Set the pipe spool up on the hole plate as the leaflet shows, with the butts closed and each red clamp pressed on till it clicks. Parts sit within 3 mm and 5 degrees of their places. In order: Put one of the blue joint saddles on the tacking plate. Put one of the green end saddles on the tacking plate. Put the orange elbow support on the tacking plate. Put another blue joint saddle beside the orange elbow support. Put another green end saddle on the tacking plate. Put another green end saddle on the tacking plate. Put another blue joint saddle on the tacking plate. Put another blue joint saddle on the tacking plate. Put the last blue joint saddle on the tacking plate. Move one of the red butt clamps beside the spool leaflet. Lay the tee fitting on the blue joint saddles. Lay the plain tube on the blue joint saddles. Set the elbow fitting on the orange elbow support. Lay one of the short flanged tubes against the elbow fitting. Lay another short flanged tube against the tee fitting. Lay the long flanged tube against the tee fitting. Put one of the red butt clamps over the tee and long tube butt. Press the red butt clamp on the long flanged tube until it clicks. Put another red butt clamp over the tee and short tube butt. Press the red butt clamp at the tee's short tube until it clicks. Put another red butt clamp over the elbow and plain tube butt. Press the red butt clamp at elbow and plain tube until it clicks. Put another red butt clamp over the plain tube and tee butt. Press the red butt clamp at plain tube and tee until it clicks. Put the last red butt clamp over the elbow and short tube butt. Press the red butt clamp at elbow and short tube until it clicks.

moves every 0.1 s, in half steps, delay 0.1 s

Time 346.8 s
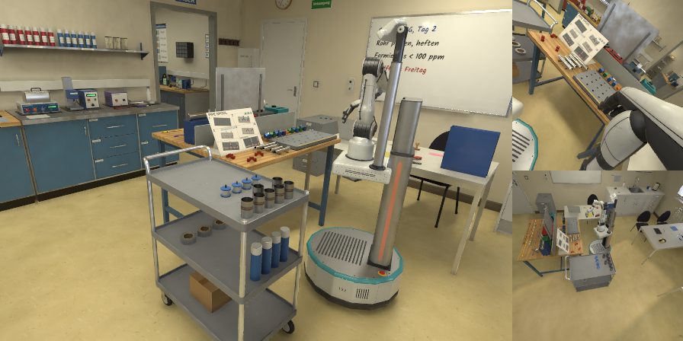C520 R677601784500600500411500545136t521485675i530648677m506649678r482650673l460647646e656508692

hold
B500496500
B499486500
R500500502 B498472500
B497460500
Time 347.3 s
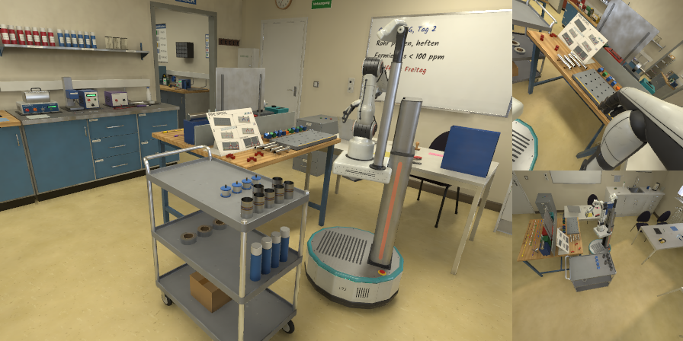C520 R680601789500600500411500545136t521485675i530648677m506649678r482650673l460647646e659508697

B497450500
B496443500
B496440500
B496441500
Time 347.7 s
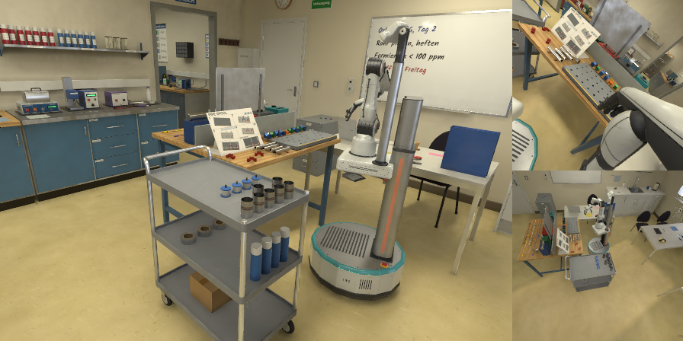C520 R692601810500600500411500545136t521485675i530648677m506649678r482650673l460647646e671508718

B496445499
B496453499
B497463500
B499474500
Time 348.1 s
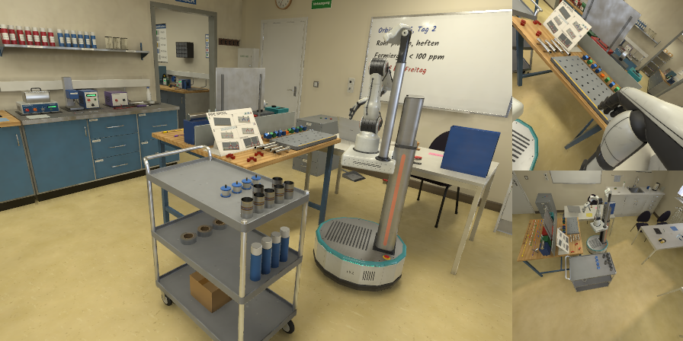C520 R704601829499600499411500545136t521485675i530648677m506649678r482650673l460647646e682508737

B500488500
hold
hold
hold
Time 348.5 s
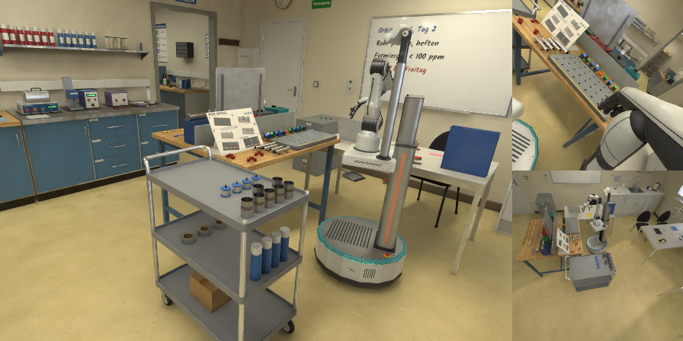C520 R705601831500600500411500545136t521484675i530648677m506649678r482650673l460647646e683508739

hold
hold
hold
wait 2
Ri501500500m501500500r500478502l501493503
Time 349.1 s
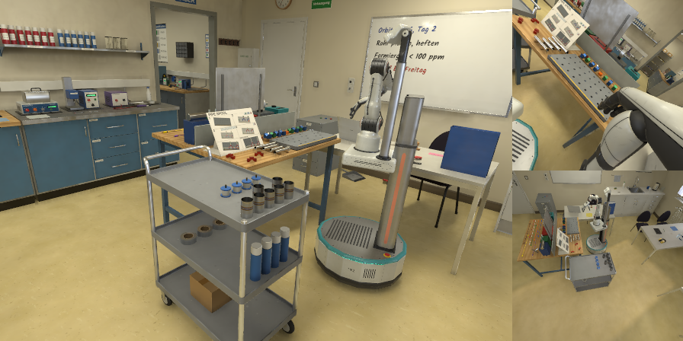C520 R705601831500600500411500545136t521484675i530648677m506649678r482650673l460647646e683508739

Ri503500500m502500500r500439488l503462509
Ri503500500m503500500r503414448l509420487
Rr503437427l509420448
Rl505456436
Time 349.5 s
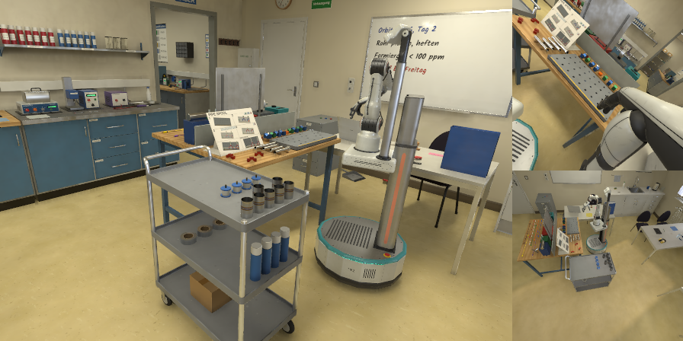C520 R705601831500600500411500545136t521484675i533648677m509649678r485559621l468562630e683508739

Rr501497478
hold
R498500500t500501501i501499501m500498500r501502494l501501494
R486500505r500500497l501500497
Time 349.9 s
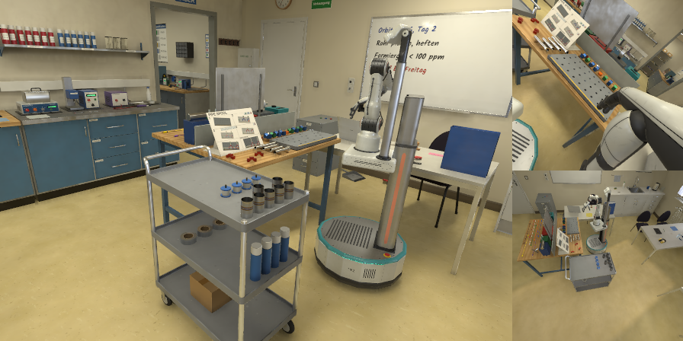C520 R705601831500600500411500545136t521484675i533648677m509649678r486556598l470555588e683508739

R471502514500502500500t500502501i500496501r500501496l501501497
R444504527500504500500t500505502i500496501
R419506537500504500500t500509502i500499500m500497500r500501497l500501498
R405508540502504500500t500502500i500506498m500499500r500500499l500500499
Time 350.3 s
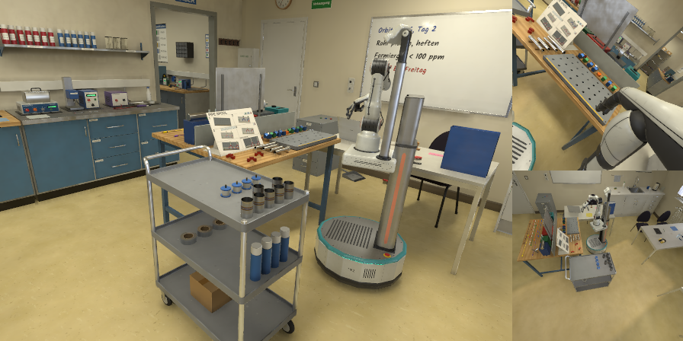C520 R694602837500600498412501547132t522490677i533639680m509647678r486557594l470556585e685508738

R401510540502506502500t500505500i500502498m500494500
R399510539504506502500t500507500i500496498m500489500l500500501
R399510539504506502500t500509500i501496498m500488500
R399510537504506504500i501497498m500495500
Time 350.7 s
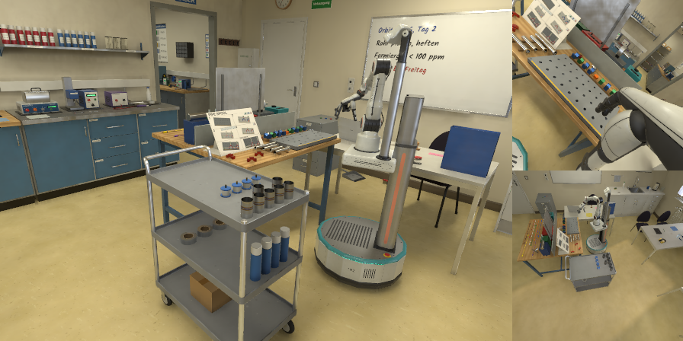C520 R672605846502600497414503551114t522500678i533634679m509635678r486557594l470556585e688508739

R399512535504506504500t500504498i500495499m500495500
R396512533504506504500i500496500m500495500
R396512533504506504500t500505500i500496500m500495500
R396514531504506504500t499505500i500495500m500495500
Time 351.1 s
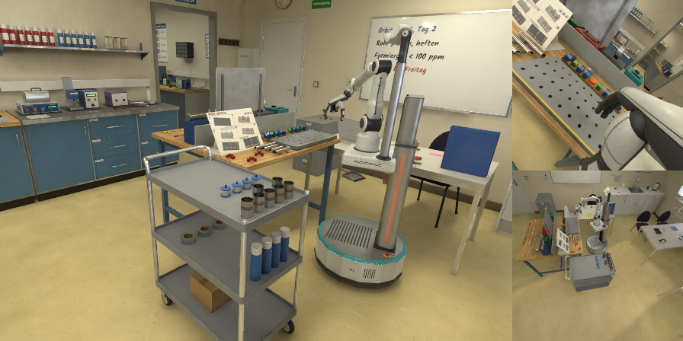C520 R650608854502600497416503555104t522504676i534630678m509629678r486557594l470556585e689507746

R398514529504506504500t500506500m500495500
R396514527504506506500t500505500i500496500m500495500
R396516525504506506500i500499500m500499500
R396518523504506504500t500513500i500494500m500494499r500501498l501500498
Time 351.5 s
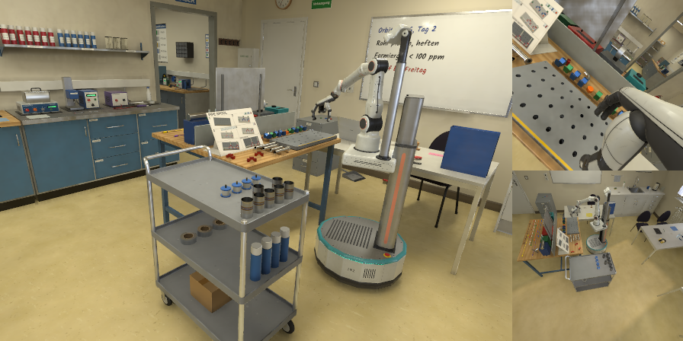C520 R628612860501600498419502558093t522510676i533625678m509624678r486557594l470556585e686508757

R398518523504506504500t500503500i500497500m500496500r500501500l501500500
R395516521502506504500t500501500i500495500m500496500r500500501
R395518519502506504500t500502500i500498500r500500501l500499500
R395518517504506504500t500501500i500499500l500499500
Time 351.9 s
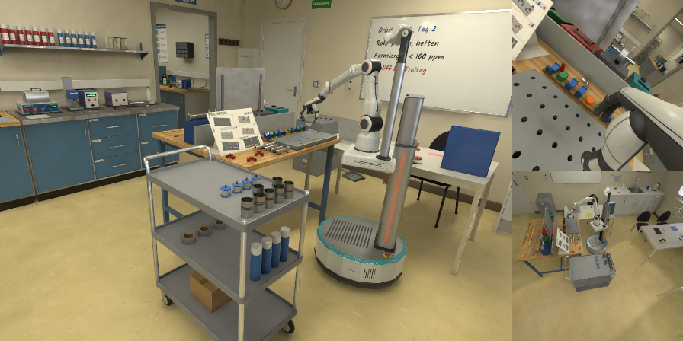C520 R605616866501600498422502562083t522516676i533620678m509619678r486557594l470556585e678510768

R395518517504506504500t500501500i500499500m500499500
R395518517502506504500t500507500i500495500m500495500r500500498l500501498
R395520517502506502500t500502500i500496500m500496500r499500500l500501500
R397522517502504502500t500502500i500499500m500499500
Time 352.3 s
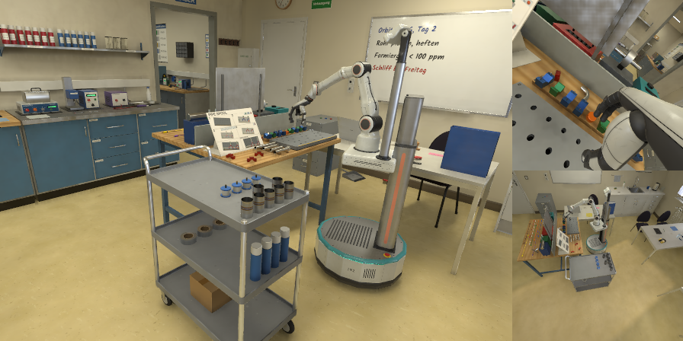C520 R582621870502600498425502566073t522521677i533616678m509616678r486557593l470556583e666515778

R399522514502504504500t500507500i500496500m500496500r500500498l501500498
R405532514502506504500t500499500i501500500m501500500r500500501l501500501
R413540513504506504500t500503500i500497500m500497500r501500500l501500500
R439540509t500496500i500499500m500499500r500500502l500500502
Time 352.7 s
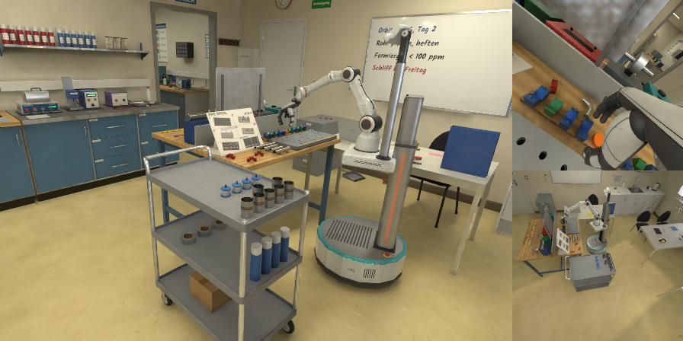C520 R561628874501600498427502569070t522522677i534614678m509614678r486557593l470556584e653524786

R468530505t500497500m500499500
R492518503
R498508500
hold
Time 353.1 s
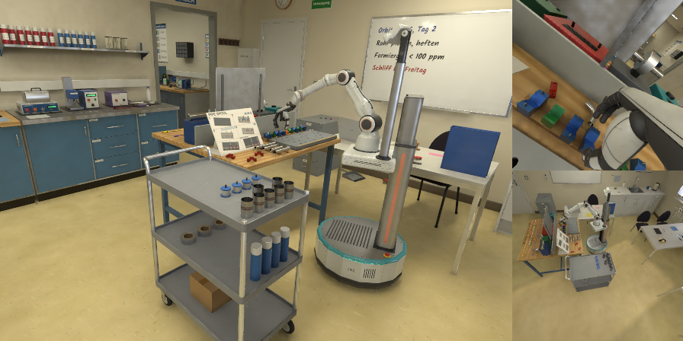C520 R557633875500600499427501569072t521520677i534613678m509613678r486557594l470556585e650527788

hold
R502500500
hold
hold
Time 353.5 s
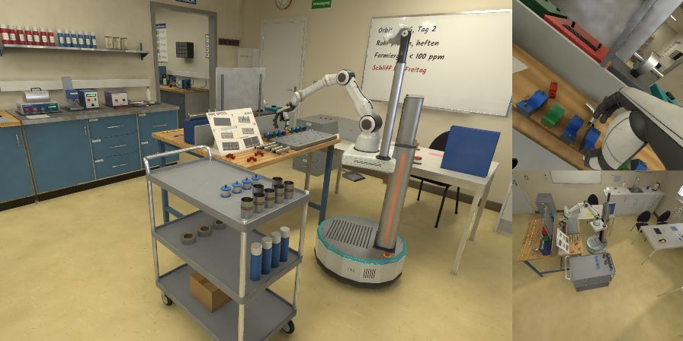C520 R557633875500600500427500569072t521520677i534613678m509613678r486557594l470556585e650527788

hold
R502496498
R504496498
hold
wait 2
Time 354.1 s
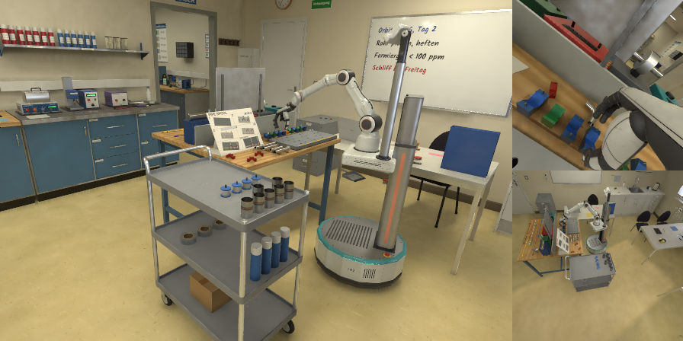C520 R557633875500600500427500569072t521520677i534613678m509613678r486557594l470556585e650527788

R506508503500502500500
R511520507t500501500
R508530505500502500500i500499500m500499500
R504534502m500500501
R502528498t500504500i500498500m500498500r500500499l501500499
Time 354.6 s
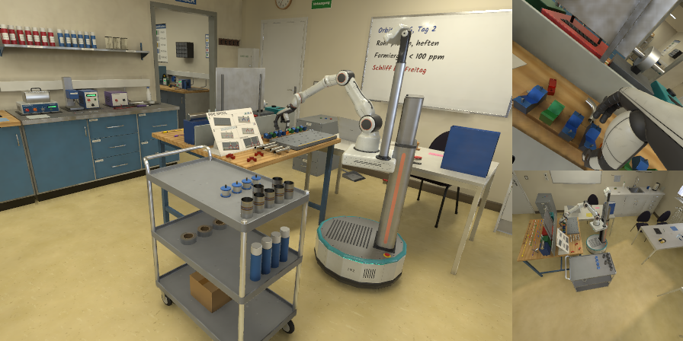C520 R558638876500600500428500570071t521520677i534613678m509613678r486557594l470556585e649529790

R502520498t500501500i500499500m500499500l501500500
hold
R502502500
hold
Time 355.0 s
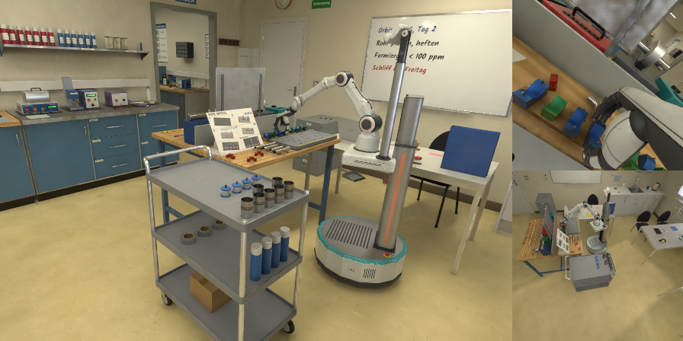C520 R558642876500600500428500570069t521522677i534612678m509612678r486557594l470556585e648530791

Rt500502500i500497500m500497500
Rt500508500i500491500m500491500
Rt500501500i500499500m500499500
Rt500509499i500496499m500496499r500500499l500500499
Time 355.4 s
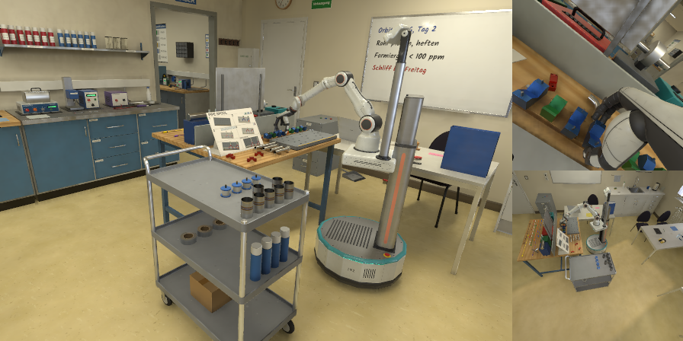C520 R558642876500600500428500570059t522526677i534606678m509606678r486557594l470556585e648530791

Rt501519497i499492499m500493498r500500496l500500496
Rt502531493i499484497m499485496r500500496l501500496
Rt502531493m499486496r500500496l501501496
R500488498t502532493i498484497m499484496r500500496l501501496
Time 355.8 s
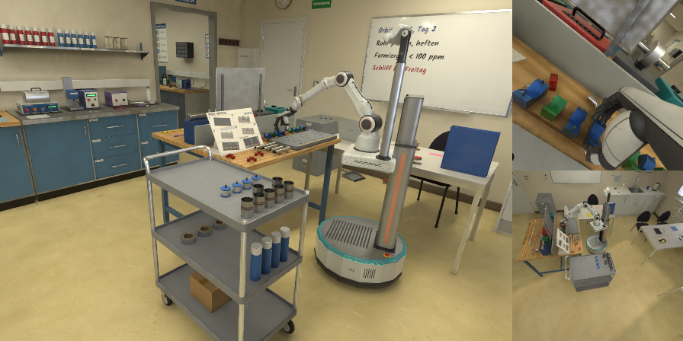C520 R558642876500600500428500570054t522529676i534604678m509605677r486557589l470556580e648530791

R500474498t502532492i498484497r500501496
R502460500r500501496l500501497
R506452500r500501496l500501497
R529454490
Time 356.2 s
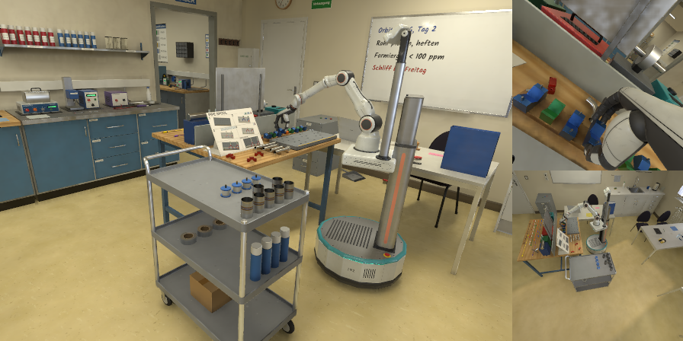C520 R558635876500600500428500570054t522529676i533604678m508604678r486558584l470558576e650527789

R556464477r499501497l500501497
R580480469
R591492464r499502498l500501498
R595498464
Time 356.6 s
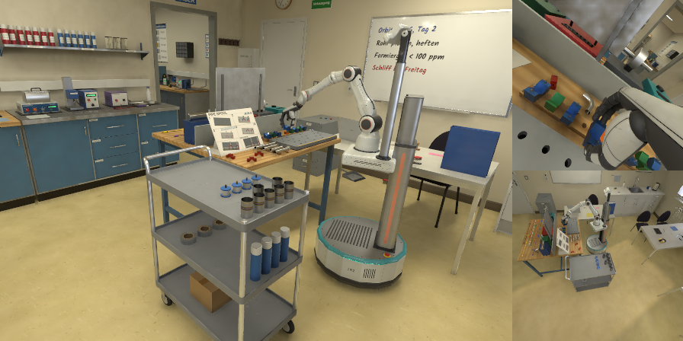C520 R574631870499600501428499570054t522529676i533605678m508604678r486559581l469559573e661518781

R595498464
R595500464r500502499
R595500462
R595500462
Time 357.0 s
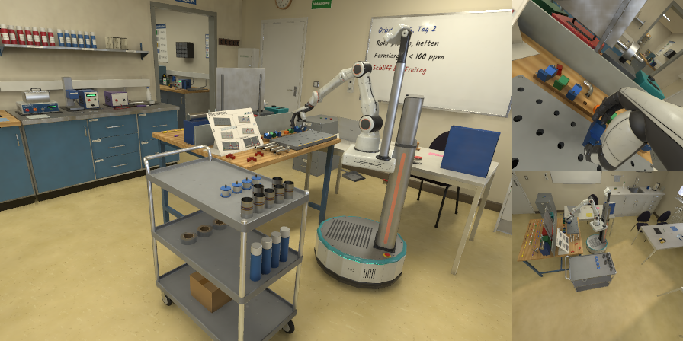C520 R594631861499600501428499570054t522529676i533605678m508604678r486561580l469559572e673512771

R597498464
R597500464
R597500464
R593504464
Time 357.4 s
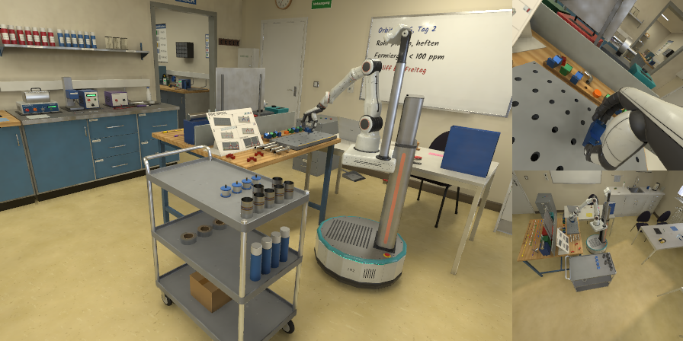C520 R615630853499600501428498570054t522529676i533605678m508604678r486561580l469559572e683508759

R588508467
R560514477
R529518490498500496500
R512516495
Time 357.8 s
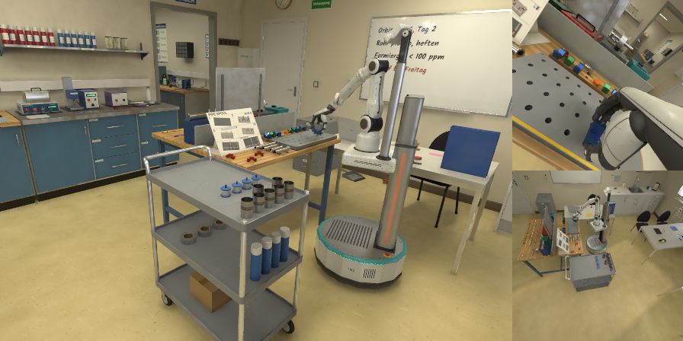C520 R628633848499600501428499570054t522529676i533605678m508604678r486561580l469559572e687507753

R508510497
hold
hold
hold
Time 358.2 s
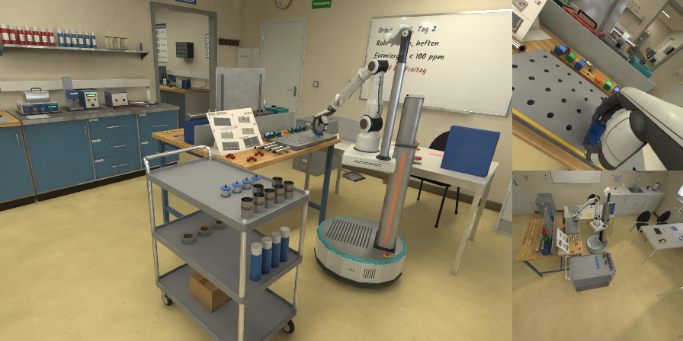C520 R629634848500600500428500570054t522529676i533605678m508604678r486561580l469559572e687507754

hold
hold
R498500500
hold
hold
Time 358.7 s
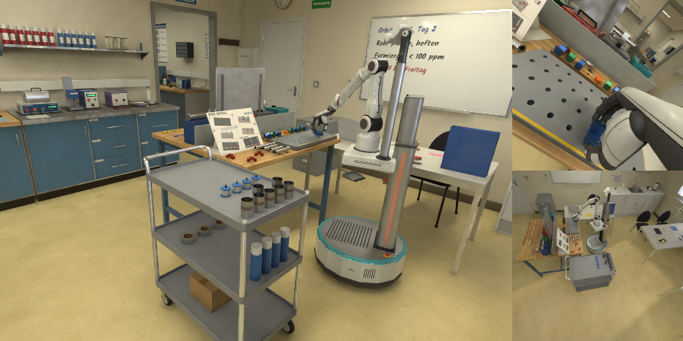C520 R629635848500600500428500570054t522529676i533605678m508604678r486561580l469559572e687507754

hold
R502502498500498500500
R502506496500496500500
R502514498t501531492m500485495
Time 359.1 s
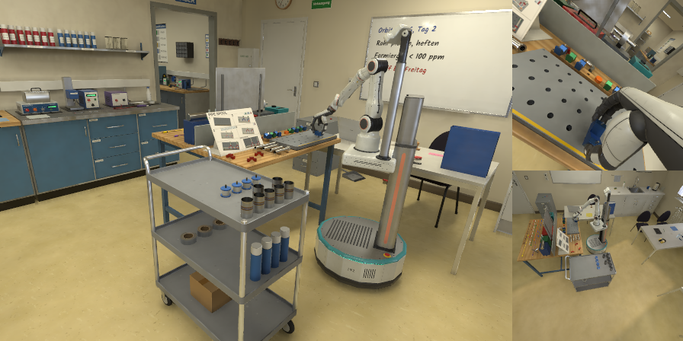C520 R629635848500600500428500569054t522529676i533605678m508604678r486561580l469559572e687507755

R502518500
R500524498
R500524498
R500514500
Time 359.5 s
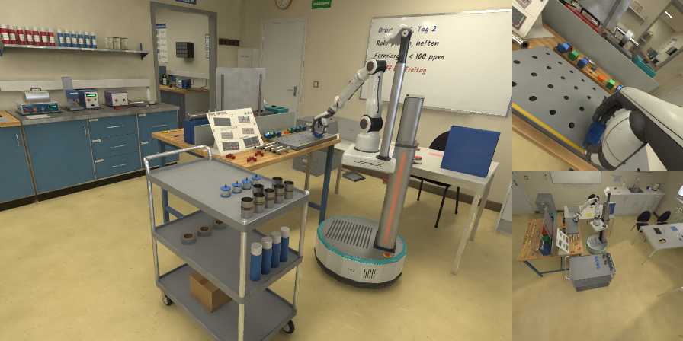C520 R629640847500600499427501568054t521529676i533604678m509604678r486561580l469559572e685508758

hold
R502500498
hold
hold
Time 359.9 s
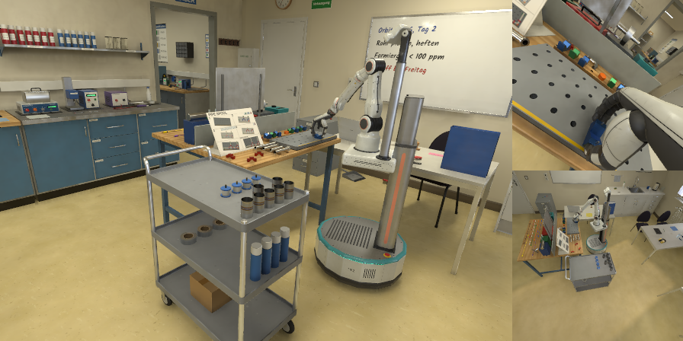C520 R629641847500600500427500568054t521529676i533604678m509604677r486561580l469559572e685508759

R500500500t501524495i499488498m500488497
Rt500508499i500496499m500496499
Rt500499500i500501500m500501500
Rt500499500i500501500m500501500
Rt500499500i500502500m500502500
Rt500499500i500502500m500502500
Rt500496500i500505500m500504500r500499502l500499502
Rt500495500i500503500r500500505
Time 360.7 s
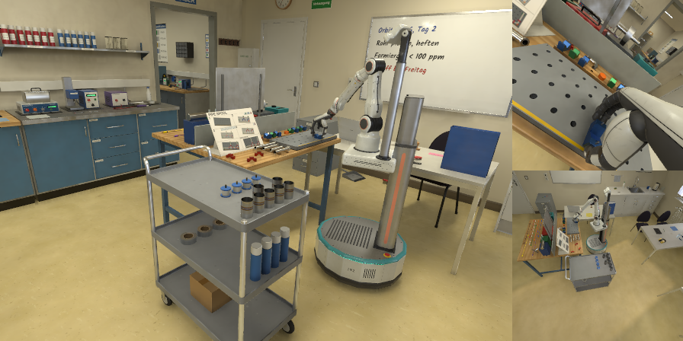C520 R629641848500600500427500568060t521526677i534607678m509608678r486561580l469559572e685508759

Rt500497500r500497508l501497507
Rr500499504l501499505
R500496500r500496506l501499503
R502484498r500498505l500500502
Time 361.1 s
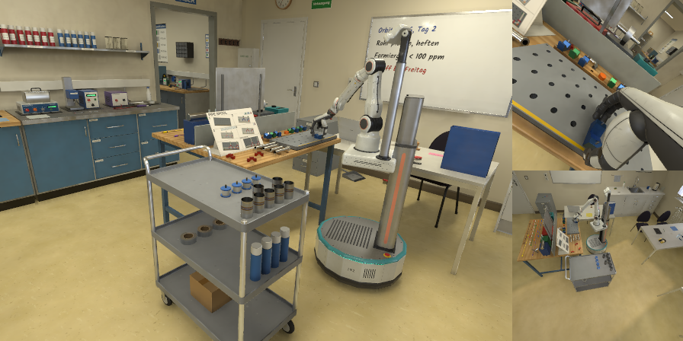C520 R629641848500600500427500568067t521522677i534610678m509610678r486559587l469557579e685508759

R500464500l500500502
R493438507r500500503l500500502
R483422517t501501500r500501502l501499504
R463430537t501505500i500498500m500498500r500501500l501499503
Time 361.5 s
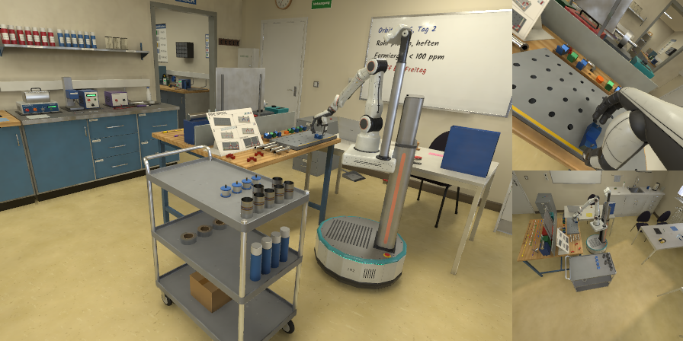C520 R628631849500600500427500568067t521522677i534610678m509610678r486557593l469556581e688507752

R442456555t500502500i500499500r500500501l501499503
R431486566t500504500i500498500m500498500r500500499l501500500
R428504570t499500500i500500501m501500500r500500501l500500501
R426512570t500499500i500499500m501500500
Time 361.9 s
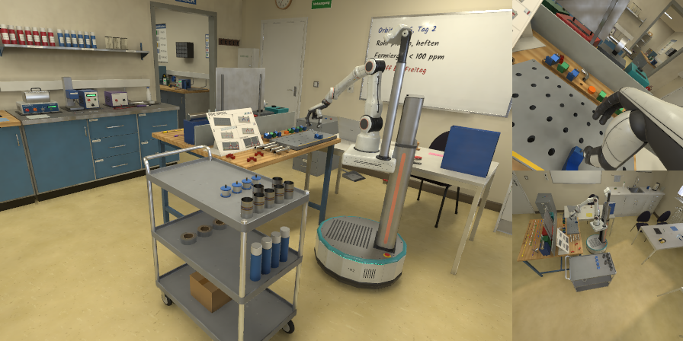C520 R615624861501600499427502569061t521526677i534608678m509608678r486557593l470555584e680509765

R427514568t500500499m500499500
R427514568502502504500t501500500l501500500
R427514568m499500500
R427514568t500503500i500498500m500499500r500500499l501500499
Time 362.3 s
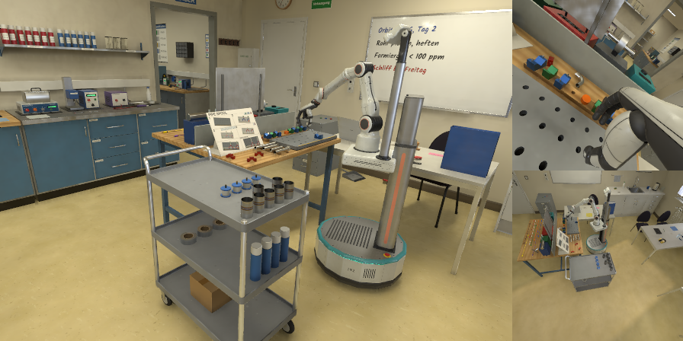C520 R600627877501600498428502569061t522526676i534608678m509608678r486557594l470555585e670516782

R427514568t500501500i500499500r499500500l500501500
R429516564t500504500i500498500m500498500r500500499l500500499
R437520559t500499500i500500501m500499500r500500501l500500501
R457520540i500500501r501500500
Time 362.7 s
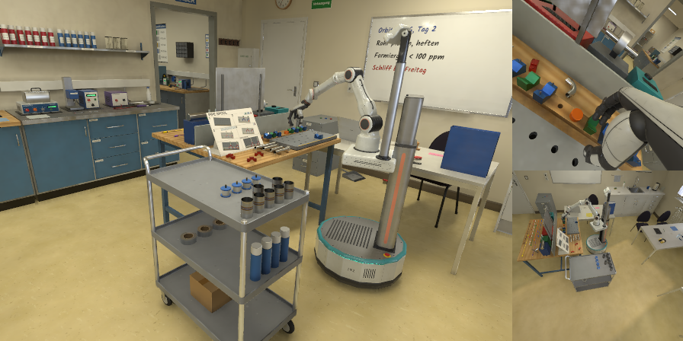C520 R584631892501600498428503569056t522528676i534606678m509606678r486557593l470556584e659527796

R479518518i500501500
R493510507i500500499
R496506500r499500500
R498502498
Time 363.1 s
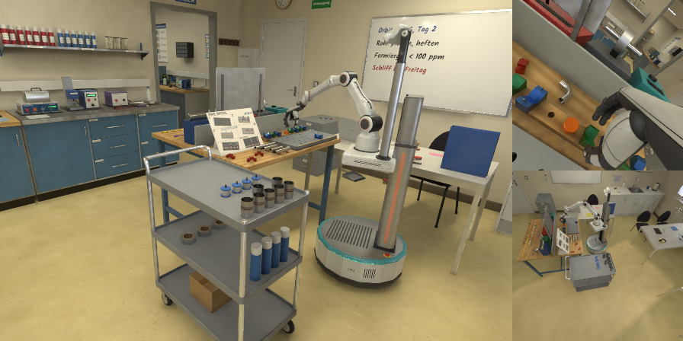C520 R579635897501600499428501569059t522526676i534606678m509606678r487557594l470555585e657530798

hold
hold
hold
hold
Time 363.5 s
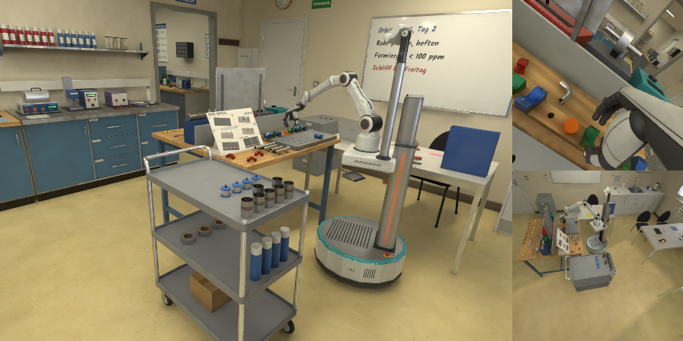C520 R579635897500600499428501569059t522526676i534606678m509606678r486557594l470555585e657530798

hold
R502496498
hold
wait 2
R504506498
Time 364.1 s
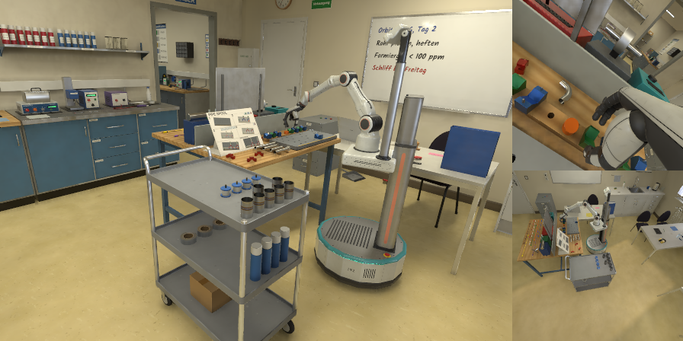C520 R579635897500600499428501569059t522526676i534606678m509606678r486557594l470555585e657530798

R504516498502502500500t500502500i500498500m500499500
R502530498t500504500m500498500r500500499l501500499
R500536498t500502500m500499500r501500500
R502526498t500505500i500498500m500498500r500500499
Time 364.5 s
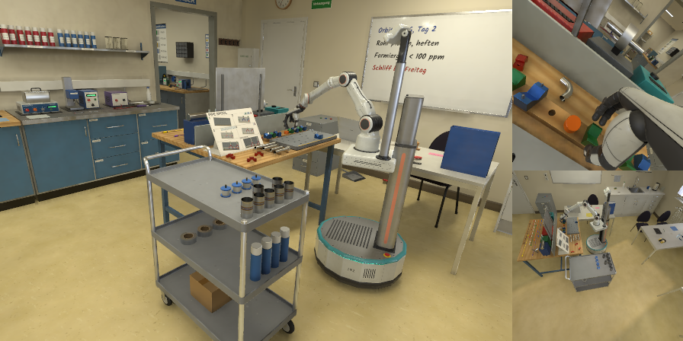C520 R579641897500600500428500570054t522529676i534605678m509605678r486557593l470555585e656531800

Rt500499500i500500501m500500501r500500501
hold
Rt500501500i500498500m500498500
Rt500509500i500493499m500491499
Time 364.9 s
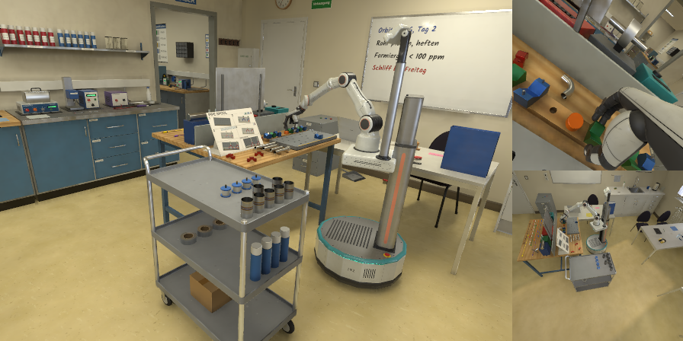C520 R580642897500600500428500570054t522529676i534604679m509604678r486557594l470555584e656532800

Rt500511500m500494499
Rt500504500i500495500m500499500
Rt500503499i500498500m500497499r500500499
Rt501515496i499492498m500491497r500500496l500501497
Rt502528492i498487496m499485495
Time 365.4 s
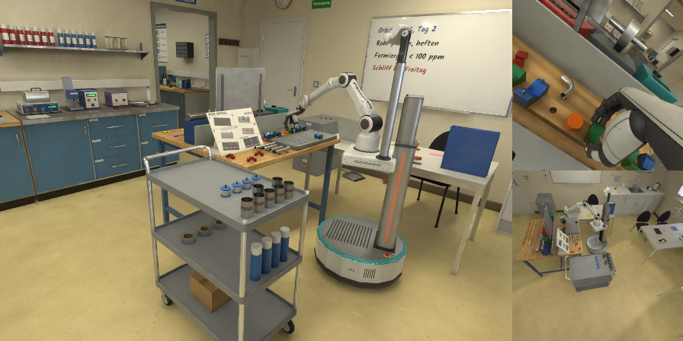C520 R579642897500600500428500570042t522535676i534598678m509599678r486557593l470556583e656532800

Rt503531491i498485496m499485495r500500496l501501496
R502496500m499484495r500500496l501501496
R502486500r500500496
R502474498r500501496l500501497
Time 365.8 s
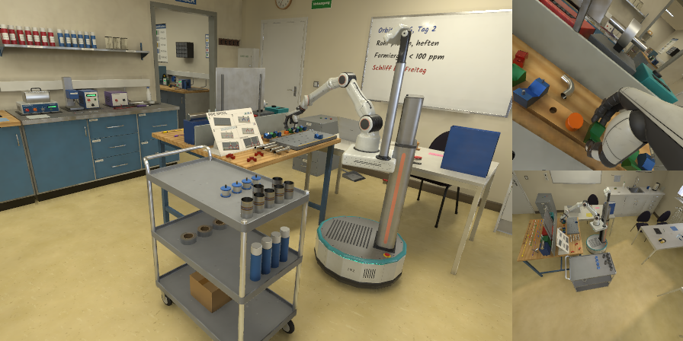C520 R580642897500600500428500570040t522536676i533598678m508597678r486557587l470557578e656531800

R500460498t502531491r500501496l500501497
R502454496500498500500
R503456492500488500500r499501496l500501497
R507464483500476500500
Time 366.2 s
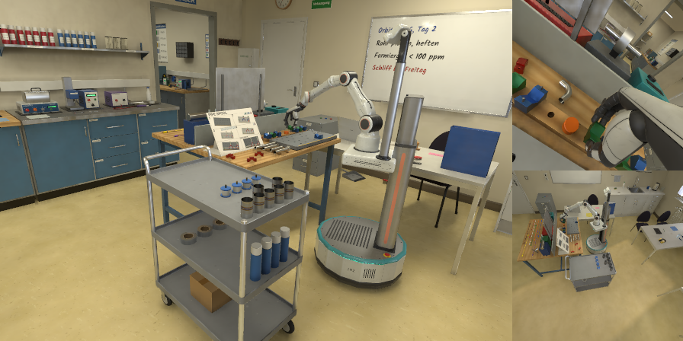C520 R580633896500600500426500567040t522536676i533598678m508597678r486558583l470558575e658529797

R506480479498468500500
R506490477498464500500r500502498l500500498
R508498477498464500500
R508498475498464500500
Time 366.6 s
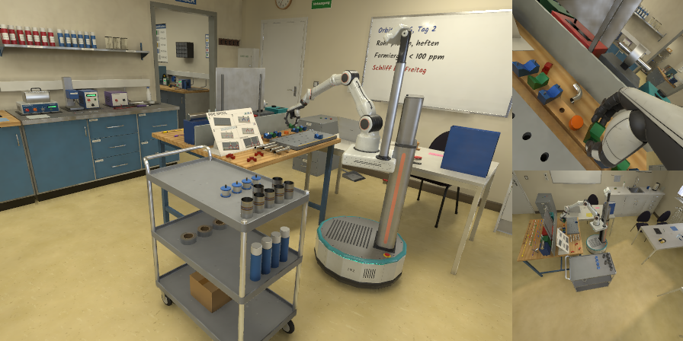C520 R581630892500600500411500546040t522537676i533598678m508597678r486560580l469559572e660528798

R508500475498464500500r499502499
R508500475498462500500
R508498475498462502500
R508498475498464500500
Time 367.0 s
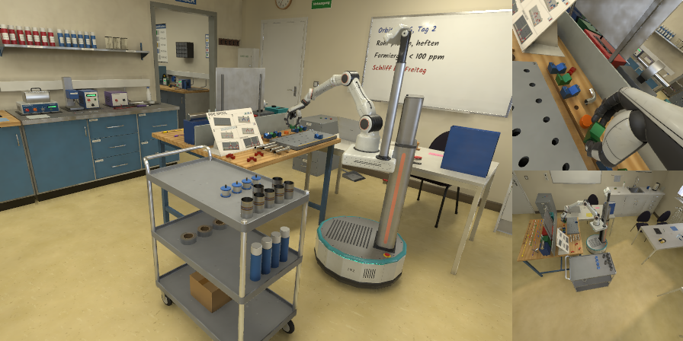C520 R582630886500600501402500518040t522537676i533598678m508597678r485561579l469559572e661530800

R508500475498464500500
R508500475498462500500
R508498475498462500500
R508498475498464500500
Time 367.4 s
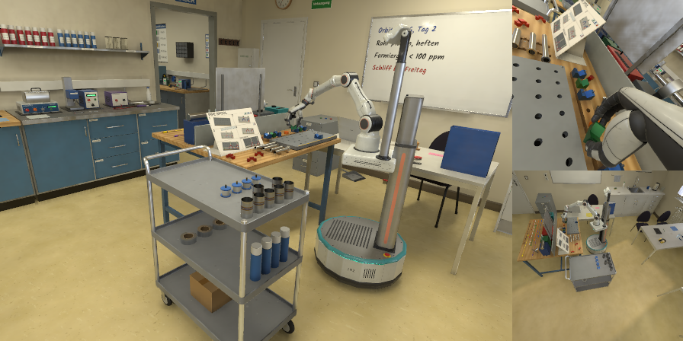C520 R583630881500600501401500490040t522537676i533598678m508597678r485561579l469559572e660532803

R508500475498464498500
R508500475498462498500
R506500475498462500500
R508498475498464500500
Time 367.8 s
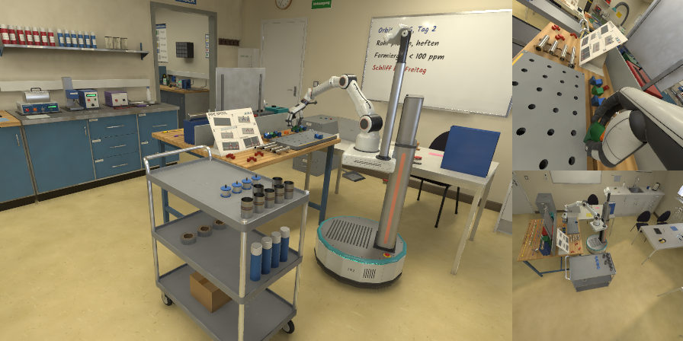C520 R585630876499600501407500462040t522537676i533598678m508597678r485561579l469559572e659535806

R508500473498464498500
R508500473498464498500
R506500475498464498500
R506504477498466498500
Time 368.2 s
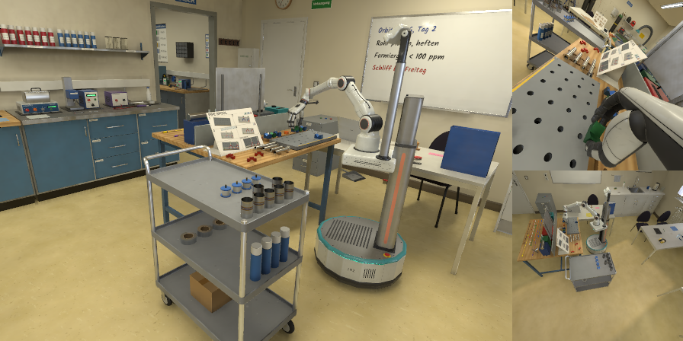C520 R586630871499600501421500439040t522537676i533598678m508597678r485561579l469559572e656539808

R505512484498476498500
R503518488498486498500
R501514494498492498500t501530491m500485495
R502506496
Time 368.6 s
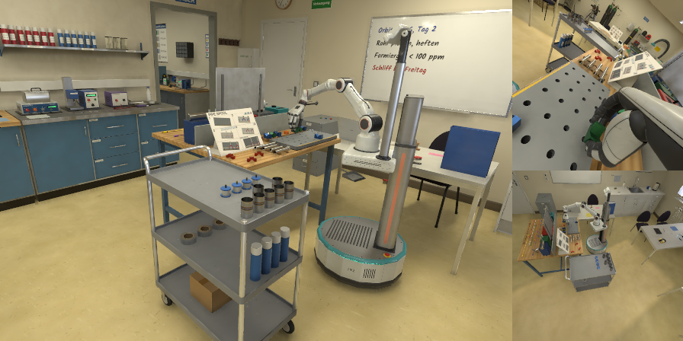C520 R587633869500600500430500429040t522537676i533598678m509597678r485561579l469559572e654542810

hold
hold
R502498498
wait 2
R508502497500498502500
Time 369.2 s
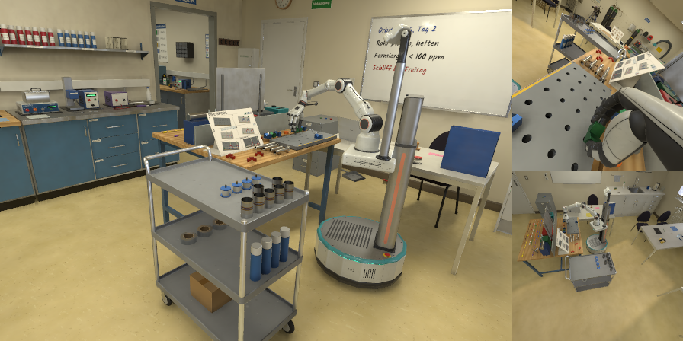C520 R587634869500600500430500429040t521537676i534598677m509598678r485561579l469559572e654542810

R512506497
R508512499
R502516500
R502524498502500500500
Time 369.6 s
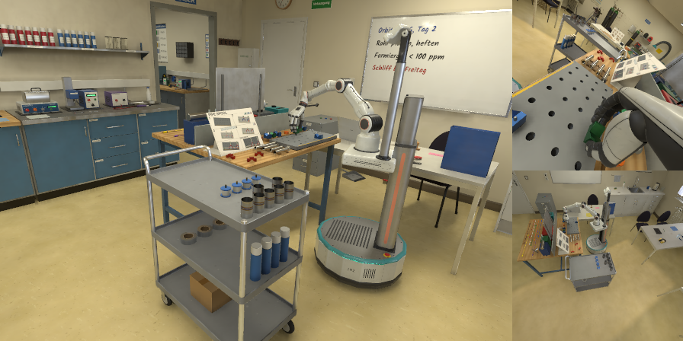C520 R588637869499600500431499428040t521537676i534598677m509598678r485561579l469559572e655543810

R502524498
R502512496
hold
hold
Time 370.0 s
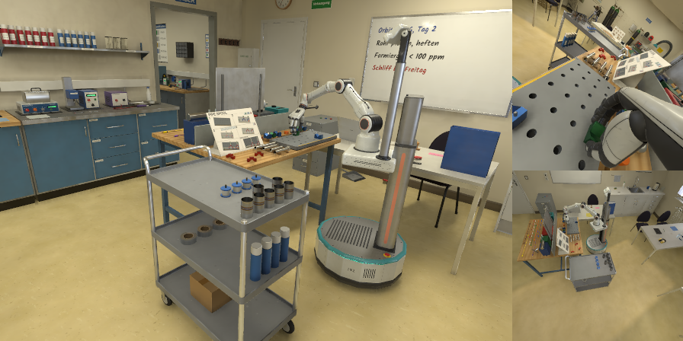C520 R588640869499600500431500428040t521536676i534598677m509598678r485561579l469559572e654543811

R500500498t502523494i499489498m500488496
Rt500508498i500496499m500496499
Rt500499500i500501500m500501500
Rt500499500i500502500m500501500
Rt500499500i500502500m500502500
Rt500499500i500502500m500502500
R502498498t500497500i500503500m500503500
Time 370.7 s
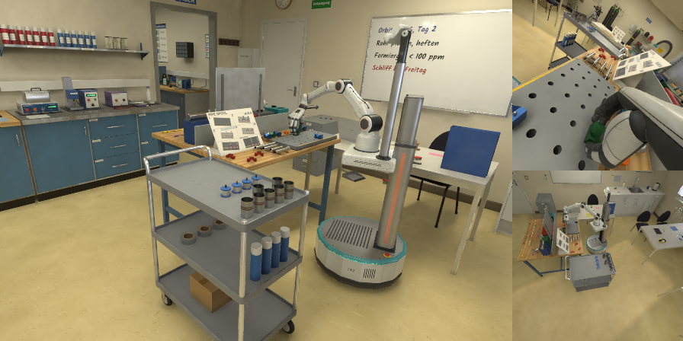C520 R588641869499600500431500428046t521533676i534600678m509600678r485561579l469559572e654543811

Ri500501500
Rr500499502l500499502
Rt500499500i499500500m500501500
R500494498t500499500i500501500r501497508l500499506
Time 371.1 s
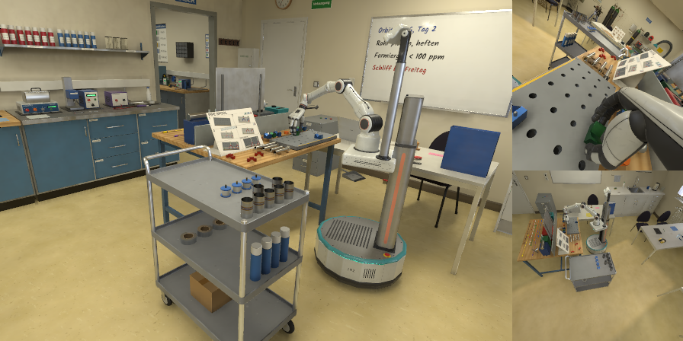C520 R588641869499600500431500428050t521531676i534602678m509603678r485560581l468558573e654543811

R500482498r501498505l502496506
R498468502500502500500r500496506l502498507
R487464513500512500500r500497505l501499506
R474468526500524500500
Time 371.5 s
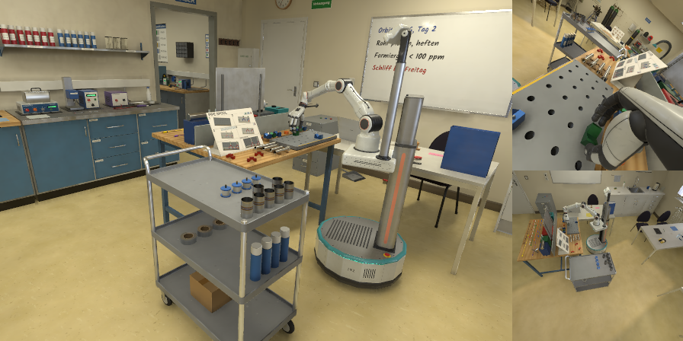C520 R587635870499600500428500431051t521530676i534603678m509603678r486556589l470555582e655542810

R463482535500530500500r500500503
R461494537500534500500t500499500i500501500r500501502l501500501
R461500537500534500500
R461498539502534502500r500501502
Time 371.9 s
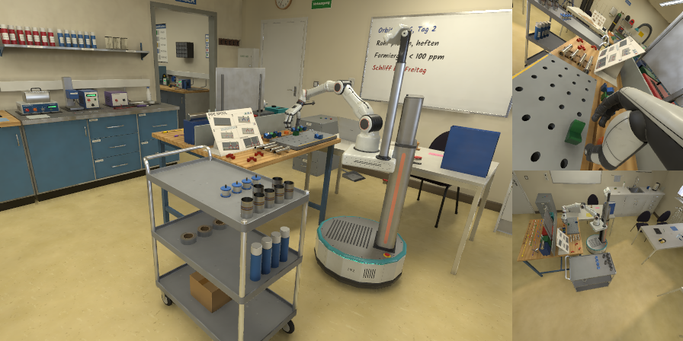C520 R578633878501600499413500450052t521530676i534603678m509603678r486556592l470555584e653546812

R461502539502534502500
R463506535502532502500
R476512522504522502500
R487514511504512504500
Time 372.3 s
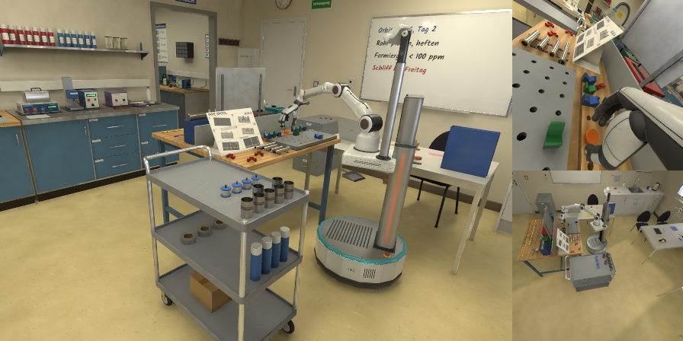C520 R571635886501600499404501471052t521530676i534604678m509603678r486556594l470555584e650550814

R496512504
R498506502502502502500
R500502500
hold
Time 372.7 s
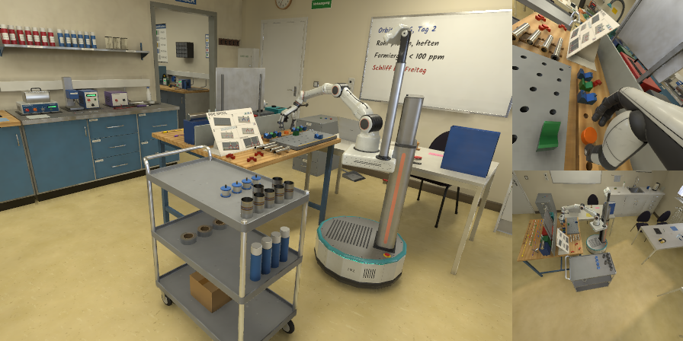C520 R570637887500600500404500473052t521530676i534604678m509603678r486556594l470555584e650551814

hold
hold
R502506496
R502516496t500501500i500499500m500499500
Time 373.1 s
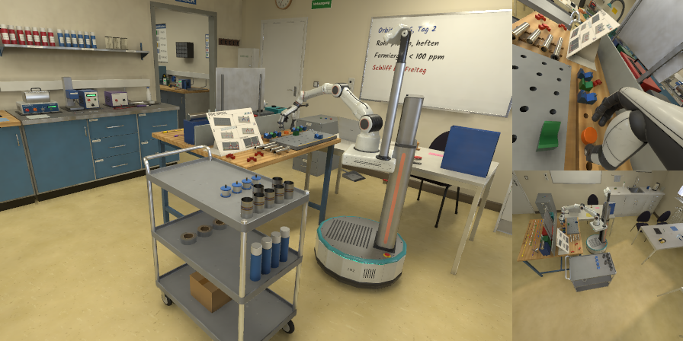C520 R570638887500600500404500473052t521530676i534604678m509603678r486556594l470555584e650550814

R502528496t501504500m500498500r500501499
R502534498t500501500m500499500r500501500
R502522498t500503500i500499500m500498500
Rt500499500m500501500
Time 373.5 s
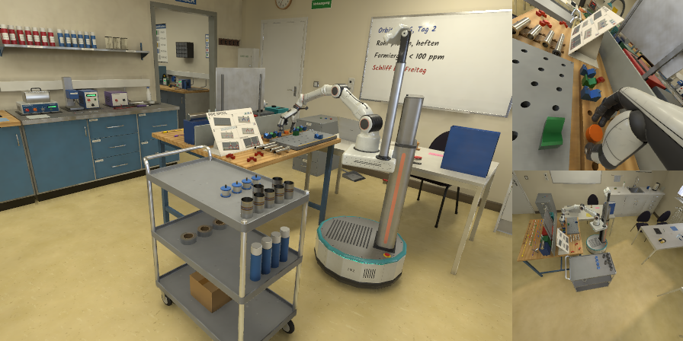C520 R570644887500600499404500473049t521532676i534602678m509601678r486557593l470555584e650552815

R502496498m500501500
Rt500501500i500498500m500497500
Rt500508500i500493500m500490500
Rt500511500i500489500m500488500
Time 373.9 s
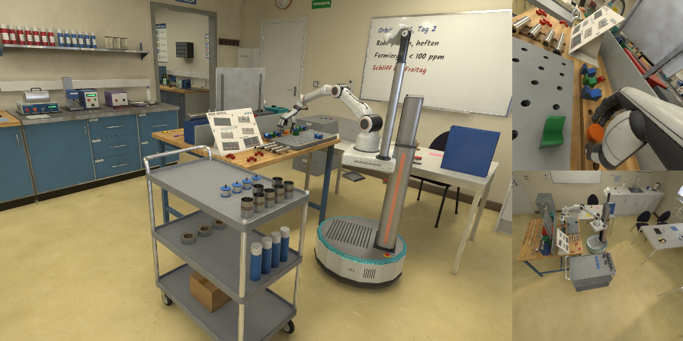C520 R570644887500600500404500473043t521534676i534599678m509598678r486557594l470555584e650552815

Rt500509500i500490500m500495500
Rt500501500i500501500m500498499
Rt501508497i499501499m499495497r499500496l500501497
Rt501515495i499497498m499491496l501500496
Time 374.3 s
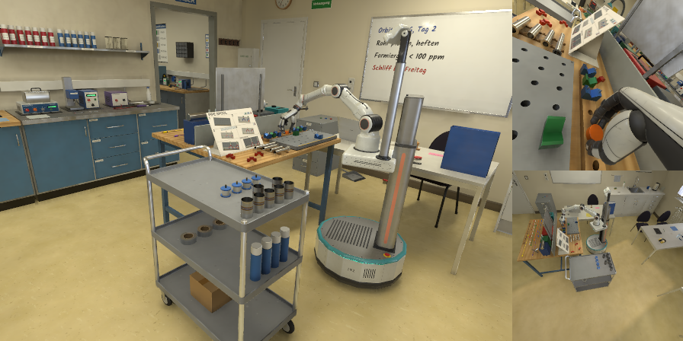C520 R570644887500600500404500473034t521539676i534594678m509595678r486557593l470556583e650552815

Rt501512497m500493497r500500496l501501496
R500494498t500508498i499498499r500500496l501501496
R500486498t500510497i499497499m500492497r500501496
R500476498t500513497i499496499m499491497r500501496l500501497
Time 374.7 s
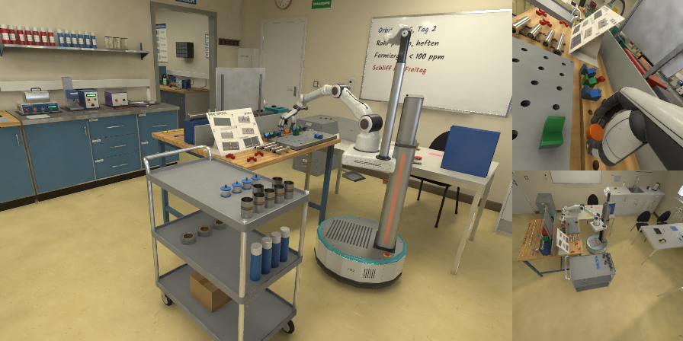C520 R570643887500600500404500473032t522540676i533593677m509594678r486557587l470557578e650552815

R502462498r500501496l500501497
R508454497t500515497i500494499m500489497r500501496l500501497
R534456497500502500500t500515496r500501496l500501497
R564466497500506500500
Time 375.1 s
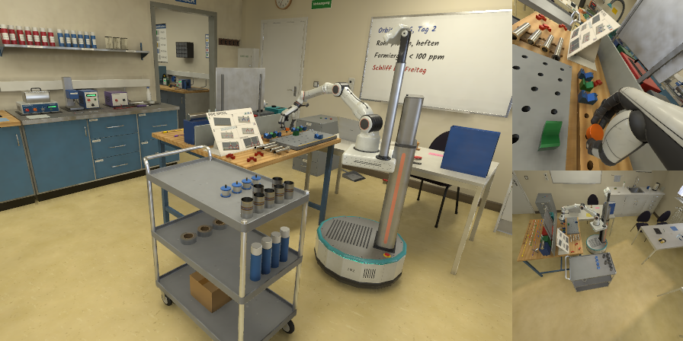C520 R573635887500600500404500474031t522541676i534593677m509594678r486559582l469559574e652547813

R590478495500508500500t500517496i499493499m500488496r499502498l500501498
R600490492498508500500t500520494i498492498m499487495
R606498491498508498500t501523494i498491498m499485495r499502499
R606500491498508498500t501524492i499490497
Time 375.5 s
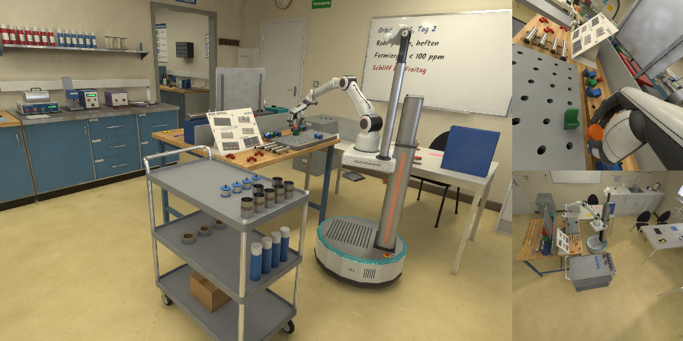C520 R594632885499600500402499480031t521541676i533592677m508594678r486560580l469560572e663535807

R608498491498508498500t501524493r500501499
R606498493498508498500m500485494
R606498493498508498500
R606500491498508496500
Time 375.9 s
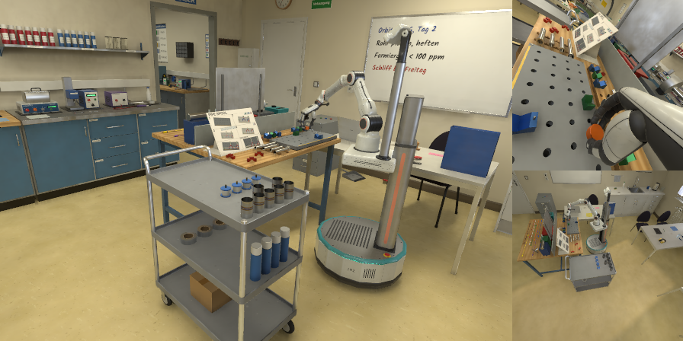C520 R617632884499600500401499486030t521541676i534592677m509594678r486561579l469560572e674527803

R606498491500508496500
R606498491500508498500
R606498491498508498500
R608500491498508498500
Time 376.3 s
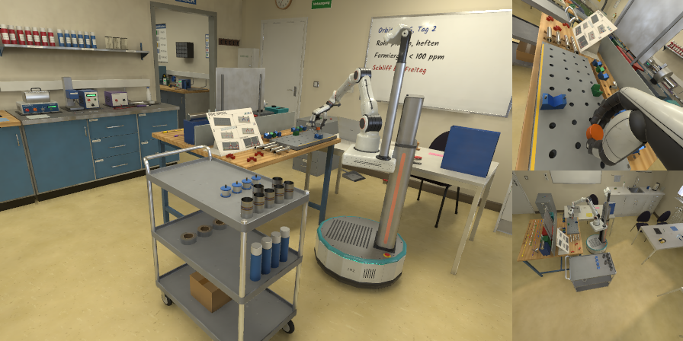C520 R640632882499600501400499493030t521541676i534592677m509594678r486561579l469560572e683522798

R604502493498508496500
R596506492498508496500
R566512495
R534516497498502498500
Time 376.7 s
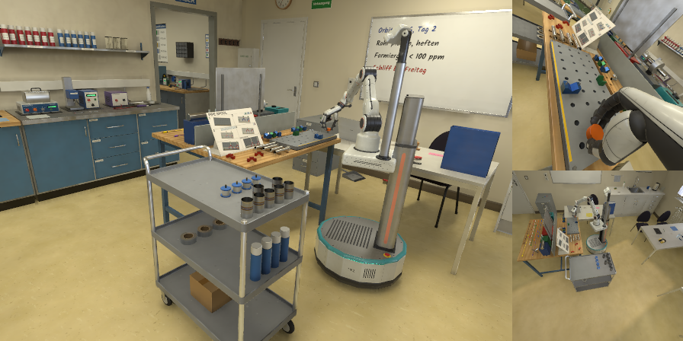C520 R659634880499600500400499498030t521541676i534592677m509594678r486561579l469560572e690521796

R512514499
R506506498500500498500
R504500498
hold
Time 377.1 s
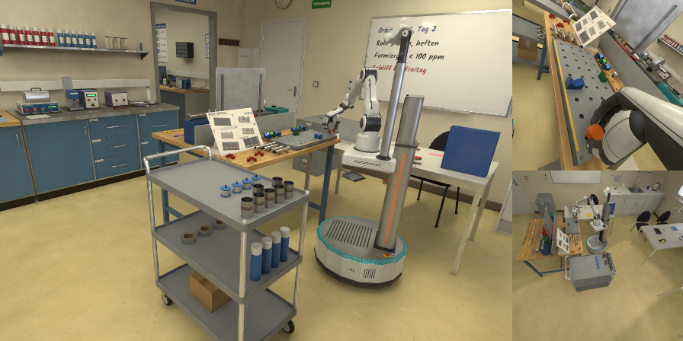C520 R661636880499600500400499499030t521541676i534592677m509594678r486561579l469560572e691522797

hold
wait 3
R498498498
hold
hold
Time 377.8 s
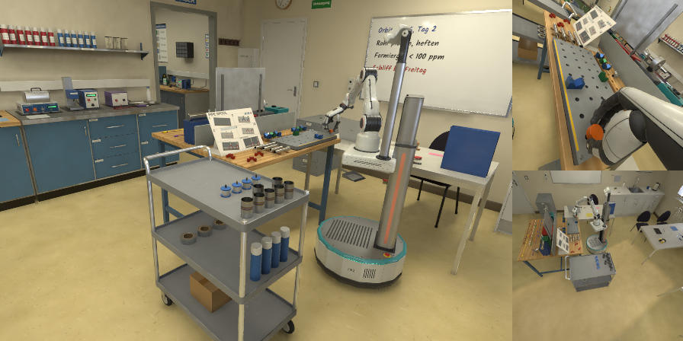C520 R661636880500600500400500499030t521541676i534592677m509594678r486561579l469560572e691522797

hold
R500502496
R500506496
R500514496
R500518496
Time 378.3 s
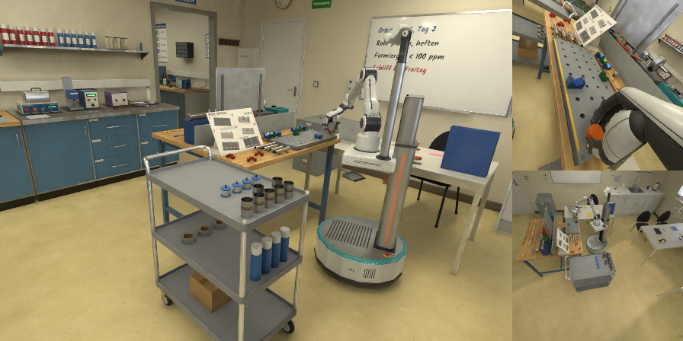C520 R661638880500600500400500499030t521541676i534592677m509594678r486561579l469560572e691522798

R500522498
R500524498
R500516498t500517496i498494499m500488496
Rt500515496i498495499m500489496
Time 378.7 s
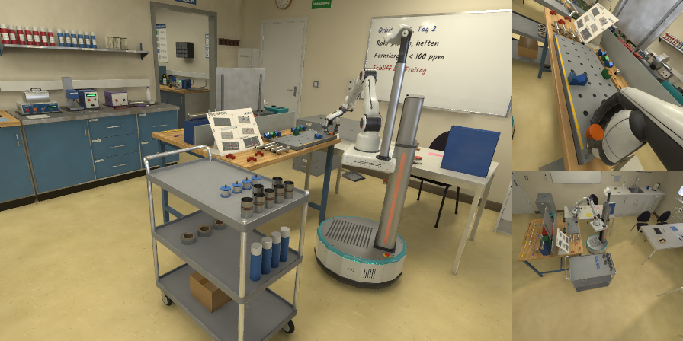C520 R661643880500600499400500499030t521541676i534592677m509594678r486561579l469560572e691524800

hold
hold
Rt500508498i500497499m500494498
Rt500501500i501500500m500499500
Rt500499500i500501500m500501500
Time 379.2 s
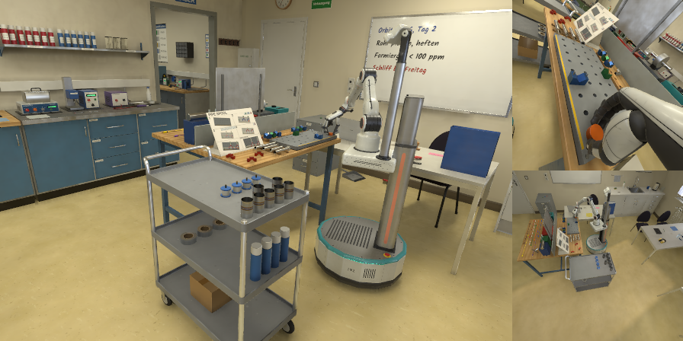C520 R661643880500600500400500499032t521539676i534592677m509594678r486561579l469560572e691523800

Rt500499500i499502500m500502500
Rt500499500i499503500m500502500
Rt500498500i500503500m500503500
Rt500496500i500503500m500503500
Rt500497500m500503500r500499501l500499501
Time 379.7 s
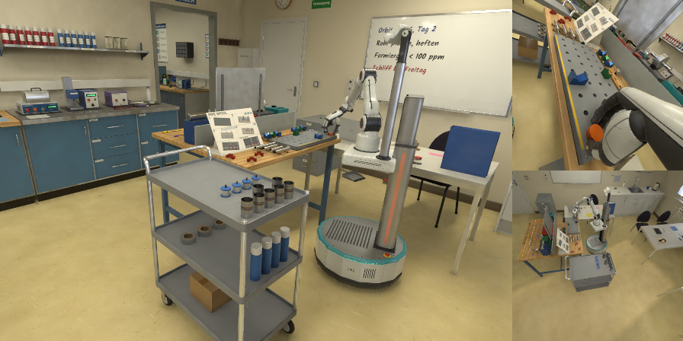C520 R661643880500600500400500499038t521537676i533596677m509598679r486561579l469560572e691523800

Rt500498500i500502500r500498506l501498505
Rm500500499r500498505l500498504
R500490498r500498509l501498507
R500476498i500501500l500499505
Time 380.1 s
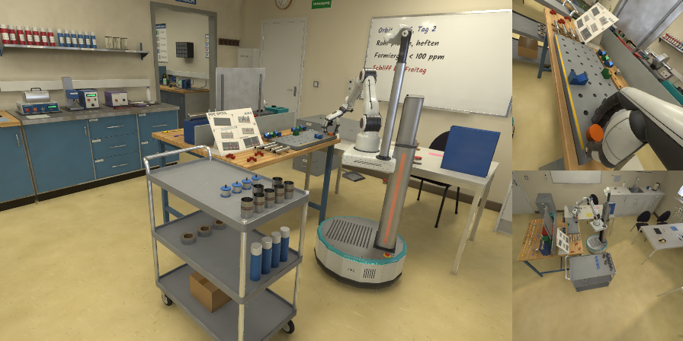C520 R661642880500600499400500499043t521534676i533598677m509599678r486559585l469557577e691523799

R485464511500506500500t500498500i500503500m500502500r500499506l500501504
R461460535500518500500l501500502
R439466557500526500500t500496500i500504500m500504500r500500503l501500502
R429478566500530500500
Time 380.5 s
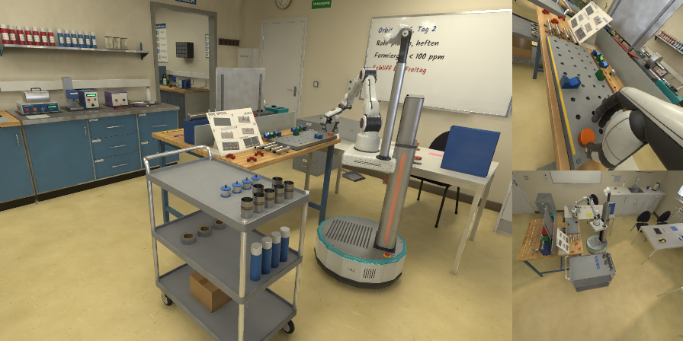C520 R656635886500600499400500508047t521533676i533601678m509601678r486557592l469557582e688523799

R424488571502534500500t500495500i500504500m500504500l500499502
R422488573504534500500
R424488571504534502500t500495500i500504500m500504500l501499501
R424488573504534502500
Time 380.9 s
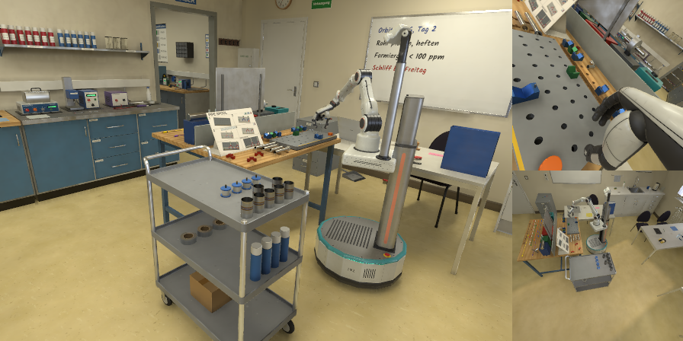C520 R639632902501600498405501532056t521528676i533605678m509605678r486557594l469556584e682528805

R424488573506534501500t501496500i500504500m500504500
R422488573506534501500m500503500
R424488571506534501500t500496500i500504500m500504500
R426492570506534501500m500503500
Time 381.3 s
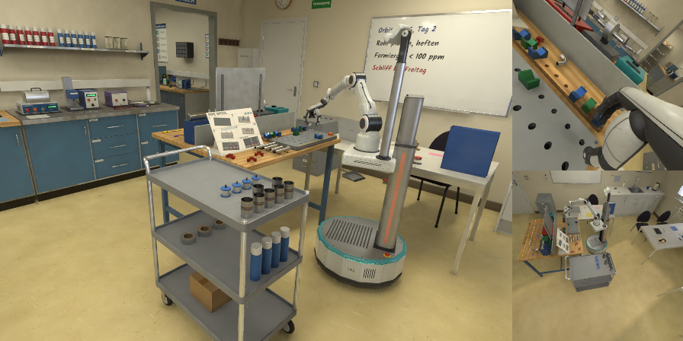C520 R623630918501600498417502555065t521523676i533610678m509610678r486557594l470555584e673535811

R439498557504528502500t500497500i500503500
R461508535504516502500m500501500
R483512515506508501500
R494506504
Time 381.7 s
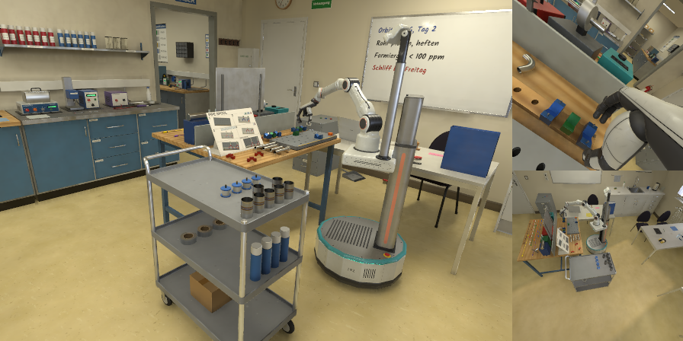C520 R612631929500600498427502569071t521520676i533613678m509613678r486557594l470555584e668542816

R498502500
R500500500502500500500
hold
hold
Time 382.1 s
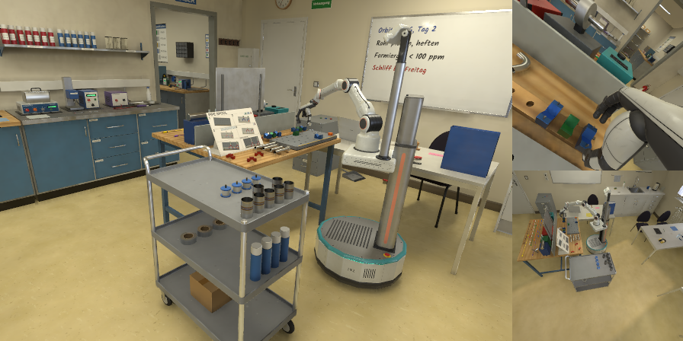C520 R611632930500600499428501569071t521520676i533613678m509613678r486557594l470555584e668542816

hold
hold
hold
R502496498
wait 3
R502510496
R502522496500502500500t500501500i500499500
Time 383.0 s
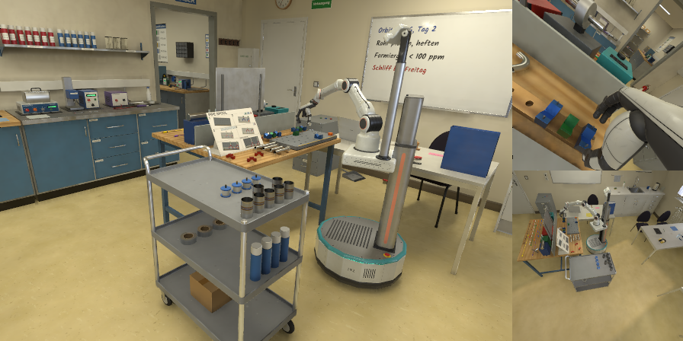C520 R611633930500600500428500569071t521520676i533613678m509613678r486557594l470555584e668542816

R502532496
R502534496i500500501
R502530496i500499500m500499500
R502520498i500499500
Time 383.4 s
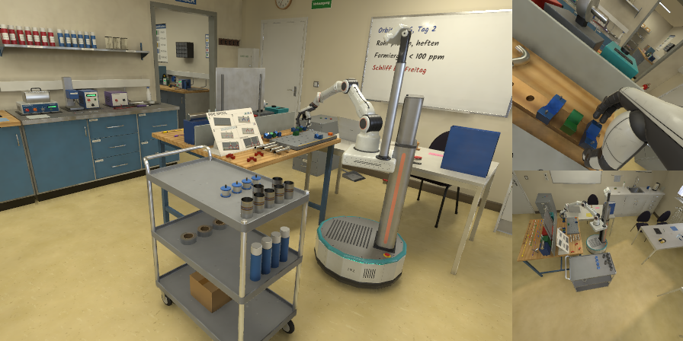C520 R611641930500600499429501570070t521521676i533613678m509613678r486557594l470555584e667544817

R500508498
hold
hold
Rt500503500i500498500m500497500
Rt500508500i500492500m500492500
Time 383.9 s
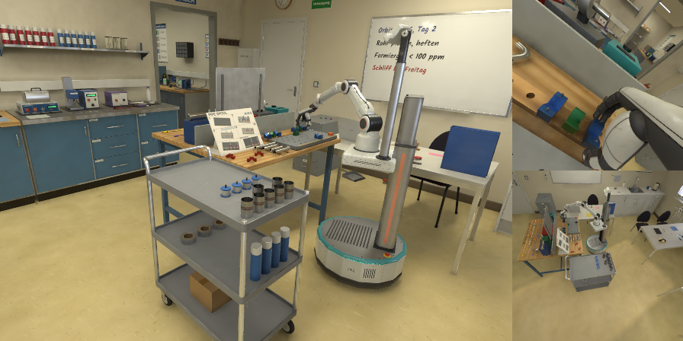C520 R611642930500600500429500570069t521521676i533612678m509612678r486557594l470555584e667544817

Rt500501500i500498500m500498500
Rt500508499i500497500m500497499r500500498l500500499
Rt501518497i499493499m500493498r500500496l500500497
Rt502531493i499485497m500486496r500500496l501500496
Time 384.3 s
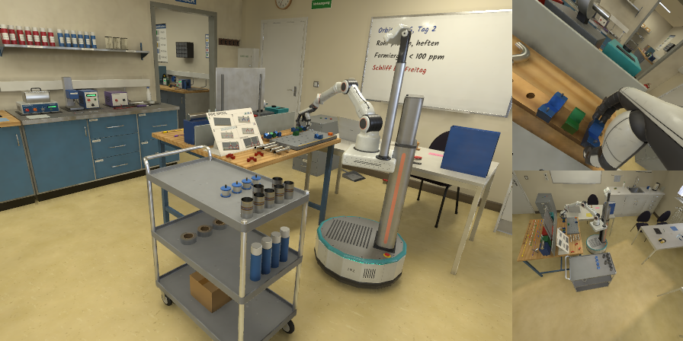C520 R611642930500600500429500570058t521528676i533607678m509607677r486557593l470556584e667544817

R502496498t502529493i499485497m499485496r500500496l501501496
R502486498t502530493i499483497m499484496r500500496l501501496
R502474498m499484496r500500496l501501497
R500460498r500501496l500501497
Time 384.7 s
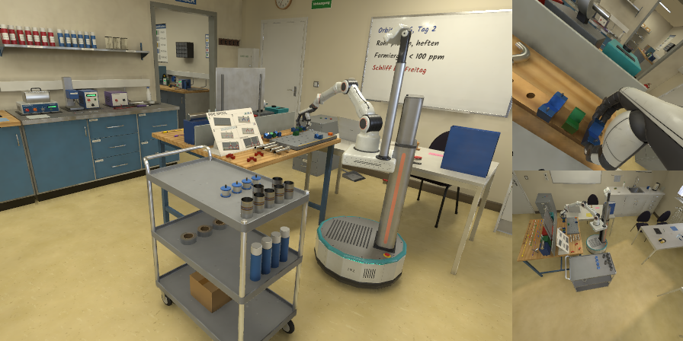C520 R611641930500600500429500570054t521530676i533605678m509605677r486557587l470557578e667544817

R503454494i499485497r500501496l500501497
R520454470
R537462443r499501497l500501497
R552478421
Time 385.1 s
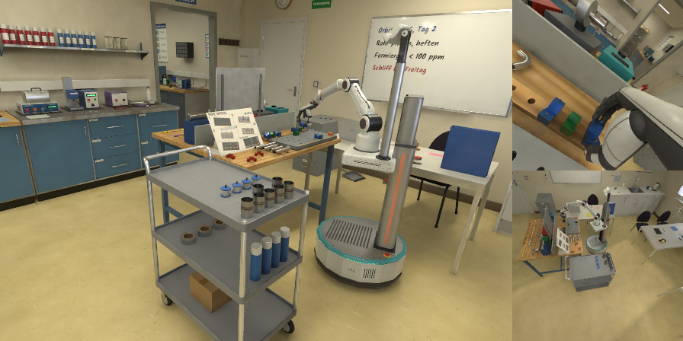C520 R614632926500600500429500570054t521530676i534605678m509605677r486558583l470558575e670535810

R559492413r499502498l500501498
R562498407
R562498407
R562498405r500502498
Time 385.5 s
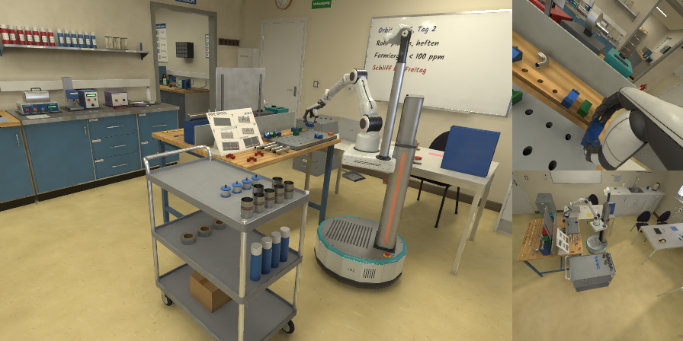C520 R627630907499600501429499570054t521530676i534605678m509605677r486560581l469559573e678521794

R560498407
R560498407
R562500407
R561502409
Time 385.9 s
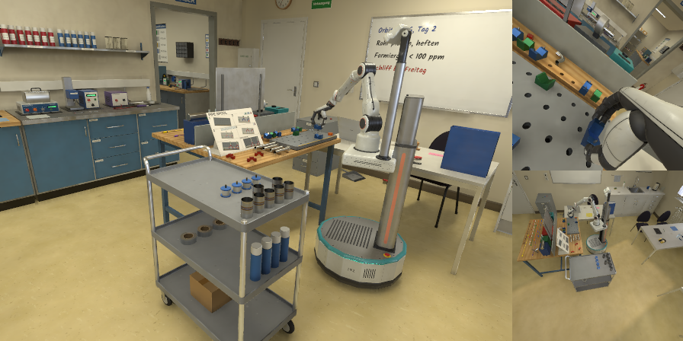C520 R640630886499600502429498570054t521530676i534605678m509605677r486561579l469559572e684512778

R555506415
R539512441
R521518468
R509516487
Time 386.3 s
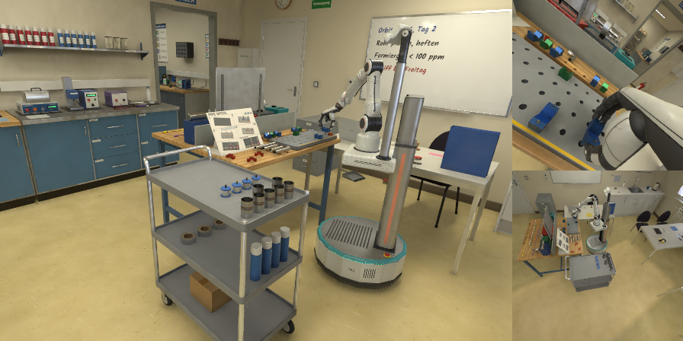C520 R650632871499600501429498570054t521530676i534605678m509605677r486561579l469559572e687509768

R503508494
hold
R502498498
hold
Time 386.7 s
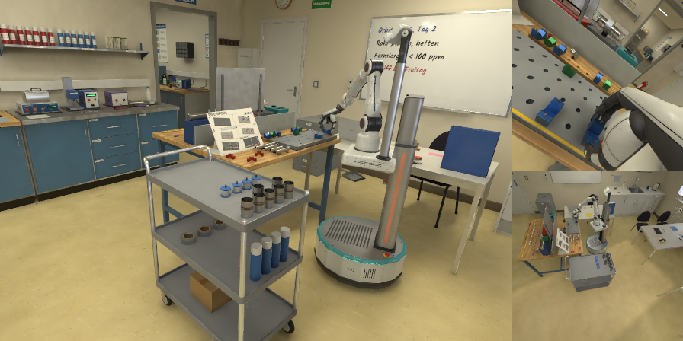C520 R650634870500600500428500570054t521530676i534605678m509605677r486561579l469559572e687509768

hold
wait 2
R500500498
R498500500
hold
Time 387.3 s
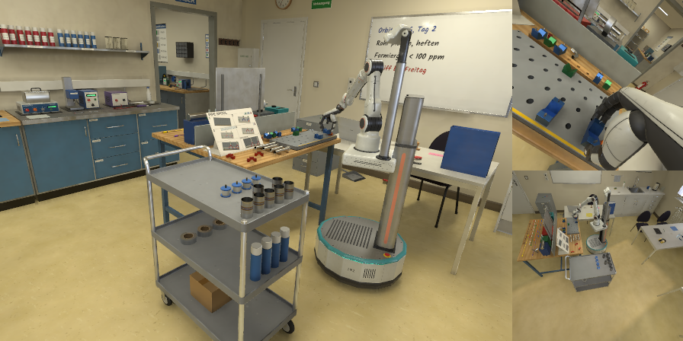C520 R651634870500600500428500570054t521530676i534605678m509605677r486561579l469559572e687509768

hold
hold
R500502498
R500506498
R500514498500500498500
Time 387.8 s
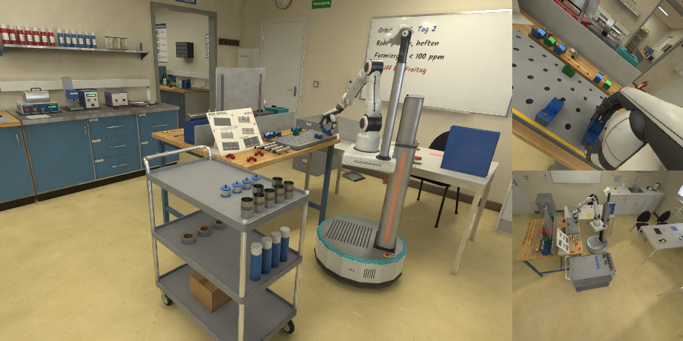C520 R650635870500600500428500570054t521530676i534605678m509605677r486561579l469559572e687510769

R502518498
R500522498
R500524500
R500516498
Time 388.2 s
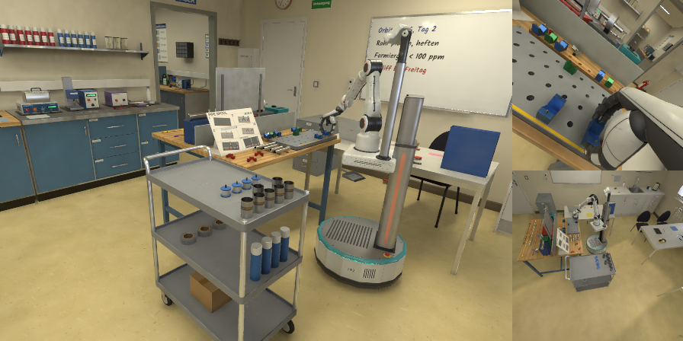C520 R650640870501600499428501570054t521530676i534605678m509605677r486561579l469559572e686510772

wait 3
Rt501516497i499492499m500492498
Rt501500500i500499500m500499500
Rt500499500i500501500m500501500
Rt500499500i500502500m500502500
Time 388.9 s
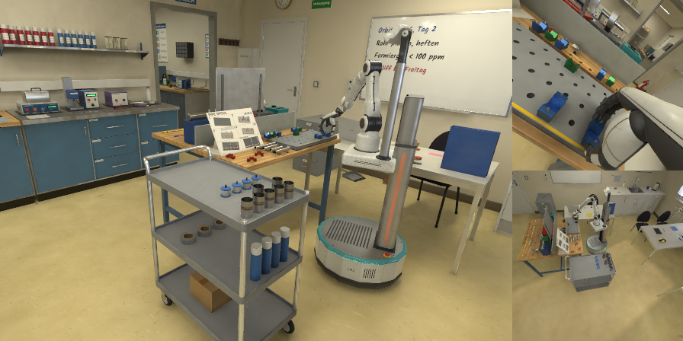C520 R650641870501600500428501570058t521527676i534607678m509607678r486561579l469559572e686511772

Rt500499500i500502500m500502500
Rt500498500i500502500m500502500
Rt500497500i500503500m500503500
Rt500497500i500501500m500501500r500499501l500499501
Ri500501500m500501500r500498506l500498505
Rr500498505
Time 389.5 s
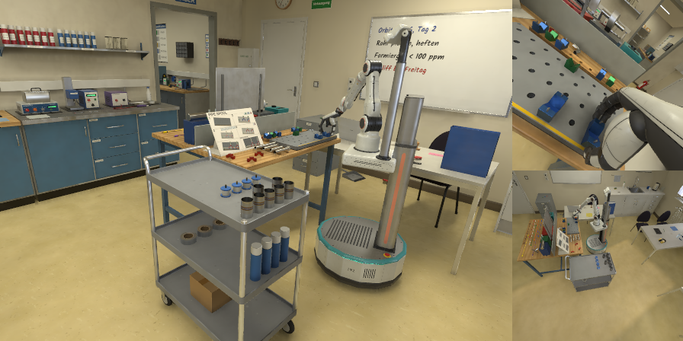C520 R650641870501600500428501570064t521524676i534609678m509609678r486560582l469558574e686511772

R500490500t500499500r500498509l501498508
R500476500r500500506l501500505
R494454504r500501505l500501504
R483434515r500500503l501500502
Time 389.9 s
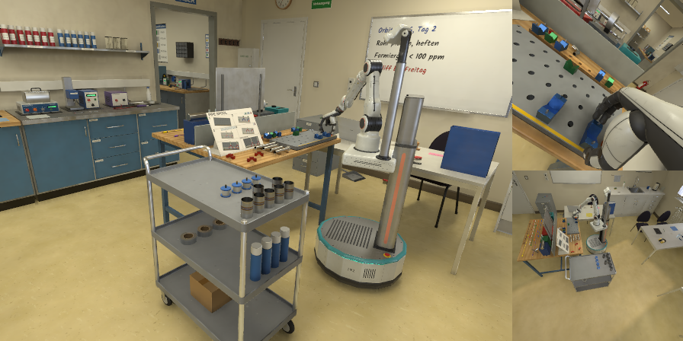C520 R650636870501600500429501570065t521523676i534610678m509610678r486559590l469557581e687510770

R465436533t500501500r500498504l501499503
R446458553r500499502
R433484564t500502500i500499500m500499500r500499501
R429500568500500502500t500506500i500497500m500497500r500500498l500500499
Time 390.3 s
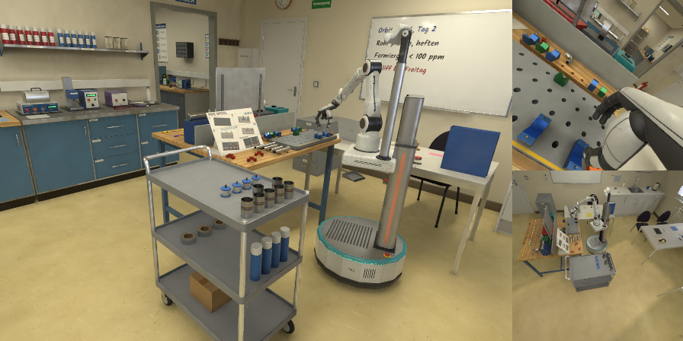C520 R640626881501600499429502570064t521524676i534609678m509610678r486557593l470556584e684511775

R429506568t500502500i500499500m500499500r500500501l500499500
R429508566t500506500i500497500m500497500r500500499l500500499
R429508564t500498500i500499500m500500501r500500501l501500501
R429508566i500500501
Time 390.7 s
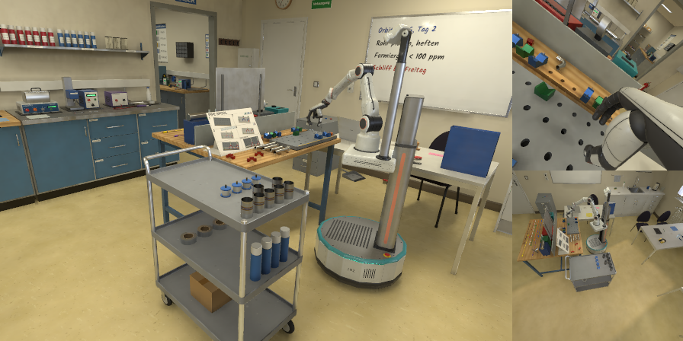C520 R624628896501600498429502570057t521529676i534606678m509607678r486557593l470555584e677518789

R429508566t500497500i500501500m501500500
R431508566m500499499
R431508566t500501500i500499499
R435512562i500499500
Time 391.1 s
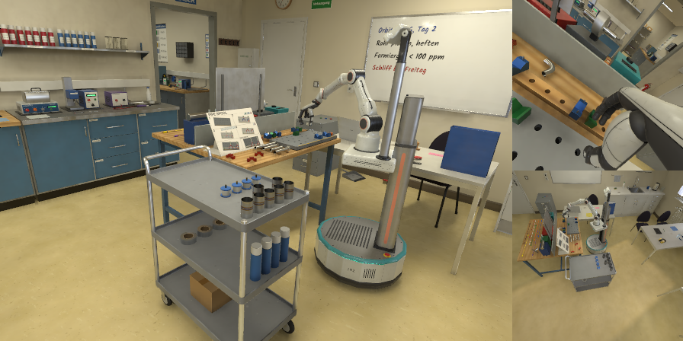C520 R609630911501600498429503570059t521526676i534607678m509606678r486557594l470555585e668529803

R448516546
R472518526
R489512511
R496506502
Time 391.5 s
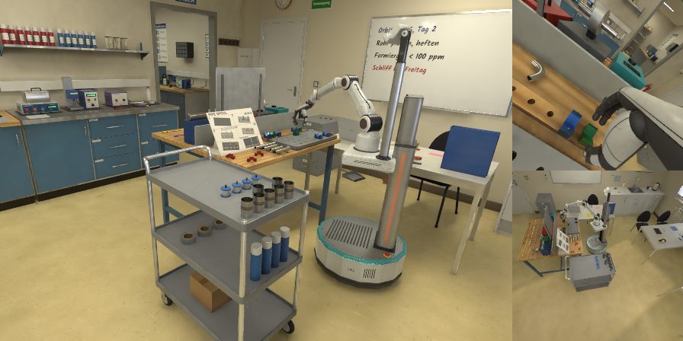C520 R601634919501600498429502570059t521526676i534606678m509607677r486557594l470555585e664537810

R498502500
hold
hold
hold
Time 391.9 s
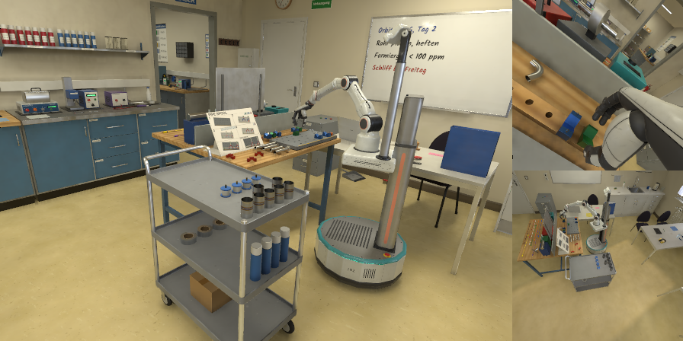C520 R601635919500600499429501570059t521526676i534606678m509607677r486557594l470555585e664537810

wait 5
R502506496
R502516496t500502500i500498500m500498500
R500530496t500504500r500500499l500500499
R500536498t500501500i500499500r499500500l499500500
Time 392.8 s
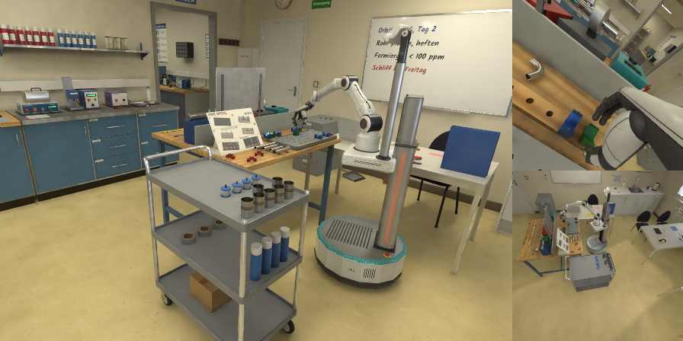C520 R601637919500600499429501570056t521527676i534605678m509605677r486557594l470555585e664538810

R502526498t500505500i500498500m500498500r500500499l500500499
Rt500499500i500500501m500500501r500500501l500500501
Ri500501500
Rt500501500i500497500m500498500
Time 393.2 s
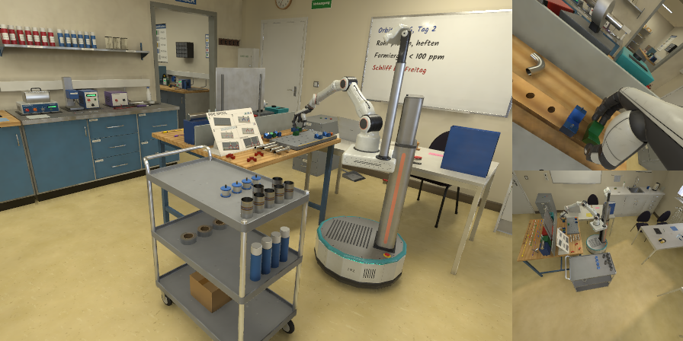C520 R601642919500600499429501570053t521530676i534604678m509604678r486557594l469555584e663539811

Rt500509500i500494499m500492499
Rt500511500i500489500m500489500
Rt500506499i500496499m500496499r500500498l501500499
Rt501516496i499493498m500493497r500500496l501501496
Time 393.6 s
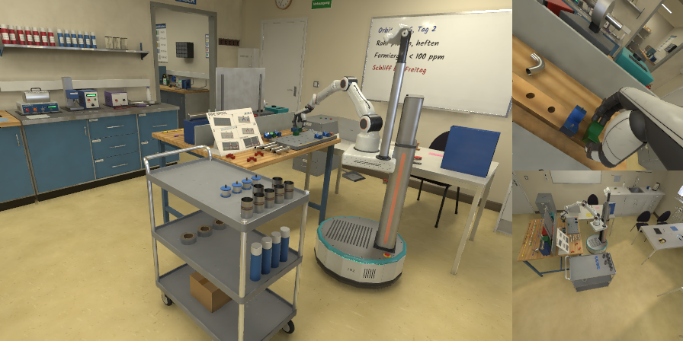C520 R601642919500600499429501570042t521534677i534598678m509598679r486557594l469555585e663539811

Rt502528492i498488497m499488495r500500496
R500494498t503530491i498487497m499487495r500500496l501501496
R500486498t503531491i498484496m499484495r500500496l501501496
R500474498r500500496
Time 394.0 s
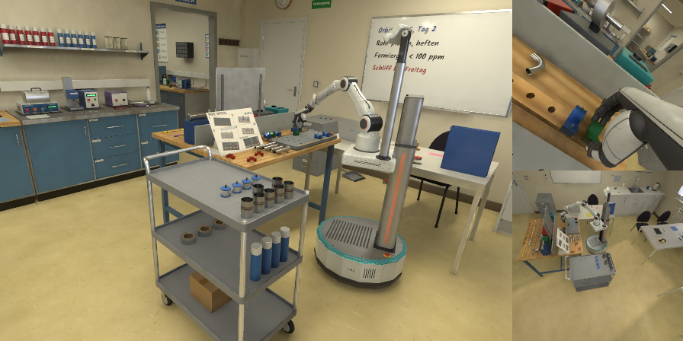C520 R601642919500600499429501570040t522537676i533598678m508598677r486557589l470557580e663539811

R502460498r500501496l500501497
R502452498502502500500r500501496l500501497
R508456495502512500500
R515464493500522500500r499501496l500501497
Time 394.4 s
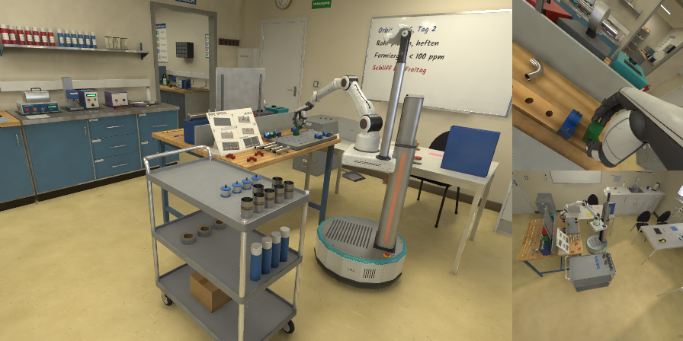C520 R601634919500600500430500571040t522537676i533598678m508598678r486558584l470558576e664535808

R521478492500530500500
R524490494500536500500
R521498492500538500500t502530491r500502498l500501499
R521496492500536500500
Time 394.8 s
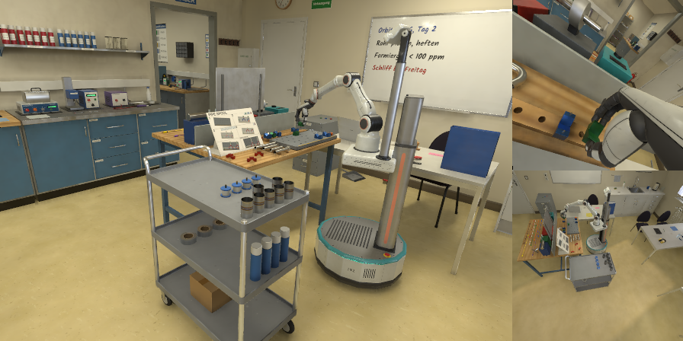C520 R606630918499600500450500586040t522537676i533598678m508598678r486559581l469559573e665530803

R523496492500536498500
R523496492500536498500
R523496492502536498500
R523496492502536498500
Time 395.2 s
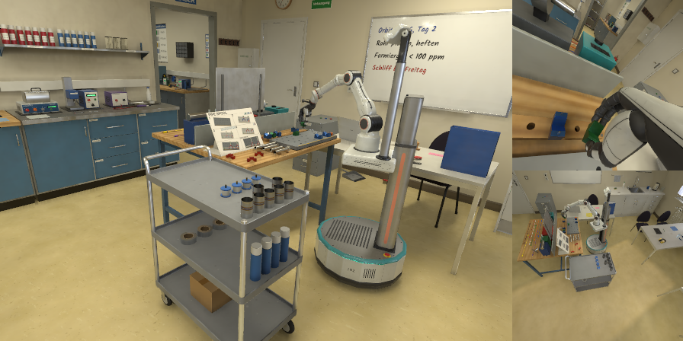C520 R611630917499600500476500597040t521537676i533598678m508598678r486560579l469560573e665527799

R523498490500536496500
R523498492500536496500
R521498492500536498500
R523498492500538498500
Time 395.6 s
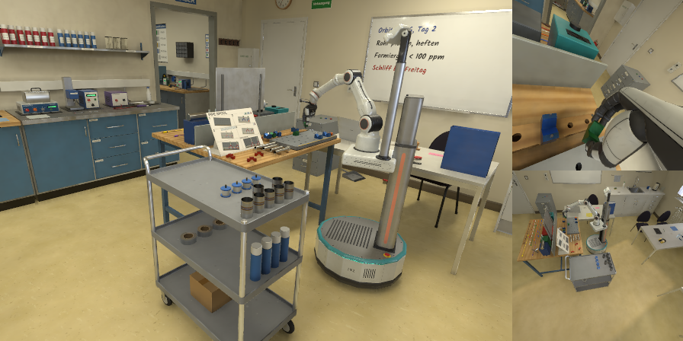C520 R616630916499600500504500600040t521537676i533598678m508598678r486560579l469560573e663527797

R525498492500538498500
R524498494500536498500
R523498492500536498500
R523498492498536498500
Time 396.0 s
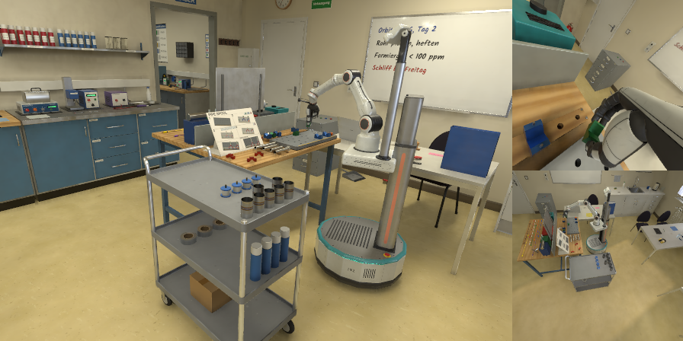C520 R621630914499600501532500595040t521537676i533598678m508598678r486560579l469560573e662527797

R523498492498538498500
R523500492500538498500
R523500492500536496500
R523502492498532498500
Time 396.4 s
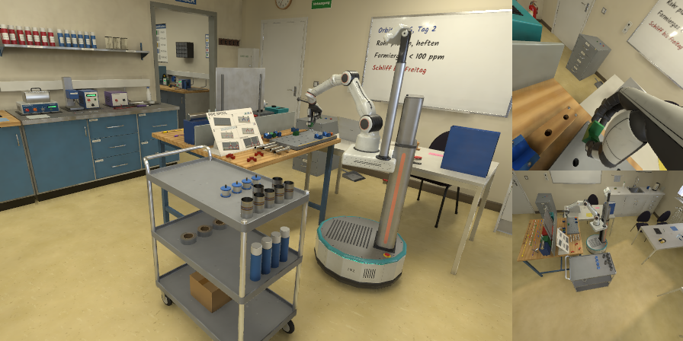C520 R626630913499600501557500582040t521537676i533598678m508598678r486560579l469560573e659530799

R516512495498524498500
R510516497500512498500
R504514496500506498500
R502506496
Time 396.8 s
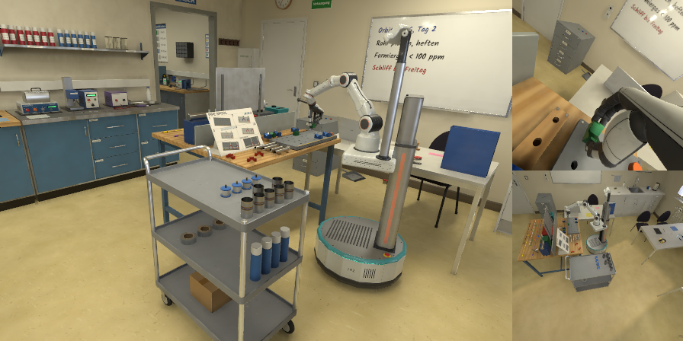C520 R629633913500600500569500572040t521537676i533598678m508598678r486560579l469560573e658532802

hold
R502498498
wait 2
R502500498
R502504496500498500500
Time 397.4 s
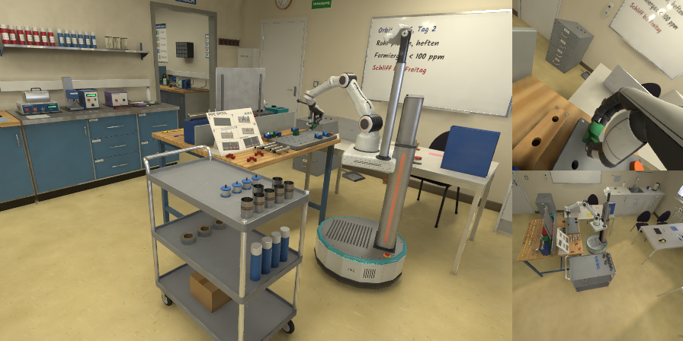C520 R629634912500600500570500572040t521537676i533598678m508598678r486560579l469560573e657532802

R500512496
R500516498
R500522498
R502524498
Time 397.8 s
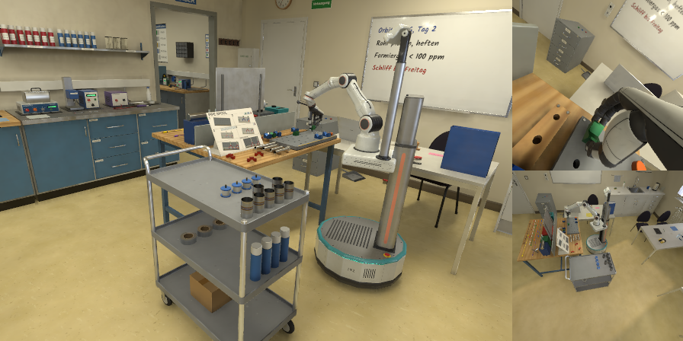C520 R629637912500600500569500572040t521537676i533598678m508598678r486560579l469560573e657534803

R502516496
hold
hold
Rt500515496i499492498m500492497
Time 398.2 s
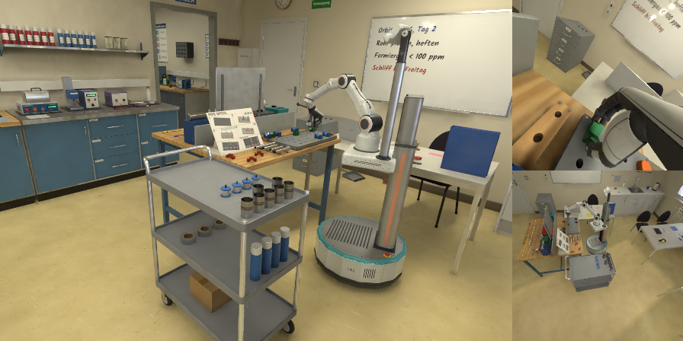C520 R629640912501600500569499572041t521536676i533598678m508598678r486560579l469560573e657534803

Rt499500500i500499500m500499500
Rt500499500i500501500m500501500
Rt500499500i500502500m500501500
Rt500499500i500502500m500502500
Rt500498500i500502500m500502500
Rt500497500i500503500m500503500
Rt500497500i500502500r500500501l500500501
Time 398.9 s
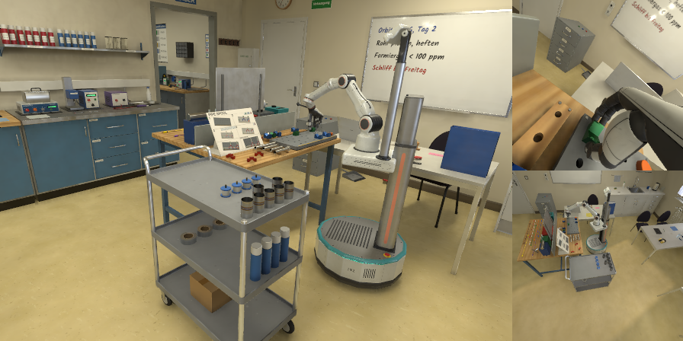C520 R629640912500600500569500572048t521533676i533602678m509602678r486560579l469560573e657534803

Ri500501500r500497504l500500504
Rr500498509l501497507
R502490498t500499500r500499506l502495506
R502474498r500500503l501497505
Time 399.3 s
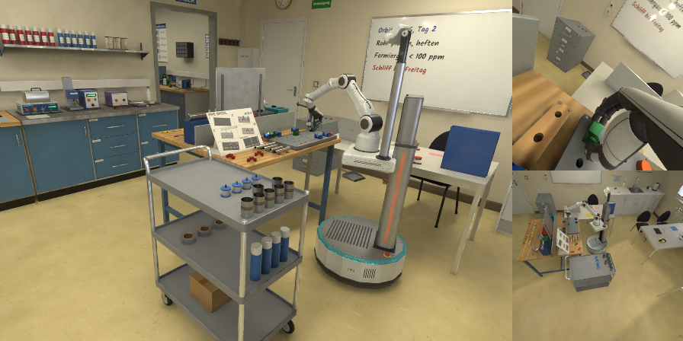C520 R629640912501600500569500572051t521531676i533603678m509603678r486558587l469557579e657534803

R491454491500494500500r500500503l501498504
R470438478500484500500l500500503
R449444464500474500500t500499500r500500503l500500503
R434466455500468500500r500500503
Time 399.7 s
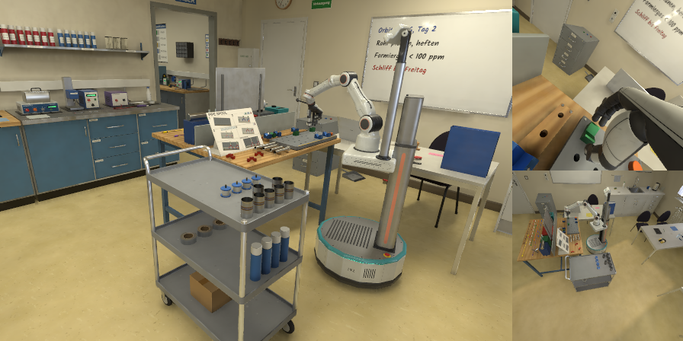C520 R623629908500600500560499580052t521530676i533603678m509603678r486558591l469555583e658528797

R426488450500464500500r500500503
R426496450500462500500
R428498450500464502500t500499500i500501500m500501500l501500500
R426500450498464502500
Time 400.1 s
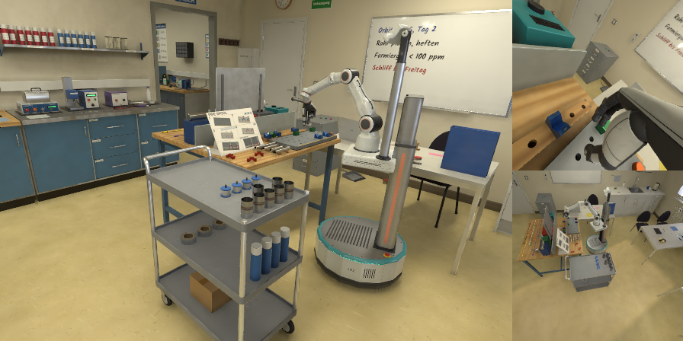C520 R607628898501600501536499593053t521530676i533603678m509604678r486558593l470555585e657524789

R425498448498462502500
R426498450500462502500
R428498450500464502500t500499500
R426500450498462502500
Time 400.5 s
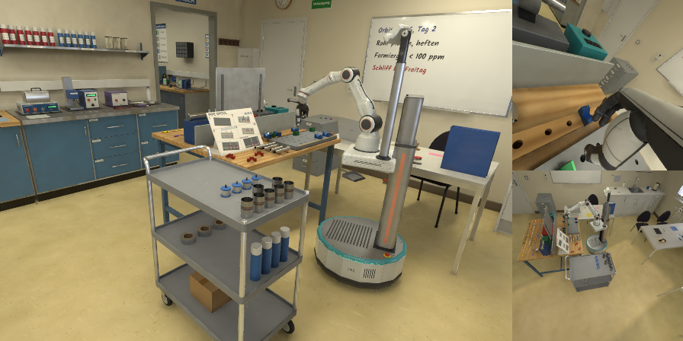C520 R590628887501600501508499600054t521529676i533604678m509604678r486558593l470555585e655522784

R426500450498462502500
R426498450498462502500
R426498450498462504500i500501500m500501500
R426498450500464504500
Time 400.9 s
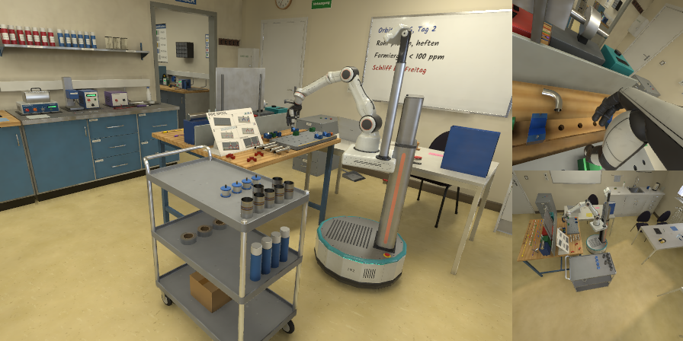C520 R572628876501600500478500598055t521528676i533604678m509604678r486558593l470555585e653522781

R428498452500464502500
R426500452498462502500
R426500452498462502500t500499500i500501500m500501500
R426500452498464502500
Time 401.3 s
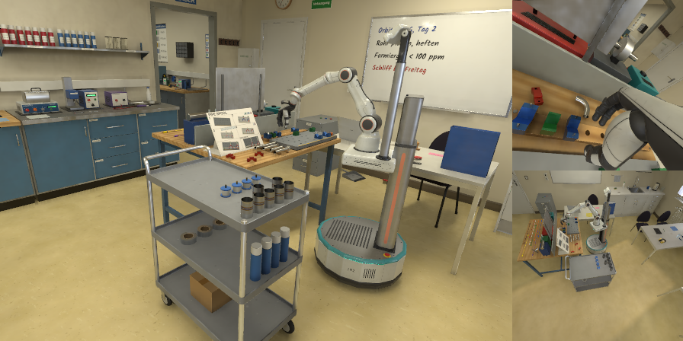C520 R556628866502600501452500588056t521528676i533605678m509605678r486558593l470555585e649523780

R428502452498464504500
R428512452498464504500
R443520463500470502500
R466524479500482502500
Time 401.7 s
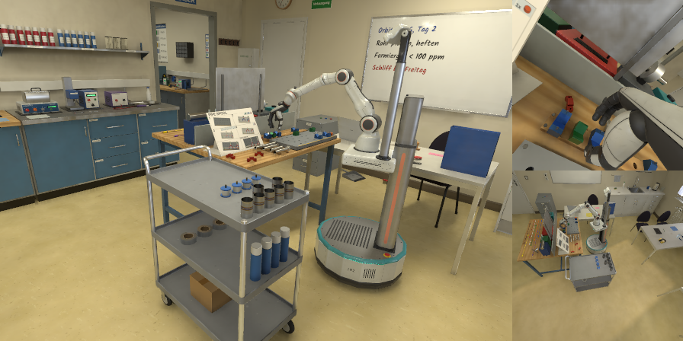C520 R540631856502600501431501572057t521528676i533606678m509606678r486558593l470555585e643527780

R487522491498494504500
R498514496498498504500
R500506500
hold
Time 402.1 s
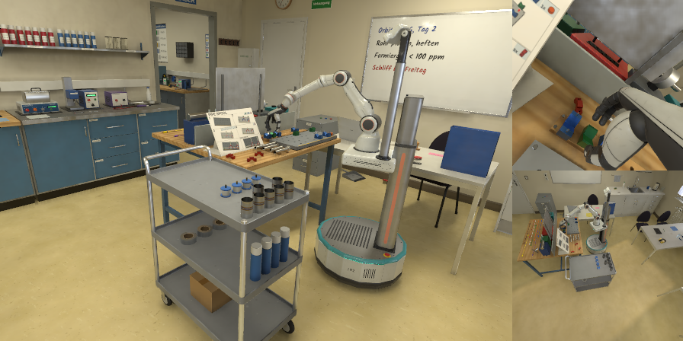C520 R538634855501600501428500570057t521528676i533606678m509606678r486558593l470555585e642528781

R502498500
hold
hold
R502508500
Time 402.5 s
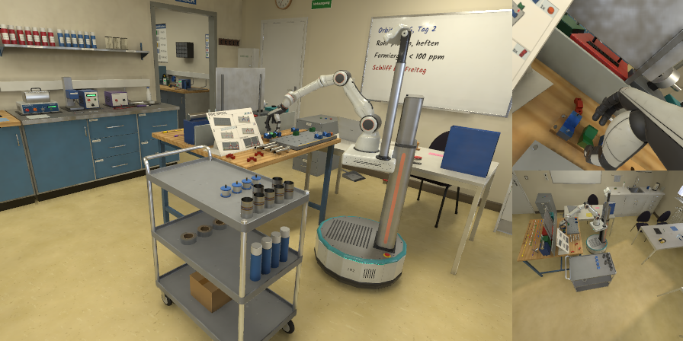C520 R538634855500600500428500570057t521528676i533606678m509606678r486558593l470555585e642528781

R502518500500502500500m500499499
R502532498t501504500i500498500m500497499r500500499l500500499
R502538498t500501500i500499500m500499500r500499501l500501500
R502526498t501503500i500498500m500499500r500499500
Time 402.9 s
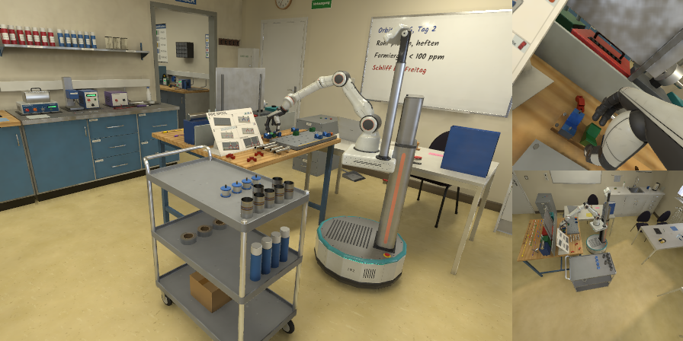C520 R538641855500600500429500570053t521530676i533605678m509604677r486557593l470555584e640530782

R502506500t500499500i501500500m500501500r500500501l500500501
R502496500
Rt500501500i500497500m500498500
Rt500508500i500492500m500492500
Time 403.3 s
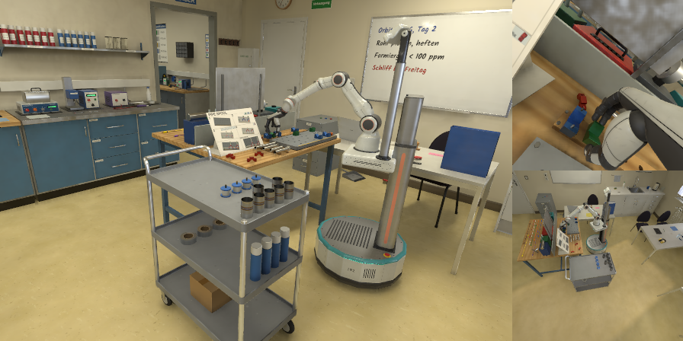C520 R538642855500600500429500570053t521529676i534604678m509604678r486557594l469556585e640530782

Rt500502500i500497500m500497500
Rt500508499i499497499m500497499r500500498l501500498
Rt501517496i499492498m500493498r500500496l501500496
Rt503530492i498485497m500487496r500500496
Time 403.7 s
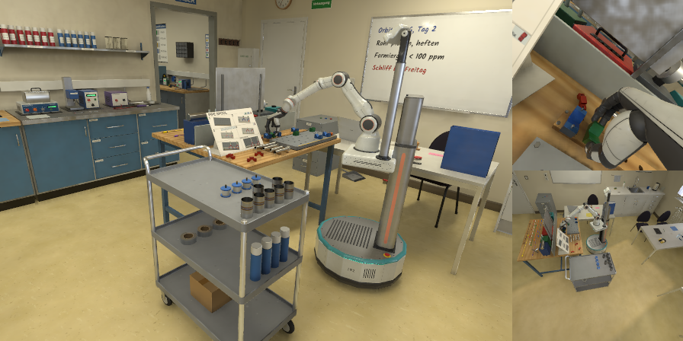C520 R538642855500600500429500570042t521536676i534599678m509599677r486557592l470556583e640530782

R502496500t503529492i498484497m500486496r500500496l501501496
R502486500t503529492i498484496m500485495r500500496l501501496
R502474500r500500496
R502462500r499501496l500501497
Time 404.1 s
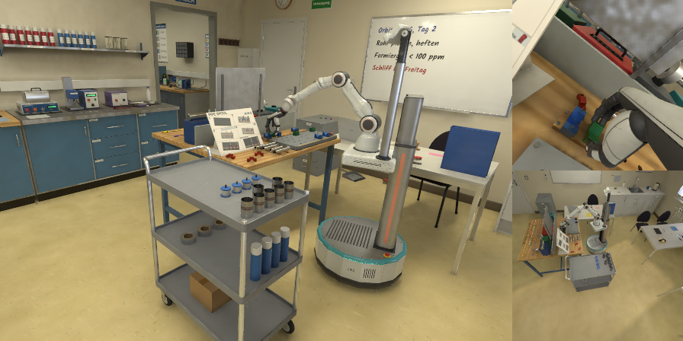C520 R538640855500600501429500570040t522537676i533598678m509598677r487557587l470557578e641530782

R505456494t503530491r499501496l500501497
R520458470
R537462443r500501496l500501497
R552478423
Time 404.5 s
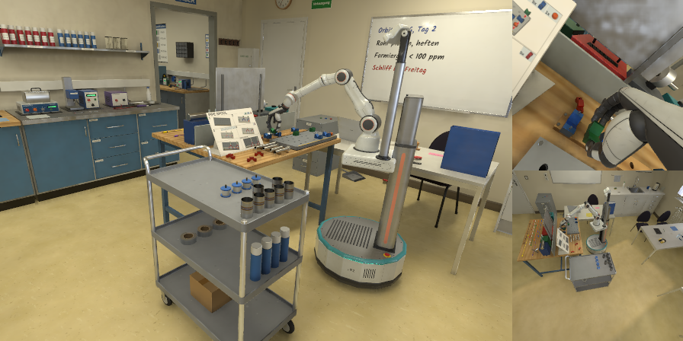C520 R542631849500600501429499570040t521537676i534598678m509598677r486558582l469558575e647523776

R559492413
R563500409r499502499l500501499
R563500409
R564500406
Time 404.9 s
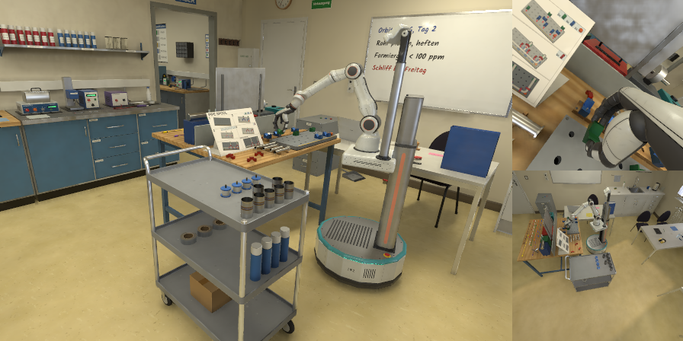C520 R555630830499600502429498570040t521537676i534598678m509598677r485560580l469559573e660514765

R562500407r500502499
R562500407
R563500409496498496500
R563504409
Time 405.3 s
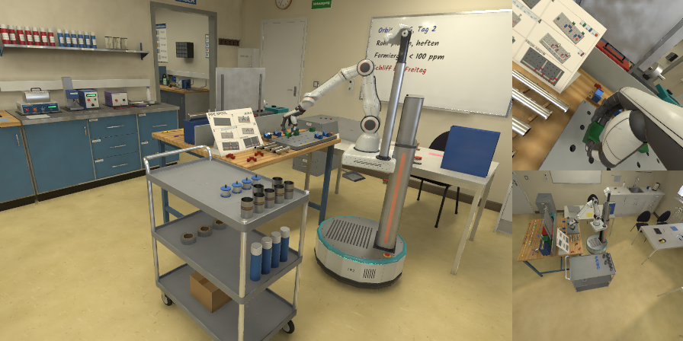C520 R569630809499600501429498570040t522537676i534598678m509598677r486561579l469560572e674509755

R557508415
R539514441
R521518468
R511518487
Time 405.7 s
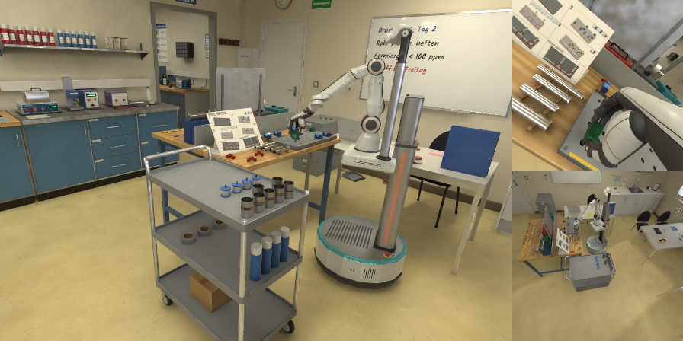C520 R577633796500600501429499570040t522537676i534598678m509598677r486561579l469560572e683507750

R505510494
hold
hold
hold
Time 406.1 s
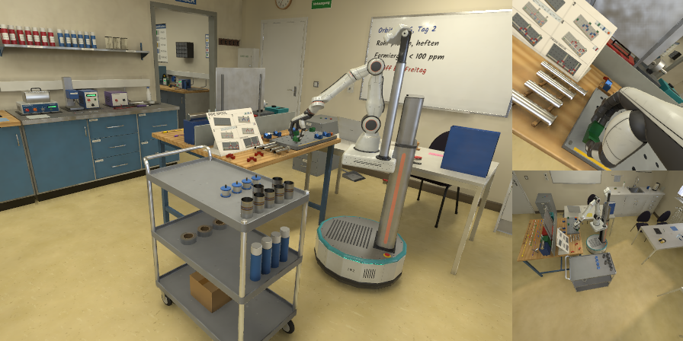C520 R578634795500600500428500570040t522537676i534598678m509598677r486561579l469560572e683507751

hold
hold
R502500502
hold
hold
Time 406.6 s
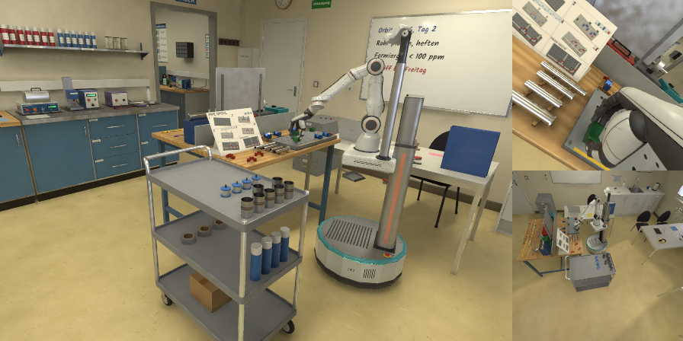C520 R578634796500600500428500570040t522537676i534598678m509598677r486561579l469560572e682507751

hold
R502502500500502502500
R502506500
R502514500500502500500
R502520500
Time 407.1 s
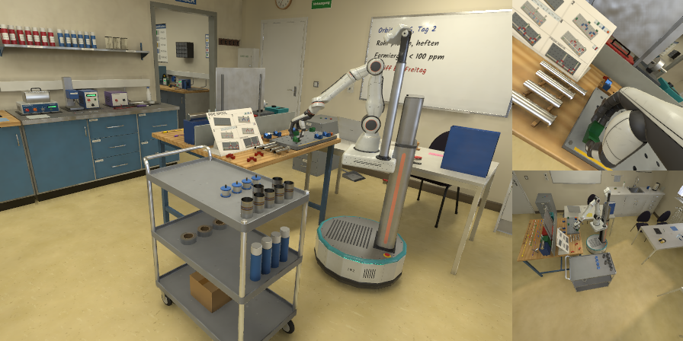C520 R578635796500600500429500571040t522537676i534598678m509598677r486561579l469560572e681508751

R502524500
R502524500
R502516502
hold
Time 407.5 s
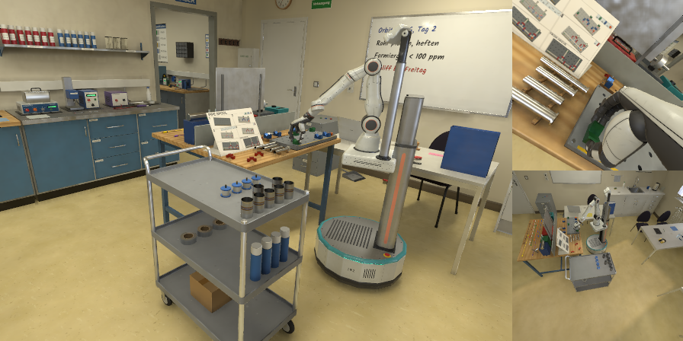C520 R578641796500600500429500571040t522537676i534598678m509598677r486561579l469560572e677508752

R502498500
hold
Rt502523494i499489497m499490497
Rt501508498i500496499m500496499
Rt500499500i500501500m500501500
Rt500499500i500501500
R502500500t500499500i500502500m500502500
Rt500498500i500502500m500502500
Rt500497500i500503500m500503500
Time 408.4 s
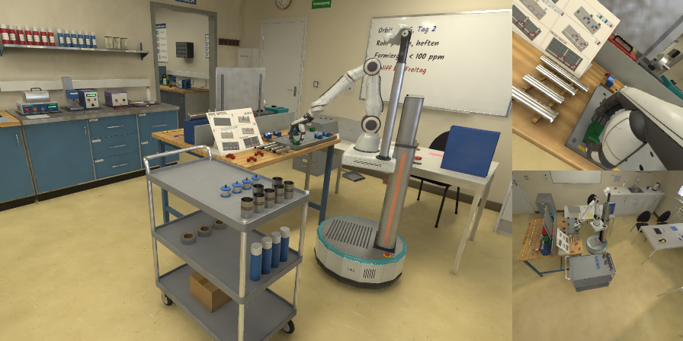C520 R578641796500600500430500571046t521534676i534601678m509601677r486561579l469560572e678508752

Rt500498500i500502500m500502500
R500496500t500498500m500501500r500498506l501497504
R500482500t500498500r500498505l500498504
R498466504t500497500i500501500m500501500r500497509l501498507
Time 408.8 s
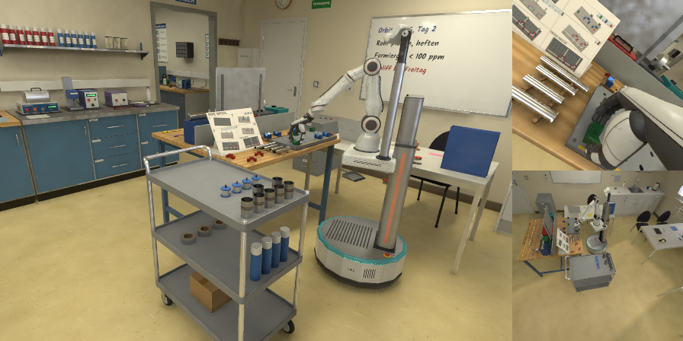C520 R578640796500600500430500571050t521531676i534602678m509603677r486559584l469557576e679508752

R482448522r500500506l501499504
R461440539t500497500i500503500m500503500r500500505
R441456557r500500503l500500502
R430480572t500497500i500503500m500503500r500500503l500500502
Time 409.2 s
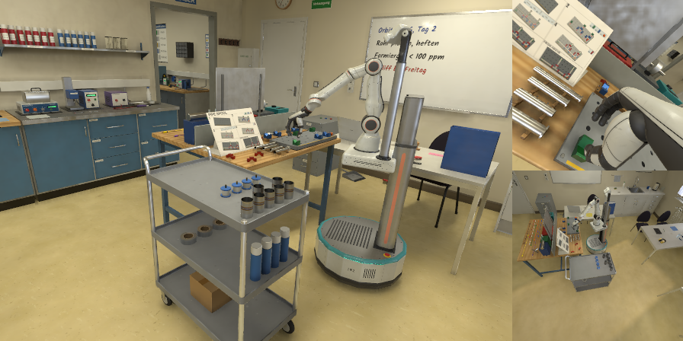C520 R570629803500600500429500571056t521528676i534605678m509605677r486558591l469556580e677508753

R424496579i500502500r500500502l500500502
R424498577t500497500i500503500m500503500r500499502l501500502
R424498577l501500502
R424498579t500497500i500503500m500503500
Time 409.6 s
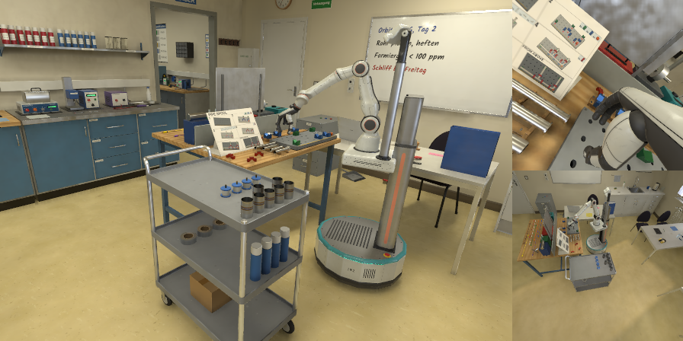C520 R553628820501600499429502571062t521525676i534608678m509609677r486557593l470556583e660513762

R424500579t500497500i500503500m500503500l500499501
R424500579504500504500
R426502576t500497500i500502500m499502500
R432504570i500502500m499502500
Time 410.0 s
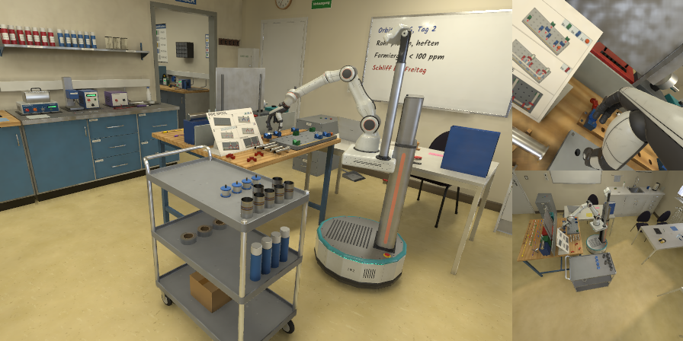C520 R536629837502600499429502570068t521522676i534611678m509612677r486557594l469555584e644523772

R452510550
R476516526
R491512511
R499504506502500502500
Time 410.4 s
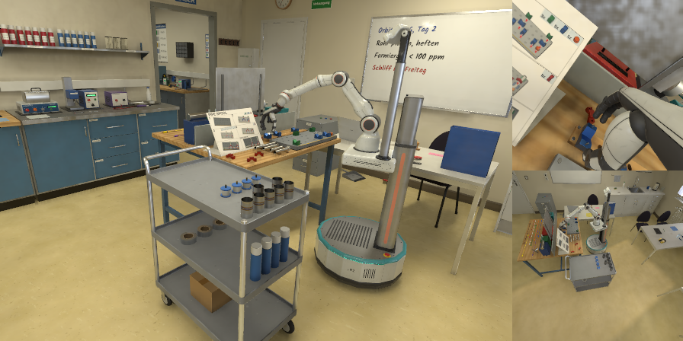C520 R528632844501600499429501571071t521520676i534613678m509613677r486557594l469555584e638529777

R500500502
hold
hold
R502498500
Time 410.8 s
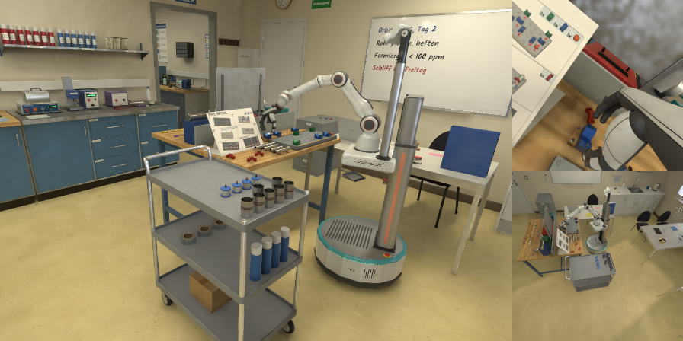C520 R528632845501600500429501570071t521520676i534613678m509613677r486557594l469555584e638530777

R502500500
R502510500
R500522500t501501500
R500532500i500499500m500499500
R502534498
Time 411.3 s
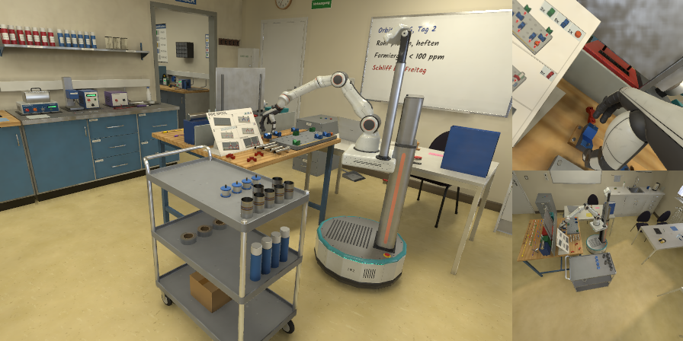C520 R528636845501600500429501570071t521521676i534613678m509613677r486557594l469555584e636531778

R504532498t500504500i499498500r500500499
R502522500t500500501i500499500r499500500
R502510500r500500501
R502502500r500500501
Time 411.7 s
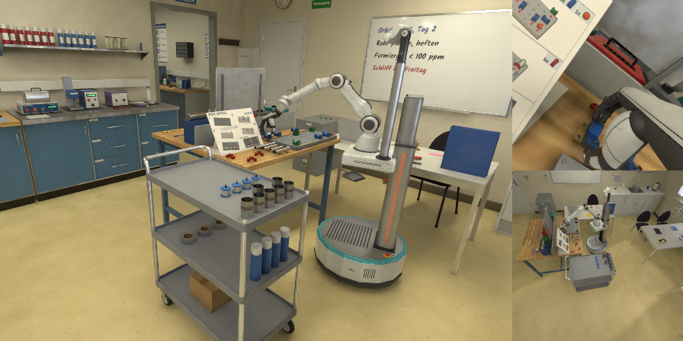C520 R528642845501600500429501570068t521522677i534611678m508612677r486557593l469555584e635533779

hold
Rt500503499i500497500m500498500
Rt500509499i500492500m500492500
Rt500511500i500490500m500489500
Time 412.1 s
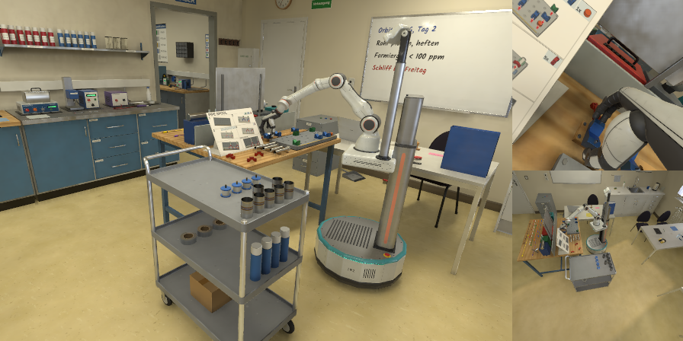C520 R528642845501600500429500570062t521525676i534608678m508609677r486557594l469555584e635533779

Rt500504500i499499500m500499500r500500499
Rt501514498i499495499m500497499r500501496l501501498
Rt502526494i498489498m500491497r500500496l501501496
R502496500t502530493i499485497m500487496r500500496
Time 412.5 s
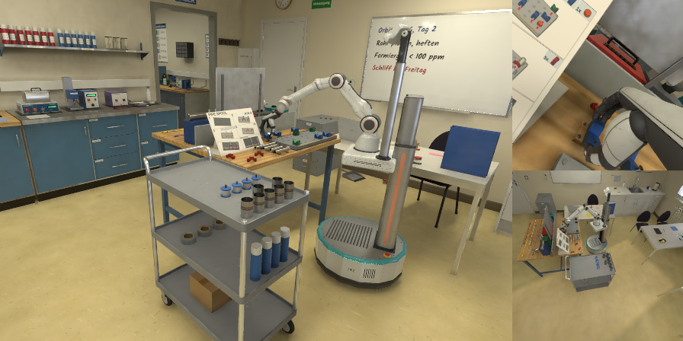C520 R528642844501600500429501570055t521530676i534606678m509606677r486557591l470556582e635533779

R502486500t502531493i498482497m500484496r500500496l501501496
R502474500r500500496
R502460500r500501496l501501497
R504454500t503531492r500501496l500501497
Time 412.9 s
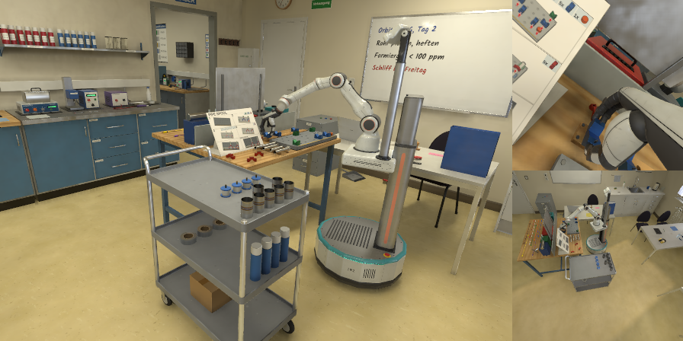C520 R528638845501600500429500570054t521530676i533605678m509605678r486557586l470557578e636531778

R512456497500510500500
R524466494500524500500r499501496l500501497
R530480494500532500500
R534492493500536500500r500501497l500501497
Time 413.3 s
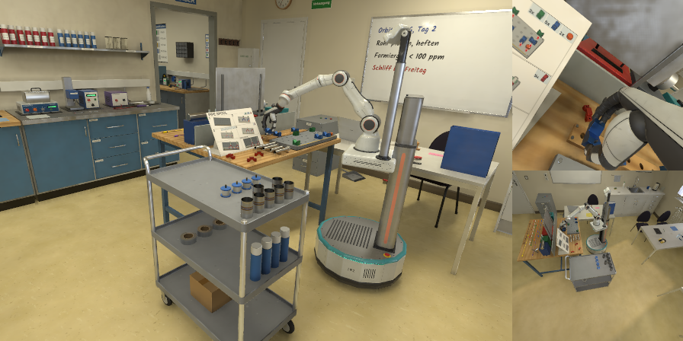C520 R532631844500600500441500580054t521530676i533605678m509605678r486559582l469559574e639527775

R536498493500536498500
R533498491500536498500r500502498
R533498491500536498500
R536500493500538498500
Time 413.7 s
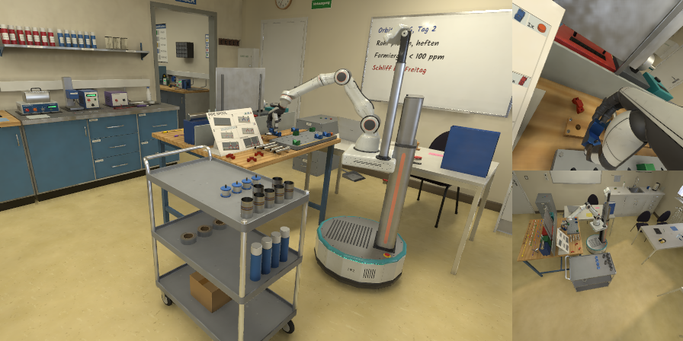C520 R539631842499600500465500594054t521530676i533605678m509605678r486560579l469559572e641525772

R536498493500538498500
R535498491500538498500
R535498491500536498500
R536500493500536496500
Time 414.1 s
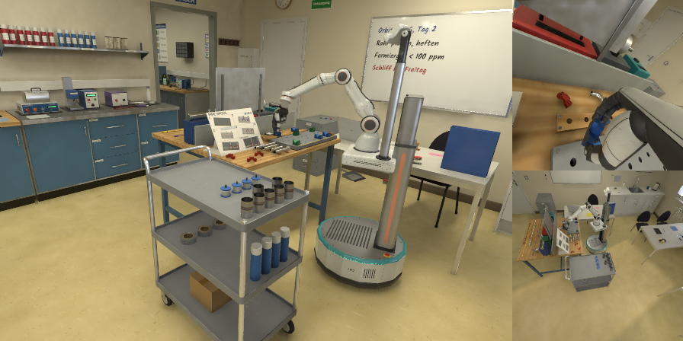C520 R547630841499600500493500600054t521530676i533605678m509605678r486560579l469559572e641525769

R536500493500538496500
R536500493500538498500
R536498493500536498500
R536498493500536498500
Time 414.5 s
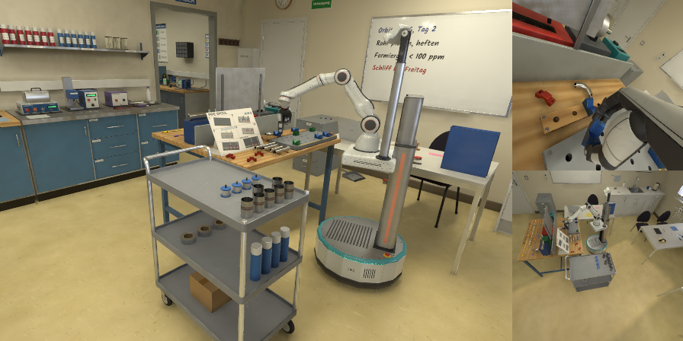C520 R554630839499600500522500598054t521530676i533605678m509605678r486560579l469559572e639525769

R536500493500538498500
R536500493500538498500
R536500493498536498500
R536500493498536498500
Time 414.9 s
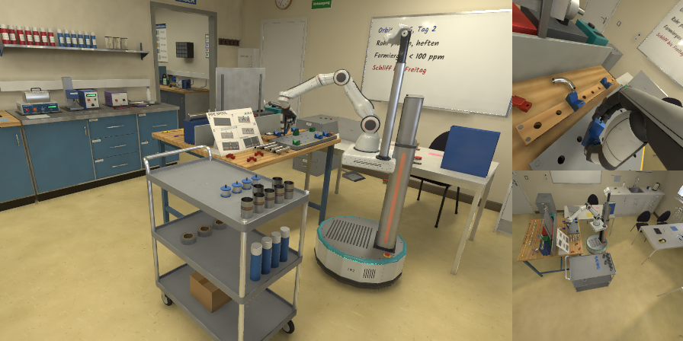C520 R561630837499600500548500588054t521530676i533605678m509605678r486560579l469559572e638526769

R536500493500538498500
R536500493500538498500
R536500493498538498500
R538500495498538498500
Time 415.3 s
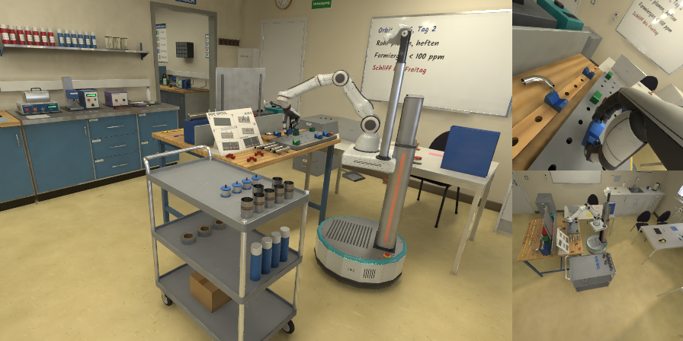C520 R569630836499600500571500570054t521530676i533605678m509605678r486560579l469559572e637528770

R536498495500536498500
R536498493500536498500
R536500493498538498500
R538500493498538498500
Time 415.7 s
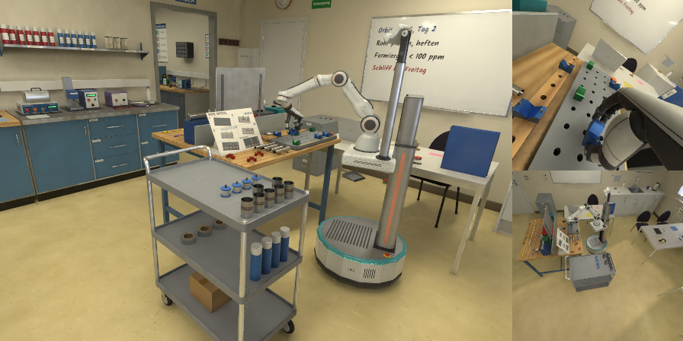C520 R576630834500600500588500547054t521530676i533605678m509605678r486560579l469559572e636529773

R536500493498536498500
R536498493500536500500
R536500495500538500500
R538498493498538498500
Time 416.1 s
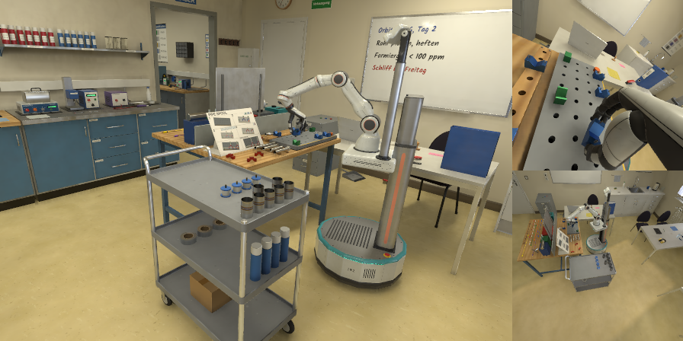C520 R584630833499600501598501521054t521530676i533605678m509605678r486560579l469559572e637529775

R536498493498536498500
R536498493498536500500
R536500493500538500500
R536498495500538498500
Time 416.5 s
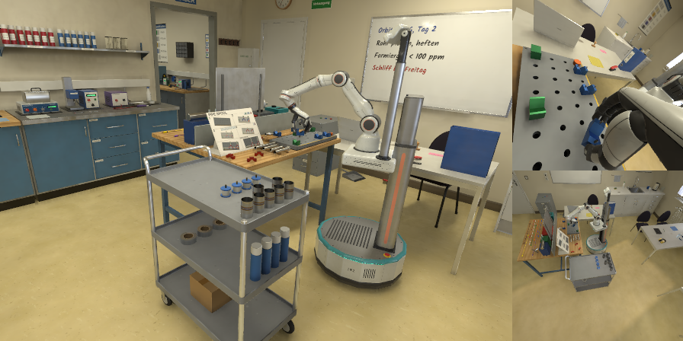C520 R591631831499600501600501492054t521530676i533605678m509605678r486560579l469559572e639529778

R536498493498536498500
R536498495498536500500
R536498493498536500500
R536496493498536500500
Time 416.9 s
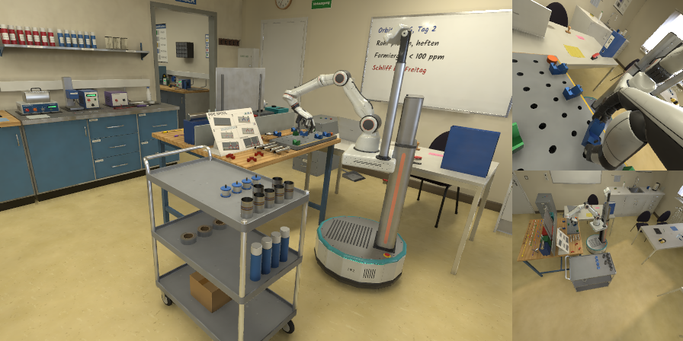C520 R598631830500600500593500464054t521530676i533605678m509605678r486560579l469559572e643528781

R536496493500536500500
R536498493500536500500
R534500493498536500500
R534502493498534500500
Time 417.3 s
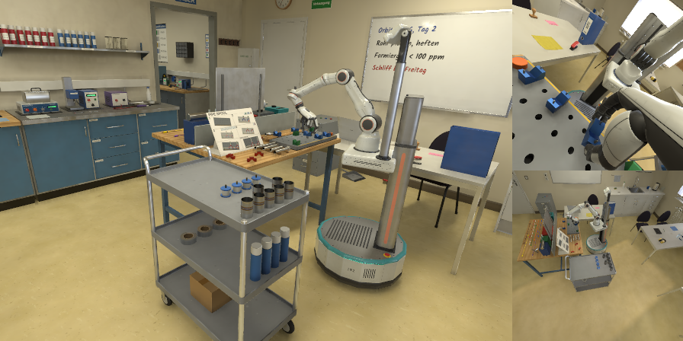C520 R606631828500600500580500440054t521530676i533605678m509605678r486560579l469559572e648525783

R524508496500522500500
R514514497500512500500
R506512498498506500500
R506506500
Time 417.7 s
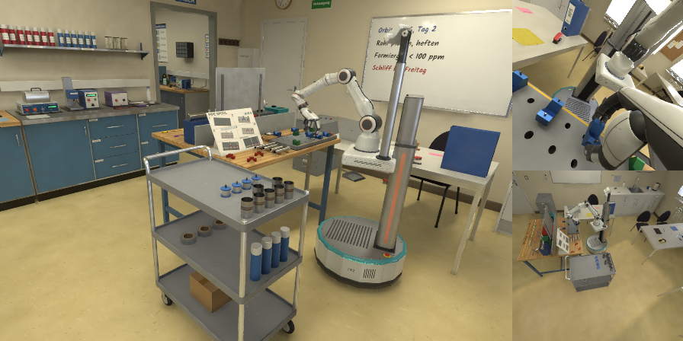C520 R609634827500600500572500430054t521530676i533605678m509605678r486560579l469559572e649525784

R504500500500500500500
hold
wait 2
R502502500500502500500
R502506500502502498500
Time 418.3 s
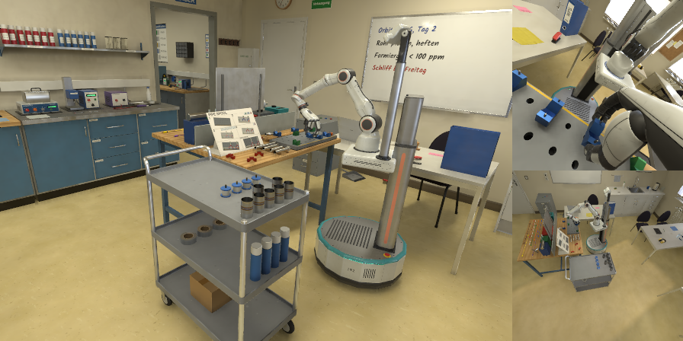C520 R609634828500600500571500430054t521530676i533605678m509605678r486560579l469559572e649525785

R502512500
R502518498
R504524498i499483497m499485496r499501500
R502524500
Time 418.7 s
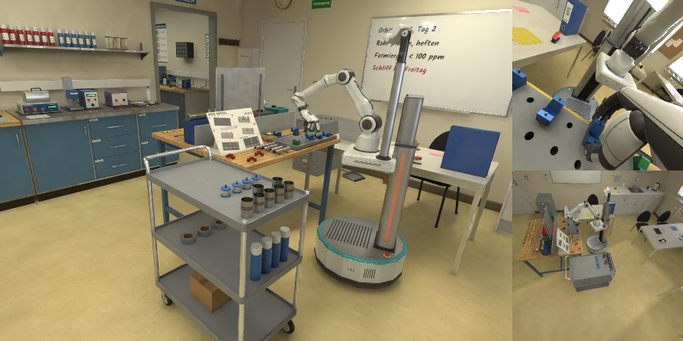C520 R609638828501600501571499429054t521530676i533605678m509605678r486560579l469559572e648527786

R502512500
hold
hold
Rt502523495i499488498m499489497
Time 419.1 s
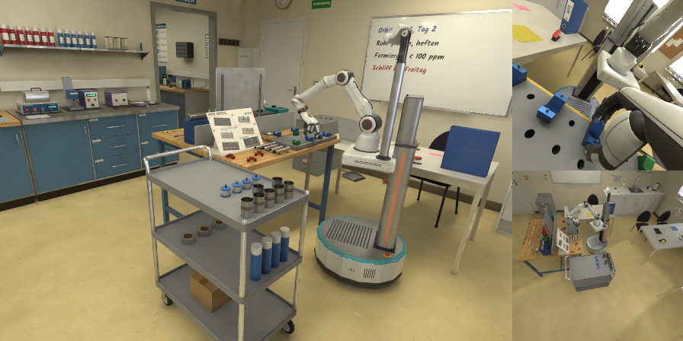C520 R609640828501600501571500429055t521529677i534605678m508606678r485561579l469559572e647527786

Rt501508499i500496499m500496499
Rt500499500i500501500m500501500
Rt500499500i500501500m500501500
Rt500499500i500502500m500502500
Rt500498500i500502500m500502500
Rt500495500i500504500m500505500r500499502l500499502
Rm500503500
Ri500502500m500501500r500497508l501497507
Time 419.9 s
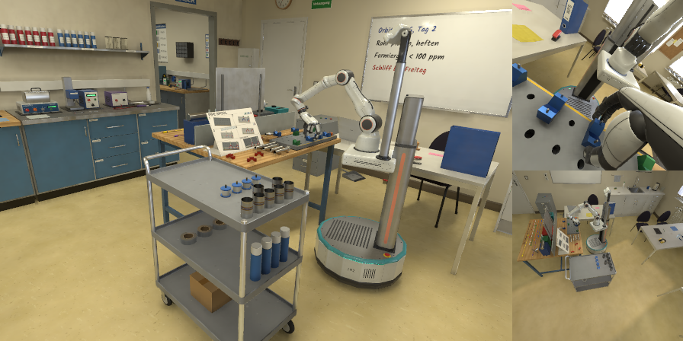C520 R609640828501600501571500429066t521523677i534610678m508611678r486560581l468558574e647527786

Rr500498506l501498505
Rl502497505
R500484500r500500503l501498504
R500466500
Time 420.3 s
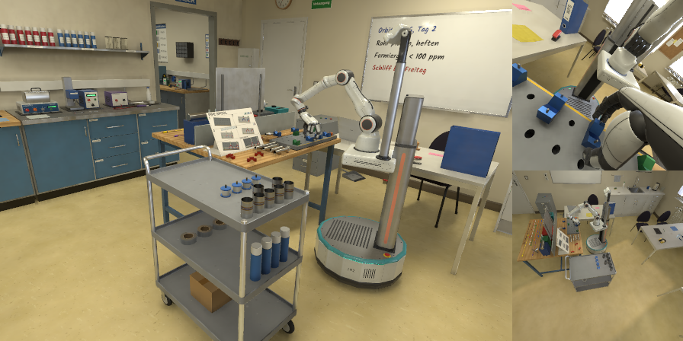C520 R609639828501600501571500429067t521522677i534611678m508611678r486558588l470554580e648527786

R499446508500490500500r500500503l501500502
R498436518500478500500r500500503l501501502
R494456527500470500500i500499500r500500503
R493482531500466500500i499500500r500500503l500501502
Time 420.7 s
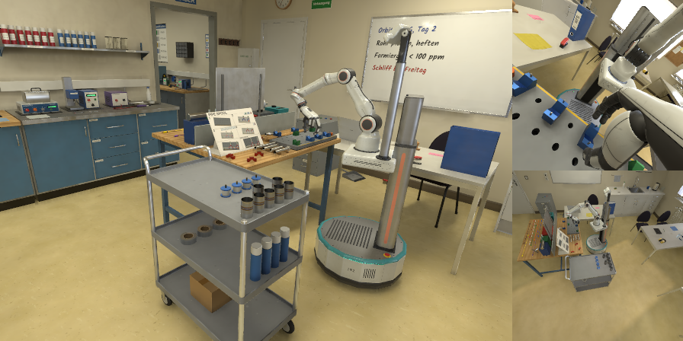C520 R608628832500600501580500440067t521522677i534610678m508611678r486558592l470555583e649525784

R493496531500462498500r500499502
R493500531502462498500
R493500533502464500500
R495500533502462500500i501500500
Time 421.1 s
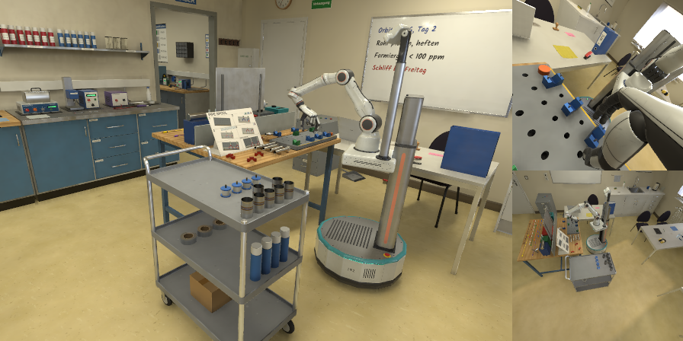C520 R606628839500600500594500465067t521522677i533610678m508611678r486557594l470555585e646527784

R495498531502462500500
R493498531502462500500
R493498533502462500500
R495500533502464500500
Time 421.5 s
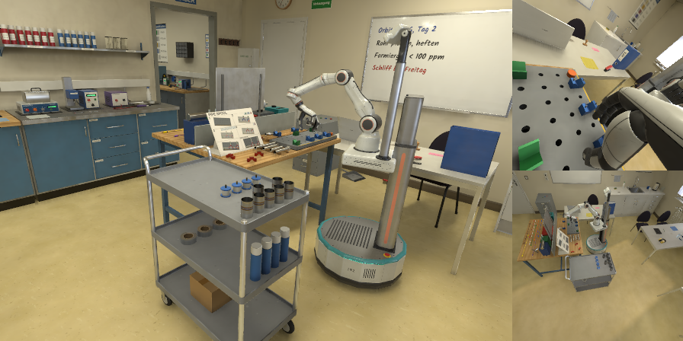C520 R605628846500600500600500494067t521522677i534610678m508611678r486557594l470555585e645527783

R495500533502464502500
R493498531502464502500
R493496531502462500500
R493498531502462500500t500499500i500501500m501501500
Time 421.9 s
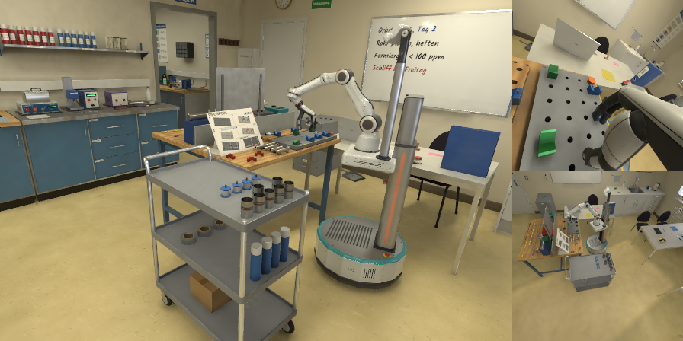C520 R603628854500600500597500522067t521522677i534610678m508611678r486557594l470555585e646526782

R495500531502464502500
R495498533500464502500m500501500
R495496533500464500500
R495498533502462500500
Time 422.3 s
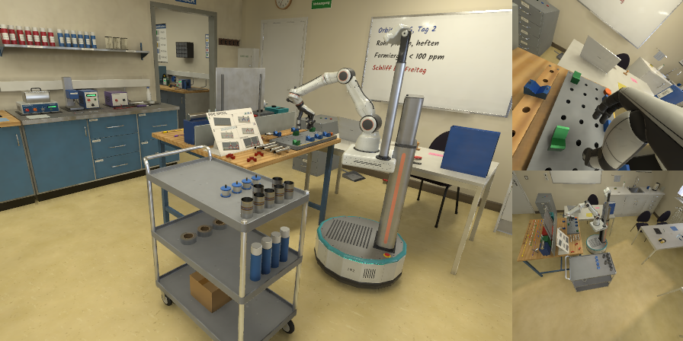C520 R601628861500600499587500549068t521522677i534611678m509612678r486557594l470555585e648524781

R495500531502462502500
R495498531502464502500
R495498533502464502500
R493498531502464502500
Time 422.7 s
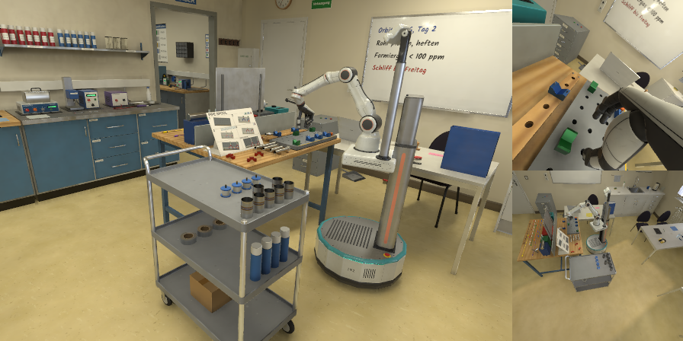C520 R600628868500600500569500572068t521522677i534611678m509612678r486557594l470555585e651522780

R495498531502464502500
R495498533502464502500
R495498533502464502500
R495498531502464502500t500499500i500501500
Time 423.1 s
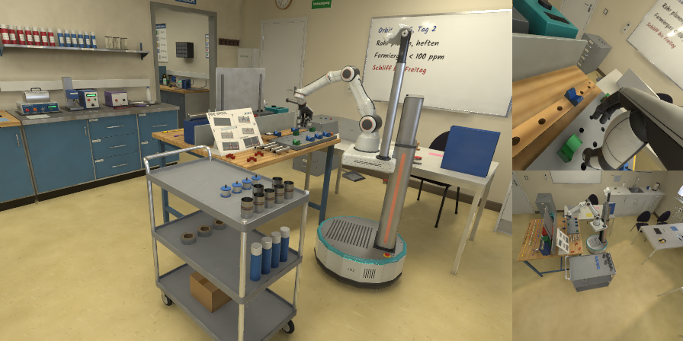C520 R598628876500600499546500589068t521522677i534611678m509612678r486557594l470555585e655521780

R495498531502464502500
R495498533500462502500
R497498532500462502500
R495496533502464504500
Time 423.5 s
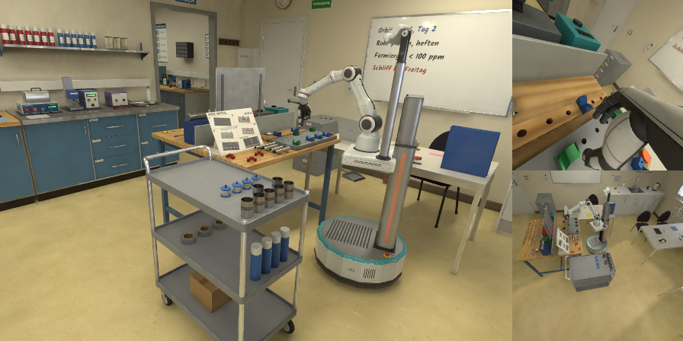C520 R596629883501600499519501598069t521521677i534612678m509612678r486557594l470555585e658520782

R495496533502464504500
R495498533502464502500m500501500
R497498532502464502500
R497498532500464502500
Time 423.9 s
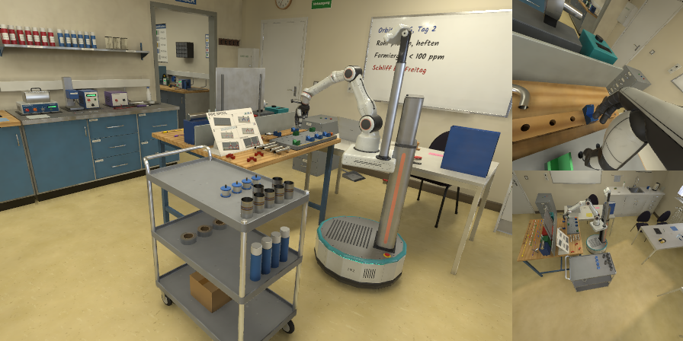C520 R595629890501600499490501600070t521521677i534612678m509612678r486557594l470555585e660521785

R495498533500464504500
R495498533500464504500
R497496532502466502500
R497496532502466502500t500499500i500501500
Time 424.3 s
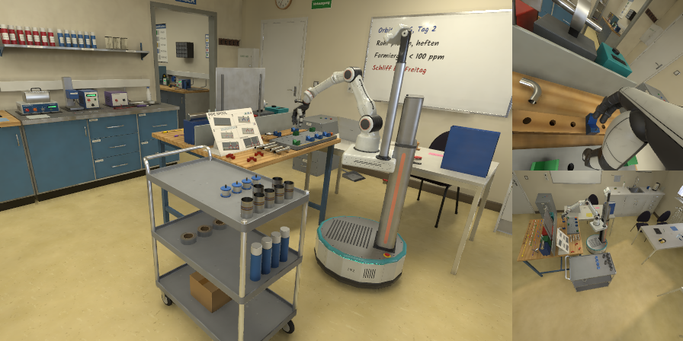C520 R593629898501600499463501593070t521521677i534612678m509612678r486557594l470555585e661523790

R497498530500466504500
R497498532500466504500
R495500531500466502500
R495504531500466502500
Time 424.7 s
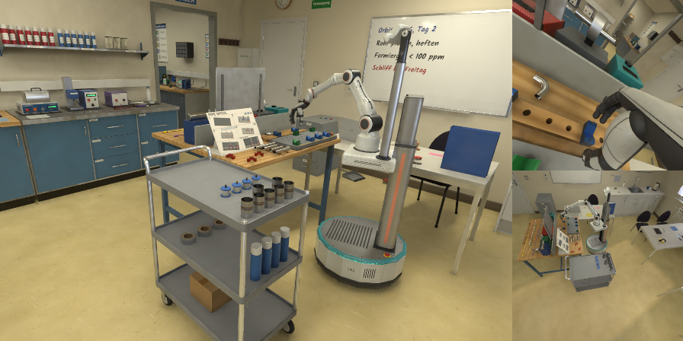C520 R591629905502600500439501579071t521520677i534613678m509612678r486557594l470555585e661528798

R498508522500474504500
R499514512500486504500
R498514504500494504500
R500508500
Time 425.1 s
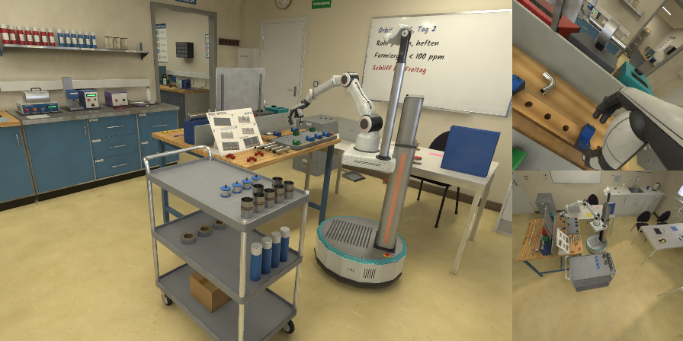C520 R591632908501600500429501570071t521520677i534613678m509613678r486557594l470555585e661532803

hold
R502498498500500500500
R500498498
hold
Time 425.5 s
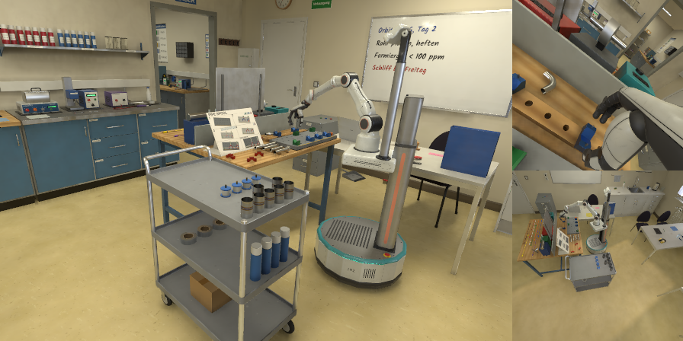C520 R591632909501600500428501570071t521520677i534613678m509613678r486557594l470555585e661532803

hold
hold
hold
R502496496
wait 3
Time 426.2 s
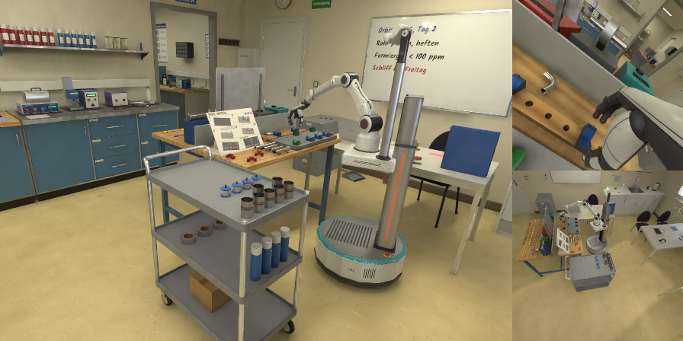C520 R591632908500600500429500570071t521520677i534613678m509613678r486557594l470555585e661532803

R500510498
R500522496t500501500i500499500
R502532496
R502534498
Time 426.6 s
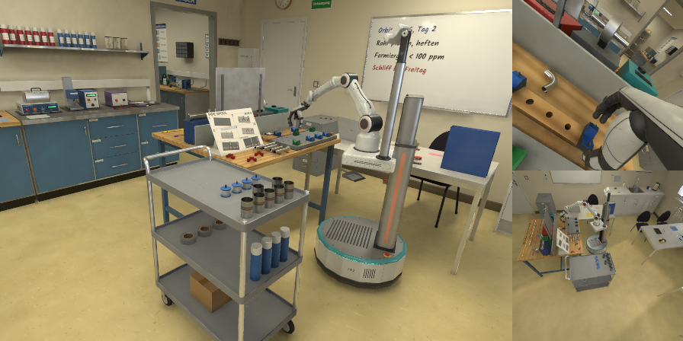C520 R590636908501600500428501570070t521521677i534612678m509613678r486557594l470555585e660533804

R502532498m500499500
R502524498
R500508498
hold
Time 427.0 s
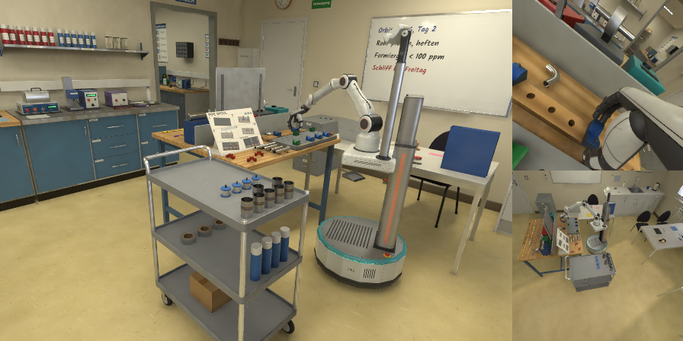C520 R590642908500600500428501570070t521521677i534612678m509612678r486557594l470555585e660535806

hold
R502498498t500503500i500497500m500497500
Rt500508500i500491500m500492500
Rt500501500i500498500m500498500
Rt501508499i499496499m500496499r500501498l500500499
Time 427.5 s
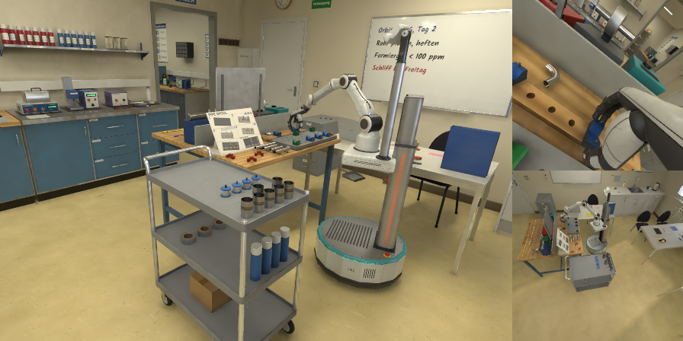C520 R590642908500600500429500570059t521526677i534606678m509607678r486557594l470555585e660535805

Rt502518497i499492498m500493498r500500496l501500496
Rt503531493i498484497m500485496r500500496l501501496
R500494498t502530493i499484497m500485496r500500496l501501496
R500486498t502531493i499483497m500484496r500500496l501501496
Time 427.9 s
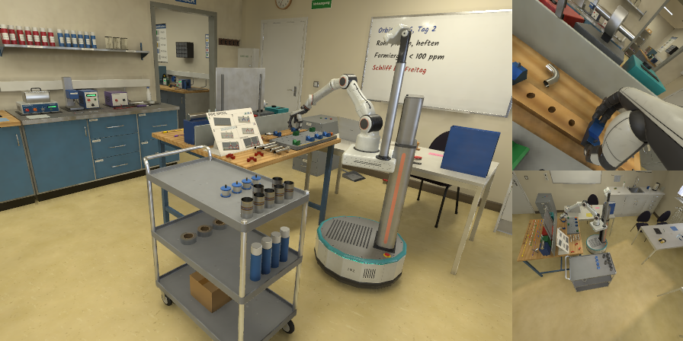C520 R590642908500600500429500570054t522530676i533605678m509605677r486557590l470556581e660535805

R502474498r500501496
R502460498i498484497m499485496r500501496l500501497
R504450498500502500500r500501496l500501497
R516448495500510500500
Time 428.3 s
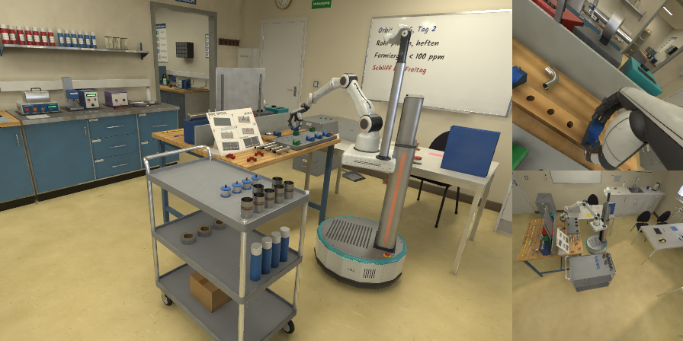C520 R590636908500600500429500570054t521529676i534604678m509605677r486558585l470557576e661532803

R531452489500522500500r500501496l500501497
R541466487500530500500
R547486484500534500500
R551498484500538498500t502531492r499502499l500501499
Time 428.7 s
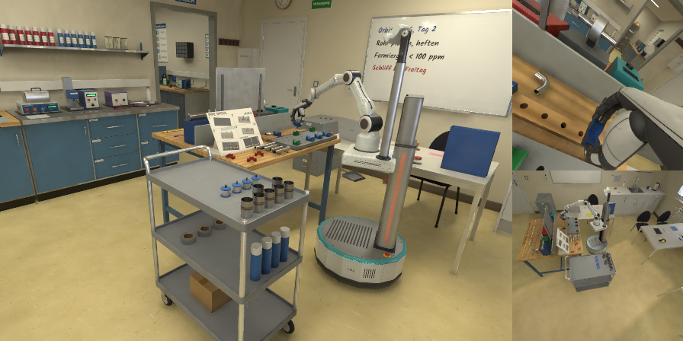C520 R597628906499600500442500582054t521529676i534604678m509605677r486559581l469559573e665525796

R551500484500538498500
R549498484500536498500
R549500484500536498500
R551500484500536498500
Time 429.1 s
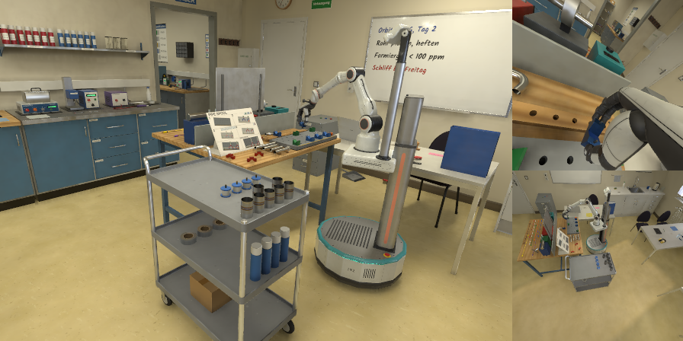C520 R608629903499600500468500595054t521529676i534604678m509605677r486560580l469560572e667520790

R553500484500538496500
R553500484500538496500
R551500484500538496500
R551500484500536496500
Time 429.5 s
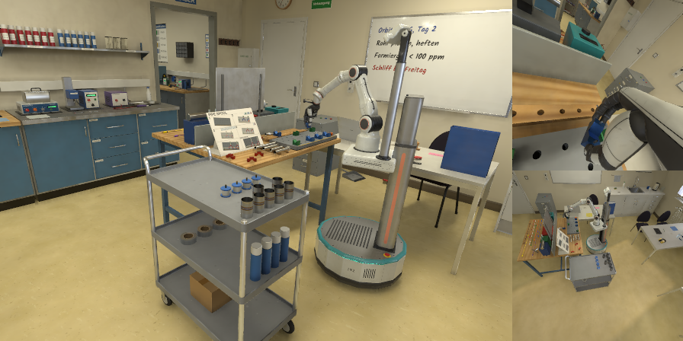C520 R620629900499600500496500600054t521529676i534604678m509605677r486560580l469560572e669518785

R551502484500536498500
R551502484500538498500
R551502484498538496500
R551502486498538496500
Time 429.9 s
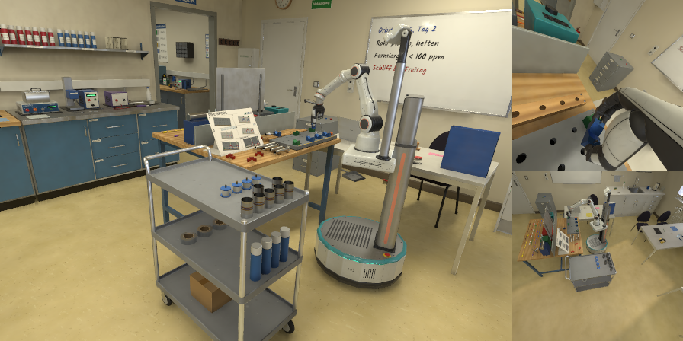C520 R631629897499600501525500597054t521529676i534604678m509605677r486560580l469560572e670516783

R551500486500538498500
R553500484500538498500
R553502484498536496500
R551504484498536496500
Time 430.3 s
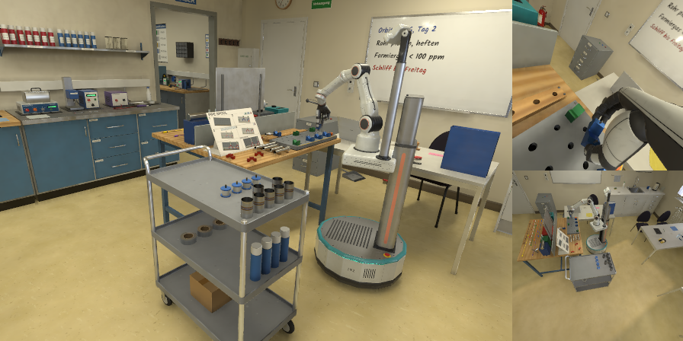C520 R642630894499600501551500586054t521529676i534604678m509605677r486560580l469560572e671516783

R547506486500534498500
R533514489500524498500
R519518492498514498500
R508514495
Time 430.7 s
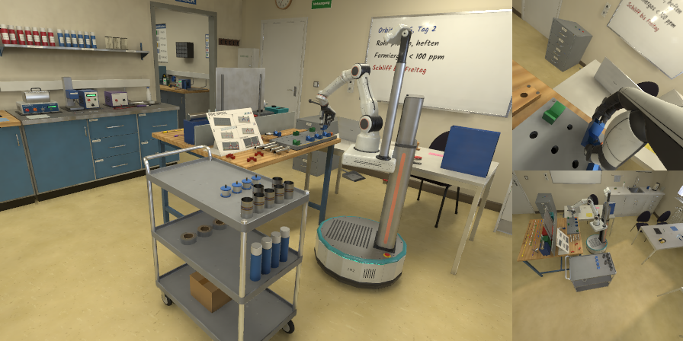C520 R650632891500600501568500573054t521529676i534604678m509605677r486560580l469560572e671517784

R504506498500504498500
R504502498500502498500
hold
hold
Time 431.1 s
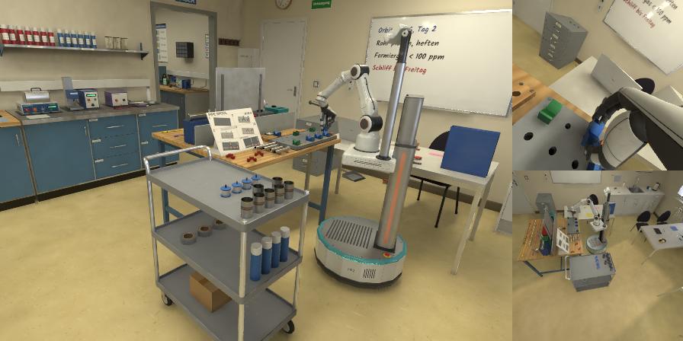C520 R651634891501600500570500571054t521529676i534604678m509605677r486560580l469560572e670517785

hold
R500502498
R500506500
R502512500
R502516498
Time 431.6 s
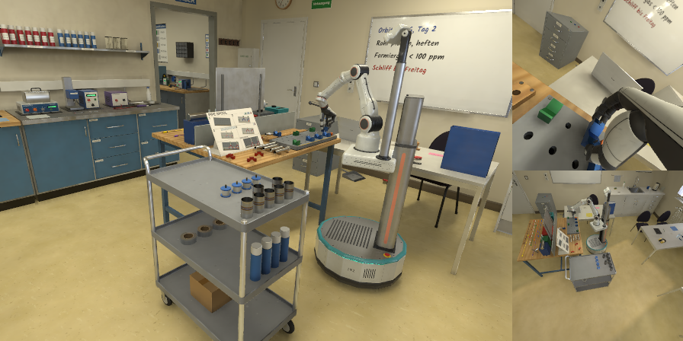C520 R651635891501600500570500571054t521529676i534604678m509605677r486560580l469560572e670518786

R502522498
R500524498
R500516498
hold
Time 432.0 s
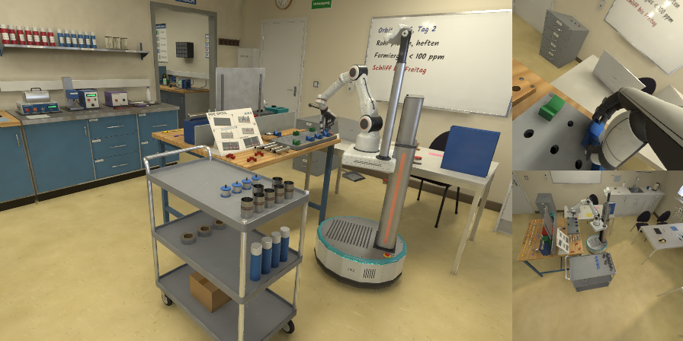C520 R651640891501600500570500571054t521529676i534604678m509605677r486560580l469560572e669519788

hold
R502498498t502524495i499488498m500488497r500501499
Rt500508499i500496500m500496499
Rt500499500i500501500m500501500r500499500
Rt500499500i500501500m500501500r500499500
Rt500499500i500502500m500502500
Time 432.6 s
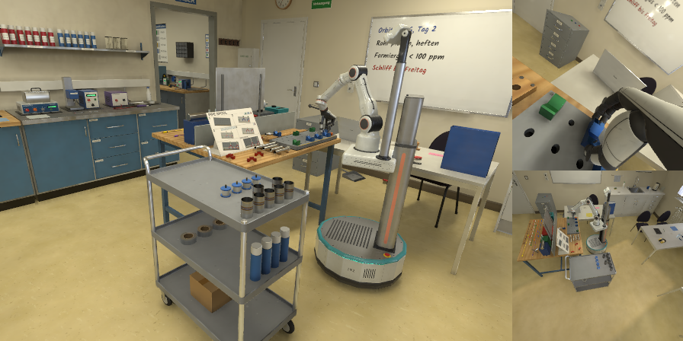C520 R651641891501600500570500571059t521527677i534607678m509607678r486560580l469560572e669519788

Rt500498500i500502500m500502500
Rt500496500i500504500m500504500
Ri500502500m500502500
Rr500500504l500499502
Rr500499505l501497507
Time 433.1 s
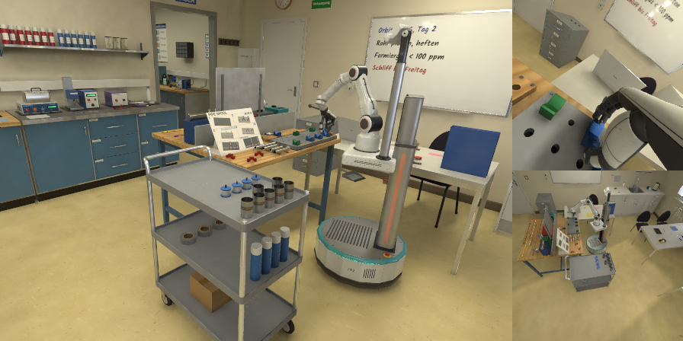C520 R651641891501600500570499571065t521523676i534610678m509610678r486559581l469559573e669519788

R500496498r500498510l501498505
R500482498l502497505
R498464496i500501500r500499506l501498504
R486440495500494500500l501498504
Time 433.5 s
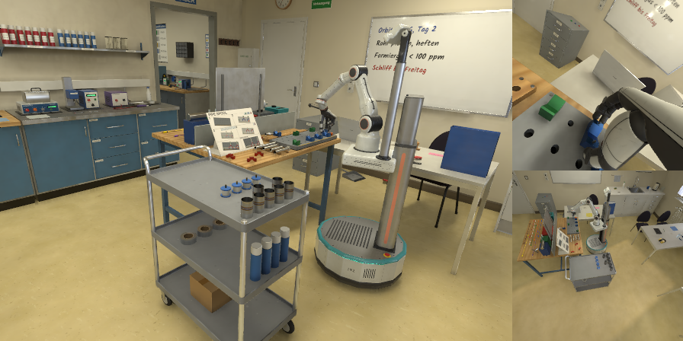C520 R651637891501600500570499571065t521523676i534610678m509610678r486557591l470555580e670518786

R469426491500486500500m500501500r500500503
R449438484500476500500l500500502
R430468480498468500500l500501502
R422490478498464500500
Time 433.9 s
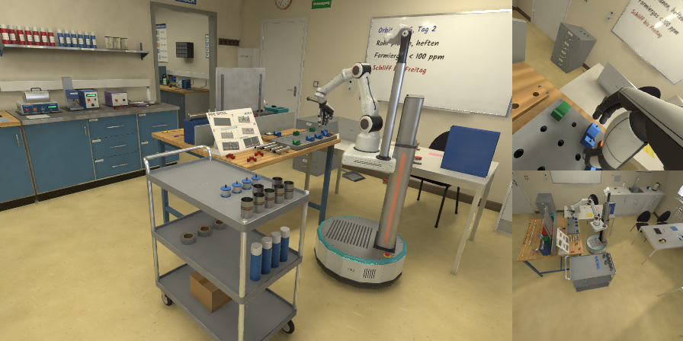C520 R640625888501600500557499582066t521523676i534610678m509611678r486557594l470555584e671515779

R422498476500464502500t500499500i500501500
R422504476500466502500
R422504478500466502500
R422504478500464502500
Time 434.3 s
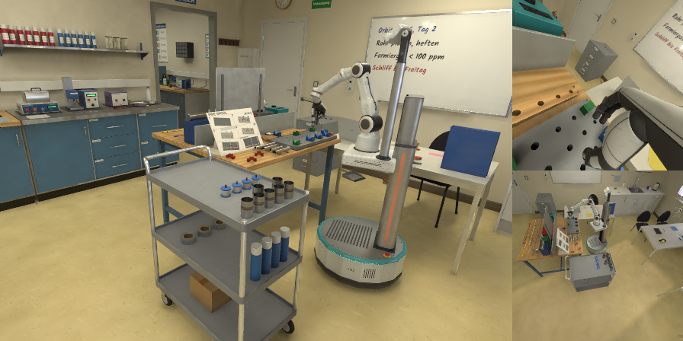C520 R622625884501600500533499594067t521522676i534611678m509611678r486557594l470555584e668514777

R422502476500464502500t500499500m500501500
R422502478500464502500
R422502478498464502500
R422504478498464504500
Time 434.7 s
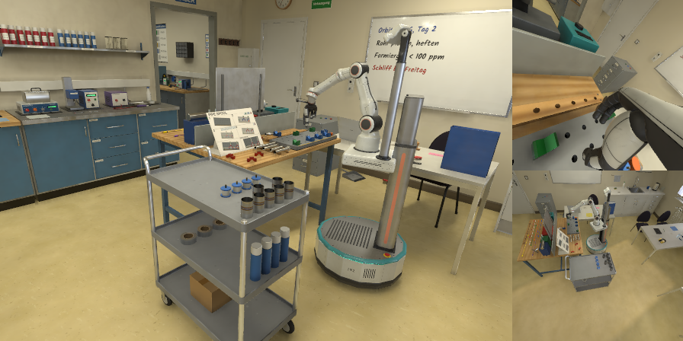C520 R605626880502600500506500600068t521522676i534611678m509612678r486557594l470555584e665515776

R422504478500464504500t500499500i500501500
R422502478500466502500
R422502478500466502500
R422504478500464504500
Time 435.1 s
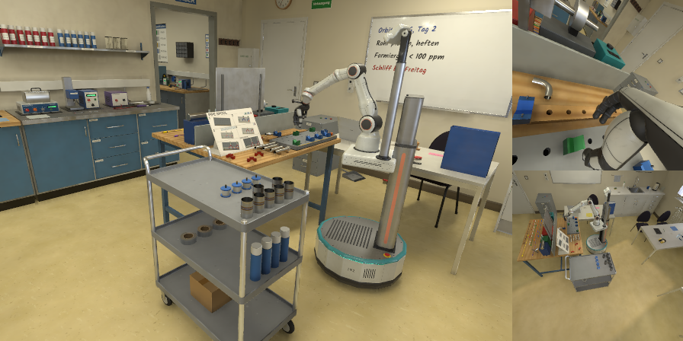C520 R587627875502600500479500598069t521521677i534612678m509612678r486557594l470555584e661517777

R422502478500464504500m500501500
R422502478498464502500
R422502478498464502500
R424504478500466504500
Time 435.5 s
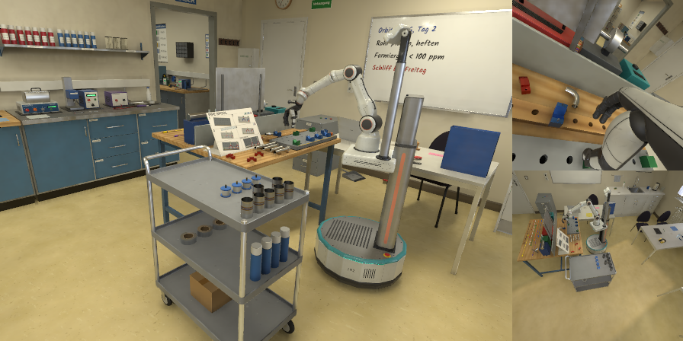C520 R569628871502600500453501588070t521521677i534612678m509612678r486557594l470555584e656520780

R424504478500466504500t500499500i500501500m500501500
R426504480500466504500
R430508482498468504500
R453514488498478502500
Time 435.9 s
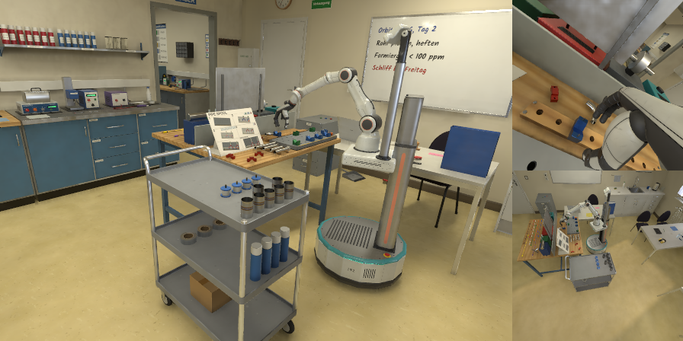C520 R553629866502600500432501573071t521520677i534613678m509613678r486557594l470555584e649525783

R475518494500490502500
R492514497500496504500
R498508498
hold
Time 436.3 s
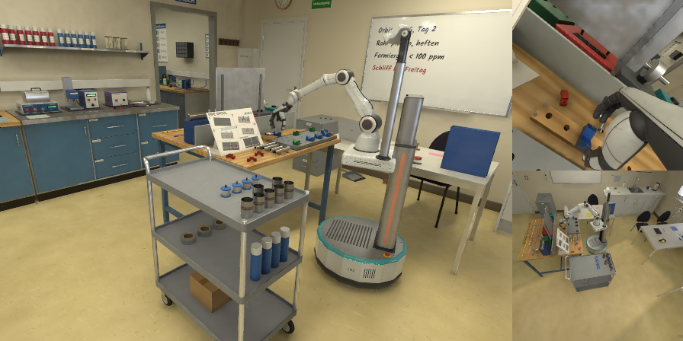C520 R549632865501600500428501570071t521520677i534613678m509613678r486557594l470555584e647527784

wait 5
R502498500
hold
hold
R502510500
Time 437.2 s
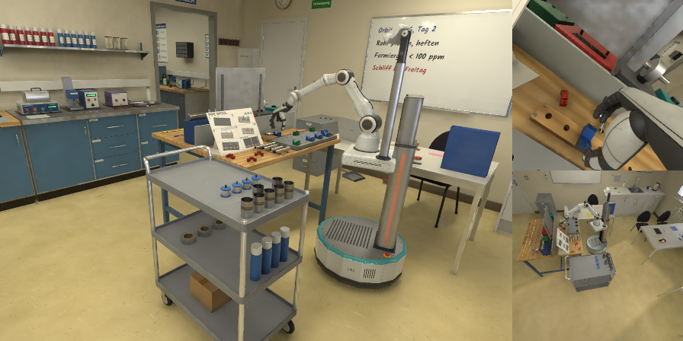C520 R549632866501600500428500570071t521520677i534613678m509613678r486557594l470555584e647527784

R502524498t500501500i500499500m500499500
R502534498
R502534498
R502530500m500499500
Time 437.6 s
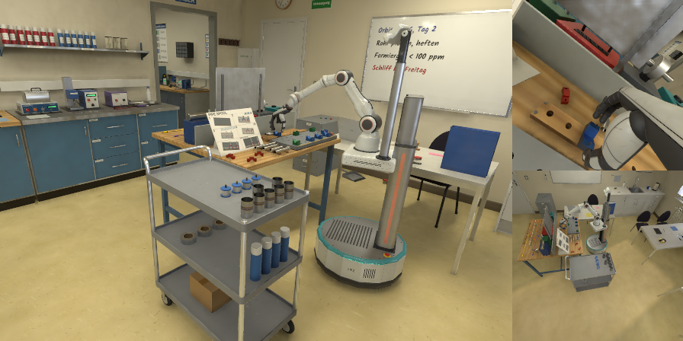C520 R549638866501600500428501570070t521521677i534612678m509613678r486557594l470555584e645529786

R502522500
R502512500
hold
R502498498
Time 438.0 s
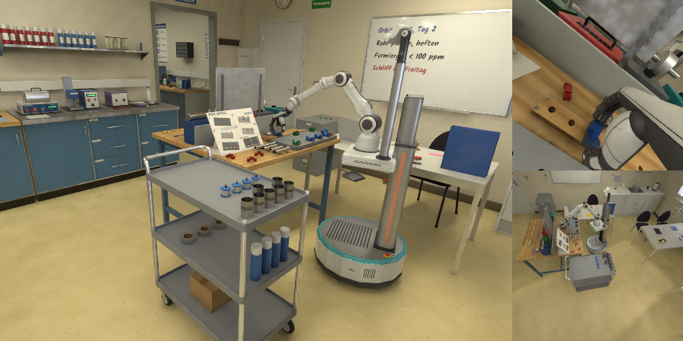C520 R549642866501600500428500570070t521521677i534612678m509612678r486557594l470555584e644530787

Rt500503500i500497500m500497500
Rt500508500i500492500m500492500
Rt500501500i500498500m500498500
Rt501508499i499496499m500497499r500500498l500500499
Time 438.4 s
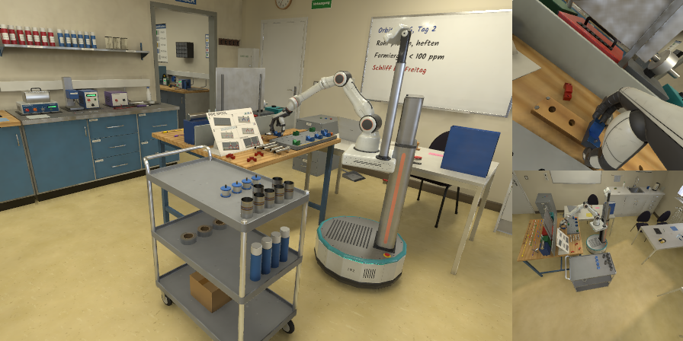C520 R549642866501600500428500570060t521526677i534607678m509607678r486557594l470555584e644529787

Rt501518497i499492499m500493498r500500496l501501497
Rt502531493i499485497m499485496r500500496l501501496
R502496500t502530493i499485497m499485496r500500496l501501496
R502486500t502530493i498483497m499484496r500500496l501501496
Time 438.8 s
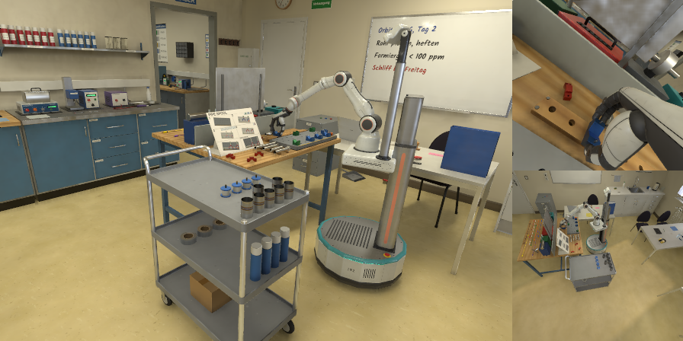C520 R549642866501600500428500570054t521530676i534605677m509605677r486557590l470556581e644529787

R502474500r500500496
R500460500r500501496l500501497
R504454498500498500500t503531492i499485497r500501496l500501497
R518454495500488500500
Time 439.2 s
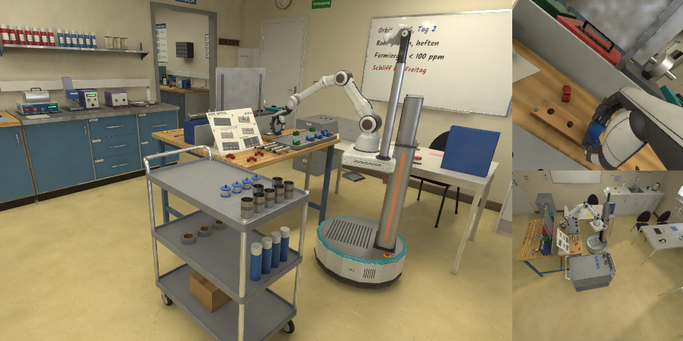C520 R549637866500600500428500570054t521529676i533604678m509604677r486558585l470558576e646527785

R533464491500478500500r499501496l500501497
R543480488500470500500
R545492488498466500500
R549498488498466500500r500502499l500501499
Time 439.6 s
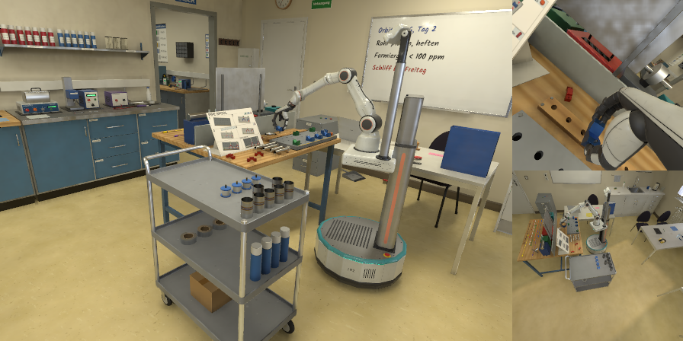C520 R556631863501600501417500555054t521529676i533605678m509605677r486559581l469559573e653523784

R551498488498464500500
R551498486498462500500
R551498486498462500500
R553498486498464500500
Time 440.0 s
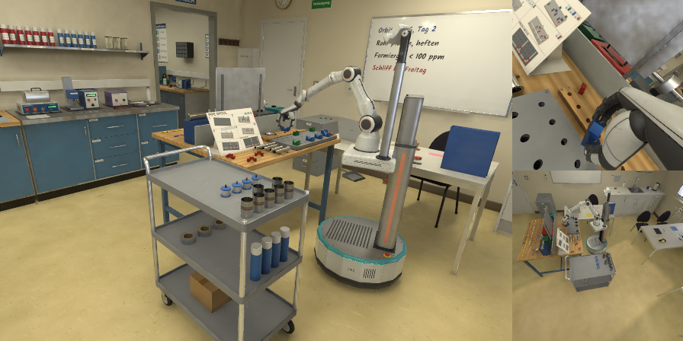C520 R566630861500600501405500530054t521529676i533605678m509605677r486560580l469560572e659520784

R551498486496464500500
R551498486496464498500
R551500486498462498500
R551500486498462498500
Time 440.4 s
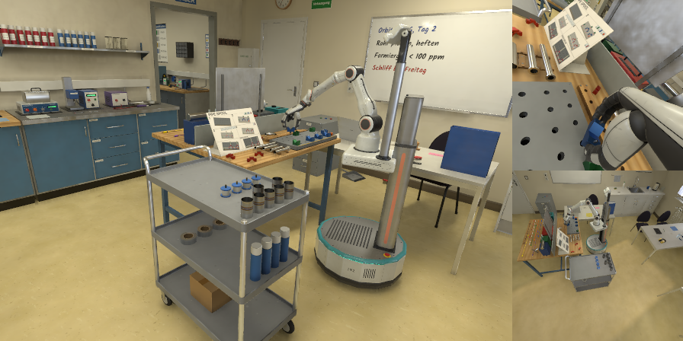C520 R577630857500600501400500502054t521529676i533605678m509605677r486560580l469560572e663520786

R553500486496464498500
R553500486496464498500
R551500484498464498500
R551498484498464498500
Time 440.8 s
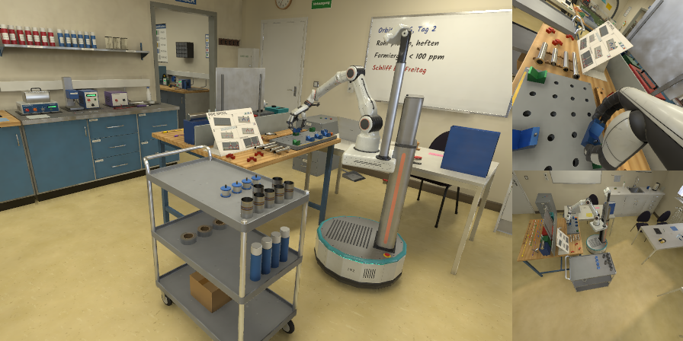C520 R588630854499600501403499474054t521529676i533605678m509605677r486560580l469560572e666520788

R551498484498462498500
R551500486498462496500
R551500486496462496500
R551500486496464496500
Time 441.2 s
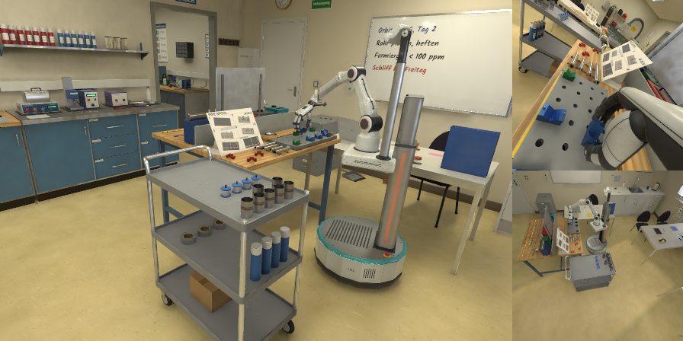C520 R599630851499600501415500448054t521529676i533605678m509605677r486560580l469560572e667521791

R549504486498466498500
R535510489498474498500
R521516492498484496500
R512516495498492496500
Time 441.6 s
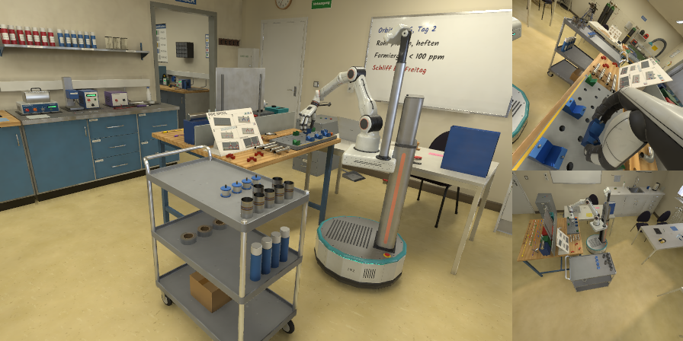C520 R608632849499600501428499430054t521529676i533605678m509605677r486560580l469560572e668522793

R506508498
R504502498
hold
hold
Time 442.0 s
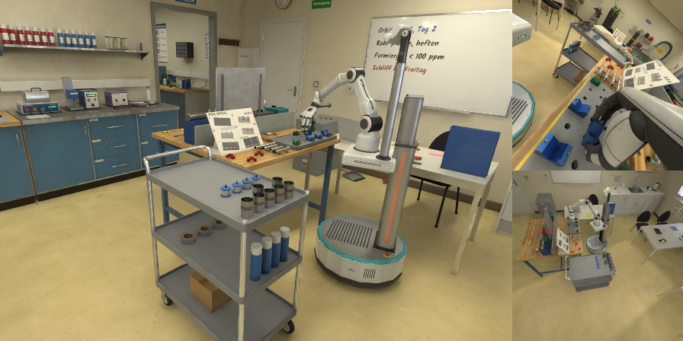C520 R609634848500600500430500429054t521529676i533605678m509605677r486560580l469560572e667523794

R502498498500498500500t502531493r499501499
hold
hold
R502500500
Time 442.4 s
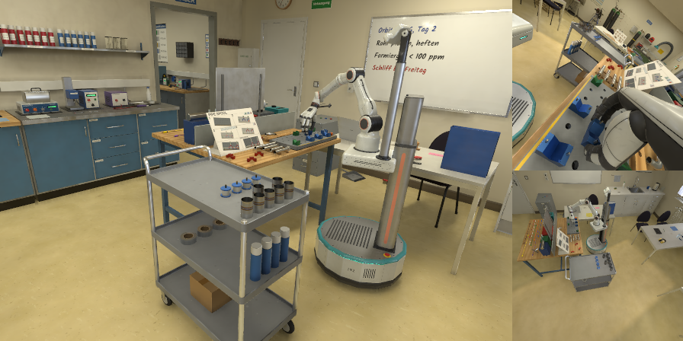C520 R609634848500600500430500428054t521529676i533604678m509604677r485561579l469560572e667523794

R502504498
R502512498
R500518498
R500522500
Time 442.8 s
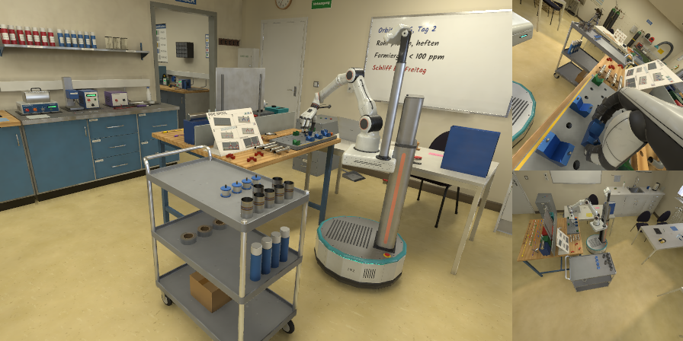C520 R609637848500600499430500428054t521529676i533604678m509605677r485561579l469560572e666524795

R502522498500498500500
R502514498
hold
hold
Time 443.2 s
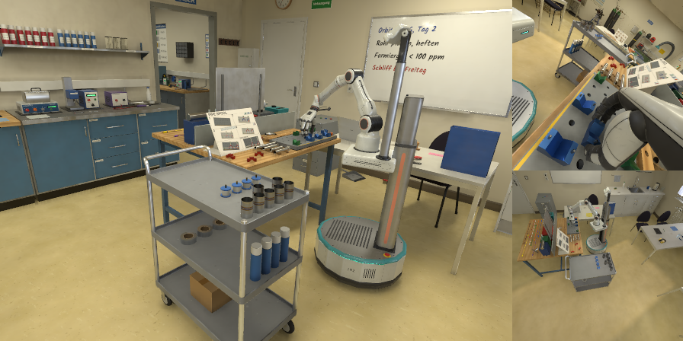C520 R609640848500600499431500428054t521529676i534604678m509605677r485561579l469560572e666525797

hold
R500500498t501516497i499492499m500492498
Rt499500500i500499500m500499500
Rt500499500i500501500m500501500
R502500500t500499500i500502500m500502500
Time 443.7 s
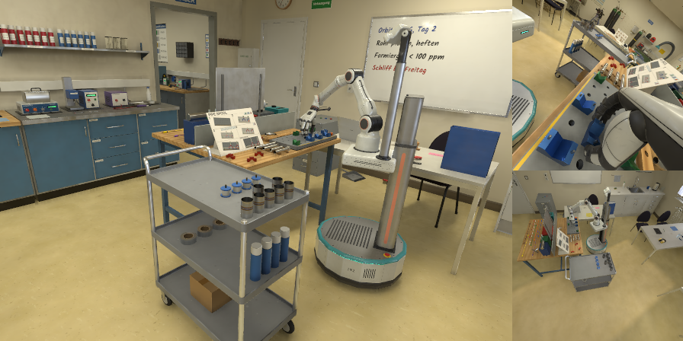C520 R609641848500600499431500428057t521527677i534605678m509605678r485561579l469560572e666525796

Rt500499500i500502500m500502500
Rt500498500i500503500m500503500
Rt500495500i500504500m500504500r500498505l501497503
Rt500496500i500503500m500503500l500498504
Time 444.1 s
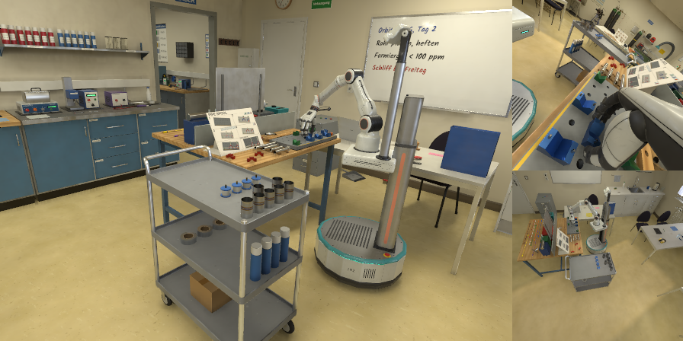C520 R609641848500600499431500428063t521525677i534609678m509609678r485560581l469559573e666525797

Rt500498500i500501500m500501500r501496506l501497508
Rr500499508l501499505
R500490498
R500474498r500501505l500500502
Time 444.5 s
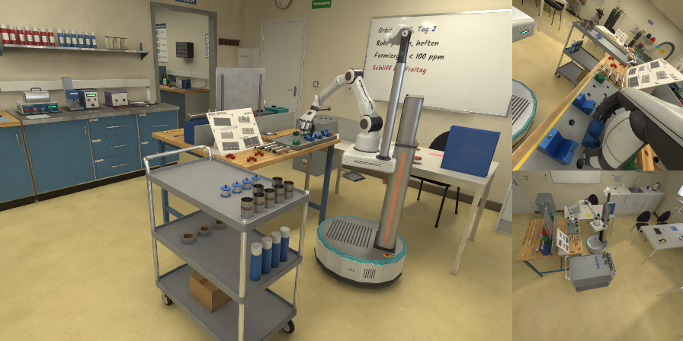C520 R609640848500600499431500428067t521522677i534610678m509611678r486557590l469556580e666525796

R499454492500508500500t500503500m500499500r500500503l501499504
R498436480500520500500t500507500i500497500m500497500r500500501l501499502
R496436470500528500500t500501500i500499500m500499500r500500501l501500502
R495450464500534500500t500505500i500497500m500497500r500500499l501500500
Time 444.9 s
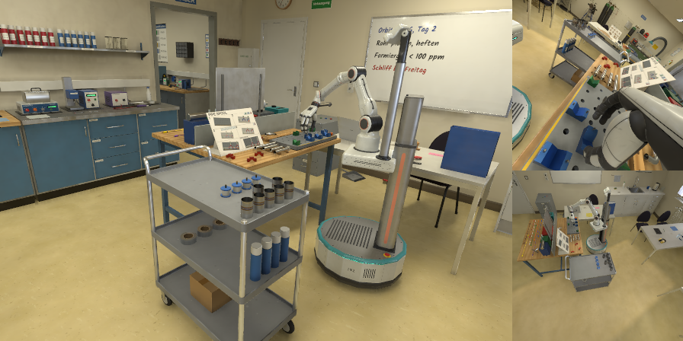C520 R608628845500600500422500437060t521527677i534609678m509608678r486557593l470556583e670519788

R493464462500536500500t500499500i500499500m500499500r500500501l500500501
R493466462500536500500l500500501
R493466460500536502500t500499500i500499500m500499500
R493468460500536502500
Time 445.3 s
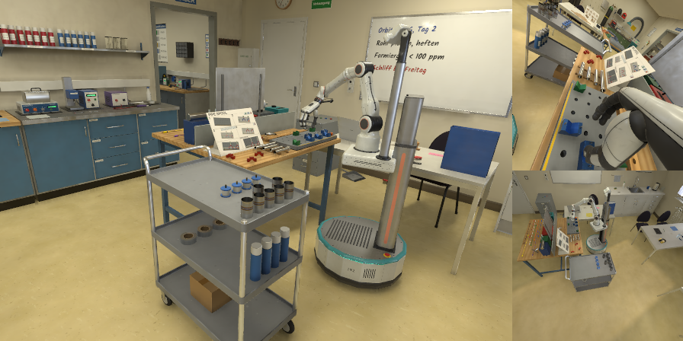C520 R606621837500600499408500462060t521526677i534607678m509607678r486557594l470556584e676512773

R493468462500538502500t500501500
R493466462500538502500t501507499i500497500m500497499r500500498l500500499
R493466460500536502500t500501500i500500501m500500501r500499500l501500500
R493468462500536500500t500506500i500497500m500497500r500500499l501500499
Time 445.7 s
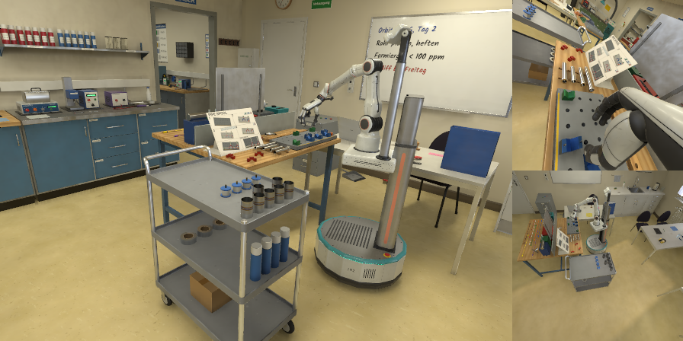C520 R604614829500600499400500490053t522530676i534605678m509605677r486557593l470556584e684508757

R493468462502536500500t500499501i500498500m500499501r500500501l500500501
R493468462502536500500t500503499i500496499m500498499r500501500
R493466460500536502500t500499500i500499500m500499500r500500501l500500501
R491466463500536502500
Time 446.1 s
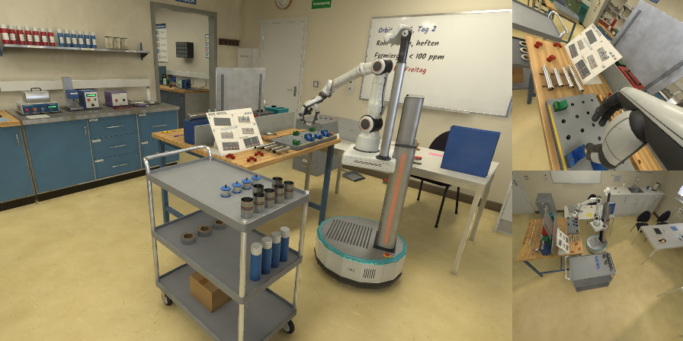C520 R602608820500600500402500519049t522532676i534602678m509603678r486557594l469556585e693507743

R493468462500536500500t500500501
R493470462500534500500t500506499i500497499m500497499r500500498l501500498
R491472465500532500500t500501500i500499500m500499500r499500500l501500500
R491472467500532500500t500505499i500497500m500497500r500500499l500500499
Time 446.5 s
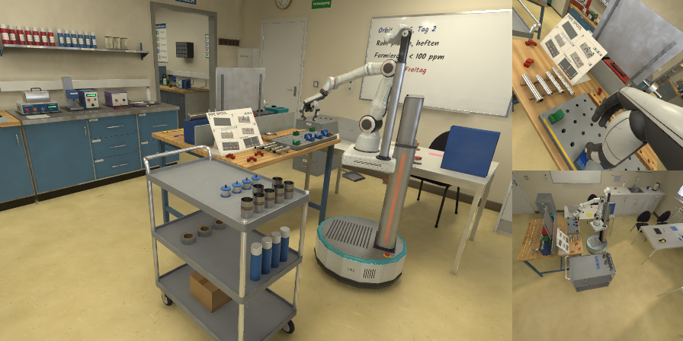C520 R601602813500600500410500544045t522534676i534601678m509601677r486557593l470556584e704510734

R491472467500532500500t500499501r500500501l500500501
R491472467500532500500t500503500i500499500r500500499
R491472465498534500500t500499500i500499500r500500501
R491470465498534500500m500499500
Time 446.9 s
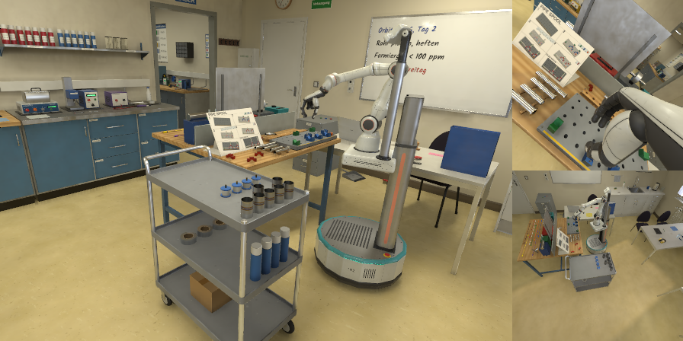C520 R599596805500600500425500566042t522536676i534599678m509599678r486557593l470556584e713512734

R491470465500536498500t499500500
R491472463500536498500t500502500
R491476465498534498500t500500501
R494490472498528498500t500503500i500499500m500498500r500500499
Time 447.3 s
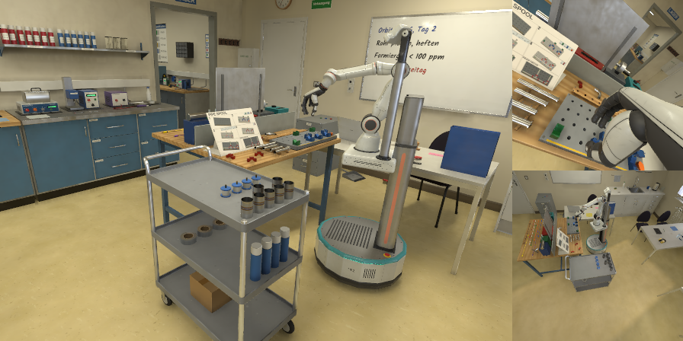C520 R597589798499600501446499584041t521536677i534599678m509598678r486557594l470556585e716512739

R497508484500518498500t500499500i500500501m500499500r499500500
R497512492i500499500r499500500
Rr500500501
R500502500498500498500
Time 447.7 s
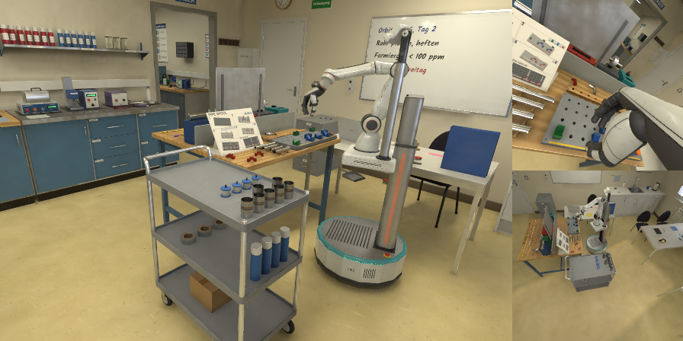C520 R596590795500600501452499588041t521535677i533598678m509597678r485557594l470556585e715511742

hold
hold
B500502501
Rr500500499 B500507505
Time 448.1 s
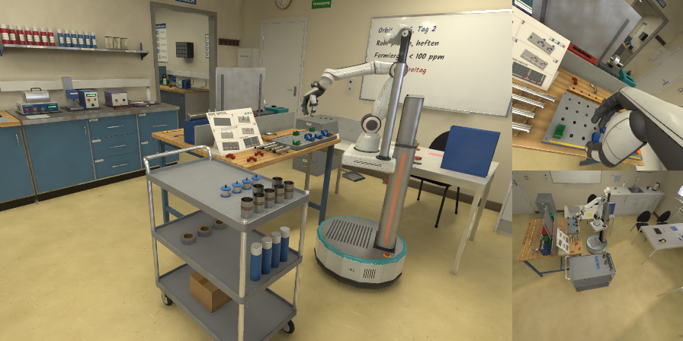C520 R596591795500600501453500588041t521535677i533597678m509597678r486557594l470556585e714511742

B500513509
B500519512
B500525515
B500531519
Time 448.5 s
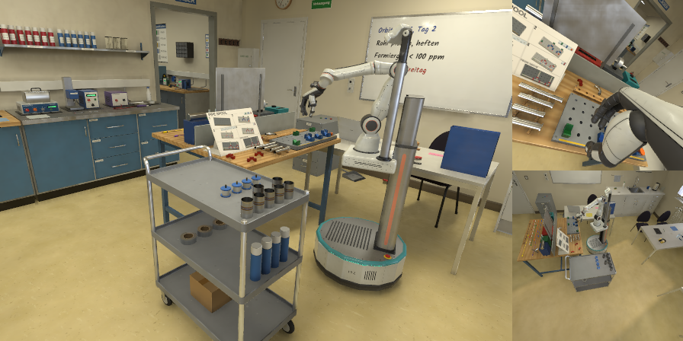C520 R591591784500600500449500586041t521535677i533597678m509597678r486557594l470556585e711511735

B499536523
B499541527
R502498500 B499545529
B499550532
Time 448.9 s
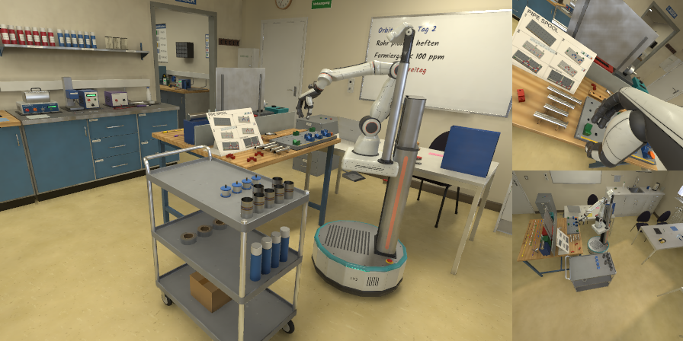C520 R580591759500600500443500582041t521535677i533597678m509597678r486557594l470556585e704511719

B499555535
B499558537
B498562540
B498564542
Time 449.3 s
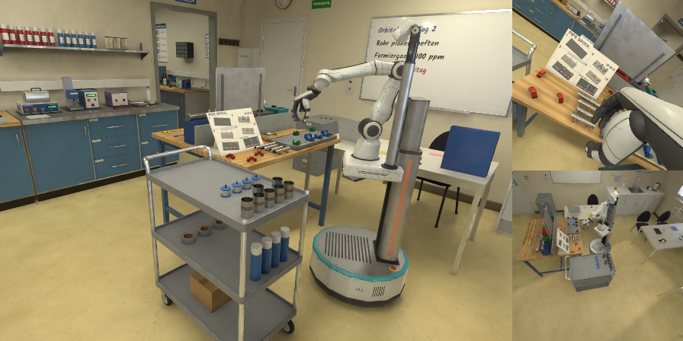C520 R569591722500600501434500575041t521535677i533597678m509597678r486557594l470556585e696511696

B498568544
B498569544
B497570545
B497571546
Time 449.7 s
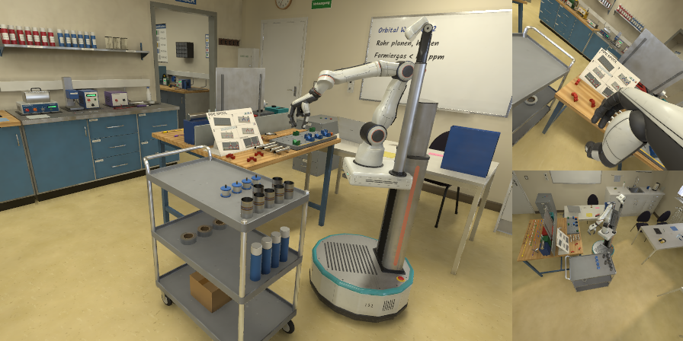C520 R561591676500600501424500565041t521535677i533597678m509597678r486557594l470556585e690511668

B497573547
B498572546
B498572546
B497572547
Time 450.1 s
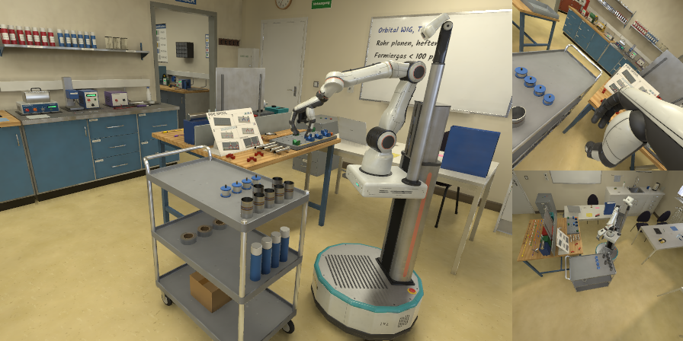C520 R559591626500600501416500554041t521535677i533597678m509597678r486557594l470556585e688511637

B497570545
B498568543
B498566543
B498562541
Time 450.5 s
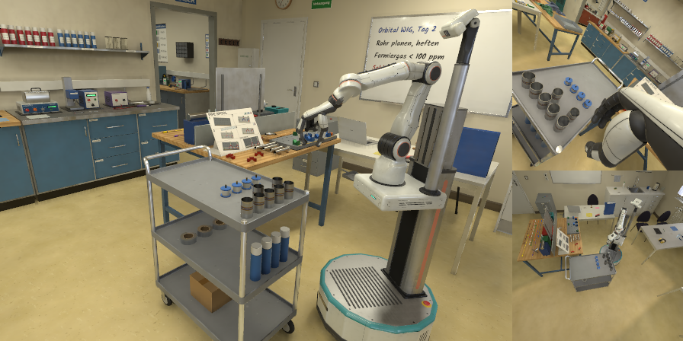C520 R565591580500600501409500542041t521535677i533597678m509597678r486557594l470556585e691511608

B498559538
B499556536
B499553534
B499548531
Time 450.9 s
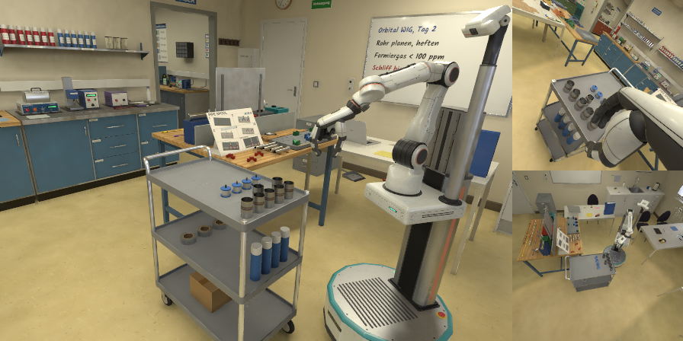C520 R573590543500600501405500531041t521535677i533597678m509597678r486557594l470556585e696511585

B499543527
B499538524
B500533521
B500528518
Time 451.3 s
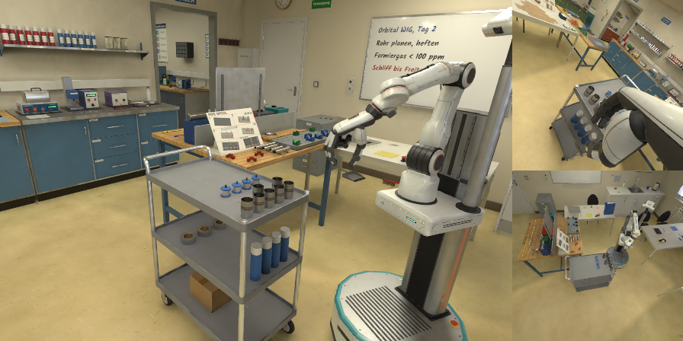C520 R582590518500600501403499524041t521535677i533597678m509597678r486557594l470556585e701511569

B500522515
B500516511
B500510506
hold
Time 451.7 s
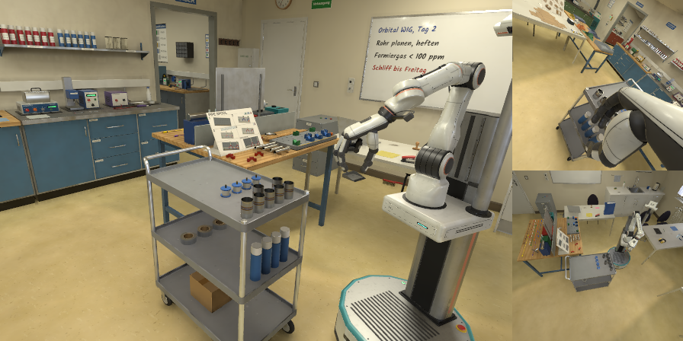C520 R586590507500600501402499520041t521535677i533597678m509597678r486557594l470556585e703511563

hold
hold
hold
hold
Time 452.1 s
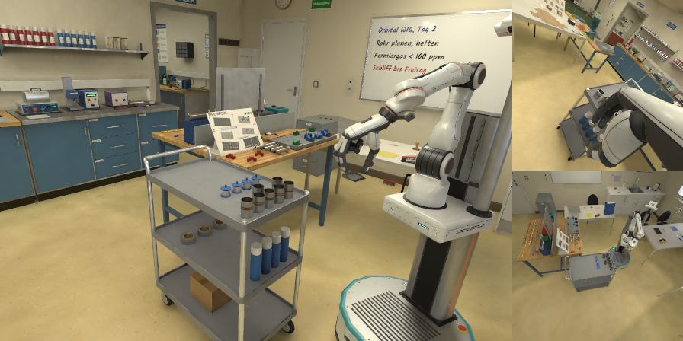C520 R587590507500600501402500520041t521535677i533597678m509597678r486557594l470556585e703511563

B501500500
B505502501
B511504501
B517507502
B522509503
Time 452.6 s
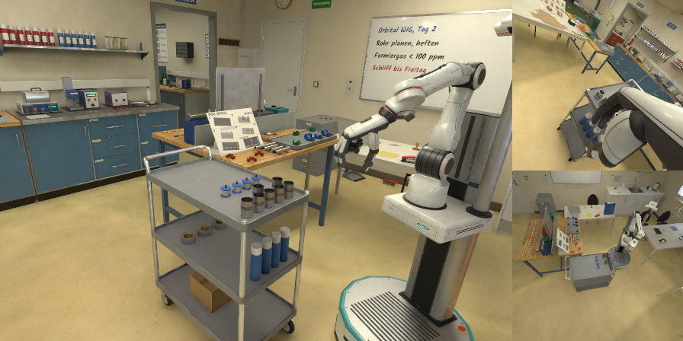C520 R584590504500600500402499520041t521535677i533597678m509597678r486557594l470556585e700511559

B527511504
B533514504
B539516505
B543517505
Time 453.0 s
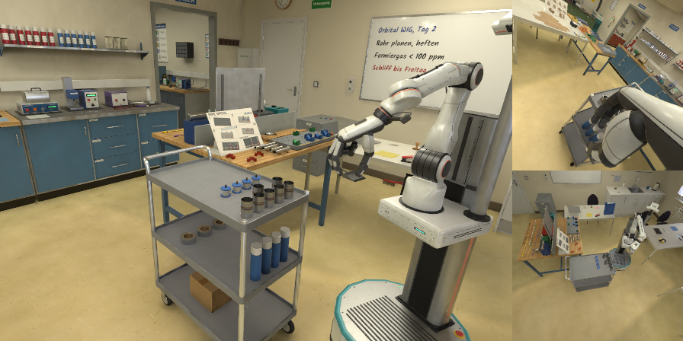C520 R575590493500600500402499519041t521535677i533597678m509597678r486557594l470556585e689511548

B547519506
B551521507
B554522507
B558524507
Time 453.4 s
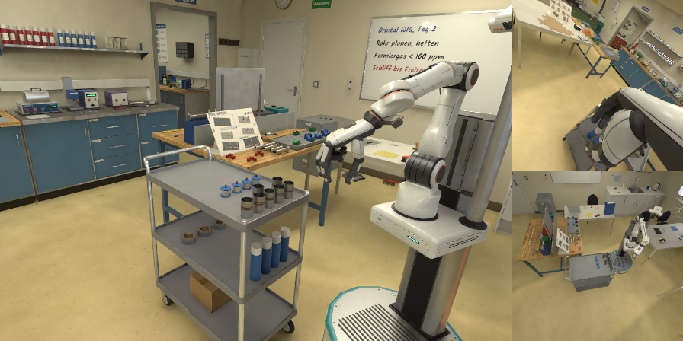C520 R560590474500600501401500517041t521535677i533597678m509597678r486557594l470556585e673511531

B561525508
B563526508
B564526508
B565527508
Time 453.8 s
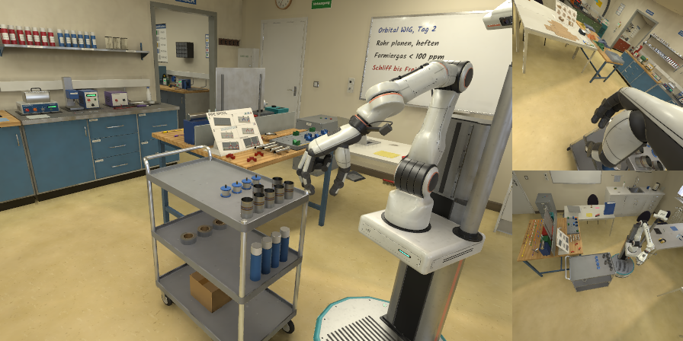C520 R541590449500600501401500515041t521535677i533597678m509597678r486557594l470556585e652511509

B567527509
B567527509
B566527508
B566527508
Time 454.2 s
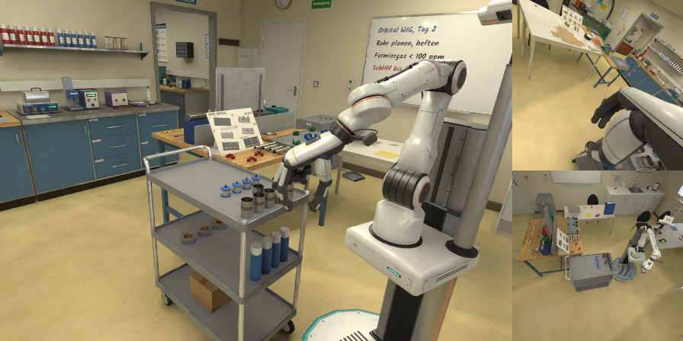C520 R522590423500600501401500512041t521535677i533597678m509597678r486557594l470556585e631511485

B565527508
B562526508
B560525508
B557523508
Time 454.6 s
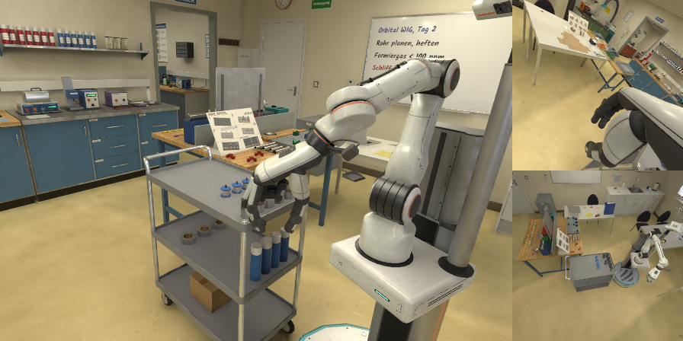C520 R504591396500600501400500510041t521535677i533597678m509597678r486557594l470556585e612511462

B554521507
B549520506
B545519506
B541517505
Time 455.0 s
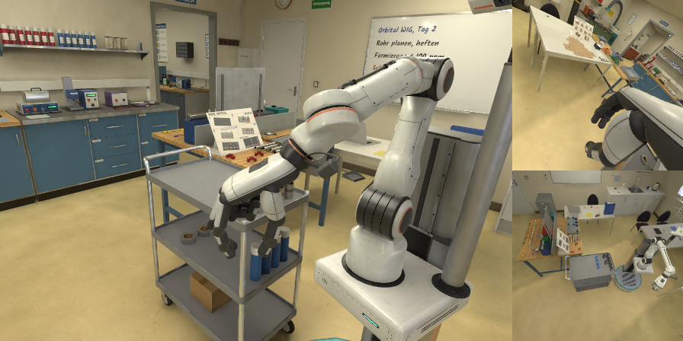C520 R490591374500600501400500507041t521535677i533597678m509597678r486557594l470556585e597511443

B536514504
B531512504
B526511504
B521509503
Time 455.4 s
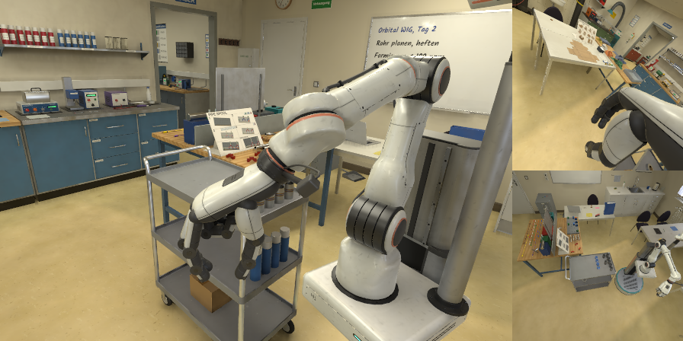C520 R481591360500600501400500506041t521535677i533597678m509597678r486557594l470556585e588511431

B515506502
B509503501
hold
B504501496
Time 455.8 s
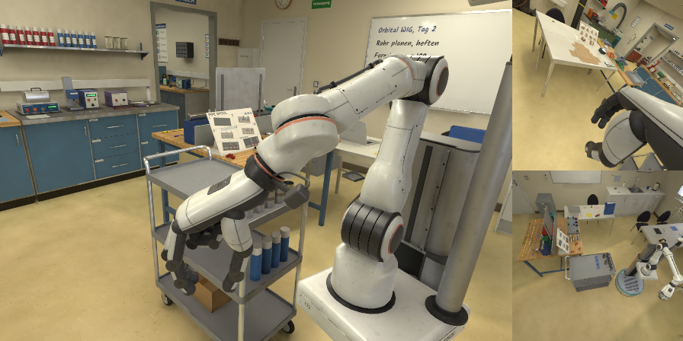C520 R478591354500600501400500506041t521535677i533597678m509597678r486557594l470556585e585511427

B509502489
B516502482
B522503475
B528504468
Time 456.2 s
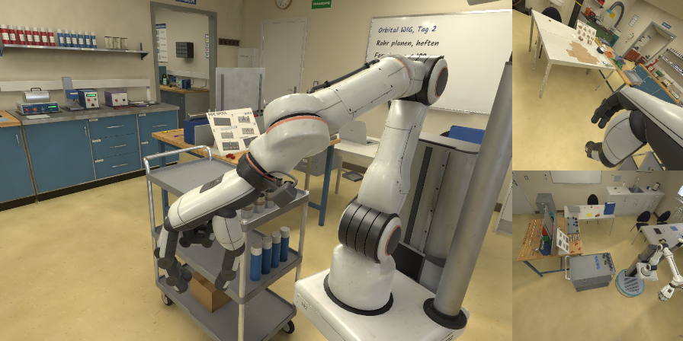C520 R472590355499600501400499510041t521535677i533597678m509597678r486557594l470556585e581511422

B534504462
B540504455
B545505450
B550506444
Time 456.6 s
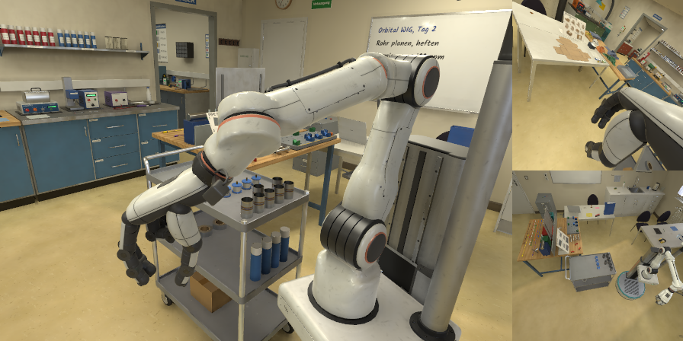C520 R452590360499600501402499522041t521535677i533597678m509597678r486557594l470556585e567511412

B554506439
B558505434
B562505431
B565506427
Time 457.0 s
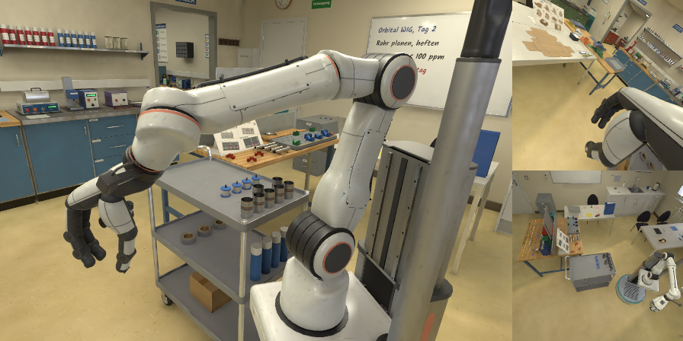C520 R423590371500600501409499540041t521535677i534597678m509597678r486557594l470556585e546511399

B567506424
B568506423
B570506421
B571506420
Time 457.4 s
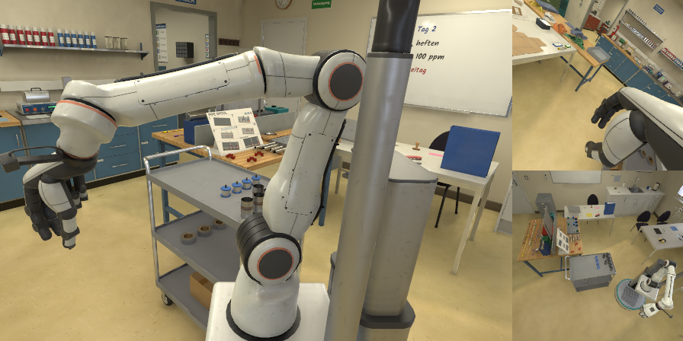C520 R392590391500600501420500561041t521535677i533597678m509597678r486557594l470556585e518511391

B573506418
B572506419
B570506421
B568506423
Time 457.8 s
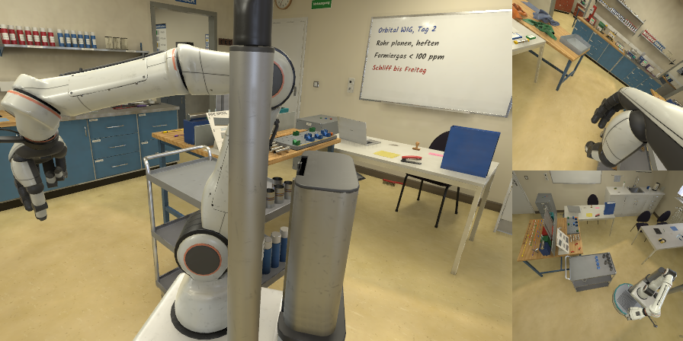C520 R364591421500600501438500578041t521535677i534597678m509597678r486557594l470556585e486511389

B567506425
B565506427
B561506431
B557505435
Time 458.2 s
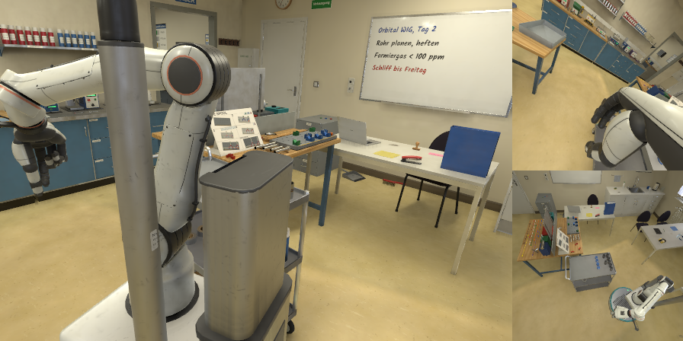C520 R347591453501600500458500591041t521535677i534597678m509597678r486557594l470556585e459511394

B554505440
B549505445
B544505450
B539505456
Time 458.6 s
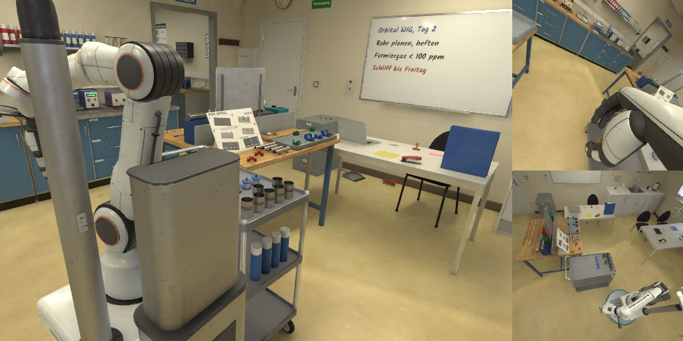C520 R338591481501600500475500597041t521535677i533597678m509597678r486557594l470556585e439511402

B533504462
B527504469
B521503476
B515502483
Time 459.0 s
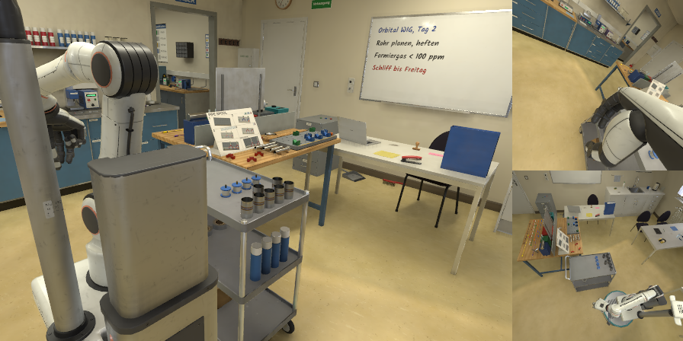C520 R336591499501600500485500599041t521535677i533597678m509597678r486557594l470556585e428511409

B509501490
hold
hold
hold
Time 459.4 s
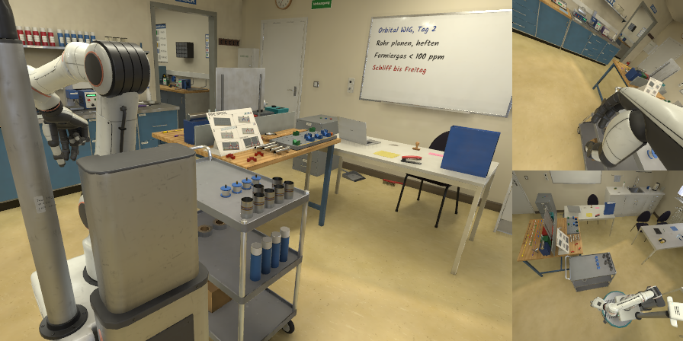C520 R336591503501600500488500599041t521535677i534597678m509597678r486557594l470556585e426511410

hold
hold
hold
B503501500
B509503499
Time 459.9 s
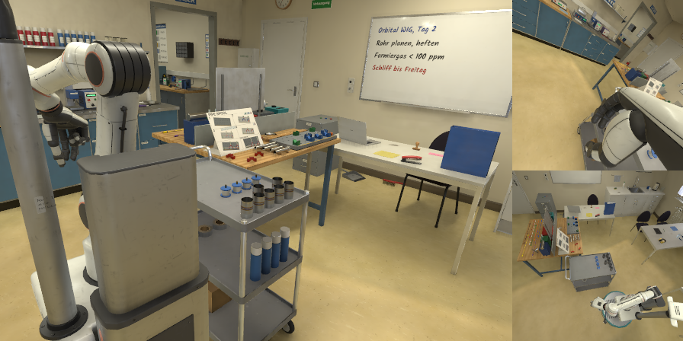C520 R336590503501600500488500599041t521535677i533597678m509597678r486557594l470556585e426511410

B514505499
B519506499
B524507499
B529509499
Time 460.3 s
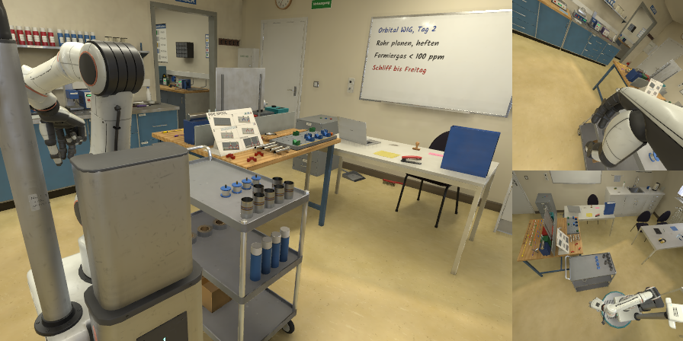C520 R330590506500600501488499599041t521535677i533597678m509597678r486557594l470556585e418511414

B534511498
B538513498
B543514498
B547515498
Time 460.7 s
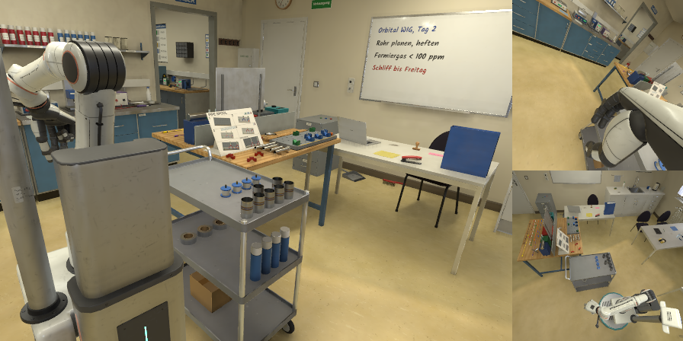C520 R316590515500600501489500599041t521535677i533597678m509597678r486557594l470556585e403511423

B551516498
B554517497
B557518497
B561520497
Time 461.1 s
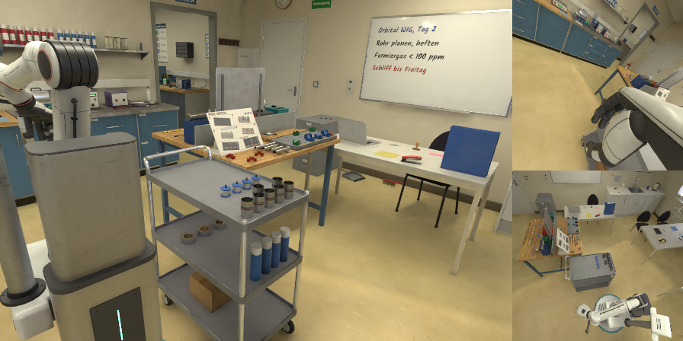C520 R296590528500600501489499599041t521535677i533597678m509597678r486557594l470556585e382511436

B562520497
B564521497
B566522497
B569522496
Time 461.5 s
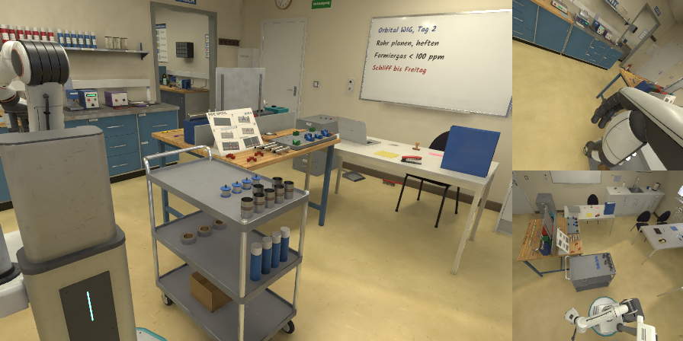C520 R272590544500600500490500600041t521535677i533597678m509597678r486557594l470556585e356511451

B570522496
B570522497
B569522497
B570522496
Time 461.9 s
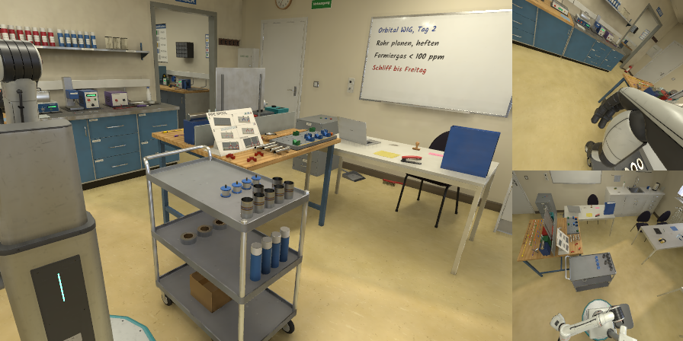C520 R245590562501600500491500600041t521535677i533597678m509597678r486557594l470556585e329511468

B569522496
B567522497
B566522497
B564521497
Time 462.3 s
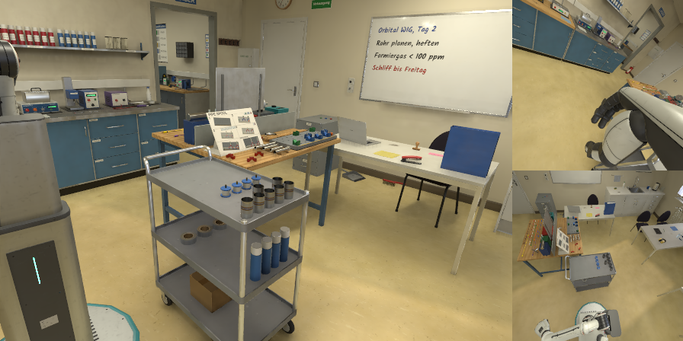C520 R219590580501600500492500600041t521535677i534597678m509597678r486557594l470556585e302511485

B563520497
B559519497
B556518497
B553517497
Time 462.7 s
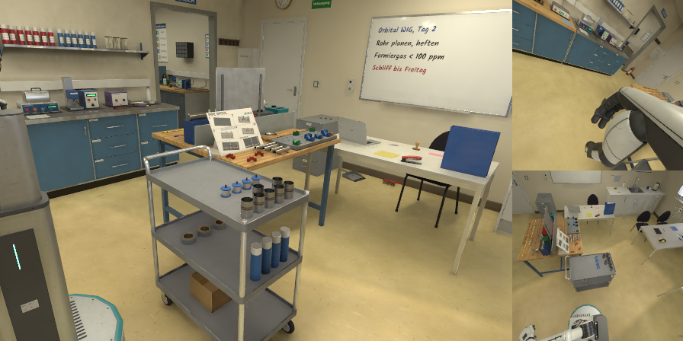C520 R196591596501600500493500600041t521535677i534597678m509597678r486557594l470556585e278511500

B550516498
B546515498
B541513498
B537512498
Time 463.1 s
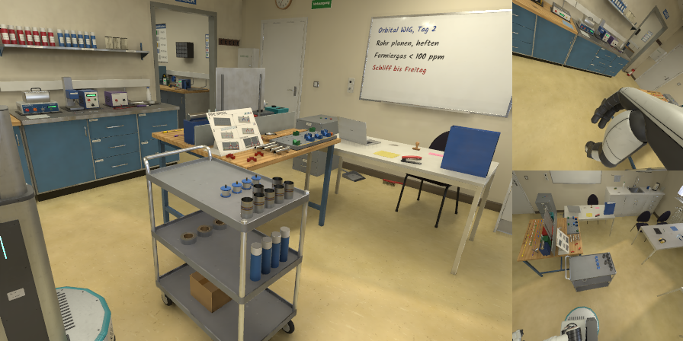C520 R178591609501600500494500600041t521535677i533597678m509597678r486557594l470556585e260511512

B533511498
B528509498
B522507499
B518506499
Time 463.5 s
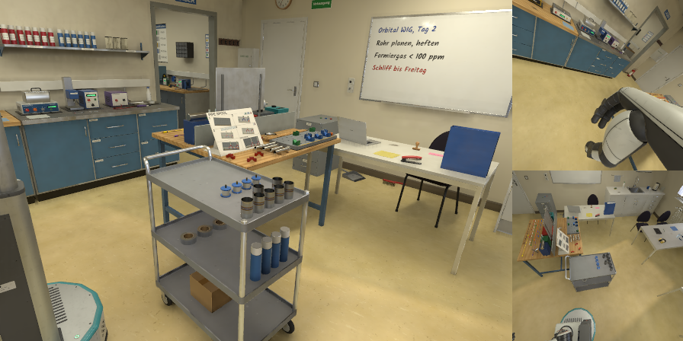C520 R166591617501600500495500600041t521535677i533597678m509597678r486557594l470556585e249511519

B513504500
B507502500
B503501499
B503500497
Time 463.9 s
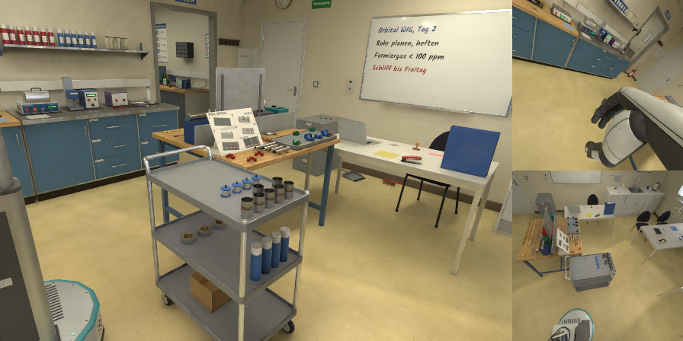C520 R162591620501600500495500600041t521535677i534597678m509597678r486557594l470556585e246511521

B508499493
B513498489
B518497485
B523496480
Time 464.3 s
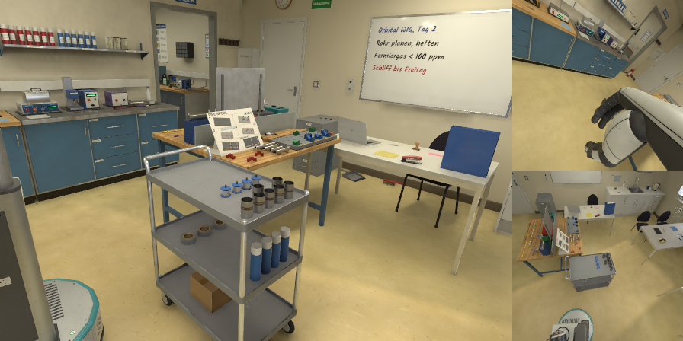C520 R163590625501600501497499600041t521535677i534597678m509597678r486557594l470556585e243511525

B528496476
B532495472
B536494468
B541493464
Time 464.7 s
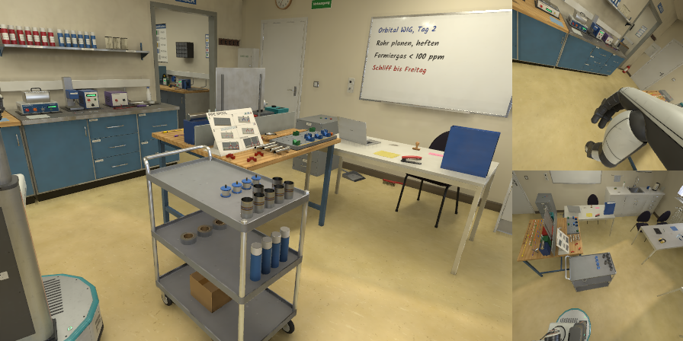C520 R164590642501600501505499600041t521535677i534597678m509597678r486557594l470556585e237511537

B545493460
B549492457
B552491454
B556490452
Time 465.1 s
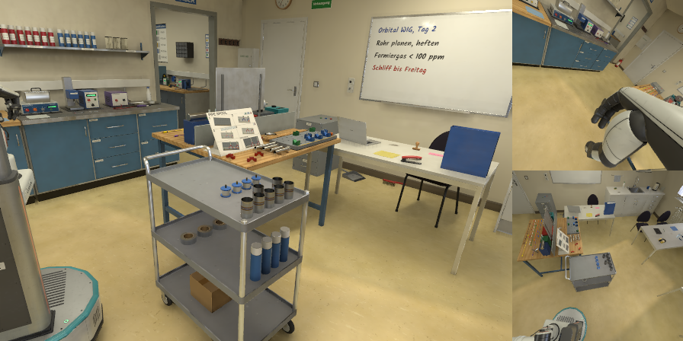C520 R170590668501600500518499598041t521535677i534597678m509597678r486557594l470556585e228511556

B559490448
B562489445
B564488444
B566488443
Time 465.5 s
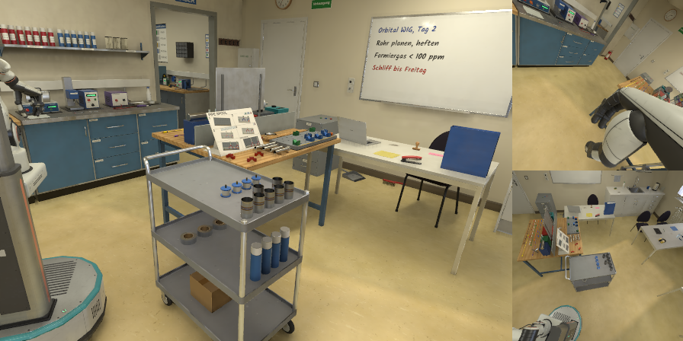C520 R182590701501600500533500594041t521535677i534597678m509597678r486557594l470556585e221511582

B567488441
B568487439
B570487438
B571487438
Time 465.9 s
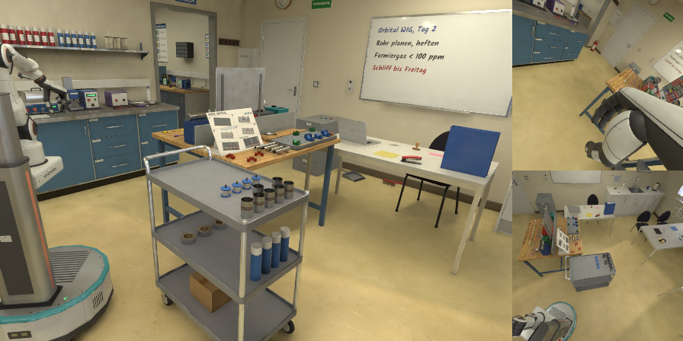C520 R202590736501600500550500586041t521535677i534597678m509597678r486557594l470556585e218511611

B572486436
B573486436
B572487437
B572487437
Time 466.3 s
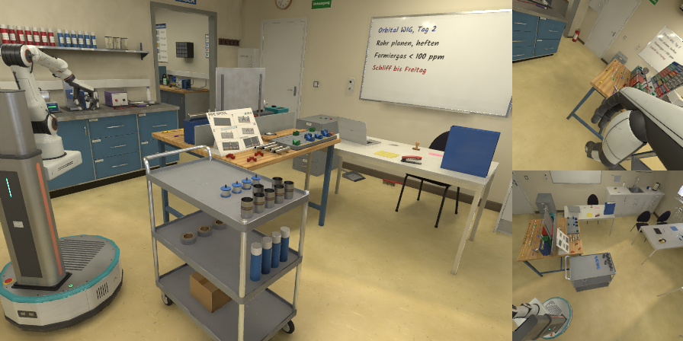C520 R230591768501600500566500575041t521535677i534597678m509597678r486557594l470556585e222511643

B571486437
B570486438
B568487440
B566488442
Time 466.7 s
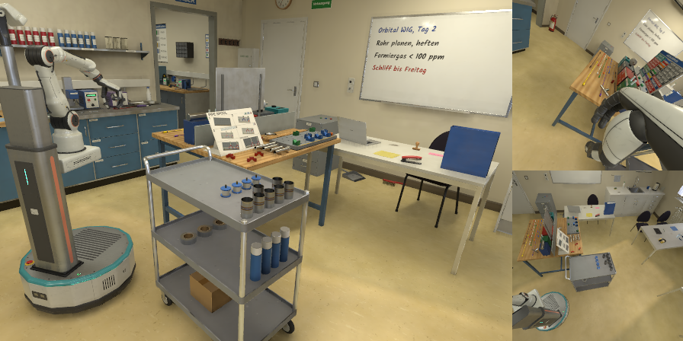C520 R263591793501600500579500561041t521535677i534597678m509597678r486557594l470556585e231511672

B563489444
B561489446
B560489448
B556490451
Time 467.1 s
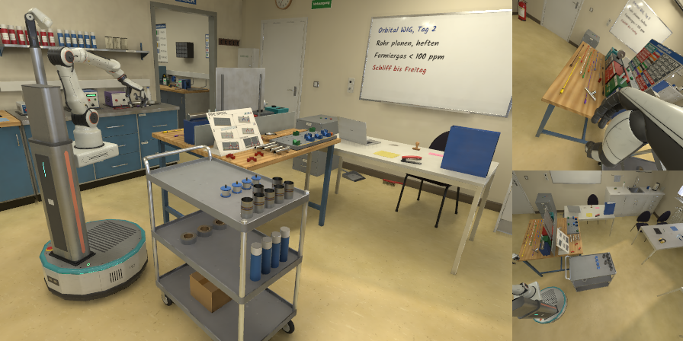C520 R296590810501600500589500546041t521535677i533597678m509597678r486557594l470556585e243511696

B553491453
B550492456
B546493460
B541493464
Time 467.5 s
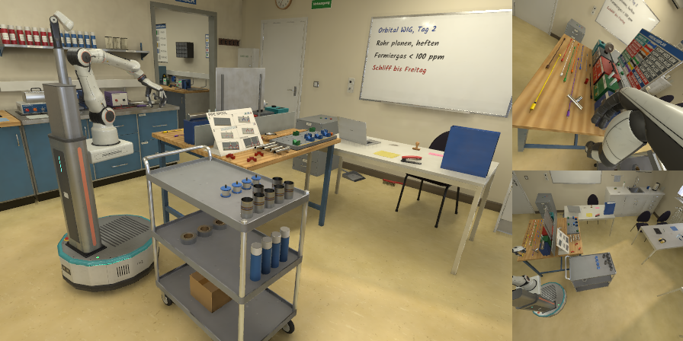C520 R325591820500600499594500534041t521535677i533597678m509597678r486557594l470556585e256511713

B538494467
B533495471
B529496474
B524496479
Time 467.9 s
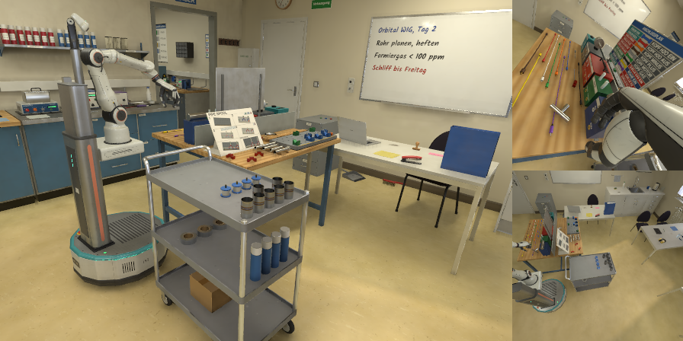C520 R346591824500600499597500524041t521535677i534597678m509597678r486557594l470556585e266511724

B519497483
B514498487
B510499492
B505499496
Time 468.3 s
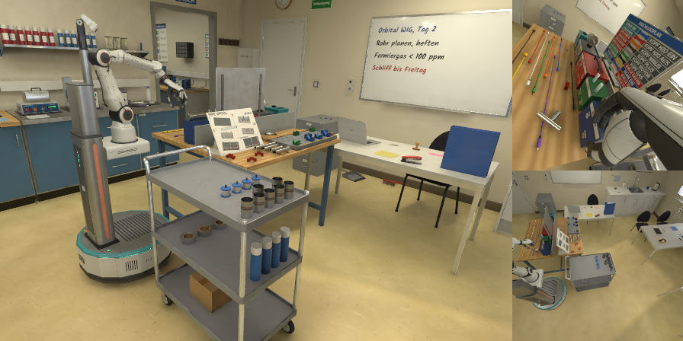C520 R356591825500600499598500519041t521535677i533597678m509597678r486557594l470556585e270511728

hold
hold
hold
hold
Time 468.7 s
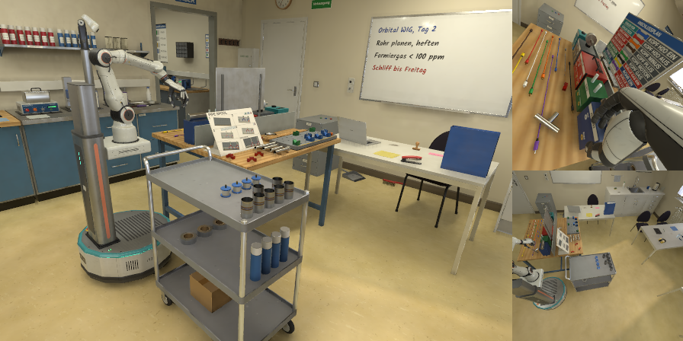C520 R357590825500600499598500519041t521535677i533597678m509597678r486557594l470556585e271511728

R509494509
R522494520498498498500t500498500i500502500m500502500
R540514541494496497500
R555536558490494497500t500497500i500503500m500503500
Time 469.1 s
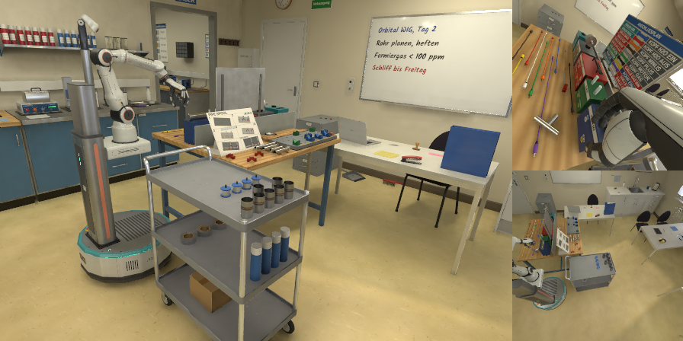C520 R360590828501600498598499520043t521534677i534598678m509598678r486557594l470556585e275509735

R562548567490492497500m500503500
R564550569492492495500t500498500i500503500m500503500
R564550567493494493500t500497500i500503500m500503500
R564552567493492491500
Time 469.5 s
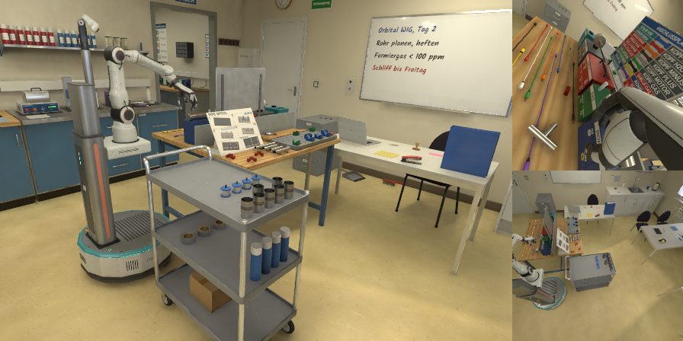C520 R374600842503599489597499525049t521531677i534602678m509602678r486557594l470556585e288507756

R564552567493492493500t500497500i500503500m500503500
R564550567493492493500t500497500
R564550567493492491500t500496500i500503500m500503500
R564550567493494491500
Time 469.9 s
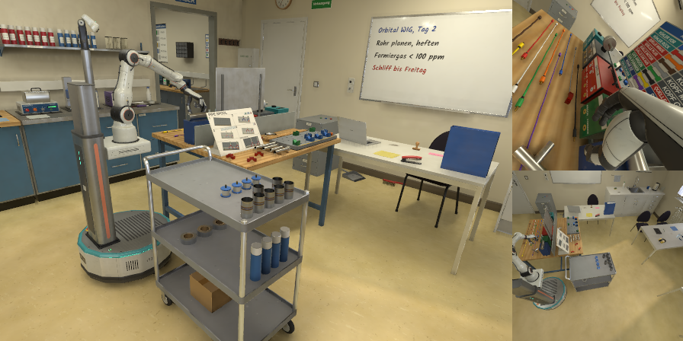C520 R389611857508598482595498531056t521528677i534605678m509605678r486557594l470556585e301513776

R562550567493494491500t501496500i500504500m500504500
R562550567493492491500t501498500i500502500m500502500
R562550567495492490500t500496500i500504500m500504500
R562552565495492490500t500498500i500502500m500502500
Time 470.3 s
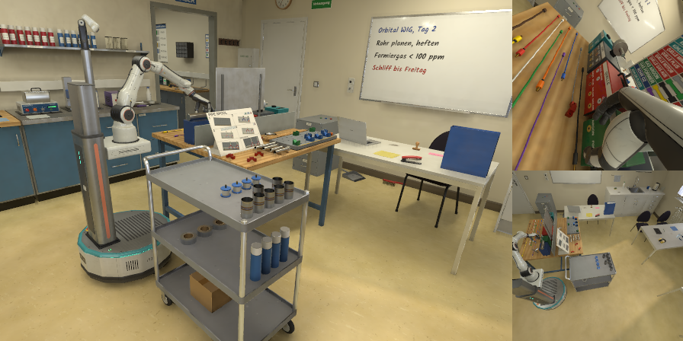C520 R403622872513596476593496536063t521524677i534609678m509609678r486557594l470556585e313524794

R557556561495492490500t500497500i500503500m500503500
R550558552495494492500t500498500i500502500m500502500
R533548533498496494500
R515532515
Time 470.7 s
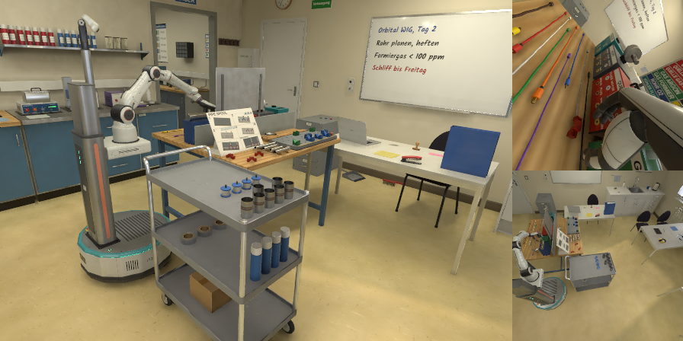C520 R415635884518594470592495540070t521521677i534612678m509612678r486557594l470556585e322538807

R504514504504498496500
R500506500
hold
hold
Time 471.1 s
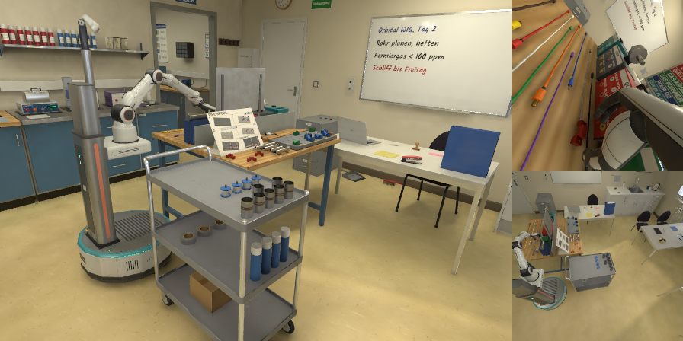C520 R417639885520594471591493541071t521521677i534612678m509613678r486557594l470556585e322539807

hold
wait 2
R502498498
hold
hold
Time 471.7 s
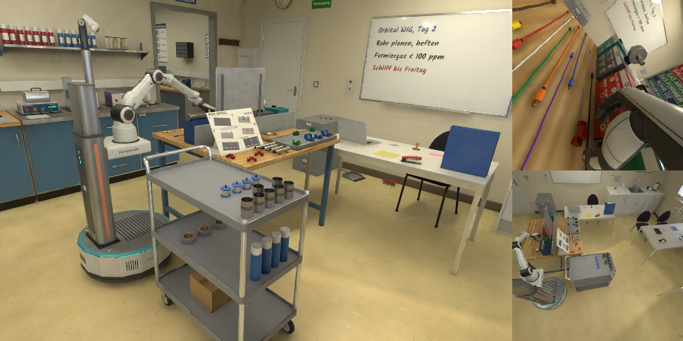C520 R417639886520594472591493541071t521521677i534612678m509613678r486557594l470556585e322539807

hold
R502510502500498500500
R504524506
R504534502
R502536498t500501500
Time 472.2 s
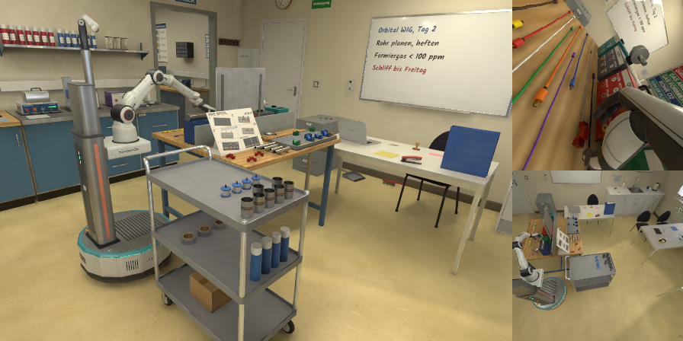C520 R418643887520594472591493542071t521521677i534612678m509613678r486557594l470556585e323542809

R500532496i500499500m500499500
R498526498
R498512498
hold
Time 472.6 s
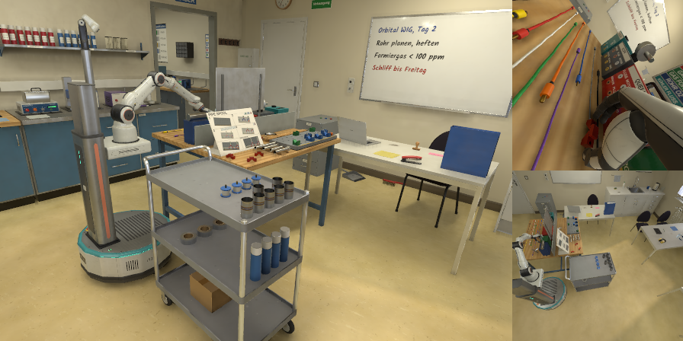C520 R418649887520594472591493542069t521521677i534612678m509612678r486557594l470556585e324544810

hold
Rt500503500i500497500m500497500
Rt500508500i500492500m500492500
Rt500502500i500499500m500499500
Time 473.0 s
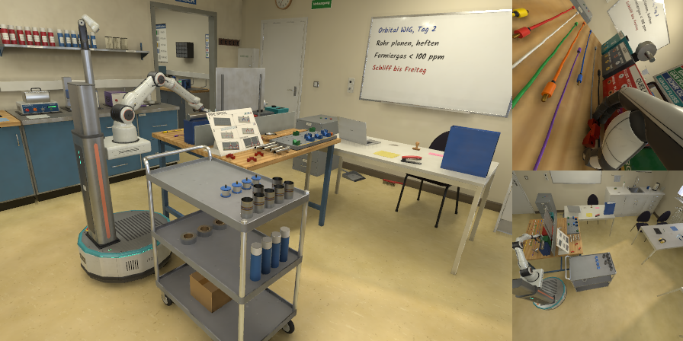C520 R418649887520594472591493542062t521525677i534608678m509608678r486557594l470556585e324544810

Rt500508499i500497499m500497499r500500498l500500498
Rt500503500i500496500m500496500r500500501l501500500
Rt500503500i500496500m500496500r500500501
Rt500497500i500502500m500496500
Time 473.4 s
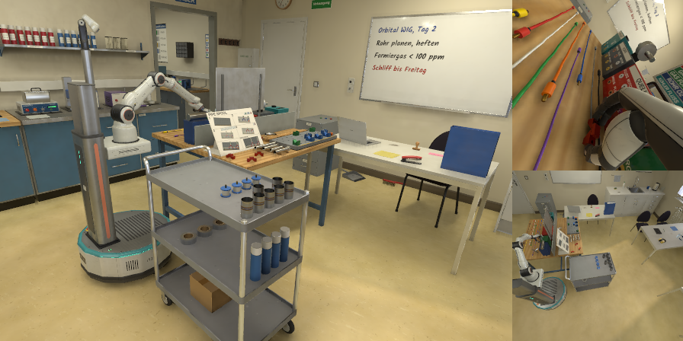C520 R418649887520594472591493542055t521528677i534606678m509604678r486557594l470555584e324544810

Rt501506499i500499500m500499500r500500499l500500499
Rt501514498i499494499m500496499r500500496l500500497
Rt501521497i499490499m500493498l501500496
R500496498t501517497i499489498r500500496l501501496
R500484498t502517497i499486498m500495499r500500496l501501496
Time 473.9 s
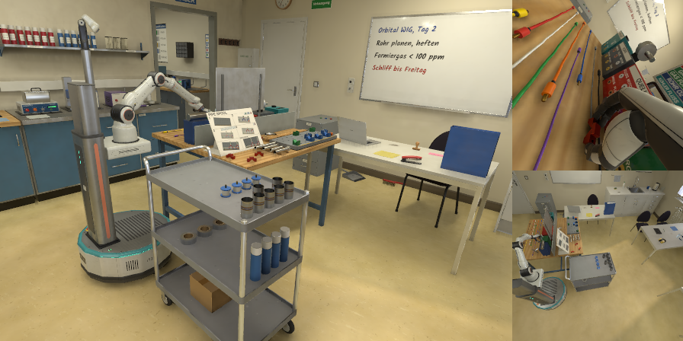C520 R418649887520594472591493542048t520533676i534608678m509597676r486557590l470556581e324544810

R500470498i498484498m500497500r500500496
R500450498t503514497i498486498r500501496l500501497
R500440498t503512498i498488498m499500500r500501496l500501497
R500450498t503509499i499489499m500502501r500501496l500501497
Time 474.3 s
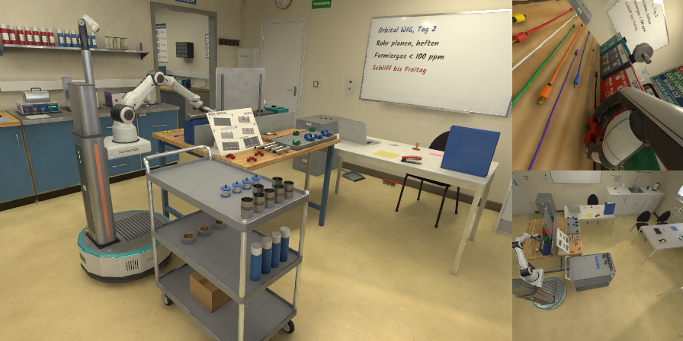C520 R418642887521594472591493542046t520533676i534608678m509594676r486557585l470557577e323540808

R500470498t503506499i499490499m500504501r499501496l500501497
R502484498t502505499i499491499l500501497
R500488498t502503500i499493499m500503501r499502498
Rr500503500l500500501
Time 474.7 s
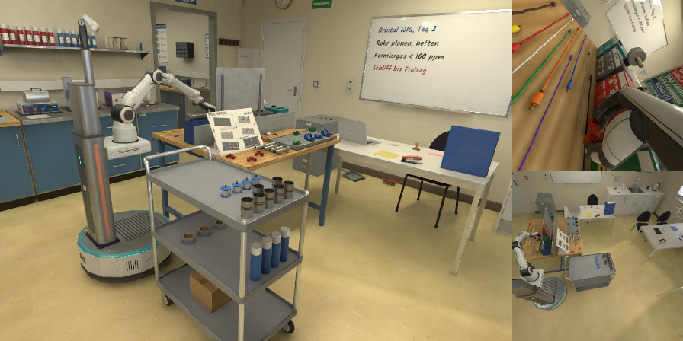C520 R418636887520594472591493542050t521531677i534607679m509598677r486558581l469559573e322539807

Rt501505499r500502501
Rt501507499
hold
R500494498t501508499i499492499l501500500
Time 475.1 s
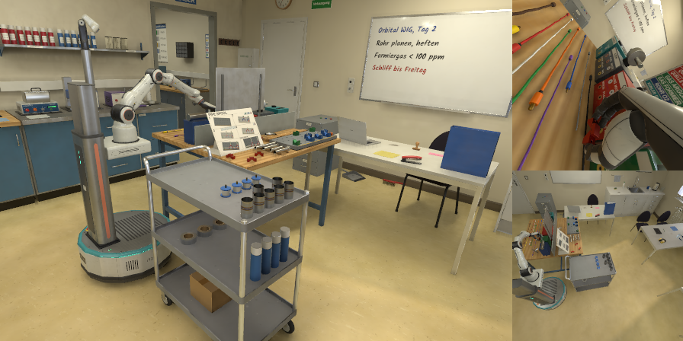C520 R418636887520594472591493542051t522530677i534606678m509599677r486560582l469559574e322539807

R500480498r500501499l501500499
R500460496r500501498
R497430490i499493499l500501499
R495406482
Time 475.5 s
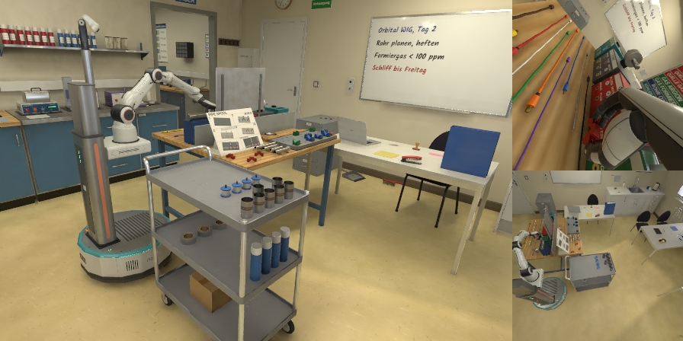C520 R417627886521594472591493542051t522530677i534606678m509599677r486561580l469559573e321536805

R490398471500500500500
R485400461
R480406450500500498500
R477414438
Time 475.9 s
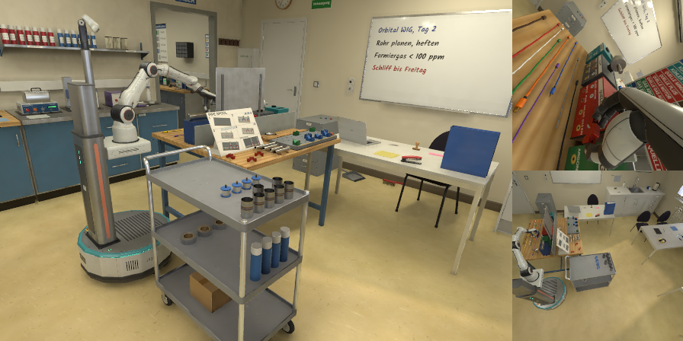C520 R414606878522594473590491542051t522531677i534606678m509599678r486561580l469560573e315525795

R472424426
R467436418498502500500
R464448411
R462454405498502498500
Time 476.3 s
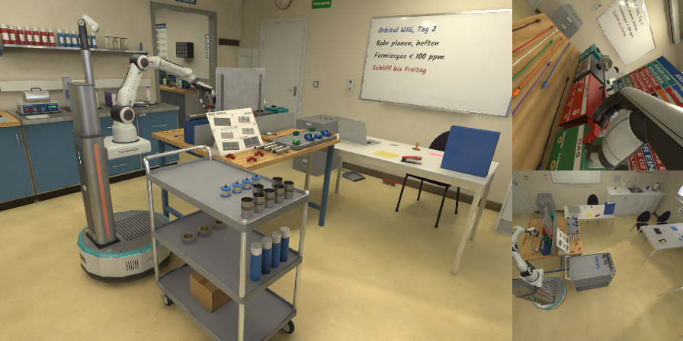C520 R407592861523593473590490542051t522531677i534606678m509599678r486561580l469560573e305514779

R460462403
R460466401500500500500
R464470401
R467470398
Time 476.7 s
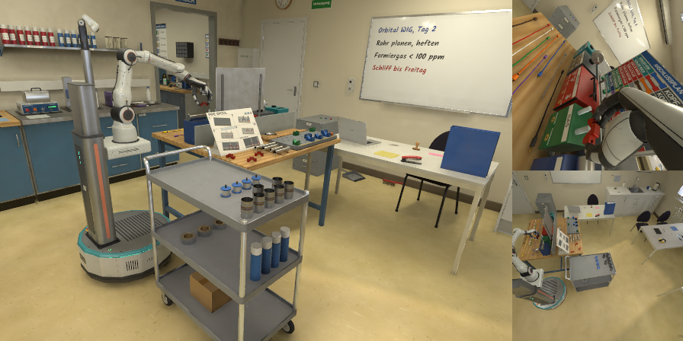C520 R398584840525593474590488542051t522531677i534606678m509599678r486561580l469560573e292508759

R477470396500502502500
R485472393502500502500
R499474392502498504500
R511476391504498506500
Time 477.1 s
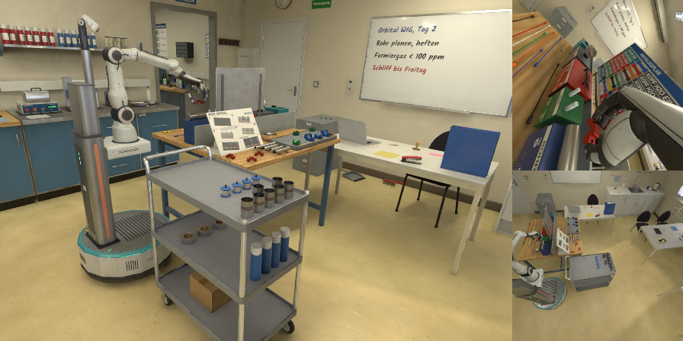C520 R395579817525594476589487543051t522531677i534606678m509599678r486561580l469560573e278508744

R529480395507498507500
R546484398507498509500
R564488406509496511500
R575494415511496511500
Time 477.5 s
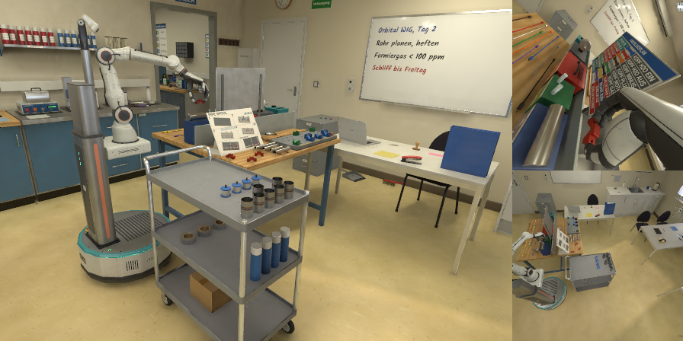C520 R404575796518597484589491545051t522531677i534606678m509599678r486561580l469560573e272508745

R582500423509494509500
R584504429507492507500
R587510435504490506500
R591516438504486504500
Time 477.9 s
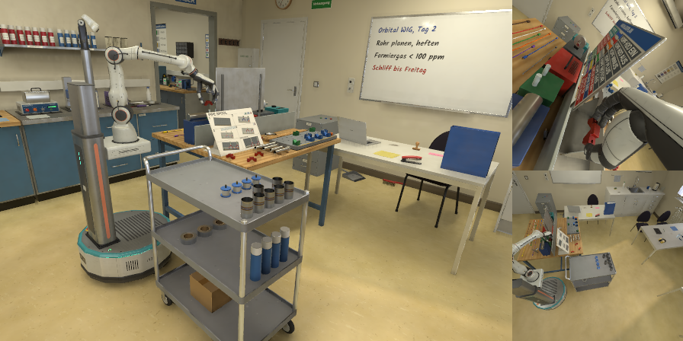C520 R422576781511599491586495551051t522531677i534606678m509599678r486561580l469560573e288507751

R590520442502484502500
R590522446498482500500
R589526455496480496500
R589530457496478494500
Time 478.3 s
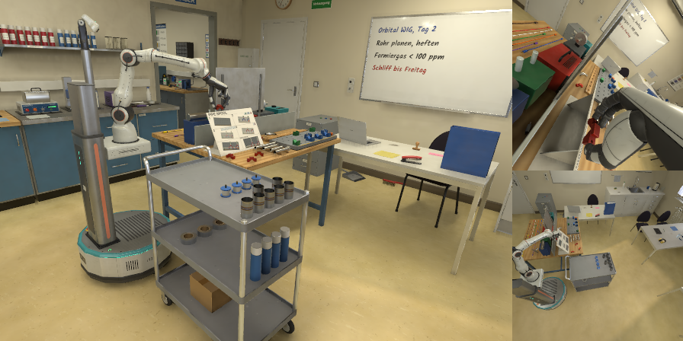C520 R442581769510599493578496563051t522531677i534606678m509599678r486561580l469560573e311511750

R589534460495476492500
R589536464493476489500
R588542467493474487500
R584548469495474486500
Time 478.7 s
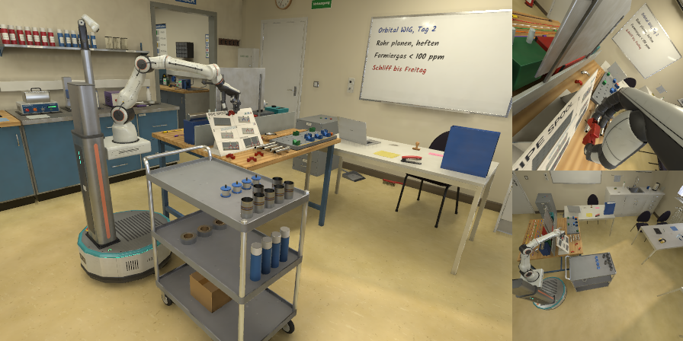C520 R463589760518598491564496577051t522531677i534606678m509599678r486561580l469560573e332521747

R578558473495476486500
R570566476495478486500
R562576479497480488500
R553584482497482488500
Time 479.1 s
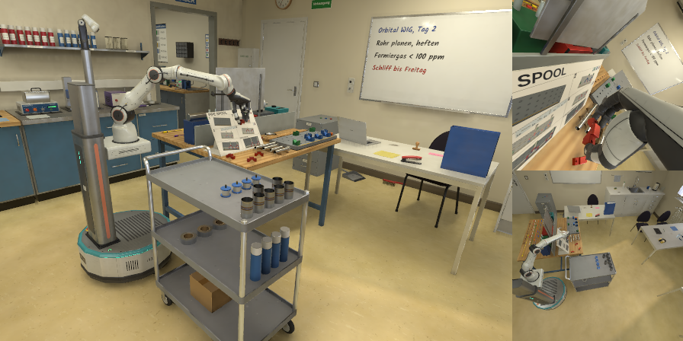C520 R480604754526596492549494587051t522531677i534606678m509599678r486561580l469560573e350536742

R541592485497486490500
R533596489497488492500
R525602492500492494500
R516602497500494494500
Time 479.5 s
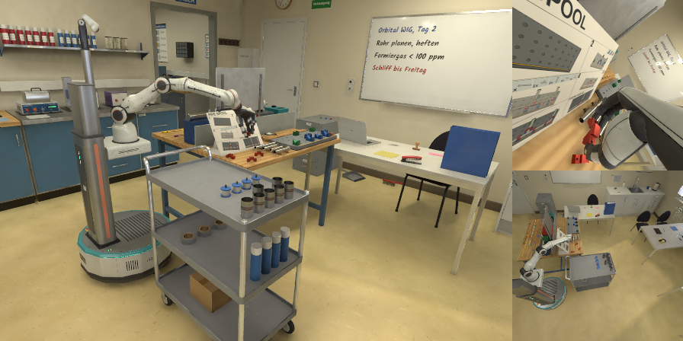C520 R489626751531595493540493591051t522531677i534606678m509599678r486561580l469560573e360550739

R508598499
R502590500
R498566500500498498500
R496542502
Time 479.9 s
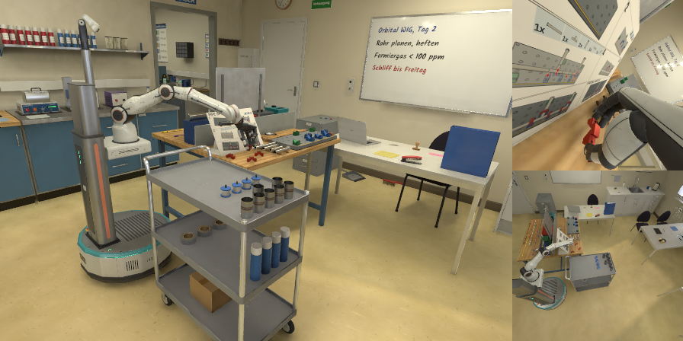C520 R491645750533594494538493592051t522531677i534606678m509599678r486561580l469560573e364558738

R496526502
R496522502
hold
R496504502
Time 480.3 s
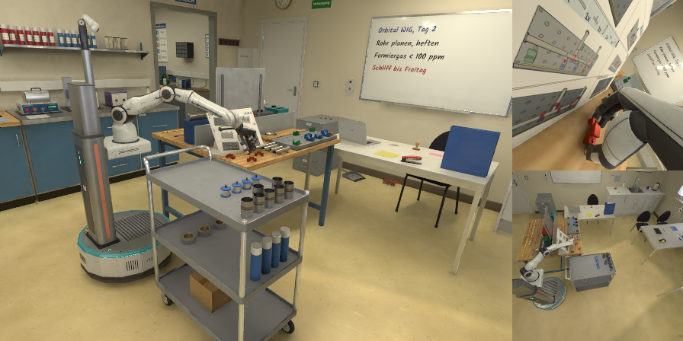C520 R491649751534594494538492592051t522530677i534606678m509599678r486561580l469560573e364559738

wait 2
Rt501506499i499495499
Rt500502500i500498500
Rt500499500i500501500
Rt500499500i500501500m500502500
Rt501498500i500502500m500503500
Rt501497500i500502500m500503500
Rt501493500i500505500m500507500r500499502l500499502
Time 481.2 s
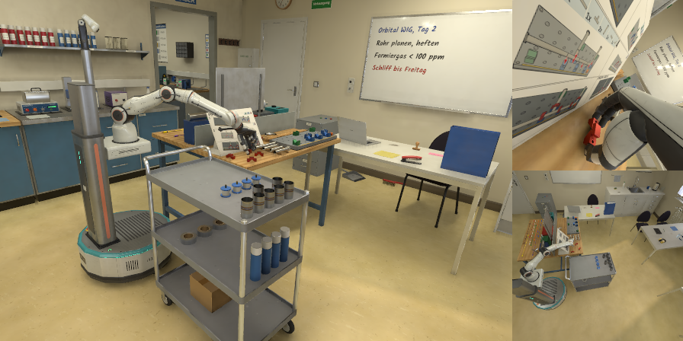C520 R491650751534594494538493592054t521529677i534608678m509601678r486561580l469560573e364559738

Rt501491500m500508500r500500505l500500504
Rt501491500i500502500r500499506l500498505
Rt501492501i500498500r500499506l501497508
R496500498t502494501r500497508l502497505
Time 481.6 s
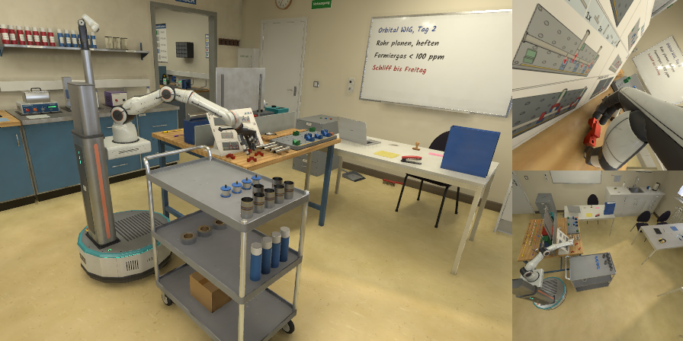C520 R491650751534594494538493592066t520524676i534612678m509609678r486560586l468558578e365559738

R496486498r500497505l501498504
R496470500r500498504l501500502
R498458500t500501500l500500502
R496460500t499503500
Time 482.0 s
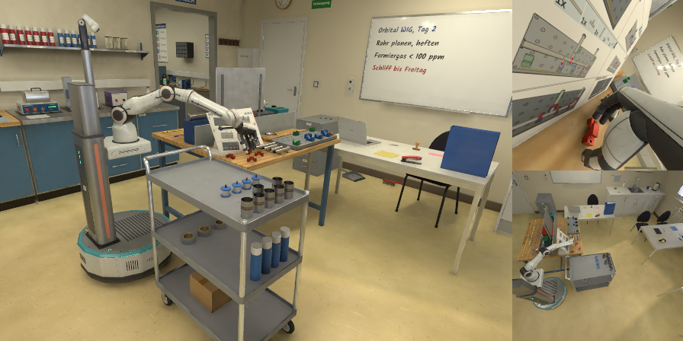C520 R491646751534594494538492592070t522519677i534610678m509610678r486557593l470555583e364557738

R496476500t499504500
R498488500
Rr500500501l501500501
R498498500
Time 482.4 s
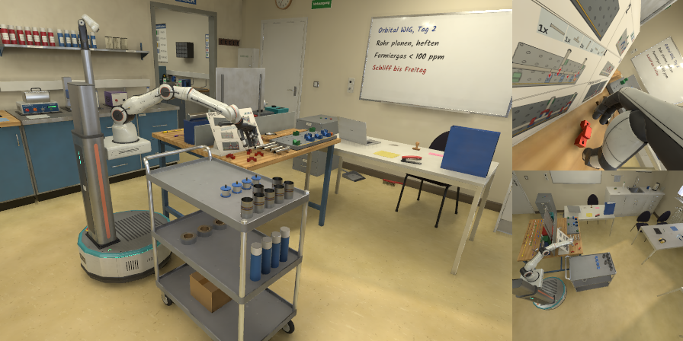C520 R491642751534594494538493592066t521522677i534610678m509610678r486557593l469555584e363556738

hold
hold
R496498502
R494496502
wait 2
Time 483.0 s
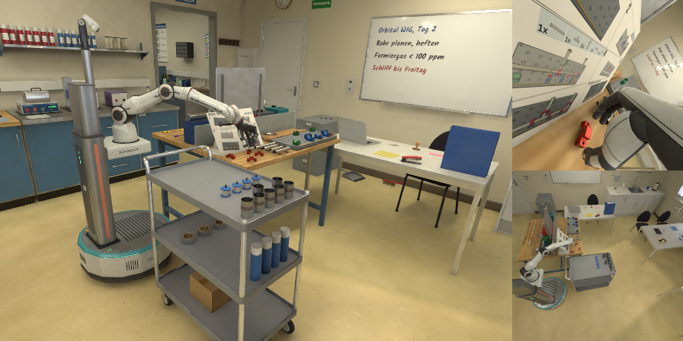C520 R490642751534594494538492592066t521523677i534610678m509610678r486557594l470555585e363556739

hold
hold
Rt500496500i498505501m500494498
Rt500485501i495518502m498472482
Rt500472500i493528500m498461460
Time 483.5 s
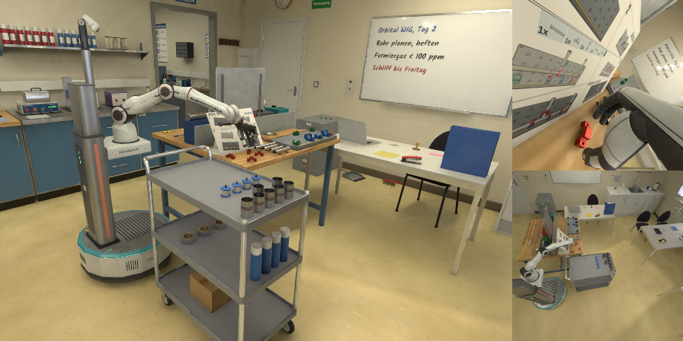C520 R490642751533594494538492592070t521517678i532618680m508597672r486557594l470555585e363556739

Rt500469498i492525498m501464442
Rt501478497i495518496m500483453
Rt500489498i495510497m501495474
Rm501499490
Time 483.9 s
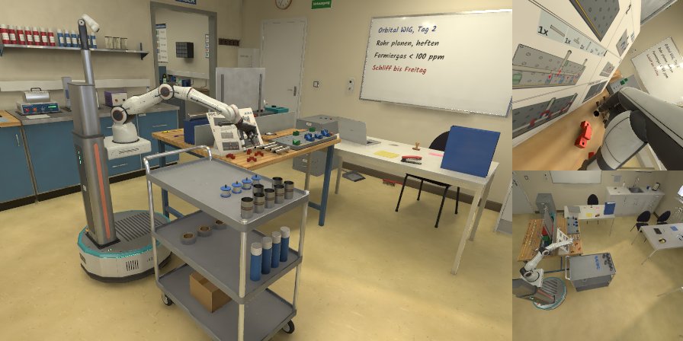C520 R490642751534594494538492592098t521485675i524647677m508563610r486557594l470555585e363556739

hold
Ri499500500
Rm500500499
hold
Rt500505502i500495502
R496482500
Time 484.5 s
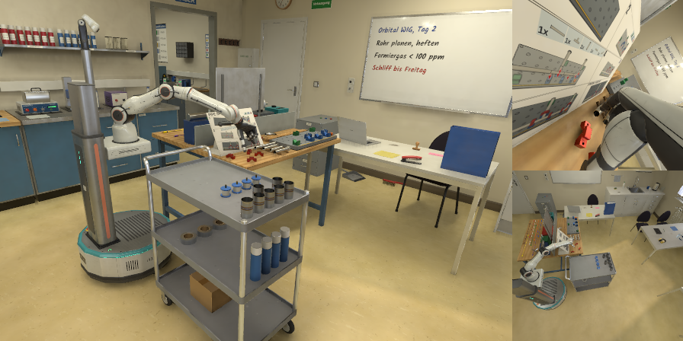C520 R490642751533594494538492592098t521485675i522648676m509562605r486557594l470555585e363556739

R494462500t500501500i500492501
R486432503500502500500t500504501i500493501
R474412506500504502500t500509500i500493500
R459400511498506502500t500512501i500490500
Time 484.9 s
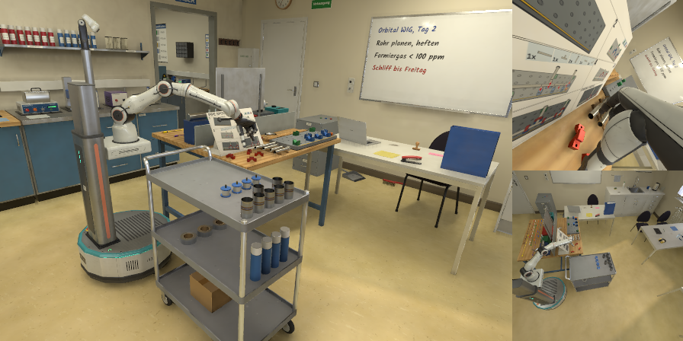C520 R488629752533594494539492592085t521493678i522637678m509562605r486557594l470555585e358548739

R445404515498508502500t500507499i500489500
R435410519500508504500t500508499i500490500
R429418520500508506500t500510500i500495500
R426424522500508506500t500510500i500496500
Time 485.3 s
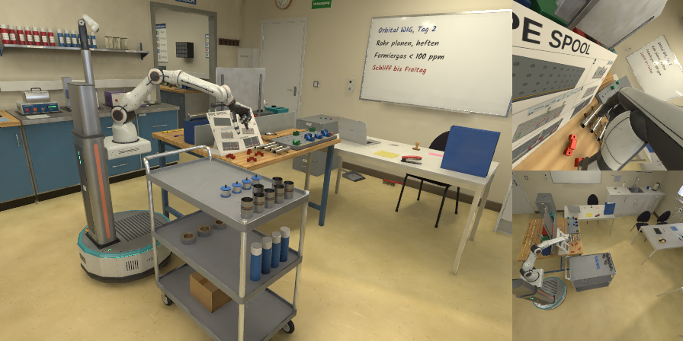C520 R475610756531595491545493589066t521505677i522624678m509562605r486557594l470555585e344530743

R418426523500510506500t500503500i500495500m500500499r500500499l500500499
R416434523499510506500t500499500i500499500m501500500l500500499
R412436525500510506500t500501500i500498500m500500501
R412438527500512506500t500509500i500492500m500500498r500501498l500500498
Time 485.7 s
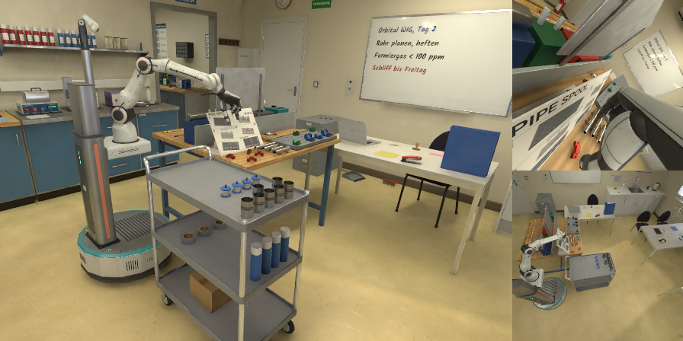C520 R457595761529595489552494585061t521509677i522621678m509562605r486557593l470555584e325517747

R412438529501512508500t500502500i499500500m499500500r500500501l500500501
R411442536501512508500
R411448538501512508500i500505500m500500501
R409454546501512508500
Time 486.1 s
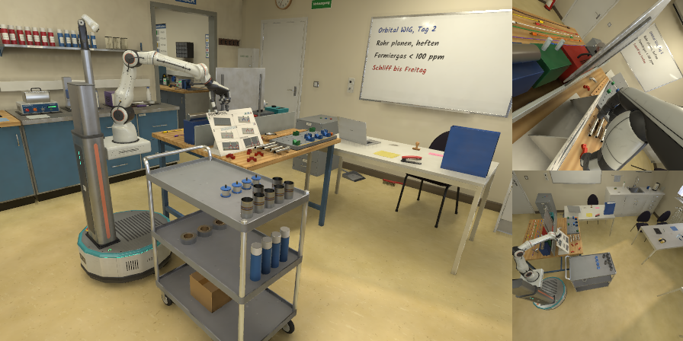C520 R437583768524596487560495580059t521511677i521621678m508562605r486557594l469555585e304509750

R412460551501514508500
R415470559503514508500
R417478567505514508500
R422490573505516508500
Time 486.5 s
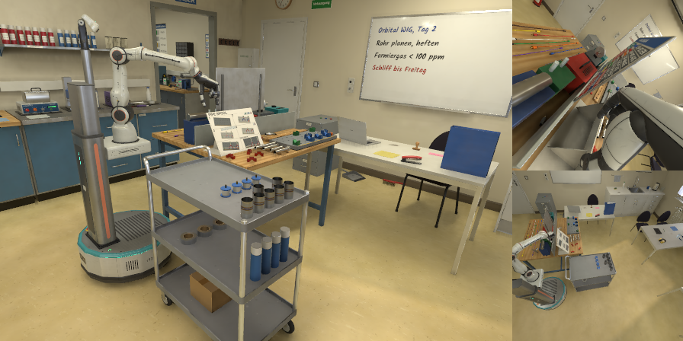C520 R418577781519597487569496573059t521511677i521621678m509562605r486557594l469555585e285507750

R424500579503516508500
R431508582505514508500
R437516584506514505500
R439524585506514505500
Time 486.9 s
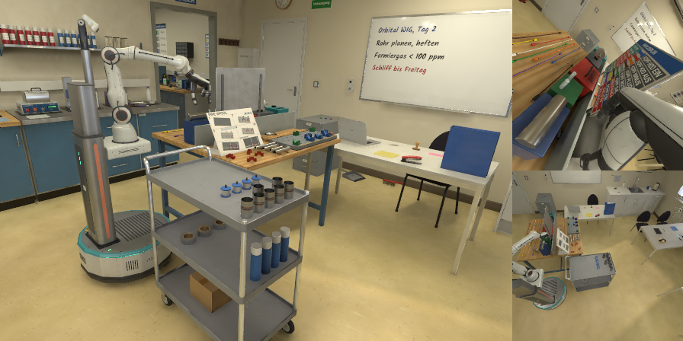C520 R403579798513598488577497563059t521511677i521621678m509562605r486557594l469555585e276508747

R441528585506516505500
R443532585506518505500
R445538585506518505500
R447544583506518505500
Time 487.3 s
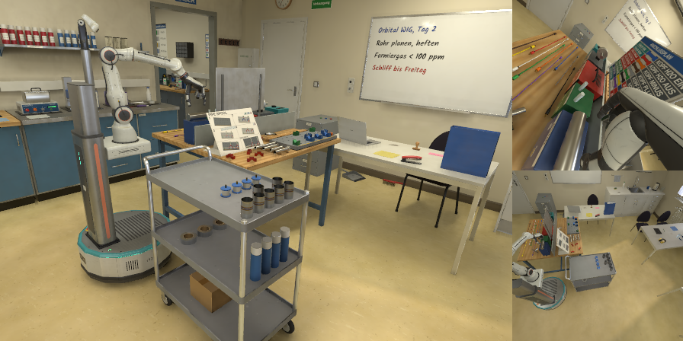C520 R390586817509599489585498552059t521511677i521621678m509562605r486557594l469555585e276508744

R448548581508518505500
R450552578508520505500
R452556576506520505500
R454562576506520505500
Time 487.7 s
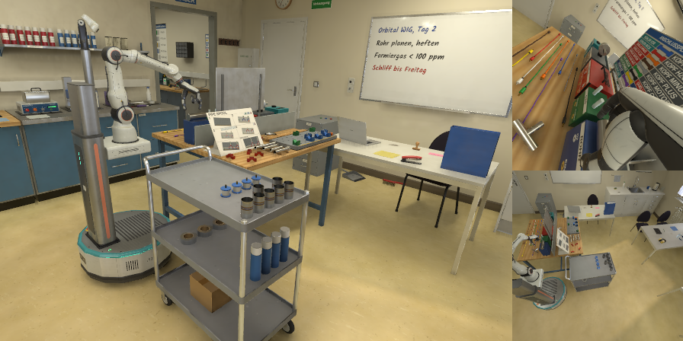C520 R379598835504600493592499538059t521511677i521621678m509562605r486557594l469555585e282507748

R458568572508522505500
R461574565508520503500
R465578559506518503500
R468588551506516503500
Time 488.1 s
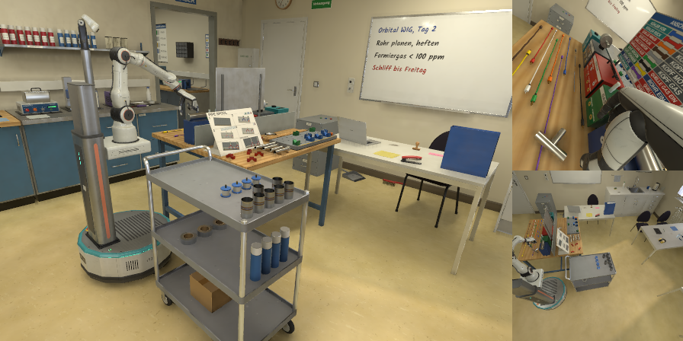C520 R371614850501600496597500523059t521511677i521621678m509562605r486557594l469555585e290508760

R473594542506514501500
R480596530504510502500
R488596519504506502500
R493572509
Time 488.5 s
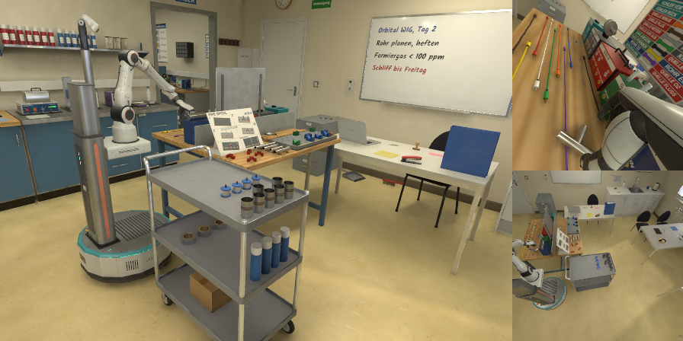C520 R367635858500600499599500515059t521511677i521621678m509562605r486557594l470555585e296511774

R496542500
R500520498
R502510498
R500502498
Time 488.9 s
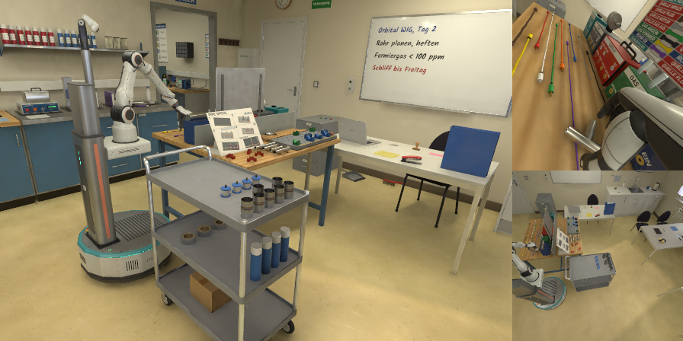C520 R366642859500600500599500515059t521511677i521621678m509562605r486557594l470555585e298513778

hold
hold
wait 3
R502500496
R504500496
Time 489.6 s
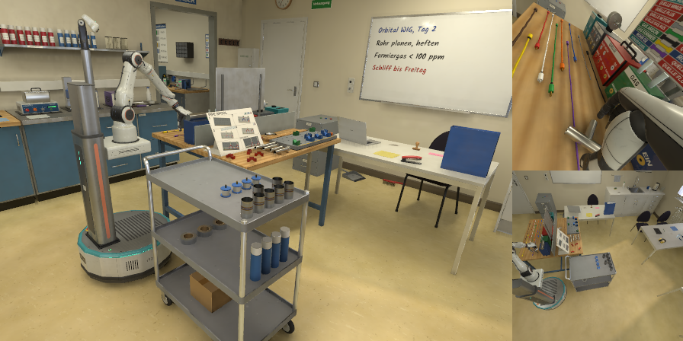C520 R366642859500600500599500515059t521511677i521621678m509562605r486557594l470555585e298513778

hold
hold
hold
R504508500
R508520501t500502500i500499500
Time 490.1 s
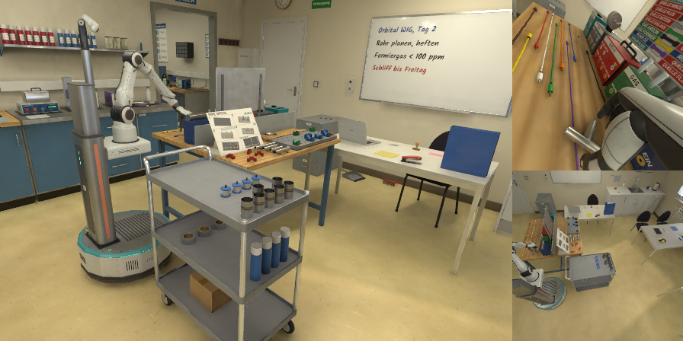C520 R367642859500600500599500515059t521511677i521621678m509562605r486557594l470555585e299513779

R506534500t500505500i500496500m500500499r500501499l501500499
R502542498t500501500i500499500m500500501l501500500
R500536498t500505500i500495500m500500499l500500499
R498524498t500499500i500501500m500500501l500500501
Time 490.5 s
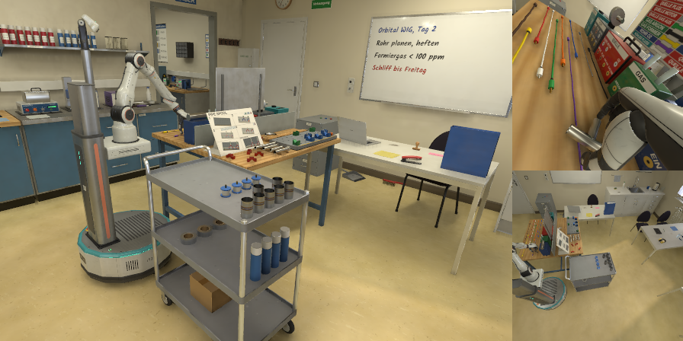C520 R368650859500600499599500515055t522514677i521619678m509562605r486557593l470555584e302515784

Rl500500501
R498510496t500497500i501503500
Rt500496500
Rl500500499
Rt500495500i501503500
R498504496
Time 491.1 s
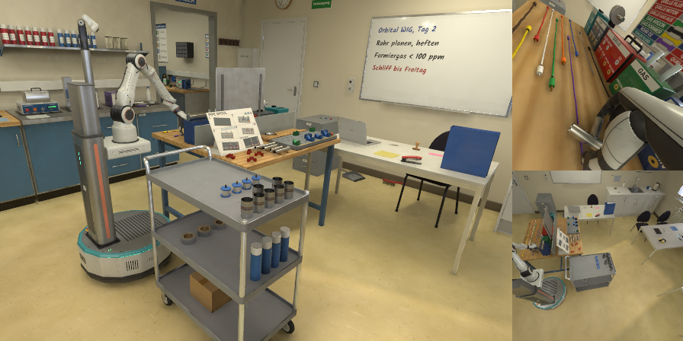C520 R368651859500600500599500515054t521515677i521619678m509562606r486558593l470555585e302515784

R498500496t500501500i500498500
R500500498t500510500i500491500
Rt500512500i500488500
Rt500511500i500488500
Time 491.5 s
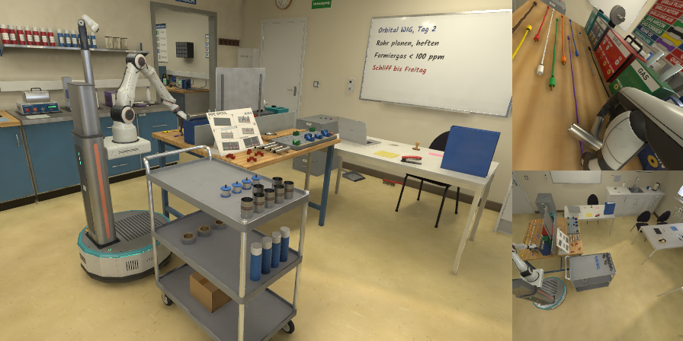C520 R368651859500600500599500515049t521518677i521615678m509562606r486558593l469555584e301515784

Rt500510500i500488500
Rt500504500i500502500
Rt501506499i501493499m500500498r499500499l501500499
Rt501516497i502483497m500499495r499500496l501501496
Rt502523495i503474495r500500496
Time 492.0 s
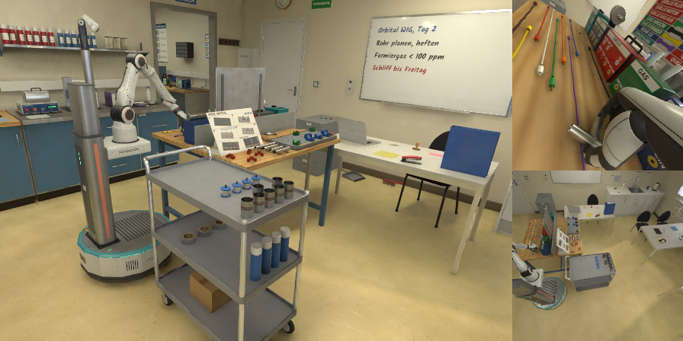C520 R368651859500600500599500515039t522525677i521608678m509562605r486558593l470555584e301515784

Ri502477496m500500495r500500496l501501496
R498498498t501526495i502475495m500500495r500500496l501501497
R498484498m500500496r500501496l501501497
R500466498i503476496m500500496r500501496l500501497
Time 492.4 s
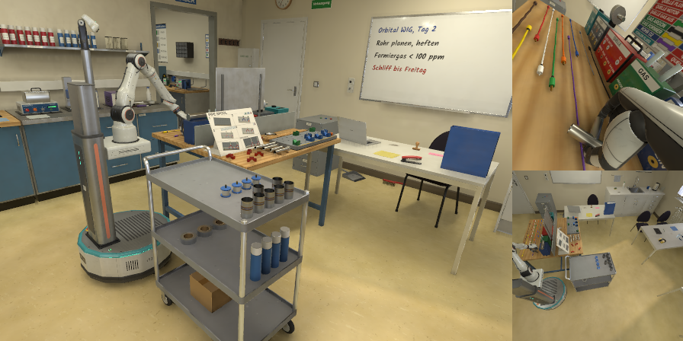C520 R368651859500600500599500515037t522525676i521605677m509561597r486558587l470557578e301515783

R500436498m501500496r500501496l500501497
R500412498m501500496r500501496l500501497
R500396498t502527495m500501496r500501496l500501497
R502390498
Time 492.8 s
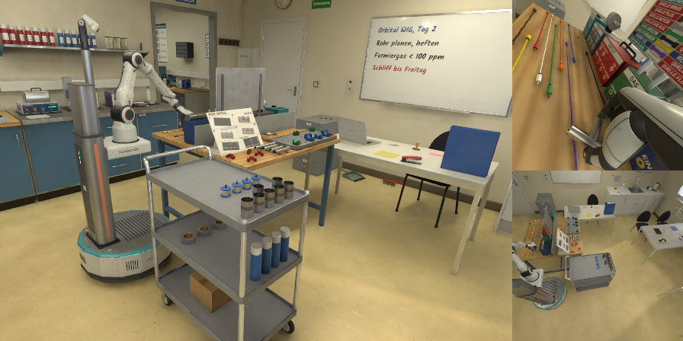C520 R368636859500600500599500515036t521525676i522604677m510561592r486559582l469558574e296511773

R502388498498498500500m500502498r499502498l500501498
R500388498
R500388496500498502500
R502388496500498502500
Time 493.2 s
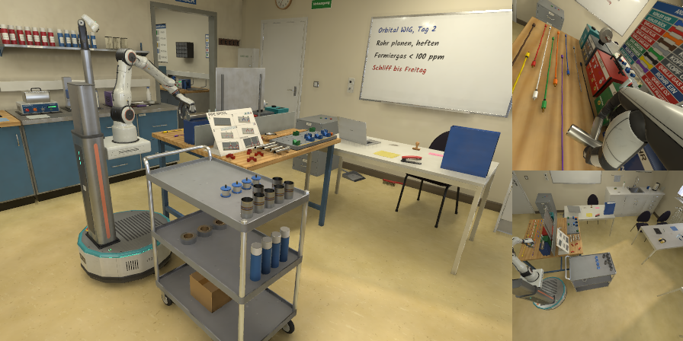C520 R368612859501600500599499516037t521525677i522604677m509564590r486561580l469560572e291508763

R502388496498496502500
R500390496498494500500
R501388492500492500500
R501394488500488500500
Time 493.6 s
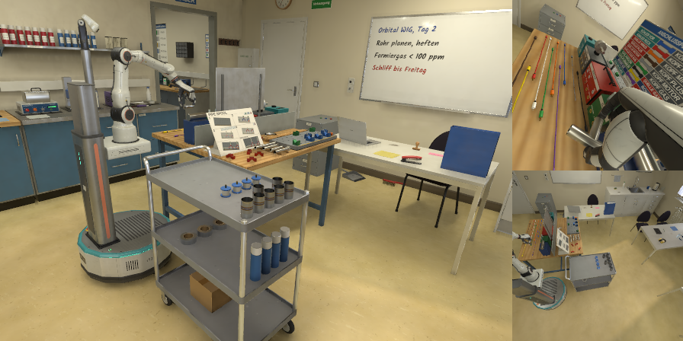C520 R368589858500600500598500519037t521525677i522604677m509564590r486561579l469560572e288507756

R500426478500478502500
R502460470500470502500
R503484466500466500500
R503494466500464500500
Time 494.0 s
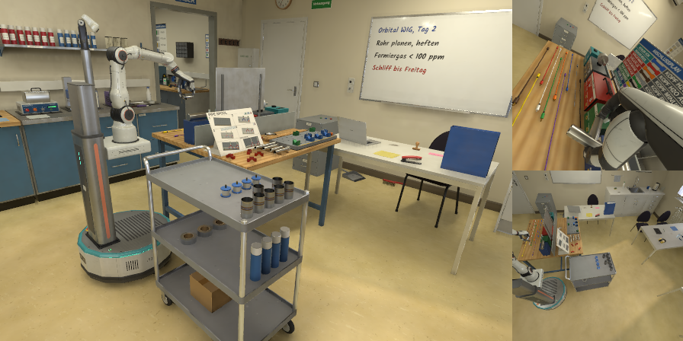C520 R368575853500600499593501537037t521525677i522604677m509564590r486561579l469560572e283507749

R503498466500464500500
R505498465502464500500
R503496466502464500500
R503498466500464500500
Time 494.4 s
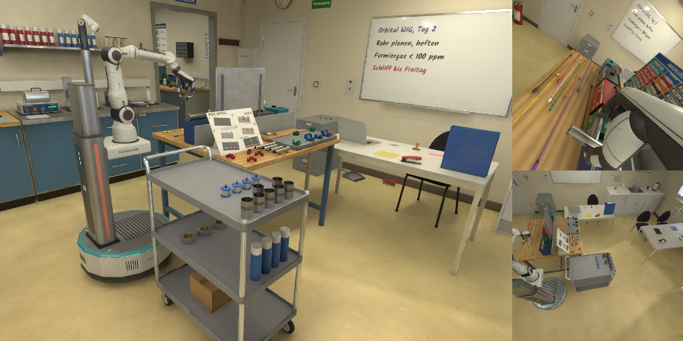C520 R368575846500600499579500562037t521525677i522604677m509564590r486561579l469560572e278508743

R503498466500464502500
R503500468500468502500
R502498476500476500500t503527495i502478496m500500499
R501498486500486500500
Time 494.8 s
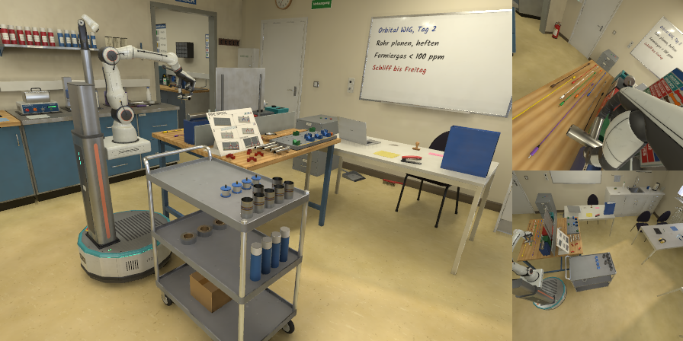C520 R369575839500600499560500580037t521525677i522604677m509564590r486561579l469560572e276508743

R499498492500492502500
R500500494
hold
hold
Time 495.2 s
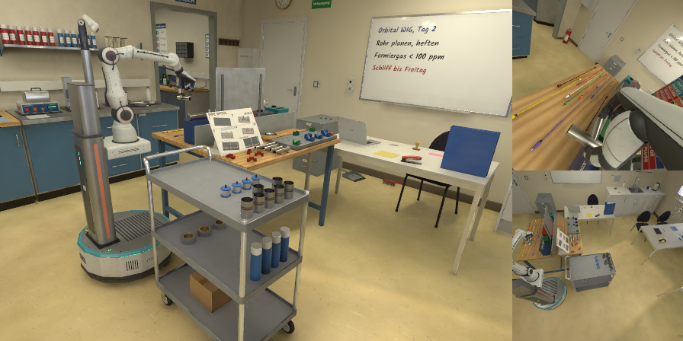C520 R369575838499600500555501583037t522525677i522604677m509564589r486561579l469560572e276508743

hold
B498500498
B491502492
B481505483
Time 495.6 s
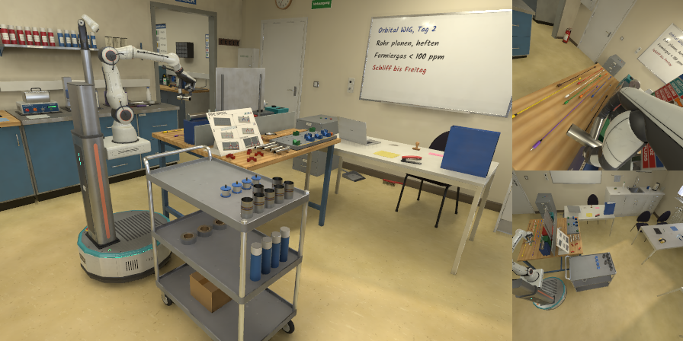C520 R369576836499600499557501582037t522525677i522604677m509564589r486561579l469560572e274508742

B470507474
B461509466
B454512459
B447514453
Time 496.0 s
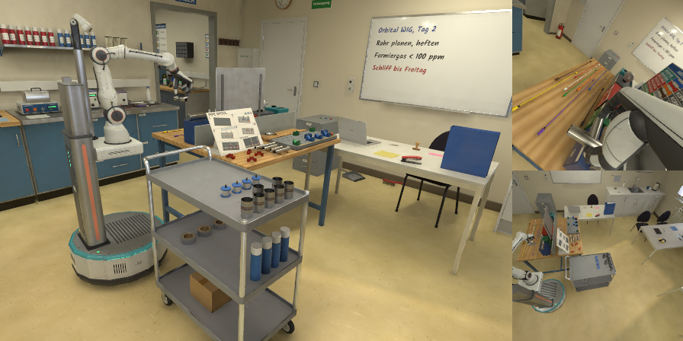C520 R364575818499600500564501576037t522525677i522604677m509564589r486561579l469560572e260508734

B442515448
B438516445
R500496500500500498500 B436518443
R498498500 B436518443
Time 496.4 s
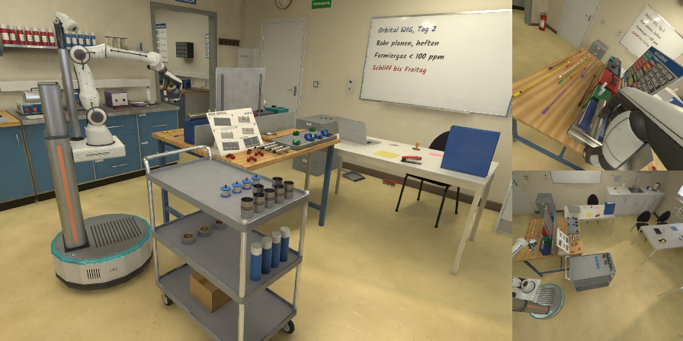C520 R351575788499600500576501565037t522525677i522604677m509564589r486561579l469560572e236508722

B437517443
B440516446
B444515450
B450513455
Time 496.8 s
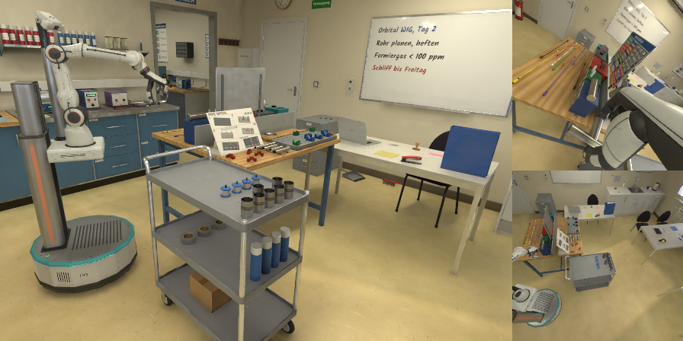C520 R334575762500600500586500551037t522525677i522604677m509564589r486561579l469560572e209508716

B457511461
B465508469
B475506478
B485504486
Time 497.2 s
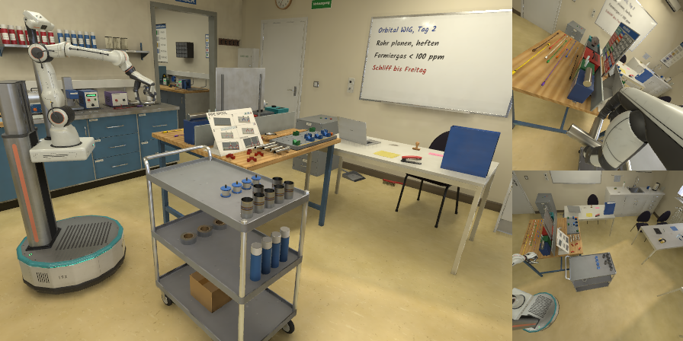C520 R322575747500600500590500543037t522525677i522604677m509564589r486561579l469560572e193508714

B494501494
B502495495
B507488488
B510481479
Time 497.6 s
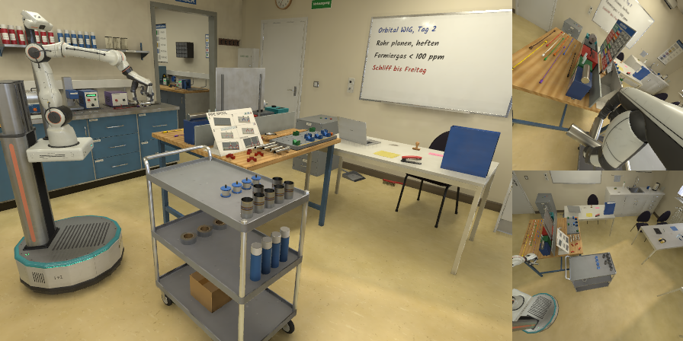C520 R323575742500600499592500540037t522525677i522604677m509564589r486561579l469560572e193508712

B513473471
R500498496 B516466464
B519460457
B522455451
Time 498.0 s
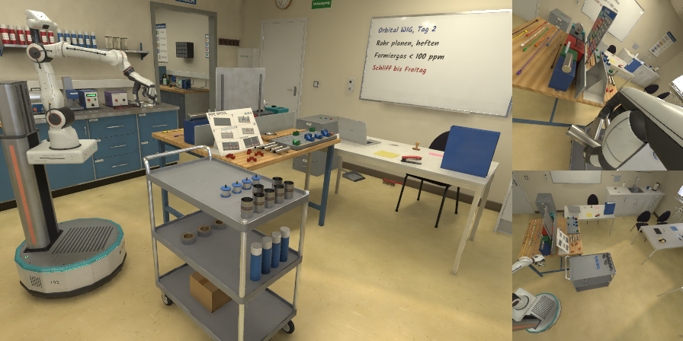C520 R336575715500600499595500530037t522525677i522604677m509564589r486561579l469560572e203508699

B524449445
B526444440
B527441437
B527439435
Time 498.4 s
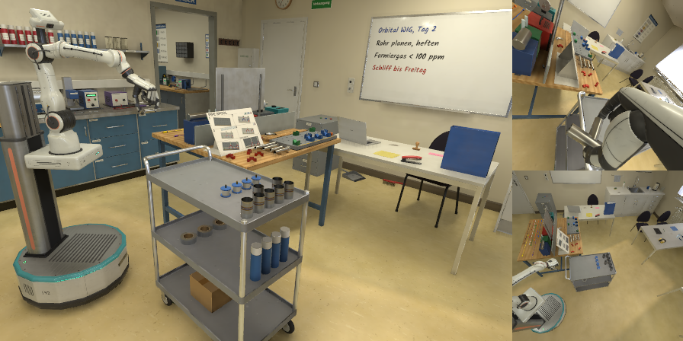C520 R350575667499600500599501512037t522525677i522604677m509564589r486561579l469560572e217508675

B528437432
B528438433
B528439433
B527439434
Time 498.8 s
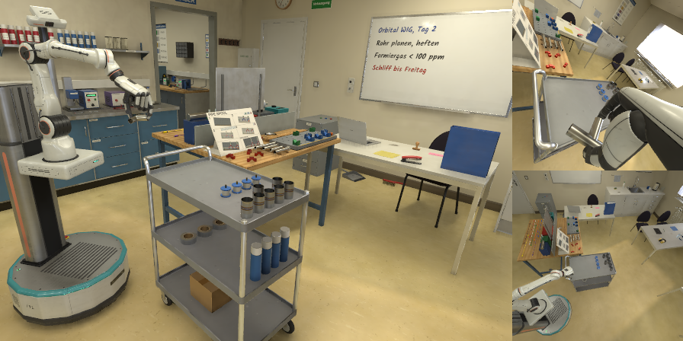C520 R356575610499600500600501492037t522525677i522604677m509564589r486561579l469560572e227508646

B527441437
B525445441
B523450446
B521455451
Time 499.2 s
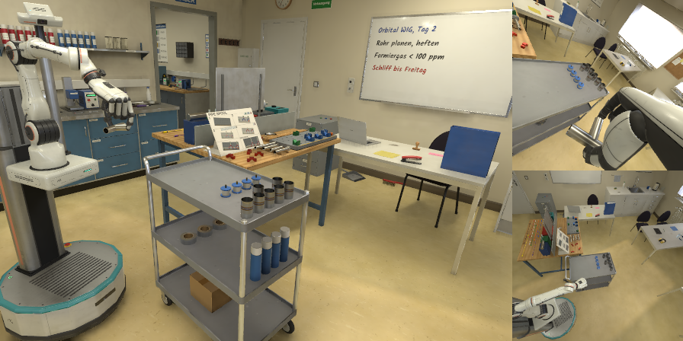C520 R350575560499600500596501474037t522525677i522604677m509564589r486561579l469560572e231508619

B519461457
B516468464
B513475472
B509483481
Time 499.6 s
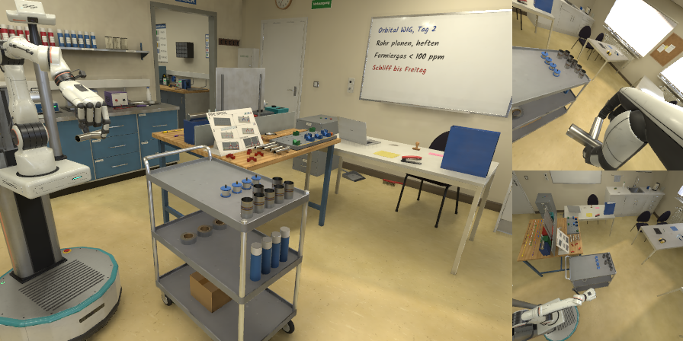C520 R343576530500600501593501463037t522525677i522604677m509564589r486561579l469560572e230508602

B505490489
hold
hold
hold
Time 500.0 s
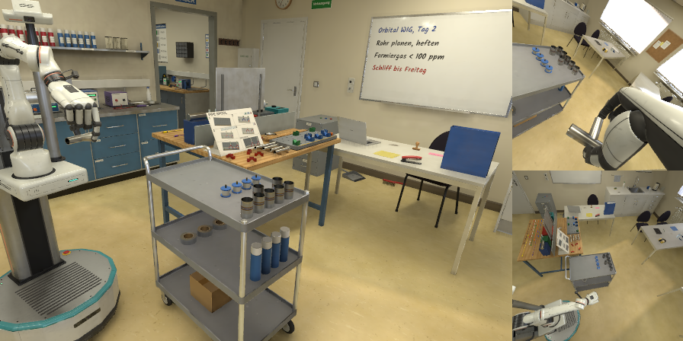C520 R341575525500600500592500461037t522525677i522604677m509564589r486561579l469560572e230508599

hold
hold
hold
B503499500
B508498499
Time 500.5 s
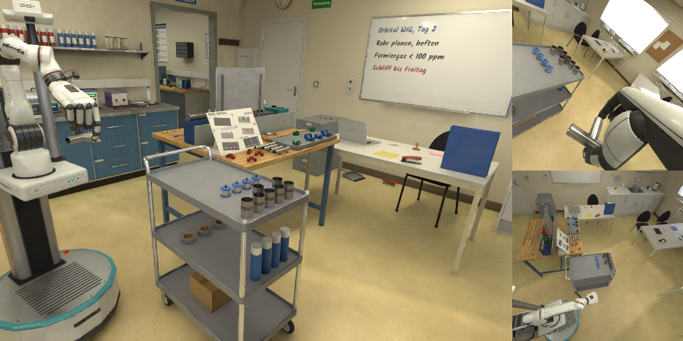C520 R341575525500600500592500461037t522525677i522604677m509564589r486561579l469560572e230508599

B513497499
Rt501527495 B517495499
B521494499
B526493499
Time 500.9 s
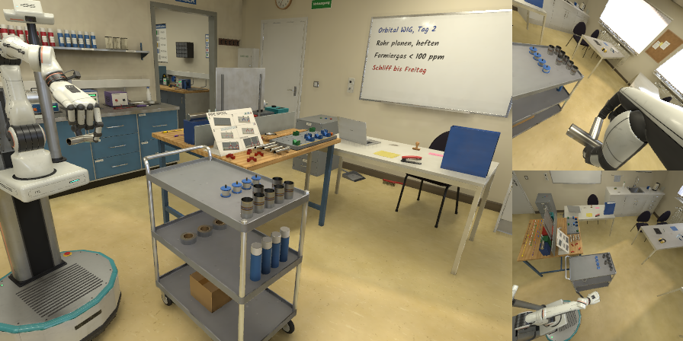C520 R345575520500600500592500461037t522525677i522604677m509564589r486561579l469560572e235508593

B530492499
B534491498
B538490498
B542489498
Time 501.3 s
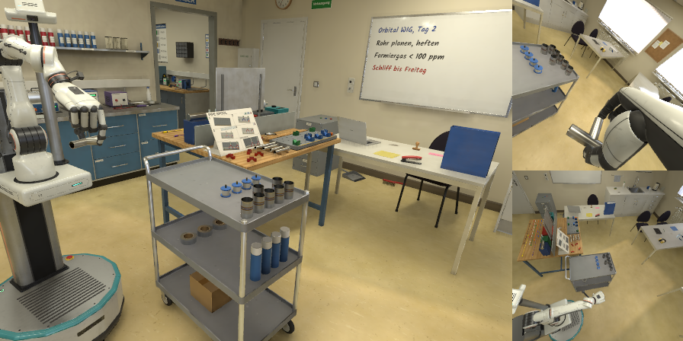C520 R354575509500600500592500460037t522525677i522604677m509564589r486561579l469560572e246508582

B545487498
B548486498
B552486497
B556485497
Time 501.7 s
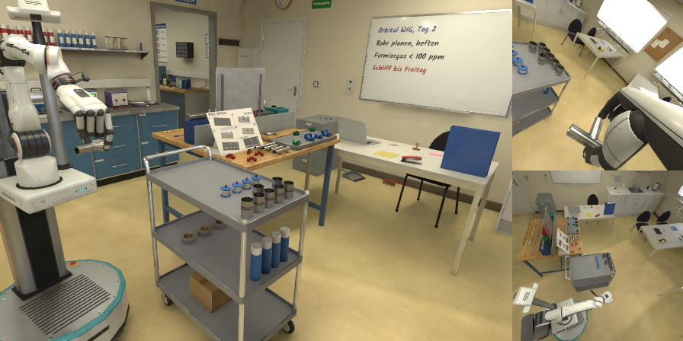C520 R368575492500600500592500460037t522525677i522604677m509564589r486561579l469560572e260508565

B558484497
B561484497
B563483497
B565482497
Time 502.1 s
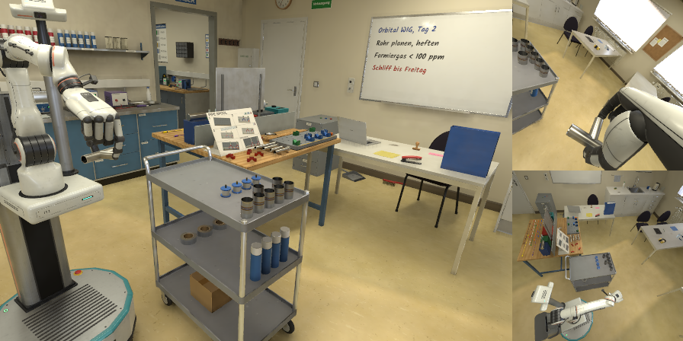C520 R385575471500600500591500459037t522525677i522604677m509564589r486561579l469560572e278508544

B566482497
B568482497
B569481496
B571480496
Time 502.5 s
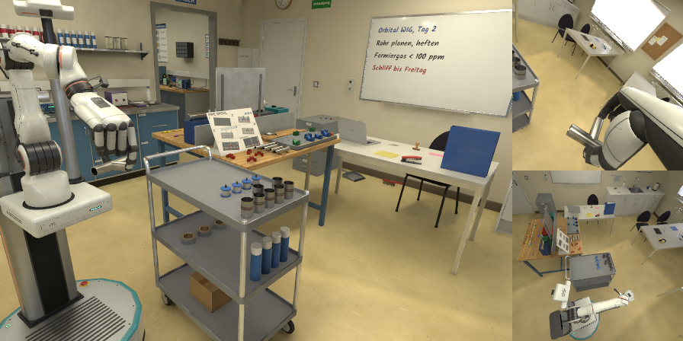C520 R404575446500600500591500458037t522525677i522604677m509564589r486561579l469560572e298508520

B571481497
B571481497
B571480496
B571480496
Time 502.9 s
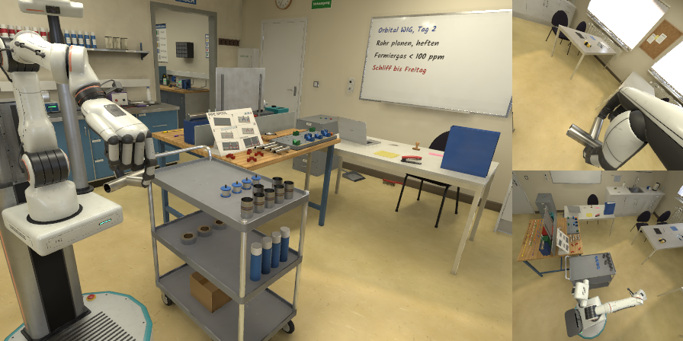C520 R424575420499600500590500457037t522525677i522604677m509564589r486561579l469560572e319508495

B571481496
B570481497
B569481497
B567482497
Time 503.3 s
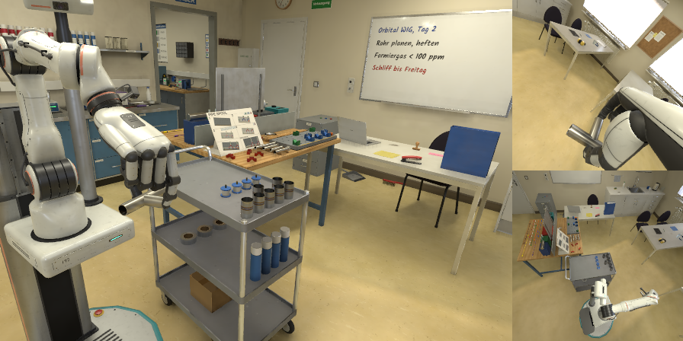C520 R444575393499600500590501456037t522525677i522604677m509564589r486561579l469560572e339508470

B565482497
B563483497
B562483497
B560484497
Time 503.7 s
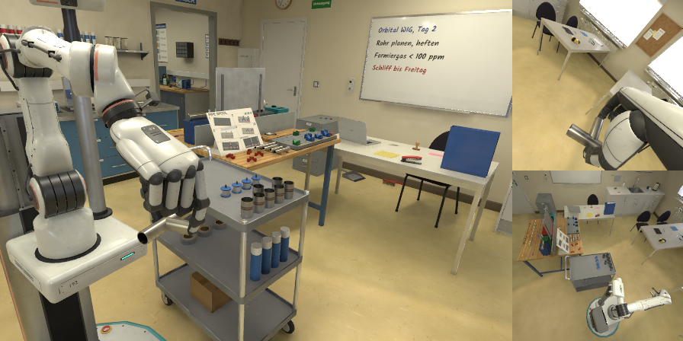C520 R462575369500600500589500455037t522525677i522604677m509564589r486561579l469560572e358508447

B557484497
B554485497
B551486497
B548487497
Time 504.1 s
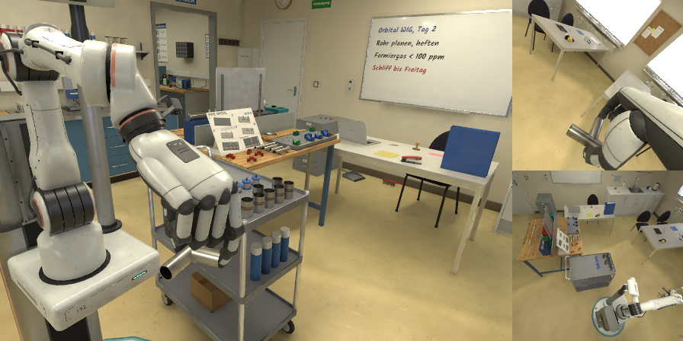C520 R477575348499600500589501454037t522525677i522604677m509564589r486561579l469560572e373508427

B543488498
B539489498
B536491498
B532492499
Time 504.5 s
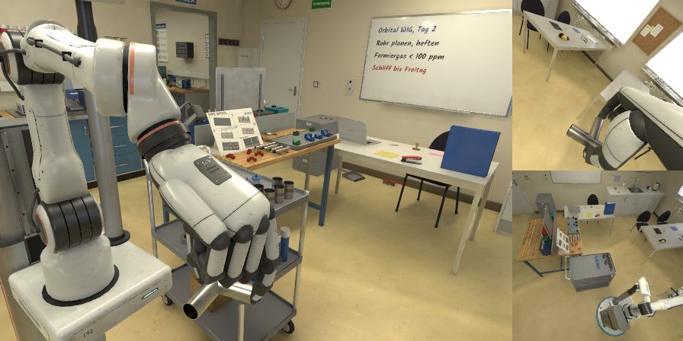C520 R488575331499600500589501454037t522525677i522604677m509564589r486561579l469560572e384508412

B528492499
B524493499
B520495499
B515496499
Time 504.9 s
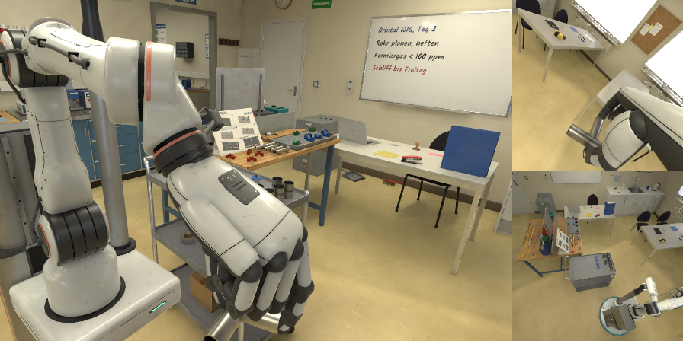C520 R495575321499600500589501454037t522525677i522604677m509564589r486561579l469560572e391508403

B510497499
B505498500
B503500501
B504501504
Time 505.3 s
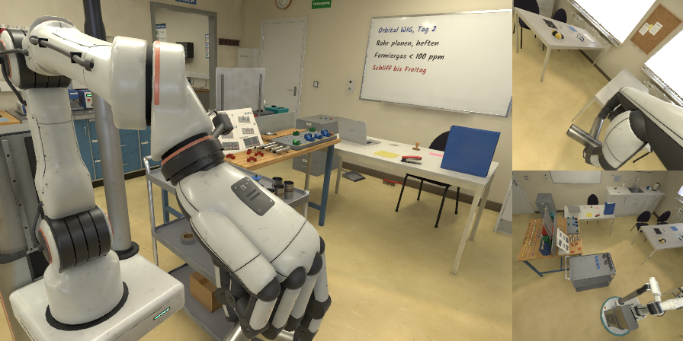C520 R497575318499600500589501453037t522525677i522604677m509564589r486561579l469560572e393508401

B509501509
B516501515
B522502521
B527503526
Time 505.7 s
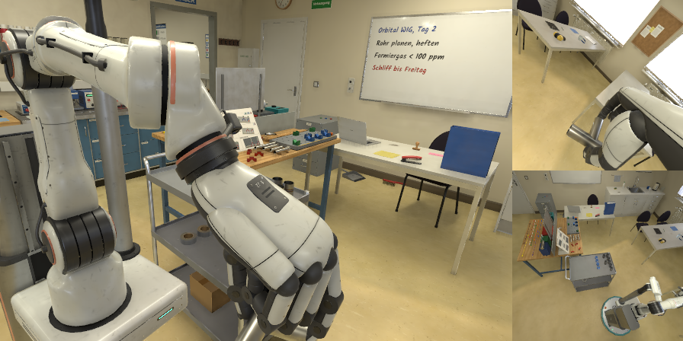C520 R504575319500600500590500457037t522525677i522604677m509564589r486561579l469560572e399508397

B532504531
B537504536
B542505542
B547506546
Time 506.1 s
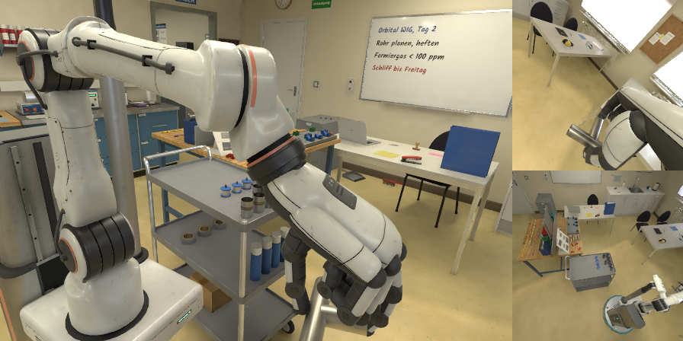C520 R525575324500600500594500466037t522525677i522604677m509564589r486561579l469560572e413508390

B551507550
B555507554
B558508557
B562509561
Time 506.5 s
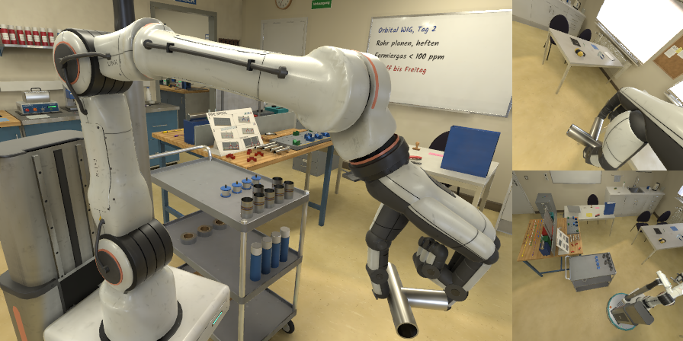C520 R556575335500600500598500481037t522525677i522604677m509564589r486561579l469560572e436508383

B564509562
B567509566
B568510567
B570511569
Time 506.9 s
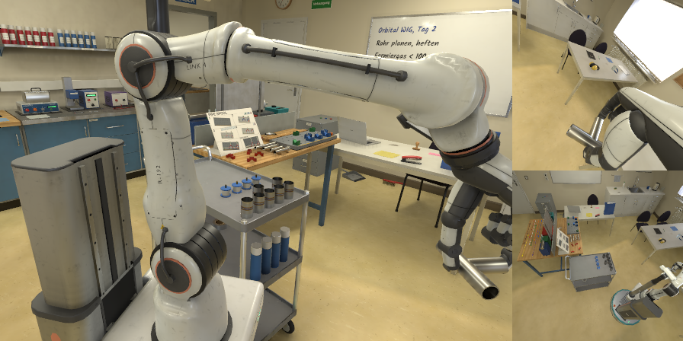C520 R592575355499600500600501501037t522525677i522604677m509564589r486561579l469560572e465508379

B572511571
B572510571
B572511571
B571511570
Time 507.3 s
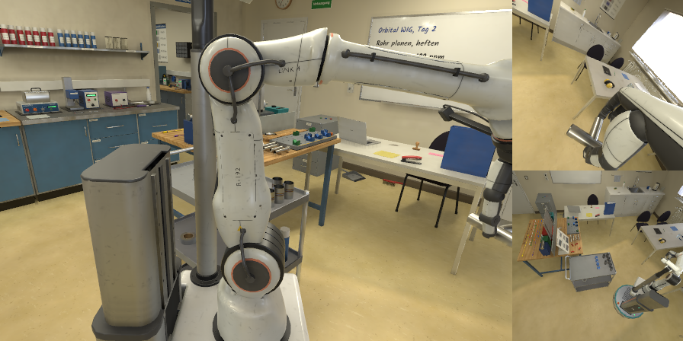C520 R626575386499600500597501523037t521525677i522604677m509564589r486561579l469560572e497508381

B570510570
B569510568
B568510567
B565509564
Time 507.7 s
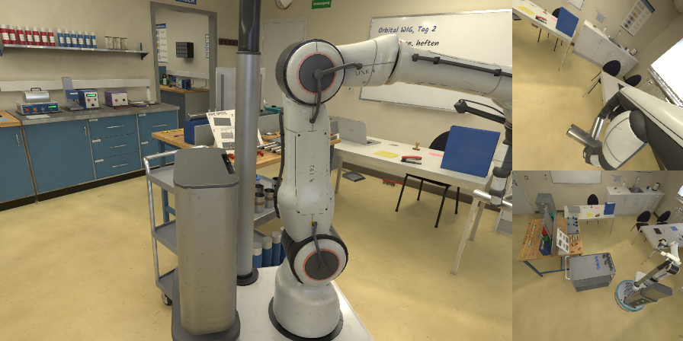C520 R652575422500600500590501543037t521525677i522604677m509564589r486561579l469560572e527508390

B563509562
B560509559
B557508555
B552507551
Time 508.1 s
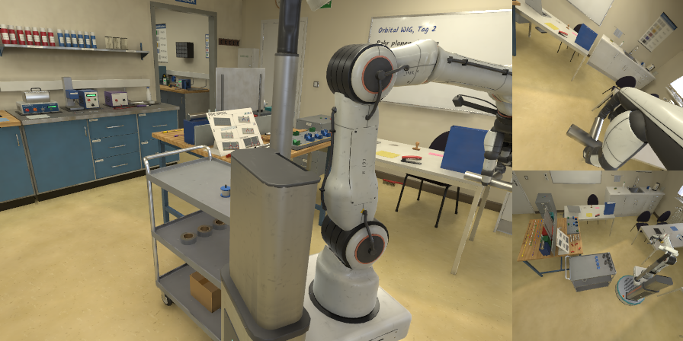C520 R668576459500600499581501559037t521525677i522604677m509564589r486561579l469560572e550508403

B549506549
B545505544
B540504539
B534504534
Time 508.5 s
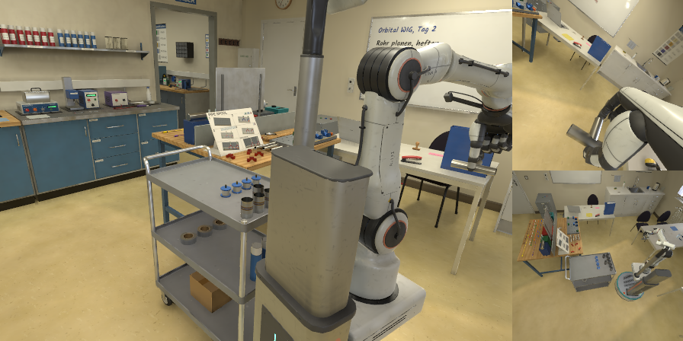C520 R676576488500600499572501570037t521525677i522604677m509564589r486561579l469560572e566508415

B529504529
B524503523
B519502518
B513501512
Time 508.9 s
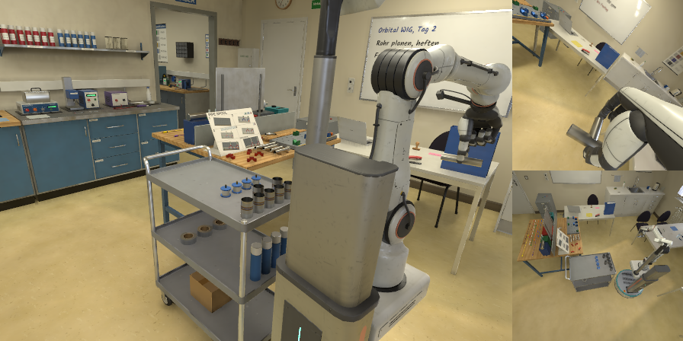C520 R678575505500600499566501576037t522525677i522604677m509564589r486561579l469560572e574508423

R498496496502500500500 B507500507
hold
hold
hold
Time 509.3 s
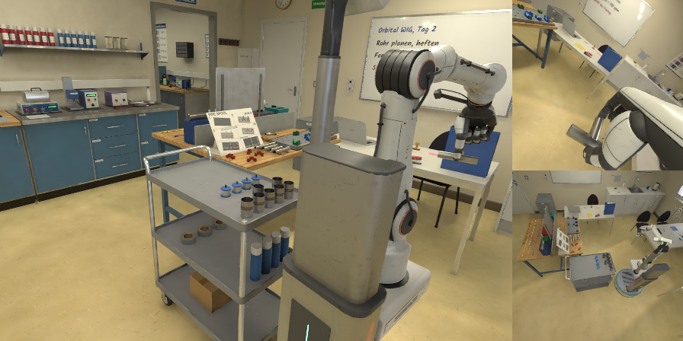C520 R678575508500600500564500577037t521525677i522604677m509564589r486561579l469560572e575508424

hold
hold
B504499502
B511496505
B520493508
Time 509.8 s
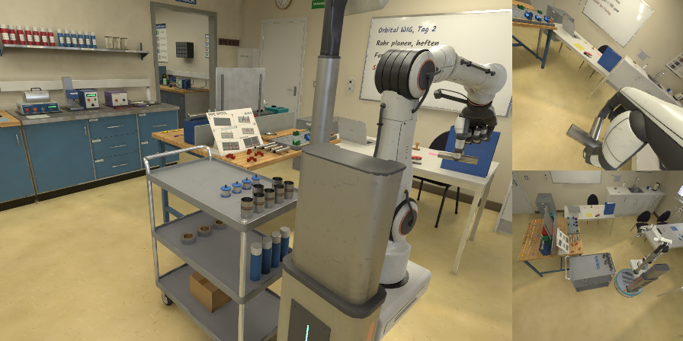C520 R679575509500600500564500577037t521525677i522604677m509564589r486561579l469560572e577508425

B528490511
B535488514
B542485517
B549483519
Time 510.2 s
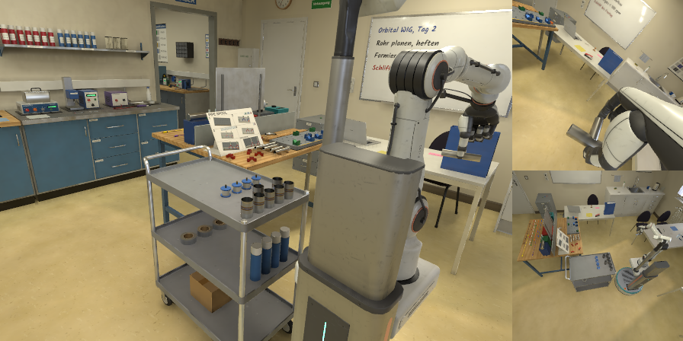C520 R689575518500600500561500579037t521525677i522604677m509564589r486561579l469560572e592508430

B555481521
B558480523
B561480525
B564479526
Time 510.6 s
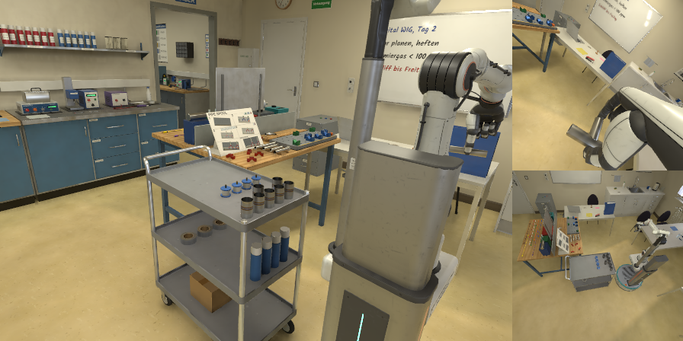C520 R706575535500600500555500583037t521525677i522604677m509564589r486561579l469560572e616508442

B565478526
B565478526
B564479526
B560480524
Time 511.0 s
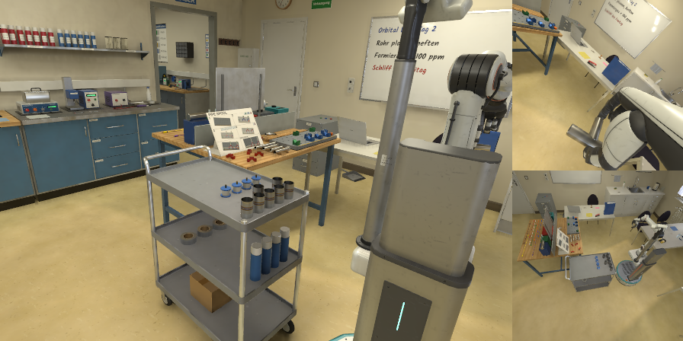C520 R725575557500600500549500587037t521525677i522604677m509564589r486561579l469560572e642508457

B558480523
B553482521
B547484519
B541486517
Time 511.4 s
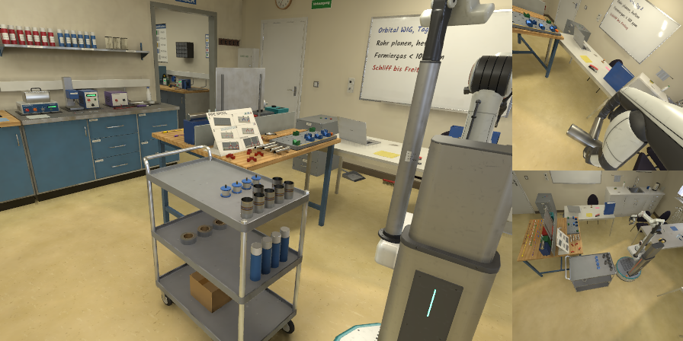C520 R739575577500600500542500591037t521525677i522604677m509564589r486561579l469560572e663508471

B534488514
B526491510
B518494507
B509497504
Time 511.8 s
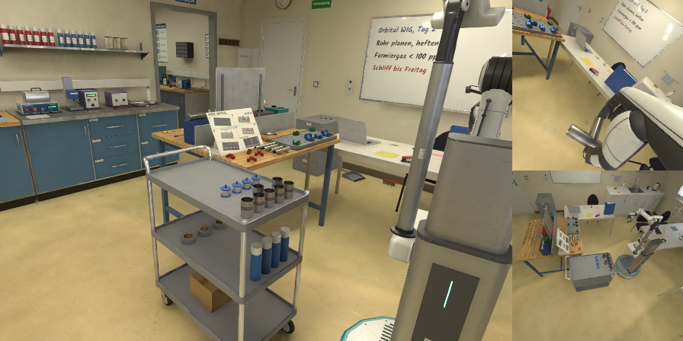C520 R746575589500600500539500592037t521525677i522604677m509564589r486561579l469560572e673508478

B504499502
B505500504
B509501508
B515501512
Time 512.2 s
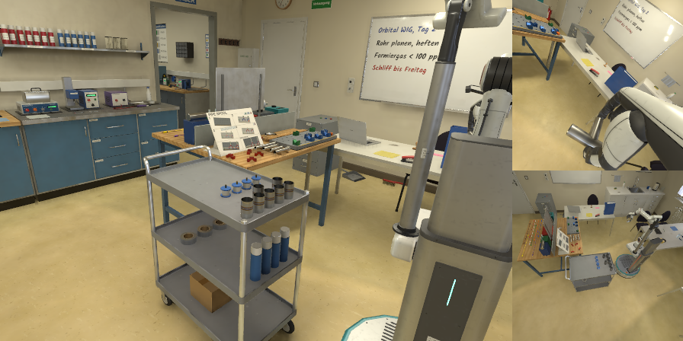C520 R746575591500600500538500593037t521525677i522604677m509564589r486561579l469560572e674508480

B520502517
B525502521
B530503525
B535503529
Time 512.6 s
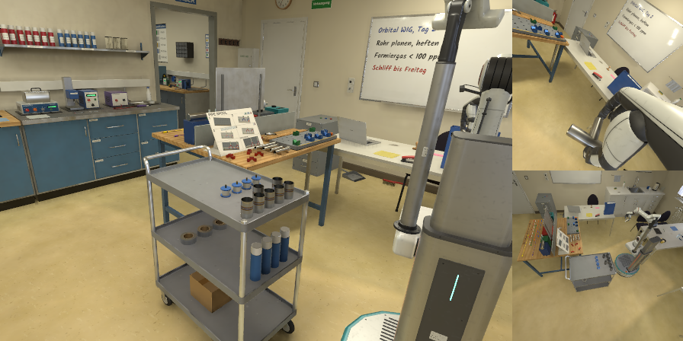C520 R744575604500600500533500595037t521525677i522604677m509564589r486561579l469560572e679508490

B539504533
B543505537
B548505541
B552505543
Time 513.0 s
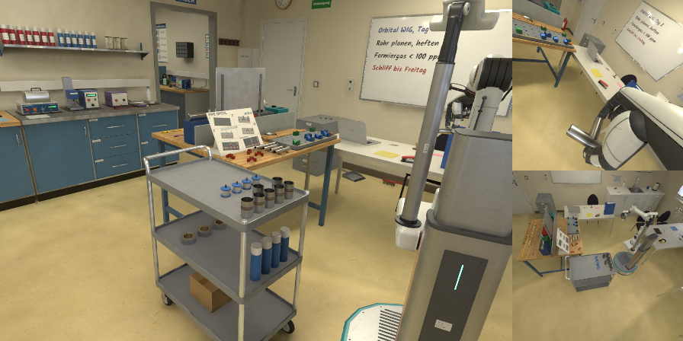C520 R738575627500600500522500597037t521525677i522604677m509564589r486561579l469560572e685508508

B555506546
B558507549
B561508552
B563508553
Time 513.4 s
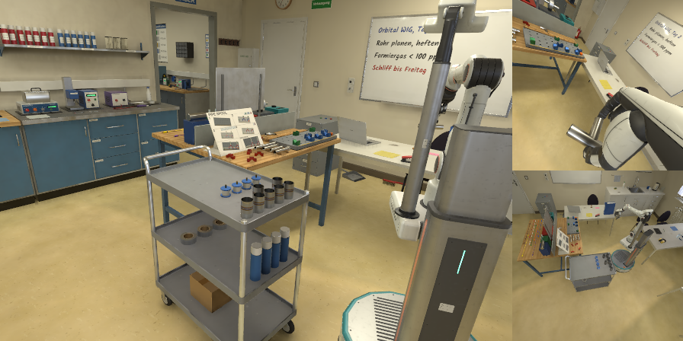C520 R725575658500600500508500600037t521525677i522604677m509564589r486561579l469560572e691508533

B567508556
B569508558
B570509560
B571509560
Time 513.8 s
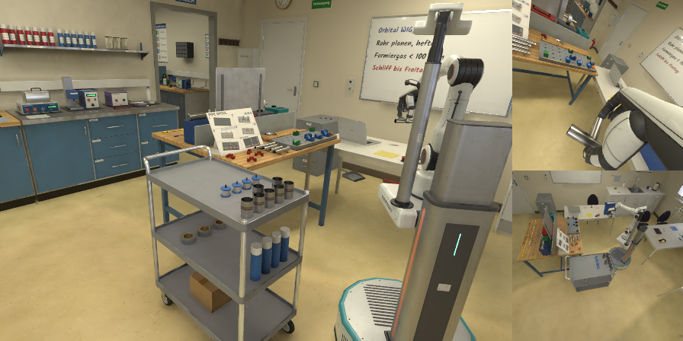C520 R705575692500600500490500600037t521525677i522604677m509564589r486561579l469560572e693508563

B573509561
B573509562
B573510563
B573510562
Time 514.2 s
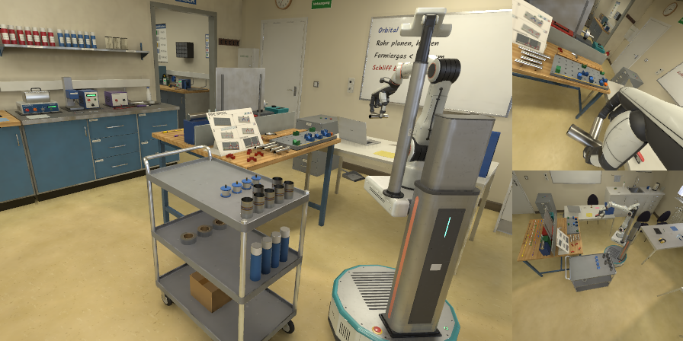C520 R676575724500600500472500596037t521525677i522604677m509564589r486561579l469560572e688508595

B572509561
B572509561
B570509559
B568509558
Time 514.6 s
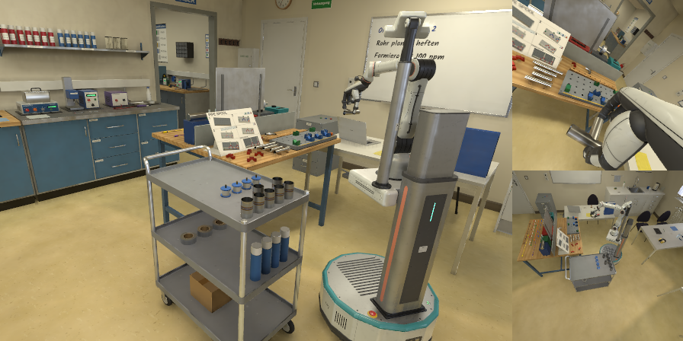C520 R642575749500600500454500589037t521525677i522604677m509564589r486561579l469560572e678508625

B566508555
B565507555
B561507552
B558507549
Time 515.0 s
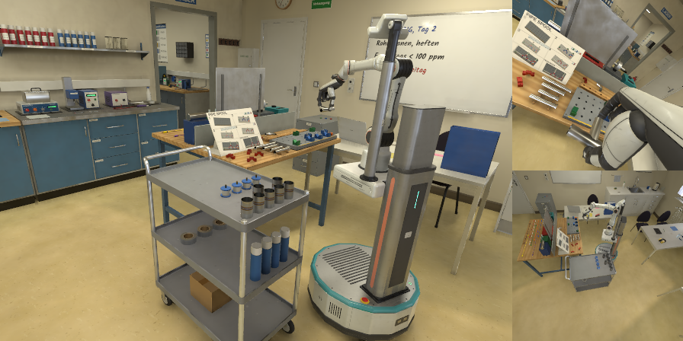C520 R607575767500600500440500580037t521525677i522604677m509564589r486561579l469560572e665508650

B555507546
B552506544
B549505542
B544504537
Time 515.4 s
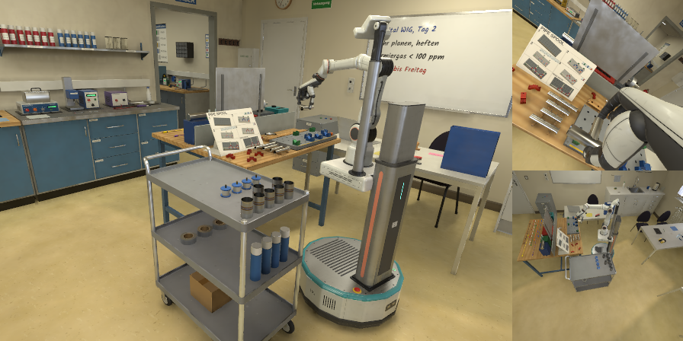C520 R577575777500600500429500570037t521525677i522604677m509564589r486561579l469560572e651508669

B540504533
B536504530
B531503526
B526502523
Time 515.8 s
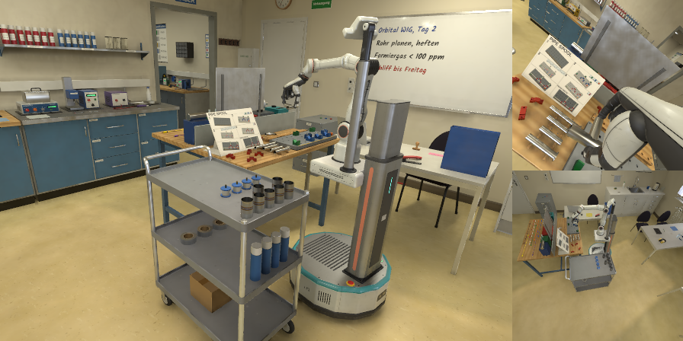C520 R555575781500600500422500563037t521525677i522604677m509564589r486561579l469560572e640508680

Rt502527494i502479496 B521502518
B516502513
B511501509
B506500505
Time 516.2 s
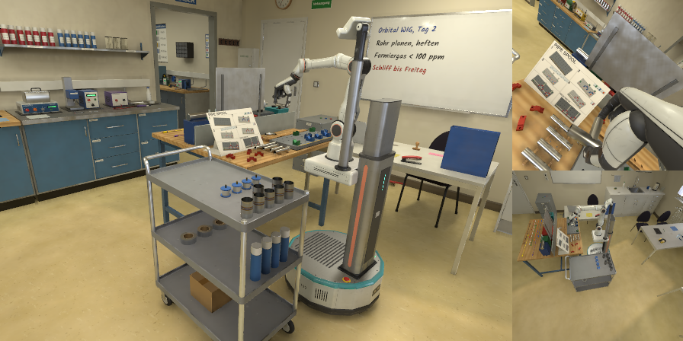C520 R543575782500600500419500559037t522525677i521604677m509564589r486561579l469560572e634508685

hold
hold
hold
hold
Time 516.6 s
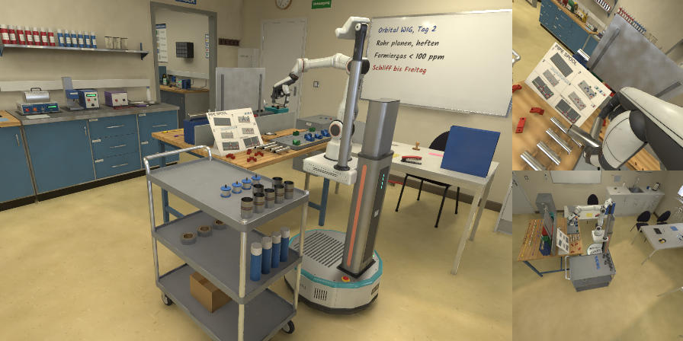C520 R542575782500600500419500559037t522525677i521604677m509564589r486561579l469560572e634508686

B501500500
B509499500
B523499500
B533498500
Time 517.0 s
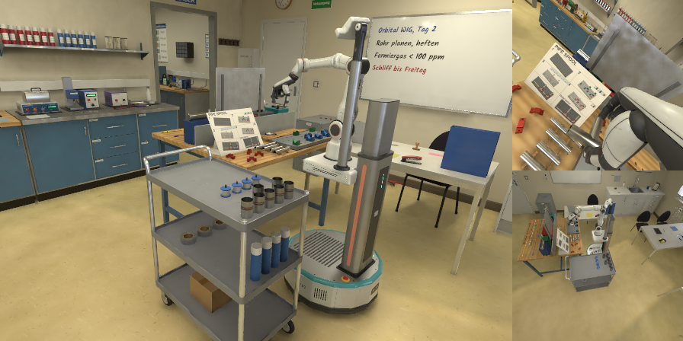C520 R541575784500600500419500559037t522525677i521604677m509564589r486561579l469560572e631508689

B532498500
B520499500
hold
hold
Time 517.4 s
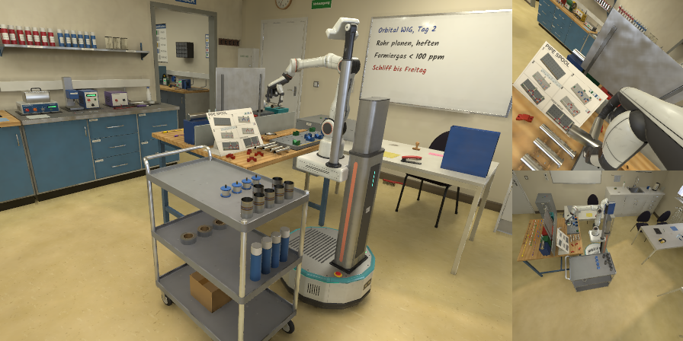C520 R532576794500600499419501559037t522525677i521604677m509564589r486561579l469560572e625508696

hold
hold
hold
hold
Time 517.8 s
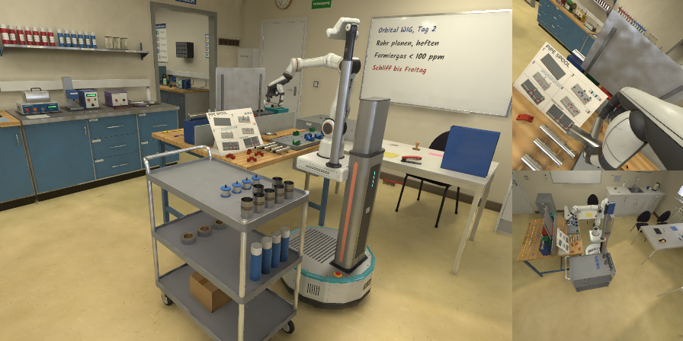C520 R533575793500600500419500559037t522525677i521604677m509564589r486561579l469560572e625508696

hold
R513494507
R527492514500502500500
R548510528
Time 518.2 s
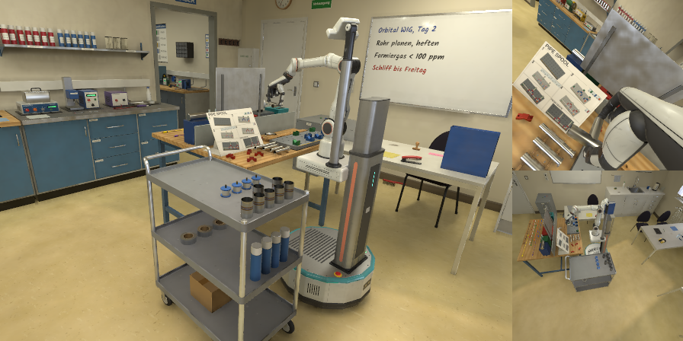C520 R536575794500600500419500559037t522525677i521604677m509564589r486561579l469560572e625508695

R570534540498504498500
R578548546498504496500
R580550546498504496500
R580550548500504496500
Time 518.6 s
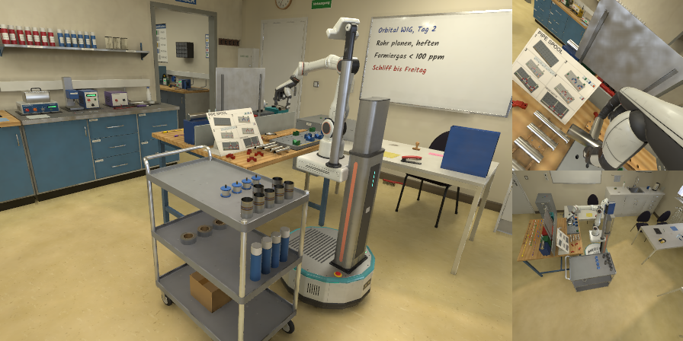C520 R552584803501600498421502561037t522525677i521604677m509564589r486561579l469560572e622508695

R580550548500504496500
R580552546500506496500
R580550546500506496500
R580550546500504496500
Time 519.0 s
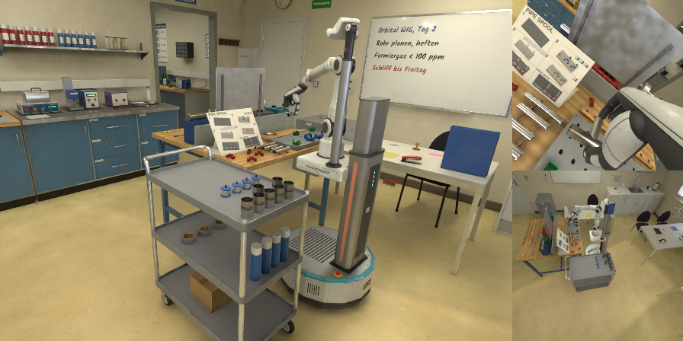C520 R569595814502600497423504564037t522525677i521604677m509564589r486561579l469560572e619507701

R580552546500504496500
R580552546500504496500
R580550546498504496500
R580550546498504496500
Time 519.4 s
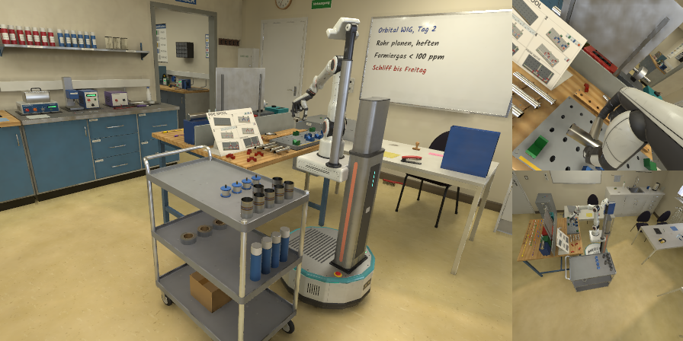C520 R587607824503600495425506566037t522525677i521604677m509564589r486561579l469560572e617507712

R580552546500506496500
R578550544
R578550544500504496500
R576550544500504496500
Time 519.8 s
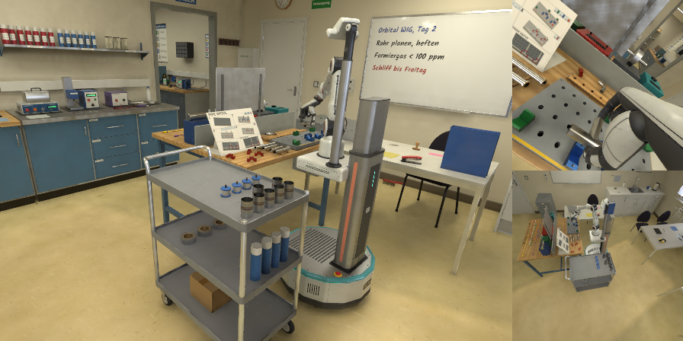C520 R605618834505600494427508568037t522525677i521604677m509564589r486561579l469560572e620510726

R570552540502504496500
R546542526
R521528510502502498500
R506514503
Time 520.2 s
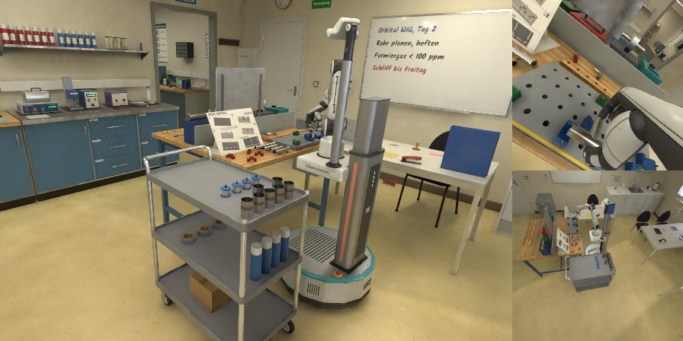C520 R615628840505600493429508569037t522525677i521604677m509564589r486561579l469560572e623513736

R502506500
hold
hold
hold
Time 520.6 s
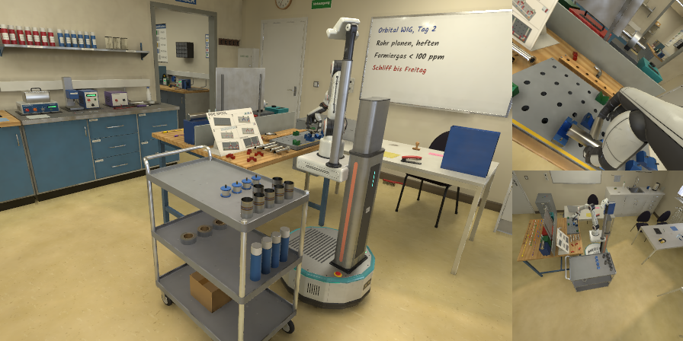C520 R616629840506600494429508570037t522525677i521604677m509564589r486561579l469560572e623513736

hold
hold
R496498496
hold
hold
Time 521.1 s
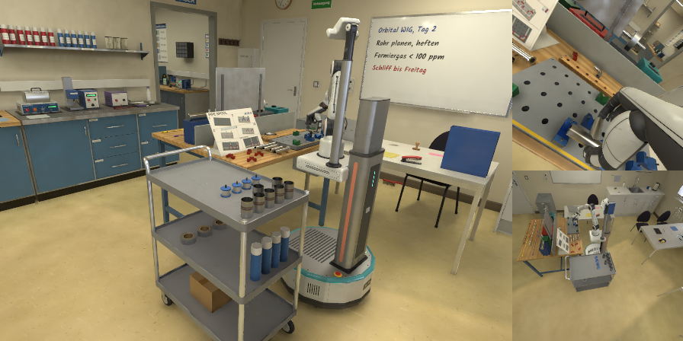C520 R615629840506600494429508570037t522525677i521604677m509564589r486561579l469560572e623513736

hold
R498504502
R494514504498502500500
R494530502
R498538500
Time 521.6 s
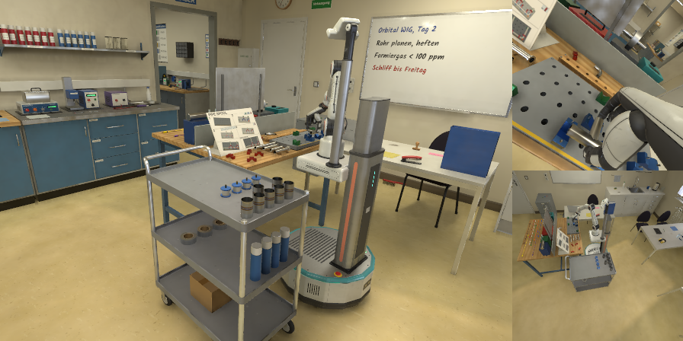C520 R615632841506600493429509570037t522525677i521604677m509564589r486561579l469560572e623514739

R500532498
R500516498
R502504498t501527494
hold
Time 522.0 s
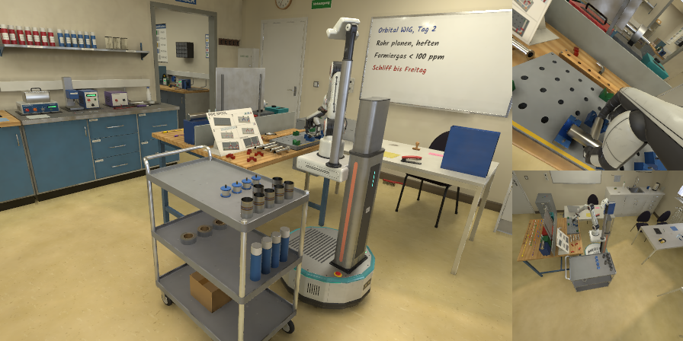C520 R615637841506600493429509570037t522525677i521604677m509564589r486561579l469560572e624515741

hold
R500502498500500500500t501521496i503484497
Rt500507499i501494499
Rt500499500i500501500
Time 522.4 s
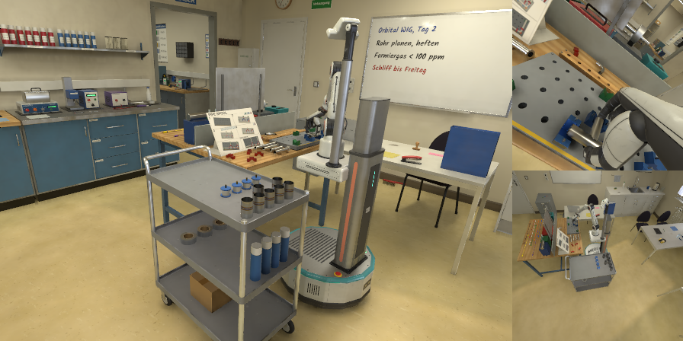C520 R615638841505600494429508570037t521525676i521604677m509564589r486561579l469560572e624515741

Rt500499500i499502500
Rt500499500
Rt500499500i500503501
Rt500496500i500507501m500499503r500499502l500499502
Rt500491500i500514501m500499508r501496505
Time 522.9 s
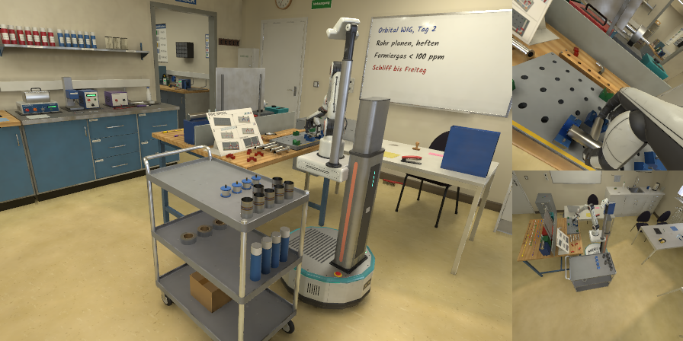C520 R615637841505600494429508570042t521521677i521606677m509563590r486560580l469559573e624515741

Rt500494500i500516501m500497510r500498508l501497507
Ri501516501m499499510r500499506l502496506
Ri501513500m499500508r500500503l501498507
Rr500500503l501500505
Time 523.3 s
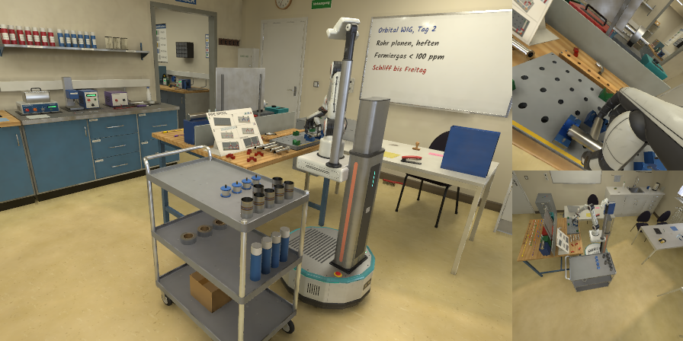C520 R615637841505600494429508570053t521515677i522618678m509561603r486558588l470555580e624515741

R498502498r500500503
R498486498t500501500i499497500m500500501r500500503l500500502
R498466496500502500500t500502500i499497500r500499504l500500502
R489454489500512500500i500494500
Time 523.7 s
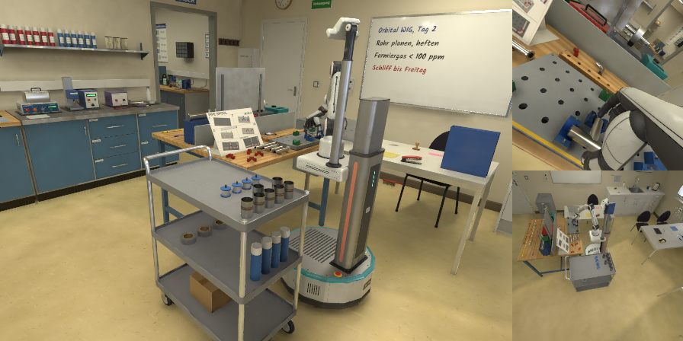C520 R614634841505600493430508571055t521516677i521622678m509561605r486557592l469556584e623514739

R480454480500524500500t500502500i500494500
R474470474502532500500i500494500
R469488470502536500500t500504500r500501499l501500499
R469498468500536500500t501512499i501490500m500500497r500501497l501500497
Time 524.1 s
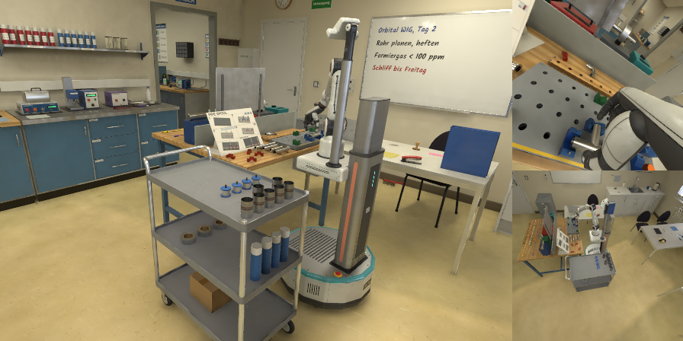C520 R609628835503600493448508585049t521518677i521616678m509561605r486557594l470556585e620510727

R469500470500534500500t500499500i500499500m500500501r499500500l500499500
R470502472502534500500t500504500i500493500m500500499r499500500l500500499
R472500472502532500500t500497500i500501500m500500502r500500502l500500501
R474500474500530500500
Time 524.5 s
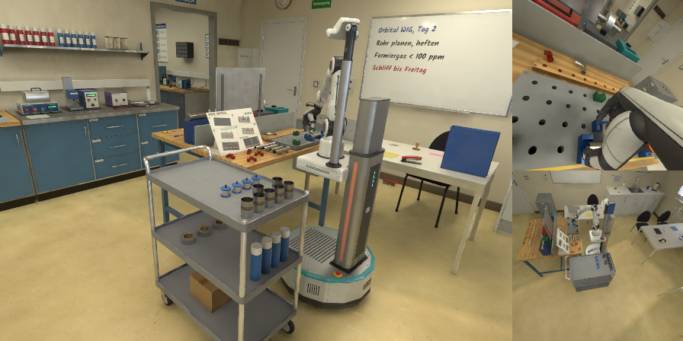C520 R603629829501600493472507596041t521523676i521609678m509561604r486557593l470556584e617508717

R476500478500526500500t500498500
R476500480500524500500t500500501i500499500
R478500480500524500500t500501500i500499500
R478500480500524500500
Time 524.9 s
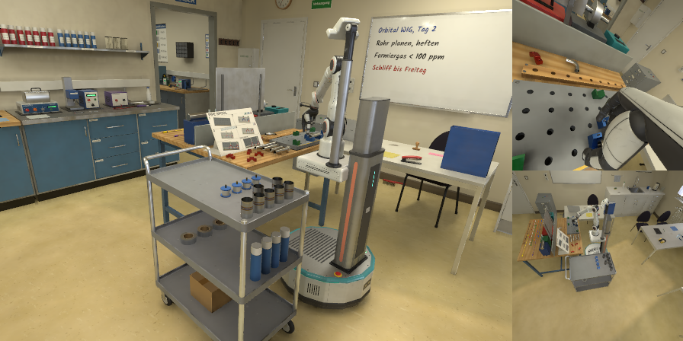C520 R598629825500600493492507599043t522522677i522610678m509561606r486557594l470556584e617507711

R478500478500524500500t500502500i500499500
R478502478500526500500t500504500i500497500m500500499r500500499
R476502476500530500500t500501500i500499500m500501500r499500500
R474502476500532500500t500503500i500497500r500500499
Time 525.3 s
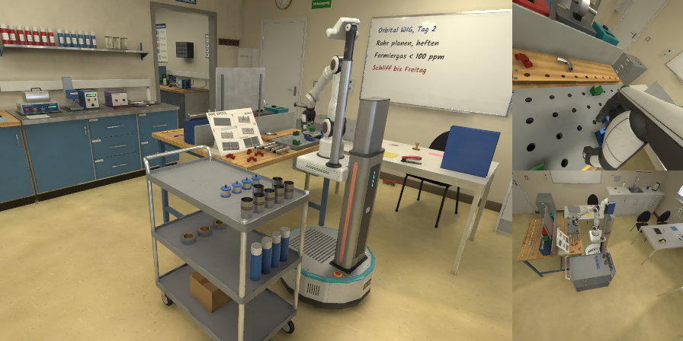C520 R593630820498600494512506599039t522525677i522609678m509562605r486557593l470556584e617507708

R472502472500534500500t499500500i500499500r500500501
R469502470500536500500t500501500
R467502471500536498500i500499500
R467504471500536498500t500501500i499500500
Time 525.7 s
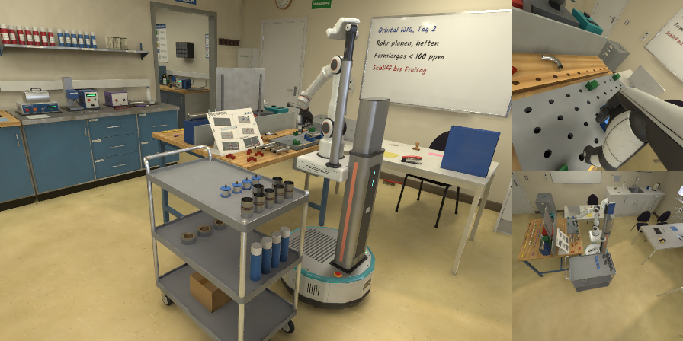C520 R586630814497600496538504592038t521526677i522608678m509562605r486557594l470556584e617507707

R469504470498536500500t500506500i500495500m500500499r500500498l501500499
R469504468498536500500t500502500i500497500m500499500r500500499l501500500
R469504468498538500500t500506499i500494499m500500499r500500499l500500499
R467504469498538500500t499500500i500499500m500500501r500500501l500500501
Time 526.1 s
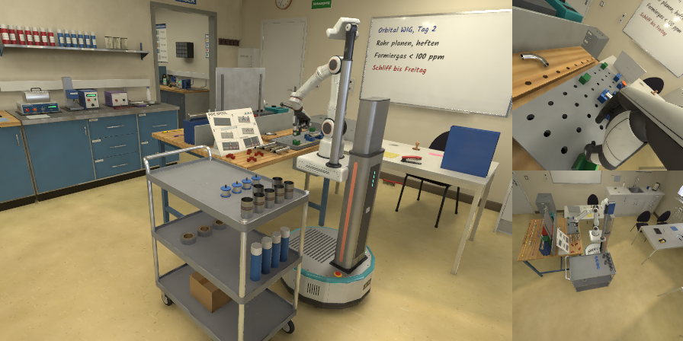C520 R579630808497600499563503578031t521530676i522604678m509562605r486557593l470556584e614507711

R469506470496536500500t500502500i500498500m500501500
R469506470496536500500t500499501i500501501m500500501
R469504468496536500500t501503500i500498500
R469504468498536500500t501509499i501491499m500500497r500501496l500500497
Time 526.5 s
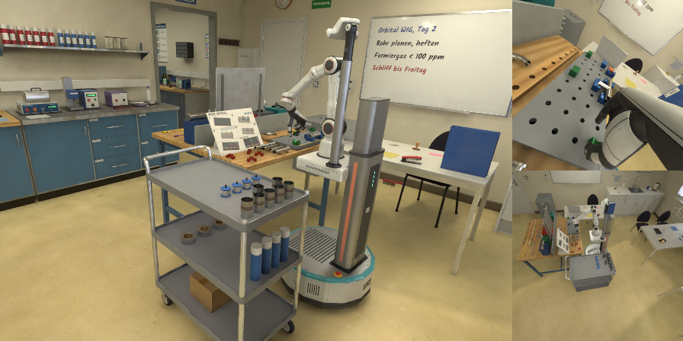C520 R573631802497600500582503557030t521531677i522604678m509562605r486557594l470556585e608508716

R469504468498538500500t500501500i500499500m500500501r500500499l501500500
R469506468496538500500t500504499i500496499m500500499r500500499l501500500
R469506468496538500500t499497500i499501500m500500502r500500502l500500502
R469504470496536500500t499499500i499500500l500500501
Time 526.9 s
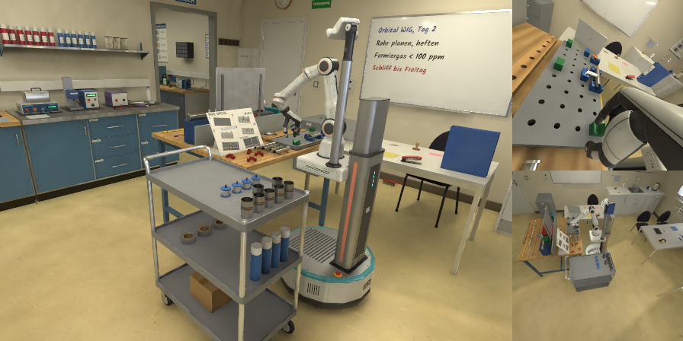C520 R566631795498600501595502531023t522536676i522599677m509562604r486557593l470555584e600510721

R469504470496536500500t500503500i500496500m500500499r500500499l500500499
R469504468496538500500t500501500i500498500m500500501r500500501l501500500
R469504468496538500500t500505499i500495499m500501500r500500499l500500499
R469504468496536500500t499499501i499501501m500501501r500500501l500500501
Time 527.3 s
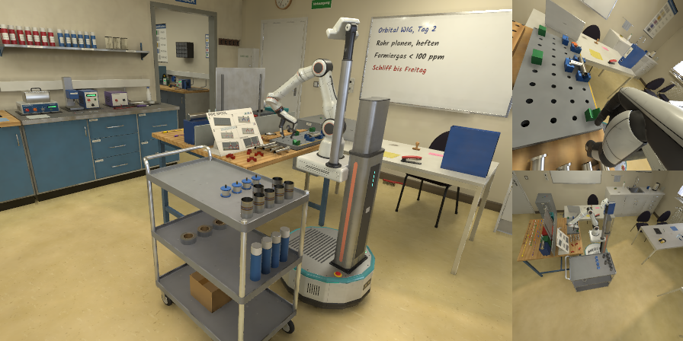C520 R559632789499600502600501503021t522537676i522597677m509561605r486557593l470555584e593513726

R469504470496536502500t500501500i500498500
R469504470496538502500t501508499i501491499m500500497r500500497l501501497
R471504468496538500500t501500500i500499500m500500501r499500500l501500500
R471504468496536500500t500504499i500496499m500499500r500500499l500500499
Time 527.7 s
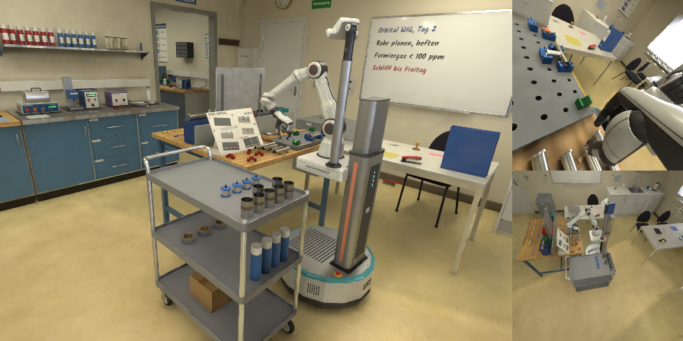C520 R552633782500600502597500475014t522542676i522592677m509562603r486557592l470556583e587516729

R469502470498536502500t499497501i499502501m500500502r500500502l500500502
R469502470498538502500t500502500i500497500l500500501
R469502468496538502500t500498501i499502501
R471506470496536502500t500501500i500498500
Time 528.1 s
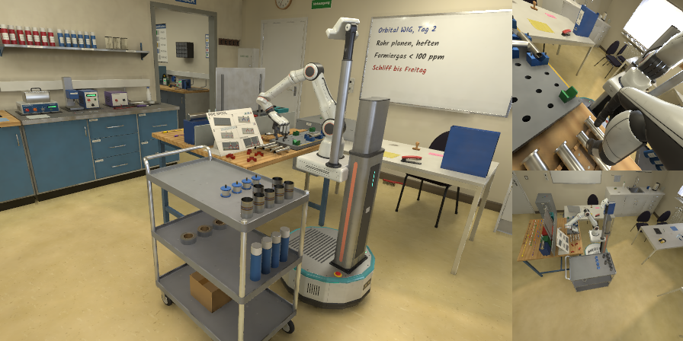C520 R545633776501600502586500449015t522541676i522593678m509562605r486557594l469556584e583519732

R472512472496536502500t500506499i500493498m500500498r500500498l501500498
R474520476496532502500t500501500i500498499m500500501r500500501l501500500
R485526485498520504500t500504499i500495499m500500499r500500499l501500499
R493524491498510504500t499497501i499503501m500500502r500500501l500500501
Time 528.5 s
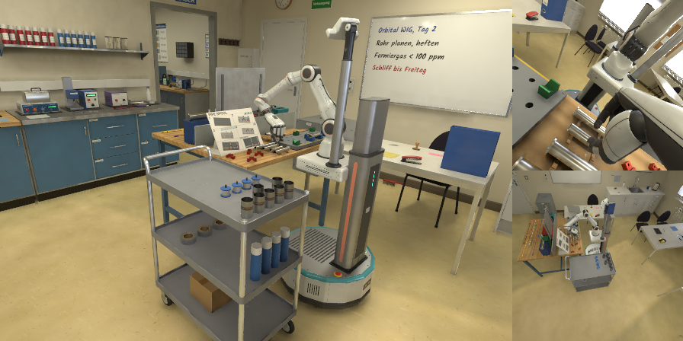C520 R540637771502600501573499431010t522544676i522589677m509562605r486557593l470556584e580521735

R498516494t500497501
R500506498t500497501
hold
R502498500
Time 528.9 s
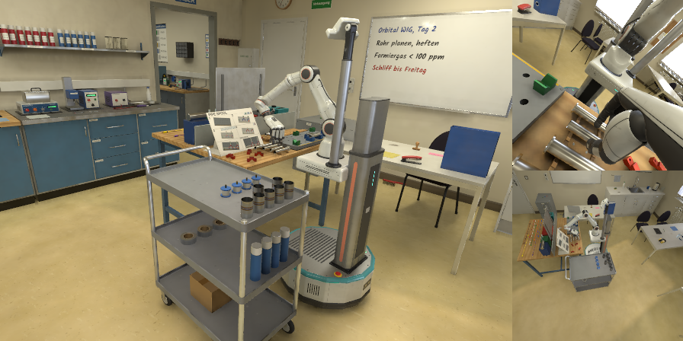C520 R539640770501600500571499430014t521541677i521591678m509562606r486557594l470556584e579522735

hold
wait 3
R504500500
R504500502
hold
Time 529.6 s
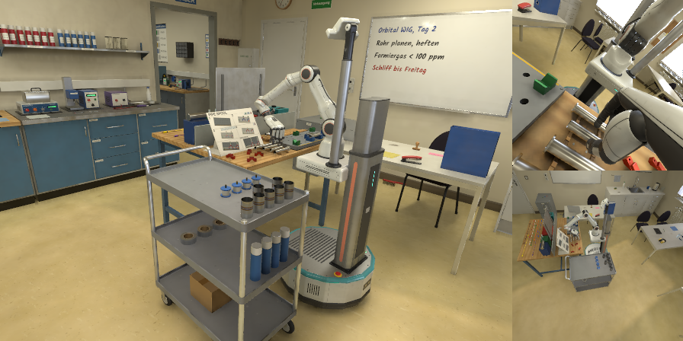C520 R539640771501600500571500430014t521541677i521591678m509562606r486557594l470556584e579522735

hold
R508508495
R513520493500498500500t500502500i500499500
R510536495t500505499i500497499m499500499r500500499
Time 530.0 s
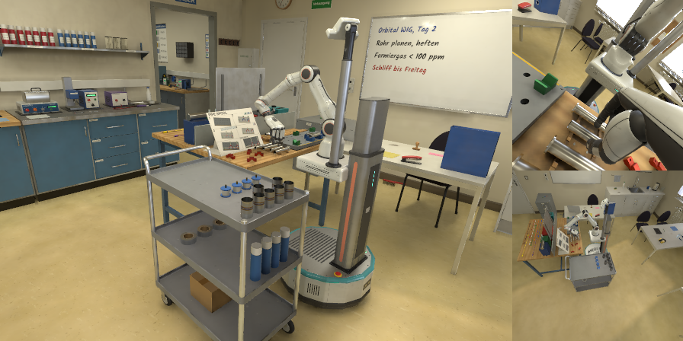C520 R540641770501600500572500430014t521541677i521591678m509562606r486557594l470556584e579522736

R504542498t500501500i500499500m499500500r500500501
R502528500t500503499i500498499m500500499r500500499
R504508500500498502500t500506499i501496499m500500496r500501497l501500497
R504500500i501495499m500499495r500500496
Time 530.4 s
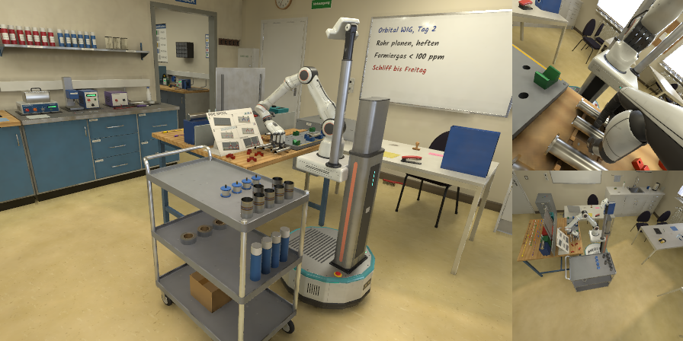C520 R541648770501600500572499431009t521545676i522589677m509562605r486557593l470556584e577524737

Rt501507498i501495499m500500495r500500496l501501496
Rt501508498i501494499m500500495r500500496l501501496
Rt501509498i501492498m500500496r500500496
Rt501509498i501491498m500500496r500501496l500501497
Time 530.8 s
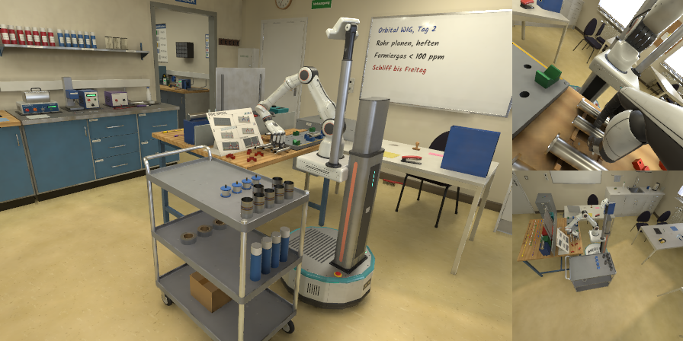C520 R541648770500600500573500431007t522546676i523588677m509562598r486557588l470557579e577524737

Rt501510497i501490497m500500496r499501496l500501497
Rt501512497i501489497m500500496r499501496l500501497
Rt501513497i501488497m500501496l500501497
Rr500501497
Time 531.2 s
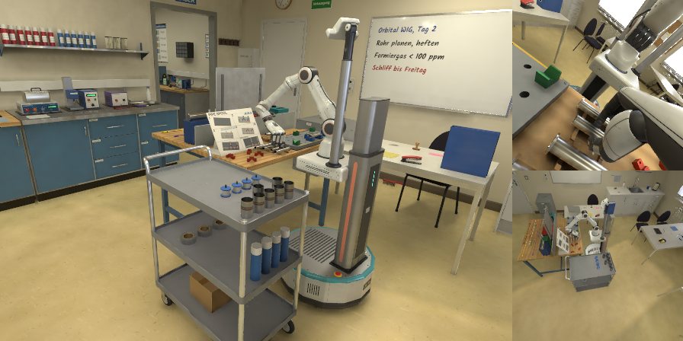C520 R541648770500600500573500431007t521547676i522588677m509562593r486558583l469558575e577524737

R502490500i502487496m500502498r500502498l500501498
R502476500
R506454505m500501498r499502499
R517432515
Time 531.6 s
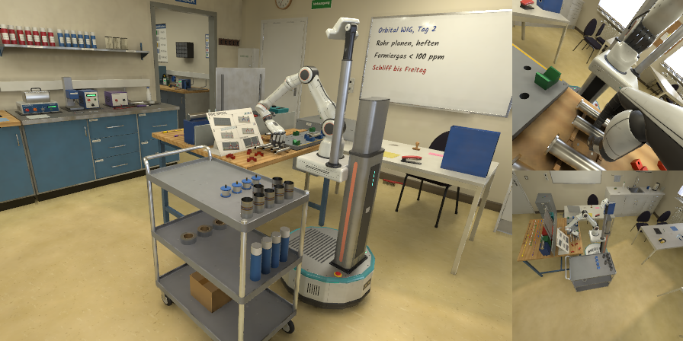C520 R541645770500600500573500431008t521546676i522587677m509564590r486560580l469559573e579522736

R537430531
R558446549
R574468564
R580484572500502498500
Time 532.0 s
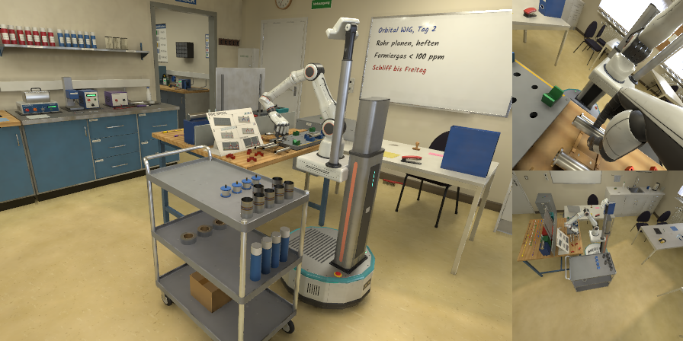C520 R550632778499600500573501431008t521546676i522587677m509564589r485561580l469559573e588518735

R580492574
R580494574
R582494571
R582496569
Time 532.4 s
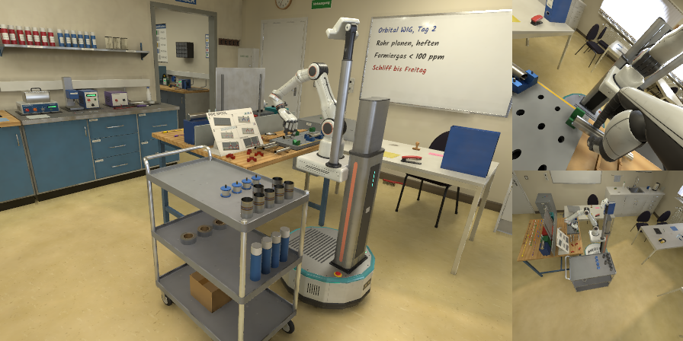C520 R568630794499600499572500431008t521546676i522587677m509564589r485561580l469559573e593518740

R582496571
R580496572
R580494572
R582494571
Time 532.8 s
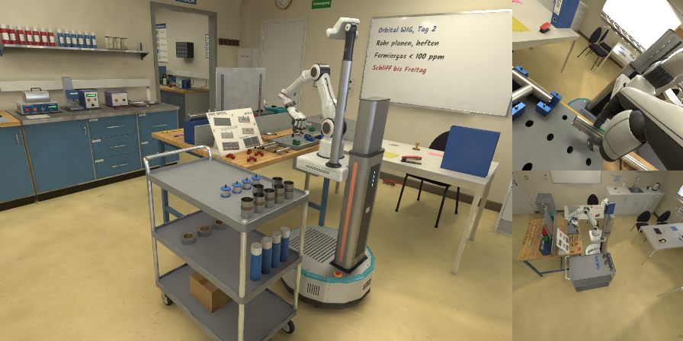C520 R585629810499600499572500430008t521546676i522587677m509564589r485561580l469559573e598520747

R582496571
R580496572
R580494572
R582494571502500498500
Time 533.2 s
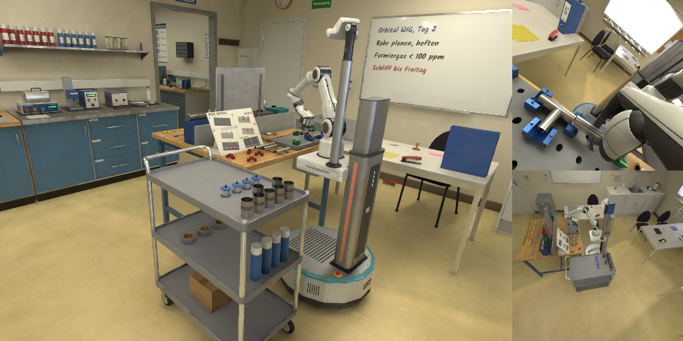C520 R603628825499600499572500430008t521546676i522587677m509564589r485561580l469559573e603525756

R582496569
R580496572
R580496572t502513496i501488497r500501499
R580494570
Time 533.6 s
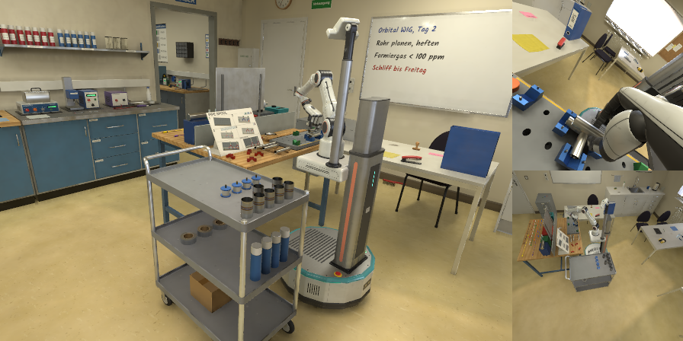C520 R620627841499600498572500430008t521546676i522587677m509564589r485561580l469559573e609532766

R580496568
R578498568504500498500
R563506555
R539514533
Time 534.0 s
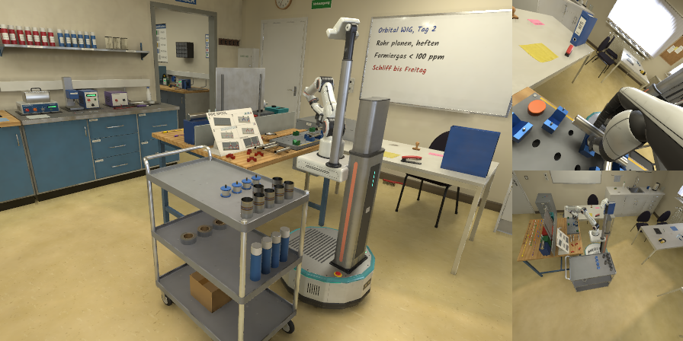C520 R637626856499600499571499430007t522547676i522588678m509564589r485561580l469559573e614543777

R519514514
R506508505
hold
hold
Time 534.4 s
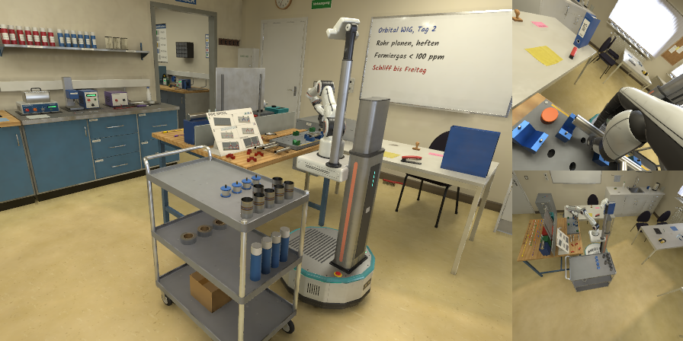C520 R641629860500600499571500430007t522547676i522588678m509564589r485561580l469559573e615546778

hold
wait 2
R498496496
Ri502486496
hold
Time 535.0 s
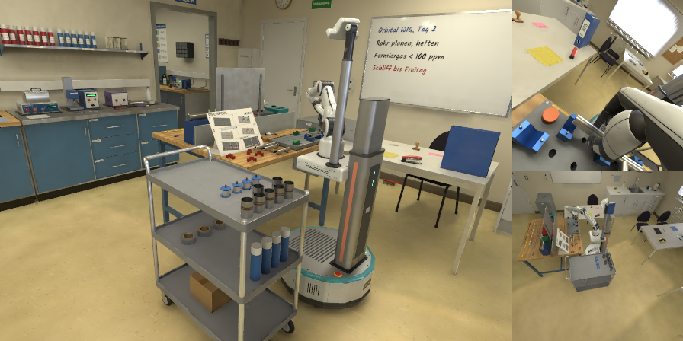C520 R641629860500600500571500430007t522547676i522588678m509564589r485561580l469559573e615545778

R500498496
hold
hold
R500502496
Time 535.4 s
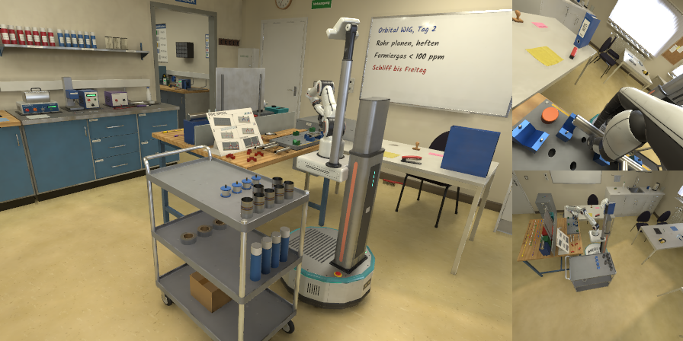C520 R641629859500600500572500430008t522547676i522588678m509564589r485561580l469559573e615545778

R500510496
R500526496
R500538496
R500530496
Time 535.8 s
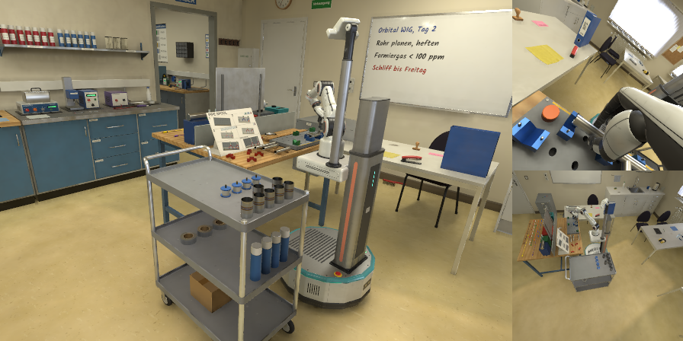C520 R641635859500600500572500430008t522547676i522588678m509564589r485561580l469559573e615547779

R500512496
R500502498
hold
R500500496
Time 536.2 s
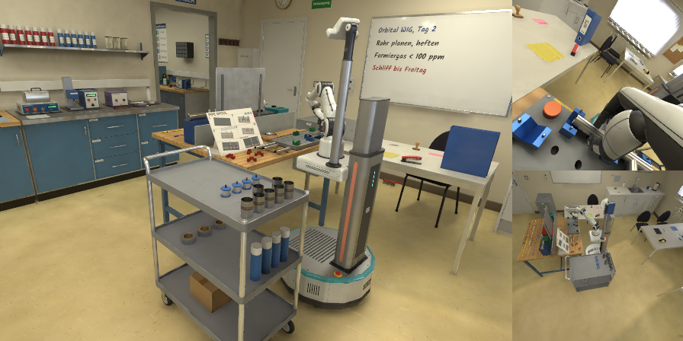C520 R641637859500600500572500430008t522547676i522587678m509564589r485561580l469559573e615547779

hold
hold
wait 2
R500496496
R498496494
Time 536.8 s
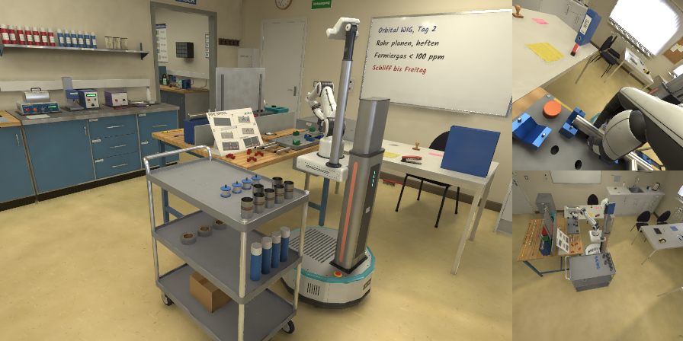C520 R641637859500600500572500430008t522546676i522587678m509564589r485561580l469559573e615547779

hold
hold
Rt500510498i501490497
Rt500503499i500497499
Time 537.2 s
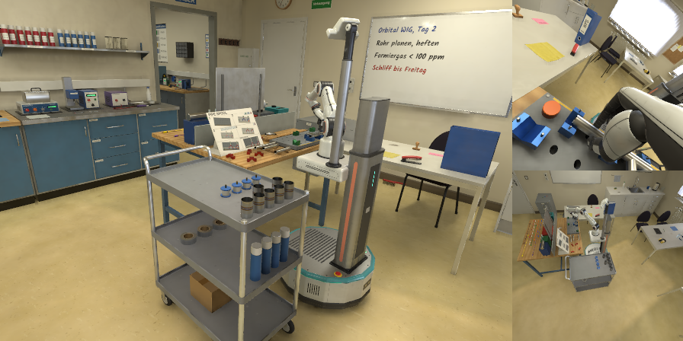C520 R640637859500600500572500430008t522546676i522587678m509564589r485561580l469559573e615547779

Rt500499500i500501500
Rt500499500i500501500
Rt501499500i500502500
Rt501498500i500502500
hold
Rt500499500
R500496496t499499500m500498507r500497504l501497504
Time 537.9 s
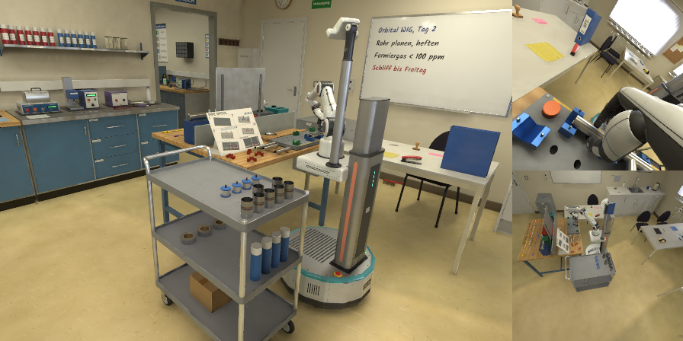C520 R640637859500600500572500430013t522543677i522591678m509564589r485561580l469559573e615547779

R500482496m500499506r501496506l500498504
R496466498m500499510r500500507l501498508
R480456504500490500500r500499505l501499506
R461458509502476498500t500499500i500501500m499501506r500500503l500500504
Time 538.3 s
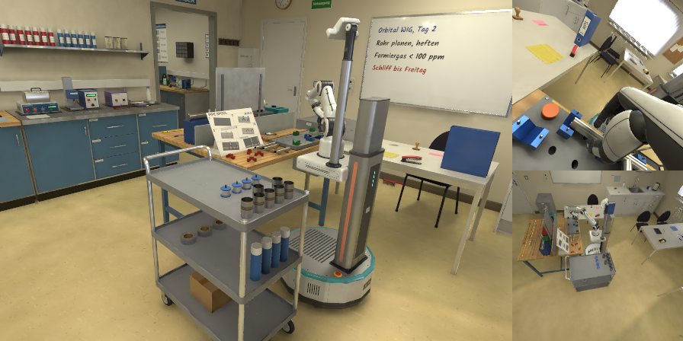C520 R639632859500600500574500432013t522542677i522591678m509562599r486559588l469556580e614545778

R447474512502468498500m499500503r500500503l500500502
R443492513502466498500m500500503r500500503l501500502
R443502515504464498500i499500500m500500503r500500503l501500502
R441504515504464500500t500499500m500500503r500500503l501500502
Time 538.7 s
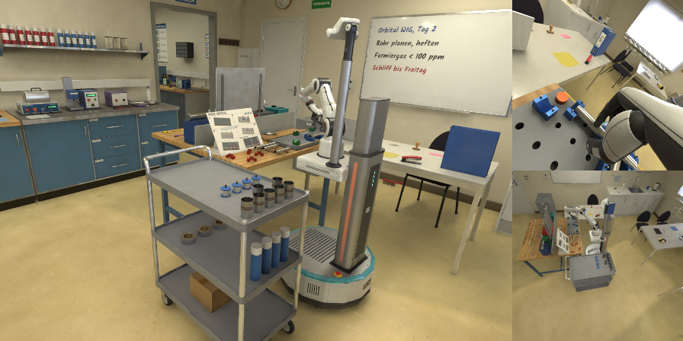C520 R627629863502600502589499454015t521541677i522592678m509562603r486558591l470556583e607541774

R441504515504466500500r500499502l500499501
R441502515506464500500r500499502
R443502515506464500500
R443502515506464500500
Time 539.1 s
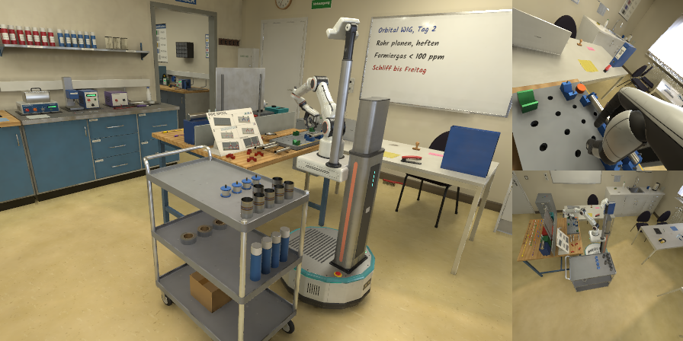C520 R614630867502600504598499480015t521540677i521593678m509562605r486557594l469555584e602537770

R443504515504466502500l501500500
R441504515504464502500
R443504515506464501500
R443504515506464501500t500499500i500501500
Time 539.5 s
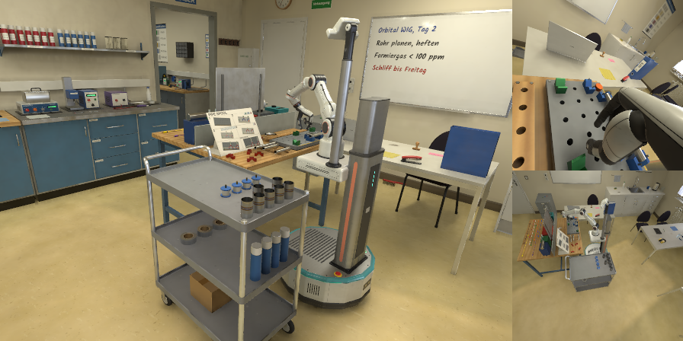C520 R601632871500600507600500507015t521540677i521593678m509562605r486557594l470555584e597535767

R443504515504464502500
R443502515504464502500
R445502515504464502500
R443502517506464503500t500499500
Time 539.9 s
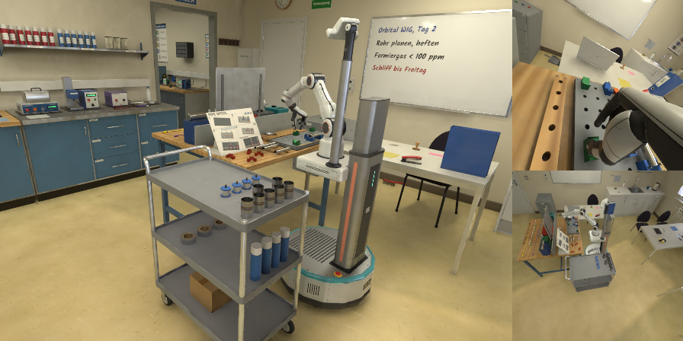C520 R588633875498600509594499534017t521540677i522594678m509562605r486557594l470555584e594533764

R443504517506464503500
R445504515504464504500m499500500
R445504517504464504500
R445502517504466504500i500501500
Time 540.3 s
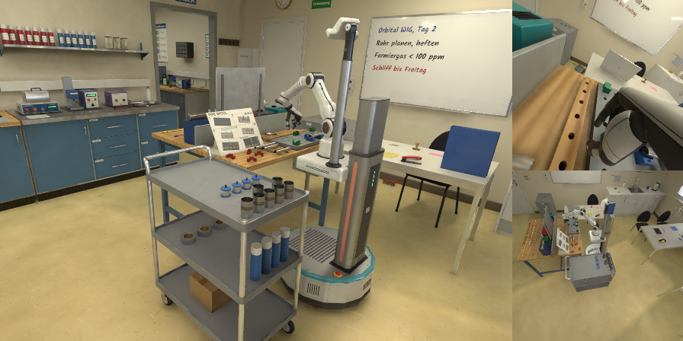C520 R575635880493599510581500559018t521539677i522594678m508562605r486557594l470555584e593533762

R445502517504464504500
R445502517504464506500i500501500
R445504517502464506500
R445504519502464504500t500499500i500501500
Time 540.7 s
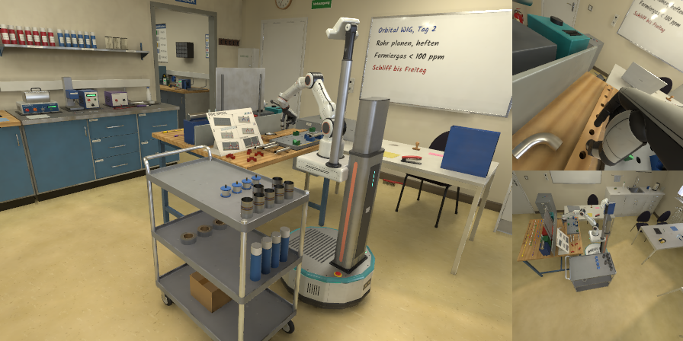C520 R562636884489599509562500579018t521539677i522594678m508562605r486557594l470555584e591533762

R445504519504464506500m499500500
R447504518504464506500i500501500
R447502518502464506500
R447502518502466506500i500501500m499500500
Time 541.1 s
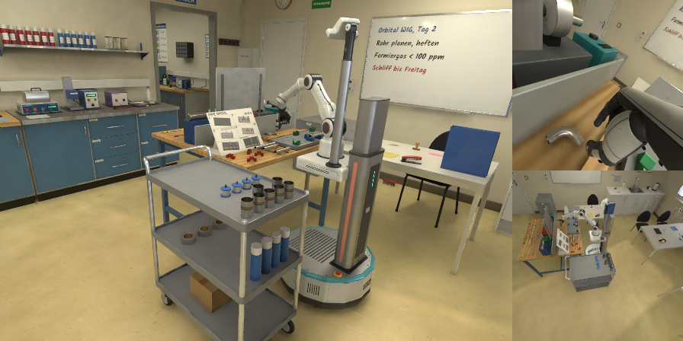C520 R549637888484599506538500593019t521538677i523594678m508562605r486557594l470555584e590536764

R449506518502466506500
R453508518502468506500i500501500m499500500
R469514513502478506500i500501500m499500500
R485516507502488504500i501501500m498500500
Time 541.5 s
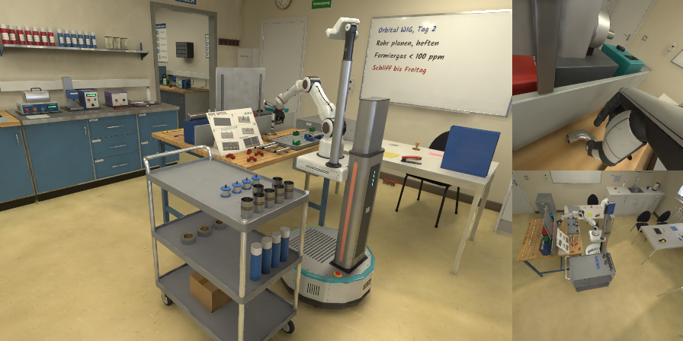C520 R539640891481598503516500599019t521538677i523594678m507562606r486557594l470555584e589540768

R496512502
R498506502500498504500i501501500
R500502500i501501500
Ri501501500m499499500
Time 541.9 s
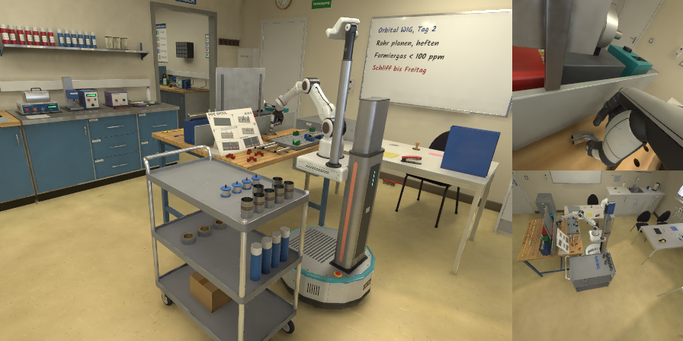C520 R538642892480598502513500599019t521538676i526595678m505562606r486557594l470555584e589542769

Ri501501500
Rm499500500
Rm499500500
Rm499500500
R502498498m499500500
Ri500501500
Rm499500500
Ri501500500
Rm499500500
Rm499500500
R502504500m499500500
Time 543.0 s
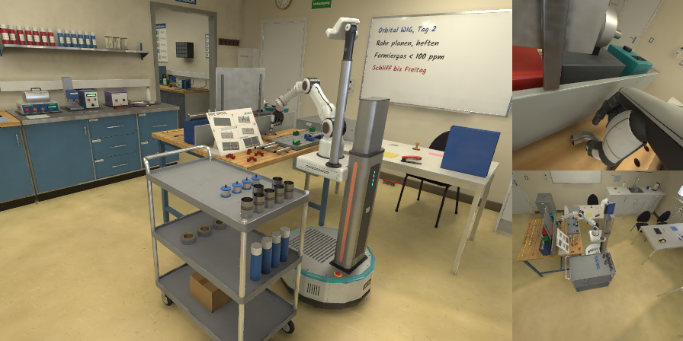C520 R538642892479598502513500599019t521538676i529596678m503562606r486557594l470555584e589541769

R502514502500498500500m499500500
R500524502i498500500
R500530500i499500500
R500528500502500500500t500501500i499499500
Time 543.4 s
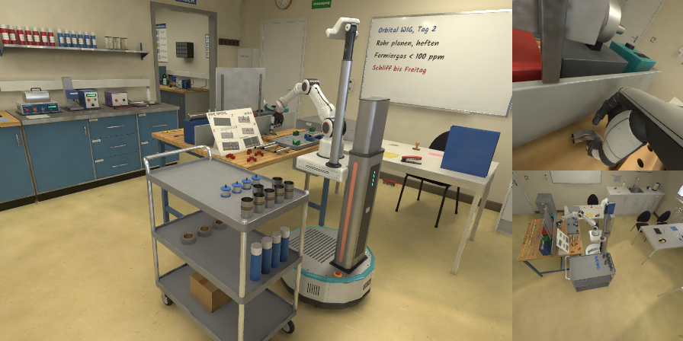C520 R538647893480598502512501599019t521538676i529596678m503562605r486557594l470555584e589544771

R502524498i500499500m499500500
R500514498
Ri500503500
R500504498t501504499i501500499m499500499r500500499
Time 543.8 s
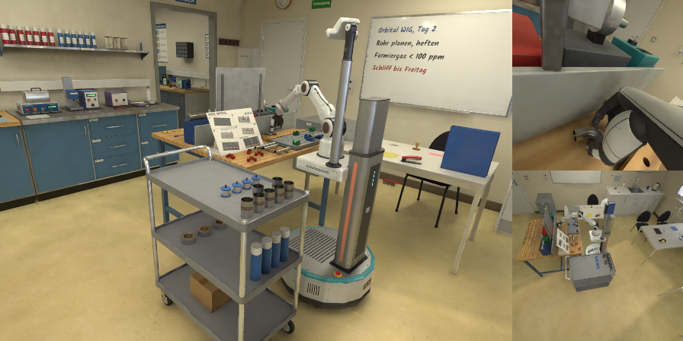C520 R538651893480598502512500599019t521539676i529596678m502561605r486557594l470555584e588545772

Rt501509498i501494498m499500496r500500496l500501497
Rt501511498i501491498m499499495r500500496l501500496
Rt501512498i501491498m499499495r500500496l501501496
Rt501508498i501494498m500499495r500500496l501501496
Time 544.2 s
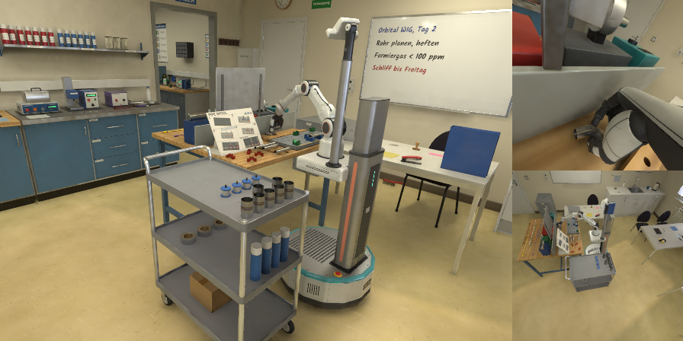C520 R538651893480598502512500599007t522547675i531589676m501561601r486557590l470556581e588545772

Rt501507498i499494498m501499495r500501496
Ri497494498m503500495r500501496l500501497
Ri496494498m503500495r500501496l500501497
R502492498i496494499m503500496r500501496l500501497
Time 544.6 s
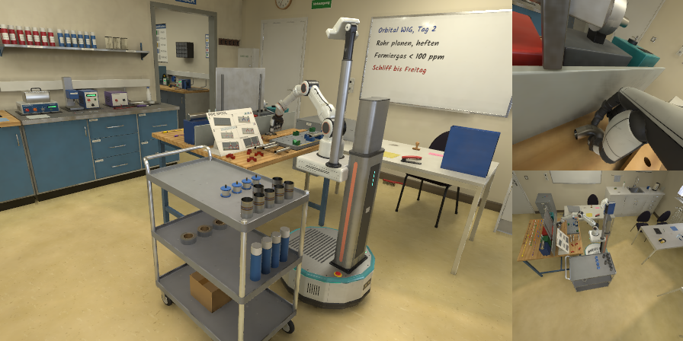C520 R538651893480598502512500599006t522548675i529589676m504560595r486558584l470558576e588545772

R502478498m502501496r500501496l500501497
R512456497500504500500t501505499i498495499m502501497l500501497
R532436495500510500500t501506499i499493498m502502498r499502498l500501498
R557436491500518500500t500505499i498494498m501502498r499502498
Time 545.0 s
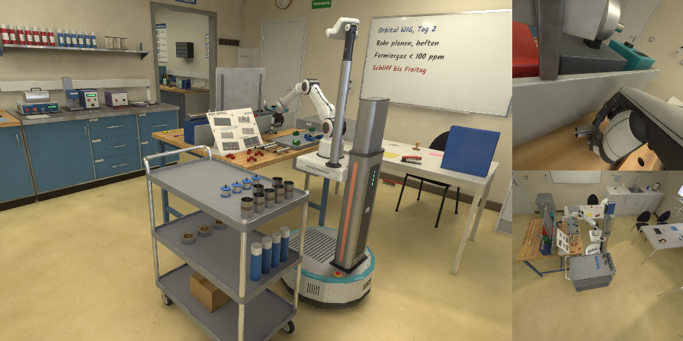C520 R541643892480598503516500599007t521548675i526589677m507562590r486559580l469559573e590541769

R581452489500526500500t500507498i499493498m501502499
R597470488498532500500t500508498i500492498r500501499
R603480487498536498500t500510498i500491498
R603486487498536498500i500490498
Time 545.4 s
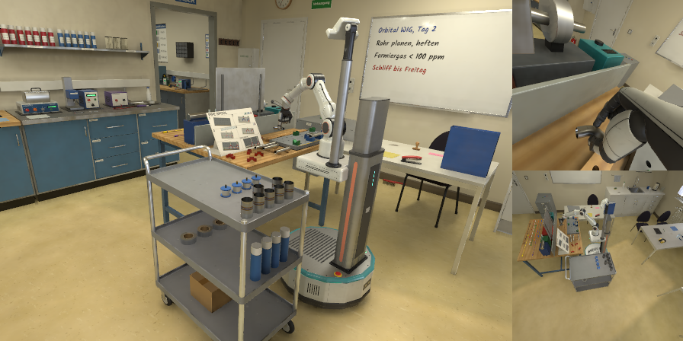C520 R561635890480598508539500592007t520548675i524589677m508563589r486561579l469559572e596532764

R603486487500536498500m501501500
R603486487500536498500t501511497i501488497
R603486487498536498500
R603486487498536498500t501512497i501488497
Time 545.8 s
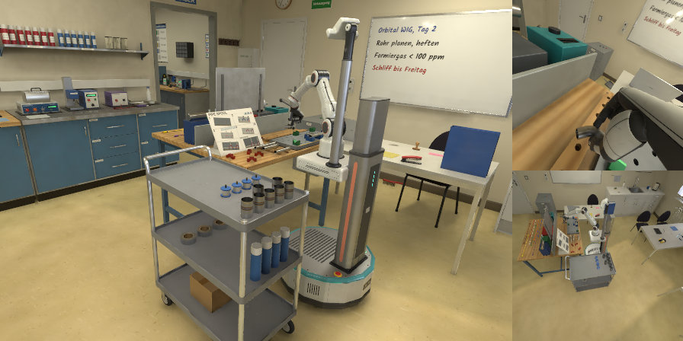C520 R583633888483598513562501579007t519548676i523589677m509564589r486561579l469559572e602528760

R605486487500536496500
R603486487500536496500
R603486489498536498500t501513497i502487496
R603486487498536498500
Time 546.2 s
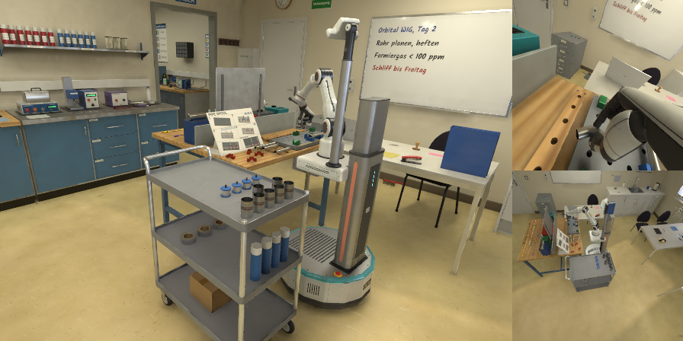C520 R606630885487598517581500559007t518548676i523589677m509564589r486561579l469559572e607526759

R603488487498536498500
R603486487500536498500
R603486487500536498500
R603486487498536498500
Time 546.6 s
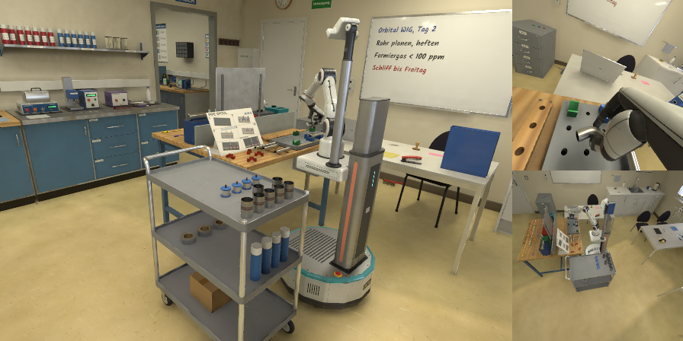C520 R629627883492598520594501535007t517548676i523588677m509564589r486561579l469559572e613526759

R603486487498536498500
R601492488500536498500
R601500488500536498500t501513496i501487496
R580510491500528498500
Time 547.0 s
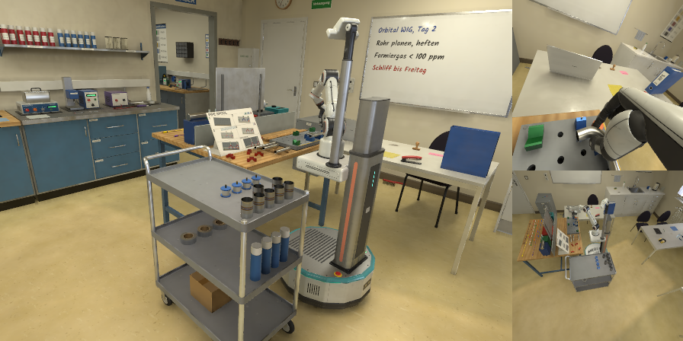C520 R651626881497598521600501509006t516548676i523588677m509564589r486561579l469559572e618528763

R546518494498516498500
R516518497
R506512498500504496500
R504504498
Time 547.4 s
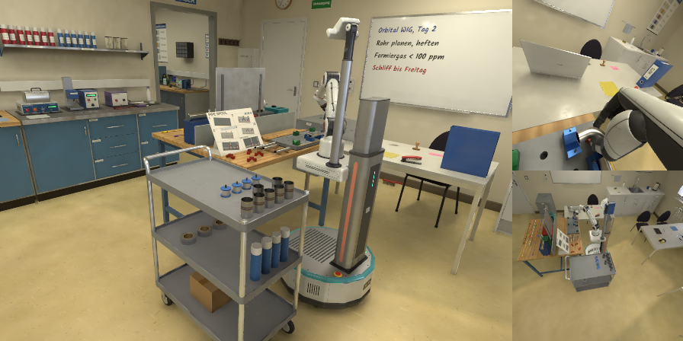C520 R658630880500598520600500501006t515549676i523588677m509564589r486561579l469559572e620531766

hold
hold
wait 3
R498496496
hold
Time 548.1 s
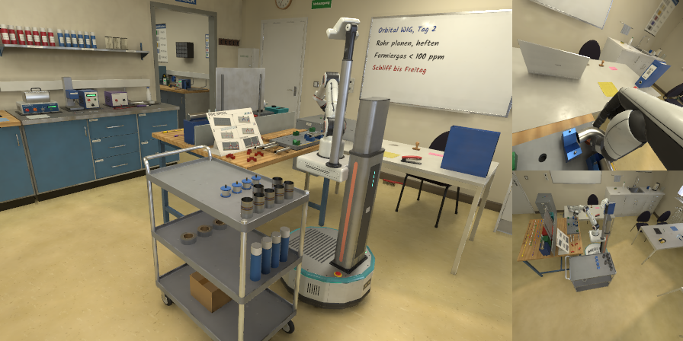C520 R658630880500598520600499501006t515549676i523588677m509564589r486561579l469559572e620531766

R498496496
hold
hold
hold
R498500504502506504500
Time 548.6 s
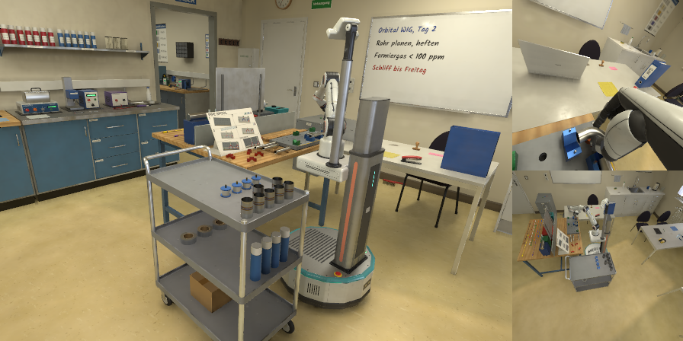C520 R658630880500598520600499501006t515549676i523588677m509564589r486561579l469559572e620531766

R497506510505510508500
R499524506
R500536500502502502500
R498530496
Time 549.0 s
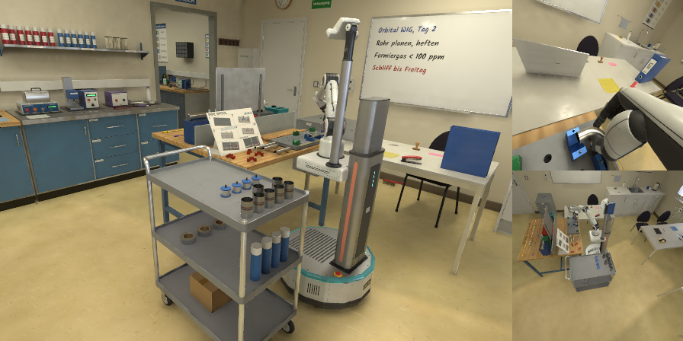C520 R657635882498597522600503496006t515549676i523588677m509564589r486561579l469559572e620534769

R498512496
R498500496
R498502494
hold
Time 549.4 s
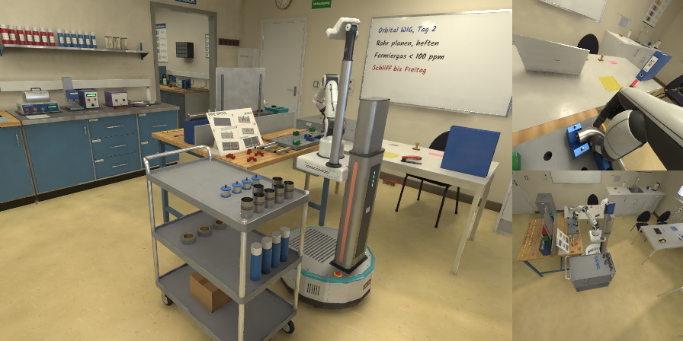C520 R657637882498597523600503496006t515549676i523588677m509564589r486561579l469559572e620534769

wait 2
Rt501506498i501493498
Rt499500500i500499500
Rt500499500i500501500
Rt500499500i500502500
Rt500499500
Rt500499500
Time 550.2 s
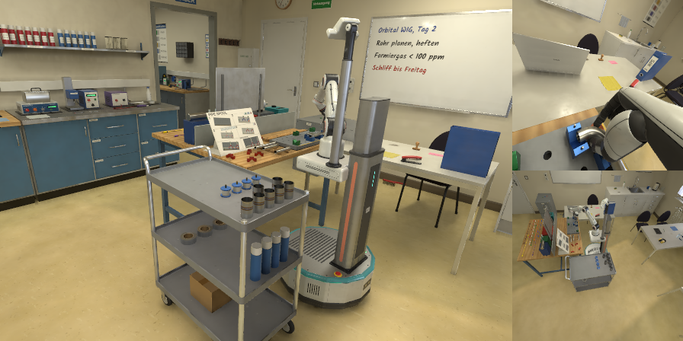C520 R657638881498597523600503496010t515547676i523591678m509564589r486561579l469559572e620534769

R500490498
R500478498
R500468498
R500468498t502496500i499500500m500498505r500499502l500499502
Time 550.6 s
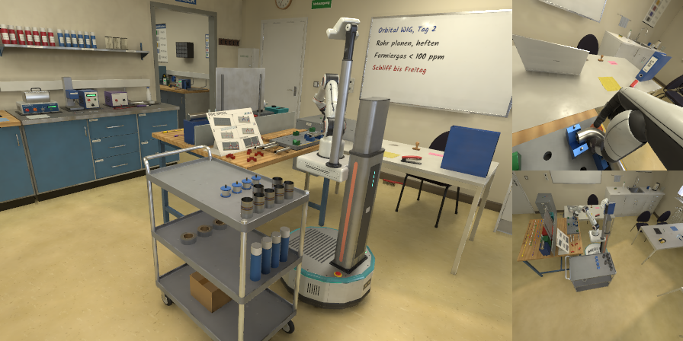C520 R657634881498597523600503496010t514546676i523591677m509564589r486561579l469559572e620533768

R500476498t505495500m500499508r500497509l501497508
R500488498t505496501m500500507r500499507l501498505
R500494498t504498501m500500506r500499504l502497505
Ri499500501m499501505r500500503l501498504
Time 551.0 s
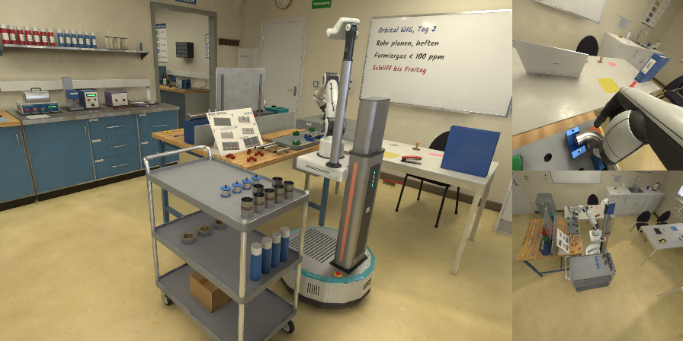C520 R657631881498597523600503496015t520541677i522591678m509563598r486559587l470556579e620533767

Rm499500503
Rt501499500i499502501m500500502
Rt500487503i500516503m499499516
Rt500467503i503534503m498510546r500500501l501500501
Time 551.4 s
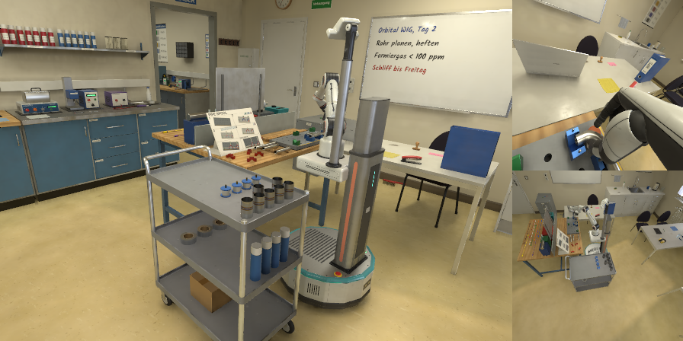C520 R657631881498597523600503496021t521537678i521598680m509562606r486558590l470555582e620532767

Rt500455500i508544499m498549569r500499502l500500502
Rt501462496i509533496m499580555r500500503
Rt501476495i509521495m502572525r500500503l500501502
Rt500489497m502534502r500499502
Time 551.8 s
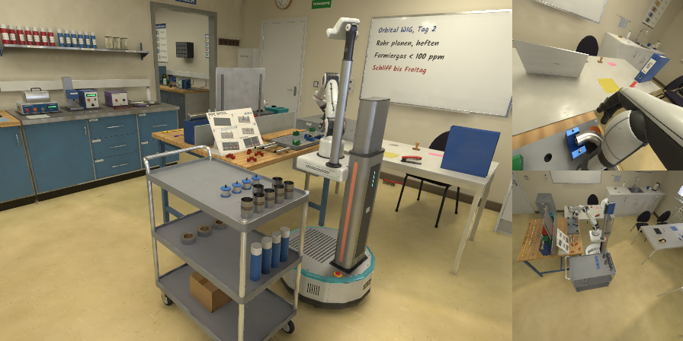C520 R657631881498597523600503496130t522489676i532644678m507637679r486558593l469555584e620532767

Rm502512499
Ri500501500
hold
hold
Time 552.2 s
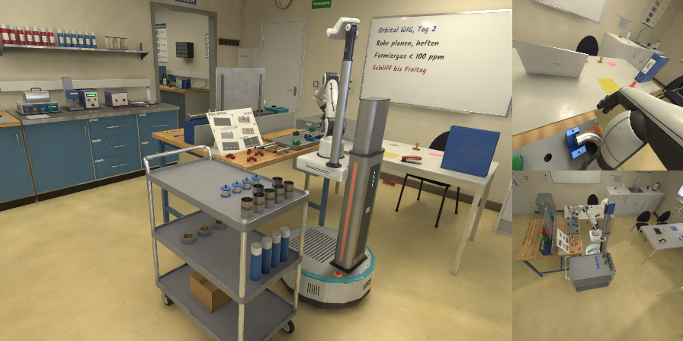C520 R657631881498597523600503496136t521484675i534649677m509649678r486557594l470555585e620532767

hold
R491486489500502500500t500509501i500492501m500495500
R480478476498504500500t500515501i500487501m500490500
R458480451498508498500t500515501i500487500m500488500
R438494429496512498500t500512500i500489500m500488500
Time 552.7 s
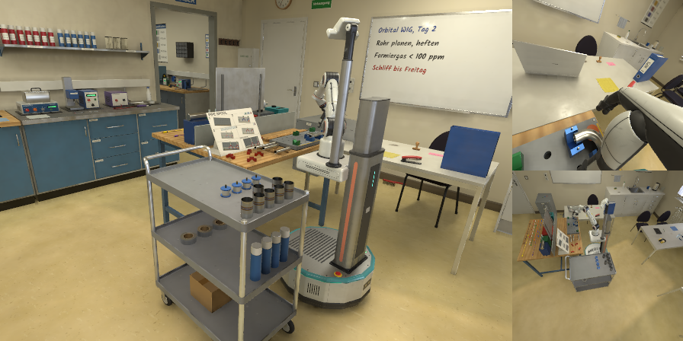C520 R654628878499598522600503493121t522497677i533637678m509641678r486557594l470555585e618529763

R427500420494514500500t500513500i500488500m500488500
R425502418494514500500t500513500i500487500m500488500
R425504416494514500500t500513500i500488500m500488500
R425504416492514501500t500511500i500488500m500488500
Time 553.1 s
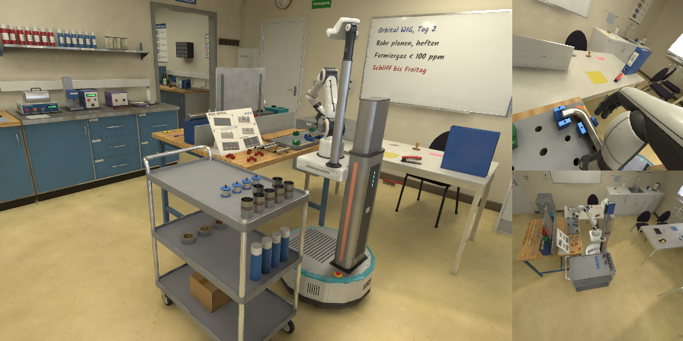C520 R638628861501598520599502483089t521513677i533621678m509625678r486557594l470555585e612522755

R427504416492514501500t500509500i500488500m500488500
R427504416492514503500t500509500i500488500m500488500
R427504416492514503500t500509500i500488500m500488500
R425504418492514503500t500509500i500488500m500488500
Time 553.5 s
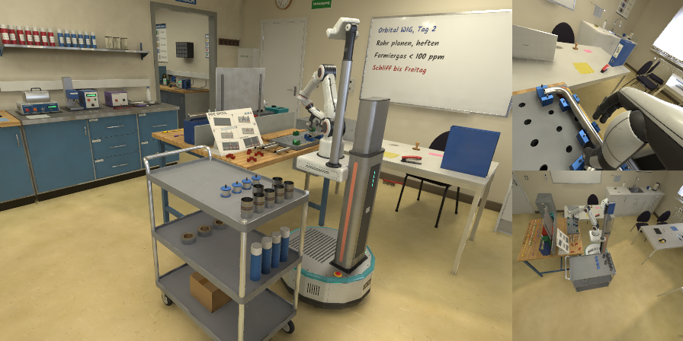C520 R622629843503599517596502472061t521525677i533606678m509609678r486557594l470555585e607518747

R425504418492514503500t500509500i500495500m500488500
R427504416492516503500t500509500i500495500m500495500
R427504416492514503500t500503500m500495500
R427504416492514503500t500503500i500497500
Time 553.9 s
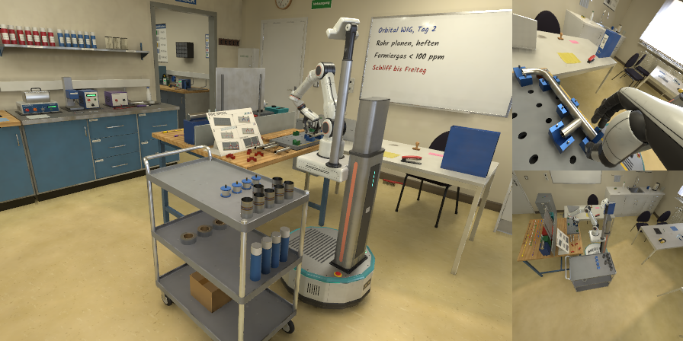C520 R606630825504599513592501462039t521536677i533596678m509597678r486557594l470555585e602516741

R425504416492514503500t500502499m500497499l500500499
R425504416492514503500t500502500m500499500l501500500
R427504418494514504500t500503499i500498499m500498499r500500499l501500499
R427504416494516504500t500507499i500496499m500496499r500501496l500501497
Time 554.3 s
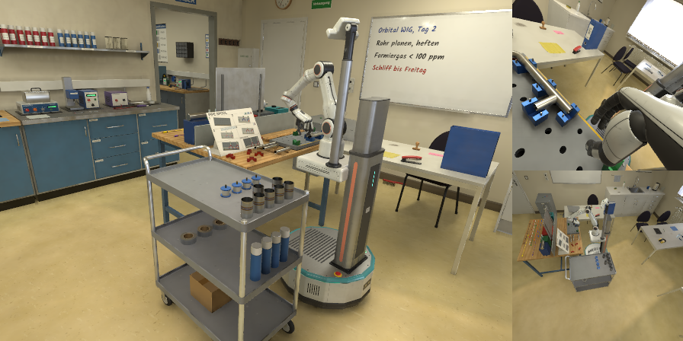C520 R589631807504599509588500452034t522539676i533594678m509594678r486557594l470555585e598515736

R429504418492514505500t500500501i500501500m500501500r500500501l500500501
R429504418492514505500t500498501i500502501m500502501r500500502l500500501
R427504416492514505500
R427504418492514505500
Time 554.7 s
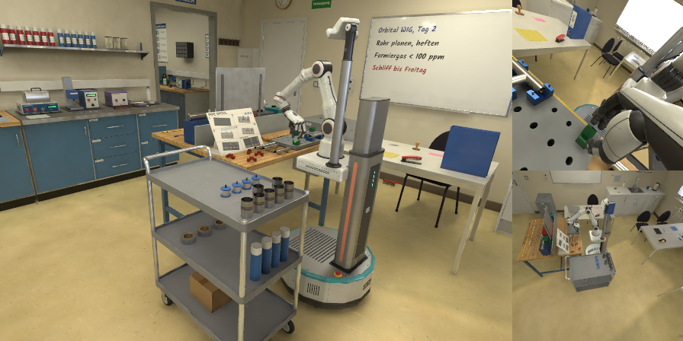C520 R573632789504600506582500443033t521540677i533594678m509594678r486557594l470556584e595514732

R427506418494514504500t500499500
R429506418494514504500
R431512417492514505500
R436520425493514507500
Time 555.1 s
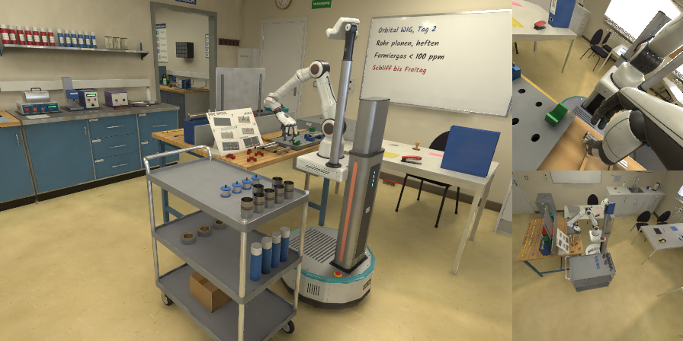C520 R557634771503600503576500434034t521539677i533594678m509594678r486557594l470556584e590515729

R456528449494510504500
R480530474496504504500
R493520491
hold
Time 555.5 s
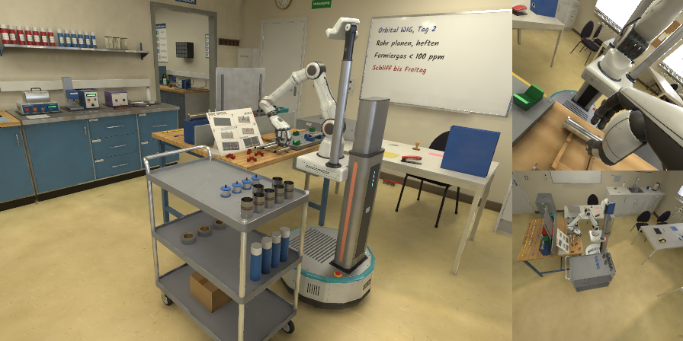C520 R548640761502600501572499430034t521539677i533594678m509594678r486557594l470556584e586517729

hold
hold
hold
hold
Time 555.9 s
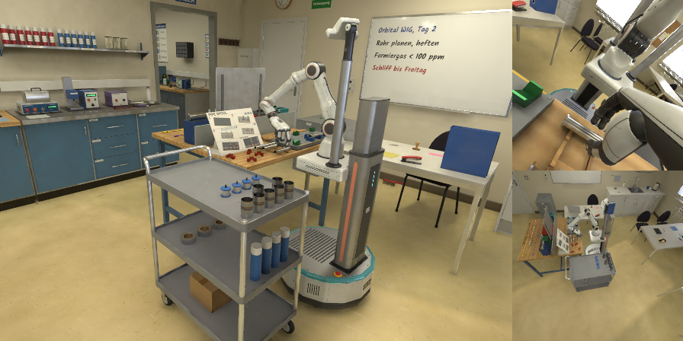C520 R548640761500600500572500430034t521539677i533594678m509594678r486557594l470556584e586517729

hold
R504500502
hold
hold
hold
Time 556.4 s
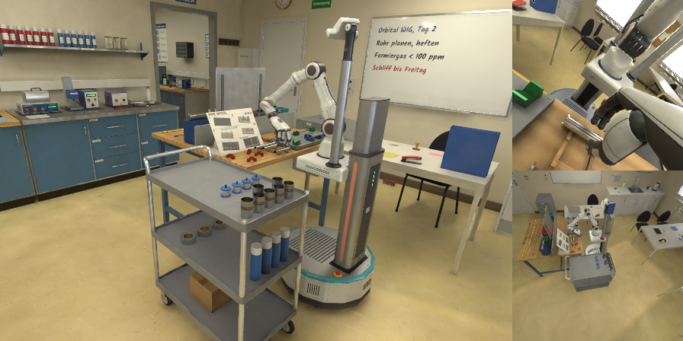C520 R548640761500600500572500430034t521539677i533594678m509594678r486557594l470556584e586517729

R506508498
R508522497500498500500t500501500i500499500
R506536500t500505499i500497499m500498499r500500499
R504542500t500501500i500499500m500499500r499500500
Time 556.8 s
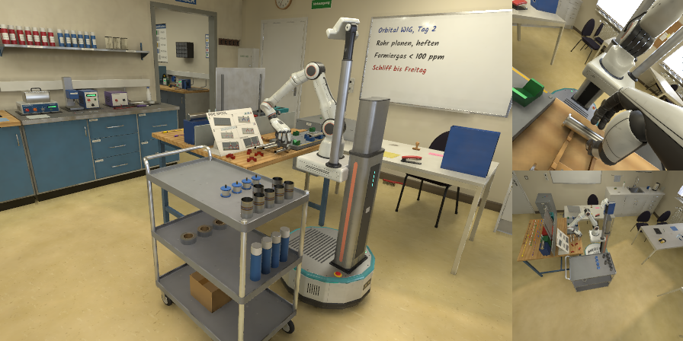C520 R549645761501600500572500431032t521540677i533593678m509594678r486557594l470556584e584518731

R502528500
hold
R502498500
Rt500503500i500497500m500497500r501500500
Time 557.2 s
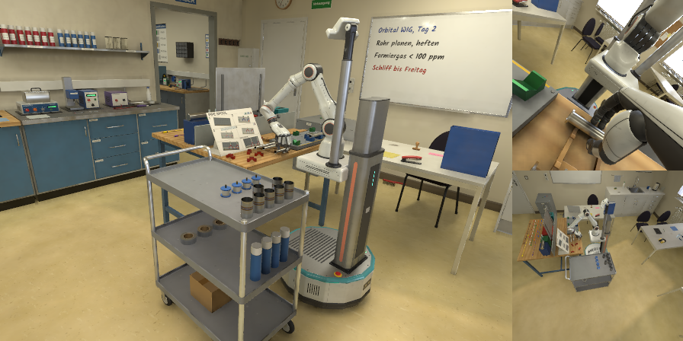C520 R549649761501600500572500431031t521540677i533593678m509593678r485557594l470556584e583519732

R502500500t500505500i500494500m500495500
Ri500494500m500495500
Rt500505500i500494500m500495500
Rt500501500i500498500m500499500
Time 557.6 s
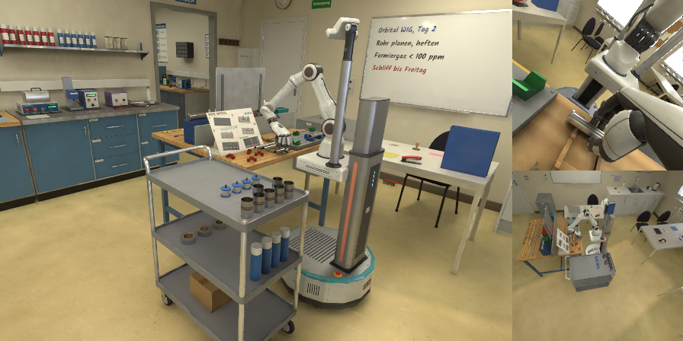C520 R549649761500600500572500431022t521544677i534587679m509588678r486557594l470556584e583519732

Rt500506498i499496499m500498499r500500499l500500499
Rt501513496i499494497m500495497r500500496l501500496
Rt501517495i499492497m500493497
Rr500500496l501501496
Ri499491498r499500496l501501496
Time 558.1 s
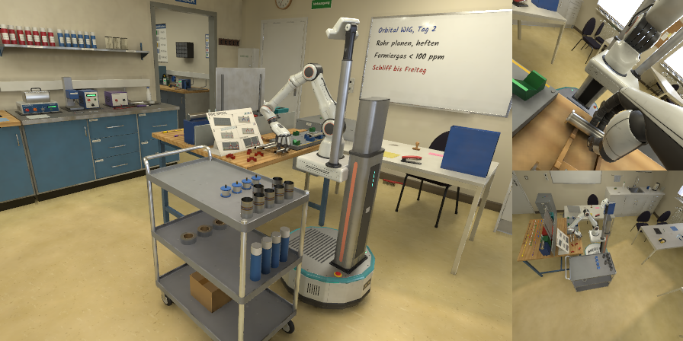C520 R549649761500600500572500431020t521546676i534587678m509587677r486557590l470556581e583519732

Rr499500496
Rm499493497r500501496l500501497
R502496500r500501496l500501497
R502482500
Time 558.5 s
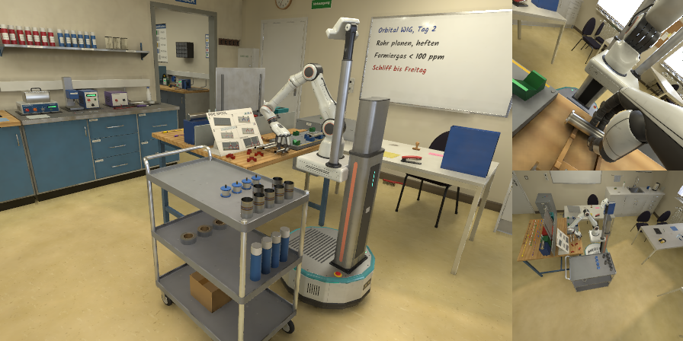C520 R549649761500600500572500431020t521546676i534586678m509587677r486557585l470558576e583519732

R504466502t502516495r500501497l500501497
R509442511500496500500
R518428525500490500500r499502498l500501498
R534436551500484500500
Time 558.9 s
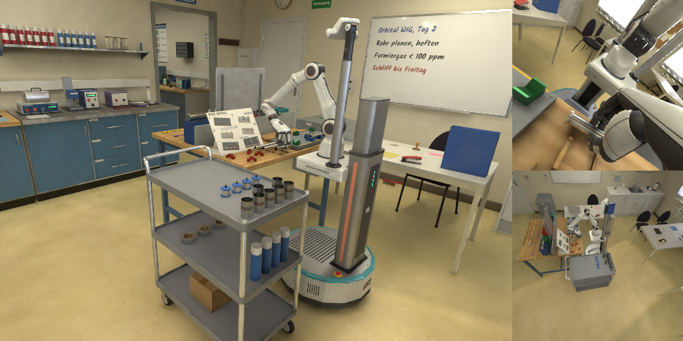C520 R550639763500600500574500433020t521546676i534587679m509587677r486558581l469559573e588516729

R546456574500478498500
R553476588500474498500m500493498r500502498
R556488590502472498500
R558492592502472498500
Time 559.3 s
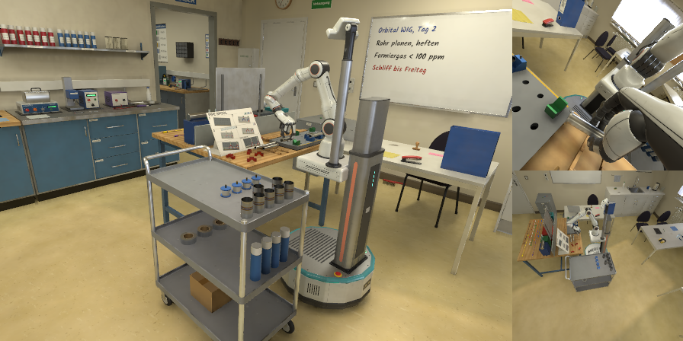C520 R560631779499600499584500446020t521546676i534587679m509588678r486560580l469559572e592515731

R558494590502472498500
R558494592504472498500
R558494592504472498500
R558494592504472498500
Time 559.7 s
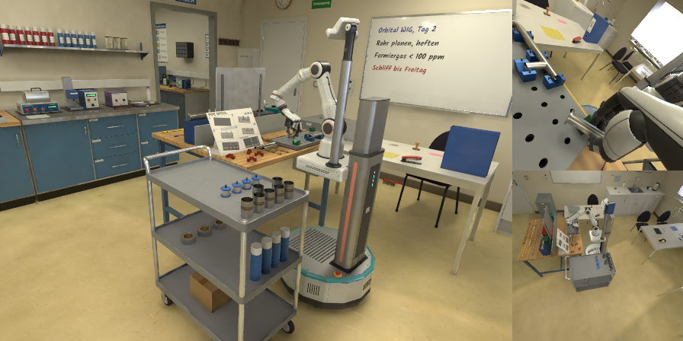C520 R573630799499600498594501465020t521546676i534587679m509588678r486561579l469559572e595516736

R556494592504470498500
R556492590504470498500
R558492590504472498500t503515496i498491497
R558494592504472498500
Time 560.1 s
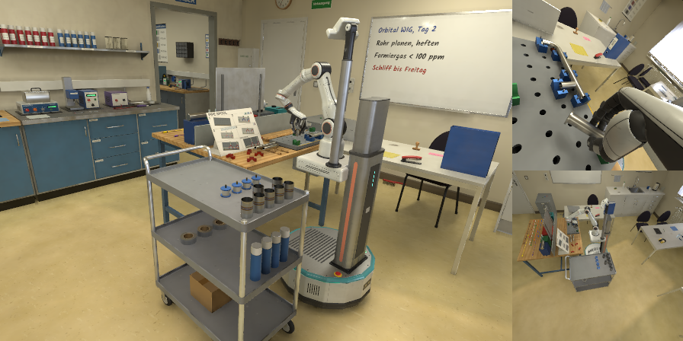C520 R585629819499600498599500487020t521546676i534587679m509588678r486561579l469559572e597517741

R558492592504472500500
R558492590504472500500
R558492590504470498500
R558492592504470498500
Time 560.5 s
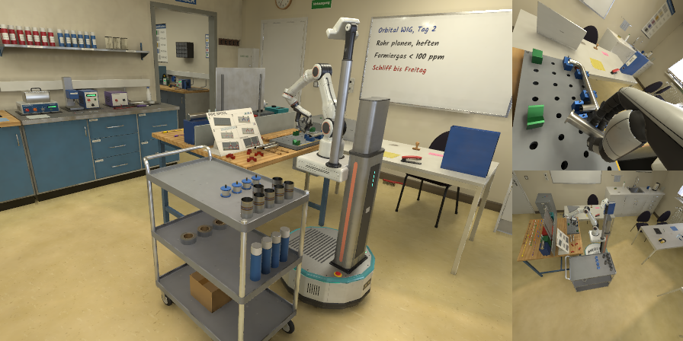C520 R597628839500600498600501508020t522546676i534587678m509587678r486561579l469559572e601520747

R556492590504472500500
R558492590504472500500
R558492590504472500500
R556492590504472500500
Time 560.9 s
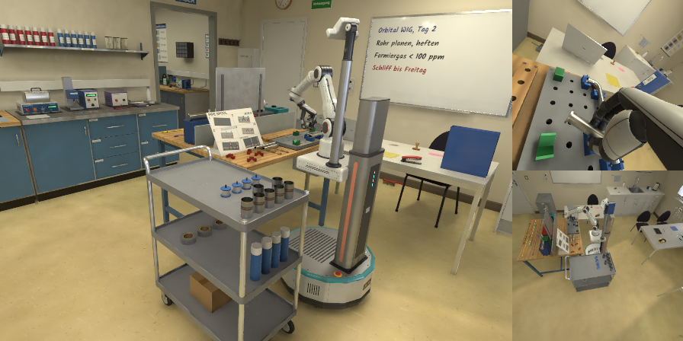C520 R610626859500600498595501530020t522546676i534587678m509587678r486561579l469559572e605523755

R556492590506472500500
R558490590506470500500
R558490590504472500500
R558492590504472500500
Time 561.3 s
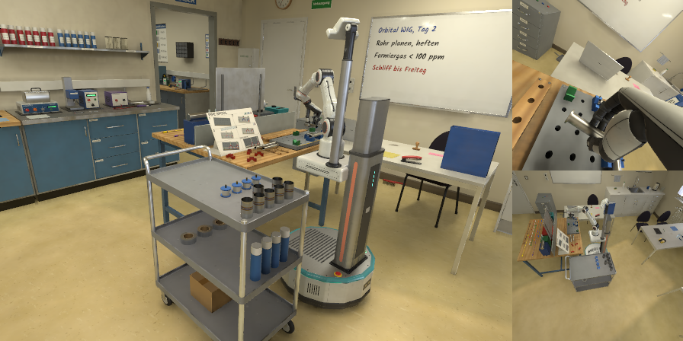C520 R622625878500600498587501550020t522546676i534587678m509587678r486561579l469559572e610529764

R558494590506472500500
R555500588506472500500
R551508578506474500500
R534518551506484500500
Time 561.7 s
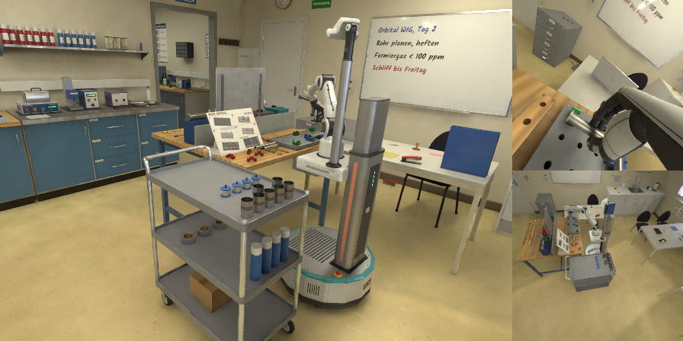C520 R634625898500600498574501567020t522546676i534587678m509587678r486561579l469559572e616540774

R516518523504492500500
R507512507
R504506504
hold
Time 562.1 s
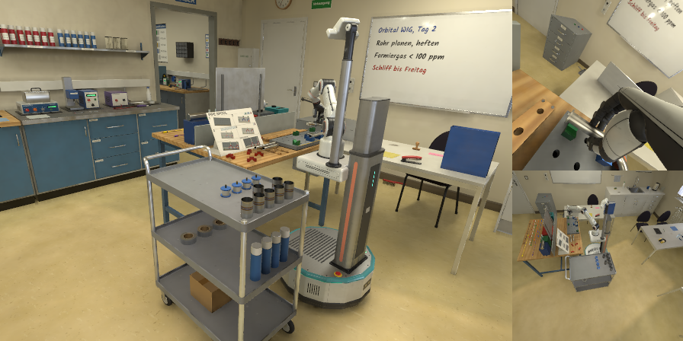C520 R638629903501600498570501571020t522546676i534587678m509587678r486561579l469559572e617543777

R500498498504500502500
hold
R500496498
hold
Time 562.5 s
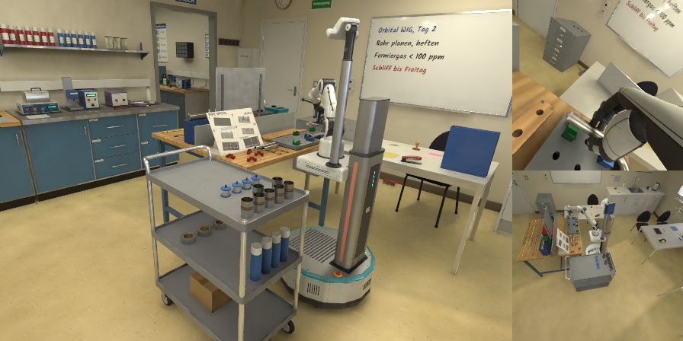C520 R638630904500600500570500571020t522546676i534587678m509587678r486561579l469559572e617542776

R500502498
R500510496
R500526496
R500538496
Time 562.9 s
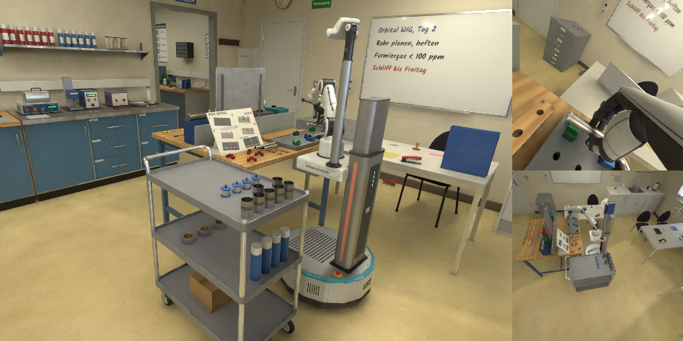C520 R638632904500600500570500571020t522546676i534587678m509587678r486561579l469559572e617543777

R500530496t501516496
R500512496
R500500498
R500500498
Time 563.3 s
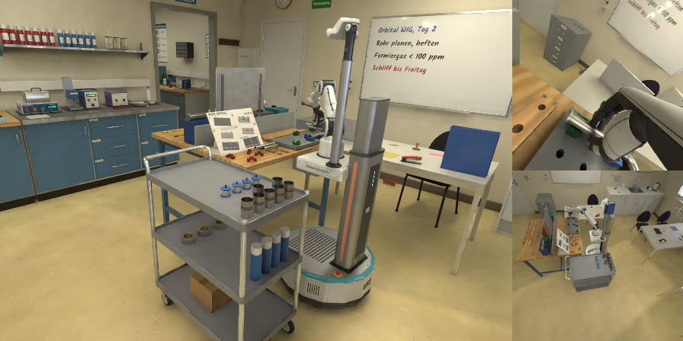C520 R638638904500600500570500571020t522546677i534587678m509587678r486561579l469559572e617544778

R500500498
hold
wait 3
R498496494
hold
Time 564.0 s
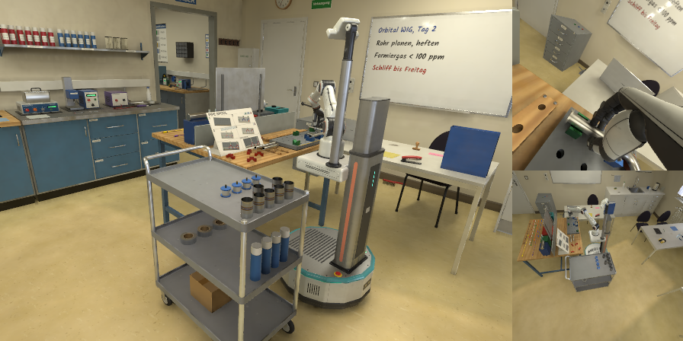C520 R638638904500600500570500571020t522546677i534587678m509587678r486561579l469559572e617544778

hold
hold
R500498496
R501498494
R503496494
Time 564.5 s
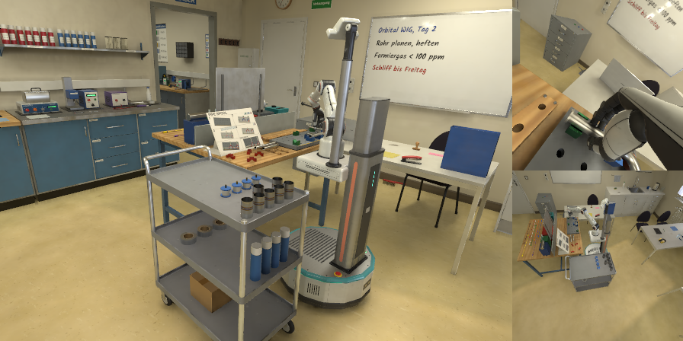C520 R638638903500600500570500571020t522546677i534587678m509587678r486561579l469559572e617544777

R503496492
hold
R502498496t501511497i499493498m499495498
Rt500504499i500498499m500498499
Rt500499500i500501500m500501500
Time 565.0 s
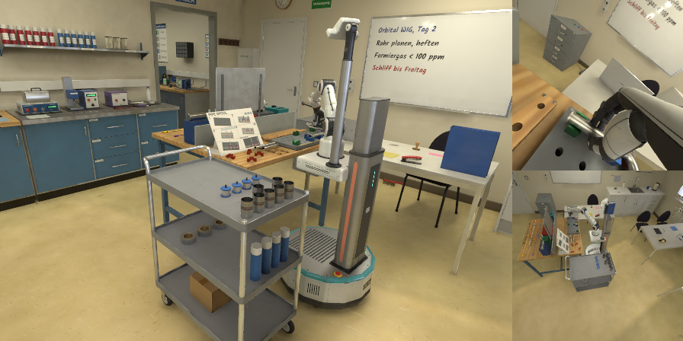C520 R638638903500600500570500571020t522546677i534587679m509587678r486561579l469559572e617544777

Rt500499500i500501500m500501500
Rt500498500i500501500m500502500
Rt500498500i500502500m500502500
Rt500496500i500504500m500504500
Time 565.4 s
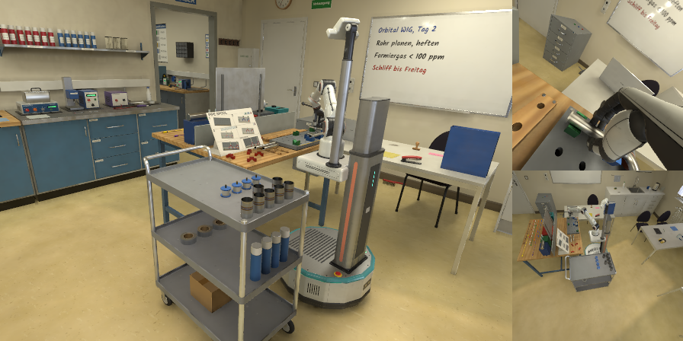C520 R638638903500600500570500571025t522544677i534590679m509590678r486561579l469559572e617544777

Rm500502500
Rr500499502l500499502
Rr500495505l501496504
R500496498i500499500r500497508l501497507
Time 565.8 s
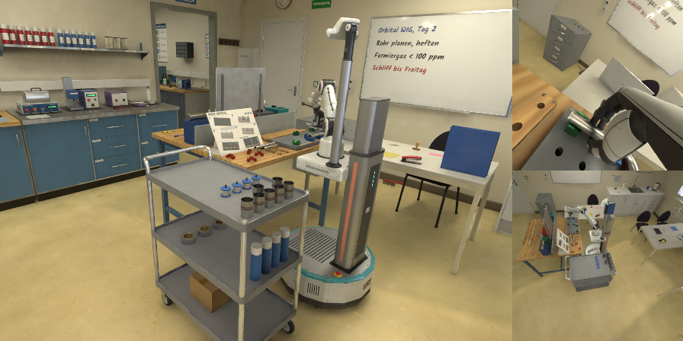C520 R638638903500600500570500571031t521540677i534593679m509593678r486560581l469558573e617544777

R500482498r500499505l501499505
R498464494i500499499r500500503l501500503
R486438481500506500500r500500503l501500502
R471424464498512498500l500500502
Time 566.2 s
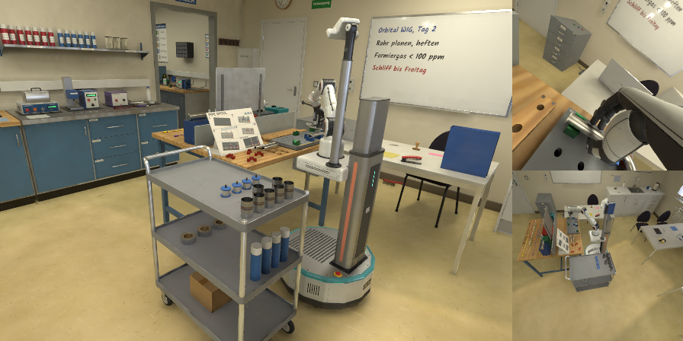C520 R638633902500600500571500571030t521540677i534592678m509593678r486557588l470556579e617540774

R451442444498518498500r500500503l500500502
R436472425500526500500r500500503l500500503
R429496416498530500500r500500503
R429504416498530500500r500500503l501500502
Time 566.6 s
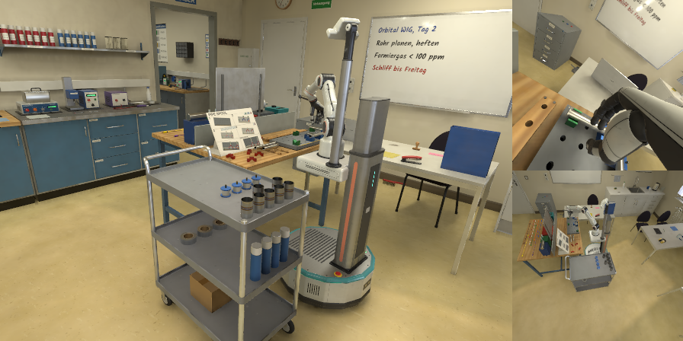C520 R626623889500600501581499558031t521540677i534592678m509593678r486557592l469556583e610531765

R429510416496530500500l501500502
R427508414496530500500
R427508414496530500500
R427510414496530500500
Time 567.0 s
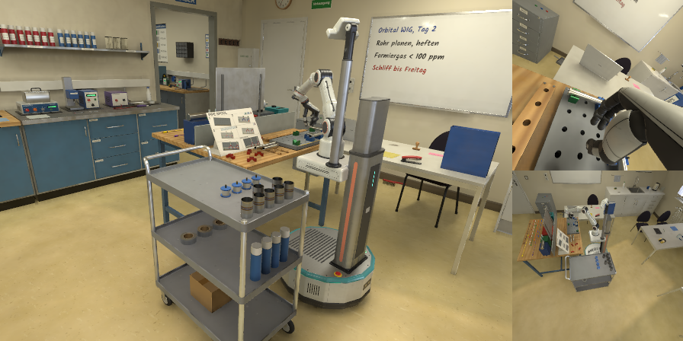C520 R610625871500600502593499538031t521540677i534592678m509593678r486557594l470556585e603526758

R429510416496530500500
R429510414496530500500
R427510414496530500500
R429510416496530500500
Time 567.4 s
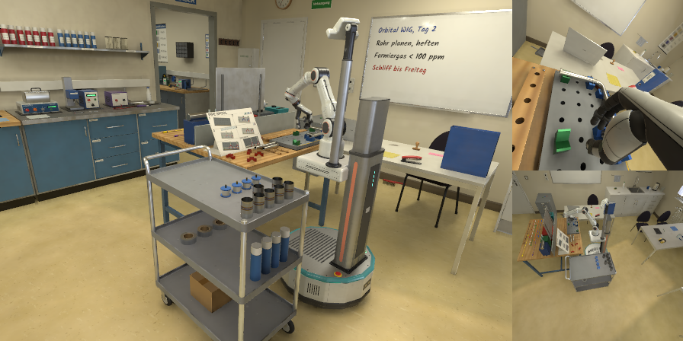C520 R594627853500600502599499516031t521540677i534592678m509593678r486557594l470556585e597524753

R429510416496530500500
R429510416496530502500
R429510416496530502500
R429510414496530500500
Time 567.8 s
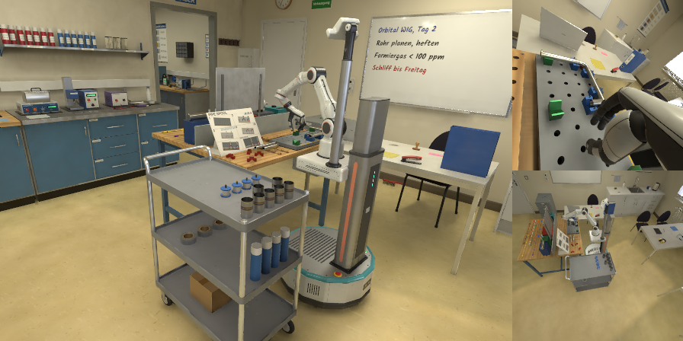C520 R578629835500600502600500493031t521540677i534592678m509593678r486557594l470556585e590524750

R429512414496530500500
R429512414496530502500
R429510416496530502500
R429508416498530502500
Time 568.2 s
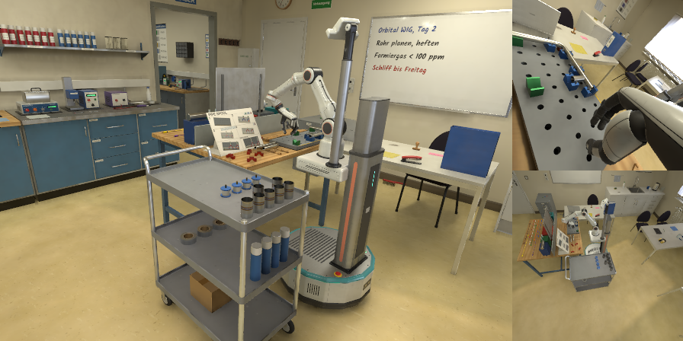C520 R562632817501600501596500471031t521540677i534592678m509593678r486557594l470556585e584525747

R429510416498530502500
R429510414496530502500
R429510416496530502500
R429510416498530502500
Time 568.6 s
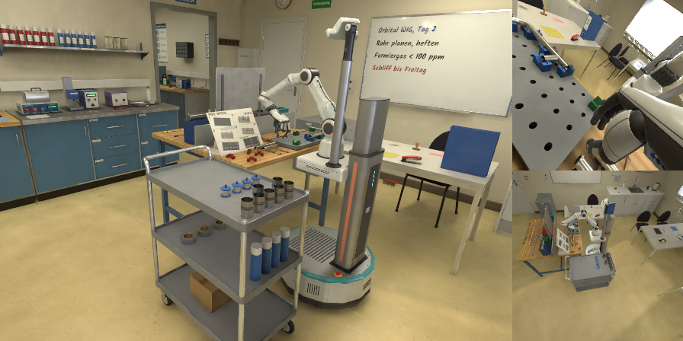C520 R546634799501600501586500450031t521540677i534592678m509593678r486557594l470556585e578526744

R431512417498530502500
R435514423496528502500
R455518446496520502500
R480520472498510504500
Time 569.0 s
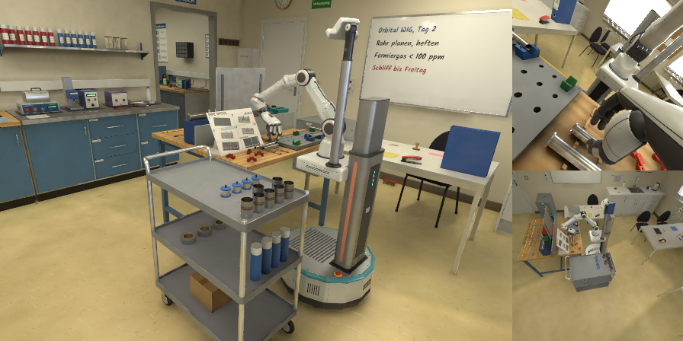C520 R531637782502600501574499432031t521540677i534592678m509593678r486557594l470556585e573529741

R493514489498504504500
R498506494
R500502498498502502500
hold
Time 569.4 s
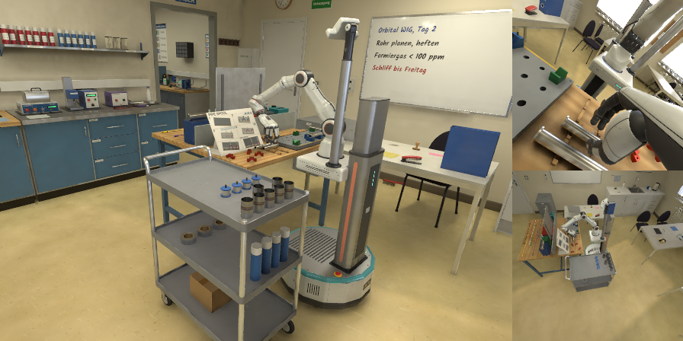C520 R529640779501600500572499430031t521540677i534592678m509593678r486557594l470556585e572529741

hold
hold
hold
hold
R504498502
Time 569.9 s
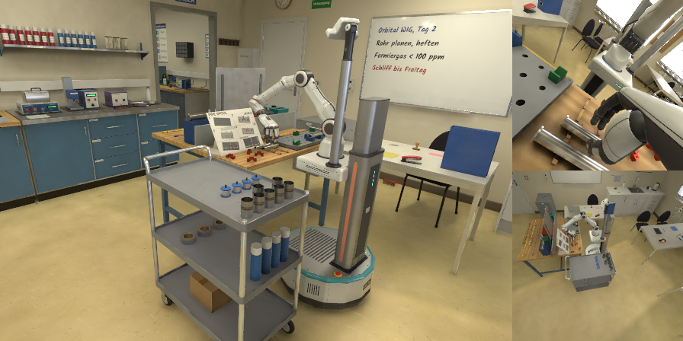C520 R529640780501600500571499430031t521540677i534592678m509593678r486557594l470556585e572529742

hold
hold
hold
R502510500
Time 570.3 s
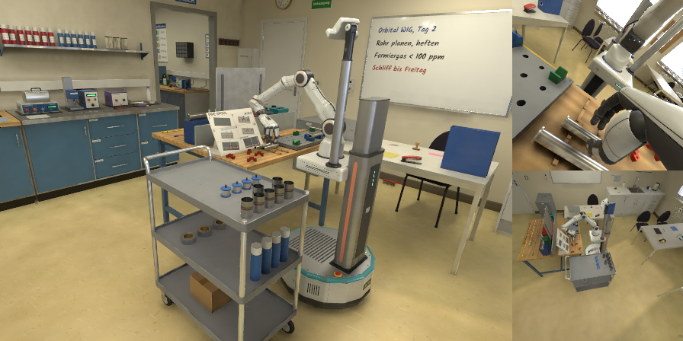C520 R529640780501600500571499430031t521540677i534592678m509593678r486557594l470556585e572529742

R502522502t500501500i500499500m500499500
R502536500t500504499m500497499r500500499l500500499
R502540500t500501500m500499500r499500500
R502526498r499500500
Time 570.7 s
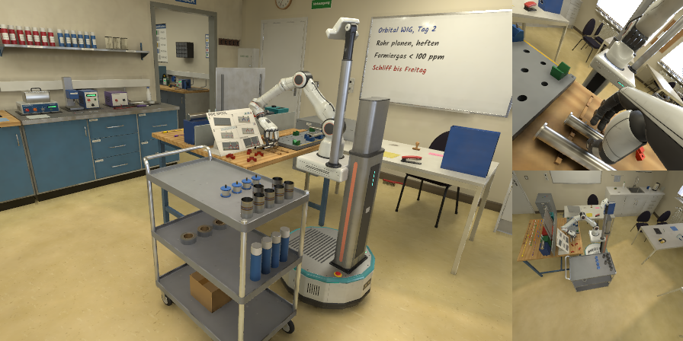C520 R529647780501600500571499430027t522543676i534591678m509591678r486557594l470556584e570532744

R502508500r500500501
R502498500
hold
Rt500505500i500496500m500494500
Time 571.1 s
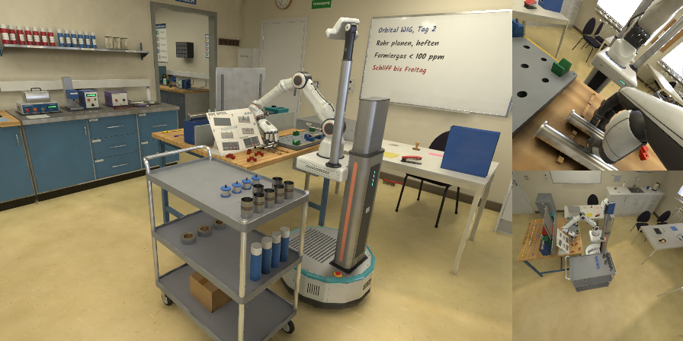C520 R529648780501600500571499430028t521542677i534591678m509591678r486557594l470556584e570532744

R502500500l500500501
Rt500505500i500496500m500494499r500500499
Rt500502499i499500500m500498499
Rt500509498i499497499m499495498r500500497l501500498
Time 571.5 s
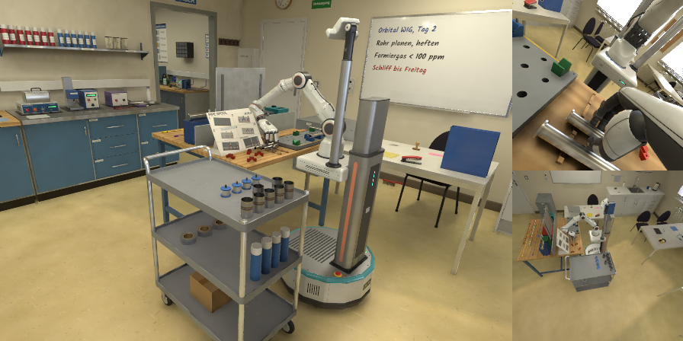C520 R529648780501600500571499430022t522544677i534588678m509587679r486557594l469556585e570532744

Rt501515496i499494498m499493497r500500496l501501496
Rt501516495i499493498m499491496r500500496
Rt501516495i499492498m500490496r500500496l501501496
Rr500500496l501501497
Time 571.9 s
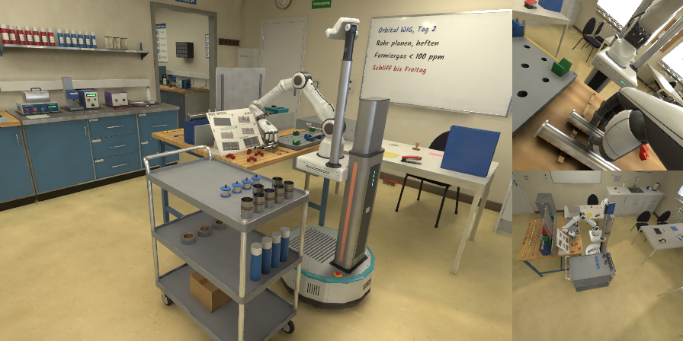C520 R529649780501600500571499430020t521546676i533588678m509587678r486557589l470557580e570532744

Rr500501496l501501497
R502490500r500501496l500501497
R502474500
R511458509500494500500r500501496l500501497
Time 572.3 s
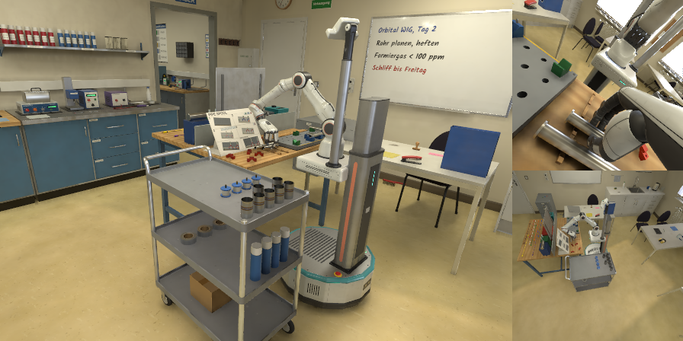C520 R529646780500600500571500430020t522546676i534587678m509587678r486558584l470558576e570531743

R526448528500484500500
R540452547500474500500r499501497l500501497
R551468558500468500500
R556482566500464498500r499502498
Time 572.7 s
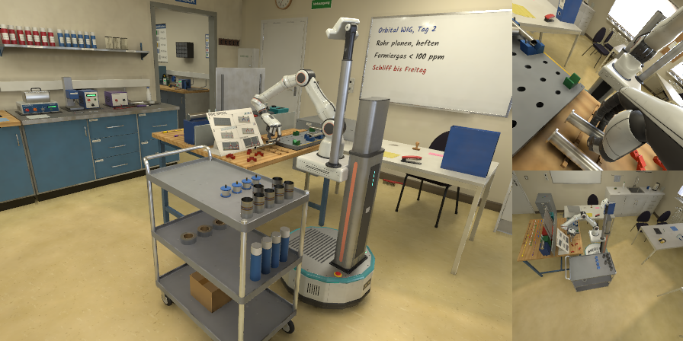C520 R537637789499600499583500444020t522546676i534587678m509587678r486559581l469559573e575527742

R556488568502462498500
R556488570502462498500
R556488568502462498500
R558488569502462498500
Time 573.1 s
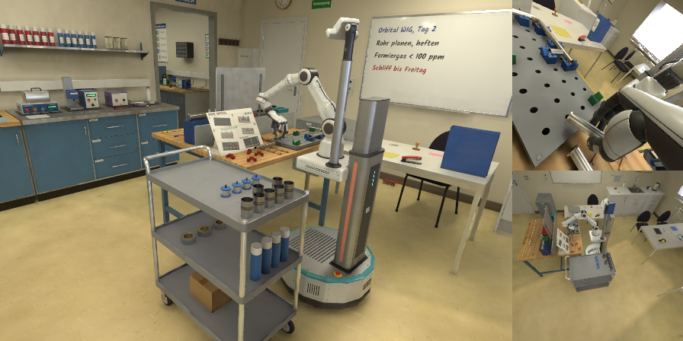C520 R549635804499600499595500470020t522546676i534587678m509587678r485560580l469559573e580525743

R558488567504462498500
R556488568504462498500
R556488566502462498500
R556486568502462500500
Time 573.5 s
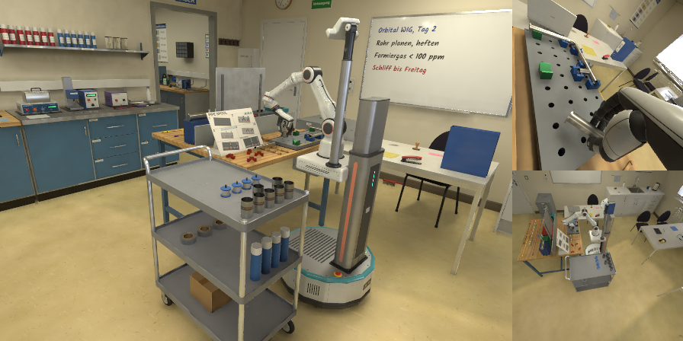C520 R561633819500600499600500498020t522546676i534587678m509587678r485560580l469559573e586523744

R558486567504464500500
R556486568504464498500
R556486568504462498500
R556488566504462500500
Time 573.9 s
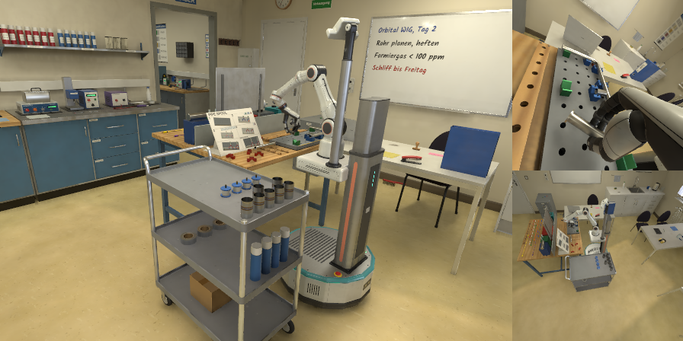C520 R573630834500600499596500526020t522546676i534587678m509587678r485560580l469559573e592520744

R558486567504462500500
R558486567502462500500
R556486568504462500500
R556486566504464500500
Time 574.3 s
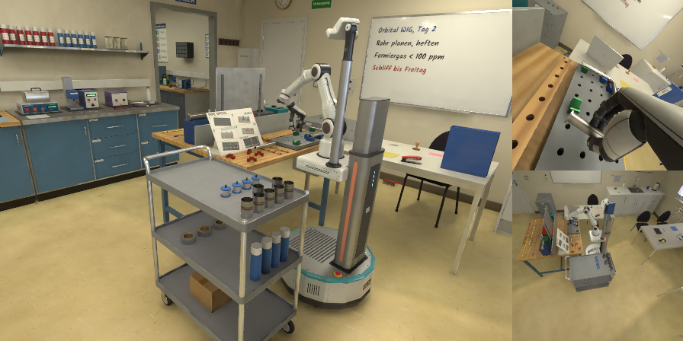C520 R586628849500600498585501553020t522546676i534587678m509587678r485560580l469559573e599518744

R555488564504464500500
R547496554504470500500
R529508532504482500500
R513512515504490500500
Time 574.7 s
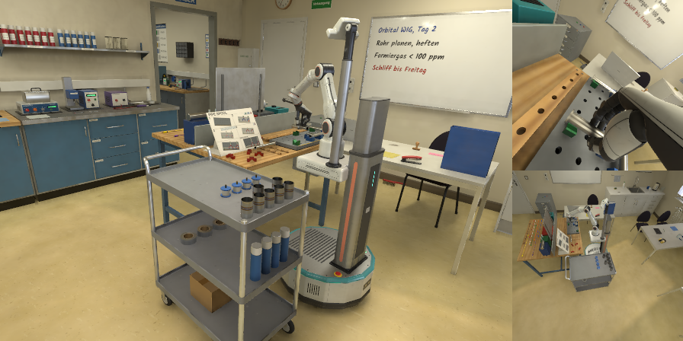C520 R595628860500600498571501570020t522546676i534587678m509587678r485560580l469559573e604518746

R506508505
R502502502
hold
hold
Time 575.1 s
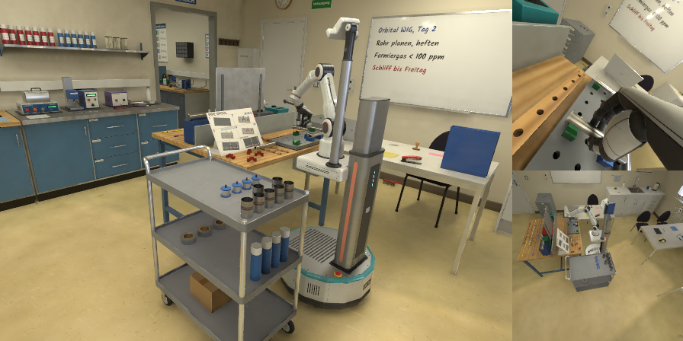C520 R596630861500600499570500571020t522546676i534587678m509587678r485560580l469559573e604519747

hold
hold
hold
R500496498
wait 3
R502502496
R504512496
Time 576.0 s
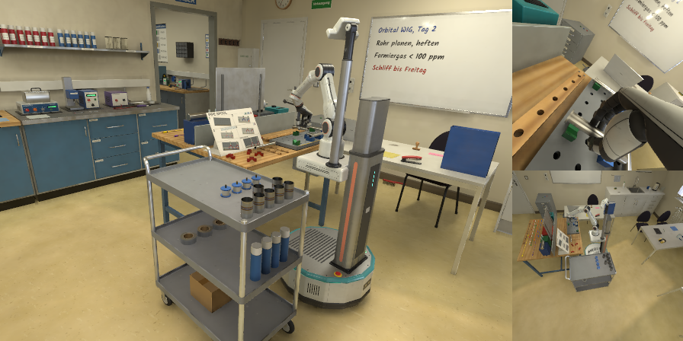C520 R595630861500600500570500571020t522546676i534587678m509587678r485560580l469559573e604519747

R502528496
R502538498
R500530498
R502514498
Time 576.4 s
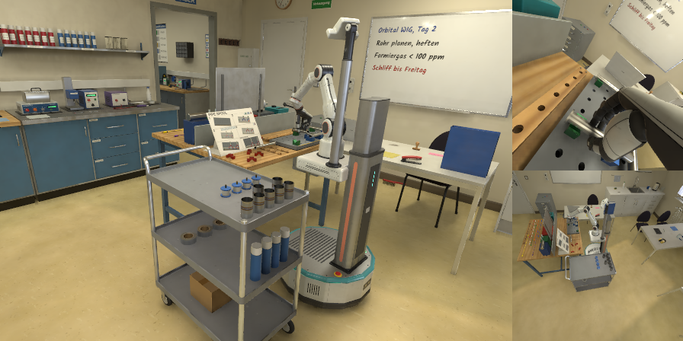C520 R596637861500600499570500571020t522546676i534587678m509587678r485560580l469559573e603521750

R502502498
R502500496
R500500498
hold
hold
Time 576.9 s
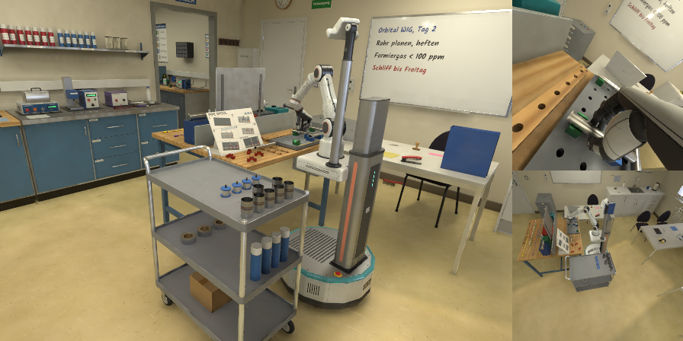C520 R596638861500600500570500571020t521546676i534587678m509587678r485560580l469559573e603521750

hold
R502496496
R503496494
R503496494m499491497r500501499
R503496494
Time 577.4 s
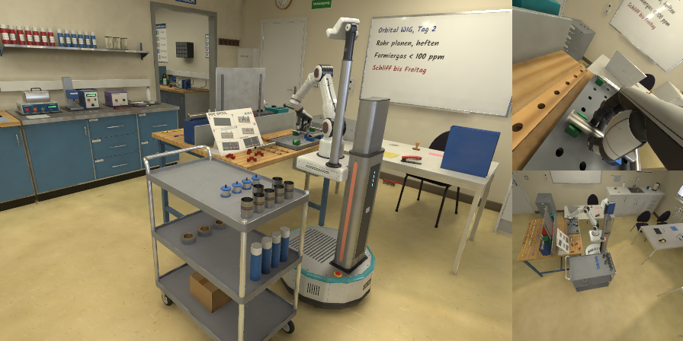C520 R596638860500600500570500571020t522546676i534587678m509587678r486560580l469559573e603520749

hold
R502498498t500512497i499494498m500493498
Rt500504499i500498499m500498499
Rt500499500i500501500m500501500
Rt500499500i500501500m500501500
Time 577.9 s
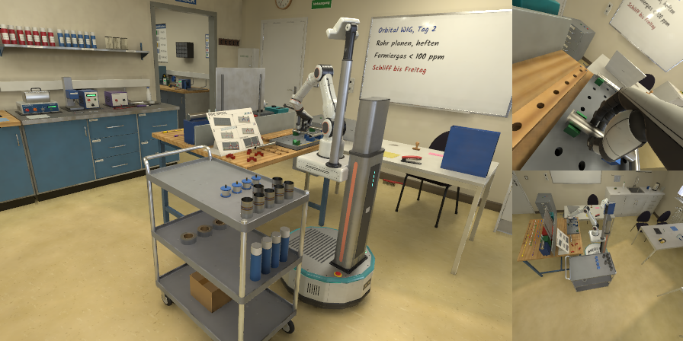C520 R596638860500600500570500571021t522545677i534588678m509588679r486561579l469559573e603520749

Rt500498500i500502500m500502500
Rt500498500i500502500m500502500
Rt500497500i500503500m500503500
Rt500498500i500502500
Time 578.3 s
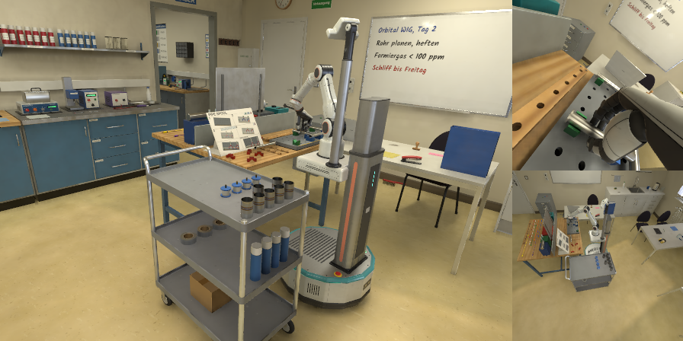C520 R596638860500600500570500571026t521543677i534591678m509590679r486561579l469559573e603520749

Ri500501500m500502499r500499502l500500503
Rr500497509l501497507
R502496498r500498506l500498505
R502482498t500499500r500499504l501498507
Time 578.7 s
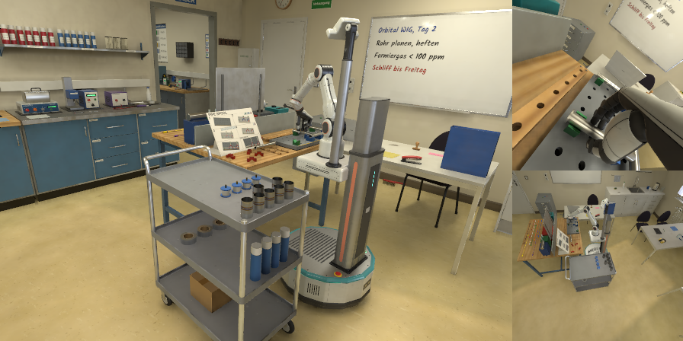C520 R596638860500600500570500571029t521542677i534592678m509593678r486558585l469557578e603520749

R498466494r500500503l501499506
R482448481500510500500m500499500l501498504
R465442465500522500500r500500503l501500502
R450462452500530500500r500500503l501500501
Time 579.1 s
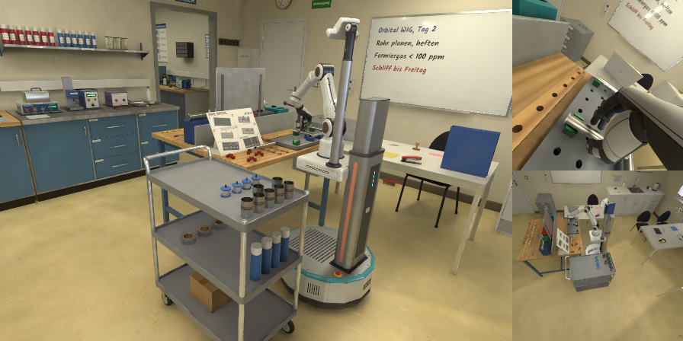C520 R594629857500600500574500567030t521541677i534592678m509592678r486558589l469555584e603518744

R443490443498534500500r500500503
R439504441498536500500r500500503
R439508439498538500500r500499502
R439512439496538500500
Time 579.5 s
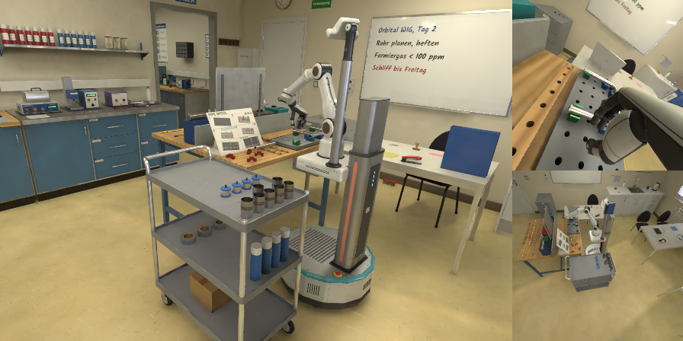C520 R581627845500600501589499545030t521541677i534592678m509592678r486558593l470556585e596519743

R437512439496538500500
R439512439496538500500
R439512439498538500500
R439510441498536500500
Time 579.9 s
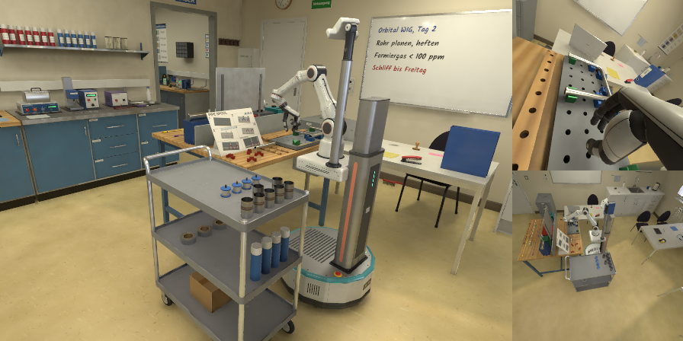C520 R567629833501600501598499518030t521541677i534592678m509592678r486557594l470556584e588522745

R439510439496538502500m500501500
R441510439496538502500
R441512439498538500500
R439510441498536500500
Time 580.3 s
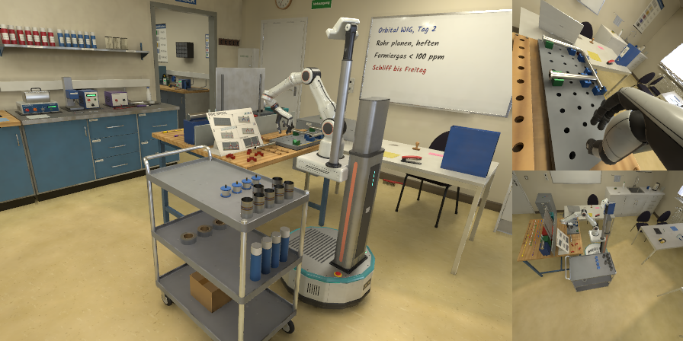C520 R554631820501600501599499489030t521541677i534592678m509593678r486557594l470556584e580527746

R439512439496538502500
R441510441498538502500
R441510441498538502500
R441510441498538502500
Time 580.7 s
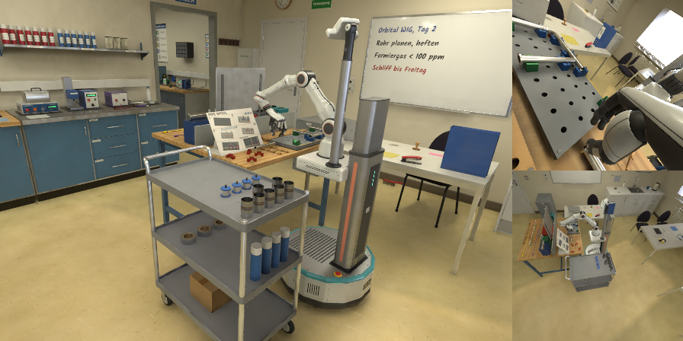C520 R540633807501600501592499461030t521541677i534592678m509593678r486557594l470556584e573532747

R441512441498538502500
R441512441498536502500
R445514442498534502500
R461518461498524504500
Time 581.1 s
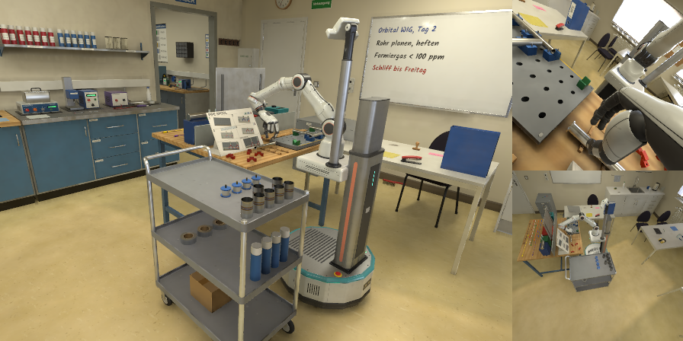C520 R526636795502600501578499437030t521541677i534592678m509593678r486557594l470556584e568536747

R480520480498514504500
R493514491
R500508494498504502500
hold
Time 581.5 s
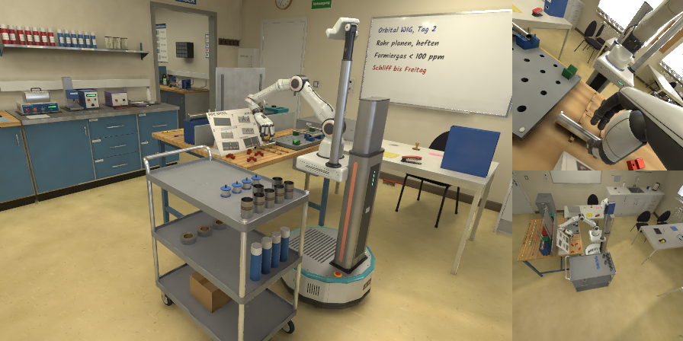C520 R522639790501600500572500430030t521541677i534592678m509593678r486557594l470556584e566537748

hold
hold
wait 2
R502500502
hold
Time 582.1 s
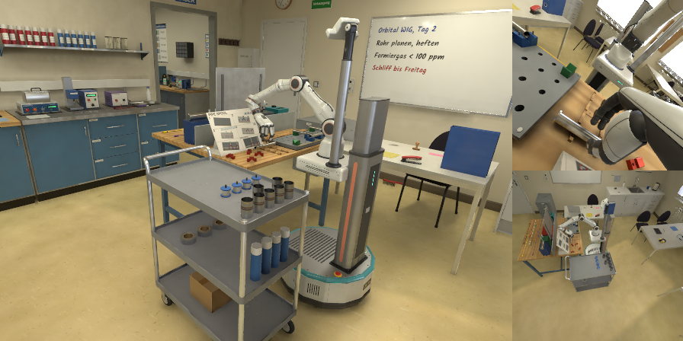C520 R522640790500600500571500430030t521541677i534592678m509593678r486557594l470556584e566537748

hold
R504498500
hold
R502500500
R502508500500498500500
R502520500500496500500
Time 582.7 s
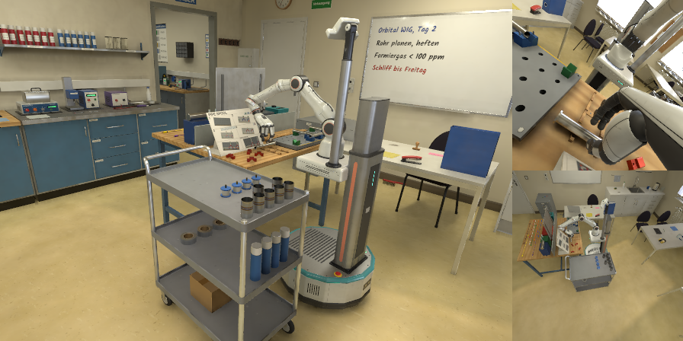C520 R522640790500600500571500430030t521541677i534592678m509593678r486557594l470556584e566538748

R502534500t500504499i500498499m500498499r500500499l500500499
R502542498t500501500i500499500m500498500r500501500l500500501
R502528498t500503500i500498500m500498500r500500499l500500499
R502508500t501507498i499497499m500497499r500501497l500501497
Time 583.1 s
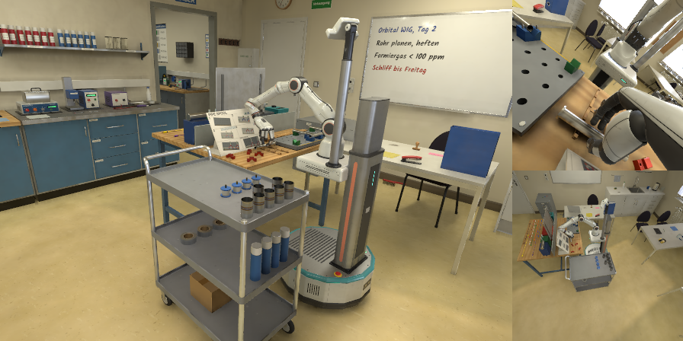C520 R522648790501600500572499431027t521543676i534591678m509591678r486557593l470556585e564541749

Rt500499500i500500501m500501500r500500501l501500500
Ri500501501m500498501
Rt500500501m500499500r500500502
Rt501509498i499496498m500496498r500500497l500500498
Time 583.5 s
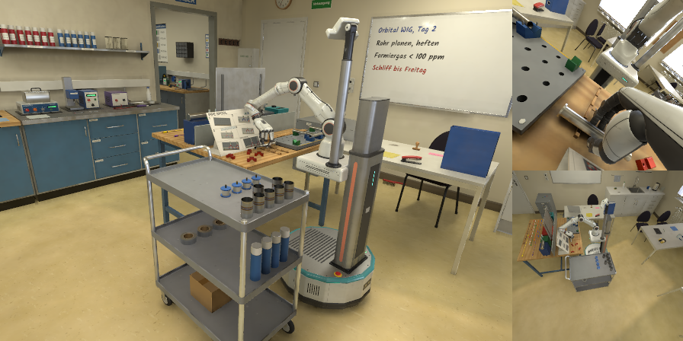C520 R522648790500600500572500431026t521543676i534591679m509590678r486557594l470556584e564540749

Rt501515496i499493497m499493497r500500496l500500496
Rt501514496i499493498r500500496l501500496
Rr500500496l501501496
Rr500500496l501501496
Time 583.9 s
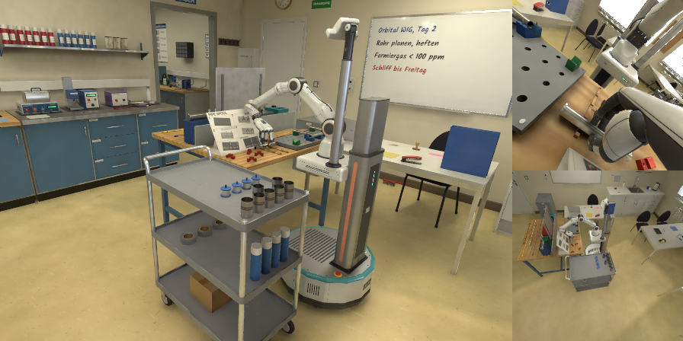C520 R522648790500600500572500431020t522547676i533589677m508588677r486557589l470556580e564540749

Rm500493498r499501496
Ri499493498r499501496l500501497
hold
R502496500r500501496l500501497
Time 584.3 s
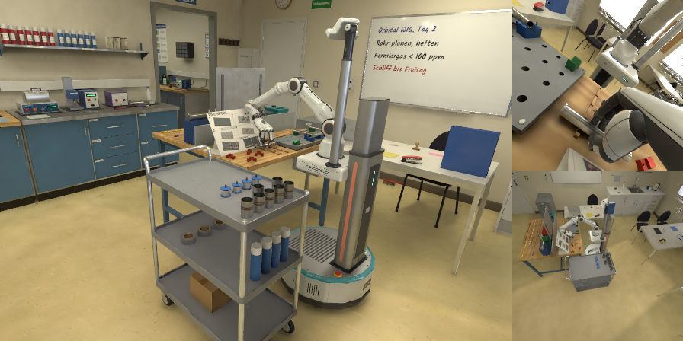C520 R522648790500600500572500431020t522547676i533589678m509588677r486558584l470557576e564540749

R502484500
R504468500500498500500r500501497l500501498
R512452501500488500500m500493497r500502498l500501498
R518448502500478500500
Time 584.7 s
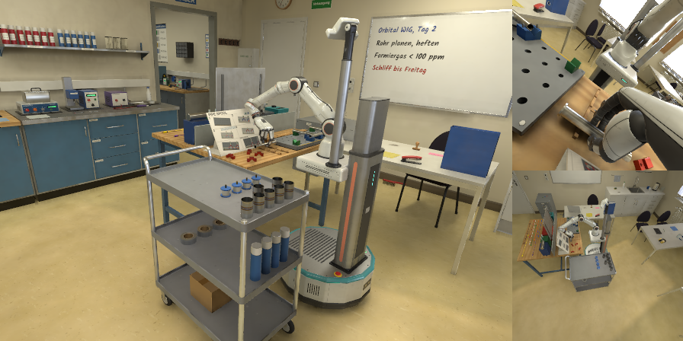C520 R522644791500600500574500432020t522547676i533588678m509588678r486559581l469559573e566538748

R524462504500470500500
R527480506500464498500t500513496r499502499
R529492506500464498500
R529494506502464498500
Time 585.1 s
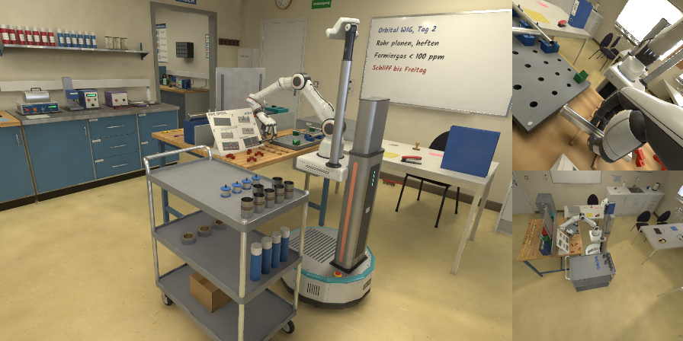C520 R527637792500600500588500452020t522547676i533588677m509588677r486561579l469559572e569532743

R531492505502462498500
R529492506500462498500
R529492506500464498500
R529492506502464500500
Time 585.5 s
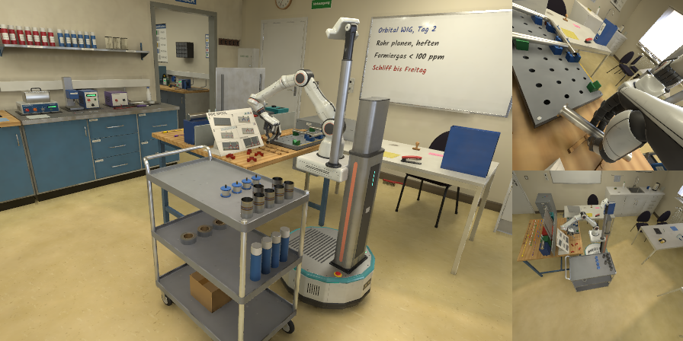C520 R533637793500600499598500479020t521547676i533588677m509588677r486561579l469559572e573526738

R529492506502464500500
R529492506500464498500
R529492506500464498500
R529492506502464500500
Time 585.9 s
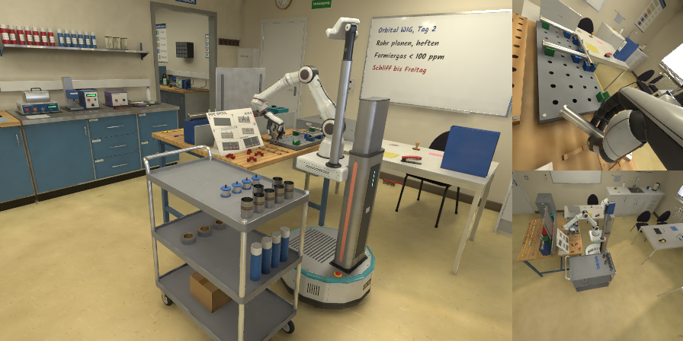C520 R539636794500600499600500507020t521547676i533588677m509588677r486561579l469559572e579521733

R529490506502464500500
R529490506502464498500
R531492505502464498500
R531492505502464500500
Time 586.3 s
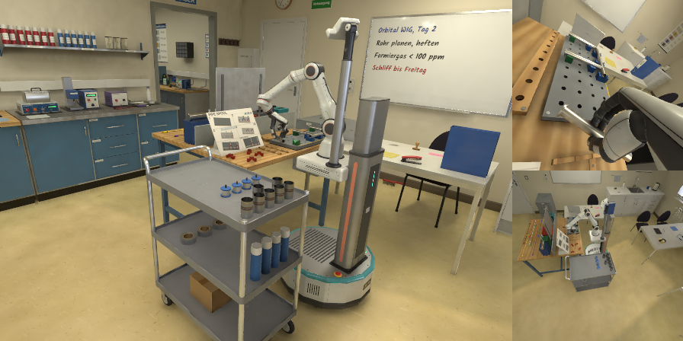C520 R546634796500600500594500535020t521547676i533588677m509588677r486561579l469559572e587515727

R529490506502464500500
R529490506500464500500
R529492506500464500500
R531492505502464500500
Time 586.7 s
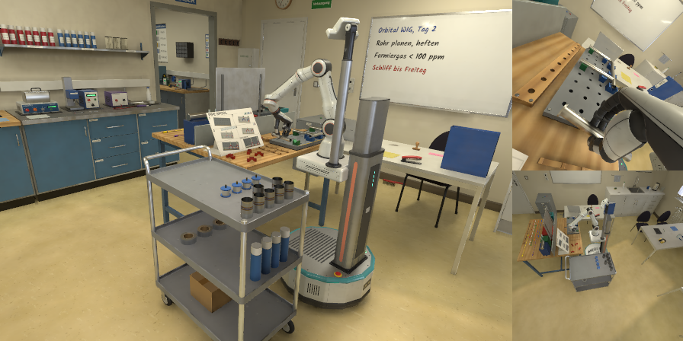C520 R552633797500600499580500560020t521547676i533588677m509588677r486561579l469559572e597511721

R530490503502464500500
R529490506502464500500
R529490506502464500500
R531492505502466500500
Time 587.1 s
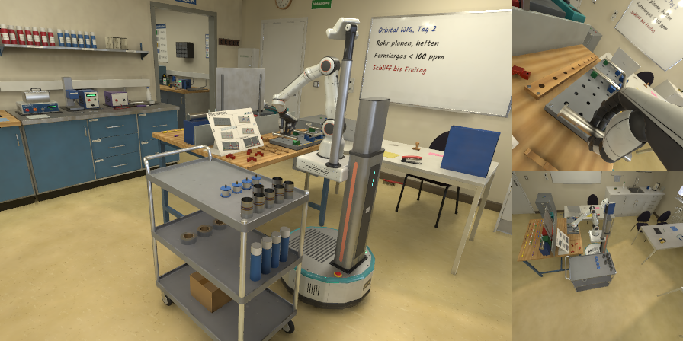C520 R558632799500600500560500580020t521547676i533588677m509588677r486561579l469559572e607508714

R531492507502464500500
R529492506500464500500
R529490506500464500500
R529490508502464502500
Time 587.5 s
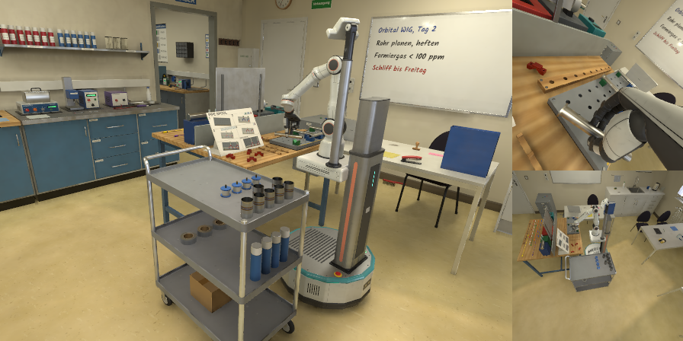C520 R564631800500600499535501594020t521547676i533588677m509588677r486561579l469559572e616507707

R531490507502464502500
R531490505502464500500
R529492506502466500500
R529492508500466502500
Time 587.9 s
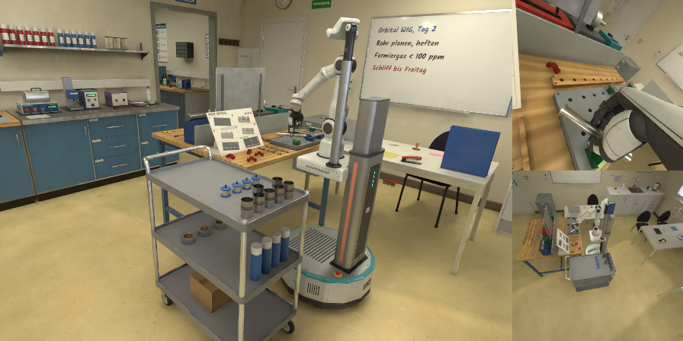C520 R570630801500600500507500600020t521547676i533588677m509588677r486561579l469559572e622508699

R527492506500468502500
R523492506502474500500
R522494504502476500500
R519494506502478500500
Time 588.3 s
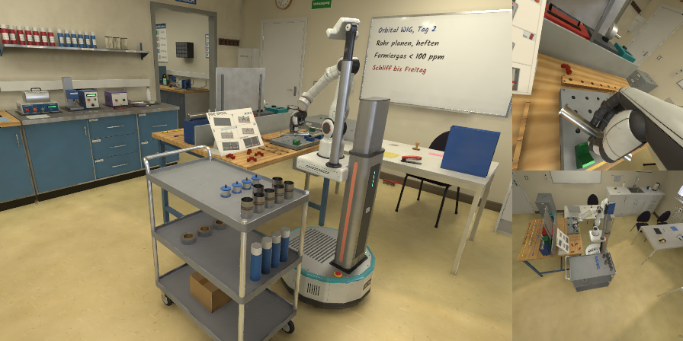C520 R575629802500600500483501599020t521547676i533588677m509588677r486561579l469559572e623508694

R516492505502482500500
R516494505500484500500
R516496505500484500500
R514496505500482500500
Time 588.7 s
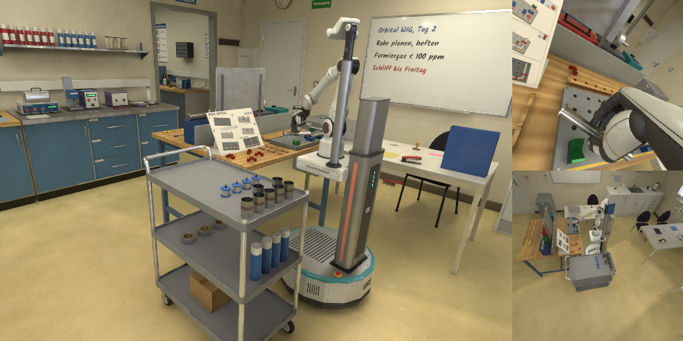C520 R579629803500600500470500595020t521547676i533588677m509588677r486561579l469559572e622508692

R516496503500482500500
R516496503500482500500
R516496503500482500500
R518496504500478500500
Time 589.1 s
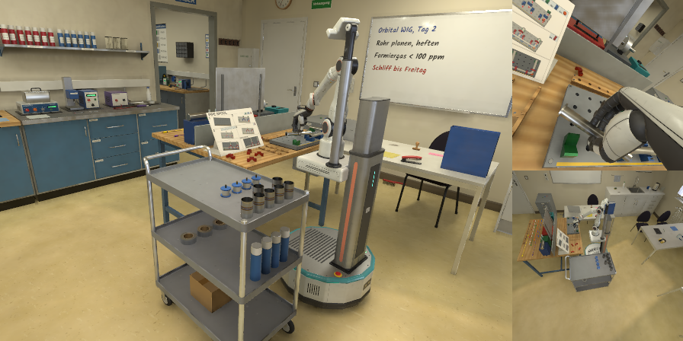C520 R582628804500600500456500590020t521547676i533588677m509588677r486561579l469559572e621508693

R520496504500474500500
R523496506500472500500
R525498506500468500500i500494499
R523502506500470500500
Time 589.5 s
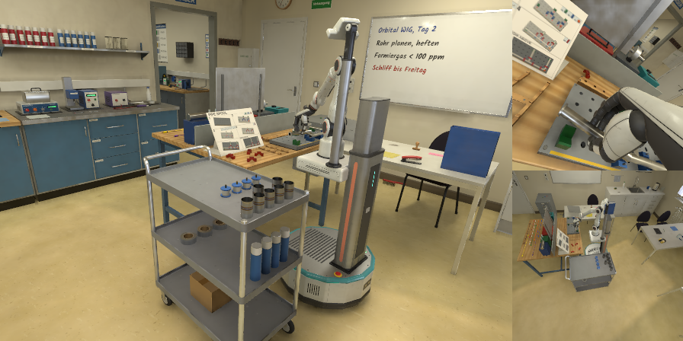C520 R586627805500600500439500579020t521547676i533588677m509588677r486561579l469559572e618508697

R516510505500480500500
R508514501498490500500
R504512500498496500500
R502506500
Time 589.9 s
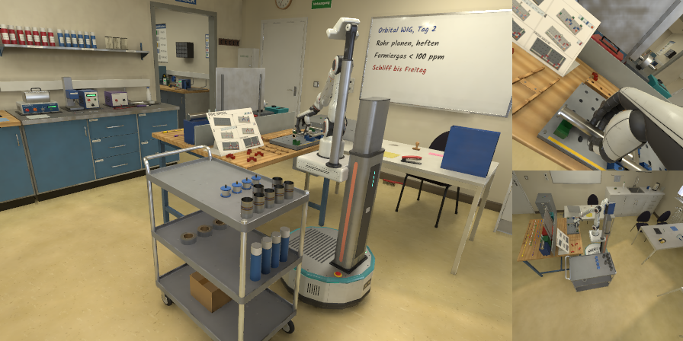C520 R589630806499600500429500570020t521547676i534588678m509588677r486561579l469559572e618507703

hold
hold
hold
hold
R502498498500498500500
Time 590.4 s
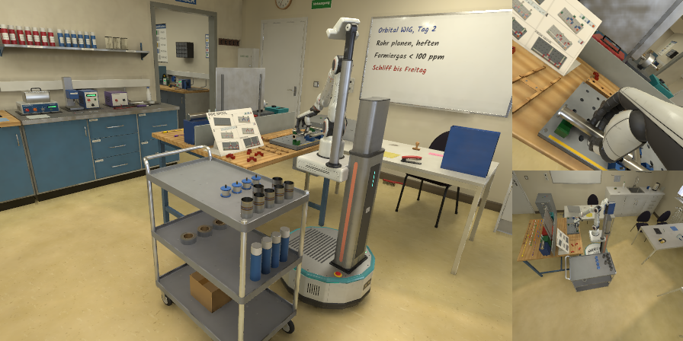C520 R589630806499600500429500570020t521547676i534588678m509588677r486561579l469559572e618507703

R500498498
hold
hold
R500498500
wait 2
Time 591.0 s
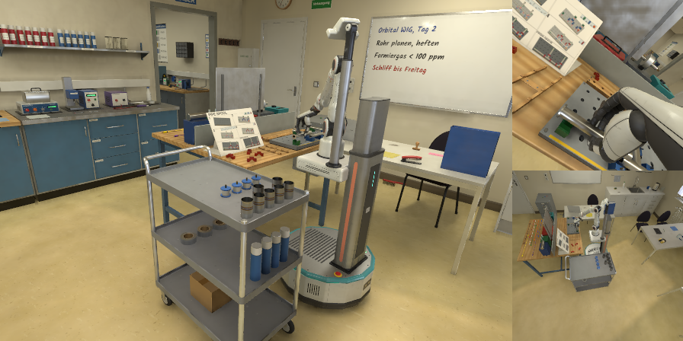C520 R589630806499600500428500570020t521547676i534588678m509588677r486561579l469559572e618507703

R502502500
R502510502
R502526502
R500540500
R500534498
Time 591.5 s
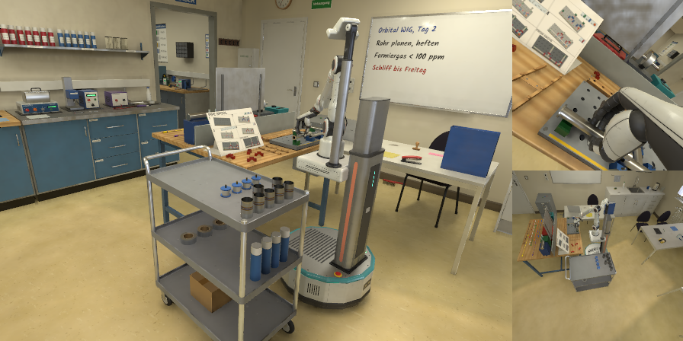C520 R589635806499600500428500569020t521547676i534588678m509588677r486561579l469559572e618507708

R500516498
R500504498
R500502500
hold
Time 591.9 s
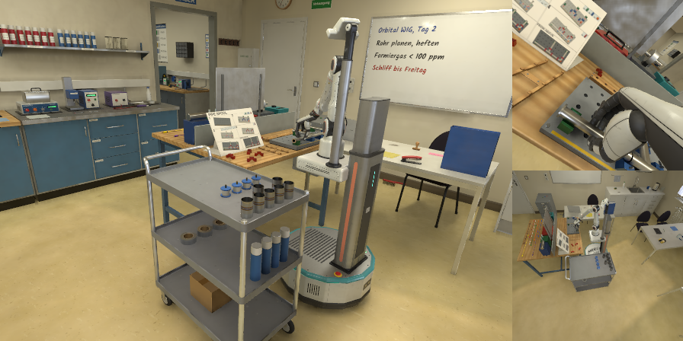C520 R589639806499600500428500570020t521547676i534588678m509588677r486561579l469559572e618507710

hold
R502498500
R504498502
R504498504
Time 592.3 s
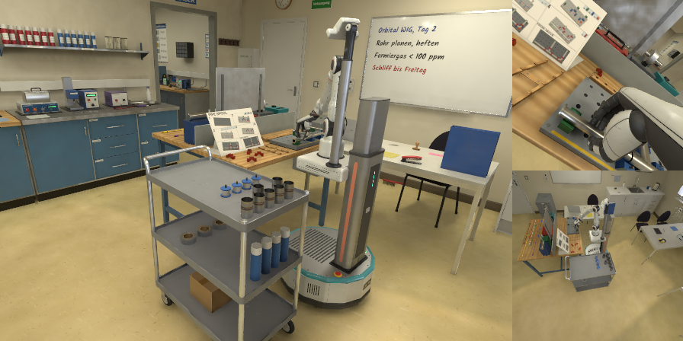C520 R589639806499600500428500570020t521547676i534588678m509588677r486561579l469559572e618507710

R504498504
hold
R502500500t501509498i499496499m500494498
Rt500503499i500498499m500498499
Rt500499500i500501500m500501500
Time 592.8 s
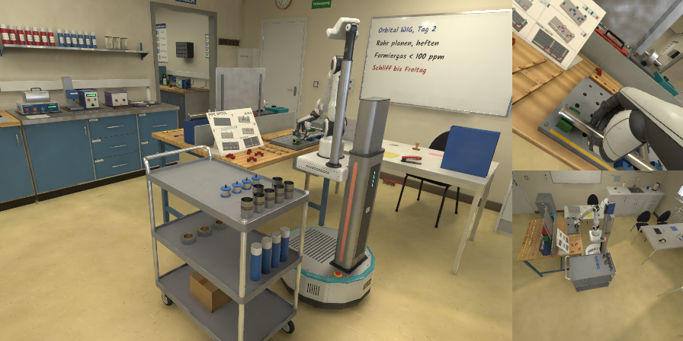C520 R590639807499600500428500570021t521546676i534589678m509588678r486561579l469559572e618507711

Rt500499500i500501500m500501500
Rt500498500i500502500m500502500
R500500500i500502500
hold
Rt500499500i500501500m500501500r500498503l501498503
R500496500t500498500i500501500r500498505l500498504
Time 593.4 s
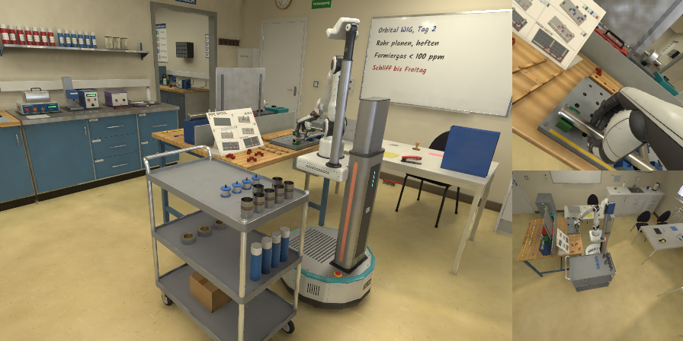C520 R590639807499600500428500570026t521543676i534591678m509591678r486561580l469559573e618507711

R500484500r500496506l501497508
R496468498t500498501m500501500r500498508l500499506
R473448488500504500500r500500506l501500503
R446440478500508500500r500500506l501500502
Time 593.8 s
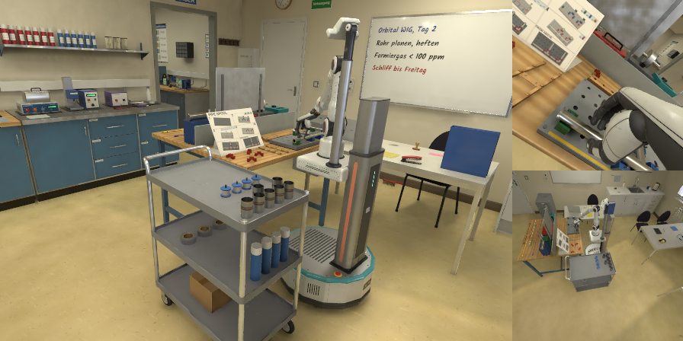C520 R588632806499600500429500570030t521541677i534592678m509592678r486557589l469556580e618507704

R419458469500510498500r500500503l501500502
R405484464500512500500r500500503l500500502
R409498467500510502500r500500502l500500503
R419500471500510502500
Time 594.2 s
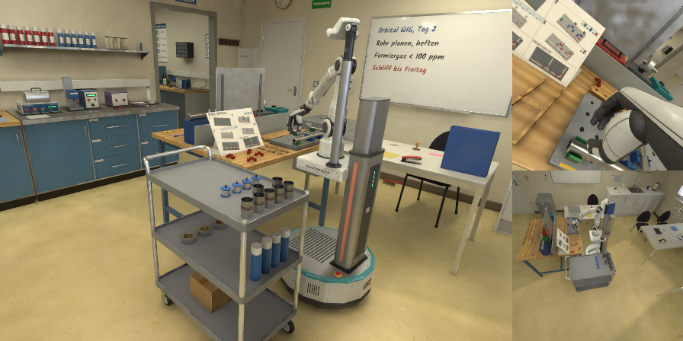C520 R569627800501600500435500576030t521541677i534592678m509592678r486557593l469556583e621508696

R427502472500510502500
R436502473500508502500
R440502475500506502500
R444500477500506504500
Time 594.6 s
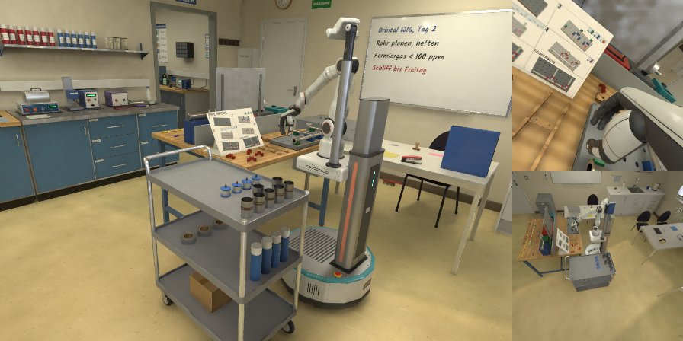C520 R555628794501600500440501580030t521541677i534592678m509592678r486557594l469556584e623508697

R446502474498508504500
R448502472498508502500
R447504470500506502500
R449502470500506502500
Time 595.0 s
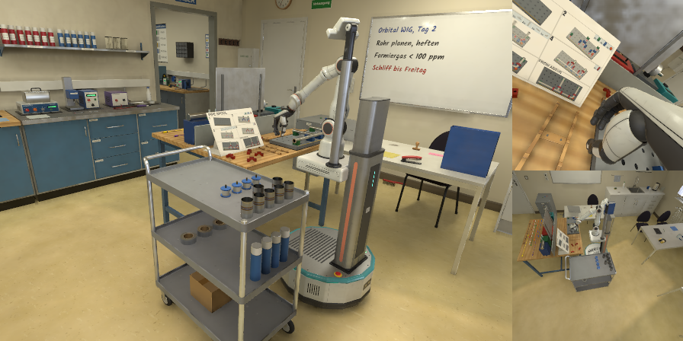C520 R543629789501600500445500583030t521541677i534592678m509592678r486557594l469556584e622507700

R447504464498508502500
R440504455498510502500
R435506447500510500500
R430506434500512500500
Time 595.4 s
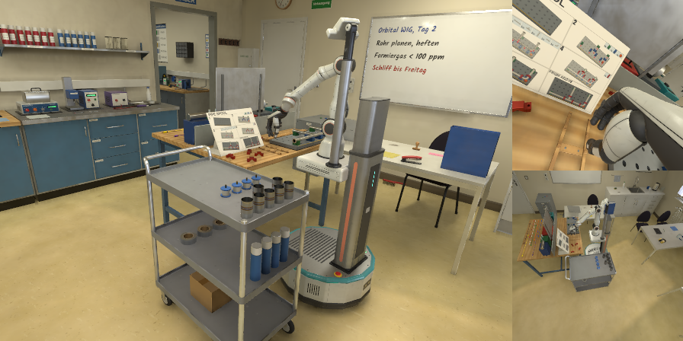C520 R530629780501600501451500587030t521541677i534592678m509592678r486557594l469556584e620507704

R429508422498514502500
R435508413498514502500
R442506408498514500500t500499500i500501500m500501500
R448508402498512500500
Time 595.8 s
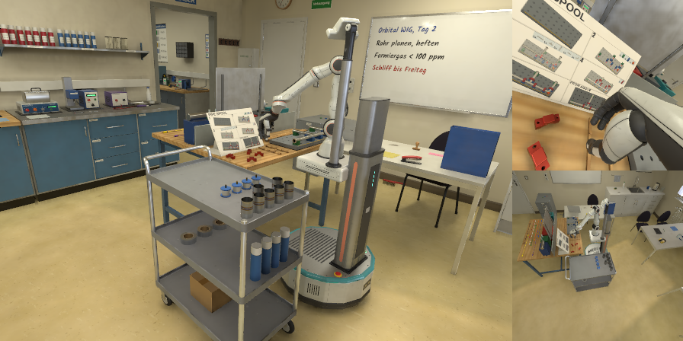C520 R515631761501600502461499592030t521541677i534592678m509592678r486557594l469556584e613507707

R456508399498512500500
R463508399496512500500
R467508396496512500500
R467508396496512500500
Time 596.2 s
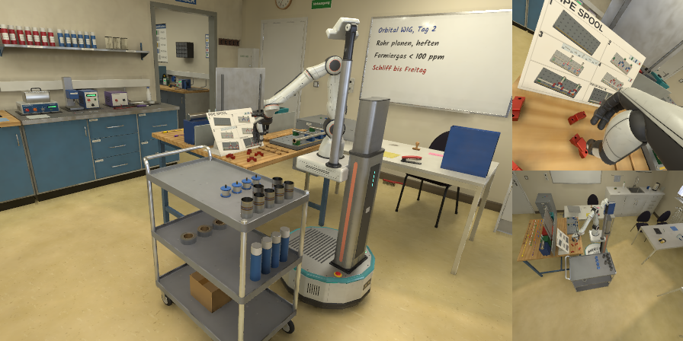C520 R506632739500600503470497595032t521540677i534593678m509593678r486557594l469556584e604508705

R467508396496512498500
R469508398496512498500
R472512404494510499500
R480518431494508499500
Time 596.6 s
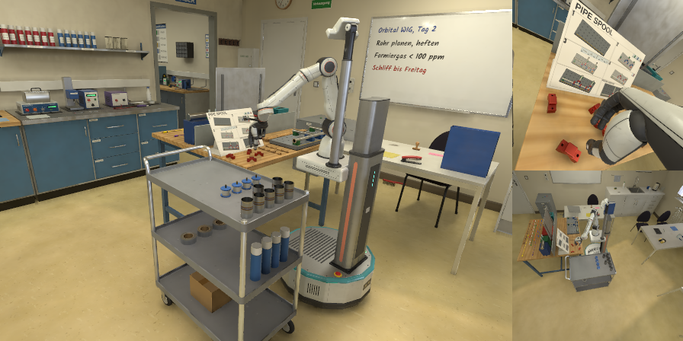C520 R498634717500600502479498598032t521540677i534593678m509593678r486557594l469556584e592511700

R491520465
R499516486
R500508496496500500500
R500502500
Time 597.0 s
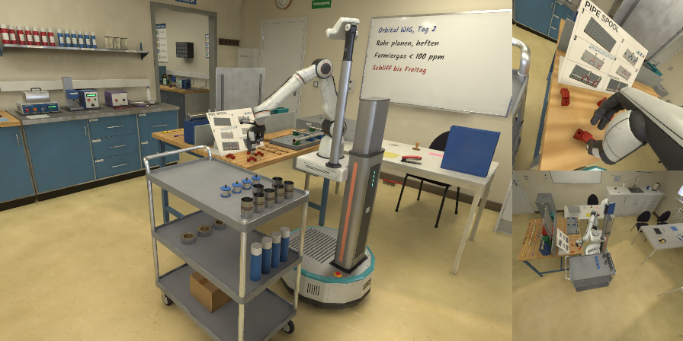C520 R497637711500600501481499598032t521540677i534593678m509593678r486557594l469556584e588513698

hold
hold
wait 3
R504498502
hold
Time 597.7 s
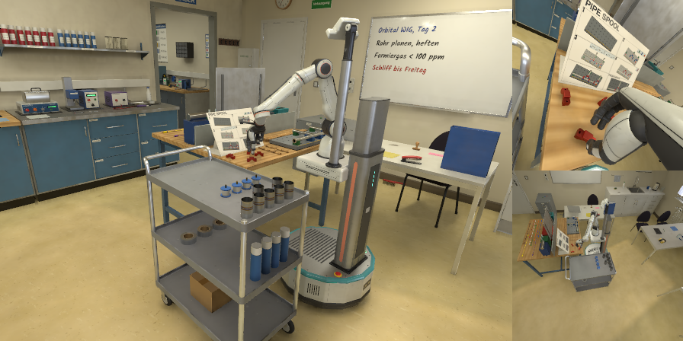C520 R496637711500600500481500598032t521540677i534593678m509593678r486557594l469556584e588512698

hold
hold
R502512504
R502524504500502500500t500501500i500499500m500499500
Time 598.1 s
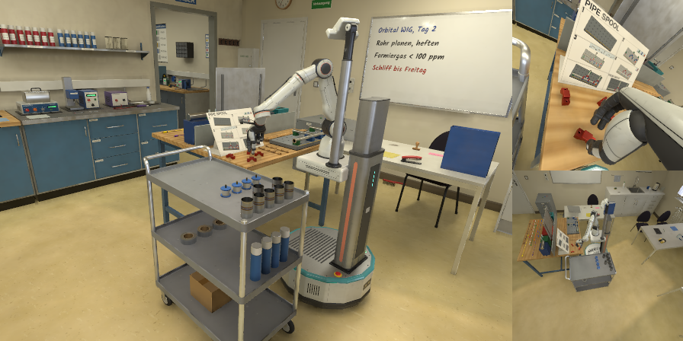C520 R497638712500600500481500598032t521540677i534593678m509593678r486557594l469556584e588513698

R502534502
R502536500t500502500m499500500
R502532502t500501500i500499500m500499500
R502524502m500499500
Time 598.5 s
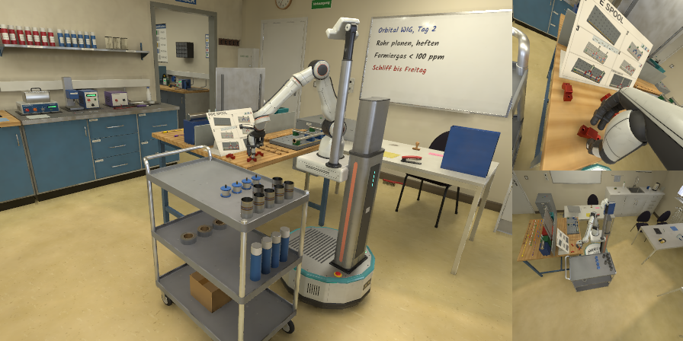C520 R497646712501600500482500598029t521541677i534592678m509592678r486557594l469556584e583515697

R502512502
R502502500
hold
Rt500506500i500494500m500495500
Ri500490500m500490500
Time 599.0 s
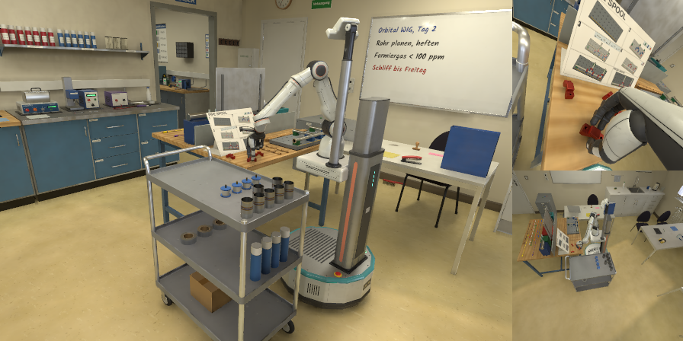C520 R497648712500600500482500598028t521542677i534591678m509591678r486557594l469556584e582515697

Rt500506500i500494500m500495500
Rt500502500i500499500m499500500
Rt501514496i499495498m499497498r500500498l501500499
Rt503525491i498489496m499490495r500500496l501501496
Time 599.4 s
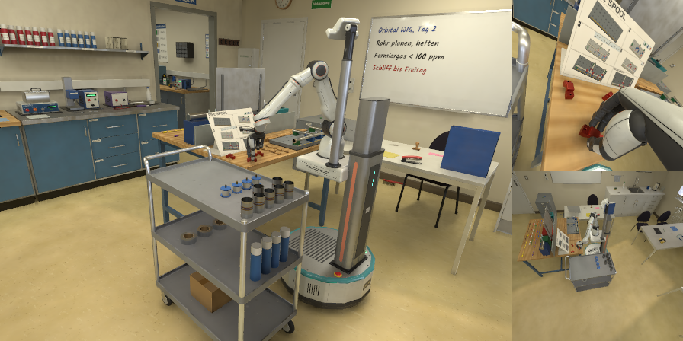C520 R497648712500600500482500598019t521545677i534586679m509587678r486557594l469556584e582515697

Rt504532487i497484494m500485493r500500496
Rt504530488r500500496l501501496
R502492502t504531489i497483494m499484493r500500496l501501497
R502478502r500500496l501501497
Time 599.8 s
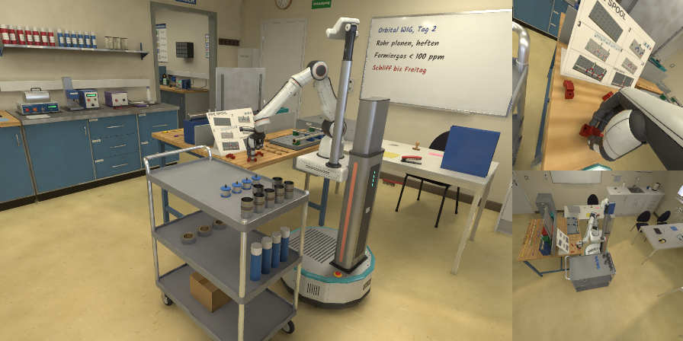C520 R497648712501600500482500598016t521549676i534585678m510586678r486557589l470557579e582515697

R511462511500502500500r500501496l500501497
R529450530500506500500
R550450552500512500500r500501496l500501497
R564464567500516500500
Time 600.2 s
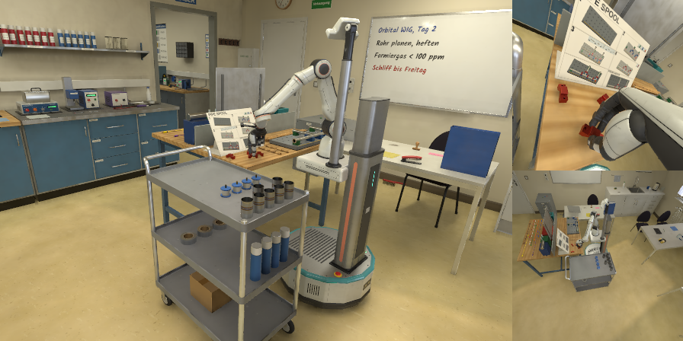C520 R501639716500600500485500599016t521548676i534585678m509586678r486558584l470558576e592511700

R572478574500518500500r499501497l500501497
R575484578502518500500
R575486578502520500500r499502498
R575486578502520498500
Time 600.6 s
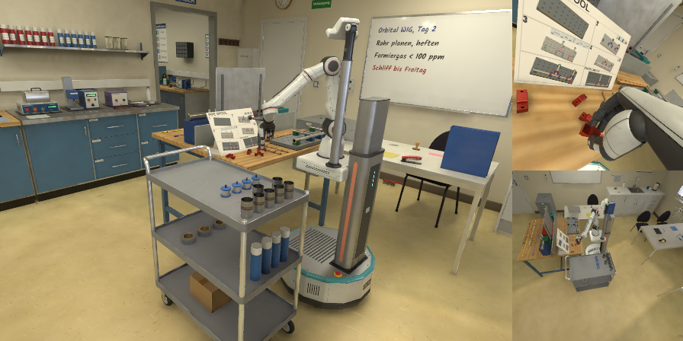C520 R517634732500600500499500600016t521548676i534585678m509586678r486559581l469560573e606508705

R575484578502518498500
R577484578502518498500
R577486578502520498500
R577486578504520498500
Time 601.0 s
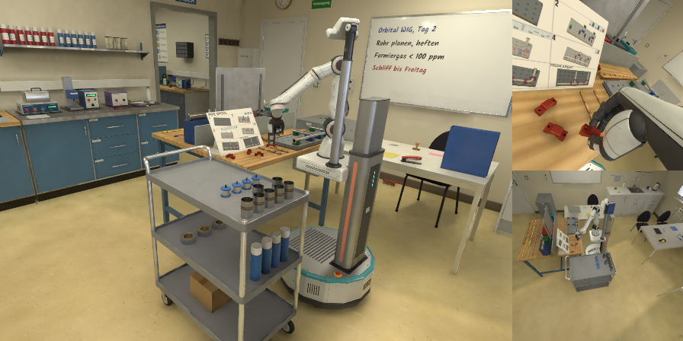C520 R533631749500600499512501599016t521548676i534585678m509586678r485560580l469560572e619507705

R575484580504520498500
R575484578504518498500
R575486578504518498500
R577486580504520498500
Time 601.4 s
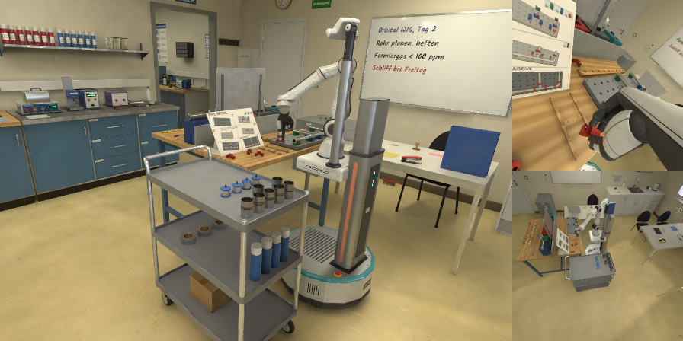C520 R550628766500600499526501597016t521548676i534585678m509586678r485560580l469560572e627508701

R577486580504520498500
R575484580504520498500
R575484578504520498500
R575484578504518498500
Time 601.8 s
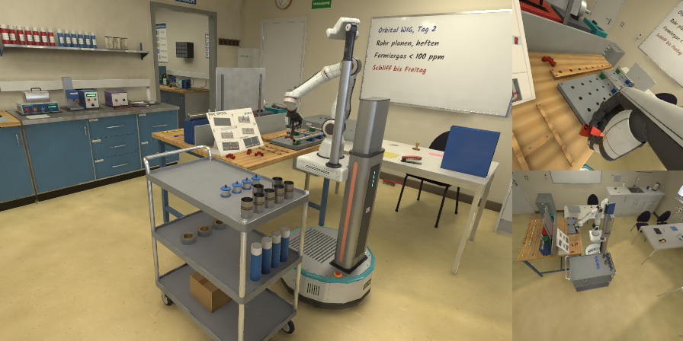C520 R566625783499600498540502592016t521548676i534585678m509586678r485560580l469560572e628508697

R577486580504518498500
R575486580504520498500
R575486578504520498500
R577484580504520496500
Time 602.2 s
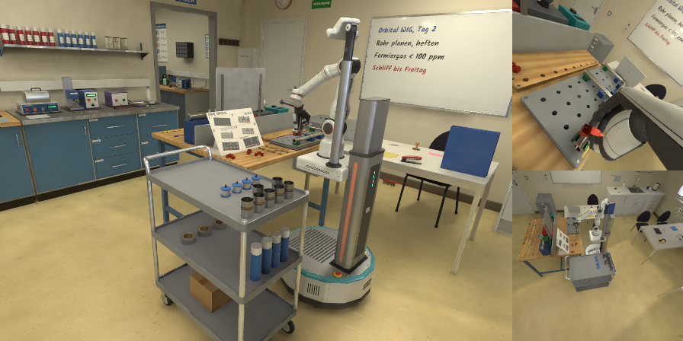C520 R583623799499600498552502585016t521548676i534585678m509586678r485560580l469560572e623508698

R577484580504520496500
R575488580504520498500
R573498576504518498500
R570512572504516496500
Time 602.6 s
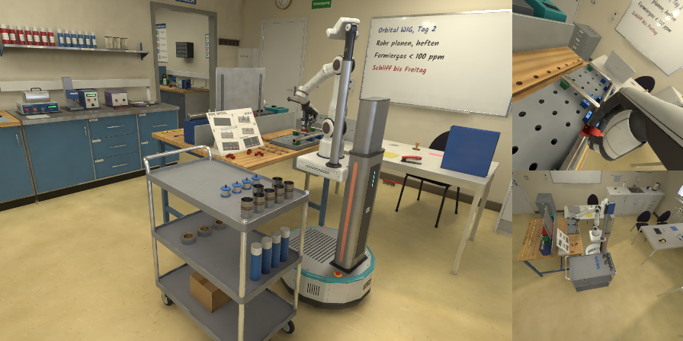C520 R599620816499600498564502577016t521548676i534585678m509586678r485560580l469560572e617507707

R555524556504514496500
R529530532504508498500
R511524511
R502514504
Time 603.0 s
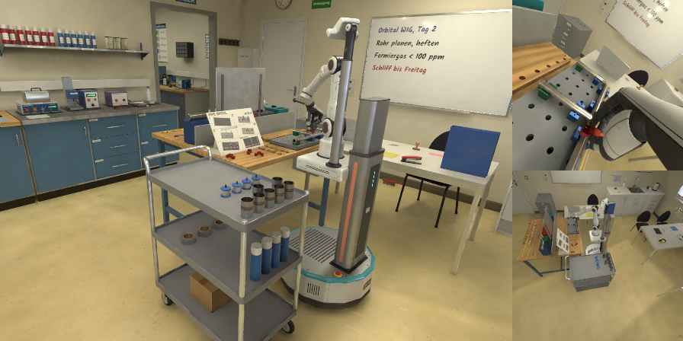C520 R609625826500600498570502572016t521548676i534585678m509586678r485560580l469560572e615508715

R500506500
hold
R500500500502502500500
hold
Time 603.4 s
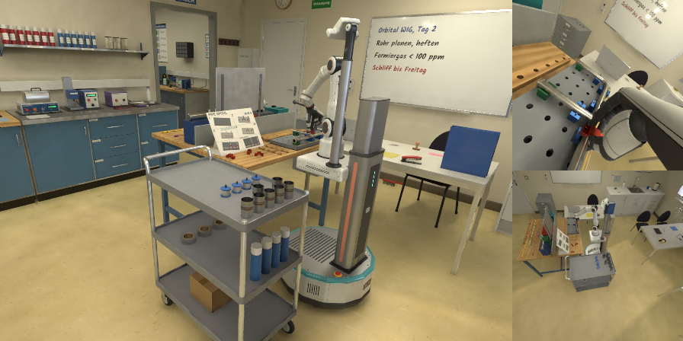C520 R609626827500600500570500572016t521548676i534585678m509586678r485560580l469560572e614508716

hold
R500502498502502498500
R500504498502502496500
R500504498502502496500
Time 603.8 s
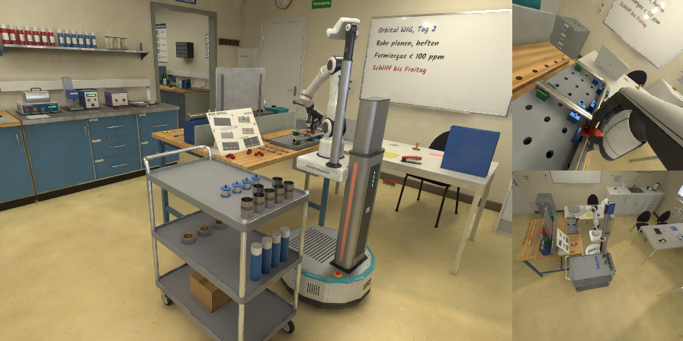C520 R609627827501600501571499570016t521548676i534585678m509586678r485560580l469560572e614508717

R502502500500502498500
hold
R500498500
hold
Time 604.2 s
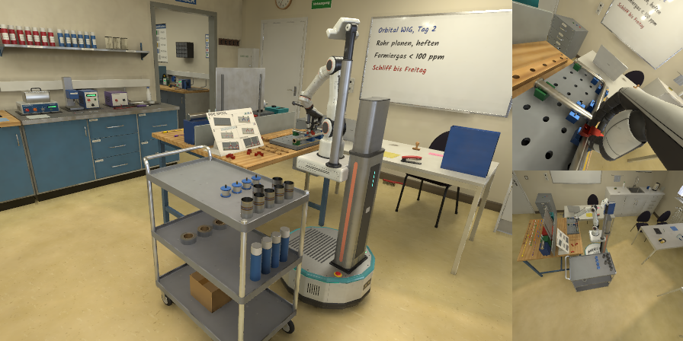C520 R609628827503600501572498570016t521548676i534585678m509586678r485560580l469560572e614508718

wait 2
Rt503530488i496482493r500501499
hold
R500500496
hold
R500498498
hold
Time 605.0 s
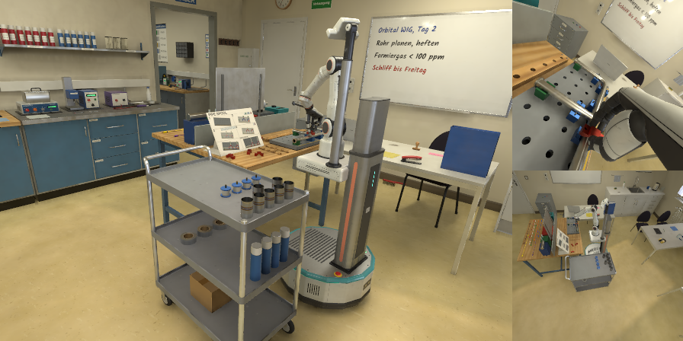C520 R609628826503600501571498570016t521548676i533585678m509585677r486561580l469560572e614508717

hold
R500502500
R502504502
R502508502
R500510500
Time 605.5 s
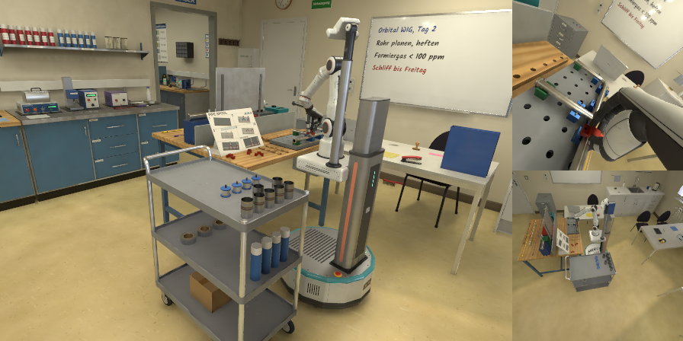C520 R609628827503600501572498570016t521548676i533585678m509585677r486561580l469560572e613508718

R500512498
R500512500
hold
R502502498
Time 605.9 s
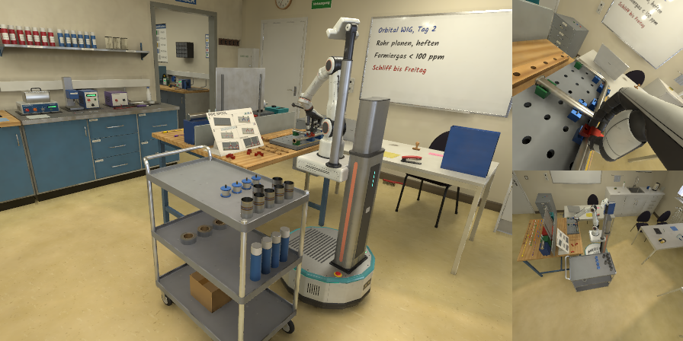C520 R609631827503600500571498570016t521548676i533585678m509585677r486561580l469560572e613509720

hold
R500498500
hold
hold
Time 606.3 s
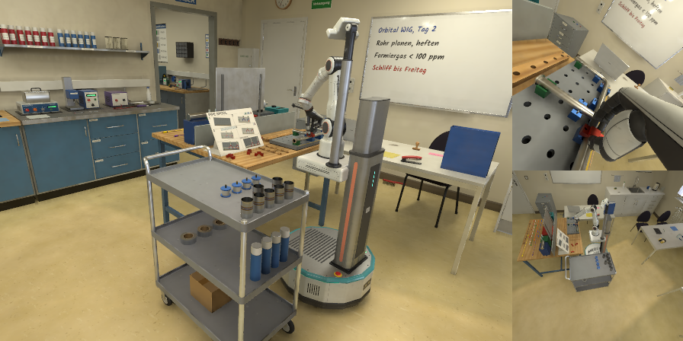C520 R609631827503600501571498570016t521548676i533585678m509585677r486561580l469560572e613509720

Rt502523492i498487495m500489495
Rt501508498i499496499m500496499
Rt500499500i500501500m500501500
Rt500499500i500501500
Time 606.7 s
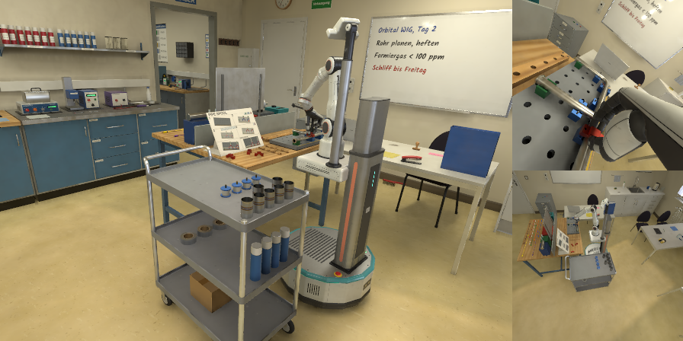C520 R609631827503600501571498570018t520546676i533586678m509586678r486561580l469560572e613509720

Rt500499500i500502500m500502500
Rt500499500i500502500m500502500
Rt500497500i500504500m500504500
Ri500503500
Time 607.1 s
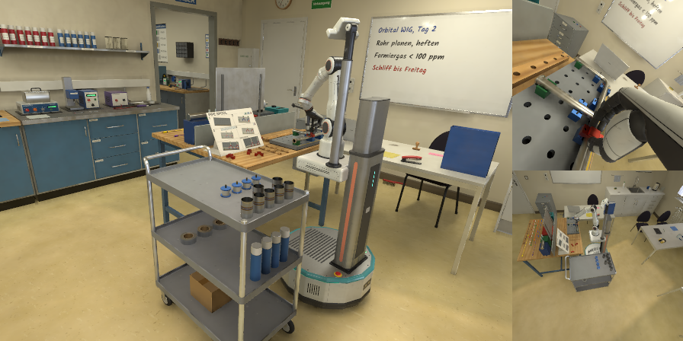C520 R609631827503600501571498570024t520544677i533589678m509589678r486561580l469560572e613509720

Rm500501500r500499501l500499501
Rt501499500r500500505l501497504
R500496498r501498505l501496506
R500480498m500501500r501498509l500498507
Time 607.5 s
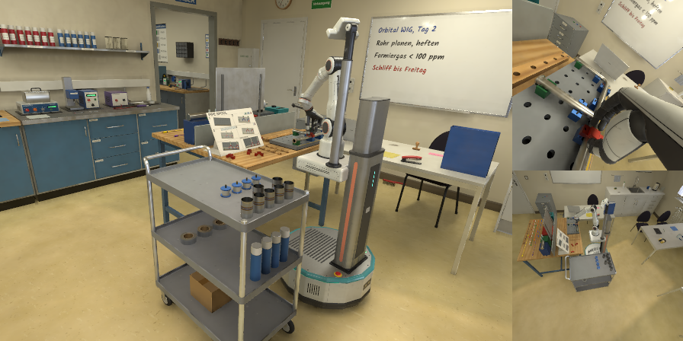C520 R609631827503600501571498570027t521542676i533590678m509590678r486559584l469556576e613508720

R504464502500500502500m500501500r500498507l501499504
R522470518r499499506l501500502
R535488531498500504500l501500502
R526510524r500500503l500500503
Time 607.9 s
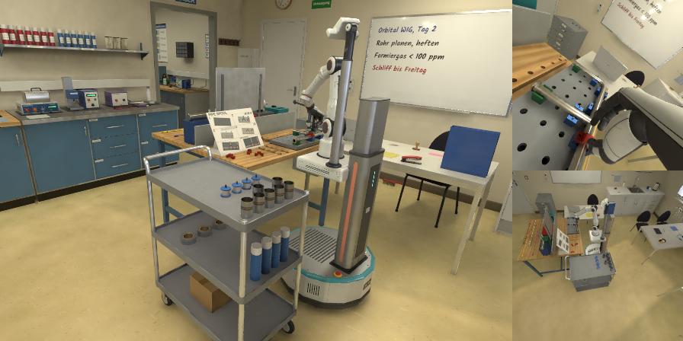C520 R613626830501600500571499570028t521542676i533590678m509591678r486557592l470556581e614508719

R509522507
R500524500l500500502
R500528496
R502528496
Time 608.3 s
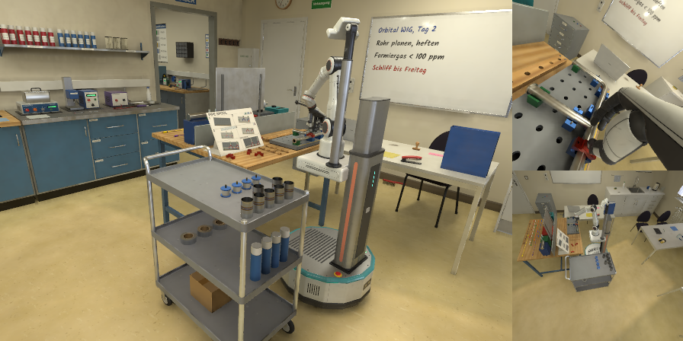C520 R614628832499600500571500570027t519542676i533591678m509591678r486557594l469556584e614508721

Rt503499501
R502528498
R502530498t504498502
hold
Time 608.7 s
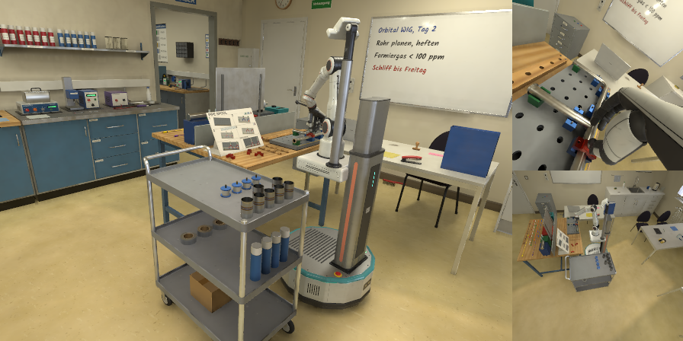C520 R614628832498600500571501570027t519543676i533591678m509591678r486557594l469556584e614509721

Rt505498502
R502530496
Rt506498501
R502528496
R502510496
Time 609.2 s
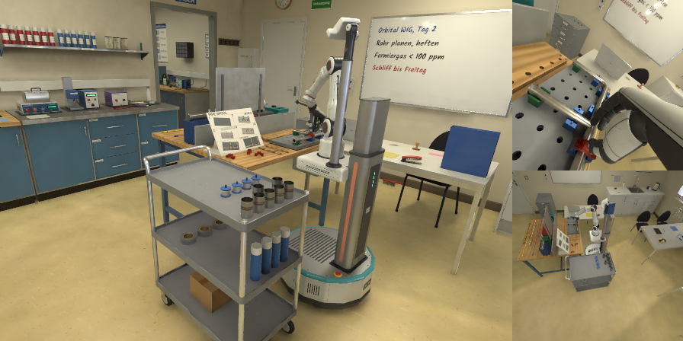C520 R614628832498600500571502570027t520543676i533591678m509591678r486557594l469556584e614509721

R497492492t506497501
R474480478502496496500
R450474458502490496500t500499500
R433486439502486498500t497501500
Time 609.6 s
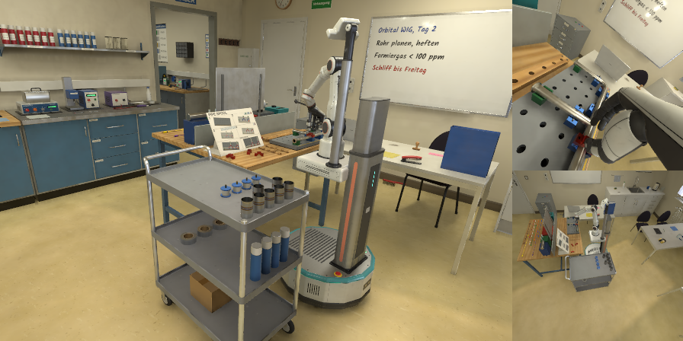C520 R609624827500600500569500573030t525540677i533591678m509591678r486557594l469556584e615508715

R424500432500484500500t496501499i501501500
R420508428498482500500
R418510429498482502500
R420508430498482502500
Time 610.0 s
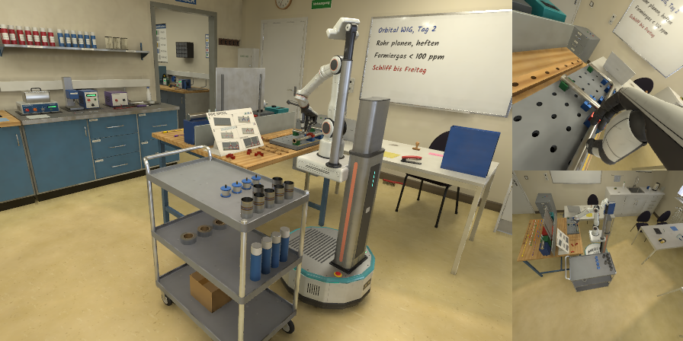C520 R592625812501600501559498581029t522541676i534591678m509591678r486557594l469556584e617507706

R420508428496482502500
R420510428496484502500
R420510428496484502500m500501500
R420510430496482502500
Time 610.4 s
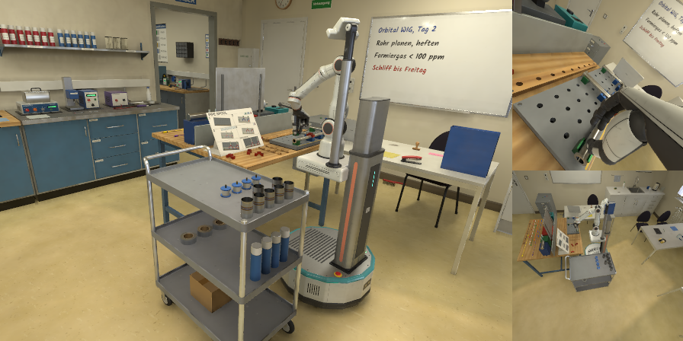C520 R574627797502600502549497587029t522541676i534591678m509592678r486557594l469556584e620507702

R420510430496482502500
R422508430496482502500
R420508428494482502500t500499500i500501500
R420510430494482502500
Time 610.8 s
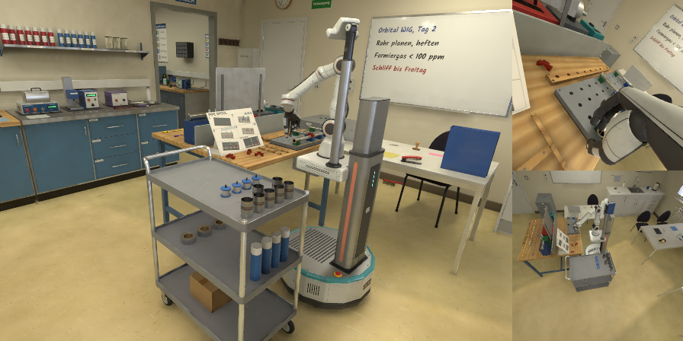C520 R556629782502600502537497593030t522541676i534592678m509592678r486557594l469556584e620507704

R420510430496482502500
R420510428496482502500
R422510428496482502500
R422508430496482502500
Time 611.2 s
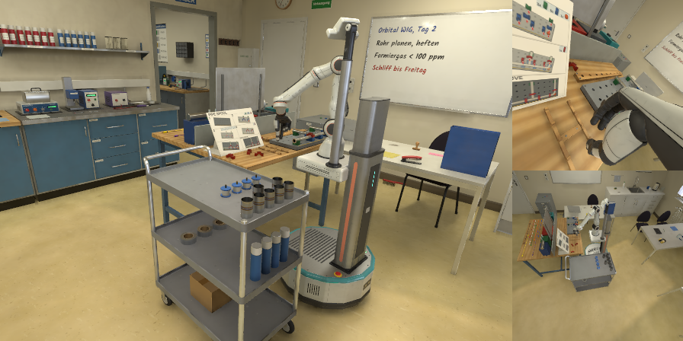C520 R539631767502600503524497597031t521540676i534592678m509592678r486557594l469556584e614507706

R422508430494482502500m500501500
R420508430494482502500
R420510430496482502500
R424512432496484502500
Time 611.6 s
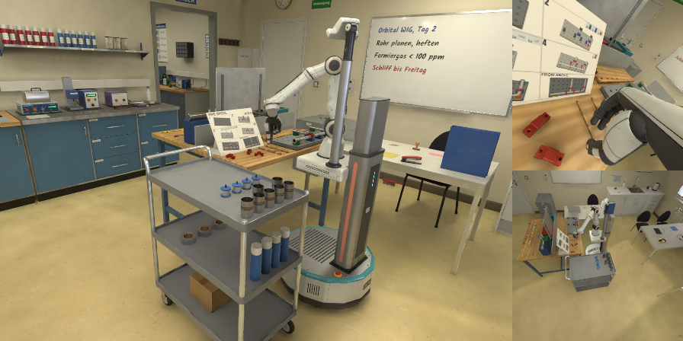C520 R521633752501600502511498599031t521540676i534592678m509593678r486557594l469556584e604508707

R428514436496484502500
R452516458496488502500
R476518478
R491514491
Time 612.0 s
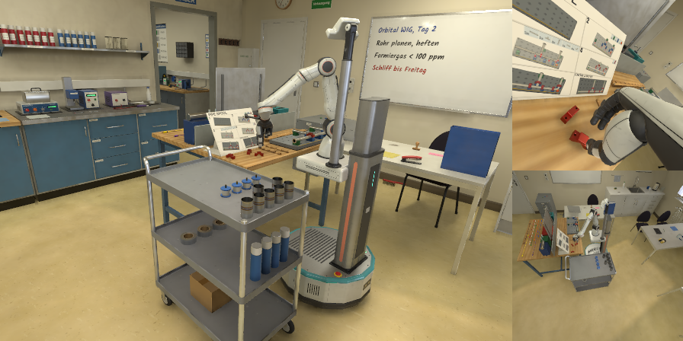C520 R510636742501600501503499600031t521540676i534592678m509593678r486557594l469556584e595510706

R496508496498498502500
hold
hold
hold
hold
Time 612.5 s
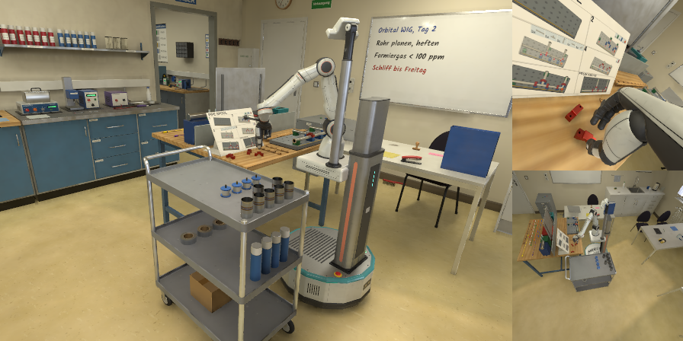C520 R509637742500600500502499600031t521540676i534592678m509593678r486557594l469556584e594510706

hold
R504498502
hold
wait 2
R502510502
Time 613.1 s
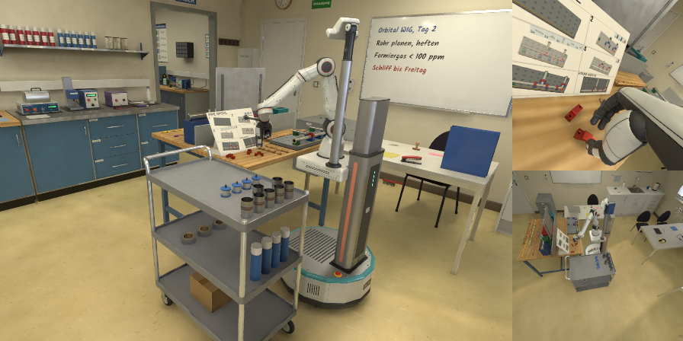C520 R509637742500600500502500600031t521540676i534592678m509593678r486557594l469556584e594510706

R502524504
R502536502t500501500m500499500
R502538500i500499500m500498500
R504532500t500503499i499497499m500498499r500500499
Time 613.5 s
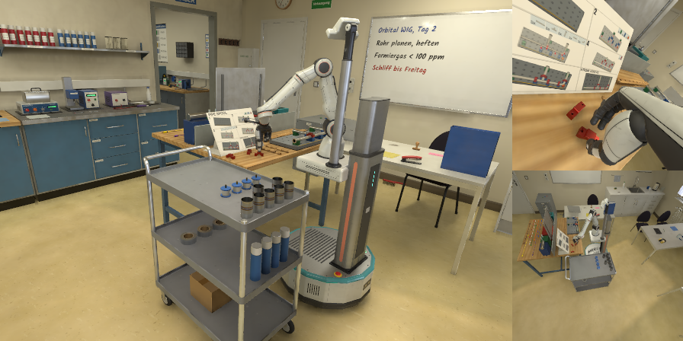C520 R509644742501600500502500600030t522541676i534592678m509592678r486557594l469556584e589512706

R504524502t500501500i500499500m500499500r499500500
R502512502
Rt500499501
hold
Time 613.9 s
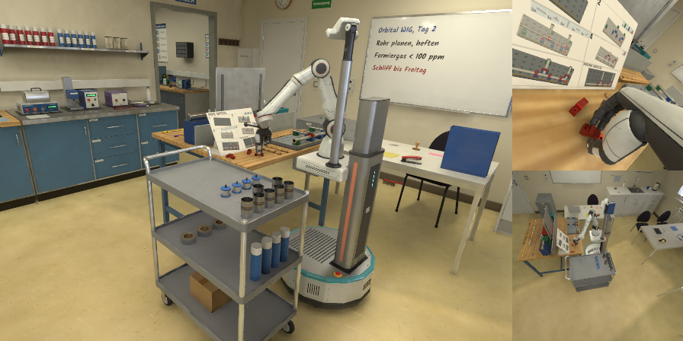C520 R509648742500600501502499600029t521541677i534591678m509591678r485557594l469556584e587513706

Rt500502500i500497500m500497500r501500500
Rt500507500i500494500m500492500
Rt500505500i500494500m500495500
Rt500504500i500494500m500495500
Rt500505499i499497499m500497499
Rt501518494i498492497m499492496r500500497l501500497
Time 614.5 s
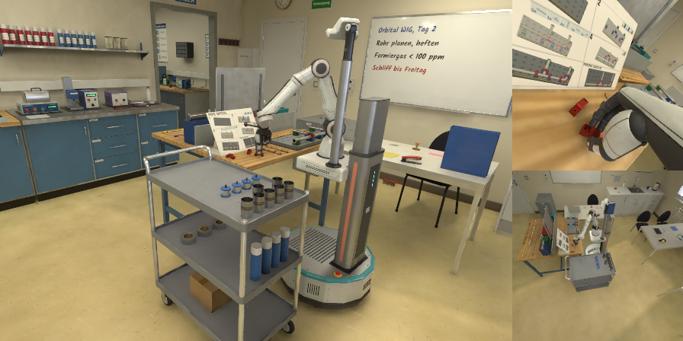C520 R509648742500600501502499600019t522545677i534585679m509586679r486557594l469556584e587513706

Rt503529490i497487495m499487494r500500496l501501496
Rt503532488i497485494m499485493r500500496
R502496500i497484494m499484493r500500496l501501496
R502484500r500500496
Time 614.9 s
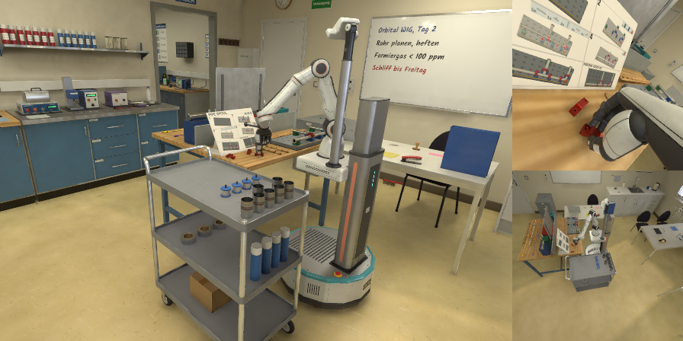C520 R509648742500600501502499600016t521548676i533585678m509585678r486557589l470557580e587513706

R506472505500498500500r499500496l500501497
R524462526500494500500m500485493r499501496l500501497
R546460550500490500500
R564468569500486502500r500501496l500501497
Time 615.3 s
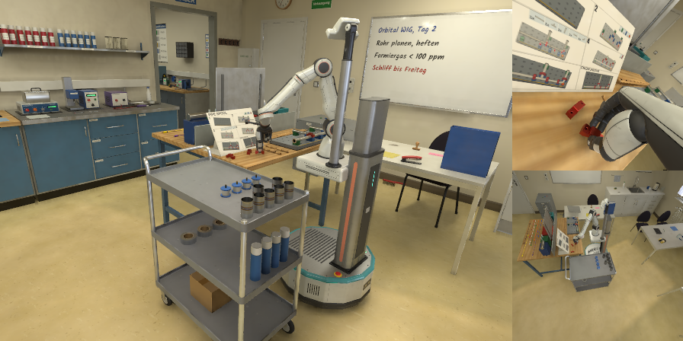C520 R512642746501600501499499600016t521548676i533585678m509584678r486558584l470558576e597510707

R575478578500484502500
R577484580500482500500
R577484582502482500500r500502498l500501499
R577484580504484500500
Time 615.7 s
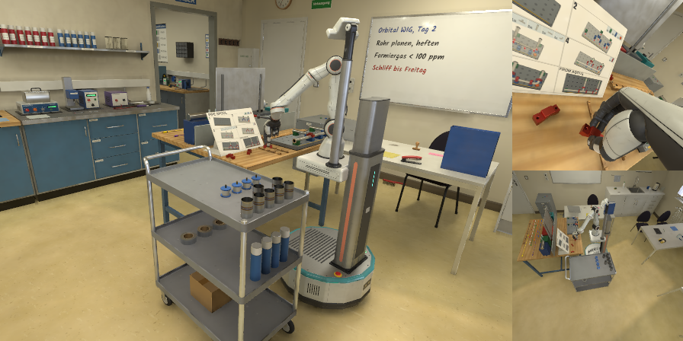C520 R528637763500600499485501599016t521548676i533585678m509585678r486558581l469559573e615507706

R577484580504484500500
R577484582502484500500r499502499
R577484582502484500500
R566484571504486500500
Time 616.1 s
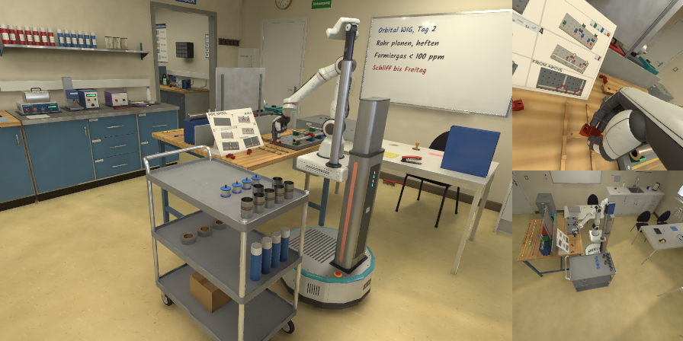C520 R545635780500600499472501596016t521548676i533585678m509585678r486561580l469560573e624508700

R557486561504488500500
R553488554502490500500
R546488548502492500500
R538490541504494500500
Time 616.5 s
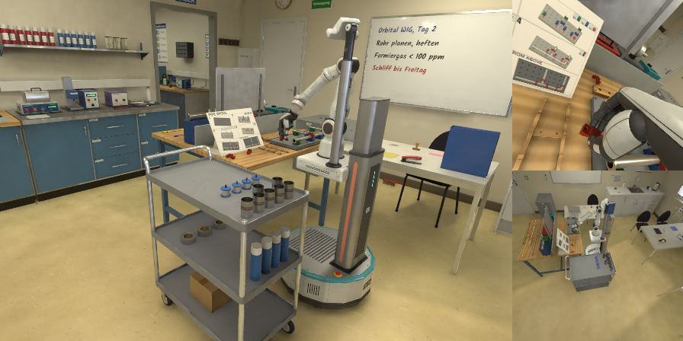C520 R557633793499600499463501593016t521548676i533585678m509585678r485561580l469560573e623508698

R535490537504494498500
R535492535502494498500
R537492537502494500500
R537494537502492500500
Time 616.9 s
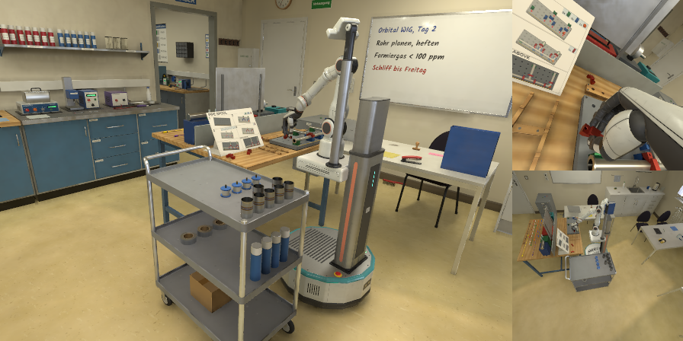C520 R564631800500600499458500591016t521548676i533585678m509585678r485561580l469560573e621507699

R537492535502492498500
R537494535502494498500
R537494537502494498500
R542492545500490498500
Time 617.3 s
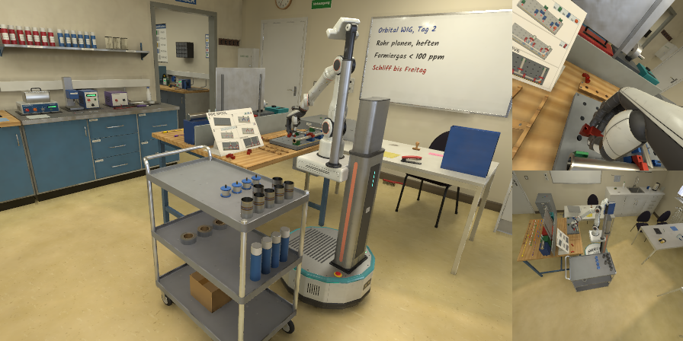C520 R571630808500600500453500588016t521548676i533585678m509585678r485561580l469560573e619507702

R553490554500488500500
R559490561502486500500
R566490569502484498500
R573488576500484498500
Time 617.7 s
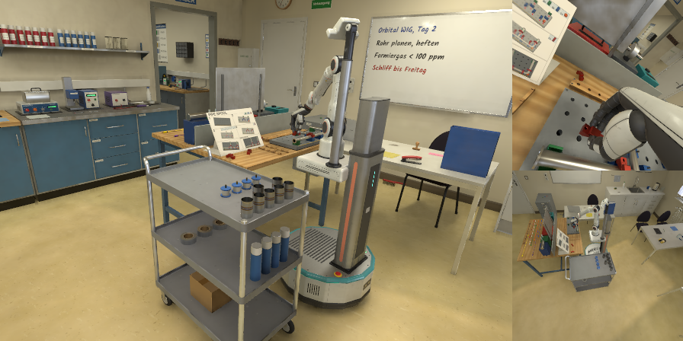C520 R583627820500600500444500583016t521548676i533585678m509585678r485561580l469560573e617507713

R577488580500484500500
R577488578502484500500
R575488576502484498500
R566492571500484498500
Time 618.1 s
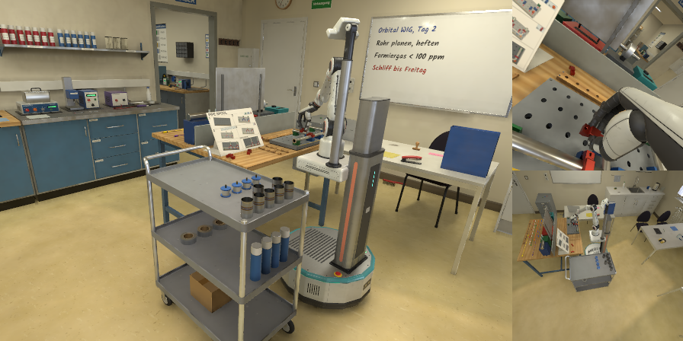C520 R600625838500600500434500575016t521548676i533585678m509585678r485561580l469560573e620511730

R546504548500490500500
R524514524502496500500
R509510507
R504504502502500498500
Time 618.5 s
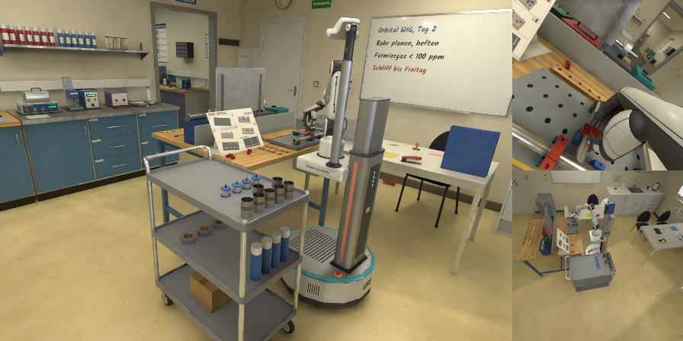C520 R608626847499600500429500570016t521548676i533585678m509585678r485561580l469560573e623514739

hold
hold
hold
R498498498500498500500i498485495
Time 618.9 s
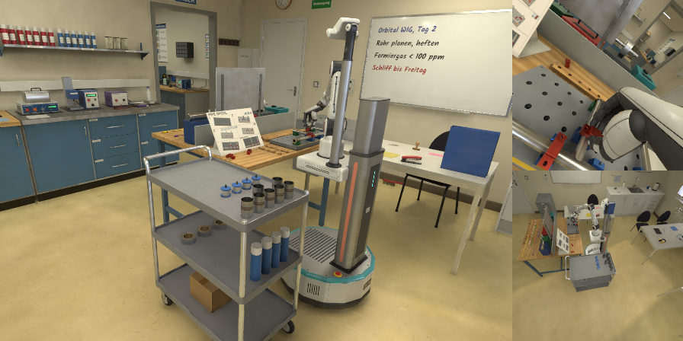C520 R609627848500600500429500570016t521548676i533585678m509585678r485561580l469560573e622514739

hold
hold
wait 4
R500498496
R498498496
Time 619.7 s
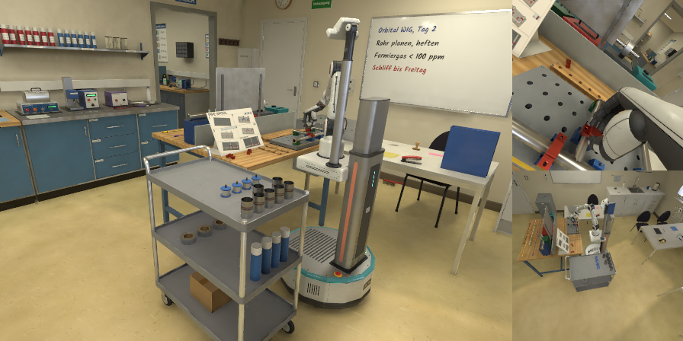C520 R609627848500600500428500570016t521548676i533585678m509585678r485561580l469560573e623514739

hold
hold
hold
R500500498500498502500
R500504498502496504500
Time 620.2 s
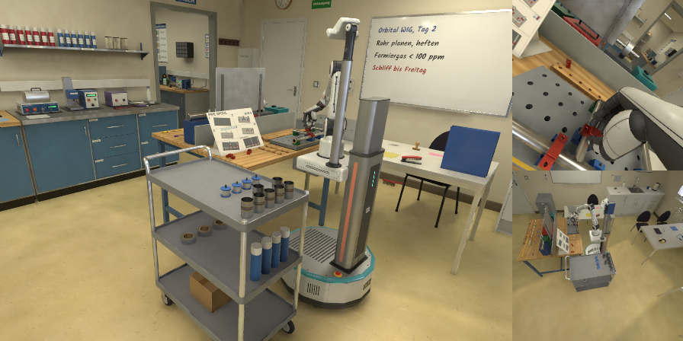C520 R608627848500600500428500569016t521548676i533585678m509585678r485561580l469560573e623514739

R500504498502496504500
R500502498
hold
hold
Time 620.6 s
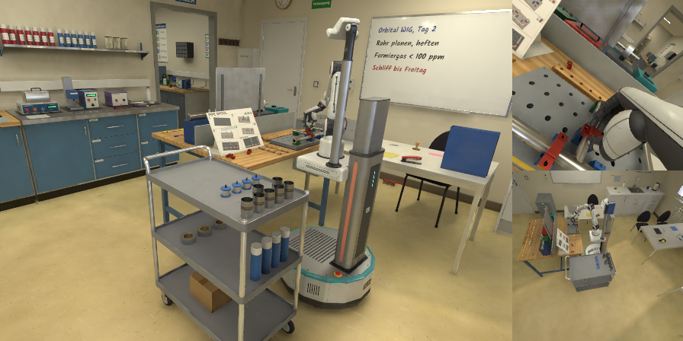C520 R608628848498600501426498568016t521548676i533585678m509585678r485561580l469560573e623514740

hold
R500502498500502500500
R500504498
R500508498
R500510498
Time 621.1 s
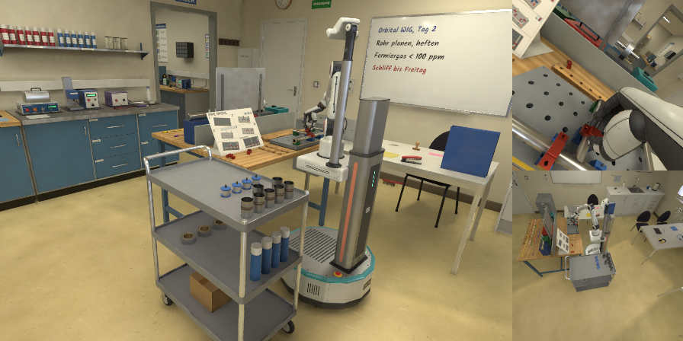C520 R608628848498600501427498568016t521548676i533585678m509585678r485561580l469560573e623515740

R500510498
R500510498
R500506498
R500502498
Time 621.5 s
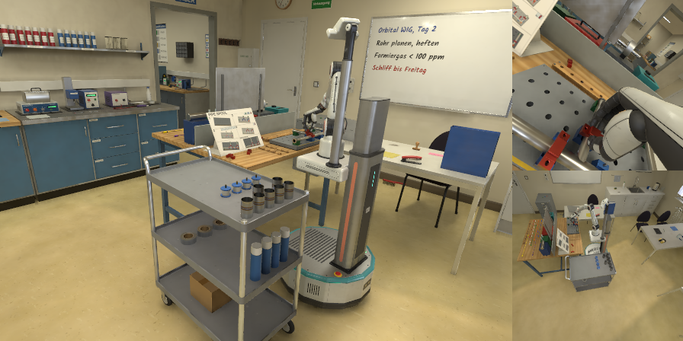C520 R608631848498600501427498568016t521548676i533585678m509585678r485561580l469560573e623515742

hold
hold
Rt501516495i499493498m499492497
Rt499500500i500499500m500499500
Rt500499500i500501500m500501500
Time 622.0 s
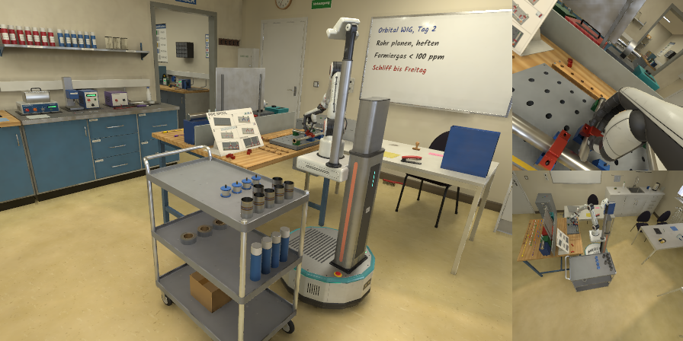C520 R608631848498600501427498568017t521547676i534586678m509585678r485561580l469560573e623515742

Rt500499500i500502500m500501500
Rt500499499m500502499
Rt500498500i500503500m500502500
Rt500497500i500503500m500504500
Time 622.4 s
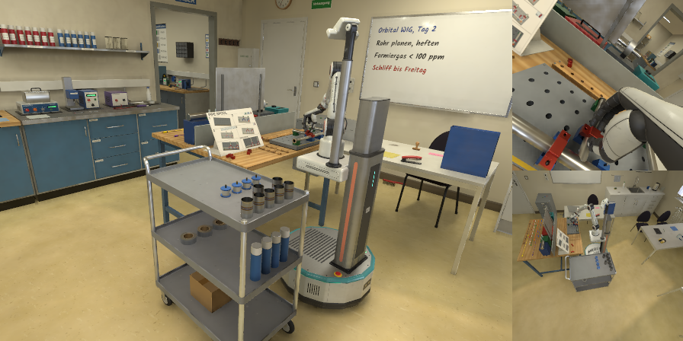C520 R608631848498600501427498568022t521544676i534588678m509588678r485561580l469560573e623515742

Ri500503500r500499502l500499502
Rr501496505l501497504
Rr501495507l501497508
R500488498r500498508l501499505
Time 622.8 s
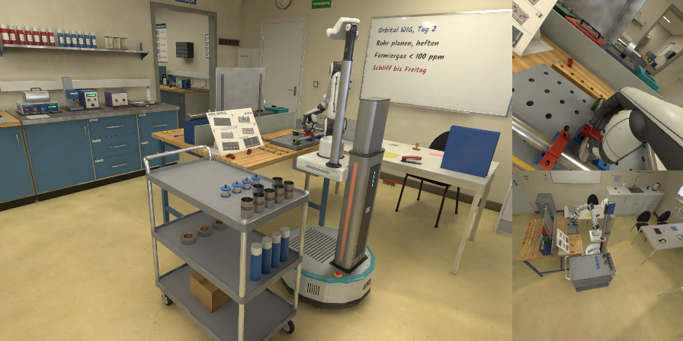C520 R608631848498600501427498568028t521542676i534591678m509591678r486557585l469557577e623515742

R500468498r500500506l500500504
R489464509500500498500r500501505l500500502
R470478525498500496500r500500503l500500502
R466500529r500500503l501500502
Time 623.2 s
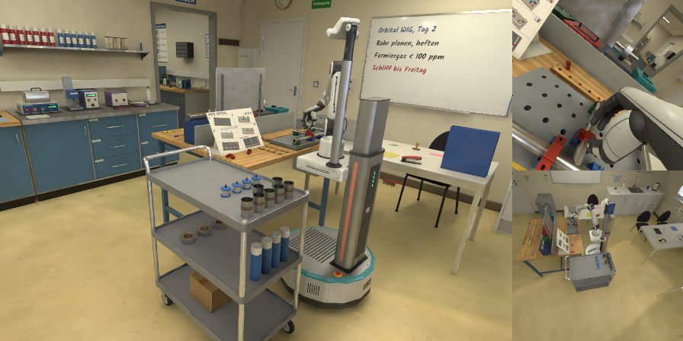C520 R605626850499600500427499568028t521542676i534591678m509591678r486557592l469557582e622515741

R481516516
R496522500l501499502
R502526496
R502530496
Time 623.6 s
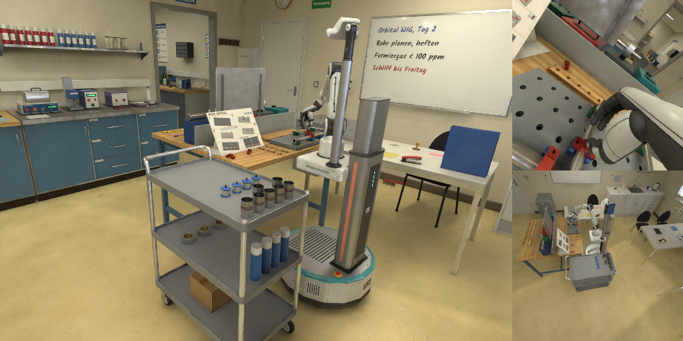C520 R603628853500600500427500569027t521543676i534591678m509591678r486557594l470556584e621516744

R500530498t500499501
hold
hold
hold
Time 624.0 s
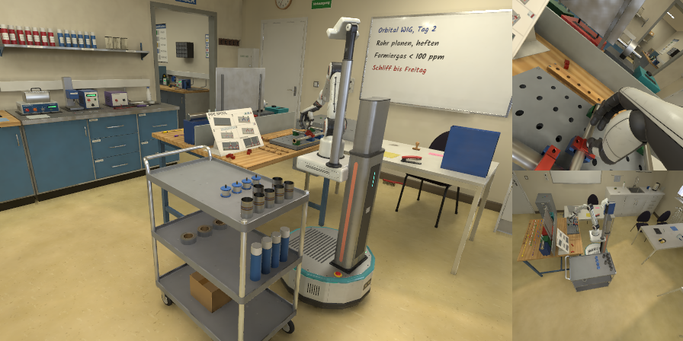C520 R603628853501600499427501569027t522543676i534591678m509591678r486557594l470556584e621516744

Rt499498502
hold
Rt498497502
Rt498497501
R500522496
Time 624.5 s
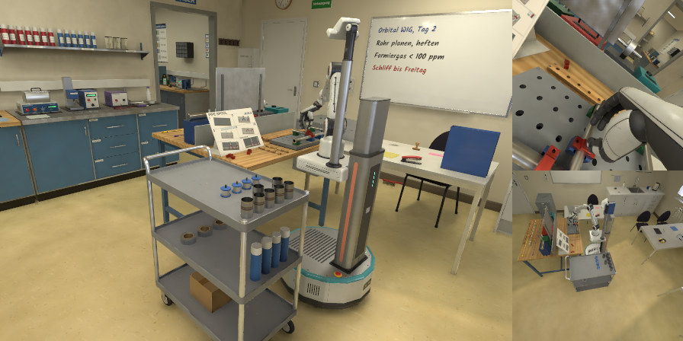C520 R603627853501600499427502569027t522543677i534591678m509591678r486557594l470556584e621516744

R500504496t498496501
R482488498502504502500
R452478500502516502500
R422480500502524500500t500500499m500501500
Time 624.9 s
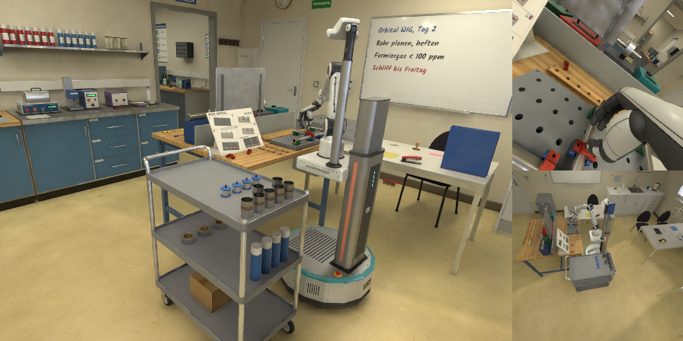C520 R598625853500600498431501572030t520540678i534591678m509591678r486557594l470556584e619515742

R404496502500528498500t501501499
R398506502500530498500t501502499
R406508502500528498500
R416506501500526498500t501500500i500501500
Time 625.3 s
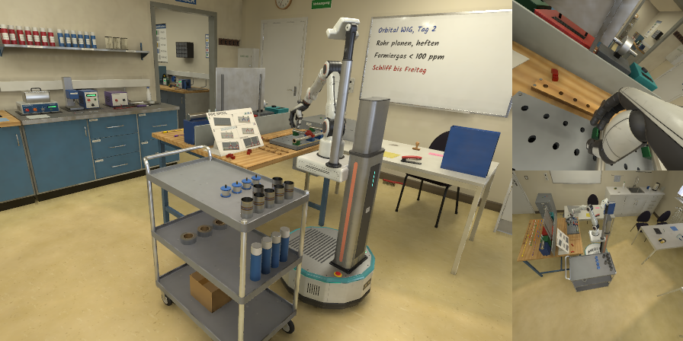C520 R578626854502600496449504586029t521541677i534591678m509592678r486557594l470556584e612514740

R418506503500524500500
R418508503500522500500
R420508501500524498500
R418508501498526498500
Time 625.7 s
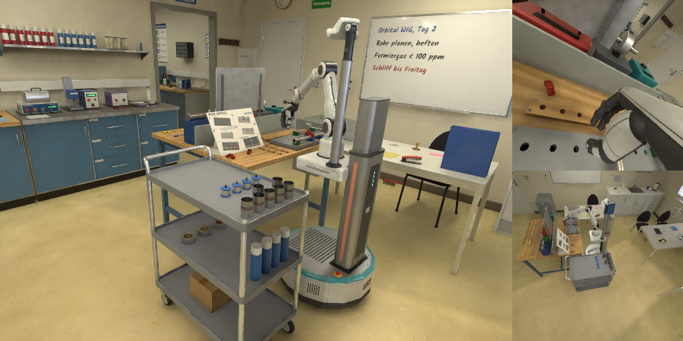C520 R560628855502600494466506594030t522541677i534592678m509592678r486557594l470556584e605516742

R416508501498524500500
R410510501498526500500m500501500
R402510502498530500500
R394510503498532498500
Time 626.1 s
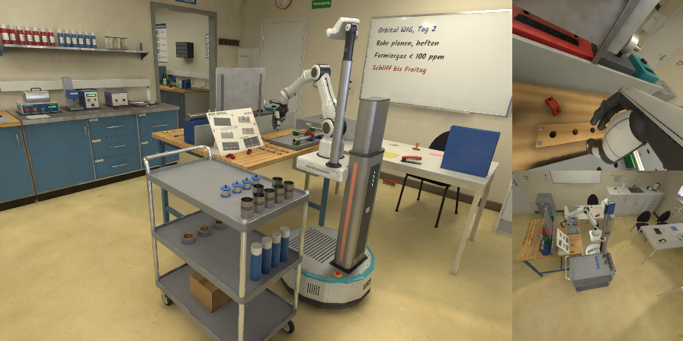C520 R540630856501600491486509599030t522541677i534592678m509593678r486557594l470556584e594521747

R396512503498534498500
R398514502498532500500t500499500i500501500
R404516502498530500500
R426518502498522500500
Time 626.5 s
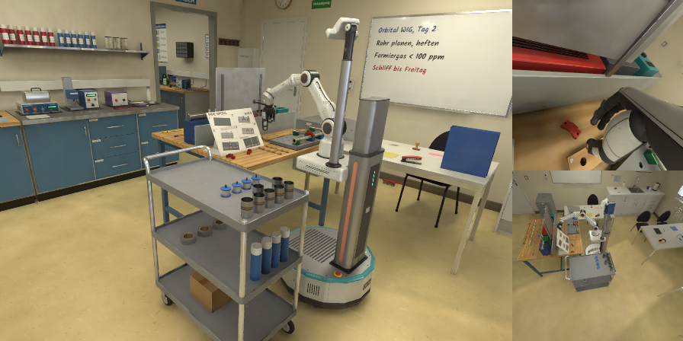C520 R518633857499599489512511599031t522540677i534593678m509593678r486557594l470556584e579533754

R460520499498512500500
R486516499500506502500
R494508500
hold
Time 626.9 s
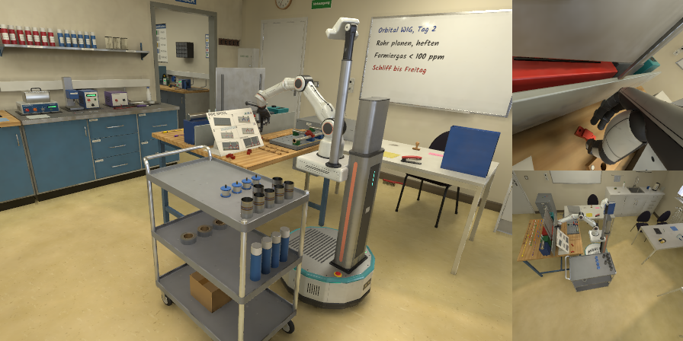C520 R511637857498599488518512598031t522540677i534593678m509593678r486557594l470556584e574538756

hold
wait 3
R504498500
hold
hold
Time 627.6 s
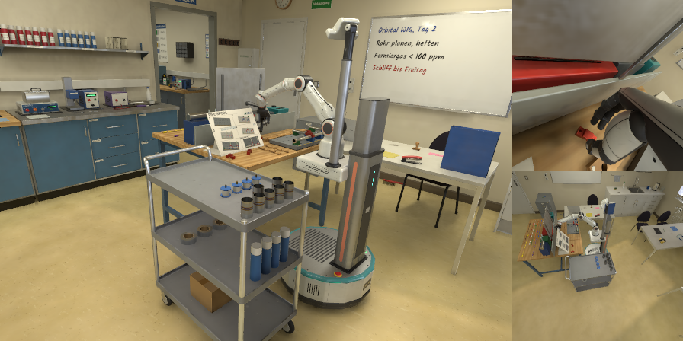C520 R512637857498599488518512598031t522540677i534593678m509593678r486557594l470556584e574537756

hold
R502510498
R500524498t500501500i500499500m500499500
R500536500
R502536500
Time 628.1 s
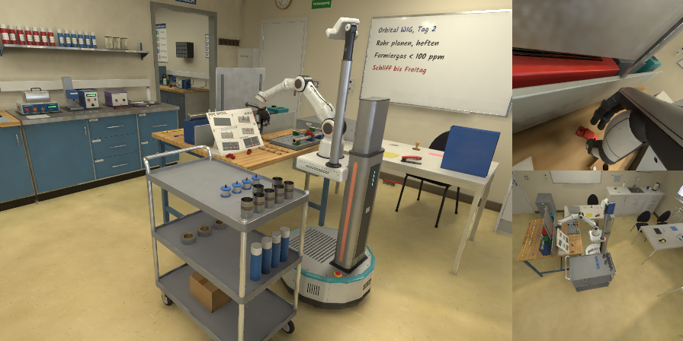C520 R511641857498599488518512598031t522540677i534592678m509592678r486557594l470556584e573539757

R502532498
R502524498
R502512498
hold
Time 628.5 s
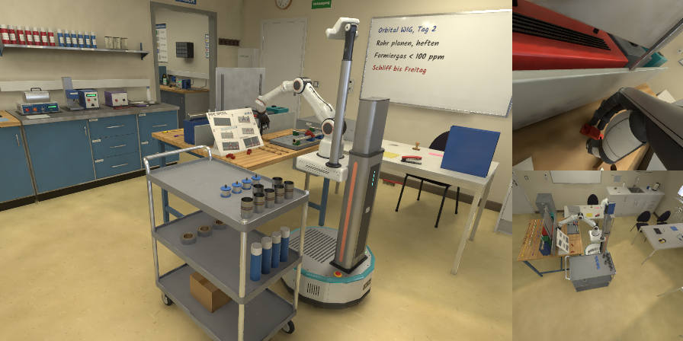C520 R511648857498599488518512598030t522541677i534592678m509592678r486557594l470556584e573541758

hold
Rt500503500i500496500m500497500
Rt500509500i500494500m500491500
Rt500505500i500494500m500494500
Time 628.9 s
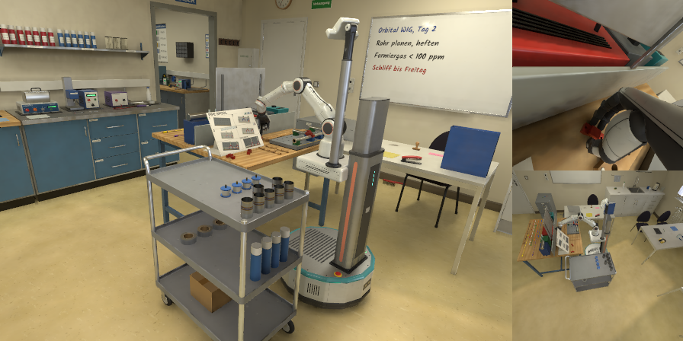C520 R512648857498599488518512598023t522545677i534589678m509588678r486557594l470556584e573541758

Rt499505500i500494500m500494500
Rt500507498i499496499m500496498
Rt501520494i498492497m499491496r500501496l500500497
R502496500t503531489i498487495m499486493r500500496l501500496
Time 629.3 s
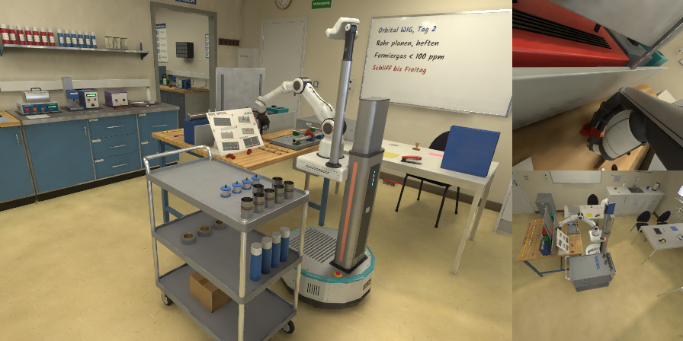C520 R512648857498599488518512598018t521547677i533586678m509586678r486557593l470556583e573541758

R502484500t503530489i498486495r500500496l501501496
R504468500t503531488i498484494m499484492r499500496l501501496
R514444501500502500500r499500496
R530428502t503530489r500501496l500501497
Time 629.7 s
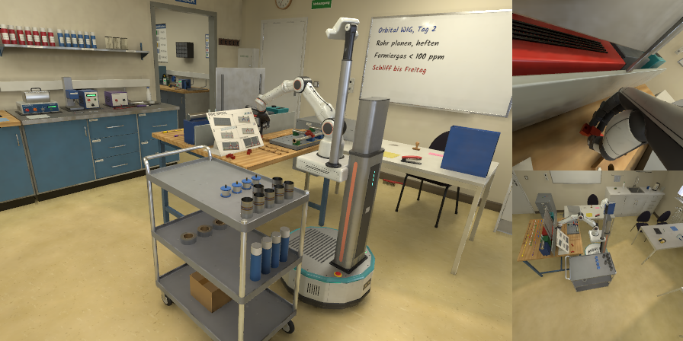C520 R513641858498599488518512598016t522548676i534585678m509585678r486557587l470557578e574538757

R559434505500506500500t503531488r500501496l500501497
R585452507500510500500
R599472508498512500500r500501496l500501497
R603482509498514500500
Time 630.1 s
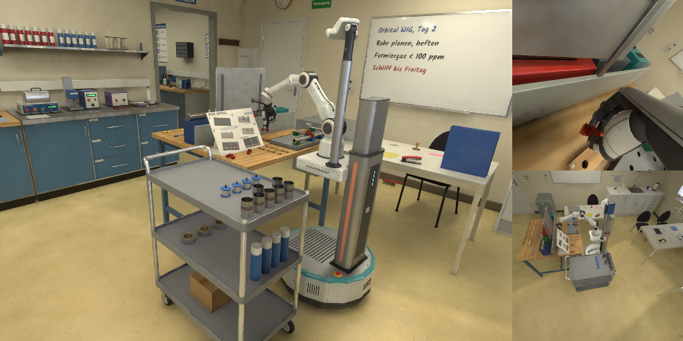C520 R529630859497599489525512596016t522548676i534585678m509585678r486558583l469558575e584529753

R603490509498512498500
R605490509500512498500t503531489r499502498l500501499
R603490509500514498500
R603490508500514498500
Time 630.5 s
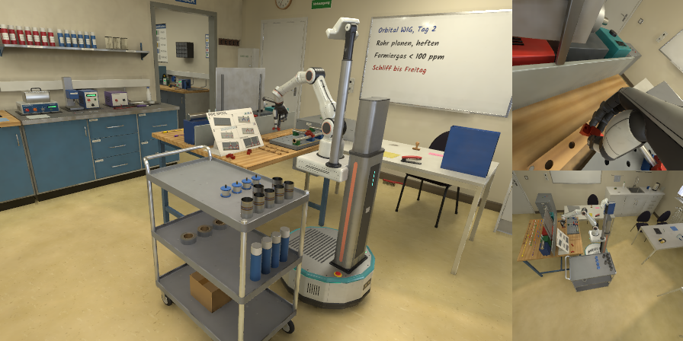C520 R552628861496599489534512593016t522548677i534585678m509585678r486560580l469560573e593524751

R603490508500512498500
R605488509500512498500t503530489m499484493r500501499
R605490509500512500500
R603490508500514500500
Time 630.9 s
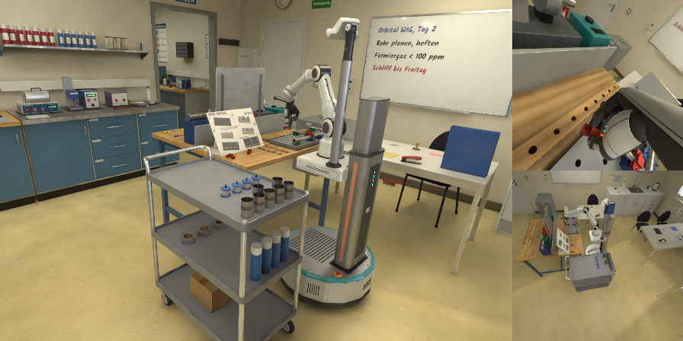C520 R574627863494599489543512590016t522548677i534585678m510585678r486561579l469560572e601520748

R603490508500514498500
R603488509500512498500t504529490i497485495
R603490508500512498500
R603488508500512498500
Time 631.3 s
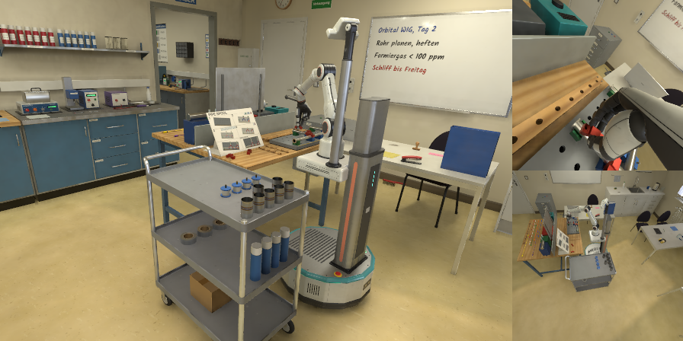C520 R597625865493599489551513585016t522548677i534585678m510585678r486561579l469560572e608518748

R603490508500512498500
R603490508500514498500
R601490508500514498500t503528490i497485495m498485493
R603488508502512498500
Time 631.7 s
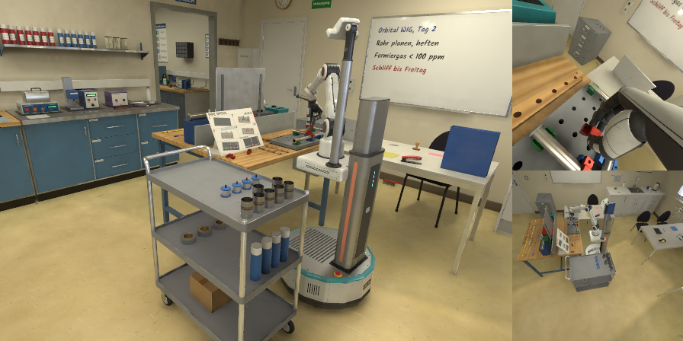C520 R620623867492599490559513579016t522548677i534586678m510585678r486561579l469560572e615518748

R603490508502512498500
R601492508500514498500
R597500508500512498500
R591508507500510498500
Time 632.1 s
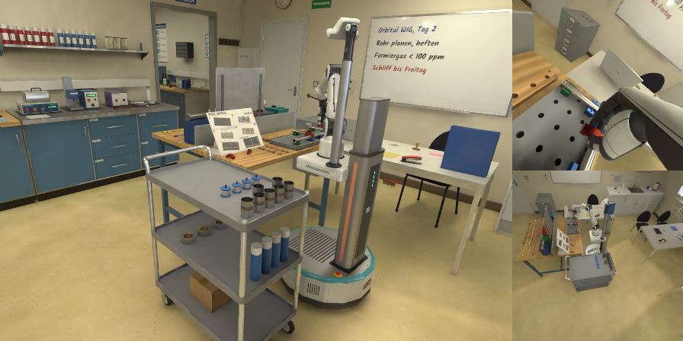C520 R642622869491599490567513573016t522548677i534586678m509585678r486561579l469560572e621520751

R560516503502508498500
R526520500
R506514498
R502506498
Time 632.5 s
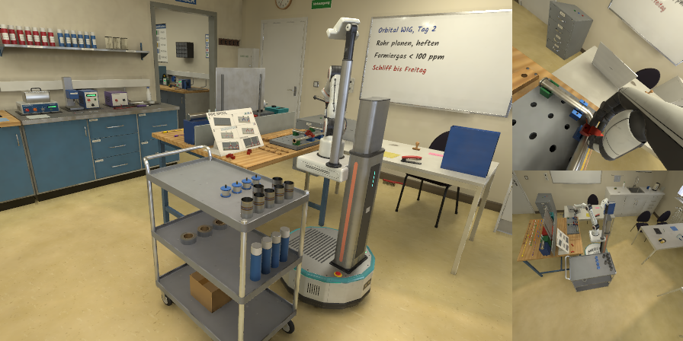C520 R651626869491599491569513571016t522548677i534586678m509585678r486561579l469560572e624521753

hold
hold
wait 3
R498498496
R496498496
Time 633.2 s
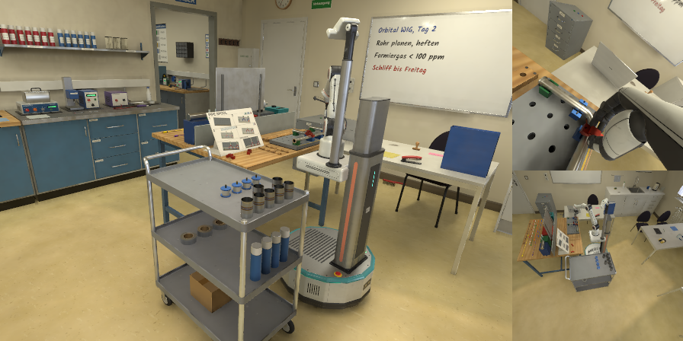C520 R651626869492599491569512571016t522548677i534586678m509585678r486561579l469560572e624521753

hold
hold
hold
R500498498500500498500
R500498498502498496500
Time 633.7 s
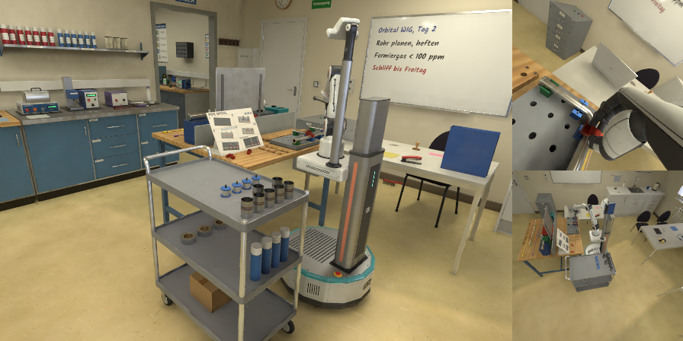C520 R651626869492599491569512571016t522548677i534586678m509585678r486561579l469560572e624521753

R498498498504496496500
R498498496504496496500
R498500496
hold
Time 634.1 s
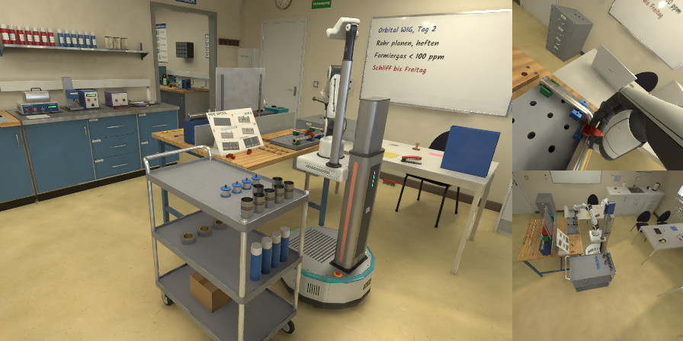C520 R651627869495600493568509573016t522548677i534586678m509585678r486561579l469560572e623521752

hold
R500498498
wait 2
R500500498
R500502498502500500500
R500506498t502528490
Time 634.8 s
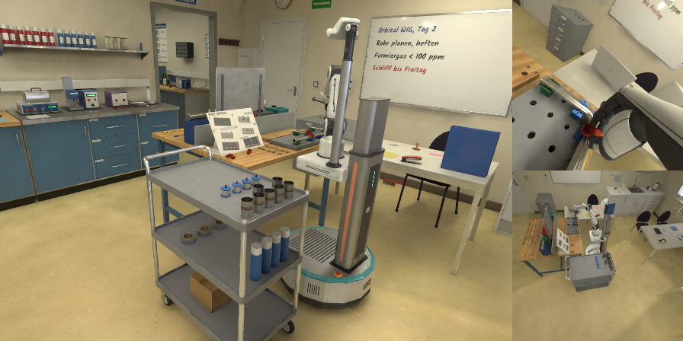C520 R651627869495600493568508573016t522548677i534586678m509585678r486561579l469560572e623521752

R500508498
R500510498
R500510498
R500506498
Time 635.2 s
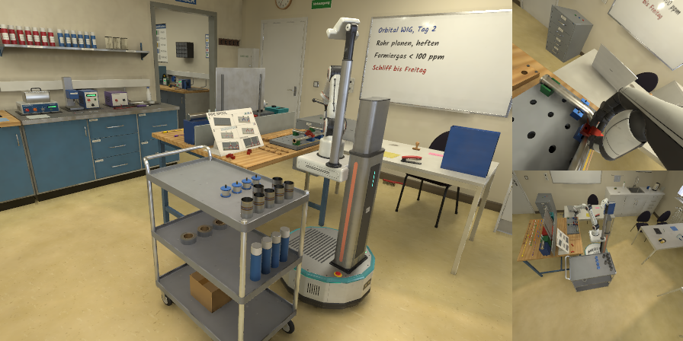C520 R651630870495600494568508573016t522548677i533586678m509585678r486561579l469560572e623521753

hold
hold
R500498496t502521493i498488496m499488495
Rt500507498i499496499m500496499
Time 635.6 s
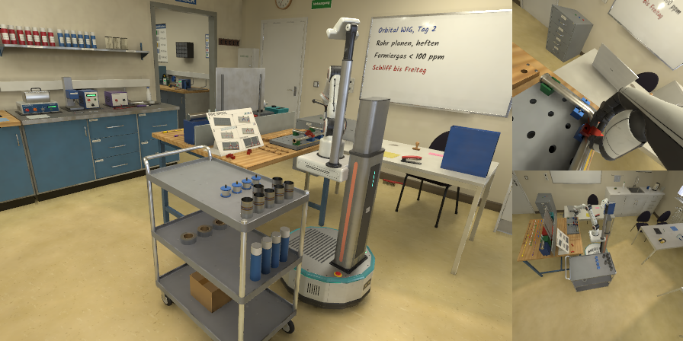C520 R651631870495600494568508573016t522548677i533586678m509585678r486561579l469560572e623521753

Rt500499500i500501500m500501500
R498498498t500499500i500501500m500501500
Rt500499500i500502500m500502500
Rt500498500i500502500m500502500
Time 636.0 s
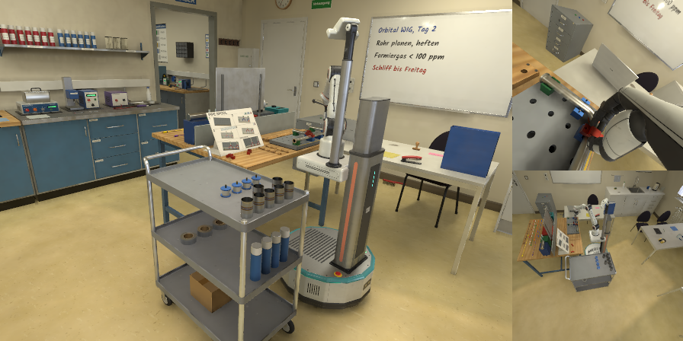C520 R651631870495600494568508573021t521546677i533588679m509588679r486561579l469560572e623521753

Rt500496499i500505499m500505499r500499502l500499502
Ri500503499m500503499r500496504l500500504
Rt500498500r500497508l500498505
Rr500499506l502497508
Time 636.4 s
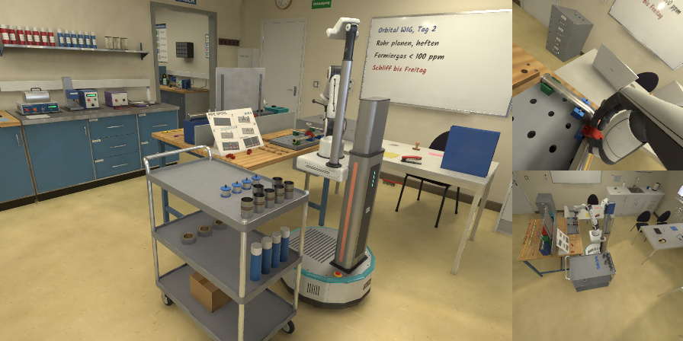C520 R651631870495600494568508573028t521542676i533592678m509591678r486557584l468559576e623521753

R500494498i500499500r500500504
R500480498r500500503l501498504
R502468500r500500503l500500503
R517472517507500493500r500500503l500500502
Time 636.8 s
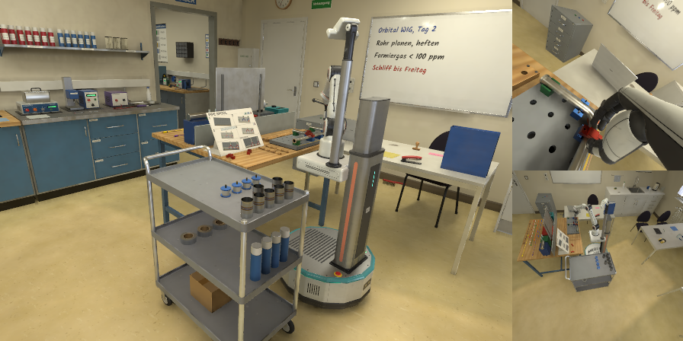C520 R651627870495600494568508573028t521542677i533591678m509591678r486557590l470556583e623521752

R531488530511500489500r500500503
R522510520509500493500r500500503
R508522505
R500524498
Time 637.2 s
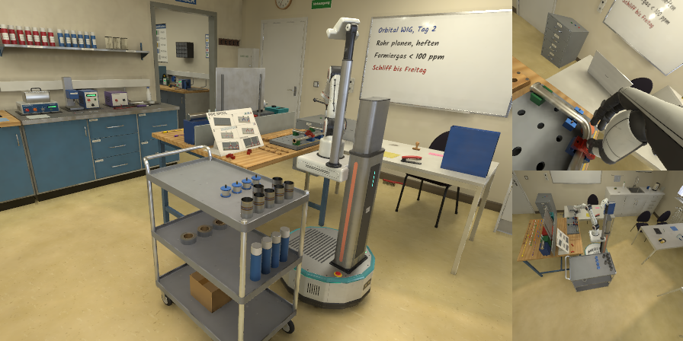C520 R656627875500600500568500573028t521542676i533591678m509591678r486557593l469556584e624522754

R500528496
R500530496
hold
R502530496t502500501
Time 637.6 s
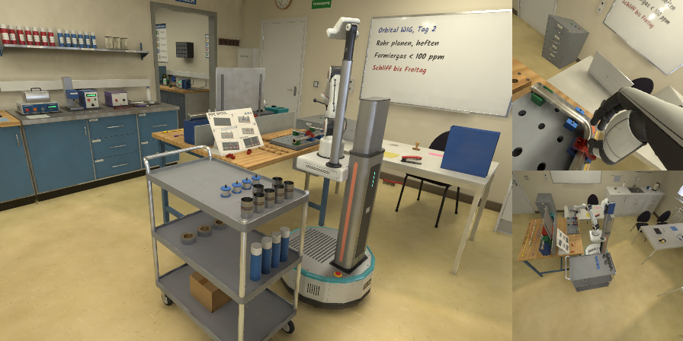C520 R655628875499600500568501573028t520542676i533591678m509591678r486557594l469556584e624522754

hold
hold
R502512496500502496500t503499501
R498494494
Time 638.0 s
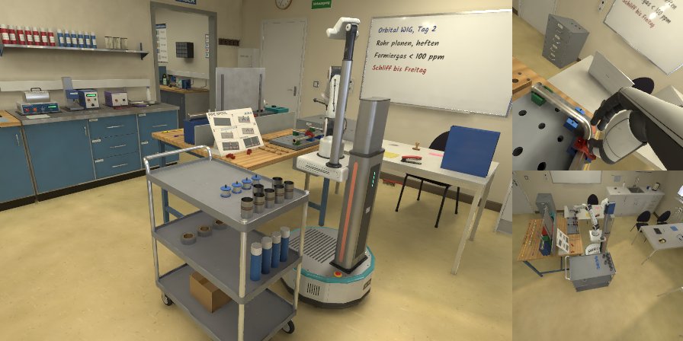C520 R655627874499600499568502573027t521543676i533591678m509591678r486557594l469556584e624522754

R476480478
R448470458
R427478442502498498500t499500500
R418494435
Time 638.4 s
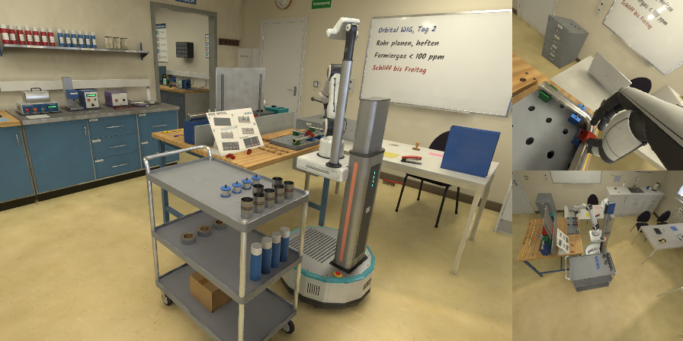C520 R646623867500600500568499573028t523542677i533591678m509591678r486557594l469556584e620517746

R416502433
R416502433498498500500i500501500
R414502431
R414502431496498502500
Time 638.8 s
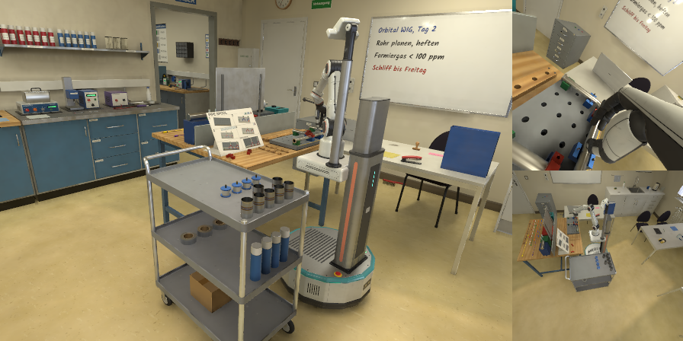C520 R628624853501600501568498574028t522542677i533591678m509591678r486557594l469556584e615512734

R414504431
R416504431
R414504431
R414504431498498502500
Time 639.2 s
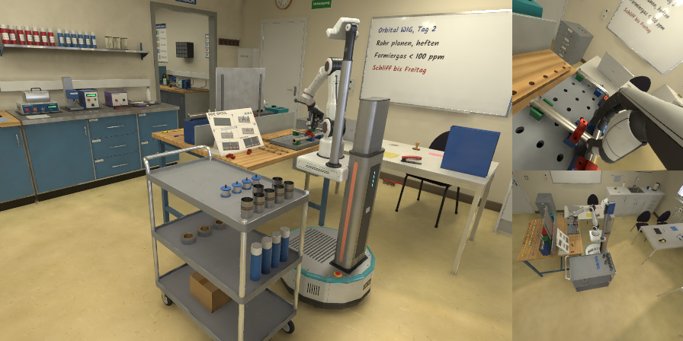C520 R609625838501600501567498574029t522542677i533592678m509591678r486557594l469556584e613509724

R414504431
R416504431496498502500m500501500
R416504431
R414504433496498502500
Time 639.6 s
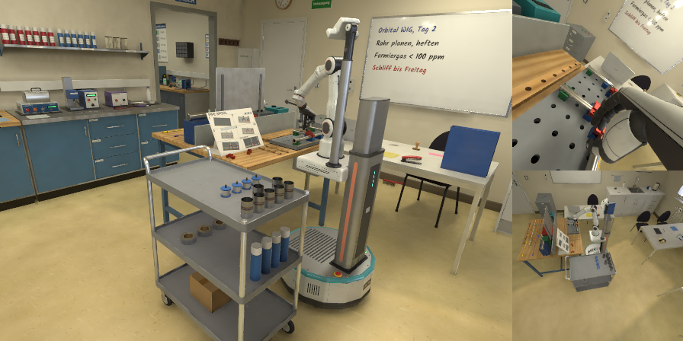C520 R590625824501600502566498575029t522542677i533592678m509592678r486557594l469556584e612508717

R414504433
R416504433496498502500
R416504431
R416504431496498502500
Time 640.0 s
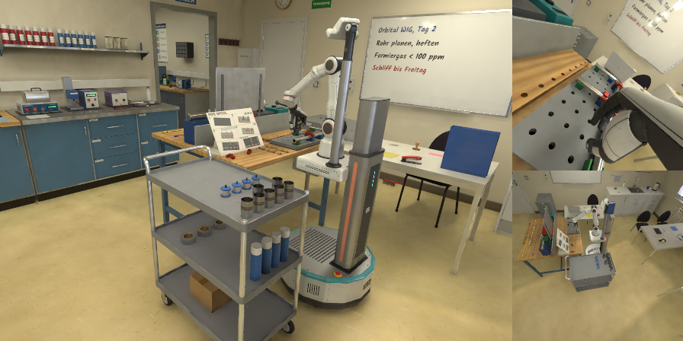C520 R572626809501600502566498575029t522542677i533592678m509592678r486557594l469556584e610508714

R414504431
R414504431494498502500t499499500
R414504431
R416504431496498502500
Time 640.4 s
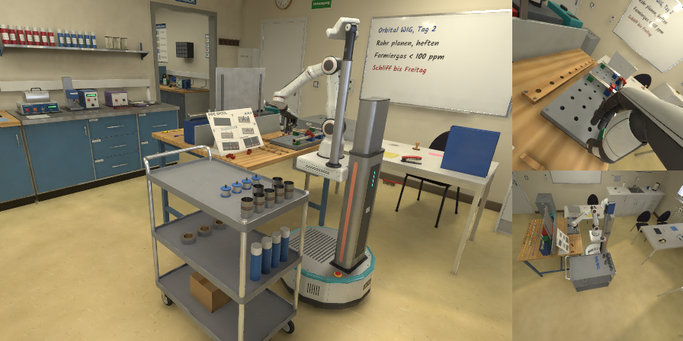C520 R553627795501600502565498576030t521541677i533592678m509592678r486557594l469556584e605509714

R416504431496496502500
R416506433
R416504433
R416504433496498502500
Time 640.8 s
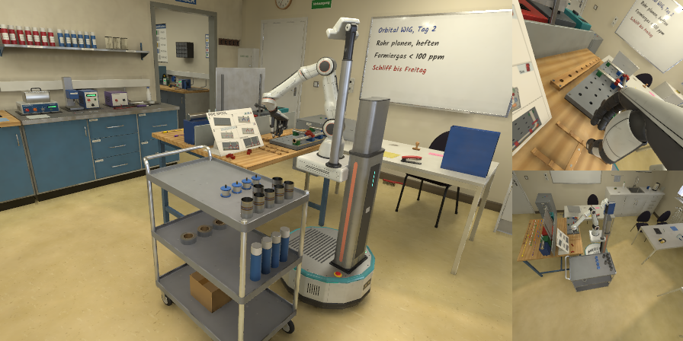C520 R535628780501600502564498577030t521541677i533592678m509592678r486557594l469556584e596510715

R416504431
R416504431i500501501
R416504431496498502500
R418504433
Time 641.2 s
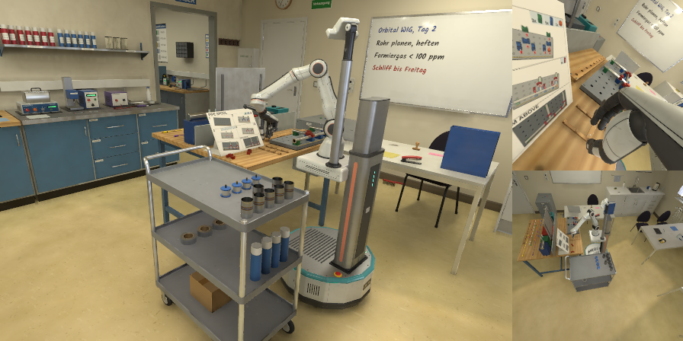C520 R516629766501600502563498577030t521541677i533593679m509592678r486557594l469556584e584514713

R418504433496498502500
R418504433
R418504431498498500500
R418504431
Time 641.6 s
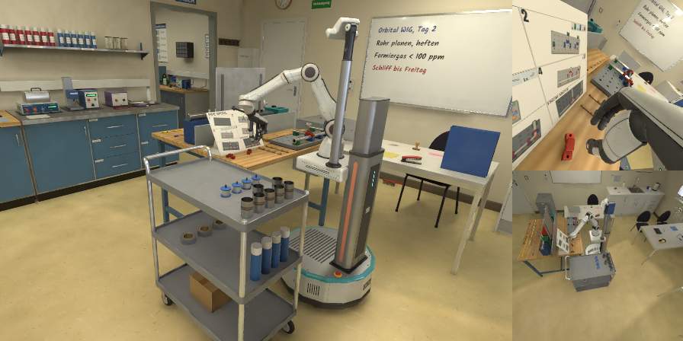C520 R497629751501600502563498578030t521541677i533593679m509592678r486557594l469556584e571521710

R416504433496496502500
R418504435t500499500m500501500
R418504433
R418506433498498502500
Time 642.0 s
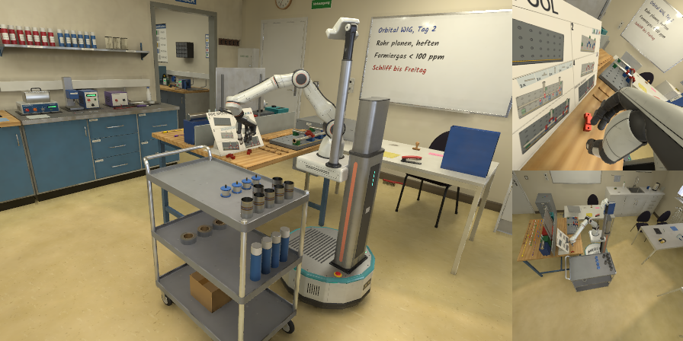C520 R478630737501600501562498579031t521540677i533593679m509593678r486557594l469556584e557531705

R422512436
R429522440
R453526460
R478526480
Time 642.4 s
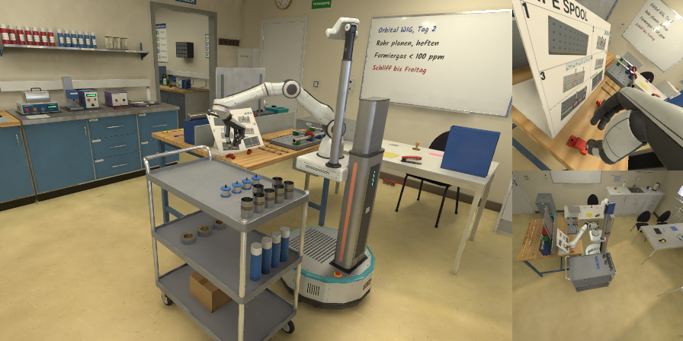C520 R464634725502600501561498579032t521540677i533593679m509593678r486557594l469556584e546544700

R493516493
R498506496
R500500498498498502500
hold
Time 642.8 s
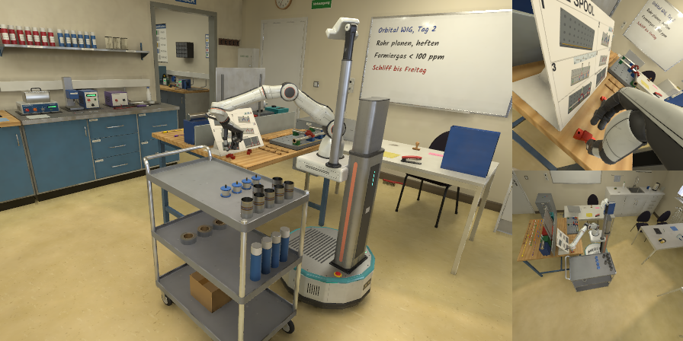C520 R462637724501600501561499579032t521540677i533593679m509593678r486557594l469556584e545546700

hold
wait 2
R504498502
R506498503
hold
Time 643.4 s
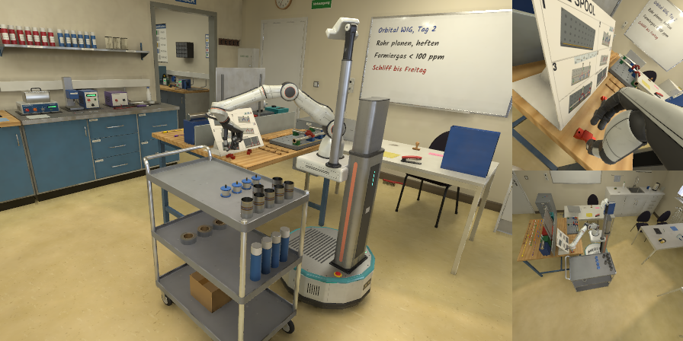C520 R462637724500600500561500580032t521540677i533593679m509593678r486557594l469556584e545545700

hold
hold
R502510500
R502524502500502500500t500501500m500499500
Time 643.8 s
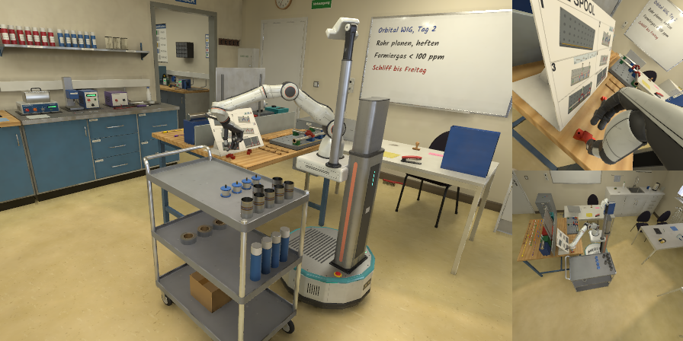C520 R462637724500600500561500580032t521540677i533593679m509593678r486557594l469556584e545545700

R502534502
R502536502i500499500m500499500
R502532500m500499500
R502522500i500499499
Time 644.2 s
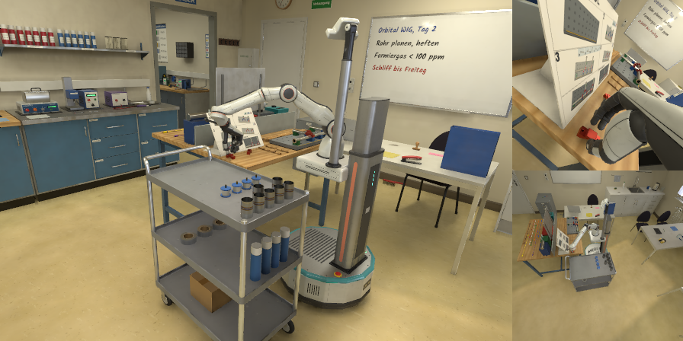C520 R462645725501600500561499579030t521541677i533592679m509592678r486557594l469556584e543548700

R504512500
hold
hold
Rt500504499i500498500m500497500
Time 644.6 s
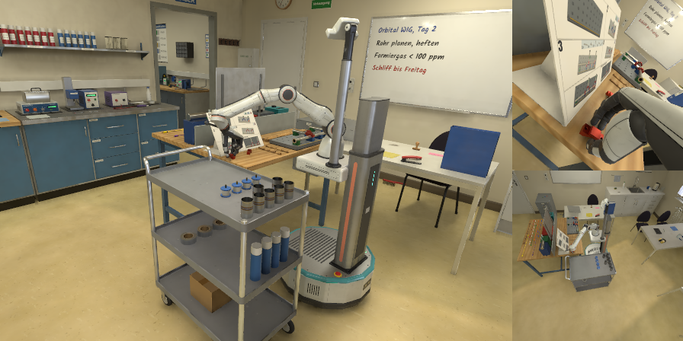C520 R462648725501600500561499579030t521541677i533591678m509592678r486557594l469556584e543549700

Rt500507499i500493500m500492500
Rt500506500i500490500m500495500
Ri500496500m500495500
Rt501504499m500497499
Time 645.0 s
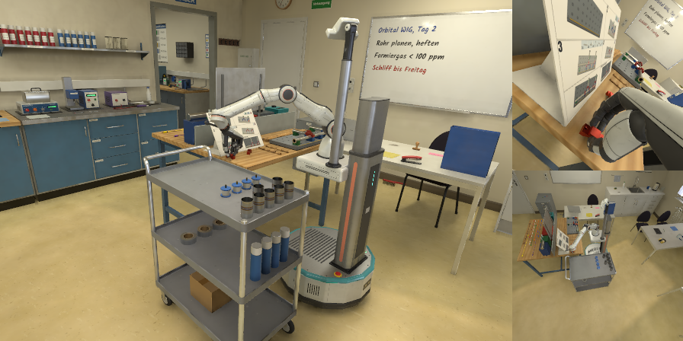C520 R462648725500600500561499579019t521545677i534585678m509586678r486557594l469556584e543549700

R502498500t502517494i499494497m500492496r500500497l501500498
Rt503528489i498488495m499487493r500500496l501501496
Rt503530489i497486495m499485493r500500496
R502496500t503530489i497485495r500500496l501501496
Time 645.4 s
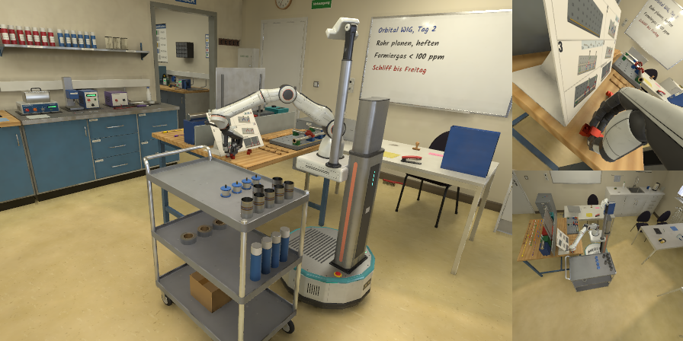C520 R462648725501600500561499579016t522548676i534585677m509585677r486557590l470556581e543549700

R502484500r500500496l501501497
R506470503r500501496l500501497
R525454516r500501496l500501497
R549448534500502500500
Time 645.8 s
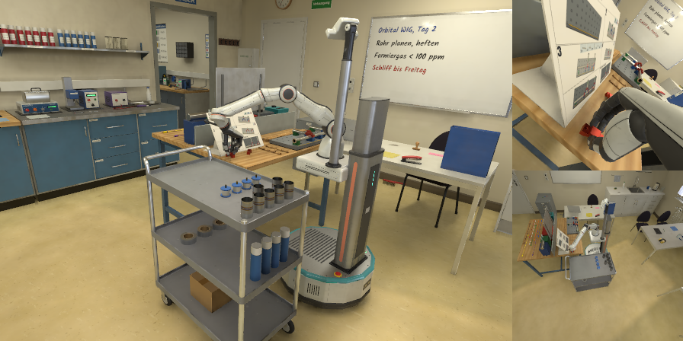C520 R463644725501600500561500579016t522548676i533585678m509585677r486558585l470558577e545545701

R568458551r499501496l500501497
R581474559500502500500
R588482563t502529489r500501497l500501497
R588484563r500502498
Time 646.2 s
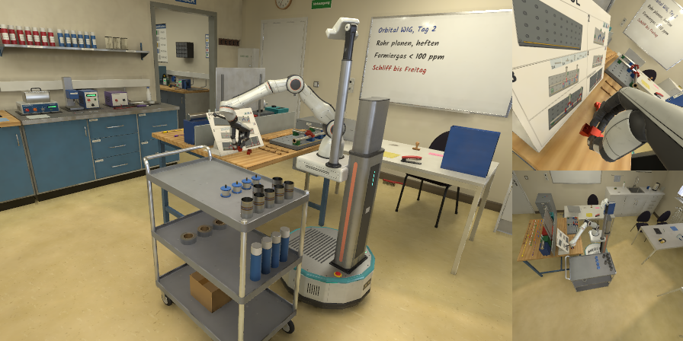C520 R478636737499600500562501579016t522548676i533585678m509585677r486559581l469559574e559530706

R588486565502504498500
R588486565
R588488565
R588488565502502498500
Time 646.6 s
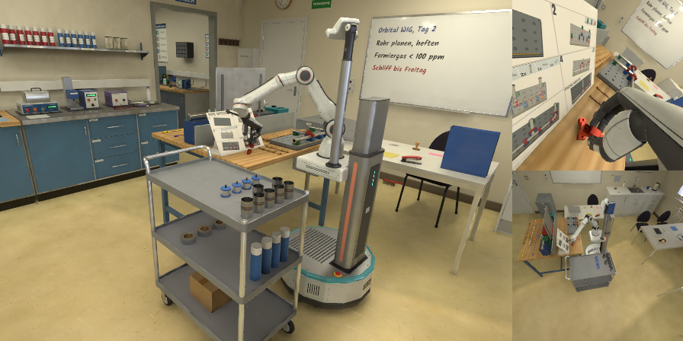C520 R497634750499600500563501578016t521548676i533585678m509585677r486560580l469559572e573520711

R588486565
R588486565502502498500
R588486565502504498500
R588486565
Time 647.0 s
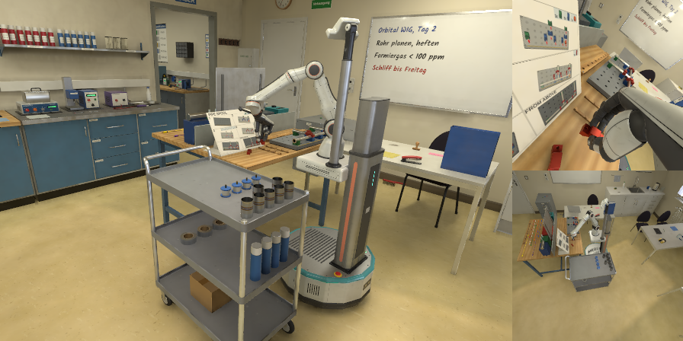C520 R516631764499600499564501577016t521548676i533585678m509585677r486560580l469559572e586513714

R588486567
R590488567502502498500
R590488565
R588486565
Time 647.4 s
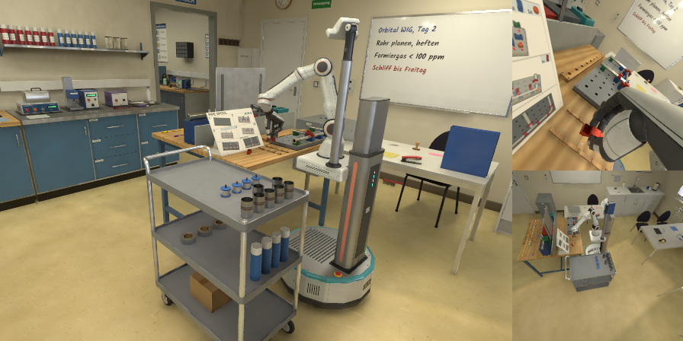C520 R536629778499600499565501576016t521548676i533585678m509585677r486560580l469559572e599510714

R586486567504504498500
R588486567
R590488565
R588486565502502498500
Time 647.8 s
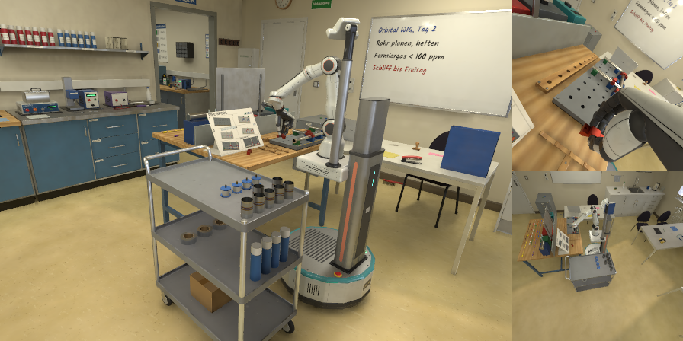C520 R555627792499600499566501575016t521548676i533585678m509585677r486560580l469559572e608508712

R586486567
R588488567504502496500
R590488567504504496500
R588486567
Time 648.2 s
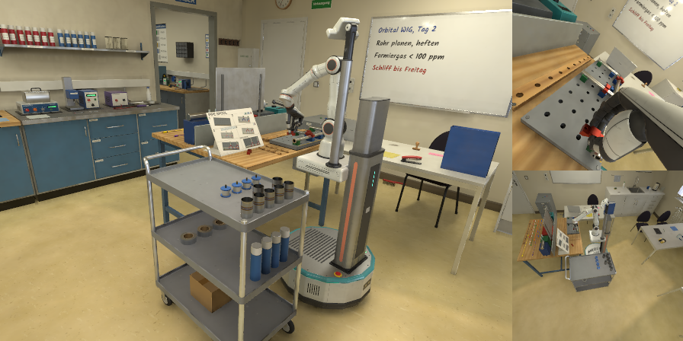C520 R574625806499600499567501574016t521548676i533585678m509585677r486560580l469559572e613508711

R586486567
R588486567504502498500
R590488565
R588488565504504498500
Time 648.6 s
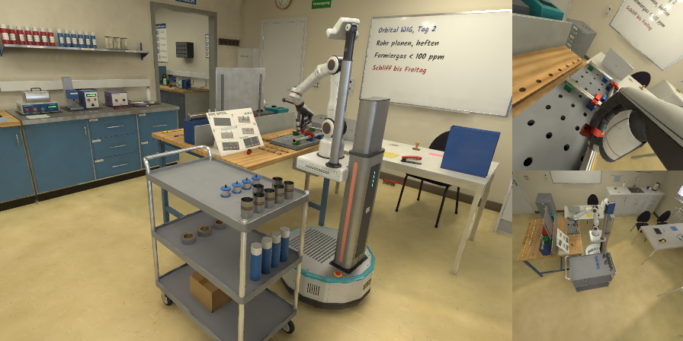C520 R593622820499600499568502573016t521548676i533585678m509585677r486560580l469559572e614508713

R588486567
R588486567
R588488565
R588492565504502498500
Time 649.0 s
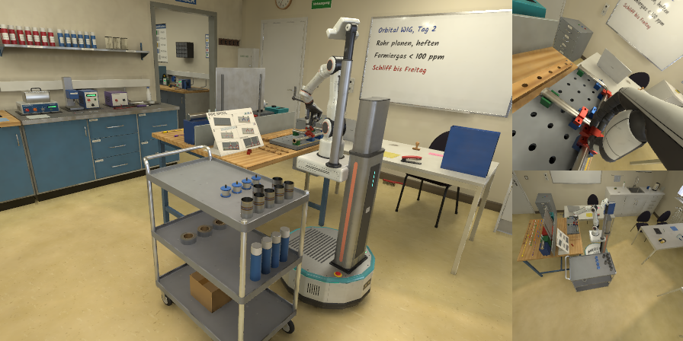C520 R612620834499600499569502573016t521548676i533585678m509585678r486560580l469559572e614508720

R584506563504504498500
R575522556
R549530536
R521528516
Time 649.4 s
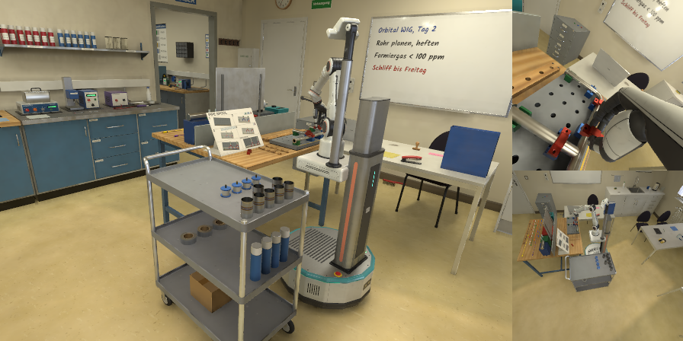C520 R629623847499600499570502572016t521548676i533585678m509585678r486560580l469559572e616511730

R506518505
R502508502
hold
hold
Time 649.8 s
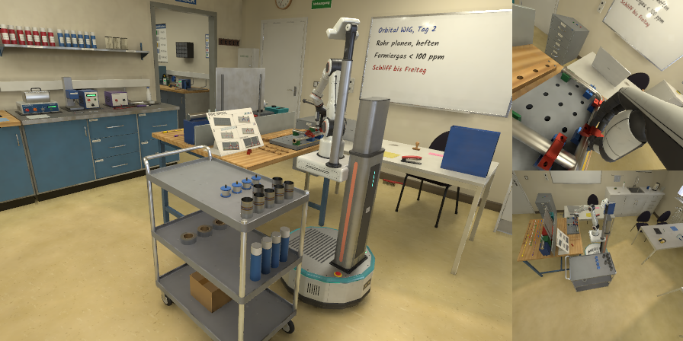C520 R630626848500600500570500572016t521548676i533585678m509585678r486560580l469559572e616511732

hold
hold
hold
R498500498
hold
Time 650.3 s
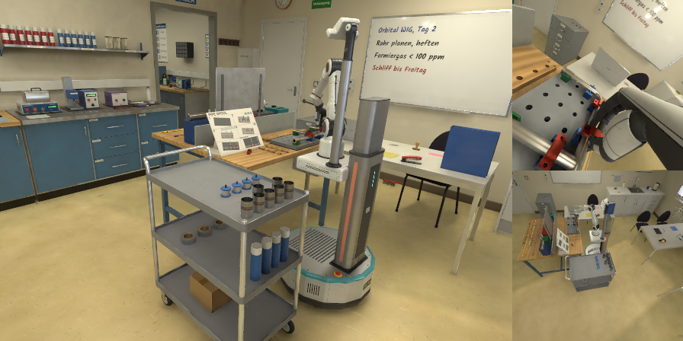C520 R630627848500600500570500571016t521548676i533585678m509585678r486560580l469559572e616511732

hold
R500498498
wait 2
R500502498502498498500
R500504498502496496500
hold
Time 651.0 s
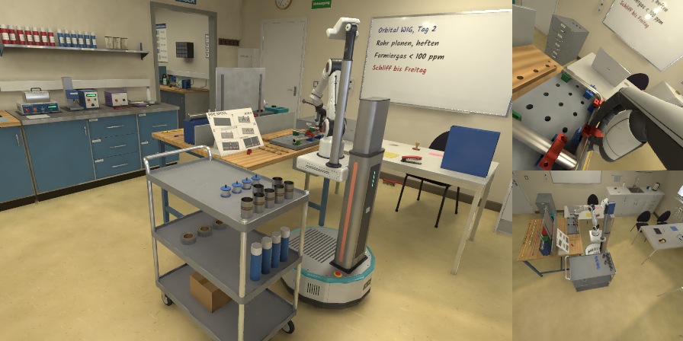C520 R630627848501600501569499572016t521548676i533585678m509585678r486560580l469559572e616511732

R500500498
hold
R500500498
Rt501529490i498485495r499501499
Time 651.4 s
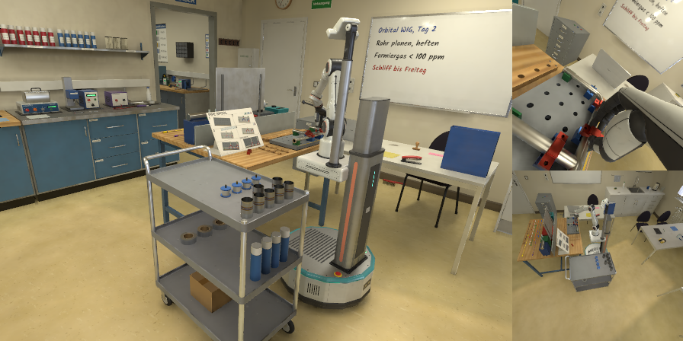C520 R630628848502600501569498573016t521548676i533585678m509585678r486560580l469559572e616511732

hold
hold
hold
R502500498502500500500
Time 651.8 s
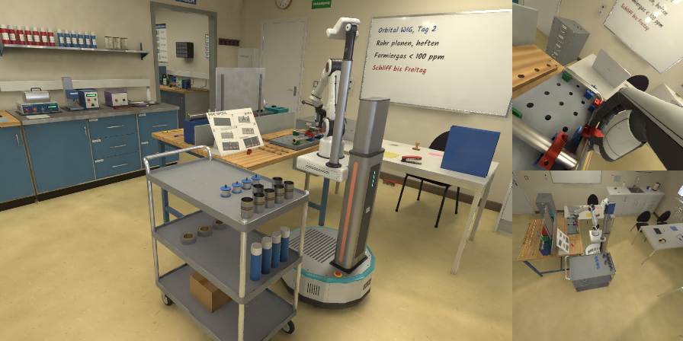C520 R630628848502600501569498573016t520548676i533584678m509585678r485561579l469560572e616511732

R502504498
R502508498
R500510500
R500512500
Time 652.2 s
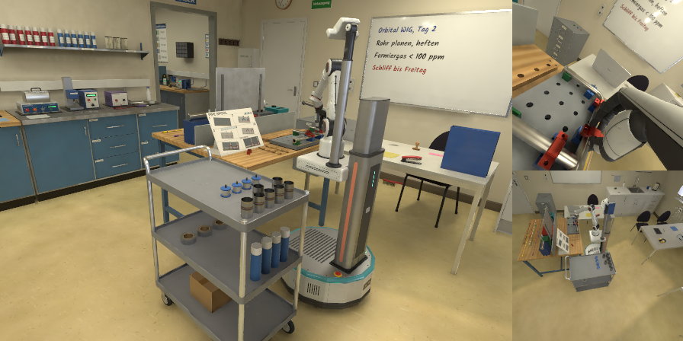C520 R630630848502600502569497573016t520548676i533584678m509585678r485561579l469560572e616512733

R500510498
R500508498
R500502498
hold
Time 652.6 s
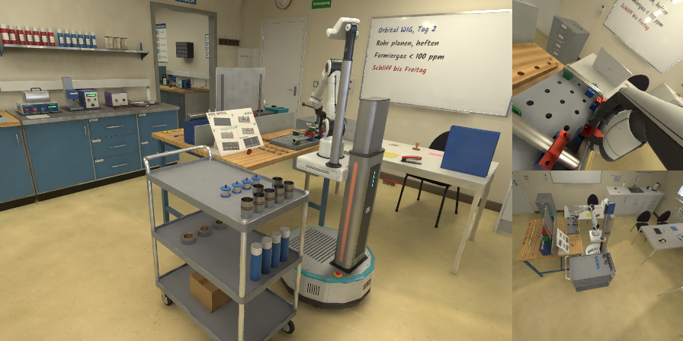C520 R630631848502600502569497573016t520548676i533585678m509585678r485561579l469560572e615512734

R500498498
hold
Rt503529489r500501500
Rt502522492i499489496m499489495
Rt501508498i500496499m500496499r500500499
Rt500499500i500501500m500501500r500499500
Rt500499500i499501500m500501500
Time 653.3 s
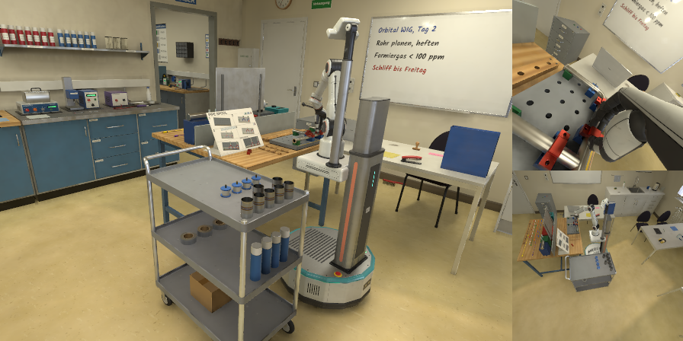C520 R630631848502600502569497573018t521546676i534586678m509586678r486560579l469560572e616512734

Rt500499500i499502500m500502500
Rt500498500i500502500m500502500
Rt500497500i500504500m500503500
Ri500503500
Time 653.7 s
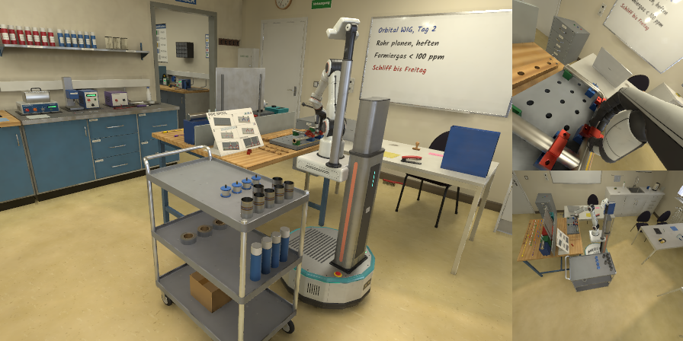C520 R630631848502600502569497573024t521544676i533589678m509589678r486560579l469559572e616512734

Rm500502500r500499502l500499502
Rr500498509l501497507
R500496498r500498507l501498505
R500480498l501498508
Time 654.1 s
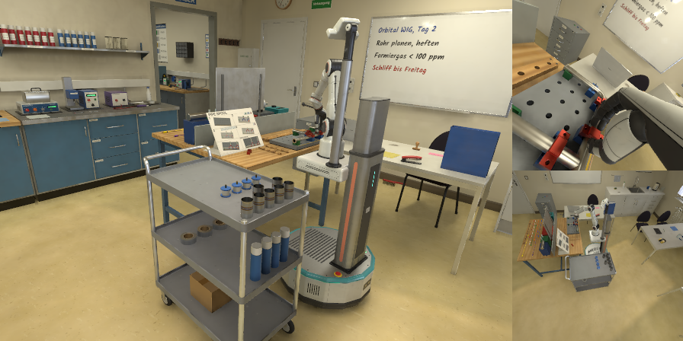C520 R630631848502600502569497573027t521542676i533591678m509591678r486558587l469557578e616512733

R504464502r500500503
R520470518498500502500r500500503l501499505
R533488533496500504500t501500500r500500503
R524508528496500502500r500500503
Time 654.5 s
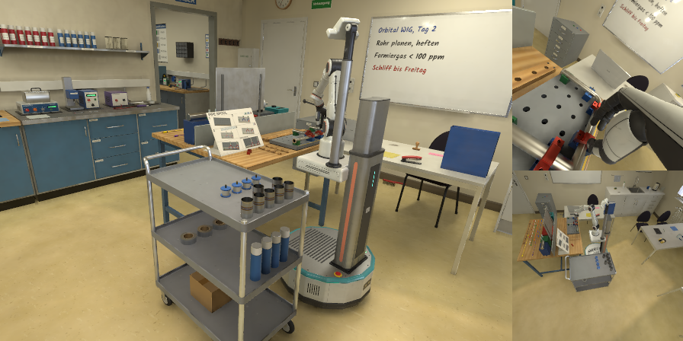C520 R634626852500600500569500573027t521542676i533591678m509591678r486558590l470555584e617512734

R509520509r500500503l500500501
R500524498
R500530494
R502530496t501499501
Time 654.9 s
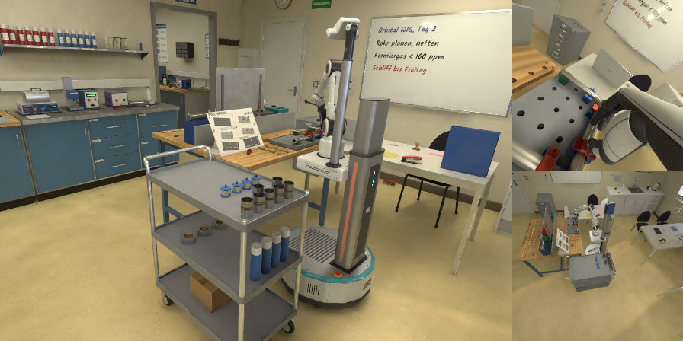C520 R635628854499600500568501573027t520543676i533591678m509591678r486558593l469555585e617513737

R502530496
hold
hold
Rt503498502
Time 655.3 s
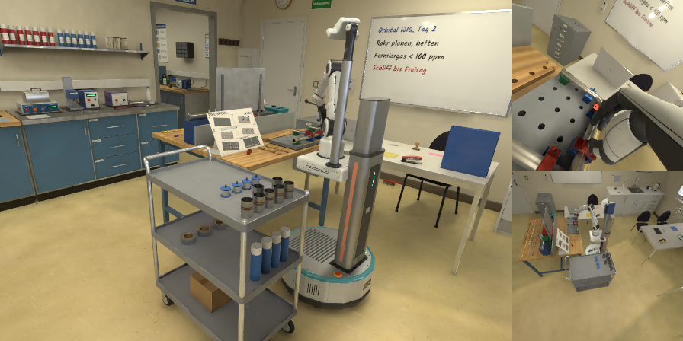C520 R635628854498600499568502573027t520543676i533591678m509591678r486558593l469555585e617513737

hold
R501532494
R501532494
R501530494t504498501
R501512494t504497501
R497494492
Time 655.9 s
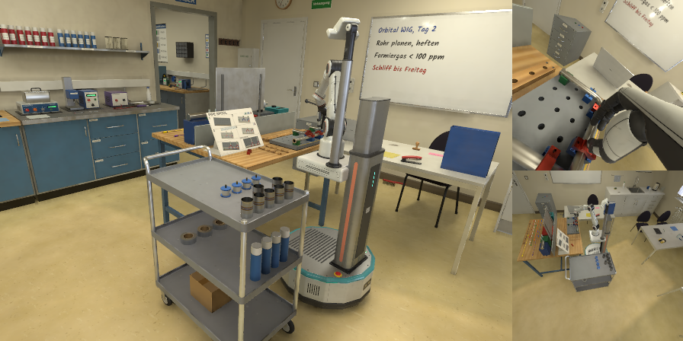C520 R635628853498600499568502573026t522543677i533591678m509591678r486558593l469555585e617513737

R476474482502506496500
R451460466502510496500t500499500
R430472450502514498500t498501499
R417492439500518500500i500501500m500501500
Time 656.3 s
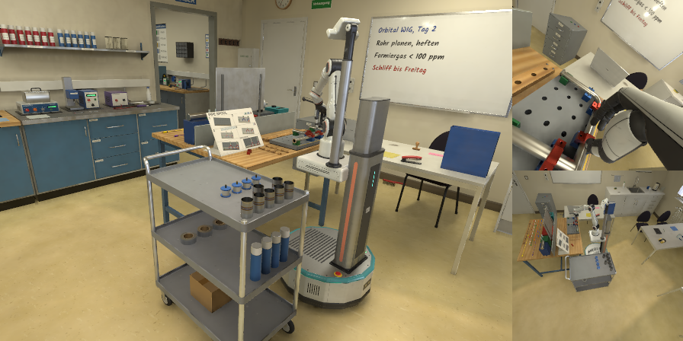C520 R626622847500600500573500568028t523541677i533591678m509591678r486558593l469555585e615511730

R410504435498520500500
R410508435498520500500t499500500
R412508437498518500500
R412508437498518500500
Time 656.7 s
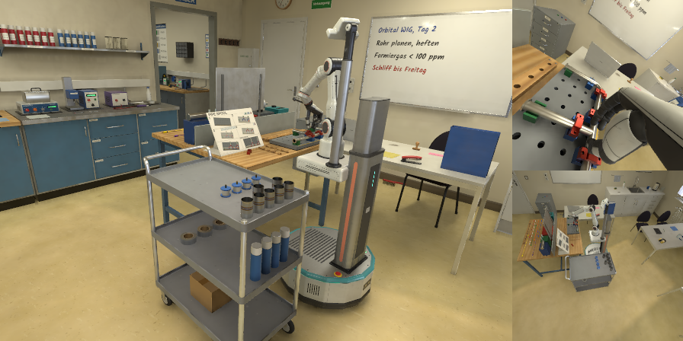C520 R607623833501600501583498556029t522541677i533591678m509592678r486558593l469555585e611510725

R412508437496518502500
R412510435496518502500
R412510435496518502500
R412510437496518502500
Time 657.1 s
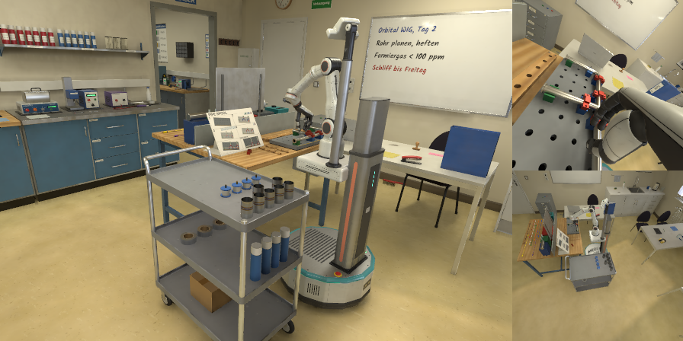C520 R587625820501600502590498544029t522541677i533592678m509592678r486558593l469555585e606510724

R412510437496518502500
R412508437496518502500
R412508435496520502500
R412508437496520502500t500499500i500501500m500501500
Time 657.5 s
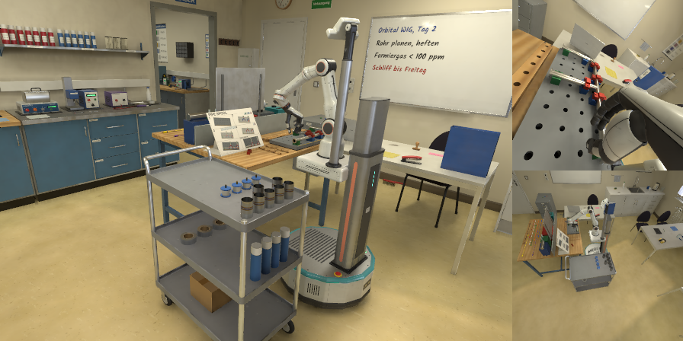C520 R568627807501600501595498530029t522541677i533592678m509592678r486558593l469555585e598512726

R414510437496518502500
R412510435498518502500
R414508437498518502500
R412508435496518502500
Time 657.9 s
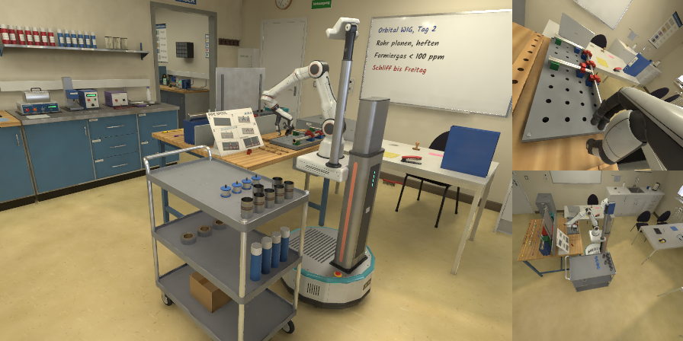C520 R549629793502600501599498516031t521541677i533592678m509593678r486558593l469555585e587516728

R414508437496518502500
R414508437498520504500
R416508437498520504500
R414508437498518502500
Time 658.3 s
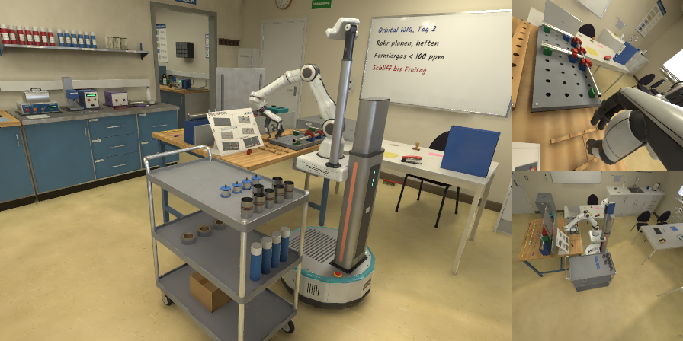C520 R529630780501600501600499501031t521541677i533592678m509593678r486558593l469555585e575521728

R414506437498518502500
R414508437498518504500
R416508437498518504500
R417508439498518502500t500499500
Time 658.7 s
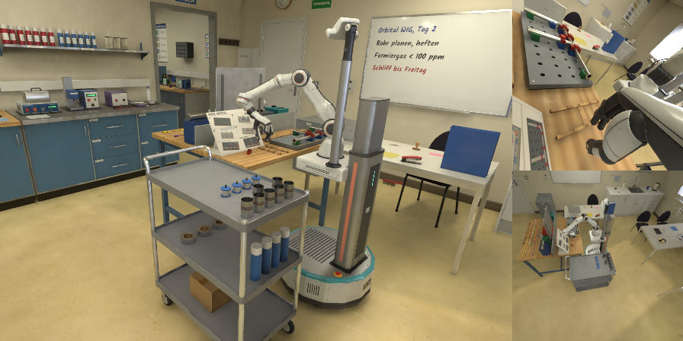C520 R510632767502600501599499487031t521541677i533592678m509593678r486558593l469555585e563530728

R417508439498518502500
R425512442498518504500
R451516460498512504500
R474518480498506504500
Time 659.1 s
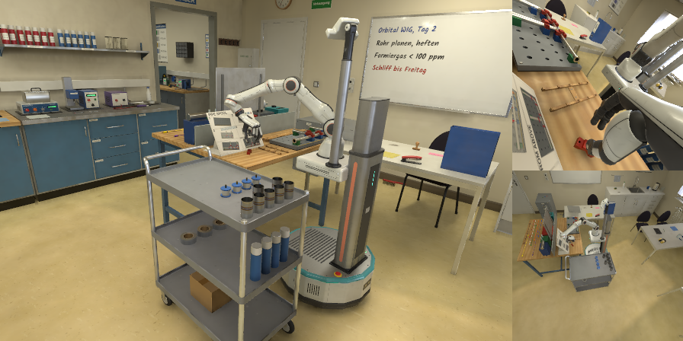C520 R494635755502600501597498475032t521540677i533592678m509593678r486558593l469555585e552540727

R489512493
R496504496
R500500498
hold
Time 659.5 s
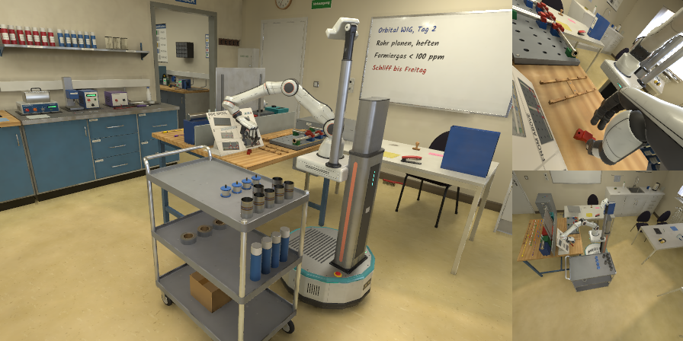C520 R492637754501600500597499474032t521540677i533592678m509593678r486558593l469555585e551542727

hold
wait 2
R504498500
R506498501
hold
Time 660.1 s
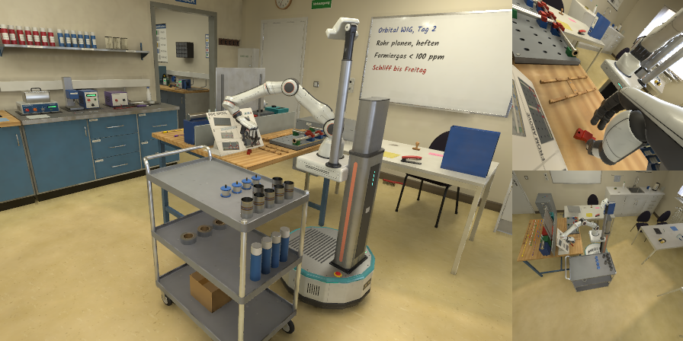C520 R492637754500600500597500474032t521540677i533592678m509593678r486558593l469555585e551541727

hold
hold
R504510500500498500500
R504524500t500501500
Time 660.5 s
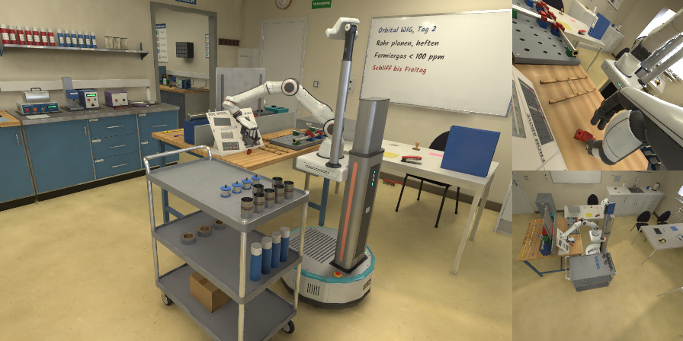C520 R492638754500600500597500475032t521540677i533592678m509593678r486558593l469555585e551541727

R504534500
R502536502m500499500
R502532500t500501500i500499500
R502522500
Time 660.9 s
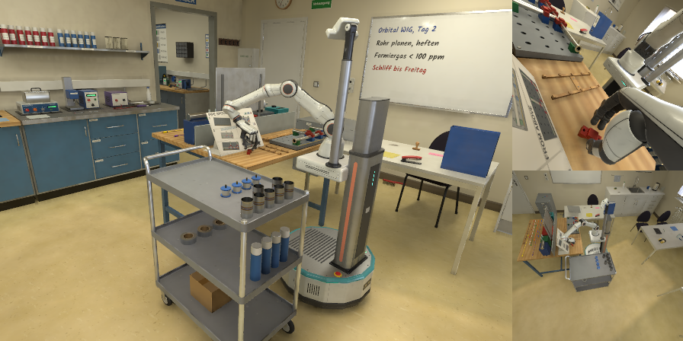C520 R492646754501600500597499475030t521541677i533592678m509592678r486558593l469555585e549544727

R504510500
hold
hold
R502498500t500503500i500497500m500496500
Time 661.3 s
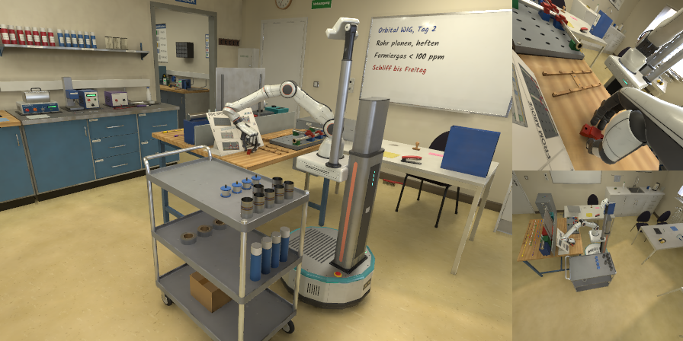C520 R493648754501600500597499475029t521541677i533592678m509592678r486558593l469555585e549544727

Rt500508500i500492500m500494500
Rt500507500m500494500
Rt500505500i500495500m500494500
Rt500506498i500497499m500496498
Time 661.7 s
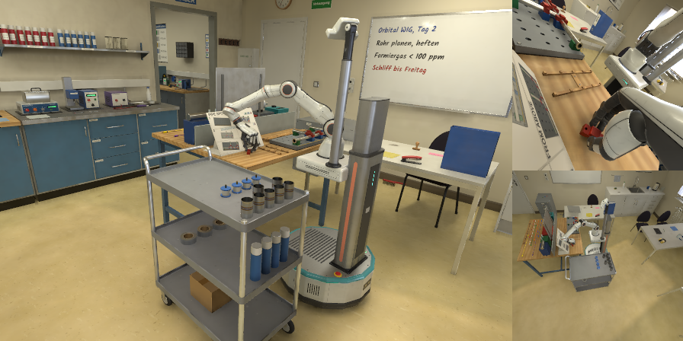C520 R493648754500600500597500475019t521546677i534586679m509586679r486558593l469555585e549544727

Rt502518494i499492497m499492496r500500497l501501497
R502496500t503529489i498487495m499487493r500500496l501501496
R502484500t503531488i497486494m499486493r500500496
R506470503500498500500t503531488i497484494m499484493r500500496l501501496
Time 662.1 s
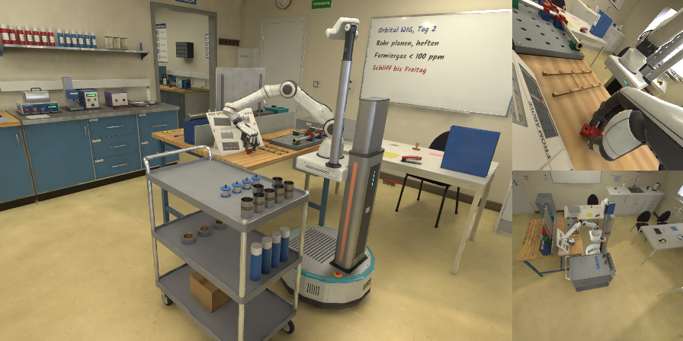C520 R492647754500600500597499475016t522548676i534585678m509585678r486558589l470556581e549544727

R520456520500490500500r500500496
R538450543500480500500r500501496l501501497
R555460562500472500500r500501496l500501497
R564478571500466500500
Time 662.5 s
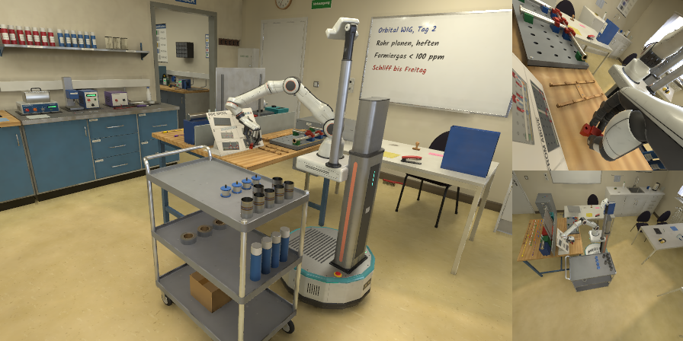C520 R500637763500600500599500489016t522548676i534585678m509585678r486558584l470558577e556536728

R568488575502464498500r499501496l500501497
R571488578502464498500
R571488578502464498500r499501497l500501497
R569490577502464498500
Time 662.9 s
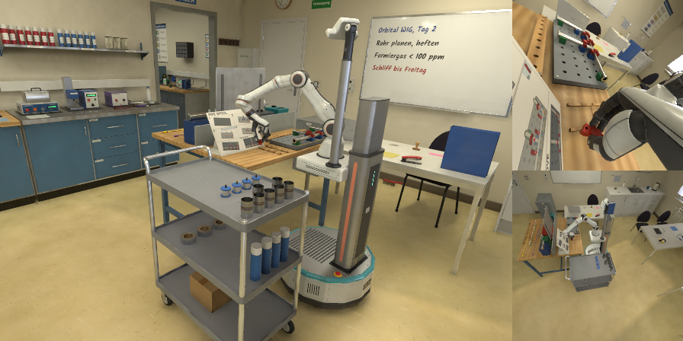C520 R514635780499600499599501517016t522548676i534585678m509585678r486559580l469559573e567527729

R569490579504464498500r500502499
R569488579504464498500
R571488578502464498500
R571490576502464500500
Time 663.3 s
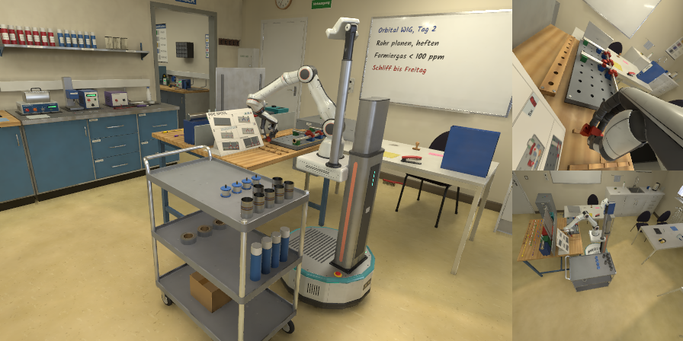C520 R529634797500600499590501543016t522548676i534585678m509585678r486561580l469559572e578520730

R571490576504464500500
R571488576504464498500
R571488576504464498500
R570488574502466500500
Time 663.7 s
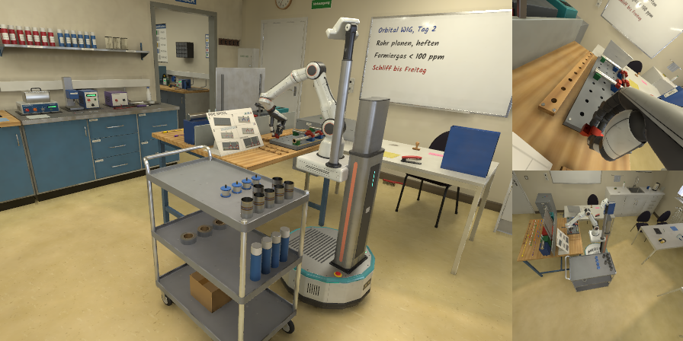C520 R544632813500600499575501566016t522548676i534585678m509585678r486561580l469559572e589515730

R574488572502464500500
R576488572504464500500
R578488570504464500500
R578488566504464500500
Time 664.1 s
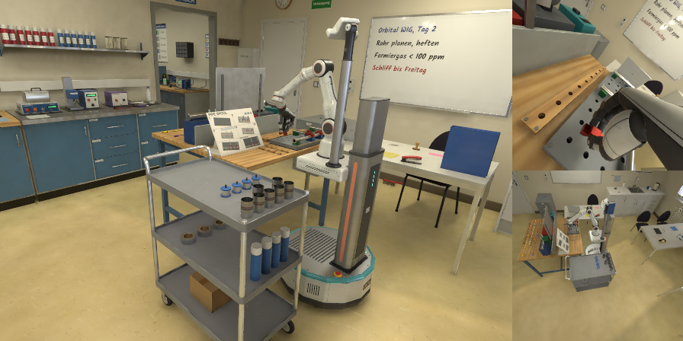C520 R560630829500600498554501584016t522548676i534585678m509585678r486561580l469559572e599512729

R580488566504464500500
R582488563504466502500
R581488561504466502500
R581490557504466500500
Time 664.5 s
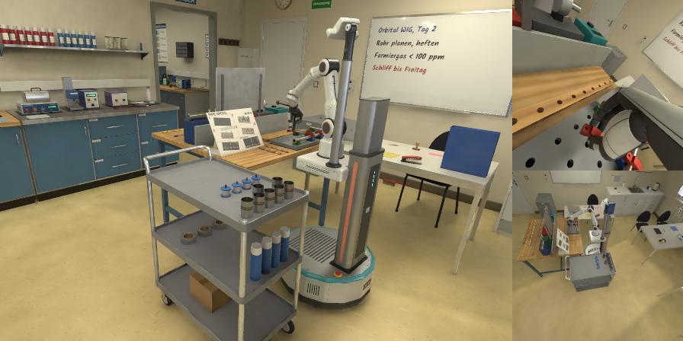C520 R578628843500600498528502596016t522548676i534585678m509585678r486561580l469559572e607511729

R575490552504470500500
R566490545504474502500
R559490539504476502500t502530488
R557490535504478500500
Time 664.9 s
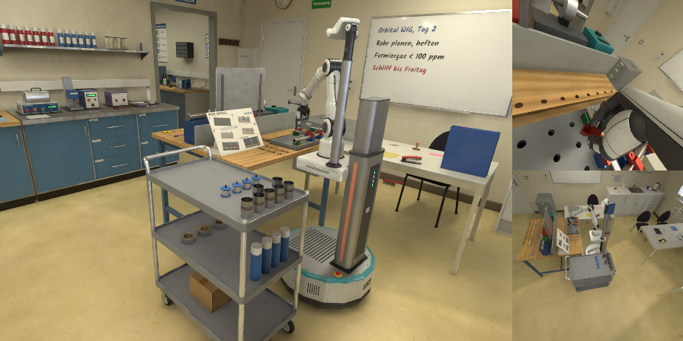C520 R592627853500600499507501600016t522548676i534585678m509585678r486561580l469559572e612512732

R555492534502480500500
R551492532502482500500
R551492530502482500500
R551492530502480500500
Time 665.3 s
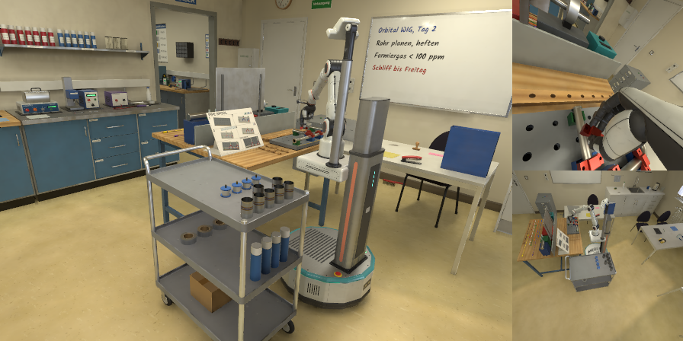C520 R603625860500600499491501600016t522548676i534585678m509585678r486561580l469559572e616513737

R551492532502478500500
R555494534502478500500
R561492537502476500500
R568492541502472500500
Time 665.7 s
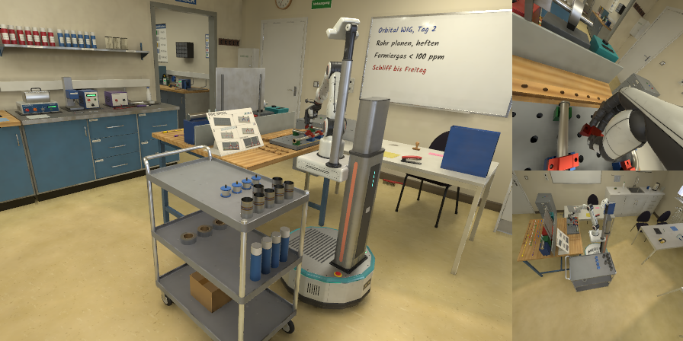C520 R615624868500600500474500596016t522548676i534585678m509585678r486561580l469559572e621516745

R576492546500468500500
R583492551500466502500
R585490553500464502500
R587490553500464500500
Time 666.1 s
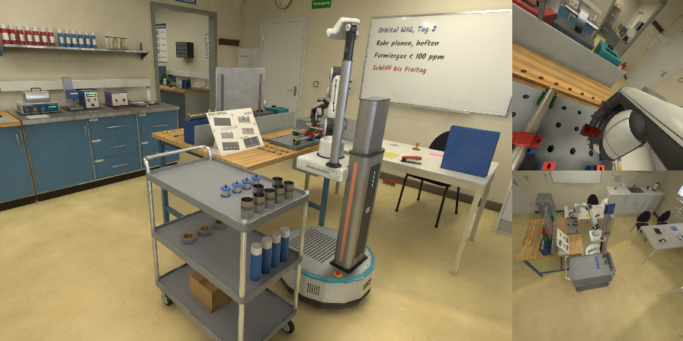C520 R632622879500600499449500586016t522548676i534585678m509585678r486561580l469559572e630526759

R578496548502468500500
R570506542502472502500
R557512535500476500500
R536518521500484500500
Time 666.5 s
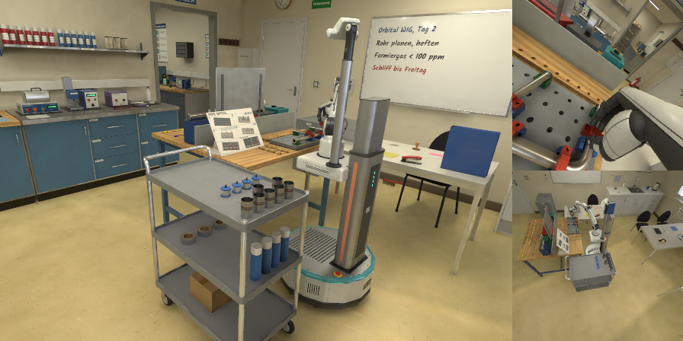C520 R648623889500600499431500572016t522548676i534585678m509585678r486561580l469559572e641544773

R517520509
R506512501502498500500
R504504500
hold
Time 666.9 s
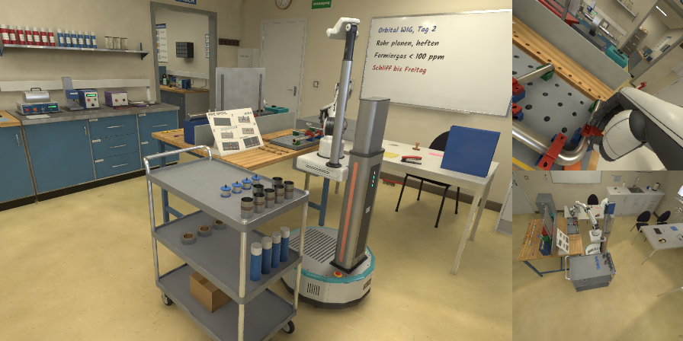C520 R651626891499600500428500570016t522548676i534585678m509585678r486561580l469559572e643549776

R500500498
hold
hold
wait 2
R498496496
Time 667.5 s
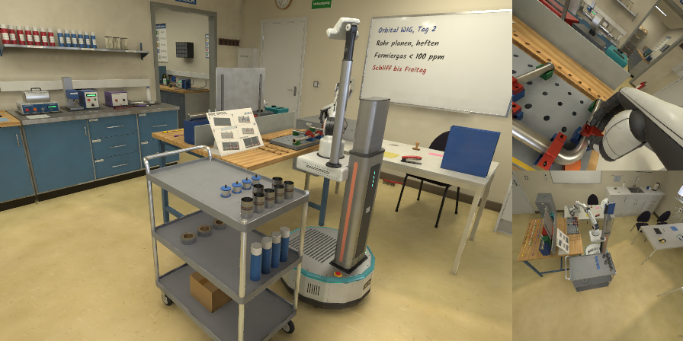C520 R651626891499600500429500570016t522548676i534585678m509585678r486561580l469559572e643548776

R496496494
hold
hold
R500498498
R500502498502498502500
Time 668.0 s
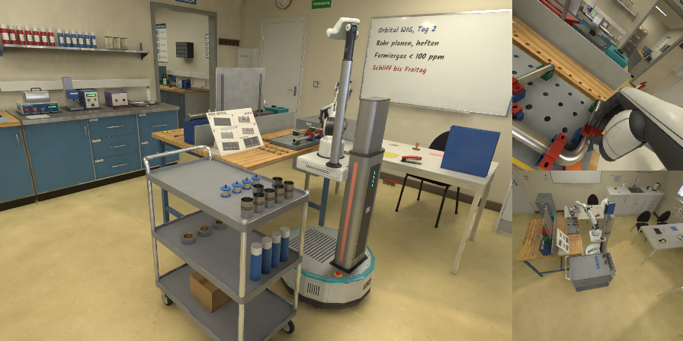C520 R650626891500600500429500570016t522548676i534585678m509585678r486561580l469559572e643548776

R500504496502498504500
R502504496
R500500496502500502500
R500500498t501530489i497483494
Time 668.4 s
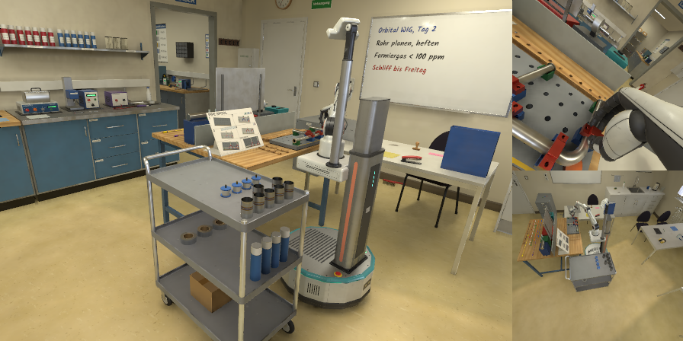C520 R650628891498600501428498569016t522548676i534585678m509585678r486561580l469559572e643548775

hold
hold
hold
R500500496
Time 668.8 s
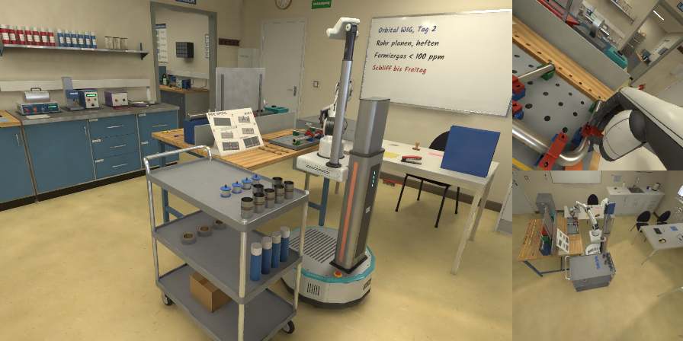C520 R650628891497600502428497569016t521548676i533585678m509585678r486561580l469559572e643548775

R500502498500502500500
R500506498
R500508498
R500510498
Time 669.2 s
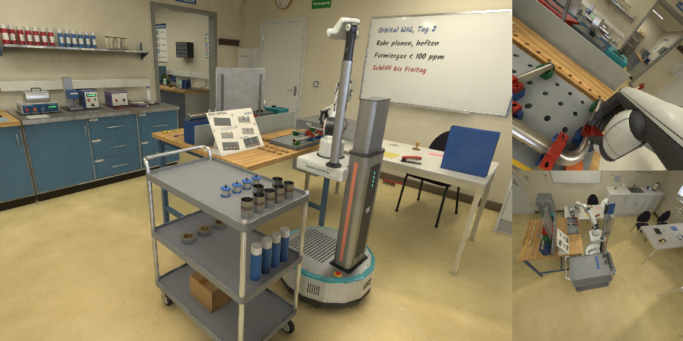C520 R650629891497600501428497570016t521548676i533585678m509585678r486561580l469559572e643548776

R500508498
hold
R500500498
hold
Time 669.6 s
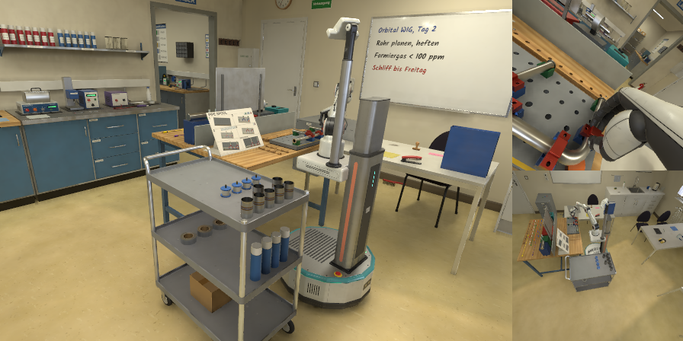C520 R650631891497600502428497570016t521548676i533585678m509585678r486561580l469559572e643549776

hold
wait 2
Rt501516496i499492498m500492497
Rt500501500i500499500m500499500
Rt500499500i500501500m500501500
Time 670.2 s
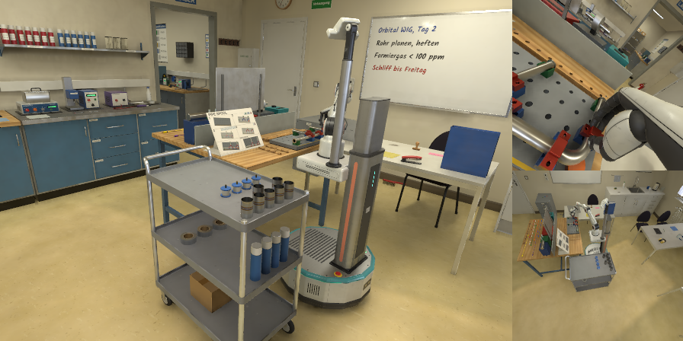C520 R650631891497600502428497570017t521547677i533585678m509586678r486561580l469559572e644549776

Ri500502500m500502500
Rt500499499i500502499m500502499
Rt500498499i500503499m500502499
Rt500496500i500503500m500503500
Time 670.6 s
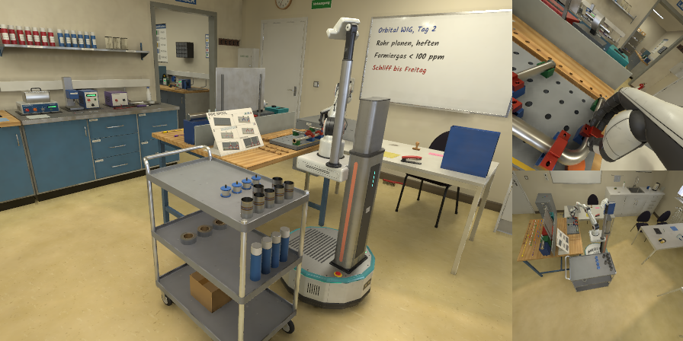C520 R650631891497600502428497570022t521545676i533588677m509588678r486561580l469559572e644549776

Rt500497500r500499501l500499501
R500488496r500500505l501498505
R500468496r500498505l500498504
R489462509500500498500r500498509l501498507
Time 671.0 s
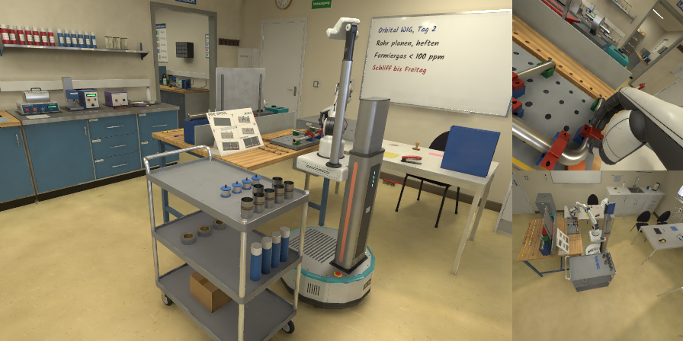C520 R650630891497600502428497570027t521542676i533590678m509591678r486560583l469558575e643548775

R468476529498500496500r500498507l500499505
R464502529496500496500t501500501r500499507l500500504
R481518516r500500503l501500502
R496522502i500501500r500500503l501500502
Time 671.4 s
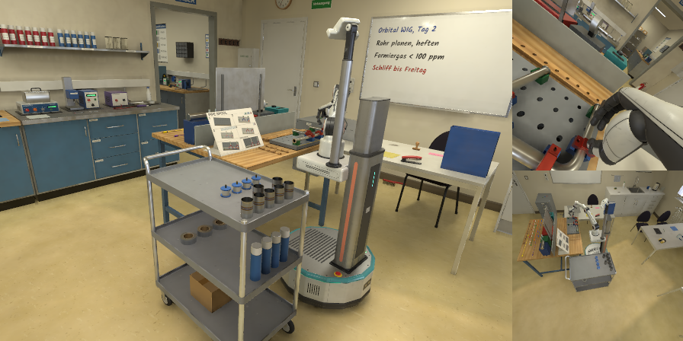C520 R645627896499600499428500570027t521542676i533590678m509591678r486557592l469556581e641553779

R500528496l501500502
R500532496t499500500l500500502
R498532498l500499501
R498532498t499499500
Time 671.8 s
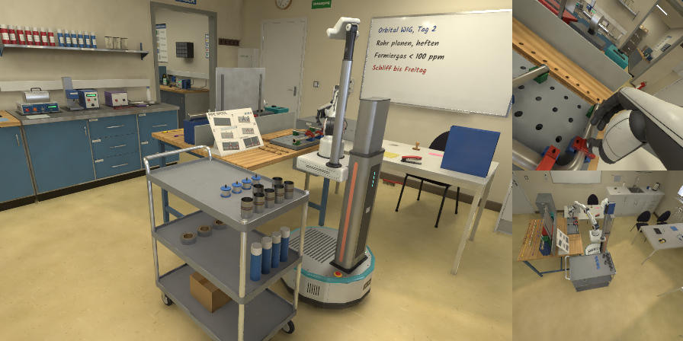C520 R646627896500600500429501570027t522543676i533591678m509591678r486557594l469556584e641553779

R498532498
hold
Rt499498501
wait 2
R498512498
R498490498t499498502
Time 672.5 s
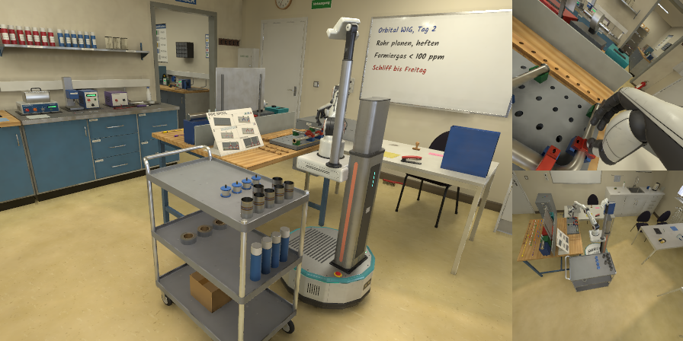C520 R645627896501600499429501570027t521543676i533591678m509591678r486557594l469555584e641553780

R500454498
R502418496t500498500i500501500m500502499
R499394490t501500499m500502500
R499394484l501500501
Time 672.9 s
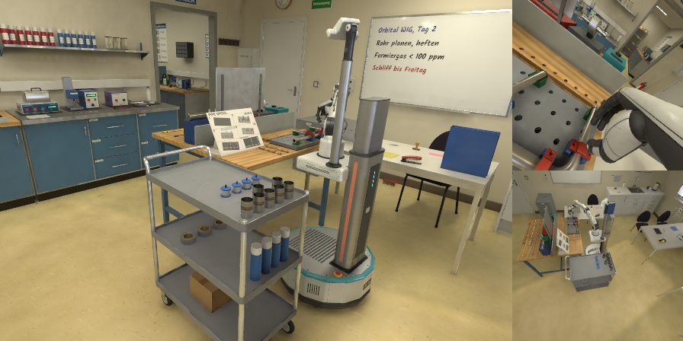C520 R645616896500600500429500570031t521540677i533592678m509592678r486557594l469555584e641550778

R497398468t500496499i500505500m500504500
R496408452t500498500i500503500m500502500
R495440438t500493500i500507500m500507500
R494478426t500490500i500510500m500510500
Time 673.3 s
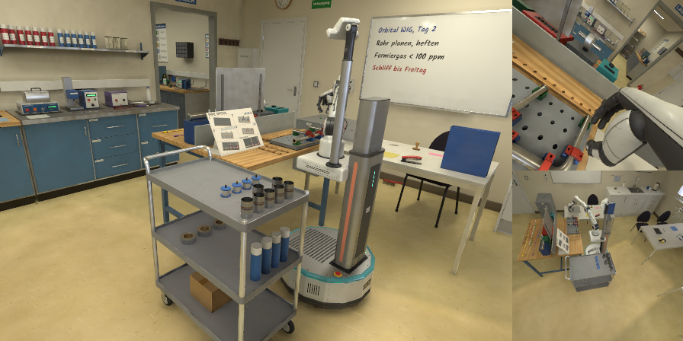C520 R645595888500600501429499570037t521538676i533596678m509595678r486557594l470555585e639538769

R494496428t500496500i500503500m500504500
R496496446t500495500i500505500m500505500
R497498464
R498500480t500494500i500507500m500506500
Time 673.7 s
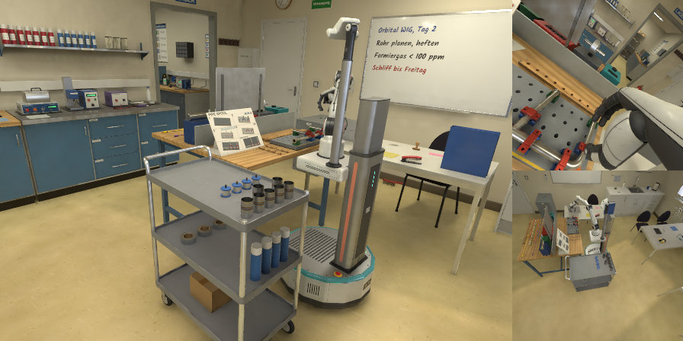C520 R643594875499600501429499570052t521530676i533603678m509604678r486557594l470555585e636527758

R499500490i500504500
hold
hold
hold
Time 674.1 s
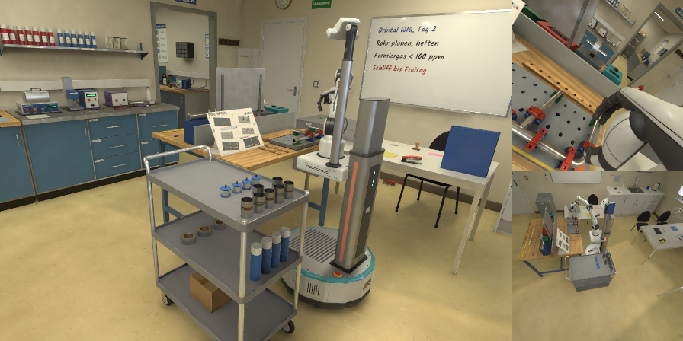C520 R643594873499600500429499570062t521525676i534608678m509608678r486557594l470555585e636526757

hold
hold
hold
hold
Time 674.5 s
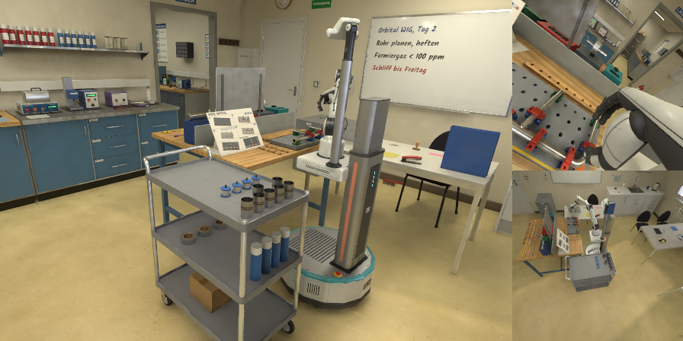C520 R643594873499600500429500570062t521525676i534608678m509608678r486557594l470555585e636526757

hold
hold
hold
hold
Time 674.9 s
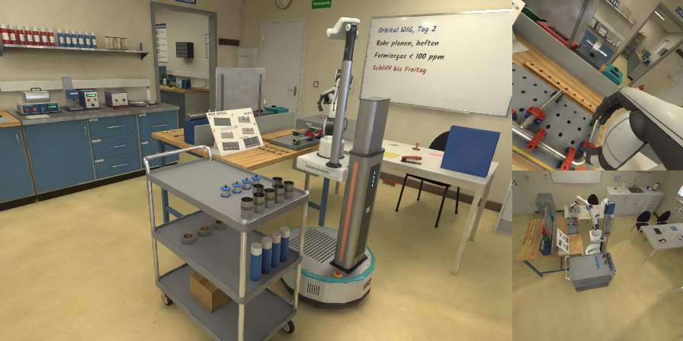C520 R643594873499600500429500570062t521525676i534608678m509608678r486557594l470555585e636526757

done
